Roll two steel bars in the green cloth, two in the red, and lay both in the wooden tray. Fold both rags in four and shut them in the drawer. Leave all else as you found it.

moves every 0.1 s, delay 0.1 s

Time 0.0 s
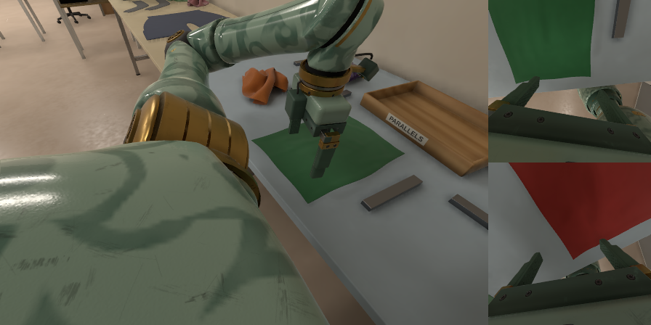C546 R587583247501600500517500401110e584524175 L529573328499600499517500401110e473544367 E580546

hold
E492500
E472499
E442498
E410496
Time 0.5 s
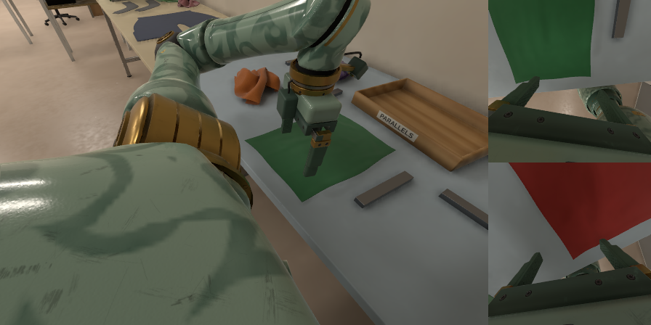C546 R587583250501600500520500402110e585524177 L525574329499600499520500402110e469544366 E578546

E380495
E358494
E344494
E341494
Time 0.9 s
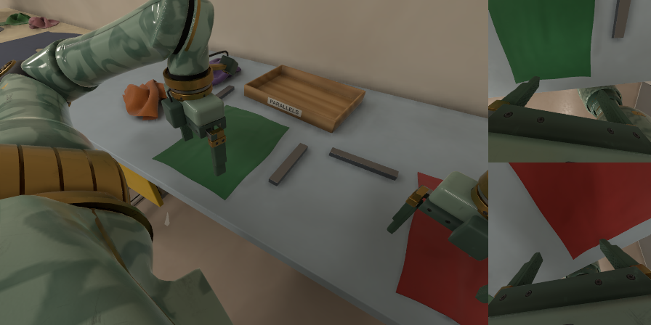C545 R570583285501600500560500420110e600524219 L481574330500600499560500420110e414545339 E553545

E349494
E367494
E391495
E424497
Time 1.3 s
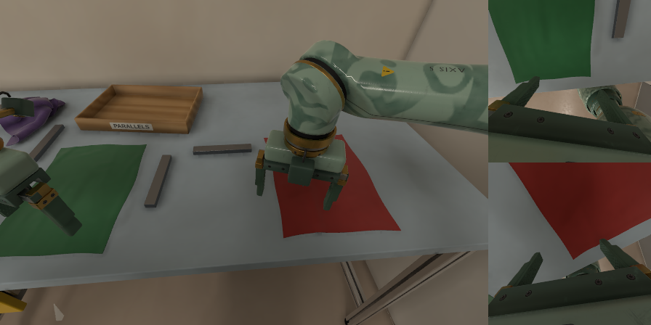C544 R523583316500600501596500473110e587525281 L425574297500600499596500473110e366545264 E515544

hold
hold
hold
hold
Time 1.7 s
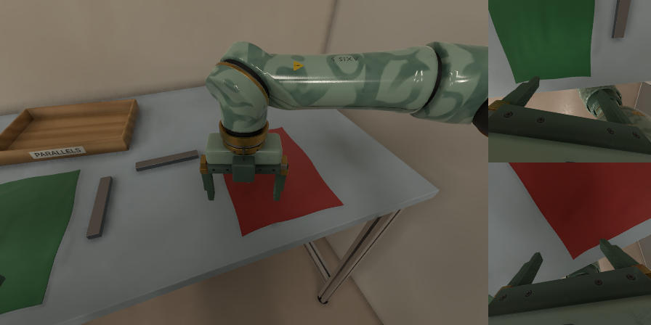C543 R500584319500600501600500499110e571525302 L410575275500600499600500499110e362545228 E500543

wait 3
R500498499 L500499499
R500495499e499492498 L500495499e500495499
R500489499e499483495 L500489499e500488498
R500483499501500500500e498476492 L500483498501500500500e500481497
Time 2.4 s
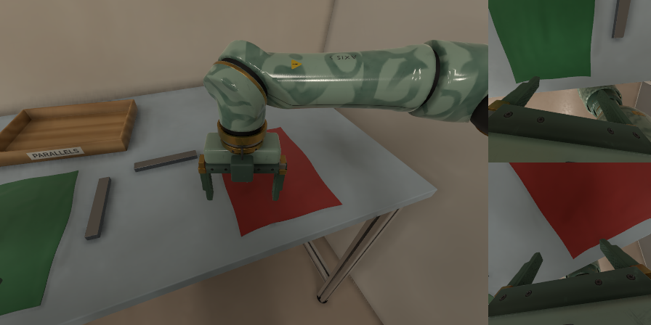C543 R500583319500600501600500499110e571524302 L410574275500600499600500499110e362545228 E500543

R500478499e498472491 L500479498e500476496
R500475499e498471490 L501475499e500474499
R500477499e498474491 L501477499e500475499
R501477500e498475491 L500477500e500474497
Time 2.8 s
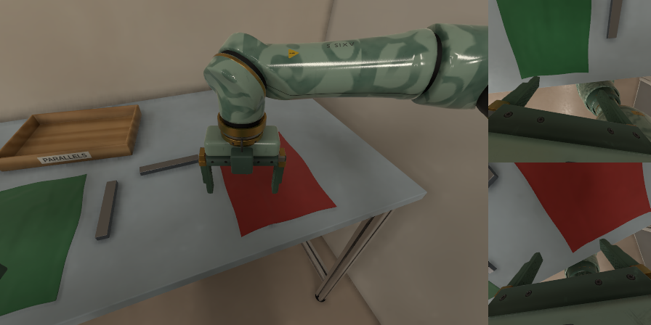C543 R500582322500600502600500499110e570520302 L410573279500600500600500499110e362543231 E500543

R501479499e498476492 L500479499e500473496
R500478499e497475492 L500478499e500472496
R500479499e497476492 L500479499e500473497
R500480500e497478493 L500480500e500475497
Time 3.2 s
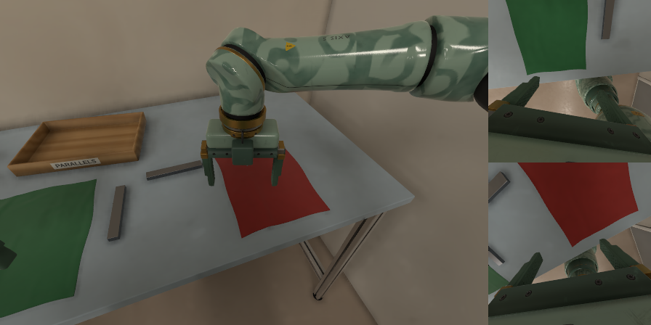C543 R500582327500600502600500499110e569519303 L410573283500600500600500500110e362541234 E500543

R500481500e498480494 L500481500e500476497
R500481500e498479494 L500481500e500475497
R500480499e498478493 L501480499e500474497
R500478499e497477493 L500478499e501472497
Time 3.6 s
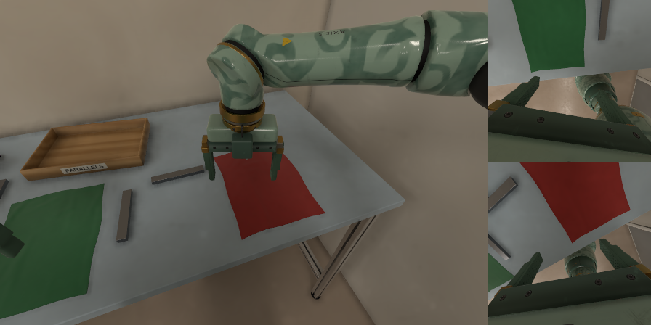C543 R500582330500600501600500499110e567518304 L410573287501600500600499500110e362538236 E500543

R500479500e497477494 L500478499e501471497
R500478500e497476493 L500478500e501468497
R500478500e497476494 L501477500500500500500e501466497
R500478500e497476494 L500477500e501465496
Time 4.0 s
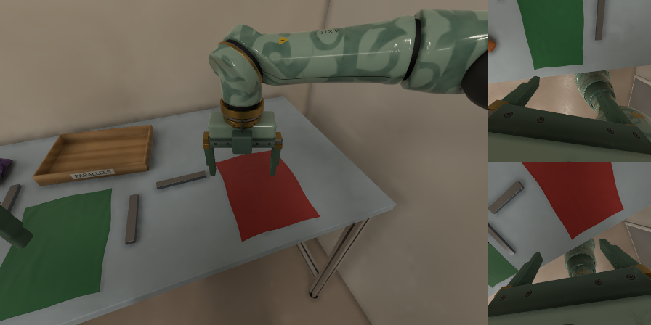C543 R500582334500600501600500499110e566518304 L410574290500600500600500500110e362535238 E500543

R501478500e497476494 L500478500e501465496
R500477500e497475494 L500477500500500500500e502462496
R500481500e497478495 L501480499e502462496
R500485500e497481496 L501484500e502464496
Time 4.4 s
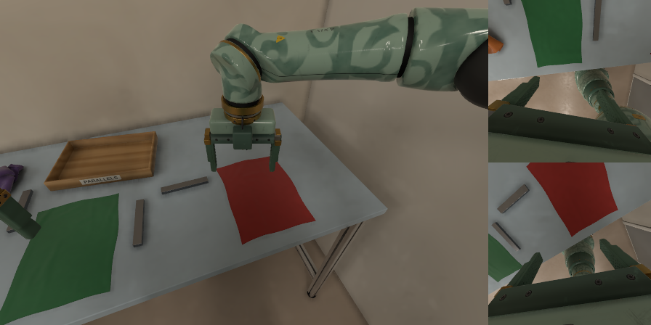C543 R500583337500600501600500499110e565518305 L410574294500600499600500500110e363530240 E500543

R500492500499500500500e498489498 L500491500e504470496
R500497500e499496499 Le504478496
Re500498499 L500499501
hold
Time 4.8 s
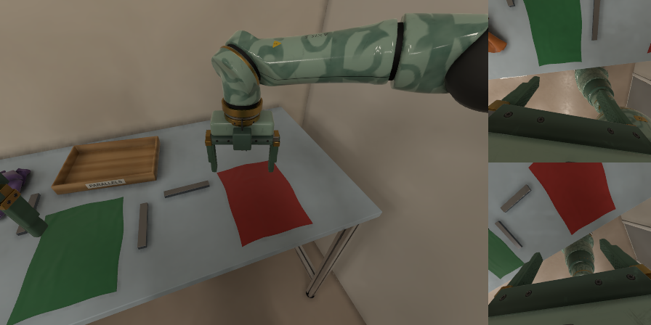C543 R500585339500600501600500499110e564518306 L410576296500600499600500500110e364523240 E500543

hold
L500498499500500500500
E502500
E519500
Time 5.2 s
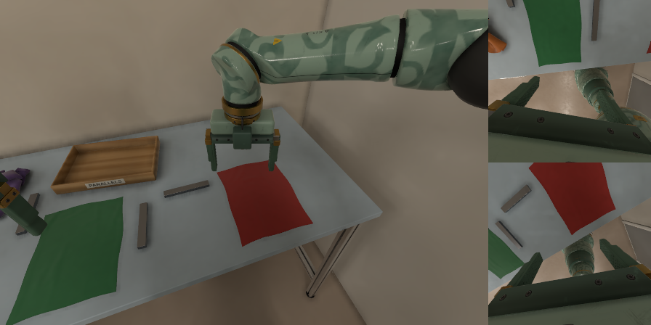C543 R500585339500600501600500499110e564518306 L410576296500600499600500500110e364522240 E500543

E549500
E584500
E612500
E628500
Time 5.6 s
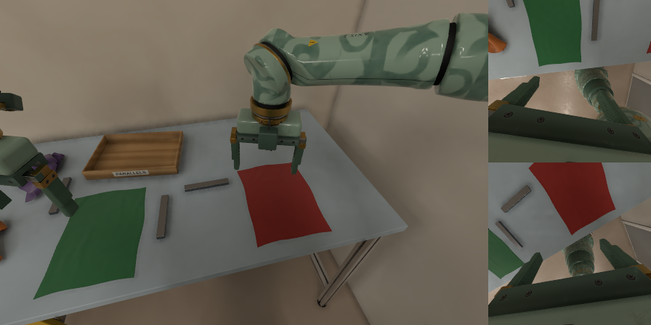C543 R517585338500600501599500483110e575517295 L422576309500600499599500484110e368522261 E509543

E627500
E611500
E581500
hold
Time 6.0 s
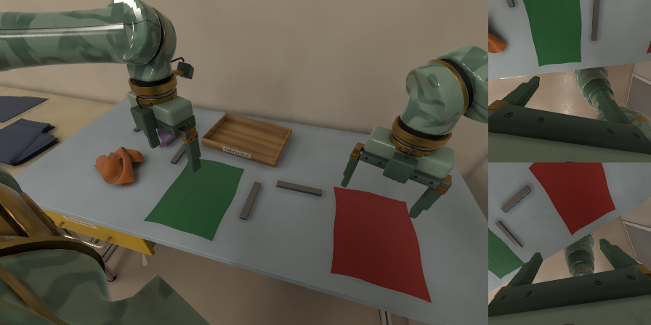C543 R569585315501600500577500436110e597517249 L472576338500600499577500436110e401522324 E540543

hold
hold
hold
hold
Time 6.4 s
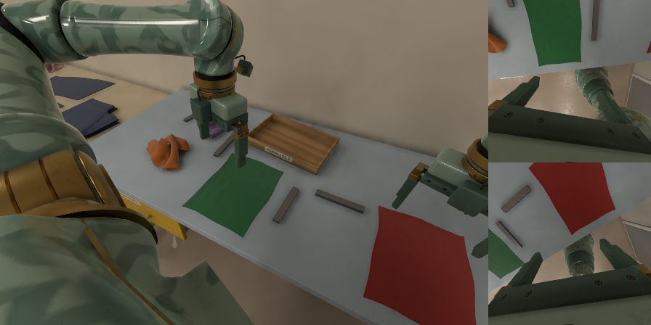C543 R581585303501600500566500425110e599517233 L489576341500600499566500425110e417522338 E549543

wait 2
E493503
E472513
E440528
E407544
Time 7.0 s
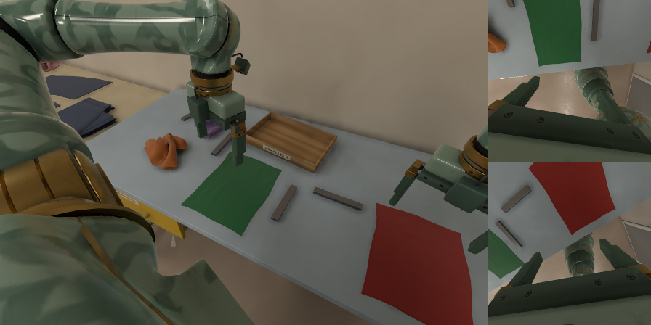C544 R579584305501600500568500427110e598517236 L486575341500600499568500427110e414522336 E547544

E381556
E370561
E375559
E396549
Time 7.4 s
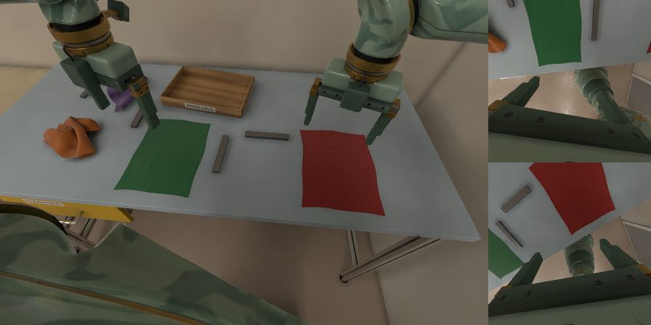C556 R540581335500600500593500462110e587513280 L441571327500600499593500463110e377518292 E522556

E430533
hold
hold
hold
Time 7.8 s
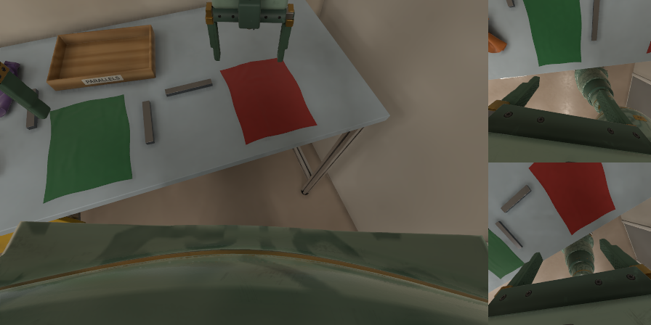C565 R502578345500600501600500498110e565511311 L411569303500600499600500498110e365515247 E501566

hold
hold
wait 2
B500502500
B500506500
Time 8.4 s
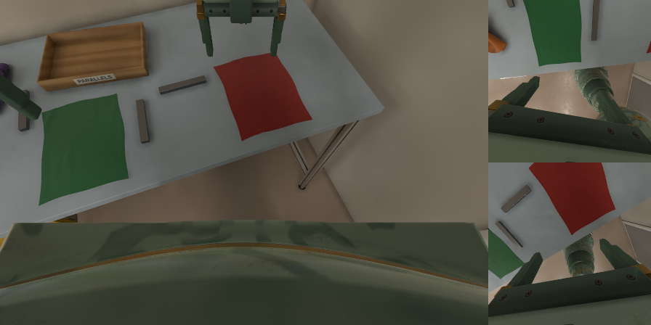C566 R500578345500600501600500500110e563511312 L410569301500600499600500500110e364515245 E500566

B500511500
B500516500
B500521500
B500526500
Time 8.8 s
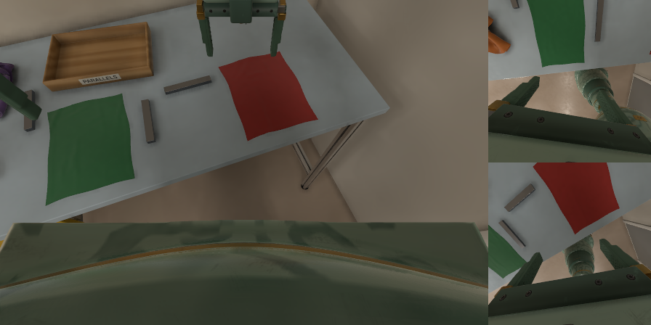C566 R500578345500600501600500500110e564511312 L410569301500600499600500500110e365515245 E500566

B500531500
B500536500
B500539500
B500543499
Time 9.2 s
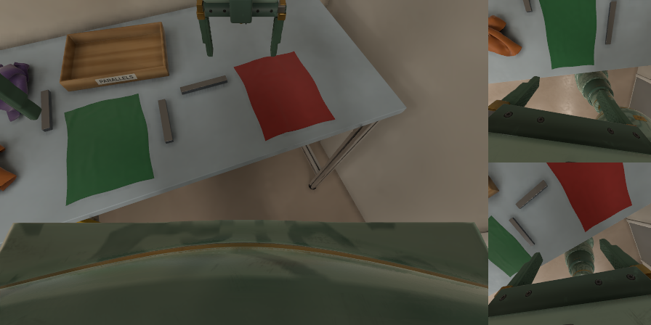C566 R500578345500600501600500500110e565511312 L410569301500600499600500500110e366515245 E500566

B500546499
B499548500
B499550500
B500551500
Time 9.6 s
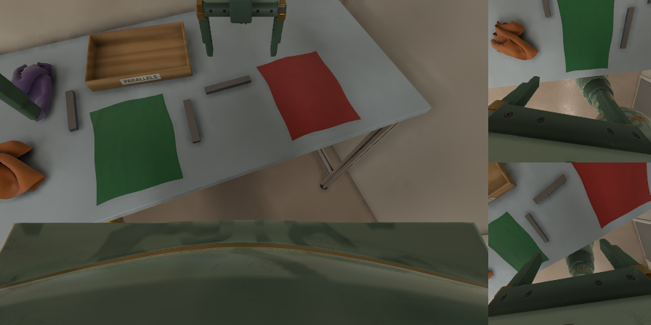C566 R500578345500600501600500500110e566511312 L410569301500600499600500500110e367515245 E500566

B500553500
B500554500
B500552499
B500552500
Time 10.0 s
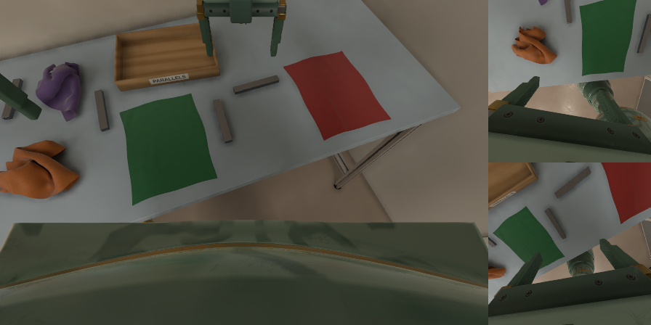C566 R500578345500600501600500500110e566511312 L410569301500600499600500500110e367515245 E500566

B500551500
B500550500
B500547499
B500544500
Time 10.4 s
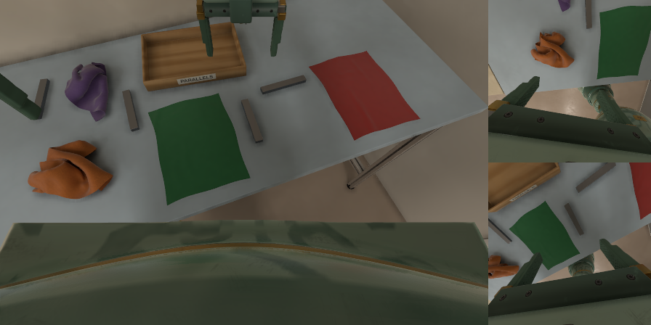C566 R500578345500600501600500500110e566511312 L410569301500600499600500500110e367515245 E500566

B500541500
B500537500
B500532500
B500528500
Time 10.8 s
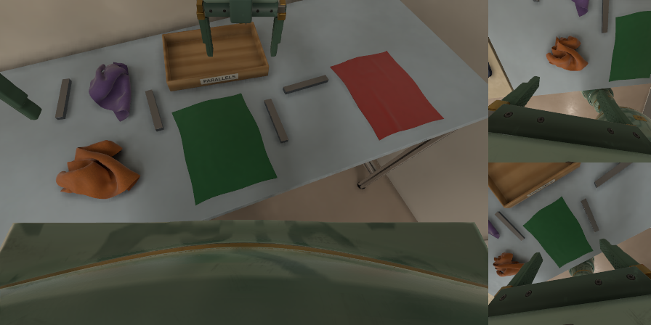C566 R500578345500600501600500500110e565511312 L410569301501600499600499500110e366515245 E500566

B500524500
B499519500
B499514500
B500508500
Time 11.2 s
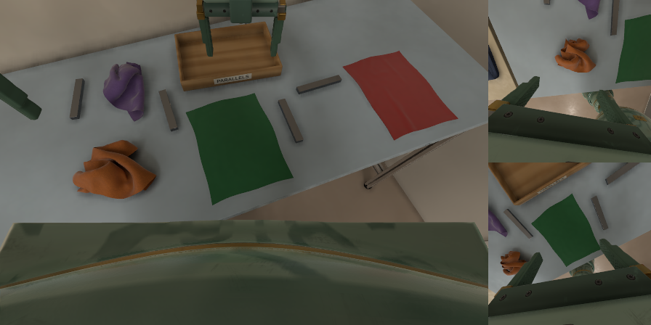C566 R500578345500600501600500500110e564511312 L410569301501600499600499500110e365515245 E500566

hold
hold
hold
hold
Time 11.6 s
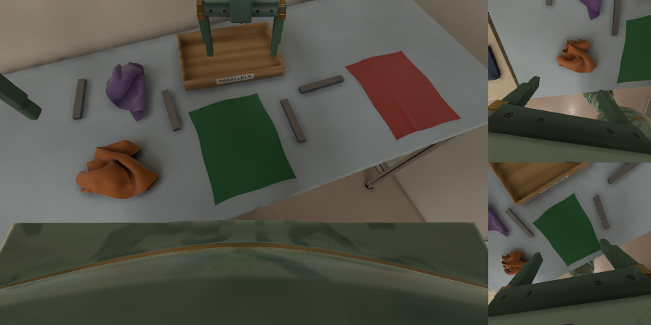C566 R500578345500600501600500500110e563511312 L410569301500600499600500500110e364515245 E500566

hold
hold
hold
hold
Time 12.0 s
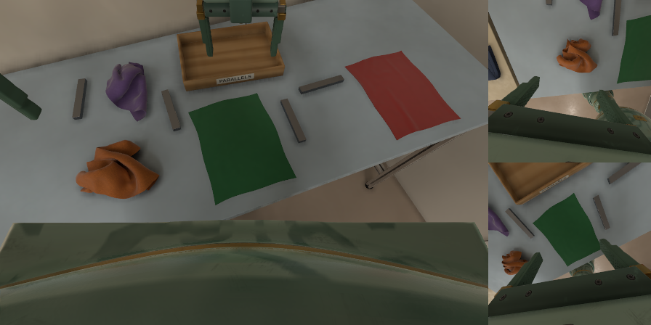C566 R500578345500600501600500500110e563511312 L410569301500600499600500500110e364515245 E500566

L498500502501499499500
L494501508502497498500
L488504516503494495500e497512497
L481508524505492493500e496518495
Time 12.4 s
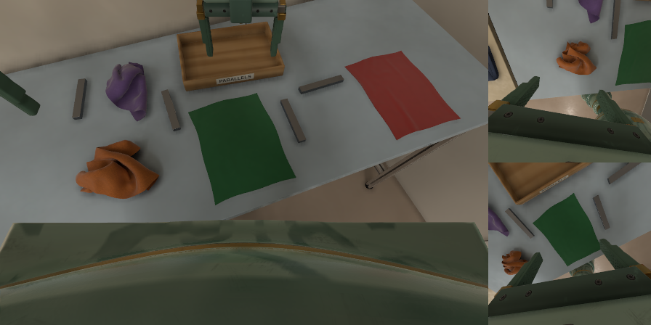C566 R500578345500600501600500500110e563511312 L408569304503600501600497503110e364517245 E500566

L474511530507490492500e496526496
L469517534507489492500e496532500
Re500499501 L465525539507488492500e498537505
L464534541507489493500
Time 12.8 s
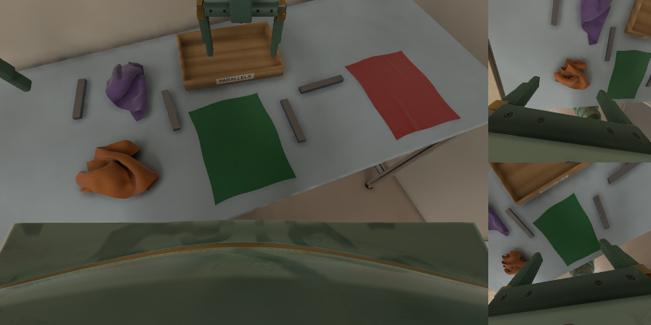C566 R500578345500600501600500500110e563511312 L397575317514598512597484517110e362527244 E500566

L467543542505490494500e504542518
L472548544504492497500e507531524
L477550542e510527529
L484552540502499503500e513528533
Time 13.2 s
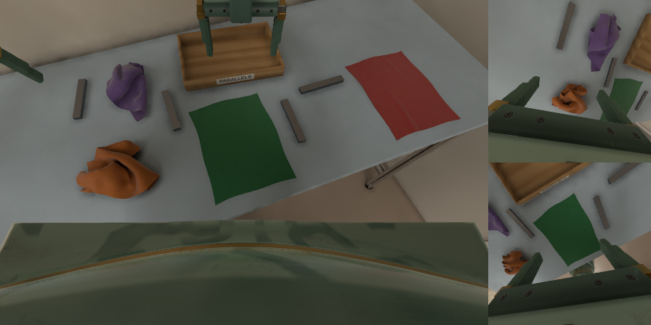C566 R500578345500600501600500500110e563510312 L383594335520596520593475528110e364544251 E500566

L488548540502501507500e516522536
L491541538501503509500e518516537
L493531534501504511500e517507536
L494522530501505512500e516503532
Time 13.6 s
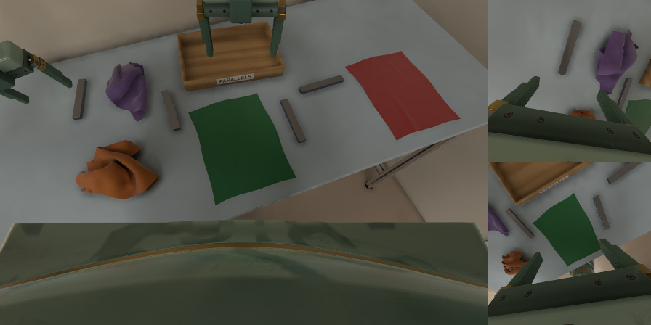C566 R500578345500600501600500500110e563510312 L378613351512597520595483526110e371554266 E500566

L494513526501505512500e515501527
L494508521501504510500e513500522
L495503514501503508500e508498514
L497501508e504498508
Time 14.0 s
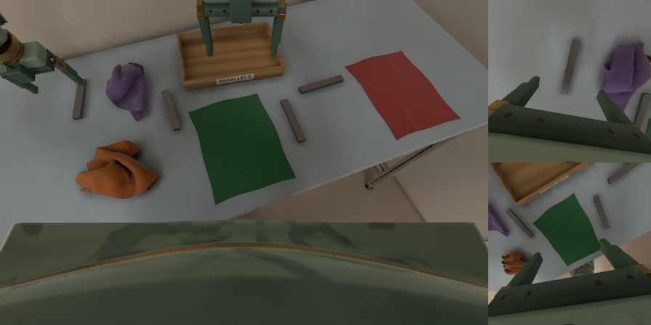C566 R500578345500600501600500500110e563510312 L375619362499598520598497519110e377555278 E500566

hold
hold
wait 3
L500498499
hold
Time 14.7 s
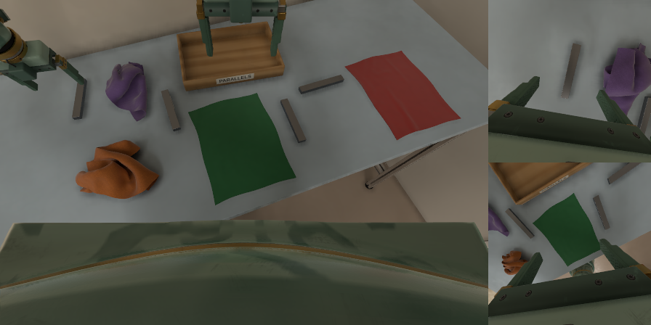C566 R500578345500600501600500500110e563510312 L375619363497598521598500518110e378555280 E500566

L501499499
hold
hold
L500505501500500500488
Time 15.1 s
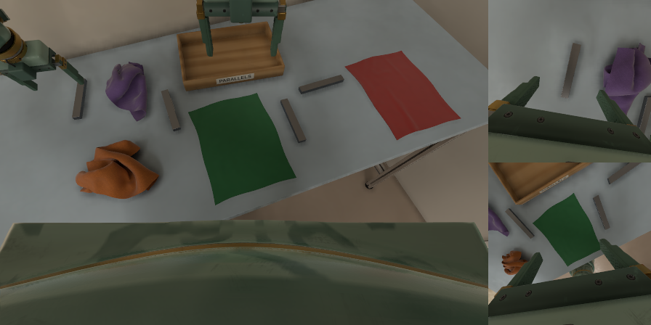C566 R500578345500600501600500500110e563510312 L375619363497598521598500518110e378554280 E500566

L500511503500500501464
L500518506
L500523508500500500477
L499526509
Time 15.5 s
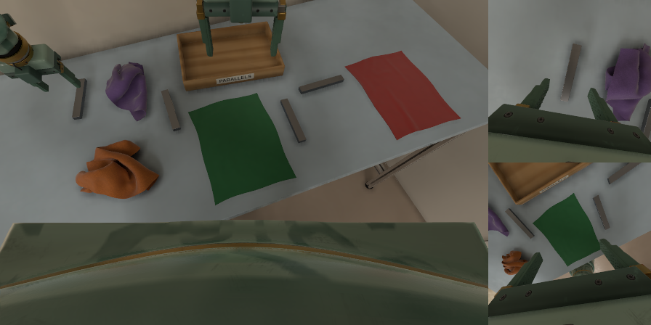C566 R500578345500600501600500500110e563510312 L375622364496598521598500518074e380556282 E500566

L499526509500500500495
L500521506
L500515503
L499513501500500501500
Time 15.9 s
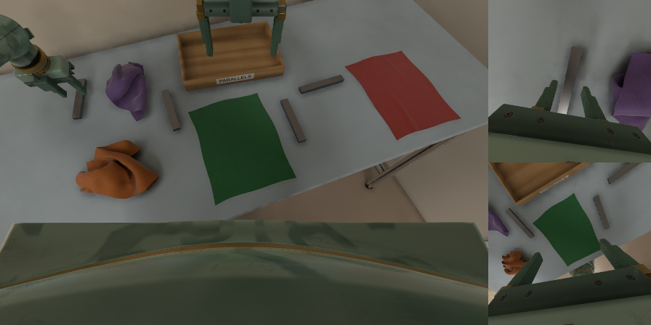C566 R500578345500600501600500500110e563510312 L375634368496598520598500518046e387561288 E500566

L500512500
L500509500
L500507500
L500503500
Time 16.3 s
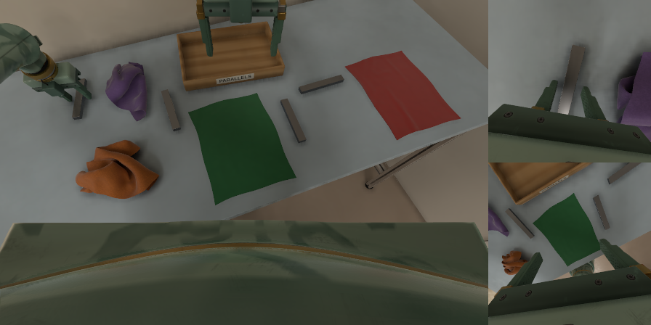C566 R500578345500600501600500500110e563510312 L375639368496598520598501518046e391564290 E500566

hold
hold
L500500500500500500485
L499499500500500500469
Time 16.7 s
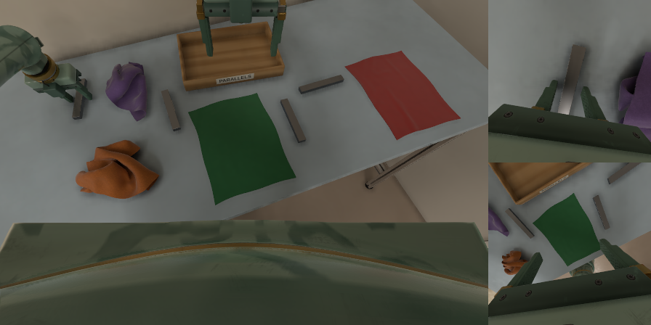C566 R500578345500600501600500500110e563510312 L374640368496598520598500518046e391564290 E500566

hold
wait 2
L500498500500500500490
L500498500500500500490
L500499500500500500490
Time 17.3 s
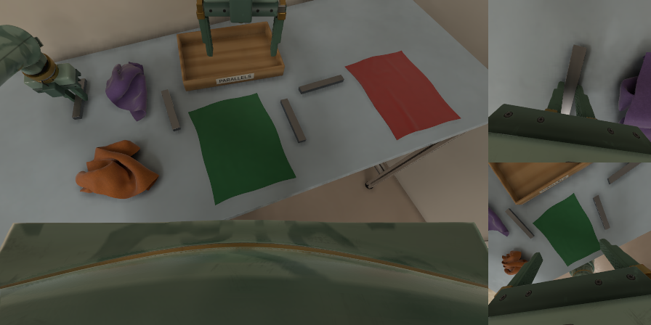C566 R500578345500600501600500500110e563510312 L374640368496598520598500518021e391564290 E500566

hold
hold
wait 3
L501489498
L502479498
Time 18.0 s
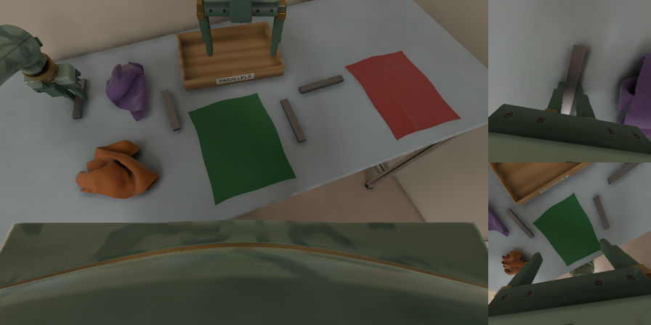C566 R500578345500600501600500500110e563510312 L374640368496598520598500518021e392564290 E500566

L502466497
L504458496
L506454495
L511456494501502500500
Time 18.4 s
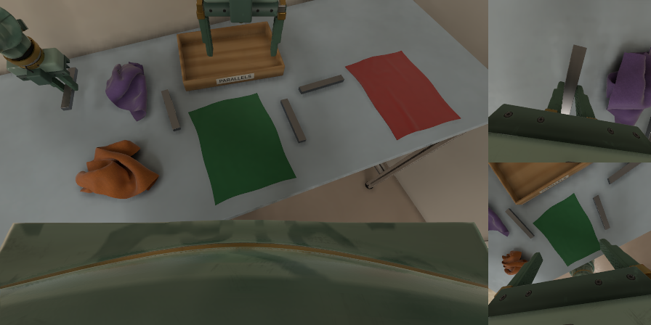C566 R500578345500600501600500500110e563510312 L376625367496598520598501518021e385559286 E500566

L522464489500506500500
L532473484500510500500e485486486
L540481481500512500500
L544487479500513500500
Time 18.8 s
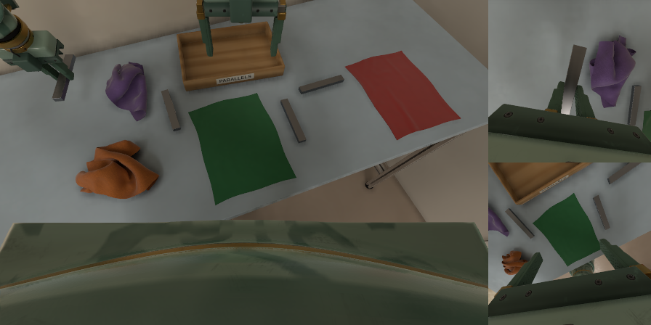C566 R500578345500600501600500500110e563510312 L384613363497598521599501510021e378553280 E500566

L545491478499514500500
L547493478499514499500
L547494478500514499500
L548495478500514500500
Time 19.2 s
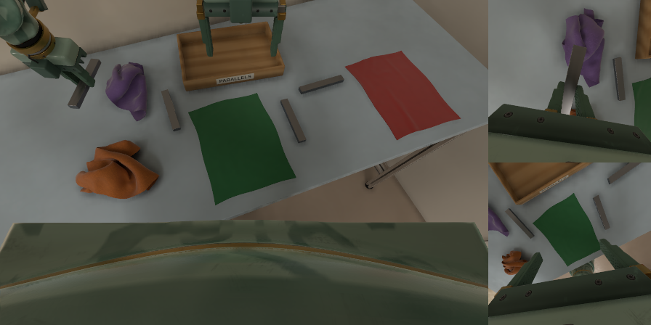C566 R500578345500600501600500500110e563510312 L405609353502598520599501488021e375551276 E500566

L547495478500514500500
L547495478499515500500
L547496478499515499500
L547497478500514499500
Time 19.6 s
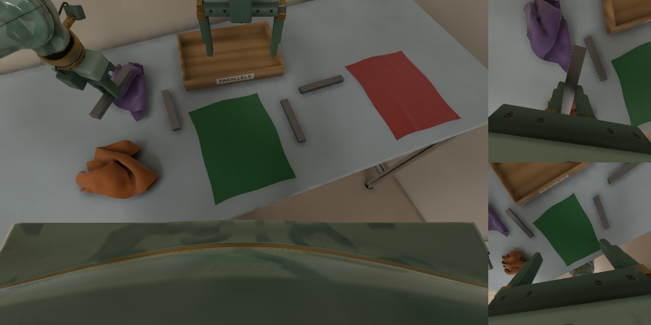C566 R500578345500600501600500500110e563510312 L425607344506598519595501468021e376552277 E500566

L546498477500514500500
L547499476500514500500
L546500477500514500500
L545501476500515500500
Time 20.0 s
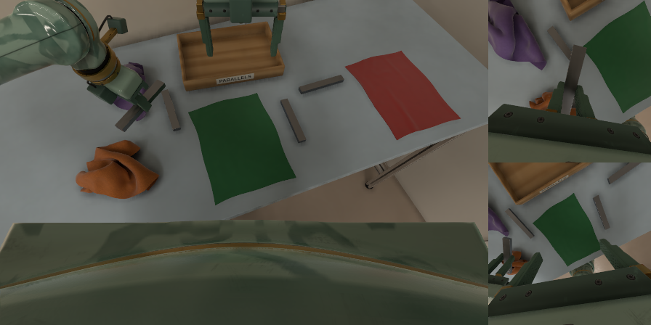C566 R500578345500600501600500500110e563510312 L445607334510598518586501449021e380554282 E500566

L545502476500514499500
L545504475500514499500
L544504475500514500500
L544505475500514500500
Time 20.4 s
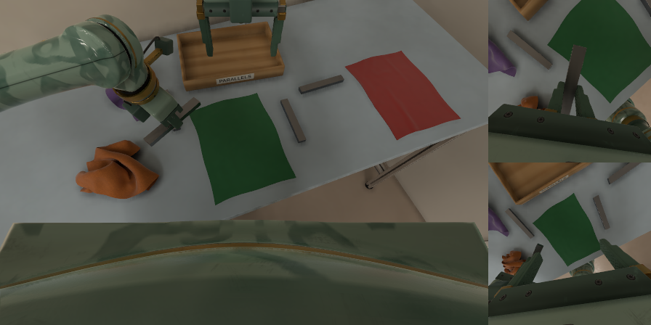C566 R500578345500600501600500500110e563510312 L464609323514598515573500432021e387559289 E500566

L544505475500514500500
L545506475499514500500
L545506475500514500500
L544506474500514499500
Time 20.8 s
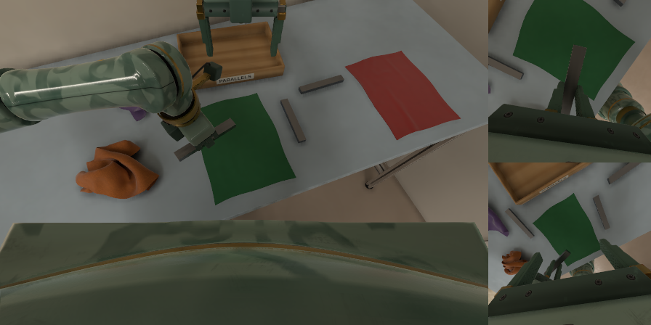C566 R500578345500600501600500500110e563510312 L482612313516598512558500418021e400563297 E500566

L543507474500514499500e538516510
L542509475500513500500
L536511479500511500500
L529514483500509500500
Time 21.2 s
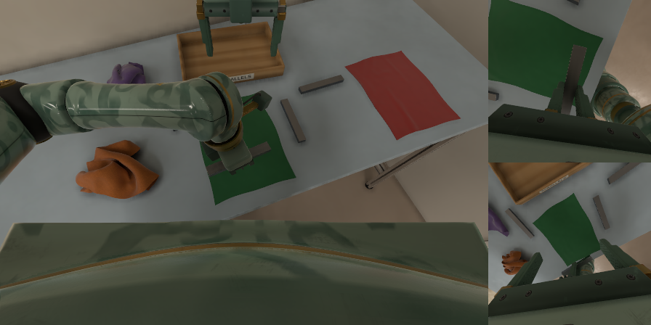C566 R500578345500600501600500500110e563510312 L500616302518598509541501409021e417570303 E500566

L518521490500506499500
L508527495
L502524498
L500518499500500500500
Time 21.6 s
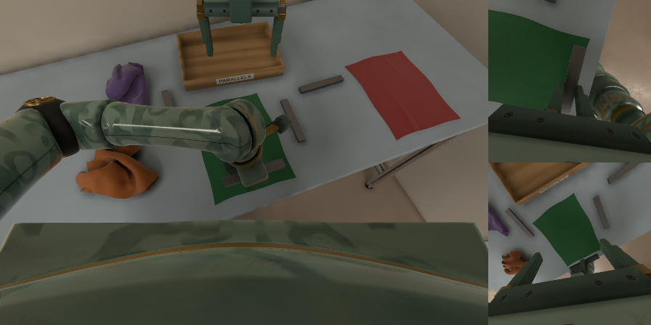C566 R500578345500600501600500500110e563510312 L507626299519598507534500406021e425576301 E500566

L499509500
hold
hold
hold
hold
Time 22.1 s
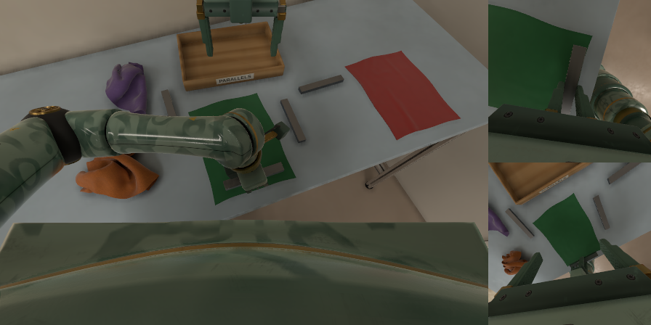C566 R500578345500600501600500500110e563510312 L507629299519598507534500406021e425579299 E500566

L500502499
L501507498
L502512497
L502514496
L501513496
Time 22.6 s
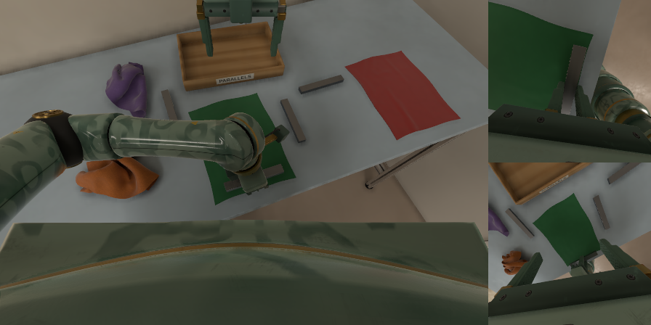C566 R500578345500600501600500500110e563510312 L507633298519598507534500406021e425581297 E500566

L501511497
L501508498
L500506499
L500504500
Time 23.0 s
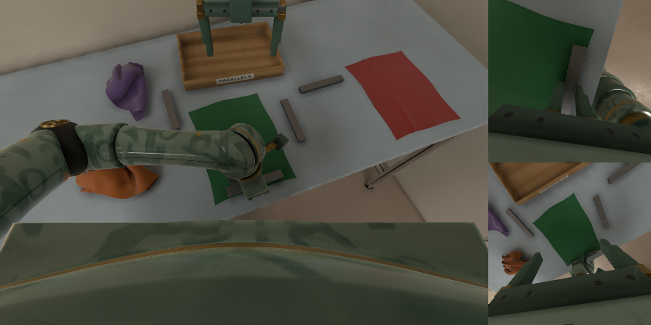C566 R500578345500600501600500500110e563510312 L508638297519598507534500406021e426584295 E500566

L500503500
hold
hold
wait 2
L500500499500500500510
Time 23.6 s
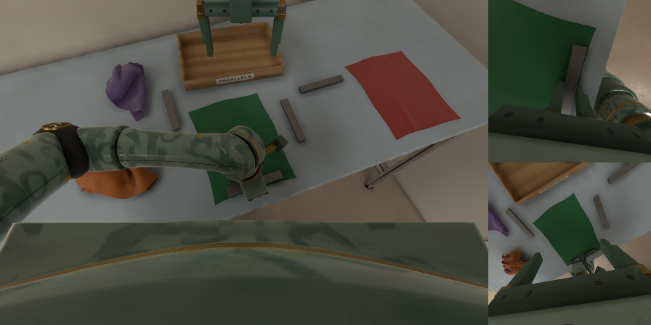C566 R500578345500600501600500500110e563510312 L508640297519598507534500406021e426584295 E500566

hold
hold
hold
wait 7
L500491500e500499500
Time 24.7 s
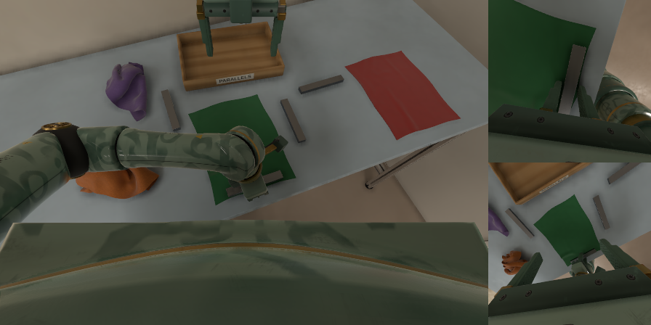C566 R500578345500600501600500500110e563510312 L508640297519598507534500406031e426584295 E500566

L500482500500500500504
L499472500500499500500
L497466503500497500500
L489469510499492501500
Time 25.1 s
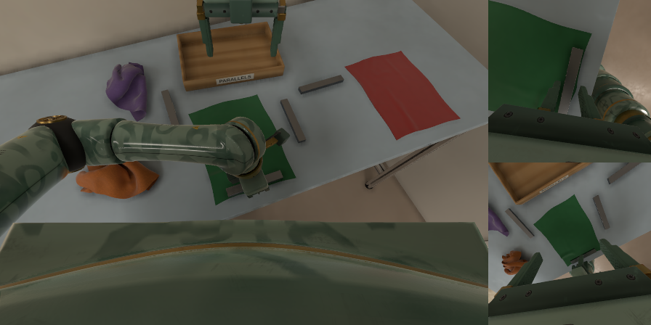C566 R500578345500600501600500500110e563511312 L508631298519598507535500406035e426582296 E500566

L481477516498487501503
L477485519498484501500
L476490520498483502500
L476493520498483502500
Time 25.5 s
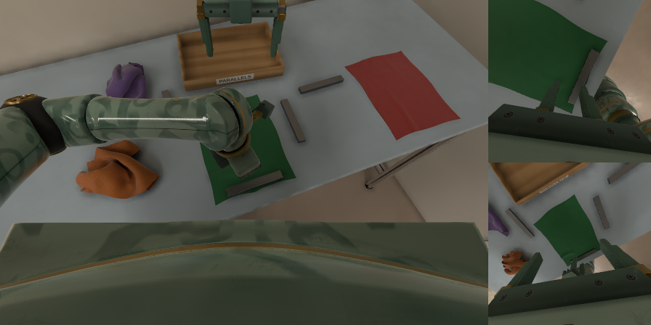C566 R500578345500600501600500500110e563510312 L500622304516598508552498415038e420575301 E500566

L476494520499483502500
L475495519499483502500
L476496519498483502504
L476496519498483501500
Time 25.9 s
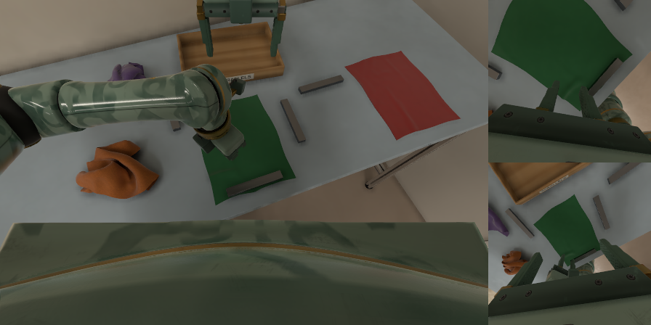C566 R500578345500600501600500500110e563510312 L489620313511599509572498431038e413570301 E500566

L476495519499483501500
L476495519499483502500
L476496519498483502500
L476496520498483502500
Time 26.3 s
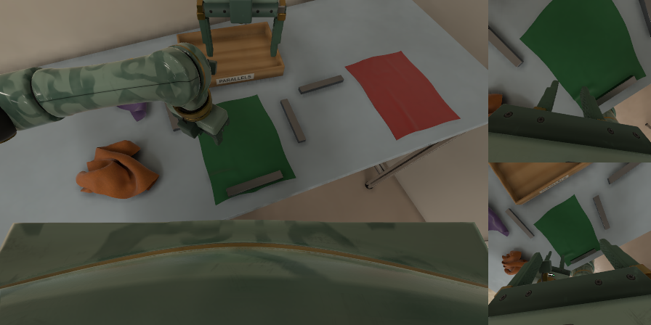C566 R500578345500600501600500500110e563510312 L481618320507599509586498448042e406565300 E500566

L476497520498483501503e490495497
L477498520498483501500
L476499520498483501500
L477500521499483501500
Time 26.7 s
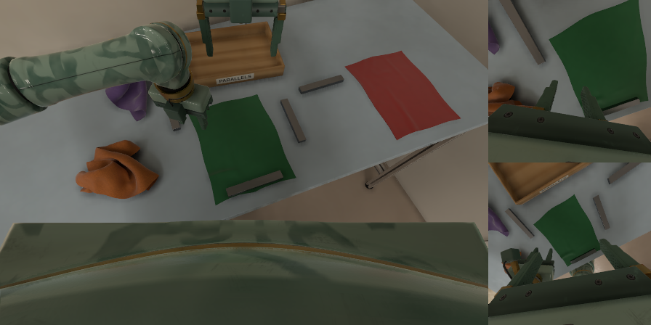C566 R500578345500600501600500500110e563510312 L469617330503600507597499475045e402562299 E500566

L478502522499483501500
L478505523498483501500
L478506523498483500500
L479508523498483500500
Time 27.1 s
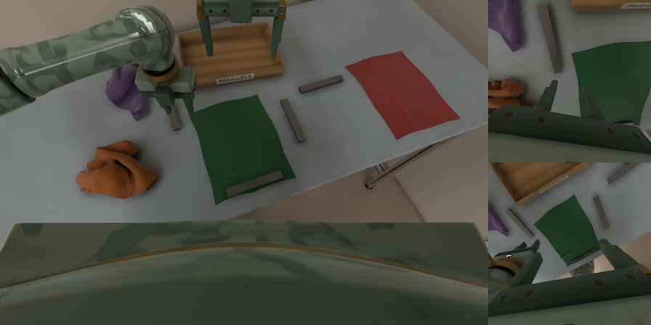C566 R500578345500600501600500500110e563510312 L460619340500600504600500500045e399560298 E500566

L478509525498483500500
L479509525499483500500
L480508523499483500500
L484507519499486500500
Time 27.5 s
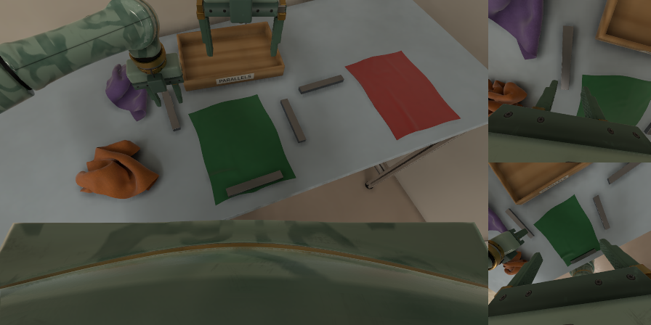C566 R500578345500600501600500500110e563510312 L451622351500600501597500525045e400560299 E500566

L488504514499491500500
L494502507500495500500
hold
hold
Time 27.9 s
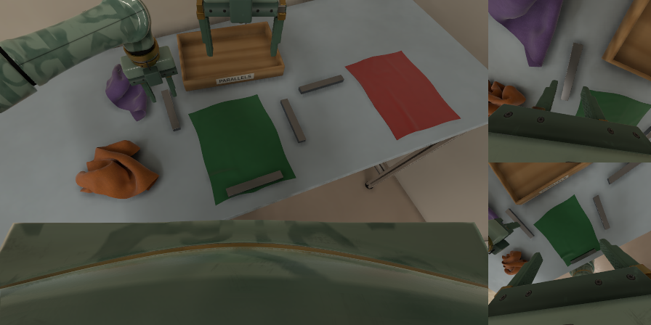C566 R500578345500600501600500500110e563510312 L446624356500600499593500537045e402560300 E500566

hold
L500505500
L500512501500500500497
L500520501
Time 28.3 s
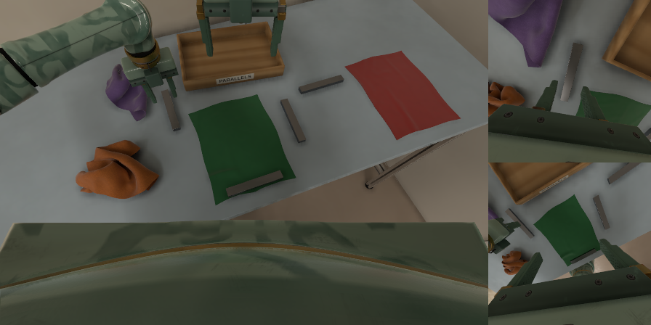C566 R500578345500600501600500500110e563510312 L446626356500600500593500537044e402561300 E500566

L499524502
L499522502
L500517501
L500513500
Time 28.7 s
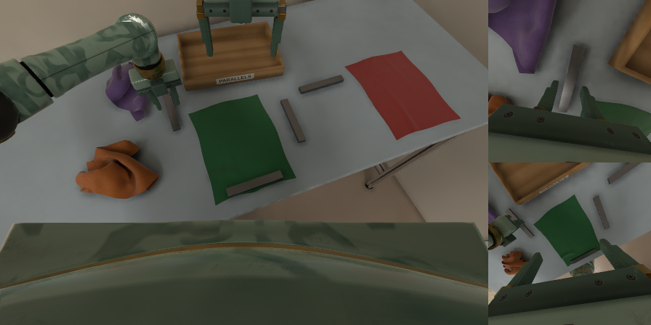C566 R500578345500600501600500500110e563510312 L446635357500600499593500537042e405565299 E500566

L500511499
L500508500
L500506500
hold
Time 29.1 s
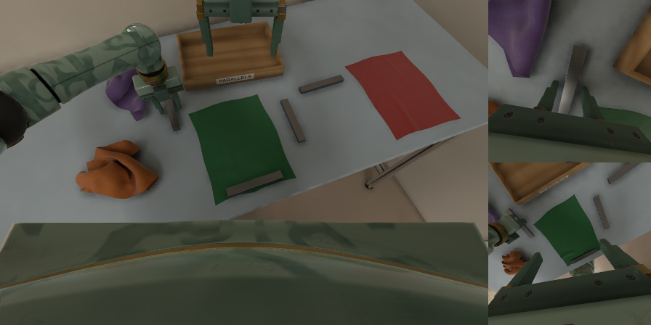C566 R500578345500600501600500500110e563510312 L446639357500600500593500537042e407568299 E500566

L500501499
L500500499
hold
L500499500500500500486
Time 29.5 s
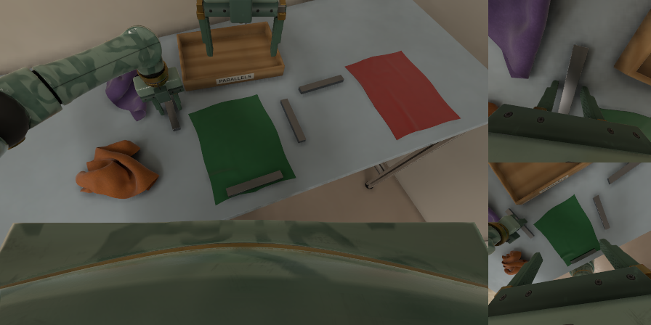C566 R500578345500600501600500500110e563510312 L446641357500600500593500537042e407568299 E500566

hold
hold
hold
L500499499500500500485
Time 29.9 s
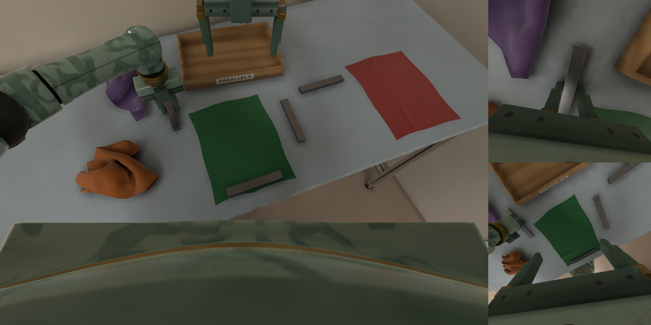C566 R500578345500600501600500500110e563510312 L446640357500600500593500537028e407568299 E500566

hold
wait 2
L501499500500500500490
hold
hold
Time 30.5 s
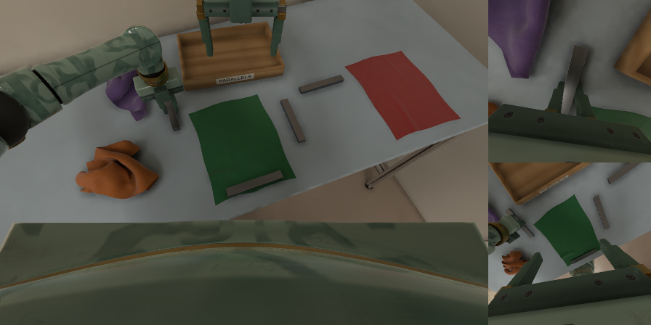C566 R500578345500600501600500500110e563510312 L446640357500600500593500537021e407568299 E500566

hold
L500491499
L500481499
L501470499
L502462497500501500500
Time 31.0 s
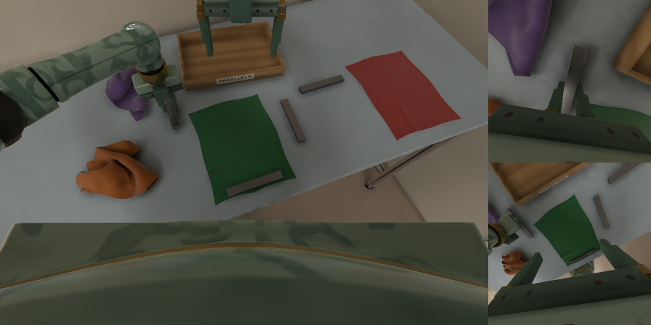C566 R500578345500600501600500500110e563510311 L446637357500600500593500537021e406567299 E500566

L506460494500504500500
L511464489500508500500
L516473484500513501500
L519482481499516500500
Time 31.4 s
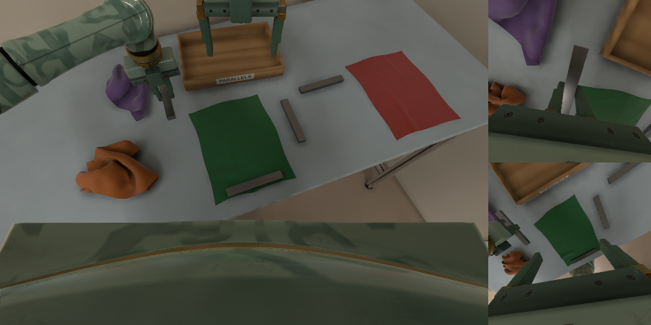C566 R500578345500600501600500500110e563510312 L449622354500600500595500531021e402560300 E500566

L520487479499518500500
L520491479500518500500
L520493479500517500500
L521494479499517500500
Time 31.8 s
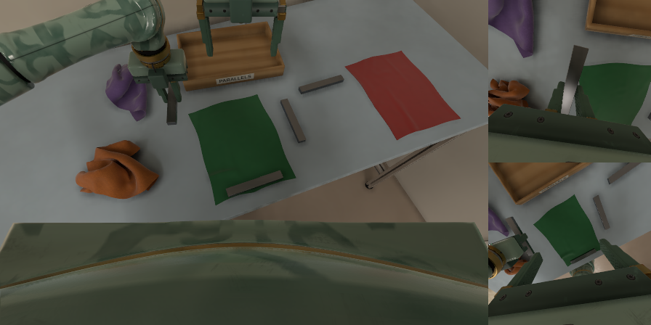C566 R500578345500600501600500500110e563510312 L457616346499600500600501507021e401558300 E500566

L521493479499517500500
L520493480500517500500
L520494479500517500500
L520495479500517500500
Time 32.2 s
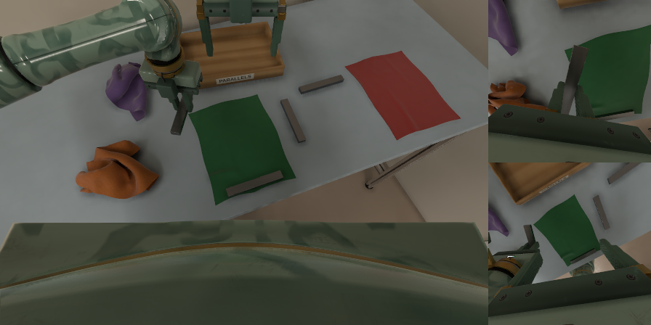C566 R500578345500600501600500500110e563510312 L465614337500600500598500482021e403558301 E500566

L522496479500518500500
L523497479499517500500e512506504
L523498478499517500500
L523499477500517500500
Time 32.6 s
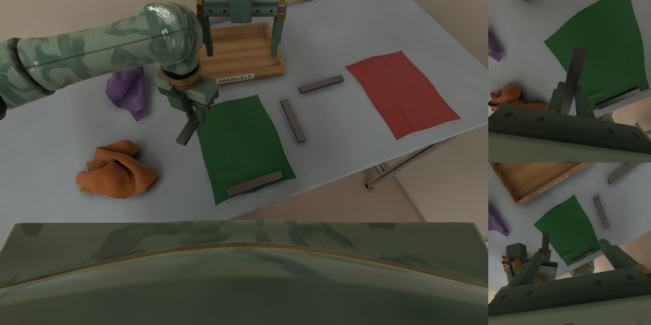C566 R500578345500600501600500500110e563510312 L474613328499600500590501457021e407559303 E500566

L524500477500517500500
L525502477500517500500
L527503476500517500500
L527504476499517500500
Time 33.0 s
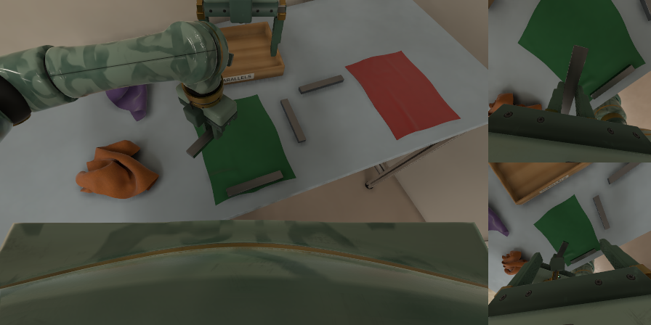C566 R500578345500600501600500500110e563510312 L484613319499600500576500436021e414562305 E500566

L527505475499517500500
L527506475500517500500
L528506475500517500500e526513500
L527507476500517500500
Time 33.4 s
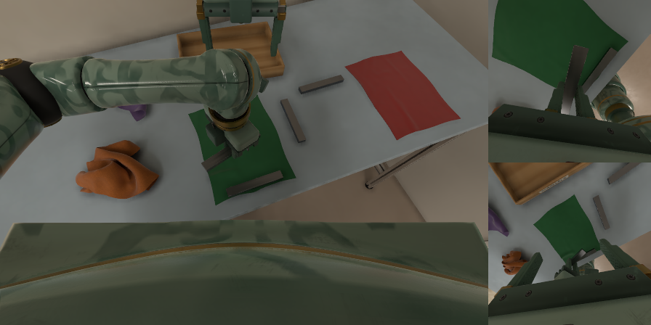C566 R500578345500600501600500500110e563510312 L494616310499600499561500420021e424565307 E500566

L525509478500516500500
L522512480500514499500
L514518487500509499500
L505523494
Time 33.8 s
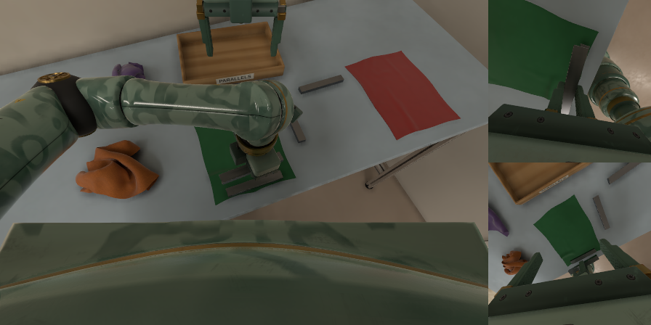C566 R500578345500600501600500500110e563510312 L506621299499600500537500407021e435571306 E500566

L501521498500501500500
L499515499
L500507499
hold
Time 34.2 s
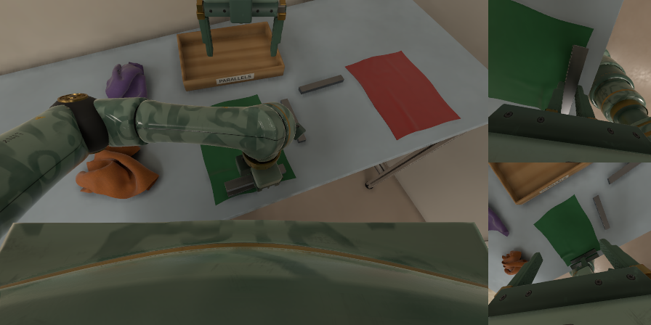C566 R500578345500600501600500500110e563510312 L508629297500600500533500406021e437577302 E500566

hold
hold
L500506500
L500513499e500512492
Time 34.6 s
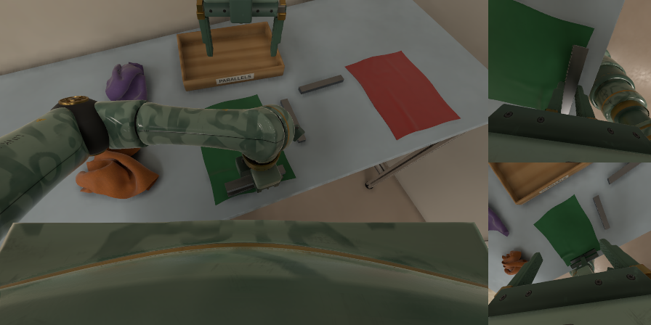C566 R500578345500600501600500500110e563510312 L508630297500600500534500406021e436577302 E500566

L500513499
L500508499
L500506500
L500505499
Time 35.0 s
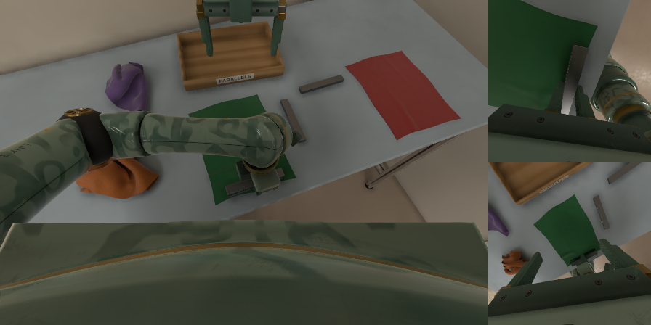C566 R500578345500600501600500500110e563510312 L508636297500600500534500406021e436581299 E500566

L500502499
hold
hold
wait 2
L500499500500500500512
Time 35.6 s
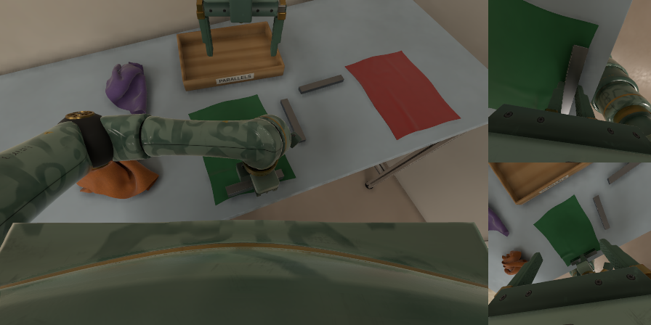C566 R500578345500600501600500500110e563510312 L508637297500600500534500406021e436582298 E500566

hold
hold
hold
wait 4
L500492499
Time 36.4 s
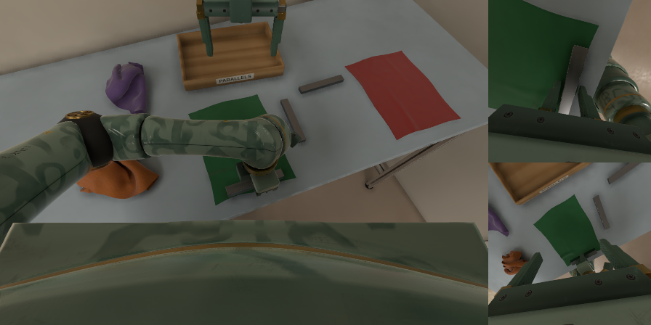C566 R500578345500600501600500500110e563510312 L508637297500600500534500406033e436582298 E500566

L500482499500500500503
L500472500
L498466502
L490469509500501501500
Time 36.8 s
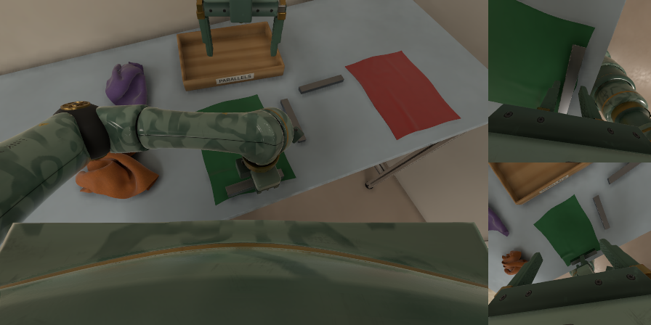C566 R500578345500600501600500500110e563510312 L508632297500600500534500406036e436578301 E500566

L479477517500503501500
L470482524499504500500e470489502
L463486529499505500503e464492497
L461490532500506500500e464493495
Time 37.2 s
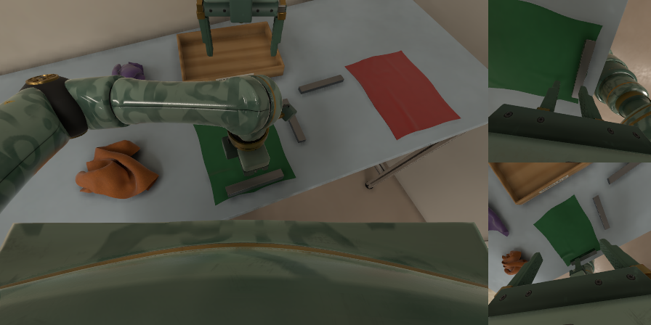C566 R500578345500600501600500500110e563510312 L500619304500600500530500405036e428570305 E500566

L460492533500506501500e465493493
L459493534500506501500
L458493534500506501500
L459494533500506500500
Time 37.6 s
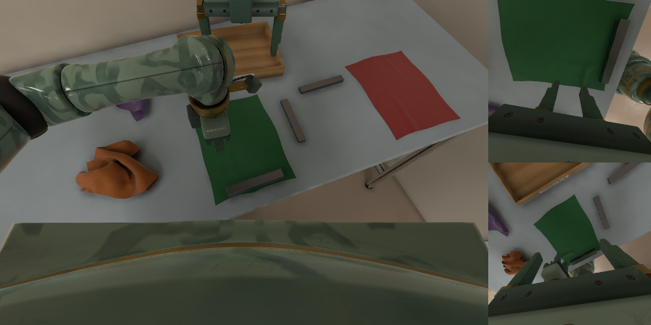C566 R500578345500600501600500500110e563510312 L486616316500600499523500403039e414567303 E500566

L460494533500505500500
L459494534500506501500
L459494533500506501500e484497492
L459494533500506500500e487498493
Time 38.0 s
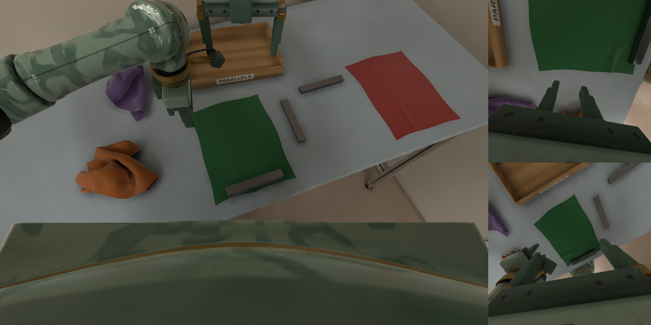C566 R500578345500600501600500500110e563510312 L466613333500600499513499401039e403564299 E500566

L459494533500506500500e490497495
L459493534501506501500
L461494532501505501500
L468495526500504500500
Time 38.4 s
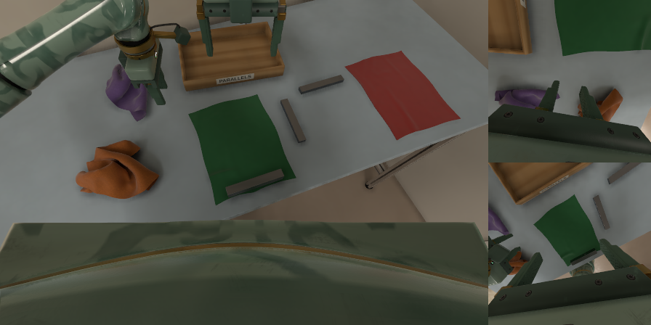C566 R500578345500600501600500500110e563510312 L451611346500600499506499400039e399563297 E500566

L477496519500503500500
L488497510
L496498503501501501500
L500499500
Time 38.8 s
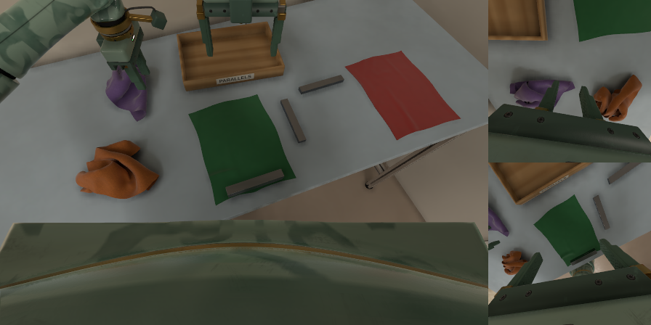C566 R500578345500600501600500500110e563510312 L438609356500600499500499400039e398561297 E500566

hold
hold
B501495503
B501487507
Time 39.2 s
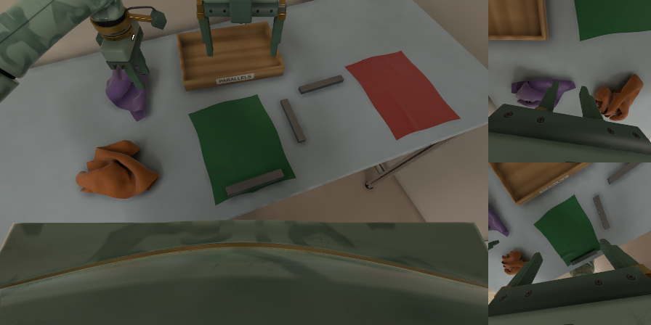C566 R500578345500600501600500500110e563510312 L438609356499600500499500400039e398561297 E500566

B502476512
B504467517
B506458522
B506451525
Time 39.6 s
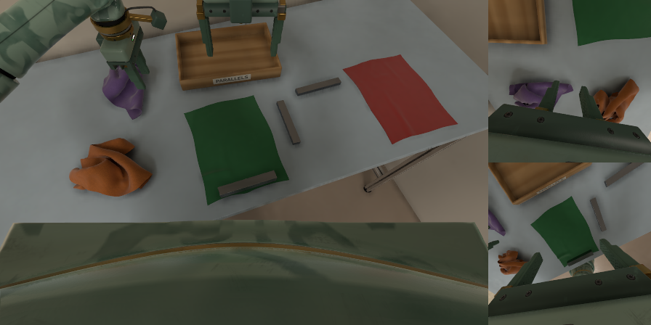C566 R500578345500600501600500500110e564510312 L438609356500600500499500400039e399561297 E500566

B507445529
B508441531
B508435534
L501500500 B509433535
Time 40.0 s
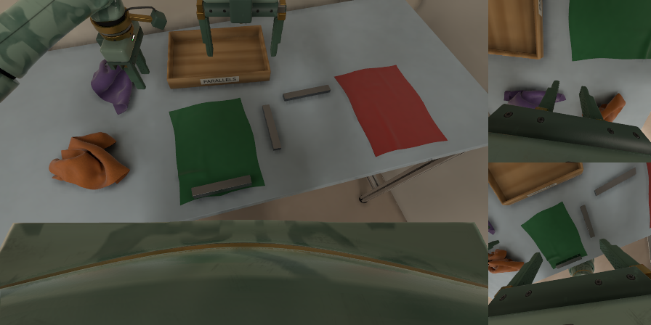C566 R500578345500600501600500500110e563510312 L438609356499600500499500400039e399561297 E500566

B509432535
B509434534
B508436533
B508440532
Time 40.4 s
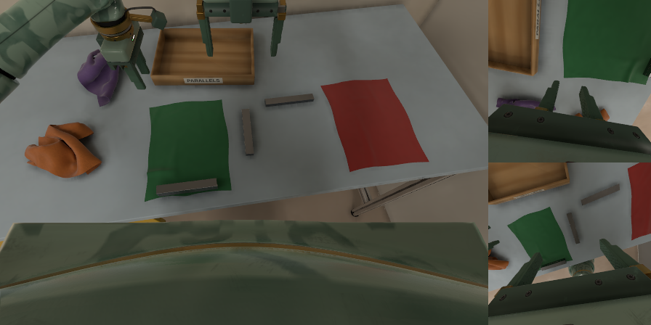C566 R500578345500600501600500500110e563510312 L438609356499600500499500400039e398561297 E500566

B507444529
B506450526
B505458522
B504468517
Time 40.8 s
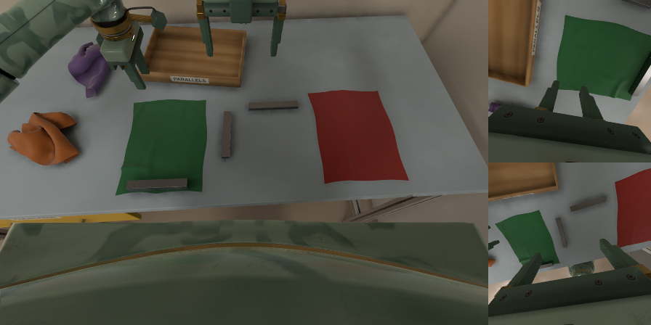C566 R500578345500600501600500500110e563510312 L438609356499600500499500400039e398561297 E500566

B503476512
B502485507
hold
hold
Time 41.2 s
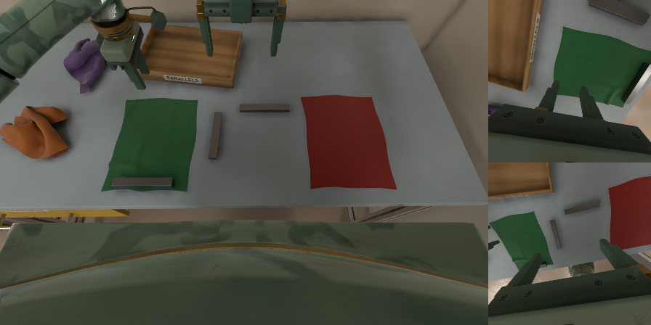C566 R500578345500600501600500500110e563510312 L438609356499600500499500400039e398561297 E500566

hold
hold
hold
L501508502
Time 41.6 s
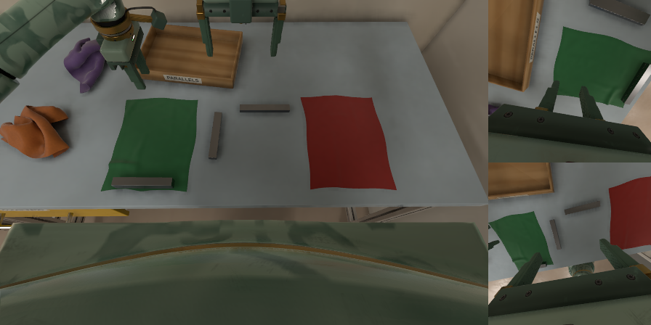C566 R500578345500600501600500500110e564510312 L438609356499600500499500400039e399561297 E500566

L500519504
L500532507
L501540509500499500497
L502543509
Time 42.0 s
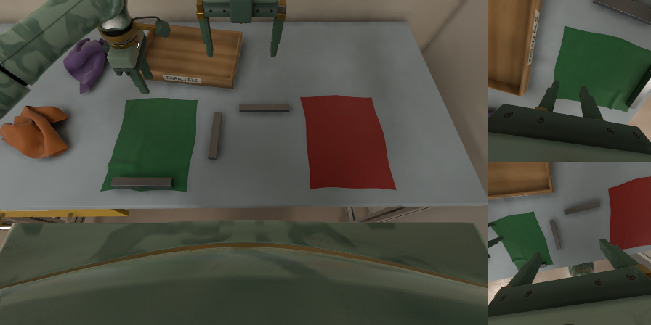C566 R500578345500600501600500500110e563510312 L438616358499600499499499400039e401565297 E500566

L502540509
L501532506
L500523503
L500516501501500499500
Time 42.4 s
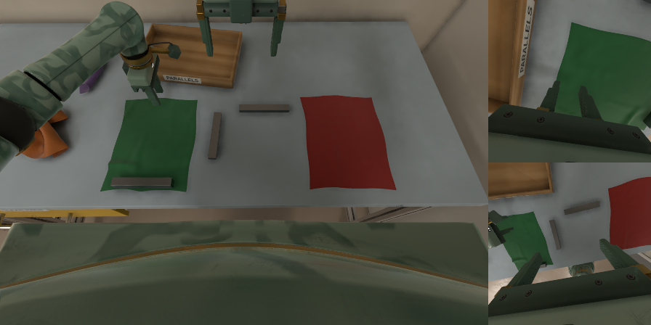C566 R500578345500600501600500500110e563510312 L438633362499600499500499400036e408571297 E500566

L500513499
L500510499
L500507500
L500505500
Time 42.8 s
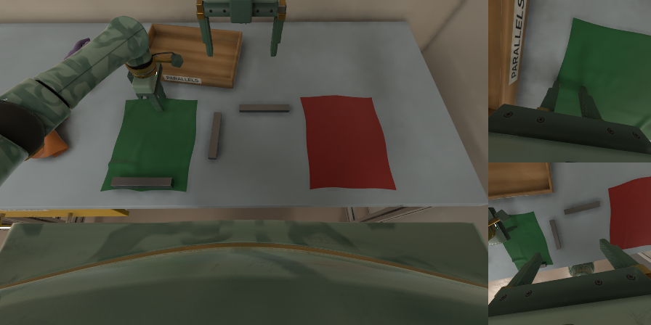C566 R500578345500600501600500500110e563510312 L438639362500600500500500400036e410574297 E500566

L501503500
hold
L500502499
hold
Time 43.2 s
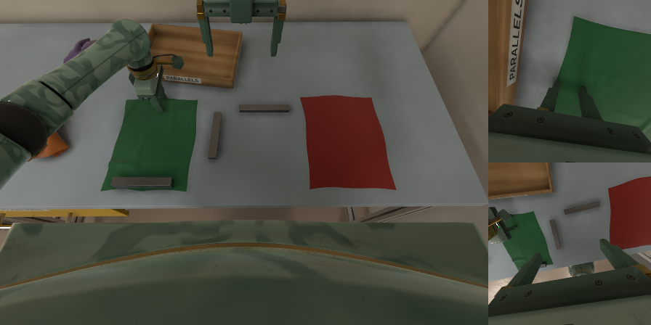C566 R500578345500600501600500500110e563510312 L438640362500600500500500400036e410574297 E500566

hold
L500502499500500500497
L500501498500500500490
L500501497499500500495
L500501497499500500497
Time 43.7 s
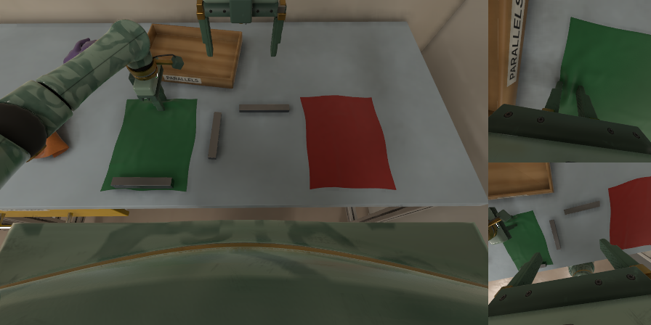C566 R500578345500600501600500500110e563510312 L438640362500600501500501400027e410574297 E500566

L500501497
L500501497500500500495
L500501496
L500501496500500501496
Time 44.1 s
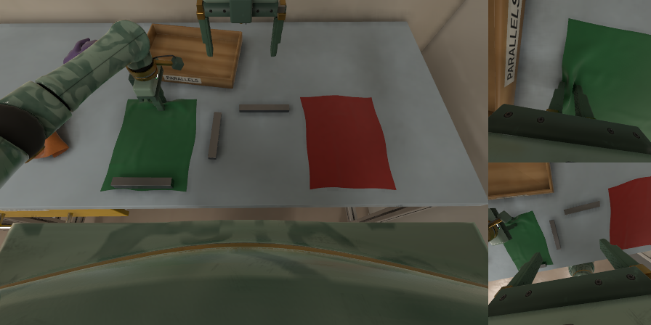C566 R500578345500600501600500500110e563510312 L439640361500600500500500400019e409574296 E500566

hold
L499501497499500500495
L499501496
L499501496500500500497
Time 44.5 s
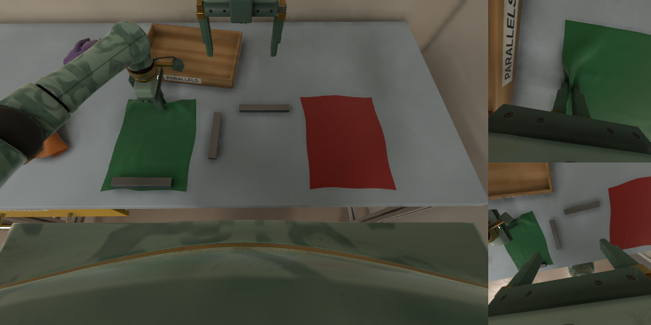C566 R500578345500600501600500500110e563510312 L439640360500600500500500400010e409575296 E500566

L500501497
L500501497
L500501497
L500501497
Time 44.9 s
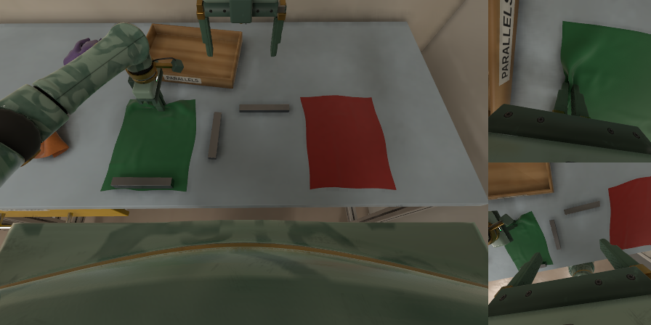C566 R500578345500600501600500500110e563510312 L439640359500600501500501400008e408575295 E500566

L500501497
L499501497
hold
hold
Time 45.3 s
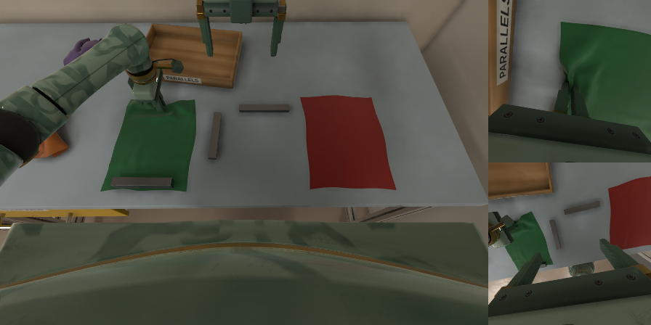C566 R500578345500600501600500500110e563510312 L439640359500600501500501400008e407575295 E500566

hold
hold
L500494497
L500486495
L499477494
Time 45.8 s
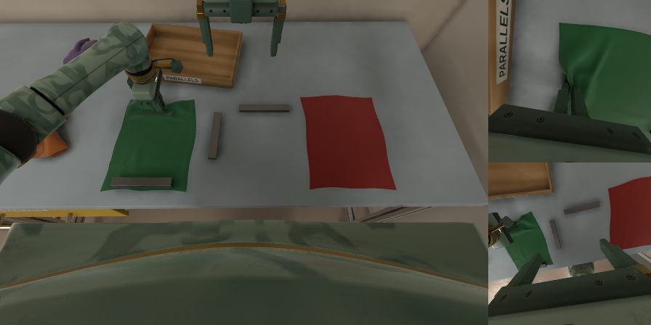C566 R500578345500600501600500500110e563510312 L439639358500600500500500400008e406575294 E500566

L500471493
L500467491
L500468489
L500469487
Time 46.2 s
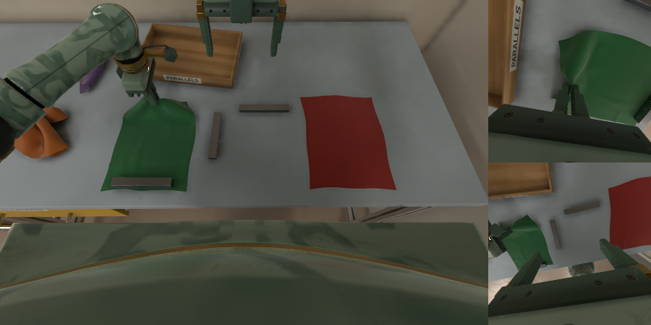C566 R500578345500600501600500500110e563510312 L439627355500600501500501400008e401571294 E500566

L500469486
L500469485
L500471483499500500500
L501472481498500500500
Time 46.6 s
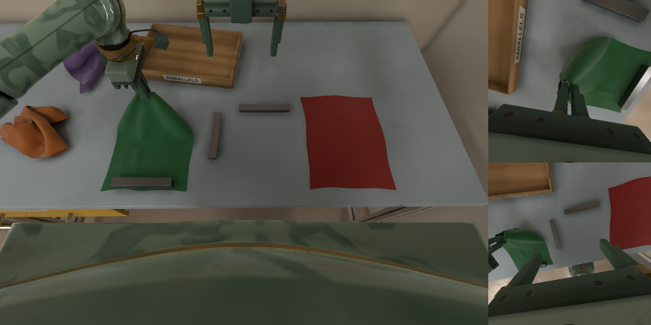C566 R500578345500600501600500500110e563510312 L439614349500600500500500400008e395565293 E500566

L500472479497500500500
L500474478496500500500
L500475476495500500500
L500477475495500500500
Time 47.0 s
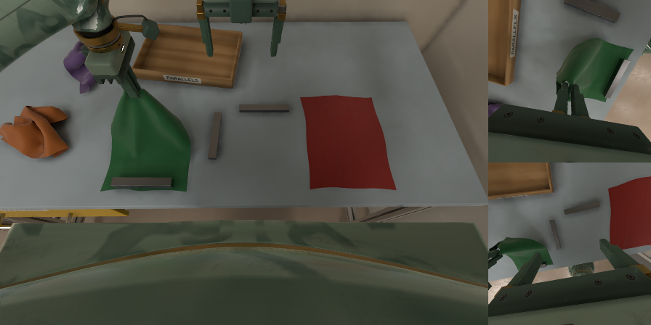C566 R500578345500600501600500500110e563510312 L439603340500600497500497400008e389558291 E500566

L500477473494500500500
L500480471494500500500
L501482470494500500500
L501483468493500500500
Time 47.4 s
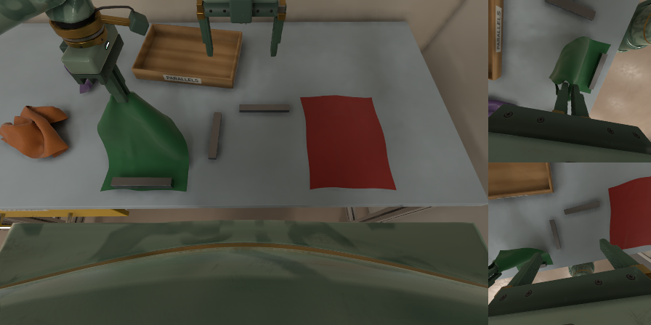C566 R500578345500600501600500500110e563510312 L438594328499599489500489401008e384550289 E500566

L500484469493500500500
L500488475494500499500
L501491481495500499500
L501495489
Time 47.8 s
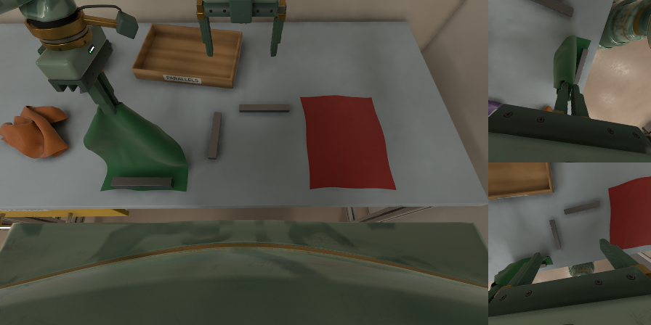C566 R500578345500600501600500500110e563510312 L439588317500598481500481402008e380544287 E500566

hold
hold
hold
hold
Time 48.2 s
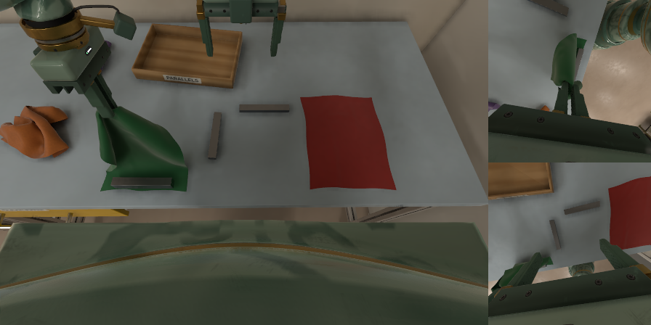C566 R500578345500600501600500500110e563510312 L439587315500598479500479402008e380543286 E500566

hold
hold
hold
hold
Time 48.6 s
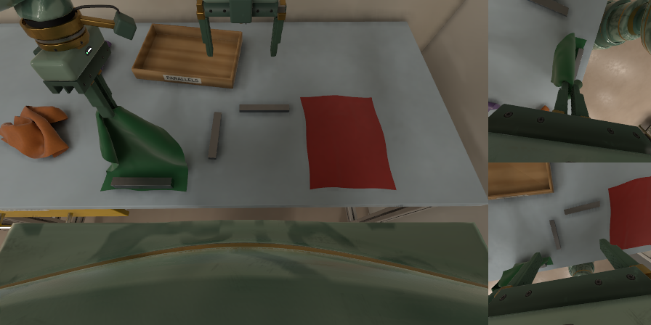C566 R500578345500600501600500500110e563510312 L439587315500598479500479402008e380543286 E500566

hold
hold
hold
hold
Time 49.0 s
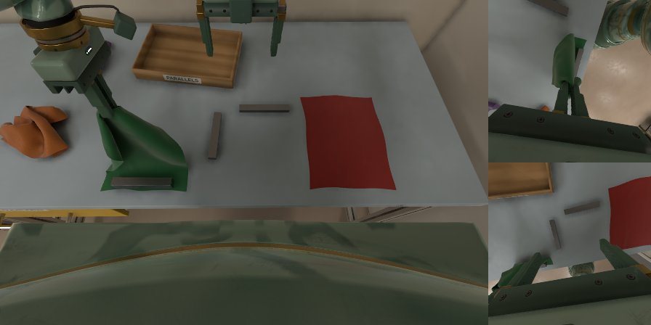C566 R500578345500600501600500500110e563510312 L439587315500598479500479402008e380543286 E500566

hold
hold
hold
hold
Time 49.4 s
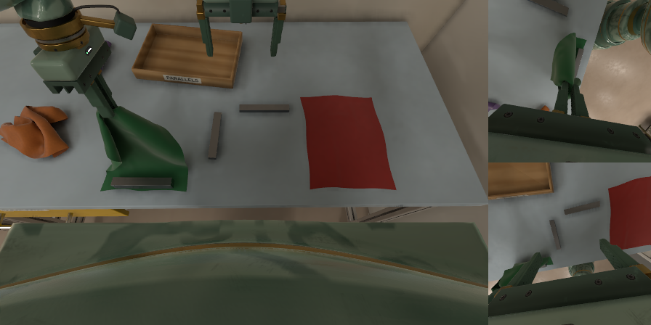C566 R500578345500600501600500500110e563510312 L439587315500598479500479402008e380543286 E500566

hold
hold
hold
hold
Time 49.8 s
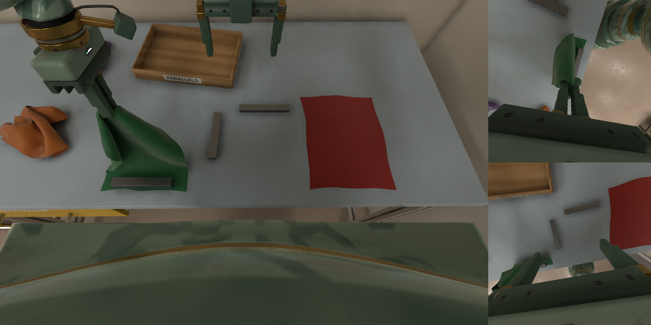C566 R500578345500600501600500500110e563510312 L439587315500598479500479402008e380543286 E500566

hold
hold
hold
hold
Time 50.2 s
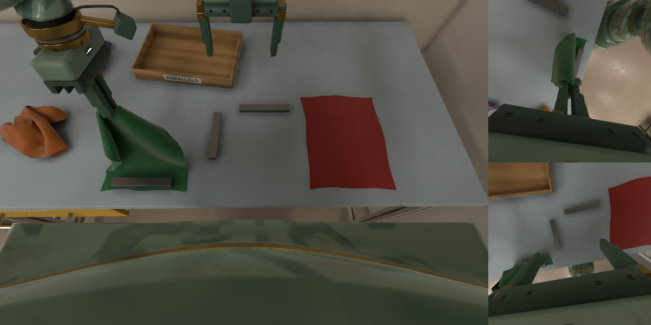C566 R500578345500600501600500500110e563510312 L439587315500598479500479402008e380543286 E500566

hold
hold
hold
hold
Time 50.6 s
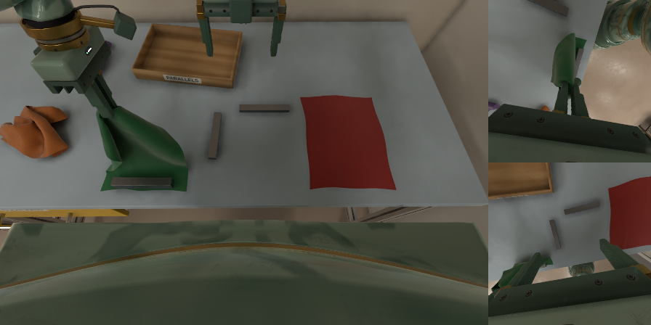C566 R500578345500600501600500500110e563510312 L439587315500598479500479402008e380543286 E500566

hold
hold
hold
hold
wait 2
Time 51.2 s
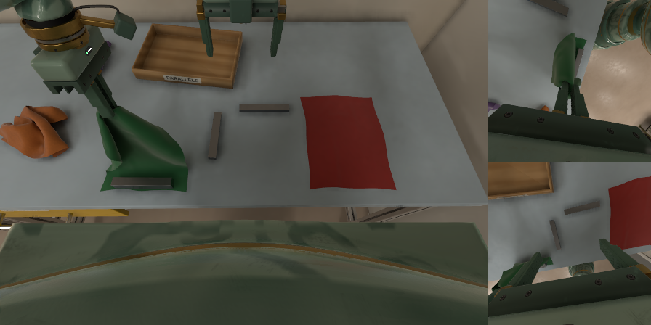C566 R500578345500600501600500500110e563510312 L439587315500598479500479402008e380543286 E500566

hold
L500499492498500500500
L500498484496500500500e498500497
L500496474493500500500e496499495
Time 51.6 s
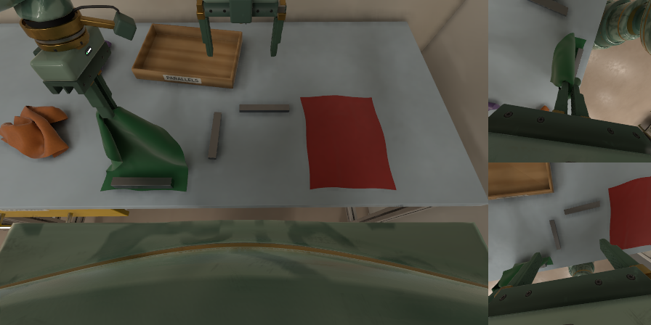C566 R500578345500600501600500500110e563510312 L439587314500598478500478402008e380542286 E500566

L500496467491500500500
L500497464490500500500
L500499463490500500500
L500502464490500500500
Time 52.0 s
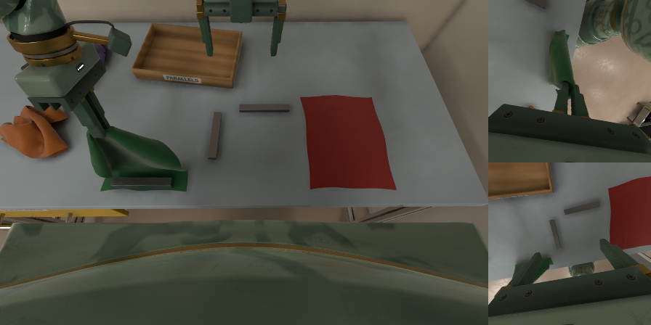C566 R500578345500600501600500500110e563510312 L439586301500594467500467406008e377541283 E500566

L501504465490500500500
L501507465489500500500
L500509466490500500500
L500512467491500500500
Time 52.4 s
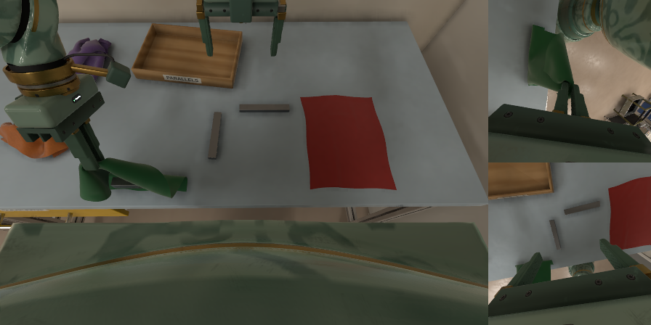C566 R500578345500600501600500500110e563510312 L439587287500589454500454411008e375542279 E500566

L500514468492500500500
L500516470493500500500
L500518471493500500500
L500520473494500500500
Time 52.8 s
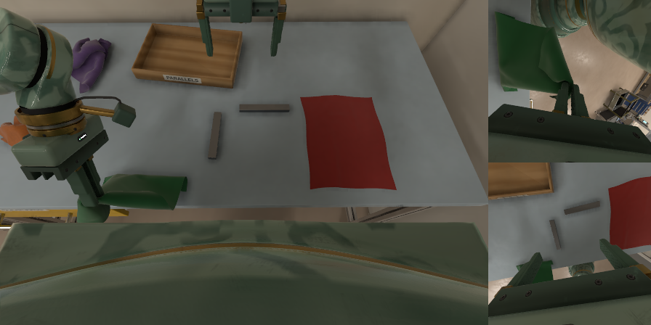C566 R500578345500600501600500500110e563510312 L439593273500583444500444417008e373546275 E500566

L501522475495500500500
L501523477497500500500
L500524479497500500500
L500520483
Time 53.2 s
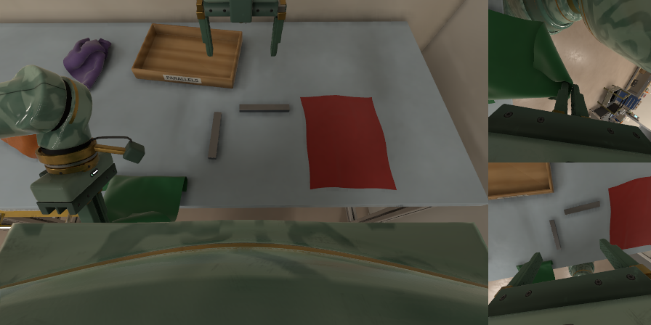C566 R500578345500600501600500500110e563510312 L439603262500578438500438422008e372551271 E500566

L500514488499500500500
L500507494
hold
hold
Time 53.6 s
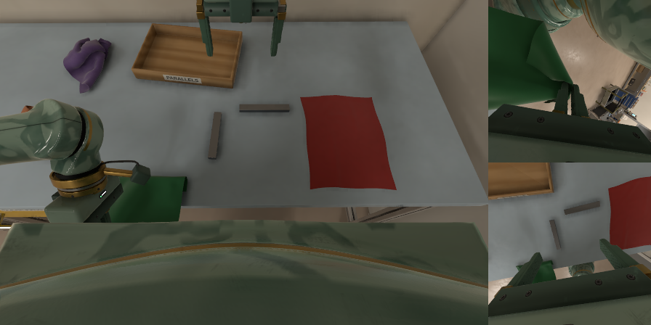C566 R500578345500600501600500500110e563510312 L439609257500577436500436423008e372555269 E500566

hold
hold
hold
hold
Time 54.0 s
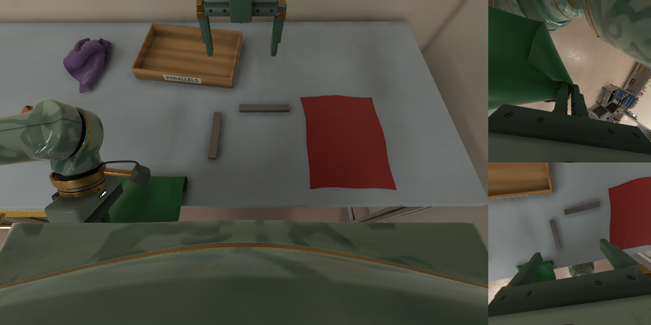C566 R500578345500600501600500500110e563510312 L439609257500577436500436423008e372555269 E500566

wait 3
L500505498
L500512497
L500519496
L500524496
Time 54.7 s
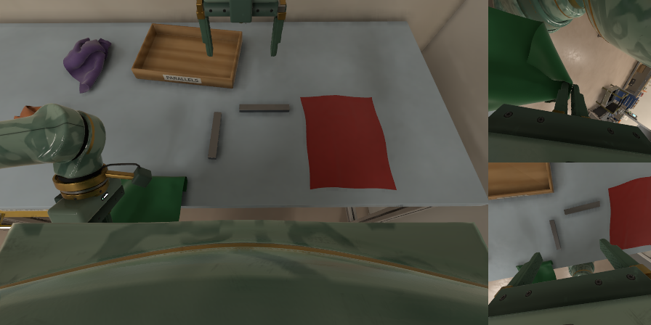C566 R500578345500600501600500500110e563510312 L439612256500577436500436423008e372556268 E500566

L500527498
L501527502502500500500
L500526507504500500500e504514495
L500524510505499500500
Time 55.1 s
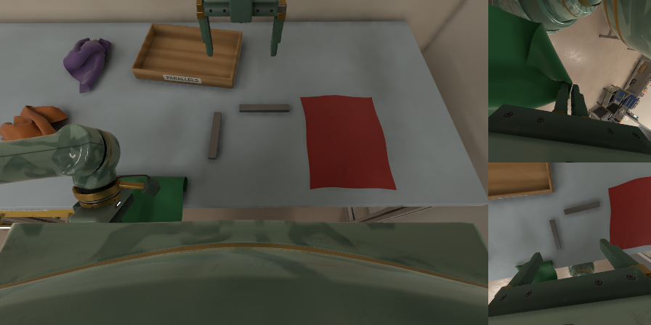C566 R500578345500600501600500500110e563510312 L439623256500577436500436423008e374562267 E500566

L500519510504499500500
L500513509503500500500
L500507505
hold
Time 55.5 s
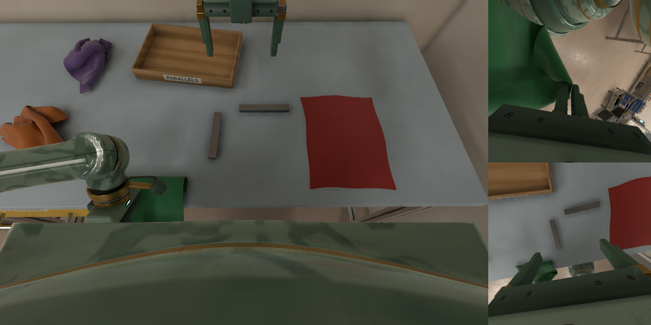C566 R500578345500600501600500500110e563510312 L439631260500580440501440420008e375566266 E500566

L501500500501500500500
hold
hold
hold
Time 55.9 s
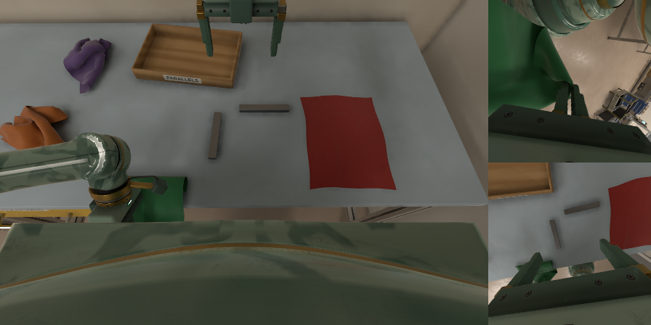C566 R500578345500600501600500500110e563510312 L439632261500581441500441419008e375566266 E500566

hold
L500499500500500500512
hold
hold
L500500499
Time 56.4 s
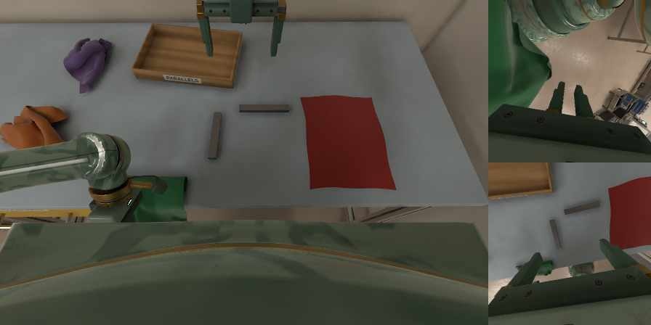C566 R500578345500600501600500500110e563510312 L439632261500581441500441419020e375566267 E500566

L500500499500500500520
hold
hold
hold
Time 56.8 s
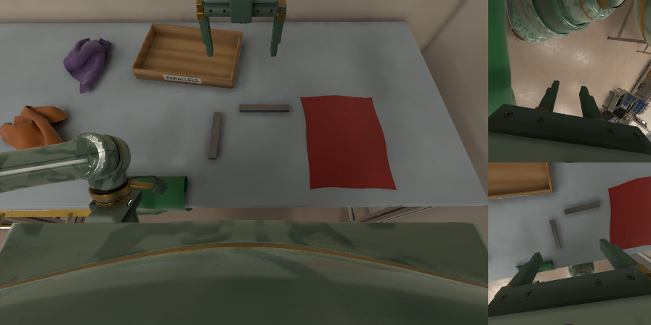C566 R500578345500600501600500500110e563510312 L439632261500581441500441419040e375566266 E500566

hold
hold
hold
hold
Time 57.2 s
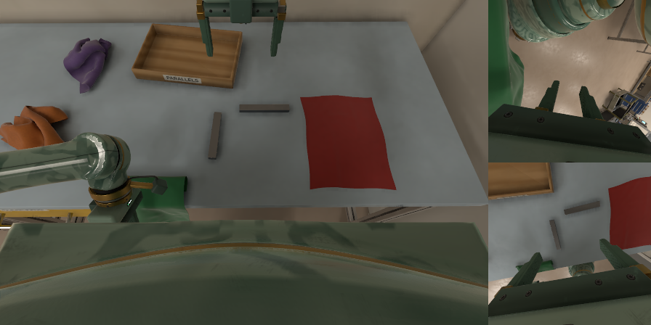C566 R500578345500600501600500500110e563510312 L439632261500581441500441419040e375566266 E500566

hold
hold
hold
hold
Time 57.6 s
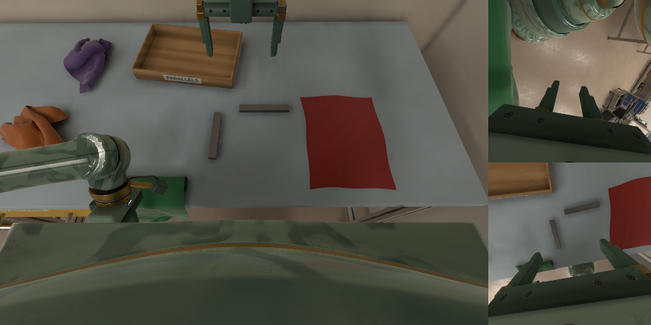C566 R500578345500600501600500500110e563510312 L439632261500581441500441419040e375566267 E500566

hold
L500492503502500500503
L500484506504500500510
L500475510506500500500
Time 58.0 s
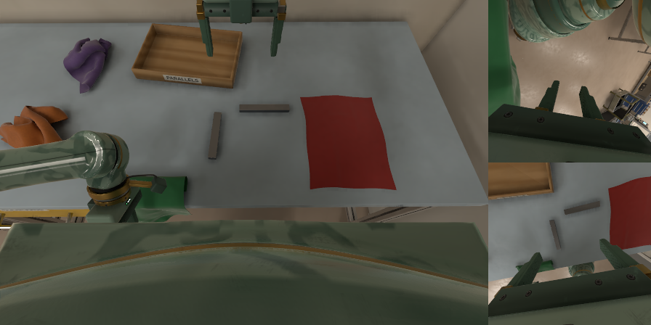C566 R500578345500600501600500500110e563510312 L439631261500581442500442419040e375565267 E500566

L500469513507500500505
L500469520511500500500
L500475526514500500503
L500484531515500500500
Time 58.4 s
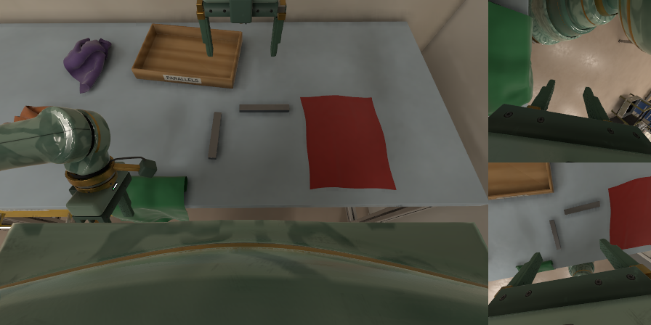C566 R500578345500600501600500500110e563510312 L439618269500589455500455411058e373559268 E500566

L500491534515500500500
L499496535516500500500
L499499535517500500504
L499501535517500500500
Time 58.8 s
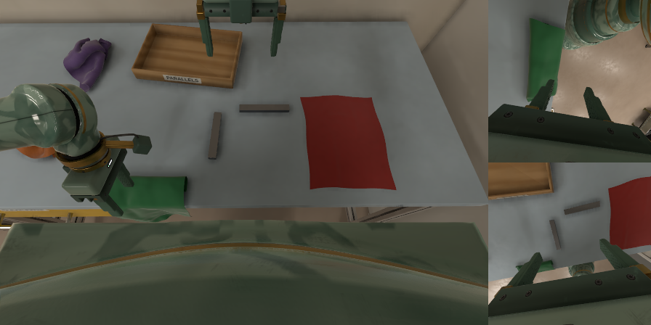C566 R500578345500600501600500500110e563510312 L439615283500597476500476403062e372555269 E500566

L500501534516500500500
L500500528513500500500
L500500520510500500500
L500500510506500500500
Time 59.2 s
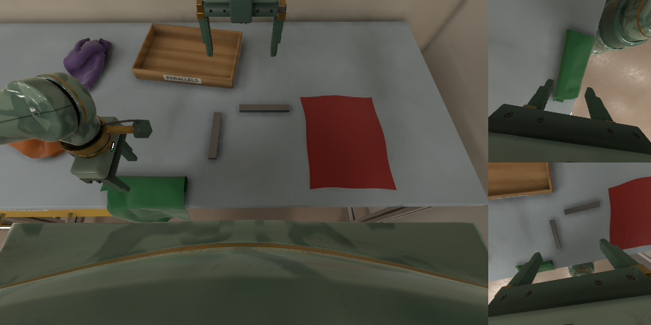C566 R500578345500600501600500500110e563510312 L438615296500600497500497400062e372556269 E500566

hold
L500499500
hold
hold
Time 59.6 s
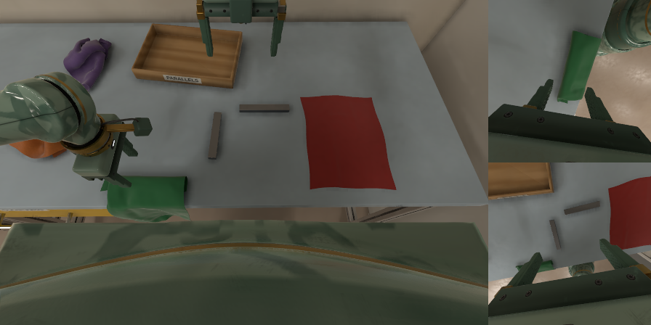C566 R500578345500600501600500500110e563510312 L438615298500600500500500400062e372556269 E500566

hold
hold
hold
hold
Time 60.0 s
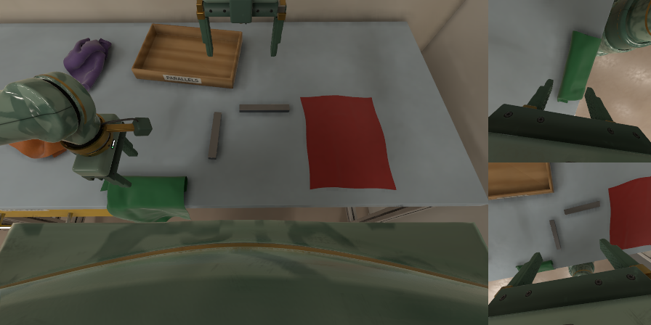C566 R500578345500600501600500500110e563510312 L438615298500600500500500400062e372556269 E500566

L500501500
L500507500
L500516499500500500497
L500526498
L500532499500500500497
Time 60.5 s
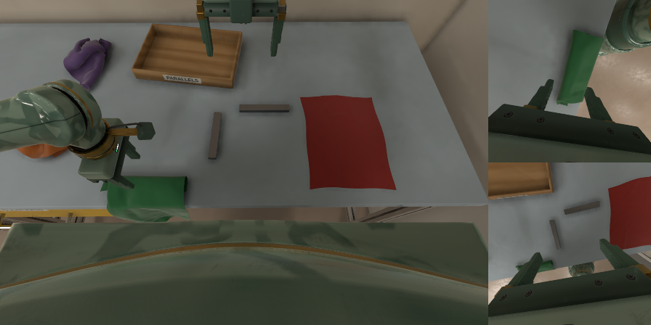C566 R500578345500600501600500500110e563510312 L438620298500600500500500400059e373558269 E500566

L500531499
L500526499
L500519499
L500515500
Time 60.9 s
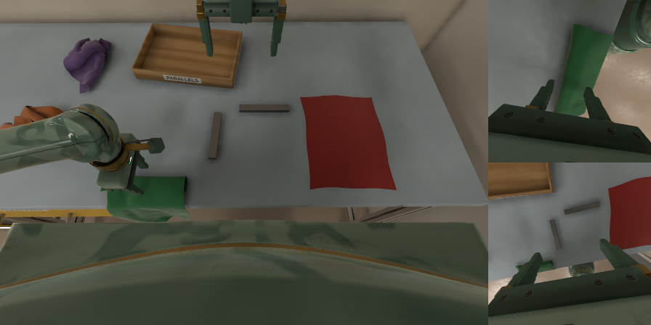C566 R500578345500600501600500500110e563510312 L438632298500600500500500400057e374563267 E500566

L500513500
L500512500
L500510500
L500508499
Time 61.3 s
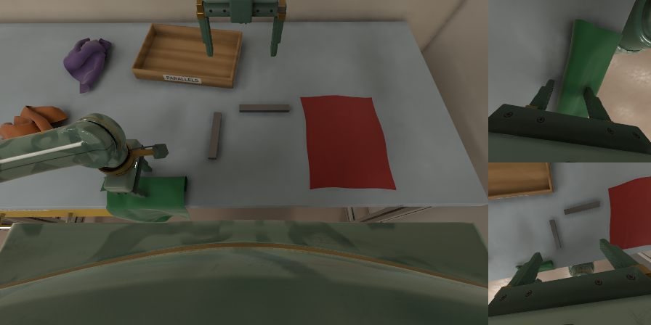C566 R500578345500600501600500500110e563510312 L438638298500600500500500400057e375566267 E500566

L500504500
hold
hold
hold
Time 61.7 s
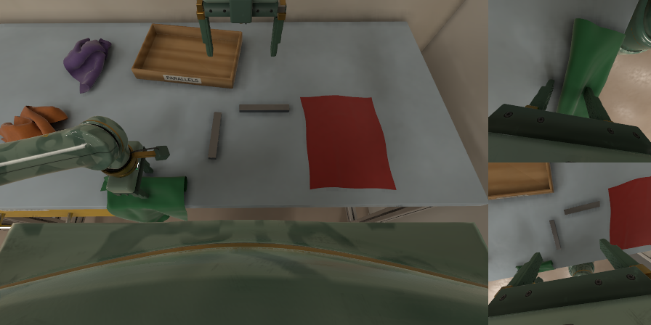C566 R500578345500600501600500500110e563510312 L438640298500600500500500400057e376567266 E500566

hold
hold
hold
hold
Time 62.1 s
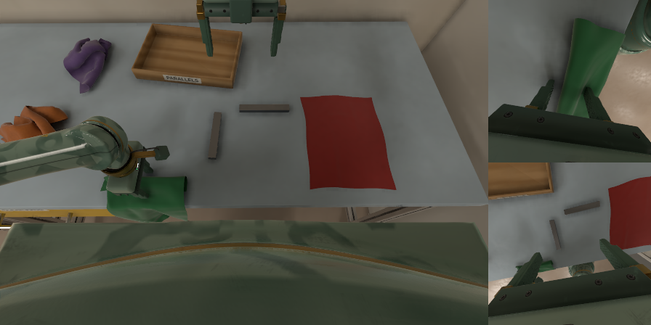C566 R500578345500600501600500500110e563510312 L438640298500600500500500400057e376567266 E500566

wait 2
L500500499500500500494
hold
L500500500500500500490
hold
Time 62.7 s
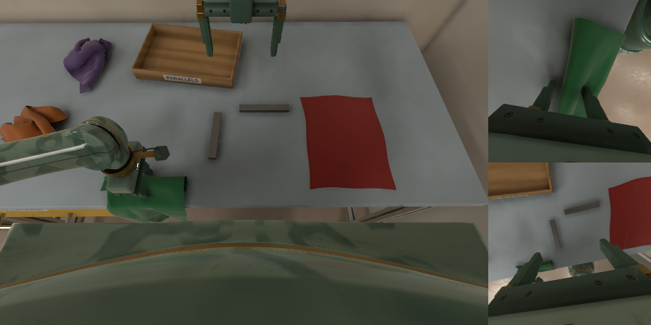C566 R500578345500600501600500500110e563510312 L438640298500600500500500400042e376567266 E500566

hold
L500500500501500500491
hold
L500499500
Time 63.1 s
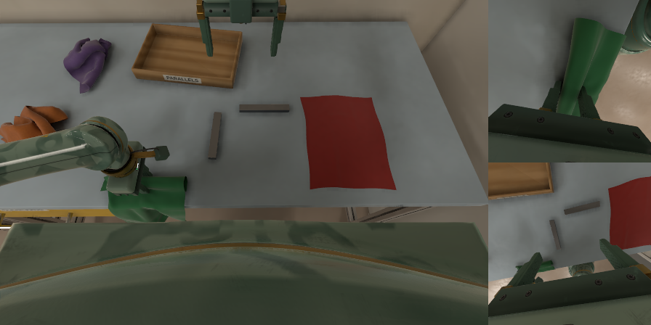C566 R500578345500600501600500500110e563510312 L438640298500600500500500400032e376567266 E500566

hold
L500500501500500500491
hold
L500500500500500500496
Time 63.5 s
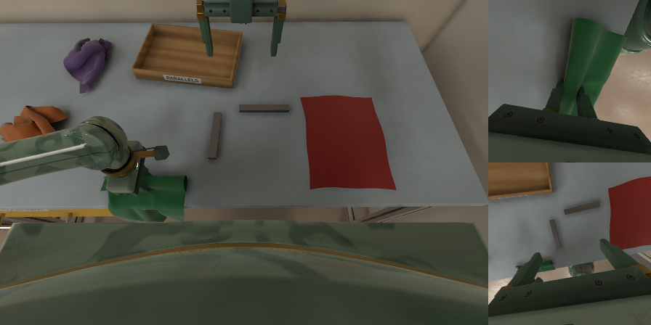C566 R500578345500600501600500500110e563510312 L438639298500600500500500400026e376567266 E500566

hold
L500501500500500501490
L500501500500500501490
L500501500500500500490
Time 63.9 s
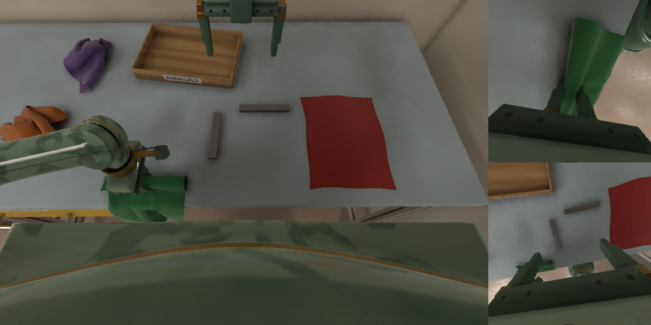C566 R500578345500600501600500500110e563510312 L438639298500600500500500400024e376567267 E500566

hold
L500501500500500500490
hold
hold
L500501500501500500500
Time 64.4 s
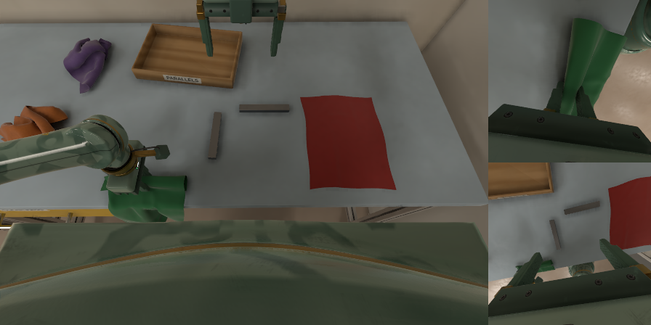C566 R500578345500600501600500500110e563510312 L438639298500600499500499400024e376567267 E500566

hold
hold
L500497500
L500493500
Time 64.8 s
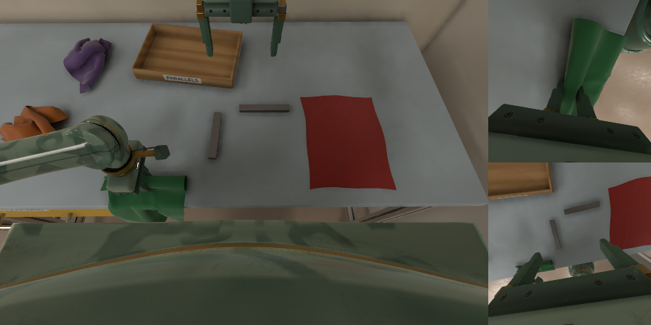C566 R500578345500600501600500500110e563510312 L438639298500600500500500400024e376567267 E500566

L500490501
L501489501
L501489501
L501487500
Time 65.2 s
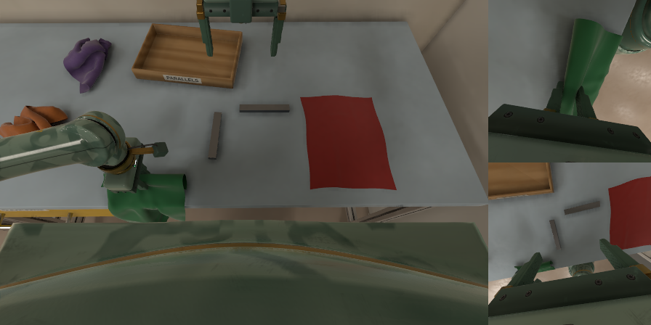C566 R500578345500600501600500500110e563510312 L438636298500600500500500400024e376566267 E500566

L500490500
hold
hold
hold
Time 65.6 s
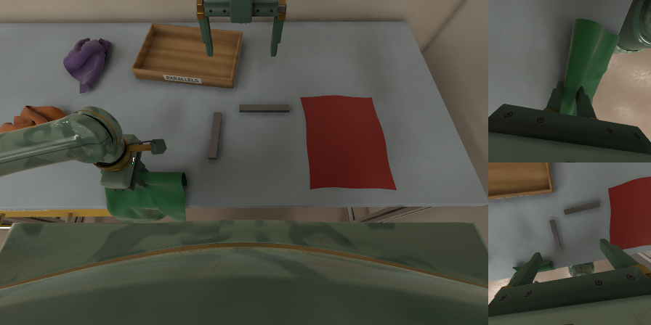C566 R500578345500600501600500500110e563510312 L438634299500600500500500400024e375565267 E500566

hold
hold
hold
hold
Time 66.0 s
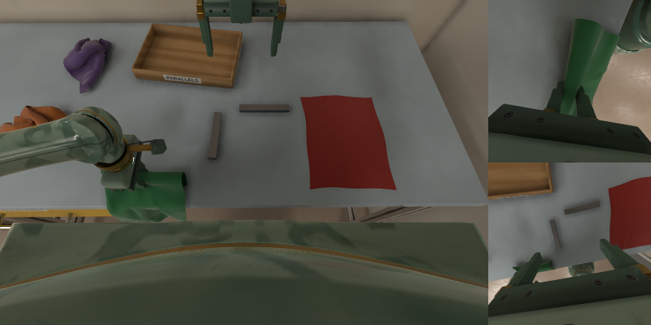C566 R500578345500600501600500500110e563510312 L438634299500600500500500400024e375565267 E500566

hold
hold
hold
hold
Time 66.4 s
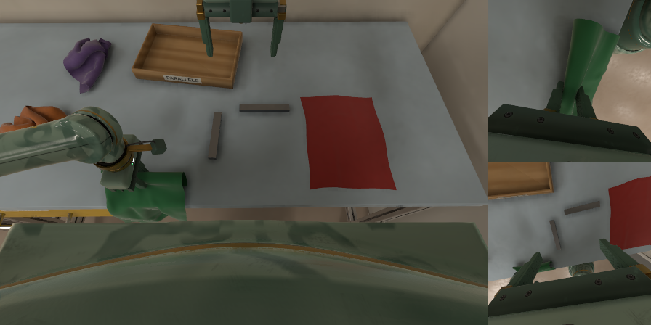C566 R500578345500600501600500500110e563510312 L438634299500600500500500400024e375565267 E500566

hold
hold
hold
hold
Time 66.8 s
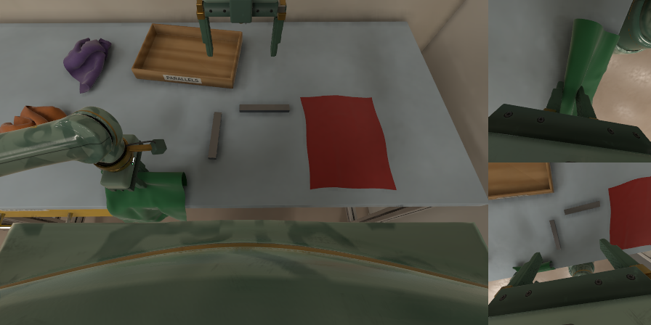C566 R500578345500600501600500500110e563510312 L438634299500600500500500400024e375565267 E500566

hold
hold
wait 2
L500496506
L500494512
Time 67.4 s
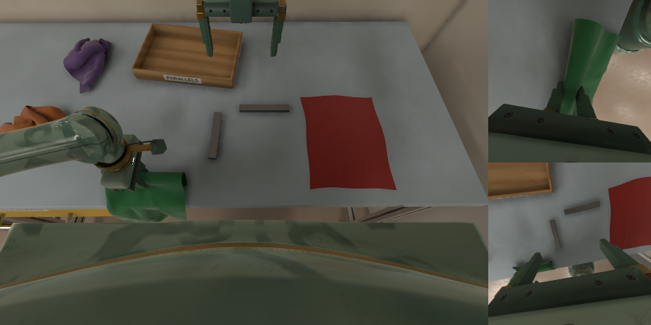C566 R500578345500600501600500500110e563510312 L438634299500600500500500400024e375565267 E500566

L500492520
L500490525
L500489527
L501487527
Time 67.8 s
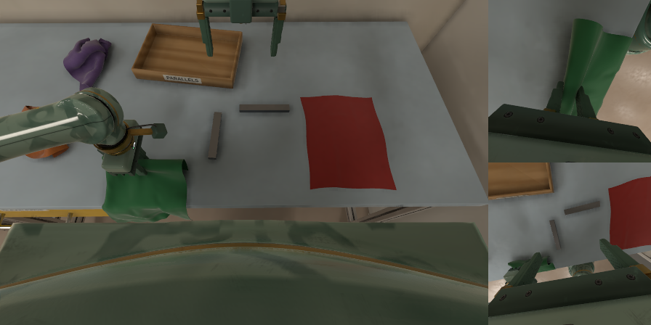C566 R500578345500600501600500500110e563510312 L438631308500600500500500400024e377564271 E500566

L500485526
L500483525
L500479526
L500475527
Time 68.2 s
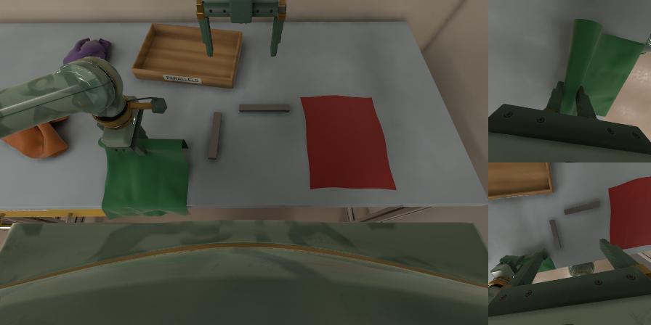C566 R500578345500600501600500500110e563510312 L438627318500600500500500400024e380563277 E500566

L500472527
L500471526
L500471525
L501471525
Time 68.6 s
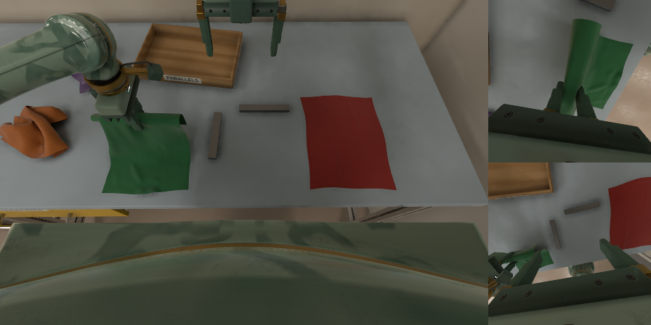C566 R500578345500600501600500500110e563510312 L438615331500600500500500400024e383559284 E500566

L501471524
L500470524
L500472522
L500474519
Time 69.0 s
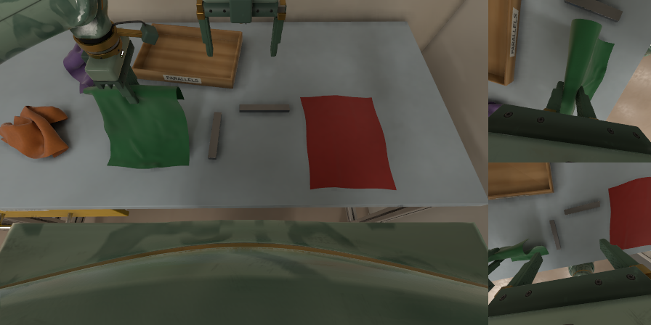C566 R500578345500600501600500500110e563510311 L438604341500600500500500400024e386554290 E500566

L500476518
L501476517
L500475518
L500476517
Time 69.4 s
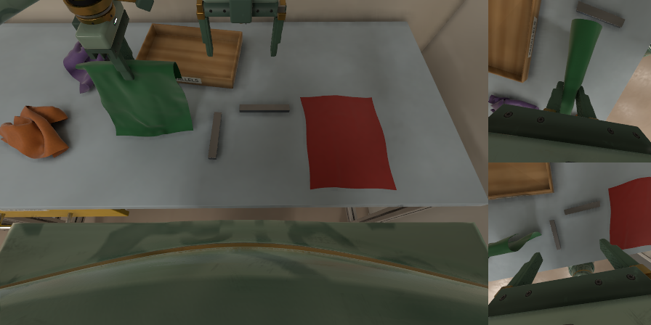C566 R500578345500600501600500500110e563510311 L438594349500600500500500400024e390548295 E500566

L500479513
L501484509
L500490505
hold
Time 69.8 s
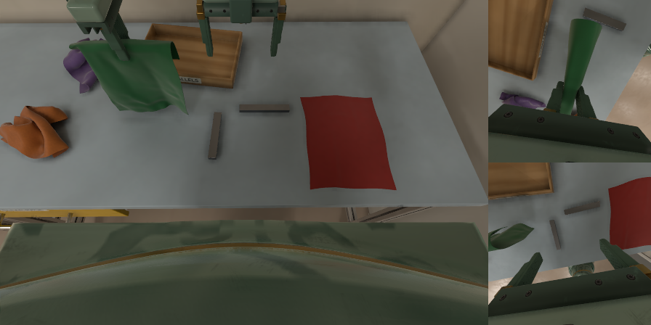C566 R500578345500600501600500500110e563510311 L438587355500600500500500400024e394544299 E500566

hold
hold
hold
hold
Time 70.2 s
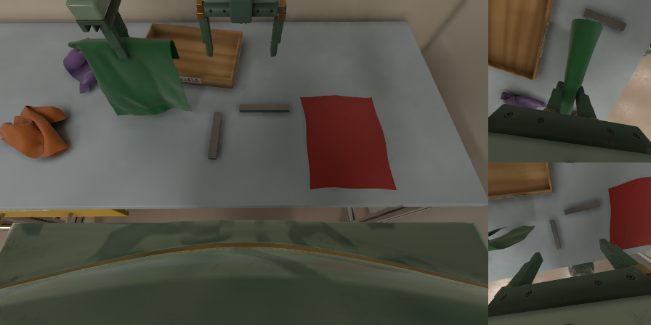C566 R500578345500600501600500500110e563510311 L438587355500600500500500400024e394544299 E500566

hold
hold
hold
hold
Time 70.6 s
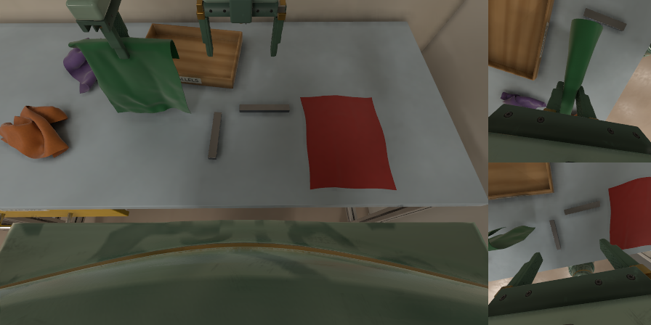C566 R500578345500600501600500500110e563510311 L438587355500600500500500400024e394544299 E500566

hold
hold
hold
hold
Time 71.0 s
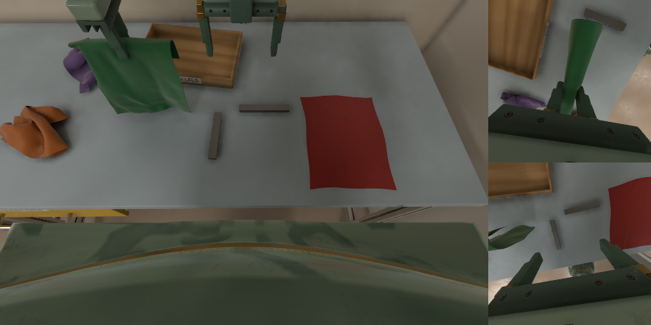C566 R500578345500600501600500500110e563510311 L438587355500600500500500400024e394544299 E500566

hold
hold
hold
hold
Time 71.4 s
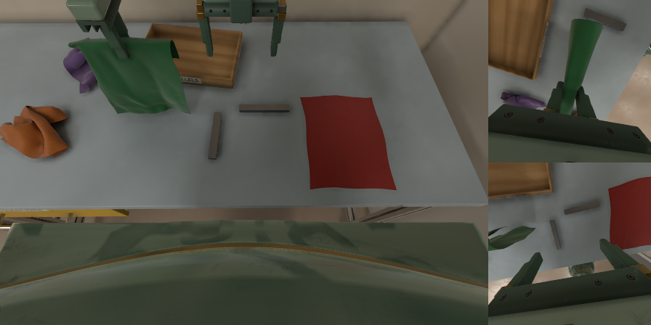C566 R500578345500600501600500500110e563510311 L438587355500600500500500400024e394544299 E500566

hold
hold
hold
hold
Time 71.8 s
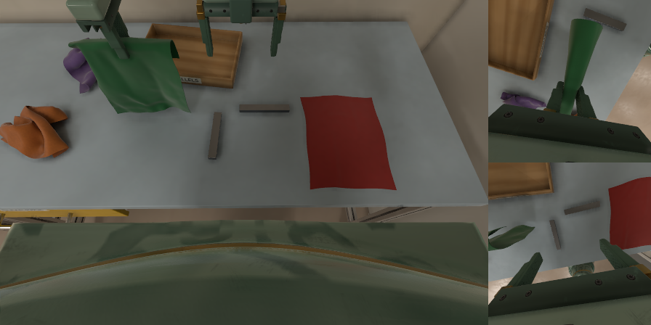C566 R500578345500600501600500500110e563510311 L438587355500600500500500400024e394544299 E500566

hold
hold
hold
hold
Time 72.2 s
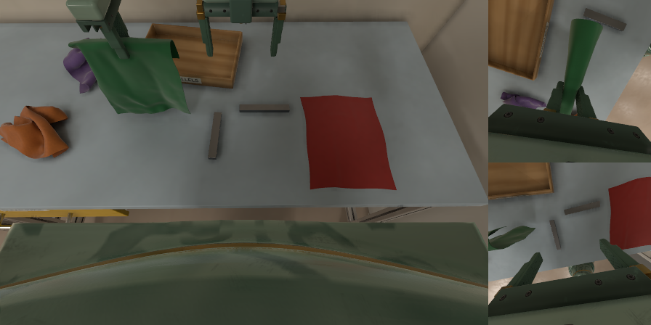C566 R500578345500600501600500500110e563510311 L438587355500600500500500400024e394544299 E500566

hold
hold
hold
hold
hold
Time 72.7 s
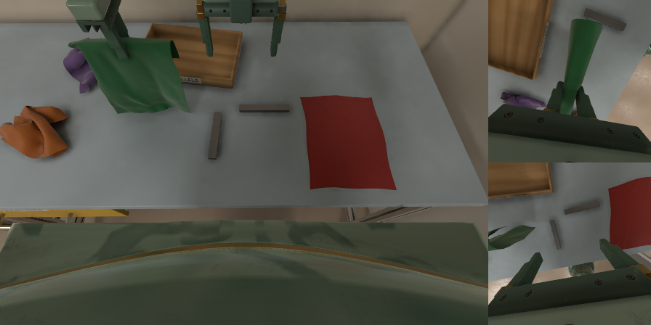C566 R500578345500600501600500500110e563510311 L438587355500600500500500400024e394544299 E500566

L500498499
L500502498
L500507496
L500512493
L500516491
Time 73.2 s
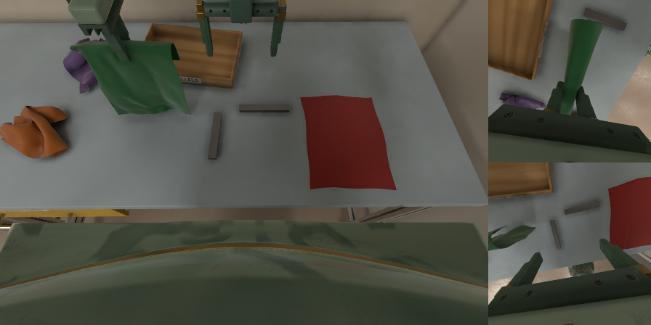C566 R500578345500600501600500500110e563510311 L438589355500600500500500400024e394545299 E500566

L500517489e496515493
L500517486e495514492
L500517483
L501518481
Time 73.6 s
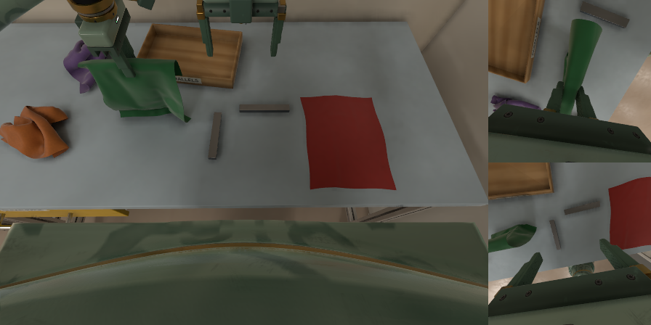C566 R500578345500600501600500500110e563510311 L438597350500600500500500400024e392551296 E500566

L501519479
L500519479
L500519479
L500518479
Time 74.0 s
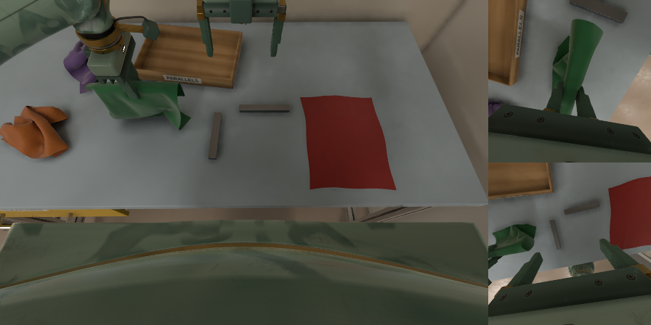C566 R500578345500600501600500500110e563510312 L438606342500600500500500400024e388555291 E500566

L500518479
L501519478
L501519478
L500519479
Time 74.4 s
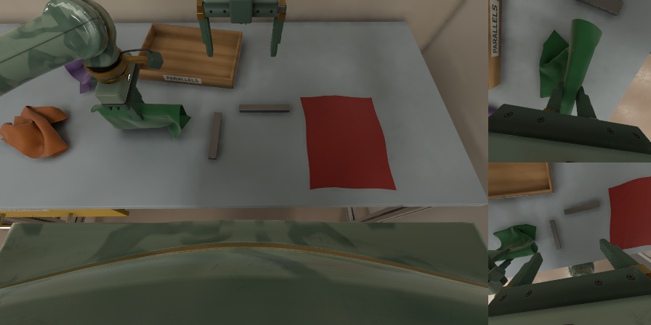C566 R500578345500600501600500500110e563510312 L438615333500600501500501400024e384559285 E500566

L500518479
L500518478
L501519478
L500518479
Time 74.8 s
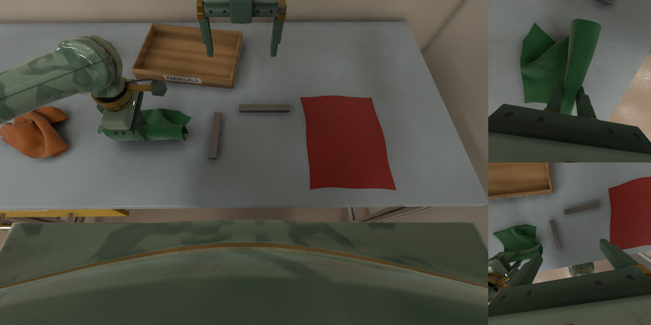C566 R500578345500600501600500500110e563510312 L438624324500600500500500400024e382563280 E500566

L500516480
L500514482
L500512483
L501509485
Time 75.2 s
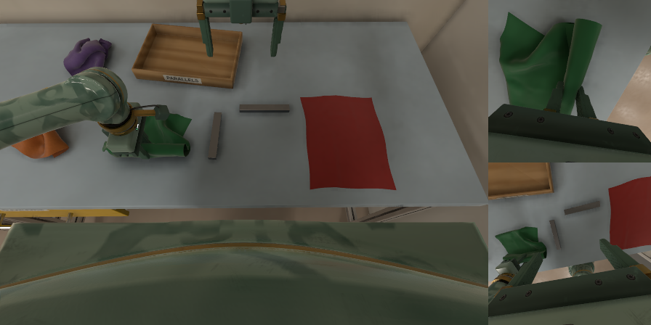C566 R500578345500600501600500500110e563510312 L438632316500600500500500400024e380566275 E500566

L501506486
L500504486
L500504486
L500504488
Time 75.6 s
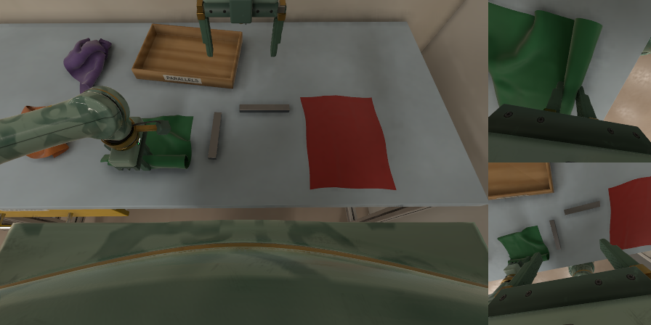C566 R500578345500600501600500500110e563510312 L438636310500600500500500400024e379567272 E500566

L500504491
L500503494
L500503497
L501502498
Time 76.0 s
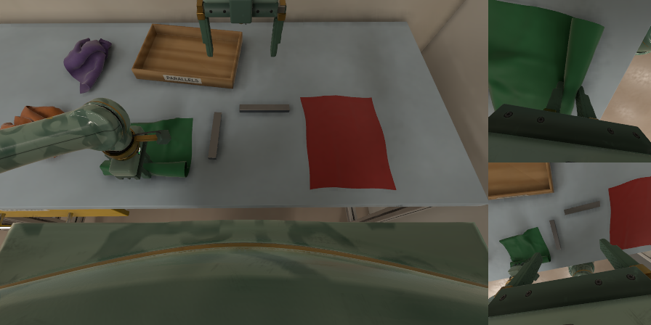C566 R500578345500600501600500500110e563510312 L438638307500600500500500400024e378568270 E500566

hold
L500501499
hold
hold
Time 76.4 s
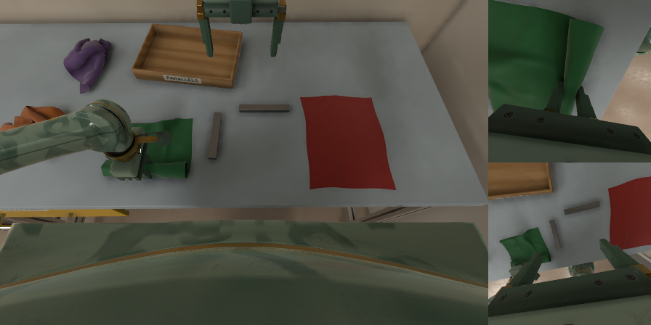C566 R500578345500600501600500500110e563511312 L438639306500600500500500400024e378568270 E500566

hold
L500499500
L500500500500500500510
hold
L500499499
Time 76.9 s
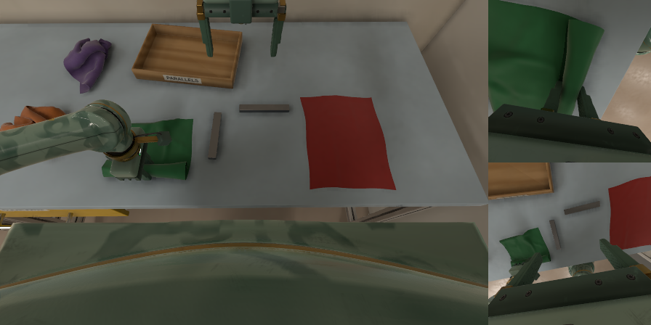C566 R500578345500600501600500500110e563510312 L438639306500600500500500400034e378568270 E500566

hold
hold
hold
L500494500
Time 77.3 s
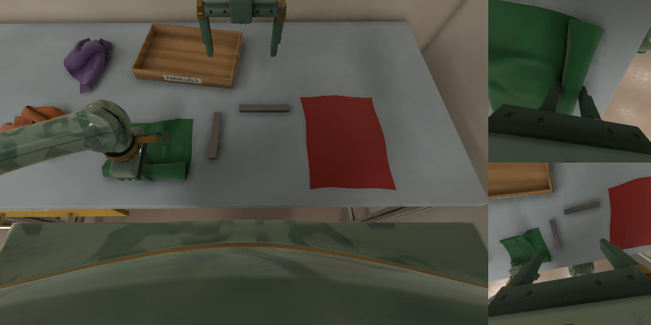C566 R500578345500600501600500500110e563510312 L438639306500600500500500400034e378568270 E500566

L500488500
L500482500
L500478501500500500503
L500477507
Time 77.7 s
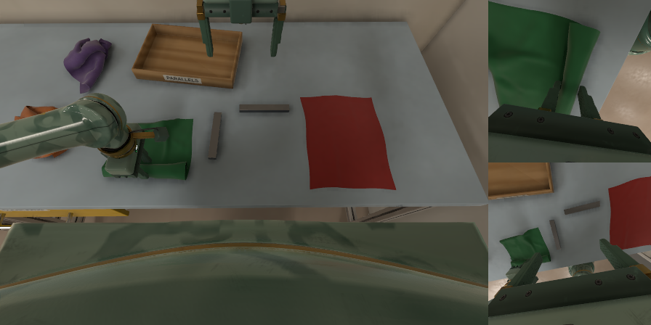C566 R500578345500600501600500500110e563510312 L438634306500600500500500400035e377566270 E500566

L501480514
L502486524
L502491531
L502494533
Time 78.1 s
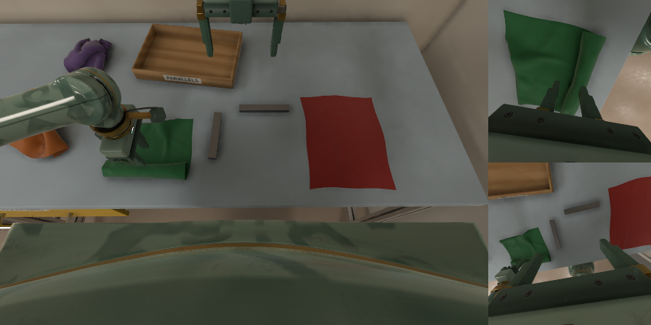C566 R500578345500600501600500500110e563510312 L438627314500600500500500400037e378563274 E500566

L502495534
L502497535
L502499534500500500500
L501503529
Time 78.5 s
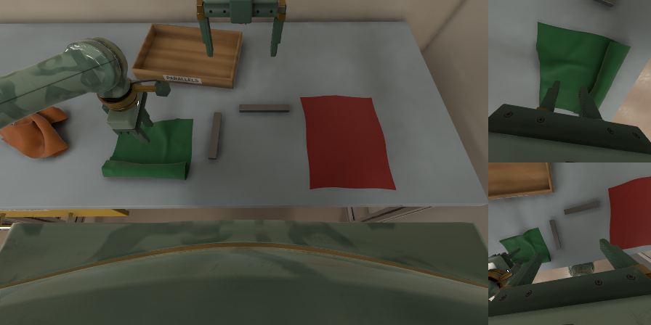C566 R500578345500600501600500500110e563510312 L439625329500600500500500400037e384564282 E500566

L500507522
L500509515
L500509509
L500505504
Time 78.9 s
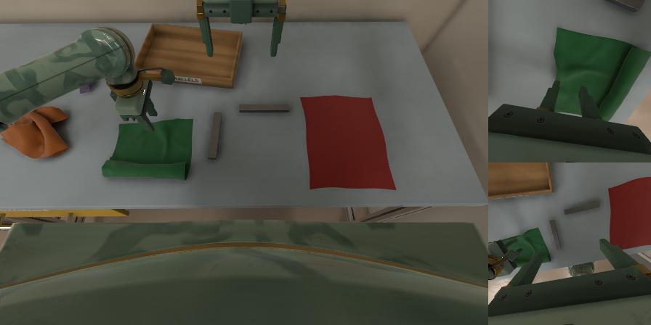C566 R500578345500600501600500500110e563510312 L439628338500600499500499400037e389566287 E500566

hold
hold
L500500499
L500501499
L500504500
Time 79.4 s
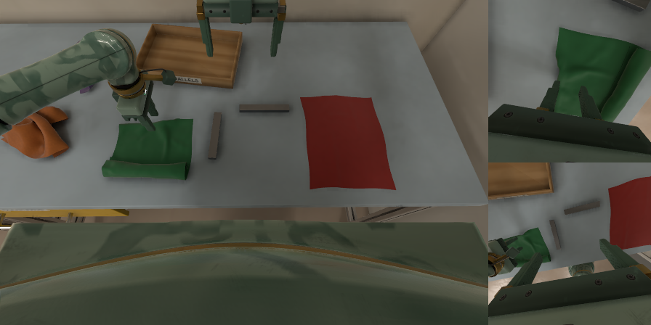C566 R500578345500600501600500500110e563510312 L439629339500600500500500400037e390567287 E500566

L499509501
L497515502
L496519502
L497517501
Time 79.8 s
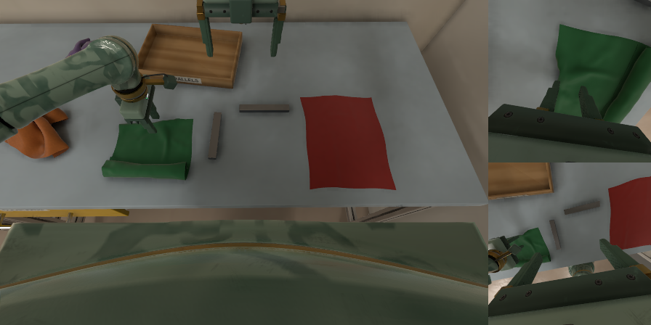C566 R500578345500600501600500500110e563510312 L439634339500600500500500400037e391568287 E500566

L499511500
L500508500
L500507500
L500505500
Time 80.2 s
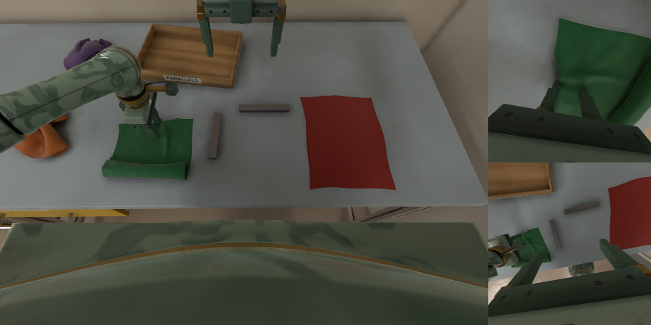C566 R500578345500600501600500500110e563510312 L438640340500600500500500400037e392571286 E500566

L500503500
L500502499500500500497
L500502499500500500490
hold
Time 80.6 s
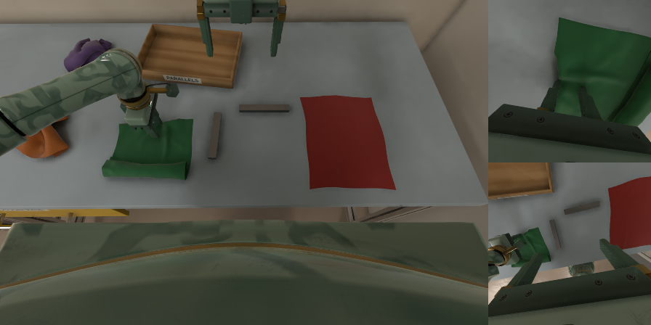C566 R500578345500600501600500500110e563510312 L438640340500600501500501400027e392572286 E500566

L500502499499500500509
hold
hold
hold
L500502499500500500497
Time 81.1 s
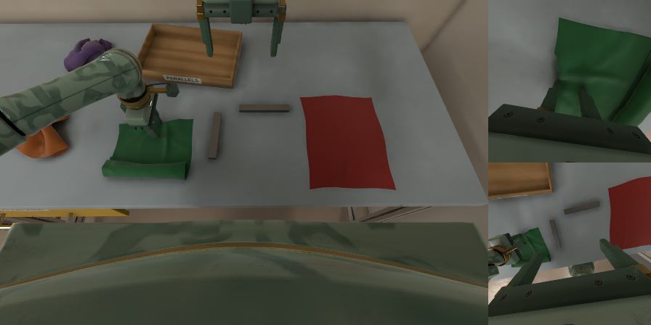C566 R500578345500600501600500500110e563511312 L438640340500600500500500400036e392572286 E500566

hold
hold
hold
L500502498499500500496
L500502497
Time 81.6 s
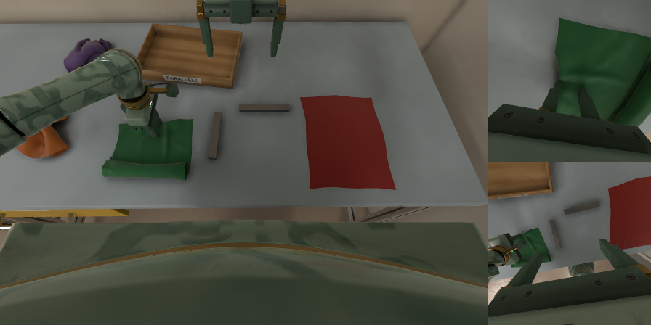C566 R500578345500600501600500500110e563511312 L438640340500600501500501400033e392572286 E500566

L500502496499500500494
L499502495
L499502496499500501496
L500502496
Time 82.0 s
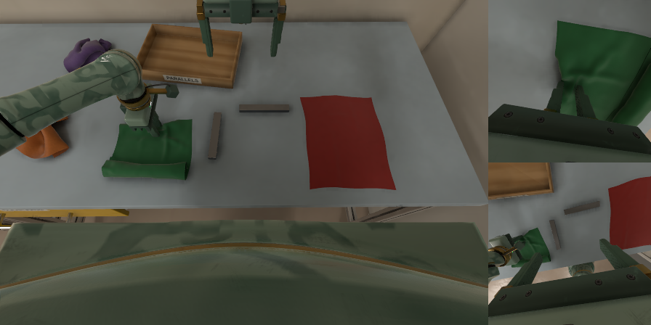C566 R500578345500600501600500500110e563510312 L438640339500600500500500400023e392572285 E500566

L500502496500500500495
L500502496
L500502496499500500495
L500502496
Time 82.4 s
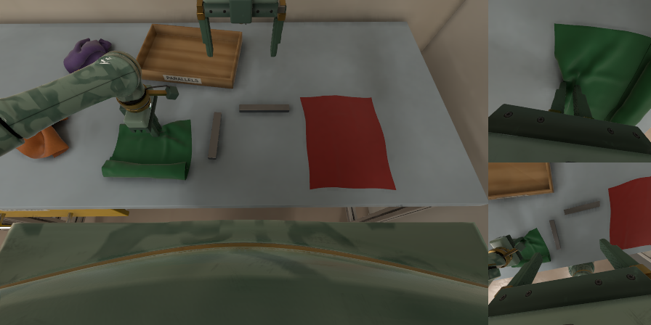C566 R500578345500600501600500500110e563510312 L438640338500600501500501400015e391572285 E500566

L500502496499500500497
L500502495
L500502495500500500497
hold
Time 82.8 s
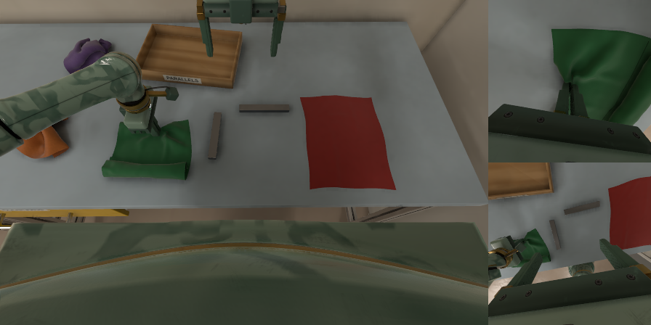C566 R500578345500600501600500500110e563510312 L438640337500600500500500400005e391571285 E500566

L499502496
hold
hold
L500502498
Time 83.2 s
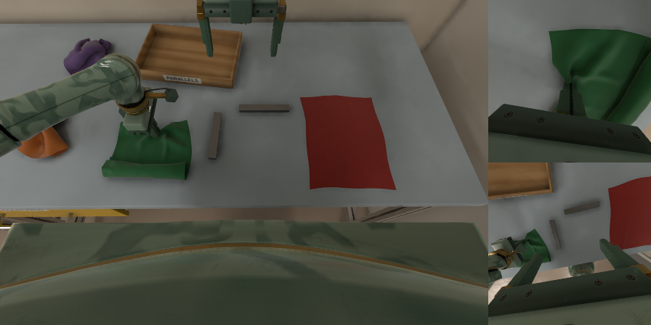C566 R500578345500600501600500500110e563510312 L438640336500600501500501400002e390571284 E500566

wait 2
L500497497
L500491495
L500483494
L500478493
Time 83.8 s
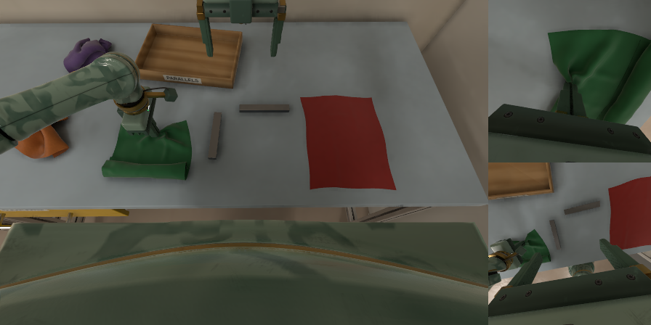C566 R500578345500600501600500500110e563510312 L438638335500600500500500400002e389571284 E500566

L500476491
L500478489
L499479486
L500479485
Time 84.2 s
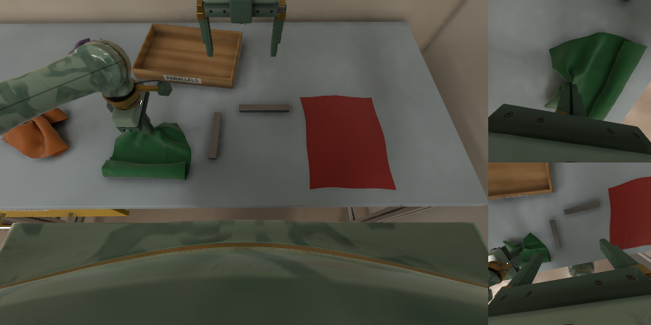C566 R500578345500600501600500500110e563510312 L438628331500600500500500400002e386566283 E500566

L500481483
L500483482
L501485480
L501487478
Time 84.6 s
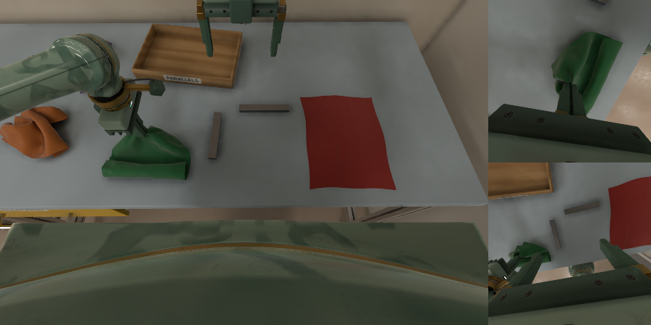C566 R500578345500600501600500500110e563510312 L438620324500600500500500400002e381561280 E500566

L500489477
L500491477
L500494476
L500496475
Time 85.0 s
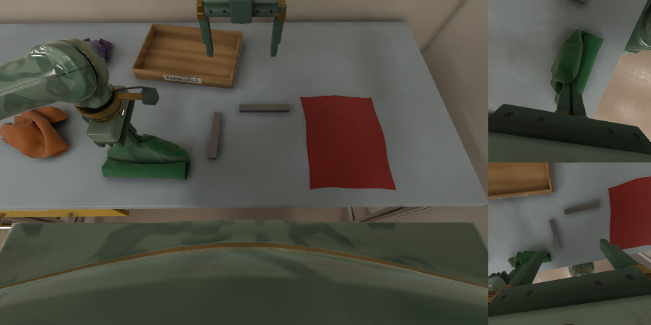C566 R500578345500600501600500500110e563511312 L438616314500600500500500400002e377558277 E500566

L501500475
L500504475
L500508476
L500510477
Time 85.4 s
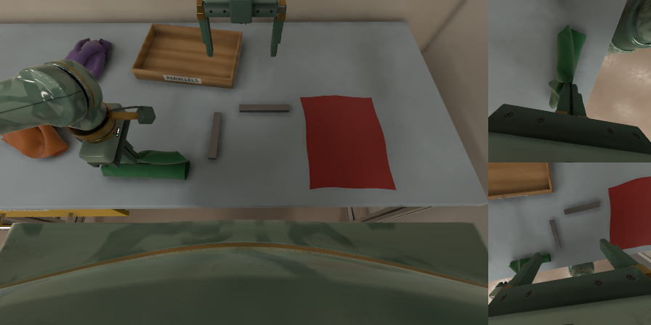C566 R500578345500600501600500500110e563511312 L438617303500600500500500400002e374557272 E500566

L501513479501500500500
L500516482502500500500
L500518484503500500500
L500520486505500500500
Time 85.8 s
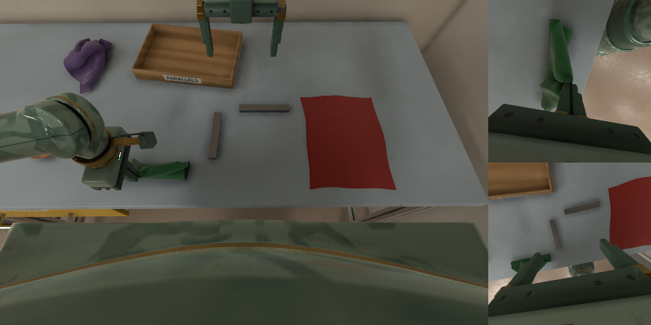C566 R500578345500600501600500500110e563510312 L438623295500600502500502400002e372559267 E500566

L500521489506500500500
L500522492507500500500
L500518496506500500500
L500513498505500500500
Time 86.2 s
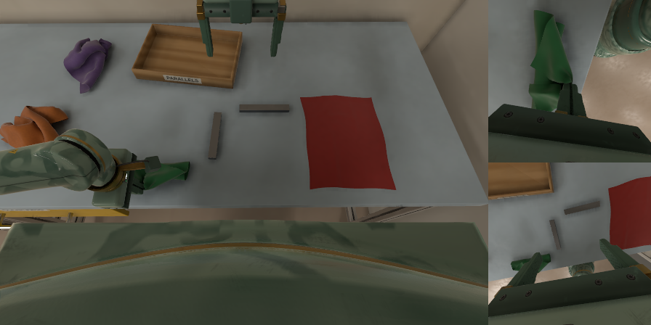C566 R500578345500600501600500500110e563510312 L438632291500599511500511401002e372562262 E500566

L501507500
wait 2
L500499499
hold
L500502500
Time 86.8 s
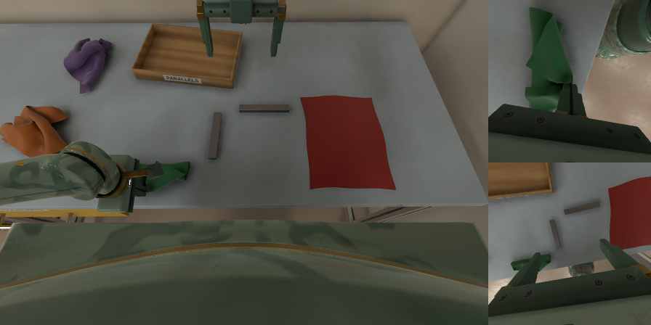C566 R500578345500600501600500500110e563510312 L438635291500599514500514401002e372564261 E500566

L500505500
L500508500
L500510500500500500510
L500507499500500500508
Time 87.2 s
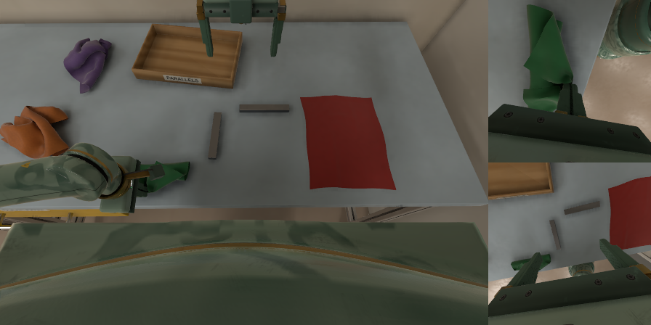C566 R500578345500600501600500500110e563510312 L438637291500599514500514401002e372565260 E500566

L500503498500500500510
L500500498
L500500498500499500514
hold
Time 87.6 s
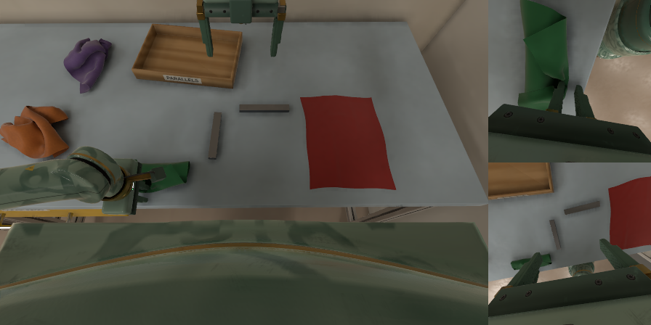C566 R500578345500600501600500500110e563510312 L438639291500599514500514401020e373566260 E500566

L500499498
hold
hold
hold
L501495500
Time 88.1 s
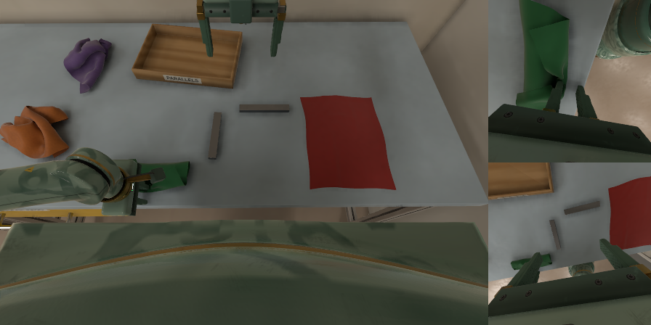C566 R500578345500600501600500500110e563510312 L438639290500599514501514401026e373566260 E500566

L501489499498501500500
L500482498497500500500
L499476499496499500500
L500474502496495500500
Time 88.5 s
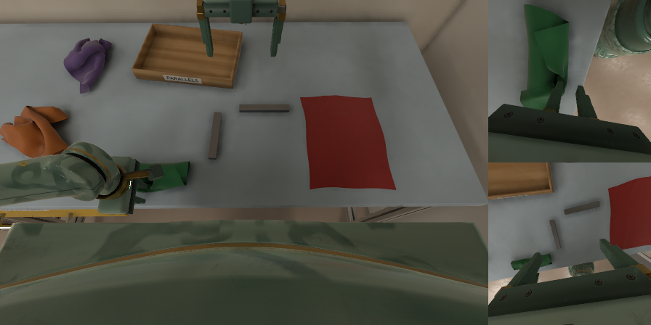C566 R500578345500600501600500500110e563510312 L438634290500599511500511401026e372564261 E500566

L500475506496491499503
L500477511496487499500
L500479514496484499500
L501482514497483499500
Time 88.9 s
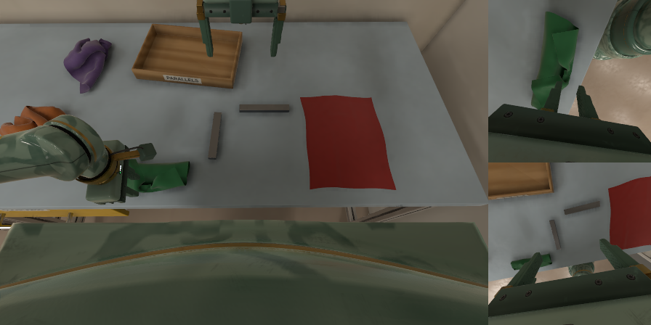C566 R500578345500600501600500500110e563510312 L438624292500600506512506401029e371559264 E500566

L500485514498483500500
L500489513498482500500
L500492513499482499503
L500493513500483499500
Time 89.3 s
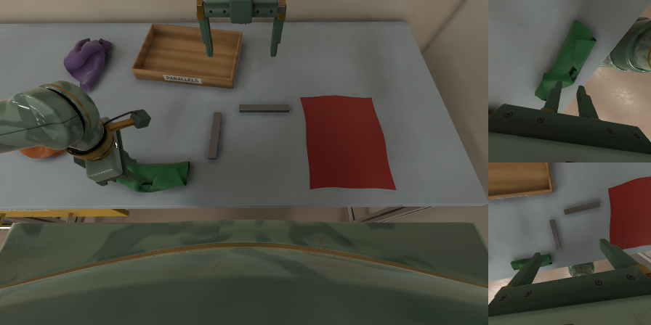C566 R500578345500600501600500500110e563510312 L438617298499600501537501407029e373557269 E500566

L500495512500483500500
L500497511499483500500
L500498510500483500500
L500498511500483500500
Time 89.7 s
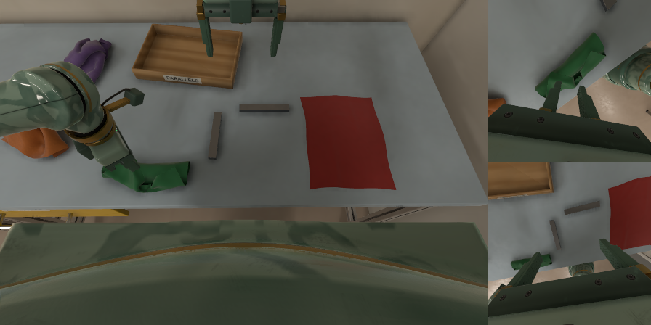C566 R500578345500600501600500500110e563510312 L438615304500600500560500420032e374557272 E500566

L500498511500483500503
L500499511500482500500
L500500510500483500500
L500500510501483500500
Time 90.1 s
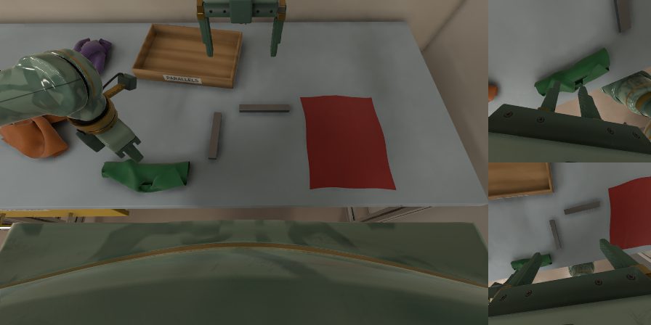C566 R500578345500600501600500500110e563510312 L438615308500600500578500438035e375556274 E500566

L500500510501483500500
L500500510500483500500
L500500510500483499503
L501500510501482500500
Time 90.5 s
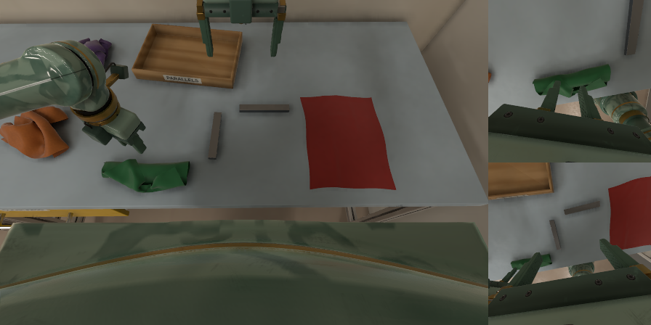C566 R500578345500600501600500500110e563510312 L438615313499600500592500460035e376556277 E500566

L500501510501482500503
L500501510500483500500
L500500510500484500500
L500500508500486500500e503503503
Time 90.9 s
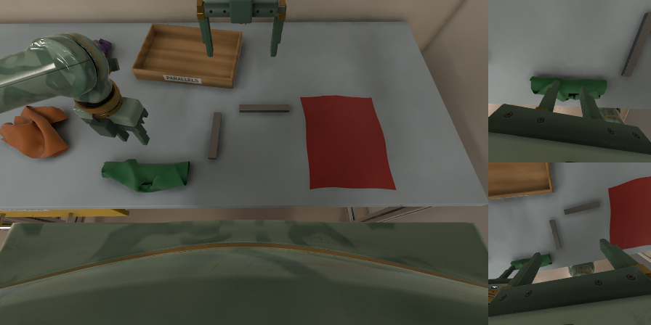C566 R500578345500600501600500500110e563510312 L438616317500600500599500485039e378556279 E500566

L500500506500490500500
L500500502500495500500
hold
hold
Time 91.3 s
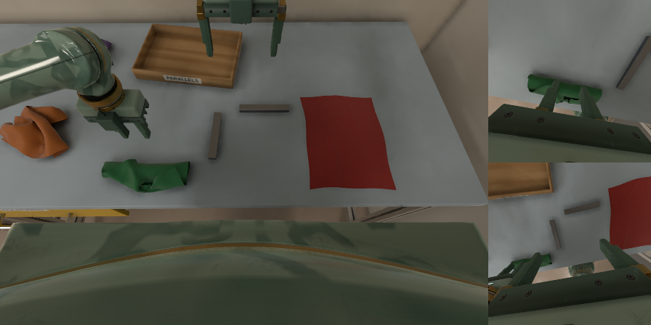C566 R500578345500600501600500500110e563510312 L438616320500600499600500500039e379557280 E500566

L503505499501500500515
L507511499501500500540
L510518498500500500528
L512523498500500500515
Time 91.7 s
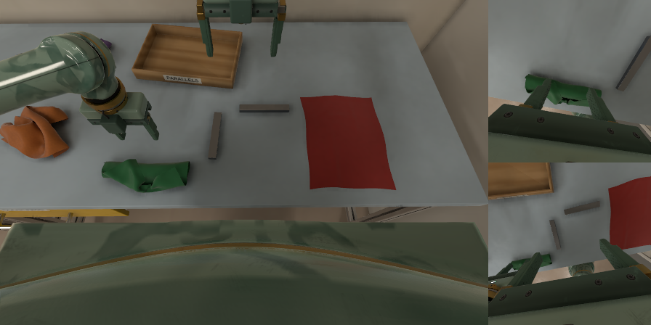C566 R500578345500600501600500500110e563511312 L439618320500600500600500501079e380559280 E500566

L511524498
L508521498
L504518497
L501516497
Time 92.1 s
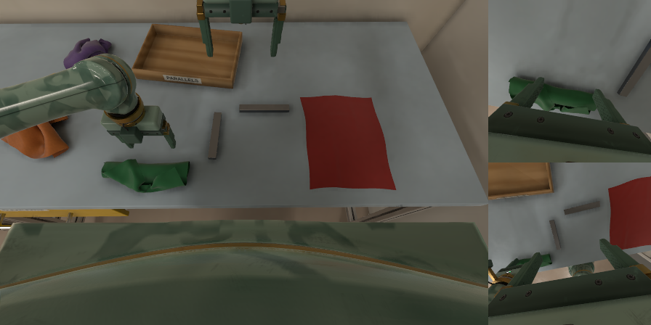C566 R500578345500600501600500500110e563510312 L444628319500600500600500501094e383564281 E500566

L500511494
L500507491
L500503488
L500500487500500500503
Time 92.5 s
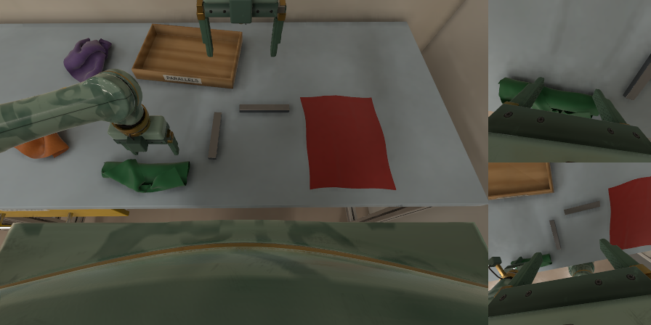C566 R500578345500600501600500500110e563510312 L444633317500600500600500500094e384567280 E500566

L499499487
L499499487
L499499487
L499500487500500500504
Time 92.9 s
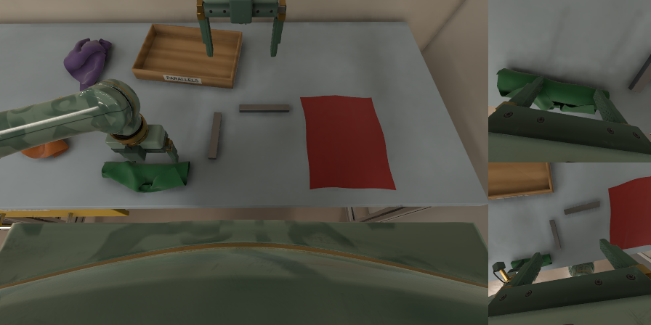C566 R500578345500600501600500500110e563511312 L444633312500600500600500500097e382567277 E500566

L499500487
L498500486
L498500486
L499500487500500500503
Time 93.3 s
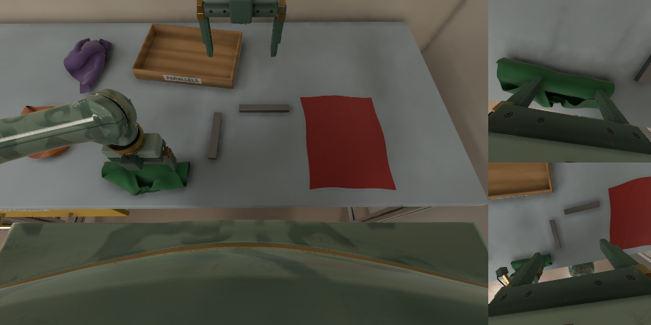C566 R500578345500600501600500500110e563511312 L443633306500600500600500501101e380566274 E500566

L499500490
L499499493
L500499496
hold
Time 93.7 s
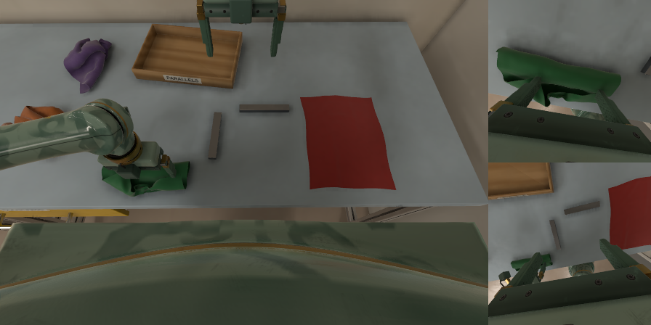C566 R500578345500600501600500500110e563511312 L442633302500600500600500501104e378566272 E500566

hold
hold
hold
hold
L500501498
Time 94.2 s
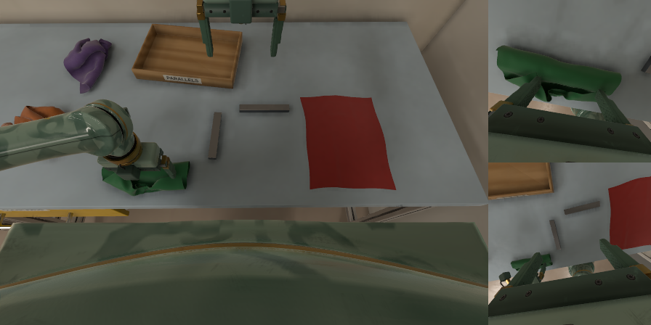C566 R500578345500600501600500500110e563511312 L442633301500600500600500501104e378566272 E500566

L500503496500500500503
L499504493
L499505492
L498506492
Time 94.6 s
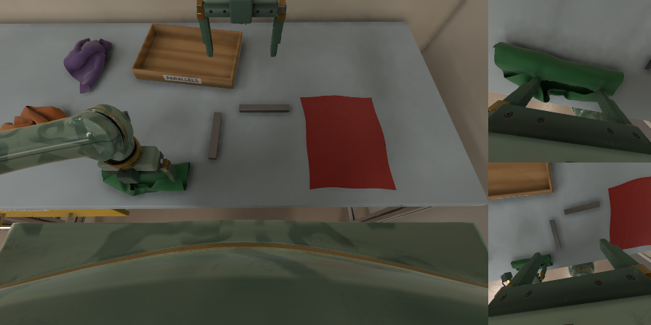C566 R500578345500600501600500500110e563511312 L442634299500600500600500501107e378566271 E500566

L498507492
L499508492
L499508493
L499506492
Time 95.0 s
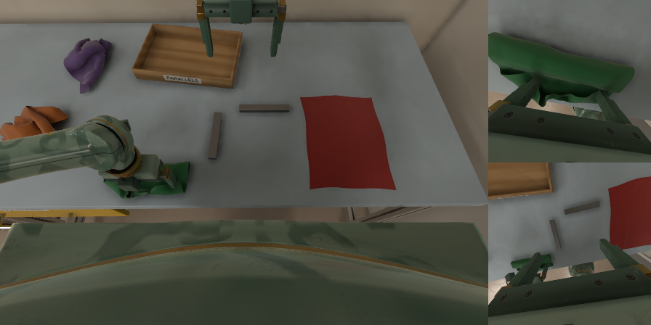C566 R500578345500600501600500500110e563511312 L442638296500600500600500501107e377567269 E500566

L499504491
L500502490
L500501489
L500500489
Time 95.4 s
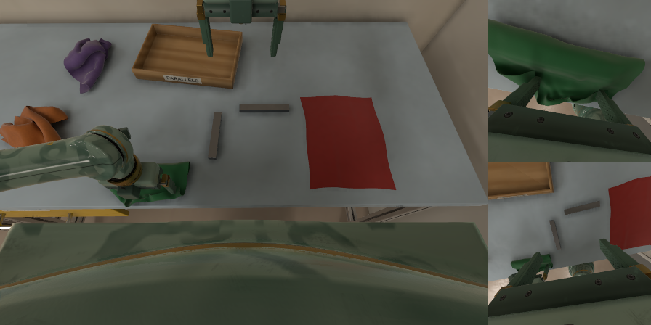C566 R500578345500600501600500500110e563511312 L441639293500600500600500500107e376568267 E500566

L499500490
L499500491
L500500493
hold
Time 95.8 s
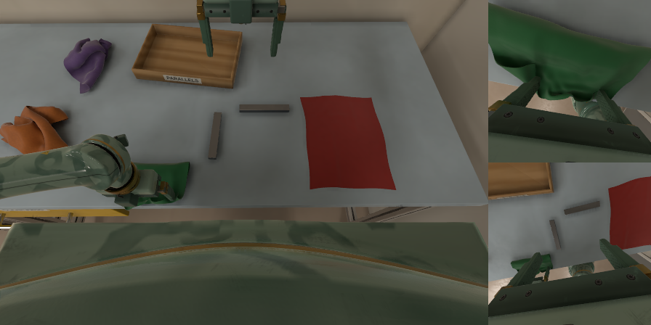C566 R500578345500600501600500500110e563511312 L441639289500600500600500501107e375567265 E500566

L500500499
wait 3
L500499497
L500499495
L500500492
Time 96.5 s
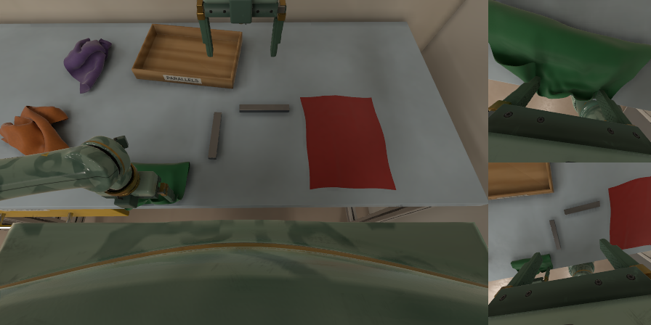C566 R500578345500600501600500500110e563511312 L441639288500600500600500501107e375567265 E500566

L500500490
L500500489
L500499489
L500498489
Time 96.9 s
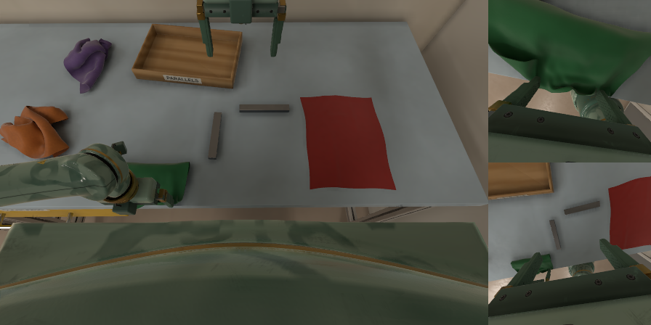C566 R500578345500600501600500500110e563511312 L441639284500600500600500501107e374567263 E500566

L499496490499500500500
L499490492497500500500
L499483496496501500500
L499479500496501500500
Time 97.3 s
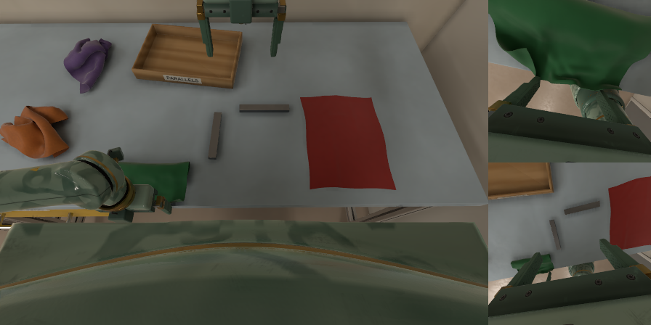C566 R500578345500600501600500500110e563511312 L441637280500600498600500501107e373566262 E500566

L498479504496502500497
L497479513497506500500
L495480523499511500493
L494480530501514500500
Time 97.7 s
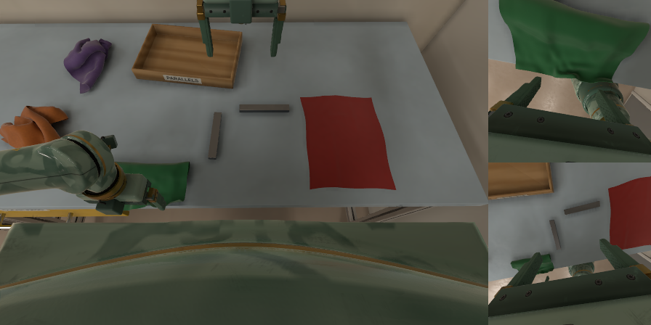C566 R500578345500600501600500500110e563511312 L440628282500600493600500496104e372562264 E500566

L494481533502515500493
L493481535502516499500
L493481535502516499493
L493481535503516500500
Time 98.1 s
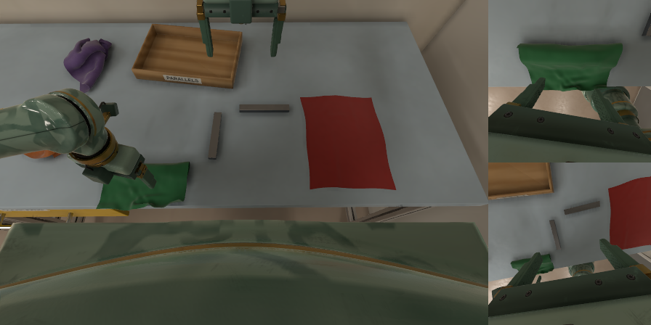C566 R500578345500600501600500500110e563510312 L437620296499600495597499474090e373557268 E500566

L494482533503515500497
L495485527502512500500
L496489520502509500500
L498494510
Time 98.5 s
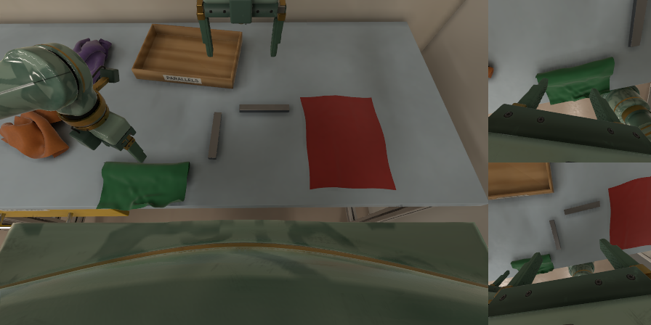C566 R500578345500600501600500500110e563510312 L434613310500600499589500454080e374555273 E500566

hold
L500499500500500500500
hold
hold
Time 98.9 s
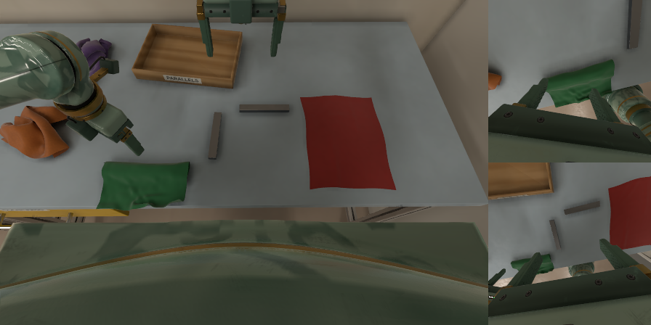C566 R500578345500600501600500500110e563511312 L434612313500600500587500450080e374554273 E500566

hold
R499500498499501501500
R496501495498502502500
R492503492496505504500
R488504488494507506500e501507502
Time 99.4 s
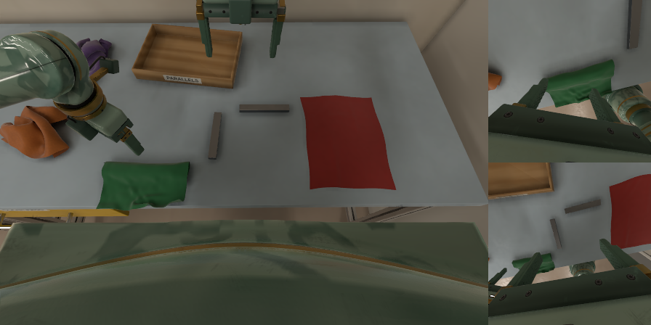C566 R499578344499600499600501498110e563511312 L434612313500600500587500450080e374554273 E500566

R484505484491510508500e502506501
R479504479488513510500e501508502
R475503476485516512500e503512503
R472500473482519513500e505517504
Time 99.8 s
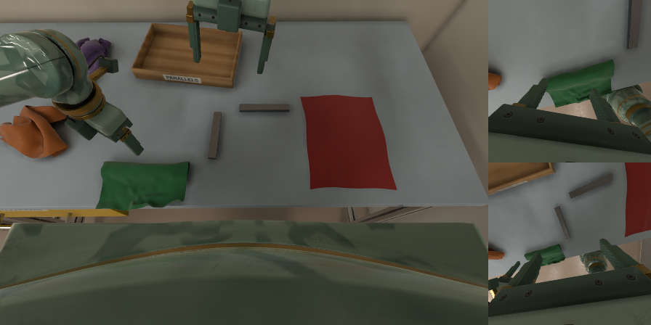C566 R492580338487598488598511483110e564513312 L434611312500600500587500450080e374554273 E500566

R469497471478522513500e504519504 L501500499
R466493469473525513500e504523504
R464486470469527513500e506523503
R464480473464529512500e507524502
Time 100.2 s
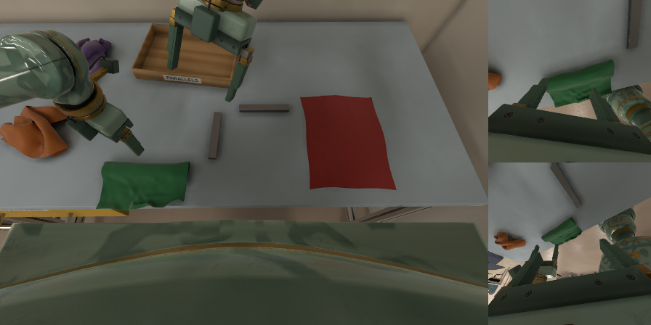C566 R479579326462586467584518449110e565522314 L434611313500600500587500450080e374554273 E500566

R465474477459530510500e505527502
R466468483454531509500e507530501
R469462492449531507500e509531499
R474459502443530505500e508532498
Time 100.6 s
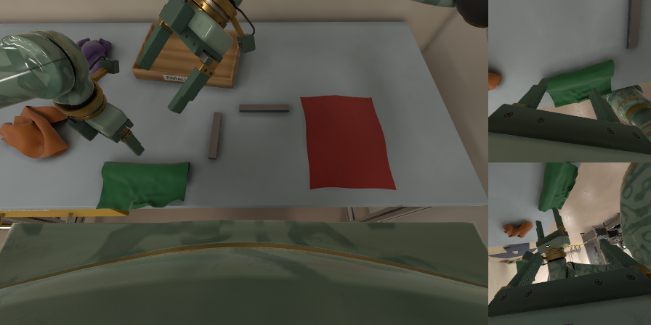C566 R463569316431552450552487416110e567532315 L434611312500600500587500450080e374554273 E500566

R479459512438528504500e508533496
R485461523432526503500e509535495
R492466533428523503500e509536493
R500475543423519503500
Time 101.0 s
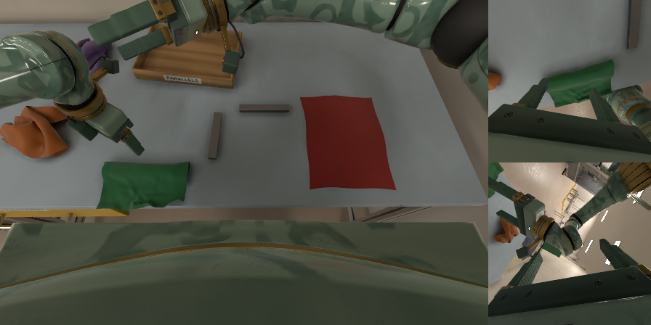C566 R454552321409504459522420444110e570545314 L434612313500600500587500450080e374554273 E500566

R504487550422516503500
R497508549427515499500
R483528538441515491500
R474541526454515484500
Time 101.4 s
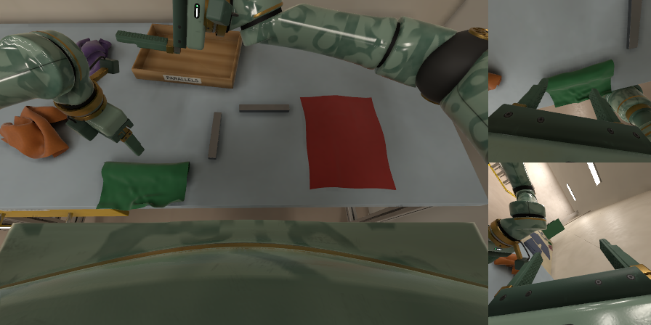C566 R453547340403476498521411541110e573557310 L434611313500600500587500450080e374554273 E500566

R476548517461515480500
R483553512464516479500
R491556507466518479500e483494503
R498558504468520478500
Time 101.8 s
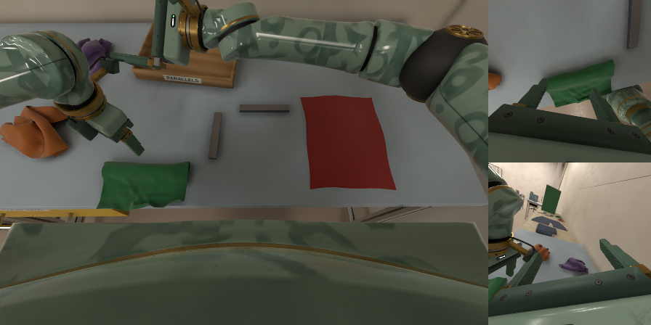C566 R444567349404508525517446583110e566556312 L434612313500600500587500450080e374554273 E500566

R507556505466523480500
R517552506459528485500e487499500
R525549504453533490500e489500500
R528544497453536491500
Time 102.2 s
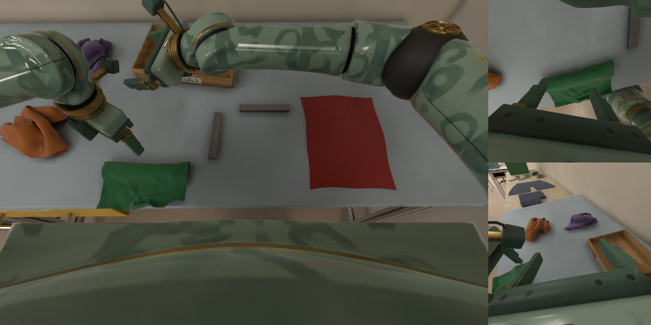C566 R447590352422550539538488592110e560555312 L434611313500600500587500450080e374554273 E500566

R528539488456535491500
R526534481460532490500e492505498
R525529476463530489500e492506497
R524523472466527489500e492504498
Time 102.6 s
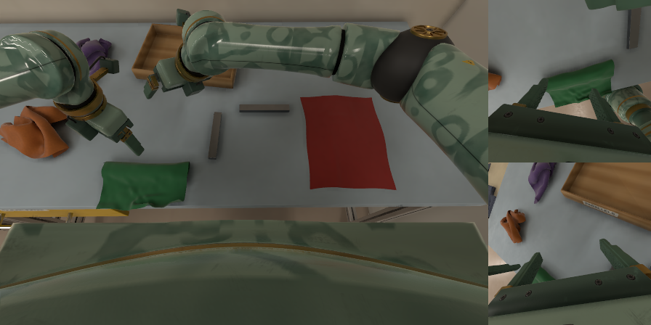C566 R458607348448581529579532553110e556557311 L434611313500600500587500450080e374554273 E500566

R522516471470524489500e493503498
R520512472474521488500e493503498
R519508475479518487500e492503499
R519506482485513486500e493502499
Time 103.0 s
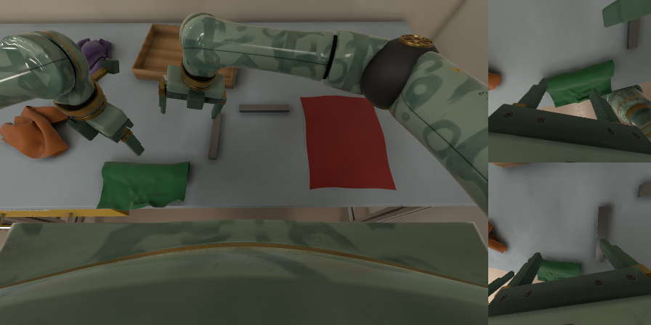C566 R468616336469595504595531505110e554559310 L434612313500600500587500450080e374554273 E500566

R520504491493506487500e493500500
R519502499500501487500e495499499
R518501505503499488500e495497500
R515501507504497490500e496497500
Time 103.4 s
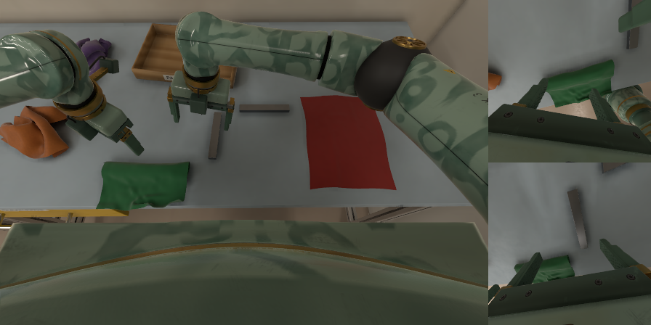C566 R476618331487599494599512490110e551559310 L434611313500600500587500450080e374554273 E500566

R512500507504497492500e497497500
R508499505504498495500e497498501
R505499503502499497500e499499500
hold
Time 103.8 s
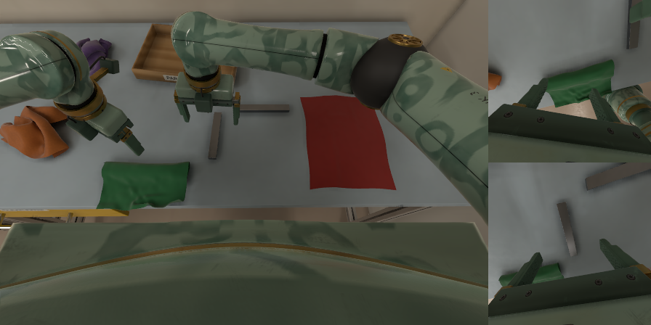C566 R481618334499600499600501494110e550558310 L434612313500600500587500450080e374554273 E500566

hold
hold
R499506500501500500486
R499514501501500500460
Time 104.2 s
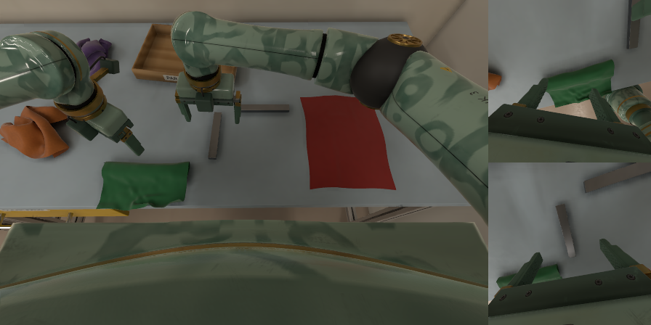C566 R481618334500600500600500494110e550558310 L434612313500600500587500450080e374554273 E500566

R499523502500500500469
R498528502500500500476
R498530502
R499528502500500501497
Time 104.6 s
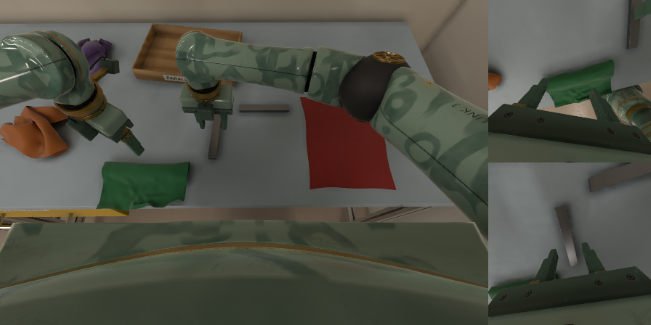C566 R481629335500600500600500494046e548563308 L434612313500600500587500450080e374554273 E500566

R499523501
R499519501
R500514500
R500510499
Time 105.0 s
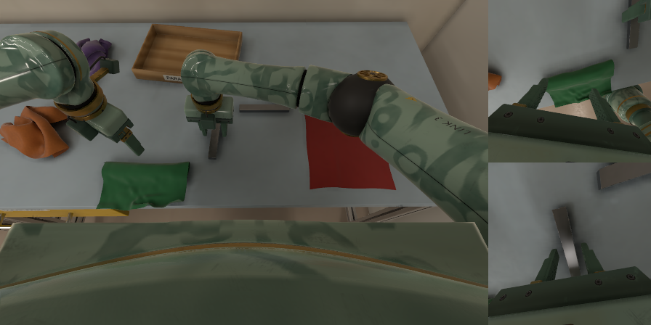C566 R480638336500600500600500494043e545568305 L434612313500600500587500450080e374554273 E500566

R500506500
R500503500
R500502500
hold
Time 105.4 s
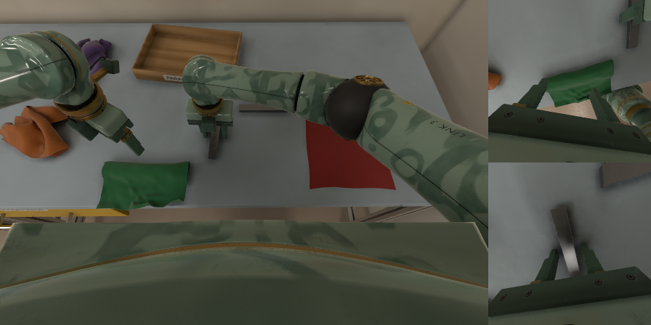C566 R480640336500600500600500494044e544569304 L434612313500600500587500450080e374554274 E500566

hold
R500499500500500500485
R501497500500500500471
hold
R500497500
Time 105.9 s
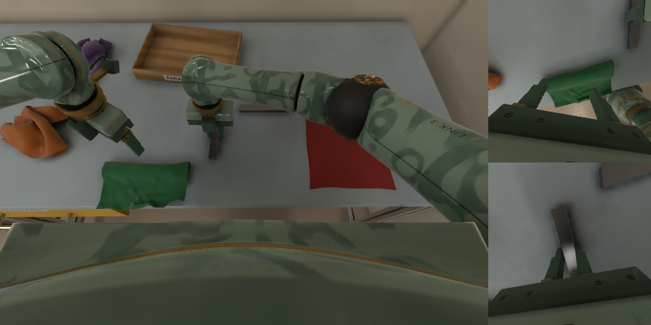C566 R481640336501600500600499494021e544569304 L434612313500600500587500450080e374554273 E500566

hold
R499498499500500500490
R500498500500500500490
R500498500500500500490
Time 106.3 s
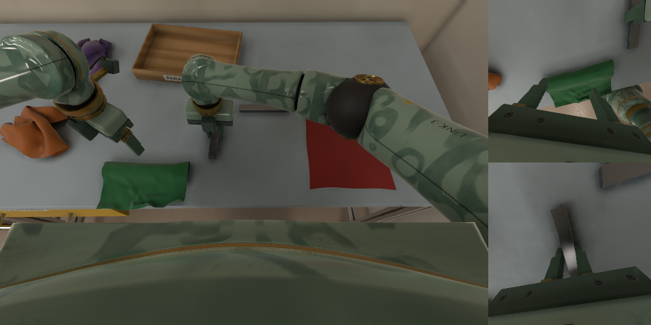C566 R480640336500600500600500494021e544569304 L434612313500600500587500450080e374554273 E500566

hold
R500499499
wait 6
R500497499
hold
hold
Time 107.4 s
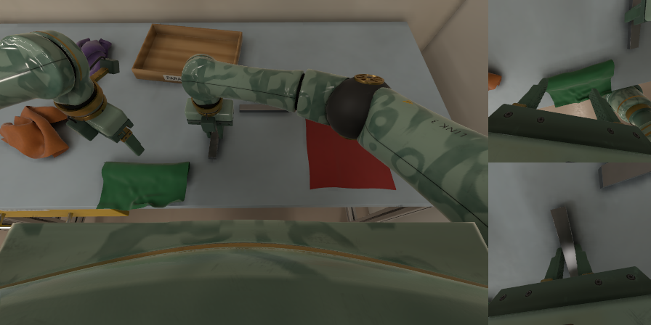C566 R480639336500600500600500494021e544569304 L434612313500600500587500450080e374554273 E500566

hold
R501492499
R503484498
R504474497
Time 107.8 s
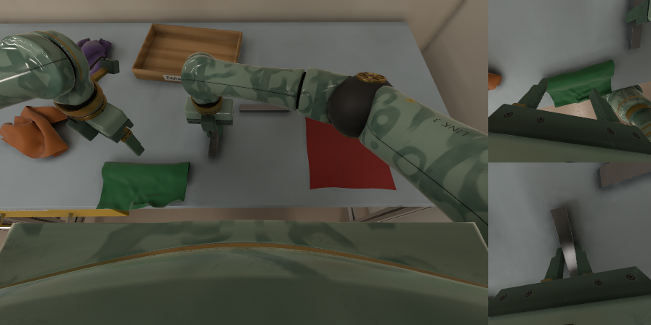C566 R481639335500600500600500494021e545569305 L434612313500600500587500450080e374554273 E500566

R507469495500499500500
R513470492500494500500
R522477490500489500500
R527485488499486500500
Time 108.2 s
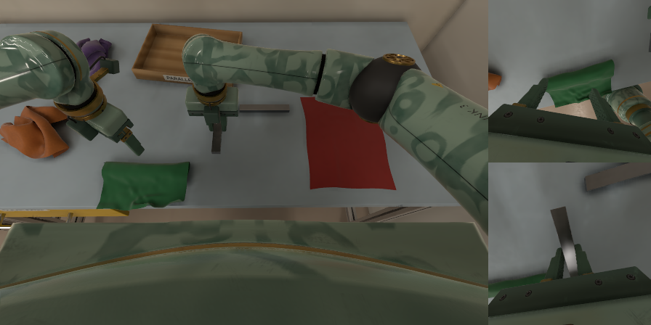C566 R485626333500600501600500500021e552564308 L434612313500600500587500450080e374554273 E500566

R530489488499484500500
R531492487499483500500
R531494487500483500500
R530496487500483500500
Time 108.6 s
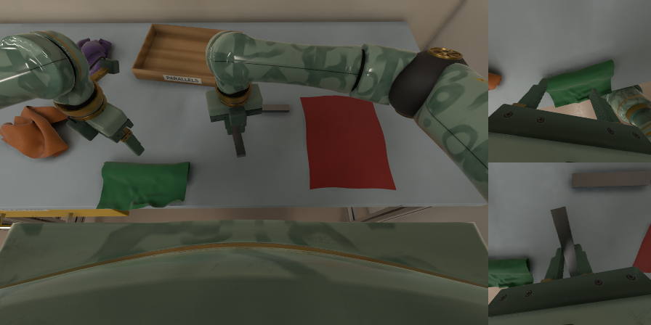C566 R497622328499600500597501523021e566562309 L434612313500600500587500450080e374554273 E500566

R530497487500483499500
R530496488499483499500
R530496488499482500500
R530496487500482500500
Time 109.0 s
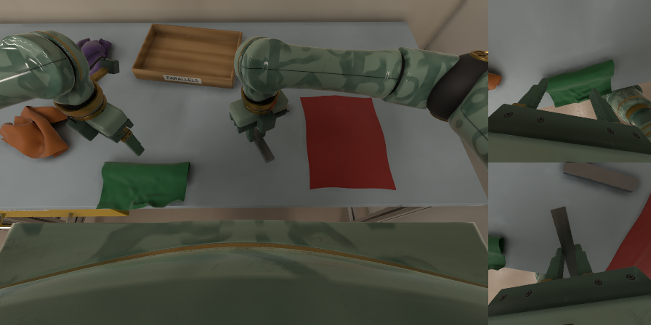C566 R510621323500600500589500546021e579562307 L434612313500600500587500450080e374554273 E500566

R530497487500483500500
R531497487499483499500
R531498487499483499500
R532499487500483500500
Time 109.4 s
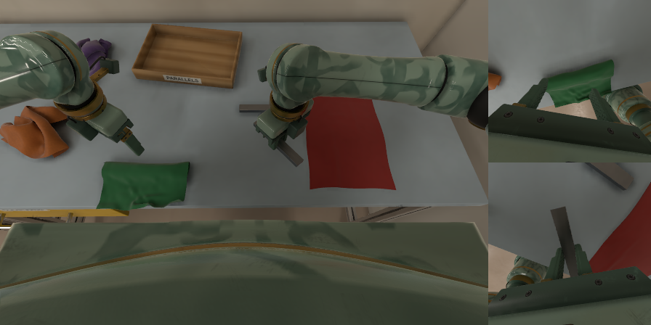C566 R522620318500600500574500567021e592562303 L434612313500600500587500450080e374554273 E500566

R533499487500483500500
R534499487500483500500
R534501487500483500500e530502476
R534502486500483500500
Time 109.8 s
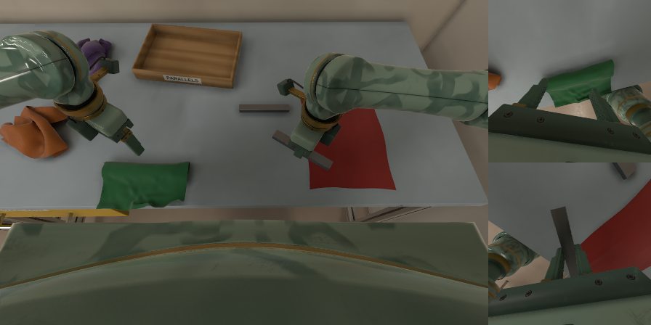C566 R536620313500600500555500584021e605561295 L434612313500600500587500450080e374554273 E500566

R535502486500483500500
R536503487500483500500
R536503486500484499500
R535503486500484499500
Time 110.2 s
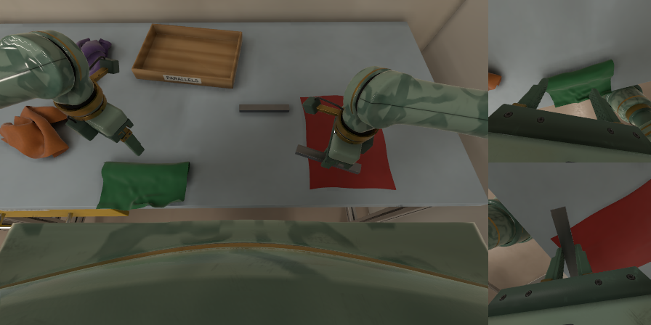C566 R551621307499600500532500595021e618560283 L434612313500600500587500450080e374554273 E500566

R534504487500483500500
R534505487500484500500
R531507488500486500500
R523511491500489500500
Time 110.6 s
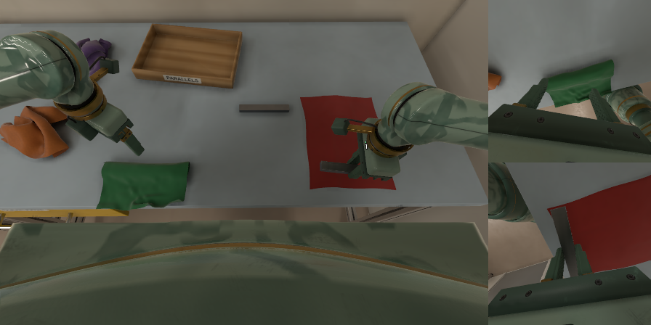C566 R564623302500600500511500599021e628556269 L434612313500600500587500450080e374554273 E500566

R513515495500493499500
R506514498
R502511499
R500506499
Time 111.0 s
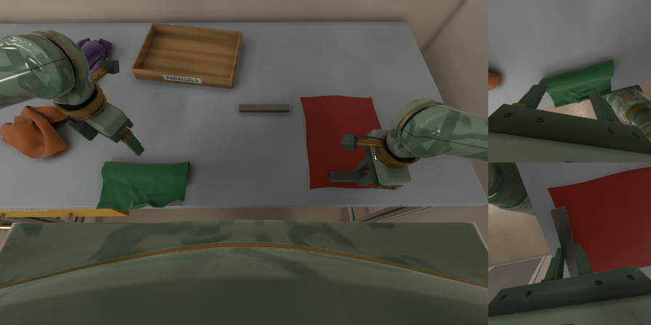C566 R571630299501600500500500600021e631555263 L434612313500600500587500450080e374554273 E500566

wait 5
R500499500
hold
hold
R499499500
hold
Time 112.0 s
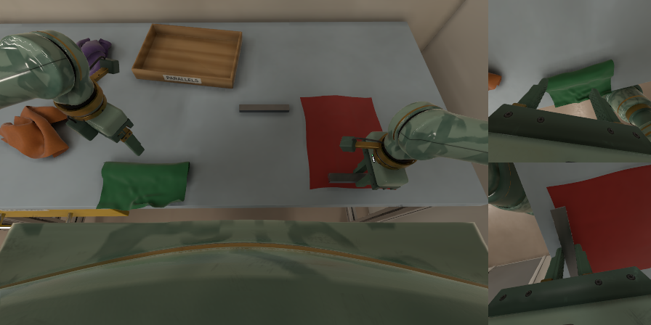C566 R571631299501600500500500600021e631556263 L434612313500600500587500450080e374554273 E500566

R500500500
R501502499
R501505499
R501510499500500501500
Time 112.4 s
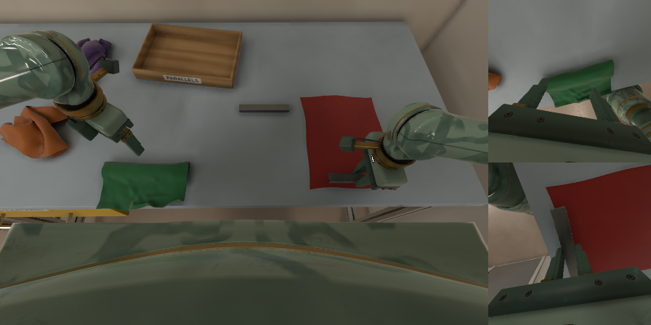C566 R571632299501600500500500600021e631556263 L434612313500600500587500450080e374554273 E500566

R501512498
R500509499
R500506499
R500504499
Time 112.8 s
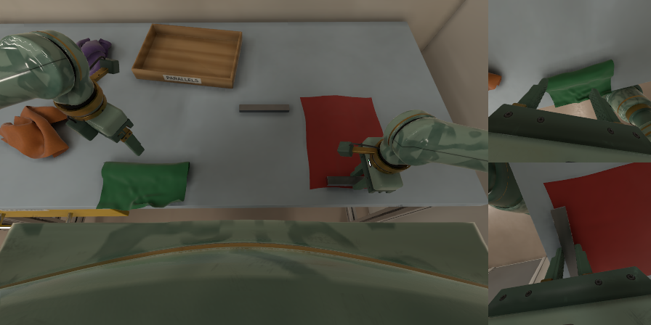C566 R572637299500600500500500600021e630558263 L434612313500600500587500450080e374554273 E500566

R500504500
R500503500
R500501500
R500500500
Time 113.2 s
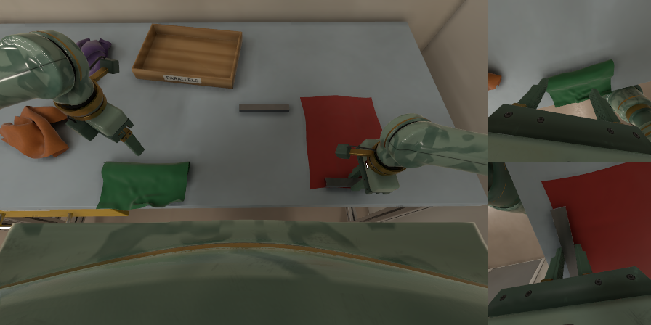C566 R572639299500600500500500600021e630559263 L434612313500600500587500450080e374554273 E500566

hold
hold
hold
R500500499
R500501499
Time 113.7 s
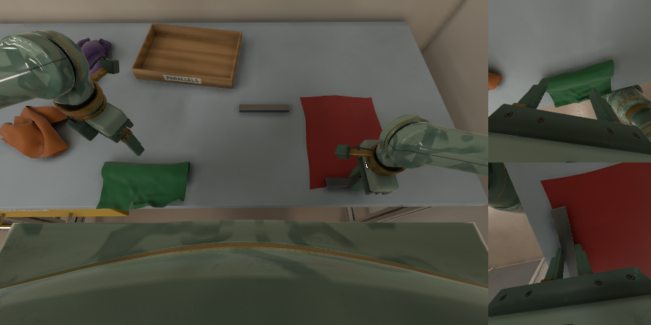C566 R572640299500600500500500600021e630559263 L434612313500600500587500450080e374554273 E500566

R500501500
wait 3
R500500499
R500501499
hold
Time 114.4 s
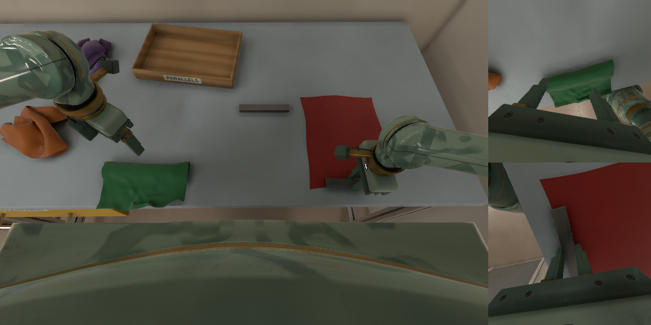C566 R572640299500600500500500600021e630560263 L434612313500600500587500450080e374554273 E500566

hold
R500499500
R500499500500500501512
R500498500
hold
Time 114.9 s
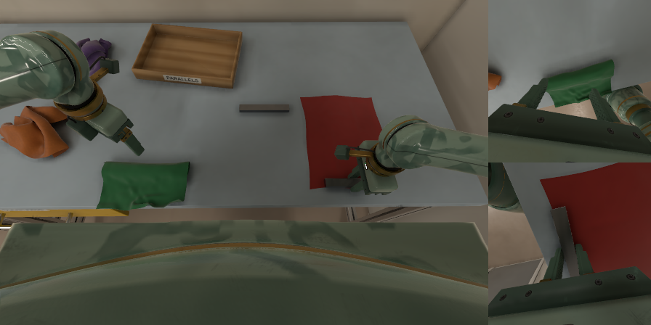C566 R572640299500600500500500600033e630560263 L434612313500600500587500450080e374554273 E500566

hold
hold
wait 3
R500493499
R499485500500500500503
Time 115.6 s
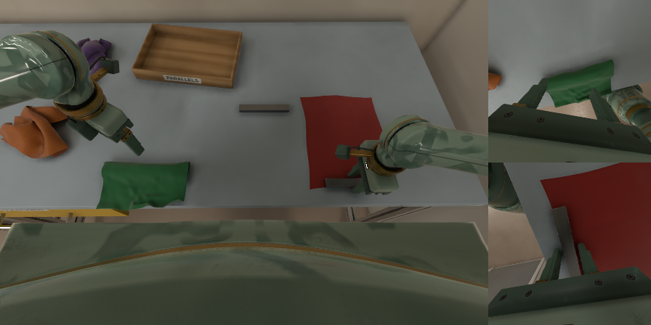C566 R572640299500600500500500600033e630560263 L434612313500600500587500450080e374554273 E500566

R498476501
R496472504
R488476512
R479484522499500499503
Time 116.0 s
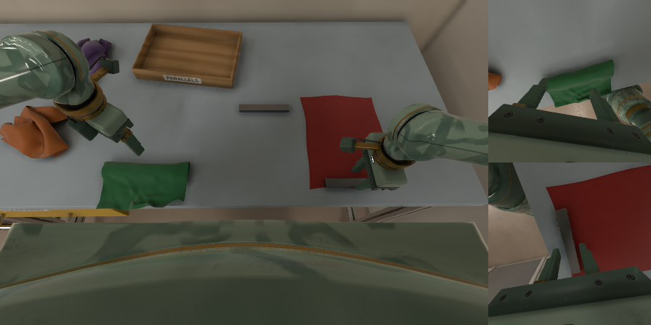C566 R571631300500600501500499600036e631556263 L434612313500600500587500450080e374554273 E500566

R471490531
R465493536500500500500
R463494538
R463495538
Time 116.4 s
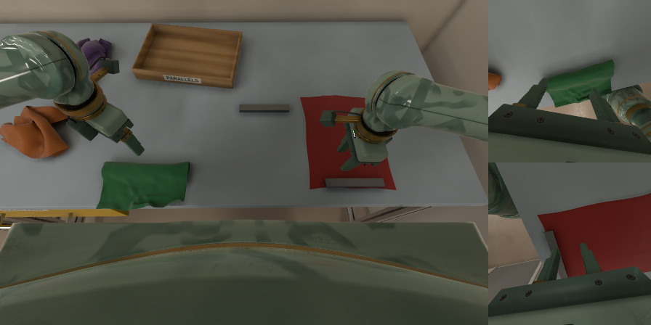C566 R559626312500600500500500600039e622560277 L434612313500600500587500450080e374554273 E500566

R462496538
R462496538501500500503
R462496539
R462497539
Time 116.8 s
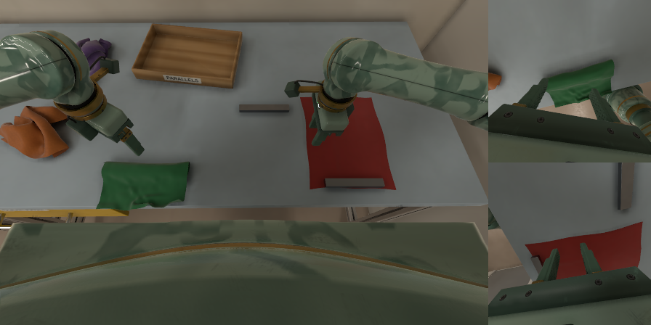C566 R544624328500600499500501600042e607563293 L434612313500600500587500450080e374554273 E500566

R463498539
R465500537
R470502532
R476505527
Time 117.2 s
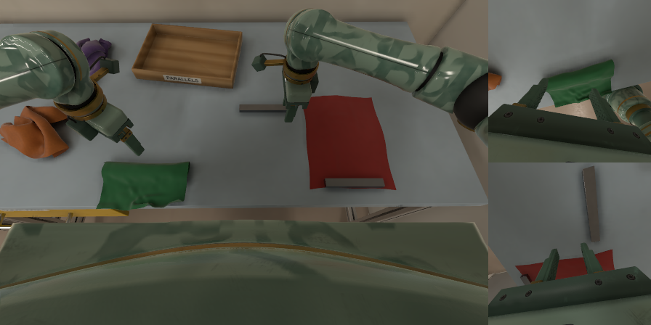C566 R528623345501600499500501600042e588563304 L434612313500600500587500450080e374554273 E500566

R480510524
R483515522
R487516517
R492512512
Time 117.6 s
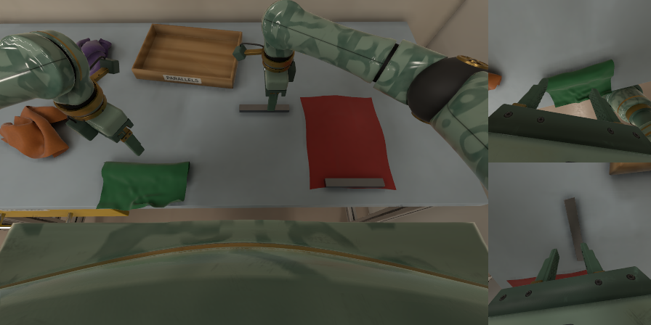C566 R518627355500600499500501600042e572564308 L434612313500600500587500450080e374554273 E500566

R497507506
hold
R501501500
hold
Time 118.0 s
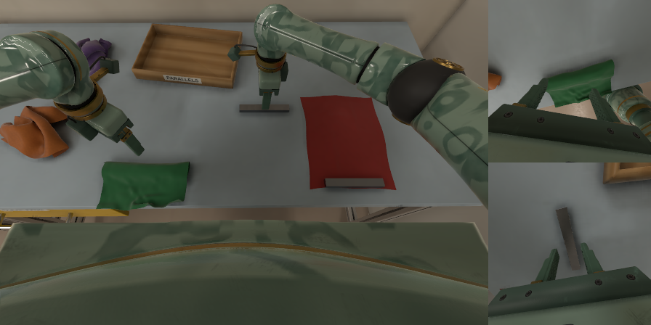C566 R516630358500600500500500600042e567565308 L434612313500600500587500450080e374554273 E500566

R500502500
R501508500
R501515500
R500517500
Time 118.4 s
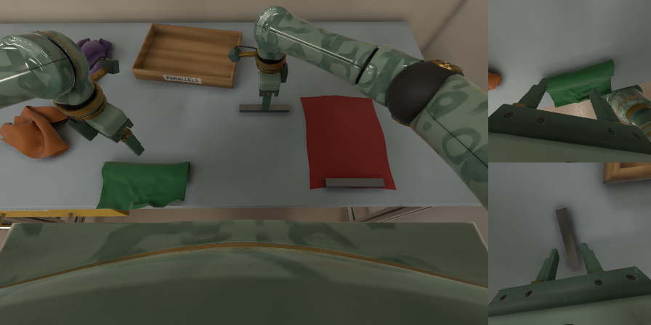C566 R516632359500600500500500600042e567566308 L434612313500600500587500450080e374554273 E500566

R500516500500500500497
R500512500
R501509500
hold
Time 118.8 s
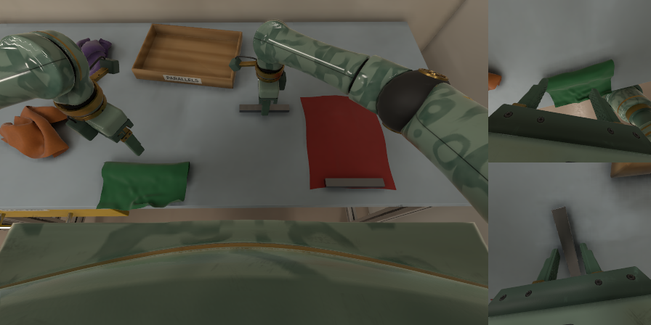C566 R516639359500600500500500600039e564569306 L434612313500600500587500450080e374554273 E500566

R500501499
hold
hold
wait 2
R500500500500500500487
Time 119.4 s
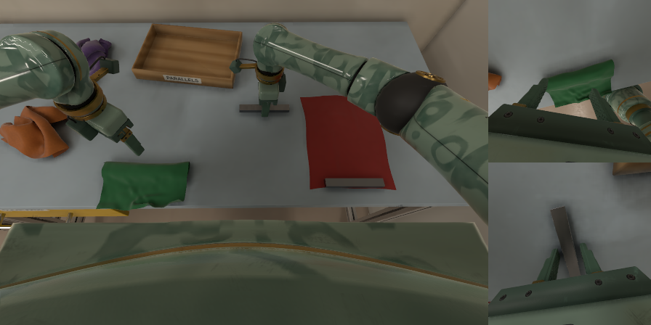C566 R516640359500600500500500600039e564569306 L434612313500600500587500450080e374554273 E500566

hold
hold
hold
R500499499500500500487
hold
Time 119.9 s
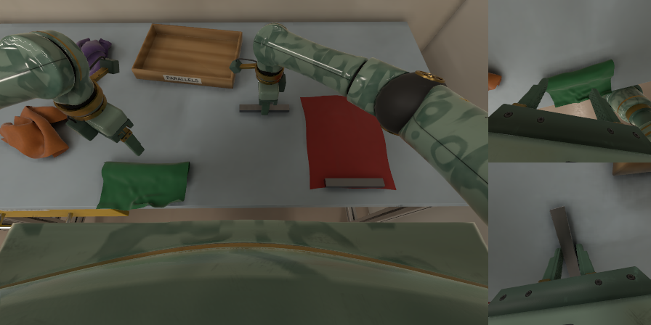C566 R516640359500600500500500600026e564569306 L434612313500600500587500450080e374554273 E500566

hold
hold
R500499500500500500490
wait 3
R501492499
R501485498
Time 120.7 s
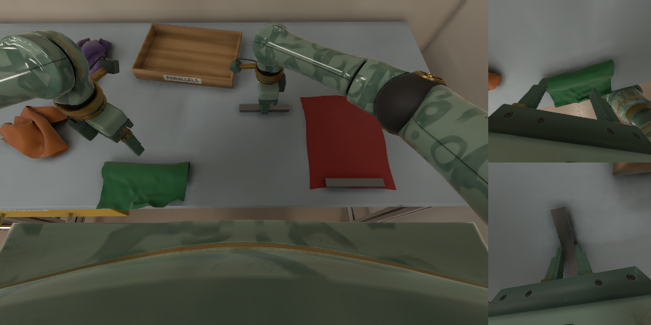C566 R516640359500600500500500600021e564569306 L434612313500600500587500450080e374554273 E500566

R501475497
R503469496
R509470490
R516477483
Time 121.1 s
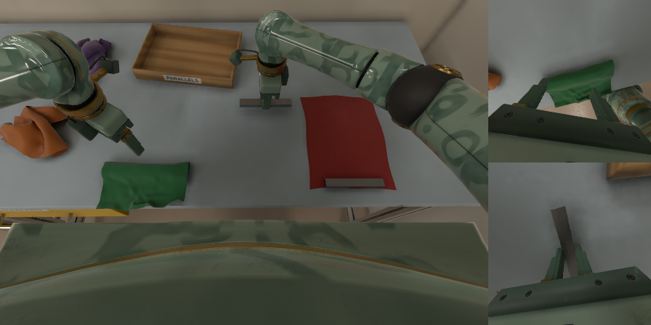C566 R517631358500600500500500600021e569566307 L434612313500600500587500450080e374554273 E500566

R524484474
R530488468
R533491464
R534493463
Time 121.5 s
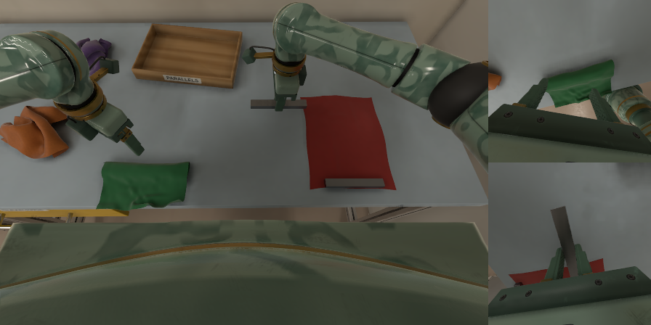C566 R526624348500600501500499600021e585564305 L434612313500600500587500450080e374554273 E500566

R535495462
R535496462
R535496462
R535496462
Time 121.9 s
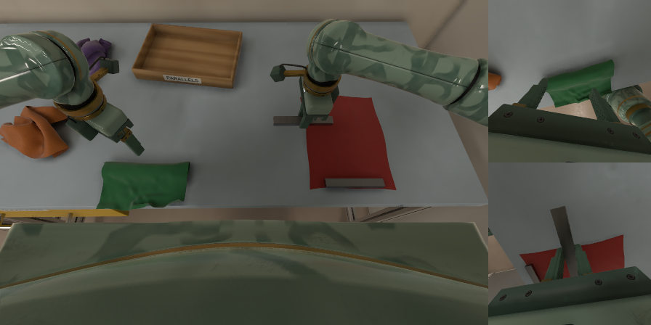C566 R540622333500600501500499600021e603563296 L434612313500600500587500450080e374554273 E500566

R535496463
R535496463
R535497462
R533498463
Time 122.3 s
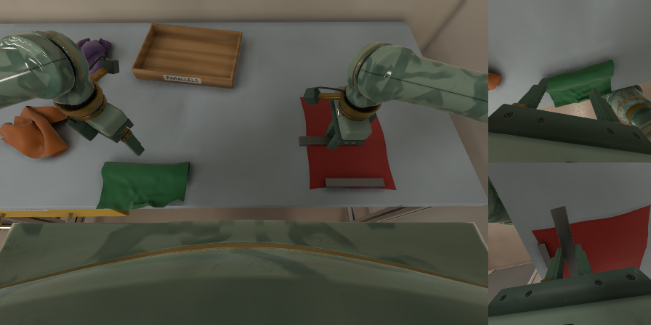C566 R555620317500600501500499600021e619559283 L434612313500600500587500450080e374554273 E500566

R530500467
R525503473
R520512479
R514520484
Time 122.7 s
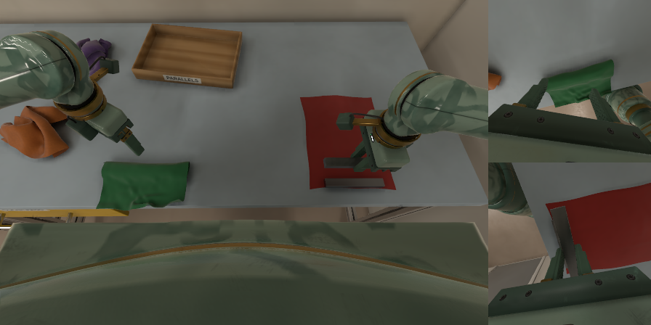C566 R567621304500600500500500600021e630554268 L434612313500600500587500450080e374554273 E500566

R508521490
R504519495
R502514499
R500510500
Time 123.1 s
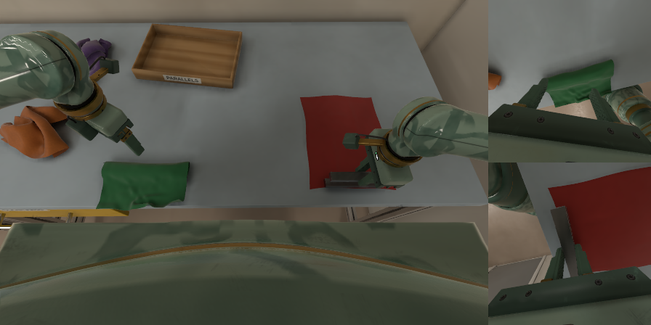C566 R572630299500600500500500600021e631556263 L434611313500600500587500450080e374554273 E500566

hold
R500501499
hold
hold
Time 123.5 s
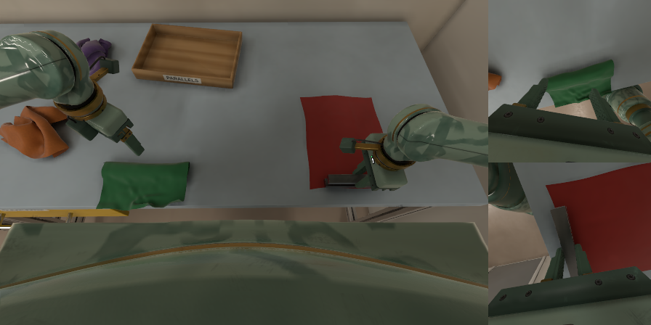C566 R572633299500600500500500600021e631557263 L434612313500600500587500450080e374554273 E500566

R500503500
R500508500
R500509500
R500506500
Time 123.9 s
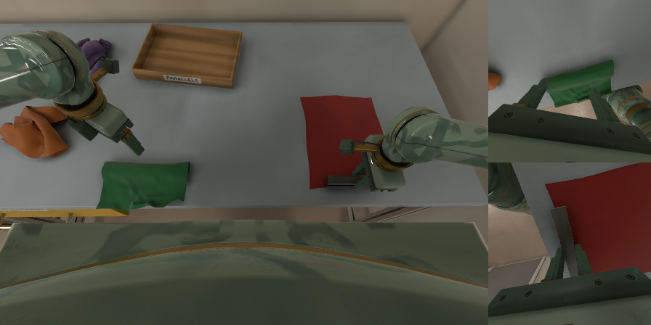C566 R572634299500600500500500600021e631558263 L434612313500600500587500450080e374554273 E500566

R500504499
R500503499
R500502500
hold
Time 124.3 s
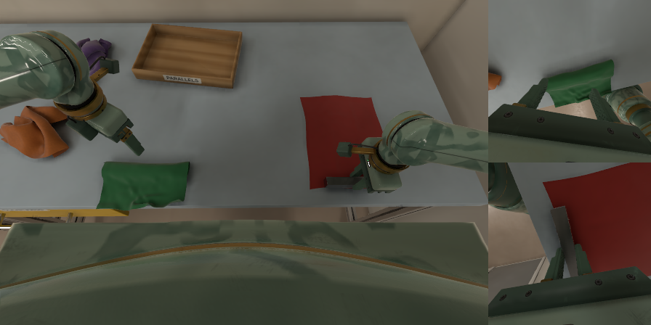C566 R572637299500600500500500600021e630559263 L434612313500600500587500450080e374554274 E500566

hold
R500501500
R500501500500500500513
R500500500
hold
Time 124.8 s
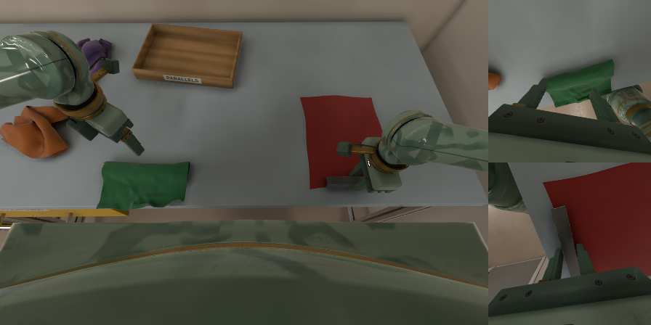C566 R572637299500600500500500600034e630559263 L434612313500600500587500450080e374554274 E500566

hold
hold
hold
R500492499
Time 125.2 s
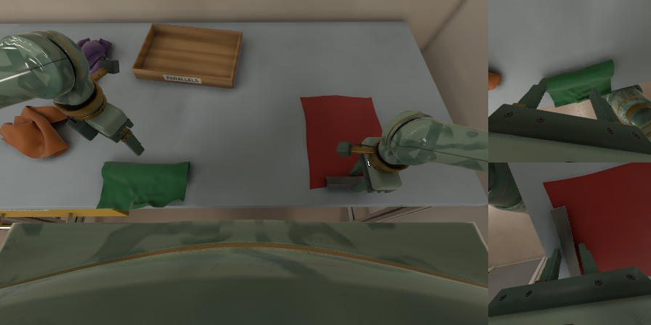C566 R572637299500600500500500600034e630559263 L434612313500600500587500450080e374554273 E500566

R500484500500500500503
R500476504
R500474510
R500479524
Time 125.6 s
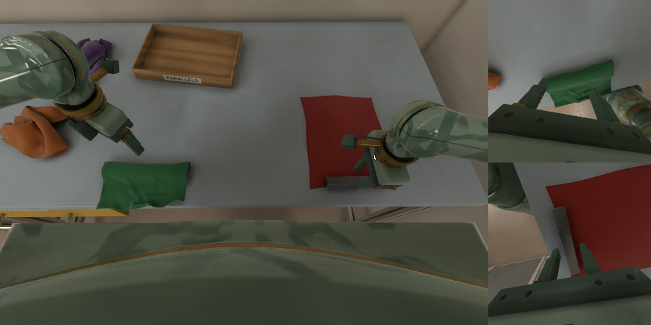C566 R572629301500600500500500600037e631556263 L434611313500600500587500450080e374554274 E500566

R500486538
R500491549
R500495554
R500496556
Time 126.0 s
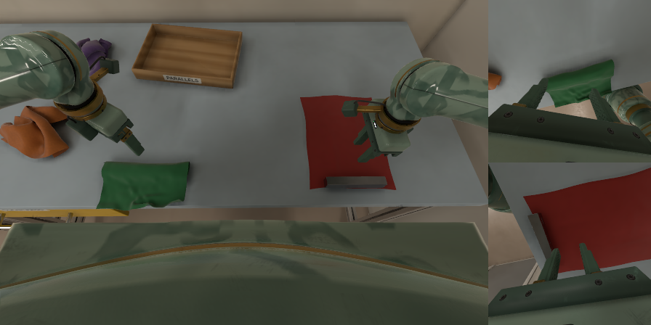C566 R572624317500600499500501600037e628556270 L434612313500600500587500450080e374554273 E500566

R500496556
R500497556
R500498556
R501500552
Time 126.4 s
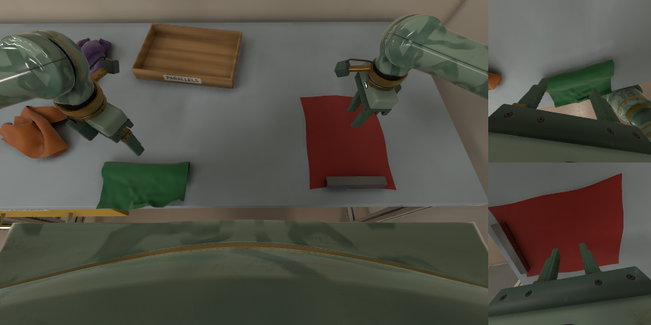C566 R572623338500600499500501600037e619558283 L434611313500600500587500450080e374554273 E500566

R501503548502500500500
R500510539
R500516530
R500517520
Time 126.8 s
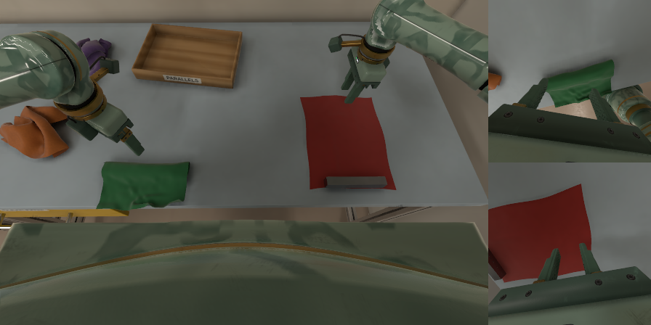C566 R572625360500600499500501600037e606560295 L434612313500600500587500450080e374554273 E500566

R501515512
R501509505
hold
R500500500
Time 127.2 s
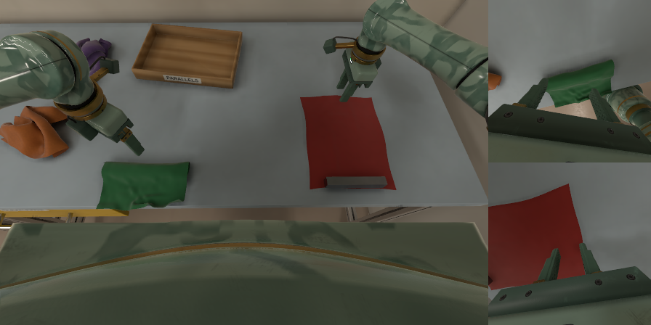C566 R572630364500600500500500600037e600563298 L434612313500600500587500450080e374554273 E500566

hold
R500501500
R500504500
R500509501
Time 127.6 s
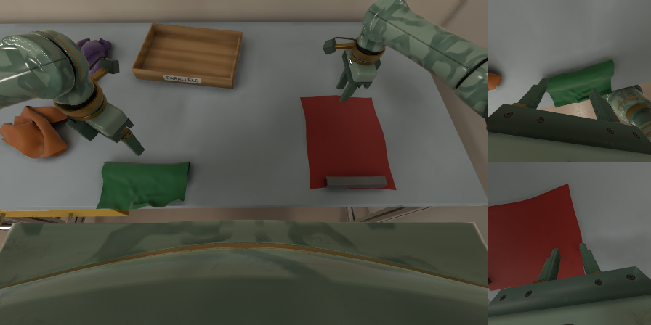C566 R572631364500600500500500600037e600563298 L434612313500600500587500450080e374554273 E500566

R501514502
R501518503
R501516502
R500511501
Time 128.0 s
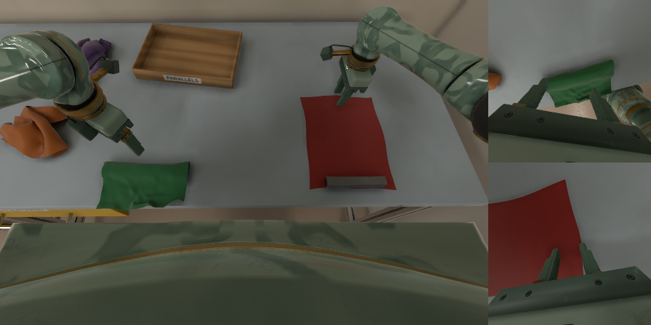C566 R573637365500600500500500600037e597565298 L434612313500600500587500450080e374554273 E500566

R501507500
R500506500
R500505500
R500503500
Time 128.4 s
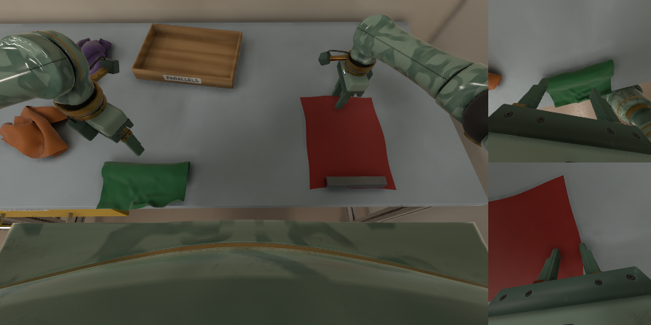C566 R573640366500600500500500600037e595567299 L434612313500600500587500450080e374554273 E500566

R500504499500500500497
hold
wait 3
R500503499
R500503498499500500493
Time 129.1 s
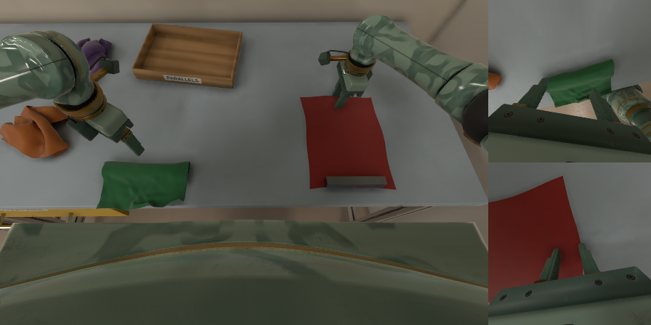C566 R573640366500600501500499600035e595567299 L434612313500600500587500450080e374554274 E500566

R500502497
R500502497500500500490
R501502496
R501502496499500500496
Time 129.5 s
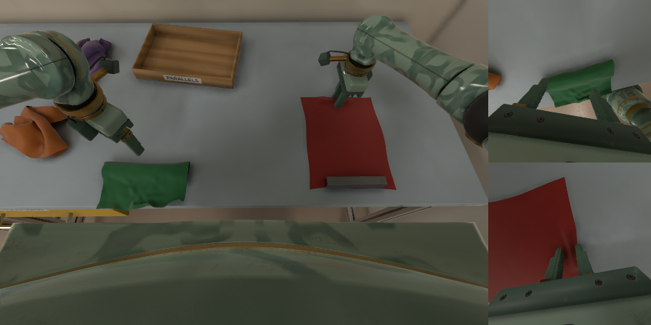C566 R573640365500600501500499600023e596567298 L434612313500600500587500450080e374554273 E500566

R501502496
R501502497500500500495
R501502496
R501502496499500500496
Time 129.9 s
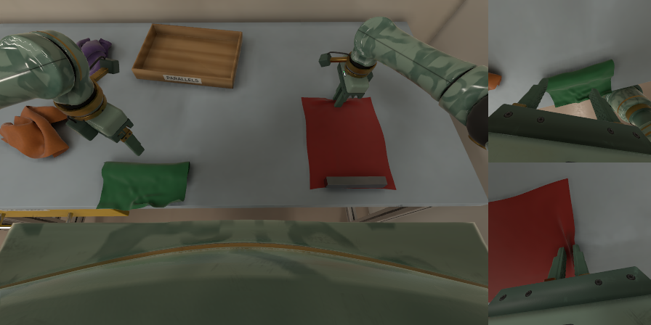C566 R573640364500600501500499600014e597567298 L434612313500600500587500450080e374554273 E500566

R500502496
R500502497500500500497
R500502496
R501502496499500500497
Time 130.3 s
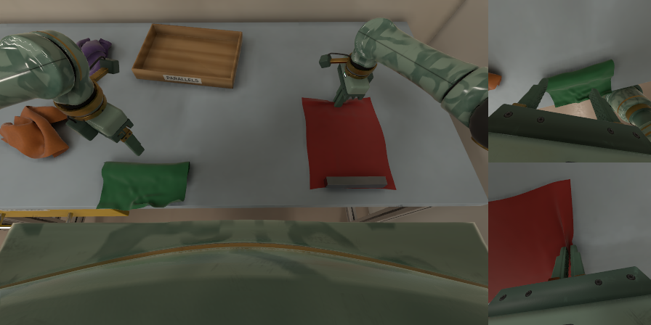C566 R573640363500600501500499600006e598568297 L434612313500600500587500450080e374554273 E500566

R501502496
R501502496
hold
R501502497
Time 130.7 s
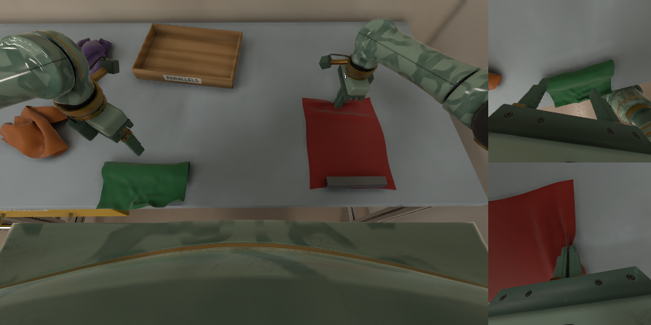C566 R573640362500600500500500600002e599568296 L434612313500600500587500450080e374554273 E500566

hold
hold
hold
hold
R500495497
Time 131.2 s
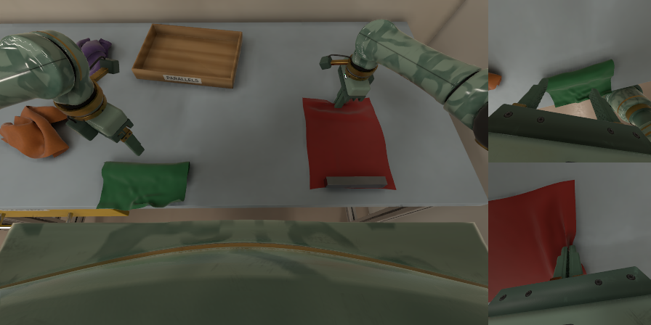C566 R573640362500600500500500600002e599568296 L434612313500600500587500450080e374554273 E500566

R500487496e509491499
R499475495
R499467493
R499465491
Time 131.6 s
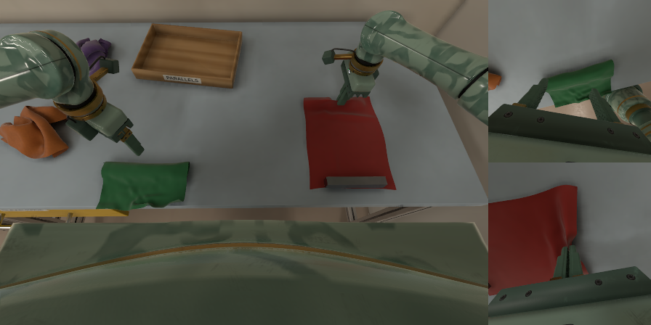C566 R572633360500600500500500600002e602564296 L434611312500600500587500450080e374554273 E500566

R500466489
R500466487
R500467485
R500467484
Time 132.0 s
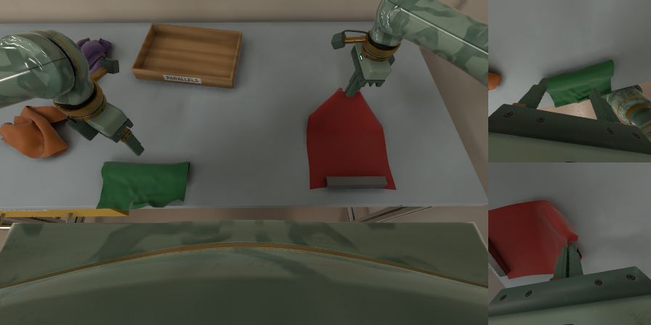C566 R572619356500600500500500600002e609558293 L434611313500600500587500450080e374554273 E500566

R500468482499499500500
R500470480498499500500
R500471478497500500500
R501472476495500500500
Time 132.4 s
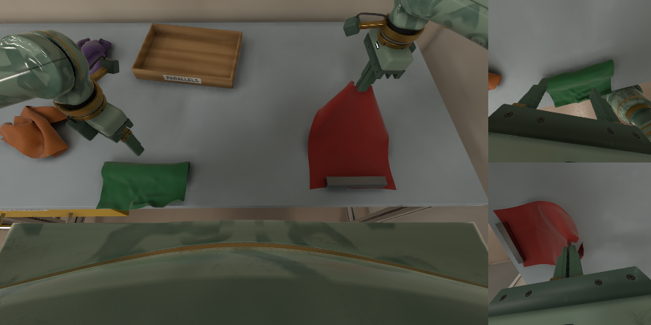C566 R572607349500600500499500600002e615551290 L434611313500600500587500450080e374554273 E500566

R501473473495500500500
R500476472495500500500
R500477470494500499500
R500479469493500500500
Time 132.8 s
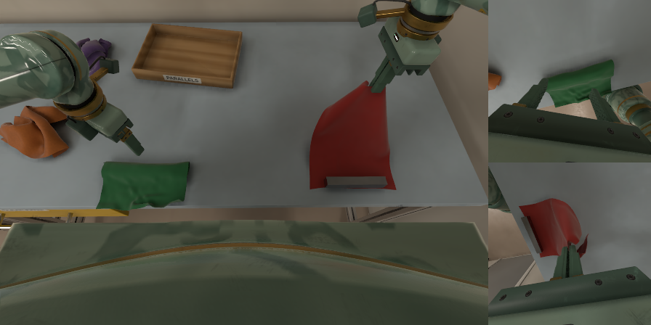C566 R572595337500600493500507600002e620544287 L434611313500600500587500450080e374554273 E500566

R501481468493500500500
R501483465492500500500
R500485465492500500500
R500487464492500500500
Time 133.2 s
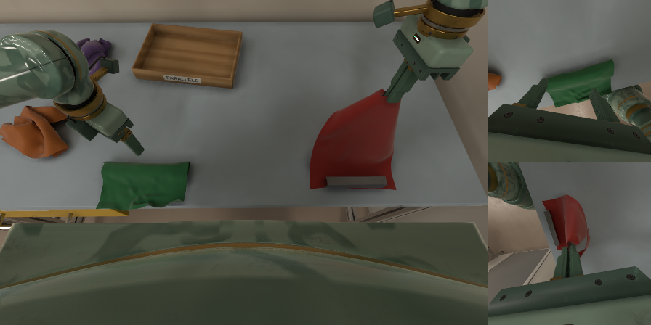C566 R572587323500599484500516599002e624538283 L434611313500600500587500450080e374554273 E500566

R500489462491500500500
R500492462490500500500
R500495461489500500500
R501497462489500500500
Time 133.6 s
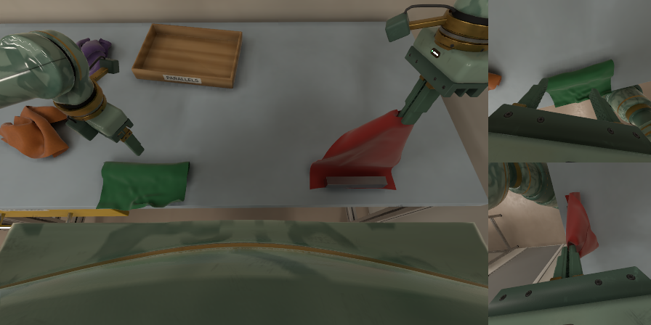C566 R572583308500596472500528596002e628535277 L434611313500600500587500450080e374554273 E500566

R501500461489500500500
R500503462489500500500
R500505462489500500500
R500508463489500500500
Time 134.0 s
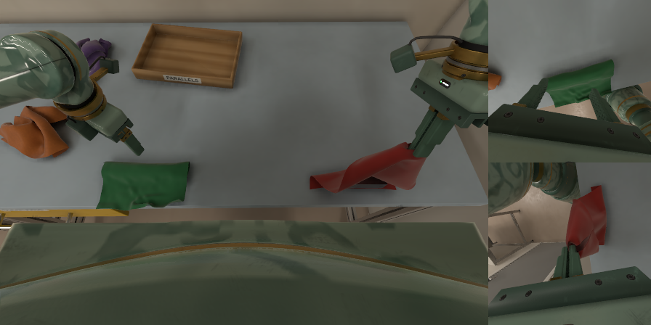C566 R572584291500591458500542591002e631534272 L434611313500600500587500450080e374554273 E500566

R500511465490500500500
R500513466491500500500
R500515467491500500500
R500518468492500500500
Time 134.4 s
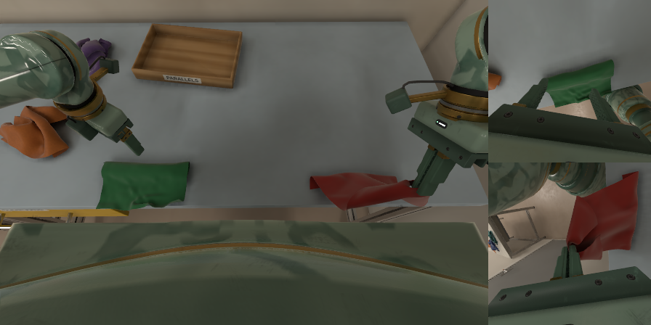C566 R572588278500585447500553585002e633536268 L434611313500600500587500450080e374554273 E500566

R500520471493500500500
R500522472494500500500
R500523474494500500500
R500525476496500500500
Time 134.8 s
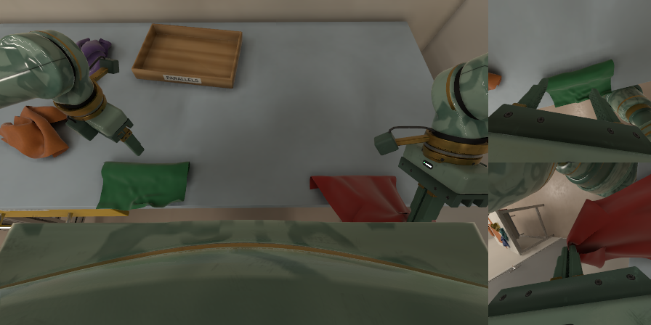C566 R572597266500579438500562579002e634541264 L434611313500600500587500450080e374554273 E500566

R500525478497501500500
R500521482497500500500
R500515488498500500500
R500508494
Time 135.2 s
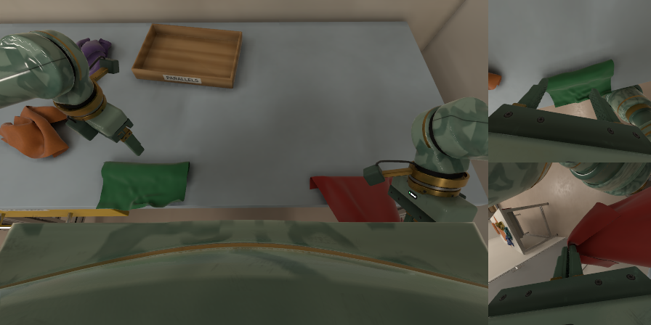C566 R572608256501575433500567575002e634545262 L434611313500600500587500450080e374554273 E500566

hold
hold
hold
hold
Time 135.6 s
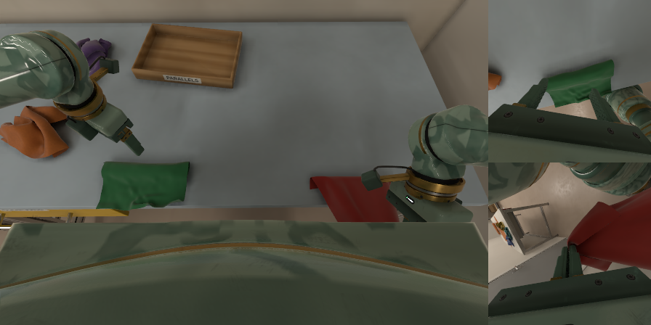C566 R572610255500574433500567574002e634546261 L434611313500600500587500450080e374554273 E500566

hold
hold
hold
hold
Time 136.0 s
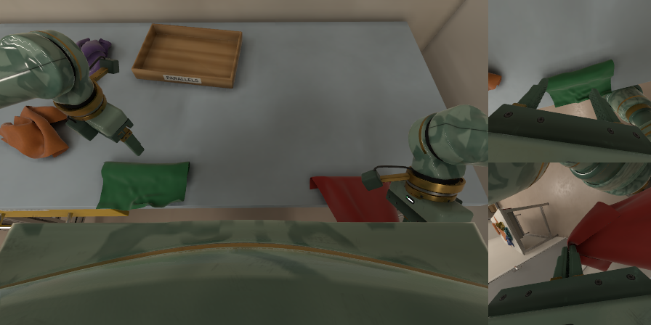C566 R572610255500575433500567575002e634546261 L434611313500600500587500450080e374554273 E500566

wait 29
R500505499
R500512498
R500519498501500500500
R500524498502500500500
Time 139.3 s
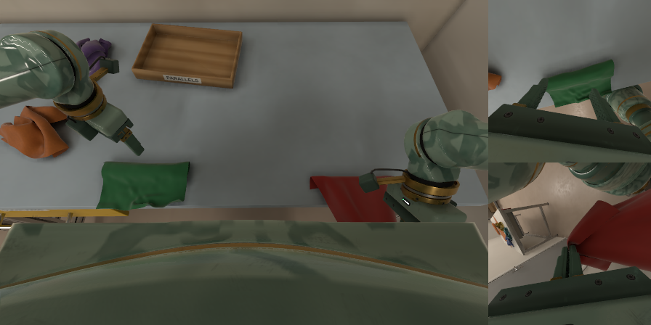C566 R572612255500574433500567574002e634547261 L434611313500600500587500450080e374554273 E500566

R500527500503500500500
R500527503503500500500
R500525508504500500500
R500523512504500500500
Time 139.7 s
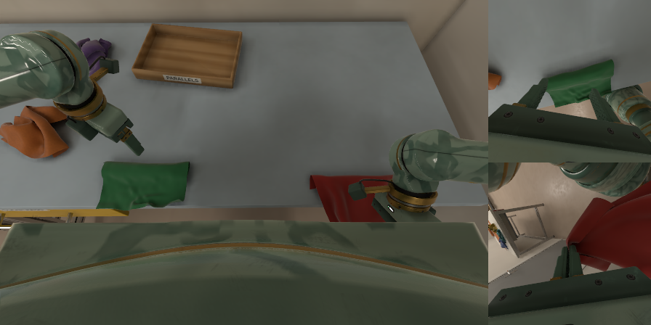C566 R573625255501577436500564577002e633552262 L434611313500600500587500450080e374554273 E500566

R500519511504500500500
R499513508
R500506504
R500502502
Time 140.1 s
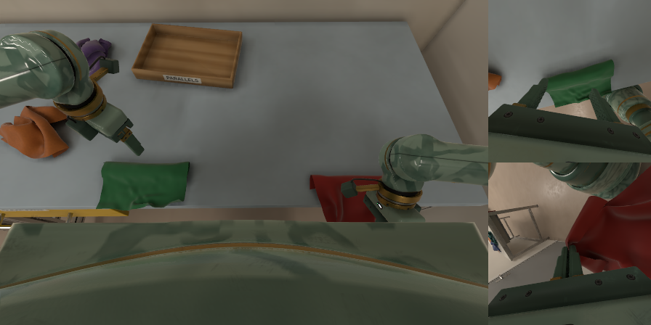C566 R572632259501579439500561579002e631555264 L434611313500600500587500450080e374554273 E500566

hold
hold
R500500500501500500518
hold
hold
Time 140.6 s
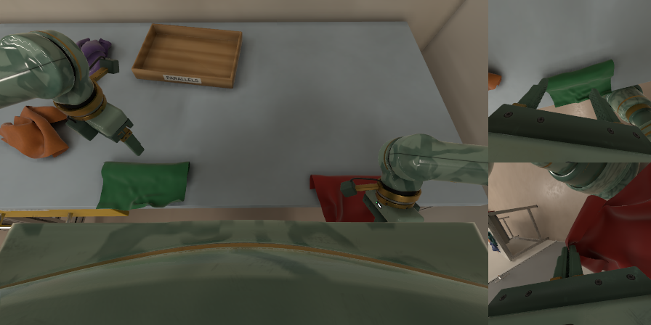C566 R572632260501580440500560580004e631556265 L434611313500600500587500450080e374554273 E500566

R500499499
R500499499500500500520
hold
hold
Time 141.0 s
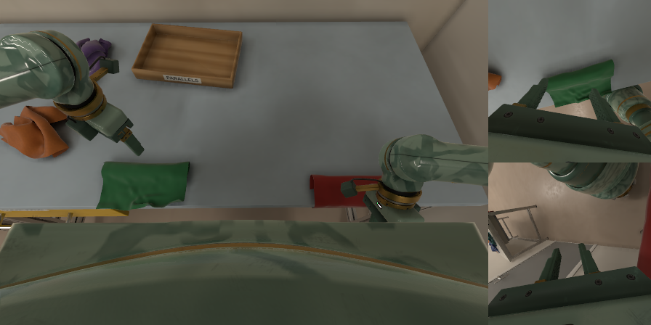C566 R572632260501580440500560580040e631556264 L434611313500600500587500450080e374554273 E500566

hold
hold
hold
hold
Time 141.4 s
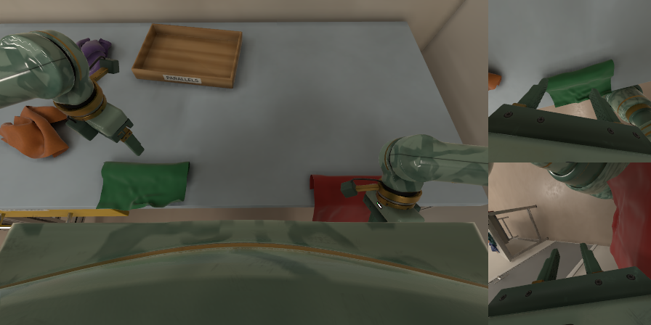C566 R573632260501580440500560580040e631556264 L434611313500600500587500450080e374554273 E500566

hold
hold
hold
hold
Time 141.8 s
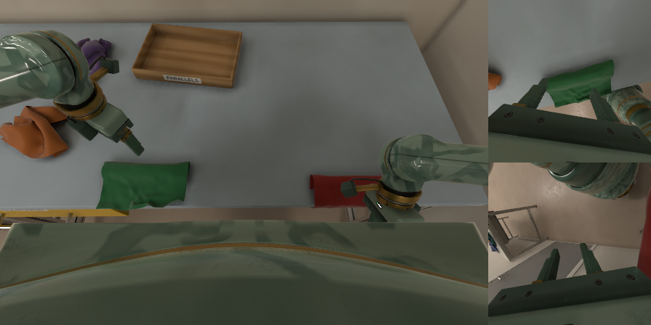C566 R573632260501580440500560580040e631556264 L434611313500600500587500450080e374554273 E500566

hold
hold
R500493503501500500503
R500484506504500501509
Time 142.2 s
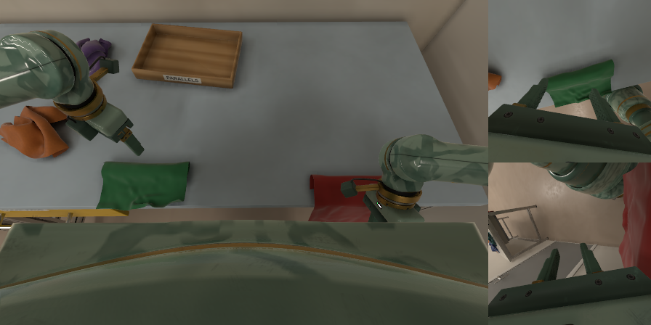C566 R572632260501580440500560580040e631556264 L434611313500600500587500450080e374554273 E500566

R500475510507500501500
R500469513508500500505
R500472521511500499500
R499478528514500500503
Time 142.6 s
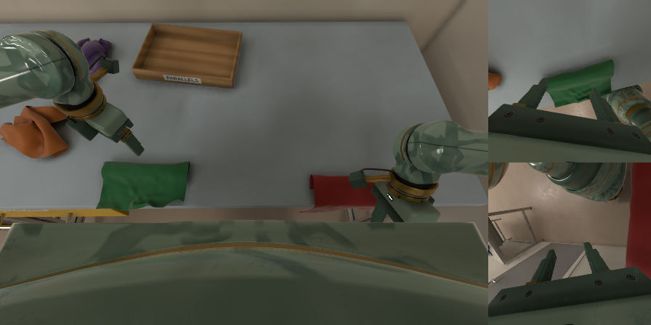C566 R572622264500585447499553585054e633550262 L434611313500600500587500450080e374554274 E500566

R499488532515500500500
R499496535516500500500
R499502537517500500500
R499504537517500501500
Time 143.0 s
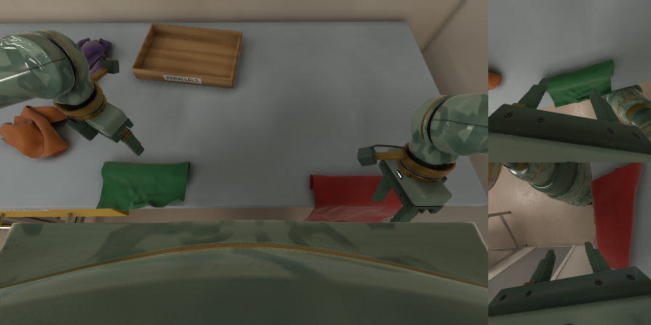C566 R572616277500594467500533594057e634546262 L434611313500600500587500450080e374554273 E500566

R499505537517500501500
R499505536516500500503
R499504531514500500500
R500503522510500500500
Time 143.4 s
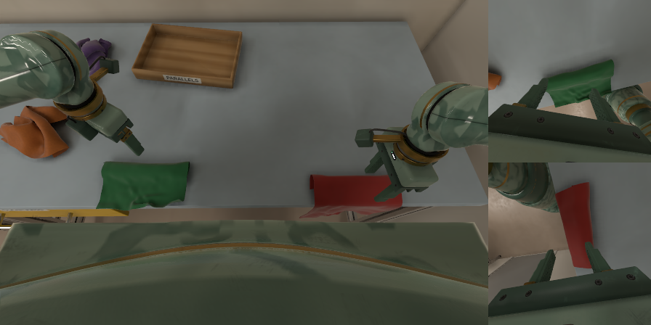C566 R572618293500600490499510600060e633547263 L434611313500600500587500450080e374554273 E500566

R500502511506500500500
hold
hold
hold
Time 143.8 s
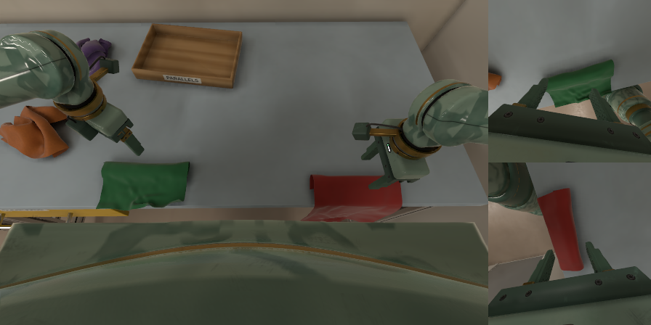C566 R572619299500600500499500600060e633548263 L434611313500600500587500450080e374554273 E500566

hold
hold
hold
hold
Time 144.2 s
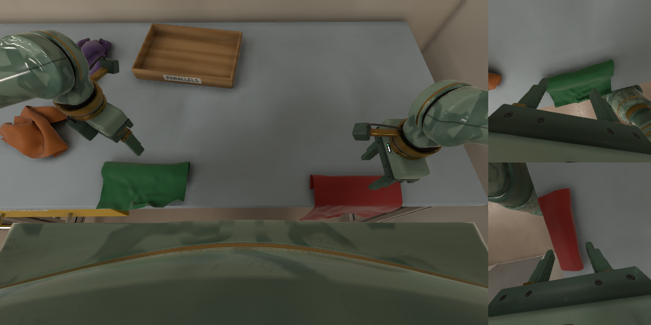C566 R572619299500600500499500600060e633548263 L434611313500600500587500450080e374554273 E500566

hold
hold
hold
hold
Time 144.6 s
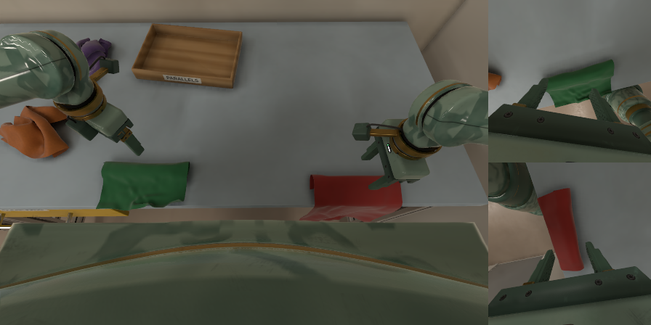C566 R572619299500600500499500600060e633548263 L434611313500600500587500450080e374554273 E500566

hold
hold
hold
hold
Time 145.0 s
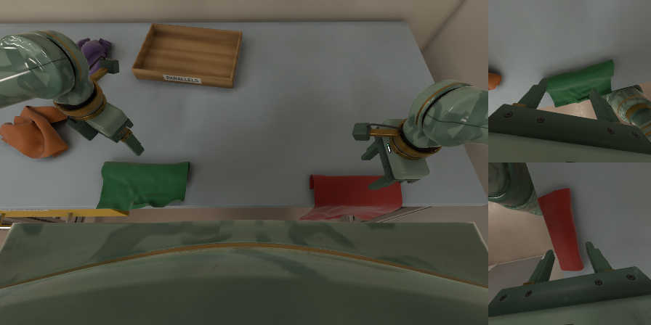C566 R572619299500600500499500600060e633548263 L434611313500600500587500450080e374554273 E500566

R500500500
R500506500
R500514500500500500497
R500522499
R500527499
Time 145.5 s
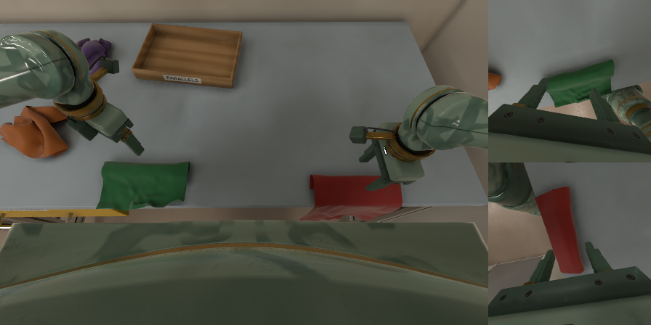C566 R572623299500600500499500600057e633549264 L434611313500600500587500450080e374554273 E500566

R501525500
R500519500
R500515500
R500513499
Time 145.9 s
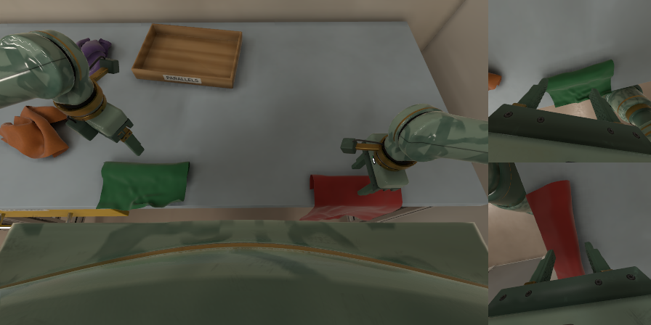C566 R572633299500600500499500600057e631554264 L434611313500600500587500450080e374554273 E500566

R500512500
R500512500
R500510500
R500506500500501500500
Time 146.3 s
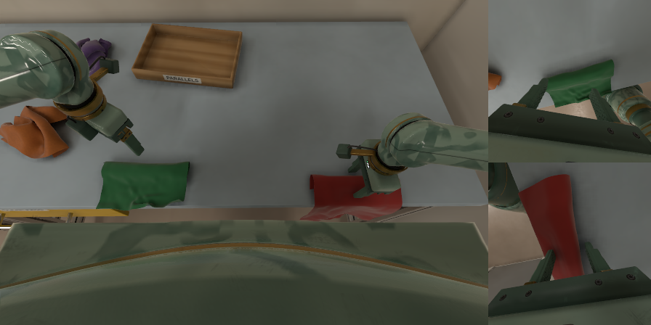C566 R572639299500600500499500600057e630556265 L434611313500600500587500450080e374554273 E500566

R500503499
R500501499
hold
hold
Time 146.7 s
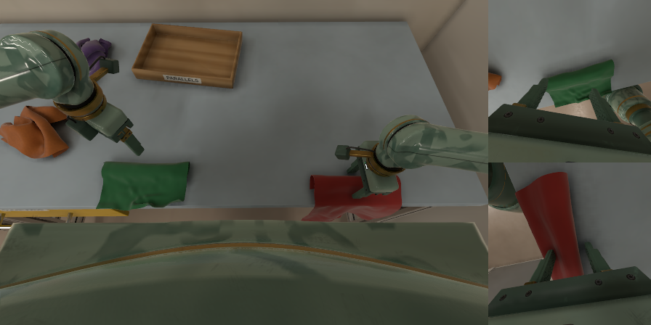C566 R572640299500600500500500600057e630557265 L434611313500600500587500450080e374554273 E500566

hold
hold
hold
R500500500500500500494
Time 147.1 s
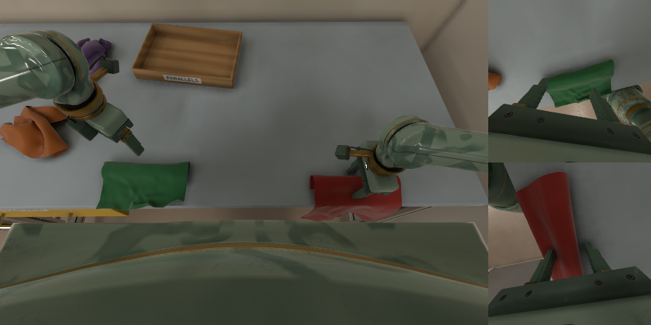C566 R572640299500600500500500600057e630557265 L434611313500600500587500450080e374554273 E500566

hold
hold
R500500500500500500491
hold
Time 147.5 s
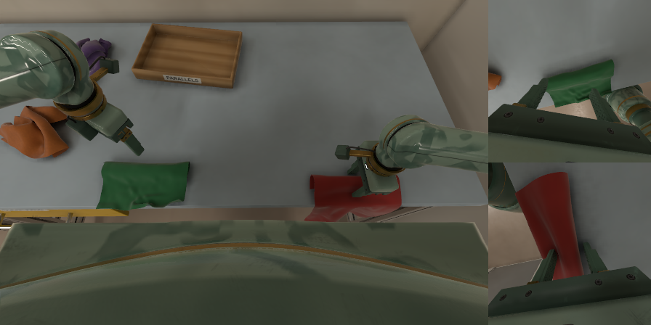C566 R572640299500600500500500600042e630557265 L434611313500600500587500450080e374554273 E500566

R500500500500500500491
hold
R500499500500500500490
hold
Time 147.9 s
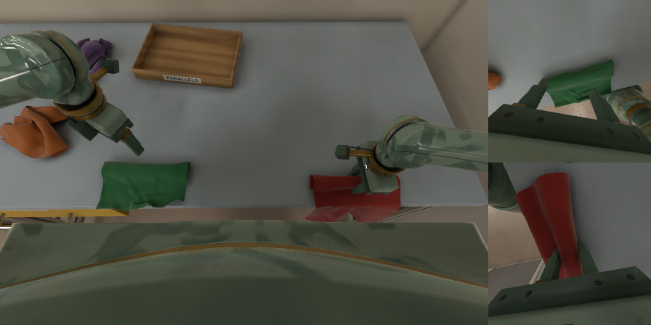C566 R572640299500600500500500600026e630557265 L434611313500600500587500450080e374554273 E500566

R500500501
R500500501501500500490
R500500500501500500490
R500500500500500500490
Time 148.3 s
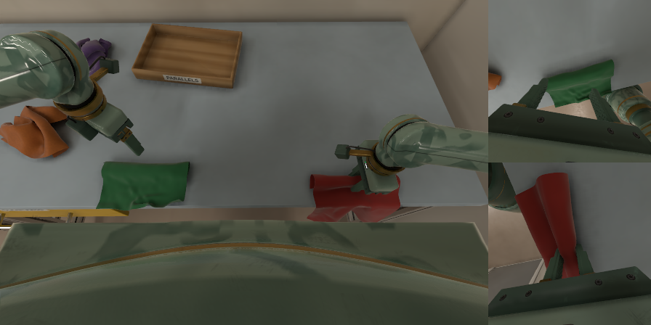C566 R572640299500600500500500600024e630557265 L434611313500600500587500450080e374554273 E500566

hold
hold
hold
hold
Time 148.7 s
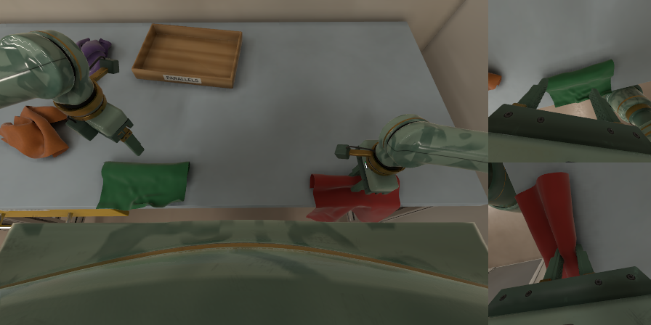C566 R572640299500600499500501600024e630557265 L434611313500600500587500450080e374554273 E500566

hold
hold
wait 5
R500498500
R500495501
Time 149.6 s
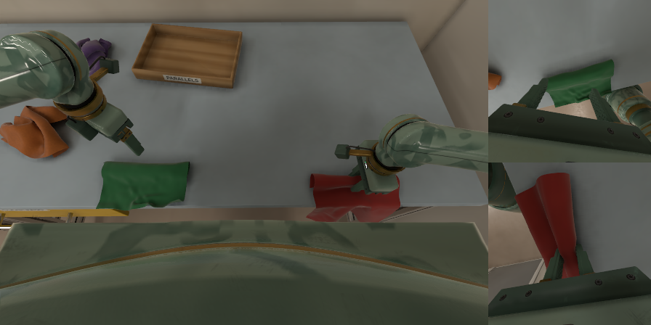C566 R572640299500600500500500600024e630557265 L434611313500600500587500450080e374554273 E500566

R500491501e502492502
R500488501e502491502
R499488503
R499488505
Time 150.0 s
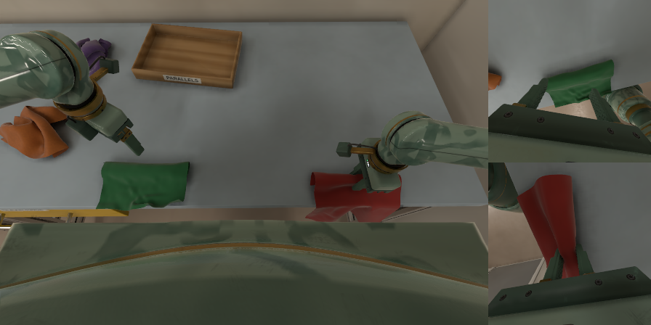C566 R572637300500600500500500600024e630555266 L434611313500600500587500450080e374554273 E500566

R499488510
R499488514
R498488518
R498487522
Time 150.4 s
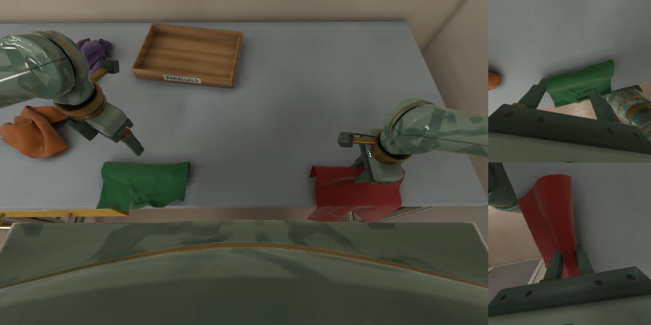C566 R572633304500600499500501600024e630554268 L434611313500600500587500450080e374554273 E500566

R497488524
R497488525
R496487524
R495485523
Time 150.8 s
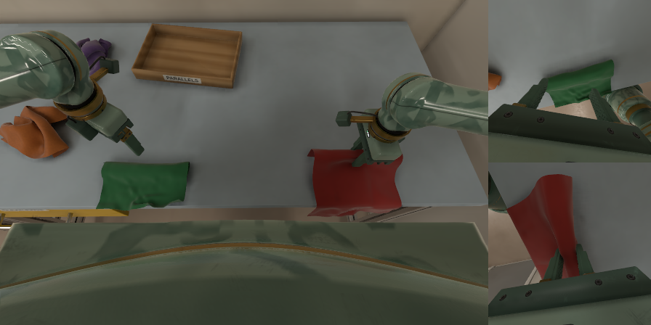C566 R571629312500600499500501600024e627553273 L434611313500600500587500450080e374554273 E500566

R493482524501500500500
R491481525
R490478525
R489477524
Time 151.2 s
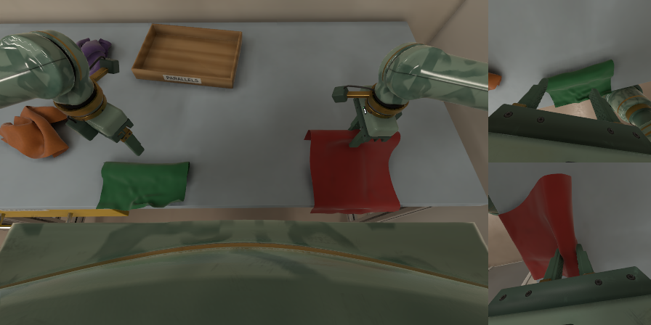C566 R568623324500600500500500600024e623552280 L434611313500600500587500450080e374554273 E500566

R489476524
R488476523
R488476523
R488476522
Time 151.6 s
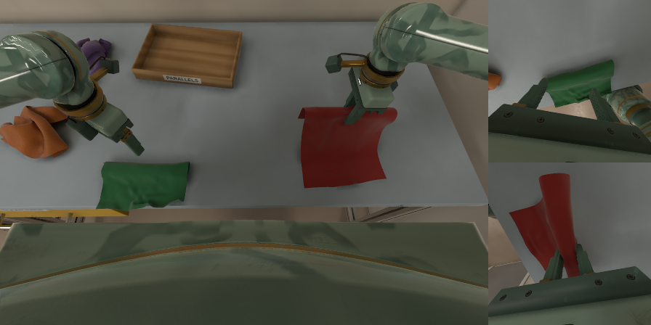C566 R563613334500600500500500600024e618549288 L434611313500600500587500450080e374554273 E500566

R490480519
R493485513
R497491506
hold
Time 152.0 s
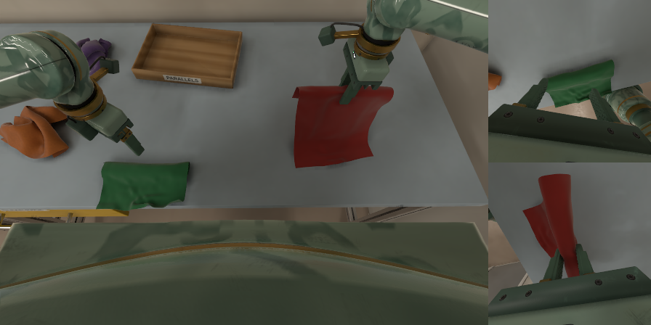C566 R559606342500600500500500600024e613546294 L434612312500600500587500450080e374554273 E500566

R500498499
hold
hold
hold
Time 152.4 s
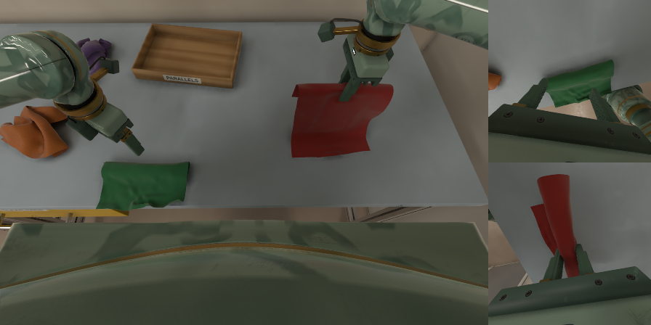C566 R559605343500600500500500600024e613546294 L434611313500600500587500450080e374554273 E500566

hold
R500498499
hold
hold
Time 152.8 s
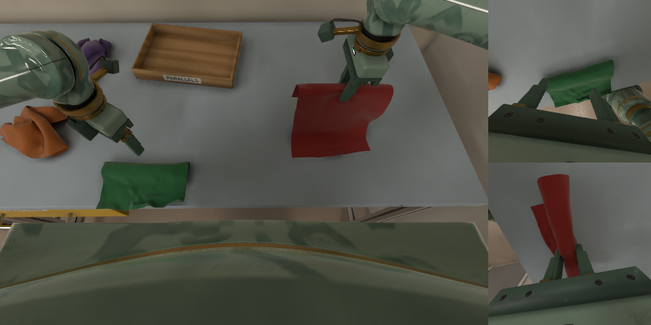C566 R559605343500600500500500600024e613546294 L434611312500600500587500450080e374554273 E500566

hold
hold
hold
hold
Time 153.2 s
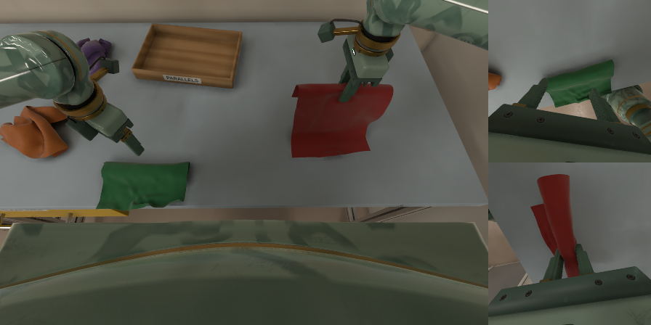C566 R559606343500600500500500600024e613546294 L434611312500600500587500450080e374554273 E500566

hold
hold
R495493501
R489489505500499500500
R482483509
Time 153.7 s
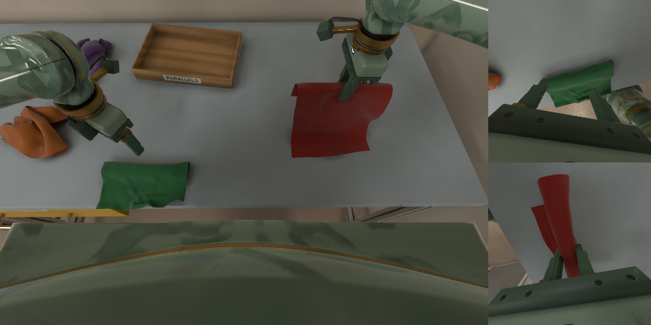C566 R557604344500600500500500600024e612546295 L434611313500600500587500450080e374554273 E500566

R478480511
R476478512
R476478513
R475479512
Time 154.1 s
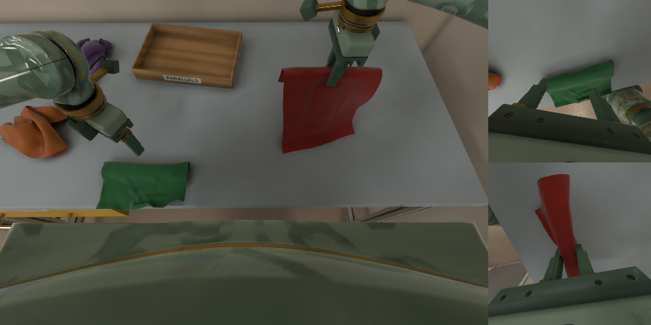C566 R548597349500600500499500600024e605542301 L434612312500600500587500450080e374554273 E500566

R474480511
R472482511
R470484510
R470487509
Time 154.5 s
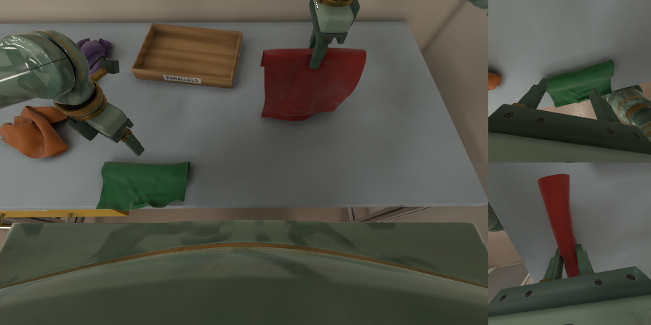C566 R537590354500600500499500600024e595538307 L434611312500600500587500450080e374554273 E500566

R469489508
R468491508
R467493507
R467495506
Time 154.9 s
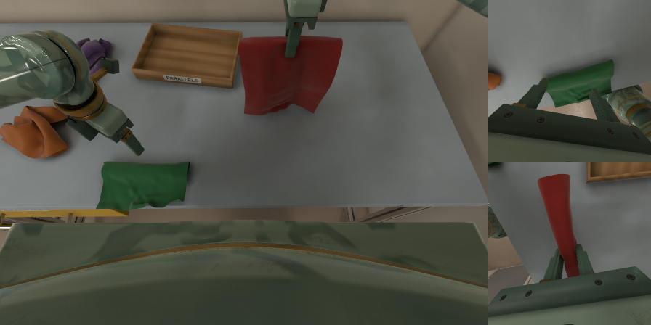C566 R523586358500600500499500600024e582535312 L434612312500600500587500450080e374554273 E500566

R467496505
R467496505
R468496505
R473496504
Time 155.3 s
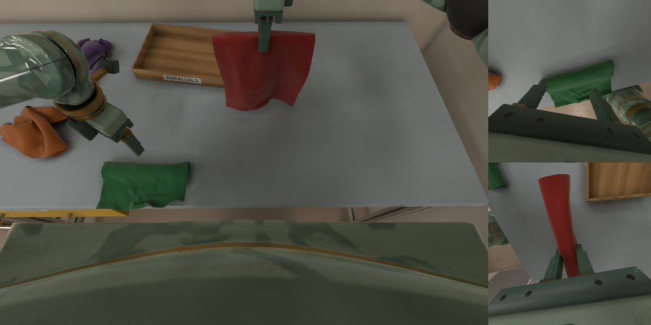C566 R509586360500600499499501600024e568534315 L434611312500600500587500450080e374554273 E500566

R481497502
R491497501
hold
hold
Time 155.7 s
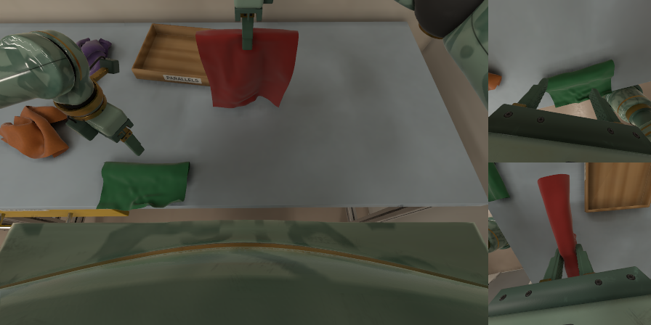C566 R503586361500600500499500600024e559534315 L434612312500600500587500450080e374554273 E500566

hold
hold
hold
hold
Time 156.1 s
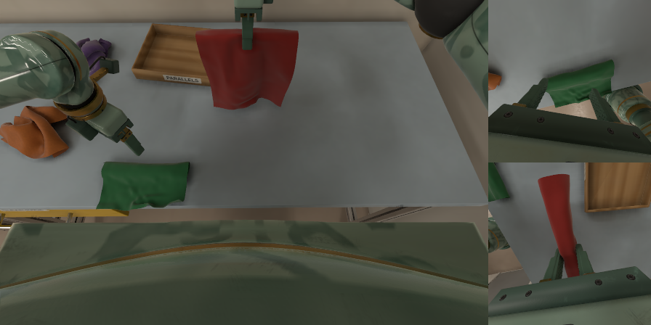C566 R503586361500600500499500600024e559534315 L434612312500600500587500450080e374554273 E500566

hold
hold
hold
hold
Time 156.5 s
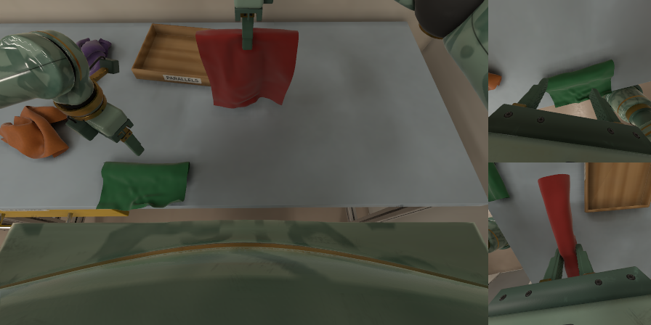C566 R503586361500600500499500600024e559534315 L434612312500600500587500450080e374554273 E500566

hold
hold
hold
hold
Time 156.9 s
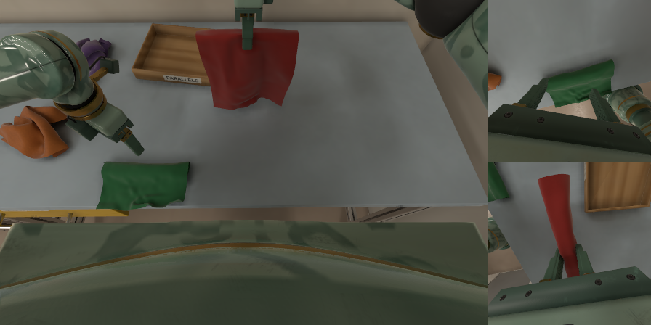C566 R503586361500600500499500600024e559534315 L434612312500600500587500450080e374554273 E500566

hold
hold
hold
hold
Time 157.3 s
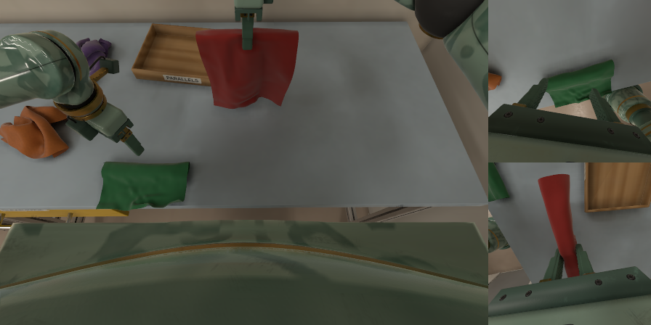C566 R503586361500600500499500600024e559534315 L434612312500600500587500450080e374554273 E500566

hold
R500501497
R500506495
R500511493
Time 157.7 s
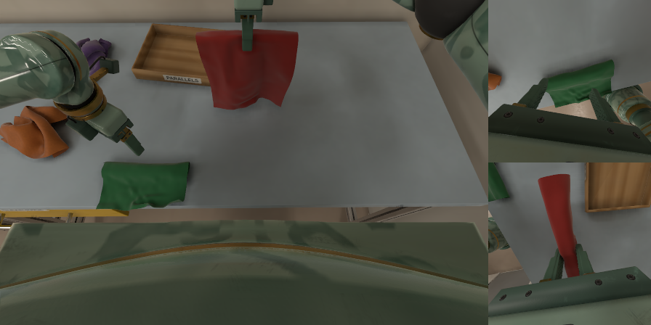C566 R503587361500600500499500600024e559534315 L434612312500600500587500450080e374554273 E500566

R500513490
R501513485
R501512481
R500511478
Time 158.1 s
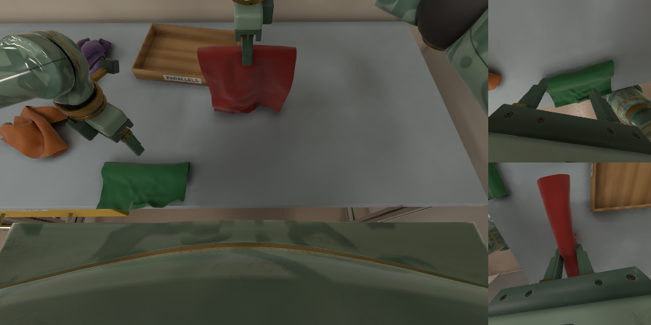C566 R503593356500600500499500600024e562538315 L434612312500600500587500450080e374554273 E500566

R500511478
R500513479
R501517479
R501518479
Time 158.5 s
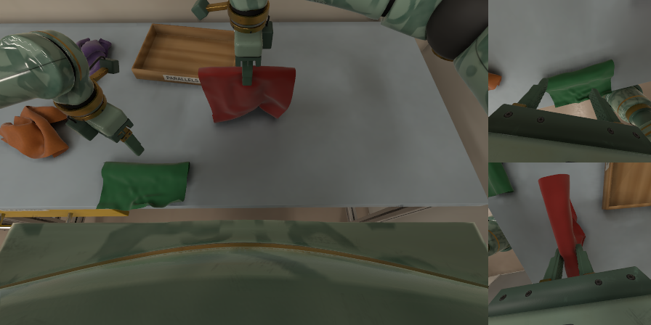C566 R502599348500600500499500600024e567541314 L434612313500600500587500450080e374554273 E500566

R501518479
R500519478
R500519478
R500519479
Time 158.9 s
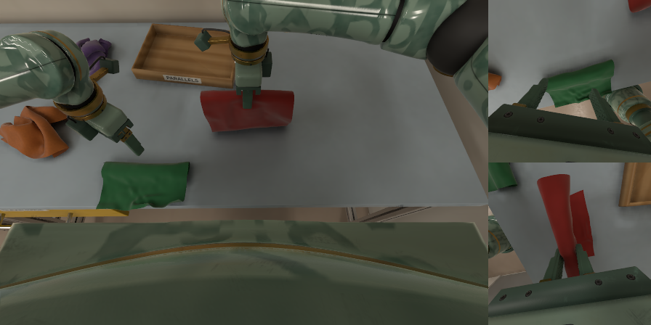C566 R503609339500600500499500600024e570546313 L434612312500600500587500450080e374554273 E500566

R500518480
R500519479
R500519479
R501519479
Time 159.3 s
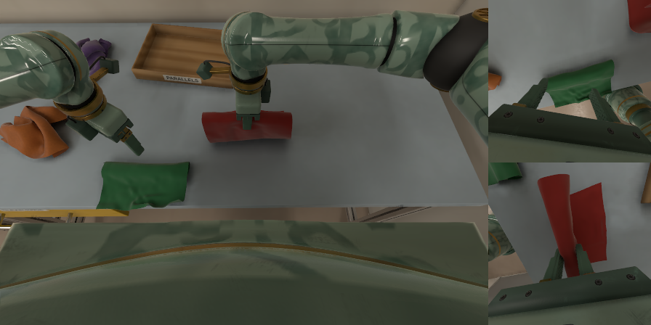C566 R502618330500600500499500600024e572552312 L434612312500600500587500450080e374554273 E500566

R501518479
R501519479
R500519479
R500517480
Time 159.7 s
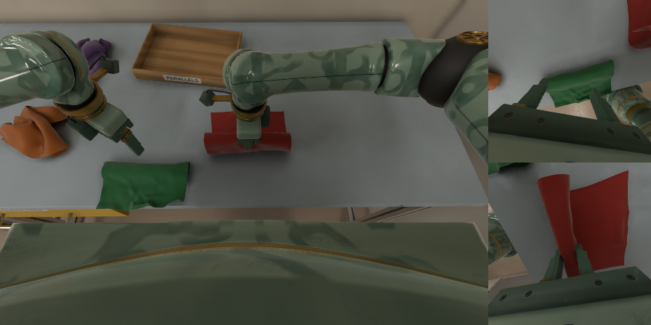C566 R503627322500600500499500600024e573557310 L434611313500600500587500450080e374554273 E500566

R500515481
R500511483
R500508485
R500505486
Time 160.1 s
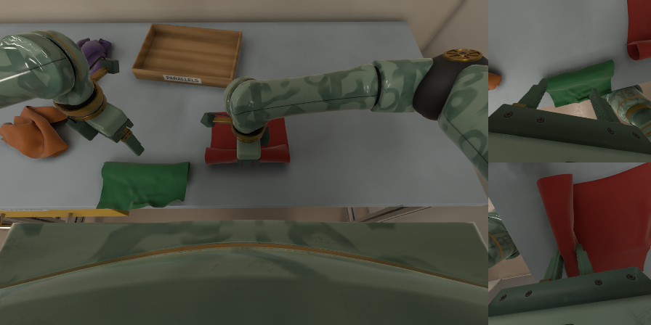C566 R503634314500600500499500600024e574562308 L434611313500600500587500450080e374554273 E500566

R500505485
R501505486
R500504488
R500503492
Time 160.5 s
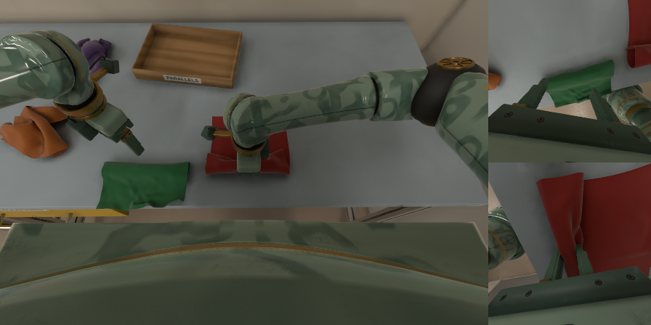C566 R503637309500600500499500600024e574565307 L434612313500600500587500450080e374554273 E500566

R500503494
R500503497
R500502498
hold
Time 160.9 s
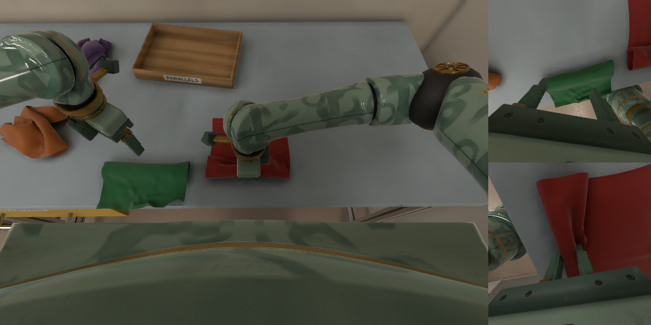C566 R503639307500600500499500600024e573566307 L434611313500600500587500450080e374554273 E500566

hold
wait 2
R500499500
R500500500
hold
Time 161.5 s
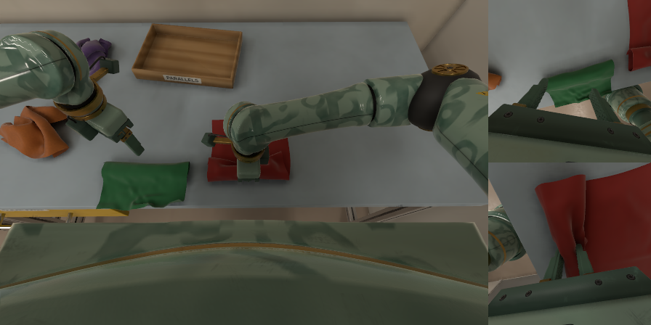C566 R503639307500600500499500600024e573567306 L434612313500600500587500450080e374554273 E500566

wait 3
R500500499
hold
R501500499
hold
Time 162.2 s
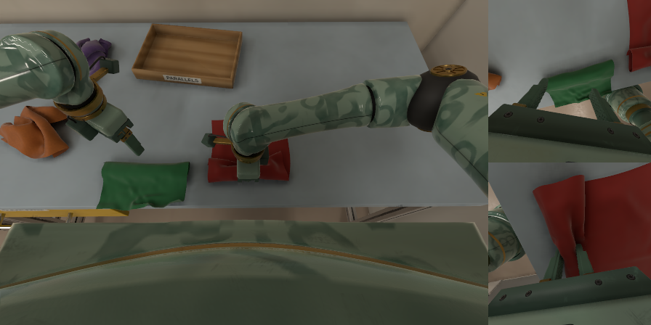C566 R503640307500600501499499600024e573567306 L434612313500600500587500450080e374554273 E500566

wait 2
R500501499499501500510
R500500500
R501499500500500500500
hold
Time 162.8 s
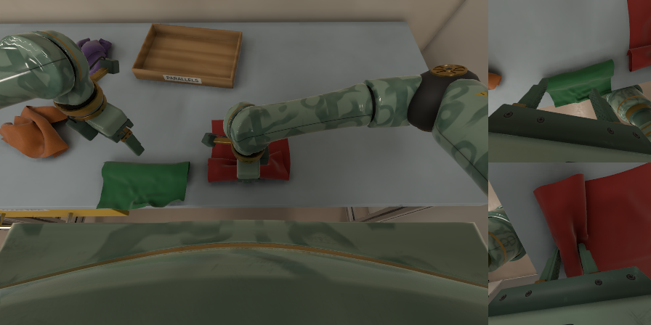C566 R503640307500600500500500600034e573567307 L434611313500600500587500450080e374554274 E500566

R500500500
hold
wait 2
R500494500 L501500502500503500495
R500487500 L503500504500507500487
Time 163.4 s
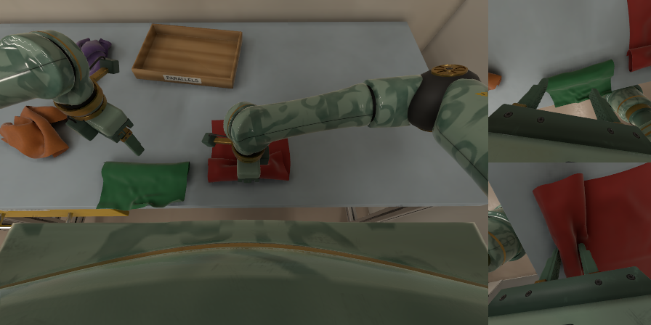C566 R503640307500600500500500600034e573567306 L434611313500600500587500450080e374554273 E500566

R500480500 L506499507500511500500
R501476500500500500503 L508499510500514500493
R503477504 L511501511500516500500
R505481509 L515502511500516500496
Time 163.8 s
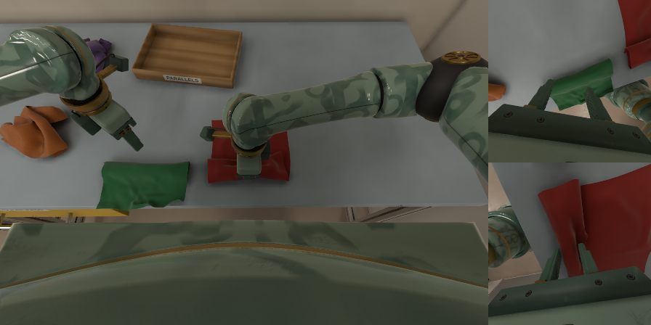C566 R503632307500600500500500600035e574562308 L436611316500600500578500438060e376555276 E500566

R508486513 L519503512500516500500
R510490516 L521503512500516500496
R511493518 L523503512500517500500
R512495519 L523503512500517500496
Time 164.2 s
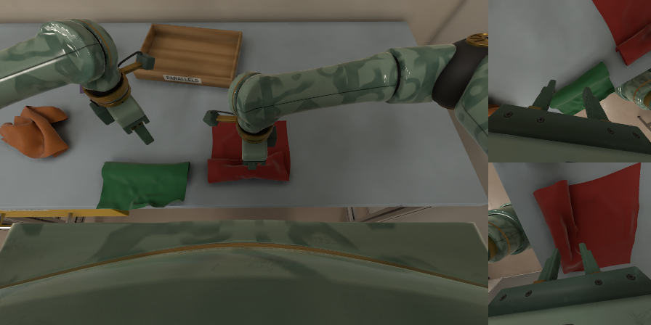C566 R506626312500600500500500600037e577557310 L444613321500600499562500421052e382559283 E500566

R512496520 L524504513501517500500
R513497520 L524504513501516500497
R513496520 L525504512500516500500
R513496521 L525504512500516500496e525511515
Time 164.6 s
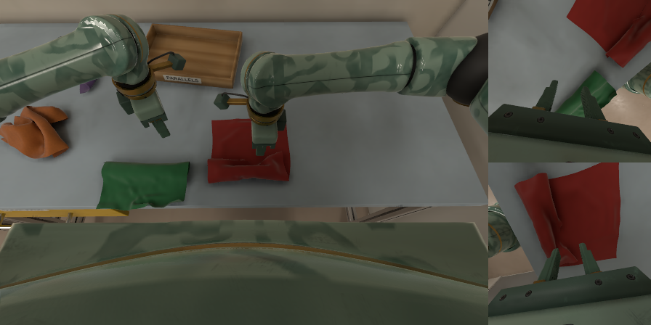C566 R511624320500600500500500600037e582555309 L454615326500600500540500408045e391562291 E500566

R512497521 L526505513500516500500
R512498521 L527506513500516500497
R513499521 L527506513501515500500
R512500520 L526508513501514500500
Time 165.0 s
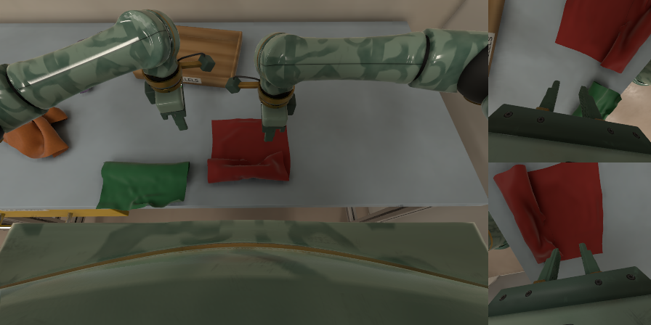C566 R516623329500600500500500600037e585554308 L465617332500600499517499401038e402566297 E500566

R510503517 L524511512500510500500
R507505514 L522512511500506500500
R505507511 L520514510501503500500
R504509510 L520515509
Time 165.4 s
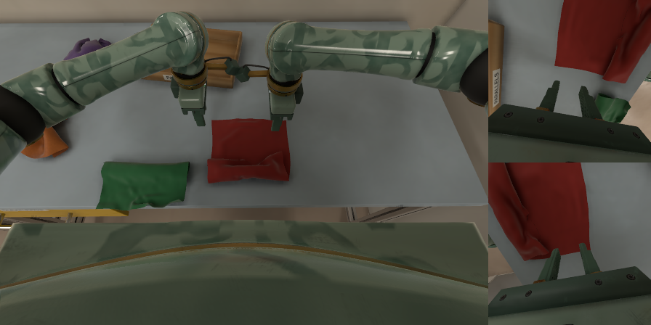C566 R521624337500600500500500600037e586554308 L475621337499600499501499400038e414570301 E500566

R504508507 L516512507
R503505505 L511508504
R501502502 L505504502
hold
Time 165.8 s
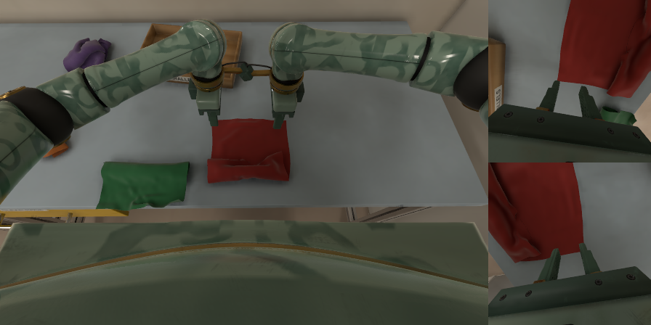C566 R523627340500600500500500600037e586556307 L482627340499600500500500400038e421573302 E500566

L500500500
hold
R500500500
R502504500 L500504500
R503509501 L501509500
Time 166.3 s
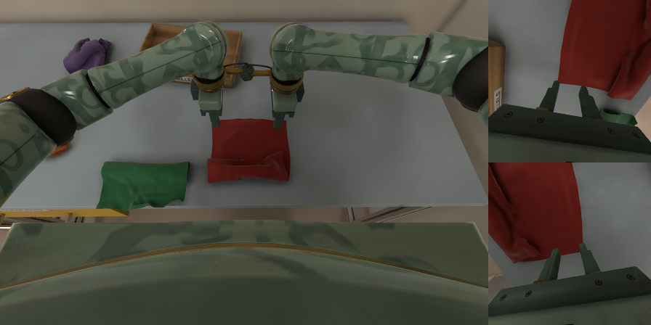C566 R523627341500600500500500600037e585557307 L482627341500600500500500400038e422573302 E500566

R505515502 L502514500
R506518503 L502518500
R507517503 L502518500
R505515502 L501515500
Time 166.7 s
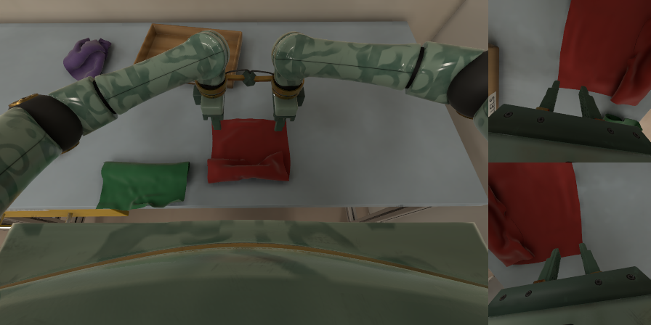C566 R525633342500600500500500600037e585560306 L483633341500600500500500400038e424576301 E500566

R503511501 L501511500
R501508500 L501508500
R500506500 L501506500
R500505500 L500505499
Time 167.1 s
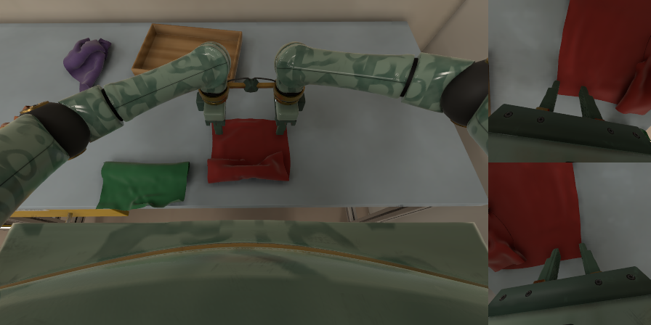C566 R526639342500600500500500600037e585563305 L484639341500600500500500400038e425578300 E500566

R500504499 L499505499
R500504499500500500497 L499504500
L500502500500500500497
hold
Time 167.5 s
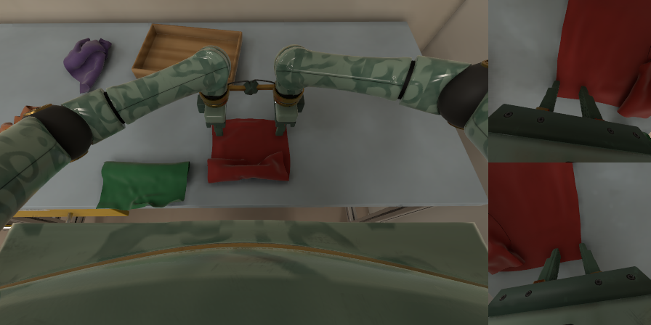C566 R526640343500600500500500600037e585564305 L484640341500600500500500400038e426579300 E500566

R501504499
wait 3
R501503499 L500502500500500500497
R501502498499500500494 L500502499500500500492
R500502497
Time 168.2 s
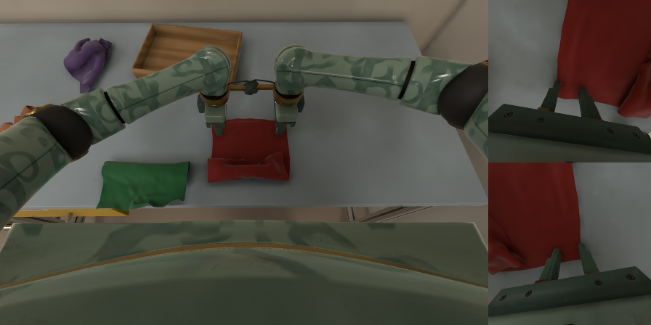C566 R526640343500600501500499600034e585564305 L484640341500600500500500400034e426579300 E500566

R500502497500500500495 L499502498500500500497
R500502496 L499502497
R501502496499500500495 L500502497500500500494
L500502497
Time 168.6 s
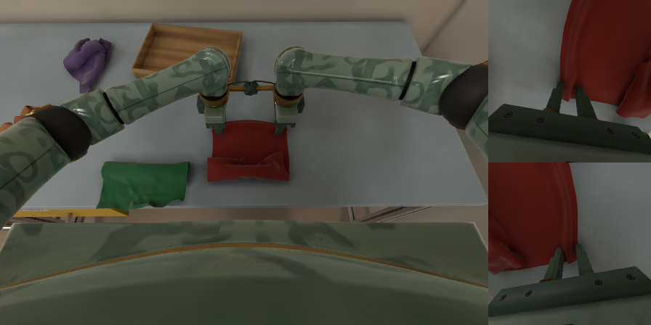C566 R526640342500600501500499600024e585564305 L484640341500600500500500400024e425579299 E500566

R501502497499500500496 L500502497500500500496
R501502496 L500502497
R500502496500500500495 L500502497500500500495
R500502496 L499502497
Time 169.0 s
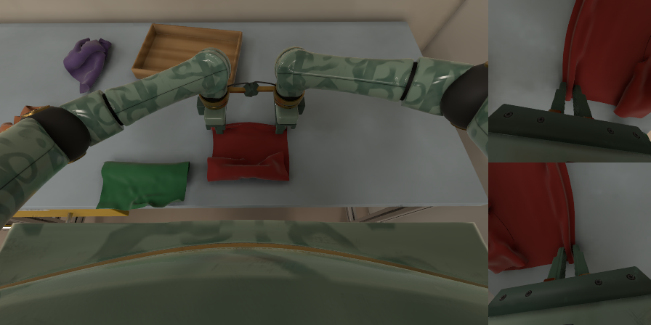C566 R526640341500600500500500600015e586564305 L484640340500600501500501400015e425579299 E500566

R500502497499500500497 L499502497499500501497
R501502497 L499502497
R501502497 L500502497500500500497
R501502496 L500502497
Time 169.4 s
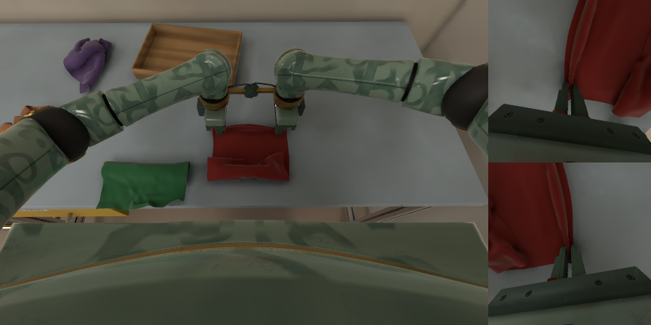C566 R526640340500600500499500600008e586564305 L484640339500600500500500400007e425579299 E500566

R501502496 L499502497
R501502497 L499502497
hold
R500502498
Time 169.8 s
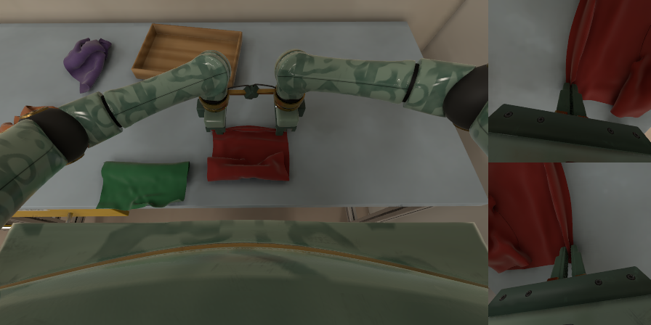C566 R526640339500600500499500600008e587564304 L484640338500600500500500400002e424579298 E500566

hold
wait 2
R501497497 L499497498
R501491496 L499491496e498500499
R500484495 L500483495
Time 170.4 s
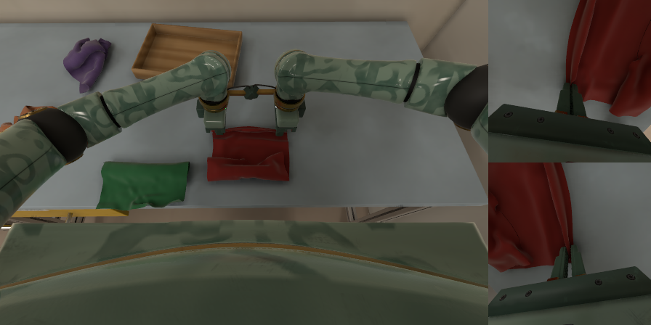C566 R526639338500600500499500600008e587563304 L484639337500600500500500400002e423579298 E500566

R499479493 L501478493
R500477491 L501476492
R500477490 L500477490
R500478488 L500478488
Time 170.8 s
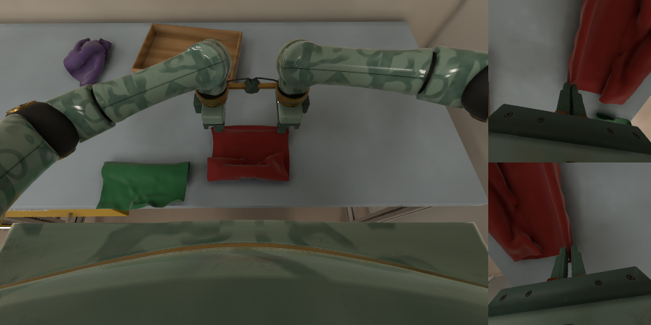C566 R526630335500600500500500600008e590559305 L484631334500600500500500400002e421577299 E500566

R500479486 L500478486
R501480484500500499500 L500479485
R500481483 L500481484
R500483481 L500484482
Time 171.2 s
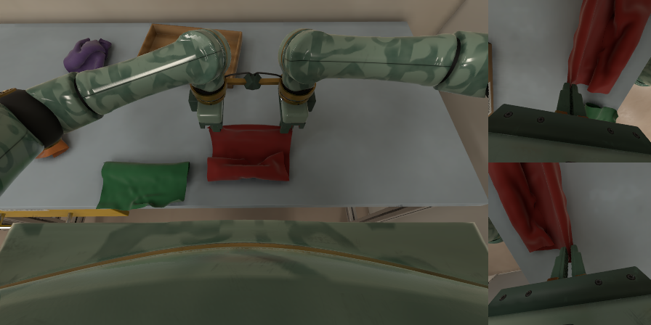C566 R526622329500600500500500600008e593554305 L484622328500600500500500400002e418572301 E500566

R501484480 L500485480
R501487478 L500486479
R500489478 L501488477500500500500
R500490477 L501490477
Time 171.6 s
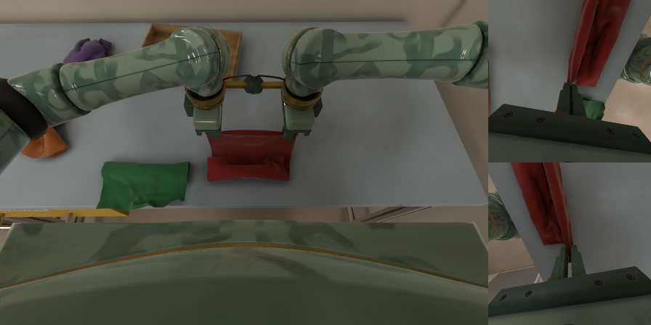C566 R526616322500600500500500600008e596549305 L484616321500600500500500400002e415568303 E500566

R500491476 L500493476e497498500
R500495475 L500495476
R500498474 L500497475
R501500475 L501500475
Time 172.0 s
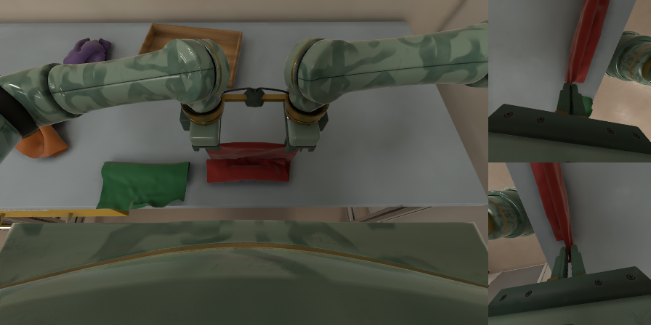C566 R526613311500600500500500600008e598547305 L484612310500600500500500400002e413566303 E500566

R501502476e501506498 L501503475
R500506476 L500507476
R500510477 L500510477
R500512478 L500512479
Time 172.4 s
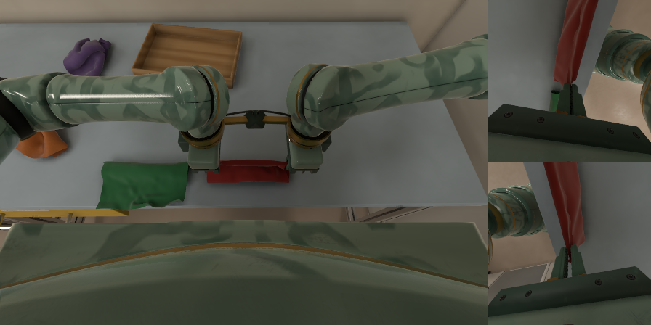C566 R526614301500600500500500600008e598549304 L484614299500600500500500400002e413567302 E500566

R500514480 L500515480e501516491
R500517482 L500517482
R500519483 L500519483
R500520485 L500521486
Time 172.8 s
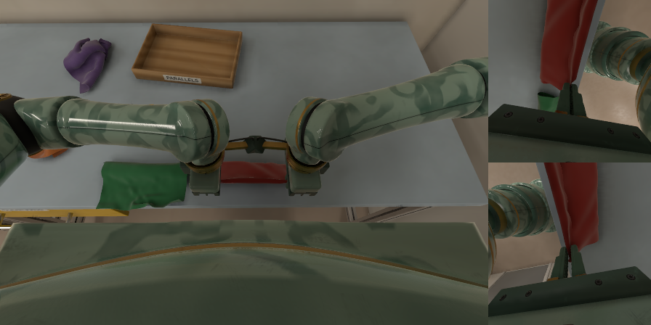C566 R526620293500600500500500600008e597554303 L484620292500600500500500400002e413573299 E500566

R500521488 L500522489
R500523492 L500523492
R500523495 L500523495
R500519498 L500519497
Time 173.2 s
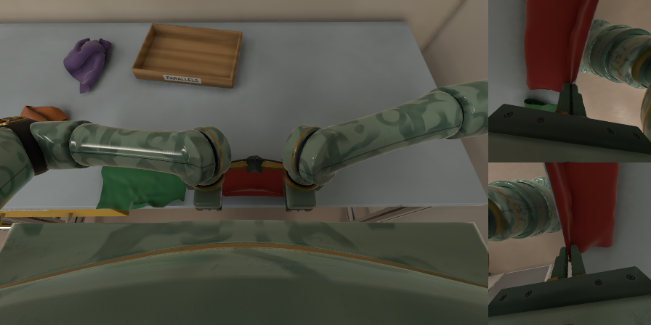C566 R526631288500600500500500600008e596561301 L484631287500600500500500400002e413580294 E500566

R500514499 L499514499
R501507500 L500507500
L500502500
hold
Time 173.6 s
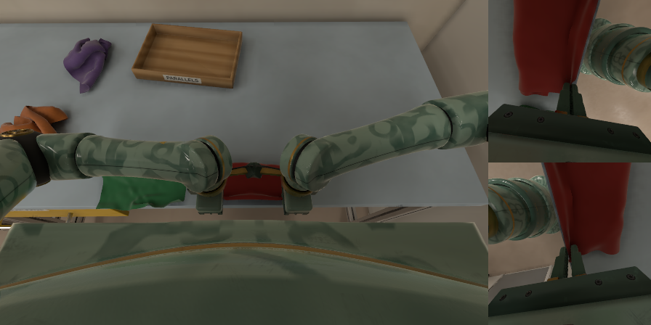C566 R526636288500600500500500600008e596565299 L484636287500600500500500400002e412583291 E500566

R500500499
hold
R500504500 L500504500e499505495
R500507501500500500507 L500508501500500500513
R500505500 L500506500
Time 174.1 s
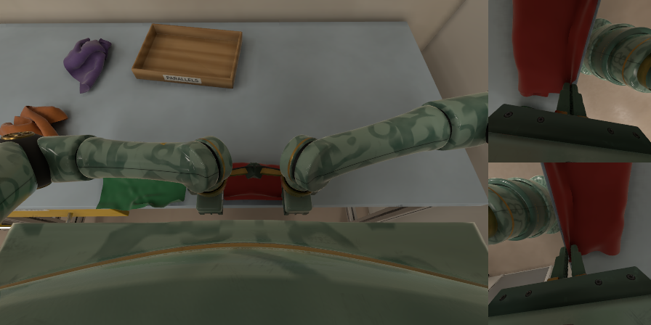C566 R526637288500600500499500600008e596566299 L484637287500600500500500400008e412584290 E500566

R500501499500500500517 L500501499500500500515
R500499498 L500500498
R500499497 L500500498
L500500498
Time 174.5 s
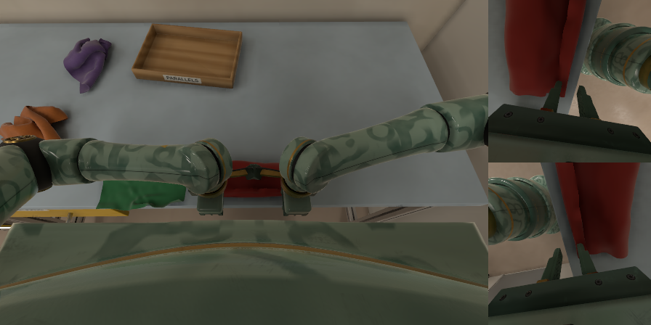C566 R526638288500600500499500600030e596567298 L484638287500600500500500400030e412585289 E500566

hold
R500500500
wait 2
R500495500500500500503 L500494500500500500503
R500489500500500500507 L500488500500500500507
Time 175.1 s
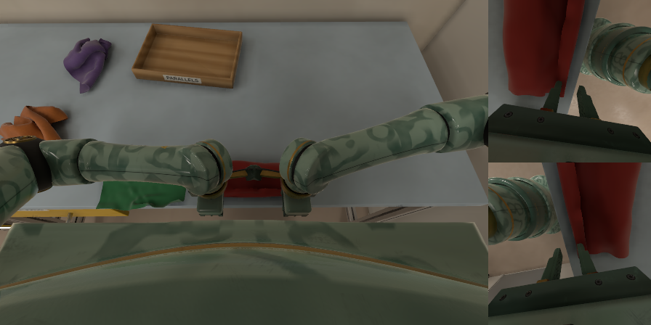C566 R526638287500600500499500600030e596567298 L484638286500600500500500400031e412585289 E500566

R500482501 L500482501
R502478501500501500504 L500478502500500500504
R506477505500503500500 L502478503
R512478508500505500503 L504481507500500500506
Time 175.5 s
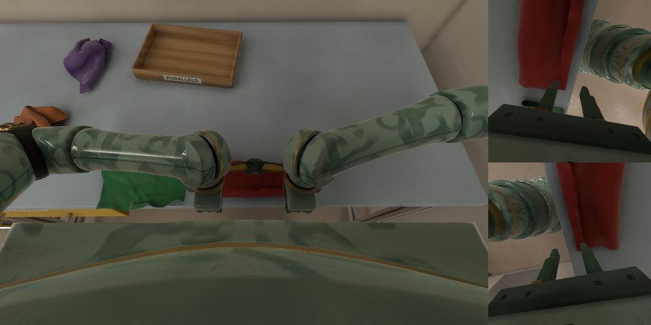C566 R527630288500600500501500600041e597562300 L484630287500600500500500400041e413581293 E500566

R521479512500508500500 L507484511
R528479516500511500503 L509486515500500500505
R531479519500512500500 L510488517
R532480520500513499503 L510490517500500500504e510494508
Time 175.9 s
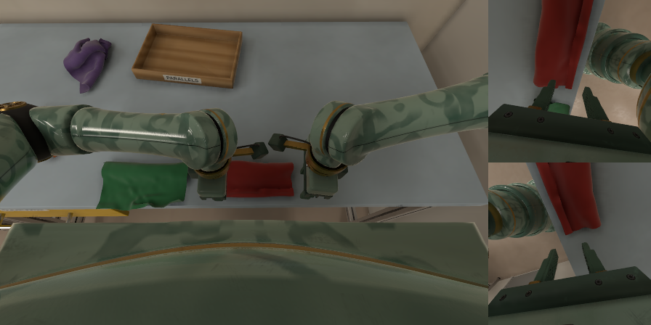C566 R536621294499600500514500599047e606553297 L487624292500600500500500400052e415576298 E500566

R533481520500514499500 L511491517e511496507
R533483519500515500503 L511493515500500500503e512496507
R533484519500516500500 L513495514e513496506
R533486520500516500503 L515497512e515498505
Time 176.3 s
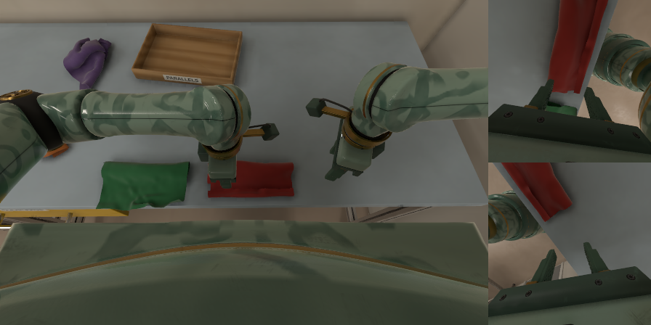C566 R551613302499600500534500594053e619545288 L492620299500600499500499400059e420573301 E500566

R532488519500517499500 L516500510
R531490518500517499503 L516502508
R530491517500517499500 L516502507
R529492516500516500500 L516502506501500500503
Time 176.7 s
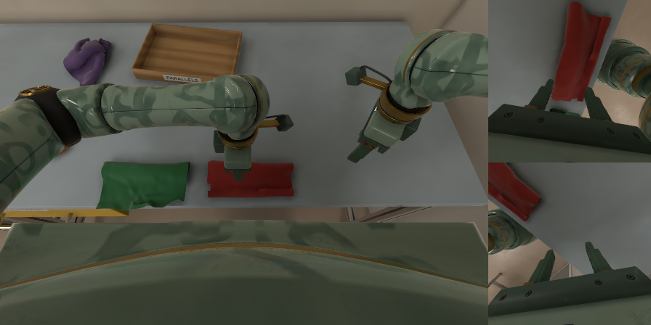C566 R564608310500600500557500582059e627540278 L499621303500600499500499400059e426573303 E500566

R524494513500513500500 L513502505
R517495510500510500500 L509502504
R509497505 L504501502
hold
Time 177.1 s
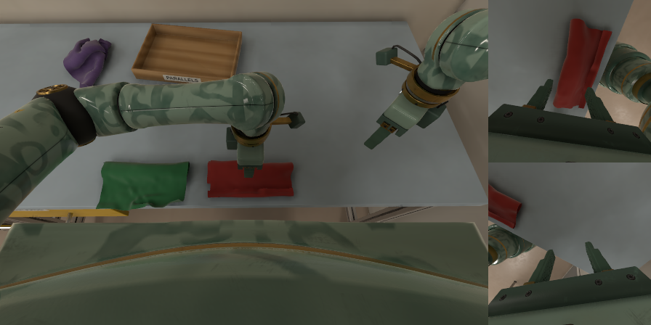C566 R573605315499600500570501571059e630538272 L503622306499600500500500400062e432573304 E500566

R500500500500500499500
hold
hold
hold
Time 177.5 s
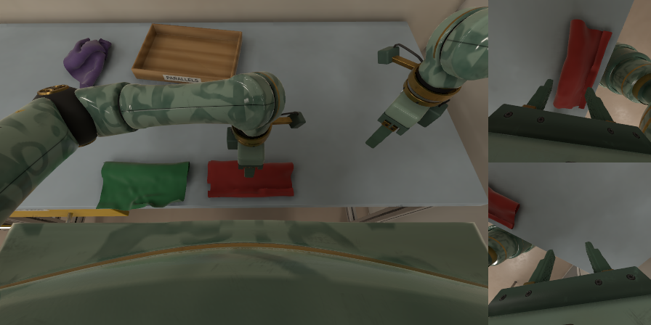C566 R574605316500600500571500571059e631537272 L504622306500600500500500400062e432573304 E500566

R499499499
L500500499
L500505500
L500512500
L500519499e500516489
L500523499
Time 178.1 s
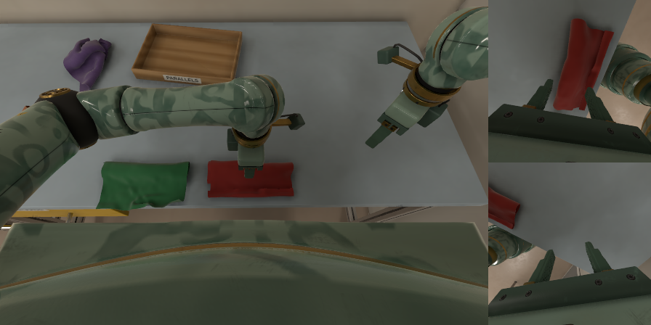C566 R574605316500600500570500571059e631537272 L504624306500600500500500400062e432575303 E500566

L500521499
L500517500
L500513500
L500511500
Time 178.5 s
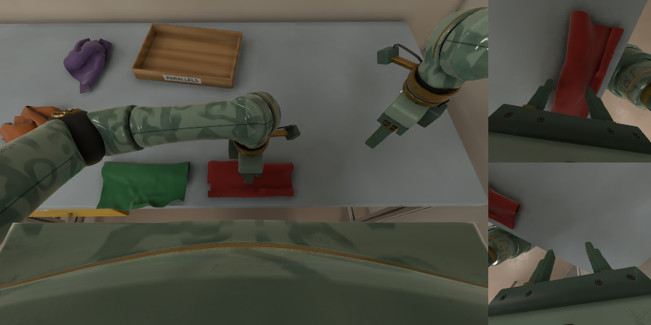C566 R574605316500600500570500571059e631537272 L504633305500600500500500400062e432581298 E500566

L500511500
L500511500500500500497
L500509500
L500506499
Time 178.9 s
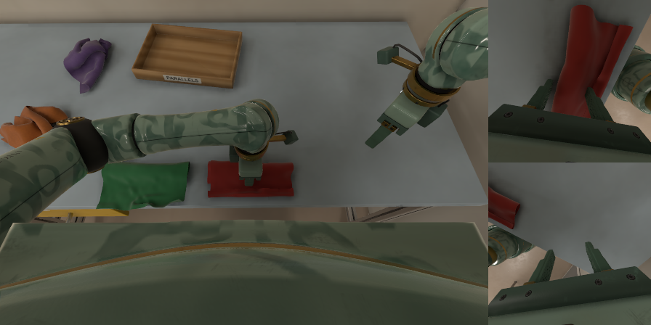C566 R574605316500600500570500571059e631537272 L504638306500600500500500400062e433584296 E500566

hold
L500501500
hold
hold
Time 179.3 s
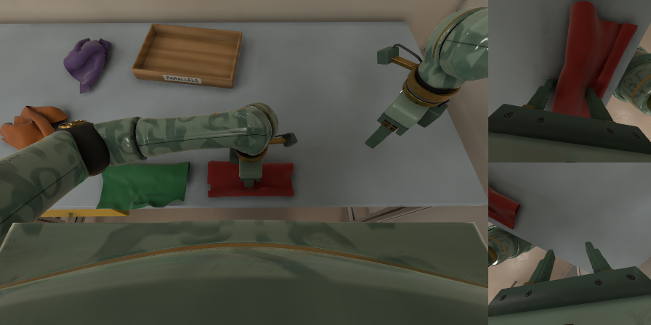C566 R574605316500600500570500571059e631537272 L504640306500600500500500400059e433585296 E500566

hold
hold
L499499500500500500495
hold
L500500500500500500490
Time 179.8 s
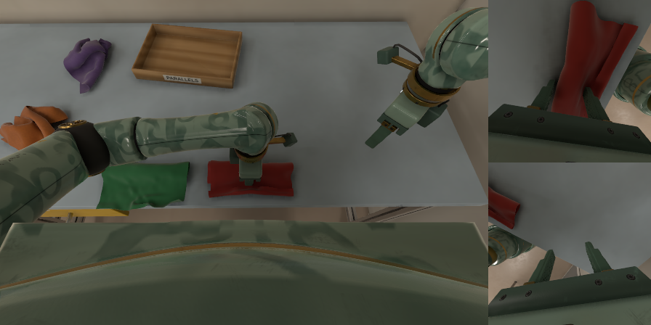C566 R574605316500600500570500571059e631537272 L504640306500600500500500400054e433585296 E500566

hold
hold
L500499500
L500499500500500500490
hold
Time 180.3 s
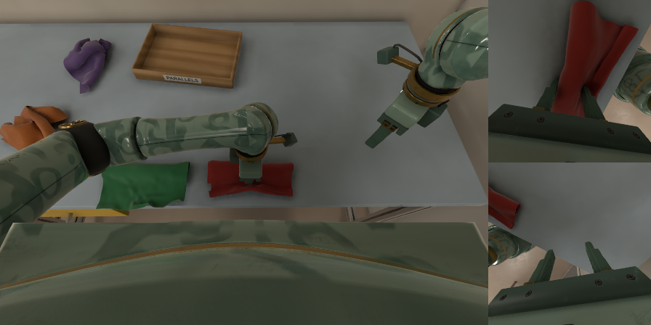C566 R574605316500600500570500571059e631537272 L504640306500600500500500400044e433585296 E500566

hold
hold
L500500500500500500490
hold
hold
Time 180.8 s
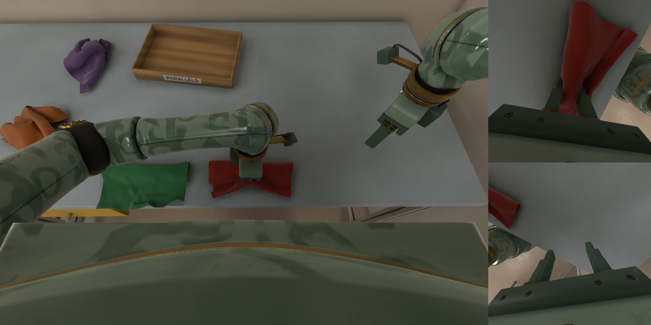C566 R574605316500600500570500571059e631537272 L504640306500600500500500400027e433585296 E500566

hold
L499500501500500500490
L499500501500500500490
L500500500500500500490
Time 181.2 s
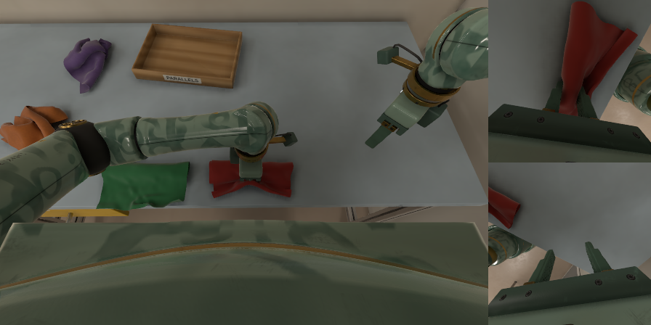C566 R574605316500600500570500571059e631538272 L504640306500600500500500400026e433585296 E500566

L500500500
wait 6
L500496500
R499500501 L500493501
R497500503 L499488502
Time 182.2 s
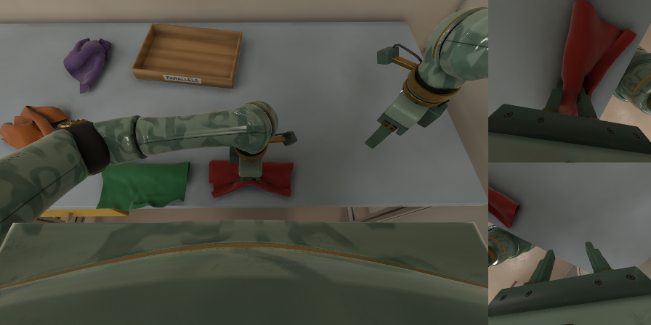C566 R574605316500600500570500571059e631537272 L504639306499600500500500400026e433584296 E500566

R496499503 L498484502
R495499503500501500500 L496483503501499500500
R494500503500502500500 L492482504
R491500505500503500500 L486479507501498500500e486492505
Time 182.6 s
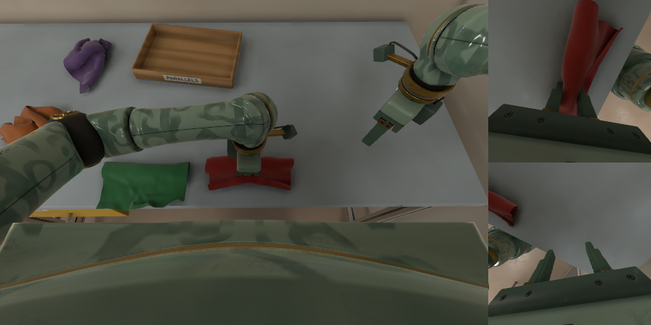C566 R572605317500600500571500570059e630538274 L502634307500600500501500400026e432582298 E500566

R488499506501504500500 L480478509e481490504
R484499507501504500500 L475477511500497500500e477485505
R483499508500505500500 L472475513501497500500e474481506
R483500509500505500500 L470476514501497500500
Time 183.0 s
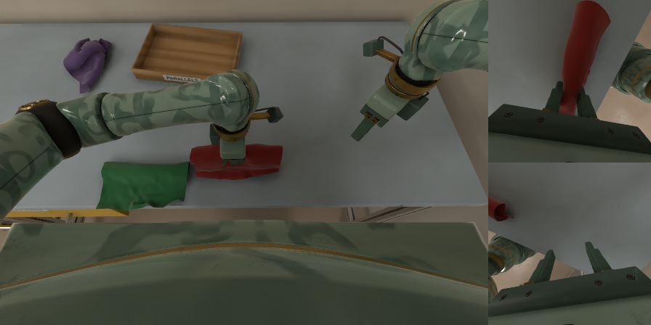C566 R566605320500600500575500566059e627538279 L493625312500600501504501400026e424577300 E500566

R484500508500505500500 L469477514501497501500
R486500506500504500500 L467481514501497501500
R488499505500504500500 L465484514501497501500
R489499505500504500500 L464487514
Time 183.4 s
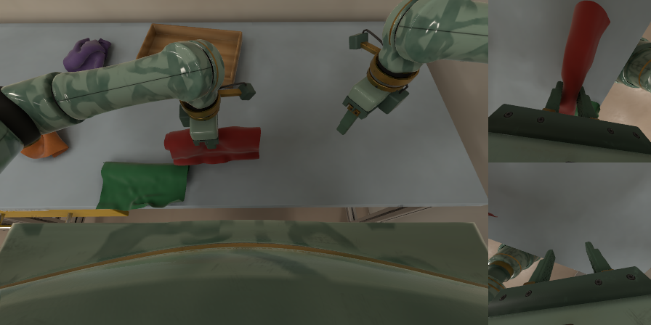C566 R560605323500600500579500561059e622538286 L480616318500600503509503400026e412569300 E500566

R490500504500503500500 L463488514501498500500
R491500503500503500500 L461490515501497500500e472494485
R492499503501503500500 L459491515
R492499503501503500500 L457492515501498501500
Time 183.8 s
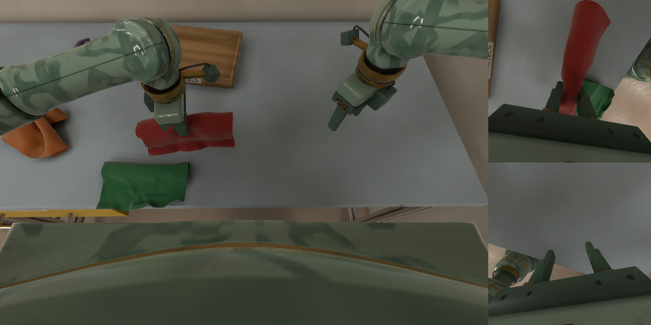C566 R556605325500600500582500557059e618538290 L464613325500600504512504401026e399566296 E500566

R493500503500502500500 L457493515501498501500
R494500502500502500500 L457494516501498501500
R494499502500502500500 L457494515501498500500
R494499502500503500500 L457495515501498500500
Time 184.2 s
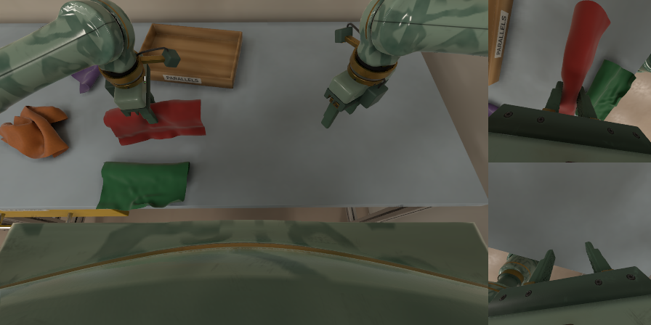C566 R553605327500600500584500554059e616538292 L446611332499600505514505401026e389562288 E500566

R494499502 L457495515501498501500
R495500501500502500500 L457496515501498501500
R496500501500502501500 L457496515501498501500
R495500501500502501500 L457496514
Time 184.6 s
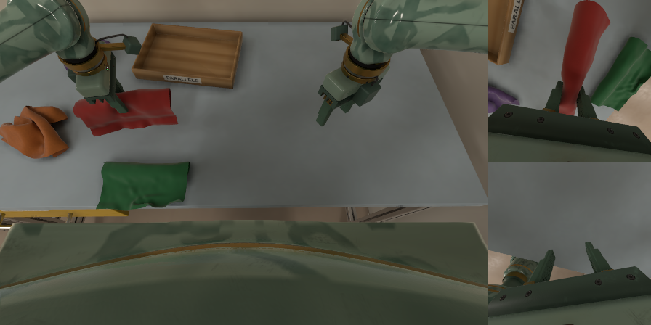C566 R550605328500600500586500551059e614537294 L427610338499600507517507402026e381559281 E500566

R495499501500502500500 L457495515501498501500
R495499501500502500500 L457496515
R495499502500502500500 L457496515501498500500
R495500502500502500500 L457496515501498500500
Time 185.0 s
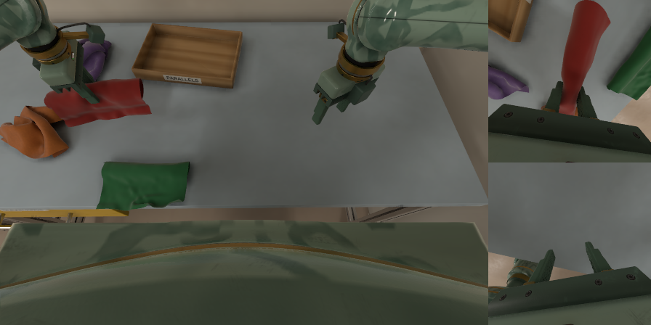C566 R548605329500600500588500548059e612537296 L409609345499600507519508402026e377557277 E500566

R495500501500502500500 L457496515501498501500
R495500501501502500500 L458495515501498501500
R496499501501502500500 L458495515501498501500
R496499501500503500500 L457495515
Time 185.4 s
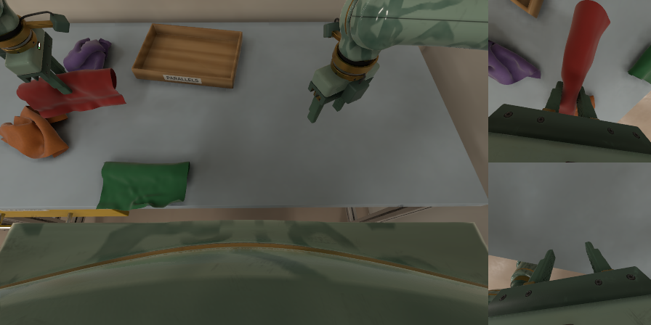C566 R546606330500600500589500546059e610537297 L390608352498600508522509403026e377556277 E500566

R495499501 L459496514501498501500
R496500501500502500500 L467496511
R497500501 L476496508
L489496504501500501500
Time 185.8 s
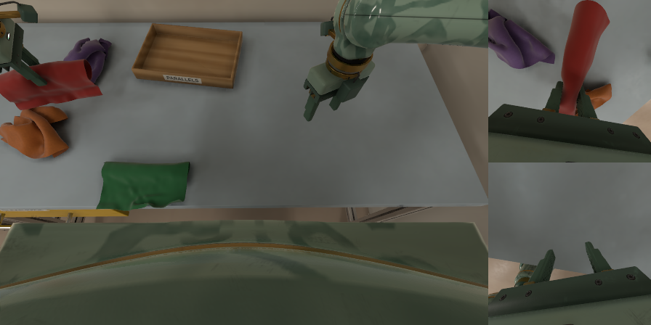C566 R544605330500600500591500542059e609537299 L374608358498600509524509403026e379555280 E500566

hold
L501497500
hold
hold
hold
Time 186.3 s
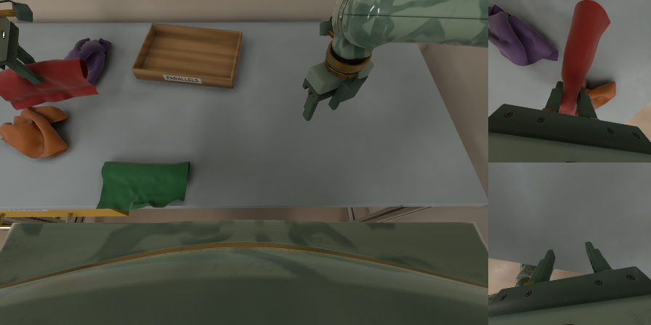C566 R544605331500600500591500542059e608537299 L372608359497599510524510403026e379555281 E500566

hold
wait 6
B500500499
B501499497
B502497495
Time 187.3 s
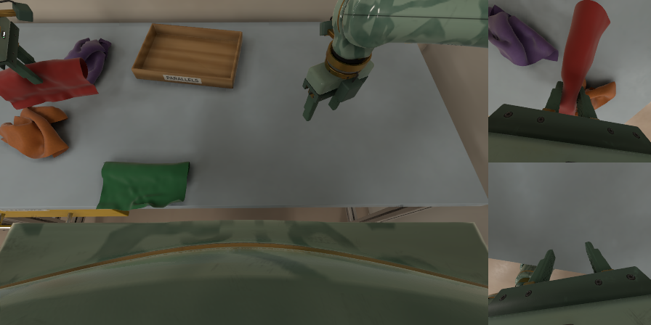C566 R544605331500600500591500543059e608537299 L372608359497599510524510403026e379555281 E500566

B503496492
B503495489
R501499499 B503494487
B504493486
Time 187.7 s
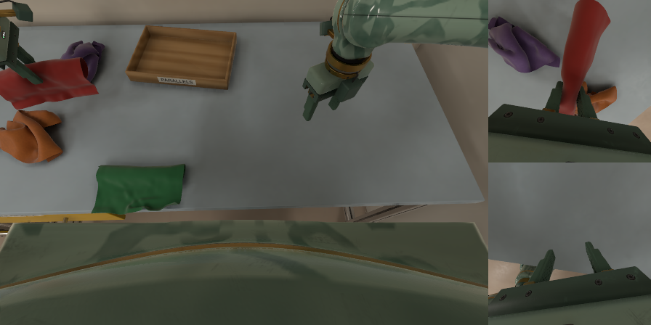C566 R544606331500600500591500543059e608537299 L372608359497599510524510403026e379555281 E500566

B505492485
B505492484
B505492483
B505492483
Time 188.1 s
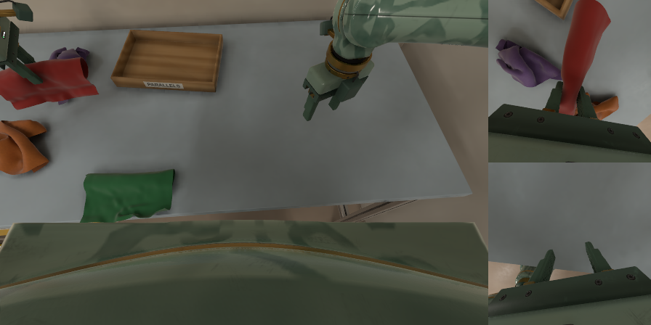C566 R544605330500600500591500543059e608537299 L372608359497599510524510403026e379555281 E500566

B505492483
B505492484
B505492485
B504493488
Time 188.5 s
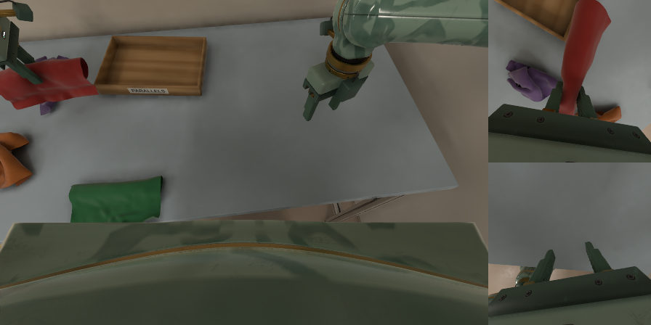C566 R544605331500600500591500543059e608537299 L372608359497599510524510404026e379555281 E500566

B503495489
B502496492
B502497494
B501498497
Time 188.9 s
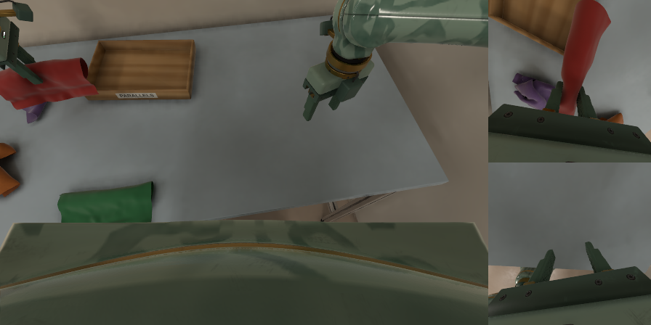C566 R544605331500600500591500543059e608537299 L372608359497599510524510403026e380555282 E500566

B502498494
B505492482
B510483465
B515474450
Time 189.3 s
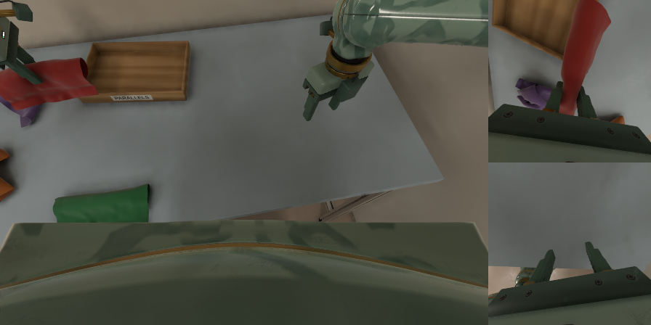C566 R544605331501600500591499543059e609537300 L372608359498599510524510404026e381555282 E500566

B517471443
B515473446
B511480460
B506490479
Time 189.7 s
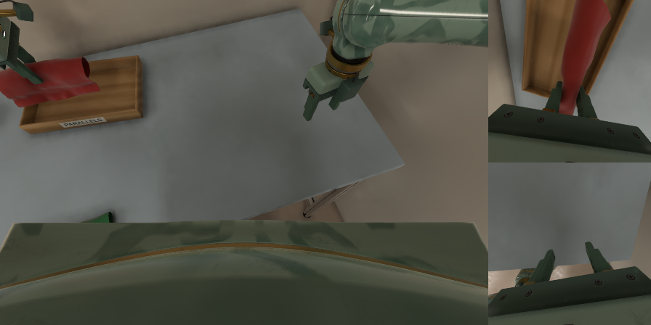C566 R544606330500600500591500543059e607537298 L372608359497600510524510403026e378555280 E500566

hold
hold
hold
hold
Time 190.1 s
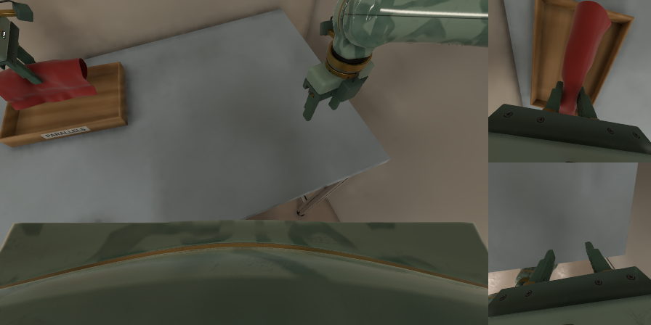C566 R544605331500600500590500543059e609537299 L372608359497599510524510404026e380555281 E500566

hold
hold
hold
hold
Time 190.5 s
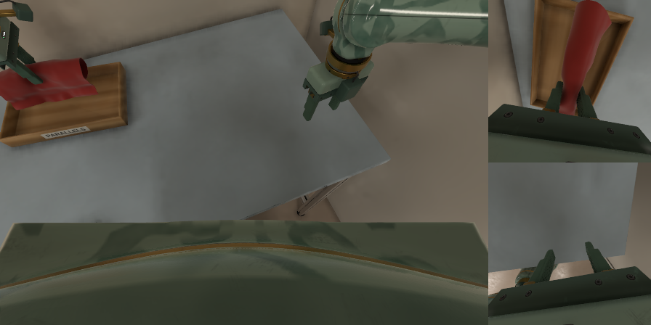C566 R544605331500600500591500543059e608537299 L372608359497599510524510404026e379555281 E500566

hold
hold
hold
hold
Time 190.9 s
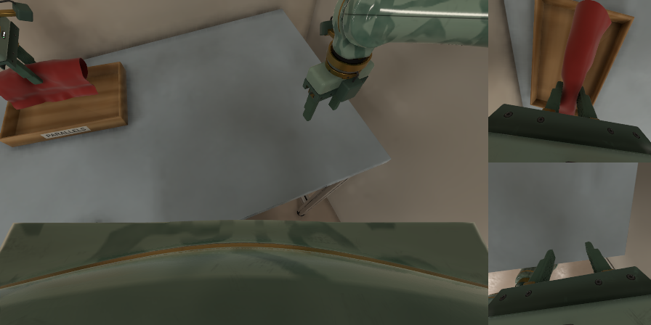C566 R544605331500600500591500543059e608537299 L372608359497599510524510404026e379555281 E500566

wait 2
L500500504502500501500
L498504510503500501500
L497508517505500501500
L496510523507501502500
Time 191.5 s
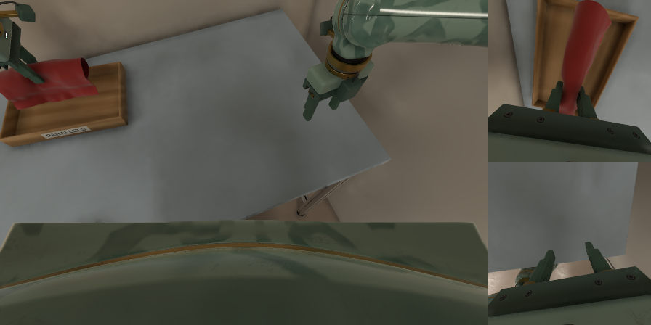C566 R544605331500600500591500543059e608537299 L372609361497599512524512404026e381555283 E500566

L496511524507501502500
L496512524507500502500
L496513521507500502500
L497514517506500502500
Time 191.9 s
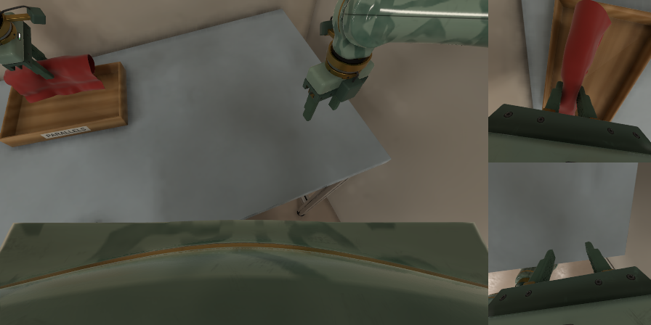C566 R544605331500600500591500543059e608537299 L370615371495598521523522405026e387558289 E500566

L498515510
L500515503
L501514497
L502513494500500500500
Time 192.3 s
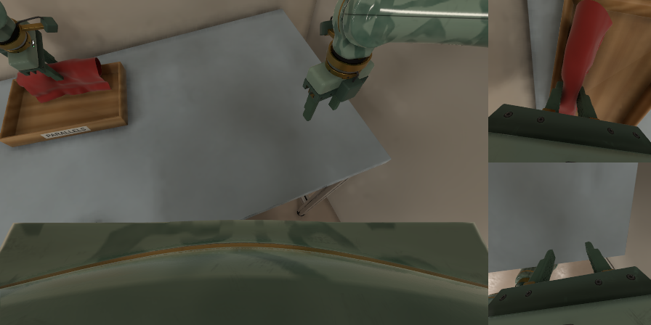C566 R544605330500600500591500543059e608537299 L369622376494596526523527406026e392560292 E500566

L502512491499500499500
L502510489497500499500
L503509487497500500500
L504508487497500500500
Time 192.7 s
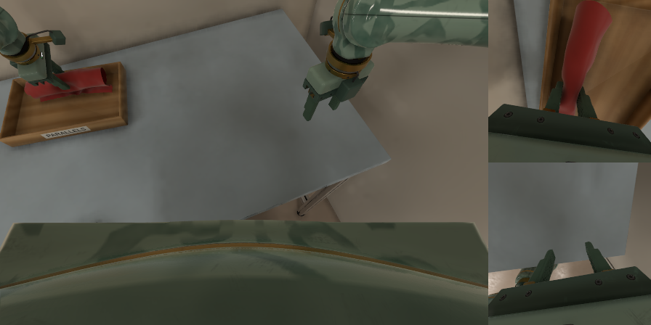C566 R544605331500600500591500543059e608537299 L370629373494597524523525406026e392563291 E500566

L503508488497500499500
L503508489497500499500
L502506491497500499500
L502503493
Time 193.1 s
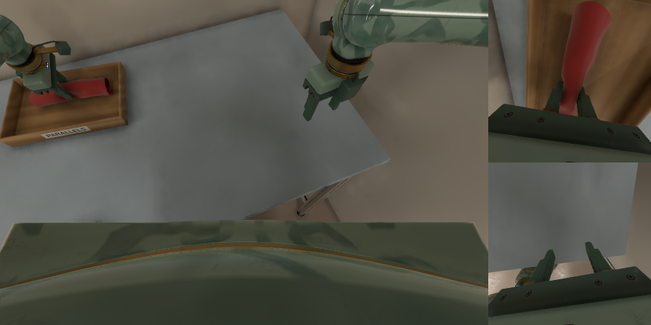C566 R544605331500600500591500543059e608537299 L371634368495598520523520405026e390565288 E500566

L502502495498500500500
L501503496498500500500
L501502497498500500500
L501501498
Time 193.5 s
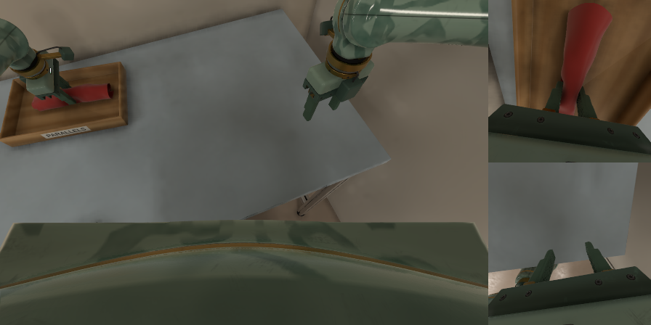C566 R544605331500600500591500543059e608537299 L371636366496599517523517404026e391566288 E500566

hold
L500499499500500499500
hold
L500498499
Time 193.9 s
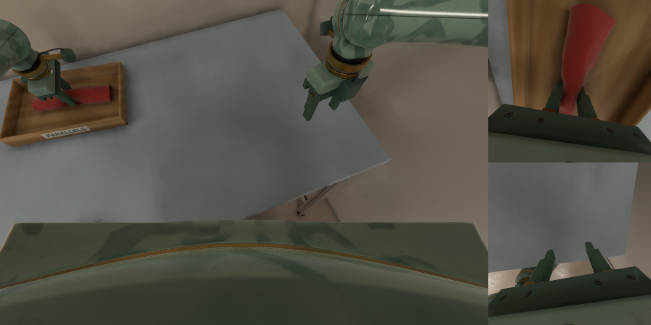C566 R544605331500600500591500543059e608537299 L371637366496599515523516404026e391566289 E500566

hold
hold
L500499499
L500500499
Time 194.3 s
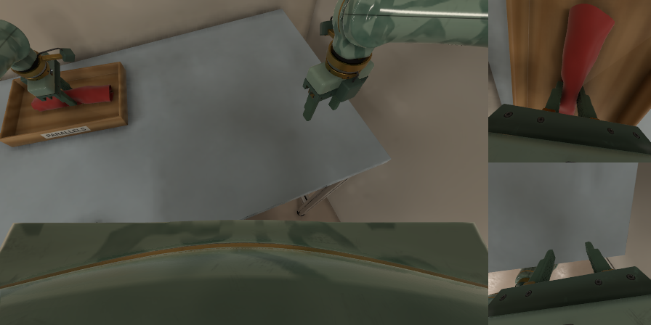C566 R544605331500600500591500543059e608537299 L371637365496599515524516404026e391566289 E500566

hold
L500500500
hold
hold
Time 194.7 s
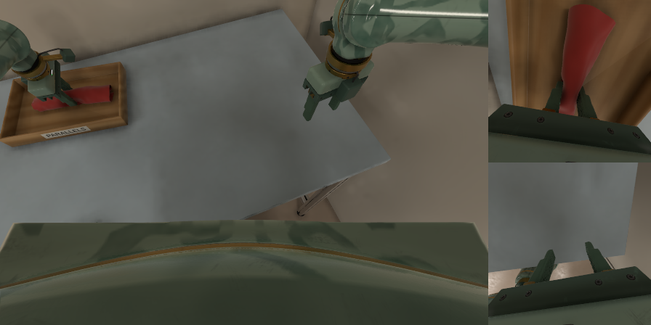C566 R544605331500600500591500543059e608537299 L371637366496599515524516404026e392566289 E500566

L500499499
L500500499500500500510
hold
L500499500500500500511
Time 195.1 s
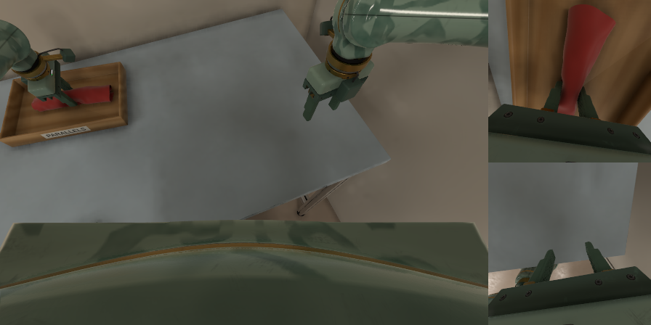C566 R544605331500600500591500543059e608537299 L371637365496599515524516404036e392566289 E500566

L500498500
hold
L500498499
hold
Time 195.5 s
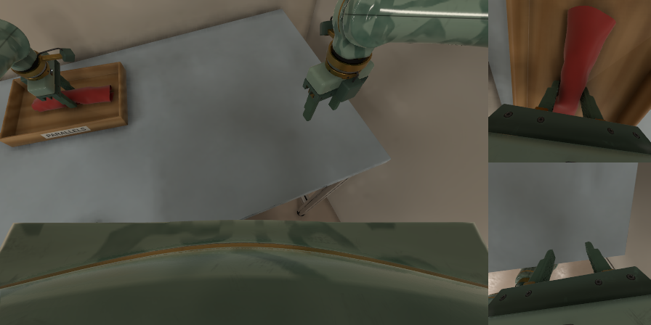C566 R544605331500600500591500543059e608537299 L371637366496599515524516404040e392566289 E500566

hold
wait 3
L501494499
L501487498500500500503
L500479497
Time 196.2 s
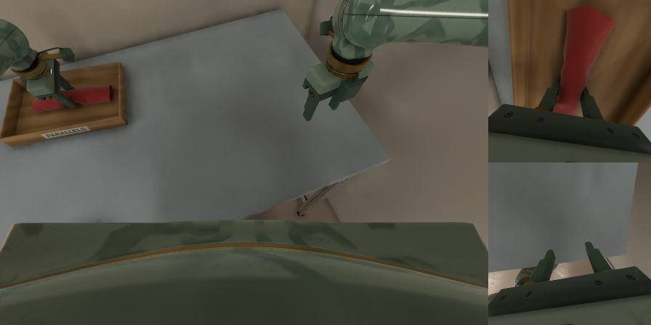C566 R544605331500600500591500543059e608537299 L371636365496599515524516404040e391566289 E500566

L500474495
L501474491
L502477486
L503482480499500500500
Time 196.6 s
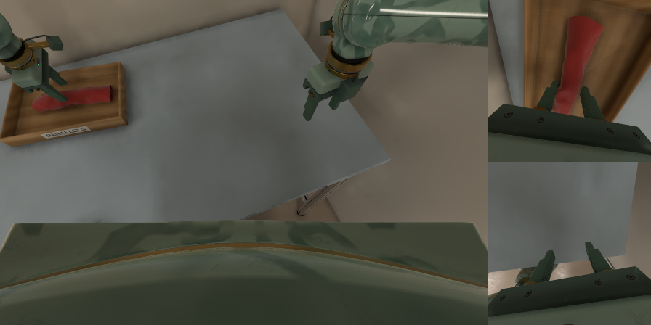C566 R544605331500600500591500543059e608537299 L372626363496599515524516404043e385563284 E500566

L504487472498499499505
L505491460497498499500e474488465
L506493450497498499500e471481458
L507496444497498498500
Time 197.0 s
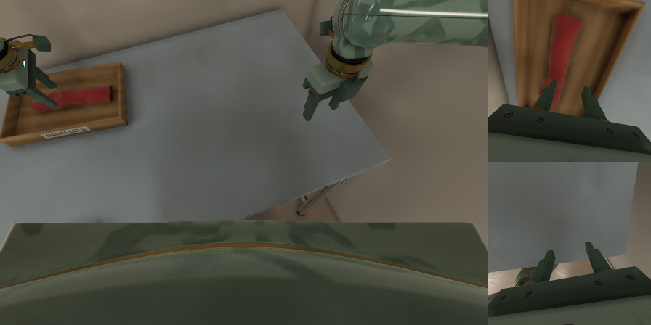C566 R544605331500600500591500543059e608537299 L373620352496599513525514404048e375559272 E500566

L508497443497498498505
L508499443496498498500
L508500442496498498500
L508500442496498498500
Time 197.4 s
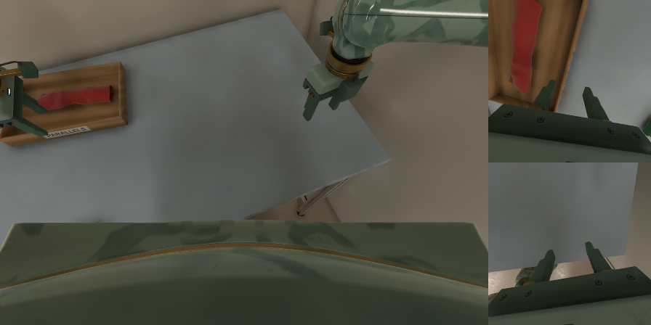C566 R544605331500600500591500543059e608537299 L377618328497599510528510404053e365548254 E500566

L508499443496498498505
L508500443496498498500
L508502444496498498500
L508503447496498498500
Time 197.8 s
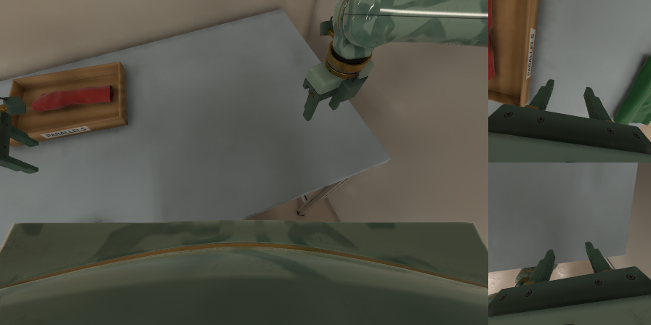C566 R544605331500600500591500542059e608537299 L380618304499600505531505405058e362530241 E500566

L508504452496498498500
L508505457496498499500e504479487
L508506462496499499503e503486489
L509508463496499499500
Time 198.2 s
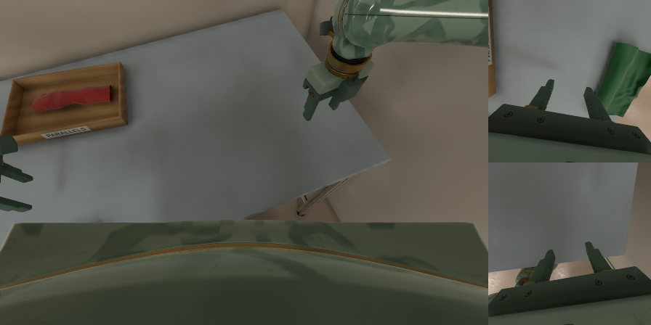C566 R544605331500600500591500543059e608537299 L383620284500600499534499406058e364517234 E500566

L509511465496499498500
L510512465496499498500
L510512467496499499500
L509510473497499499500
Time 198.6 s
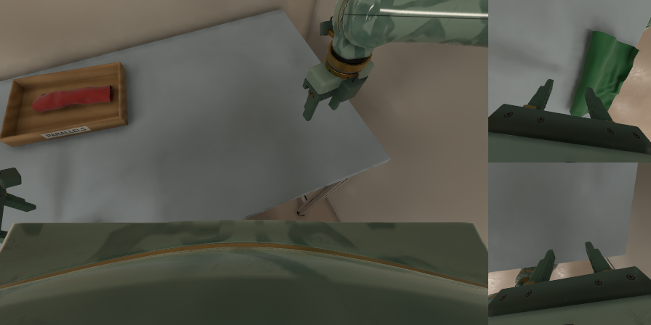C566 R544605331500600500591500543059e608537299 L387624269503600494535493406061e365513232 E500566

L506507480498499499500
L503503489
hold
L500500500499500500500
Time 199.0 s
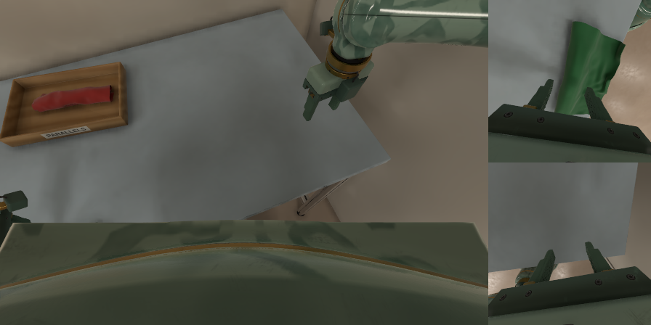C566 R544605331500600500591500543059e608537299 L390627260504600491536490407061e365513232 E500566

hold
hold
L500504498502500501500
L501508496505500502500
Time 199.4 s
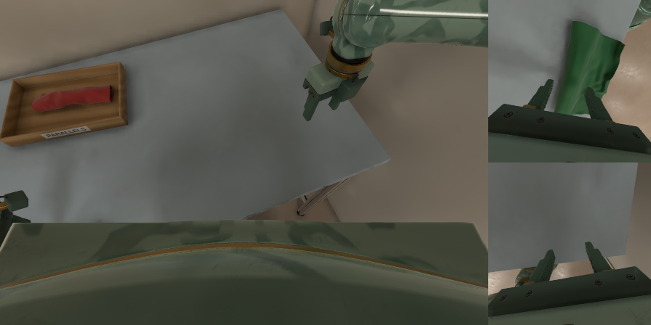C566 R544605331500600500591500543059e608537299 L390627260504599490536490407061e365513232 E500566

L503512496507500502500
L503514496507500502500
L502514497505500502500
L501513498
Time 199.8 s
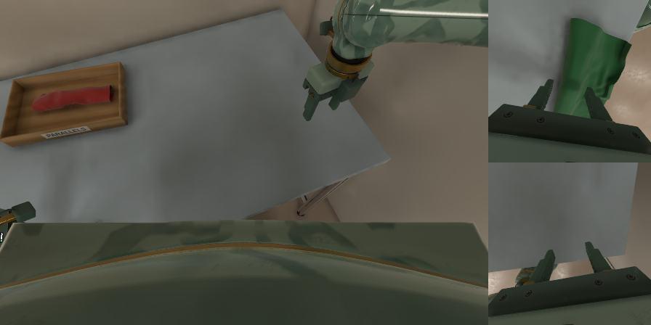C566 R544605331500600500591500543059e608537299 L391632259501600499536498407061e364516231 E500566

L501512500
L500512500
L500509500
L500506500
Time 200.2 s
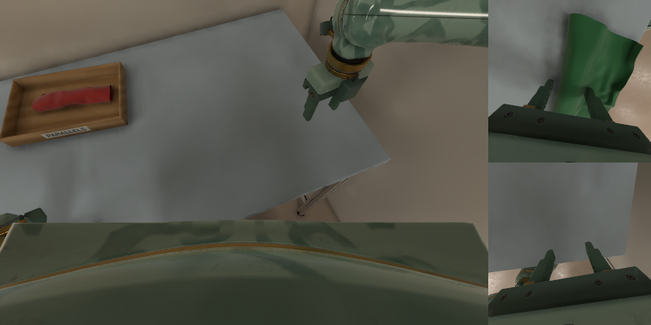C566 R544605331500600500591500543059e608537299 L391638258500600500536500407061e363521233 E500566

L500503499
L500501499
hold
hold
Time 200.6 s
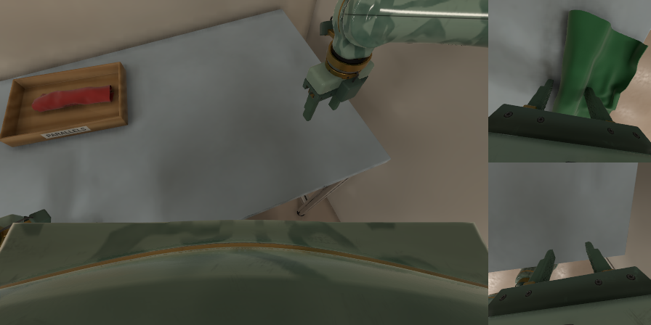C566 R544605331500600500591500543059e608537299 L391640258500600500536500407061e363523233 E500566

hold
L500500500500500500494
hold
hold
hold
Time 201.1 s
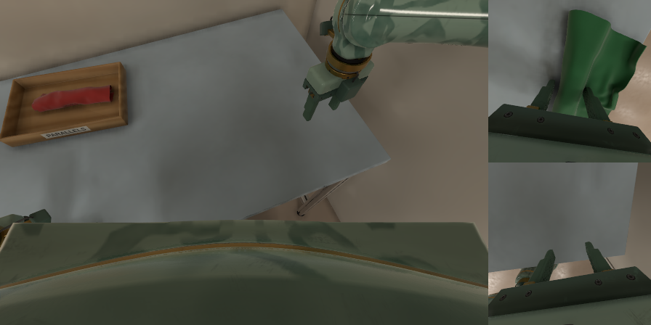C566 R544605331500600500591500543059e608537299 L391640258500600500536500407055e363523234 E500566

L500500500500500500490
hold
hold
hold
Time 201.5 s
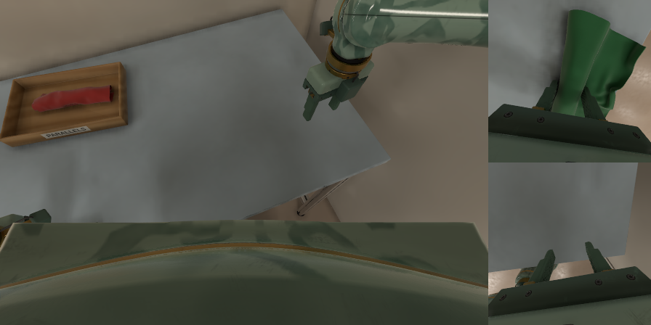C566 R544605331500600500591500543059e608537299 L391640258500600500536500407045e363523234 E500566

L500500500500500500490
hold
hold
hold
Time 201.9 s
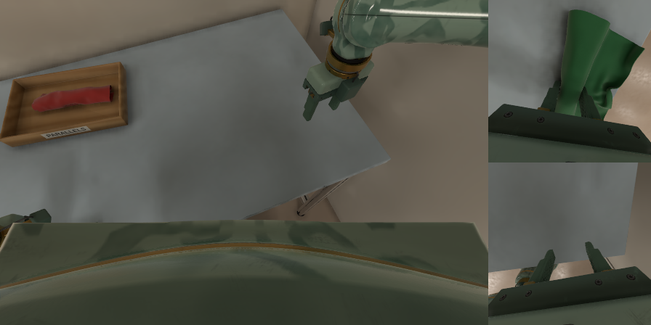C566 R544605331500600500591500543059e608537299 L391640258500600500536500407035e363523234 E500566

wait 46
L500500500500500500490
hold
L500500500500500500496
hold
L500500500500500500490
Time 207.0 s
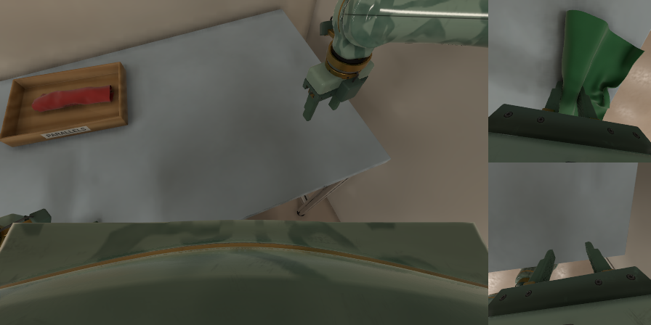C566 R544605331500600500591500543059e608537299 L391640258500600500536500407027e362523234 E500566

L500500500500500500490
L500500499500500500490
hold
hold
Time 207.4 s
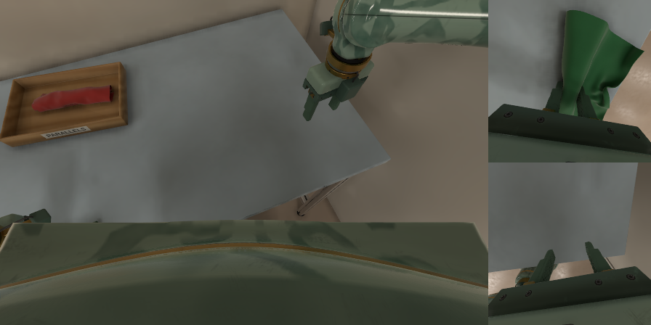C566 R544605331500600500591500543059e608537299 L391640258500600500536500407026e363523234 E500566

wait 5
L500497500
L500495501
L499492501
L499488502499500500500
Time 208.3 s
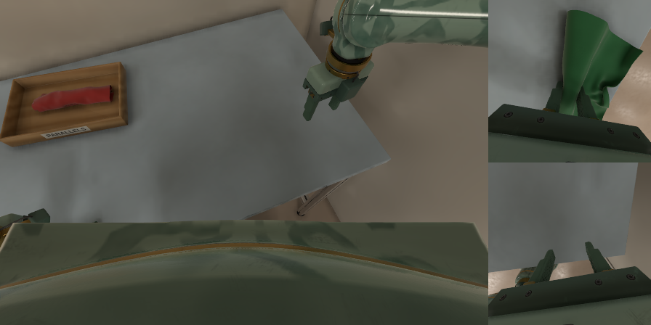C566 R544605331500600500591500543059e608537299 L391639258500600500536500407026e363523233 E500566

L499487504
L499488506
L498486509
L497484512
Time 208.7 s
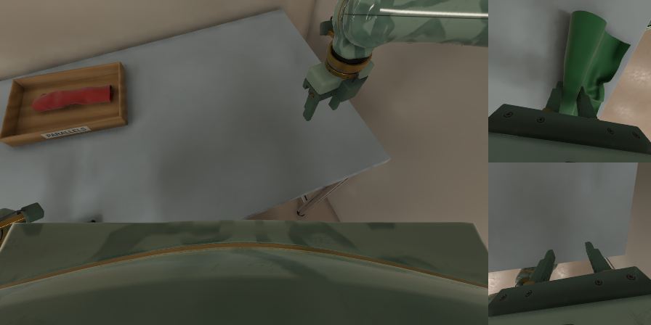C566 R544605331500600500591500543059e608537299 L391635260501600499536499407026e363519233 E500566

L496482517e502493496
L495481523
L495480526
L494481526
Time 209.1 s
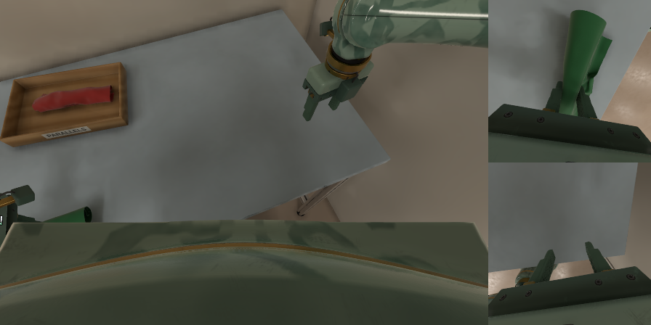C566 R544606331500600500591500543059e608537299 L389629267500600499536499407026e364517232 E500566

L494482527501500500500
L495483528501501500500
L495483530501502501500
L495484533501502501500
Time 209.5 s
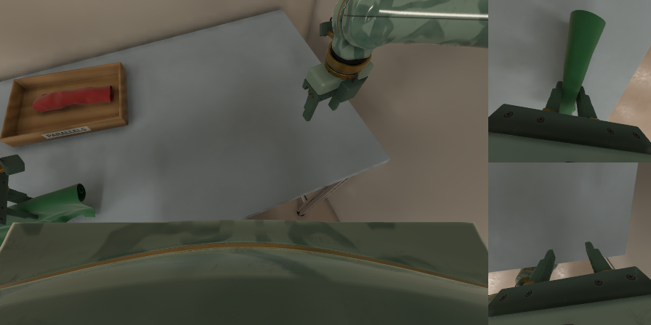C566 R544606331500600500591500543059e608537299 L386622279501600499536499407026e364517233 E500566

L495485537502502501500
L495486539502502500500
L494486541501503500500
L494486542501503501500
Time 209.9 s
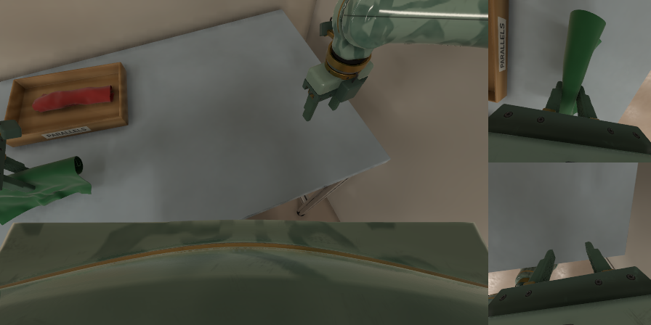C566 R544606331500600500591500543059e608537299 L384616294500600501533501405026e363523237 E500566

L495487542502503501500
L495488542502503501500
L495489542501503501500
L494490541501503501500
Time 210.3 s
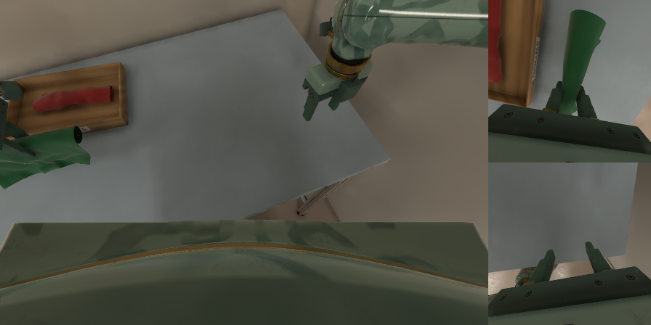C566 R544606331500600500591500543059e608537299 L382612312500600502528502404026e362536245 E500566

L494491539502503501500
L495492537
L495494535502501501500
L495496534502501501500
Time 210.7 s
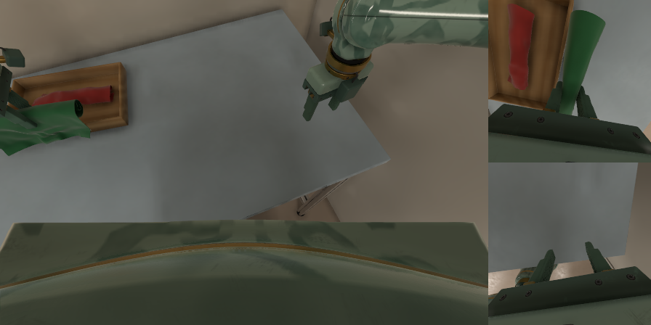C566 R544606331500600500591500543059e608537299 L379609329500600503524503403026e366549257 E500566

L494497533502501502500
L494498533502500502500
L493498533503500501500
L494499531
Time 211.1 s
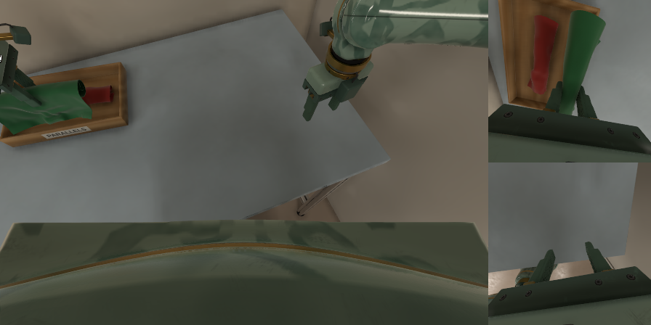C566 R544606331500600500591500543059e608537299 L377609344499600506523506403026e373556269 E500566

L495498526502500501500
L496498519
L498497509
hold
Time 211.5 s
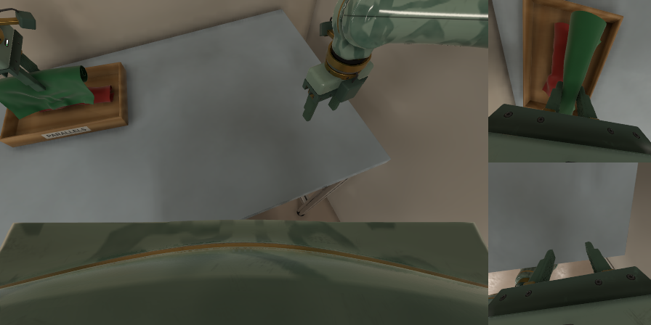C566 R544606331500600500591500543059e608537299 L374609355499600508523508403026e379558279 E500566

hold
hold
hold
hold
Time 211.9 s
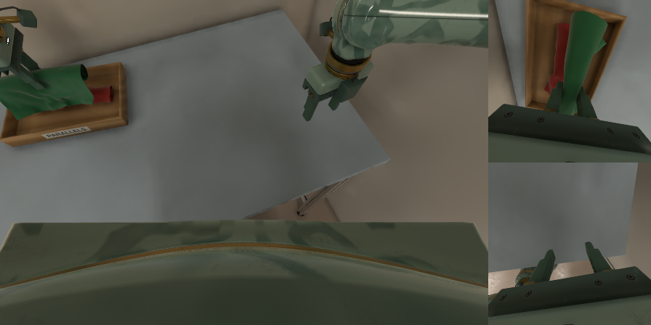C566 R544606331500600500591500543059e608537299 L374609356498600508523508403026e380558280 E500566

hold
hold
hold
L500497500
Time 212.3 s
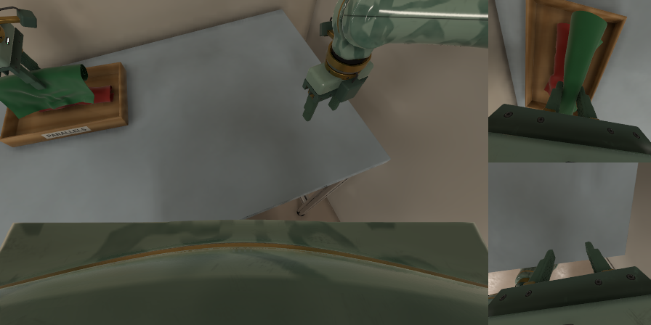C566 R544606331500600500591500543059e608537299 L374609356498600508523508403026e380558280 E500566

hold
L499498503502500501500
L498500509504500501500
L497501516505500502500
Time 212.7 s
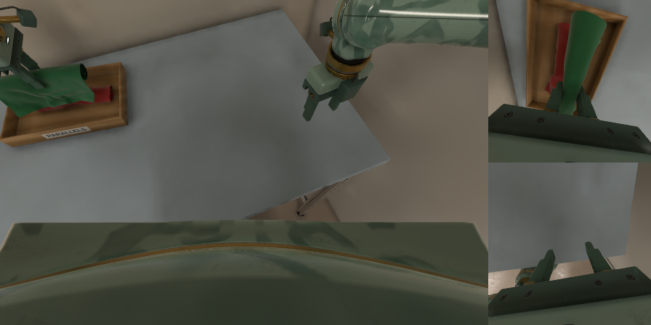C566 R544606331500600500591500543059e608537299 L374610357498600509523510403026e380558280 E500566

L495502523507500502500
L494504525509500502500
L495505524509500503500
L496507517507500503500
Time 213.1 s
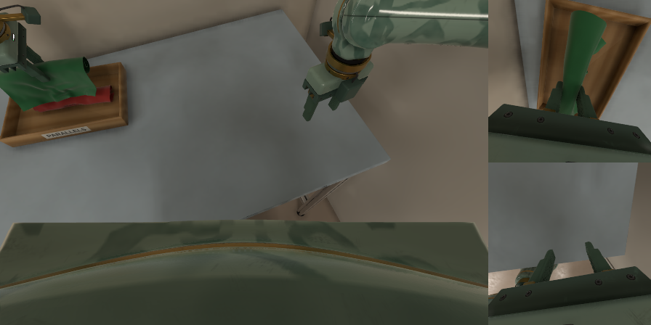C566 R544606331500600500591500543059e608537299 L372612366496598519523519405026e383560284 E500566

L498509510505500502500
L500511502
L501511497
L502510493
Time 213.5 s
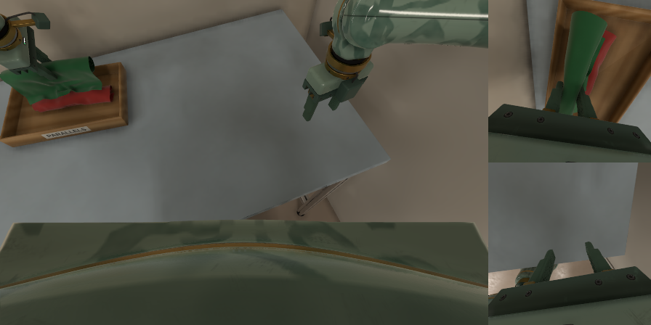C566 R544606331500600500591500543059e608537299 L370617371493596526522527406026e386562285 E500566

L503508489
L503507486499500499500
L504506484498500499500
L504504484498500499500
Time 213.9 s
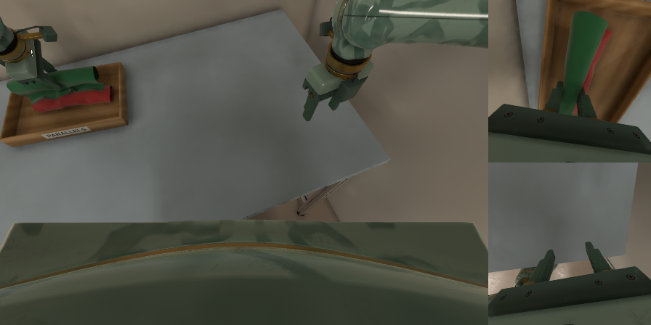C566 R544606331500600500591500543059e608537299 L371622367494597525523526406026e384564282 E500566

L504504484498500499500
L504505484497500499500
L504506484496500500500e493499492
L504507484496500499500e494499493
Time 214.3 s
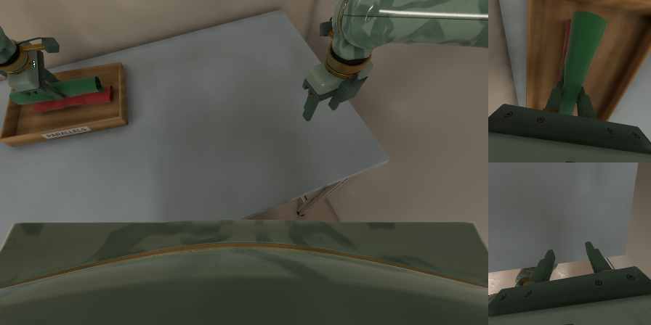C566 R544606331500600500591500543059e608537299 L373625361495597522523523405026e381565277 E500566

L503506484496500499500e495500494
L503505486496500499500e497500496
L503504489496500499500
L502501494
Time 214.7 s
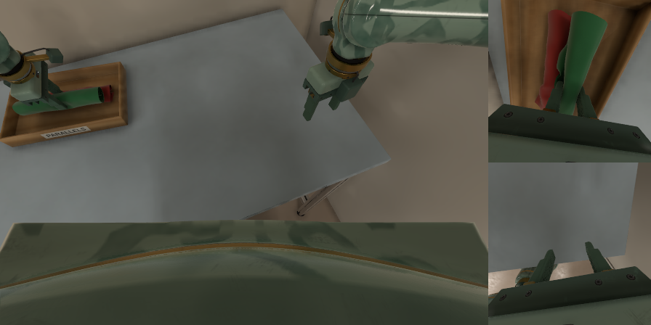C566 R544605331500600500591500543059e608537299 L374628355496599516523517404026e379565274 E500566

hold
hold
hold
hold
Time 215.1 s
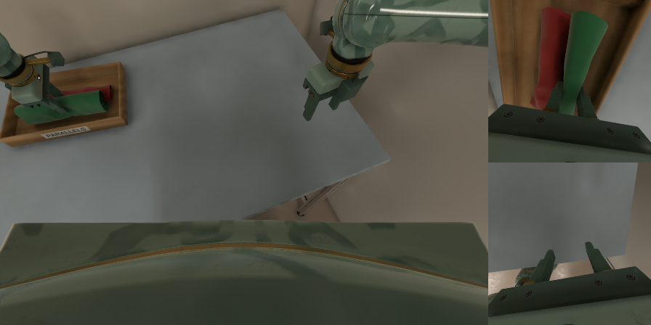C566 R544605331500600500591500543059e608537299 L375629353497599514523514404026e379565274 E500566

L501500498499500500500
L501502496498500500500
L502505494496500500500
L502506492495500499500
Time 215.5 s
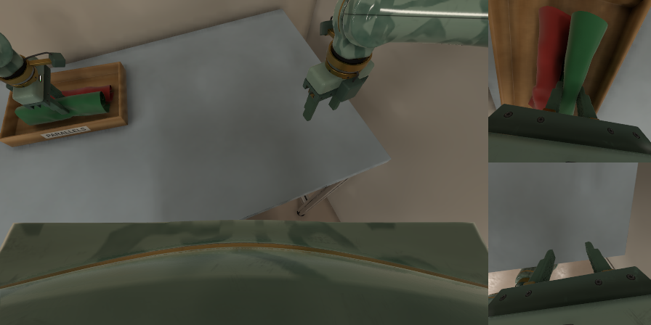C566 R544605331500600500591500543059e608537299 L375630352497599512523512404026e379565274 E500566

L502507493496500499500
L502506494497500499500
L502505496497500499500
L501503497497500500500
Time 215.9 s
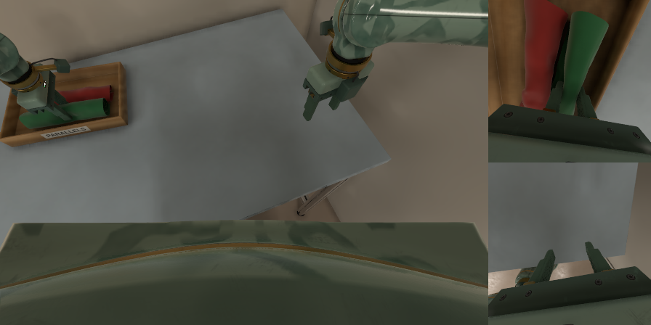C566 R544605331500600500591500543059e608537299 L376634350499600506524506403026e381567275 E500566

L501503498
L501503498499500500500
L500502498499500500500
L500500499499500500500
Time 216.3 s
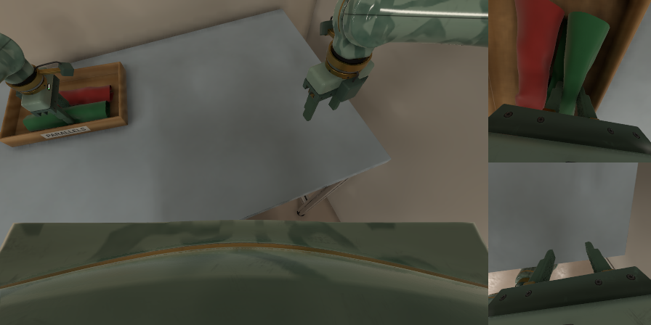C566 R544605331500600500591500543059e608537299 L376637349499600503524503403026e382568277 E500566

hold
L500499499
hold
hold
hold
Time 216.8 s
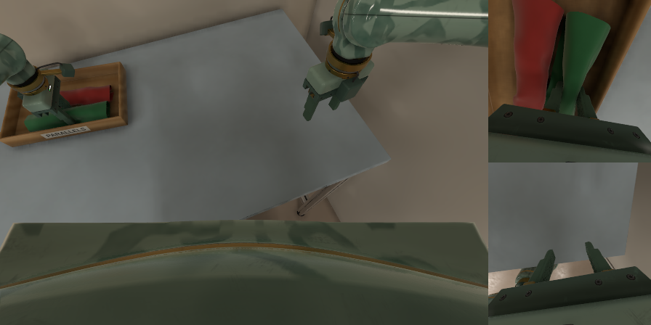C566 R544605331500600500591500543059e608537299 L376637349499600502524502403026e383568277 E500566

L500499499
L500500499
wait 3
L500499500
L500500500
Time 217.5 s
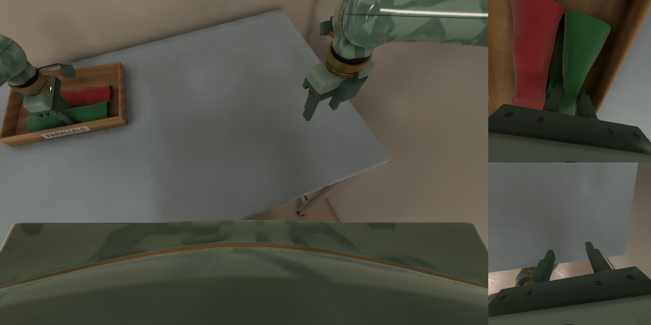C566 R544605331500600500591500543059e608537299 L376638349499600502524502403026e383568277 E500566

L501500500
hold
hold
L500499499
L500499499500500500508
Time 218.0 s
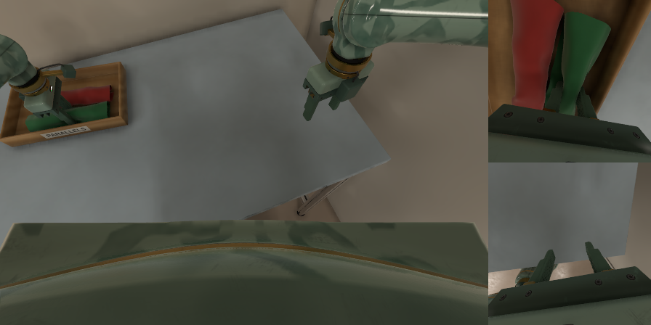C566 R544605331500600500591500543059e608537299 L376638349499600502524502403026e383568278 E500566

L500498499
L500499500500500500510
L500499500
L500499499
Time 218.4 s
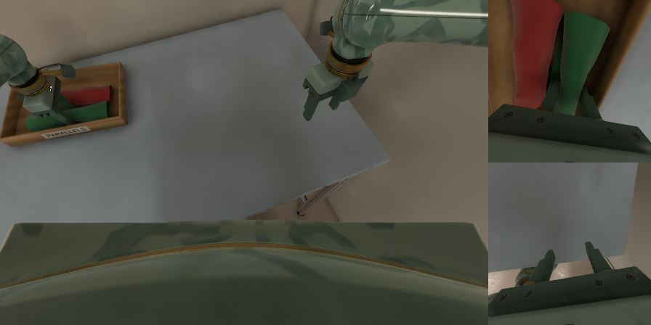C566 R544605331500600500591500543059e608537299 L376638349499600502524502403037e383568277 E500566

L500498499
hold
hold
hold
L500495500
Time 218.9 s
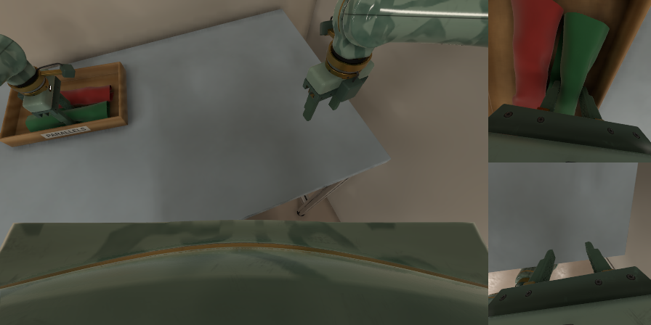C566 R544605331500600500591500543059e608537299 L376638349499600502524502403037e383568277 E500566

L500490500
L500483500
L500479499
L500477499
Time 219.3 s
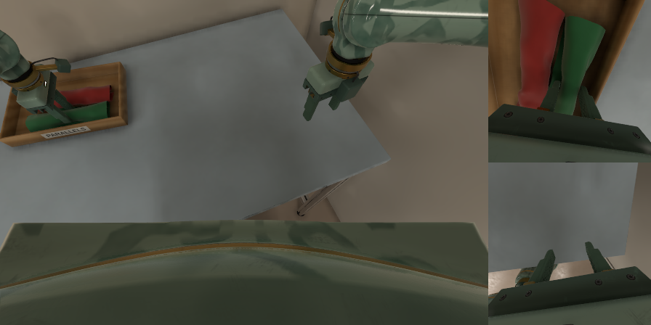C566 R544605331500600500591500543059e608537299 L376633349499600502524502403037e382567277 E500566

L500477498500499500503
L501477495500498500500
L502478490499496500503
L503477482499493499500
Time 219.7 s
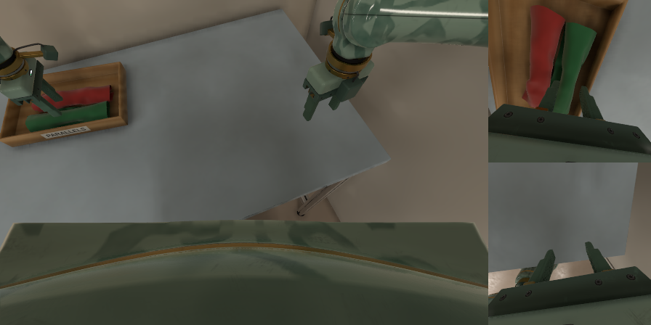C566 R544605331500600500591500543059e608537299 L376623347499600502526502403042e378563275 E500566

L504474474500489499503
L505474468500487500500
L506475466499486499503
L506476465499485499500
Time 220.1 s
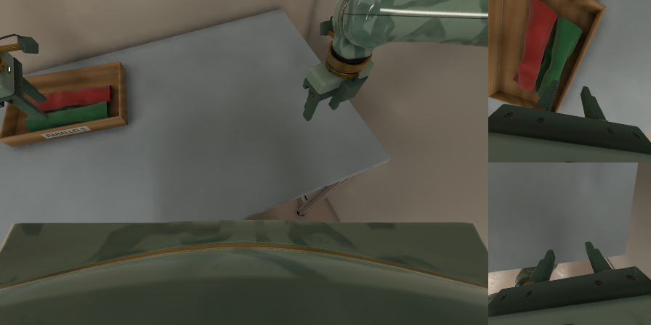C566 R544605331500600500591500543059e608537299 L378612336499600502541502409048e371556266 E500566

L506477467499486499500
L505481472499489499500
L504486480499492499500
L502493489499495499500
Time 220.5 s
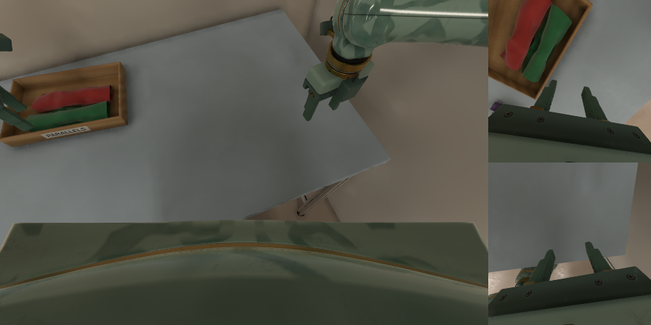C566 R544605331500600500591500543059e608537299 L380604324499600501557501418049e365545254 E500566

hold
L500500499
hold
hold
B499503503
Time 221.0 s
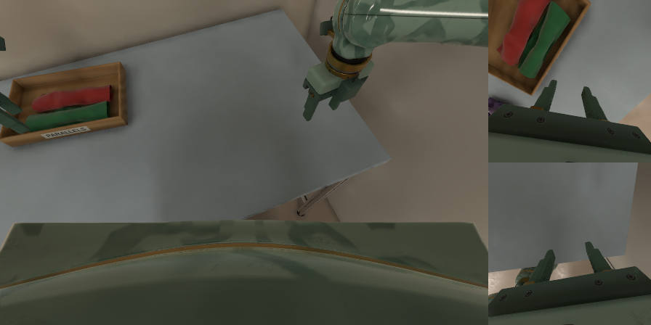C566 R544605331500600500591500543059e608537299 L380603322500600500559500419049e364542252 E500566

B497509508
B494515513
B491521518
B489527524
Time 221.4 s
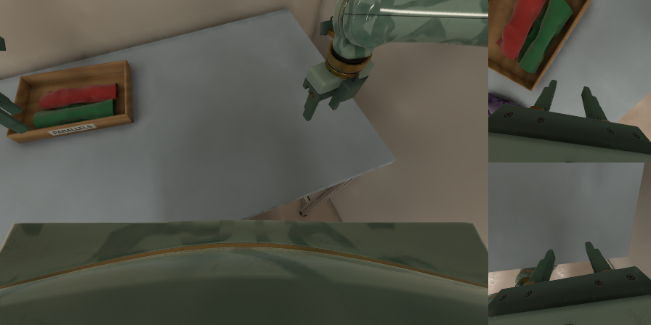C566 R544605330500600500591500543059e608537299 L380602322500600500559500419049e363543252 E500566

B487532529
B485536532
B484539534
B483541537
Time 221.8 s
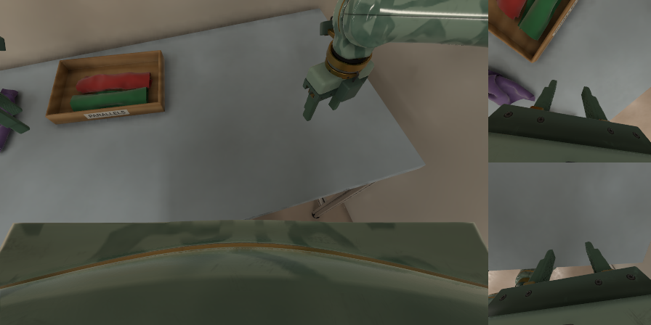C566 R544605330500600500591500543059e608537299 L380603322500600500559500419049e364542252 E500566

B483542538
B482543539
B482543538
B483540536
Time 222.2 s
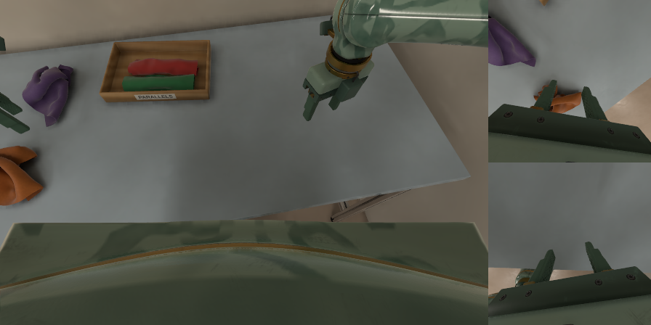C566 R544605331500600500591500543059e608537299 L380603322500600500559500419049e363542252 E500566

B484538534
B485535531
B487531528
B490526523
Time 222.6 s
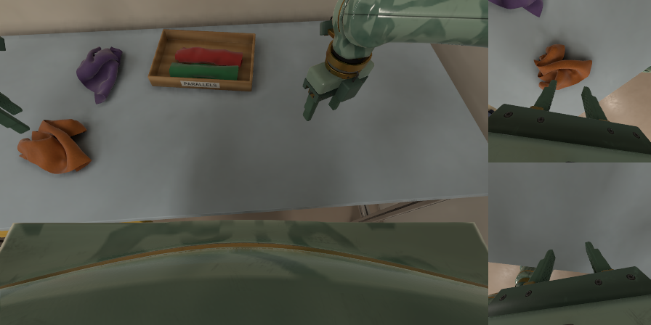C566 R544605331500600500591500543059e608537299 L380603322500600500559500419049e364542252 E500566

B492521519
B495515513
B497508507
hold
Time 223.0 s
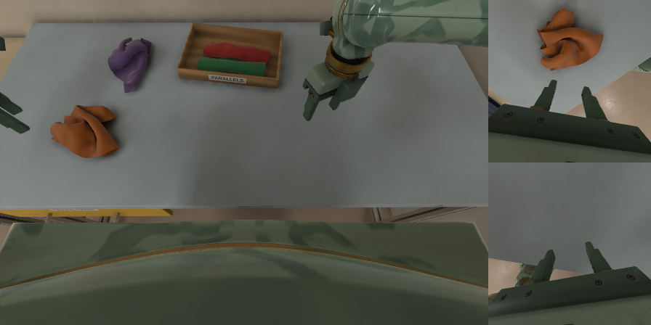C566 R544605331500600500591500542059e609537299 L380603322500600500559500419049e364542252 E500566

hold
hold
hold
hold
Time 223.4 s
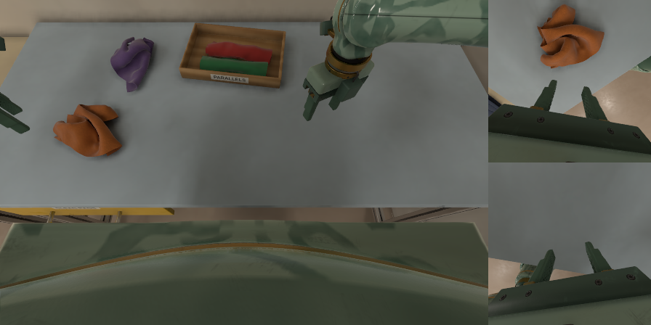C566 R544605331500600500591500543059e608537299 L380603322500600500559500419049e363542252 E500566

L502501500500504500500
L506502501500508500500
L509503501500512500500
L511504501500515500497
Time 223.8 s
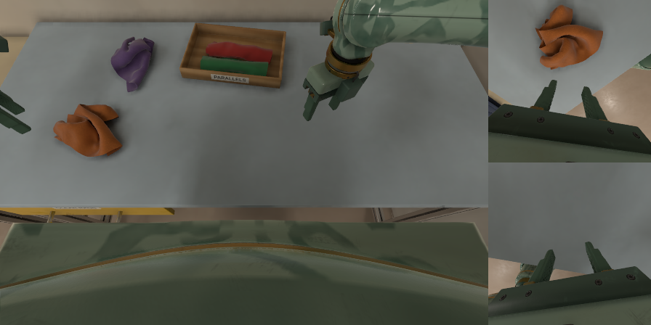C566 R544605331500600500591500543059e608537299 L381603322500600500555500416049e364543252 E500566

L512505501500517500500
L512505502500517500500
L512505502500517500500
L512505502500517500500
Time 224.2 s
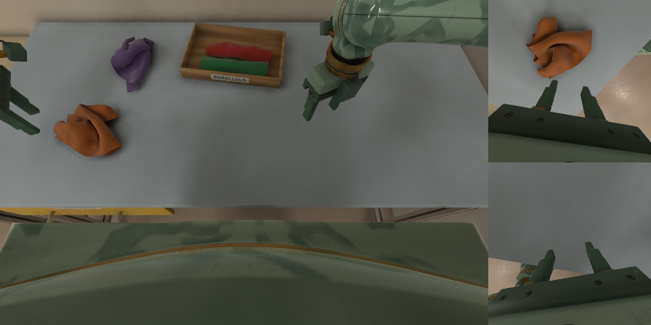C566 R544605331500600500591500543059e608537299 L386605323500600500533500406046e365546254 E500566

L512505502500517500500
L513505502500518500497
L512505501500518500500
L512505501500517500500
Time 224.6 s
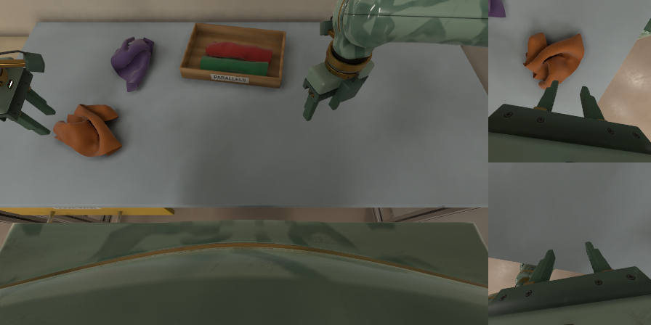C566 R544605331500600500591500543059e608537299 L391608324500600500508500400043e366549257 E500566

L512505502500517500500
L512505502500517500497
L512505502500517500500
L512505501500517500500
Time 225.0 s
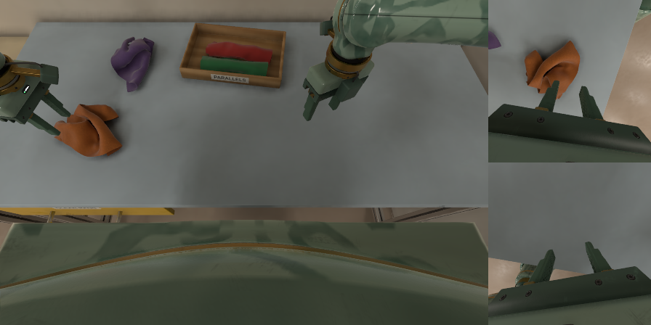C566 R544605331500600500591500543059e608537299 L397610325500600500482500402040e367552259 E500566

L513506501500517500500
L513507501500517500497
L513508502500517500500
L513509502500517500500
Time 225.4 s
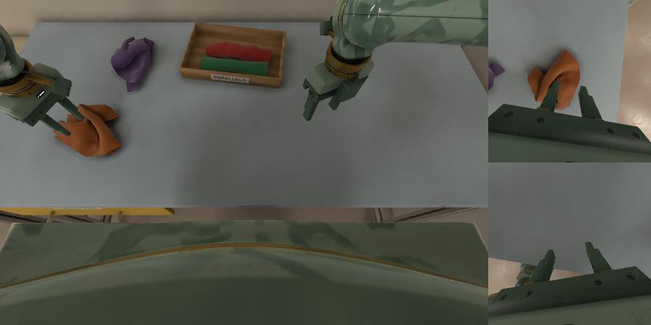C566 R544605331500600500591500543059e608537299 L402613325500600500458500409037e369556261 E500566

L513512502500517500500
L514515502500517500497
L515519503500516500500
L515522503501515500500
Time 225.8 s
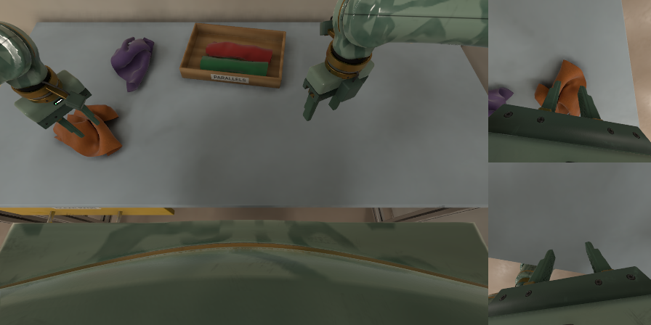C566 R544605331500600500591500543059e608537299 L407618326500600499437500423034e372561264 E500566

L512519502501512500500
L508513501500509500500
L504507500
hold
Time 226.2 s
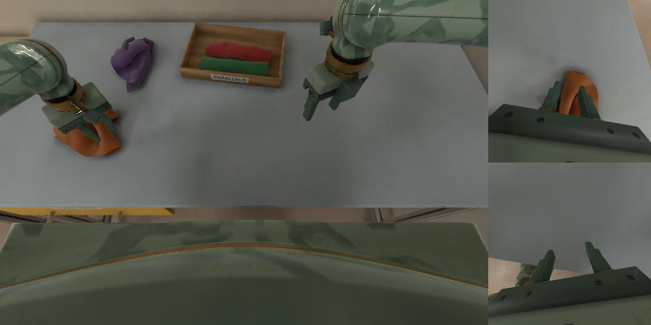C566 R544605331500600500591500543059e608537299 L413626327500600500423500436034e375566266 E500566

hold
hold
L501504499
L501509499
L502515499
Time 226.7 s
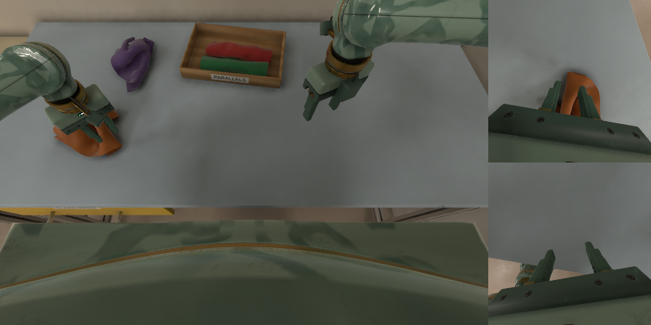C566 R544605331500600500591500543059e608537299 L413627327500600500423500436034e376567266 E500566

L502518498
L502517498
L501513499
L501509499
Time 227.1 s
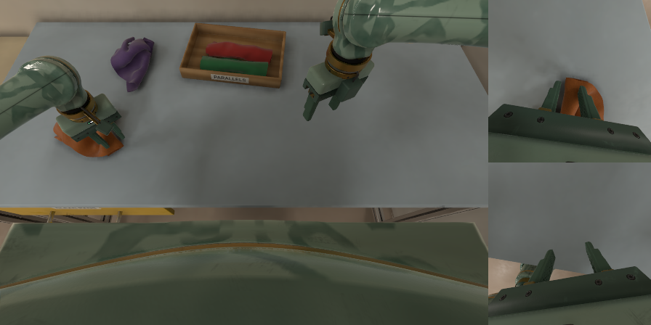C566 R544605331500600500591500543059e608537299 L414634327500600500423500436034e377570265 E500566

L500508499
L500508500
L500507500
L500505500
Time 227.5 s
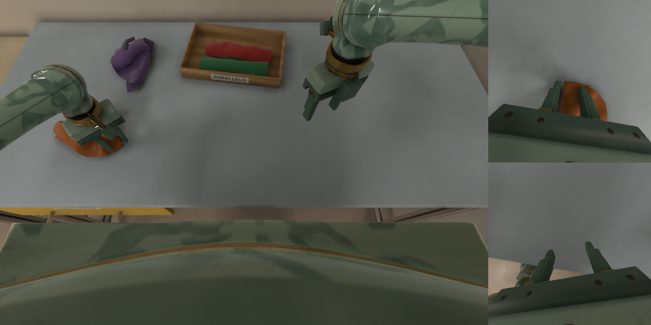C566 R544605331500600500591500543059e608537299 L414638327500600500423500436034e378572265 E500566

L500504500
hold
hold
hold
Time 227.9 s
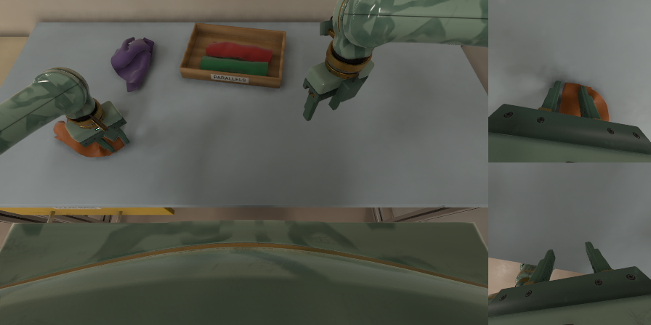C566 R544605331500600500591500543059e608537299 L414640327500600500423500436034e379573265 E500566

L500501499500500500497
L500500499
L499500498500500499495
L499500498500500499489
L498501498
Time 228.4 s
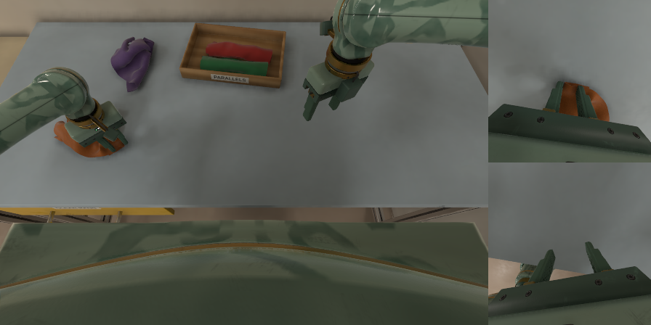C566 R544605331500600500591500543059e608537299 L413640326500600500423500436026e378573265 E500566

L498501498500500500492
L498500498
L498501498500500500497
L497501497
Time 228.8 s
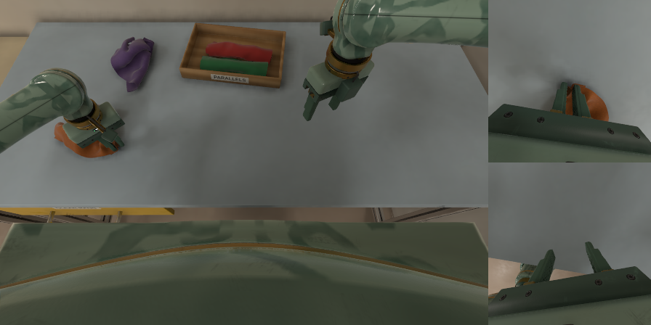C566 R544605331500600500591500543059e608537299 L413640326500600500423500436012e378572264 E500566

L497501497500500500497
L497501497
L498501498
L498501498
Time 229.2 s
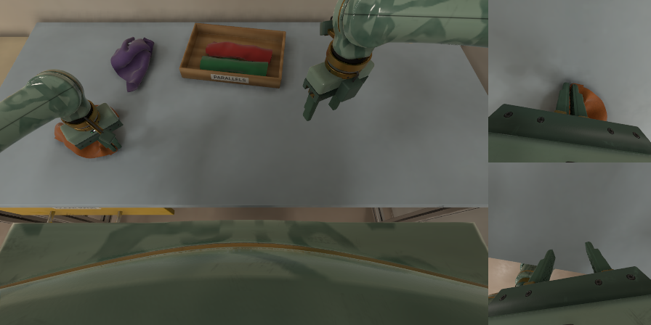C566 R544605331500600500591500543059e608537299 L412640325500600500423500436004e377572263 E500566

hold
L499501499500500500490
hold
hold
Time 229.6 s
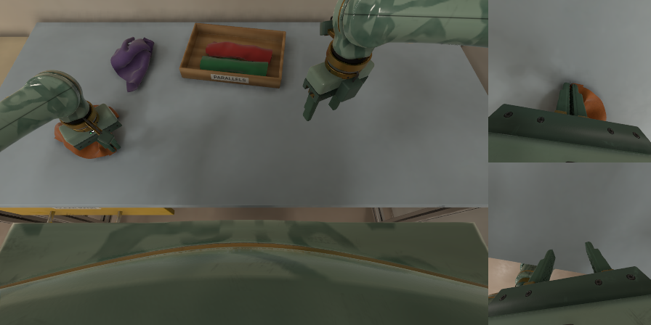C566 R544605331500600500591500543059e608537299 L411640325500600500423500436003e377571263 E500566

L499494500
L499487500
L499477501
L499470501
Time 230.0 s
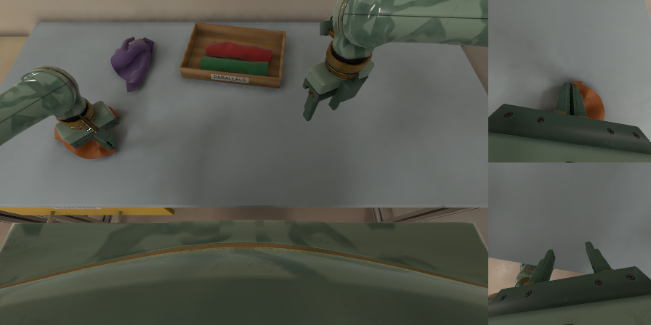C566 R544605331500600500591500543059e608537299 L411636325500600500423500436003e376570263 E500566

L500467501
L500467502500499499500
L502467502499498498500
L504467502499497497500
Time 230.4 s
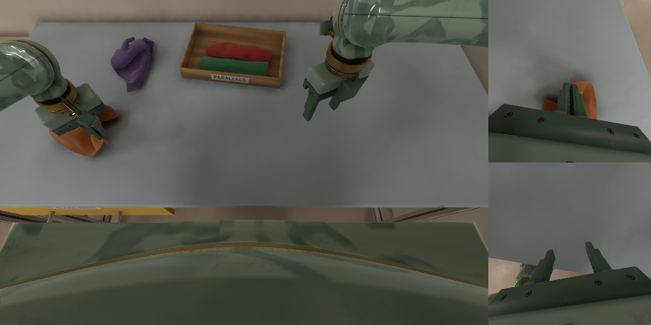C566 R544605331500600500591500543059e608537299 L411622326501600500424501435003e373564264 E500566

L506465503499496495500
L508463504498494494500
L511459504498492492500
L514457504498491490500
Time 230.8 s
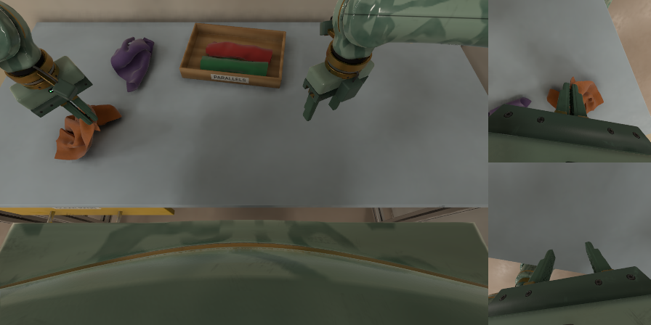C566 R544605331500600500591500543059e608537299 L414607327508600498429505430003e372558266 E500566

L515455505498489489500
L516455505497489489500
L518456505497489488500
L521457506497488488500
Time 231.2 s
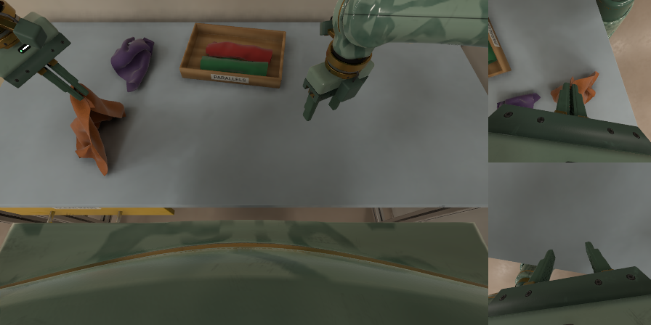C566 R544605331500600500591500543059e608537299 L421588329524597498442512420003e371551270 E500566

L524458505496488488500
L526459505496488488500
L528462505496489489500
L529465504495489490500
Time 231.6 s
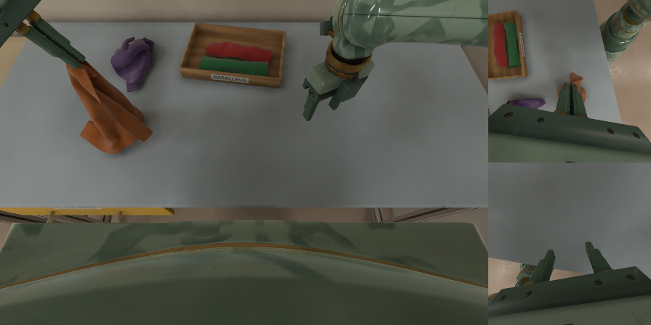C566 R544605331500600500591500543059e608537299 L431570332541591498460516410003e373546275 E500566

L531468504495490490500
L532470504495490490500
L534472503494491491500e512498518
L535473502494491491500
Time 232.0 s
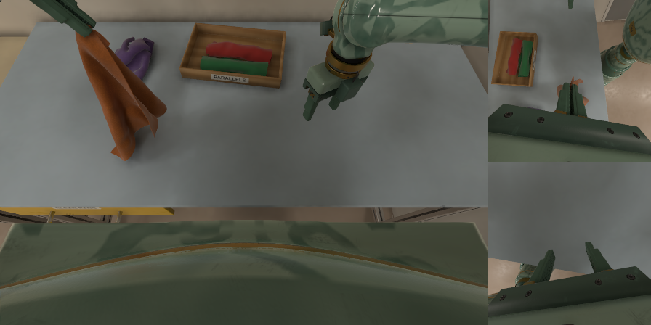C566 R544605331500600500591500543059e608537299 L444557333553585498476513404003e376542281 E500566

L536474503494491491500
L536475503494491491500
L536476503495491491500
L535476502495491491500
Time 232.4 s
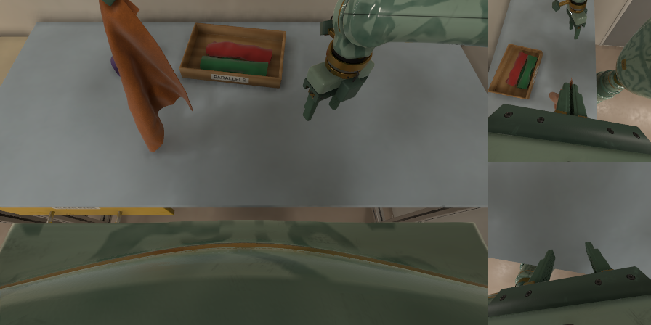C566 R544605331500600500591500543059e608537299 L459546335564577498489506401003e382541289 E500566

L529480502495493493500
L520485502497495495500
L511492501498497497500
hold
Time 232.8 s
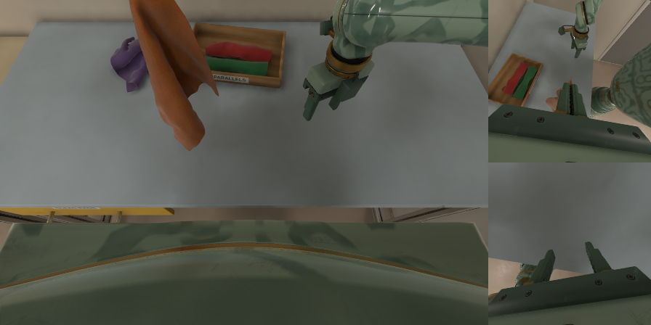C566 R544605331500600500591500543059e608537299 L470539336570571500499500400003e387539295 E500566

hold
hold
hold
hold
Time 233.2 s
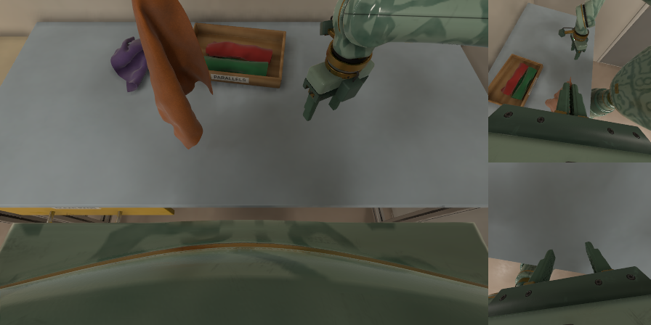C566 R544605331500600500591500543059e608537299 L471539336571571499499500400003e388539295 E500566

hold
hold
hold
hold
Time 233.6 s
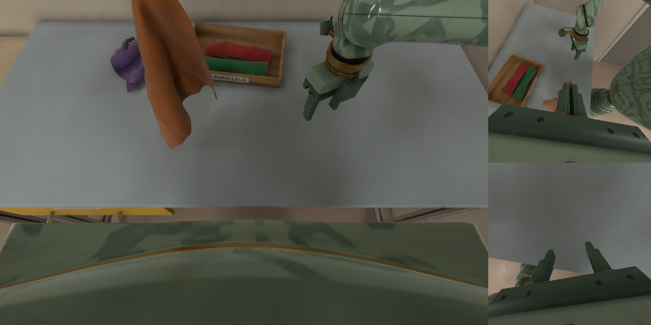C566 R544605331500600500591500543059e608537299 L471539336571571499499500400003e388539295 E500566

hold
L500499499
hold
hold
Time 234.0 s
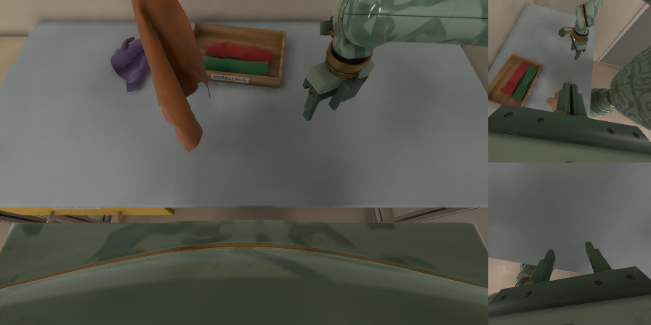C566 R544605331500600500591500543059e608537299 L470539336571571499499500400003e387539295 E500566

hold
hold
hold
hold
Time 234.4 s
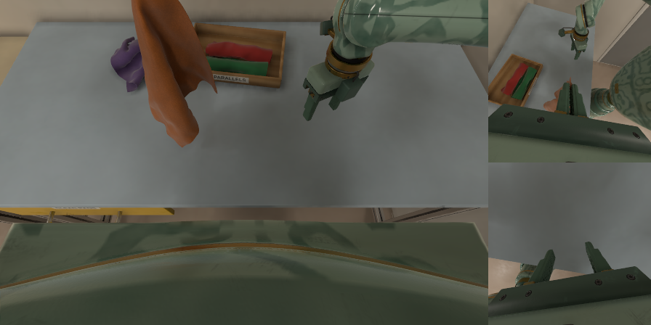C566 R544605331500600500591500543059e608537299 L470539336571571499499500400003e387539295 E500566

hold
hold
hold
hold
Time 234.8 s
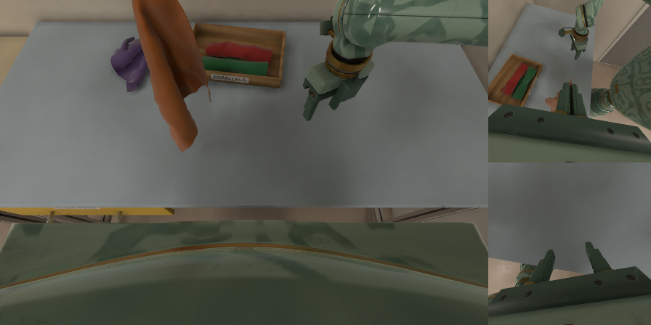C566 R544605331500600500591500543059e608537299 L470539336571571499499500400003e387539295 E500566

hold
hold
hold
hold
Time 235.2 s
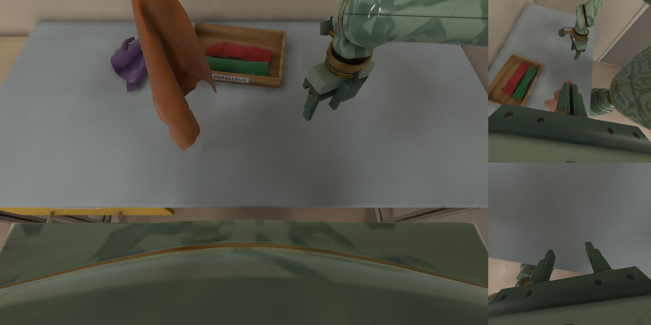C566 R544605331500600500591500543059e608537299 L470539336571571499499500400003e387539295 E500566

hold
hold
hold
hold
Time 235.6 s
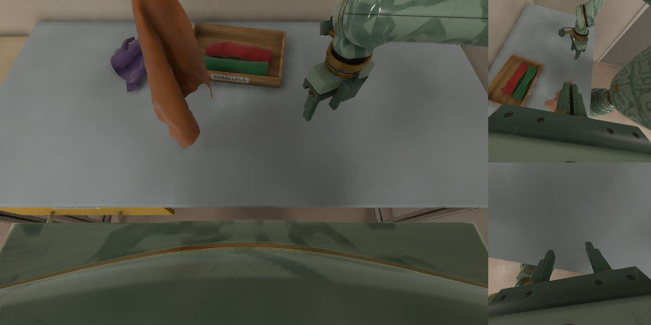C566 R544605331500600500591500543059e608537299 L470539336571571499499500400003e387539295 E500566

hold
hold
hold
hold
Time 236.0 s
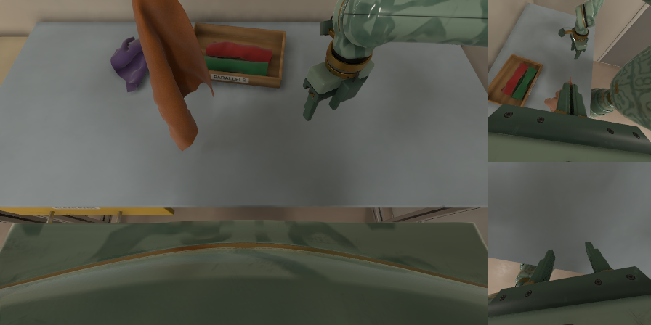C566 R544605331500600500591500543059e608537299 L470539336571571499499500400003e387539295 E500566

hold
hold
hold
hold
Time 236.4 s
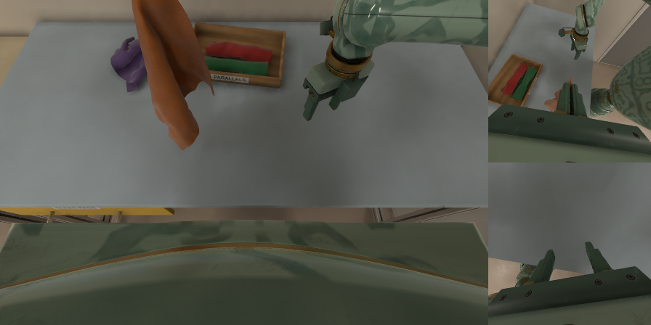C566 R544605331500600500591500543059e608537299 L470539336571571499499500400003e387539295 E500566

hold
hold
hold
hold
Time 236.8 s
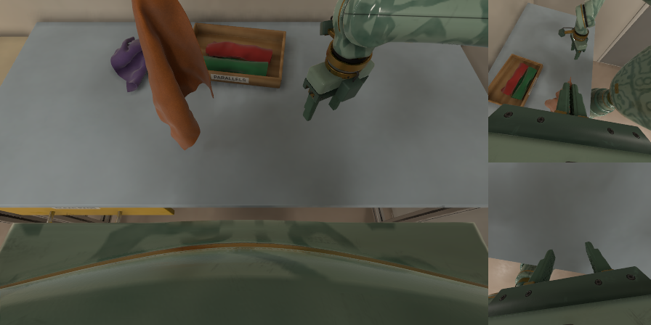C566 R544605331500600500591500543059e608537299 L470539336571571499499500400003e387539295 E500566

hold
hold
hold
hold
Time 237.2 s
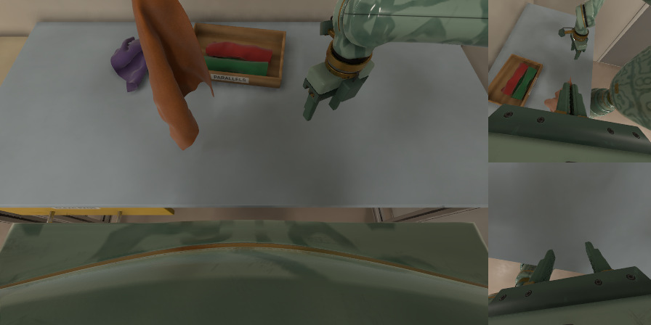C566 R544605331500600500591500543059e608537299 L470539336571571499499500400003e387539295 E500566

hold
hold
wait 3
L500500499500499500500
R498499500501498502500 L500500499500498500500
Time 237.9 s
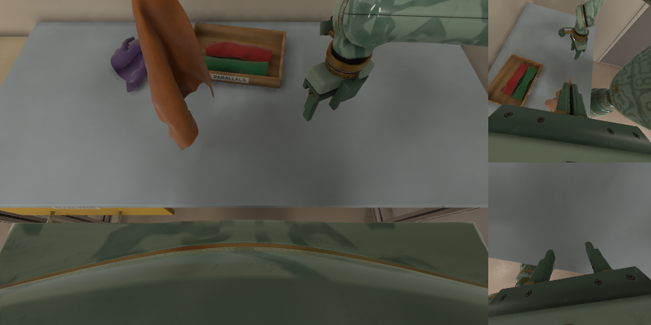C566 R544605331500600500591500543059e608537299 L470539336571571499499500400003e387539295 E500566

R496498501502496505500 L500499498500496500500
R494497501502494508500 L500499497500494500500
R493496502503492510500 L500499497500492500500
R492496502504491511500 L500500497500492499500
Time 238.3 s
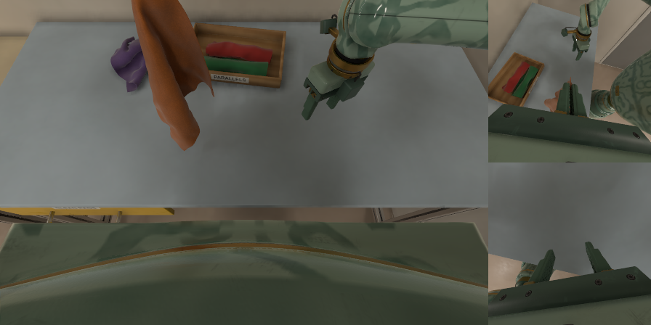C566 R542605331493600502588505547059e610538298 L471539335570571503505500400003e386539294 E500566

R491496502504491511500 L499500497500492499500
R491496502503491511500 L499500497500492500500
R491496502503490511500 L499499497500491500500
R491495502504491511500 L500499496500491500500
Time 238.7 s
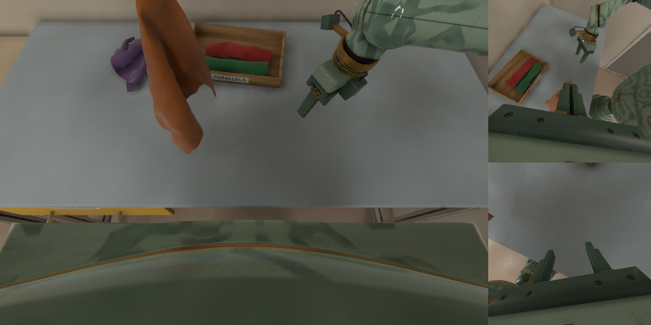C566 R539603332479598505580514558059e614542294 L470539334570570511515500401003e383539291 E500566

R491495502504491511500 L500500496500491500500
R491495502504491511500 L499500496500492500500
R491495502504491511500 L499500497500492500500
R490495501504491511500 L499499497500491500500
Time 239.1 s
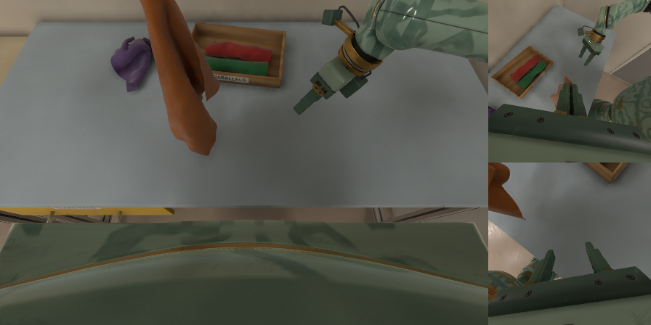C566 R535601333462592506567523571059e617546290 L470539333568571521529500404003e381538289 E500566

R490495501504492511497 L499499497500491500500
R489495502505492511500 L499499497500491500500
R489495502505492511500 L499500497500491500500
R489495501505492512500 L499500497500491500500
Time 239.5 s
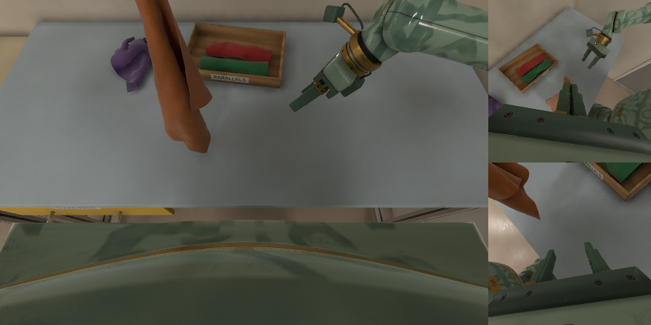C566 R530599334447585505553528580056e618549288 L470539332565571529541500409003e379536287 E500566

R489494501506493512500 L499500497500491500500
R488494501506493511500 L500499497500491500500
R487494502507493511500 L499499497500491500500
R487495502507493512500 L499499497500491500500
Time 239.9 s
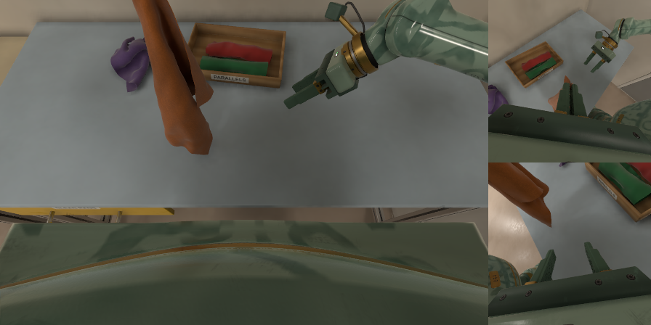C566 R526597335433574505539529588056e619554286 L469539330560571537553500415003e378535285 E500566

R487495502507494512500 L499499497500491500500
R487494501507494512500 L499499497500491500500
R487494501507494511500 L499500497501491500500
R486494502508495511500 L499500498501490500500
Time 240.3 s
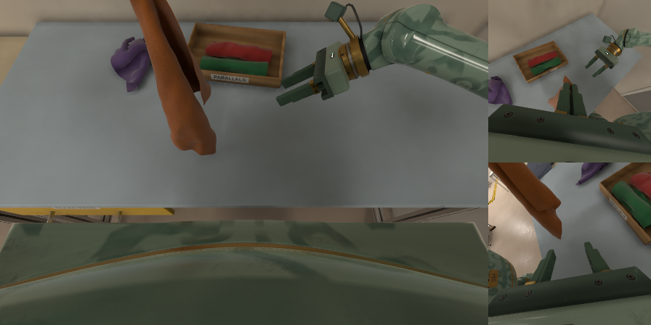C566 R520595336421561505525525594056e618559284 L469539329555571545563500423003e378532285 E500566

R485494502508496512500 L499499498500490500500
R486494501508495512500 L500499497500491500500
R486494501508495511500 L500500497500491500500
R486494501508496511500 L499500497500491500500
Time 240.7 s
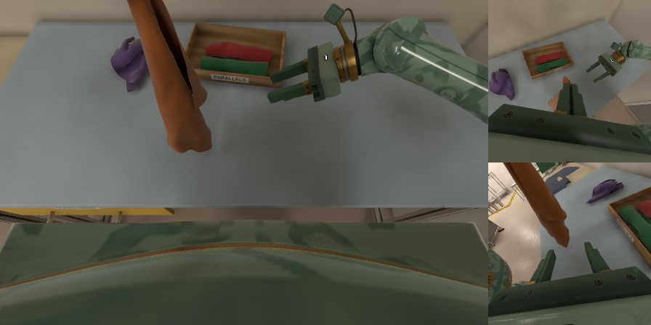C566 R514593336412547505514517598056e615566283 L469539328548571552574500432003e378530285 E500566

R486494502508496512500 L499499497500491500500
R486494501508495512500 L499499497500491500500
R487494501508495511500 L499499497500491500500
R490495501506496509500 L499499498500492500500
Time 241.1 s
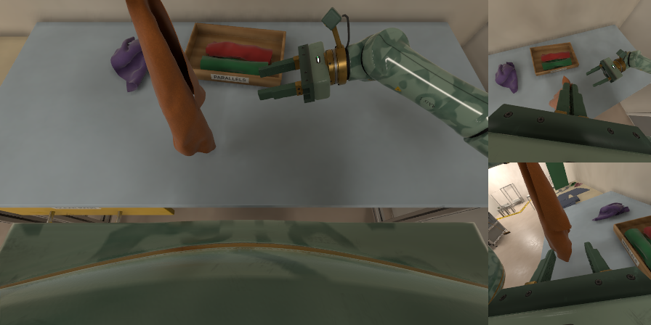C566 R508590337405531503505507600056e610574282 L468539327541571558582500443003e380526287 E500566

R492496500504498507500 L499499498500495500500
R496498500503499504500 L500500498500497500500
L500500499
hold
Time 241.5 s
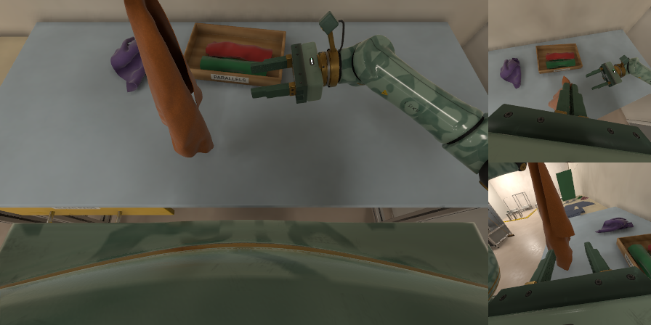C566 R504589337402521500500500600056e606579282 L468539327536571561586500450003e381524288 E500566

hold
hold
hold
hold
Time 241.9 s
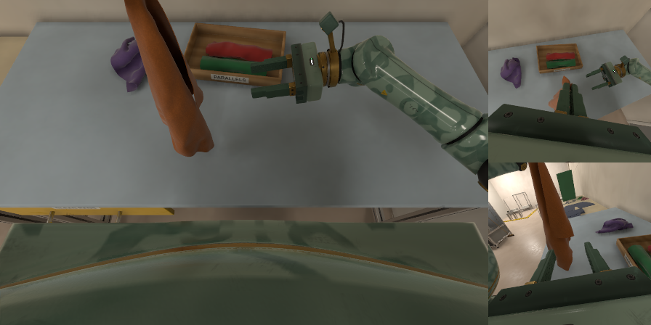C566 R505589337402520500500500600056e606579282 L468539327535571561587500450003e381524288 E500566

hold
hold
hold
hold
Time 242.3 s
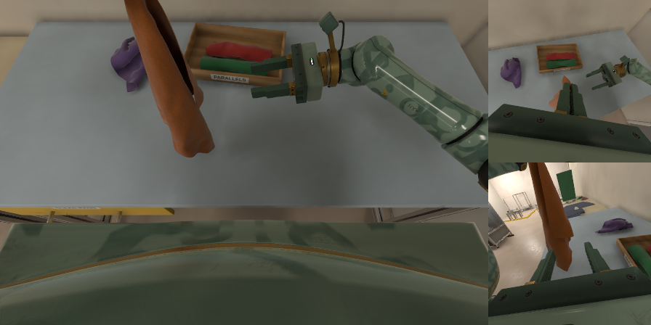C566 R505589338402520501500500600056e606579282 L468539327535571561587500450003e381524288 E500566

hold
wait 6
R499500499500502500500 L500499501500499500500
R498500500500503500497 L501499503500497500500
R498500500500505500500 L502500506500495500500
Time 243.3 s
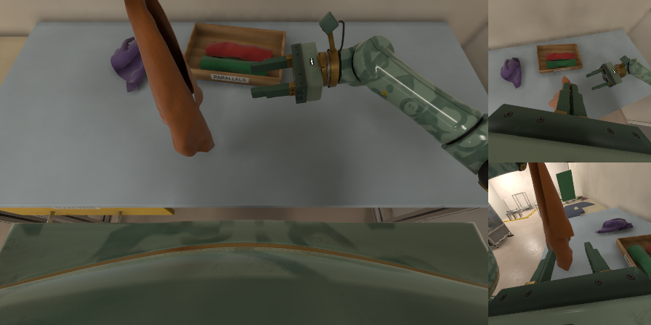C566 R505589338402521501501500600056e606579281 L468539327535571561587500450003e381524288 E500566

R497500500500507500500 L502500508501494500500
R497501500500507500500e506498496 L502499508501493500500
R497500499500507500500 L502498508500493500500
R498500500500508500500 L502499508500493500500
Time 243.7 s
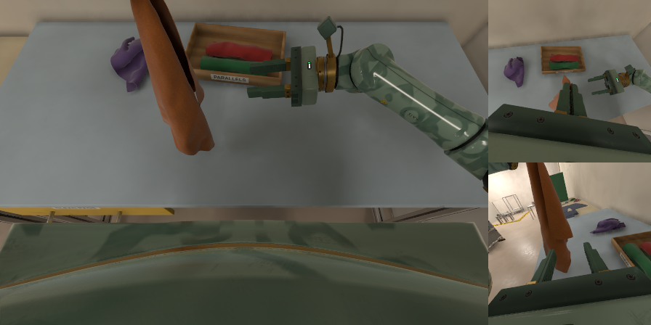C566 R503589338403521510510500599053e607579280 L469539330530570564591500458003e384522291 E500566

R497501500500508501497 L502499508500493500500
R497501500500507501500 L502500508501493500500
R497500500500507500500 L502499508501493500500
R498500500500508500500 L502499508500493500500
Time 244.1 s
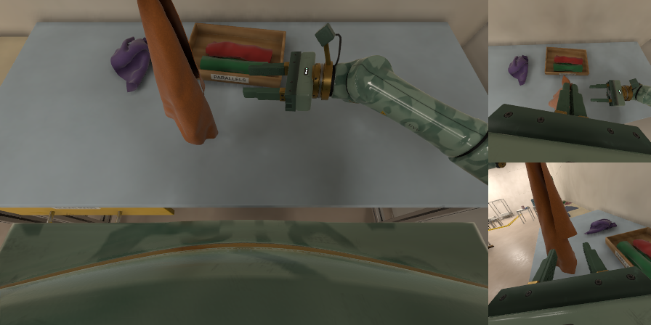C566 R502590338404520521521500598050e609579278 L470539334523571567594500467003e388519294 E500566

R498500500500508500500 L502499508500493500500
R497501500500508500500 L502500507500493500500
R497501500500507500496 L502499507500493499500
R498501499500507500500 L501499508500493500500
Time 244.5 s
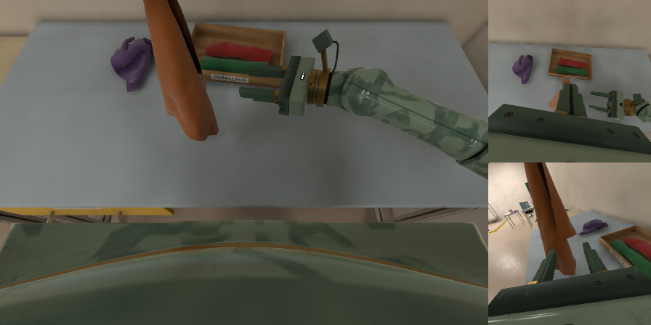C566 R501590338407520532533500595050e611576279 L471539338516571569597500477003e392516296 E500566

R497500499501507501500e499505496 L501499508501493500500
R496499498501507501500 L502499508501493500500
R497499499501507501497 L502500507500493500500
R499501501500508500500 L502500507500493500500
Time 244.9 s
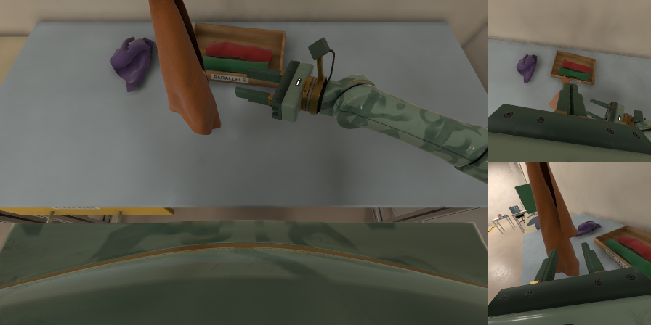C566 R499590338411518541542500591046e610579276 L471539341509570570599500487003e396513299 E500566

R498500501500508500500 L502499508500493500500
R498500501500508500500 L502499508500493500500
R498500500501508500500 L502499507500493500500
R498500500501508500500 L502499507501493500500e512497506
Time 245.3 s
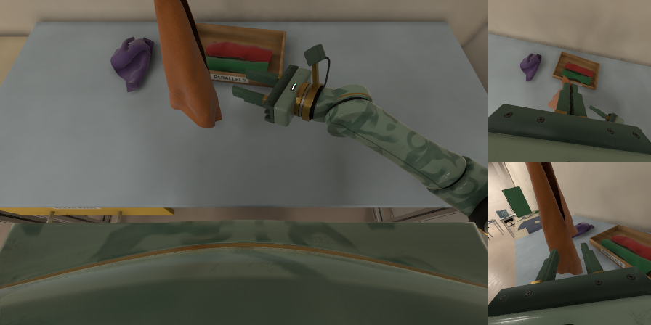C566 R499590338416518551552500586043e604591268 L472539345502571571600500497003e400511301 E500566

R498500500500507501497 L502499507501493500500
R498500500500506501500 L502500506500495500500
R499501500500504500500 L501499505500496500500
R500500500500503500500
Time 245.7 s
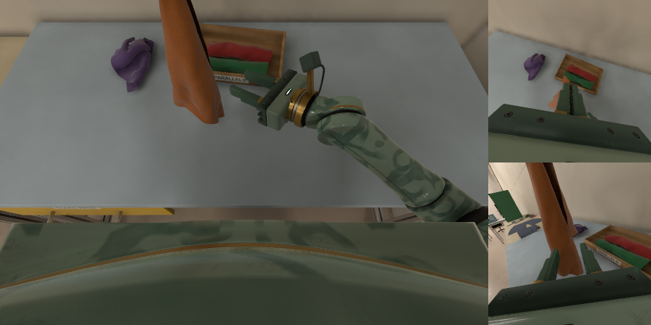C566 R498591338421517559560500580040e596598262 L473539348495571571600501506003e405509303 E500566

hold
hold
hold
hold
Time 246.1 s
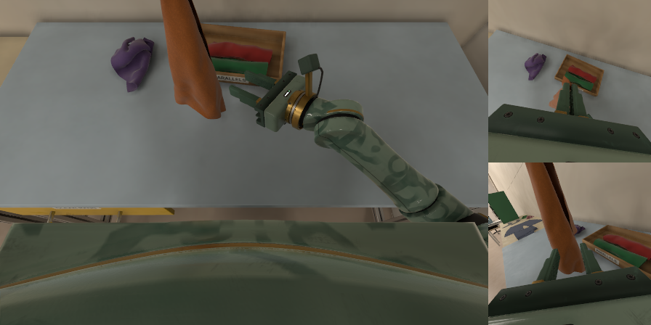C566 R498591339423518561562500578040e595600260 L473539349494570571600500508003e406509303 E500566

hold
hold
hold
hold
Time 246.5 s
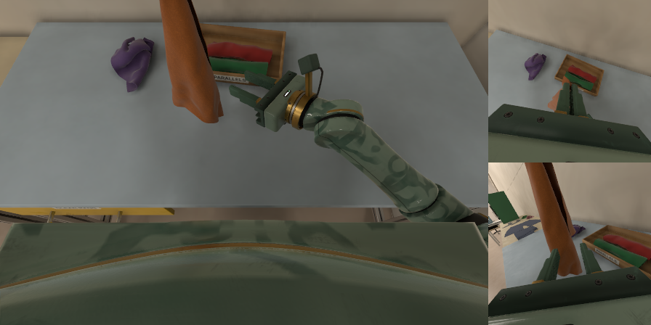C566 R498591338423518561562500578040e595600260 L473539349494571571600500508003e405509303 E500566

hold
hold
hold
hold
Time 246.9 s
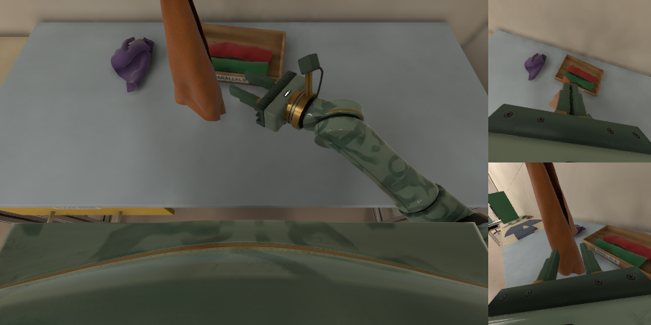C566 R498591338423518561562500578040e595600260 L473539349494571571600500508003e405509303 E500566

hold
hold
hold
hold
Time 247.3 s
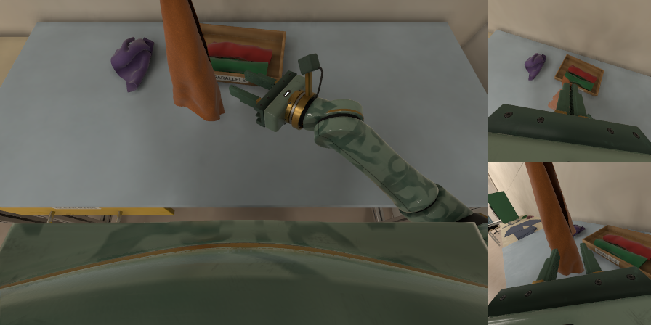C566 R498591338423518561562500578040e595600260 L473539349494571571600500508003e405509303 E500566

hold
hold
hold
hold
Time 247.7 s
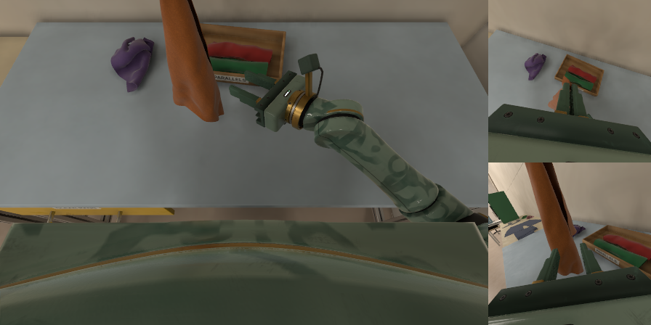C566 R498591338423518561562500578040e595600260 L473539349494571571600500508003e405509303 E500566

hold
hold
hold
hold
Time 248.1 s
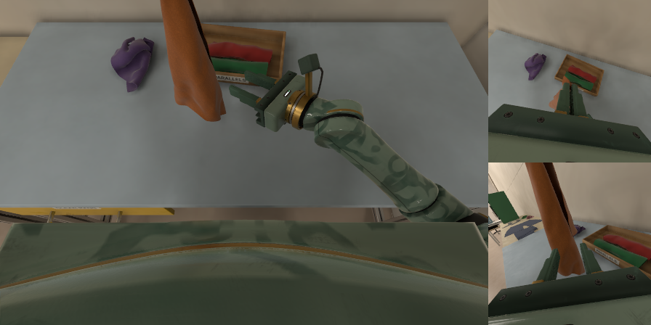C566 R498591338423518561562500578040e595600260 L473539349494571571600500508003e405509303 E500566

hold
hold
hold
hold
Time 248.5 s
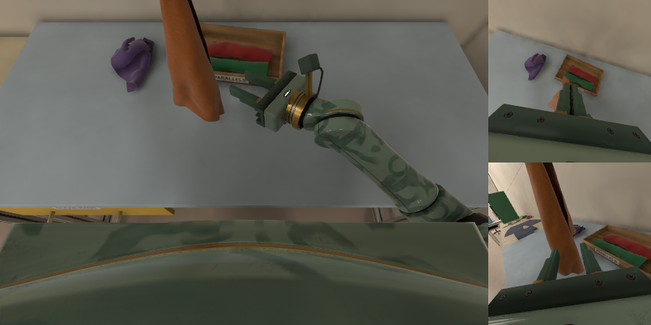C566 R498591338423518561562500578040e595600260 L473539349494571571600500508003e405509303 E500566

R497495503500501500497
R495489506501502501500
R492483510501505501495
R491480513501506501490
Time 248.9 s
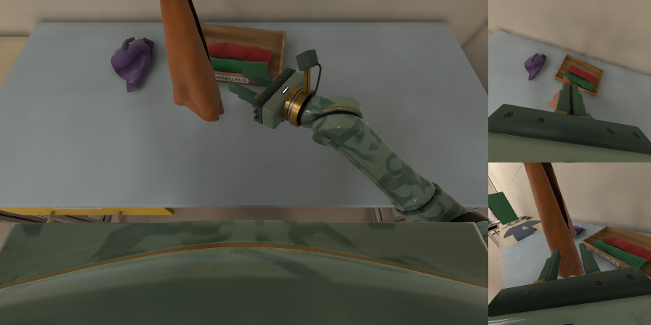C566 R497589340424517562563500577037e592601261 L473539349494571571600500508003e405509303 E500566

R489478514501506501500
R489480514501506501500
R489486513501504501500
R489491512
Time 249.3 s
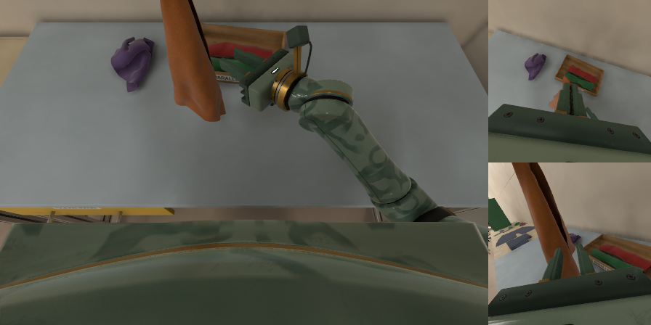C566 R493580346429515569570500572027e581604264 L473539349494571571600500508003e406509303 E500566

R489495510500501500500
R490497510500501500497
R491498508
R494498505
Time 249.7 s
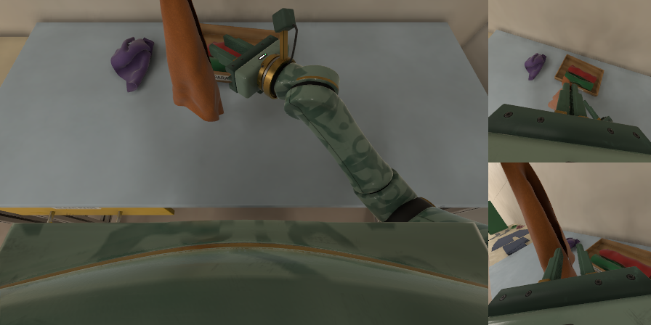C566 R488578351430514570571500570024e574603269 L473539349494571571600500508003e405509303 E500566

R497498502
hold
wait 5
R501500500
hold
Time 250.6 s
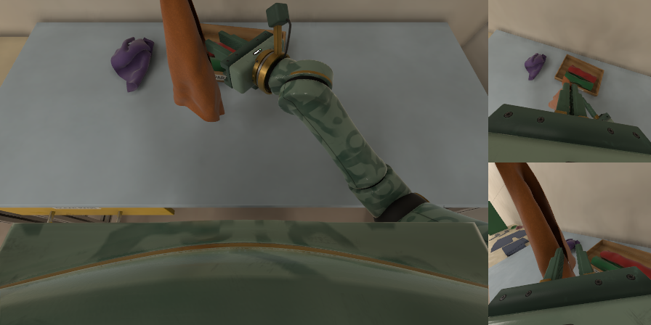C566 R486577352430514570571500570024e572603270 L473539349494571571600500508003e405509303 E500566

hold
hold
R498500501
R496500502
R494499503
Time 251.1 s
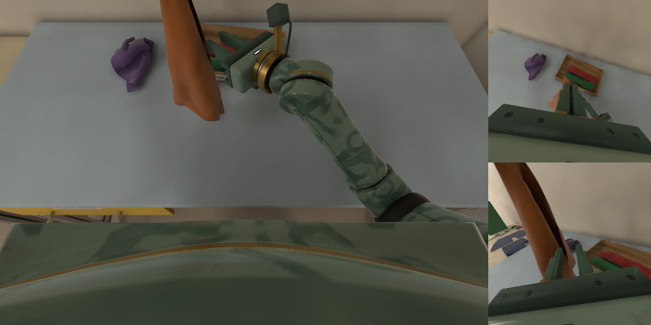C566 R486577353430514570571500570024e572603270 L473539349494571571600500508003e405509303 E500566

R493499504
R493499506
R494499506
R494500506
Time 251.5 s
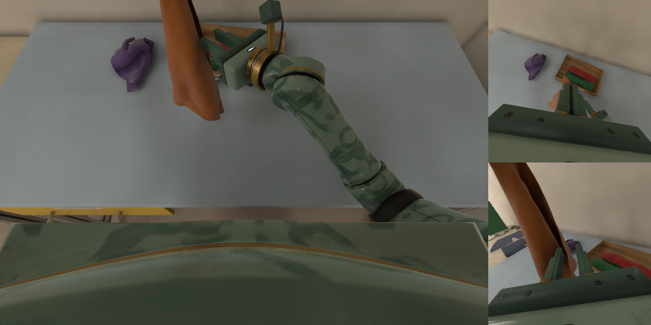C566 R483577355430514570571500570024e570602272 L473539349494571571600500508003e405509303 E500566

R494500506
R493499506
R494499506
R495499505
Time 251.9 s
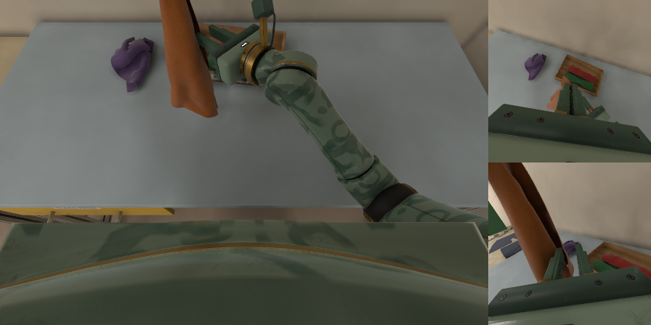C566 R481577357430514570571500570024e567602275 L473539349494571571600500508003e405509303 E500566

R497500503
R498499501
hold
hold
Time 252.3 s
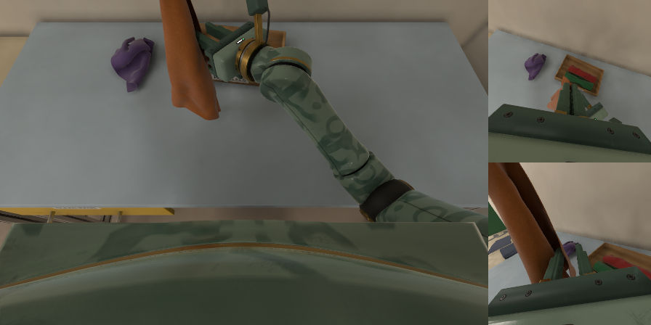C566 R479577359430514570571500570024e566601276 L473539349494571571600500508003e405509303 E500566

hold
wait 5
R500502500
R501505500
R501508499
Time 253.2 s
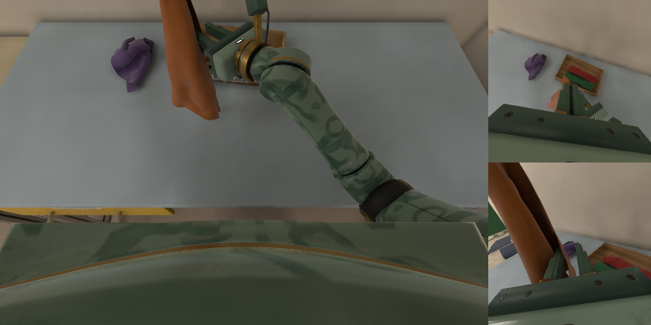C566 R479578359430514570571500570024e566601276 L473539349494571571600500508003e405509303 E500566

R500510499
R500511499
R501511499
R501511499
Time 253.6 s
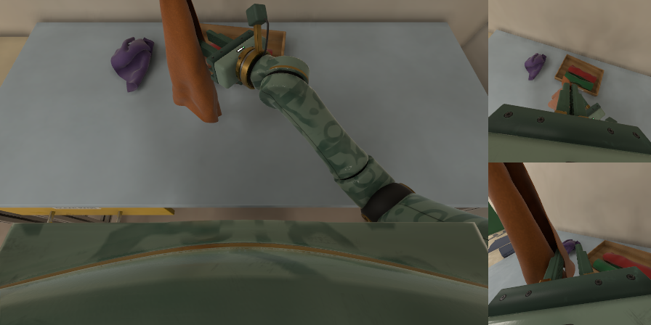C566 R479582359430514570571500570024e566602274 L473539349494571571600500508003e406509303 E500566

R501511499
R501511499
R501511499
R501511499
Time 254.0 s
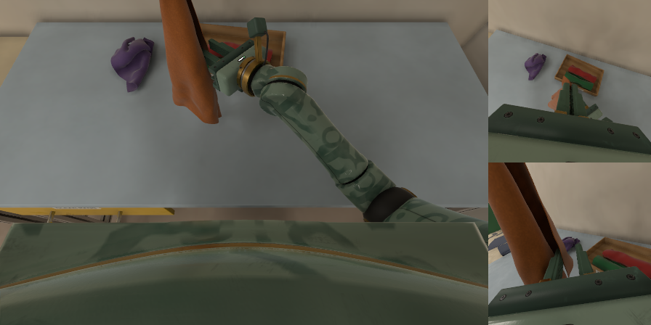C566 R480587359430514570571500570024e567603272 L473539349494571571600500508003e405509303 E500566

R501510499
R500508499
R500506499
hold
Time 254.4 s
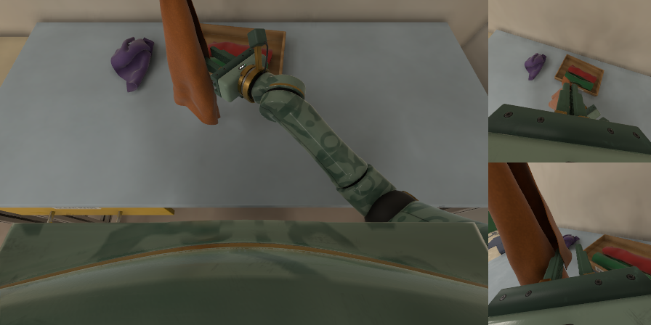C566 R480591358430514570571500570024e568603271 L473539349494571571600500508003e405509303 E500566

hold
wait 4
R499500499500500500492
R499500499500500500485
R499500498
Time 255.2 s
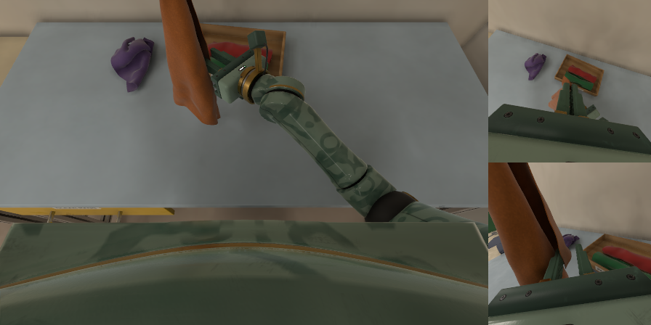C566 R480592358430514570571500570017e568604270 L473539349494571571600500508003e405509303 E500566

R499499498500500500495
R498499498500500500492
hold
R499500498
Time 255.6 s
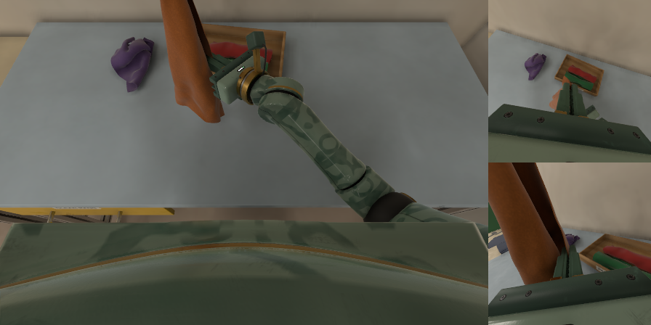C566 R479592358430514570571500570002e567604270 L473539349494571571600500508003e405509303 E500566

hold
hold
hold
hold
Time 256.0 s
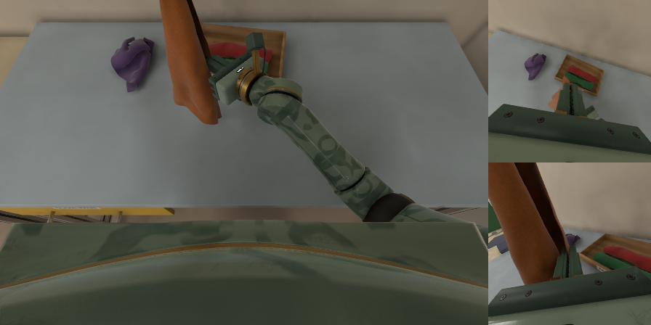C566 R479592357430514570571500570002e567604270 L473539349494571571600500508003e405509303 E500566

hold
hold
hold
hold
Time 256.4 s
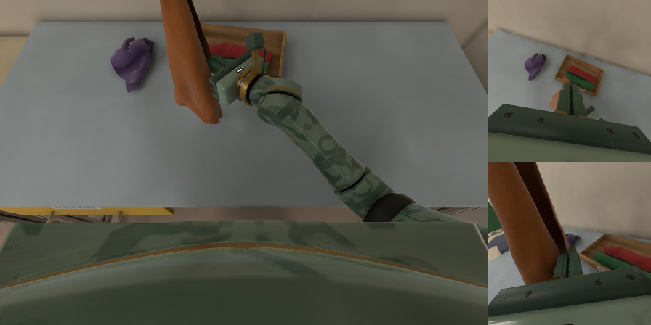C566 R479592357430514570571500570002e567604270 L473539349494571571600500508003e405509303 E500566

hold
R503498498501500497500 L500501498500500499500
R507496496501500494500 L499502497
R510493493500499490500 L499502495500501499500
R512492491500499487500 L499503494
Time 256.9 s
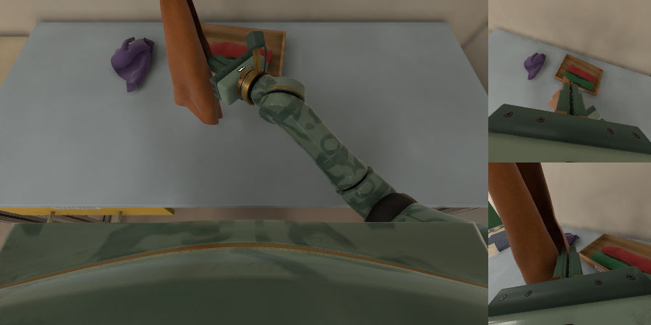C566 R480591357431517571571496570002e569604270 L473540348495571571600500508003e405509303 E500566

R514491490501499486500 L499504494500501499500
R515491491501499486500 L498504494500502499500
R515491491501499485500 L498504493500502499500
R515490491501499485500 L499504493500501499500
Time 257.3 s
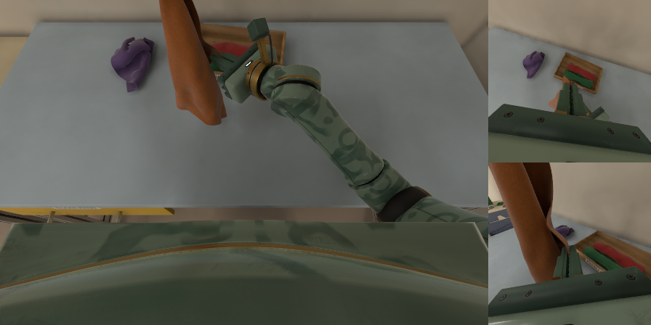C566 R486588353435529570568482571002e574601273 L472541346497571571600498505003e403510302 E500566

R516490490501499486500 L500504493500501499500
R516490491501499486500 L500504494
R516490491501500485500 L500505494500501500500
R516489491501500485500 L499506494
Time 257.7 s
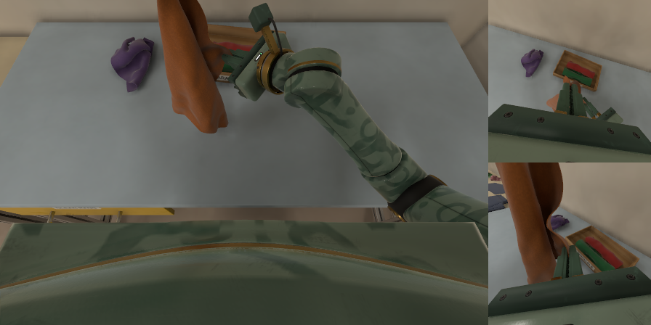C566 R493584349441541569562468572002e578598278 L472543343499571571600497504003e401511302 E500566

R516489490500499486500 L499506493500501501500
R517489490500499486500 L500505493
R517489491501499486500 L501505493500501501500
R517488491501499486500 L501506493
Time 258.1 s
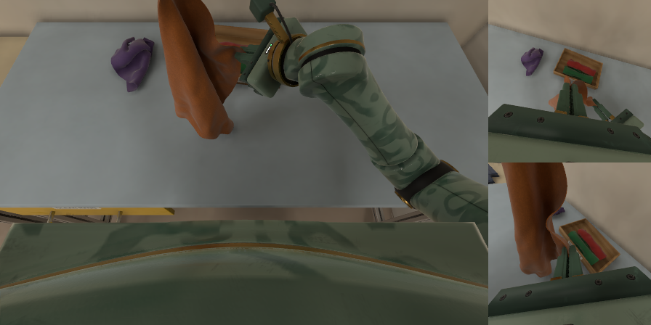C566 R500579345451552569553455572002e581593283 L472546340500571571600498502003e400512301 E500566

R517488491501500485500 L501506493
R517488491500500485500 L501506494500501500500
R516488491500499486500 L501506494500501501500
R516488491500499486500 L501506494
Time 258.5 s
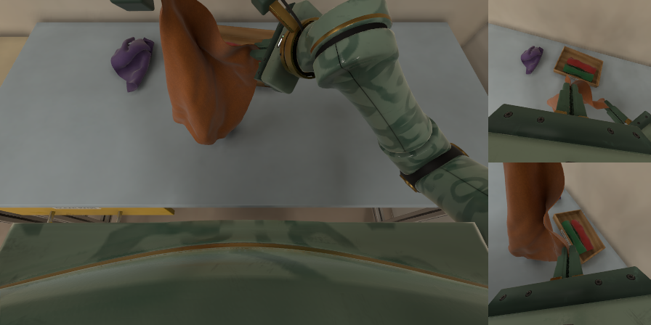C566 R507574341462561570542444572002e581588289 L472548338500570571600499501003e400512301 E500566

R516487491501499485500 L502506493
R515486491501499485500e504474521 L502506493500501500500
R514486491500500486500e513462525 L501506494
R514486491500500486500e519449526 L501506494
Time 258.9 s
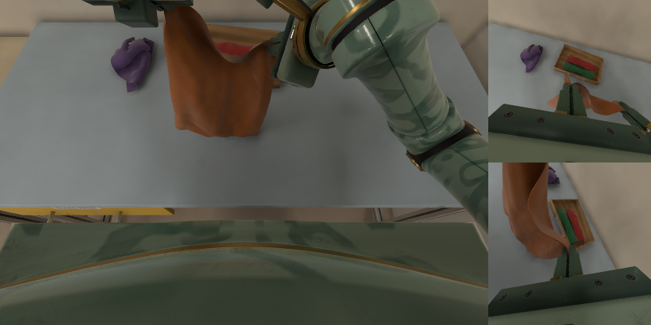C566 R514568337474567570528436571002e582580296 L473551335500570571600500500003e401513302 E500566

R514485491500499485500e521441524 L502506494
R514485491500499485500e519436520 L502506494
R514485491500499486500e515434514 L502507494
R514485491500500486500e511438510 L502506494
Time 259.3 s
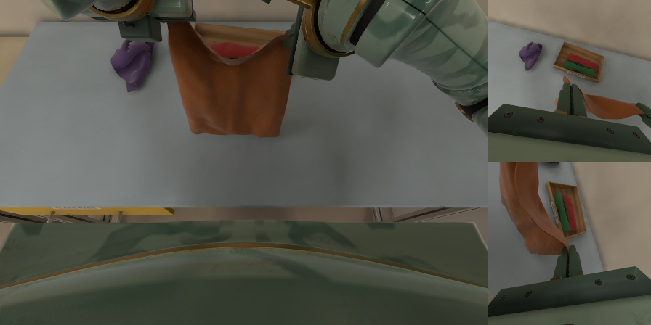C566 R520562334488570571513430571002e590557306 L474554333501570571600500500003e402513302 E500566

R511487493500500489500e506451505 L501505495
R508491495500500492500e502463501 L501504496
R504495497499500495500
hold
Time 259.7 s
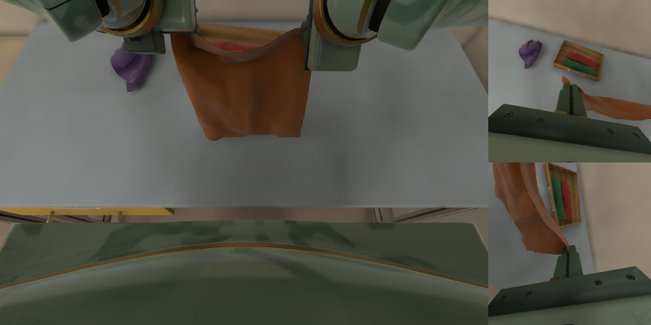C566 R524557331500570571502429570002e593535308 L474556331501571571600500499003e403513303 E500566

R500499500500499500500
hold
hold
hold
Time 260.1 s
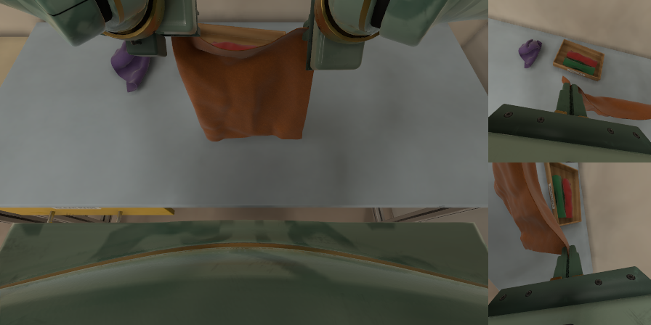C566 R525556331500571571500429571002e594534308 L474557331501571571600500499003e403513303 E500566

hold
hold
hold
hold
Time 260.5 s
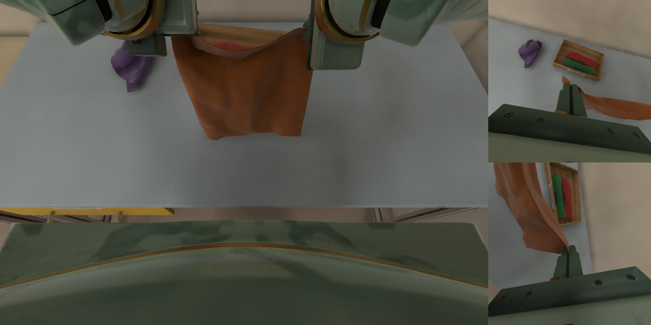C566 R525556331500571571500429571002e594534308 L474557331501571571600500499003e403513303 E500566

hold
hold
hold
hold
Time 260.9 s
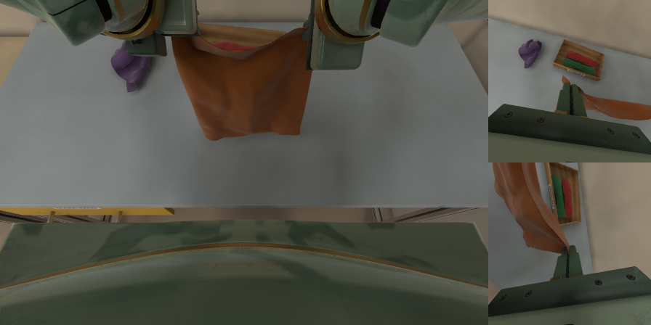C566 R525556331500571571500429571002e594534308 L474557331501571571600500499003e403513303 E500566

hold
hold
hold
hold
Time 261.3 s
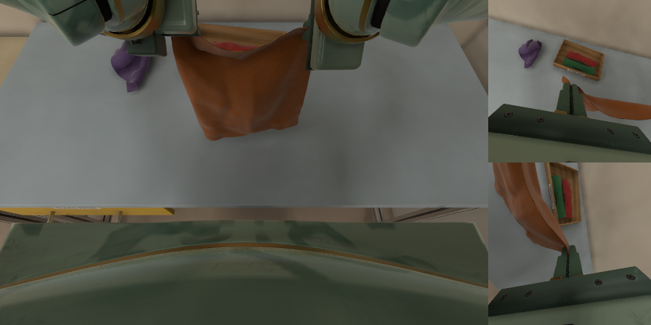C566 R525556331500571571500429571002e594534308 L474557331501571571600500499003e403513303 E500566

hold
hold
hold
hold
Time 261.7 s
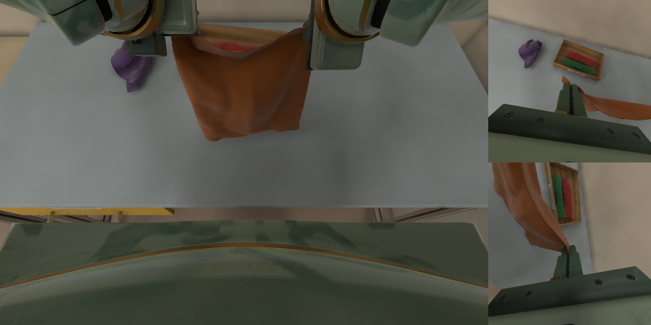C566 R525556331500571571500429571002e594534308 L474557331501571571600500499003e403513303 E500566

hold
R500500500 L499500500499497500500
R500500501499500500500e501498500 L499500502498495500500
R501501503498500500500e502497499 L499500503497492499500
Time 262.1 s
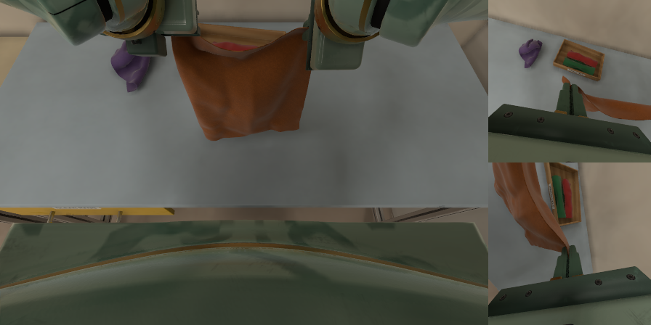C566 R525556331500571571500429571002e594534308 L474557331500571570600500501003e404513303 E500566

R501501504498500500500e503495498 L499501504496489498500
R501500504498500500500 L499500505496488498500
R500500504498500500500 L498501505496488498500
R500501504497500500500e502498499 L498501504496488497500
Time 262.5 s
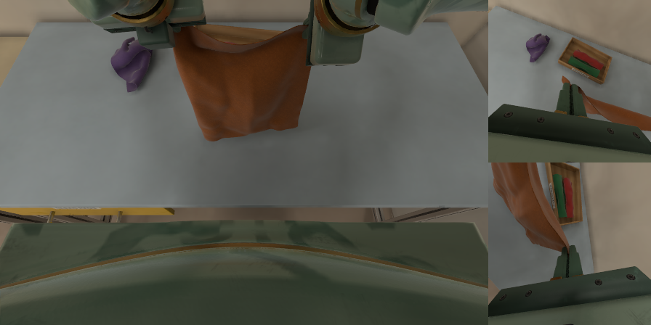C566 R525557332500573569500431573002e595533307 L474557333491575566599498515003e407509304 E500566

R500501504e503496499 L498501504496489497500
R501501504498499500500 L498501504495489498500
R501501504497500500500 L498501504495488498500
R501500504 L499500504496488498500
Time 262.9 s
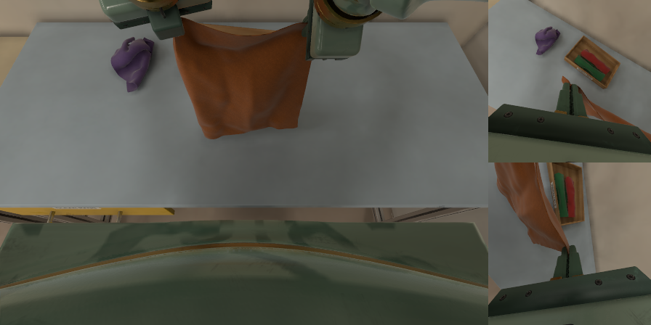C566 R525558334500575566500434575002e596533307 L473558335483579559595496532003e411506304 E500566

R500500504498500500500 L499500504496488498500e509496502
R500501504498500500500 L498500504496488498500
R500501504497500500500 L499501504496489497500
R501501504 L499500504496489498500
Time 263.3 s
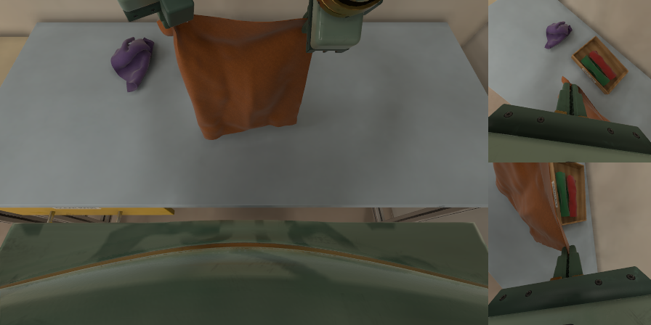C566 R526558336500577563501437577002e595534307 L472558337476584549587497548003e414503305 E500566

R501501504498499500500 L499500504496488498500e509491499
R501501503498499500500 L499501504496488498500e509487497
R501501504497500500500 L499500504496488498500e511483495
R500501504 L499500503496489498500e511484495
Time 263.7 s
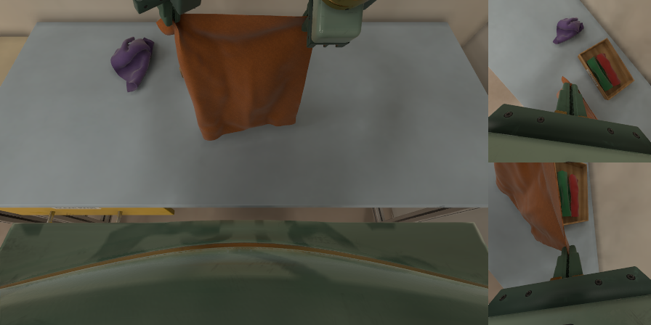C566 R526558338500579561500439579002e596535307 L472558338472587541579497561003e418500304 E500566

R500500504498500500500 L499500503496489498500e510486495
R500500503498500500500 L499501503496491498500
R501500502 L499500502497493499500e507492497
L499500501499496499500
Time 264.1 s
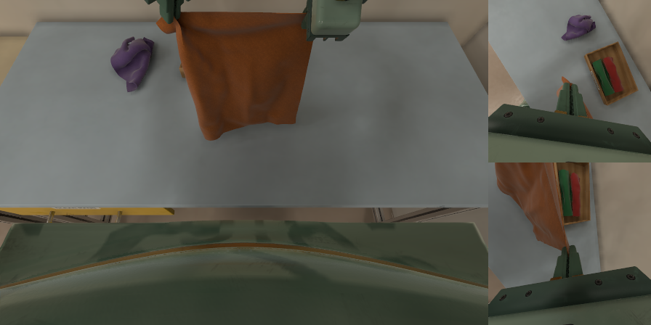C566 R526559340500582558500442582002e595536307 L472559340468590530567499574003e422494303 E500566

hold
hold
hold
hold
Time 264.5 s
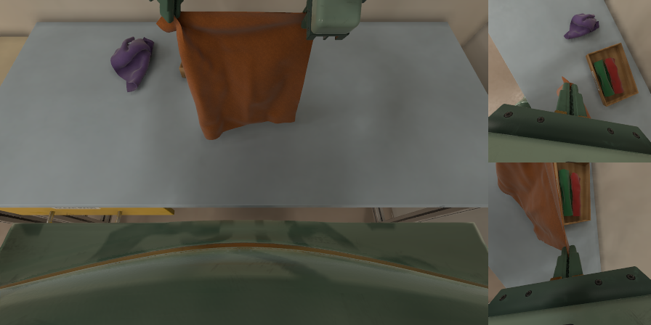C566 R526559340500582558500442582002e595536307 L472559341468591528565499576003e423493302 E500566

hold
hold
hold
hold
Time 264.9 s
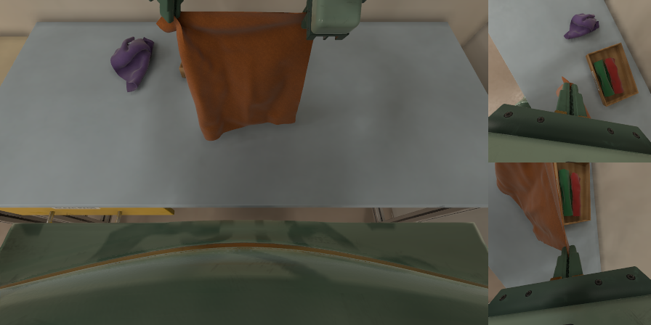C566 R526559340500582558500442582002e595536307 L472559341468591528565499576003e423493302 E500566

hold
hold
hold
hold
R500499499499500500500 L499500498
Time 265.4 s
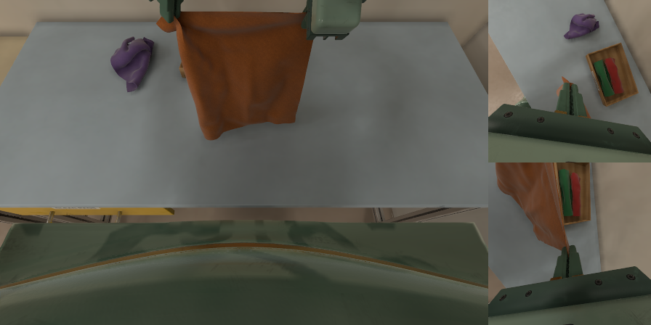C566 R526559340500582558500442582002e595536307 L472559341468591528565499576003e423493302 E500566

R500500493497500500500 L499500494498503500500
R501500487494500499500 L499500488496506498500
R501501479490500499500 L499501479494509497500
R500501472487500500500 L499502473493512496500
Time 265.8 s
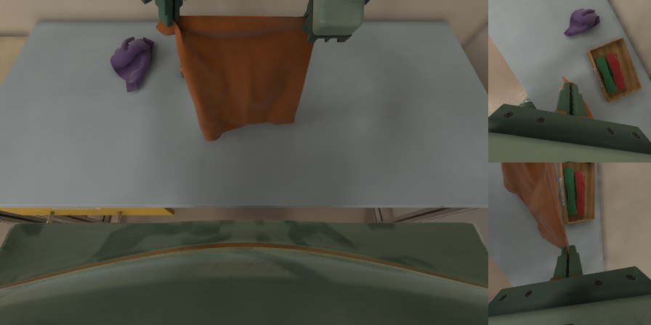C566 R526559337501585553500447585002e595534307 L472559337472592526569501572003e421493302 E500566

R500501469486500500500 L499502470491513495500
R500501470486500500500e500488499 L500502470491513495500
R500501470485500500500 L500502469491514495500
R500501470485500500500 L500502469491514495500
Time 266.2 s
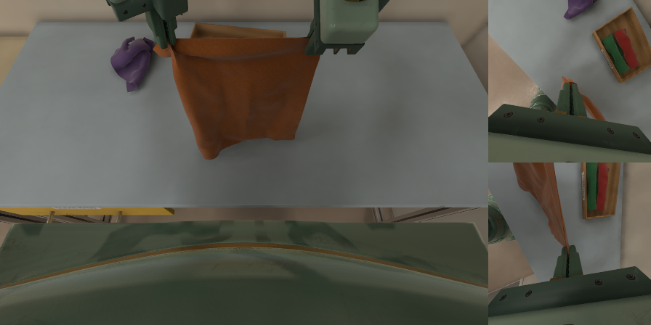C566 R526560324500594535500465594002e596527307 L472560325483597520582503558003e413495300 E500566

R500501470486500500500 L500502469490514495500
R500501470486500500500 L499502470491514495500e482513498
R500502471485500500500 L499503470491514495500
R500503473486500499500 L499505473491514495500
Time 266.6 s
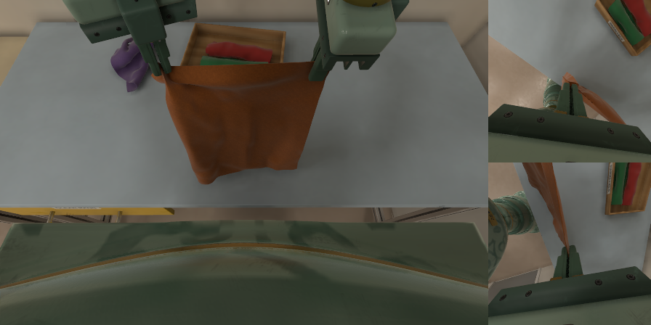C566 R526561312500599515500485599002e597523306 L472561313494599510592502540003e405499298 E500566

R500508482489500499500e500508502 L500509482492511496500
R500513494492500500500 L500514493495507497500
R500517505 L500517504497504498500
R500517511 L500517511
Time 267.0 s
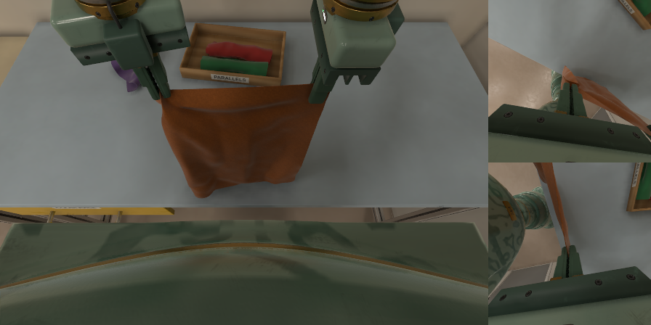C566 R526564306500600502500498600002e596525306 L471564306499600501596500527003e400505299 E500566

R500517514 L500517514501501500500
R500517515 L500518515
R500519518501500500500 L500520518502500501500
R500522520502500500500 L500522520
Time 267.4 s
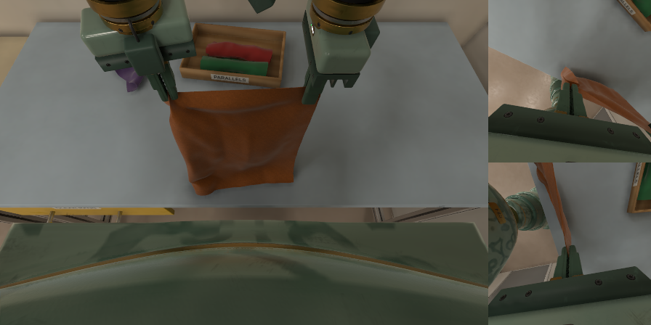C566 R526572313500600500500500600002e596533307 L471573313500600501597500525003e400511301 E500566

R500523521 L500523521502500500500
R500522521502500500500 L500523521502500500500
R500522521503500500500e497526498 L500523520502500500500
R500523521 L500523520502500500500
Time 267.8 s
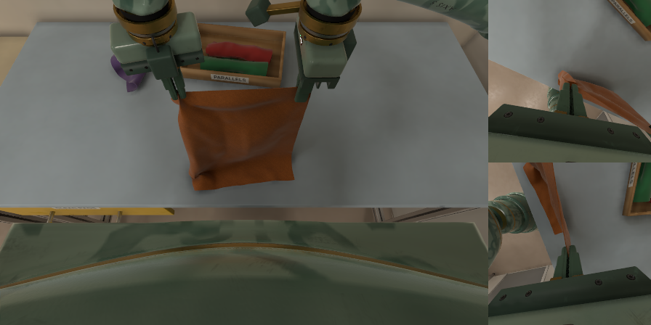C566 R526582322501600503500497600002e595542307 L471583322499600503597500526003e402519304 E500566

R500522521502500501500 L500522521502500500500e504521505
R499522521502500501500 L500523521502500501500e504522505
R499522521502500500500 L500523521502500501500e506519505
R500523521502500500500 L500523521502500500500
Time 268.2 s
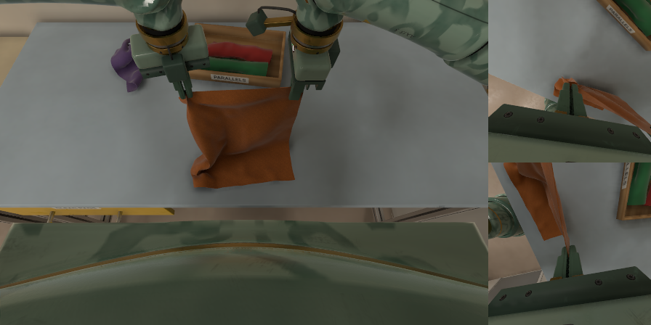C566 R526592331500600505500495600002e593552305 L472593331498600505597500526003e404527306 E500566

R500522521503500500500 L500522521503500500500
R500522521 L500523520
R499522521502500500500 L500523520502500500500
R499522522502500501500 L501523521502500500500
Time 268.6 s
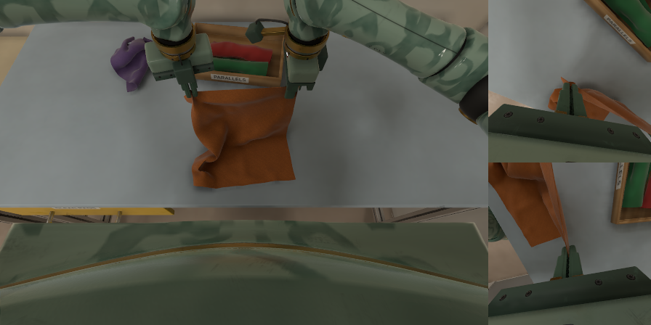C566 R526602340501600507500493600002e590561304 L472603340498600507597500526003e407535308 E500566

R500522522503500501500 L500523521502501501500
R500521521 L500523520502501501500
R500521521503500500500 L500522520502500500500
R499522522 L500522520502500500500
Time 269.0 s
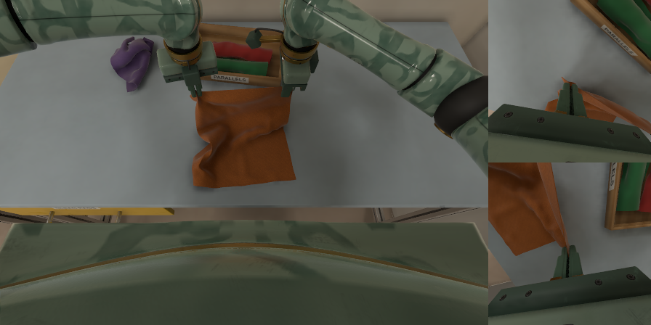C566 R526612349500600509500491600002e585568303 L472613349497600509597501525003e411542309 E500566

R499523522503500500500 L500523521503500500500
R499521521 L501523520
R499518518503500501500 L501520518502500500500
R499516516 L501517515502501500500
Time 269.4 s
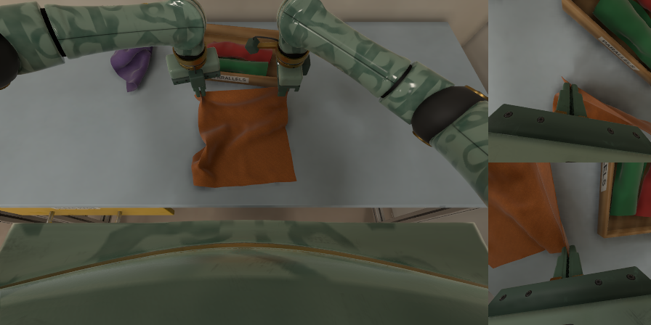C566 R526622358501599512500488599002e580572302 L472624358497599512597500526003e417549310 E500566

R499514515503500500500 L500515513502501500500
R500512513 L500514512502501501500
R499512512503500501500 L500513511503501501500
R500512511503500501500 L500514510503502500500
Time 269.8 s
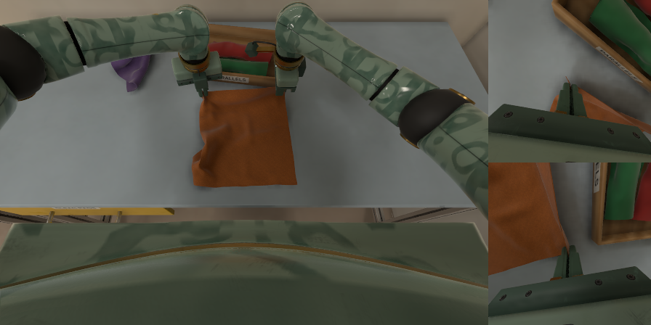C566 R526628364501599515500485599002e575574302 L472630364496599514597500524003e422553310 E500566

R500512511503500500500 L500514510503502500500
R499512510504501500500 L501514509503502501500
R500510508 L500511507503502501500
R500506506502500500500 L500507505503502500500
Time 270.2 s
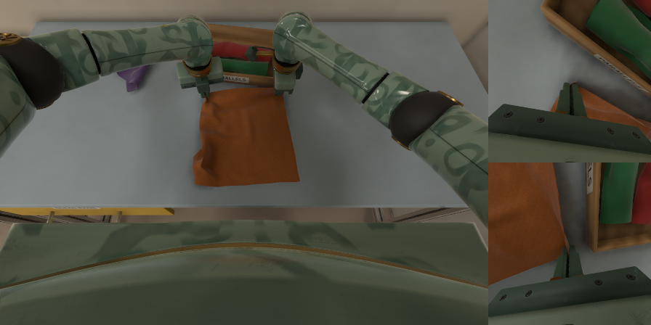C566 R526634369500598519501481598002e572575302 L472637368496598519598500522003e425557310 E500566

R500502503 L500504502
R499500501501500500500
R500500500501500500500
hold
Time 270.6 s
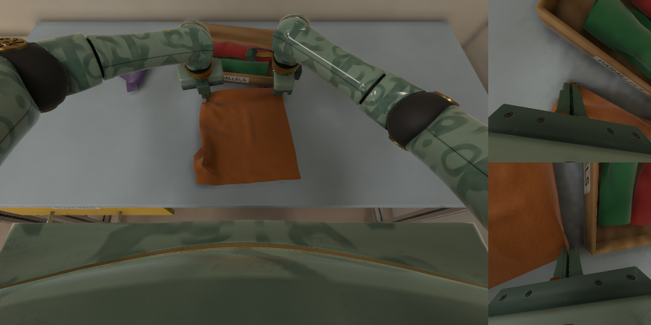C566 R526635370500598521500479598002e571575302 L472638369496598521598500520003e426559310 E500566

hold
hold
L500499500500500500510
L500499500500500500505
L500499500500500500513
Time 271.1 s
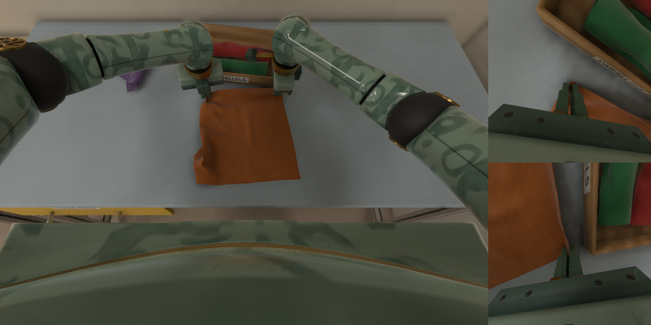C566 R526635370500598521500479598002e571575302 L472638369496598521598500521006e426559310 E500566

hold
hold
hold
L499499499500501500508
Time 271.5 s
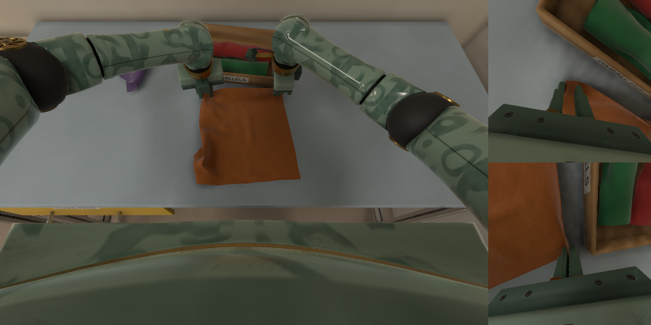C566 R526635370500598521500479598002e571575302 L472638369496598521598500521019e426559310 E500566

L499497499500503500500
R500499499 L499493499500506500500
L499490499499511501500
L498488499499514501503
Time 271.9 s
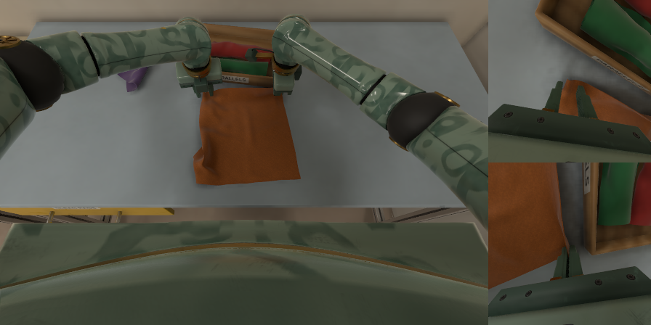C566 R526635370500598521500479598002e571575302 L471637369497598521599500516027e425558310 E500566

L497487500499515500500
L498486499499515500500
L498486499499515500500
L498486499498515500503
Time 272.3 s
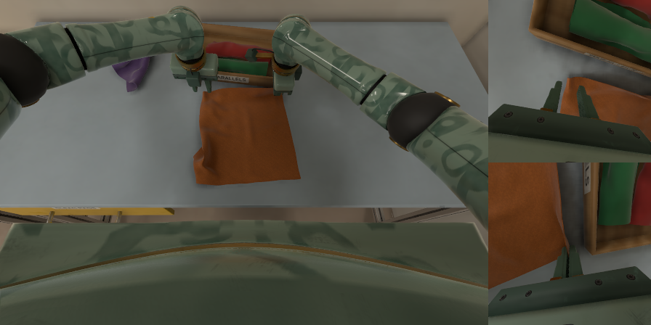C566 R526635370500598521500479598002e572575302 L471631369501598520600500492030e421556310 E500566

L498487499498515500500
L498487499499514500500
L498490499499511500500
L499492499499508500500
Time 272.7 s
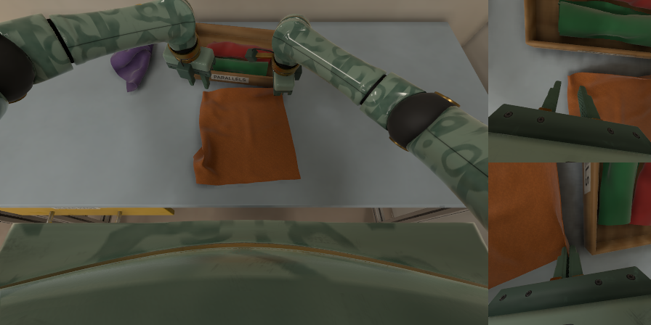C566 R526635370500598521500479598002e572575302 L470625368505598517596500471033e418554309 E500566

L499495499500505500500
hold
L500500500
hold
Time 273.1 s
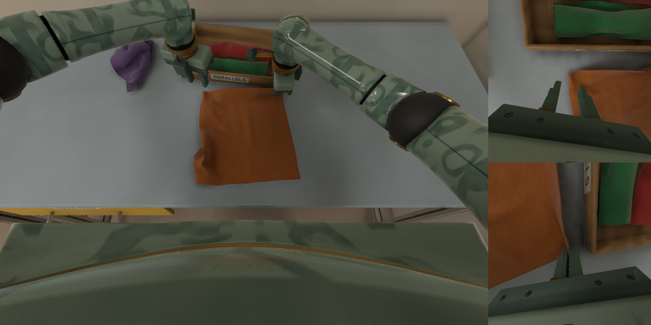C566 R526635370500598521500479598002e572575302 L469624368506598517594500465033e416553309 E500566

hold
R500499500500500500511
hold
R500500500
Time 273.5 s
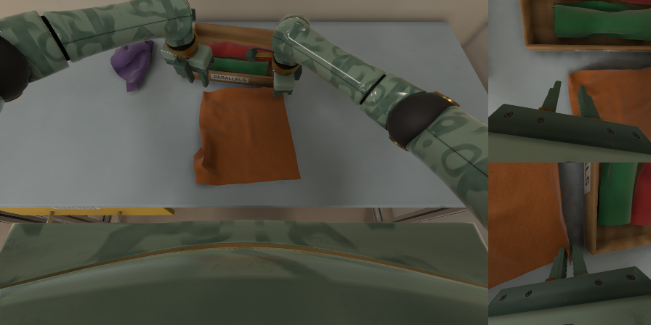C566 R526635370500598521500479598013e571575302 L469624368506598517594500465033e417553309 E500566

hold
R500500500500500500513
hold
R500499501
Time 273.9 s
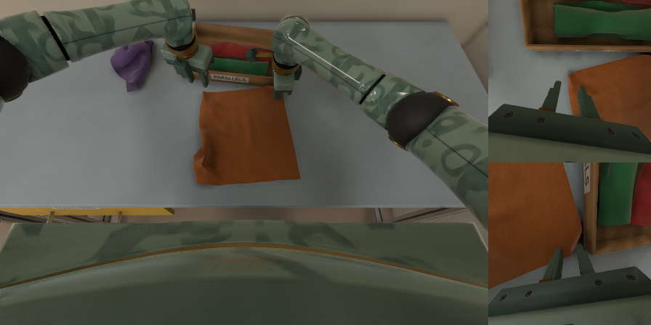C566 R526635370500598521500479598026e571575302 L469624368506598517594500465033e417553309 E500566

hold
hold
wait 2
R500494499 L500498498499503501500
R500488498499500500500 L499496496499506501500
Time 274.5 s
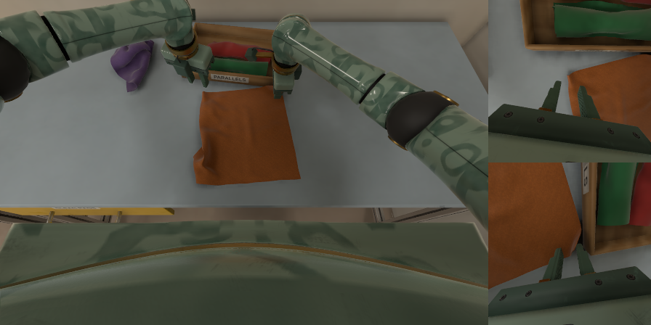C566 R526635370500598521500479598026e571575302 L469624368506598517594500465033e417553309 E500566

R500480497 L499493494499510501500
R500476496498500500500 L499493491498514501497
R501477492498500500500 L500494487498516501500
R503482486497500500503 L501495482498516501500
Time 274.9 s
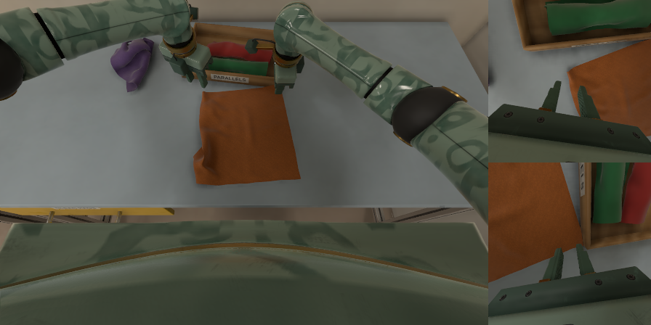C566 R526628369500598519500481598026e573573303 L469622366507599514588501452033e415552309 E500566

R504488479497500500500 L501497477498516502500e490495497
R504493474497500500500 L502498474499516502500
R504496471497500500500 L503499472499516502500
R504498470496500500500 L503500471498516502500
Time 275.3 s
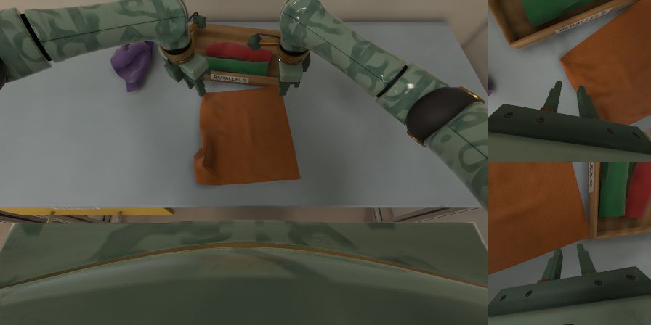C566 R527622362500599516500484599029e579573302 L469621357508599510574501433030e410551307 E500566

R505499469496500500500e515507491 L503500470498516502500
R505500468496500500500 L503501469498516502500
R505500467496500500500 L503500469498515503500
R505500467 L503500469499516503500
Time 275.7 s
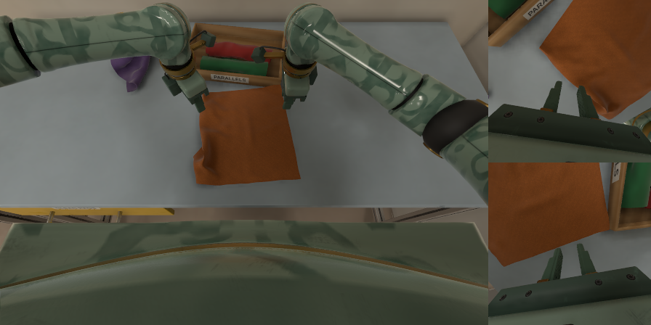C566 R529621351500599512501488599029e586575298 L471621346507599507558502419030e406551305 E500566

R506501468497500499500 L503501470499516502500
R505501467496500500500 L503501469498516502500
R505500467496500500500 L503501469498516502500
R505501467496500500500 L503501469498516503500
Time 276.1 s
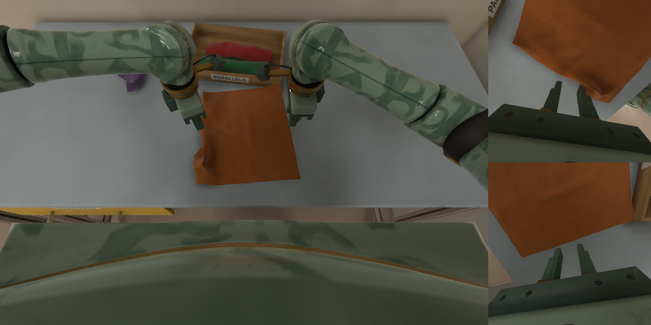C566 R531621336500600508500492600029e593576294 L472621331505600504535502406030e404551304 E500566

R505502466496500500500 L503502468499516503500
R505502466496500500500e512502490 L503502467499516502500
R504503467496500500500e510504490 L502504469498514502500
R503505470 L502506472498511502500
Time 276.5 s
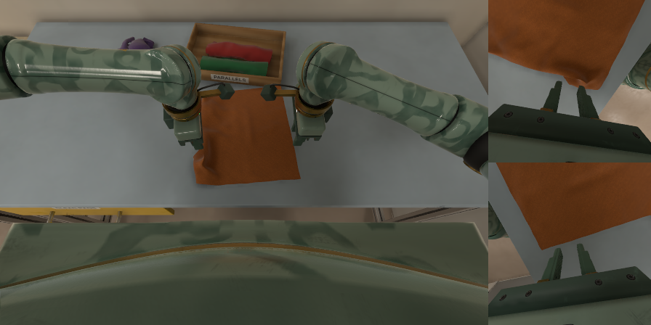C566 R533622322500600503501497600029e599576290 L473622318502600502512502401030e403551304 E500566

R502511475498500500500 L502511476499507501500
R501514478 L501515478
R501514483 L500514483500501500500
R500510489 L500510489
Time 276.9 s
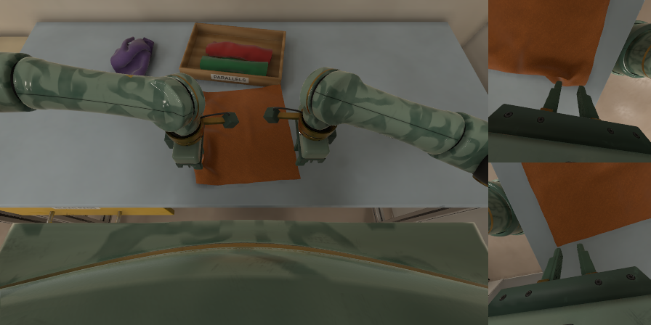C566 R534626310500600500501500600029e602578285 L474626307500600500500500400030e404555303 E500566

R500505494 L500505495
hold
R500500499
hold
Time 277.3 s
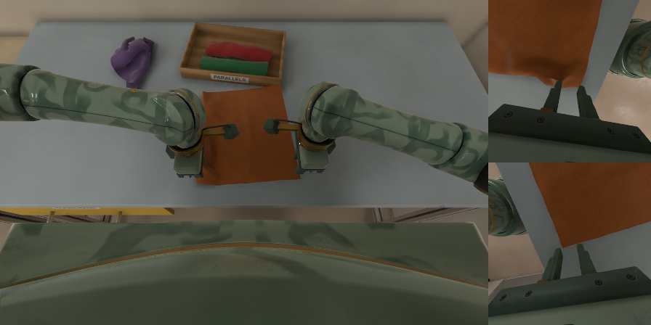C566 R534629308500600500501500600029e603580283 L474629304500600500500500400030e404557302 E500566

R500499500500499500500
R500496504500496500500 L502497500500498500500
R500493509500493500500 L503494501500495500500
R499489515500489500500 L505491501500491500500
R499485519500485500500 L507489502500489500500
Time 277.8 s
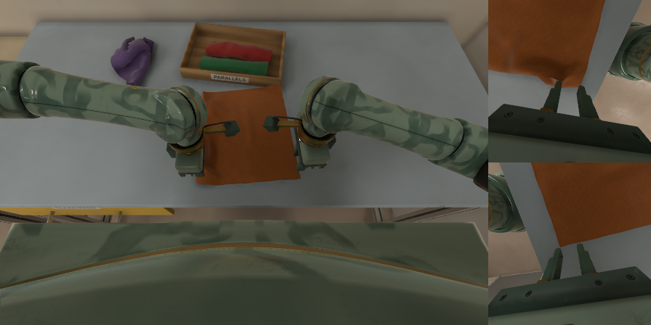C566 R534627310500600500493500600029e603579285 L475627304500600500505500400030e404556303 E500566

R499485521500484500500 L508488502500488500500
R500487521501484500500 L509489502500487500500
R499489522501483500500e491497508 L511491502500486500500
R498492522501484499500e489499508 L513494501501486500500
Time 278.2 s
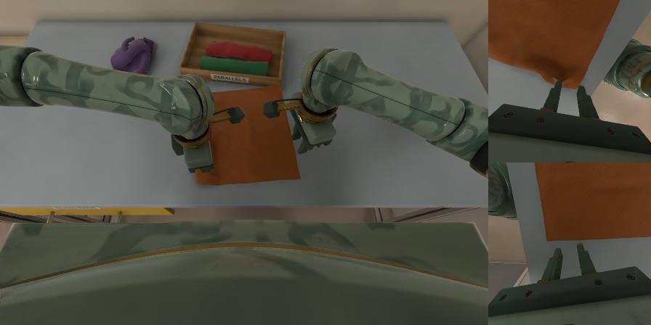C566 R534621319500600500469500595029e601576289 L478623305500600500523500403030e407553306 E500566

R497494523502484499500e489500508 L515496501500486500500
R497495523502484499500e489500507 L516496501500486499500
R496496523502484499500 L517496501500486499500
R496497523502484499500 L517497500500486500500
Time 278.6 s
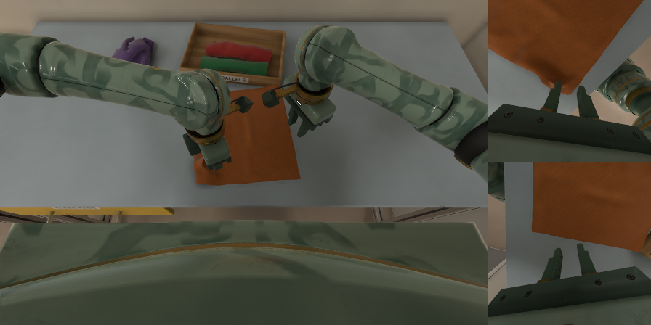C566 R533619329501600502448499585029e596575293 L485621306500600500543500410030e413551309 E500566

R496498524502483500500 L517498499500485500500
R497498524502483500500 L518498500501485499500
R497498523502484499500 L518498501501485499500
R496498523503484499500 L518498501500485500500
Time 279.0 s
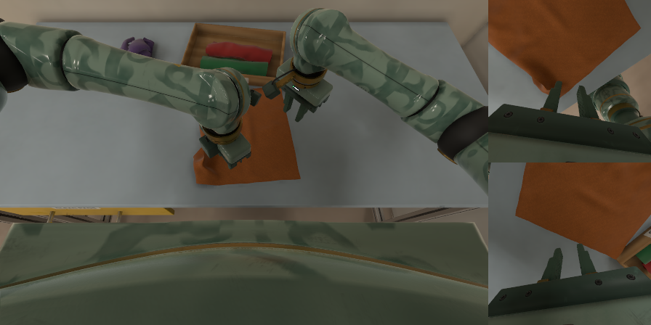C566 R531618339501600504428498570029e590576296 L492620306500600500562500422030e421550311 E500566

R496498523503484499500 L518498500500485500500
R496498524502484499500 L518498500500485499500
R496499523502484500500 L518499500500485499500
R496499523503483500500 L519500500500485500500
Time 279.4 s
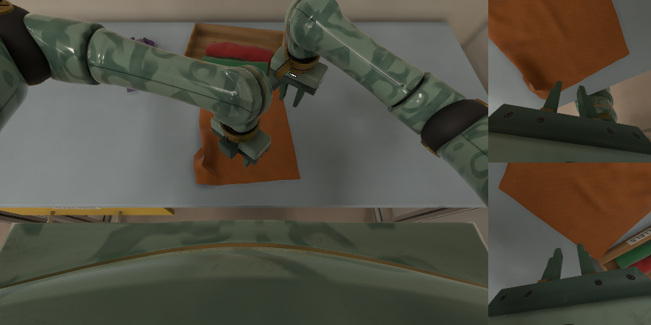C566 R530618349502600507414498551029e584575299 L500620306500600500578500438030e429549313 E500566

R496500522503484499500 L521500500501484500500
R496501522502484499500 L522501500501484499500
R496503521502485499500 L522503500500484499500
R496505519502486499500 L522505499500484499500
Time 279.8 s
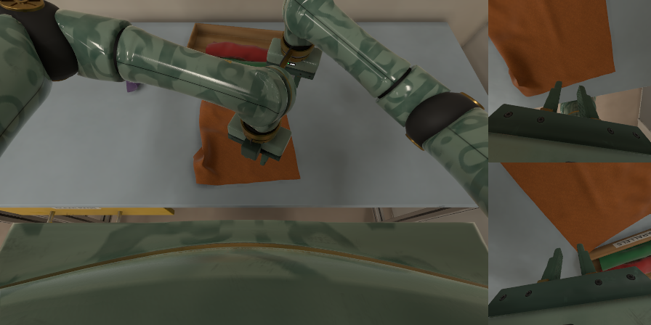C566 R528618359501600509404498529029e578574301 L509620307500600500590500457030e438548314 E500566

R497507516502487500500 L524506499500484500500e524507498
R497508514502488500500 L525508499500484500500
R497510513502488499500 L526509499501484499500
R497510512502489499500 L526510498501483499500
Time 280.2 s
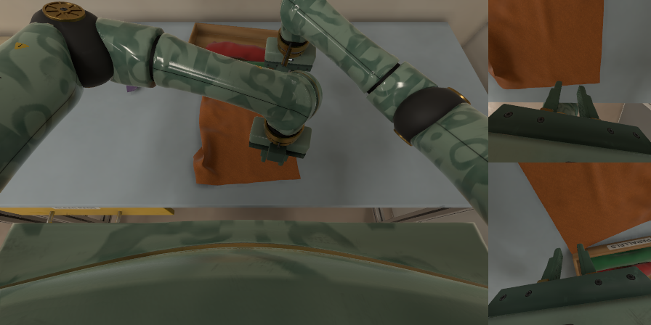C566 R527621366500599511401498510029e573574303 L519623306499600500598501480030e448550313 E500566

R497511512502489499500 L526510498500483499500
R498510511502489499500 L524509499500485499500
R497508509502491500500 L520507499501488499500
R498505507501494500500 L514505499501491500500
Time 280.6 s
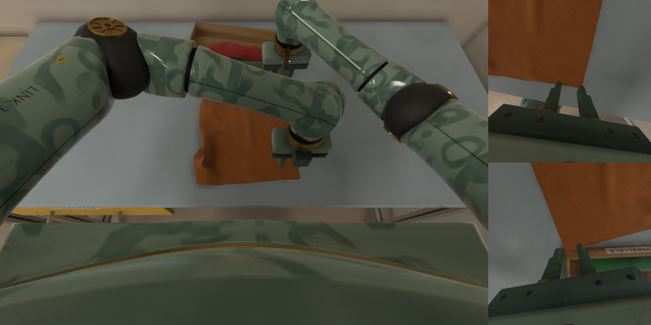C566 R526626371499599513400500493029e569573304 L530628306500600500600500504030e459553310 E500566

R499502503501497500500 L507502500500495500500
L502501500
hold
hold
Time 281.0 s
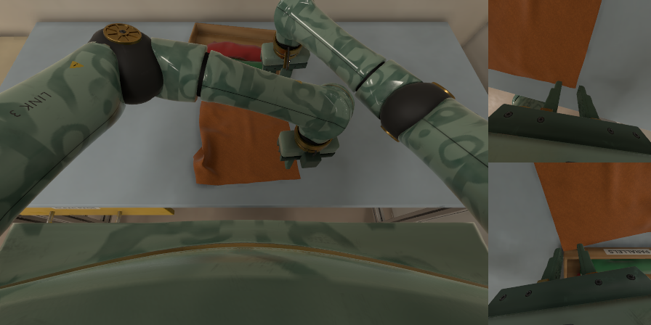C566 R525627372498599514401500489029e567573304 L533629306500600500599500511030e463554309 E500566

R500500500
hold
R500502500 L500501499
R500505501 L500505498
R500511501 L500509497
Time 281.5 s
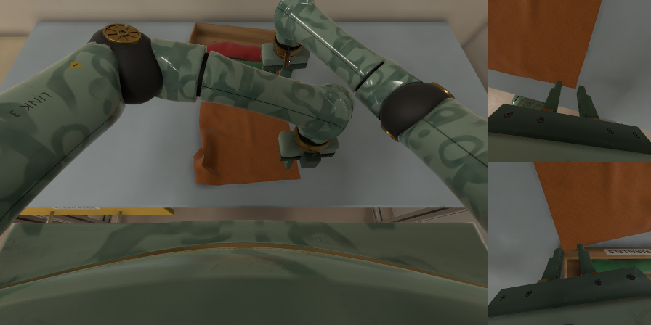C566 R526628372498599514401500490029e567573304 L532629306500600500599500510030e463554309 E500566

R500517502 L501514496
R500518503 L501515496
R500516503 L500514496
R500512501 L500510498
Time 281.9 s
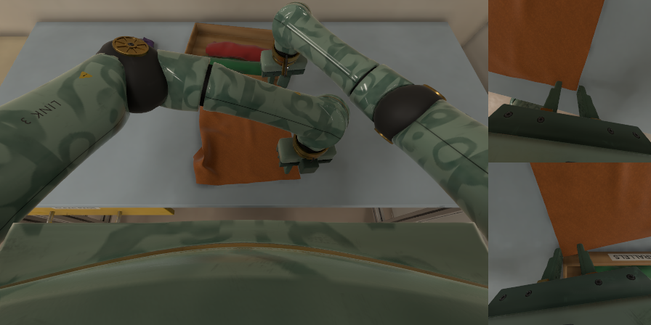C566 R526634373499599514401500489029e565573304 L533634305500600500599500510030e464557308 E500566

R500509500 L500508498
R500507500 L500506499
R500506500 L500506500
R500505500 L500505500
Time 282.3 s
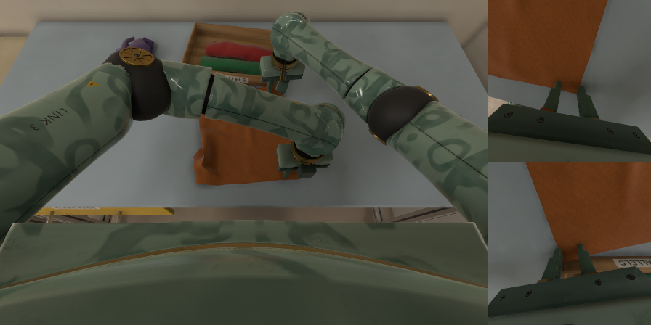C566 R526638374498599514401500489029e563574304 L533638304500600500599500510030e465560307 E500566

R500504500 L500504499
R500504499 L500503500
L500502500500500500497
hold
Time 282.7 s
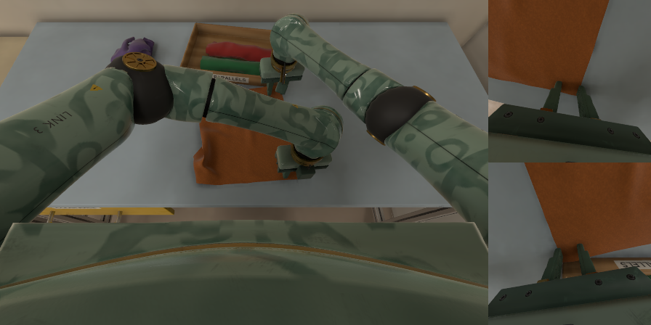C566 R526640374499599514401500489029e562574304 L533640304500600500599500510030e465561306 E500566

hold
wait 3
R500503499500500500497 L499501500500500500497
R499502499500500500490 L499501500500500500493
R498502499499500501495 L498501500
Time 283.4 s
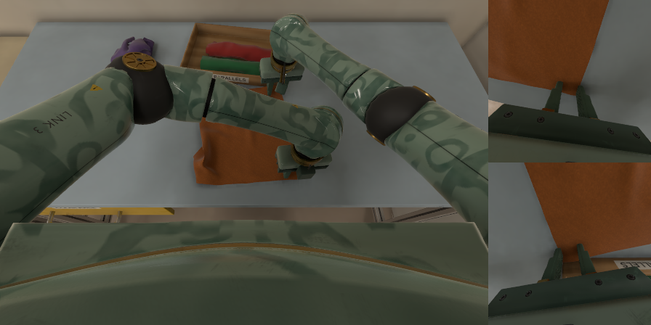C566 R526639374499599514401501489026e562574304 L533640304500600500599500510025e465561306 E500566

R498502499499500501497 L497501500500500500497
R498501499 L497501500
R498501499500500500496 L497501500500500500495
R497502499 L497501500
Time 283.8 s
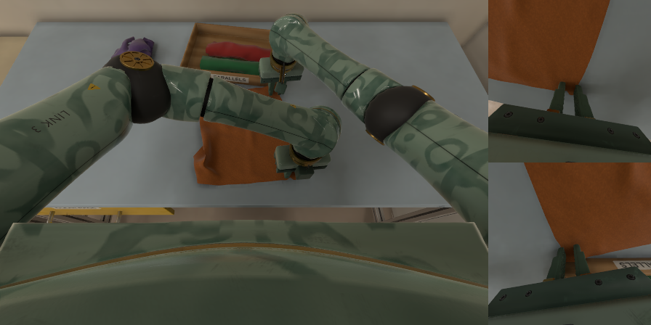C566 R525639374499599514401500489017e561574304 L532640304500600500599500510018e464561307 E500566

R497501499500500500496 L497501500500500500497
R497501499
R498502500500500500497 L498501500500500501497
R498501499 L497501499
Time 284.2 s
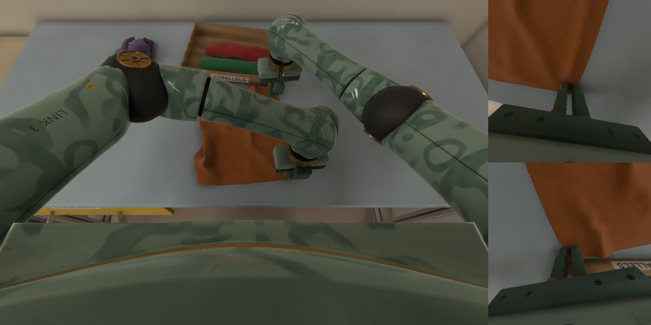C566 R524639374499599514401500489009e561574304 L531640304501600500599499510010e463561307 E500566

R498501499500500500497 L497501499500499500497
R498502499 L497501500
R497502499500500500506 L497501500500500500505
hold
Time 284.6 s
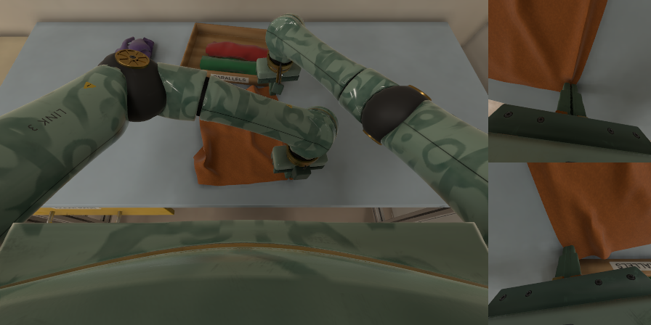C566 R523639373499599514401501489000e560574304 L530640304500600500599500511000e462561307 E500566

L499501500500500500497
hold
hold
R499502500 L499501500
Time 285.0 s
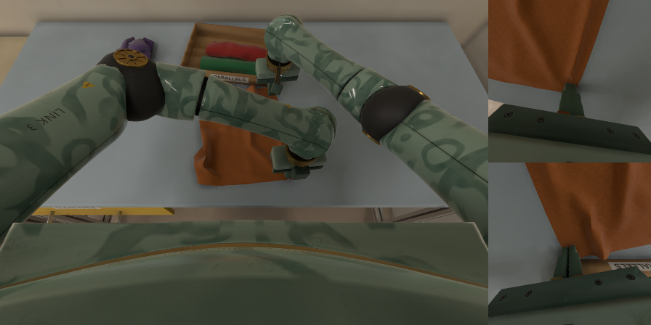C566 R523639373499599514401501489002e560574304 L530640304500600500599500511000e462561307 E500566

hold
hold
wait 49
R500496498 L499495500
R499490498 L498490500
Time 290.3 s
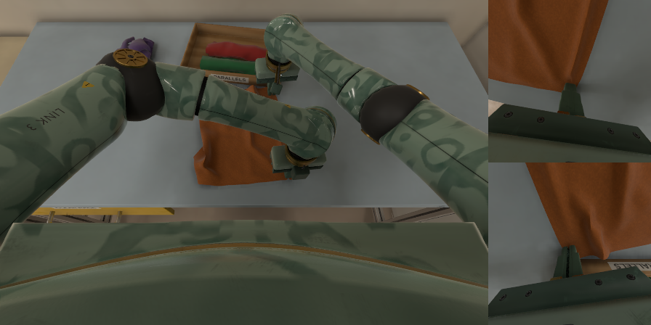C566 R523639374499599514401501489002e559574304 L530640304500600500599500511000e462561307 E500566

R499485498500500501495 L499486500
R499484498 L499485499
R500485498500500500500 L499485499
R499487498 L499486500
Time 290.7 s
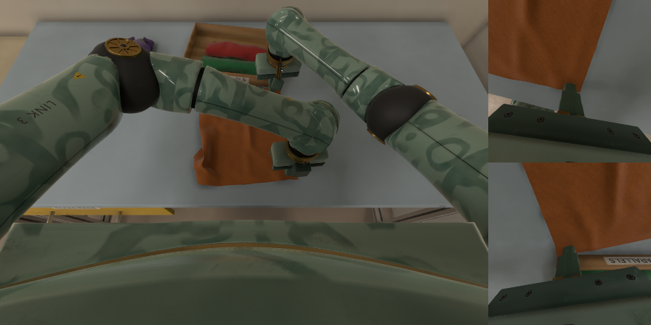C566 R522634373498599514401500489000e562573304 L529635304500600500599500511000e461557309 E500566

R499491499 L499491500
hold
hold
hold
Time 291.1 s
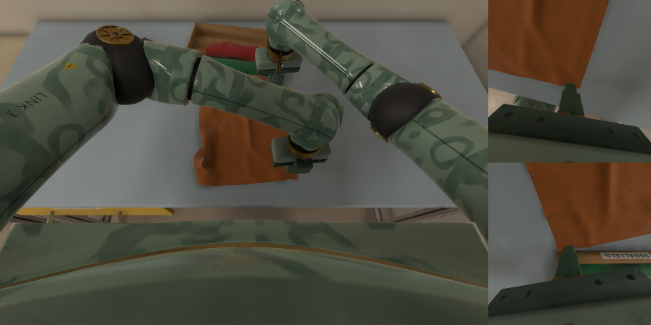C566 R522631372499599514401500489000e563573304 L529631304500600500599500511000e460555310 E500566

R501504500500500500514 L500504500500500500514
R501508500500500500540 L501508500500500500540
R501513501 L501512500
R501515502500500500505 L501514500500500500505
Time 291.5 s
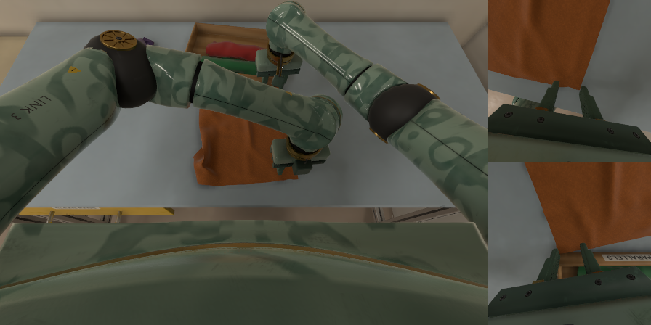C566 R522633373498599514401500489040e563573304 L529633304500600500599500511040e461556309 E500566

R501513502 L500513500
R500510501 L500509500
R500507500 L500507499
R500507499 L500507499
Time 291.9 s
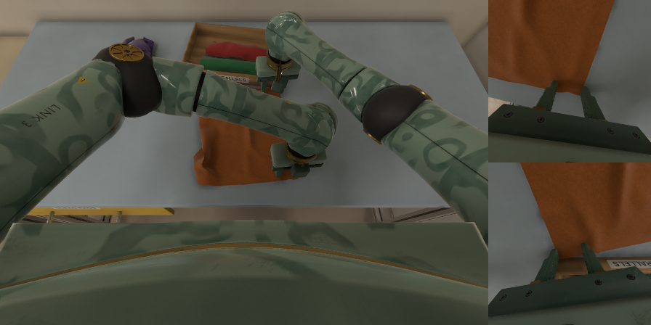C566 R523639373499599514401500489044e560574304 L529638304500600500599500511044e461559308 E500566

R500505499 L500506500
R500504499 L500504500
hold
R500505499500500500497
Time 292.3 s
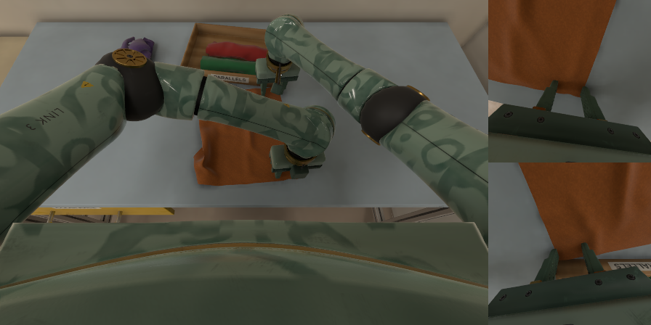C566 R523640374499599514401500489044e560574304 L530640304500600500599500511044e462561308 E500566

R500505499500500500496
hold
R500505499499500501503
hold
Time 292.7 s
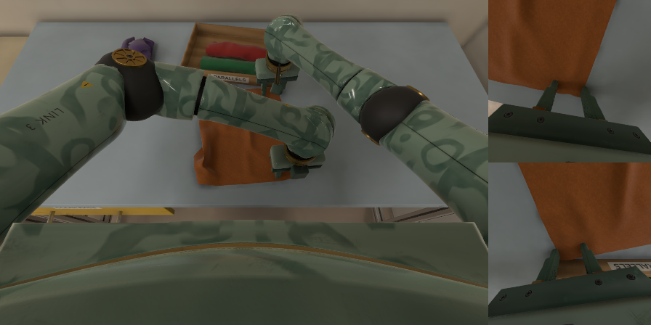C566 R523640374499599514401501489042e560574304 L530640304500600500599500511044e462561308 E500566

hold
R501504499500501500497 L500503500500500500496
R500503499500501500490 L499503500500500500490
R499503499500500500494
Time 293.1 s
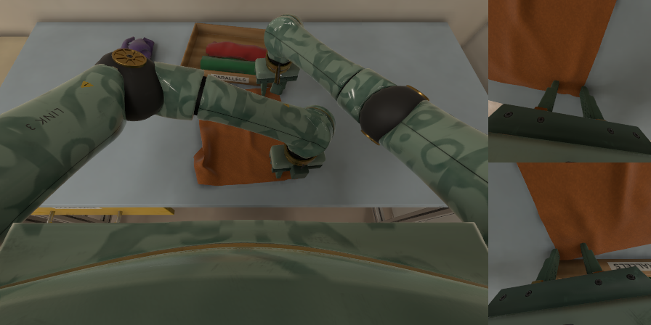C566 R523640374499599514401501490034e559574304 L530640304501600500599499511035e462561308 E500566

R498503499500500501497 L497503500500500501497
R498502499
R498502499499500500492 L496503500500500500495
R497503499
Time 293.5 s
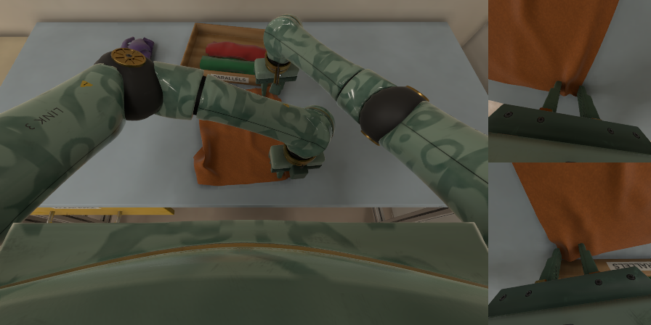C566 R522639373499599514401500490029e559574304 L529640304500600500599500511027e461561308 E500566

R497502499500500500497 L496503500500500500496
R498502499 L496503500
R498503500500500501495 L496503500500500501496
R497502499 L496503500
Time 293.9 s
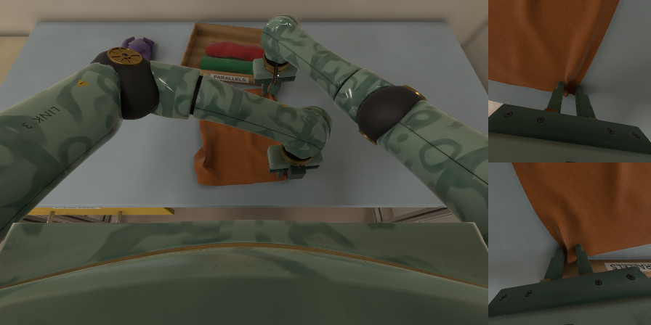C566 R521639373499599514401501489018e558574304 L528640304500600500599500510019e460561308 E500566

R497502499500500500496 L496503500500500500495
L496503500
R498503499500500500495 L496503500500500500496
R497503499 L496503500
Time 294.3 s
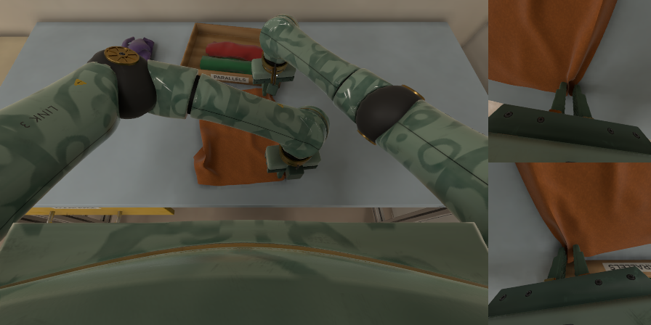C566 R520639373499599514401501489010e558574304 L527640304501600500599499510010e459561308 E500566

R497503499499500500497 L496503500500500501497
R497503499 L496503500
R497503499500500500497 L497503500500500500497
L496503500
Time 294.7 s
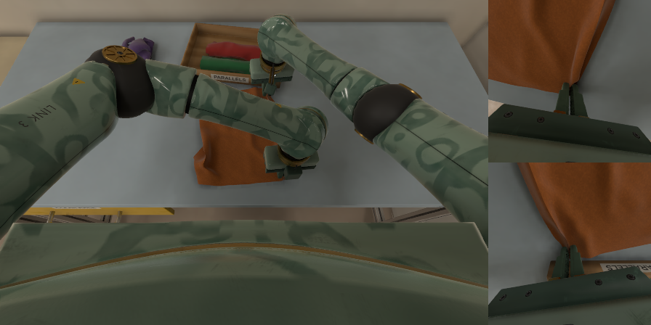C566 R519639373499599514401501489002e556573304 L526640304500600500599500510003e458560309 E500566

R498503499 L496503500
R498503500 L496503500
R498503500
hold
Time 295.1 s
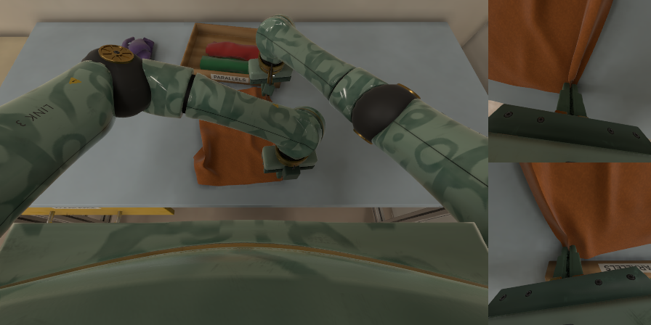C566 R518639373499599514401501489002e556573304 L525640304501600500599499510003e457560309 E500566

L498503500
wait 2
R499499499 L498499500
R499495498 L498494500
R499488498 L498488499
R498483497 L498483498
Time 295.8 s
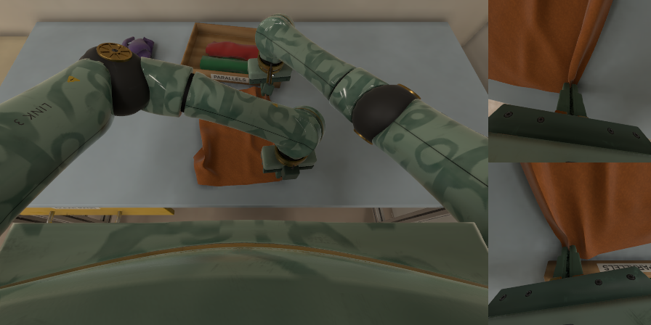C566 R518639372499599514401501489002e556573304 L525639304500600500599500510003e457560309 E500566

R497480497 L497481498
R496479498499501500500 L495479498
R495477498 L492477497500501500500
R493475496499502500500 L490475496500502501500
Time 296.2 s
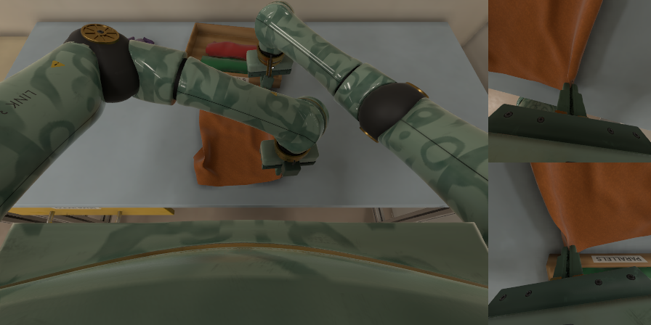C566 R516631372499599514401500490002e558572305 L523631303501600500599499510003e455554311 E500566

R494473496499503500500 L488474496500503501500
R495472496499503500500 L487473496500504500500
R497474495499505500500 L484473495500505500500
R498474494499507500500 L482474495500507501500
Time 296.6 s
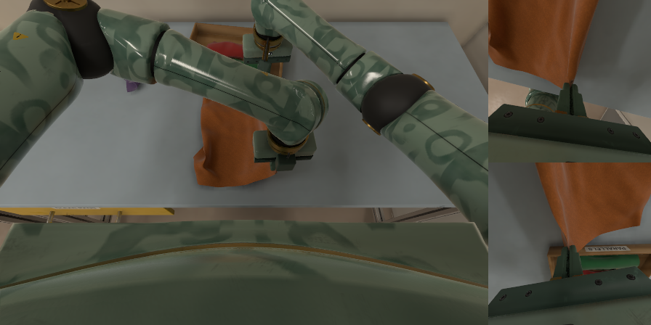C566 R514620370499599513400500494002e559570306 L518620302501600501600499506003e450546314 E500566

R501474493498508500500 L480474495499508501500e480483503
R502473493498509500500 L479474494499509501500e478485502
R502474493498510500500 L478475494500510501500
R503475492498511500500 L478475495500511501500
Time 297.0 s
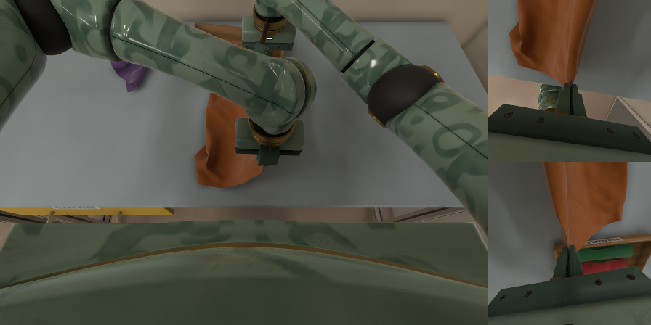C566 R514609368500599511400500505002e560567307 L510609300500600500600500495003e441538315 E500566

R505475490498512500500 L477475495499512501500
R506476487498513500500 L477475495499513501500
R507476485498514500500 L477476496500514500500
R509477484498514500500 L478477496500514500500
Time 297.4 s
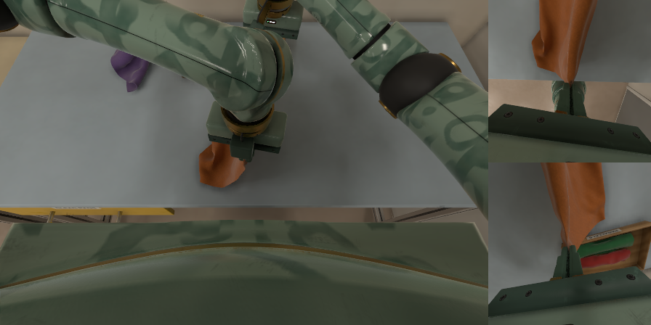C566 R516598364502600509403500522002e564563309 L500598298500600500598500478003e432530315 E500566

R510479483498514500500 L478479496500514501500
R511480482498515501500 L479480497500515501500e479491494
R510481482497515501500 L480481498499515501500e478495494
R510481482497514501500 L480481498499515501500
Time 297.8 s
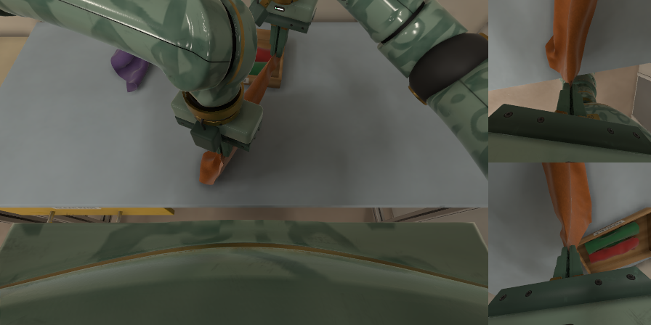C566 R520589357503600507409499542002e573557311 L491589296501600501591500458003e421525313 E500566

R510482481498514501500 L480482498500514501500
R510482480498515501500 L482483499500514501500
R510483478498515500500 L483484499500514501500
R509485478498515500500 L484485500500514501500
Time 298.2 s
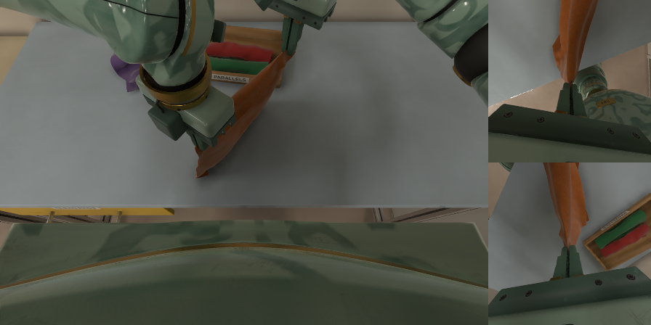C566 R524581349502600505420499561002e582548311 L483581296500600500579500439003e412522309 E500566

R509486477498515501500e518484496 L485485502500515500500
R509487476498515501500 L487487503500515500500
R510488475498515501500 L488488503500515501500
R509488474499514501500 L489488502500514501500
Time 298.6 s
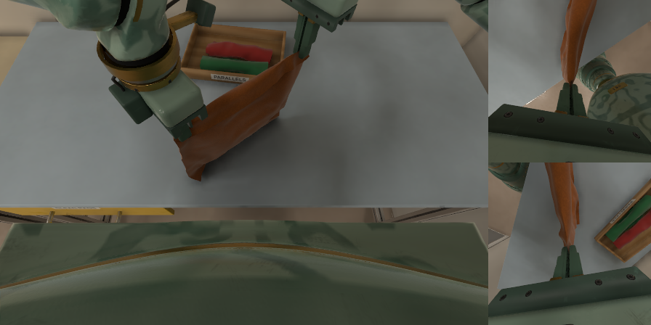C566 R528575340502600502435499576002e590540309 L476575297501600500565500424003e405520306 E500566

R508488475499514501500 L489488503500514501500
R508489475499515501500 L489489504500515501500
R507490475498515501500 L490490504500514500500
R507491475498514500500 L491491504500514500500e493506496
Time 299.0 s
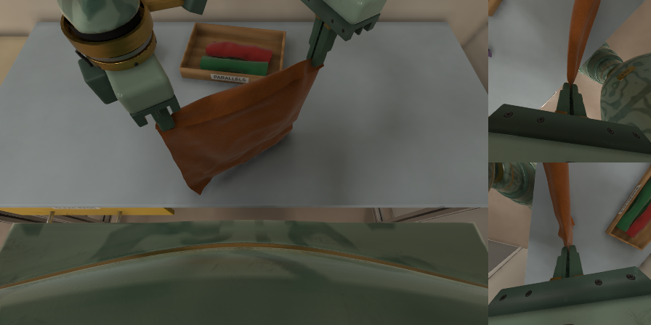C566 R531570330501600502453499588002e598533306 L472570298500600501547500412003e400519303 E500566

R506492475499514500500 L493492506500514501500e495505498
R505493475500514500500 L494493507500514501500
R504494475499514500500 L496494507500514500500
R503495475499515500500e507489494 L497495507500514500500
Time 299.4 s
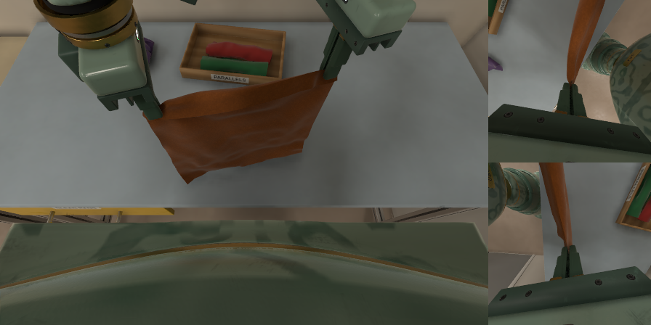C566 R534567319501600501472499596002e603527303 L468567301500600500527500404003e397521301 E500566

R503495475500515500500e507491494 L497495508500514501500
R503495476500513500500 L497495508500513501500
R503496481499511500500 L498496506500511500500
R502497486499508500500 L498497505500508500500
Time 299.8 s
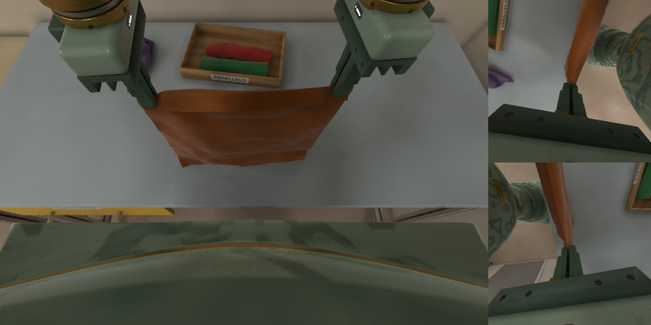C566 R535565309500600501493499600002e606522300 L467565304500600500507500400003e396523301 E500566

R501498492
R500499497500501500500
hold
hold
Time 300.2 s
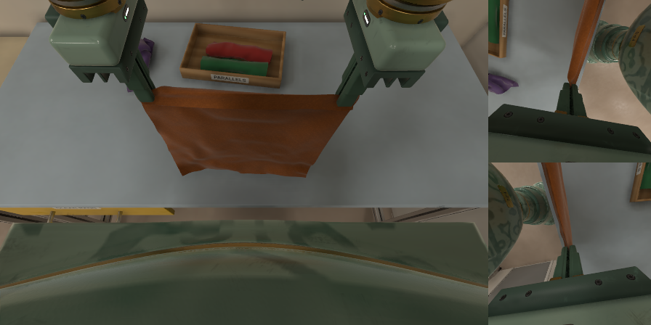C566 R536564305500600500500500600002e607520299 L467564306500600500500500400003e396523301 E500566

L499499499500501500500
hold
hold
L500500500
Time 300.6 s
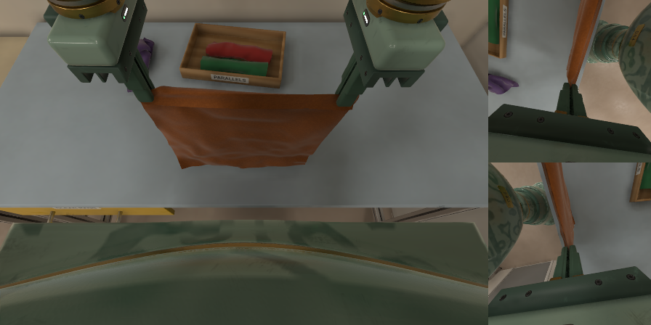C566 R536564305500600500500500600002e607520299 L466564306500600500499500400003e396523301 E500566

hold
hold
hold
hold
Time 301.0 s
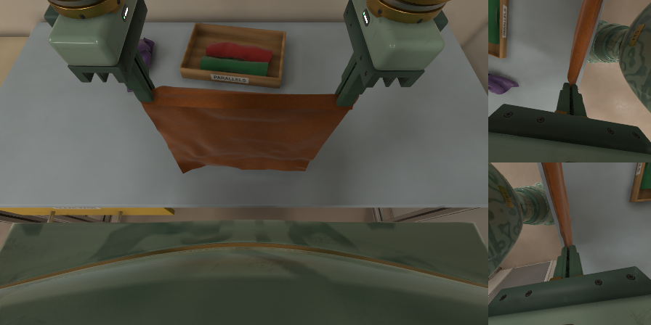C566 R536564305500600500500500600002e607520299 L466564306500600500499500400003e396523301 E500566

hold
hold
hold
hold
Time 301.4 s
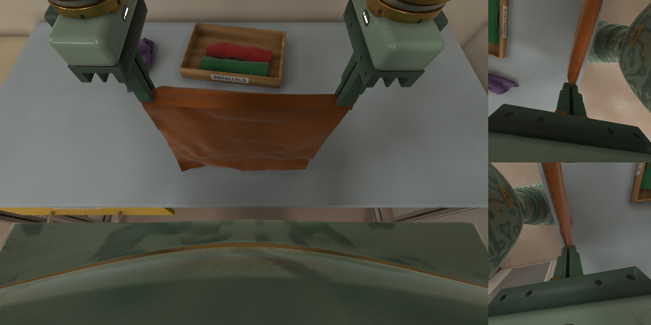C566 R536564305500600500500500600002e607520299 L466564306500600500499500400003e396523301 E500566

hold
hold
hold
hold
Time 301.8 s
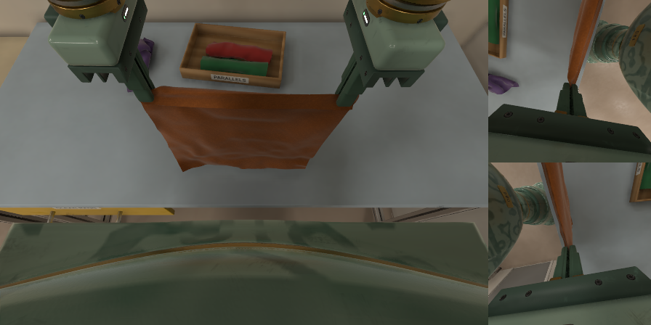C566 R536564305500600500500500600002e607520299 L466564306500600500499500400003e396523301 E500566

hold
hold
hold
R500500500 L500500500
R500504503 L500504502
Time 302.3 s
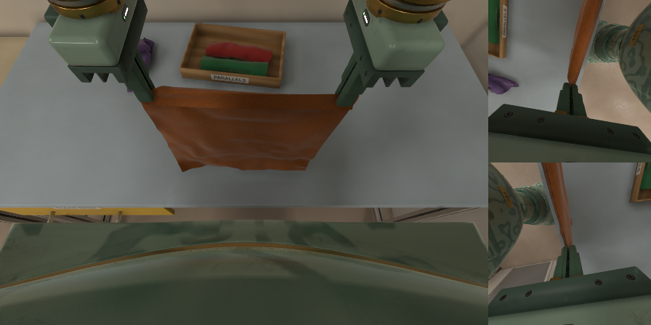C566 R536564305500600500500500600002e607520299 L466564306500600500499500400003e396523301 E500566

R500509506 L500509505
R500515509 L500515509
R500518512 L500518513
R500519514 L500519514
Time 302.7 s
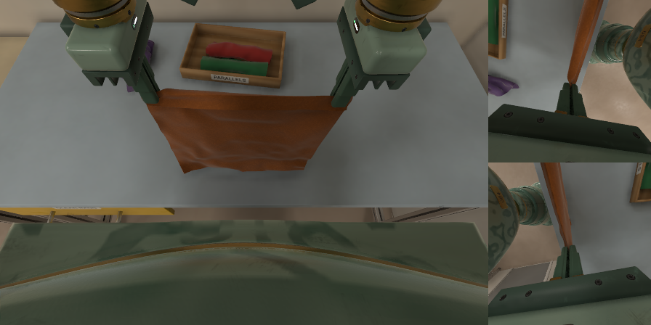C566 R535569308500600500500500600002e607523299 L466569309500600500499500400003e396527302 E500566

R500519516 L500519515
R500518517 L500518517e502521502
R500517518 L500517518
R500516518 L499516518
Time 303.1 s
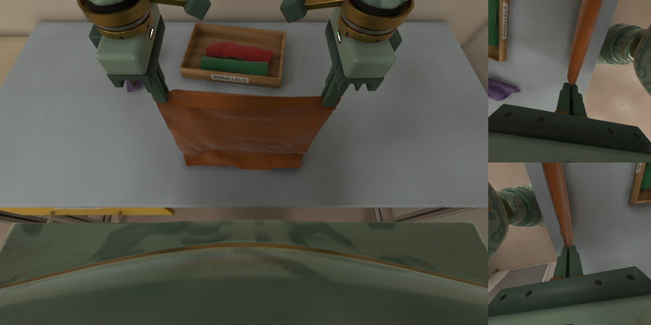C566 R536577315500600500500500600002e606530301 L467577316500600500499500400003e397534303 E500566

R500516518 L500516518
R500516518 L500516519
R500515519 L500515519
R500515519 L500515519
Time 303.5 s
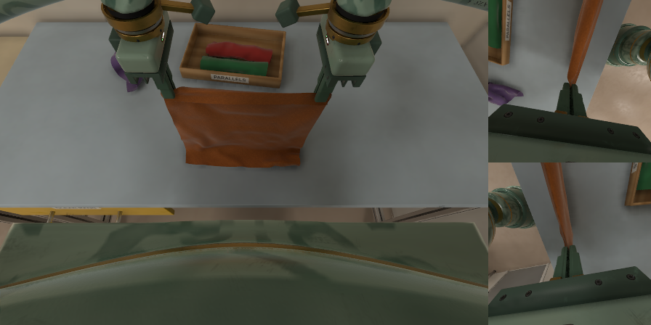C566 R536584323501600500500500600002e605536302 L467584324500600500499500400003e399541303 E500566

R500515519e494517502 L500516519
R500515519 L500516519
R500516519 L500515518
R500516518 L500515518
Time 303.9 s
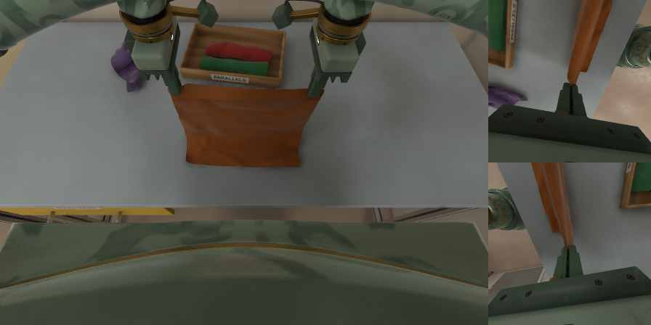C566 R536591332501600500500500600002e602543303 L467591332500600500499500400003e401547304 E500566

R500515518 L500515518500500500500
R500515519 L500515519e510516501
R500516520 L499516519
R500515519 L500516519
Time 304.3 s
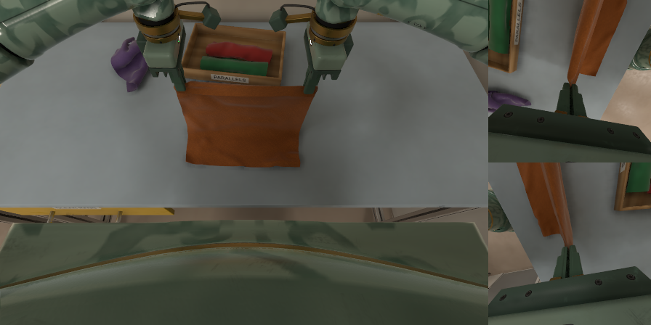C566 R536598340501600499500501600002e599548304 L467598340500600500499500400003e405553304 E500566

R500515519 L500515518
R500515519 L500515518
R500515518 L500515518
R499515518 L500516518
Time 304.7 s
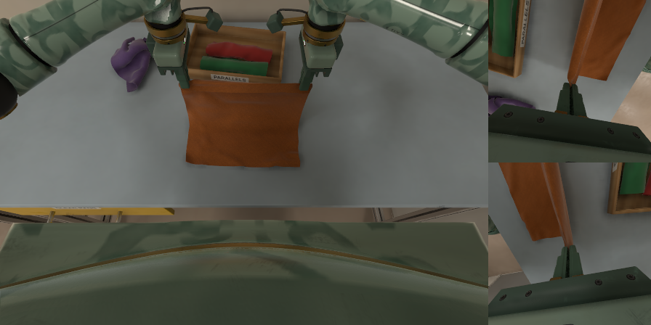C566 R536605348501600499500501600002e594553305 L467605349500600500499500400003e409558305 E500566

R500516519 L500515518
R500516519501500501500 L500516518
R500515518 L500515518
R500513514 L500512514
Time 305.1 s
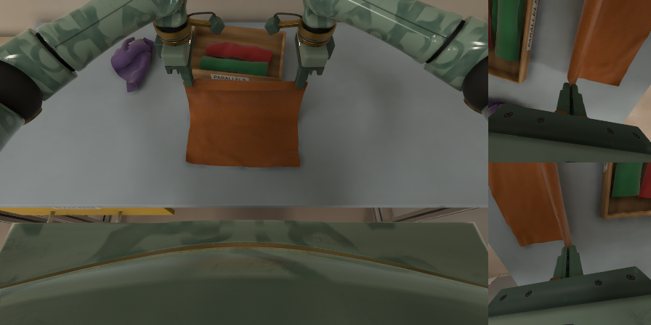C566 R536612356500600499500501600002e589557306 L467612357500600500499500400003e415562306 E500566

R500509510 L500509510
R500504505
L500500501
L500499500
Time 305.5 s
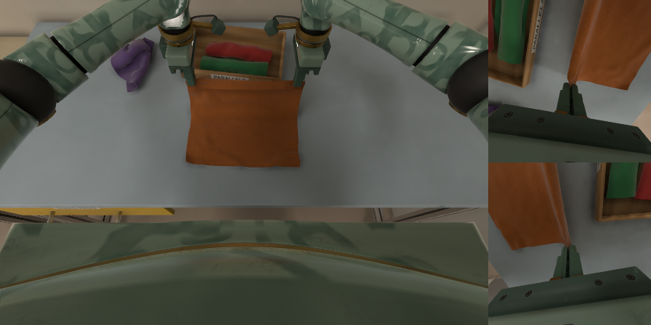C566 R536615360500600500500500600002e585559306 L467616360500600500499500400003e419563306 E500566

hold
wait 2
R500499495 L500499495
R500498489500501500500 L500498490
R501498482 L500498484
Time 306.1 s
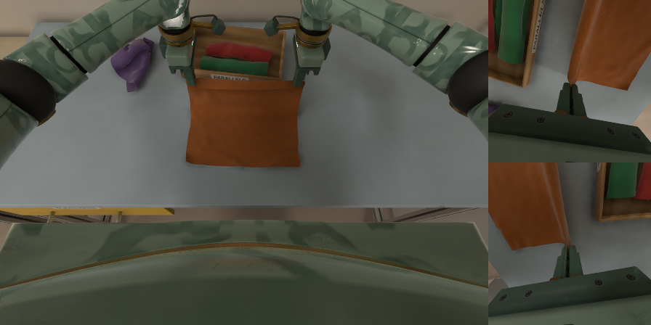C566 R536615359500600500500500600002e586559306 L467615360500600501499501400003e419563306 E500566

R501498478 L501498479
R501500477 L501500477499501500500
R501503477 L501503477
R500506477 L500506478
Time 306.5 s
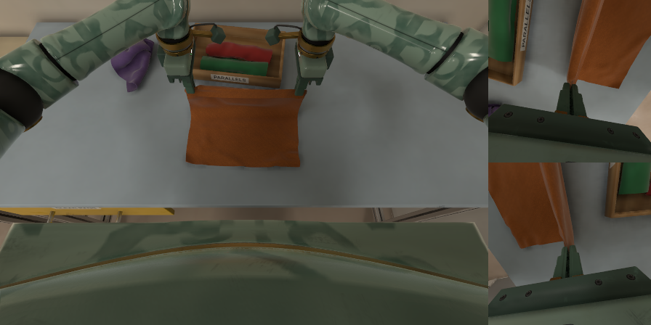C566 R536615353500600501501499600002e592559304 L467615353500600501499501400003e413564304 E500566

R500507477 L500508478
R501509479 L500509479500500500500
R501510480 L501511480
R501512480 L501512481e495511491
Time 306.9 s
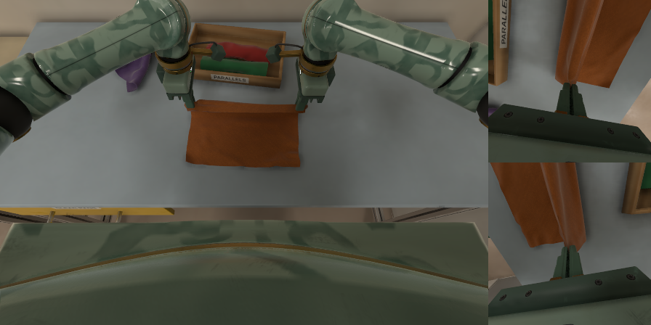C566 R536618342500600501501499600002e596561301 L467618343500600500499500400003e409567301 E500566

R500514480 L500514481
R500514482 L500514482
R500514482 L500515482
R501514483 L501515483
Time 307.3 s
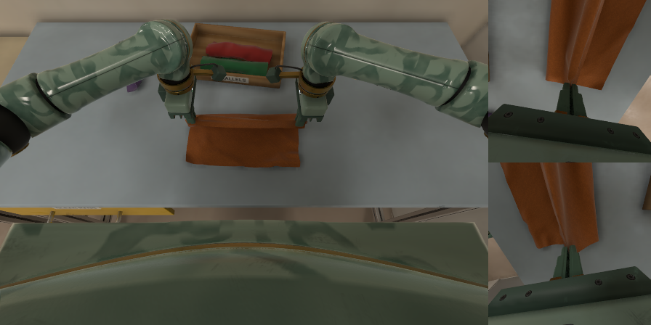C566 R536624334500600500501500600002e599565297 L467624335500600500499500400003e406571297 E500566

R501514484 L500514484
R500513485 L500513485
R500513486e502511492 L500513487
R500513488 L500513489
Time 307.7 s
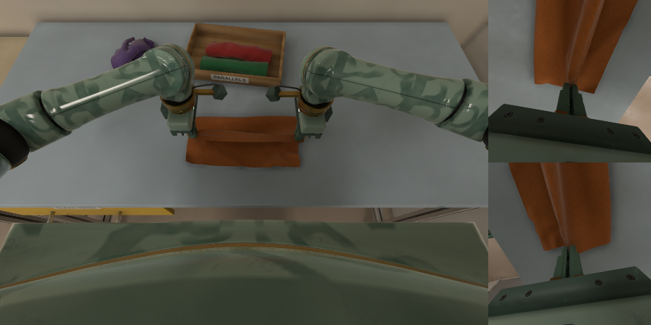C566 R536630327500600500501500600002e601568294 L467630328500600500499500400003e404575293 E500566

R500513491 L500513490
R500512495 L500512495
R500511499 L500511498
R500509500 L500508500
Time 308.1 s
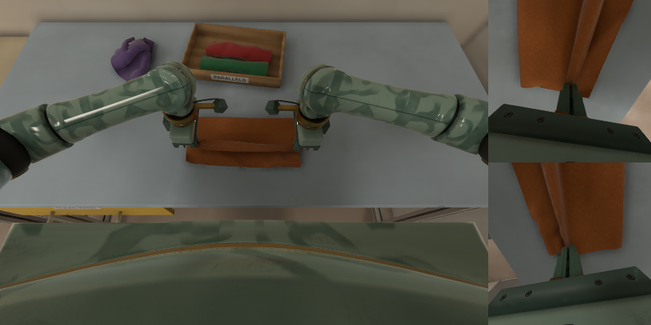C566 R536635324500600500501500600002e601572292 L467636325500600500499500400003e404578291 E500566

R500506500 L500506501
hold
hold
hold
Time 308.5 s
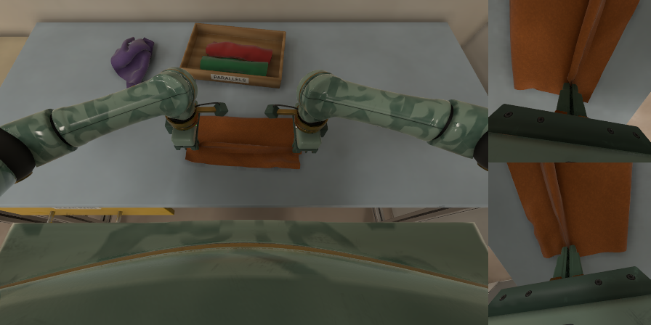C566 R536638324500600500501500600002e601573291 L467639325500600500499500400003e405579290 E500566

R500500499500500500510 L500500498500500500510
R500500498500500500512 L500500497500500500512
R500500496 L500500496
R500499494500501500510 L500499495500500500510
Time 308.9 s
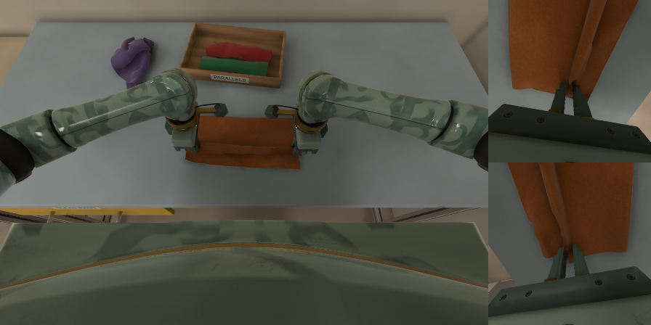C566 R536638323500600500501500600014e601574291 L467639324500600500499500400015e404579289 E500566

R500499494 L500499494
R500500494500500500510 L500500494500500500510
R500500494 L500500494
R500500494500500500510 L500500494500500500510
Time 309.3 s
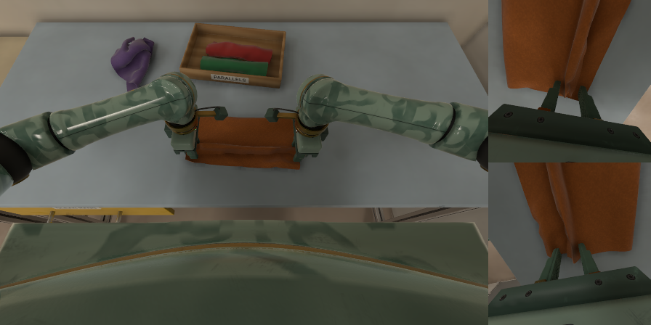C566 R536638321500600500501500600034e602574290 L467639322500600500499500400035e404579289 E500566

R500500495 L500500495
R501499495500500500506 L500499495500500500506
R501496495 L499496495
R500493496 L499492496
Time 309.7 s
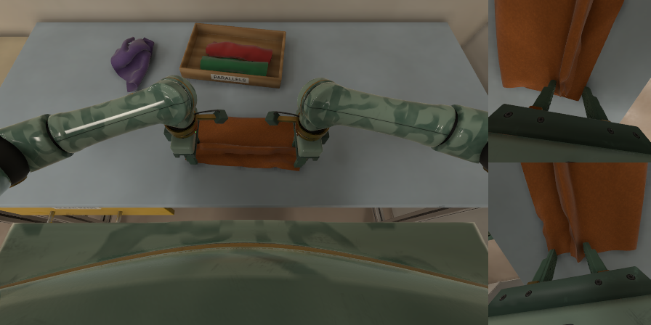C566 R537638319500600500501500600050e603574289 L467639320500600500499500400051e403580288 E500566

R500487498 L499486499
R502481501 L499481501
R504476505 L497476504
R505473507 L495472507
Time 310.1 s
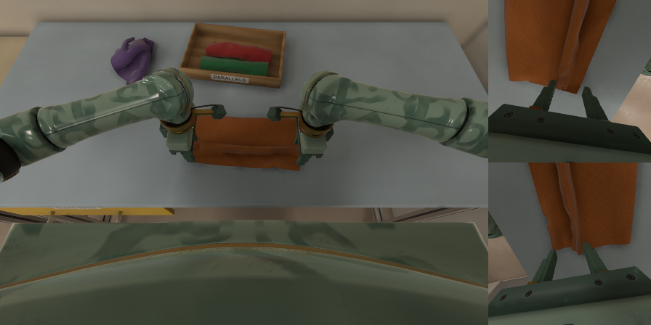C566 R537632318500600501501499600050e604571290 L467632319500600500499500400051e401577289 E500566

R505476507 L494476507
R504483505 L496483505
R502491503 L498491503
hold
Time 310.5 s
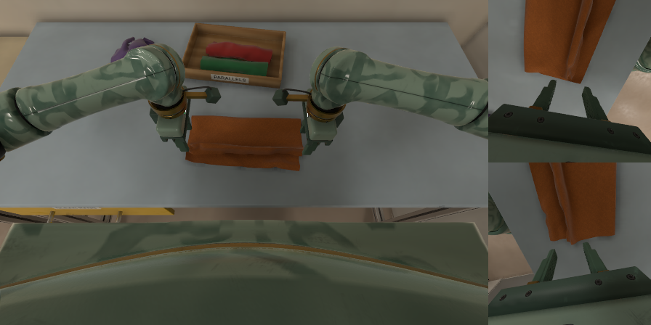C566 R539623321500600500501500600050e606565292 L465623322500600500499500400051e399571292 E500566

hold
hold
R498503501500500499497 L503503501500500500497
R497507503500500499490 L506507504500500500490e508508500
R495512506500500500500 L509512507
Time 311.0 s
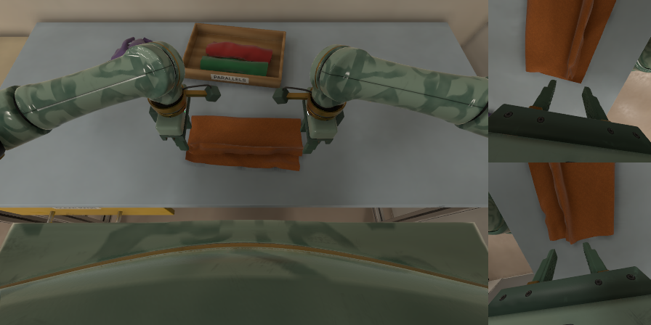C566 R539623322500600500501500600049e606565293 L465623323500600500499500400050e400571293 E500566

R493515507500500501493 L511515509500500500494
R493516508 L512517509
R494515507 L511517508
R496512504 L507513505
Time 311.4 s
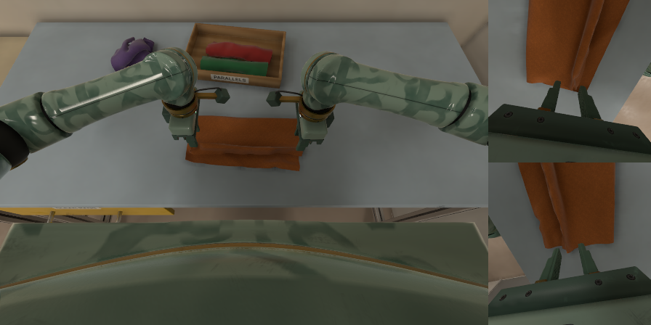C566 R536629325500600500501500600033e602569293 L470630326500600500499500400035e406575294 E500566

R498509502 L504509502
R499508501 L502507501
R499508500 L501507500
R499508500 L501508500
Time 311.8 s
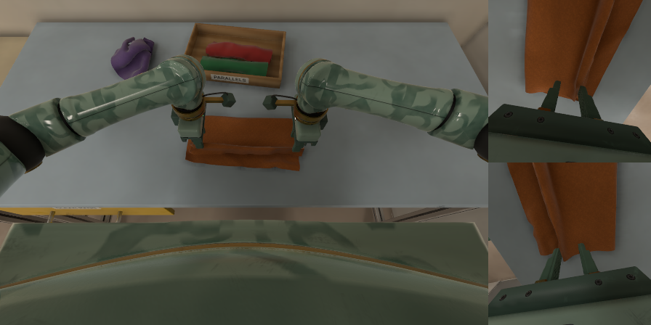C566 R535634326500600500501500600033e600571293 L472635328500600500499500400035e409578293 E500566

R500508500 L500508500
R500508499 L500508500
R500508499 L500508499
R500506500 L500507499
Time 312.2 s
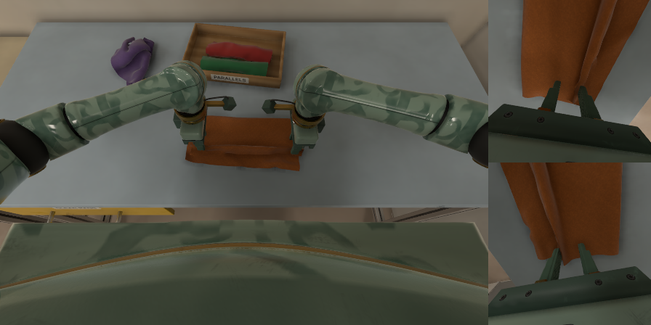C566 R535638326500600500501500600033e599573292 L472638328500600500499500400035e409579292 E500566

R500504500 L500504500
R500502500500500500497 L500502500
L500501500500500500497
hold
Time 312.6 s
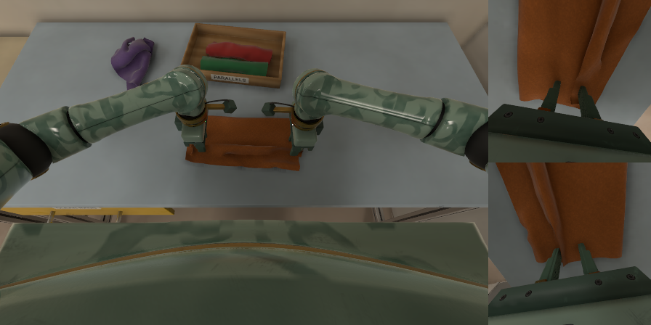C566 R535640326500600500501500600031e599574292 L472640328500600500499500400035e410580292 E500566

hold
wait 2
R500501499500500500504 L500501499500500500503
R500501498500500500510 L500501498500500500508
R500501497
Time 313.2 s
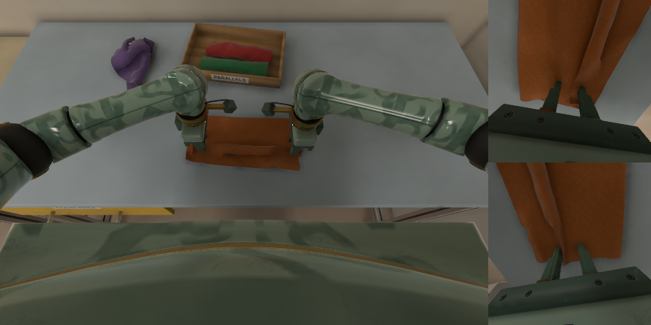C566 R535640326500600500501500600032e599574292 L472640328500600500499500400035e410580292 E500566

R500501496500500500506 L499501497501500500505
R500501496 L499501496
R500501496500500500506 L499501496500500500505
R500501496 L500501496
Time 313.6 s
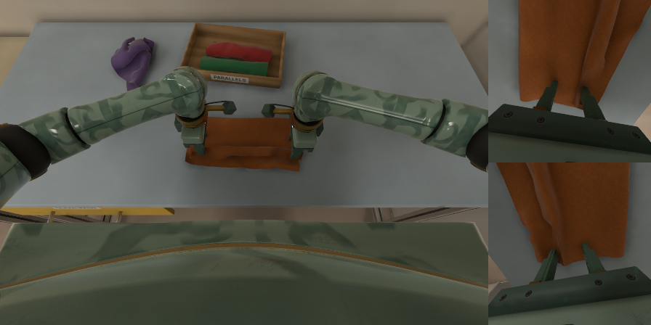C566 R535640325500600500501500600046e599574292 L472640327500600500499500400044e409581291 E500566

R501501496500500500505 L500501496500500500505
R501501495 L500501496
R500502495499500499503 L500501497500500500503
R500502496 L500501497
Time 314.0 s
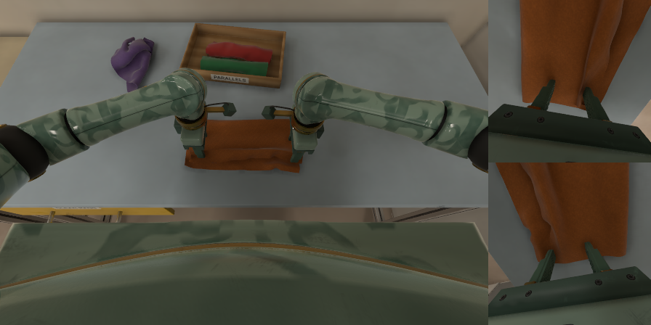C566 R535640324500600501501499600057e600574291 L472640326500600500499500400054e409581291 E500566

R500501497500500500500
L500501498
hold
hold
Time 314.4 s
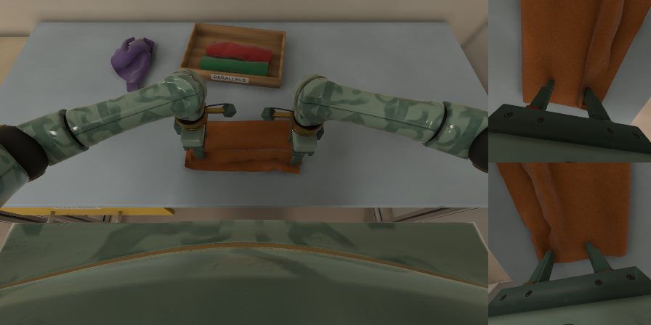C566 R535640323500600501501499600060e600574291 L472640325500600500499500400057e409581291 E500566

hold
L500502499498500500500
L500502499497500500504
L500502498
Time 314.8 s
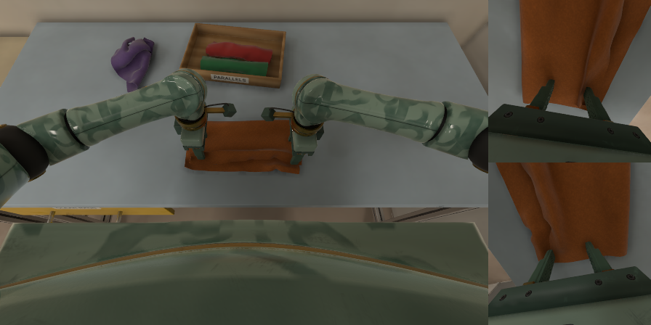C566 R535640323500600501501499600060e600574291 L472640325501600499499499400057e409581291 E500566

L500502497499500501505
L499502497
L499502497499500500503
hold
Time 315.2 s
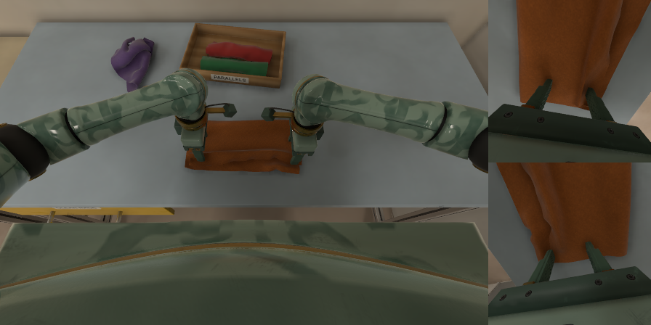C566 R535640323500600501501499600060e600574291 L472640324500600498499498400068e409580291 E500566

L500502497
L500502497
hold
hold
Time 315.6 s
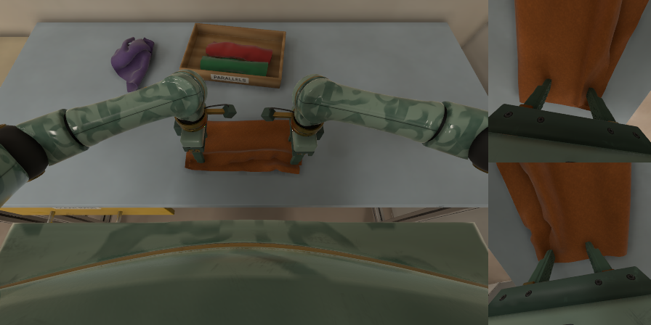C566 R535640323500600501501499600060e600574291 L472640324500600498499498400068e409581291 E500566

R501498499 L499499498
R500494499 L499495498
R499490500 L498490498499500500503
R497487500500500500496 L497486499
R490487500 L492488499
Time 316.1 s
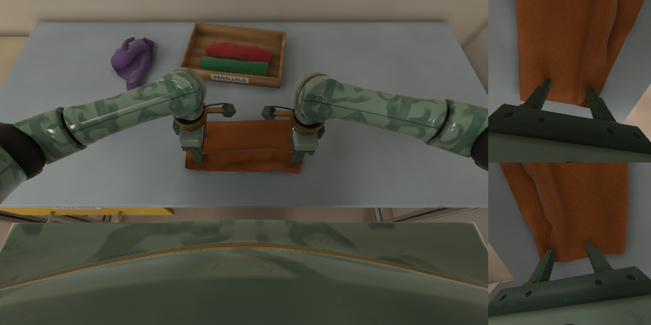C566 R535638323500600500501500600060e600573292 L472638323500600497499497400071e408579291 E500566

R483490500499500500492 L485491498501500500494
R477494501 L473491496
R474496502499500500495e477504511 L462490494502500500492e468492483
R472496502499500500500e475504511 L457490494e465491478
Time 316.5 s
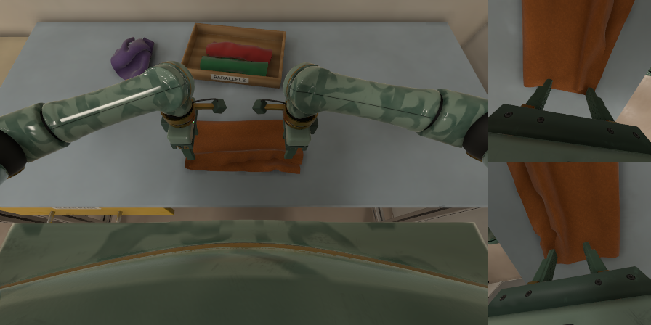C566 R528633323500600500501500600050e595572296 L465634322500600498499498400065e401576290 E500566

R473496502499499500496e475502510 L456491494502499501497
R476498502499500500500 L456492493502499501500
R479502501 L456493492502500500496
R483506500 L456494490502500500500
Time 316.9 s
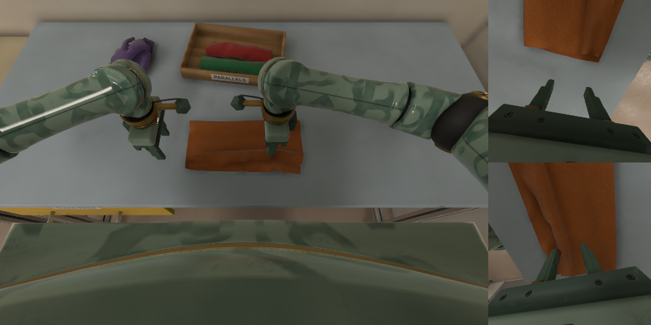C566 R517632324500600498501502600041e585573300 L446630320500600501500501400058e386571280 E500566

R487509500 L456495488502500500497
R492509500 L457496486502500500500
R496508500 L458498484503500500497
R498507500 L458499482503500500500
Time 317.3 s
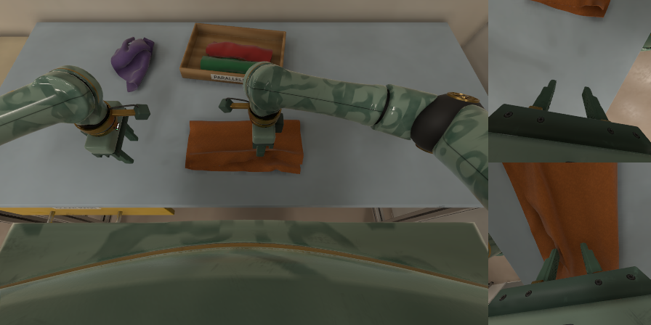C566 R511635324500600497501503600041e579575301 L428627315500600505499505400051e374562266 E500566

R499507499 L460500481503500500497
R500507500 L460501481
R501506500 L460501480502500500497
R500505500 L460501479503499500500
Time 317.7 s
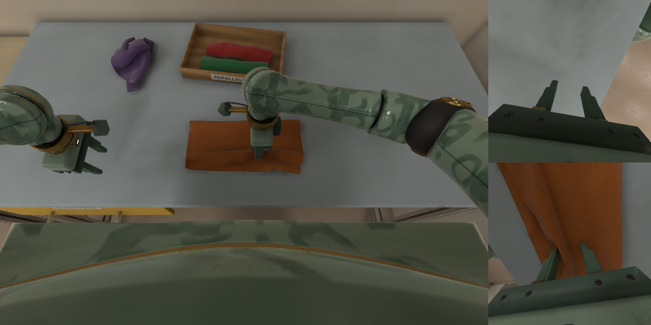C566 R511639324500600498501502600041e578577300 L411627308500600509499509400045e365549252 E500566

R500504499 L462502477504500500497
R501503499500500500497 L464503475505500500500
L469505473506500500500
L475506470508499500500
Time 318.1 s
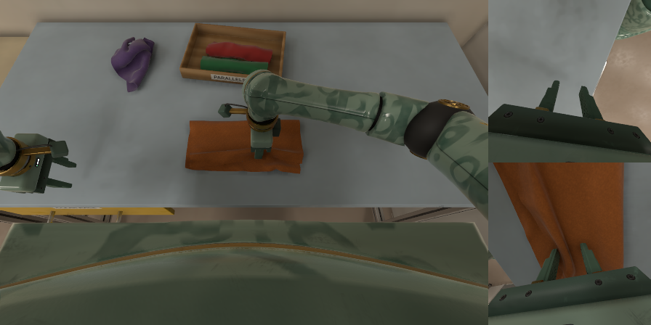C566 R511640325500600498501502600038e578577300 L394628299500599515499515401039e362532241 E500566

L481507468509500501496
L484507467510500500500
L486509467510500500500e503490477
R500502499499500500503 L490511468511500500500e503502470
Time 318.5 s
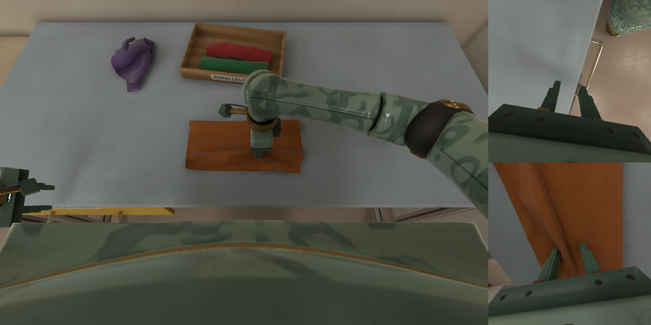C566 R511640325500600498501502600038e578577299 L385631285500596528500528404035e363520234 E500566

L494512472512501500500e503509468
L497514477511501500500e504516466
R501503500499500500497 L501515482510500501500
L504517485511500501500
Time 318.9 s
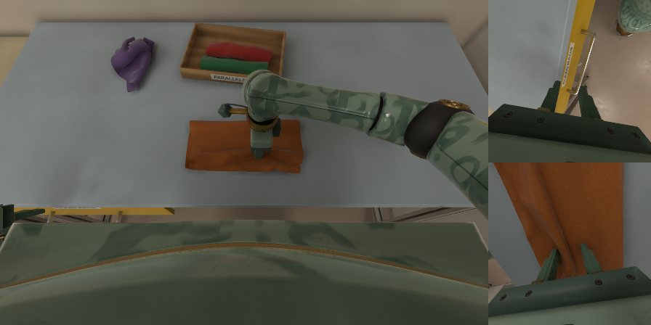C566 R510640325500600498501502600041e578577300 L381636273500590543500543410035e364523220 E500566

L505518487510501501500e503523487
L505517489509501501500e492510524
L507513491509501499500e488509550
L509511493509501498500e491514549
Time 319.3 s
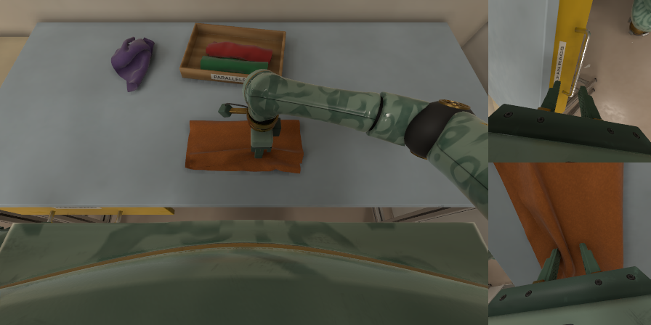C566 R511640325500600498501502600038e578577300 L383644267498583555499555417035e365531217 E500566

R501503499499500499503 L508510494508500498500e495518538
L505507495506500499500
L503503498
hold
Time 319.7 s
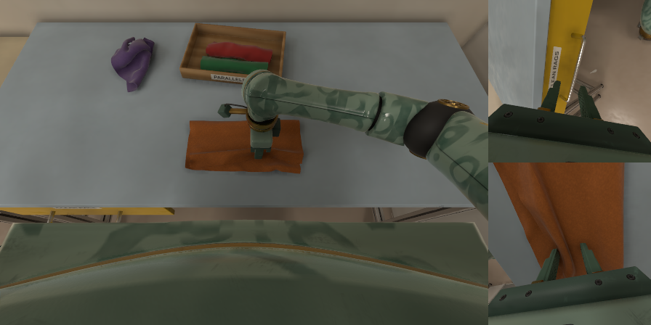C566 R511640325500600498501502600041e578577300 L385648264501577564499564423035e362538233 E500566

hold
L500500500
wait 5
L500500501
hold
hold
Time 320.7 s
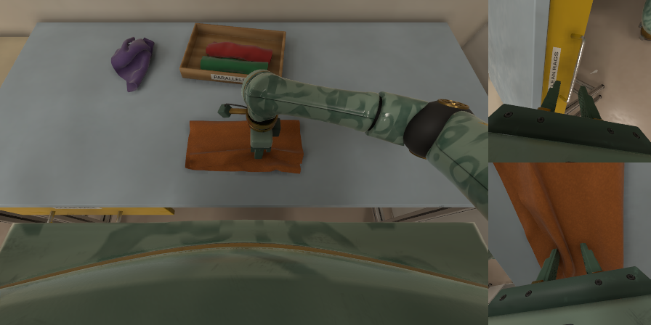C566 R511640325500600498501502600041e578577300 L385648264500576565499565424035e362538234 E500566

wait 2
R501503499499500500506
R501503498
R501503497499500500508
R501503496
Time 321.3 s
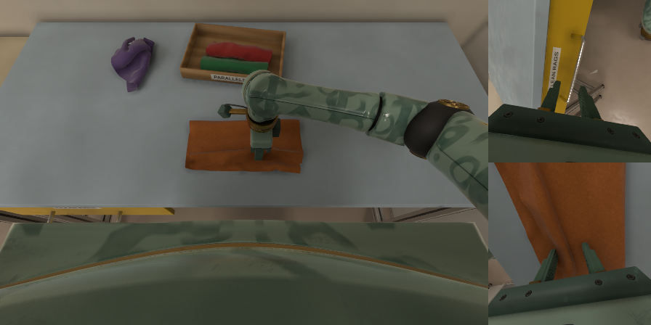C566 R510640324500600498501502600050e578577300 L385648264500576565499565424035e362538234 E500566

R501503496499500500504
R501503496
R501503496499500500505
R501503496
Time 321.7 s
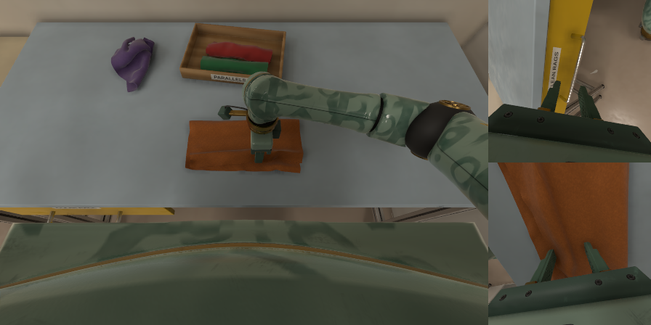C566 R511640323500600498501502600059e579577299 L385648264500576565499565424035e362538234 E500566

R501503496499500500504
R501503496
R500503496
R500503496
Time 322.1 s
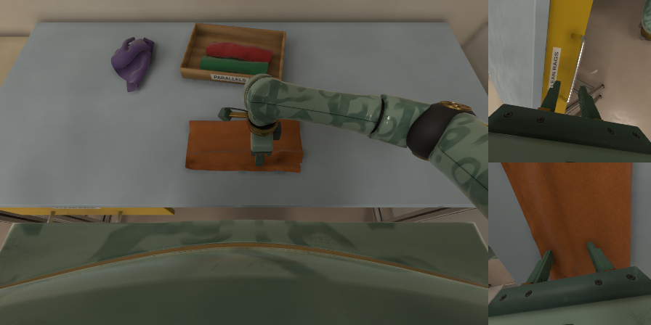C566 R511640322500600499501501600064e579577299 L385648264500576565499565424035e362538234 E500566

R501503496
hold
hold
hold
R501500498 L500504503500500500497
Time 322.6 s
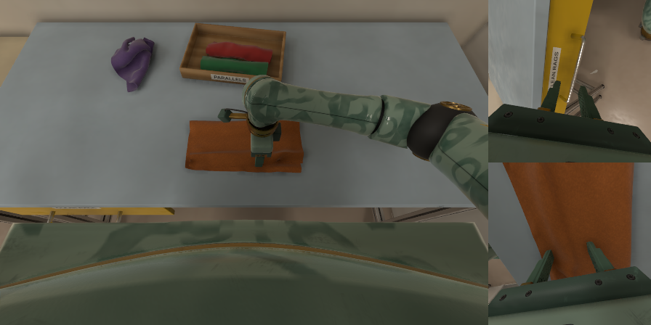C566 R511640322500600499501501600064e579578299 L385648264500576565499565424035e362538234 E500566

R501496498 L500509505
R501491499499500500503 L500514508
R501486500 L499518510e503519519
R504486499 L499520511e504521517
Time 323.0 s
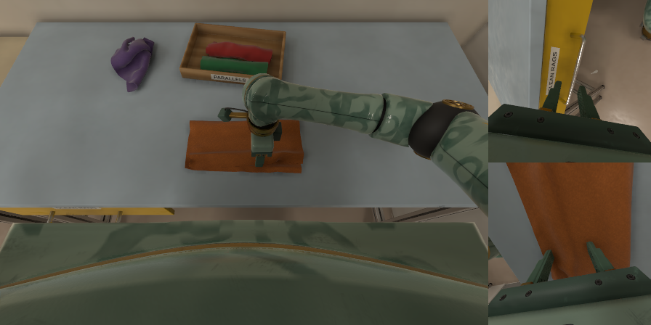C566 R511638321500600498501502600066e580577299 L385652266500576565499565424032e362542238 E500566

R509487499 L500521510e504519515
R517485497 L500518510500500500497e504517510
R524482497 L500516510e504515507
R529482496501500500500 L500512508e503511504
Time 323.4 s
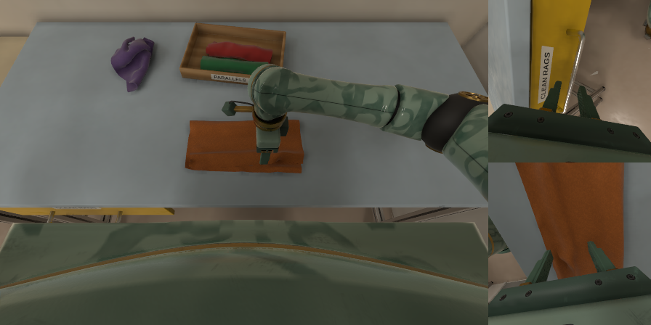C566 R515632321500600498501502600067e584573300 L385660271501576565499565424030e364550245 E500566

R531482496 L500510508e503509504
R532482496 L500509508e503509505
R532482495500499499500 L500509508e503509504
R533483494 L501510508e503509502
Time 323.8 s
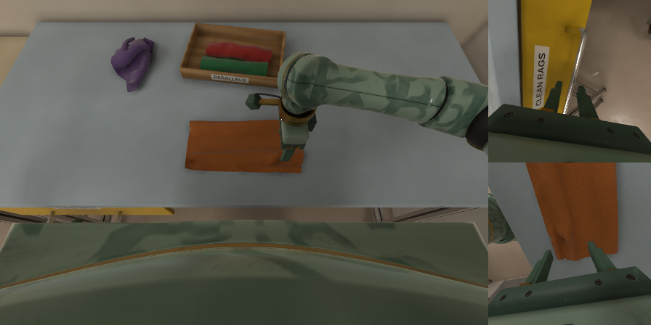C566 R527624319500600499501501600067e597568297 L385665275500576565499565424029e365554247 E500566

R534484493500500500500 L500509507
R536485491500500500500 L500509507
R537485490 L500509508500499500500
R537486489 L500507507
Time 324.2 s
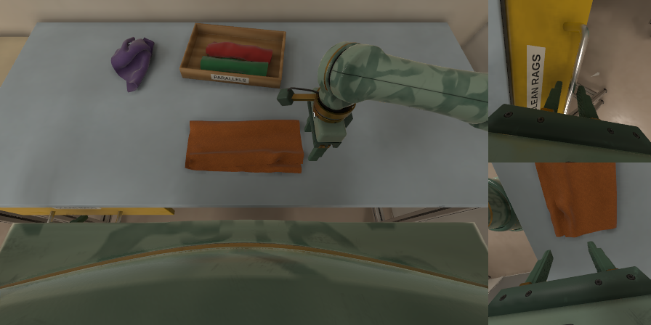C566 R542617316500600500501500600067e610561291 L385670278501576565499565424029e367558248 E500566

R538487487 L500505504
R539487487 L500503502
R536488487
R529490490
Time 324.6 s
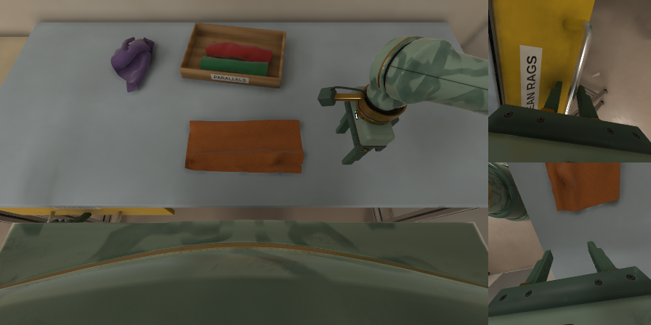C566 R558611311500600500500500600067e624554279 L385672280500576565500565424029e368560250 E500566

R522493493
R512496496
hold
R500500500
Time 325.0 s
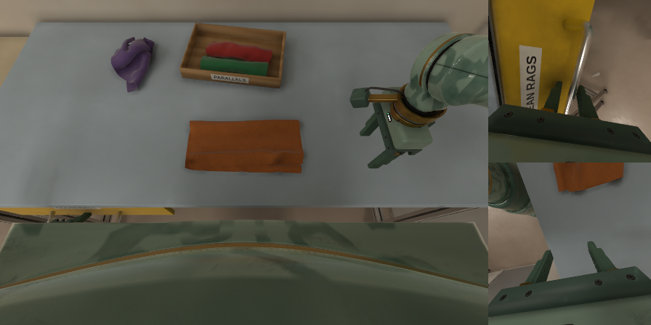C566 R568608308500600500500500600067e630549270 L385672280500576565500565424029e368560250 E500566

hold
L500499499500500500486
hold
hold
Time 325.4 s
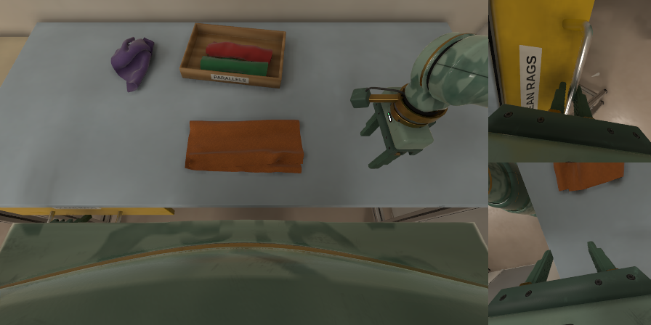C566 R568608308500600500500500600067e630550270 L385672280500576564500564424015e368560250 E500566

hold
L500500500500500500485
hold
hold
hold
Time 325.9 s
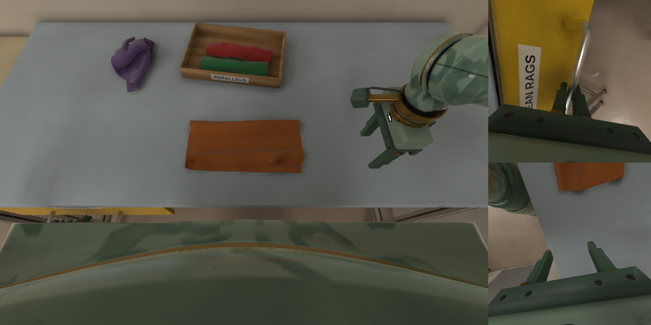C566 R568608308500600500500500600067e630550270 L385672280500577564501564423012e368560250 E500566

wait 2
L500499500
L500499499
L500499496
L500499493
L500499491
L501499489
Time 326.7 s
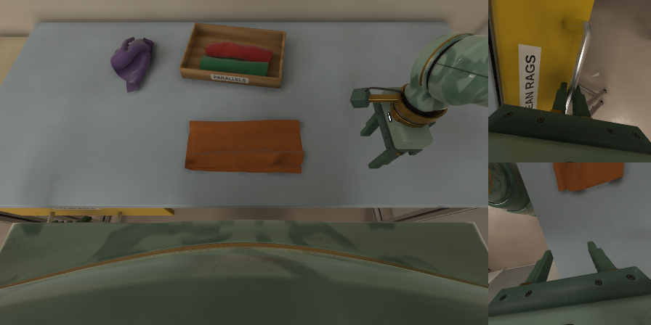C566 R568608308500600500500500600067e630549270 L385672279500576565501565424012e368561249 E500566

L501499486
L501499484
L501499481
L501500477
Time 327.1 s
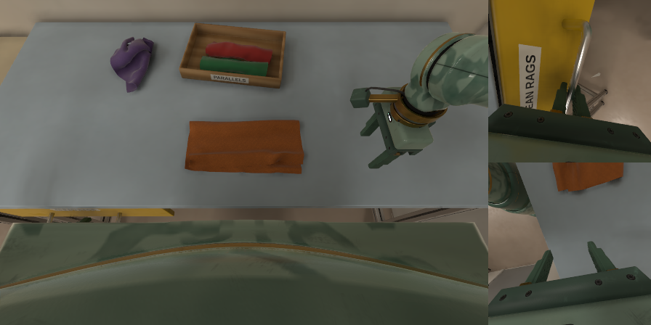C566 R568608307500600500500500600067e630549269 L385672278500575566501566425012e368561248 E500566

L501500470
L501500465
L501500468
L500500476
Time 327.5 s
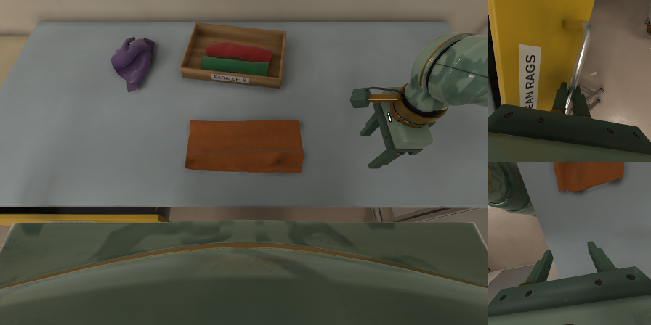C566 R568608308500600500500500600067e630550270 L385672269500576565501565424012e368562247 E500566

L500500478
L501500476
L501500475
L501500475
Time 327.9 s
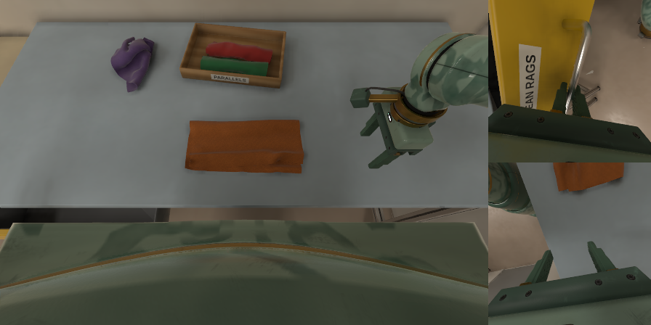C566 R568608308500600500500500600067e630550270 L385672259500576565501565424012e368563244 E500566

L501500476499501500500
L501501477
L501501476
L501501476
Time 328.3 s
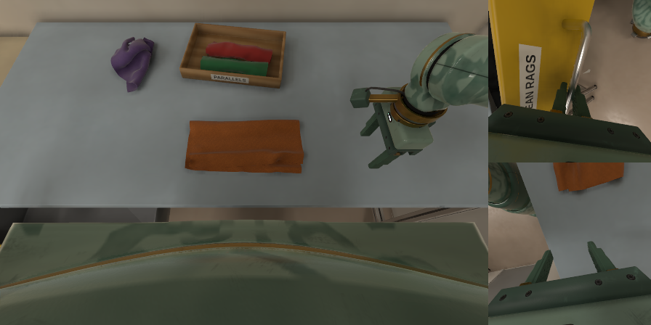C566 R568608308500600500500500600067e630550270 L384672250500576565501565424012e369565241 E500566

L501501480
L501501486
hold
L501501497
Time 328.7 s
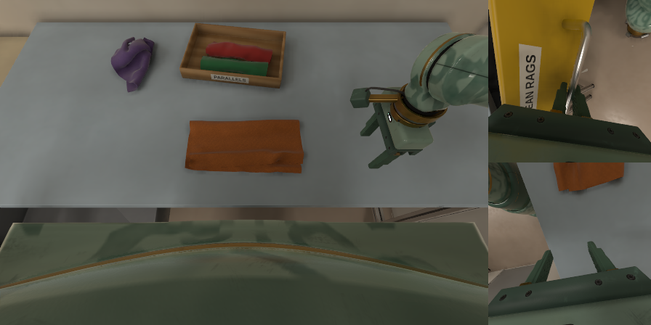C566 R568608308500600500500500600067e630550270 L384672243500576565501565424012e369567238 E500566

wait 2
L501501496
L501501492
L501501487
L501501484
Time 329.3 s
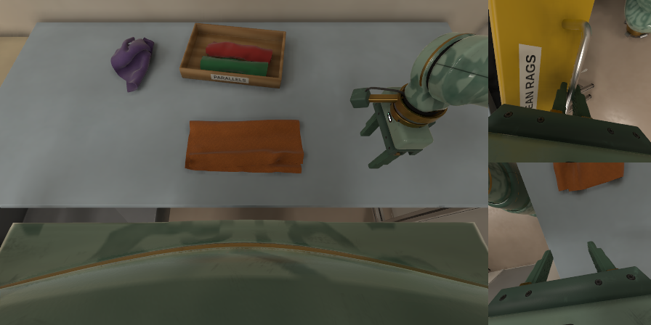C566 R568608308500600500500500600067e630550270 L384672242500576565501565424012e370567238 E500566

L501501483
L501501483
L501501483e503507498
L501501483
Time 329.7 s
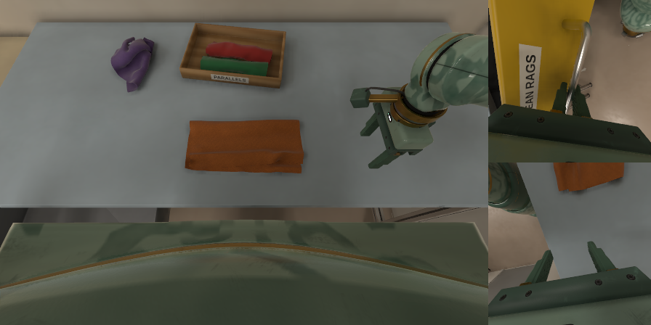C566 R568608308500600500500500600067e630550270 L384672235500576565501565424012e371569235 E500566

L501501483
L502501484
L502501486
L502501490
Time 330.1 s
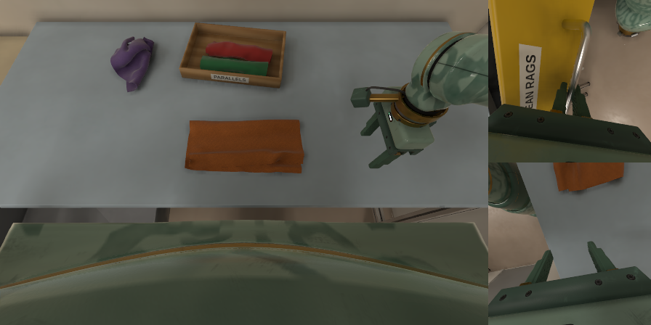C566 R568608308500600500500500600067e630549270 L384672229500576565501565424012e372571233 E500566

L502501494
hold
hold
hold
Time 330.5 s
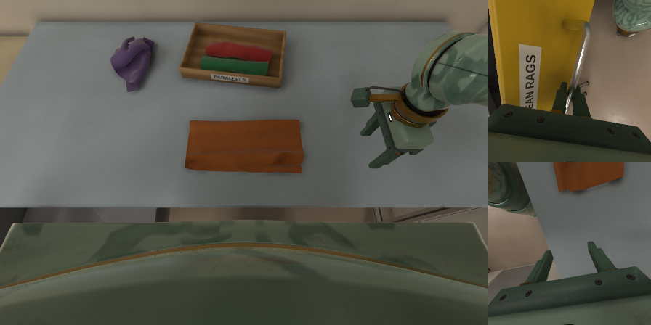C566 R568608308500600500500500600067e630549270 L384672226500576565501565424012e372572232 E500566

L502501492
L502501485
L502502480
L502502481
L502502488
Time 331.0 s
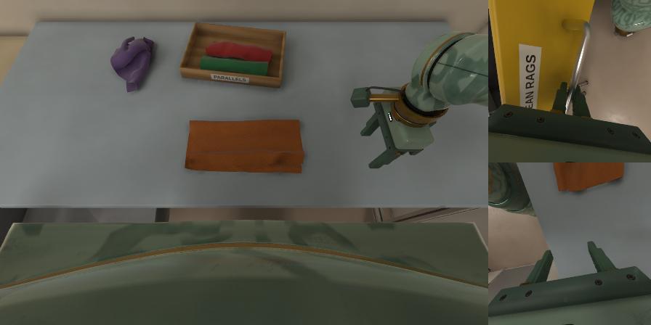C566 R568608308500600500500500600067e630549270 L384672223500576565501565424012e373573229 E500566

hold
hold
L502502494
L502502488
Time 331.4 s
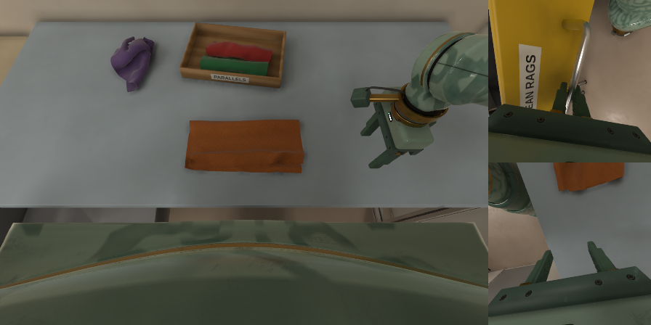C566 R568608308500600500500500600067e630549270 L384672219500576565500565424012e374574228 E500566

L502502483
L502502484
L502502490
hold
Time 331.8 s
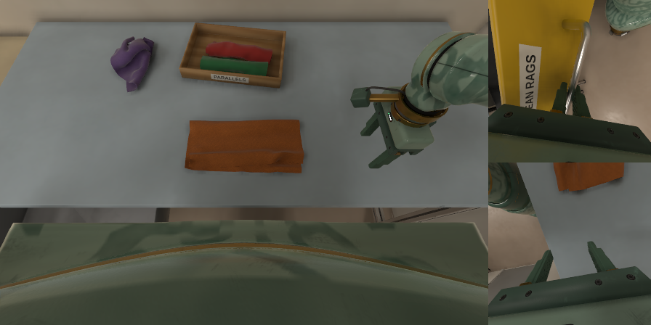C566 R568608308500600500500500600067e630549270 L384672213500576565500565424012e376576224 E500566

hold
L502502493
L502502487
L502502483
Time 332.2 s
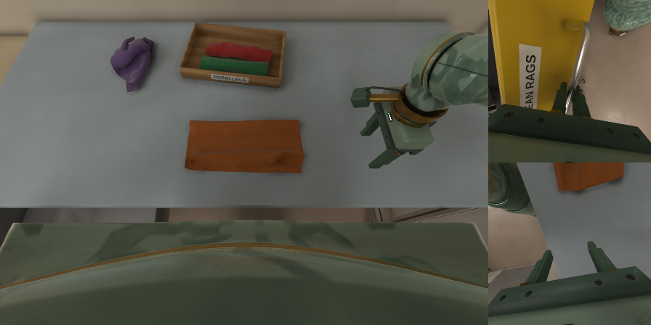C566 R568608307500600500500500600067e630549270 L384672211500576565500565424012e376576223 E500566

L502502485
L502502490
hold
hold
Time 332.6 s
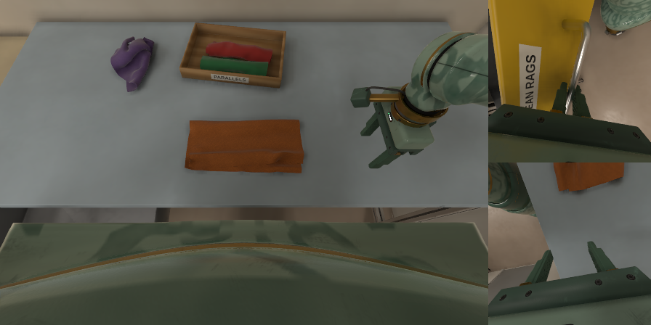C566 R568608308500600500500500600067e630549270 L384672206500576565500565424012e378578220 E500566

hold
L502502500499501500506
hold
L502502500499501501516
L502502500500500501500
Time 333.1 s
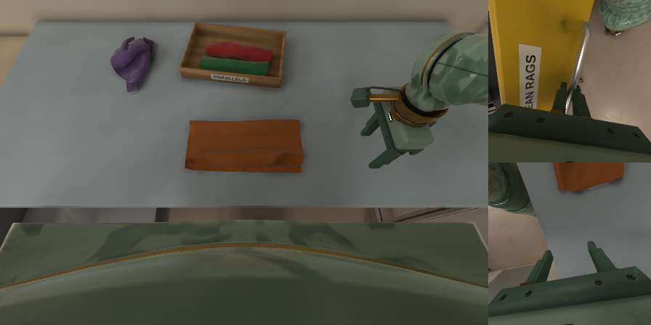C566 R568608308500600500500500600067e630549270 L384672206501577564500564423025e378577220 E500566

hold
hold
L500496498500500500503
L500490492
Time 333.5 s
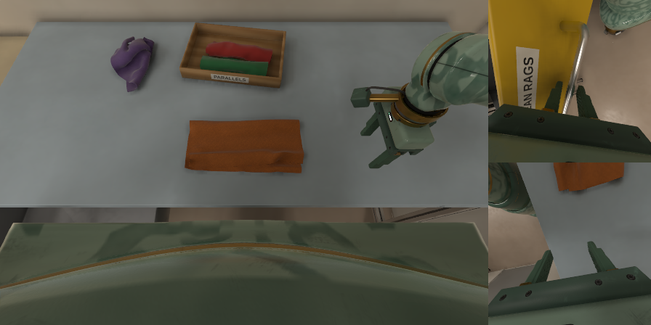C566 R568608308500600500500500600067e630549270 L385672206500576565500565424031e378578220 E500566

L500486487
L500484485e498495497
L500482486
L499481488498500500500
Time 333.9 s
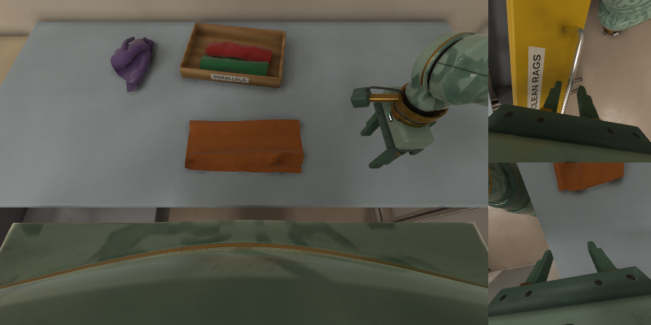C566 R568608308500600500500500600067e630549270 L384666201500576564500564424031e377576218 E500566

L497478489495499499504
L494472492492498498500
L492468495489497498503
L490466498486497498500
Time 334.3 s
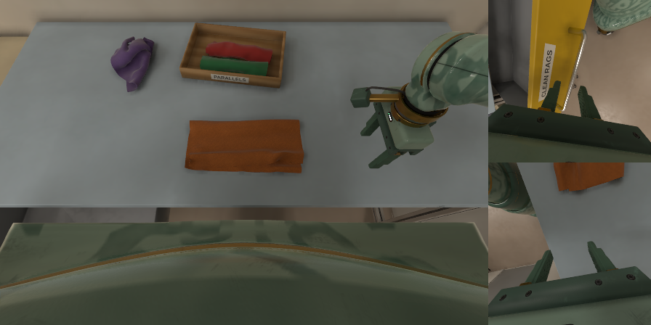C566 R568608308500600500500500600067e630549270 L383655197500582557503557418038e372568220 E500566

L490468502485495497500e479448521
L490472508486493497500e484447516
L490479514488491496503
L490485519490488496500
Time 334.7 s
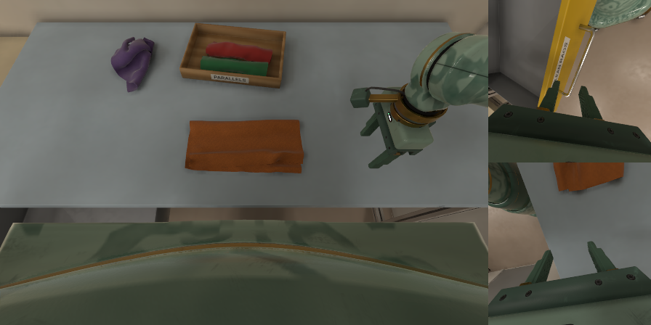C566 R568608308500600500500500600067e630550270 L379643199498592538512538408041e364548229 E500566

L491490522492487496500
L491493525493486496500
L491495525493485496500
L492496526493485496500
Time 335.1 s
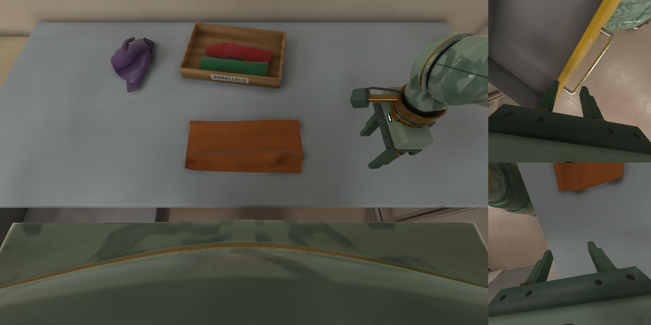C566 R568608308500600500500500600067e630550270 L375639209497596527533526409041e362530235 E500566

L493496526493485496503
L493496526493485496500
L493496526493485496500
L494496527493485496500
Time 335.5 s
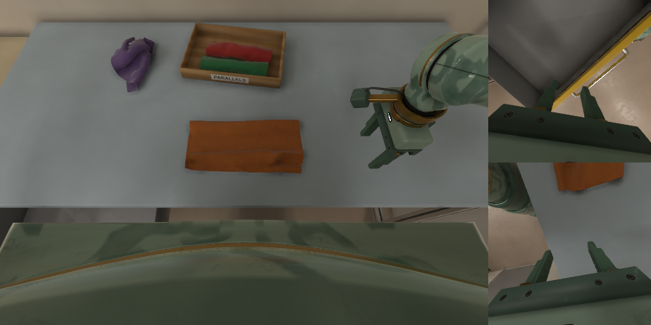C566 R568608308500600500500500600067e630550270 L372637220498599516553514417044e363518238 E500566

L496496528494484497500
L498497528495484498500
L500497529496484499500
L502498530497484499500
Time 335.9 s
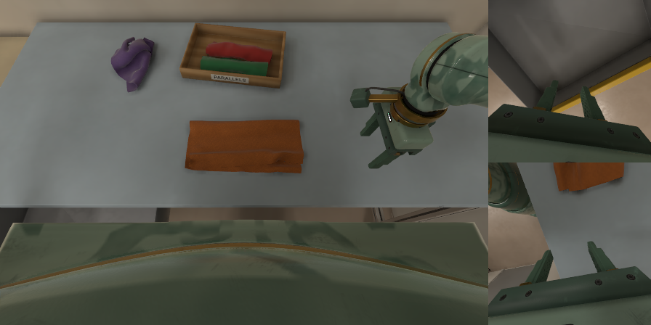C566 R568608308500600500500500600067e630550270 L371636232499600507572505431044e365511240 E500566

L502498531497484499500
L503498531497484499500
L503498528497485499503
L503499521498488499500
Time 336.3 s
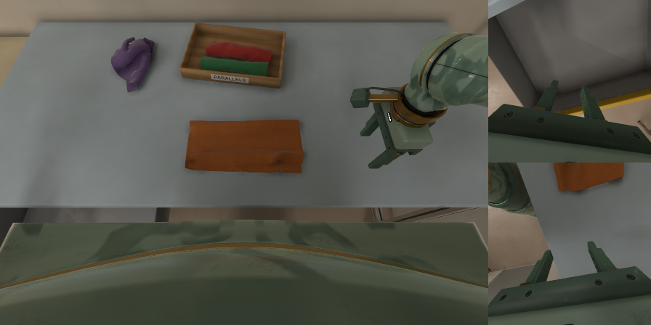C566 R568608308500600500500500600067e630550270 L372635245500600502586501449044e367508249 E500566

L502499514499493500500
L501499506500497500500
hold
hold
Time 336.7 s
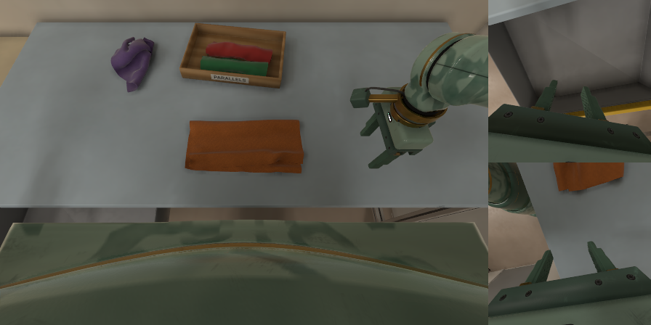C566 R568608308500600500500500600067e630550270 L373635250500600500591500458047e368508255 E500566

hold
hold
L499500500
L499500499e499500495
Le498500491
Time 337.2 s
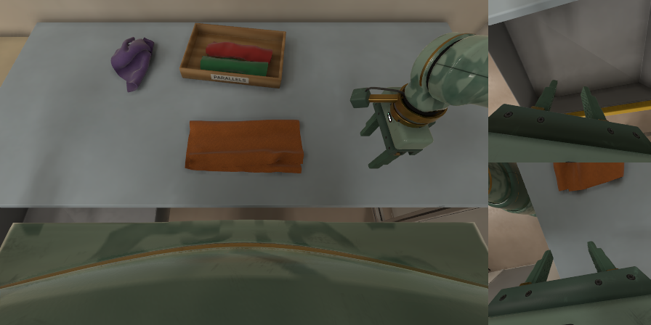C566 R568608308500600500500500600067e630550270 L373635250500600500590500457047e368508255 E500566

Le498500488
Le498500488
L500500499499500500500e498500488
L500499499e498500488
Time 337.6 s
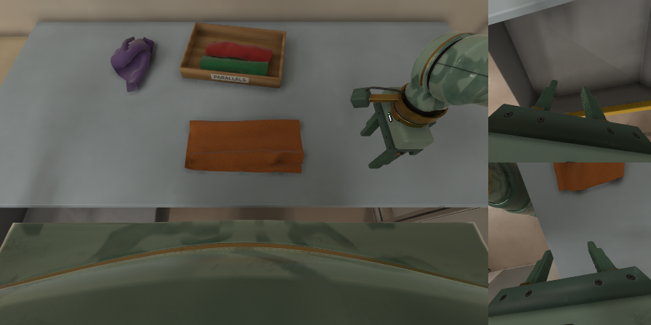C566 R568608308500600500500500600067e630549270 L373634250500600501591500457047e367508250 E500566

Le498501488
Le498501487
L500500499e498502486
L500500499e499502487
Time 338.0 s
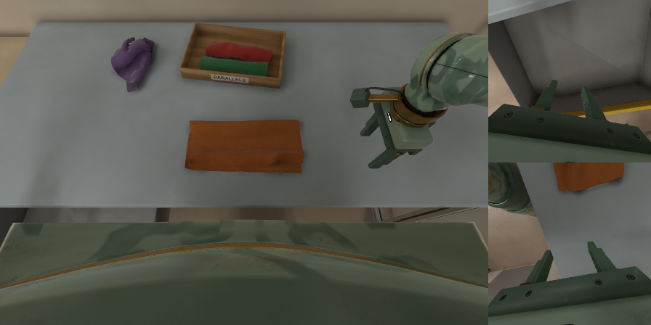C566 R568608308500600500500500600067e630550270 L373635250500600501591500458047e366508245 E500566

Le499502485
L501500499499500500500e499503483
L501499501e499503483
L503498507500499500500e499502491
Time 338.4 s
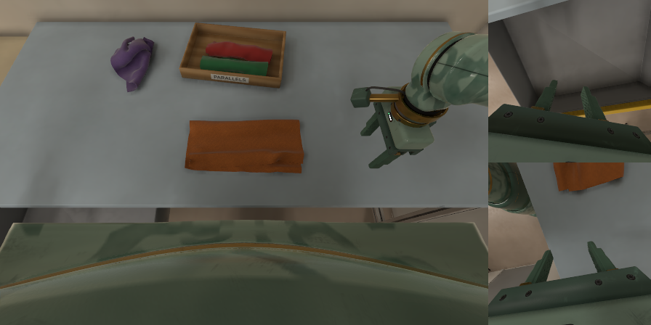C566 R568608308500600500500500600067e630549270 L373634250500600500591500458047e366508238 E500566

L504495516500498500500e500499502
L506493526500495500500
L507491534500494500500
L508490537500494500500
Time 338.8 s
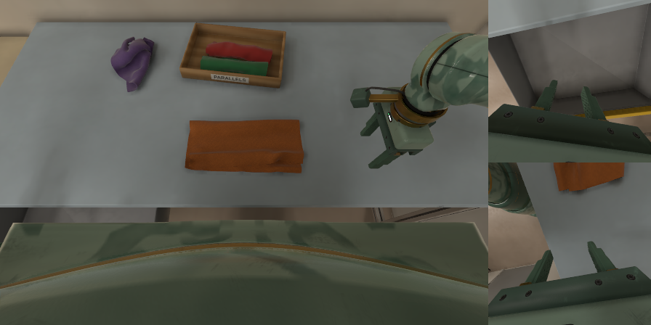C566 R568608308500600500500500600067e630549270 L375632258500600500593500462047e366509238 E500566

L508490537500493500500
L511490537500493500500
L514491536500494500500
L519493538501494500500
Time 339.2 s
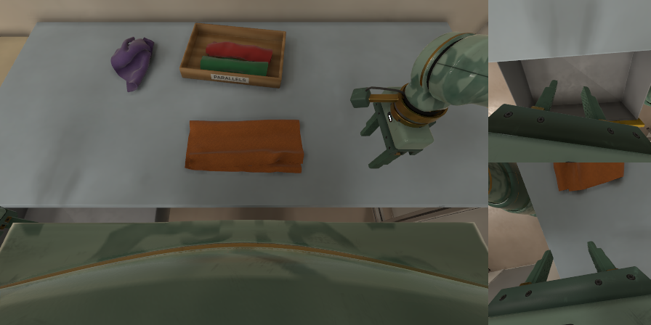C566 R568608308500600500500500600067e630549270 L379628274500600500596500471047e365510242 E500566

L523495538501493500500
L527497538501493500500
L530498537500494500500
L531498536500494500500
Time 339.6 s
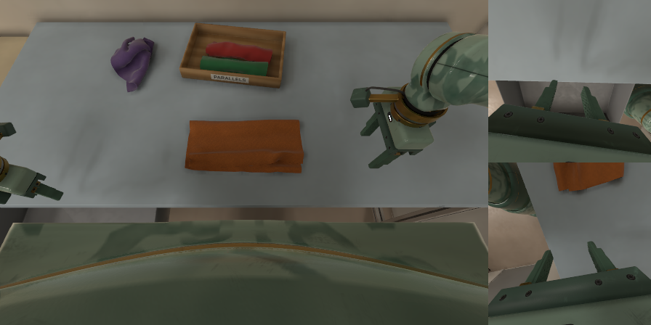C566 R568608308500600500500500600067e630549270 L390626290500600500598500481047e363521243 E500566

L532498535501494500500
L534499533501495500500
L537499530500496500500e517566519
L541498527500496500500e520551528
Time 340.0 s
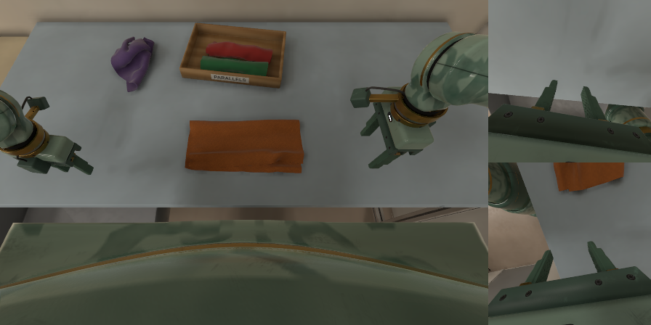C566 R568608308500600500500500600067e630549270 L404626305501600500599499489047e364550245 E500566

L543498524501497501500e522540532
L544499520501498501500
L544500518500498500500
L545500517500498500500
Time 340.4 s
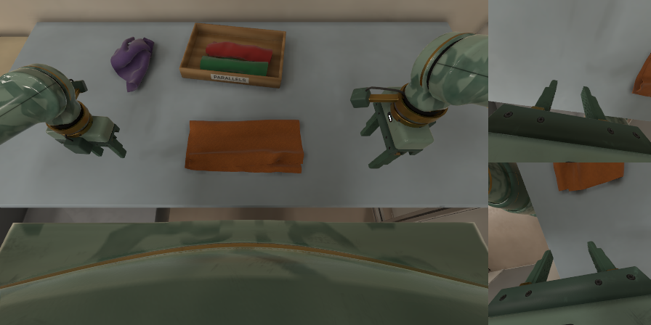C566 R568608308500600500500500600067e630549270 L422626314500600500600500493047e373569258 E500566

L545499516501498500500
L546499515501498500500
L546500514500498500500e533516530
L546500513500498500500e534514528
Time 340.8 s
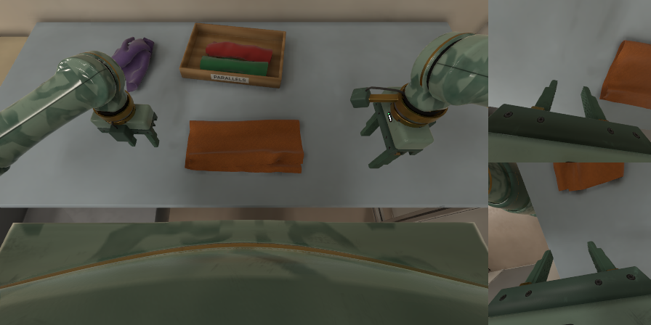C566 R568608308500600500500500600067e630549270 L441626321500600500600500497047e386577272 E500566

L546500511e534511526
L544501509501499499500
L543502507501499499500
L542502505500499500500
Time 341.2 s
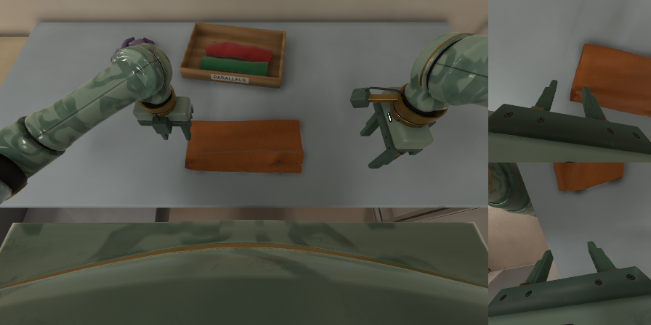C566 R568608308500600500500500600067e630550270 L460626325500600500600500499047e400582284 E500566

L543502503
L543503502e536507513
L543503501e537508509
L543504501
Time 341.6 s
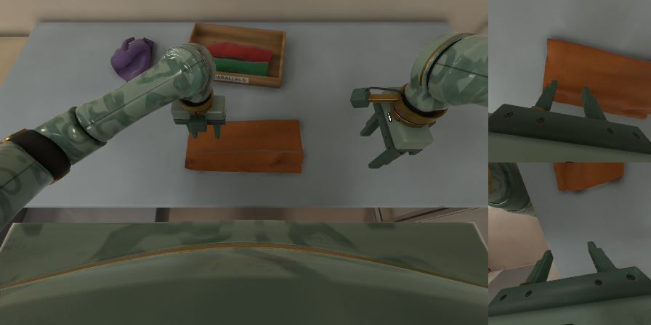C566 R568608308500600500500500600067e630549270 L479628327499600500600501500047e415584291 E500566

L542504502
L535505501
L527506500
L519509500
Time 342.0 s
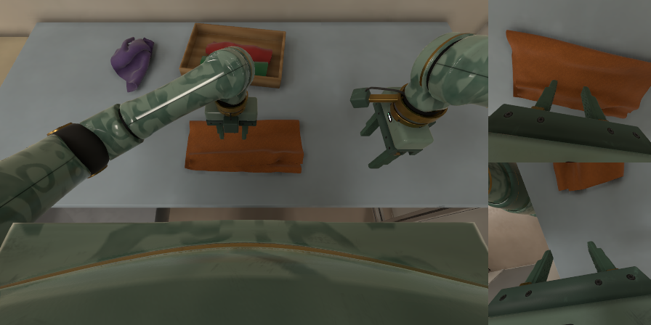C566 R568608308500600500500500600067e630549270 L495630327499600499600501500047e431585295 E500566

L515512499
L510512500
L506509500
L503505500
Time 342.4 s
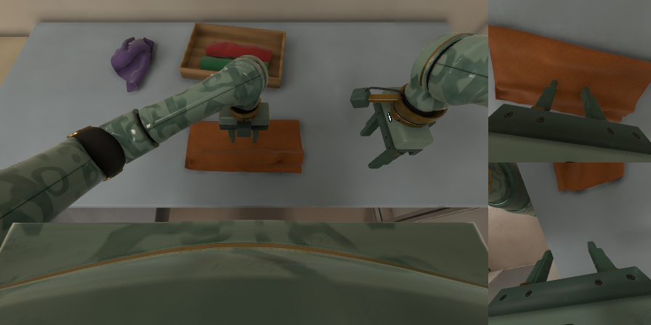C566 R568608308500600500500500600067e630550270 L501635328500600500600500500047e437587294 E500566

hold
hold
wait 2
L499504498500500500505
L499508496
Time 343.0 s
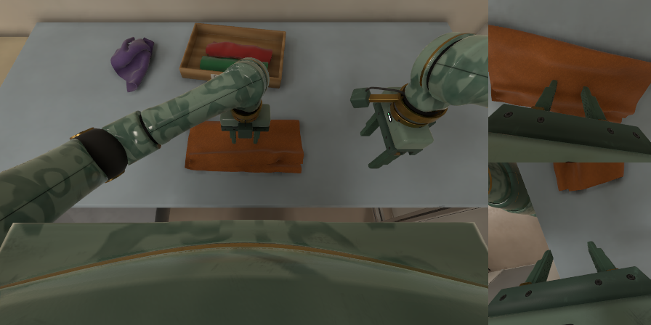C566 R568608308500600500500500600067e630550270 L501636328500600500600500500047e438587294 E500566

L500508496
L500506498
L500506500
L500506500
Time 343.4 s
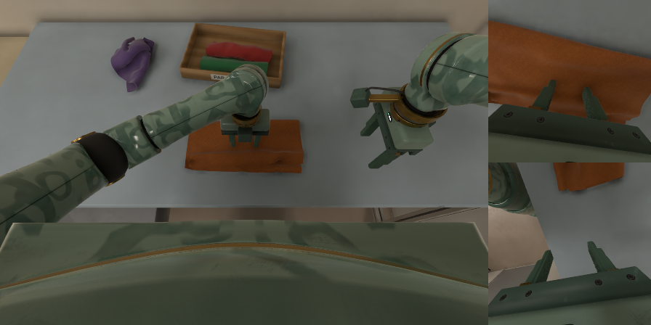C566 R568608308500600500500500600067e630550270 L501639326500600500600500500052e438589292 E500566

hold
hold
L499501500500500500497
hold
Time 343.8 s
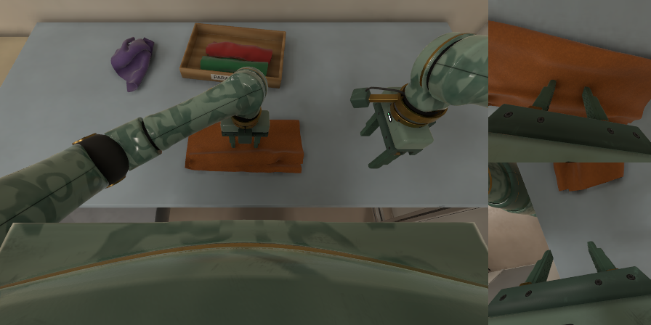C566 R568608308500600500500500600067e630550270 L501640327500600500600500500052e438589292 E500566

hold
hold
L499501500501500500494
hold
L499501499500500501500
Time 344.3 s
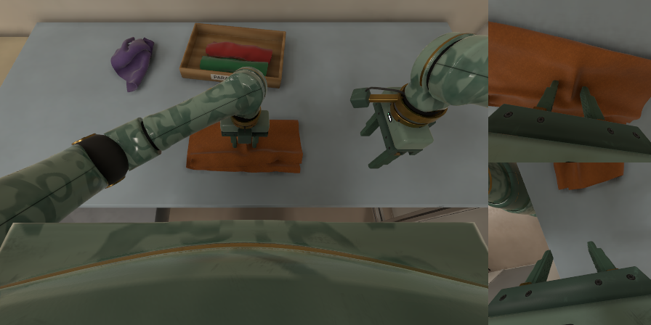C566 R568608308500600500500500600067e630550270 L501640327501600500600499499043e438589292 E500566

hold
L500501500500500500496
L500501500500500500500
hold
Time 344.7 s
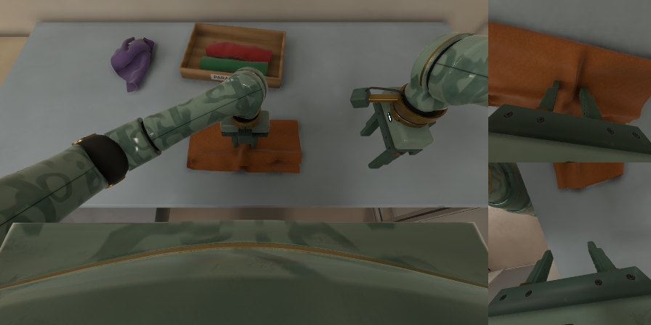C566 R568608308500600500500500600067e630550270 L501640327500600500600500499039e438589292 E500566

hold
L499501500500500500495
hold
hold
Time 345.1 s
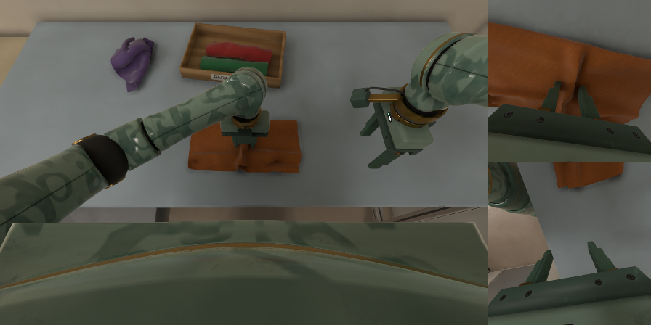C566 R568608308500600500500500600067e630550270 L501640327501600500600499499034e438589292 E500566

L499501500500500501495
hold
hold
L499501499500500500495
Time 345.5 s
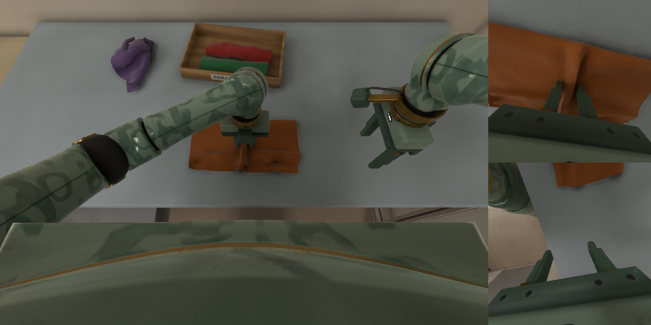C566 R568608308500600500500500600067e630550270 L501640327500600500600500499029e438589292 E500566

hold
hold
L499501500500499500495
hold
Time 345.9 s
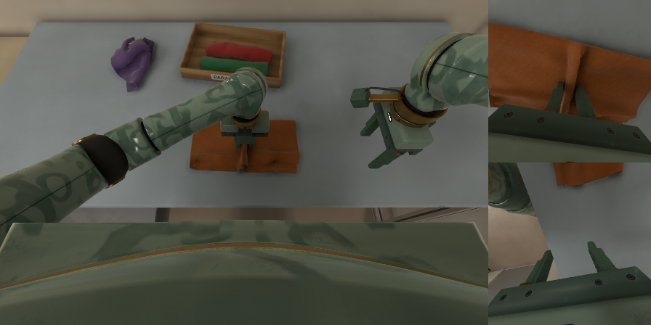C566 R568608308500600500500500600067e630550270 L501640326500600500600500499020e438589292 E500566

L499501500500500501500
L500501500500500501495
hold
L499501500
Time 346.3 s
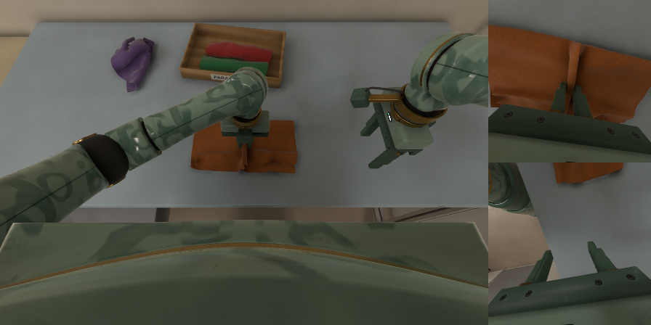C566 R568608308500600500500500600067e630550270 L501640327500600500600500500015e438589292 E500566

L499501500500500500495
hold
hold
L499501500500500500496
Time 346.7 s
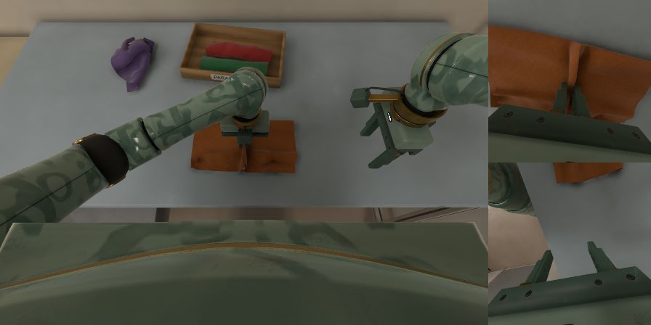C566 R568608308500600500500500600067e630550270 L501640327500600500600500500011e438589292 E500566

L499501500500500500496
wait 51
L499501500500500500495
hold
hold
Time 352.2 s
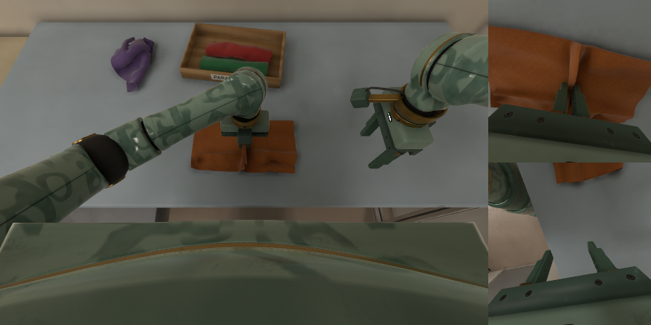C566 R568608308500600500500500600067e630550270 L501640327500600500600500500008e438589292 E500566

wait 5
L500498500
L500495500
L500490499e500500500
L499487499
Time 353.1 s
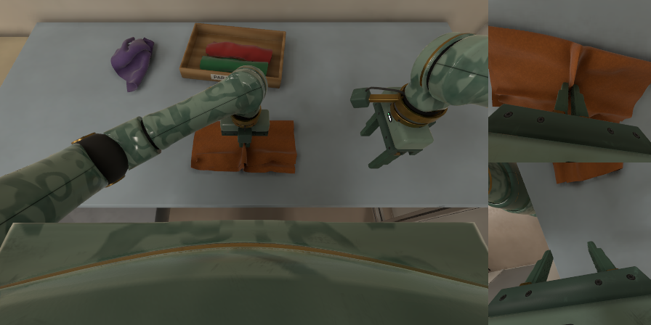C566 R568608308500600500500500600067e630550270 L501639327500600500600500500006e438589292 E500566

L500485500
L500484500
L500482499
L499480499
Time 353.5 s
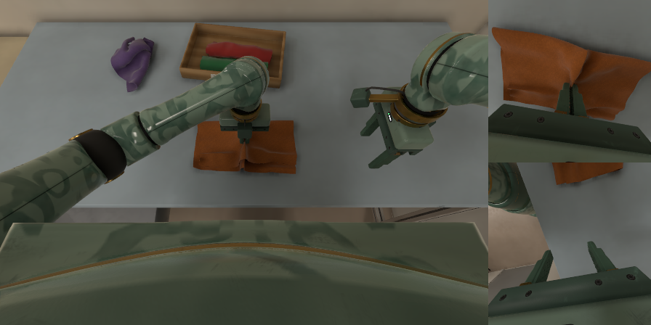C566 R568608308500600500500500600067e630549270 L501634327500600500600500500003e438587294 E500566

L499478500
L499475500
L499474499500500500500
L499474499
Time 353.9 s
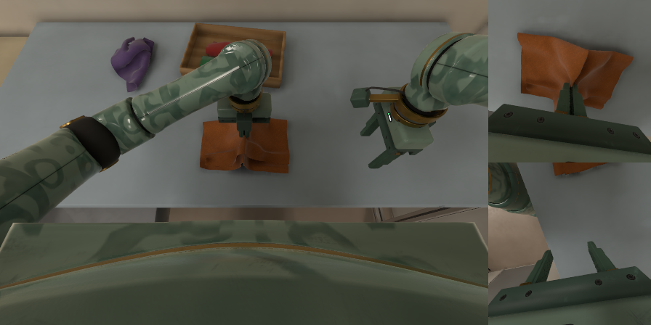C566 R568608308500600500500500600067e630549270 L501624326500600500600500500003e436583298 E500566

L499475499e497485511
L498475499e497484511
L497475499e495482511
L495476498e493481510
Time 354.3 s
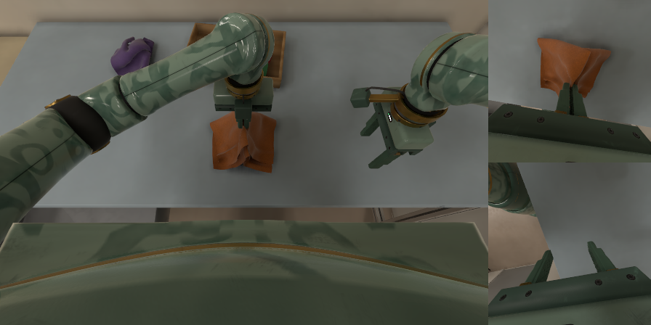C566 R568608308500600500500500600067e630549270 L500613326500600500600500500003e434576303 E500566

L492478497500500500500e491482509
L490480498e489484508
L491484498
L493489499
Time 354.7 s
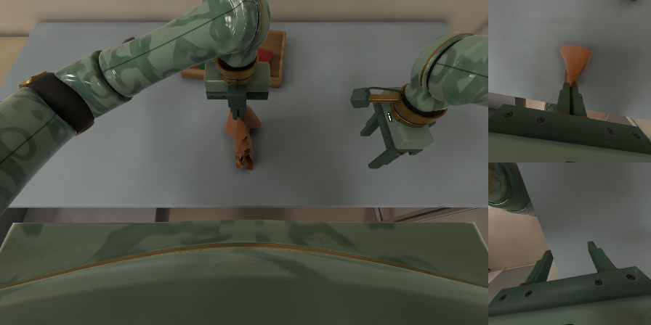C566 R568608308500600500500500600067e630549270 L497604325500600500600500500003e431568307 E500566

L496494499
hold
hold
hold
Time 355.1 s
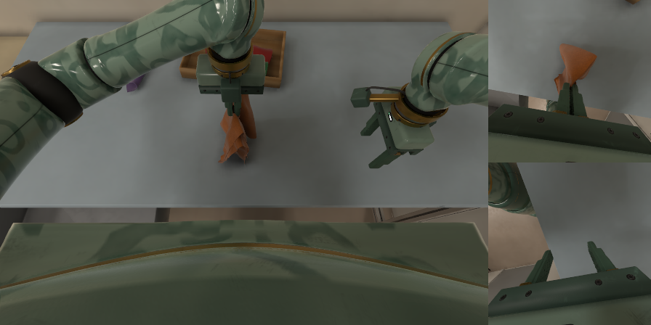C566 R568608308500600500500500600067e630549270 L495600325500600500600500500003e428565308 E500566

hold
hold
hold
hold
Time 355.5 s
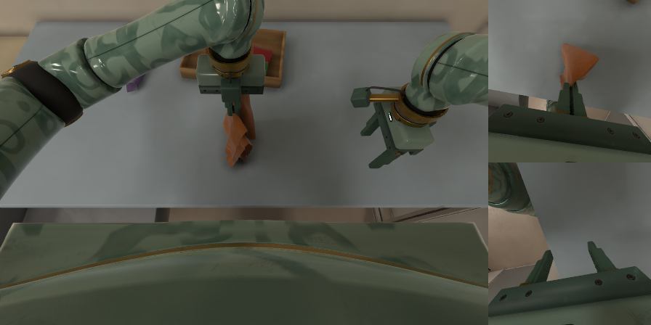C566 R568608308500600500500500600067e630549270 L495601325500600500600500500003e428565308 E500566

hold
hold
hold
hold
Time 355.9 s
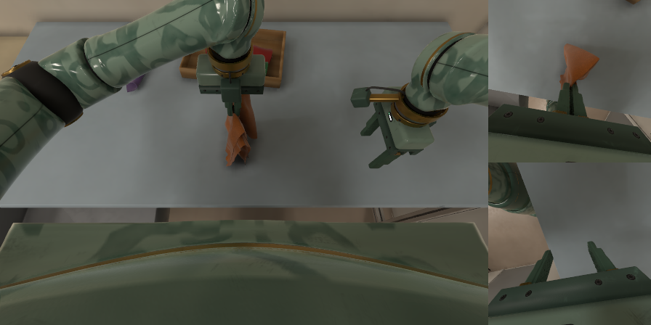C566 R568608308500600500500500600067e630549270 L495601325500600500600500500003e428565308 E500566

hold
hold
hold
hold
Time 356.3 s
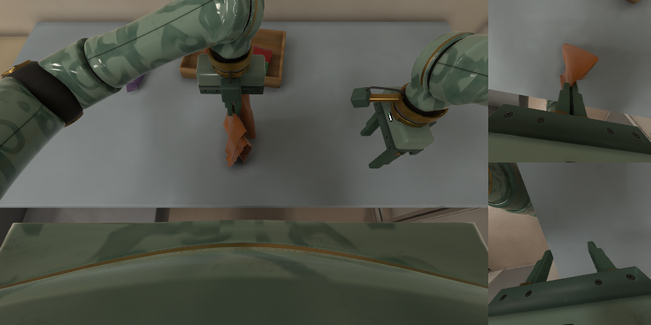C566 R568608308500600500500500600067e630549270 L495601325500600500600500500003e428565308 E500566

hold
hold
hold
hold
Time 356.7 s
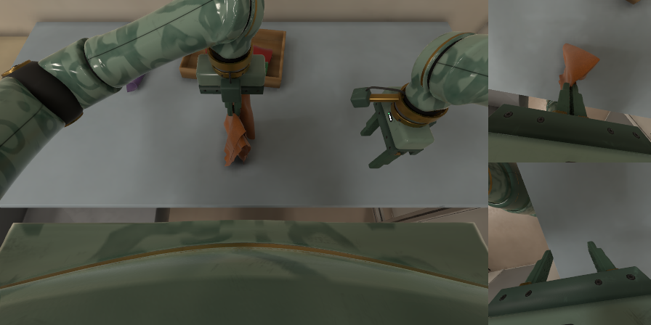C566 R568608308500600500500500600067e630549270 L495601325500600500600500500003e428565308 E500566

hold
hold
hold
hold
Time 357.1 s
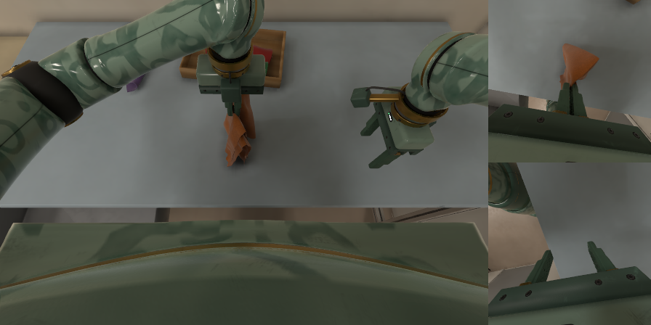C566 R568608308500600500500500600067e630549270 L495601325500600500600500500003e428565308 E500566

hold
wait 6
L497503500500500498500
L493506500500500496500
L488511499500500493500
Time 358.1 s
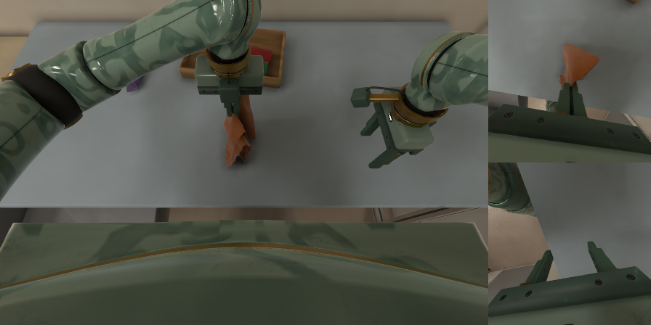C566 R568608308500600500500500600067e630549270 L494601325502600500600498500003e428566307 E500566

L485514499500500491500
L484515499500500491500
L483515500500500492500e483528473
L483515500500500492500
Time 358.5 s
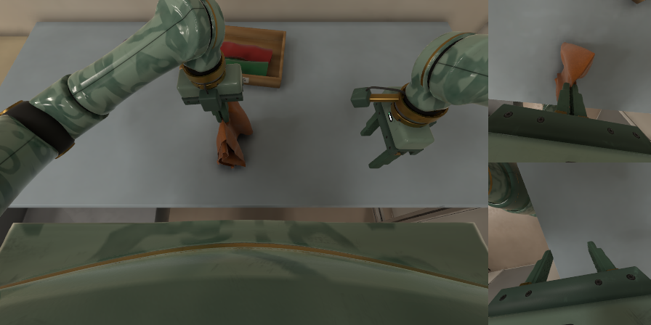C566 R568608308500600500500500600067e630549270 L489606325513599500599487500003e420576299 E500566

L482515499500500492500
L482514499500500493500
L482514500500500493500
L482514500500500493500
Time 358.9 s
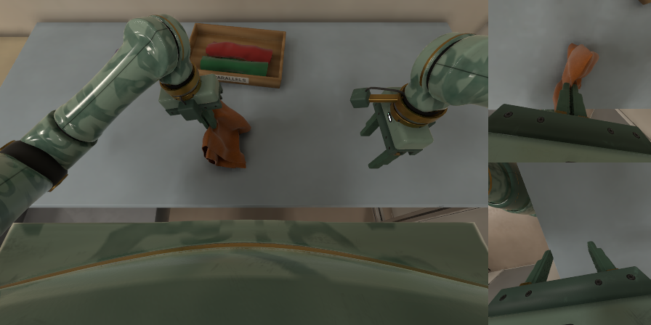C566 R568608308500600500500500600067e630550270 L482613325524597500597476500003e413586288 E500566

L482514499500500493500
L482513499500500494500e490513475
L482513499500500494500
L482514499500500494500
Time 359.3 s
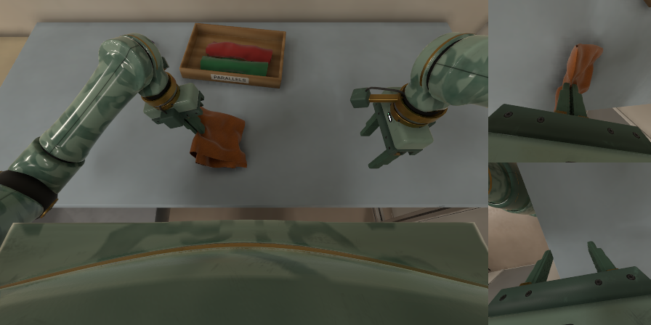C566 R568608308500600500500500600067e630550270 L473619325535594500594465500003e408592278 E500566

L482514500500500493500
L482513500500500493500
L482513499500500494500
L482513499500500495500
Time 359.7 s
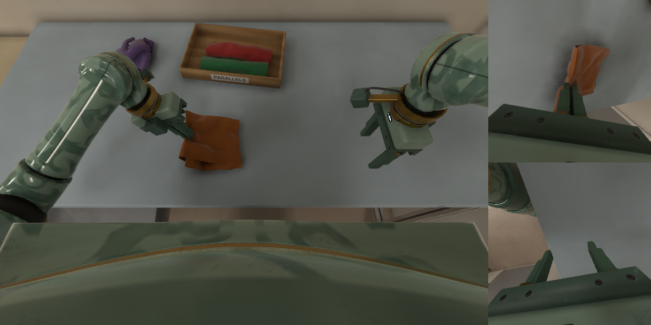C566 R568608308500600500500500600067e630550270 L465625325544590500590456500003e404595268 E500566

L481513499500500494500
L481512500500500494500e496505484
L481511500500500494500
L481511499500500495500
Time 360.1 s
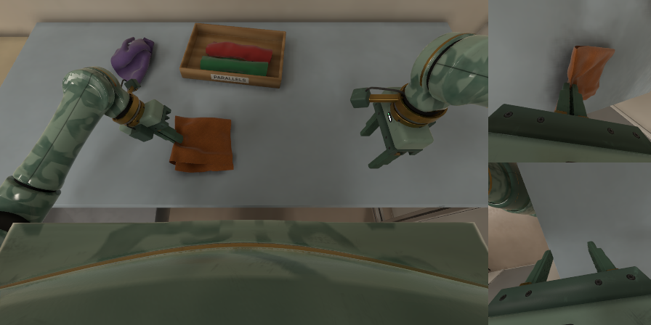C566 R568608308500600500500500600067e630549270 L457631325552586500586448499003e401596261 E500566

L480511499500500496500
L479510499500500497500
L479508500500500498500
L482506500500500499500
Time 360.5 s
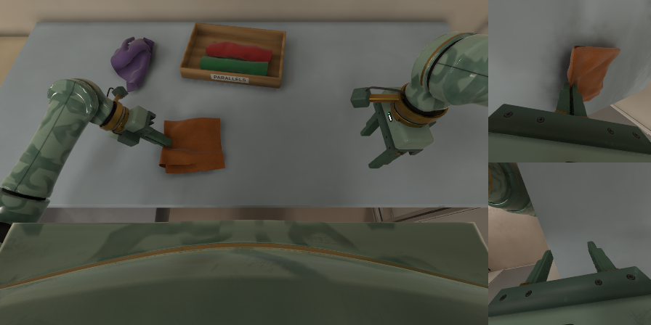C566 R568608308500600500500500600067e630549270 L449635325557582500582443499003e398597257 E500566

L487503500
L493501500
hold
hold
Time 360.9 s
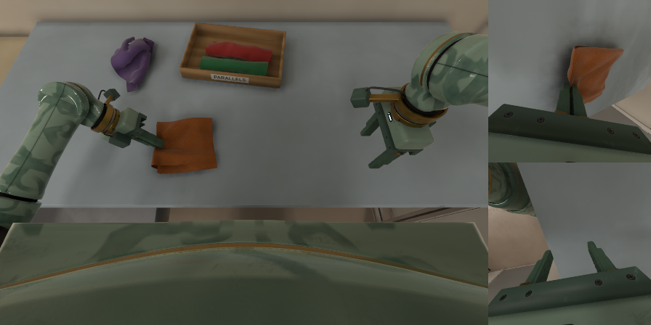C566 R568608308500600500500500600067e630549270 L444636325557582500582443499003e396596255 E500566

hold
L501496499e502501500
L501493499
L501489499
L501485499
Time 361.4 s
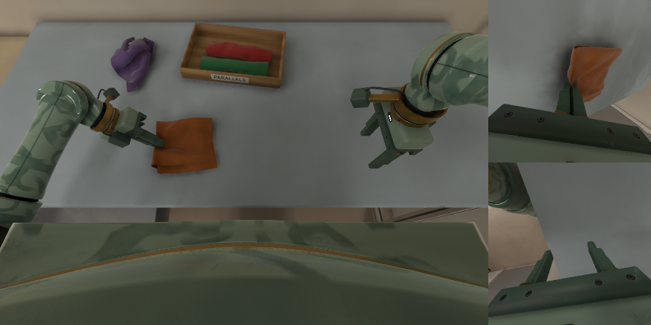C566 R568608308500600500500500600067e630549270 L444635325557582500582443500003e397596255 E500566

L501483498
L500483498
L499480497
L499477497
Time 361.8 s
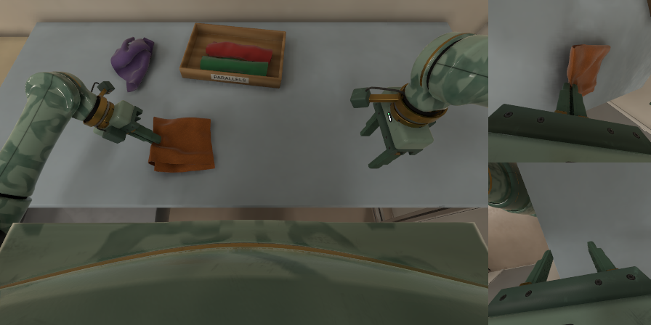C566 R568608308500600500500500600067e630550270 L445629325557582500582443499003e393593256 E500566

L498475497e490491502
L497475496
L497475496
L495475495
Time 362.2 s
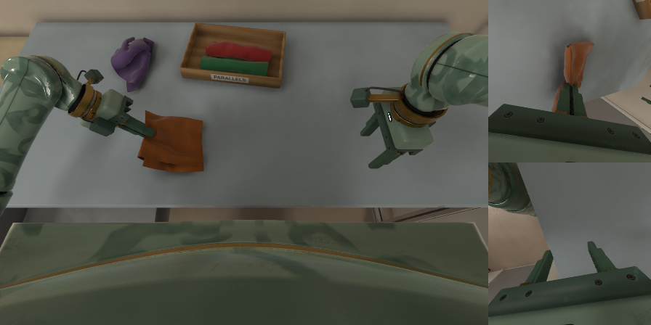C566 R568608308500600500500500600067e630549270 L444618323557582500582443500003e388589257 E500566

L492476493
L488478492e486486494
L483480490e485486490
L479483487e483484486
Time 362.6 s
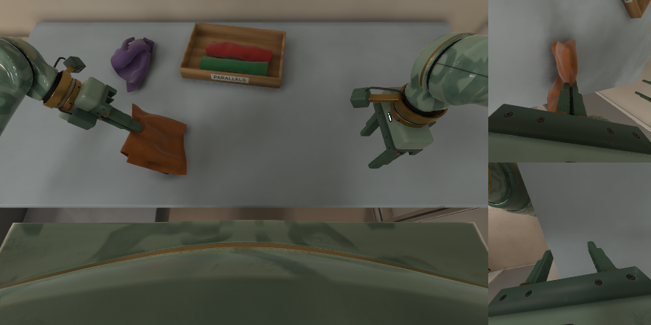C566 R568608308500600500500500600067e630550270 L440608321557582500582443500003e382582256 E500566

L478485486e483483483
L478486485e484483482
L477489484e486485479
L476493482
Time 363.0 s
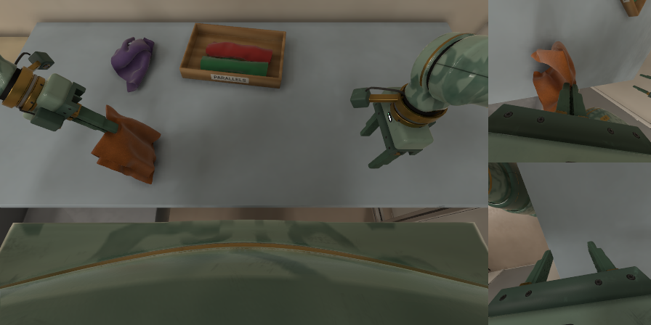C566 R568608308500600500500500600067e630550270 L431602315557582500582443499003e375575250 E500566

L475496479
L474498477
L474499477e497496470
L474500476e501500471
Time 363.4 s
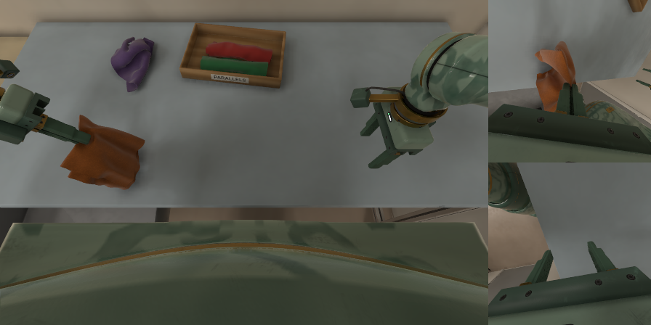C566 R568608308500600500500500600067e630549270 L421599307557582500582443499003e371570239 E500566

L474501476e503501471
L475501476e504501473
L475502475
L476502474499500500500
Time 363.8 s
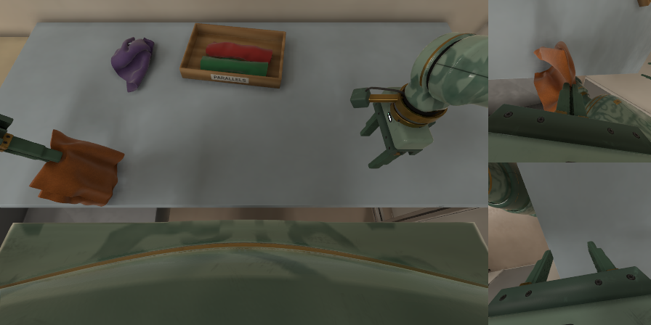C566 R568608308500600500500500600067e630550270 L410599297557582500582443499003e372570227 E500566

L478503472
L481503471
L486504470
L490505469e514505472
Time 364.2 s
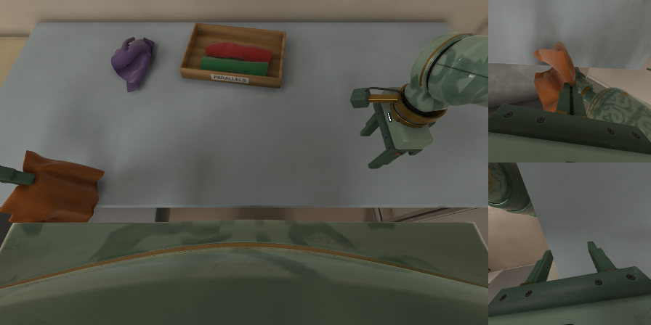C566 R568608308500600500500500600067e630550270 L401600286557582500582443499003e375570215 E500566

L495506468
L498507468
L500507468
L501507468
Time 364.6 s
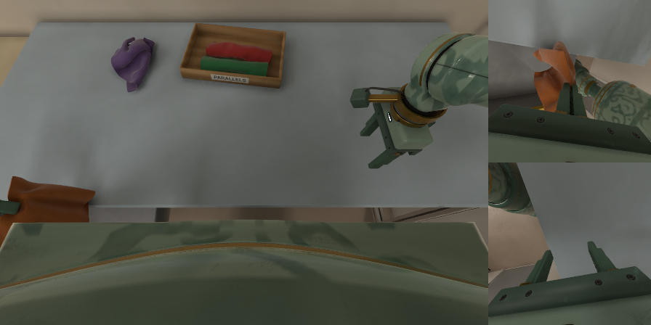C566 R568608308500600500500500600067e630550270 L398603273557582500582443499003e381571203 E500566

L504509469e522504473
L508511472e524507476
L513514476e526510480
L516516481
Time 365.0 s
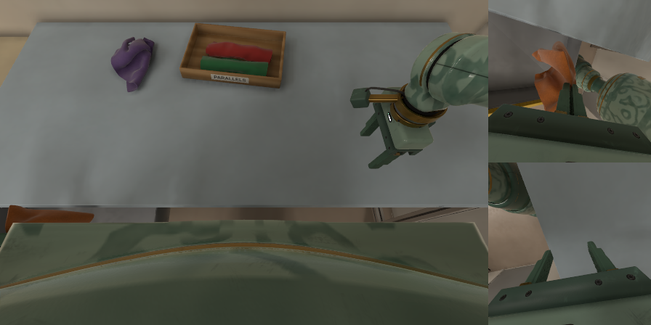C566 R568608308500600500500500600067e630550270 L399606260557582500582443499003e390572192 E500566

L520517487
L521518491
L522519492
L521519492
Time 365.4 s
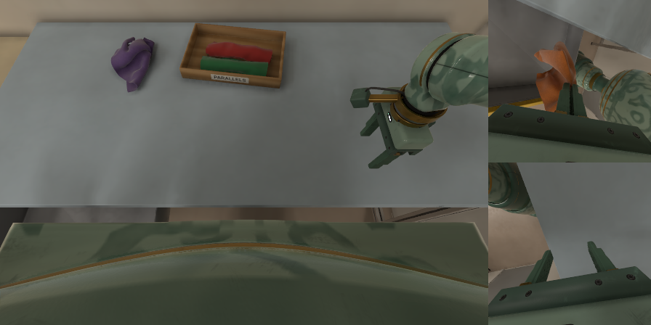C566 R568608308500600500500500600067e630550270 L406613254557582500582443499003e401578186 E500566

L519519494
L516520496
L513521497
L510521498
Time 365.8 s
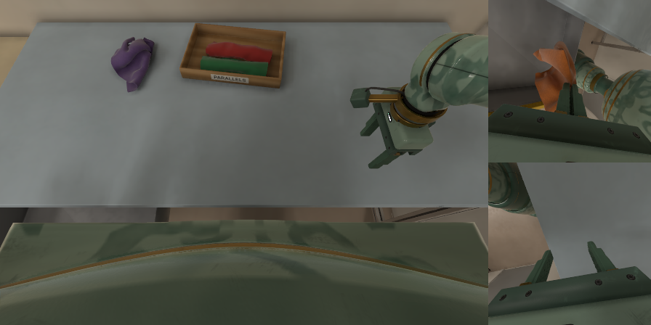C566 R568608308500600500500500600067e630550270 L414621251557582500582443499003e411584185 E500566

L508521499
L508521500
L508521500
L507520500e514508504
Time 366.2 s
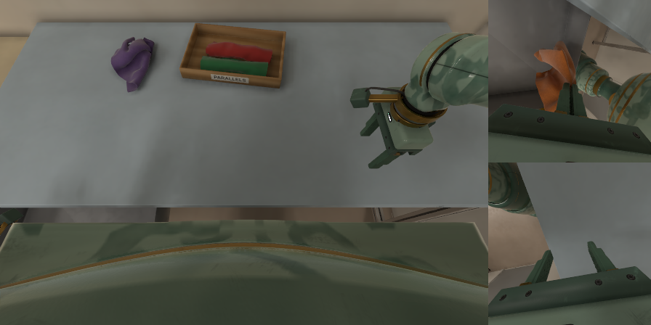C566 R568608308500600500500500600067e630550270 L419631251557582500582443499003e420589186 E500566

L506517500e508504502
L504512499500500500500e505502501
L502506499
hold
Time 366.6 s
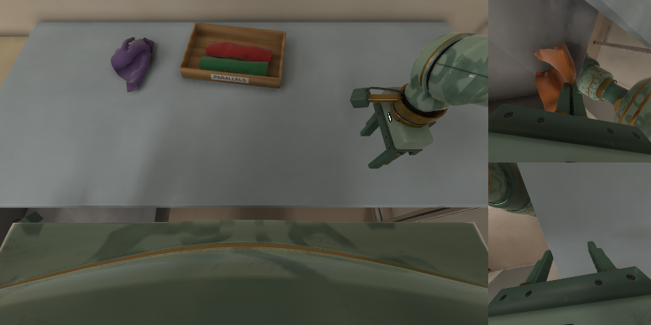C566 R568608308500600500500500600067e630550270 L421639250557582500582443499003e425591187 E500566

hold
hold
hold
hold
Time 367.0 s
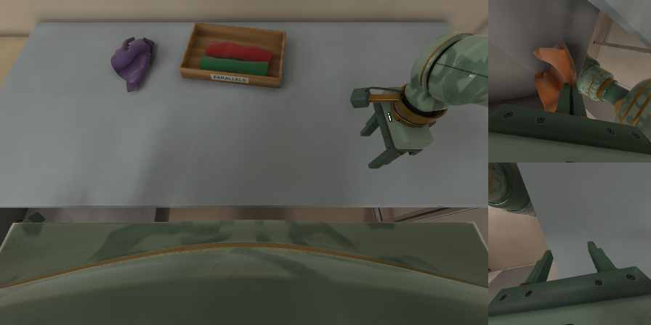C566 R568608308500600500500500600067e630550270 L421639250557582500582443499003e425592187 E500566

hold
hold
hold
hold
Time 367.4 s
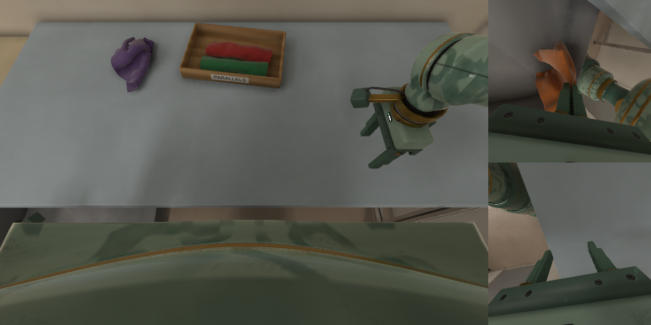C566 R568608308500600500500500600067e630550270 L421639250557582500582443499003e425592187 E500566

hold
hold
hold
hold
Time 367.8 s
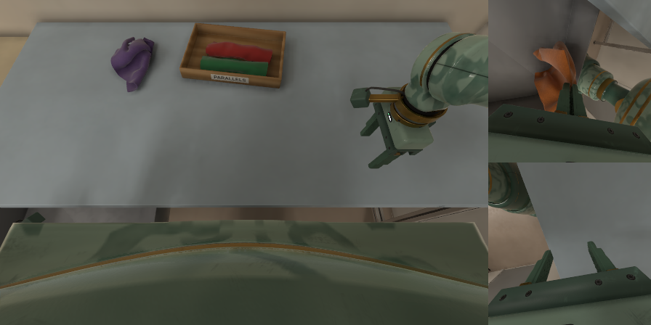C566 R568608308500600500500500600067e630550270 L421639250557582500582443500003e425592187 E500566

hold
hold
hold
hold
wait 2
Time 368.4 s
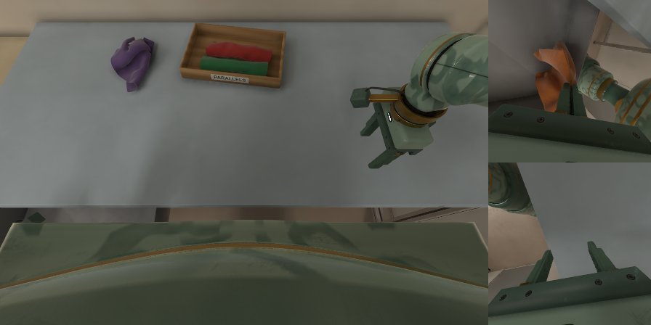C566 R568608308500600500500500600067e630550270 L421639250557582500582443500003e425592187 E500566

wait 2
L502503500
L504506500
L507510500
L508513500
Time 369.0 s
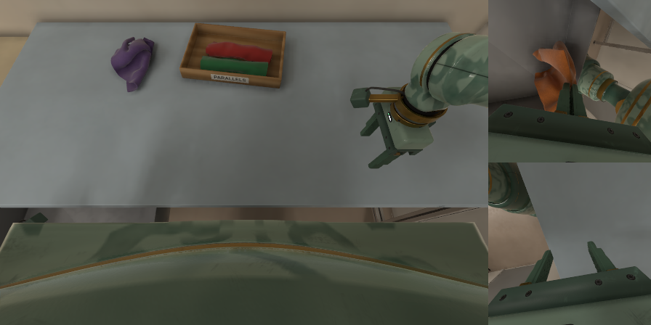C566 R568608308500600500500500600067e630550270 L422640250557582500582443500003e427592188 E500566

L505515500
L499517500e512509510
L493518500e507510512
L489518500e503509512
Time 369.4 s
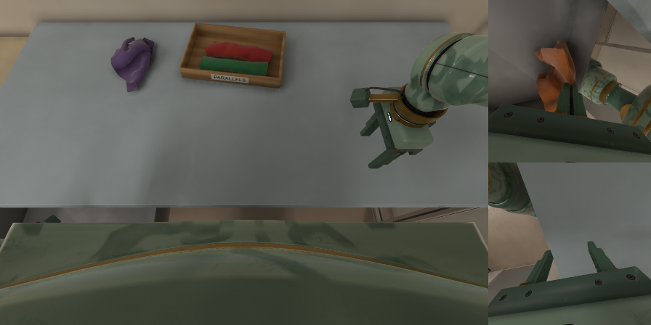C566 R568608308500600500500500600067e630550270 L424647250557582500582443499003e432596191 E500566

L487517500500500500500e500508511
L486516500e498507512
L485516500e496507512
L483515500e495507512
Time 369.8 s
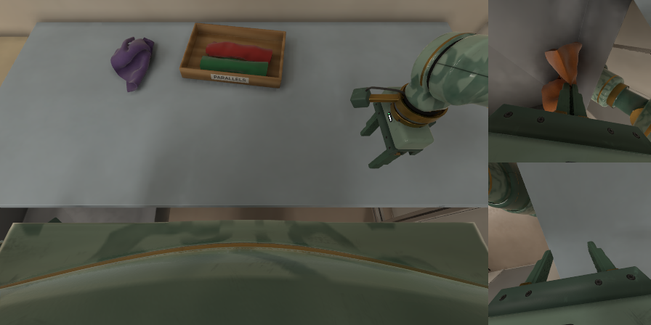C566 R568608308500600500500500600067e630549270 L419654250558582500582442500003e433599195 E500566

L482515499e494507513
L482515499500500500500e493506513
L482515500e492506514
L482514500e492506514
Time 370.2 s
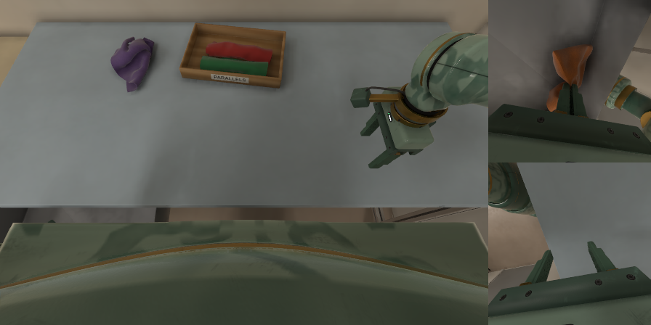C566 R568608308500600500500500600067e630549270 L411661250558582500582442500003e430602201 E500566

L482514500
L482513500
L482512500
L482512500
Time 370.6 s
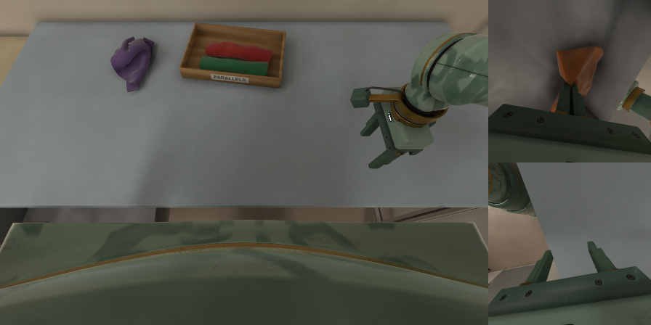C566 R568608308500600500500500600067e630549270 L403667250558582500582442500003e426604206 E500566

L482512500
L483512500
L485509500e491502514
L487508500
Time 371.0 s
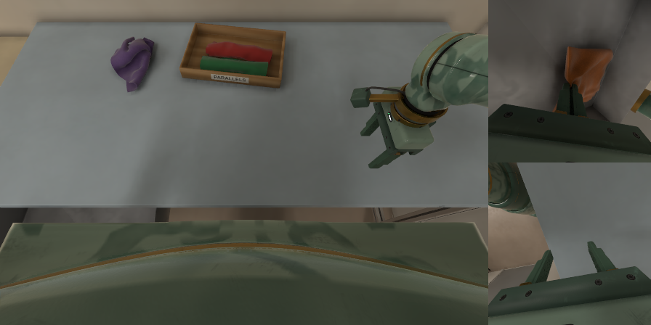C566 R568608308500600500500500600067e630549270 L396673251558582500582442500003e421605212 E500566

L489507500
L490506500
L491505500
L493504500500500500500
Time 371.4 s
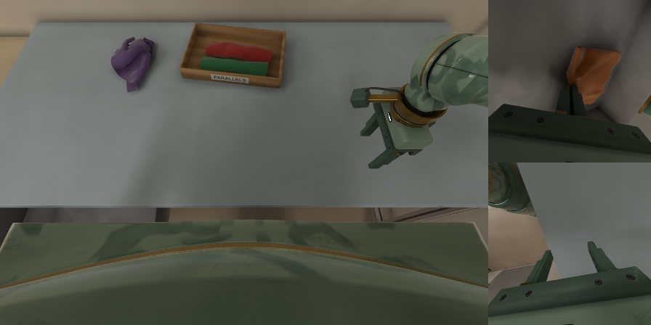C566 R568608308500600500500500600067e630550270 L390676251557582500582443500003e418605216 E500566

hold
hold
hold
hold
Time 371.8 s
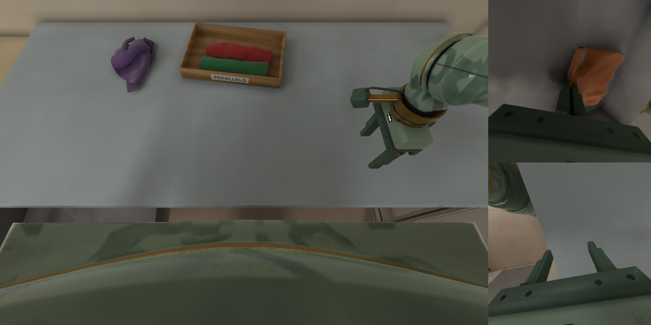C566 R568608308500600500500500600067e630550270 L389677251557582500582443500003e416605218 E500566

L500500500500500500504
hold
L499499500500500500511
L499498500
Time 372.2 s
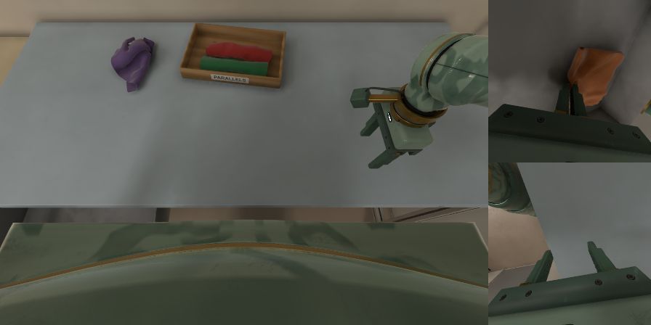C566 R568608308500600500500500600067e630550270 L389677251557582500582443500015e416605218 E500566

L499497499500500500507
L497496499
L493495500
L490493500
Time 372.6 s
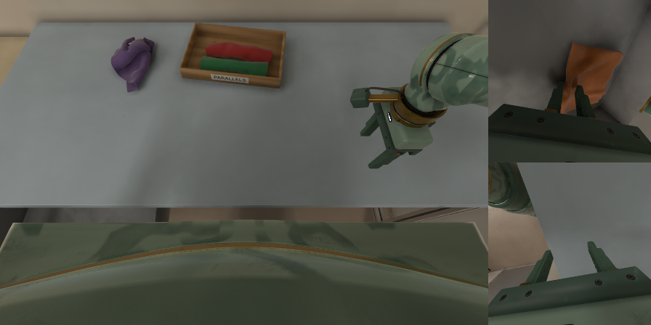C566 R568608308500600500500500600067e630550270 L388676251557582500582443500023e415605217 E500566

L488492500500500500503
L487491500
L487490500500500501500
L487488500500500502500
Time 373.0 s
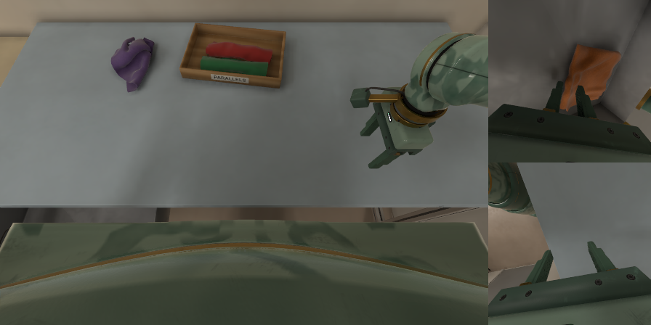C566 R568608308500600500500500600067e630550270 L383672251557582500582443500026e411603218 E500566

L486483500500500504505e497497494
L486478500500500507500e499497490
L487475500500500508504e499495486
L488474500500500508500e497493484
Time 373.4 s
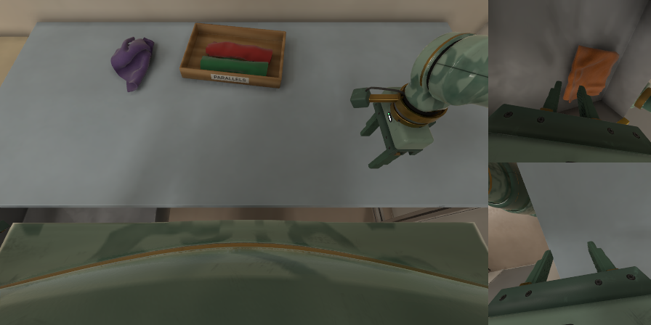C566 R568608308500600500500500600067e630550270 L377664251551586500586449500035e410602215 E500566

L489473500500500509504e497492483
L491471500500500509500
L494469501500500510503
L498468501500500510500
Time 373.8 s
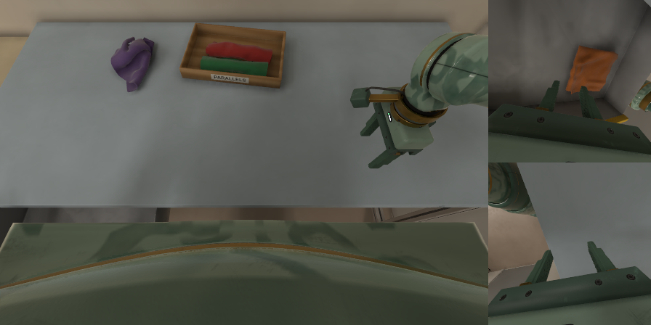C566 R568608308500600500500500600067e630549270 L373654251540592500592460500039e409598207 E500566

L500472501500500509500
L500478501500500507500
L500486500500500504500
L500493500
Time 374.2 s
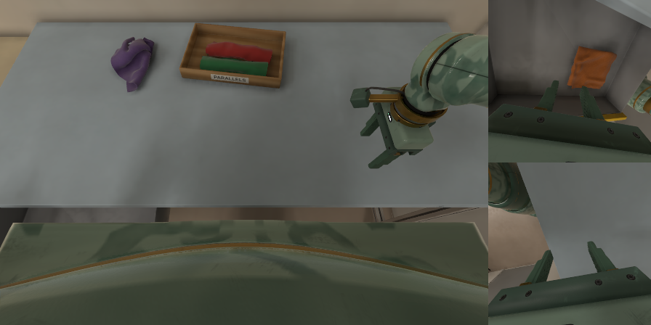C566 R568608308500600500500500600067e630550270 L373641252526596500596474499042e408594199 E500566

L500498500500500500503
L500500500
hold
hold
hold
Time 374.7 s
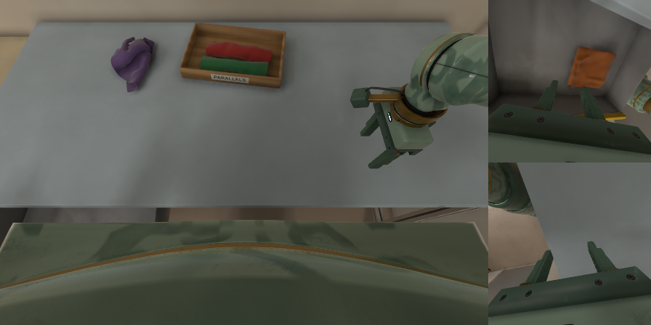C566 R568608308500600500500500600067e630550270 L373640252526597500597474499045e407593198 E500566

L500494504500500501500
L501487508500500503500
L501480513500500504500
L502476517500500504500e484489499
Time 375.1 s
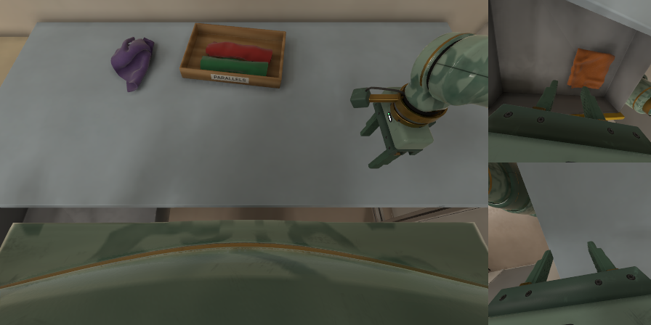C566 R568608308500600500500500600067e630549270 L373637254523597500597477499045e405591198 E500566

L503476523501500504500e482491504
L506480527502500504500e482492507
L509483534502499504500e482495513
L512486540503499504500e482499520
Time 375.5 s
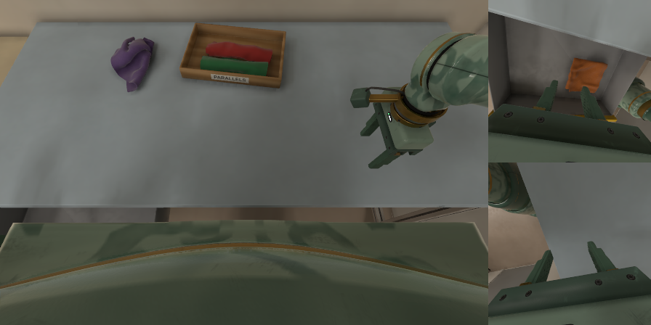C566 R568608308500600500500500600067e630550270 L375628264517599501599483499045e398587199 E500566

L514489544504500504500e483502525
L515491545504500503500e485503528
L515492546504499503500e486503531
L515492546505499503500e487503534
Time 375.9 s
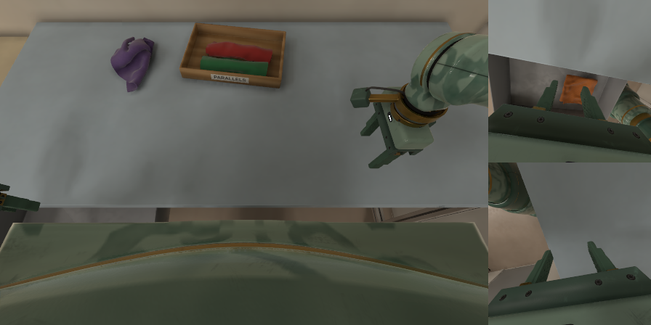C566 R568608308500600500500500600067e630549270 L381624280512599505599488499045e390587209 E500566

L515493546505500503500e490503535
L516493547505500503500e493504537
L516495546506500503500e498506538
L516497546506500502500e502509537
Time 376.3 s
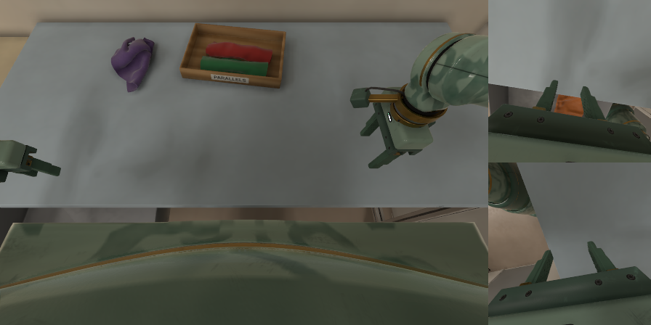C566 R568608308500600500500500600067e630550270 L388621302507599512600493499045e385588225 E500566

L515499545506500502500e507510536
L515500543507500502500e512512534
L516501542507500501500e517513532
L516502543507500501500e521514532
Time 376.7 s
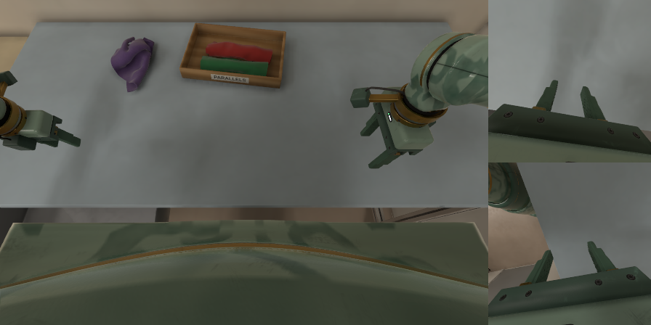C566 R568608308500600500500500600067e630549270 L395620321504598521600496499045e387591240 E500566

L516503543508500501500
L516504542508500501500
L516504543508500501500
L516504542508500501500
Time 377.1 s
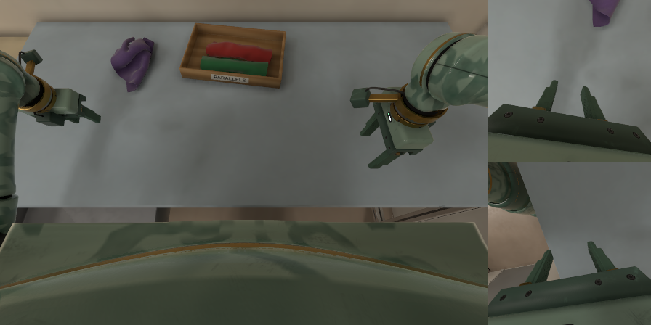C566 R568608308500600500500500600067e630550270 L401622339503595530600498499045e396596254 E500566

L516503542507500502500
L516503541507500502500e521502526
L513503534506500501500
L510502525505500500500
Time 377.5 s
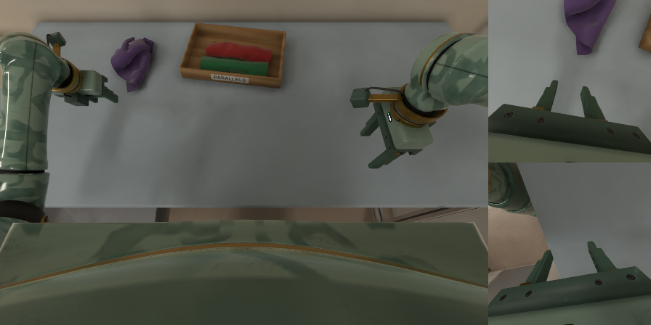C566 R568608308500600500500500600067e630550270 L408623356501592539600500500045e404597265 E500566

L505501512
hold
hold
L501500500
L501500501501500500500
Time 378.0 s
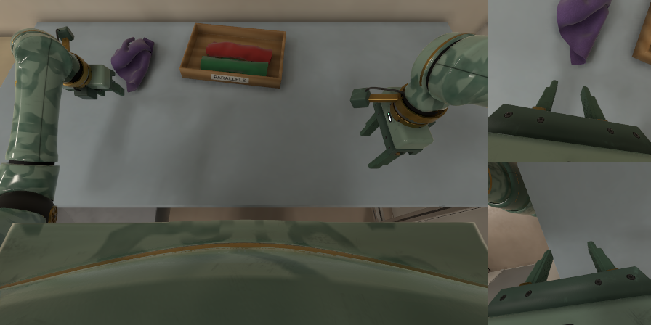C566 R568608308500600500500500600067e630550270 L409624361500591542600500500045e406596269 E500566

L502502503503500500500
L505505505505500500497
L508508508508500500500
L510511510510500500500
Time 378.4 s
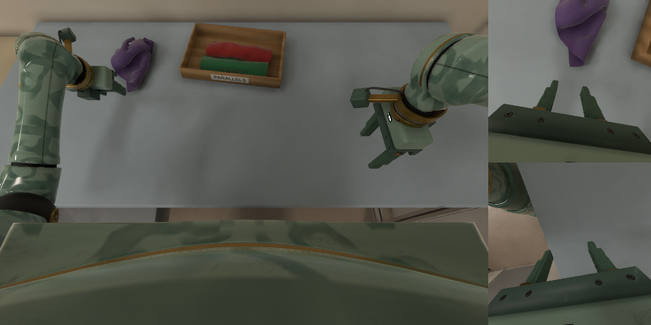C566 R568608308500600500500500600067e630550270 L410625362500589546600500500042e407597268 E500566

L511512512510500500500
L511511513510500500500
L510511513510500500500
L509510513508500500500
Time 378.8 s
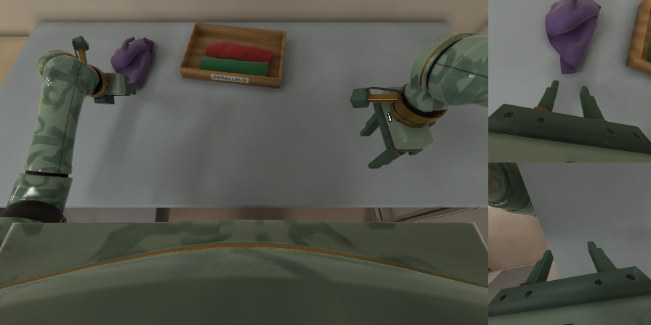C566 R568608308500600500500500600067e630550270 L415630367500582558600500500042e410600265 E500566

L506509513505500500500
L503507513
L502507513501500500500
L502506513
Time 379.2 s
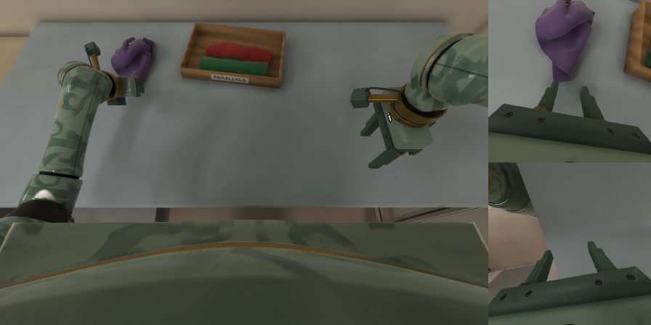C566 R568608308500600500500500600067e630550270 L417634373500577564600500500042e412600266 E500566

L502505512
L501504510
L501504508
L500504506
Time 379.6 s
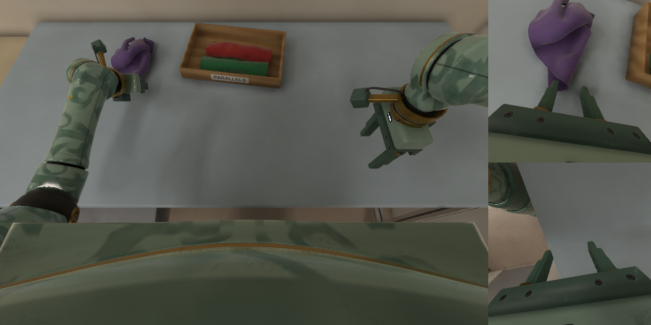C566 R568608308500600500500500600067e630550270 L418636378500577564600500500042e414599271 E500566

L500502505
L500501504
hold
L500500500
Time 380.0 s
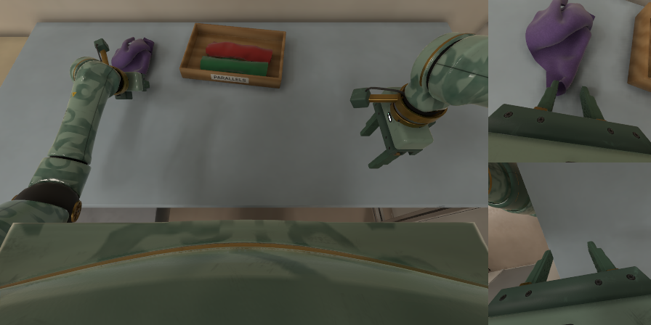C566 R568608308500600500500500600067e630550270 L418638381500577564600500500042e415598273 E500566

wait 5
L500500499
hold
hold
L499497497
L499496494
L499497493
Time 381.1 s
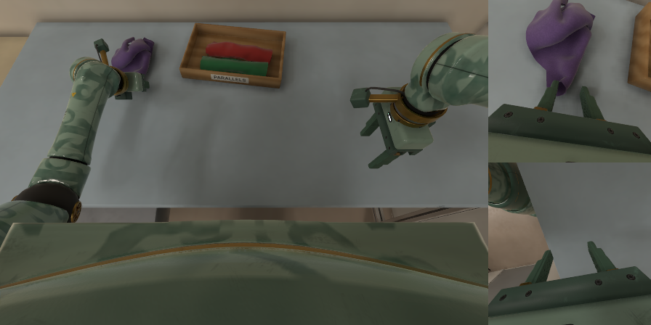C566 R568608308500600500500500600067e630550270 L418637380500577564600500500042e415598273 E500566

L499498493
L499499492
L500500493
L500500495
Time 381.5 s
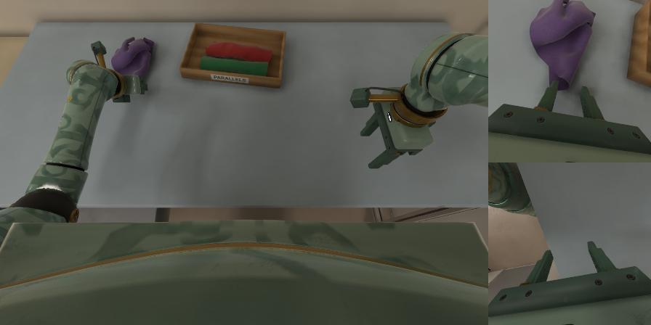C566 R568608308500600500500500600067e630550270 L418637377500577564600500500042e414599270 E500566

hold
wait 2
L501500500
L503501501
L505501501
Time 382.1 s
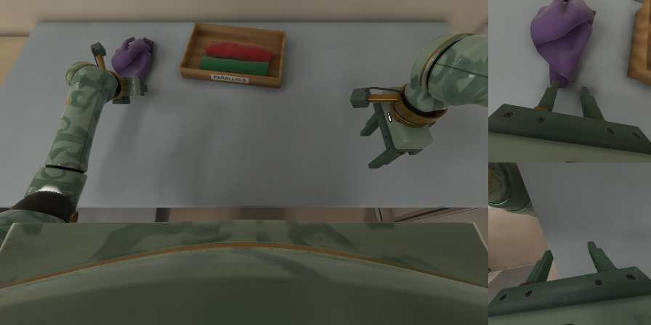C566 R568608308500600500500500600067e630550270 L418637376500577564600500500042e414600269 E500566

L507501501
L507501502
L505501504
L502501506
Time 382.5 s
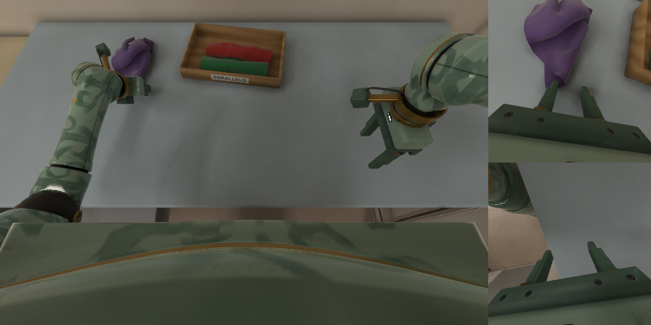C566 R568608308500600500500500600067e630550270 L420638377500577564600500500042e415600270 E500566

L501500506
L500500505
L500500504
hold
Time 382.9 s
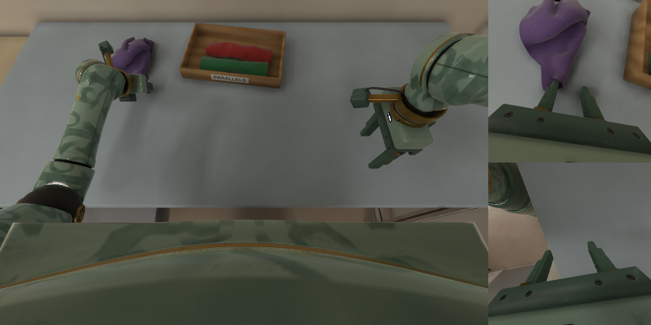C566 R568608308500600500500500600067e630550270 L421638379500577564600500500042e416599272 E500566

hold
hold
L499497498499500500500
L499495497498500500500
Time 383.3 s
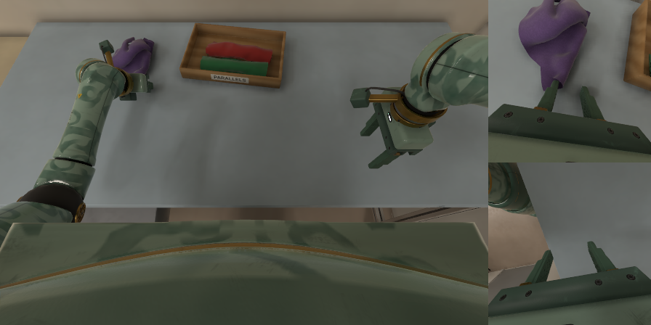C566 R568608308500600500500500600067e630550270 L421638380500577564600500500042e416599273 E500566

L499492495496500500500
L498490494494500500500
L498490495492500500500
L497491498490500500500
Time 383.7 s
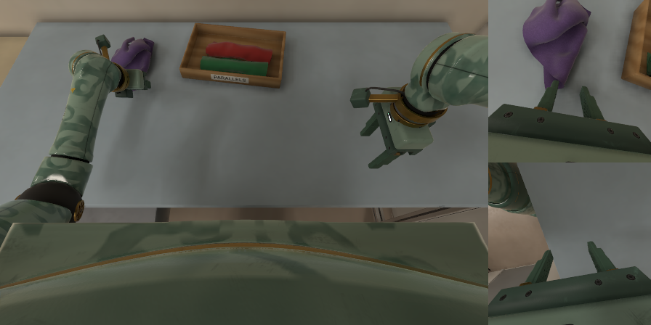C566 R568608308500600500500500600067e630550270 L420635378500581559600500500042e416598274 E500566

L498493502488500500500
L498495504488500500500
L498496505488500500500
L498497506488500500500
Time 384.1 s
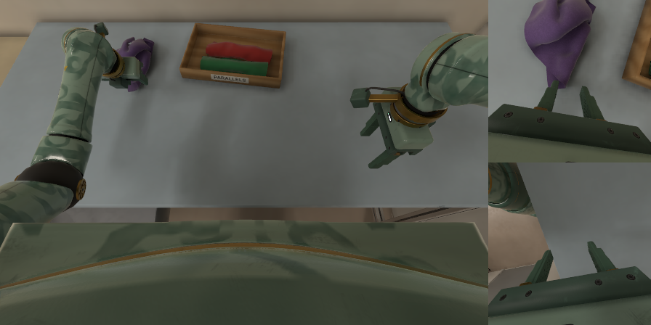C566 R568608308500600500500500600067e630550270 L419633379500589545600500500042e417594282 E500566

L499500506489501501500
L499503505492501501500
L499506503496500500500
L499507502
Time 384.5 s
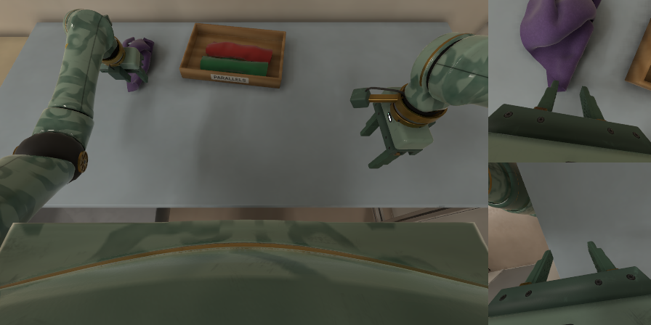C566 R568608308500600500500500600067e630550270 L419633381500595532600500499042e420586291 E500566

L500507501
L500507501
L500508501
L500508501
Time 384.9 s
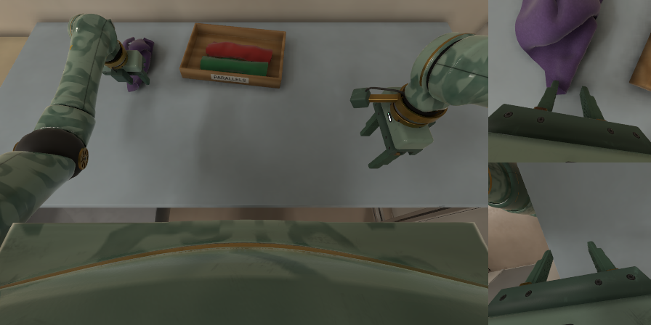C566 R568608308500600500500500600067e630550270 L419637382500595531600500500042e421585293 E500566

L500506501
L500504501
hold
hold
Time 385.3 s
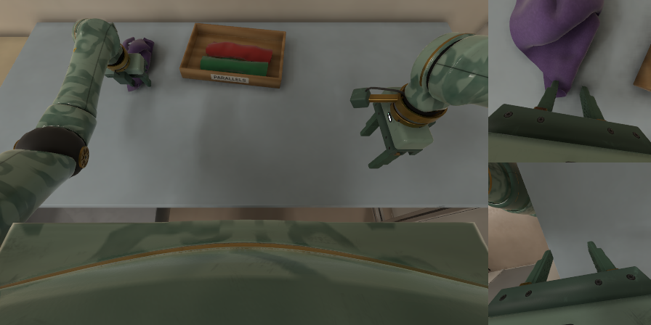C566 R568608308500600500500500600067e630550270 L419639383500595531600500500042e421585293 E500566

hold
hold
L500500500500500500497
L499501500500500500491
L498501500
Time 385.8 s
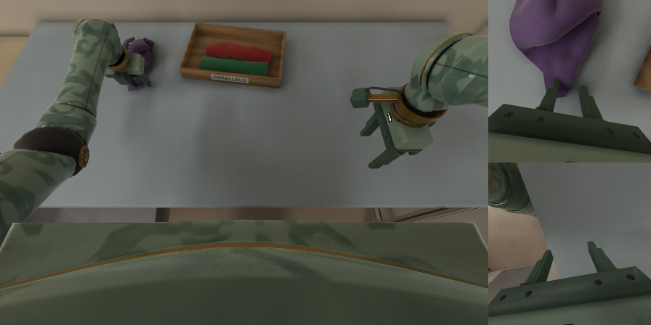C566 R568608308500600500500500600067e630550270 L419639383500595531600500500033e421585293 E500566

L497501499500500500494
L497501499
L497501500500500500494
L497501500
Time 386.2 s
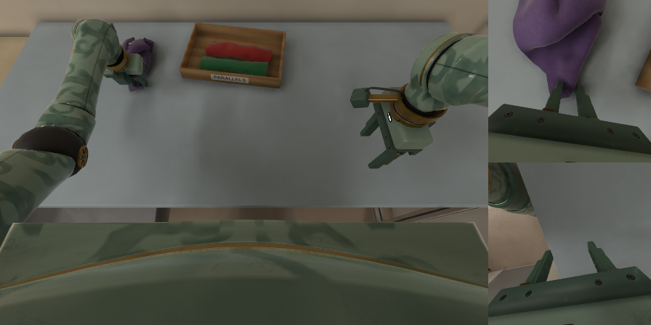C566 R568608308500600500500500600067e630550270 L418639383500595532600500500021e421584293 E500566

L497501499499500500491
L496501499
L496501500500500500497
L497501500
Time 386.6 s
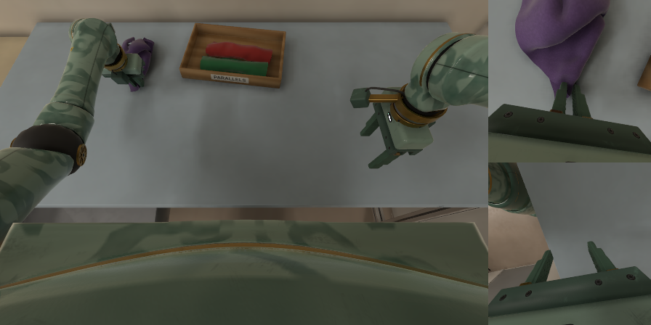C566 R568608308500600500500500600067e630550270 L416639383500595531600500499008e421584294 E500566

L497501499500500500497
L497501499
L497501499
L497501499
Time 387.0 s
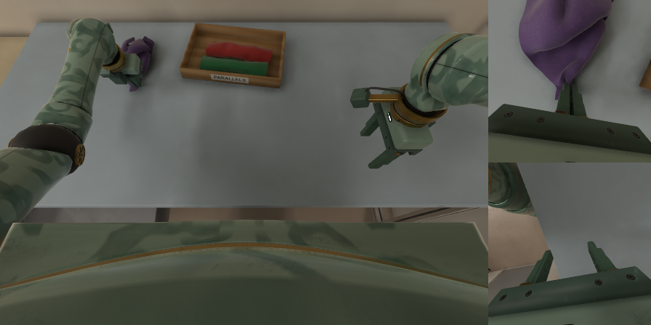C566 R568608308500600500500500600067e630550270 L415639383500595531600500499002e420584294 E500566

hold
hold
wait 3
L499498499
L499494498
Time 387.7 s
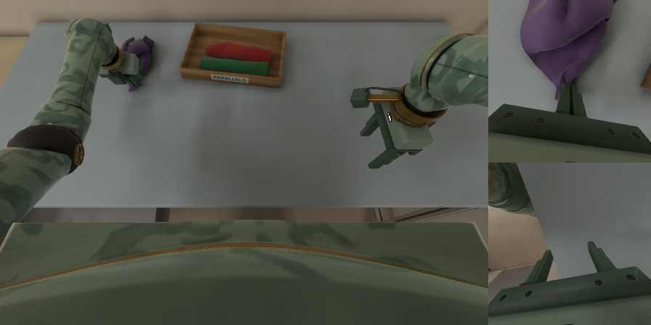C566 R568608308500600500500500600067e630550270 L415639383500595531600500499002e420584294 E500566

L500489498
L500485498
L500484497
L500484496500501500500
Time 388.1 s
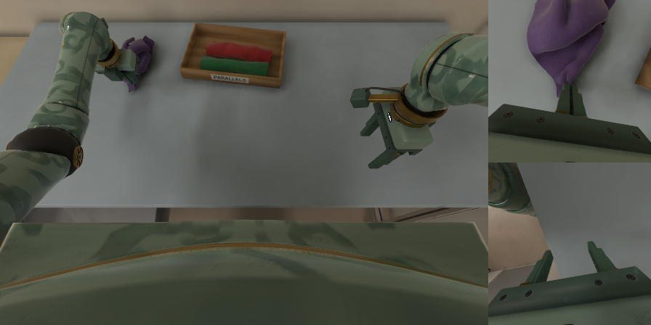C566 R568608308500600500500500600067e630550270 L415635382500595531600500499002e419584293 E500566

L500483495500502501500
L500482494500504501500
L500477492500506502500
L501472491500508503500
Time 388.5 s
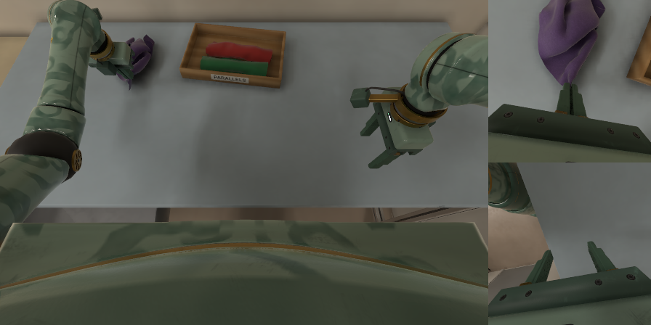C566 R568608308500600500500500600067e630550270 L415627380500595531600501495002e418585291 E500566

L501470489500510503500
L501471489499510503500
L500471488499510503500
L501470488500511503500
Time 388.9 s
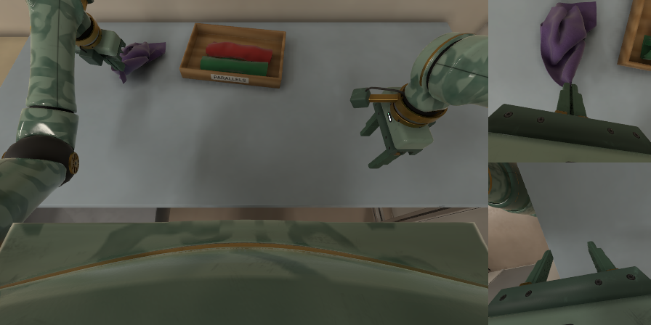C566 R568608308500600500500500600067e630550270 L415615375500595531598506481002e417586290 E500566

L502471487500511504500
L502471486499512504500
L503471485499513504500
L503470484499513504500e490494501
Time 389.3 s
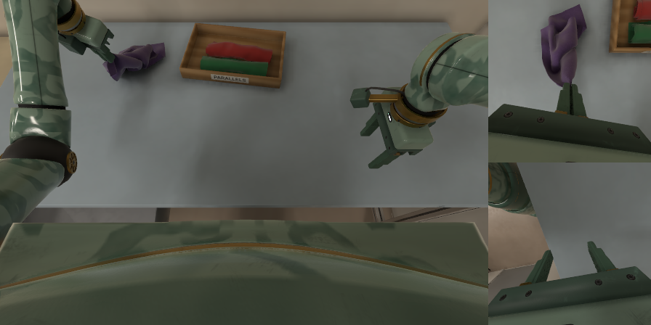C566 R568608308500600500500500600067e630550270 L416602369500595531593512465002e416586290 E500566

L503471483499513504500e476488499
L503471482499514504500e463481497
L504473482498514504500e457474496
L504473482498514504500e456468496
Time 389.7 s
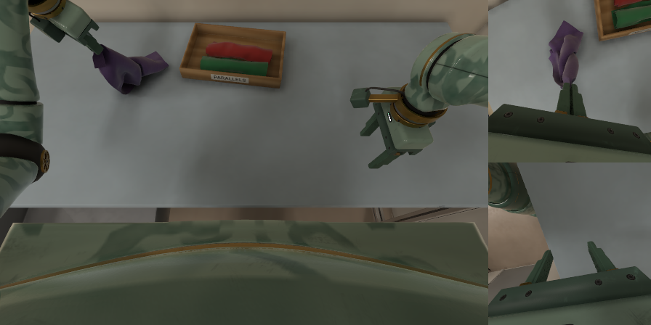C566 R568608308500600500500500600067e630549270 L417590362500595531583517447002e407582289 E500566

L504473481498514503500e460464495
L504473481498514503500e464462495
L504474481498514503500e470462495
L505474481498514503500e475463495
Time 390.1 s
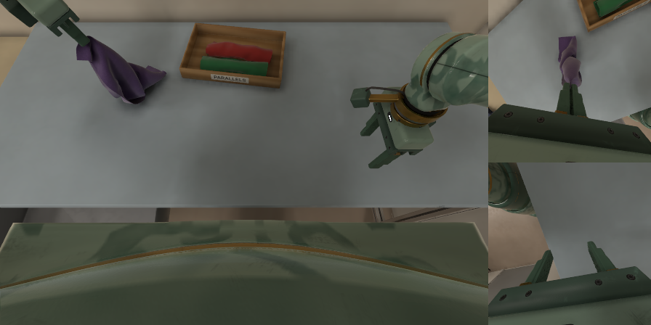C566 R568608308500600500500500600067e630549270 L419579354500596528570521431002e390567287 E500566

L507474481498514503500e479463496
L508475481498514503500e484466497
L509475481498514503500e488468498
L510475481498514503500e491469498
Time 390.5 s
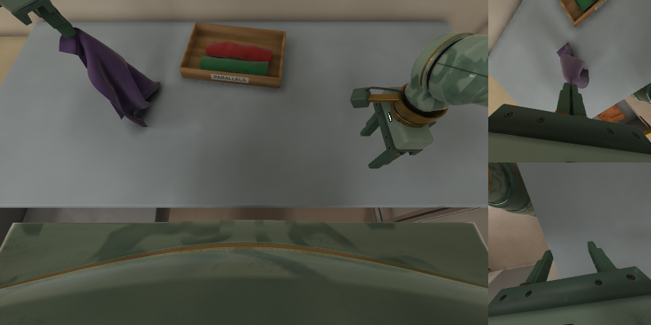C566 R568608308500600500500500600067e630550270 L422568346500596526553522418002e381553285 E500566

L512477481498513503500e493471499
L513476481498513503500e496470500
L514477481498514503500e496470499
L514477482498514503500e498468499
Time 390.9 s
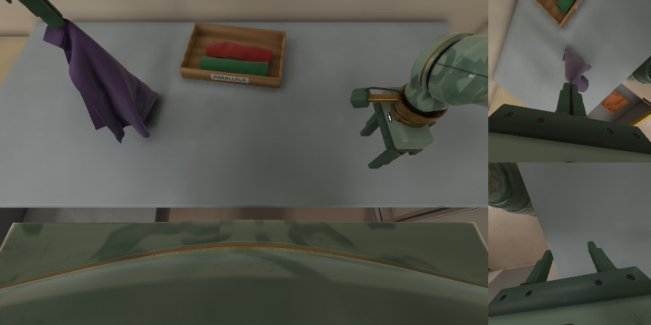C566 R568608308500600500500500600067e630550270 L427559338500597524535522409002e378540285 E500566

L516478482498513503500e500468500
L519479483498512503500e503472503
L522484484498510502500e506479506
L522487488498508502500e508481508
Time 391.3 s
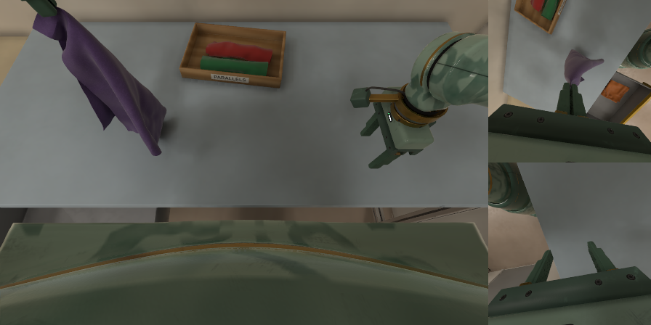C566 R568608308500600500500500600067e630549270 L435550331500598521516521404002e378527285 E500566

L523489490499506501500e509481507
L524492491499505501500
R500500499 L526493491499505500500
L526493493499504500500
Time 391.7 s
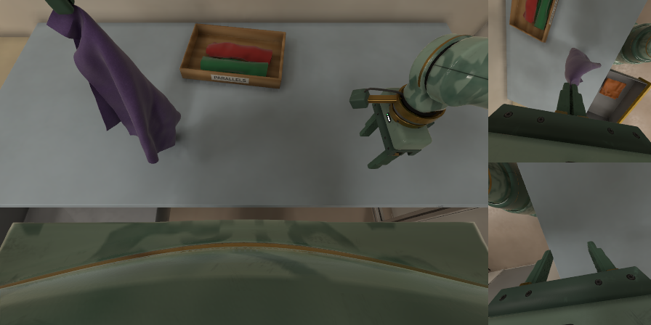C566 R568609308500600500500500600067e630550270 L445547327500598520507520402002e383520289 E500566

L525494492499504501500
L524494492499504501500
L520494493499503500500
L515496495499502500500
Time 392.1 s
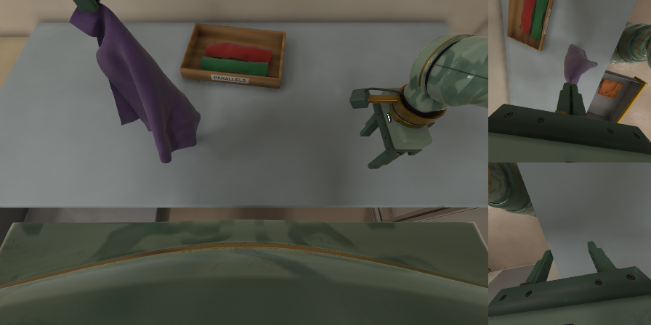C566 R568609308500600500500500600067e630550270 L455544324500598518501518402002e389515294 E500566

L508498497
L502499499
hold
hold
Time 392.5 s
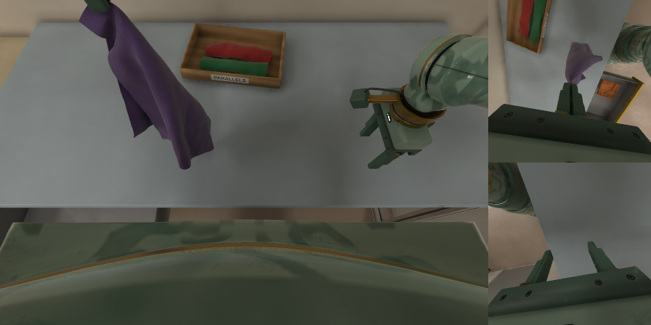C566 R568609308500600500500500600067e630550270 L458543323500598518500518402002e392513296 E500566

hold
hold
hold
hold
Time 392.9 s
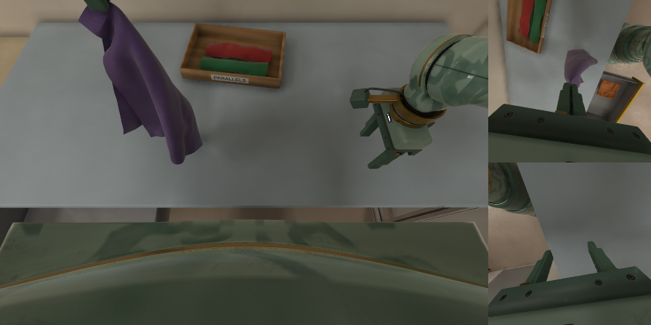C566 R568609308500600500500500600067e630550270 L458543323500598518500518402002e392513296 E500566

hold
hold
hold
hold
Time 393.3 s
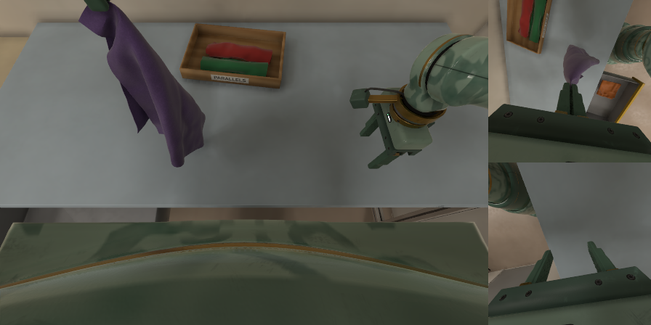C566 R568609308500600500500500600067e630550270 L458543323500598518500518402002e392513296 E500566

hold
hold
hold
hold
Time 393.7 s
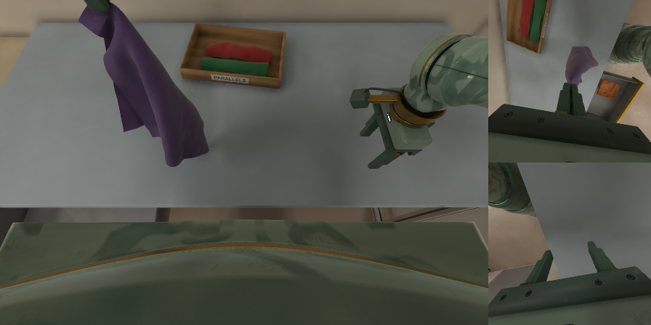C566 R568609308500600500500500600067e630550270 L458543323500598518500518402002e392513296 E500566

hold
hold
hold
hold
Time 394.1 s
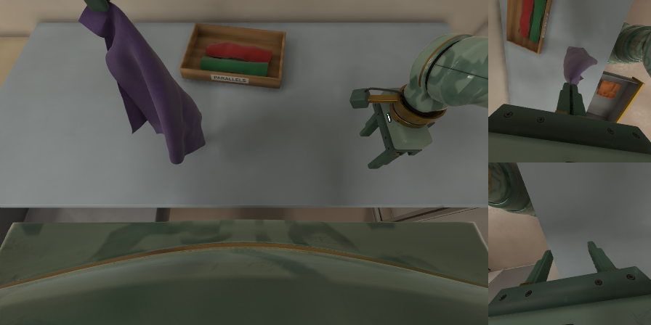C566 R568609308500600500500500600067e630550270 L458543323500598518500518402002e392513296 E500566

hold
hold
hold
hold
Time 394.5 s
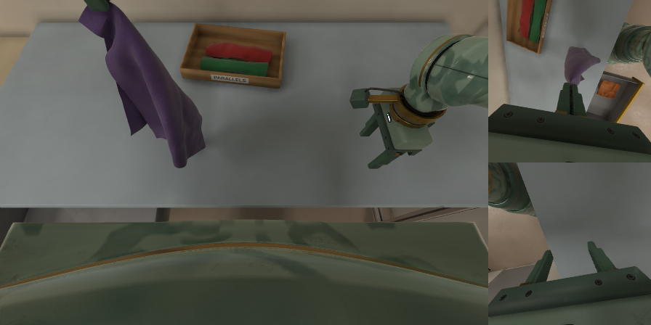C566 R568609308500600500500500600067e630550270 L458543323500598518500518402002e392513296 E500566

hold
hold
hold
hold
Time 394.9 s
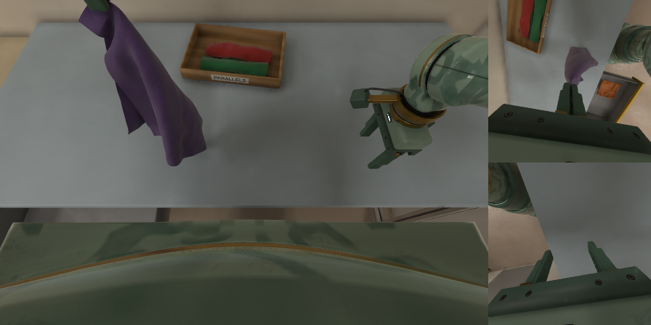C566 R568609308500600500500500600067e630550270 L458543323500598518500518402002e392513296 E500566

hold
hold
hold
hold
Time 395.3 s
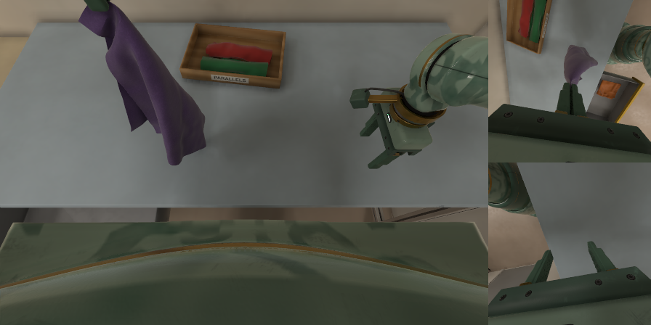C566 R568609308500600500500500600067e630550270 L458543323500598518500518402002e392513296 E500566

hold
hold
hold
hold
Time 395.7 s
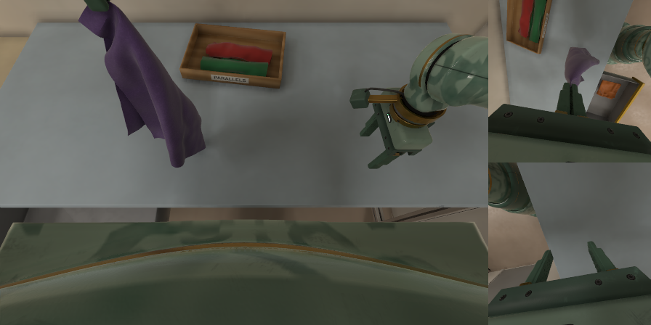C566 R568609308500600500500500600067e630550270 L458543323500598518500518402002e392513296 E500566

hold
hold
hold
hold
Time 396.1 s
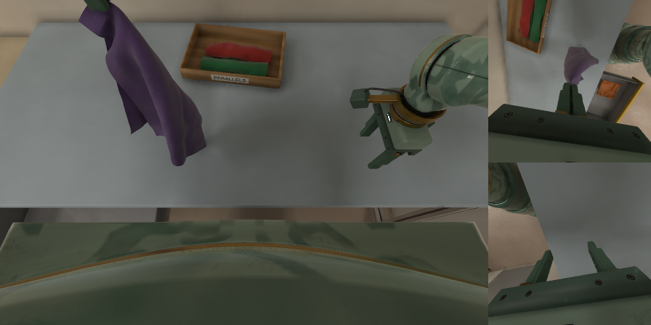C566 R568609308500600500500500600067e630550270 L458543323500598518500518402002e392513296 E500566

hold
hold
hold
hold
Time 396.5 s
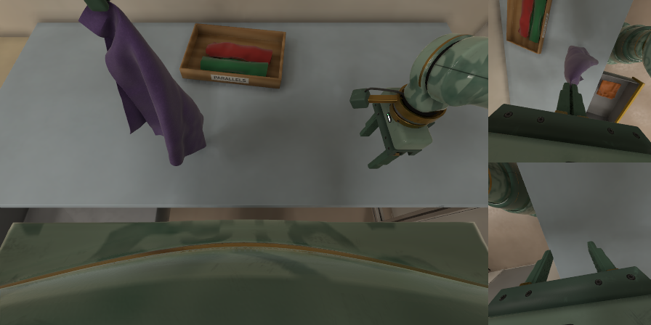C566 R568609308500600500500500600067e630550270 L458543323500598518500518402002e392513296 E500566

hold
hold
hold
hold
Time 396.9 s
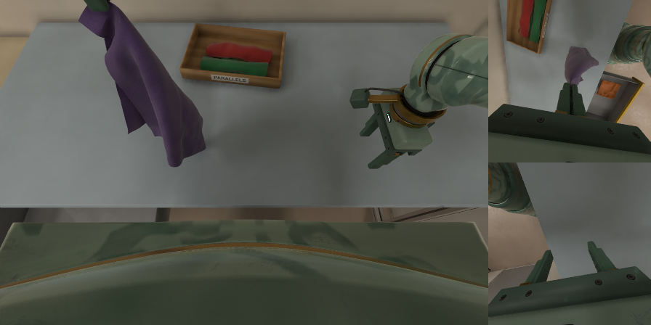C566 R568609308500600500500500600067e630550270 L458543323500598518500518402002e392513296 E500566

hold
hold
hold
hold
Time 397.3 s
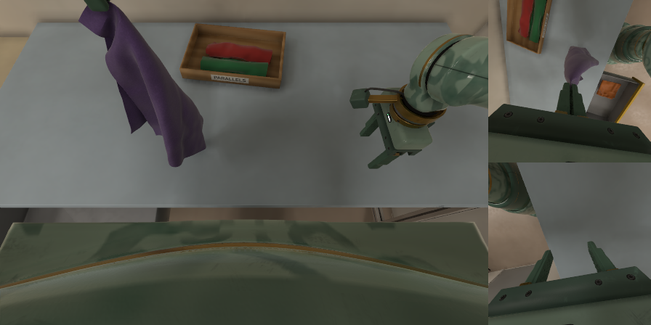C566 R568609308500600500500500600067e630550270 L458543323500598518500518402002e392513296 E500566

hold
hold
hold
hold
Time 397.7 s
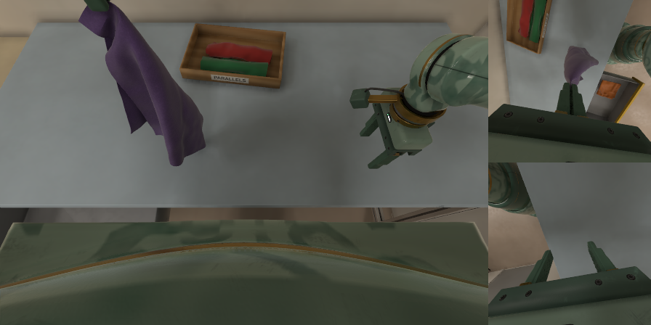C566 R568609308500600500500500600067e630550270 L458543323500598518500518402002e392513296 E500566

hold
hold
hold
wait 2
R498501502502502501497 L502499501500497499500
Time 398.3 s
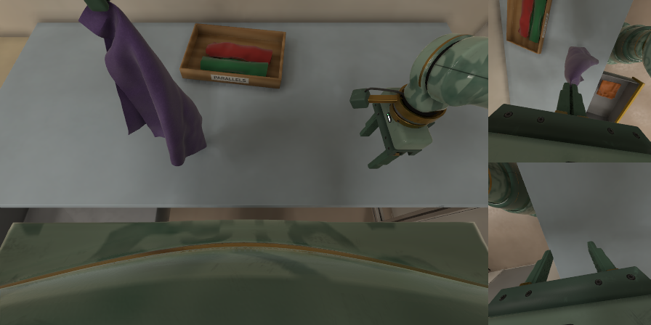C566 R568609308500600500500500600067e630550270 L458543323500598518500518402002e392513296 E500566

R497503506505504502500 L504498503500494498500
R495505509507507502496 L506498505501490498500
R494506512508509503494 L508498507501488498500
R493506513509510504500 L509498508501487497500
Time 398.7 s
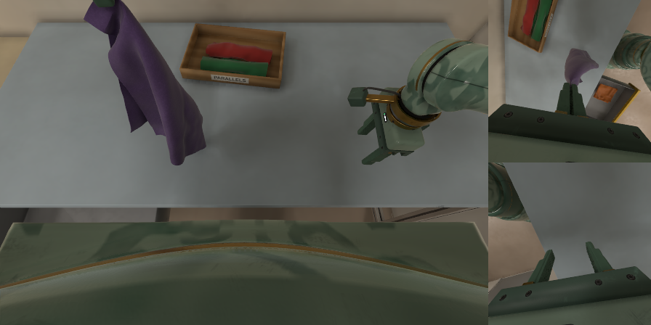C566 R567610310498600506506494600061e630551270 L459543324500598518508518402002e393512296 E500566

R493506513510510504497 L509498507501486496500
R493506512510511504500 L508498507501486497500
R493506513510511504500 L508498507501486497500
R492505513509510504500 L509497508501486497500e509498505
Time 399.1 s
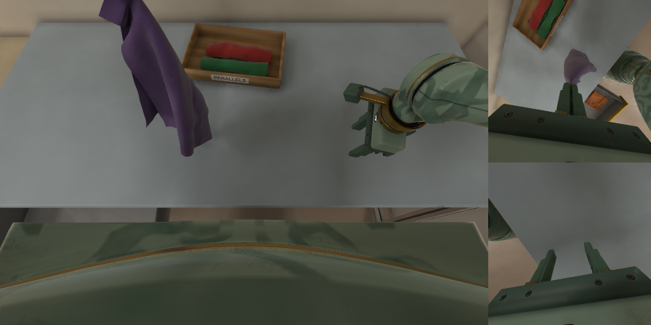C566 R564613316495597522524480595055e630553269 L464542328501598519531518407002e397509298 E500566

R491505512509509504495 L509497508501486497500
R490504511509509505500 L509498507501486497500
R489503509509509506497 L508498507501486497500
R487502508509509507500 L508498507501486497500
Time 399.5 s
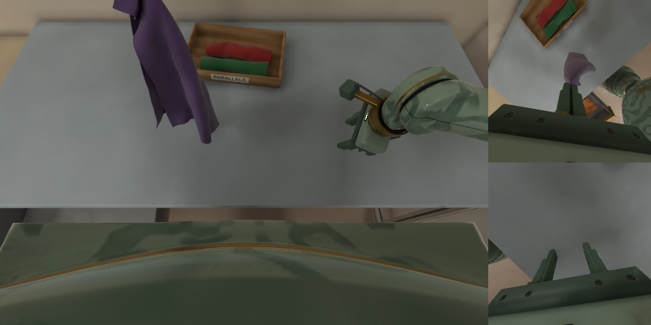C566 R560615321492593535538470587047e628557269 L467541331500598520551517415002e401507299 E500566

R486502508509509507500 L508497507501486496500
R486501507509509508500 L509498508501487496500
R484501506509508509497 L509498507501487497500
R484500505509507509500 L508498507501486497500
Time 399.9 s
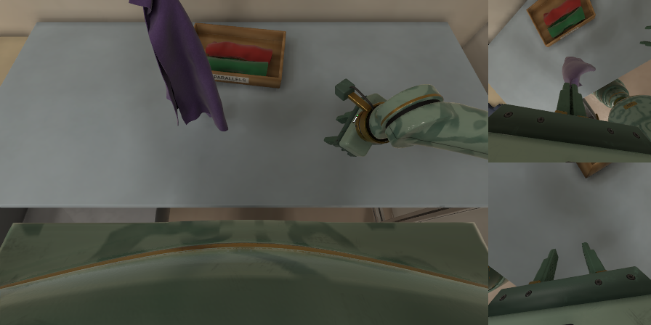C566 R554616325488587548553465577044e627561268 L471540335501598521567515428002e404504300 E500566

R484500505509507509500 L508498507501486496500
R484499505508508509500 L508498507501486496500
R483499505508508509496 L509498507501486496500
R483499505508507509500 L509498507501486496500
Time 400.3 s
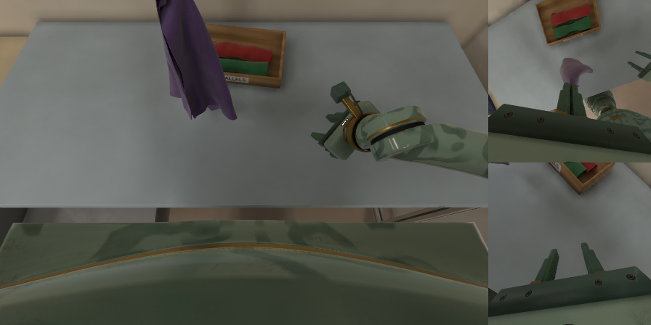C566 R547616327483578560566464566040e624567268 L475539338501598522582512444002e408502301 E500566

R483498505508507509500 L508498507501487496500
R482497504508507509500 L508499507501487496500
R482497503508506510496 L508499506500487496500
R481496502508506510500 L508499507500487496500
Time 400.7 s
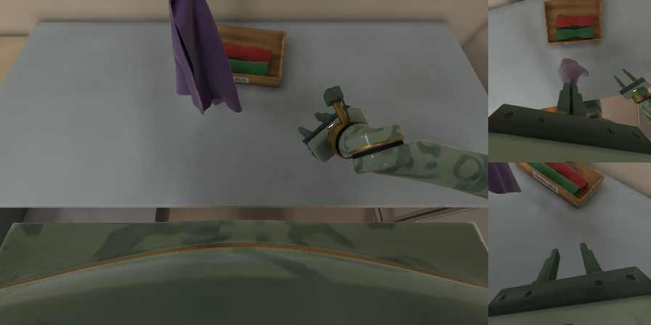C566 R539615329480568570577466554036e620575267 L478539341502597523592507461002e411500302 E500566

R480495501508506511500 L509499507501486495500
R479493500507505511500 L508499507501486495500e507500503
R478492500507505512500 L508498506501487495500
R478492500506505512500 L508499506501487495500
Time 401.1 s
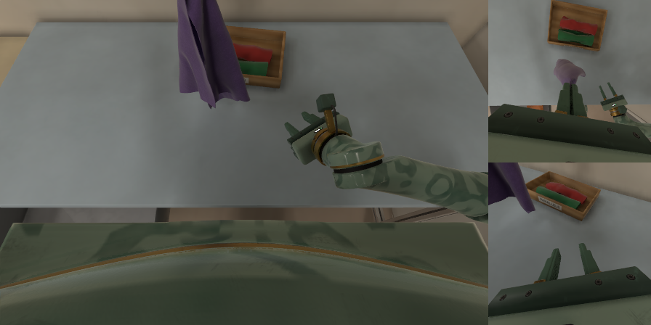C566 R531613330476556579586474544036e614583265 L482539344504597524598501481002e415499303 E500566

R478492499506504512496 L509499506501487495500
R478491498506504512500 L509499507500487495500
R478491498507504512500 L508499507500487495500
R477491498507504512500 L508499507501487495500
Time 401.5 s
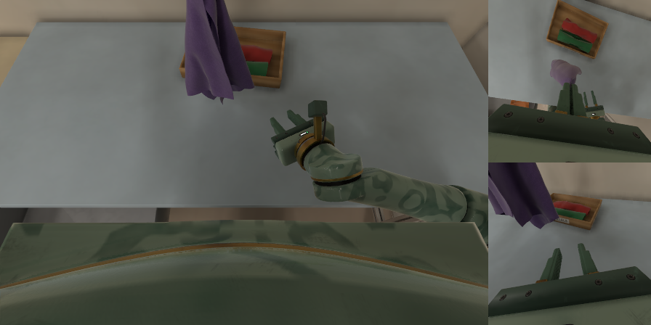C566 R521609330473544585592486537032e607591263 L485539347506597525600494500002e418498303 E500566

R478491498506504512500e481514496 L508499506501486495500
R483493499505503510500 L508499506500486495500
R487494499504502507500 L509499507500487496500
R493497499502501504500 L509499507501487496500
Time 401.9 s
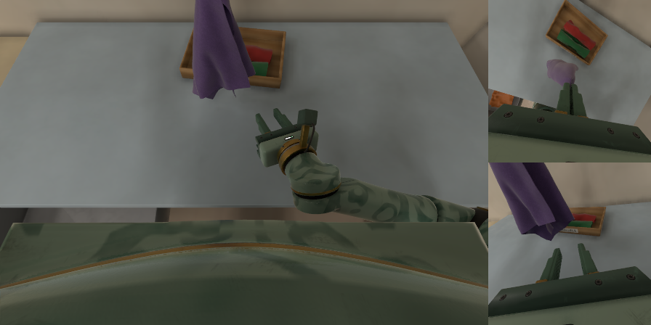C566 R513606329471532590595498531032e599597261 L489539350507596526597487521002e421496304 E500566

L508499507501487495500
L508499506501486495500
L508499506501487495500
L507499505501490496500
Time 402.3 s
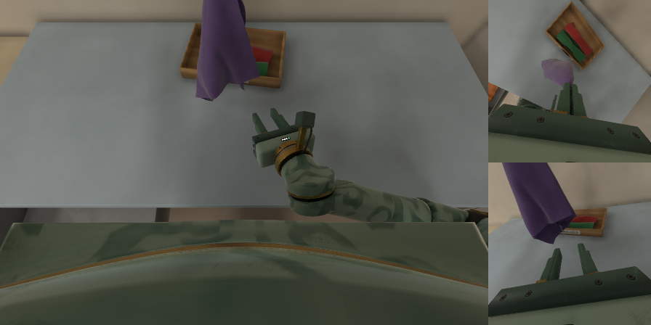C566 R512606329471531591595500530032e597599260 L493538353508596529590481539002e425495304 E500566

L505499504500493497500
L502499502500496498500
hold
hold
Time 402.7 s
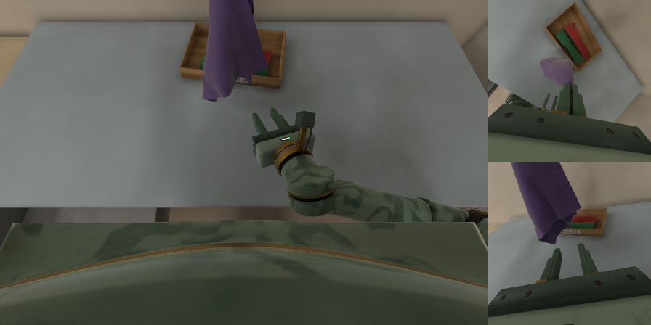C566 R512606329471531591595500531032e597598260 L494538355509595529585478547002e427494304 E500566

hold
hold
hold
hold
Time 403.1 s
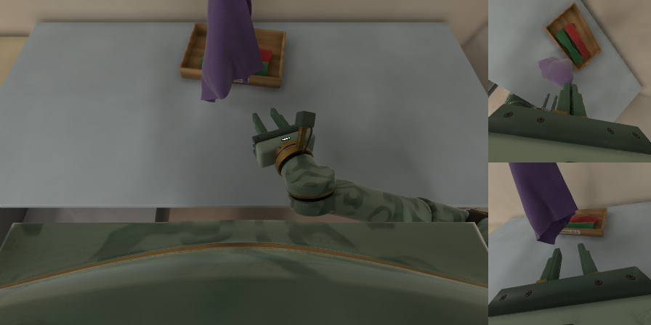C566 R512606329471531591595500531032e597598260 L494538355509595529585477547002e427494304 E500566

hold
hold
hold
hold
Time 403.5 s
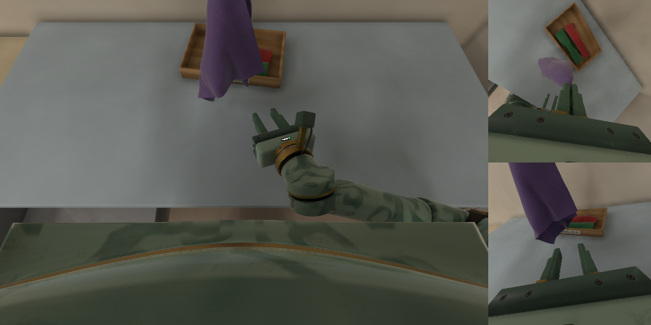C566 R512606329471531591595500531032e597598260 L494538355509595529585477547002e427494304 E500566

hold
hold
hold
hold
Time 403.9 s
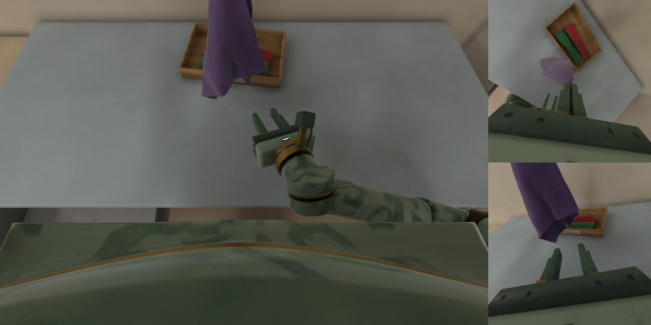C566 R512606329471531591595500531032e597598260 L494538355509595529585477547002e427494304 E500566

hold
hold
hold
hold
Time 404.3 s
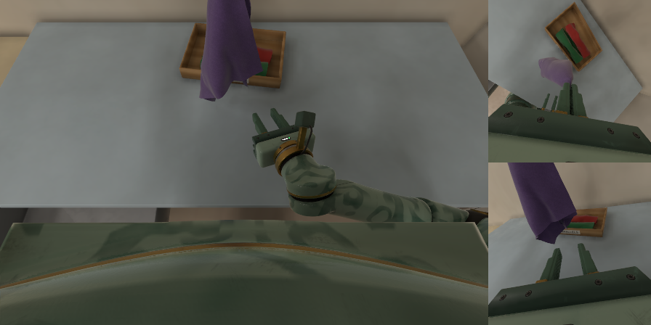C566 R512606329471531591595500531032e597598260 L494538355509595529585477547002e427494304 E500566

hold
hold
hold
hold
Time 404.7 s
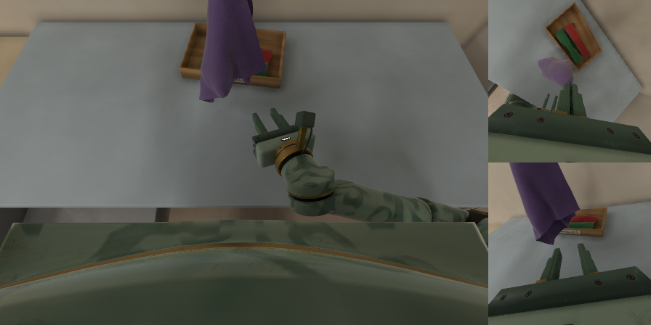C566 R512606329471531591595500531032e597598260 L494538355509595529585477547002e427494304 E500566

hold
hold
hold
hold
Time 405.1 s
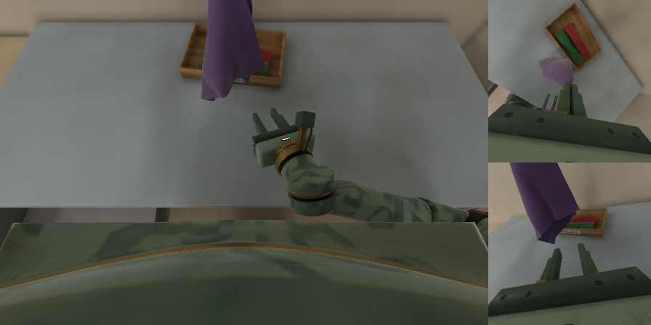C566 R512606329471531591595500531032e597598260 L494538355509595529585477547002e427494304 E500566

hold
hold
hold
hold
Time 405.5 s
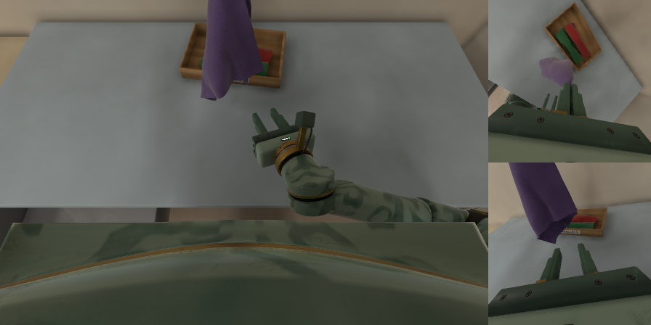C566 R512606329471531591595500531032e597598260 L494538355509595529585477547002e427494304 E500566

hold
hold
hold
hold
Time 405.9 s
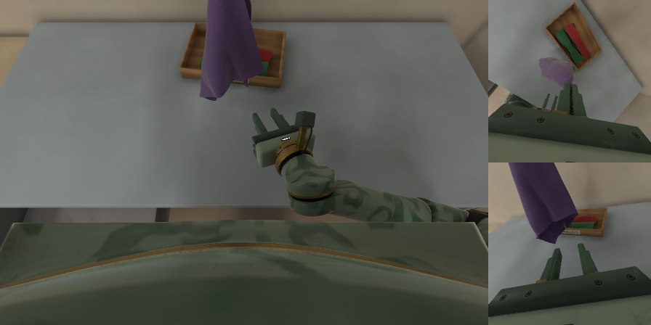C566 R512606329471531591595500531032e597598260 L494538355509595529585477547002e427494304 E500566

hold
hold
hold
hold
hold
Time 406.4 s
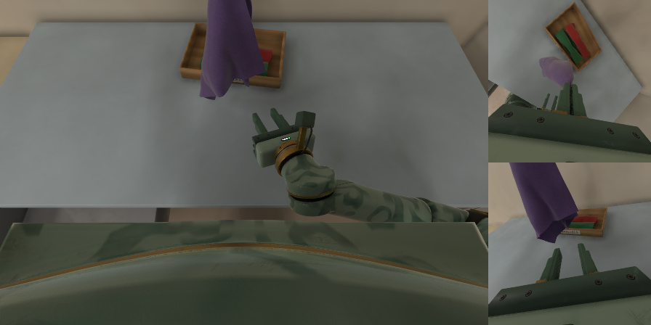C566 R512606329471531591595500531032e597598260 L494538355509595529585477547002e427494304 E500566

hold
hold
hold
hold
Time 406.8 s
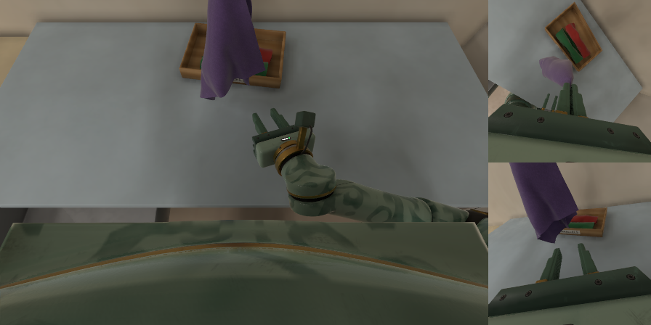C566 R512606329471531591595500531032e597598260 L494538355509595529585477547002e427494304 E500566

hold
hold
hold
hold
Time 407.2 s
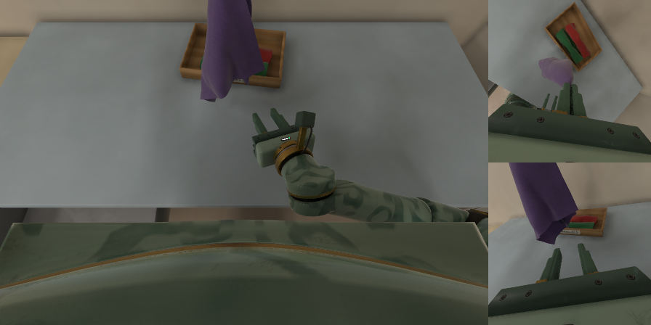C566 R512606329471531591595500531032e597598260 L494538355509595529585477547002e427494304 E500566

hold
hold
hold
hold
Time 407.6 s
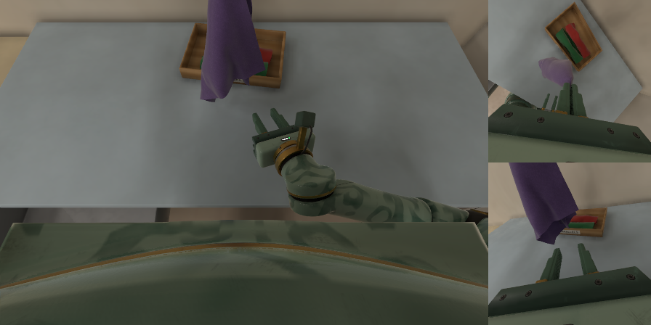C566 R512606329471531591595500531032e597598260 L494538355509595529585477547002e427494304 E500566

hold
hold
hold
hold
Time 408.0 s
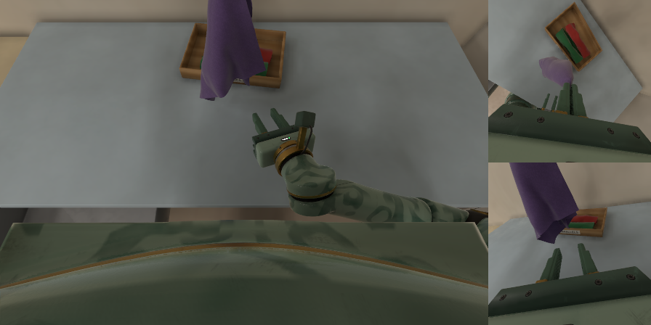C566 R512606329471531591595500531032e597598260 L494538355509595529585477547002e427494304 E500566

hold
hold
R502498502500497500500
R504497504500493500500
R507495506500488500500
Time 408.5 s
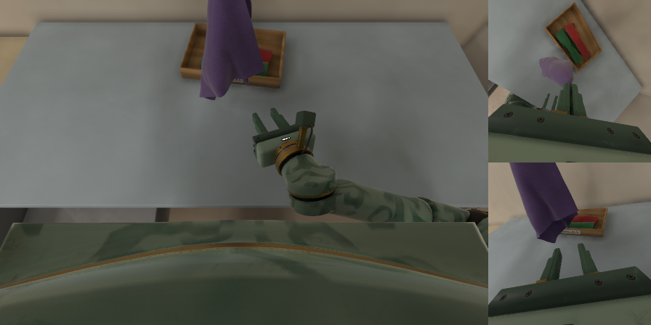C566 R512606329470531590595500532032e599598261 L494538355509595529585477547002e427495304 E500566

R509494508501485500500
R510494509501484500500
R509494508500484501500
R510493508500484501500
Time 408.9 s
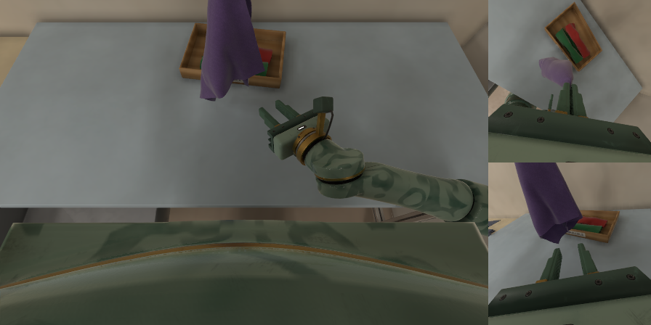C566 R515604333453530583587499550032e611586265 L494538355509595529585477547002e427494304 E500566

R510493508500484500500
R509494508500484500500
R508494508500483500500
R507494508500483501500
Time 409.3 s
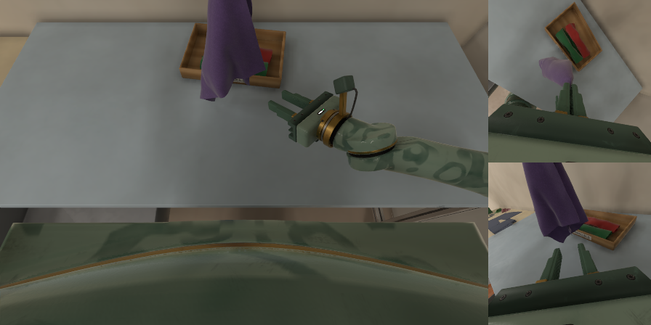C566 R520601336435530569573500569032e621573268 L494538355509595529585477547002e427494304 E500566

R506493509500484501500
R504494509500484501500
R502494509500484501500
R501494510500483501500
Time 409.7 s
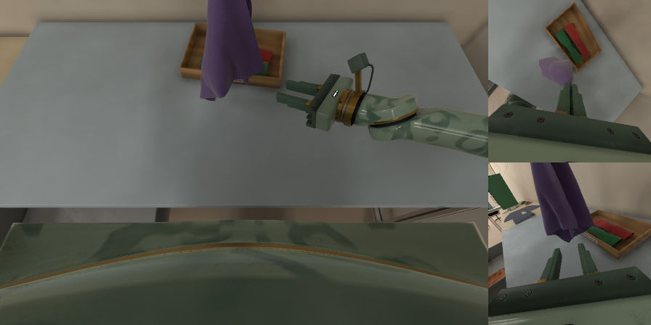C566 R522599340420529552554500584032e624561274 L494538355509595530585477547002e427494304 E500566

R500494510500484501500
R500494510500484501500e490486520
R498494509500483501500
R499495509500484500500
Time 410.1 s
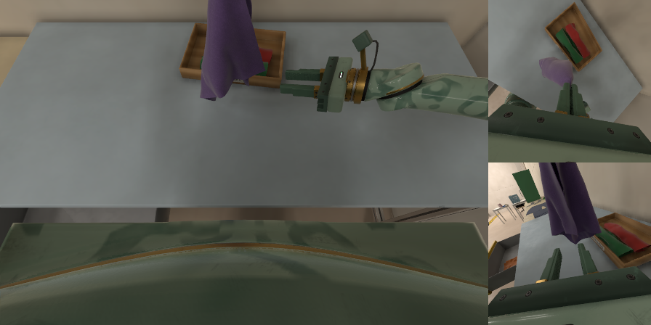C566 R523596345409528531533500594032e622552282 L494538355509595530585477547002e427494304 E500566

R499494510501484500500
R499495510500484501500
R499495510500484501500
R499495510500484501500
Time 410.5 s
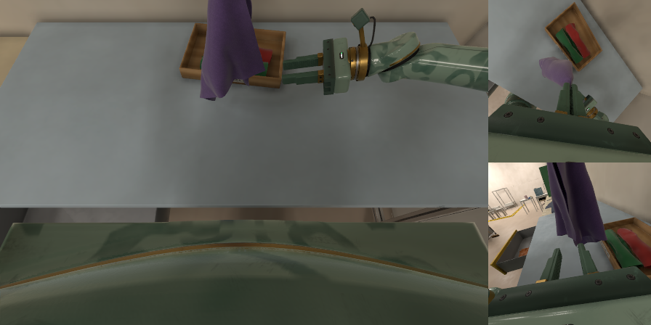C566 R523594349404527509509500600032e615549291 L494538355509595530585477547002e427495304 E500566

R500494510500484501500
R500495508500487501500
R500496505500491500500
R500497502500495500500
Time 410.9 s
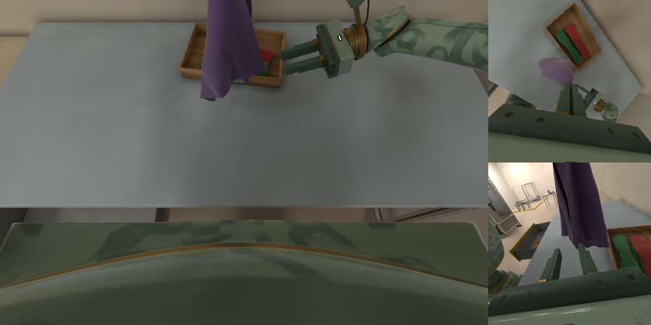C566 R523592354404526488487500599032e604549300 L494538355509595529585477547002e427494304 E500566

hold
hold
R499500499
hold
hold
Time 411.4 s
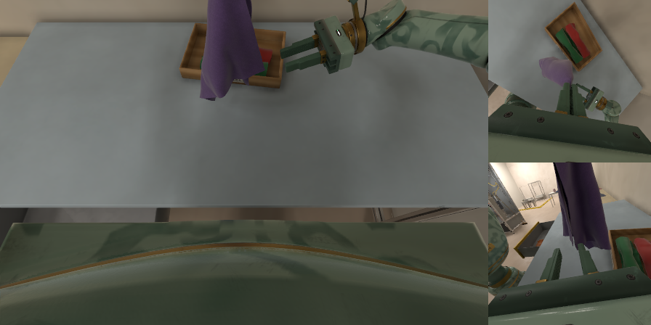C566 R523592354405526483483500598032e601549302 L494538355509595529585477547002e427495304 E500566

hold
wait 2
R499502498500504501500
R499506497500507502500
R500510496500511503500
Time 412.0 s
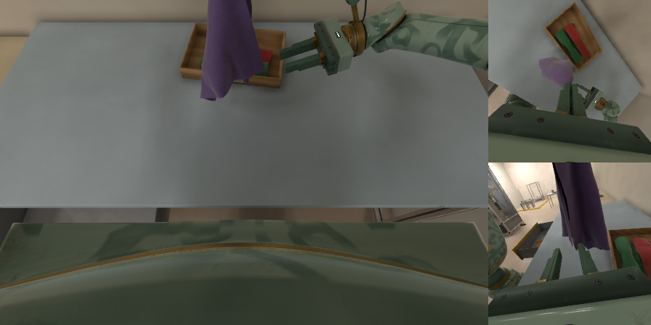C566 R522593354404525487486500599032e602549301 L494538355509595529585477547002e427495304 E500566

R500512496501514504500
R500513496501516504500
R500513496500517504500
R499513495500517504500
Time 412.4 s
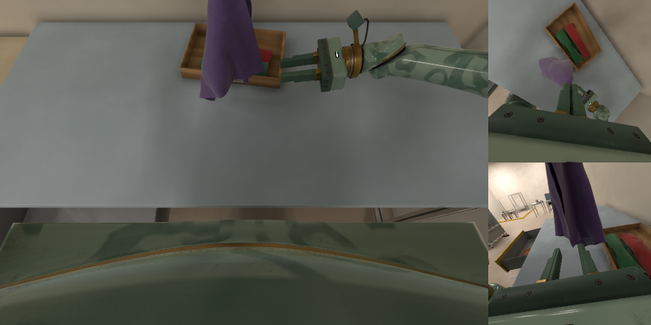C566 R522598353402520507507499600032e610554294 L494538355509595529585477547002e427495304 E500566

R499513495500516504497
R496511496501516503500
R492509497501516503500
R487507497501516503500
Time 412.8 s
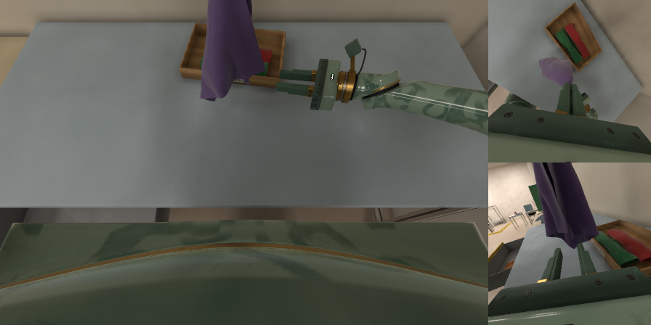C566 R521603351406515530530499595029e615563285 L494538355509595529585477547002e427495304 E500566

R483505497501516503500
R480503497501516502500
R480503498501516502500
R484502498501514502500
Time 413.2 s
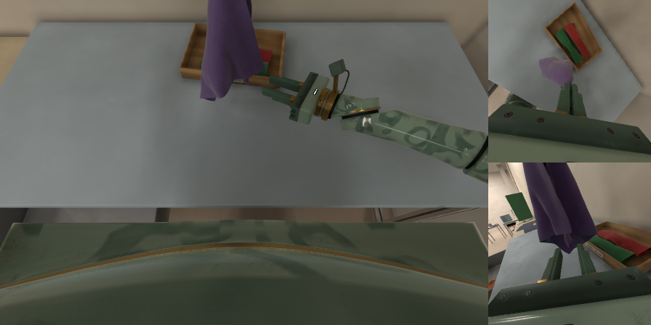C566 R513605350415511551552500586029e613576276 L494538355509595529585477547002e427495304 E500566

R490501499501510501500
R495500500
R498500500501502501500
hold
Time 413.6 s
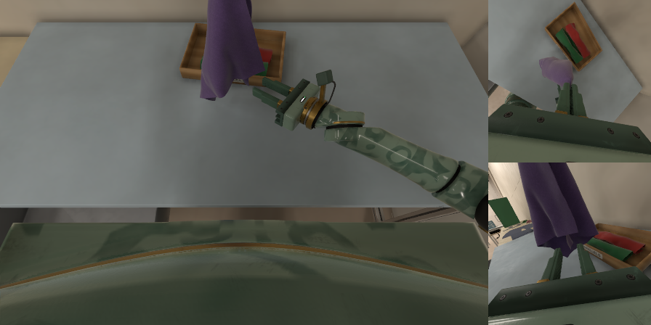C566 R510606350421509561561500579029e607589269 L494538355509595529585477547002e427495304 E500566

R500499499500500500500
R500499499
hold
hold
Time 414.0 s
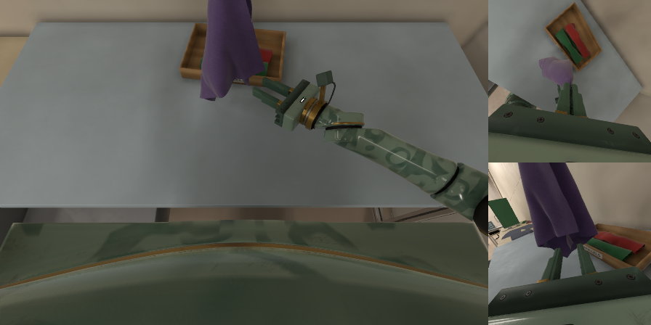C566 R510606350422509561562500579029e606589268 L494538355509595529585477547002e427495304 E500566

R497500502
R495500504
R493500505
R491501507
R490501508
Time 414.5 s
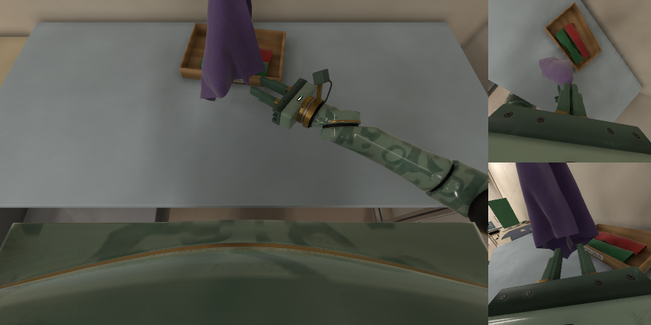C566 R508606351422509561562500579029e604590269 L494538355509595529585477547002e427495304 E500566

R489501508
R490501508
R490501507
R490501508
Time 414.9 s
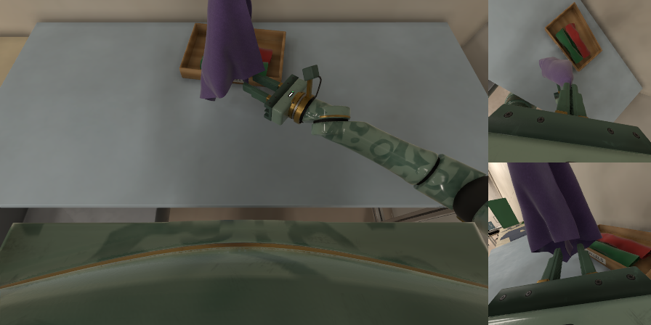C566 R503607355421509561562500579029e600590273 L494538355509595529585477547002e427495304 E500566

R490501508
R492501506
R494500504
hold
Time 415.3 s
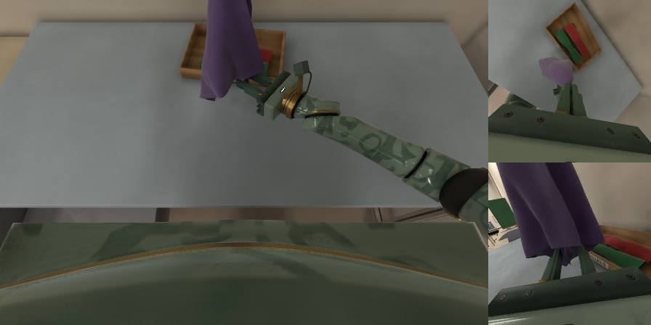C566 R499607358421509561562500579029e596591276 L494538355509595529585477547002e427495304 E500566

hold
hold
R500500500500500500489
hold
hold
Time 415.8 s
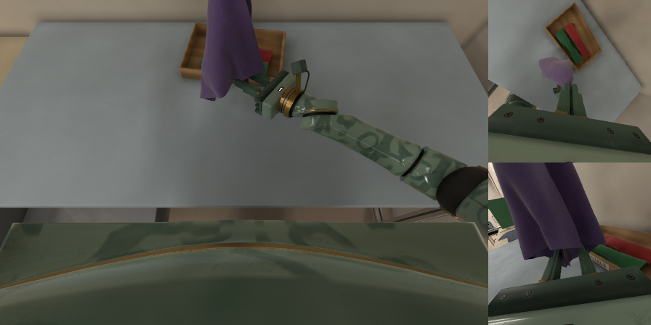C566 R499608359422509561562500579018e595591277 L494538355509595529585477547002e427495304 E500566

R500499499
R500499499500500500492
hold
hold
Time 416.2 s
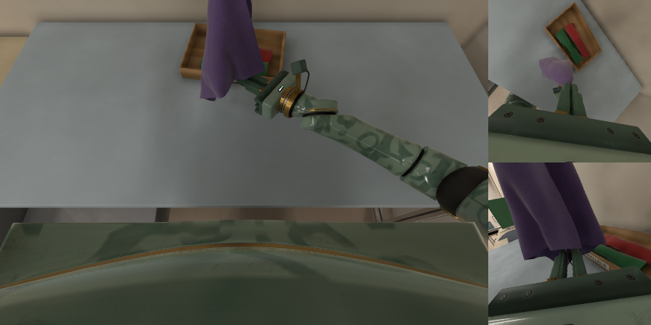C566 R499608359422509561562500579010e595591277 L494538355509595529585477547002e427495304 E500566

R500499500500500500497
hold
R500500499500500500505
R500500499
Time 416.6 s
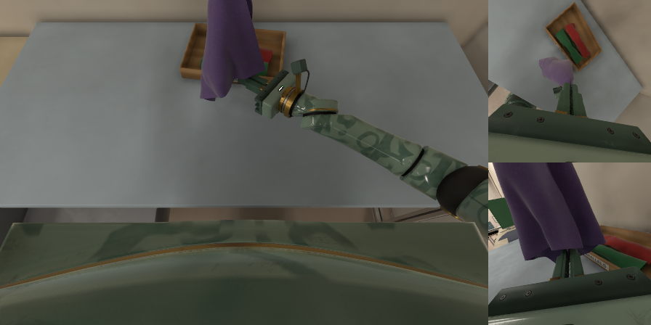C566 R499607359422509561562500579005e595591277 L494538355509595529585477547002e427495304 E500566

hold
R500499500500500500495
hold
hold
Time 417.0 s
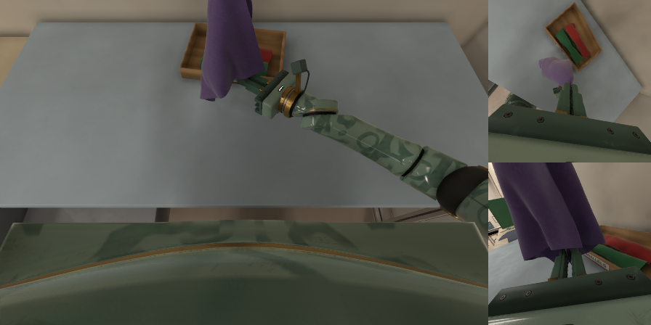C566 R499607359422509561562500579002e595591277 L494538355509595529585477547002e427495304 E500566

hold
hold
hold
hold
hold
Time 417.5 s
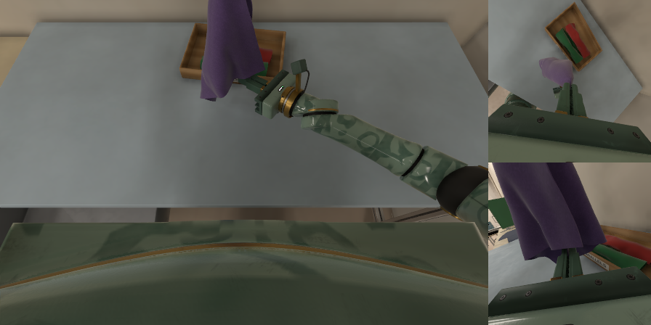C566 R499607359422509561562500579002e595591277 L494538355509595529585477547002e427495304 E500566

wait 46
R502498499500500499500 L499499498500502501500
R504497498499499498500 L497499497500505502500
R506496497497498496500 L496499496500508503500
R509495497496498495500 L495499495499511504500
R510494496496497494500 L494499495499512505500
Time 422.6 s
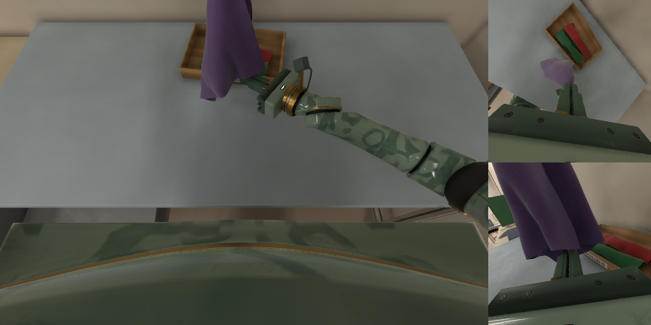C566 R500607358421513560561500580002e598588279 L493538354508595529589480541002e426495304 E500566

R510494496496497494500 L494499495499512505500
R510494497496497494500 L494498494499512504500
R509495496496497495500 L494498494499512504500
R509494496496497494500 L493499494500512505500
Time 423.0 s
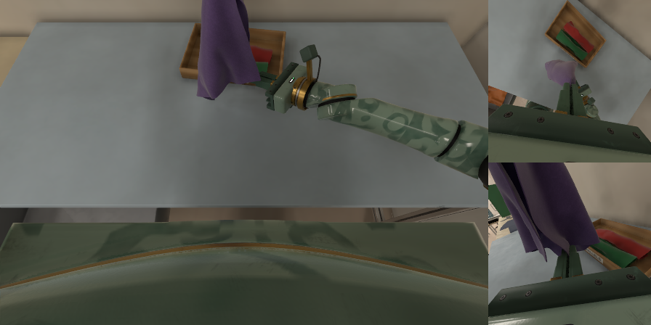C566 R504604357420523556558499582002e606577284 L491538352507596526596486525002e424496304 E500566

R510493495496497494500 L494499494500512505500
R510493495496496494500 L494499494499512504500
R509493494496496494500 L493500493499512504500
R508492494497497494500 L492501493499512504500
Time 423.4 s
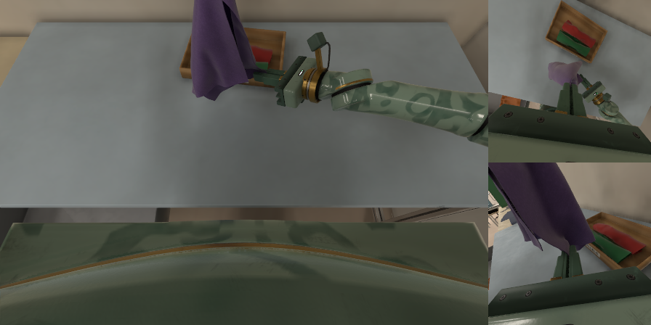C566 R509602355420532551554500584002e611564289 L488537350506597525599492507002e422496304 E500566

R508491494497497493500 L492501493499512504500
R508491493496496493500 L494500492499512504500
R509490493496496493500 L493501492499513504500
R508491492496496493500 L493501492499512503500
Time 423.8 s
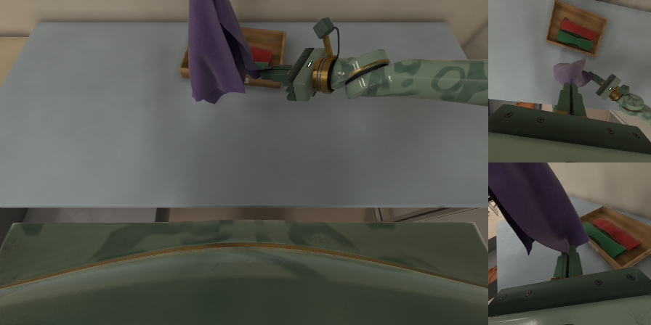C566 R512598353422542546550499587002e614549293 L485538347504597523599498489002e419497304 E500566

R507490492496496493500 L492501491499512504500
R507490492497496493500 L492501491499512504500
R508490492497496493500 L493501491499512504500e494507501
R508490492496496493500 L493501492499512503500e493508501
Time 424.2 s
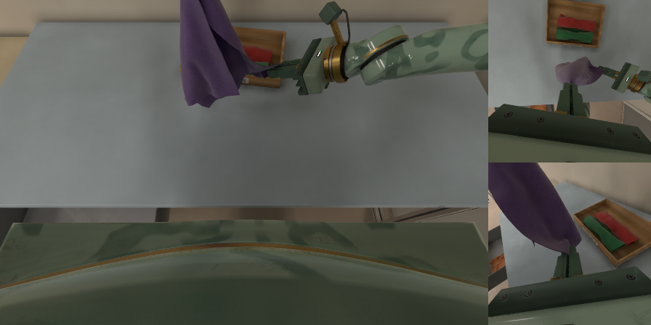C566 R516594350424552539545499589002e613531296 L482539344503598521596503471002e416499303 E500566

R507489493496496493500 L492502492499512503500
R507489493497496493500 L492502492499512504500
R507490491497496493500e484462498 L493502491499512504500
R506491491497497494500e491475496 L495502492499510503500
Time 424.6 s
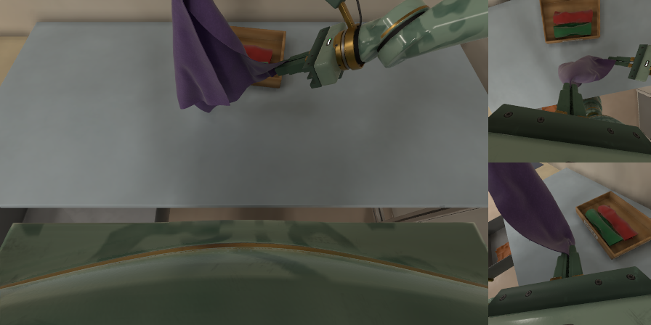C566 R520589347428561532540499592002e606510296 L479539340502598520588507454002e413501303 E500566

R505493493498497495500e496485496 L496502494499508502500
R504494494498498496500e501491495 L496502495499507502500
R504492493498497495500e501490494 L495503494499509502500
R506490490497496493500e500488493 L494504491498511502500
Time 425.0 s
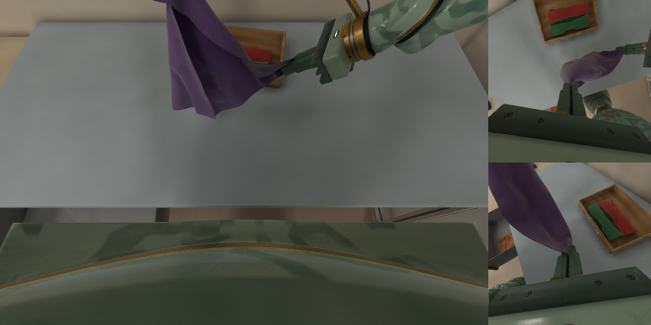C566 R522586344431567528536499593002e604503295 L477541338501598518581510443002e410502303 E500566

R507489488497496491500e499486492 L493504489498512503500
R507488488497496491500e499485491 L494505488498512503500
R507488487497496491500e498484491 L494507489498512502500
R507488485497495491500e497483491 L494509489498512502500
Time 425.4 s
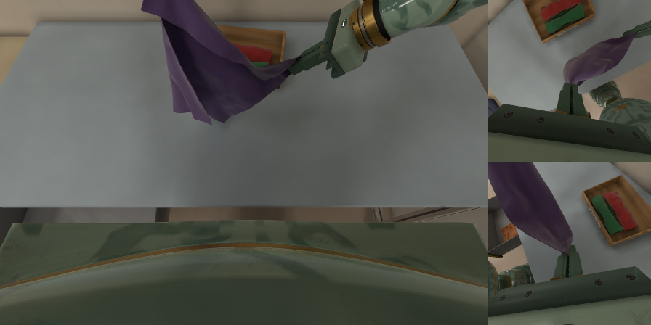C566 R525582339438576521531499595002e604497291 L474542334501599516570511429002e407504302 E500566

R506487485498495490500e496482490 L494509488498513502500
R506487484498495490500e495483490 L495509487498513502500
R506487483498495491500e495485490 L495509487498512502500
R506487484497495491500e497486490 L495509487497512502500
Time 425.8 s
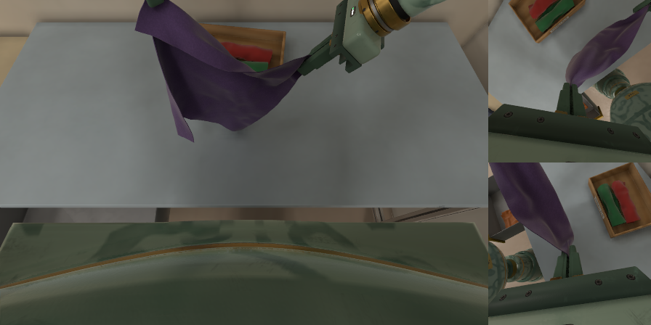C566 R528576333449584515525498597002e603490287 L471546329501599513555511417002e404508302 E500566

R506487484497495490500e499490492 L495509487497512501500
R506487484498495490500e500492492 L495510487498513501500
R506487483498495490500e499492492 L494511486498513502500
R506487482498495489500e498492493 L495512486497512502500
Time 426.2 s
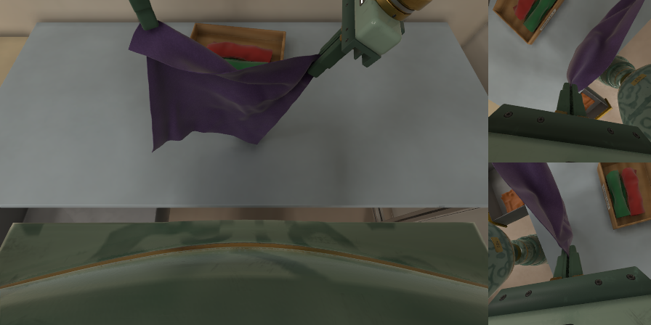C566 R530571326460591509518499598002e602485283 L469551323501600510539509408002e401513302 E500566

R505487481498495488500e496492495 L496514485497512501500
R504488481498495489500e495492495 L497515484497512501500
R504489480498495488500e493492496 L497517483497511501500
R503490479498495488500e492492497 L498518483497510501500
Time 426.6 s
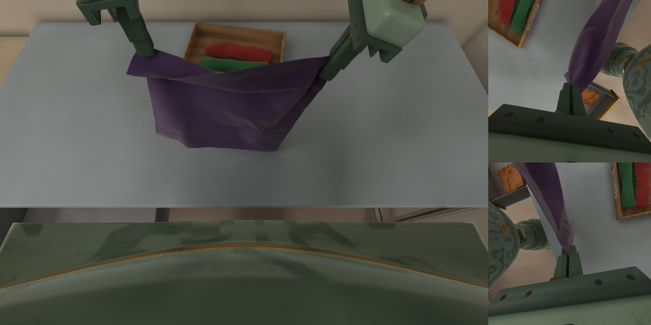C566 R533566319475597504511499599002e601481280 L467557317500600506521506402002e398517301 E500566

R502490480499495488500e492492499 L499518483497510500500
R502490481499495488500e492492499 L499518483497510500500
R502491483499496490500e492494500 L499516485498508501500
R502493486499497492500e494497500 L499513489498506501500
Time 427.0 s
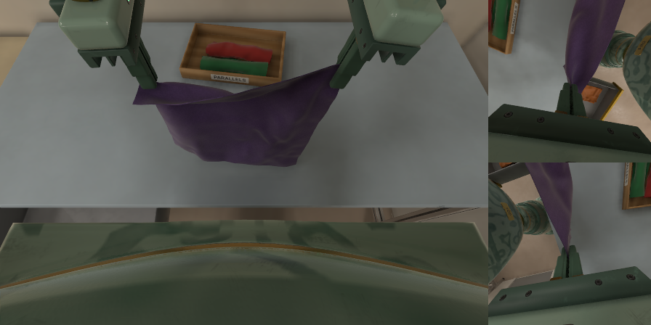C566 R534561310492600501504499600002e597478279 L467564310500600502506502400002e396524302 E500566

R501496491500498495500e496498500 L500508493499504500500
hold
R500499499 L500500499500501500500
R500499499499499500500
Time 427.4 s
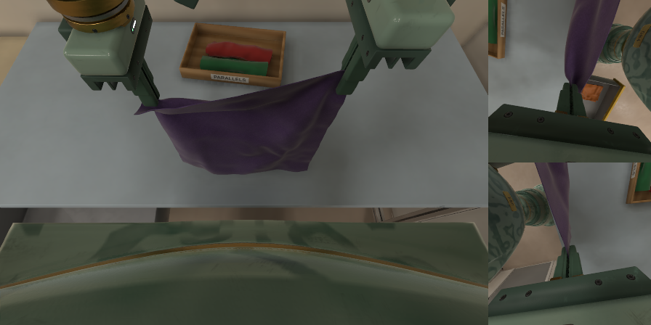C566 R534559306500600501501499600002e596477279 L466568307500600500500500400002e396527302 E500566

hold
R500500500
hold
hold
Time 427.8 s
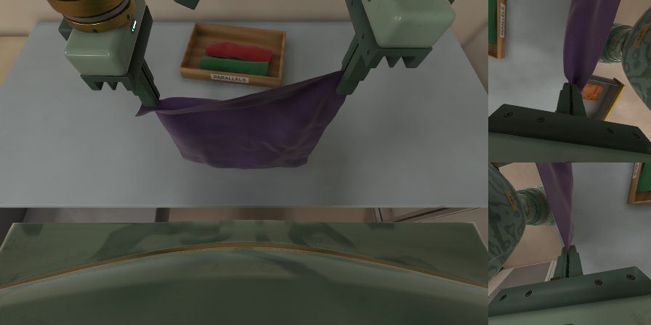C566 R534559306500600500500500600002e595477279 L466568307500600500499500400002e396527302 E500566

hold
hold
hold
hold
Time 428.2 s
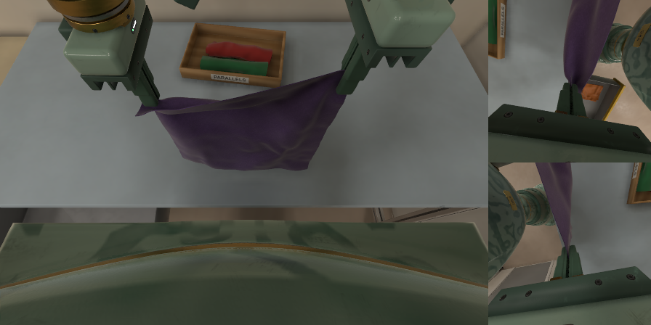C566 R534559306500600500500500600002e595477279 L466568307500600500500500400002e396527302 E500566

hold
hold
hold
hold
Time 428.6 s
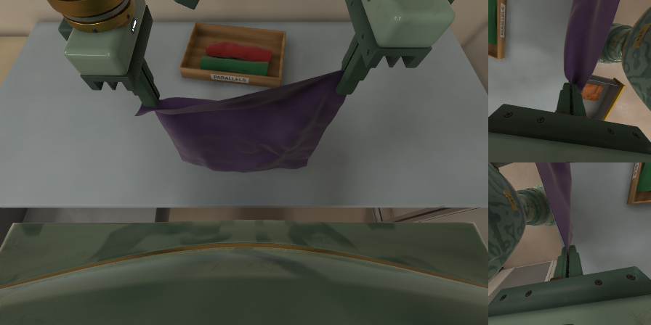C566 R534559306500600500500500600002e595477279 L466568307500600500500500400002e396527302 E500566

hold
hold
hold
hold
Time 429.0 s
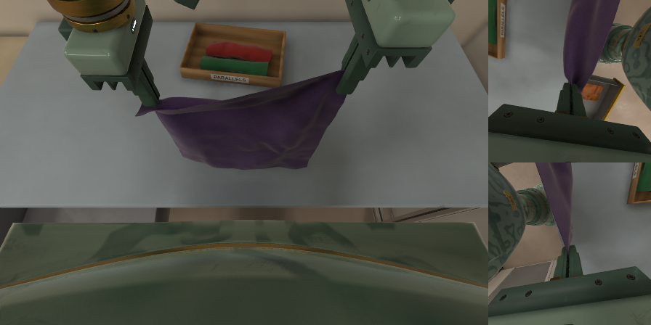C566 R534559306500600500500500600002e595477279 L466568307500600500500500400002e396527302 E500566

hold
hold
hold
hold
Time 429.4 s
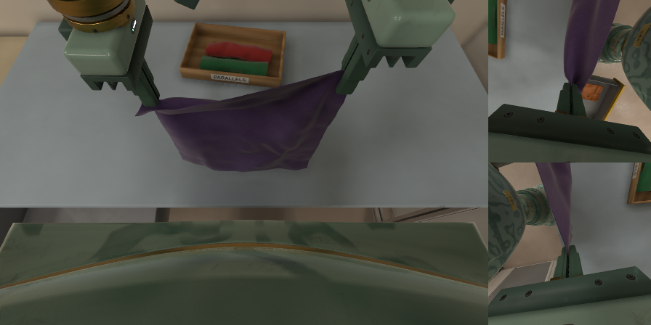C566 R534559306500600500500500600002e595477279 L466568307500600500500500400002e396527302 E500566

hold
hold
hold
hold
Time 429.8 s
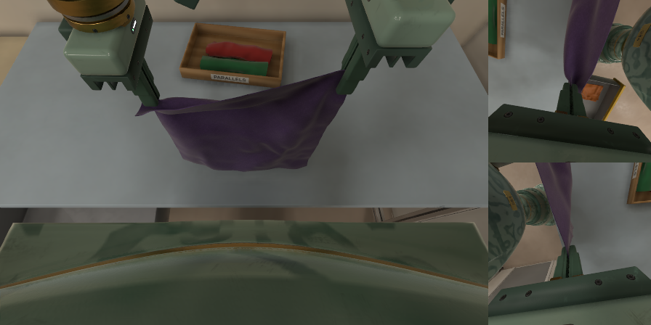C566 R534559306500600500500500600002e595477279 L466568307500600500500500400002e396527302 E500566

hold
hold
R500503501 L500504502
R500507504e502507508 L500510504
R500511507e503512513 L500516507
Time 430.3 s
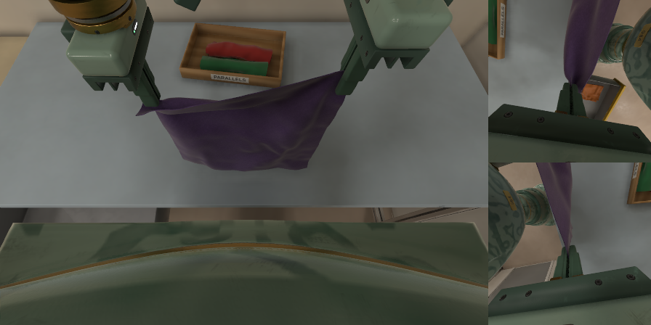C566 R534560307500600500500500600002e595477279 L466569307500600500500500400002e396527302 E500566

R500513509e501512514 L501520509
R499515510 L501522510
R499515511 L500521511
R500515513 L500519513
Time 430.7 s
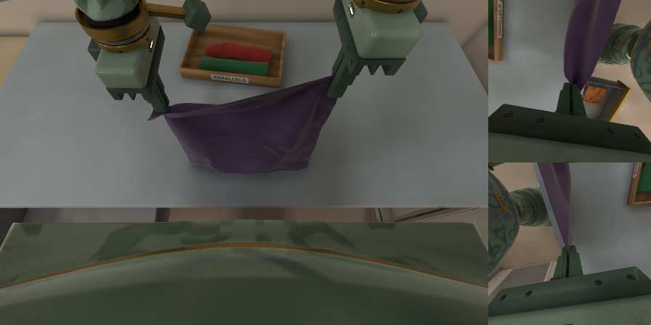C566 R534566311500600500500500600002e595482285 L467578311500600500499500400002e396535302 E500566

R500514516 L500517516
R500514518 L500515518
R500513520 L500514520
R500513520 L500513520
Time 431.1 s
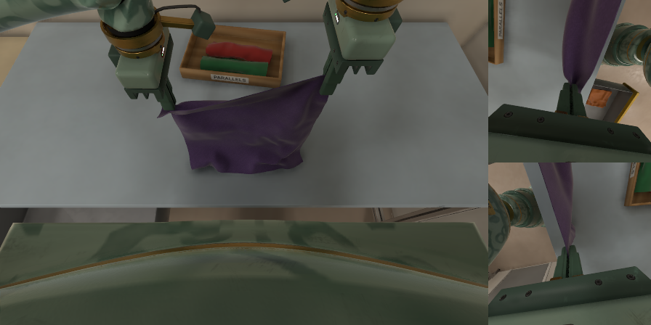C566 R534573318500600500500500600002e593486290 L467586318500600500499500400002e397541302 E500566

R500514519 L500513519
R500514519 L500514519
R500514519e497515512 L500514519
R500515519e500519513 L500515519
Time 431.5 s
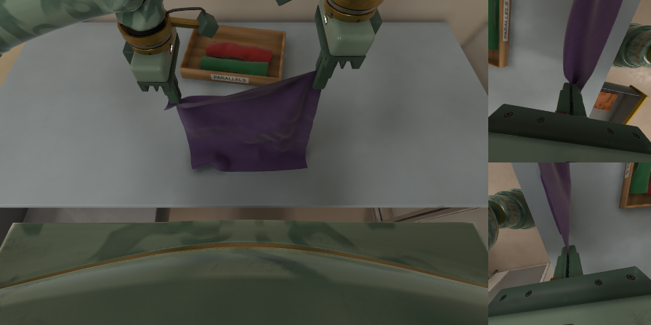C566 R534579327501600500500500600002e591490295 L467592327500600500499500400002e400547303 E500566

R500515519 L500515519
R500515519 L500515519e509516501
R500515519 L500515518
R500515518 L500515518
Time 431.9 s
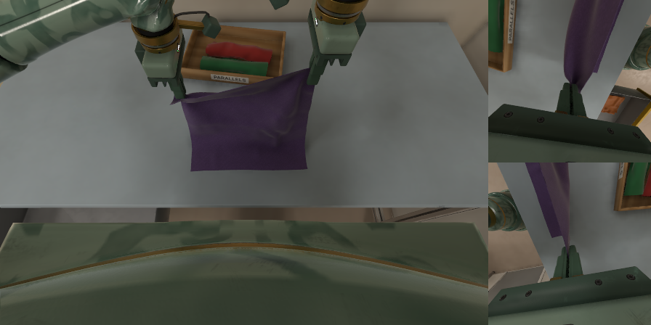C566 R534585335500600499500501600002e589497300 L467598335500600500499500400002e403552303 E500566

R500515518 L500514518
R500515518e495517510 L501515517500500500500
R500515518e500521509 L500516518
R500516518 L500516518
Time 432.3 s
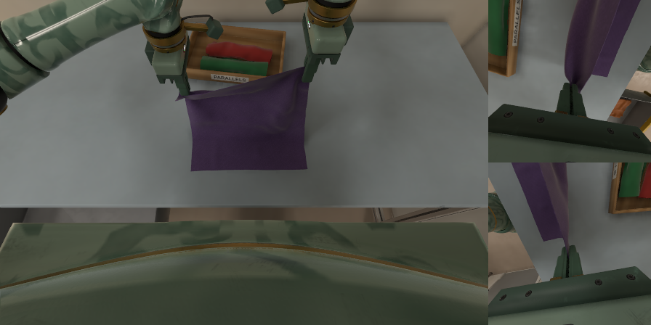C566 R534592343500600499500501600002e587503305 L467605343500600500499500400002e407557304 E500566

R500516518 L500515518
R500516518 L500515517
R500516518 L500516517
R500516517 L500516517
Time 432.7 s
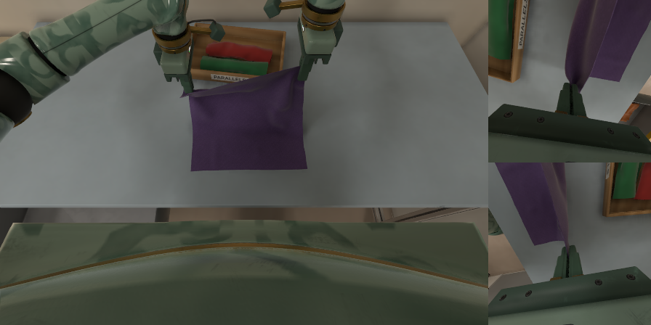C566 R534599351501600499500501600002e584511308 L467612351500600500499500400002e412562304 E500566

R500516517 L500516517
R500516518 L500516517
R500516517 L500515516
R500513513 L500513514
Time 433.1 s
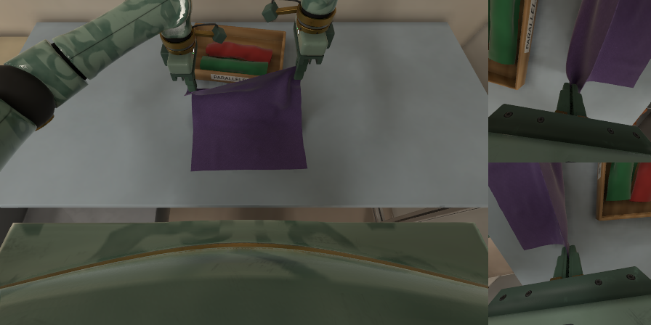C566 R534606359501600499500501600002e580518311 L467619359500600500500500400002e418565305 E500566

R500509509 L500509510
R500504505 L500504505
L500501501
hold
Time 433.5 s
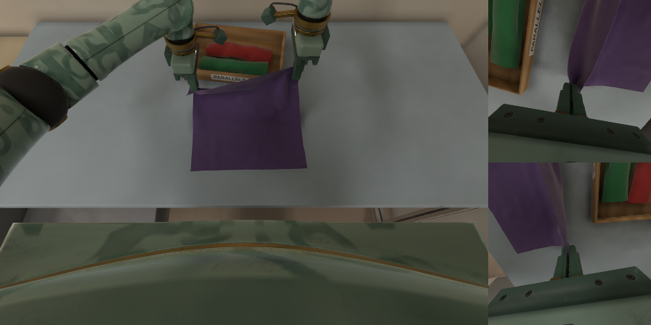C566 R534610362500600500500500600002e576523313 L467623362500600500500500400002e422566306 E500566

hold
hold
hold
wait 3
R501499495501500500500 L500498495
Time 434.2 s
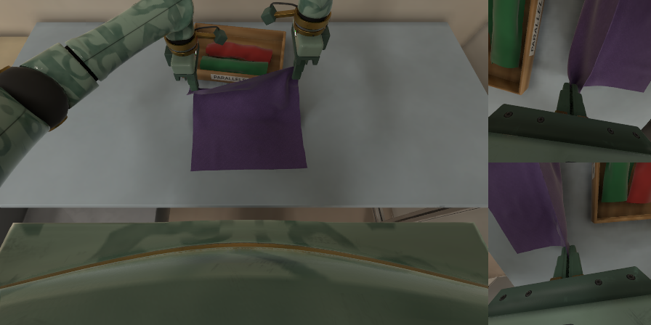C566 R534610362500600500500500600002e577523313 L467623362500600501500501400002e422566306 E500566

R501499490 L500497490
R501498483501500500500 L500495483
R501499479501500500500 L501494479
R502499477502500500500e520498494 L501495478
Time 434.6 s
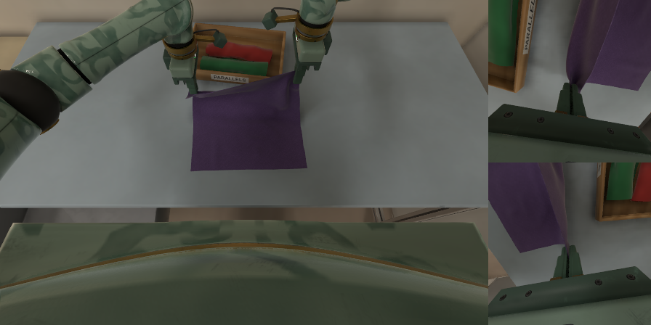C566 R535609357501600501500499600002e579521312 L467621357500600501500501400002e419567305 E500566

R502500476502500500500e520499494 L501497478
R502501476502500500500e514495495 L501498479
R501502477502500500500e511494496 L500500481
R501503478502500500500e513499495 L500501483
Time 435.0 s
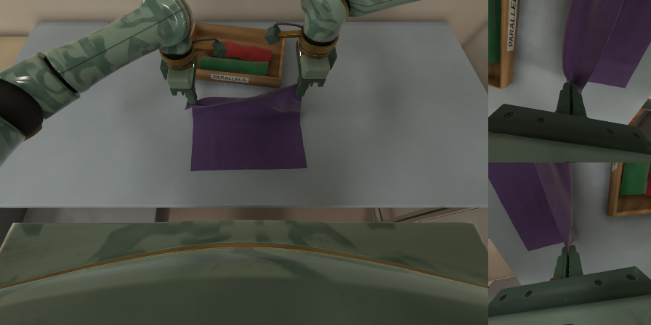C566 R535610348500600505500495600002e586519309 L467620349500600501499501400002e413567302 E500566

R502505477502500500500e516506495 L501503483
R502506478502500500500e517511495 L502503483
R502508479502500500500e514513496 L501505483
R501510480502499500500e514515496 L500506484499499500500
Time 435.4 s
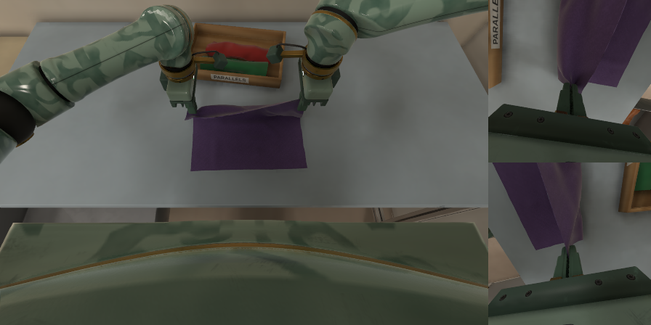C566 R536612338500600508500492600002e592521307 L468622341500600501500501400002e409568300 E500566

R501512480503499500500e513517496 L500508484
R502513482503499500500e512518496 L501509485499499500500
R502514482503499500500e510519496 L501510485499499500500
R502515482e509521496 L500511485498498500500
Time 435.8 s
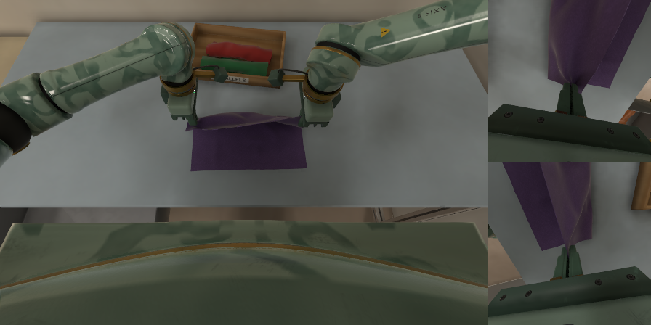C566 R537618331500599512499488599002e597527306 L468625335500600499501499400002e407570298 E500566

R502515483502500500500e507521496 L501510485
R502515484503500500500e507518496 L501510487
R501513487503499500500e505517496 L501509489
R501514488502499500500e505517496 L500509489
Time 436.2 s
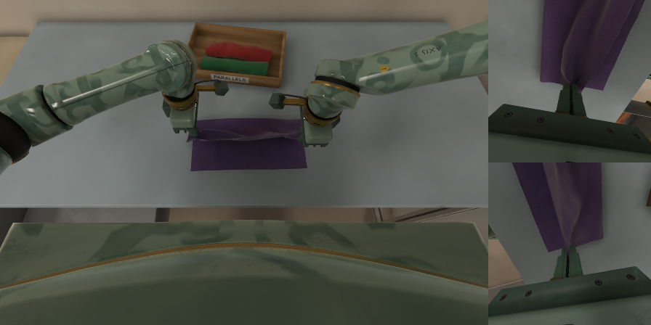C566 R537624324500599516499484599002e601536304 L468630329500600498503498400002e406573295 E500566

R501514488502499500500e504516496 L500509490
R502515489502499500500 L500510491
R502514490502499500500 L500510492
R501513491502499500500e503515496 L500509493
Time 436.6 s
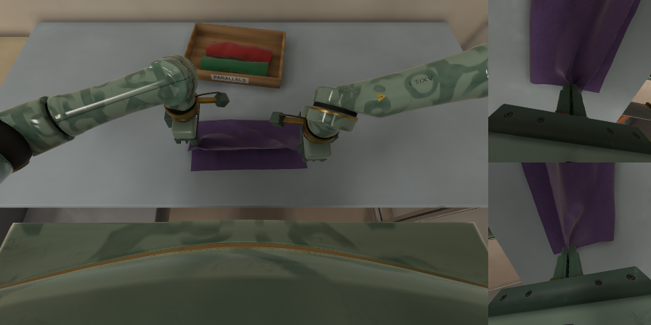C566 R538631319500598519497481598002e602543303 L468634325500600498503498400002e405576293 E500566

R500511493e503517495 L500508495
R501511496501500500500 L500507497
R501510498 L500506499
R501509498 L500505499
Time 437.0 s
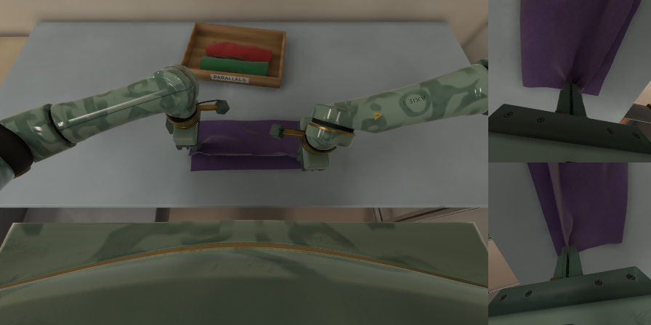C566 R538636317500598521497479598002e603549301 L468637323500600498503498400002e405578291 E500566

R500506498 L500504499
R500503499 L500503499
hold
L500500500
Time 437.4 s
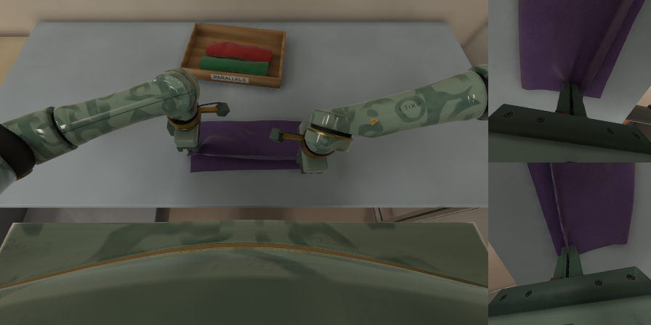C566 R538638316500598521497479598002e603551301 L468639323500600498503498400003e405578291 E500566

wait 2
L500501500500499500500
R500500499 L500502500
R500500498 L500504499
R500500497500500500506 L500504499500500500506
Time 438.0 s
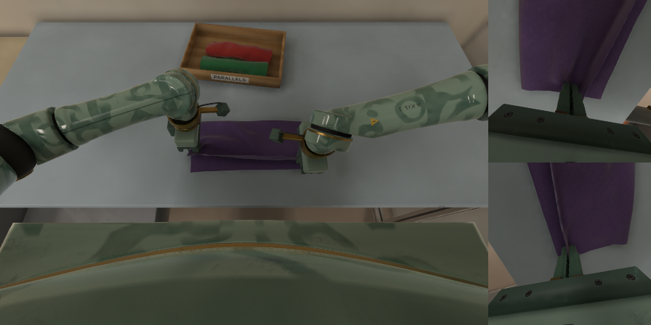C566 R538638316500598521497479598002e603551300 L468639323500600498503498400002e405579291 E500566

R500500496499500500500 L500503498
R500500496498500500504 L500502497500500500506
R500500496497500500500 L500502496
R500500495497500500504 L500502496500500500506
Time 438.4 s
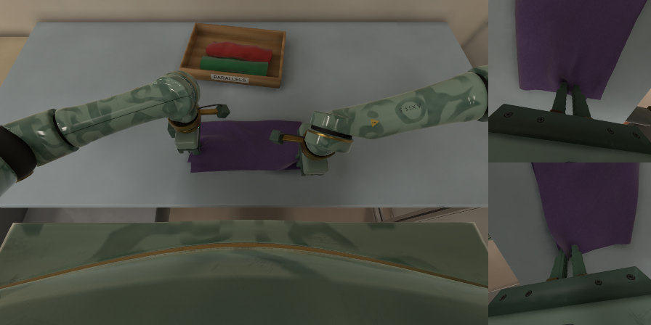C566 R538638315500598519497481598010e603551300 L468640323500600498503498400012e405579290 E500566

R500500495498500500500 L500502496
R500500495498500500505 L500502496500500500506
R500500495497500500500 L500502496
R500500495497500500504 L499502496499500500506
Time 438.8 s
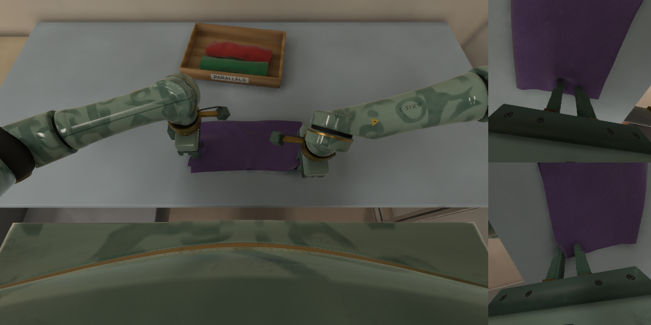C566 R538638313500599515497485599019e603551300 L469640321500600498503498400024e405579290 E500566

R500500496498500500500 L499502495
R500500495498500500504 L500502496500500500506
R500500495497500500500 L500502496e501504496
R500500495497500500505 L500502496499500500505e501504496
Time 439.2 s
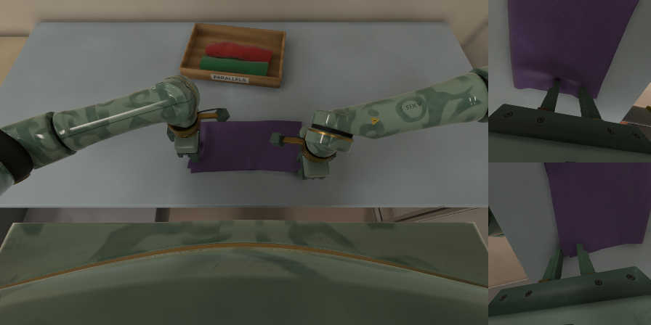C566 R538639311500599512497488599027e604551300 L469640320500600499503498400035e404579289 E500566

R500500496498500500500 L500502495
R500500495498500500500 L500502496500500500503
R500500496498500500500 L500502496
L500502497
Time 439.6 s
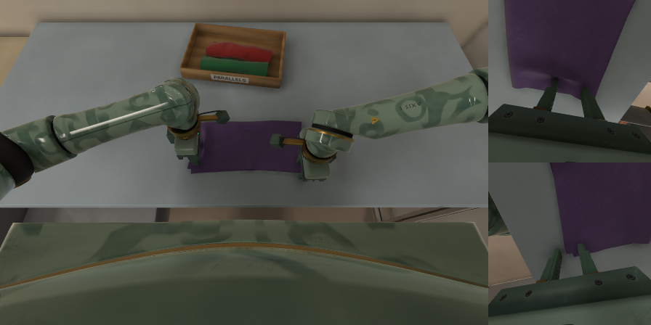C566 R538639309500600508497492600032e604552300 L469640319500600499504499400043e404580288 E500566

R500500499
R500499499499500499503 L500502498
hold
R500499500500500500500
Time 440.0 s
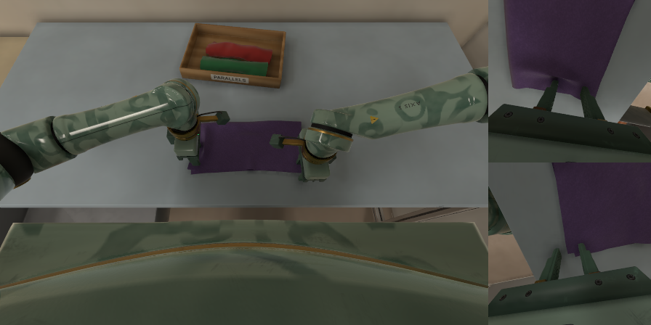C566 R538639308500600507497493600035e603552300 L469640319500600499504499400043e404580288 E500566

hold
hold
hold
R500497500 L500499498
R500493500 L500495498499500500503
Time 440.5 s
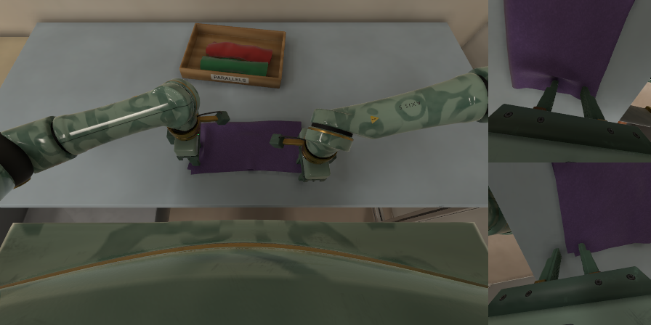C566 R538639308500600507497493600035e604552300 L469640319500600499504499400043e404580288 E500566

R501489500 L500489499
R503487500500500500503 L502485501500498500500
R507485503499499500500e507486499 L506486502500492500500
R512484506499498500505 L510488503501487500504
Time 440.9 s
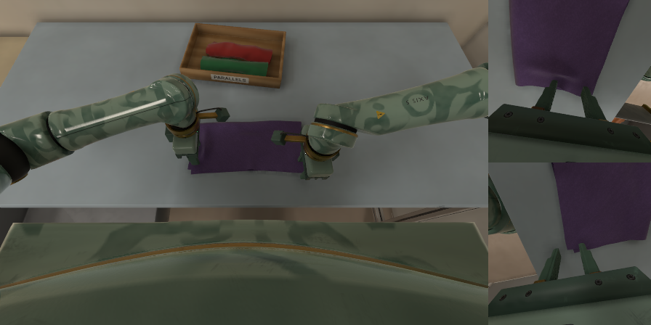C566 R539635308500600507497493600038e605549300 L469636318500600498505498400046e403579290 E500566

R519481510498497500500 L513489504501483500500
R525478512497496500504 L514490504501482500500
R528477513497495500500 L514491504501482500500
R529478513497495499504 L514492504501482500504
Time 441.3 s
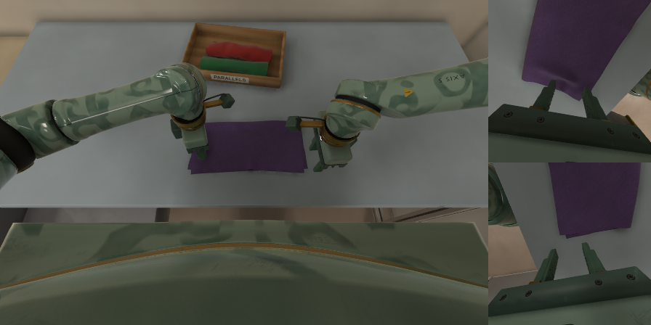C566 R547626312500600504493496600047e612541296 L474631320500600499527499404050e407576293 E500566

R531479512498495499500 L514493505500482500500
R533480510498495500504 L514494504500481500500
R536482507499495500500e519484477 L514494504501482500500
R539483506500495500503 L514496503501482500500
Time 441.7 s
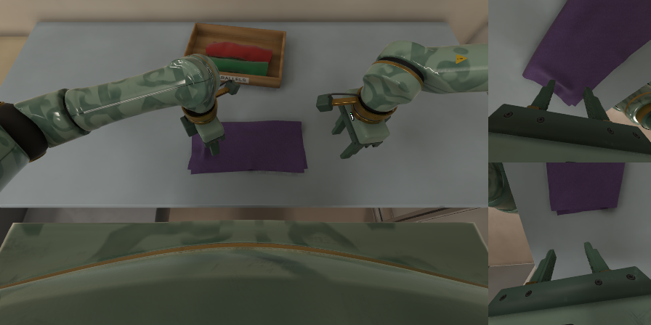C566 R560617317500600501485499599055e621534288 L480629322500600499552499415054e412574297 E500566

R539483505500495500500 L514497503501482500500
R538484504500495499500 L514498503501481500503
R531487503500495499500 L514499503500482500500
R523491502 L513500503500482499505e513502504
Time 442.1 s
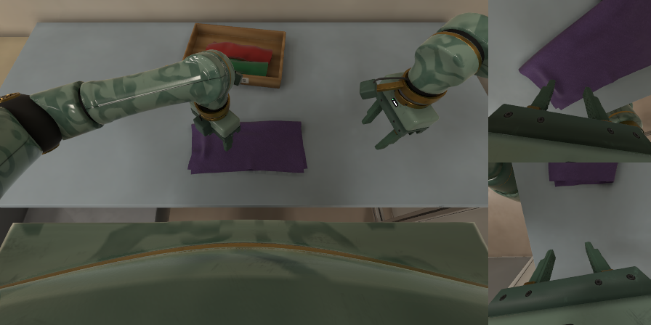C566 R577610320500600500478500597058e629530276 L486628323500600500573501432054e418573301 E500566

R512495501500498500500 L513501503500482499500e513503503
R504498500500499500503 L514501502500481500500e514502503
L514501503501481500500
L514501503501482500500
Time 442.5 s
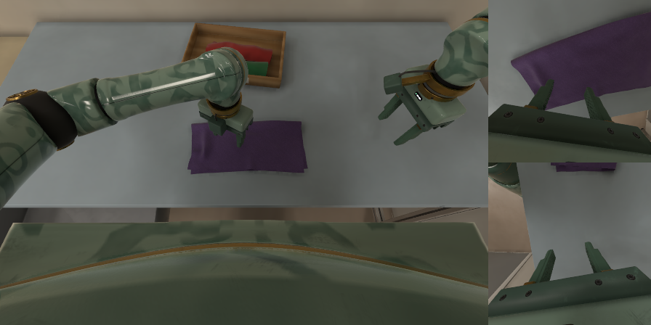C566 R583608320500600500474500597060e631529271 L492628325500600500589500455059e424574302 E500566

L514501502500482499500
L514502502500482499503
L514503502501482500500
L514504503501483500500
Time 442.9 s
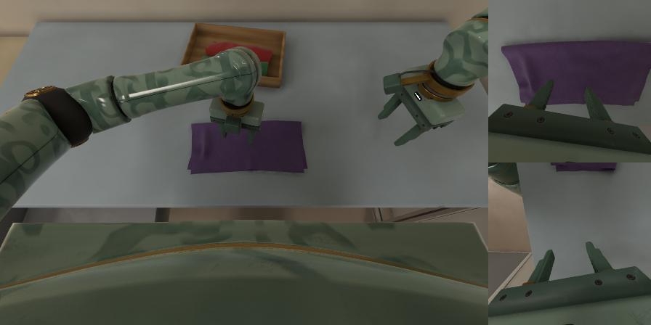C566 R583608320500600500474500597061e631529271 L497628326500600500597500477059e429573304 E500566

L512508502500487499500
L509512501500491499500
L505512500500495500500
L502509499
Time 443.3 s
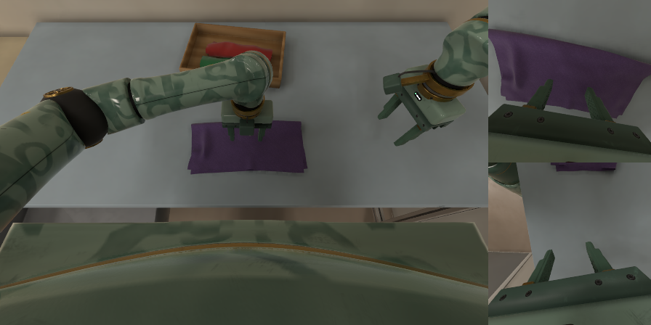C566 R583608320500600500474500597061e631529271 L503632327500600500600500500062e435575303 E500566

L501505499
hold
hold
hold
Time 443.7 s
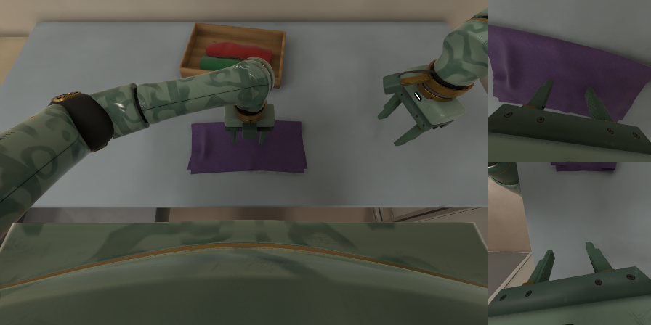C566 R583608320500600500474500597061e631529271 L504635327500600500600500502062e436576303 E500566

L499505500
L499511499
L500511499
L500507499
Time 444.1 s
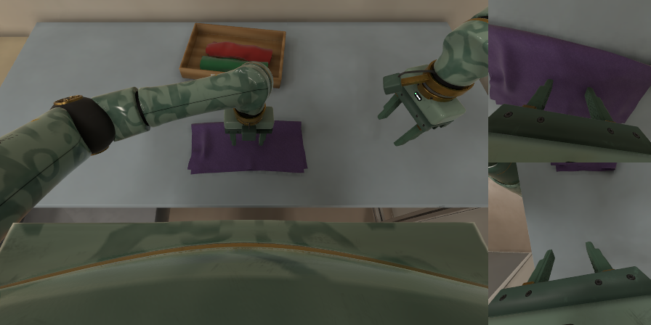C566 R583608320500600500474500597061e631529271 L503638327500600500600500502062e436577302 E500566

L500506500
L499506500
hold
L500501499500500500497
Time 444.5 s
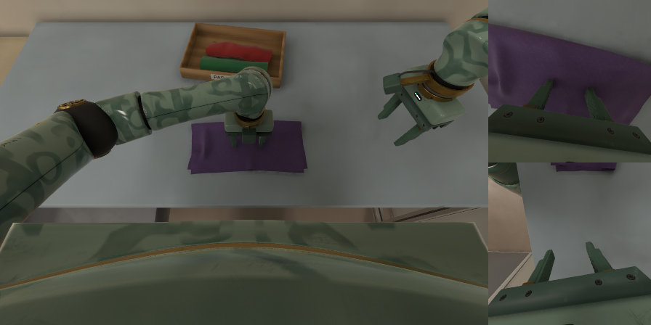C566 R583608320500600500474500597061e631529271 L503640327500600500600500501062e437578301 E500566

hold
hold
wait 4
L499501500500500500494
hold
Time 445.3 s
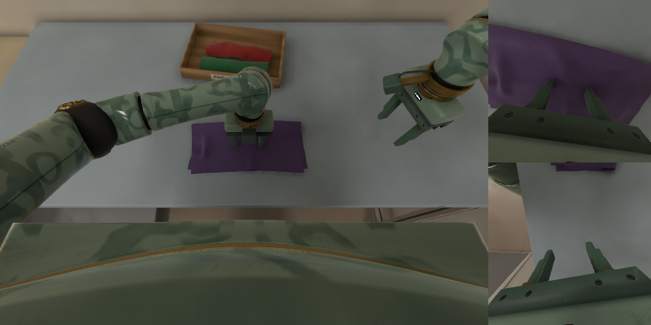C566 R583608320500600500474500597061e631529271 L504640327500600500600500502059e436578301 E500566

hold
hold
L499501500500500501496
hold
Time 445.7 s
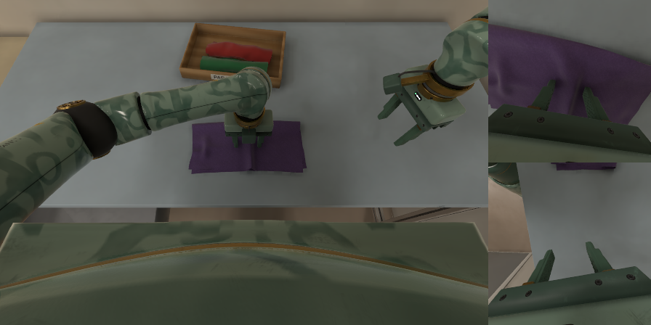C566 R583608320500600500474500597061e631529271 L503640327501600500600499502050e436579301 E500566

hold
hold
L499502499500500500495
hold
hold
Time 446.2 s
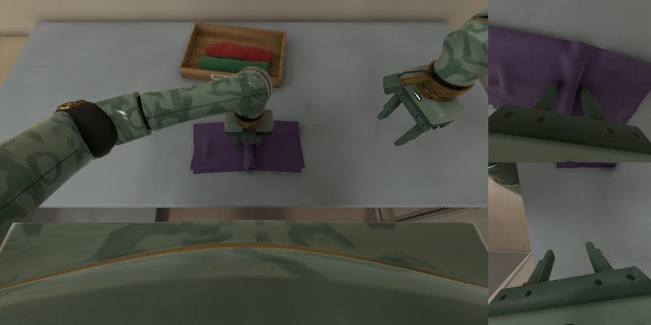C566 R583608320500600500474500597061e631529271 L504640327501600500600499502045e436579301 E500566

hold
L499501500500500501496
hold
hold
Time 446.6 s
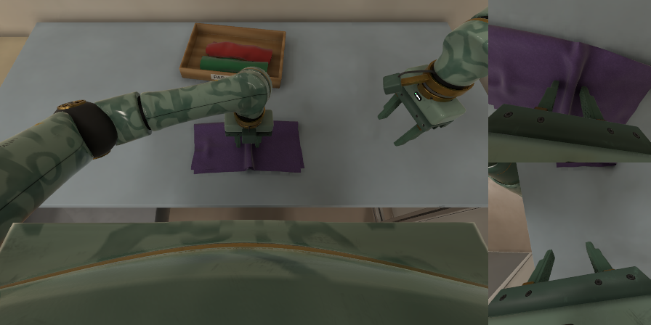C566 R583608320500600500474500597061e631529271 L503640327500600500600500502041e436579301 E500566

hold
L499502499500500500495
hold
hold
hold
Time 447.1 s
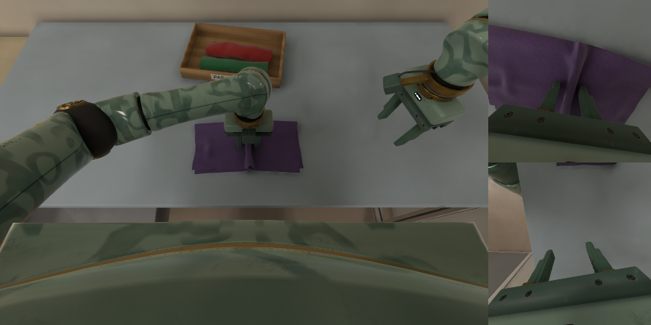C566 R583608320500600500474500597061e631529271 L504640327501600500600499502036e436579301 E500566

L499501500500500501496
hold
hold
hold
L499502500500500500495
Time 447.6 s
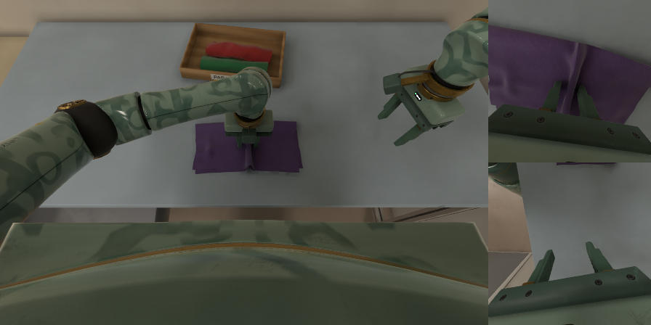C566 R583608320500600500474500597061e631529271 L503640327500600500600500502032e436578301 E500566

hold
hold
hold
L499501499500500501495
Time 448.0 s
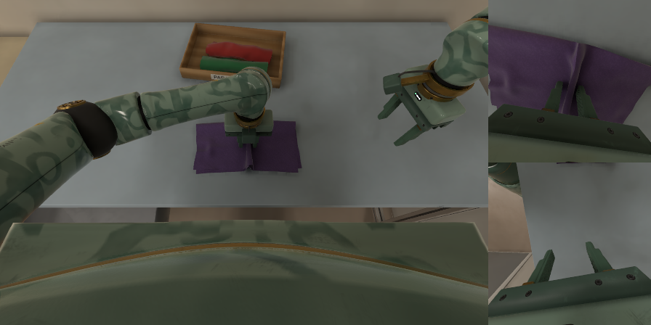C566 R583608320500600500474500597061e631529271 L504640327501600500600499502027e436579301 E500566

hold
hold
hold
L500502500500500500496
hold
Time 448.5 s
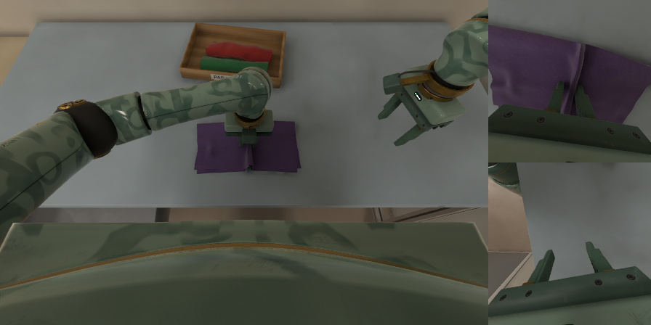C566 R583608320500600500474500597061e631529271 L503640327500600500600500502023e436578301 E500566

hold
hold
L499501499500500500495
hold
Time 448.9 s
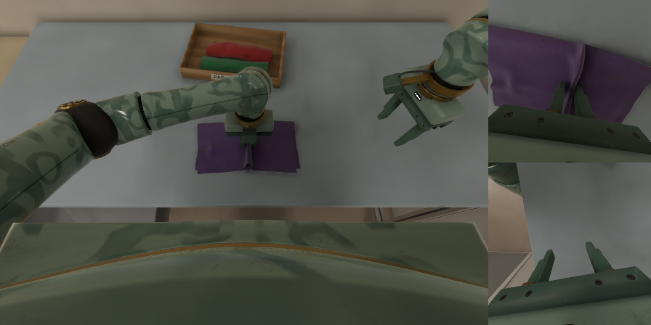C566 R583608320500600500474500597061e631529271 L504640327500600500600500502019e437578301 E500566

hold
hold
L499502500500500500496
hold
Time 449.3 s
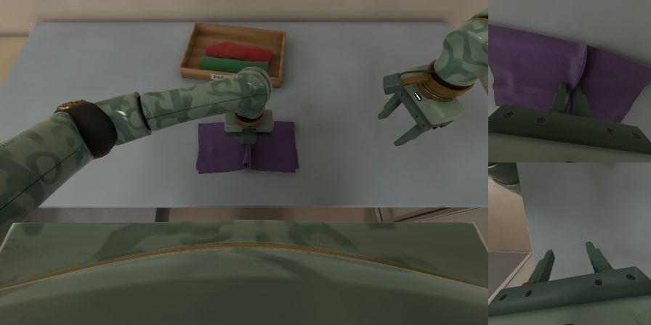C566 R583608320500600500474500597061e631529271 L503640327500600500600500502011e436579301 E500566

hold
hold
L500502499500500501496
hold
R500500500 L500501499500500500503
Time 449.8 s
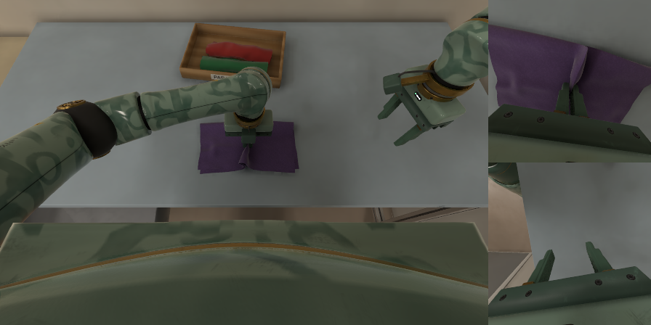C566 R583608320500600500474500597061e631529271 L503640327500600500600500502005e437578301 E500566

hold
L500502500500500500497
hold
hold
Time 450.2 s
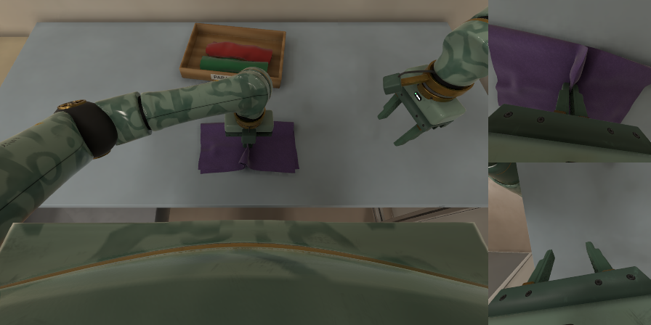C566 R583608320500600500474500597061e631529271 L503640327500600501600500502005e437578301 E500566

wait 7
L500498499
L500494499
L500489500
L499485500
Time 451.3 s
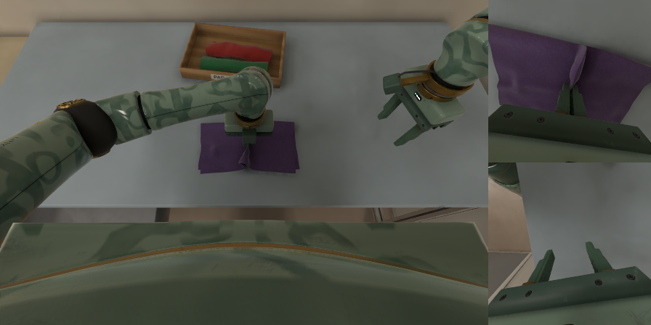C566 R583608320500600500474500597061e631529271 L503639326500600501600500501003e436578301 E500566

L499483500
L500483500
L500480499
L499476499
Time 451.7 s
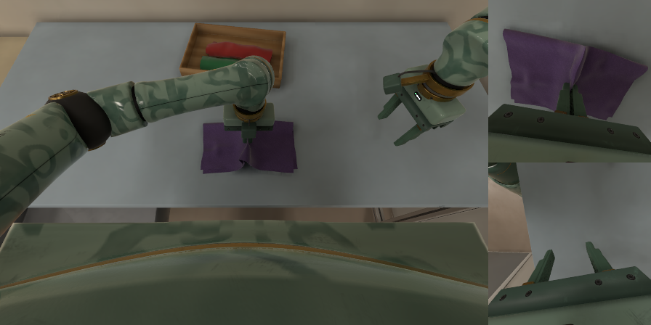C566 R583608320500600500474500597061e631529271 L503633327500600501600500501003e435575303 E500566

L499473499
L499472499
L498472499e497486507
L498473499
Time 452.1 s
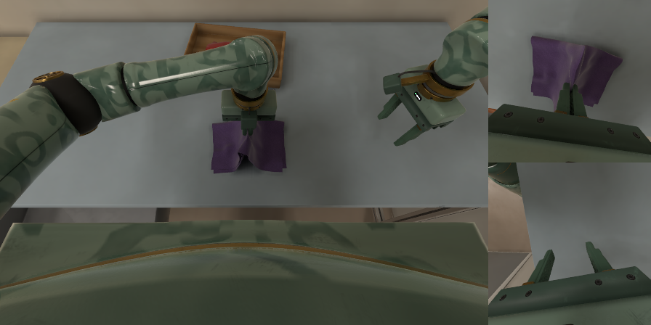C566 R583608320500600500474500597061e631529271 L503622326500600501600500502003e434568307 E500566

L496473498
L493473498
L487475498500501500500
L481479497
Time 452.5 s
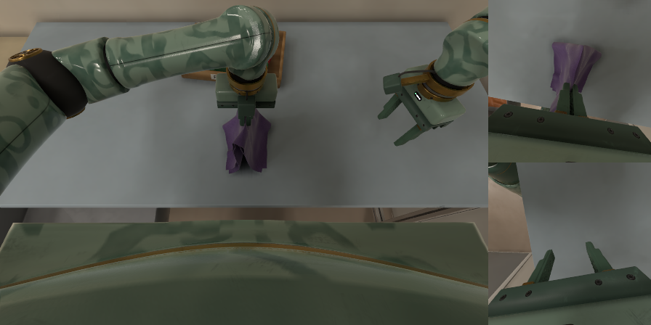C566 R583608320500600500474500597061e631529271 L501610326500600501600500501003e431561310 E500566

L476484497500501500500
L473488497e474494496
L469491496e472497493
L466495496
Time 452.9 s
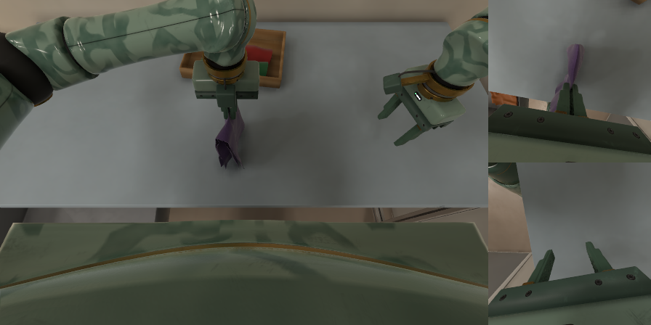C566 R583608320500600500474500597061e631529271 L492603325500600501600500500003e422556310 E500566

L464497496
L462498496
L461498496499501500500
L461499495e466501481
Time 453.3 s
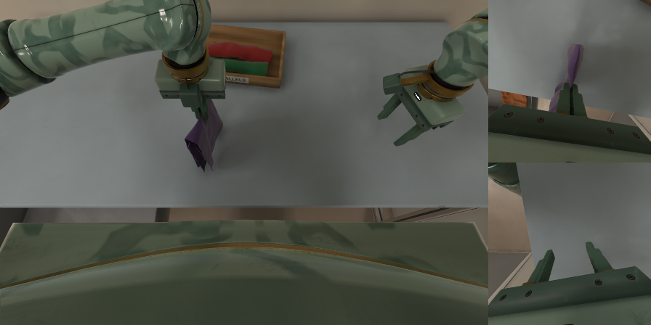C566 R583608320500600500474500597061e631529271 L477601323500600501600500500003e407555305 E500566

L460500495e468501479
L461500496e470499478
L461499496e470497476
L461499495e472497475
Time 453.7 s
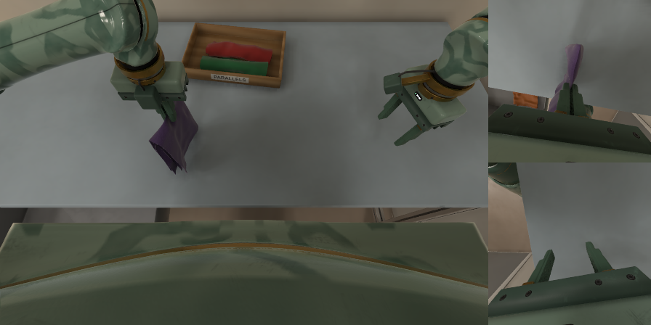C566 R583608320500600500474500597061e631529271 L460601322501600500600499499003e393555296 E500566

L460499494
L461500493
L462500492
L462499491500500501500
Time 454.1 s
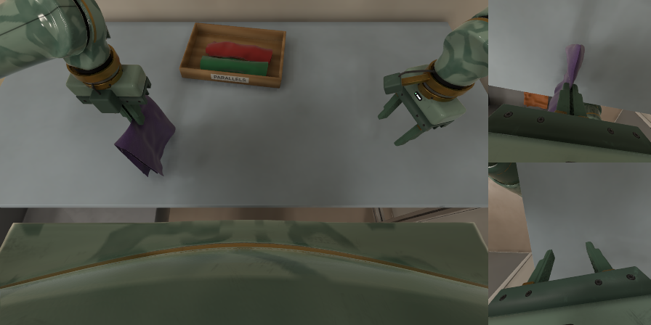C566 R583608320500600500474500597061e631529271 L443601319501600501600499499003e381553284 E500566

L462500490
L462500489499499501500
L463500488
L462499487500500501500
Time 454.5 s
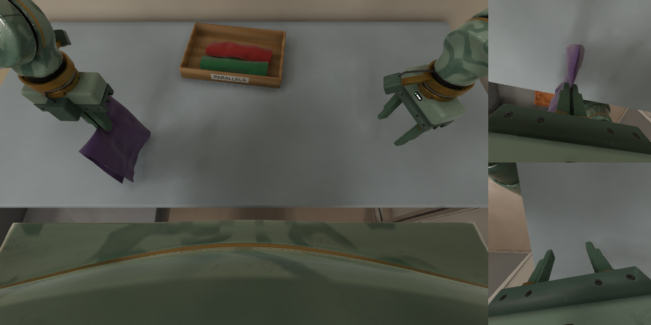C566 R583608320500600500474500597061e631529271 L427601315500600500600500500003e371549270 E500566

L462500487
L462500486499500501500
L463500486
L464499487500500501500
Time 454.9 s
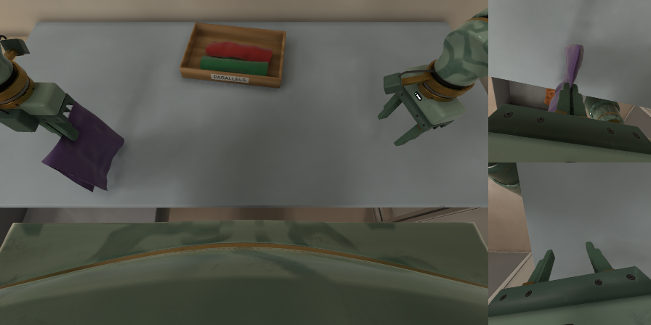C566 R583608320500600500474500597061e631529271 L411601310499600500600501499003e364542256 E500566

L463500486
L463500485500500501500
L464500484
L465500483500500501500
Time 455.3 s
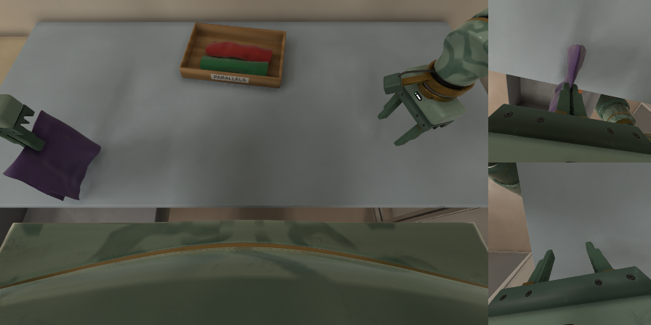C566 R583608320500600500474500597061e631529271 L397601305498600500600502499003e362533242 E500566

L466501481500500502500
L468501479
L470501478499500502500
L472501477
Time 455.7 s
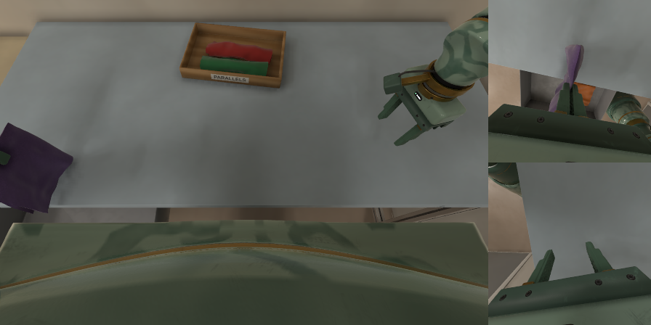C566 R583608320500600500474500597061e631529271 L381601297496600501600504499003e363523231 E500566

L475502475500499502500
L477502474500499502500
L479502472500500502500
L480502472500500502500e508490477
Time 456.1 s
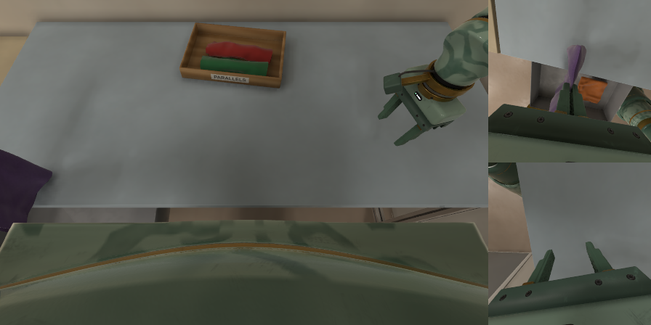C566 R583608320500600500474500597061e631529271 L370602287493600500600507500003e365516222 E500566

L481502471500500502500e509492477
L480503471499500502500e509492479
L480503471499500502500
L480503471500500503500
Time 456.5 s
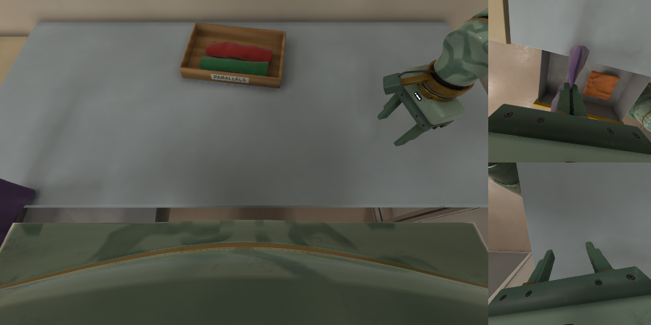C566 R583608320500600500474500597061e631529271 L361603275491600500600509500003e369512212 E500566

L481505471500500503500
L482507472500500503500
L483509474500500504500e506502487
L485512477500500504500
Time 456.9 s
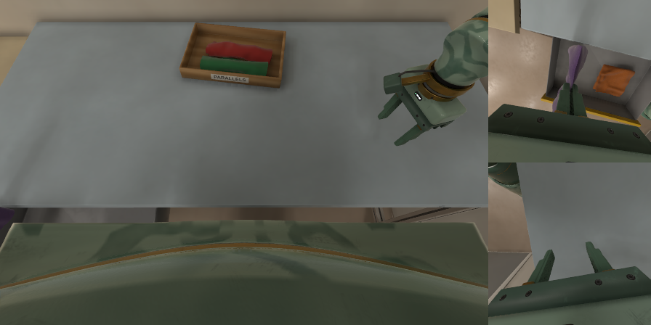C566 R583608320500600500474500597061e631529271 L353605263487599501599513500003e373509205 E500566

L490516482500500505500
L493521486499500506500
L495523489499500506500
L496524490500500506500e496513501
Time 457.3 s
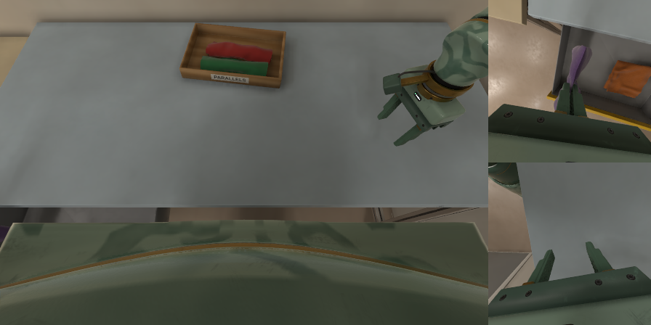C566 R583608320500600500474500597061e631529271 L348613255480598500598520500003e374511202 E500566

L497524493500500506500
L497523495500500506500
L497521497500500505500
L498520499501500504500
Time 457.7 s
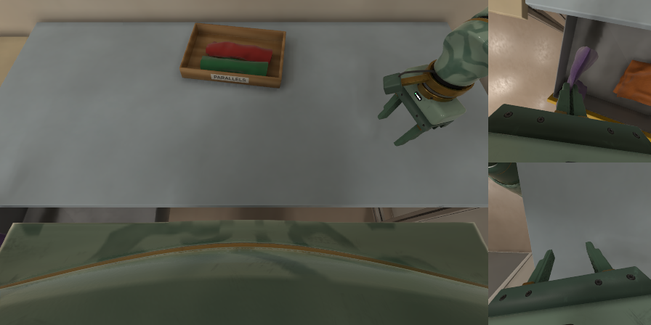C566 R583608320500600500474500597061e631529271 L346623251472596500596528500003e371517204 E500566

L499519499500500504500
L499519499500500504500e495516505
L498519500500500504500
L498519501500500504500
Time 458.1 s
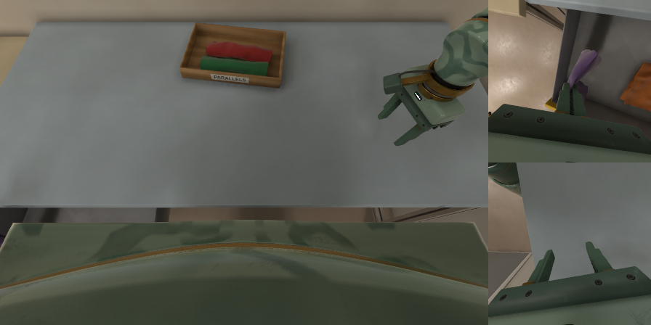C566 R583608320500600500474500597061e631529271 L346632251467594500594533500003e369523207 E500566

L499515500500500503500
L500511500500500502500
hold
L499501500
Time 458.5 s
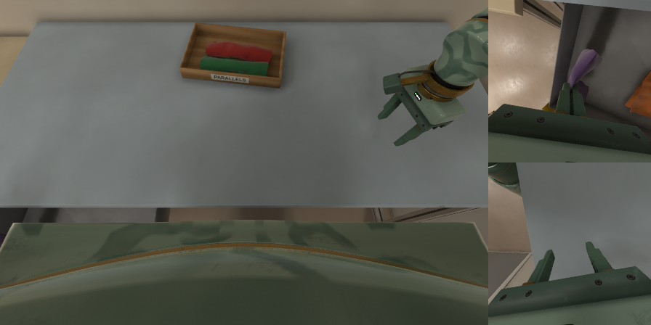C566 R583608320500600500474500597061e631529271 L345639251463593500593537500003e367528211 E500566

hold
hold
hold
hold
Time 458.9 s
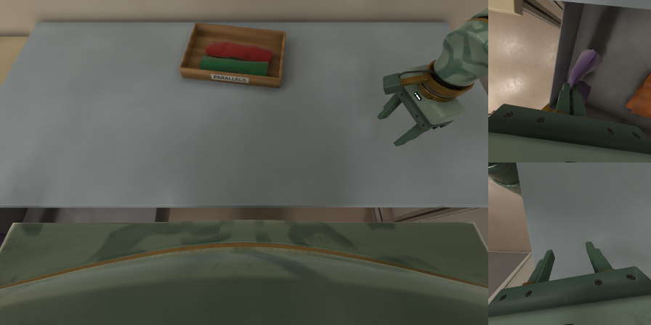C566 R583608320500600500474500597061e631529271 L345639251462593500593538500003e366528211 E500566

hold
hold
hold
hold
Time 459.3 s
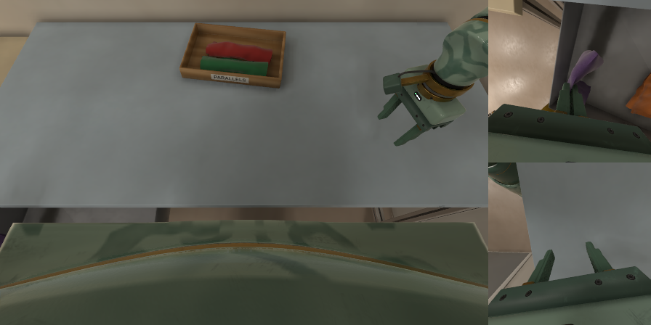C566 R583608320500600500474500597061e631529271 L345639251462593500593538500003e366528211 E500566

hold
hold
hold
hold
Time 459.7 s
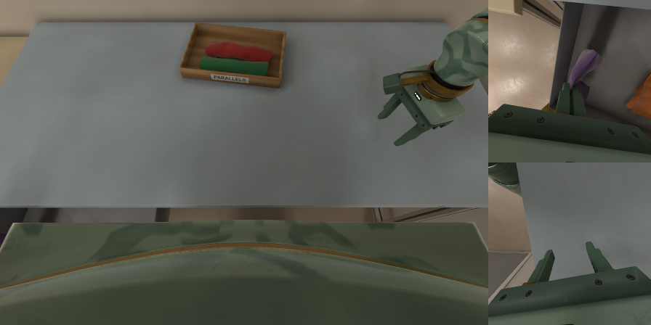C566 R583608320500600500474500597061e631529271 L345639251462593500593538500003e366528211 E500566

hold
hold
hold
hold
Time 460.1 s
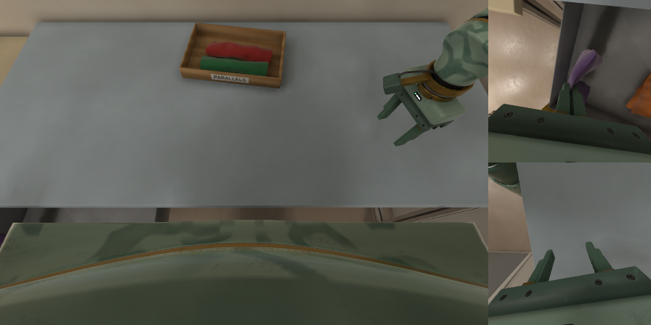C566 R583608320500600500474500597061e631529271 L345639251462593500593538500003e366528211 E500566

hold
hold
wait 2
L498502500
L496505500
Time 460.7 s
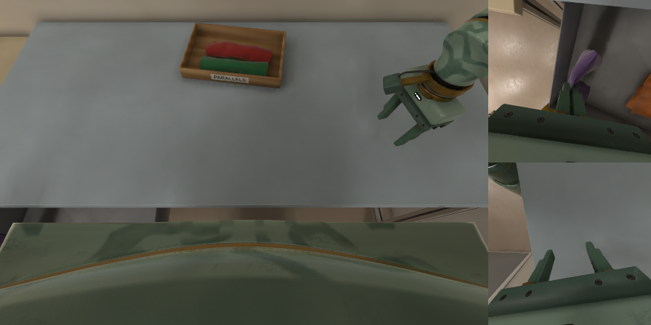C566 R583608320500600500474500597061e631529271 L345639251462593500593538500003e366528211 E500566

L493508500
L491510500
L494512500500500501500e496505512
L501512500e495504516
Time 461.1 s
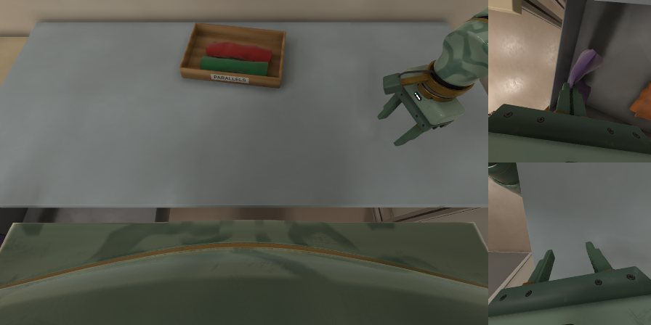C566 R583608320500600500474500597061e631529271 L342642251463593500593537500003e365529214 E500566

L510510500500500502500e496503514
L517507500501500503500e497504513
L521507500500500504500e496504516
L523506500500500504500e496504519
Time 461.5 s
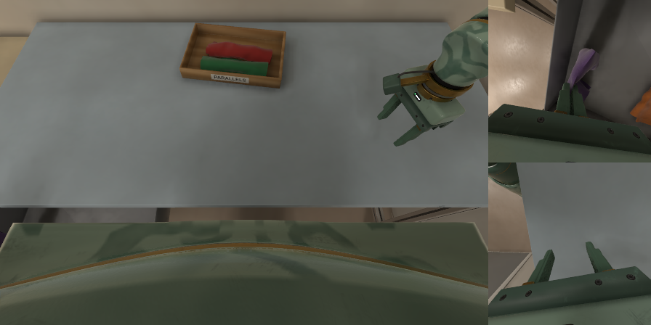C566 R583608320500600500474500597061e631529271 L346647251460592500592540500003e364531220 E500566

L523506501500500504500e497507521
L523507500500500504500e497511523
L522508501500500504500e497513526
L521510501501501504500
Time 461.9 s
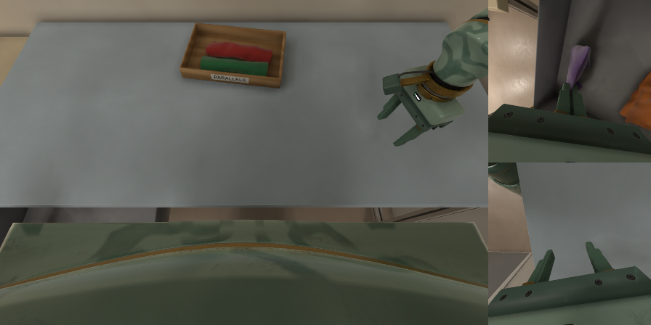C566 R583608320500600500474500597061e631529271 L355650251455589500589545500003e362535229 E500566

L521512500501501504500
L520513500500500504500
L519515500500499504500e504524526
L517516500500500504500e506527521
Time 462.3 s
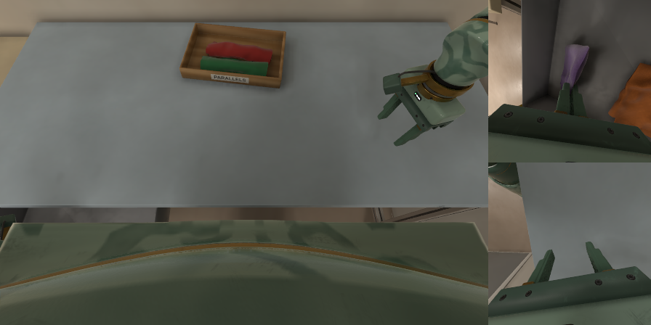C566 R583608320500600500474500597061e631529271 L364655251449586501586551500003e362542241 E500566

L516516499500500504500e507527516
L514516501500500503500e508525514
L513517500500500502500
L513517500500500502500
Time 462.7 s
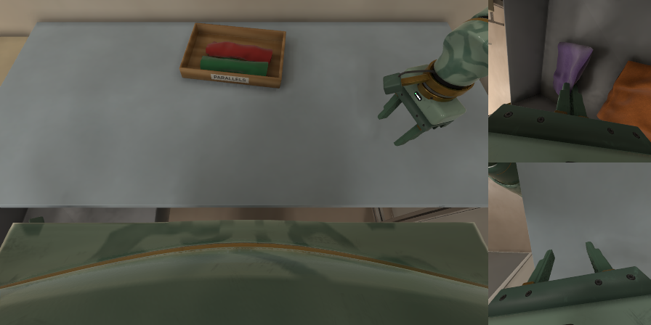C566 R583608320500600500474500597061e631529271 L370662251445583501583555500003e365553249 E500566

L511517500
L509517500500500501500
L507515500
L506514500
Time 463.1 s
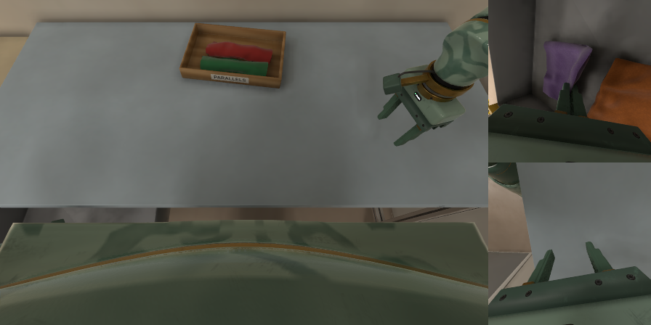C566 R583608320500600500474500597061e631529271 L375669251443582501582557500003e369563254 E500566

L504513500
L503511500
L502508500
L502506500
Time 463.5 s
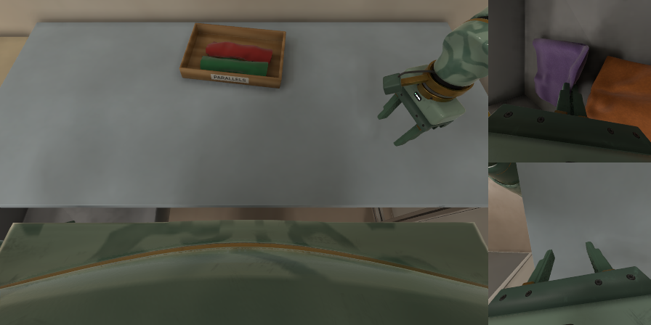C566 R583608320500600500474500597061e631529271 L377675251443582501582557500003e372568256 E500566

hold
hold
L500500500
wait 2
Le498500493
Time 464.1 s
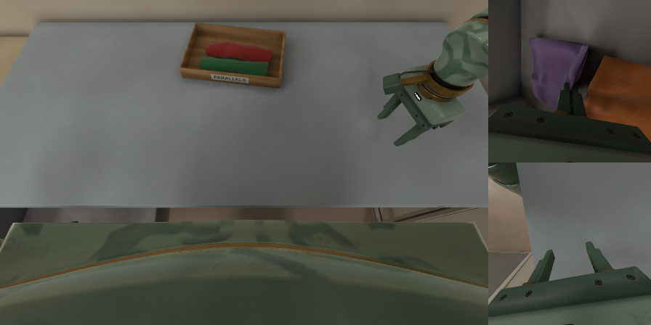C566 R583608320500600500474500597061e631529271 L377677251443582501582557500003e373569256 E500566

Le497501487
L500500499e497501485
L500500499e497501484
Le498501484
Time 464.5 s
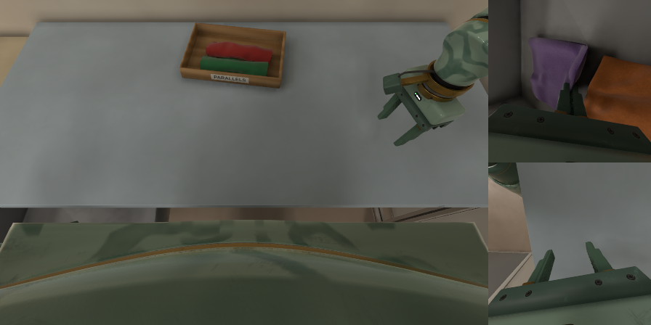C566 R583608320500600500474500597061e631529271 L377677251443582500582557500003e372570252 E500566

L499498499500500500500e498500486
L497495499e496496491
L496490500500500499500
L495485500
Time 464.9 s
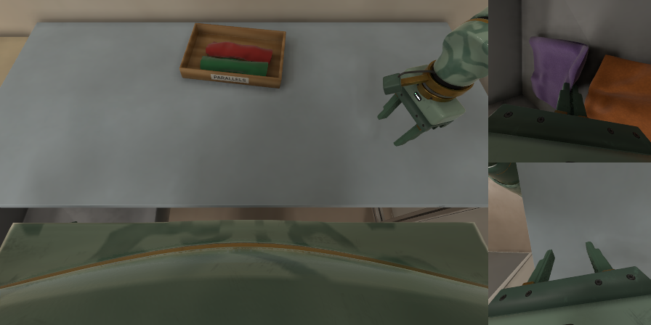C566 R583608320500600500474500597061e631529271 L377676251443582501582557500003e371569247 E500566

L493480500500500499500
L491479499500500498500
L490479499500500497500
L489479500500500497500
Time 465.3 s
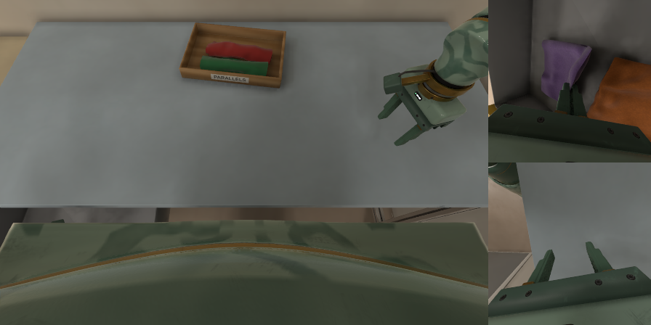C566 R583608320500600500474500597061e631529271 L374668251445583500583555500003e367561245 E500566

L488478500500500496500
L485477499500500495500
L484477499500500494500
L484477500500500494500
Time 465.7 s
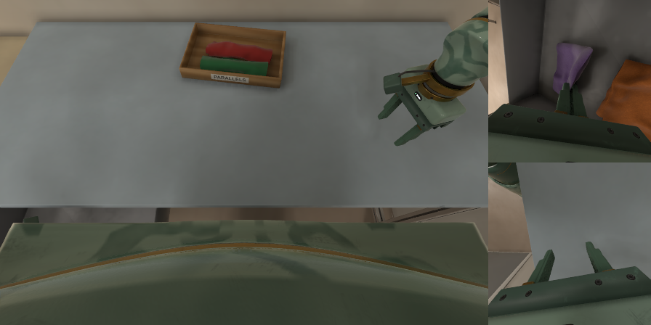C566 R583608320500600500474500597061e631529271 L370660251449586501586551500003e363548241 E500566

L483476500500500494500
L484476499500500493500
L484476499500501493500
L485476499499502493500
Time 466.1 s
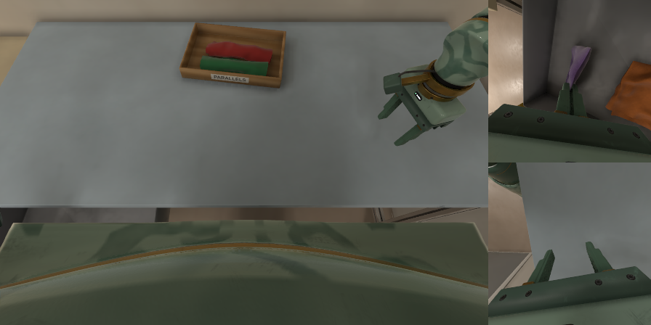C566 R583608320500600500474500597061e631529271 L362649251458591501591542499003e362532236 E500566

L485475499498504493500
L485474499498506493500
L486473499498508493500
L488472499497511493500
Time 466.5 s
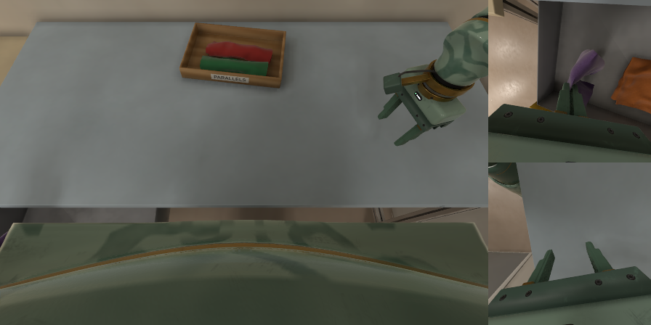C566 R583608320500600500474500597061e631529271 L356638251468595501595532493003e364517232 E500566

L489471499497513492500
L488471499497513492500
L488471499497514492500
L489475500496516493500
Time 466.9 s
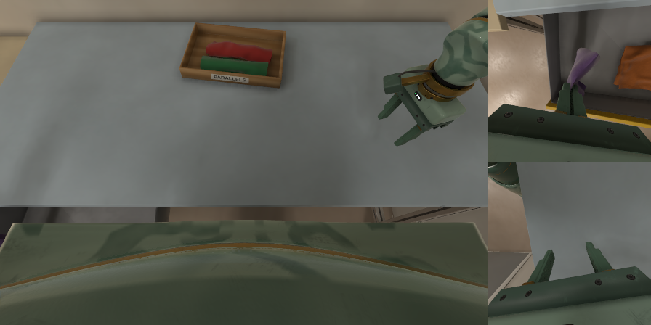C566 R583608320500600500474500597061e631529271 L351626250479598502595521476003e369501236 E500566

L490479500497518494500
L490484500497519495500
L491488499498519496500
L492492499498519498500
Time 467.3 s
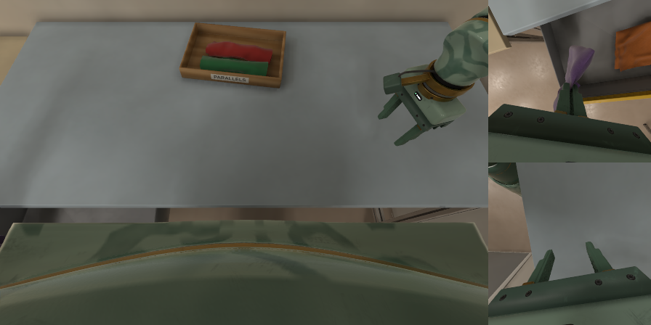C566 R583608320500600500474500597061e631529271 L346616251488599501587512452003e374493251 E500566

L492494499498519498500
L492496499498519499500
L492497499498519499500
L492498500499519499500
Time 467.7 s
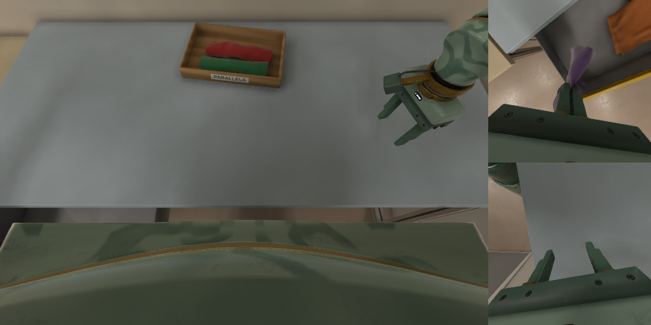C566 R583608320500600500474500597061e631529271 L343614251491600501570507429003e375492253 E500566

L493498499498519499500
L493499499498519500500
L493499500499519500500
L493499500499519499500
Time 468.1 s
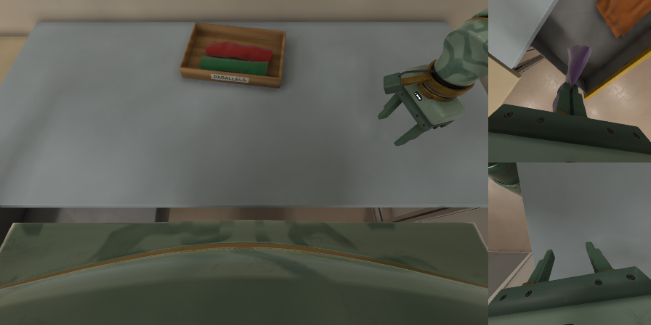C566 R583608320500600500474500597061e631529271 L340613250493600501547504412003e374493252 E500566

L493499499499519499500
L493499499499519499500
L493499500499519500500
L493499500498519500500
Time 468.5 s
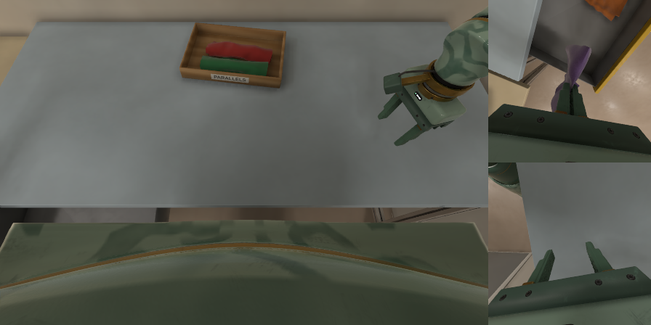C566 R583608320500600500474500597061e631529271 L337613250494600502524503403003e373494250 E500566

L493499500498520500500
L493499500499520499500
L494500499499519499500
L494500499499519500500
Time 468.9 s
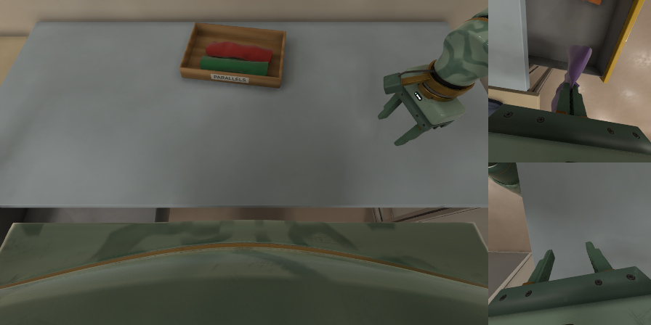C566 R583608320500600500474500597061e631529271 L334613250496600501492501400003e372495248 E500566

L493500500499519500500
L493500500499519500500
L494500499499519499500
L494500500500519499500
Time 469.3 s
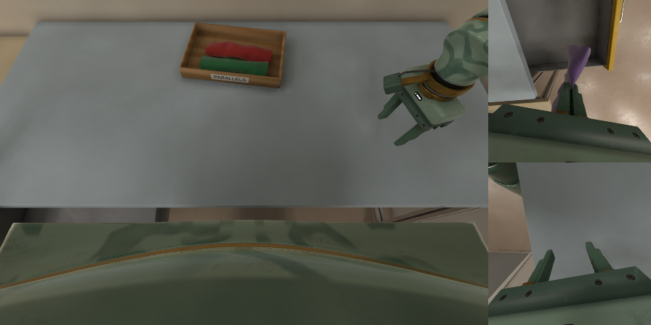C566 R583608320500600500474500597061e631529271 L331613250497600500464499407003e371497245 E500566

L494500500500520500500
L494500499500519500500
L493500499499519500500
L493501500499519500500
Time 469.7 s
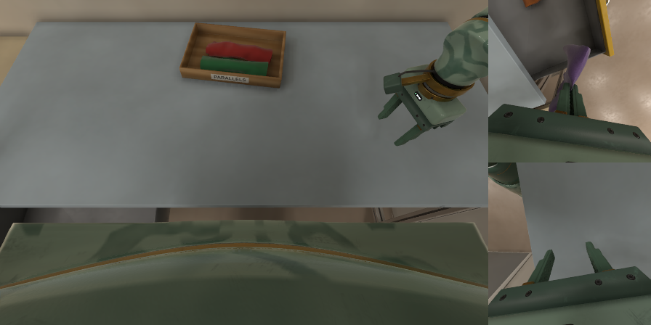C566 R583608320500600500474500597061e631529271 L328613250498600501439500420003e370499242 E500566

L494501500500519500500
L494501500500519500500
L494500500499519500500
L494501499499519500500
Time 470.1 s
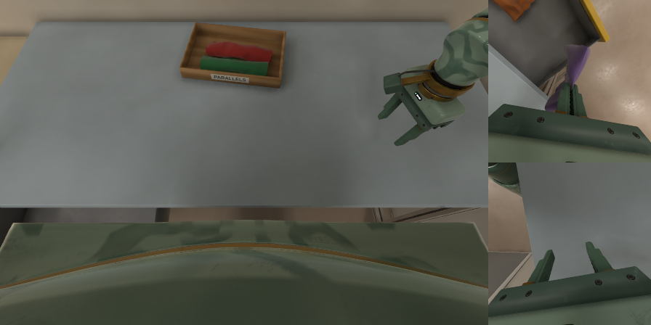C566 R583608320500600500474500597061e631529271 L325613250498600501420499441003e369501239 E500566

L494502499500519500500
L493503499500519500500
L493505500499520500500
L494509500499519500500
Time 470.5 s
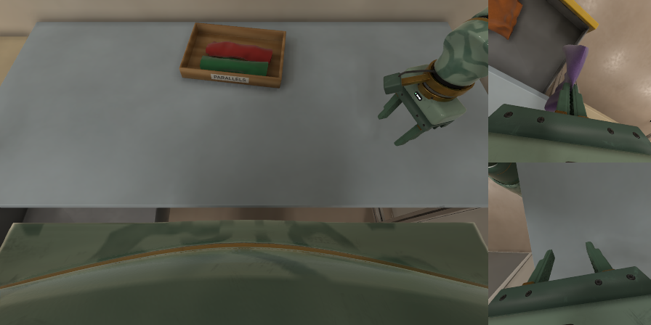C566 R583608320500600500474500597061e631529271 L322614250499600501406499466003e367504237 E500566

L494513500499518501500
L495517500500514502500
L497521500500509502500
L497522500500506503500
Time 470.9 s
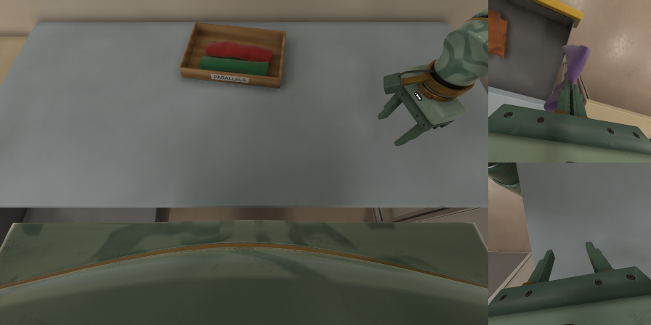C566 R583608320500600500474500597061e631529271 L320620250498600500400498491003e365510236 E500566

L498521500500505503500
L498517500500504502500
L499512500500503501500
L500506500500502501500
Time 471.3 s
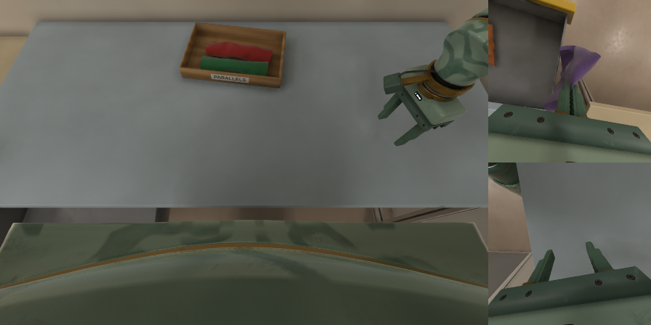C566 R583608320500600500474500597061e631529271 L319629250495600500400495499003e364517236 E500566

hold
hold
hold
hold
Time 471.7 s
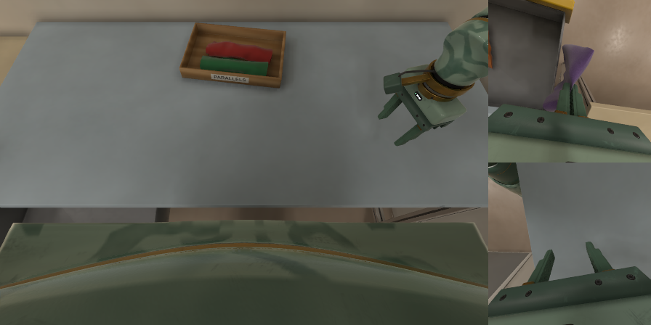C566 R583608320500600500474500597061e631529271 L319630250494600500400494500003e363518236 E500566

hold
hold
hold
hold
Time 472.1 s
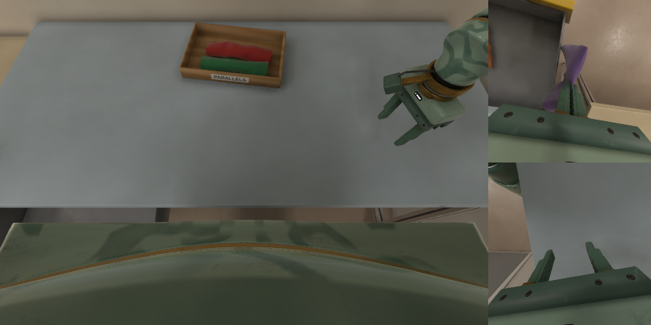C566 R583608320500600500474500597061e631529271 L319630250494600500400494500003e363518236 E500566

hold
hold
hold
hold
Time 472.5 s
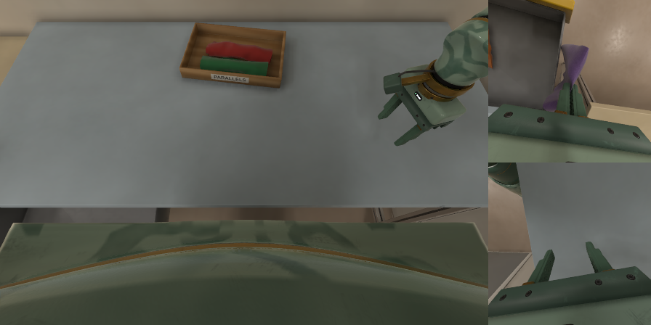C566 R583608320500600500474500597061e631529271 L319630250494600500400494500003e363518236 E500566

hold
hold
hold
hold
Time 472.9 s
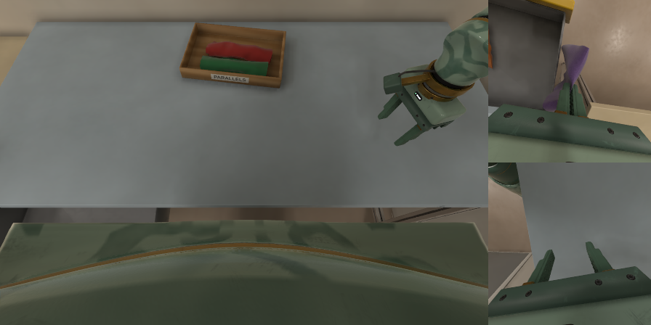C566 R583608320500600500474500597061e631529271 L319630250494600500400494500003e363518236 E500566

hold
hold
hold
L503502500500500501500
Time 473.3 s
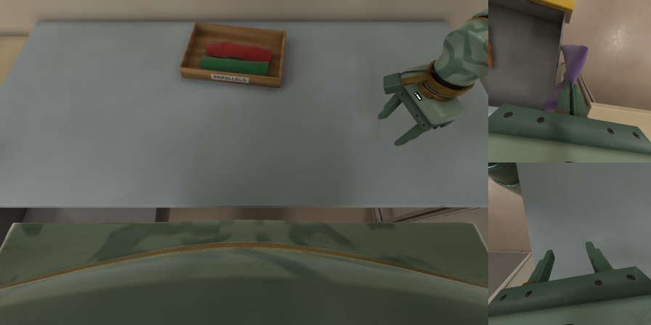C566 R583608320500600500474500597061e631529271 L319630250494600500400494500003e363518236 E500566

L507504500500500503500
L512505500500500506500
L515506500500500508500
L517507500500500508500
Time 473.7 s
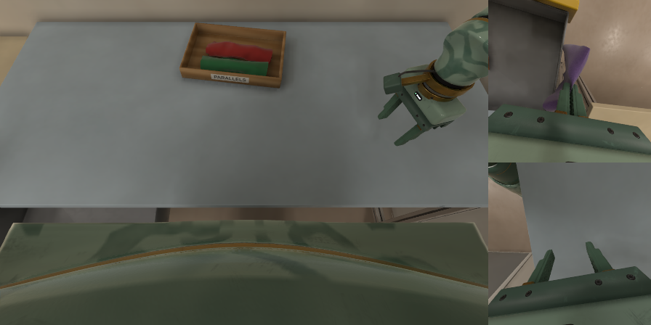C566 R583608320500600500474500597061e631529271 L322632250488599500401488500003e364516238 E500566

L517507501500500508500
L517508501501500507500
L517509501501500507500
L517509500500500507500
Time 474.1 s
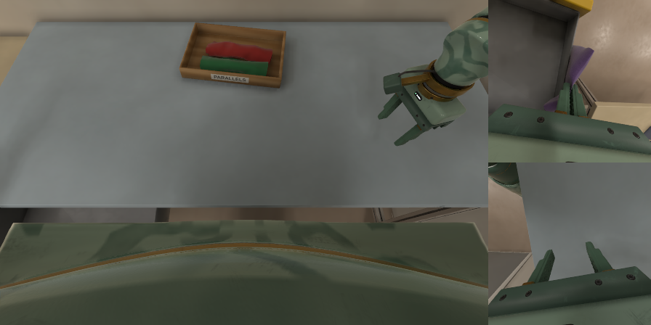C566 R583608320500600500474500597061e631529271 L329636250477597501403477500003e365514247 E500566

L518510500500500507500
L517511500500500507500
L517511499500500507500
L517511499500500506500e501515511
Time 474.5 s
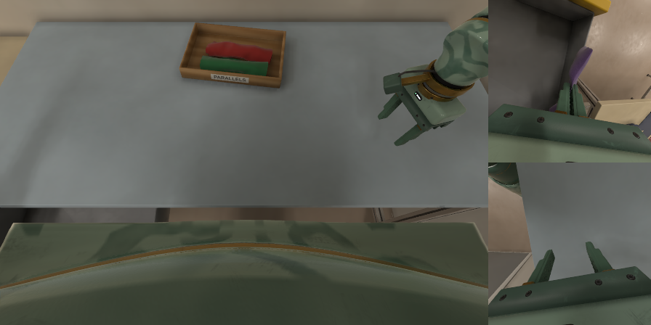C566 R583608320500600500474500597061e631529271 L337640251467594501406467500003e367518261 E500566

L517511500500500506500e499514504
L517512500500500506500e497513498
L518513499500500506500e494516489
L518514500500500506500e492518483
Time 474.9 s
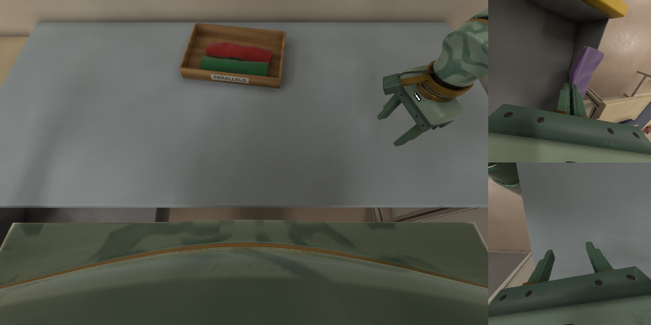C566 R583608320500600500474500597061e631529271 L344646251459591501409459500003e367524264 E500566

Re500501499 L517514500500500506500e491520475
L518515499500500506500e491523465
L517515499500500505500e491527451
L517516498500499505500e495533437
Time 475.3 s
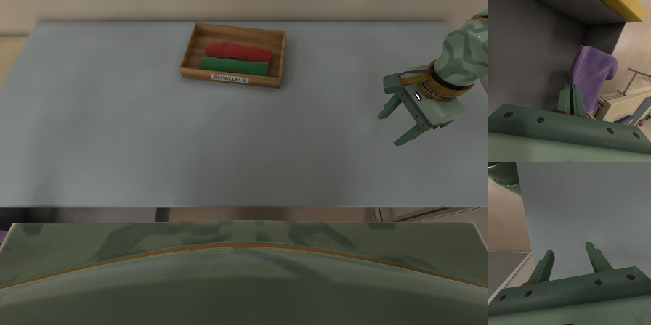C566 R583608320500600500474500597061e631529271 L352652251451587501413451500003e364532254 E500566

L517516499500500505500
L517516499500500504500
L517516500500500503500
L517516500500500502500
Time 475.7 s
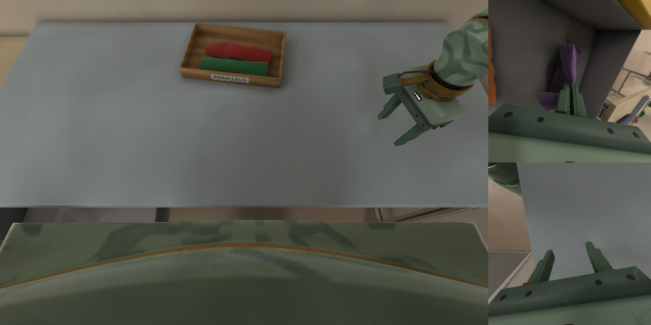C566 R583608320500600500474500597061e631529271 L359659251446584500416446500003e364548229 E500566

L517516500
L516516500500500501500
L516516500500500501500
L516515500500501501500
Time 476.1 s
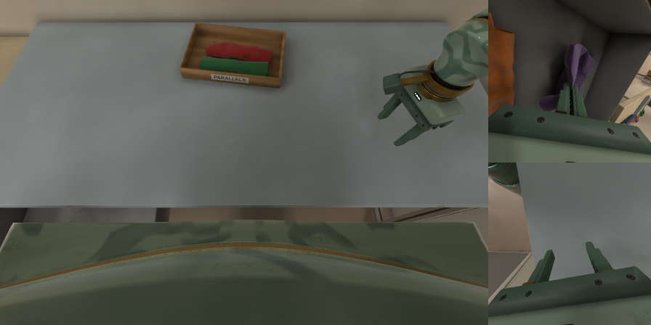C566 R583608320500600500474500597061e631529271 L366666251444583500417444500003e369561219 E500566

L515514500
L513513500500500501500
L512511500
L512510500
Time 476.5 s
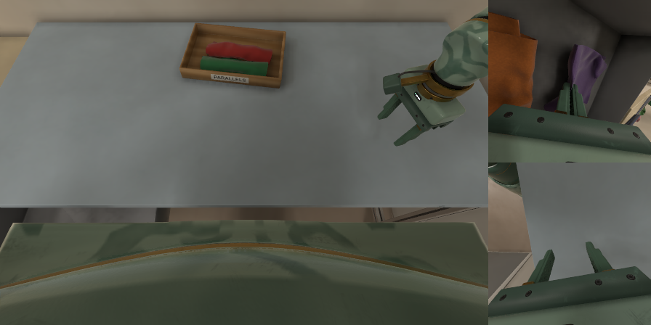C566 R583608320500600500474500597061e631529271 L372672251443582500418443500003e375570215 E500566

L511510500
L509509500
L507506500
L504503499
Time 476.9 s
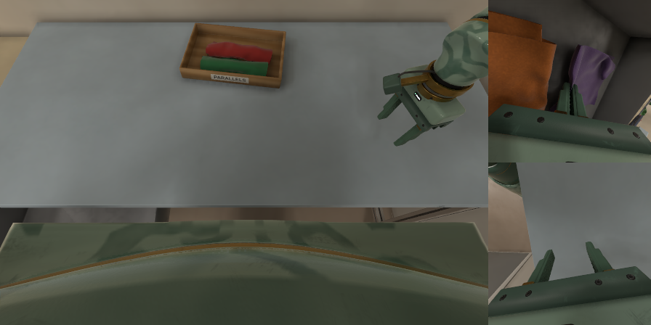C566 R583608320500600500474500597061e631529271 L376676251442582500418442500003e379576214 E500566

hold
hold
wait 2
L500499500500500500510
L499499500500500500504
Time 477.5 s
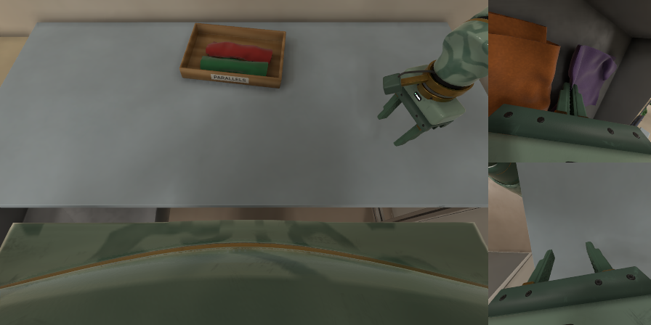C566 R583608320500600500474500597061e631529271 L377677251443582500418443500003e380577213 E500566

L499499500500500500503
L499498500
L501497500500500500506
L502495500
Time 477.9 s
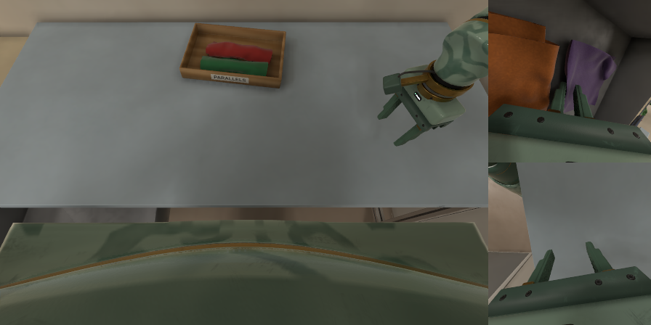C566 R583608320500600500474500597061e631529271 L376676251443582500418443500016e379577214 E500566

L505493500
L508490500e501498494
L509488499500500500504
L508486499500500499500
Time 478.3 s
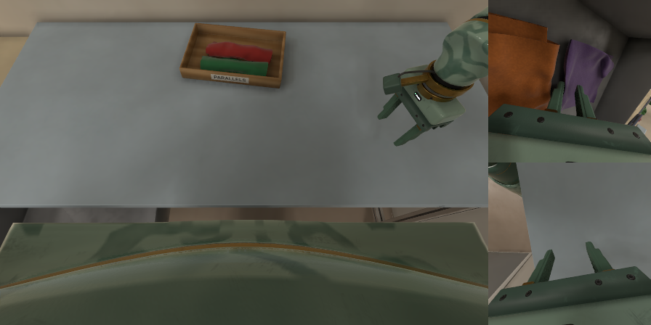C566 R583608320500600500474500597061e631529271 L378673251443582500418443500022e379576212 E500566

L501484500501500497503
L493482499500500494500
L487480498500500492503
L483479497500500491500
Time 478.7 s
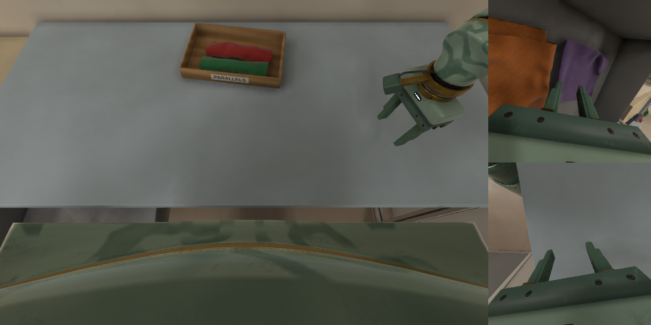C566 R583608320500600500474500597061e631529271 L379667250447585501415447500029e374568213 E500566

L481480498500500491504e472446542
L481481499501500490500e476441567
L481482499501500489503e486440583
L479482497500500488500e498448574
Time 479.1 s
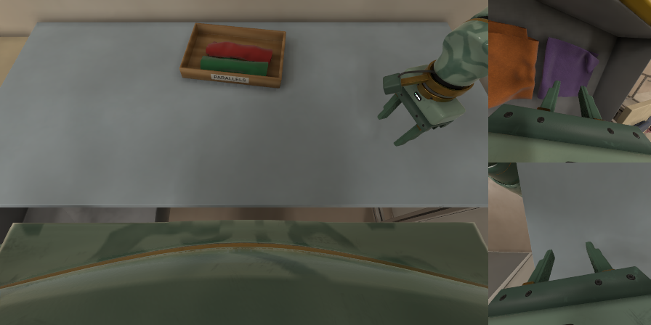C566 R583608320500600500474500597061e631529271 L372658250459591501409459500036e363546231 E500566

Re501498500 L477483495499500487503e505457551
Re500499501 L475484495500500486500e506465526
L478487494500500488500e504475509
L483489495499500490500e502483499
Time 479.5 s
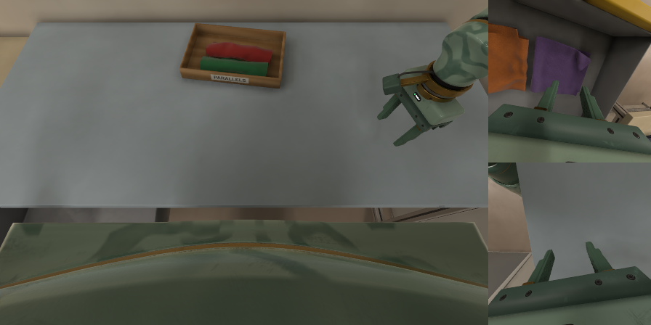C566 R583608320500600500474500597061e631529271 L363651248477597501403477500042e364527253 E500566

L490493496499500494500
L495497498
L499499499500500500503
hold
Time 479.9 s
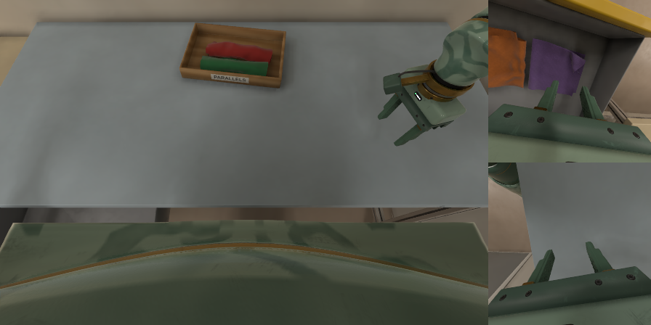C566 R583608320500600500474500597061e631529271 L357648246486599500401486500042e364521253 E500566

hold
hold
L501500500500500500503
L501500500500500500503
L500500500
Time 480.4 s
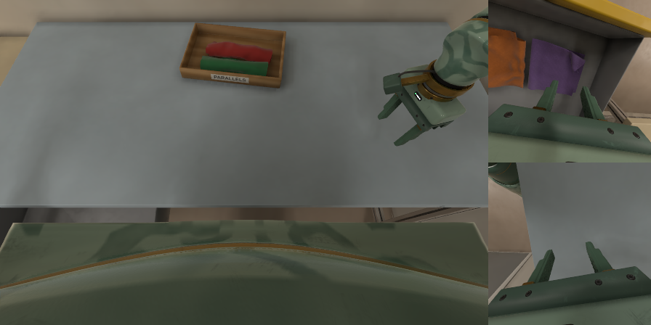C566 R583608320500600500474500597061e631529271 L357648246486599500401486500045e364521253 E500566

hold
hold
L499501499501497500500
L498502499502492500500
L497504500503487501500
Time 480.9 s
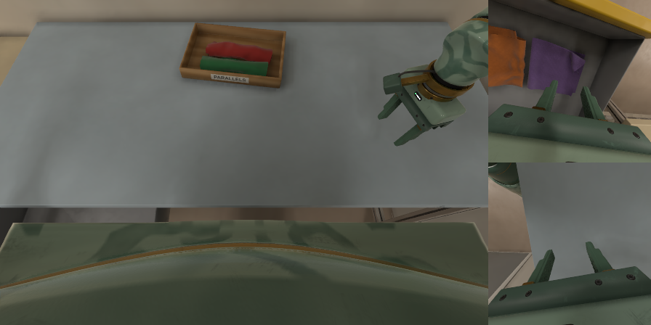C566 R583608320500600500474500597061e631529271 L357648246486599500401486498045e364522252 E500566

L496505501504484502500
L496505500504482502500
L497505499504481502500
L496505499504481502500
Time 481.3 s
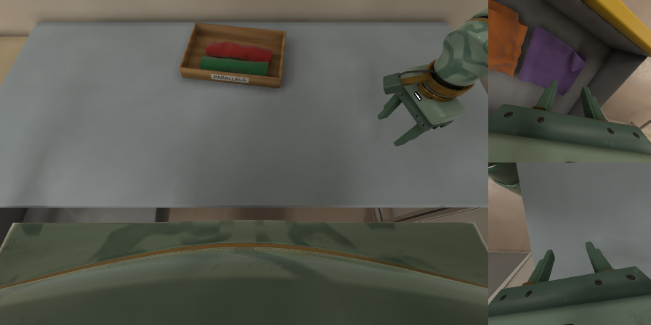C566 R583608320500600500474500597061e631529271 L356650246483599502405484472045e363524249 E500566

L496505500504482502500
L496505500504482502500
L496505499504482502500
L496505499504482501500
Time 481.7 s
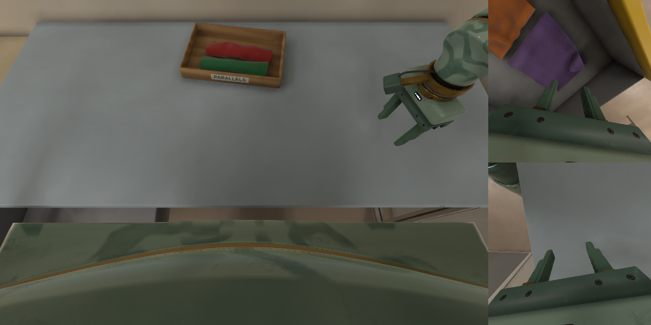C566 R583608320500600500474500597061e631529271 L354652246480598503415484450045e363526247 E500566

L496505499504482502500
L496506500504481502500
L496506499504482502500
L496506499504482502500
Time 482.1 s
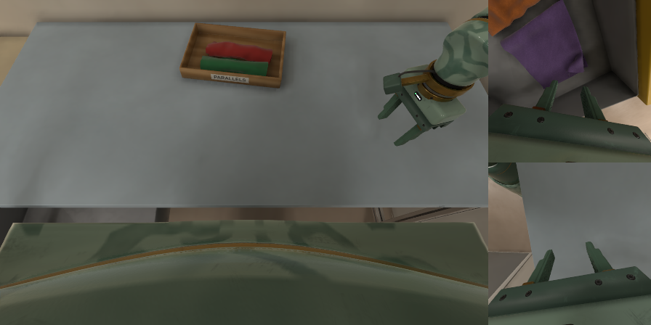C566 R583608320500600500474500597061e631529271 L352655246477597502433485428045e362529244 E500566

L496506499504482502500
L495507500504482502500
L495509499504482502500
L495512499504482503500
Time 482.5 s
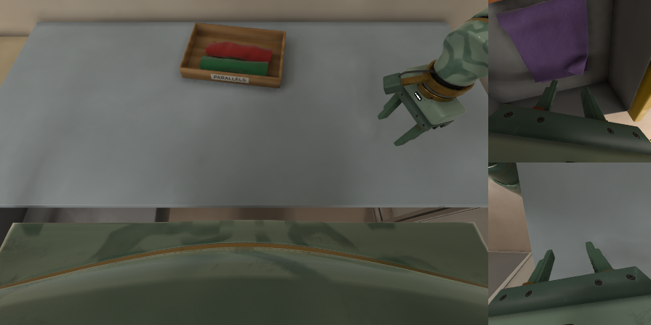C566 R583608320500600500474500597061e631529271 L350658246473596501458489410045e362533242 E500566

L495515499505482503500
L494517499505482503500
L494519499504483503500
L495519499504485503500
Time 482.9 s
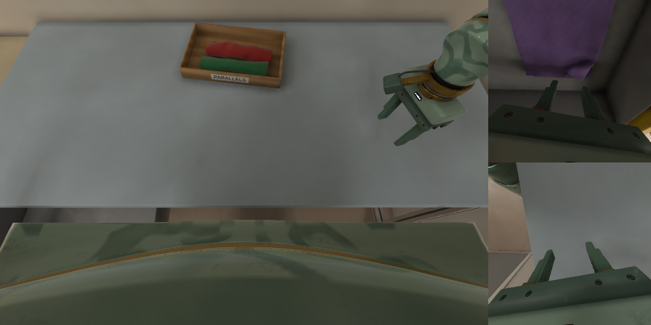C566 R583608320500600500474500597061e631529271 L348665245469595499484494402045e362540238 E500566

L495518499503488503500
L497514499502492502500
L499511500501495501500
L499510500
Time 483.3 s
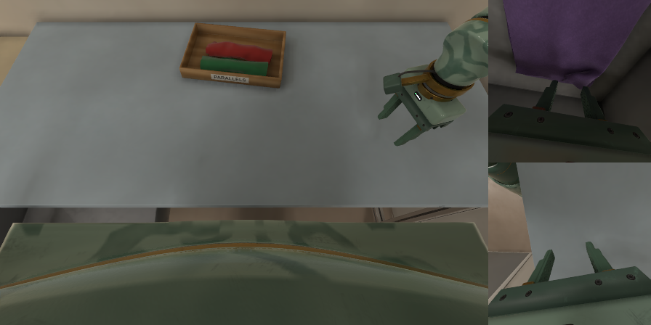C566 R583608320500600500474500597061e631529271 L346672245466594498500498400045e363549235 E500566

L500510500
L500510499
L500509500
L500507500
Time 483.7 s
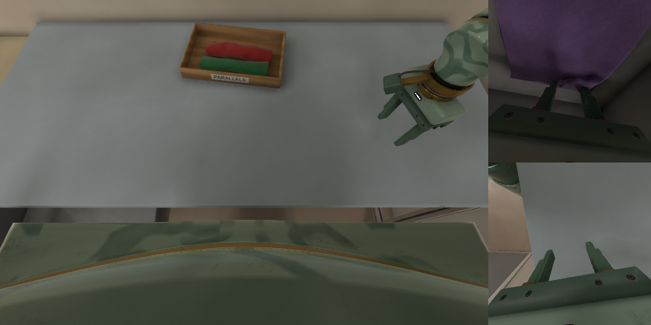C566 R583608320500600500474500597061e631529271 L346677245466594498501498400045e365554233 E500566

L499505500
L500503500
hold
hold
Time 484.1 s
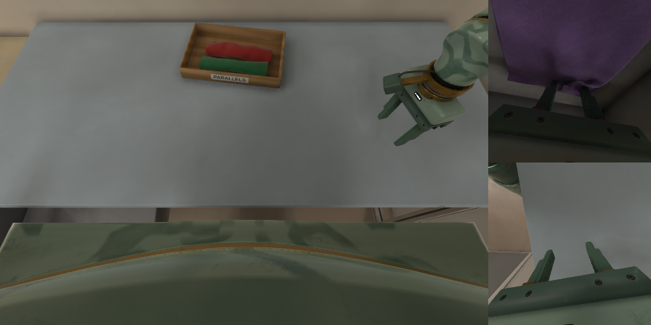C566 R583608320500600500474500597061e631529271 L345678246466594498501498400045e365556233 E500566

L500503499
L500504499
hold
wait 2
L500503499499500500503
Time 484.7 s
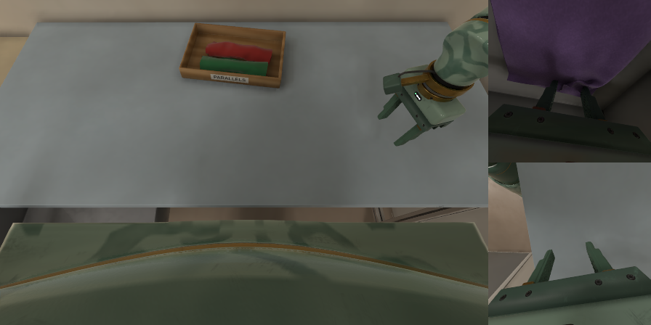C566 R583608320500600500474500597061e631529271 L345678246466594498500498400045e365556233 E500566

L500502498499500500508
hold
L501503497500500500505
L501503496
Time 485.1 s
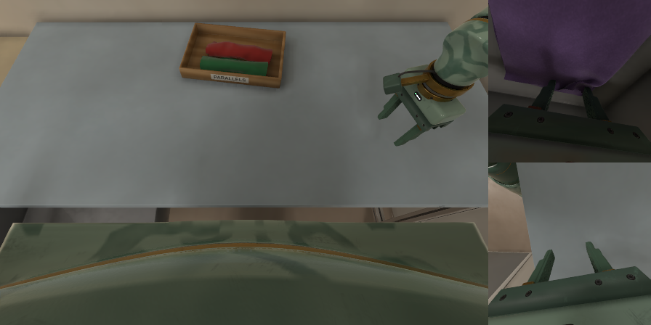C566 R583608320500600500474500597061e631529271 L345678245465594498500498400057e365556233 E500566

L501503496499500499505
L501503495
L500503495499500499505
L501503494
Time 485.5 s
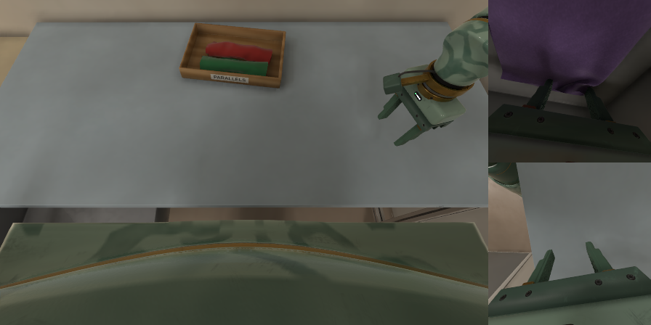C566 R583608320500600500474500597061e631529271 L345678244466594499500499400067e365556232 E500566

L501503495
L501502495
hold
hold
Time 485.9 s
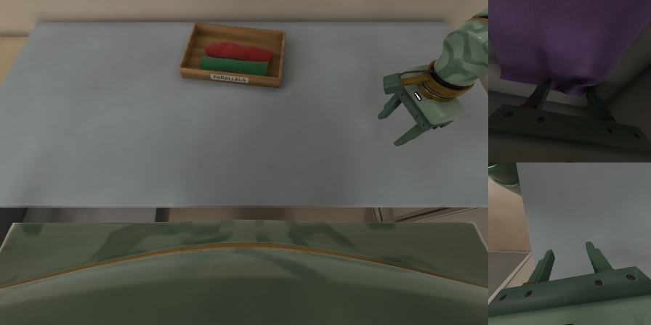C566 R583608320500600500474500597061e631529271 L345678243466594499500499400068e365555232 E500566

L501503497499500500503
hold
hold
L500503499499500500497
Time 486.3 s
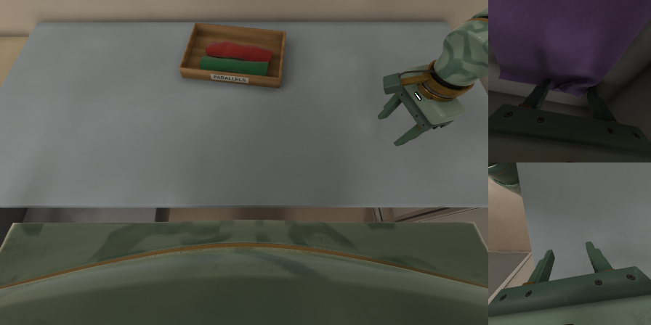C566 R583608320500600500474500597061e631529271 L345678243465594499500499400071e365555232 E500566

hold
L501502498
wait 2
L501500498
L501497498
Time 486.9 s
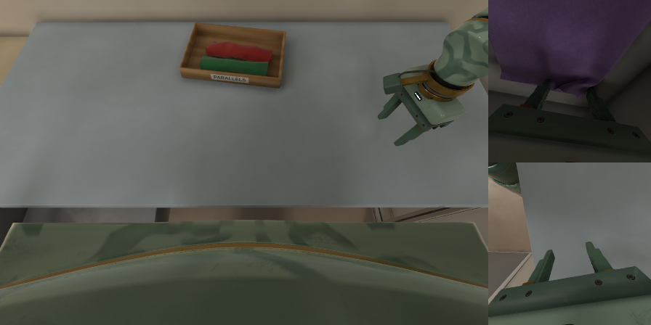C566 R583608320500600500474500597061e631529271 L345678243465594499500499400068e365555232 E500566

L501493498
L500489499499500500503
L500487500
L501487500500500499500
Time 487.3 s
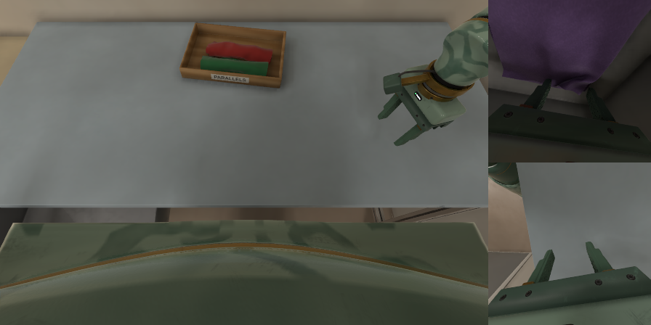C566 R583608320500600500474500597061e631529271 L346675242465594498500498400071e364553233 E500566

L502487500501500498497
L503486500501500498493
L505481501501500497500
L506476502502500495496
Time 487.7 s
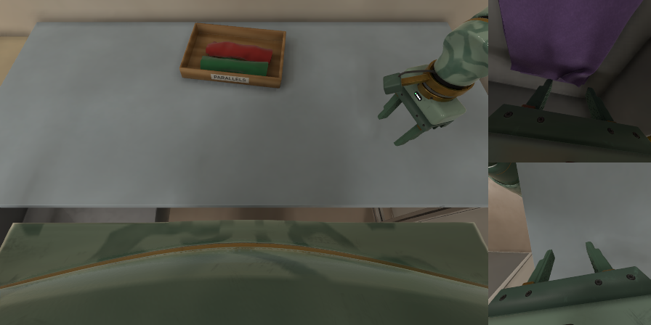C566 R583608320500600500474500597061e631529271 L347670242467594499500499400064e363546235 E500566

L507473502502501494500
L509472501502501494496
L509473501502501494500
L509473502502501494496
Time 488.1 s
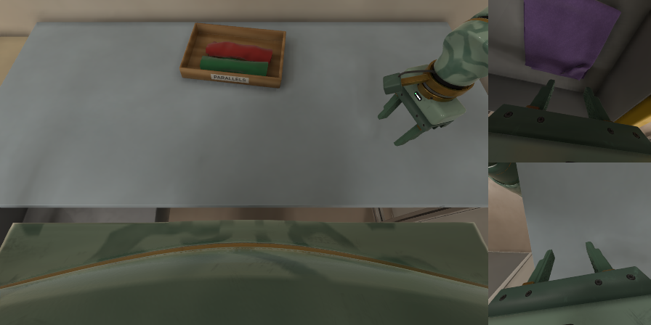C566 R583608320500600500474500597061e631529271 L350659243474597501499501400056e362534242 E500566

L509473501502500494500
L508473501502500494500
L507478501502501495500
L505485500502501496500
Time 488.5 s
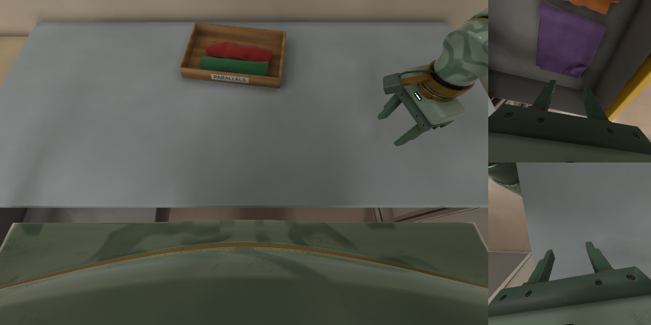C566 R583608320500600500474500597061e631529271 L353648243482598504499504400052e363521245 E500566

L502492500501500498500
L501497500500500499497
L500500500500500500497
hold
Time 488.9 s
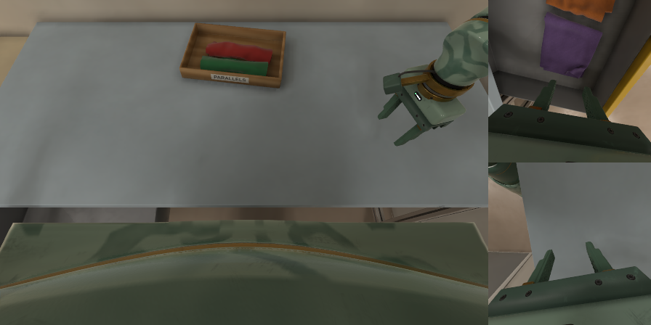C566 R583608320500600500474500597061e631529271 L355643244486599506499506400051e364516244 E500566

hold
hold
L503499493501500499500
L506497485502500498495
L509495476503501497500
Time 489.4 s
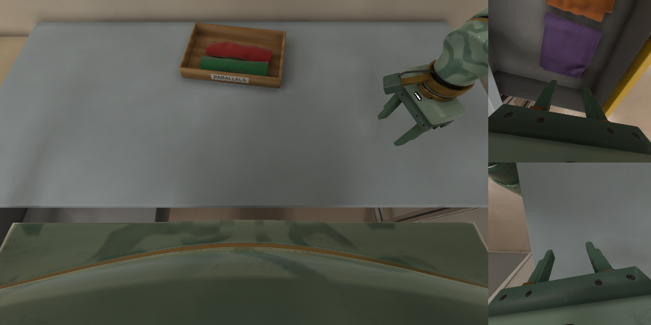C566 R583608320500600500474500597061e631529271 L355643242486599506499506400049e364516243 E500566

L511494469504501497496
L512495466505501497500
L513495465506501496497
L514495465506500496500
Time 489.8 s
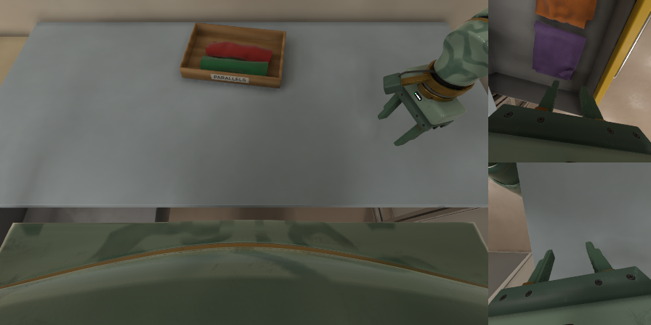C566 R583608320500600500474500597061e631529271 L359641232490599511498511401040e364515232 E500566

L515497466506500496500
L517499467508501497500
L518501468510501497496e494528507
L519502468510500497500e493542514
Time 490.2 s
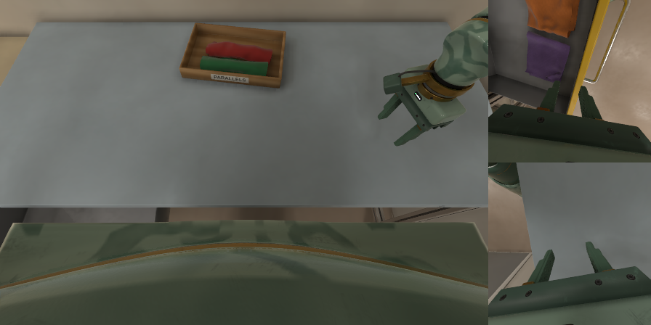C566 R583608320500600500474500597061e631529271 L365639216495597522499522403037e364518227 E500566

L519504469511500497500e494554516
L519507471512501498500e500568512
L519510474513501498500e507570502
L518514480512500499500e512559489
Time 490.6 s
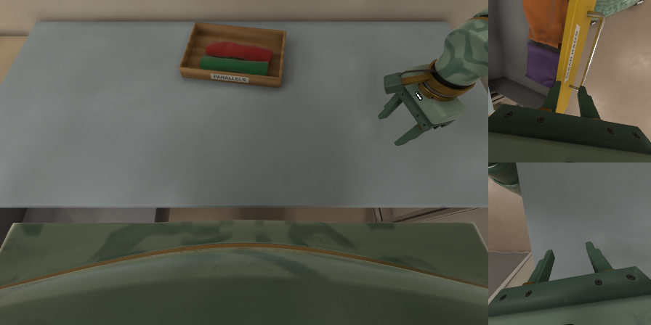C566 R583607320500600500474500597061e631529271 L373641203499593538499538407033e362540233 E500566

L516518487511500500497e514546482
L513522492510500500500e515537479
L511524496509500500500e515530479
L510524498509500500500
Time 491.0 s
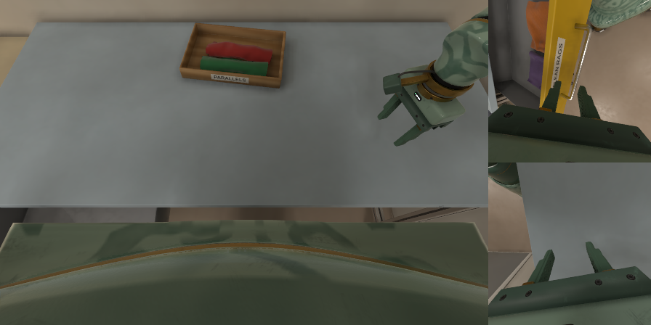C566 R583608320500600500474500597061e631529271 L379649197501585552500552415033e368561226 E500566

L509524499509500500500
L507521500507499501500
L505518503504499501500
L503515507502500500500
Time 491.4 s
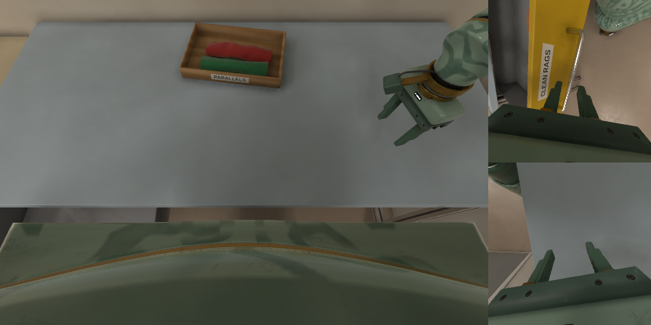C566 R583608320500600500474500597061e631529271 L383659196500578563500563422030e375572218 E500566

L501512509
L500511510
L500510510
L500508508
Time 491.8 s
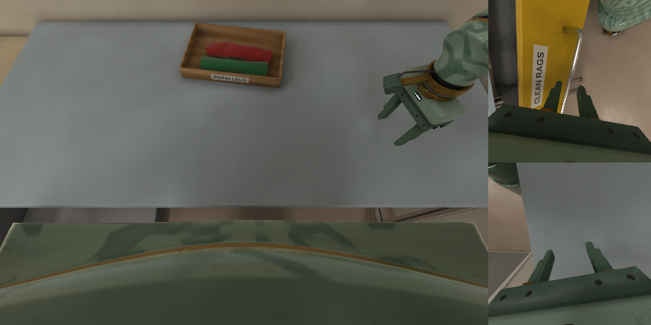C566 R583608320500600500474500597061e631529271 L384665199501576564500564424030e377575218 E500566

L500506506
L500503504
L500501501
hold
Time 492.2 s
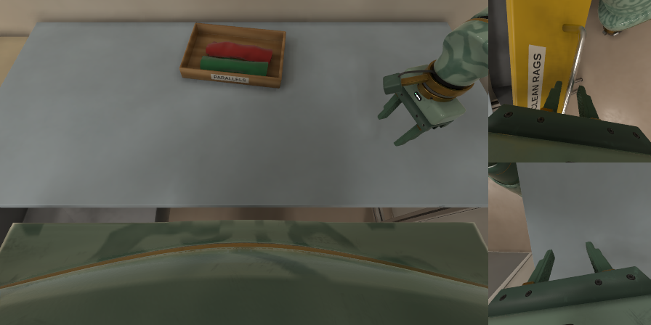C566 R583608320500600500474500597061e631529271 L384667202501577564500564423030e377576220 E500566

hold
L500502502
L500504504
L500507507
L500509508500500500492
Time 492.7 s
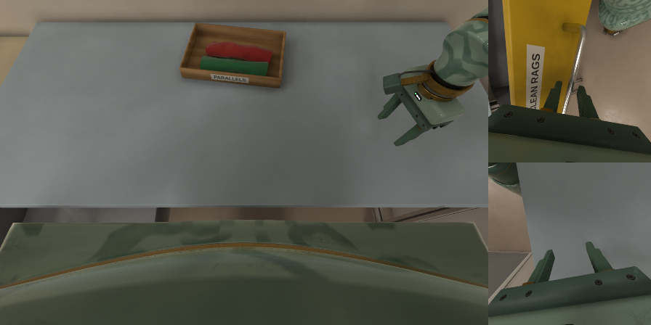C566 R583608320500600500474500597061e631529271 L384669203500577564500564423030e377577220 E500566

L501509508
L501506505
L500503503
hold
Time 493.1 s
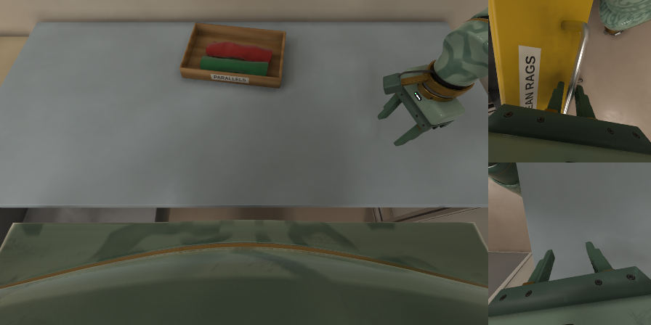C566 R583608320500600500474500597061e631529271 L384672206501577564500564423022e378578221 E500566

hold
L500500500500500500487
hold
hold
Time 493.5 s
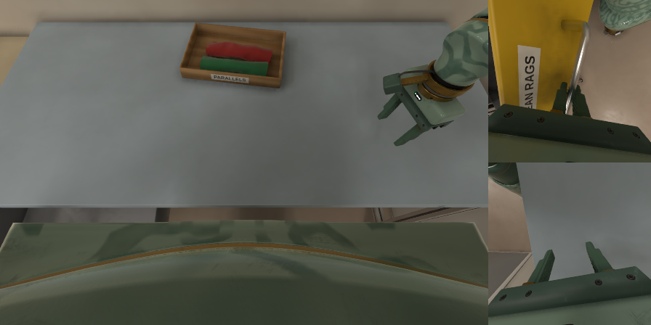C566 R583608320500600500474500597061e631529271 L384672206501577564500564423011e378578221 E500566

L500500500501500501496
L500500500501500501496
hold
hold
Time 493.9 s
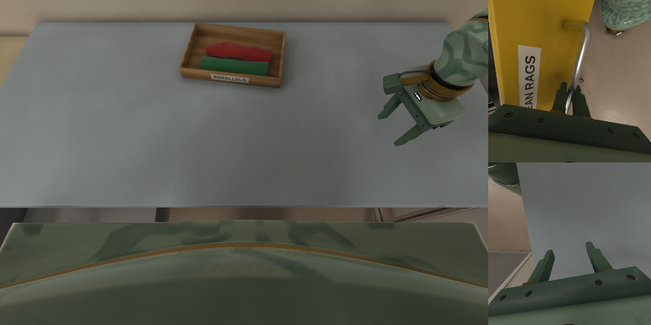C566 R583608320500600500474500597061e631529271 L384672206500576565500565424012e378579221 E500566

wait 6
L500500502
L500500505
L500500510
L500500515
L500500517500501500500
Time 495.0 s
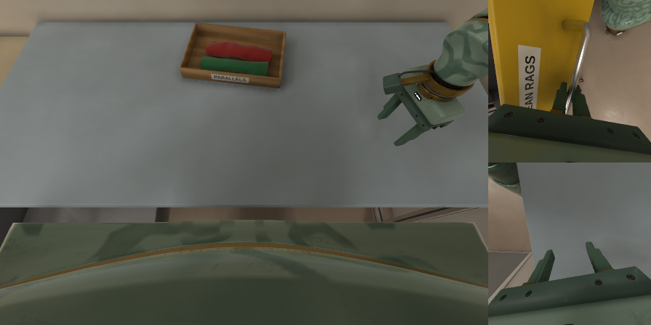C566 R583608320500600500474500597061e631529271 L384672209500576565500565424012e378578222 E500566

L500500516
L500500515e497498512
L500499516
L499499520
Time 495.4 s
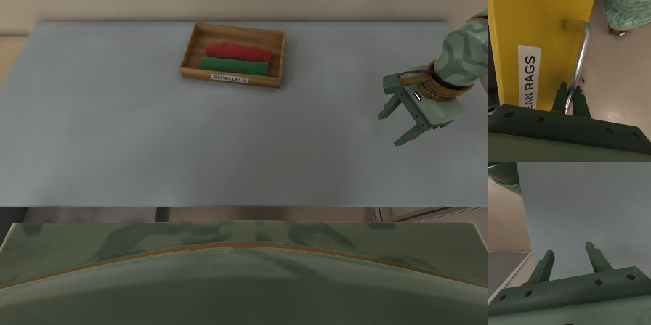C566 R583608320500600500474500597061e631529271 L384672215500577564500564423012e376577226 E500566

L499499523e492489507
L499499526
L499499526
L499499527
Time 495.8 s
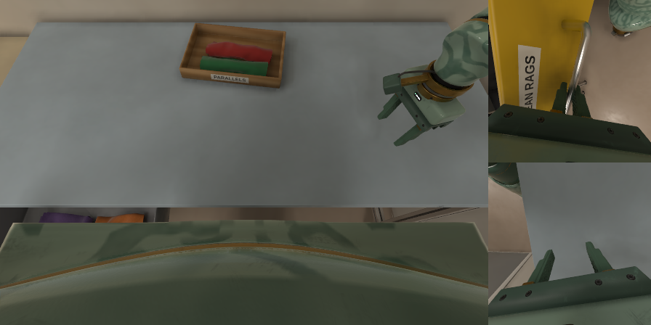C566 R583608320500600500474500597061e631529271 L384672223501577564501564423012e373573230 E500566

L499499527
L499499528
L499499528
L499498528
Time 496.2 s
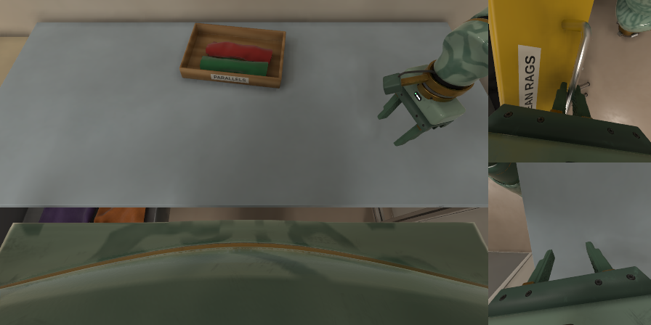C566 R583608320500600500474500597061e631529271 L384672234501577564501564423012e371570235 E500566

L499498527
L498498527
L498498527501500501500
L498498528e497493511
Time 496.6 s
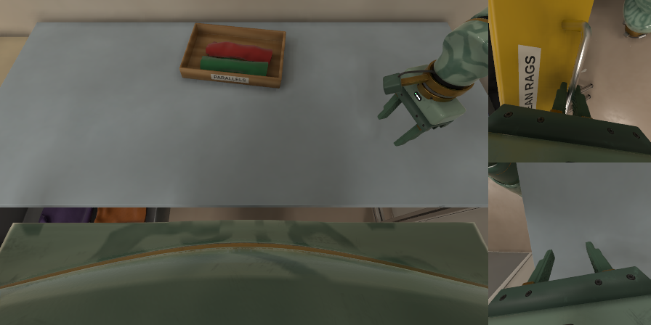C566 R583608320500600500474500597061e631529271 L385672244501577564501564423012e369566238 E500566

L498498528
L498498528
L498498527
L498498527
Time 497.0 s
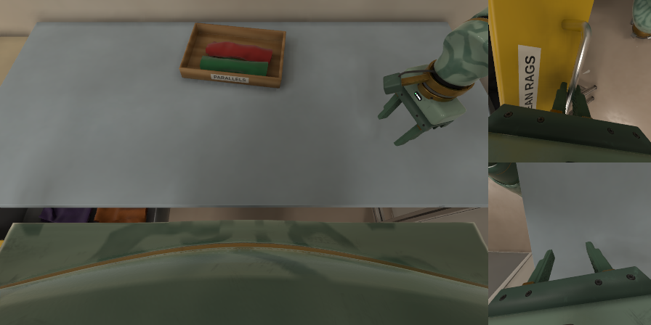C566 R583608320500600500474500597061e631529271 L385672255501577564501564423012e368564242 E500566

L498498526
L498497525
L498497522
L498497517
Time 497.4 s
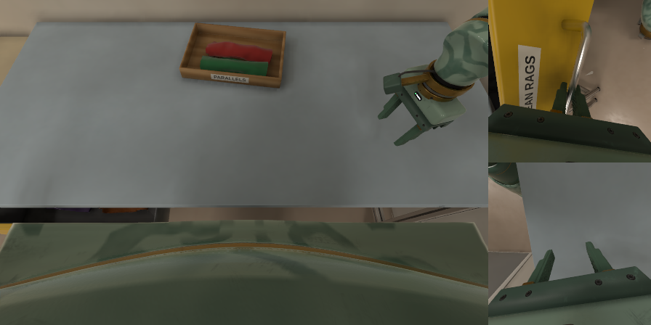C566 R583608320500600500474500597061e631529271 L385672265501577564501564423012e367562244 E500566

L498497513
L498497510
L498497511
L498497511
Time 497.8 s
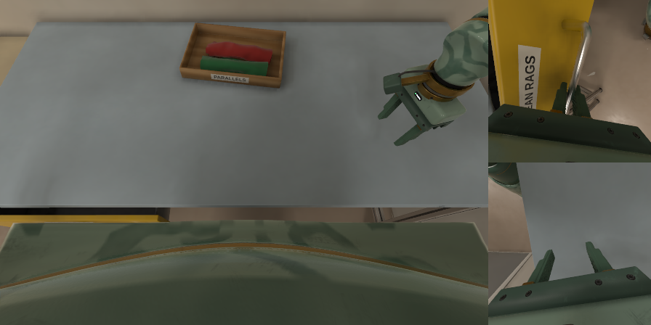C566 R583608320500600500474500597061e631529271 L385672270501577564501564423012e367561245 E500566

L498497511
L498497511
L498497511
L498497511
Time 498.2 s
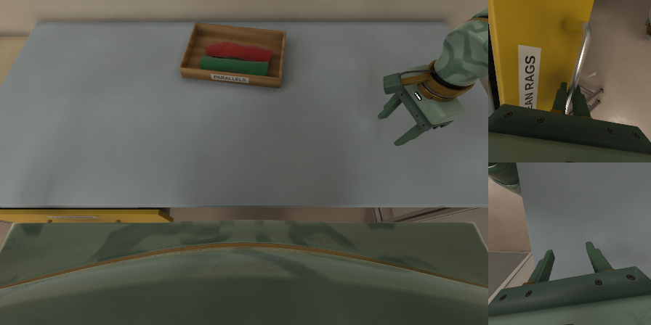C566 R583608320500600500474500597061e631529271 L385672274501577564501564423012e367560246 E500566

L498497511
L498497511
L498497507
L498497500
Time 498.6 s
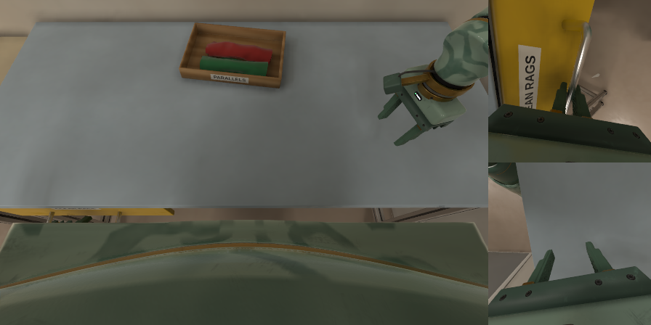C566 R583608320500600500474500597061e631529270 L385672279501576565501565424012e367560247 E500566

L498497502
hold
hold
L497497501500500502505
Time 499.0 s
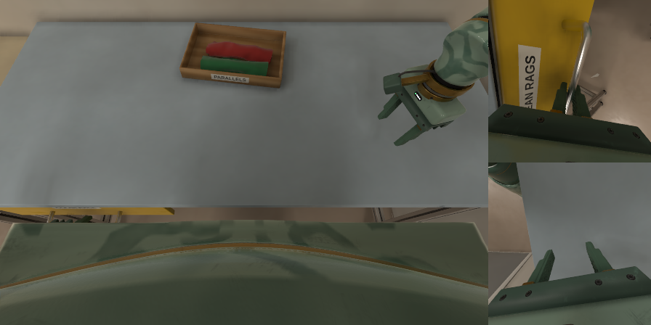C566 R583608320500600500474500597061e631529271 L385672280501577564501564423012e367560247 E500566

hold
L497497501501501501515
L498497501501501501500
L500499499500500501503
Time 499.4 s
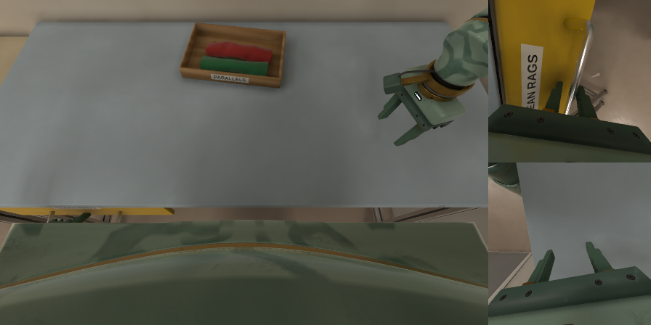C566 R583608320500600500474500597061e631529271 L384672280501576565500565424027e367560247 E500566

L500494495
L500489490
L500486487
L500485487500500500504
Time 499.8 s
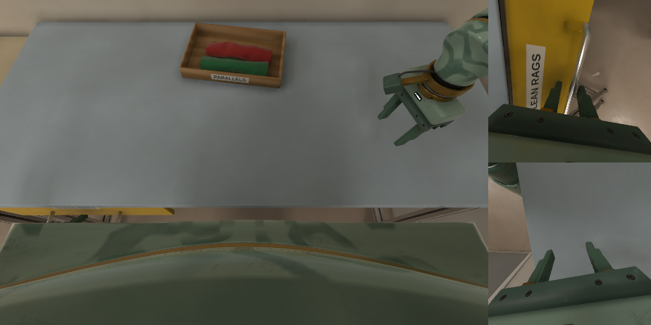C566 R583608320500600500474500597061e631529271 L384669277500576565499565424030e366558246 E500566

L499485487
L499485487500500500511
L499483485
L498481483500500499518
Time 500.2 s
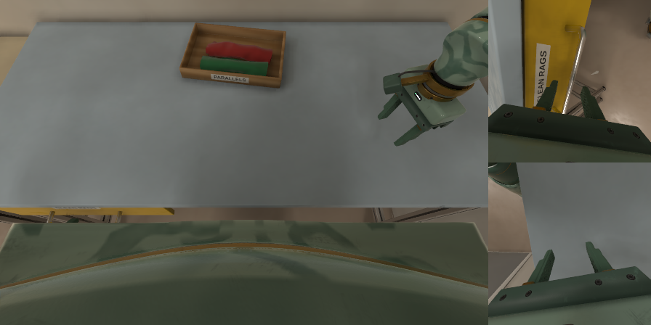C566 R583608320500600500474500597061e631529271 L384662272500576564499564424045e364552242 E500566

L497479481
L496478480500500500518
L496478479
L496479480501501500509
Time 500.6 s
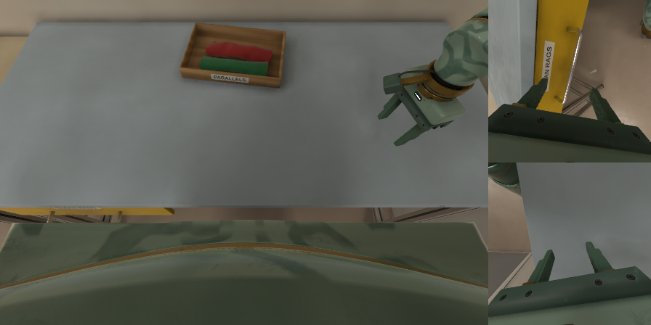C566 R583608320500600500474500597061e631529271 L383653264500577564500564423081e362544238 E500566

L496483484
L497488489500500500500
L499494494
L500498498
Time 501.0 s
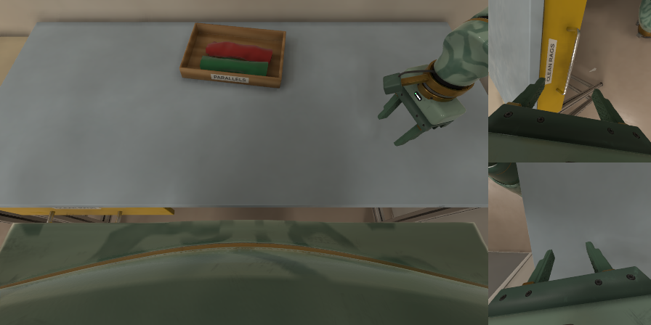C566 R583608320500600500474500597061e631529271 L381647258500576564499564424090e362537235 E500566

hold
hold
hold
hold
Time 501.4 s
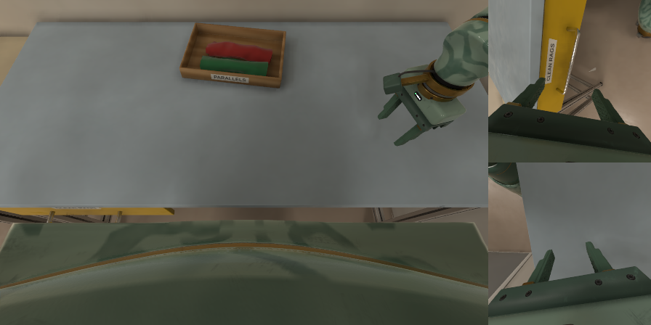C566 R583608320500600500474500597061e631529271 L381646257500576564499564424090e362536235 E500566

hold
hold
hold
hold
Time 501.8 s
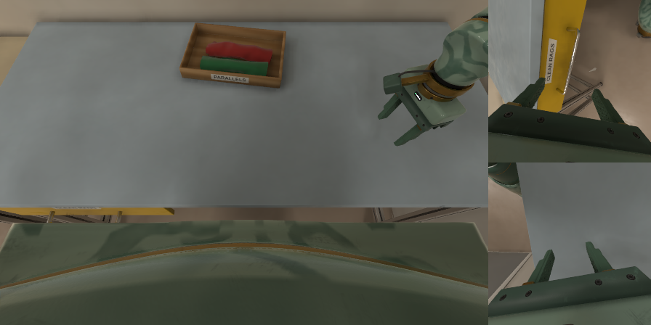C566 R583608320500600500474500597061e631529271 L381647257500576564499564424090e362536235 E500566

done
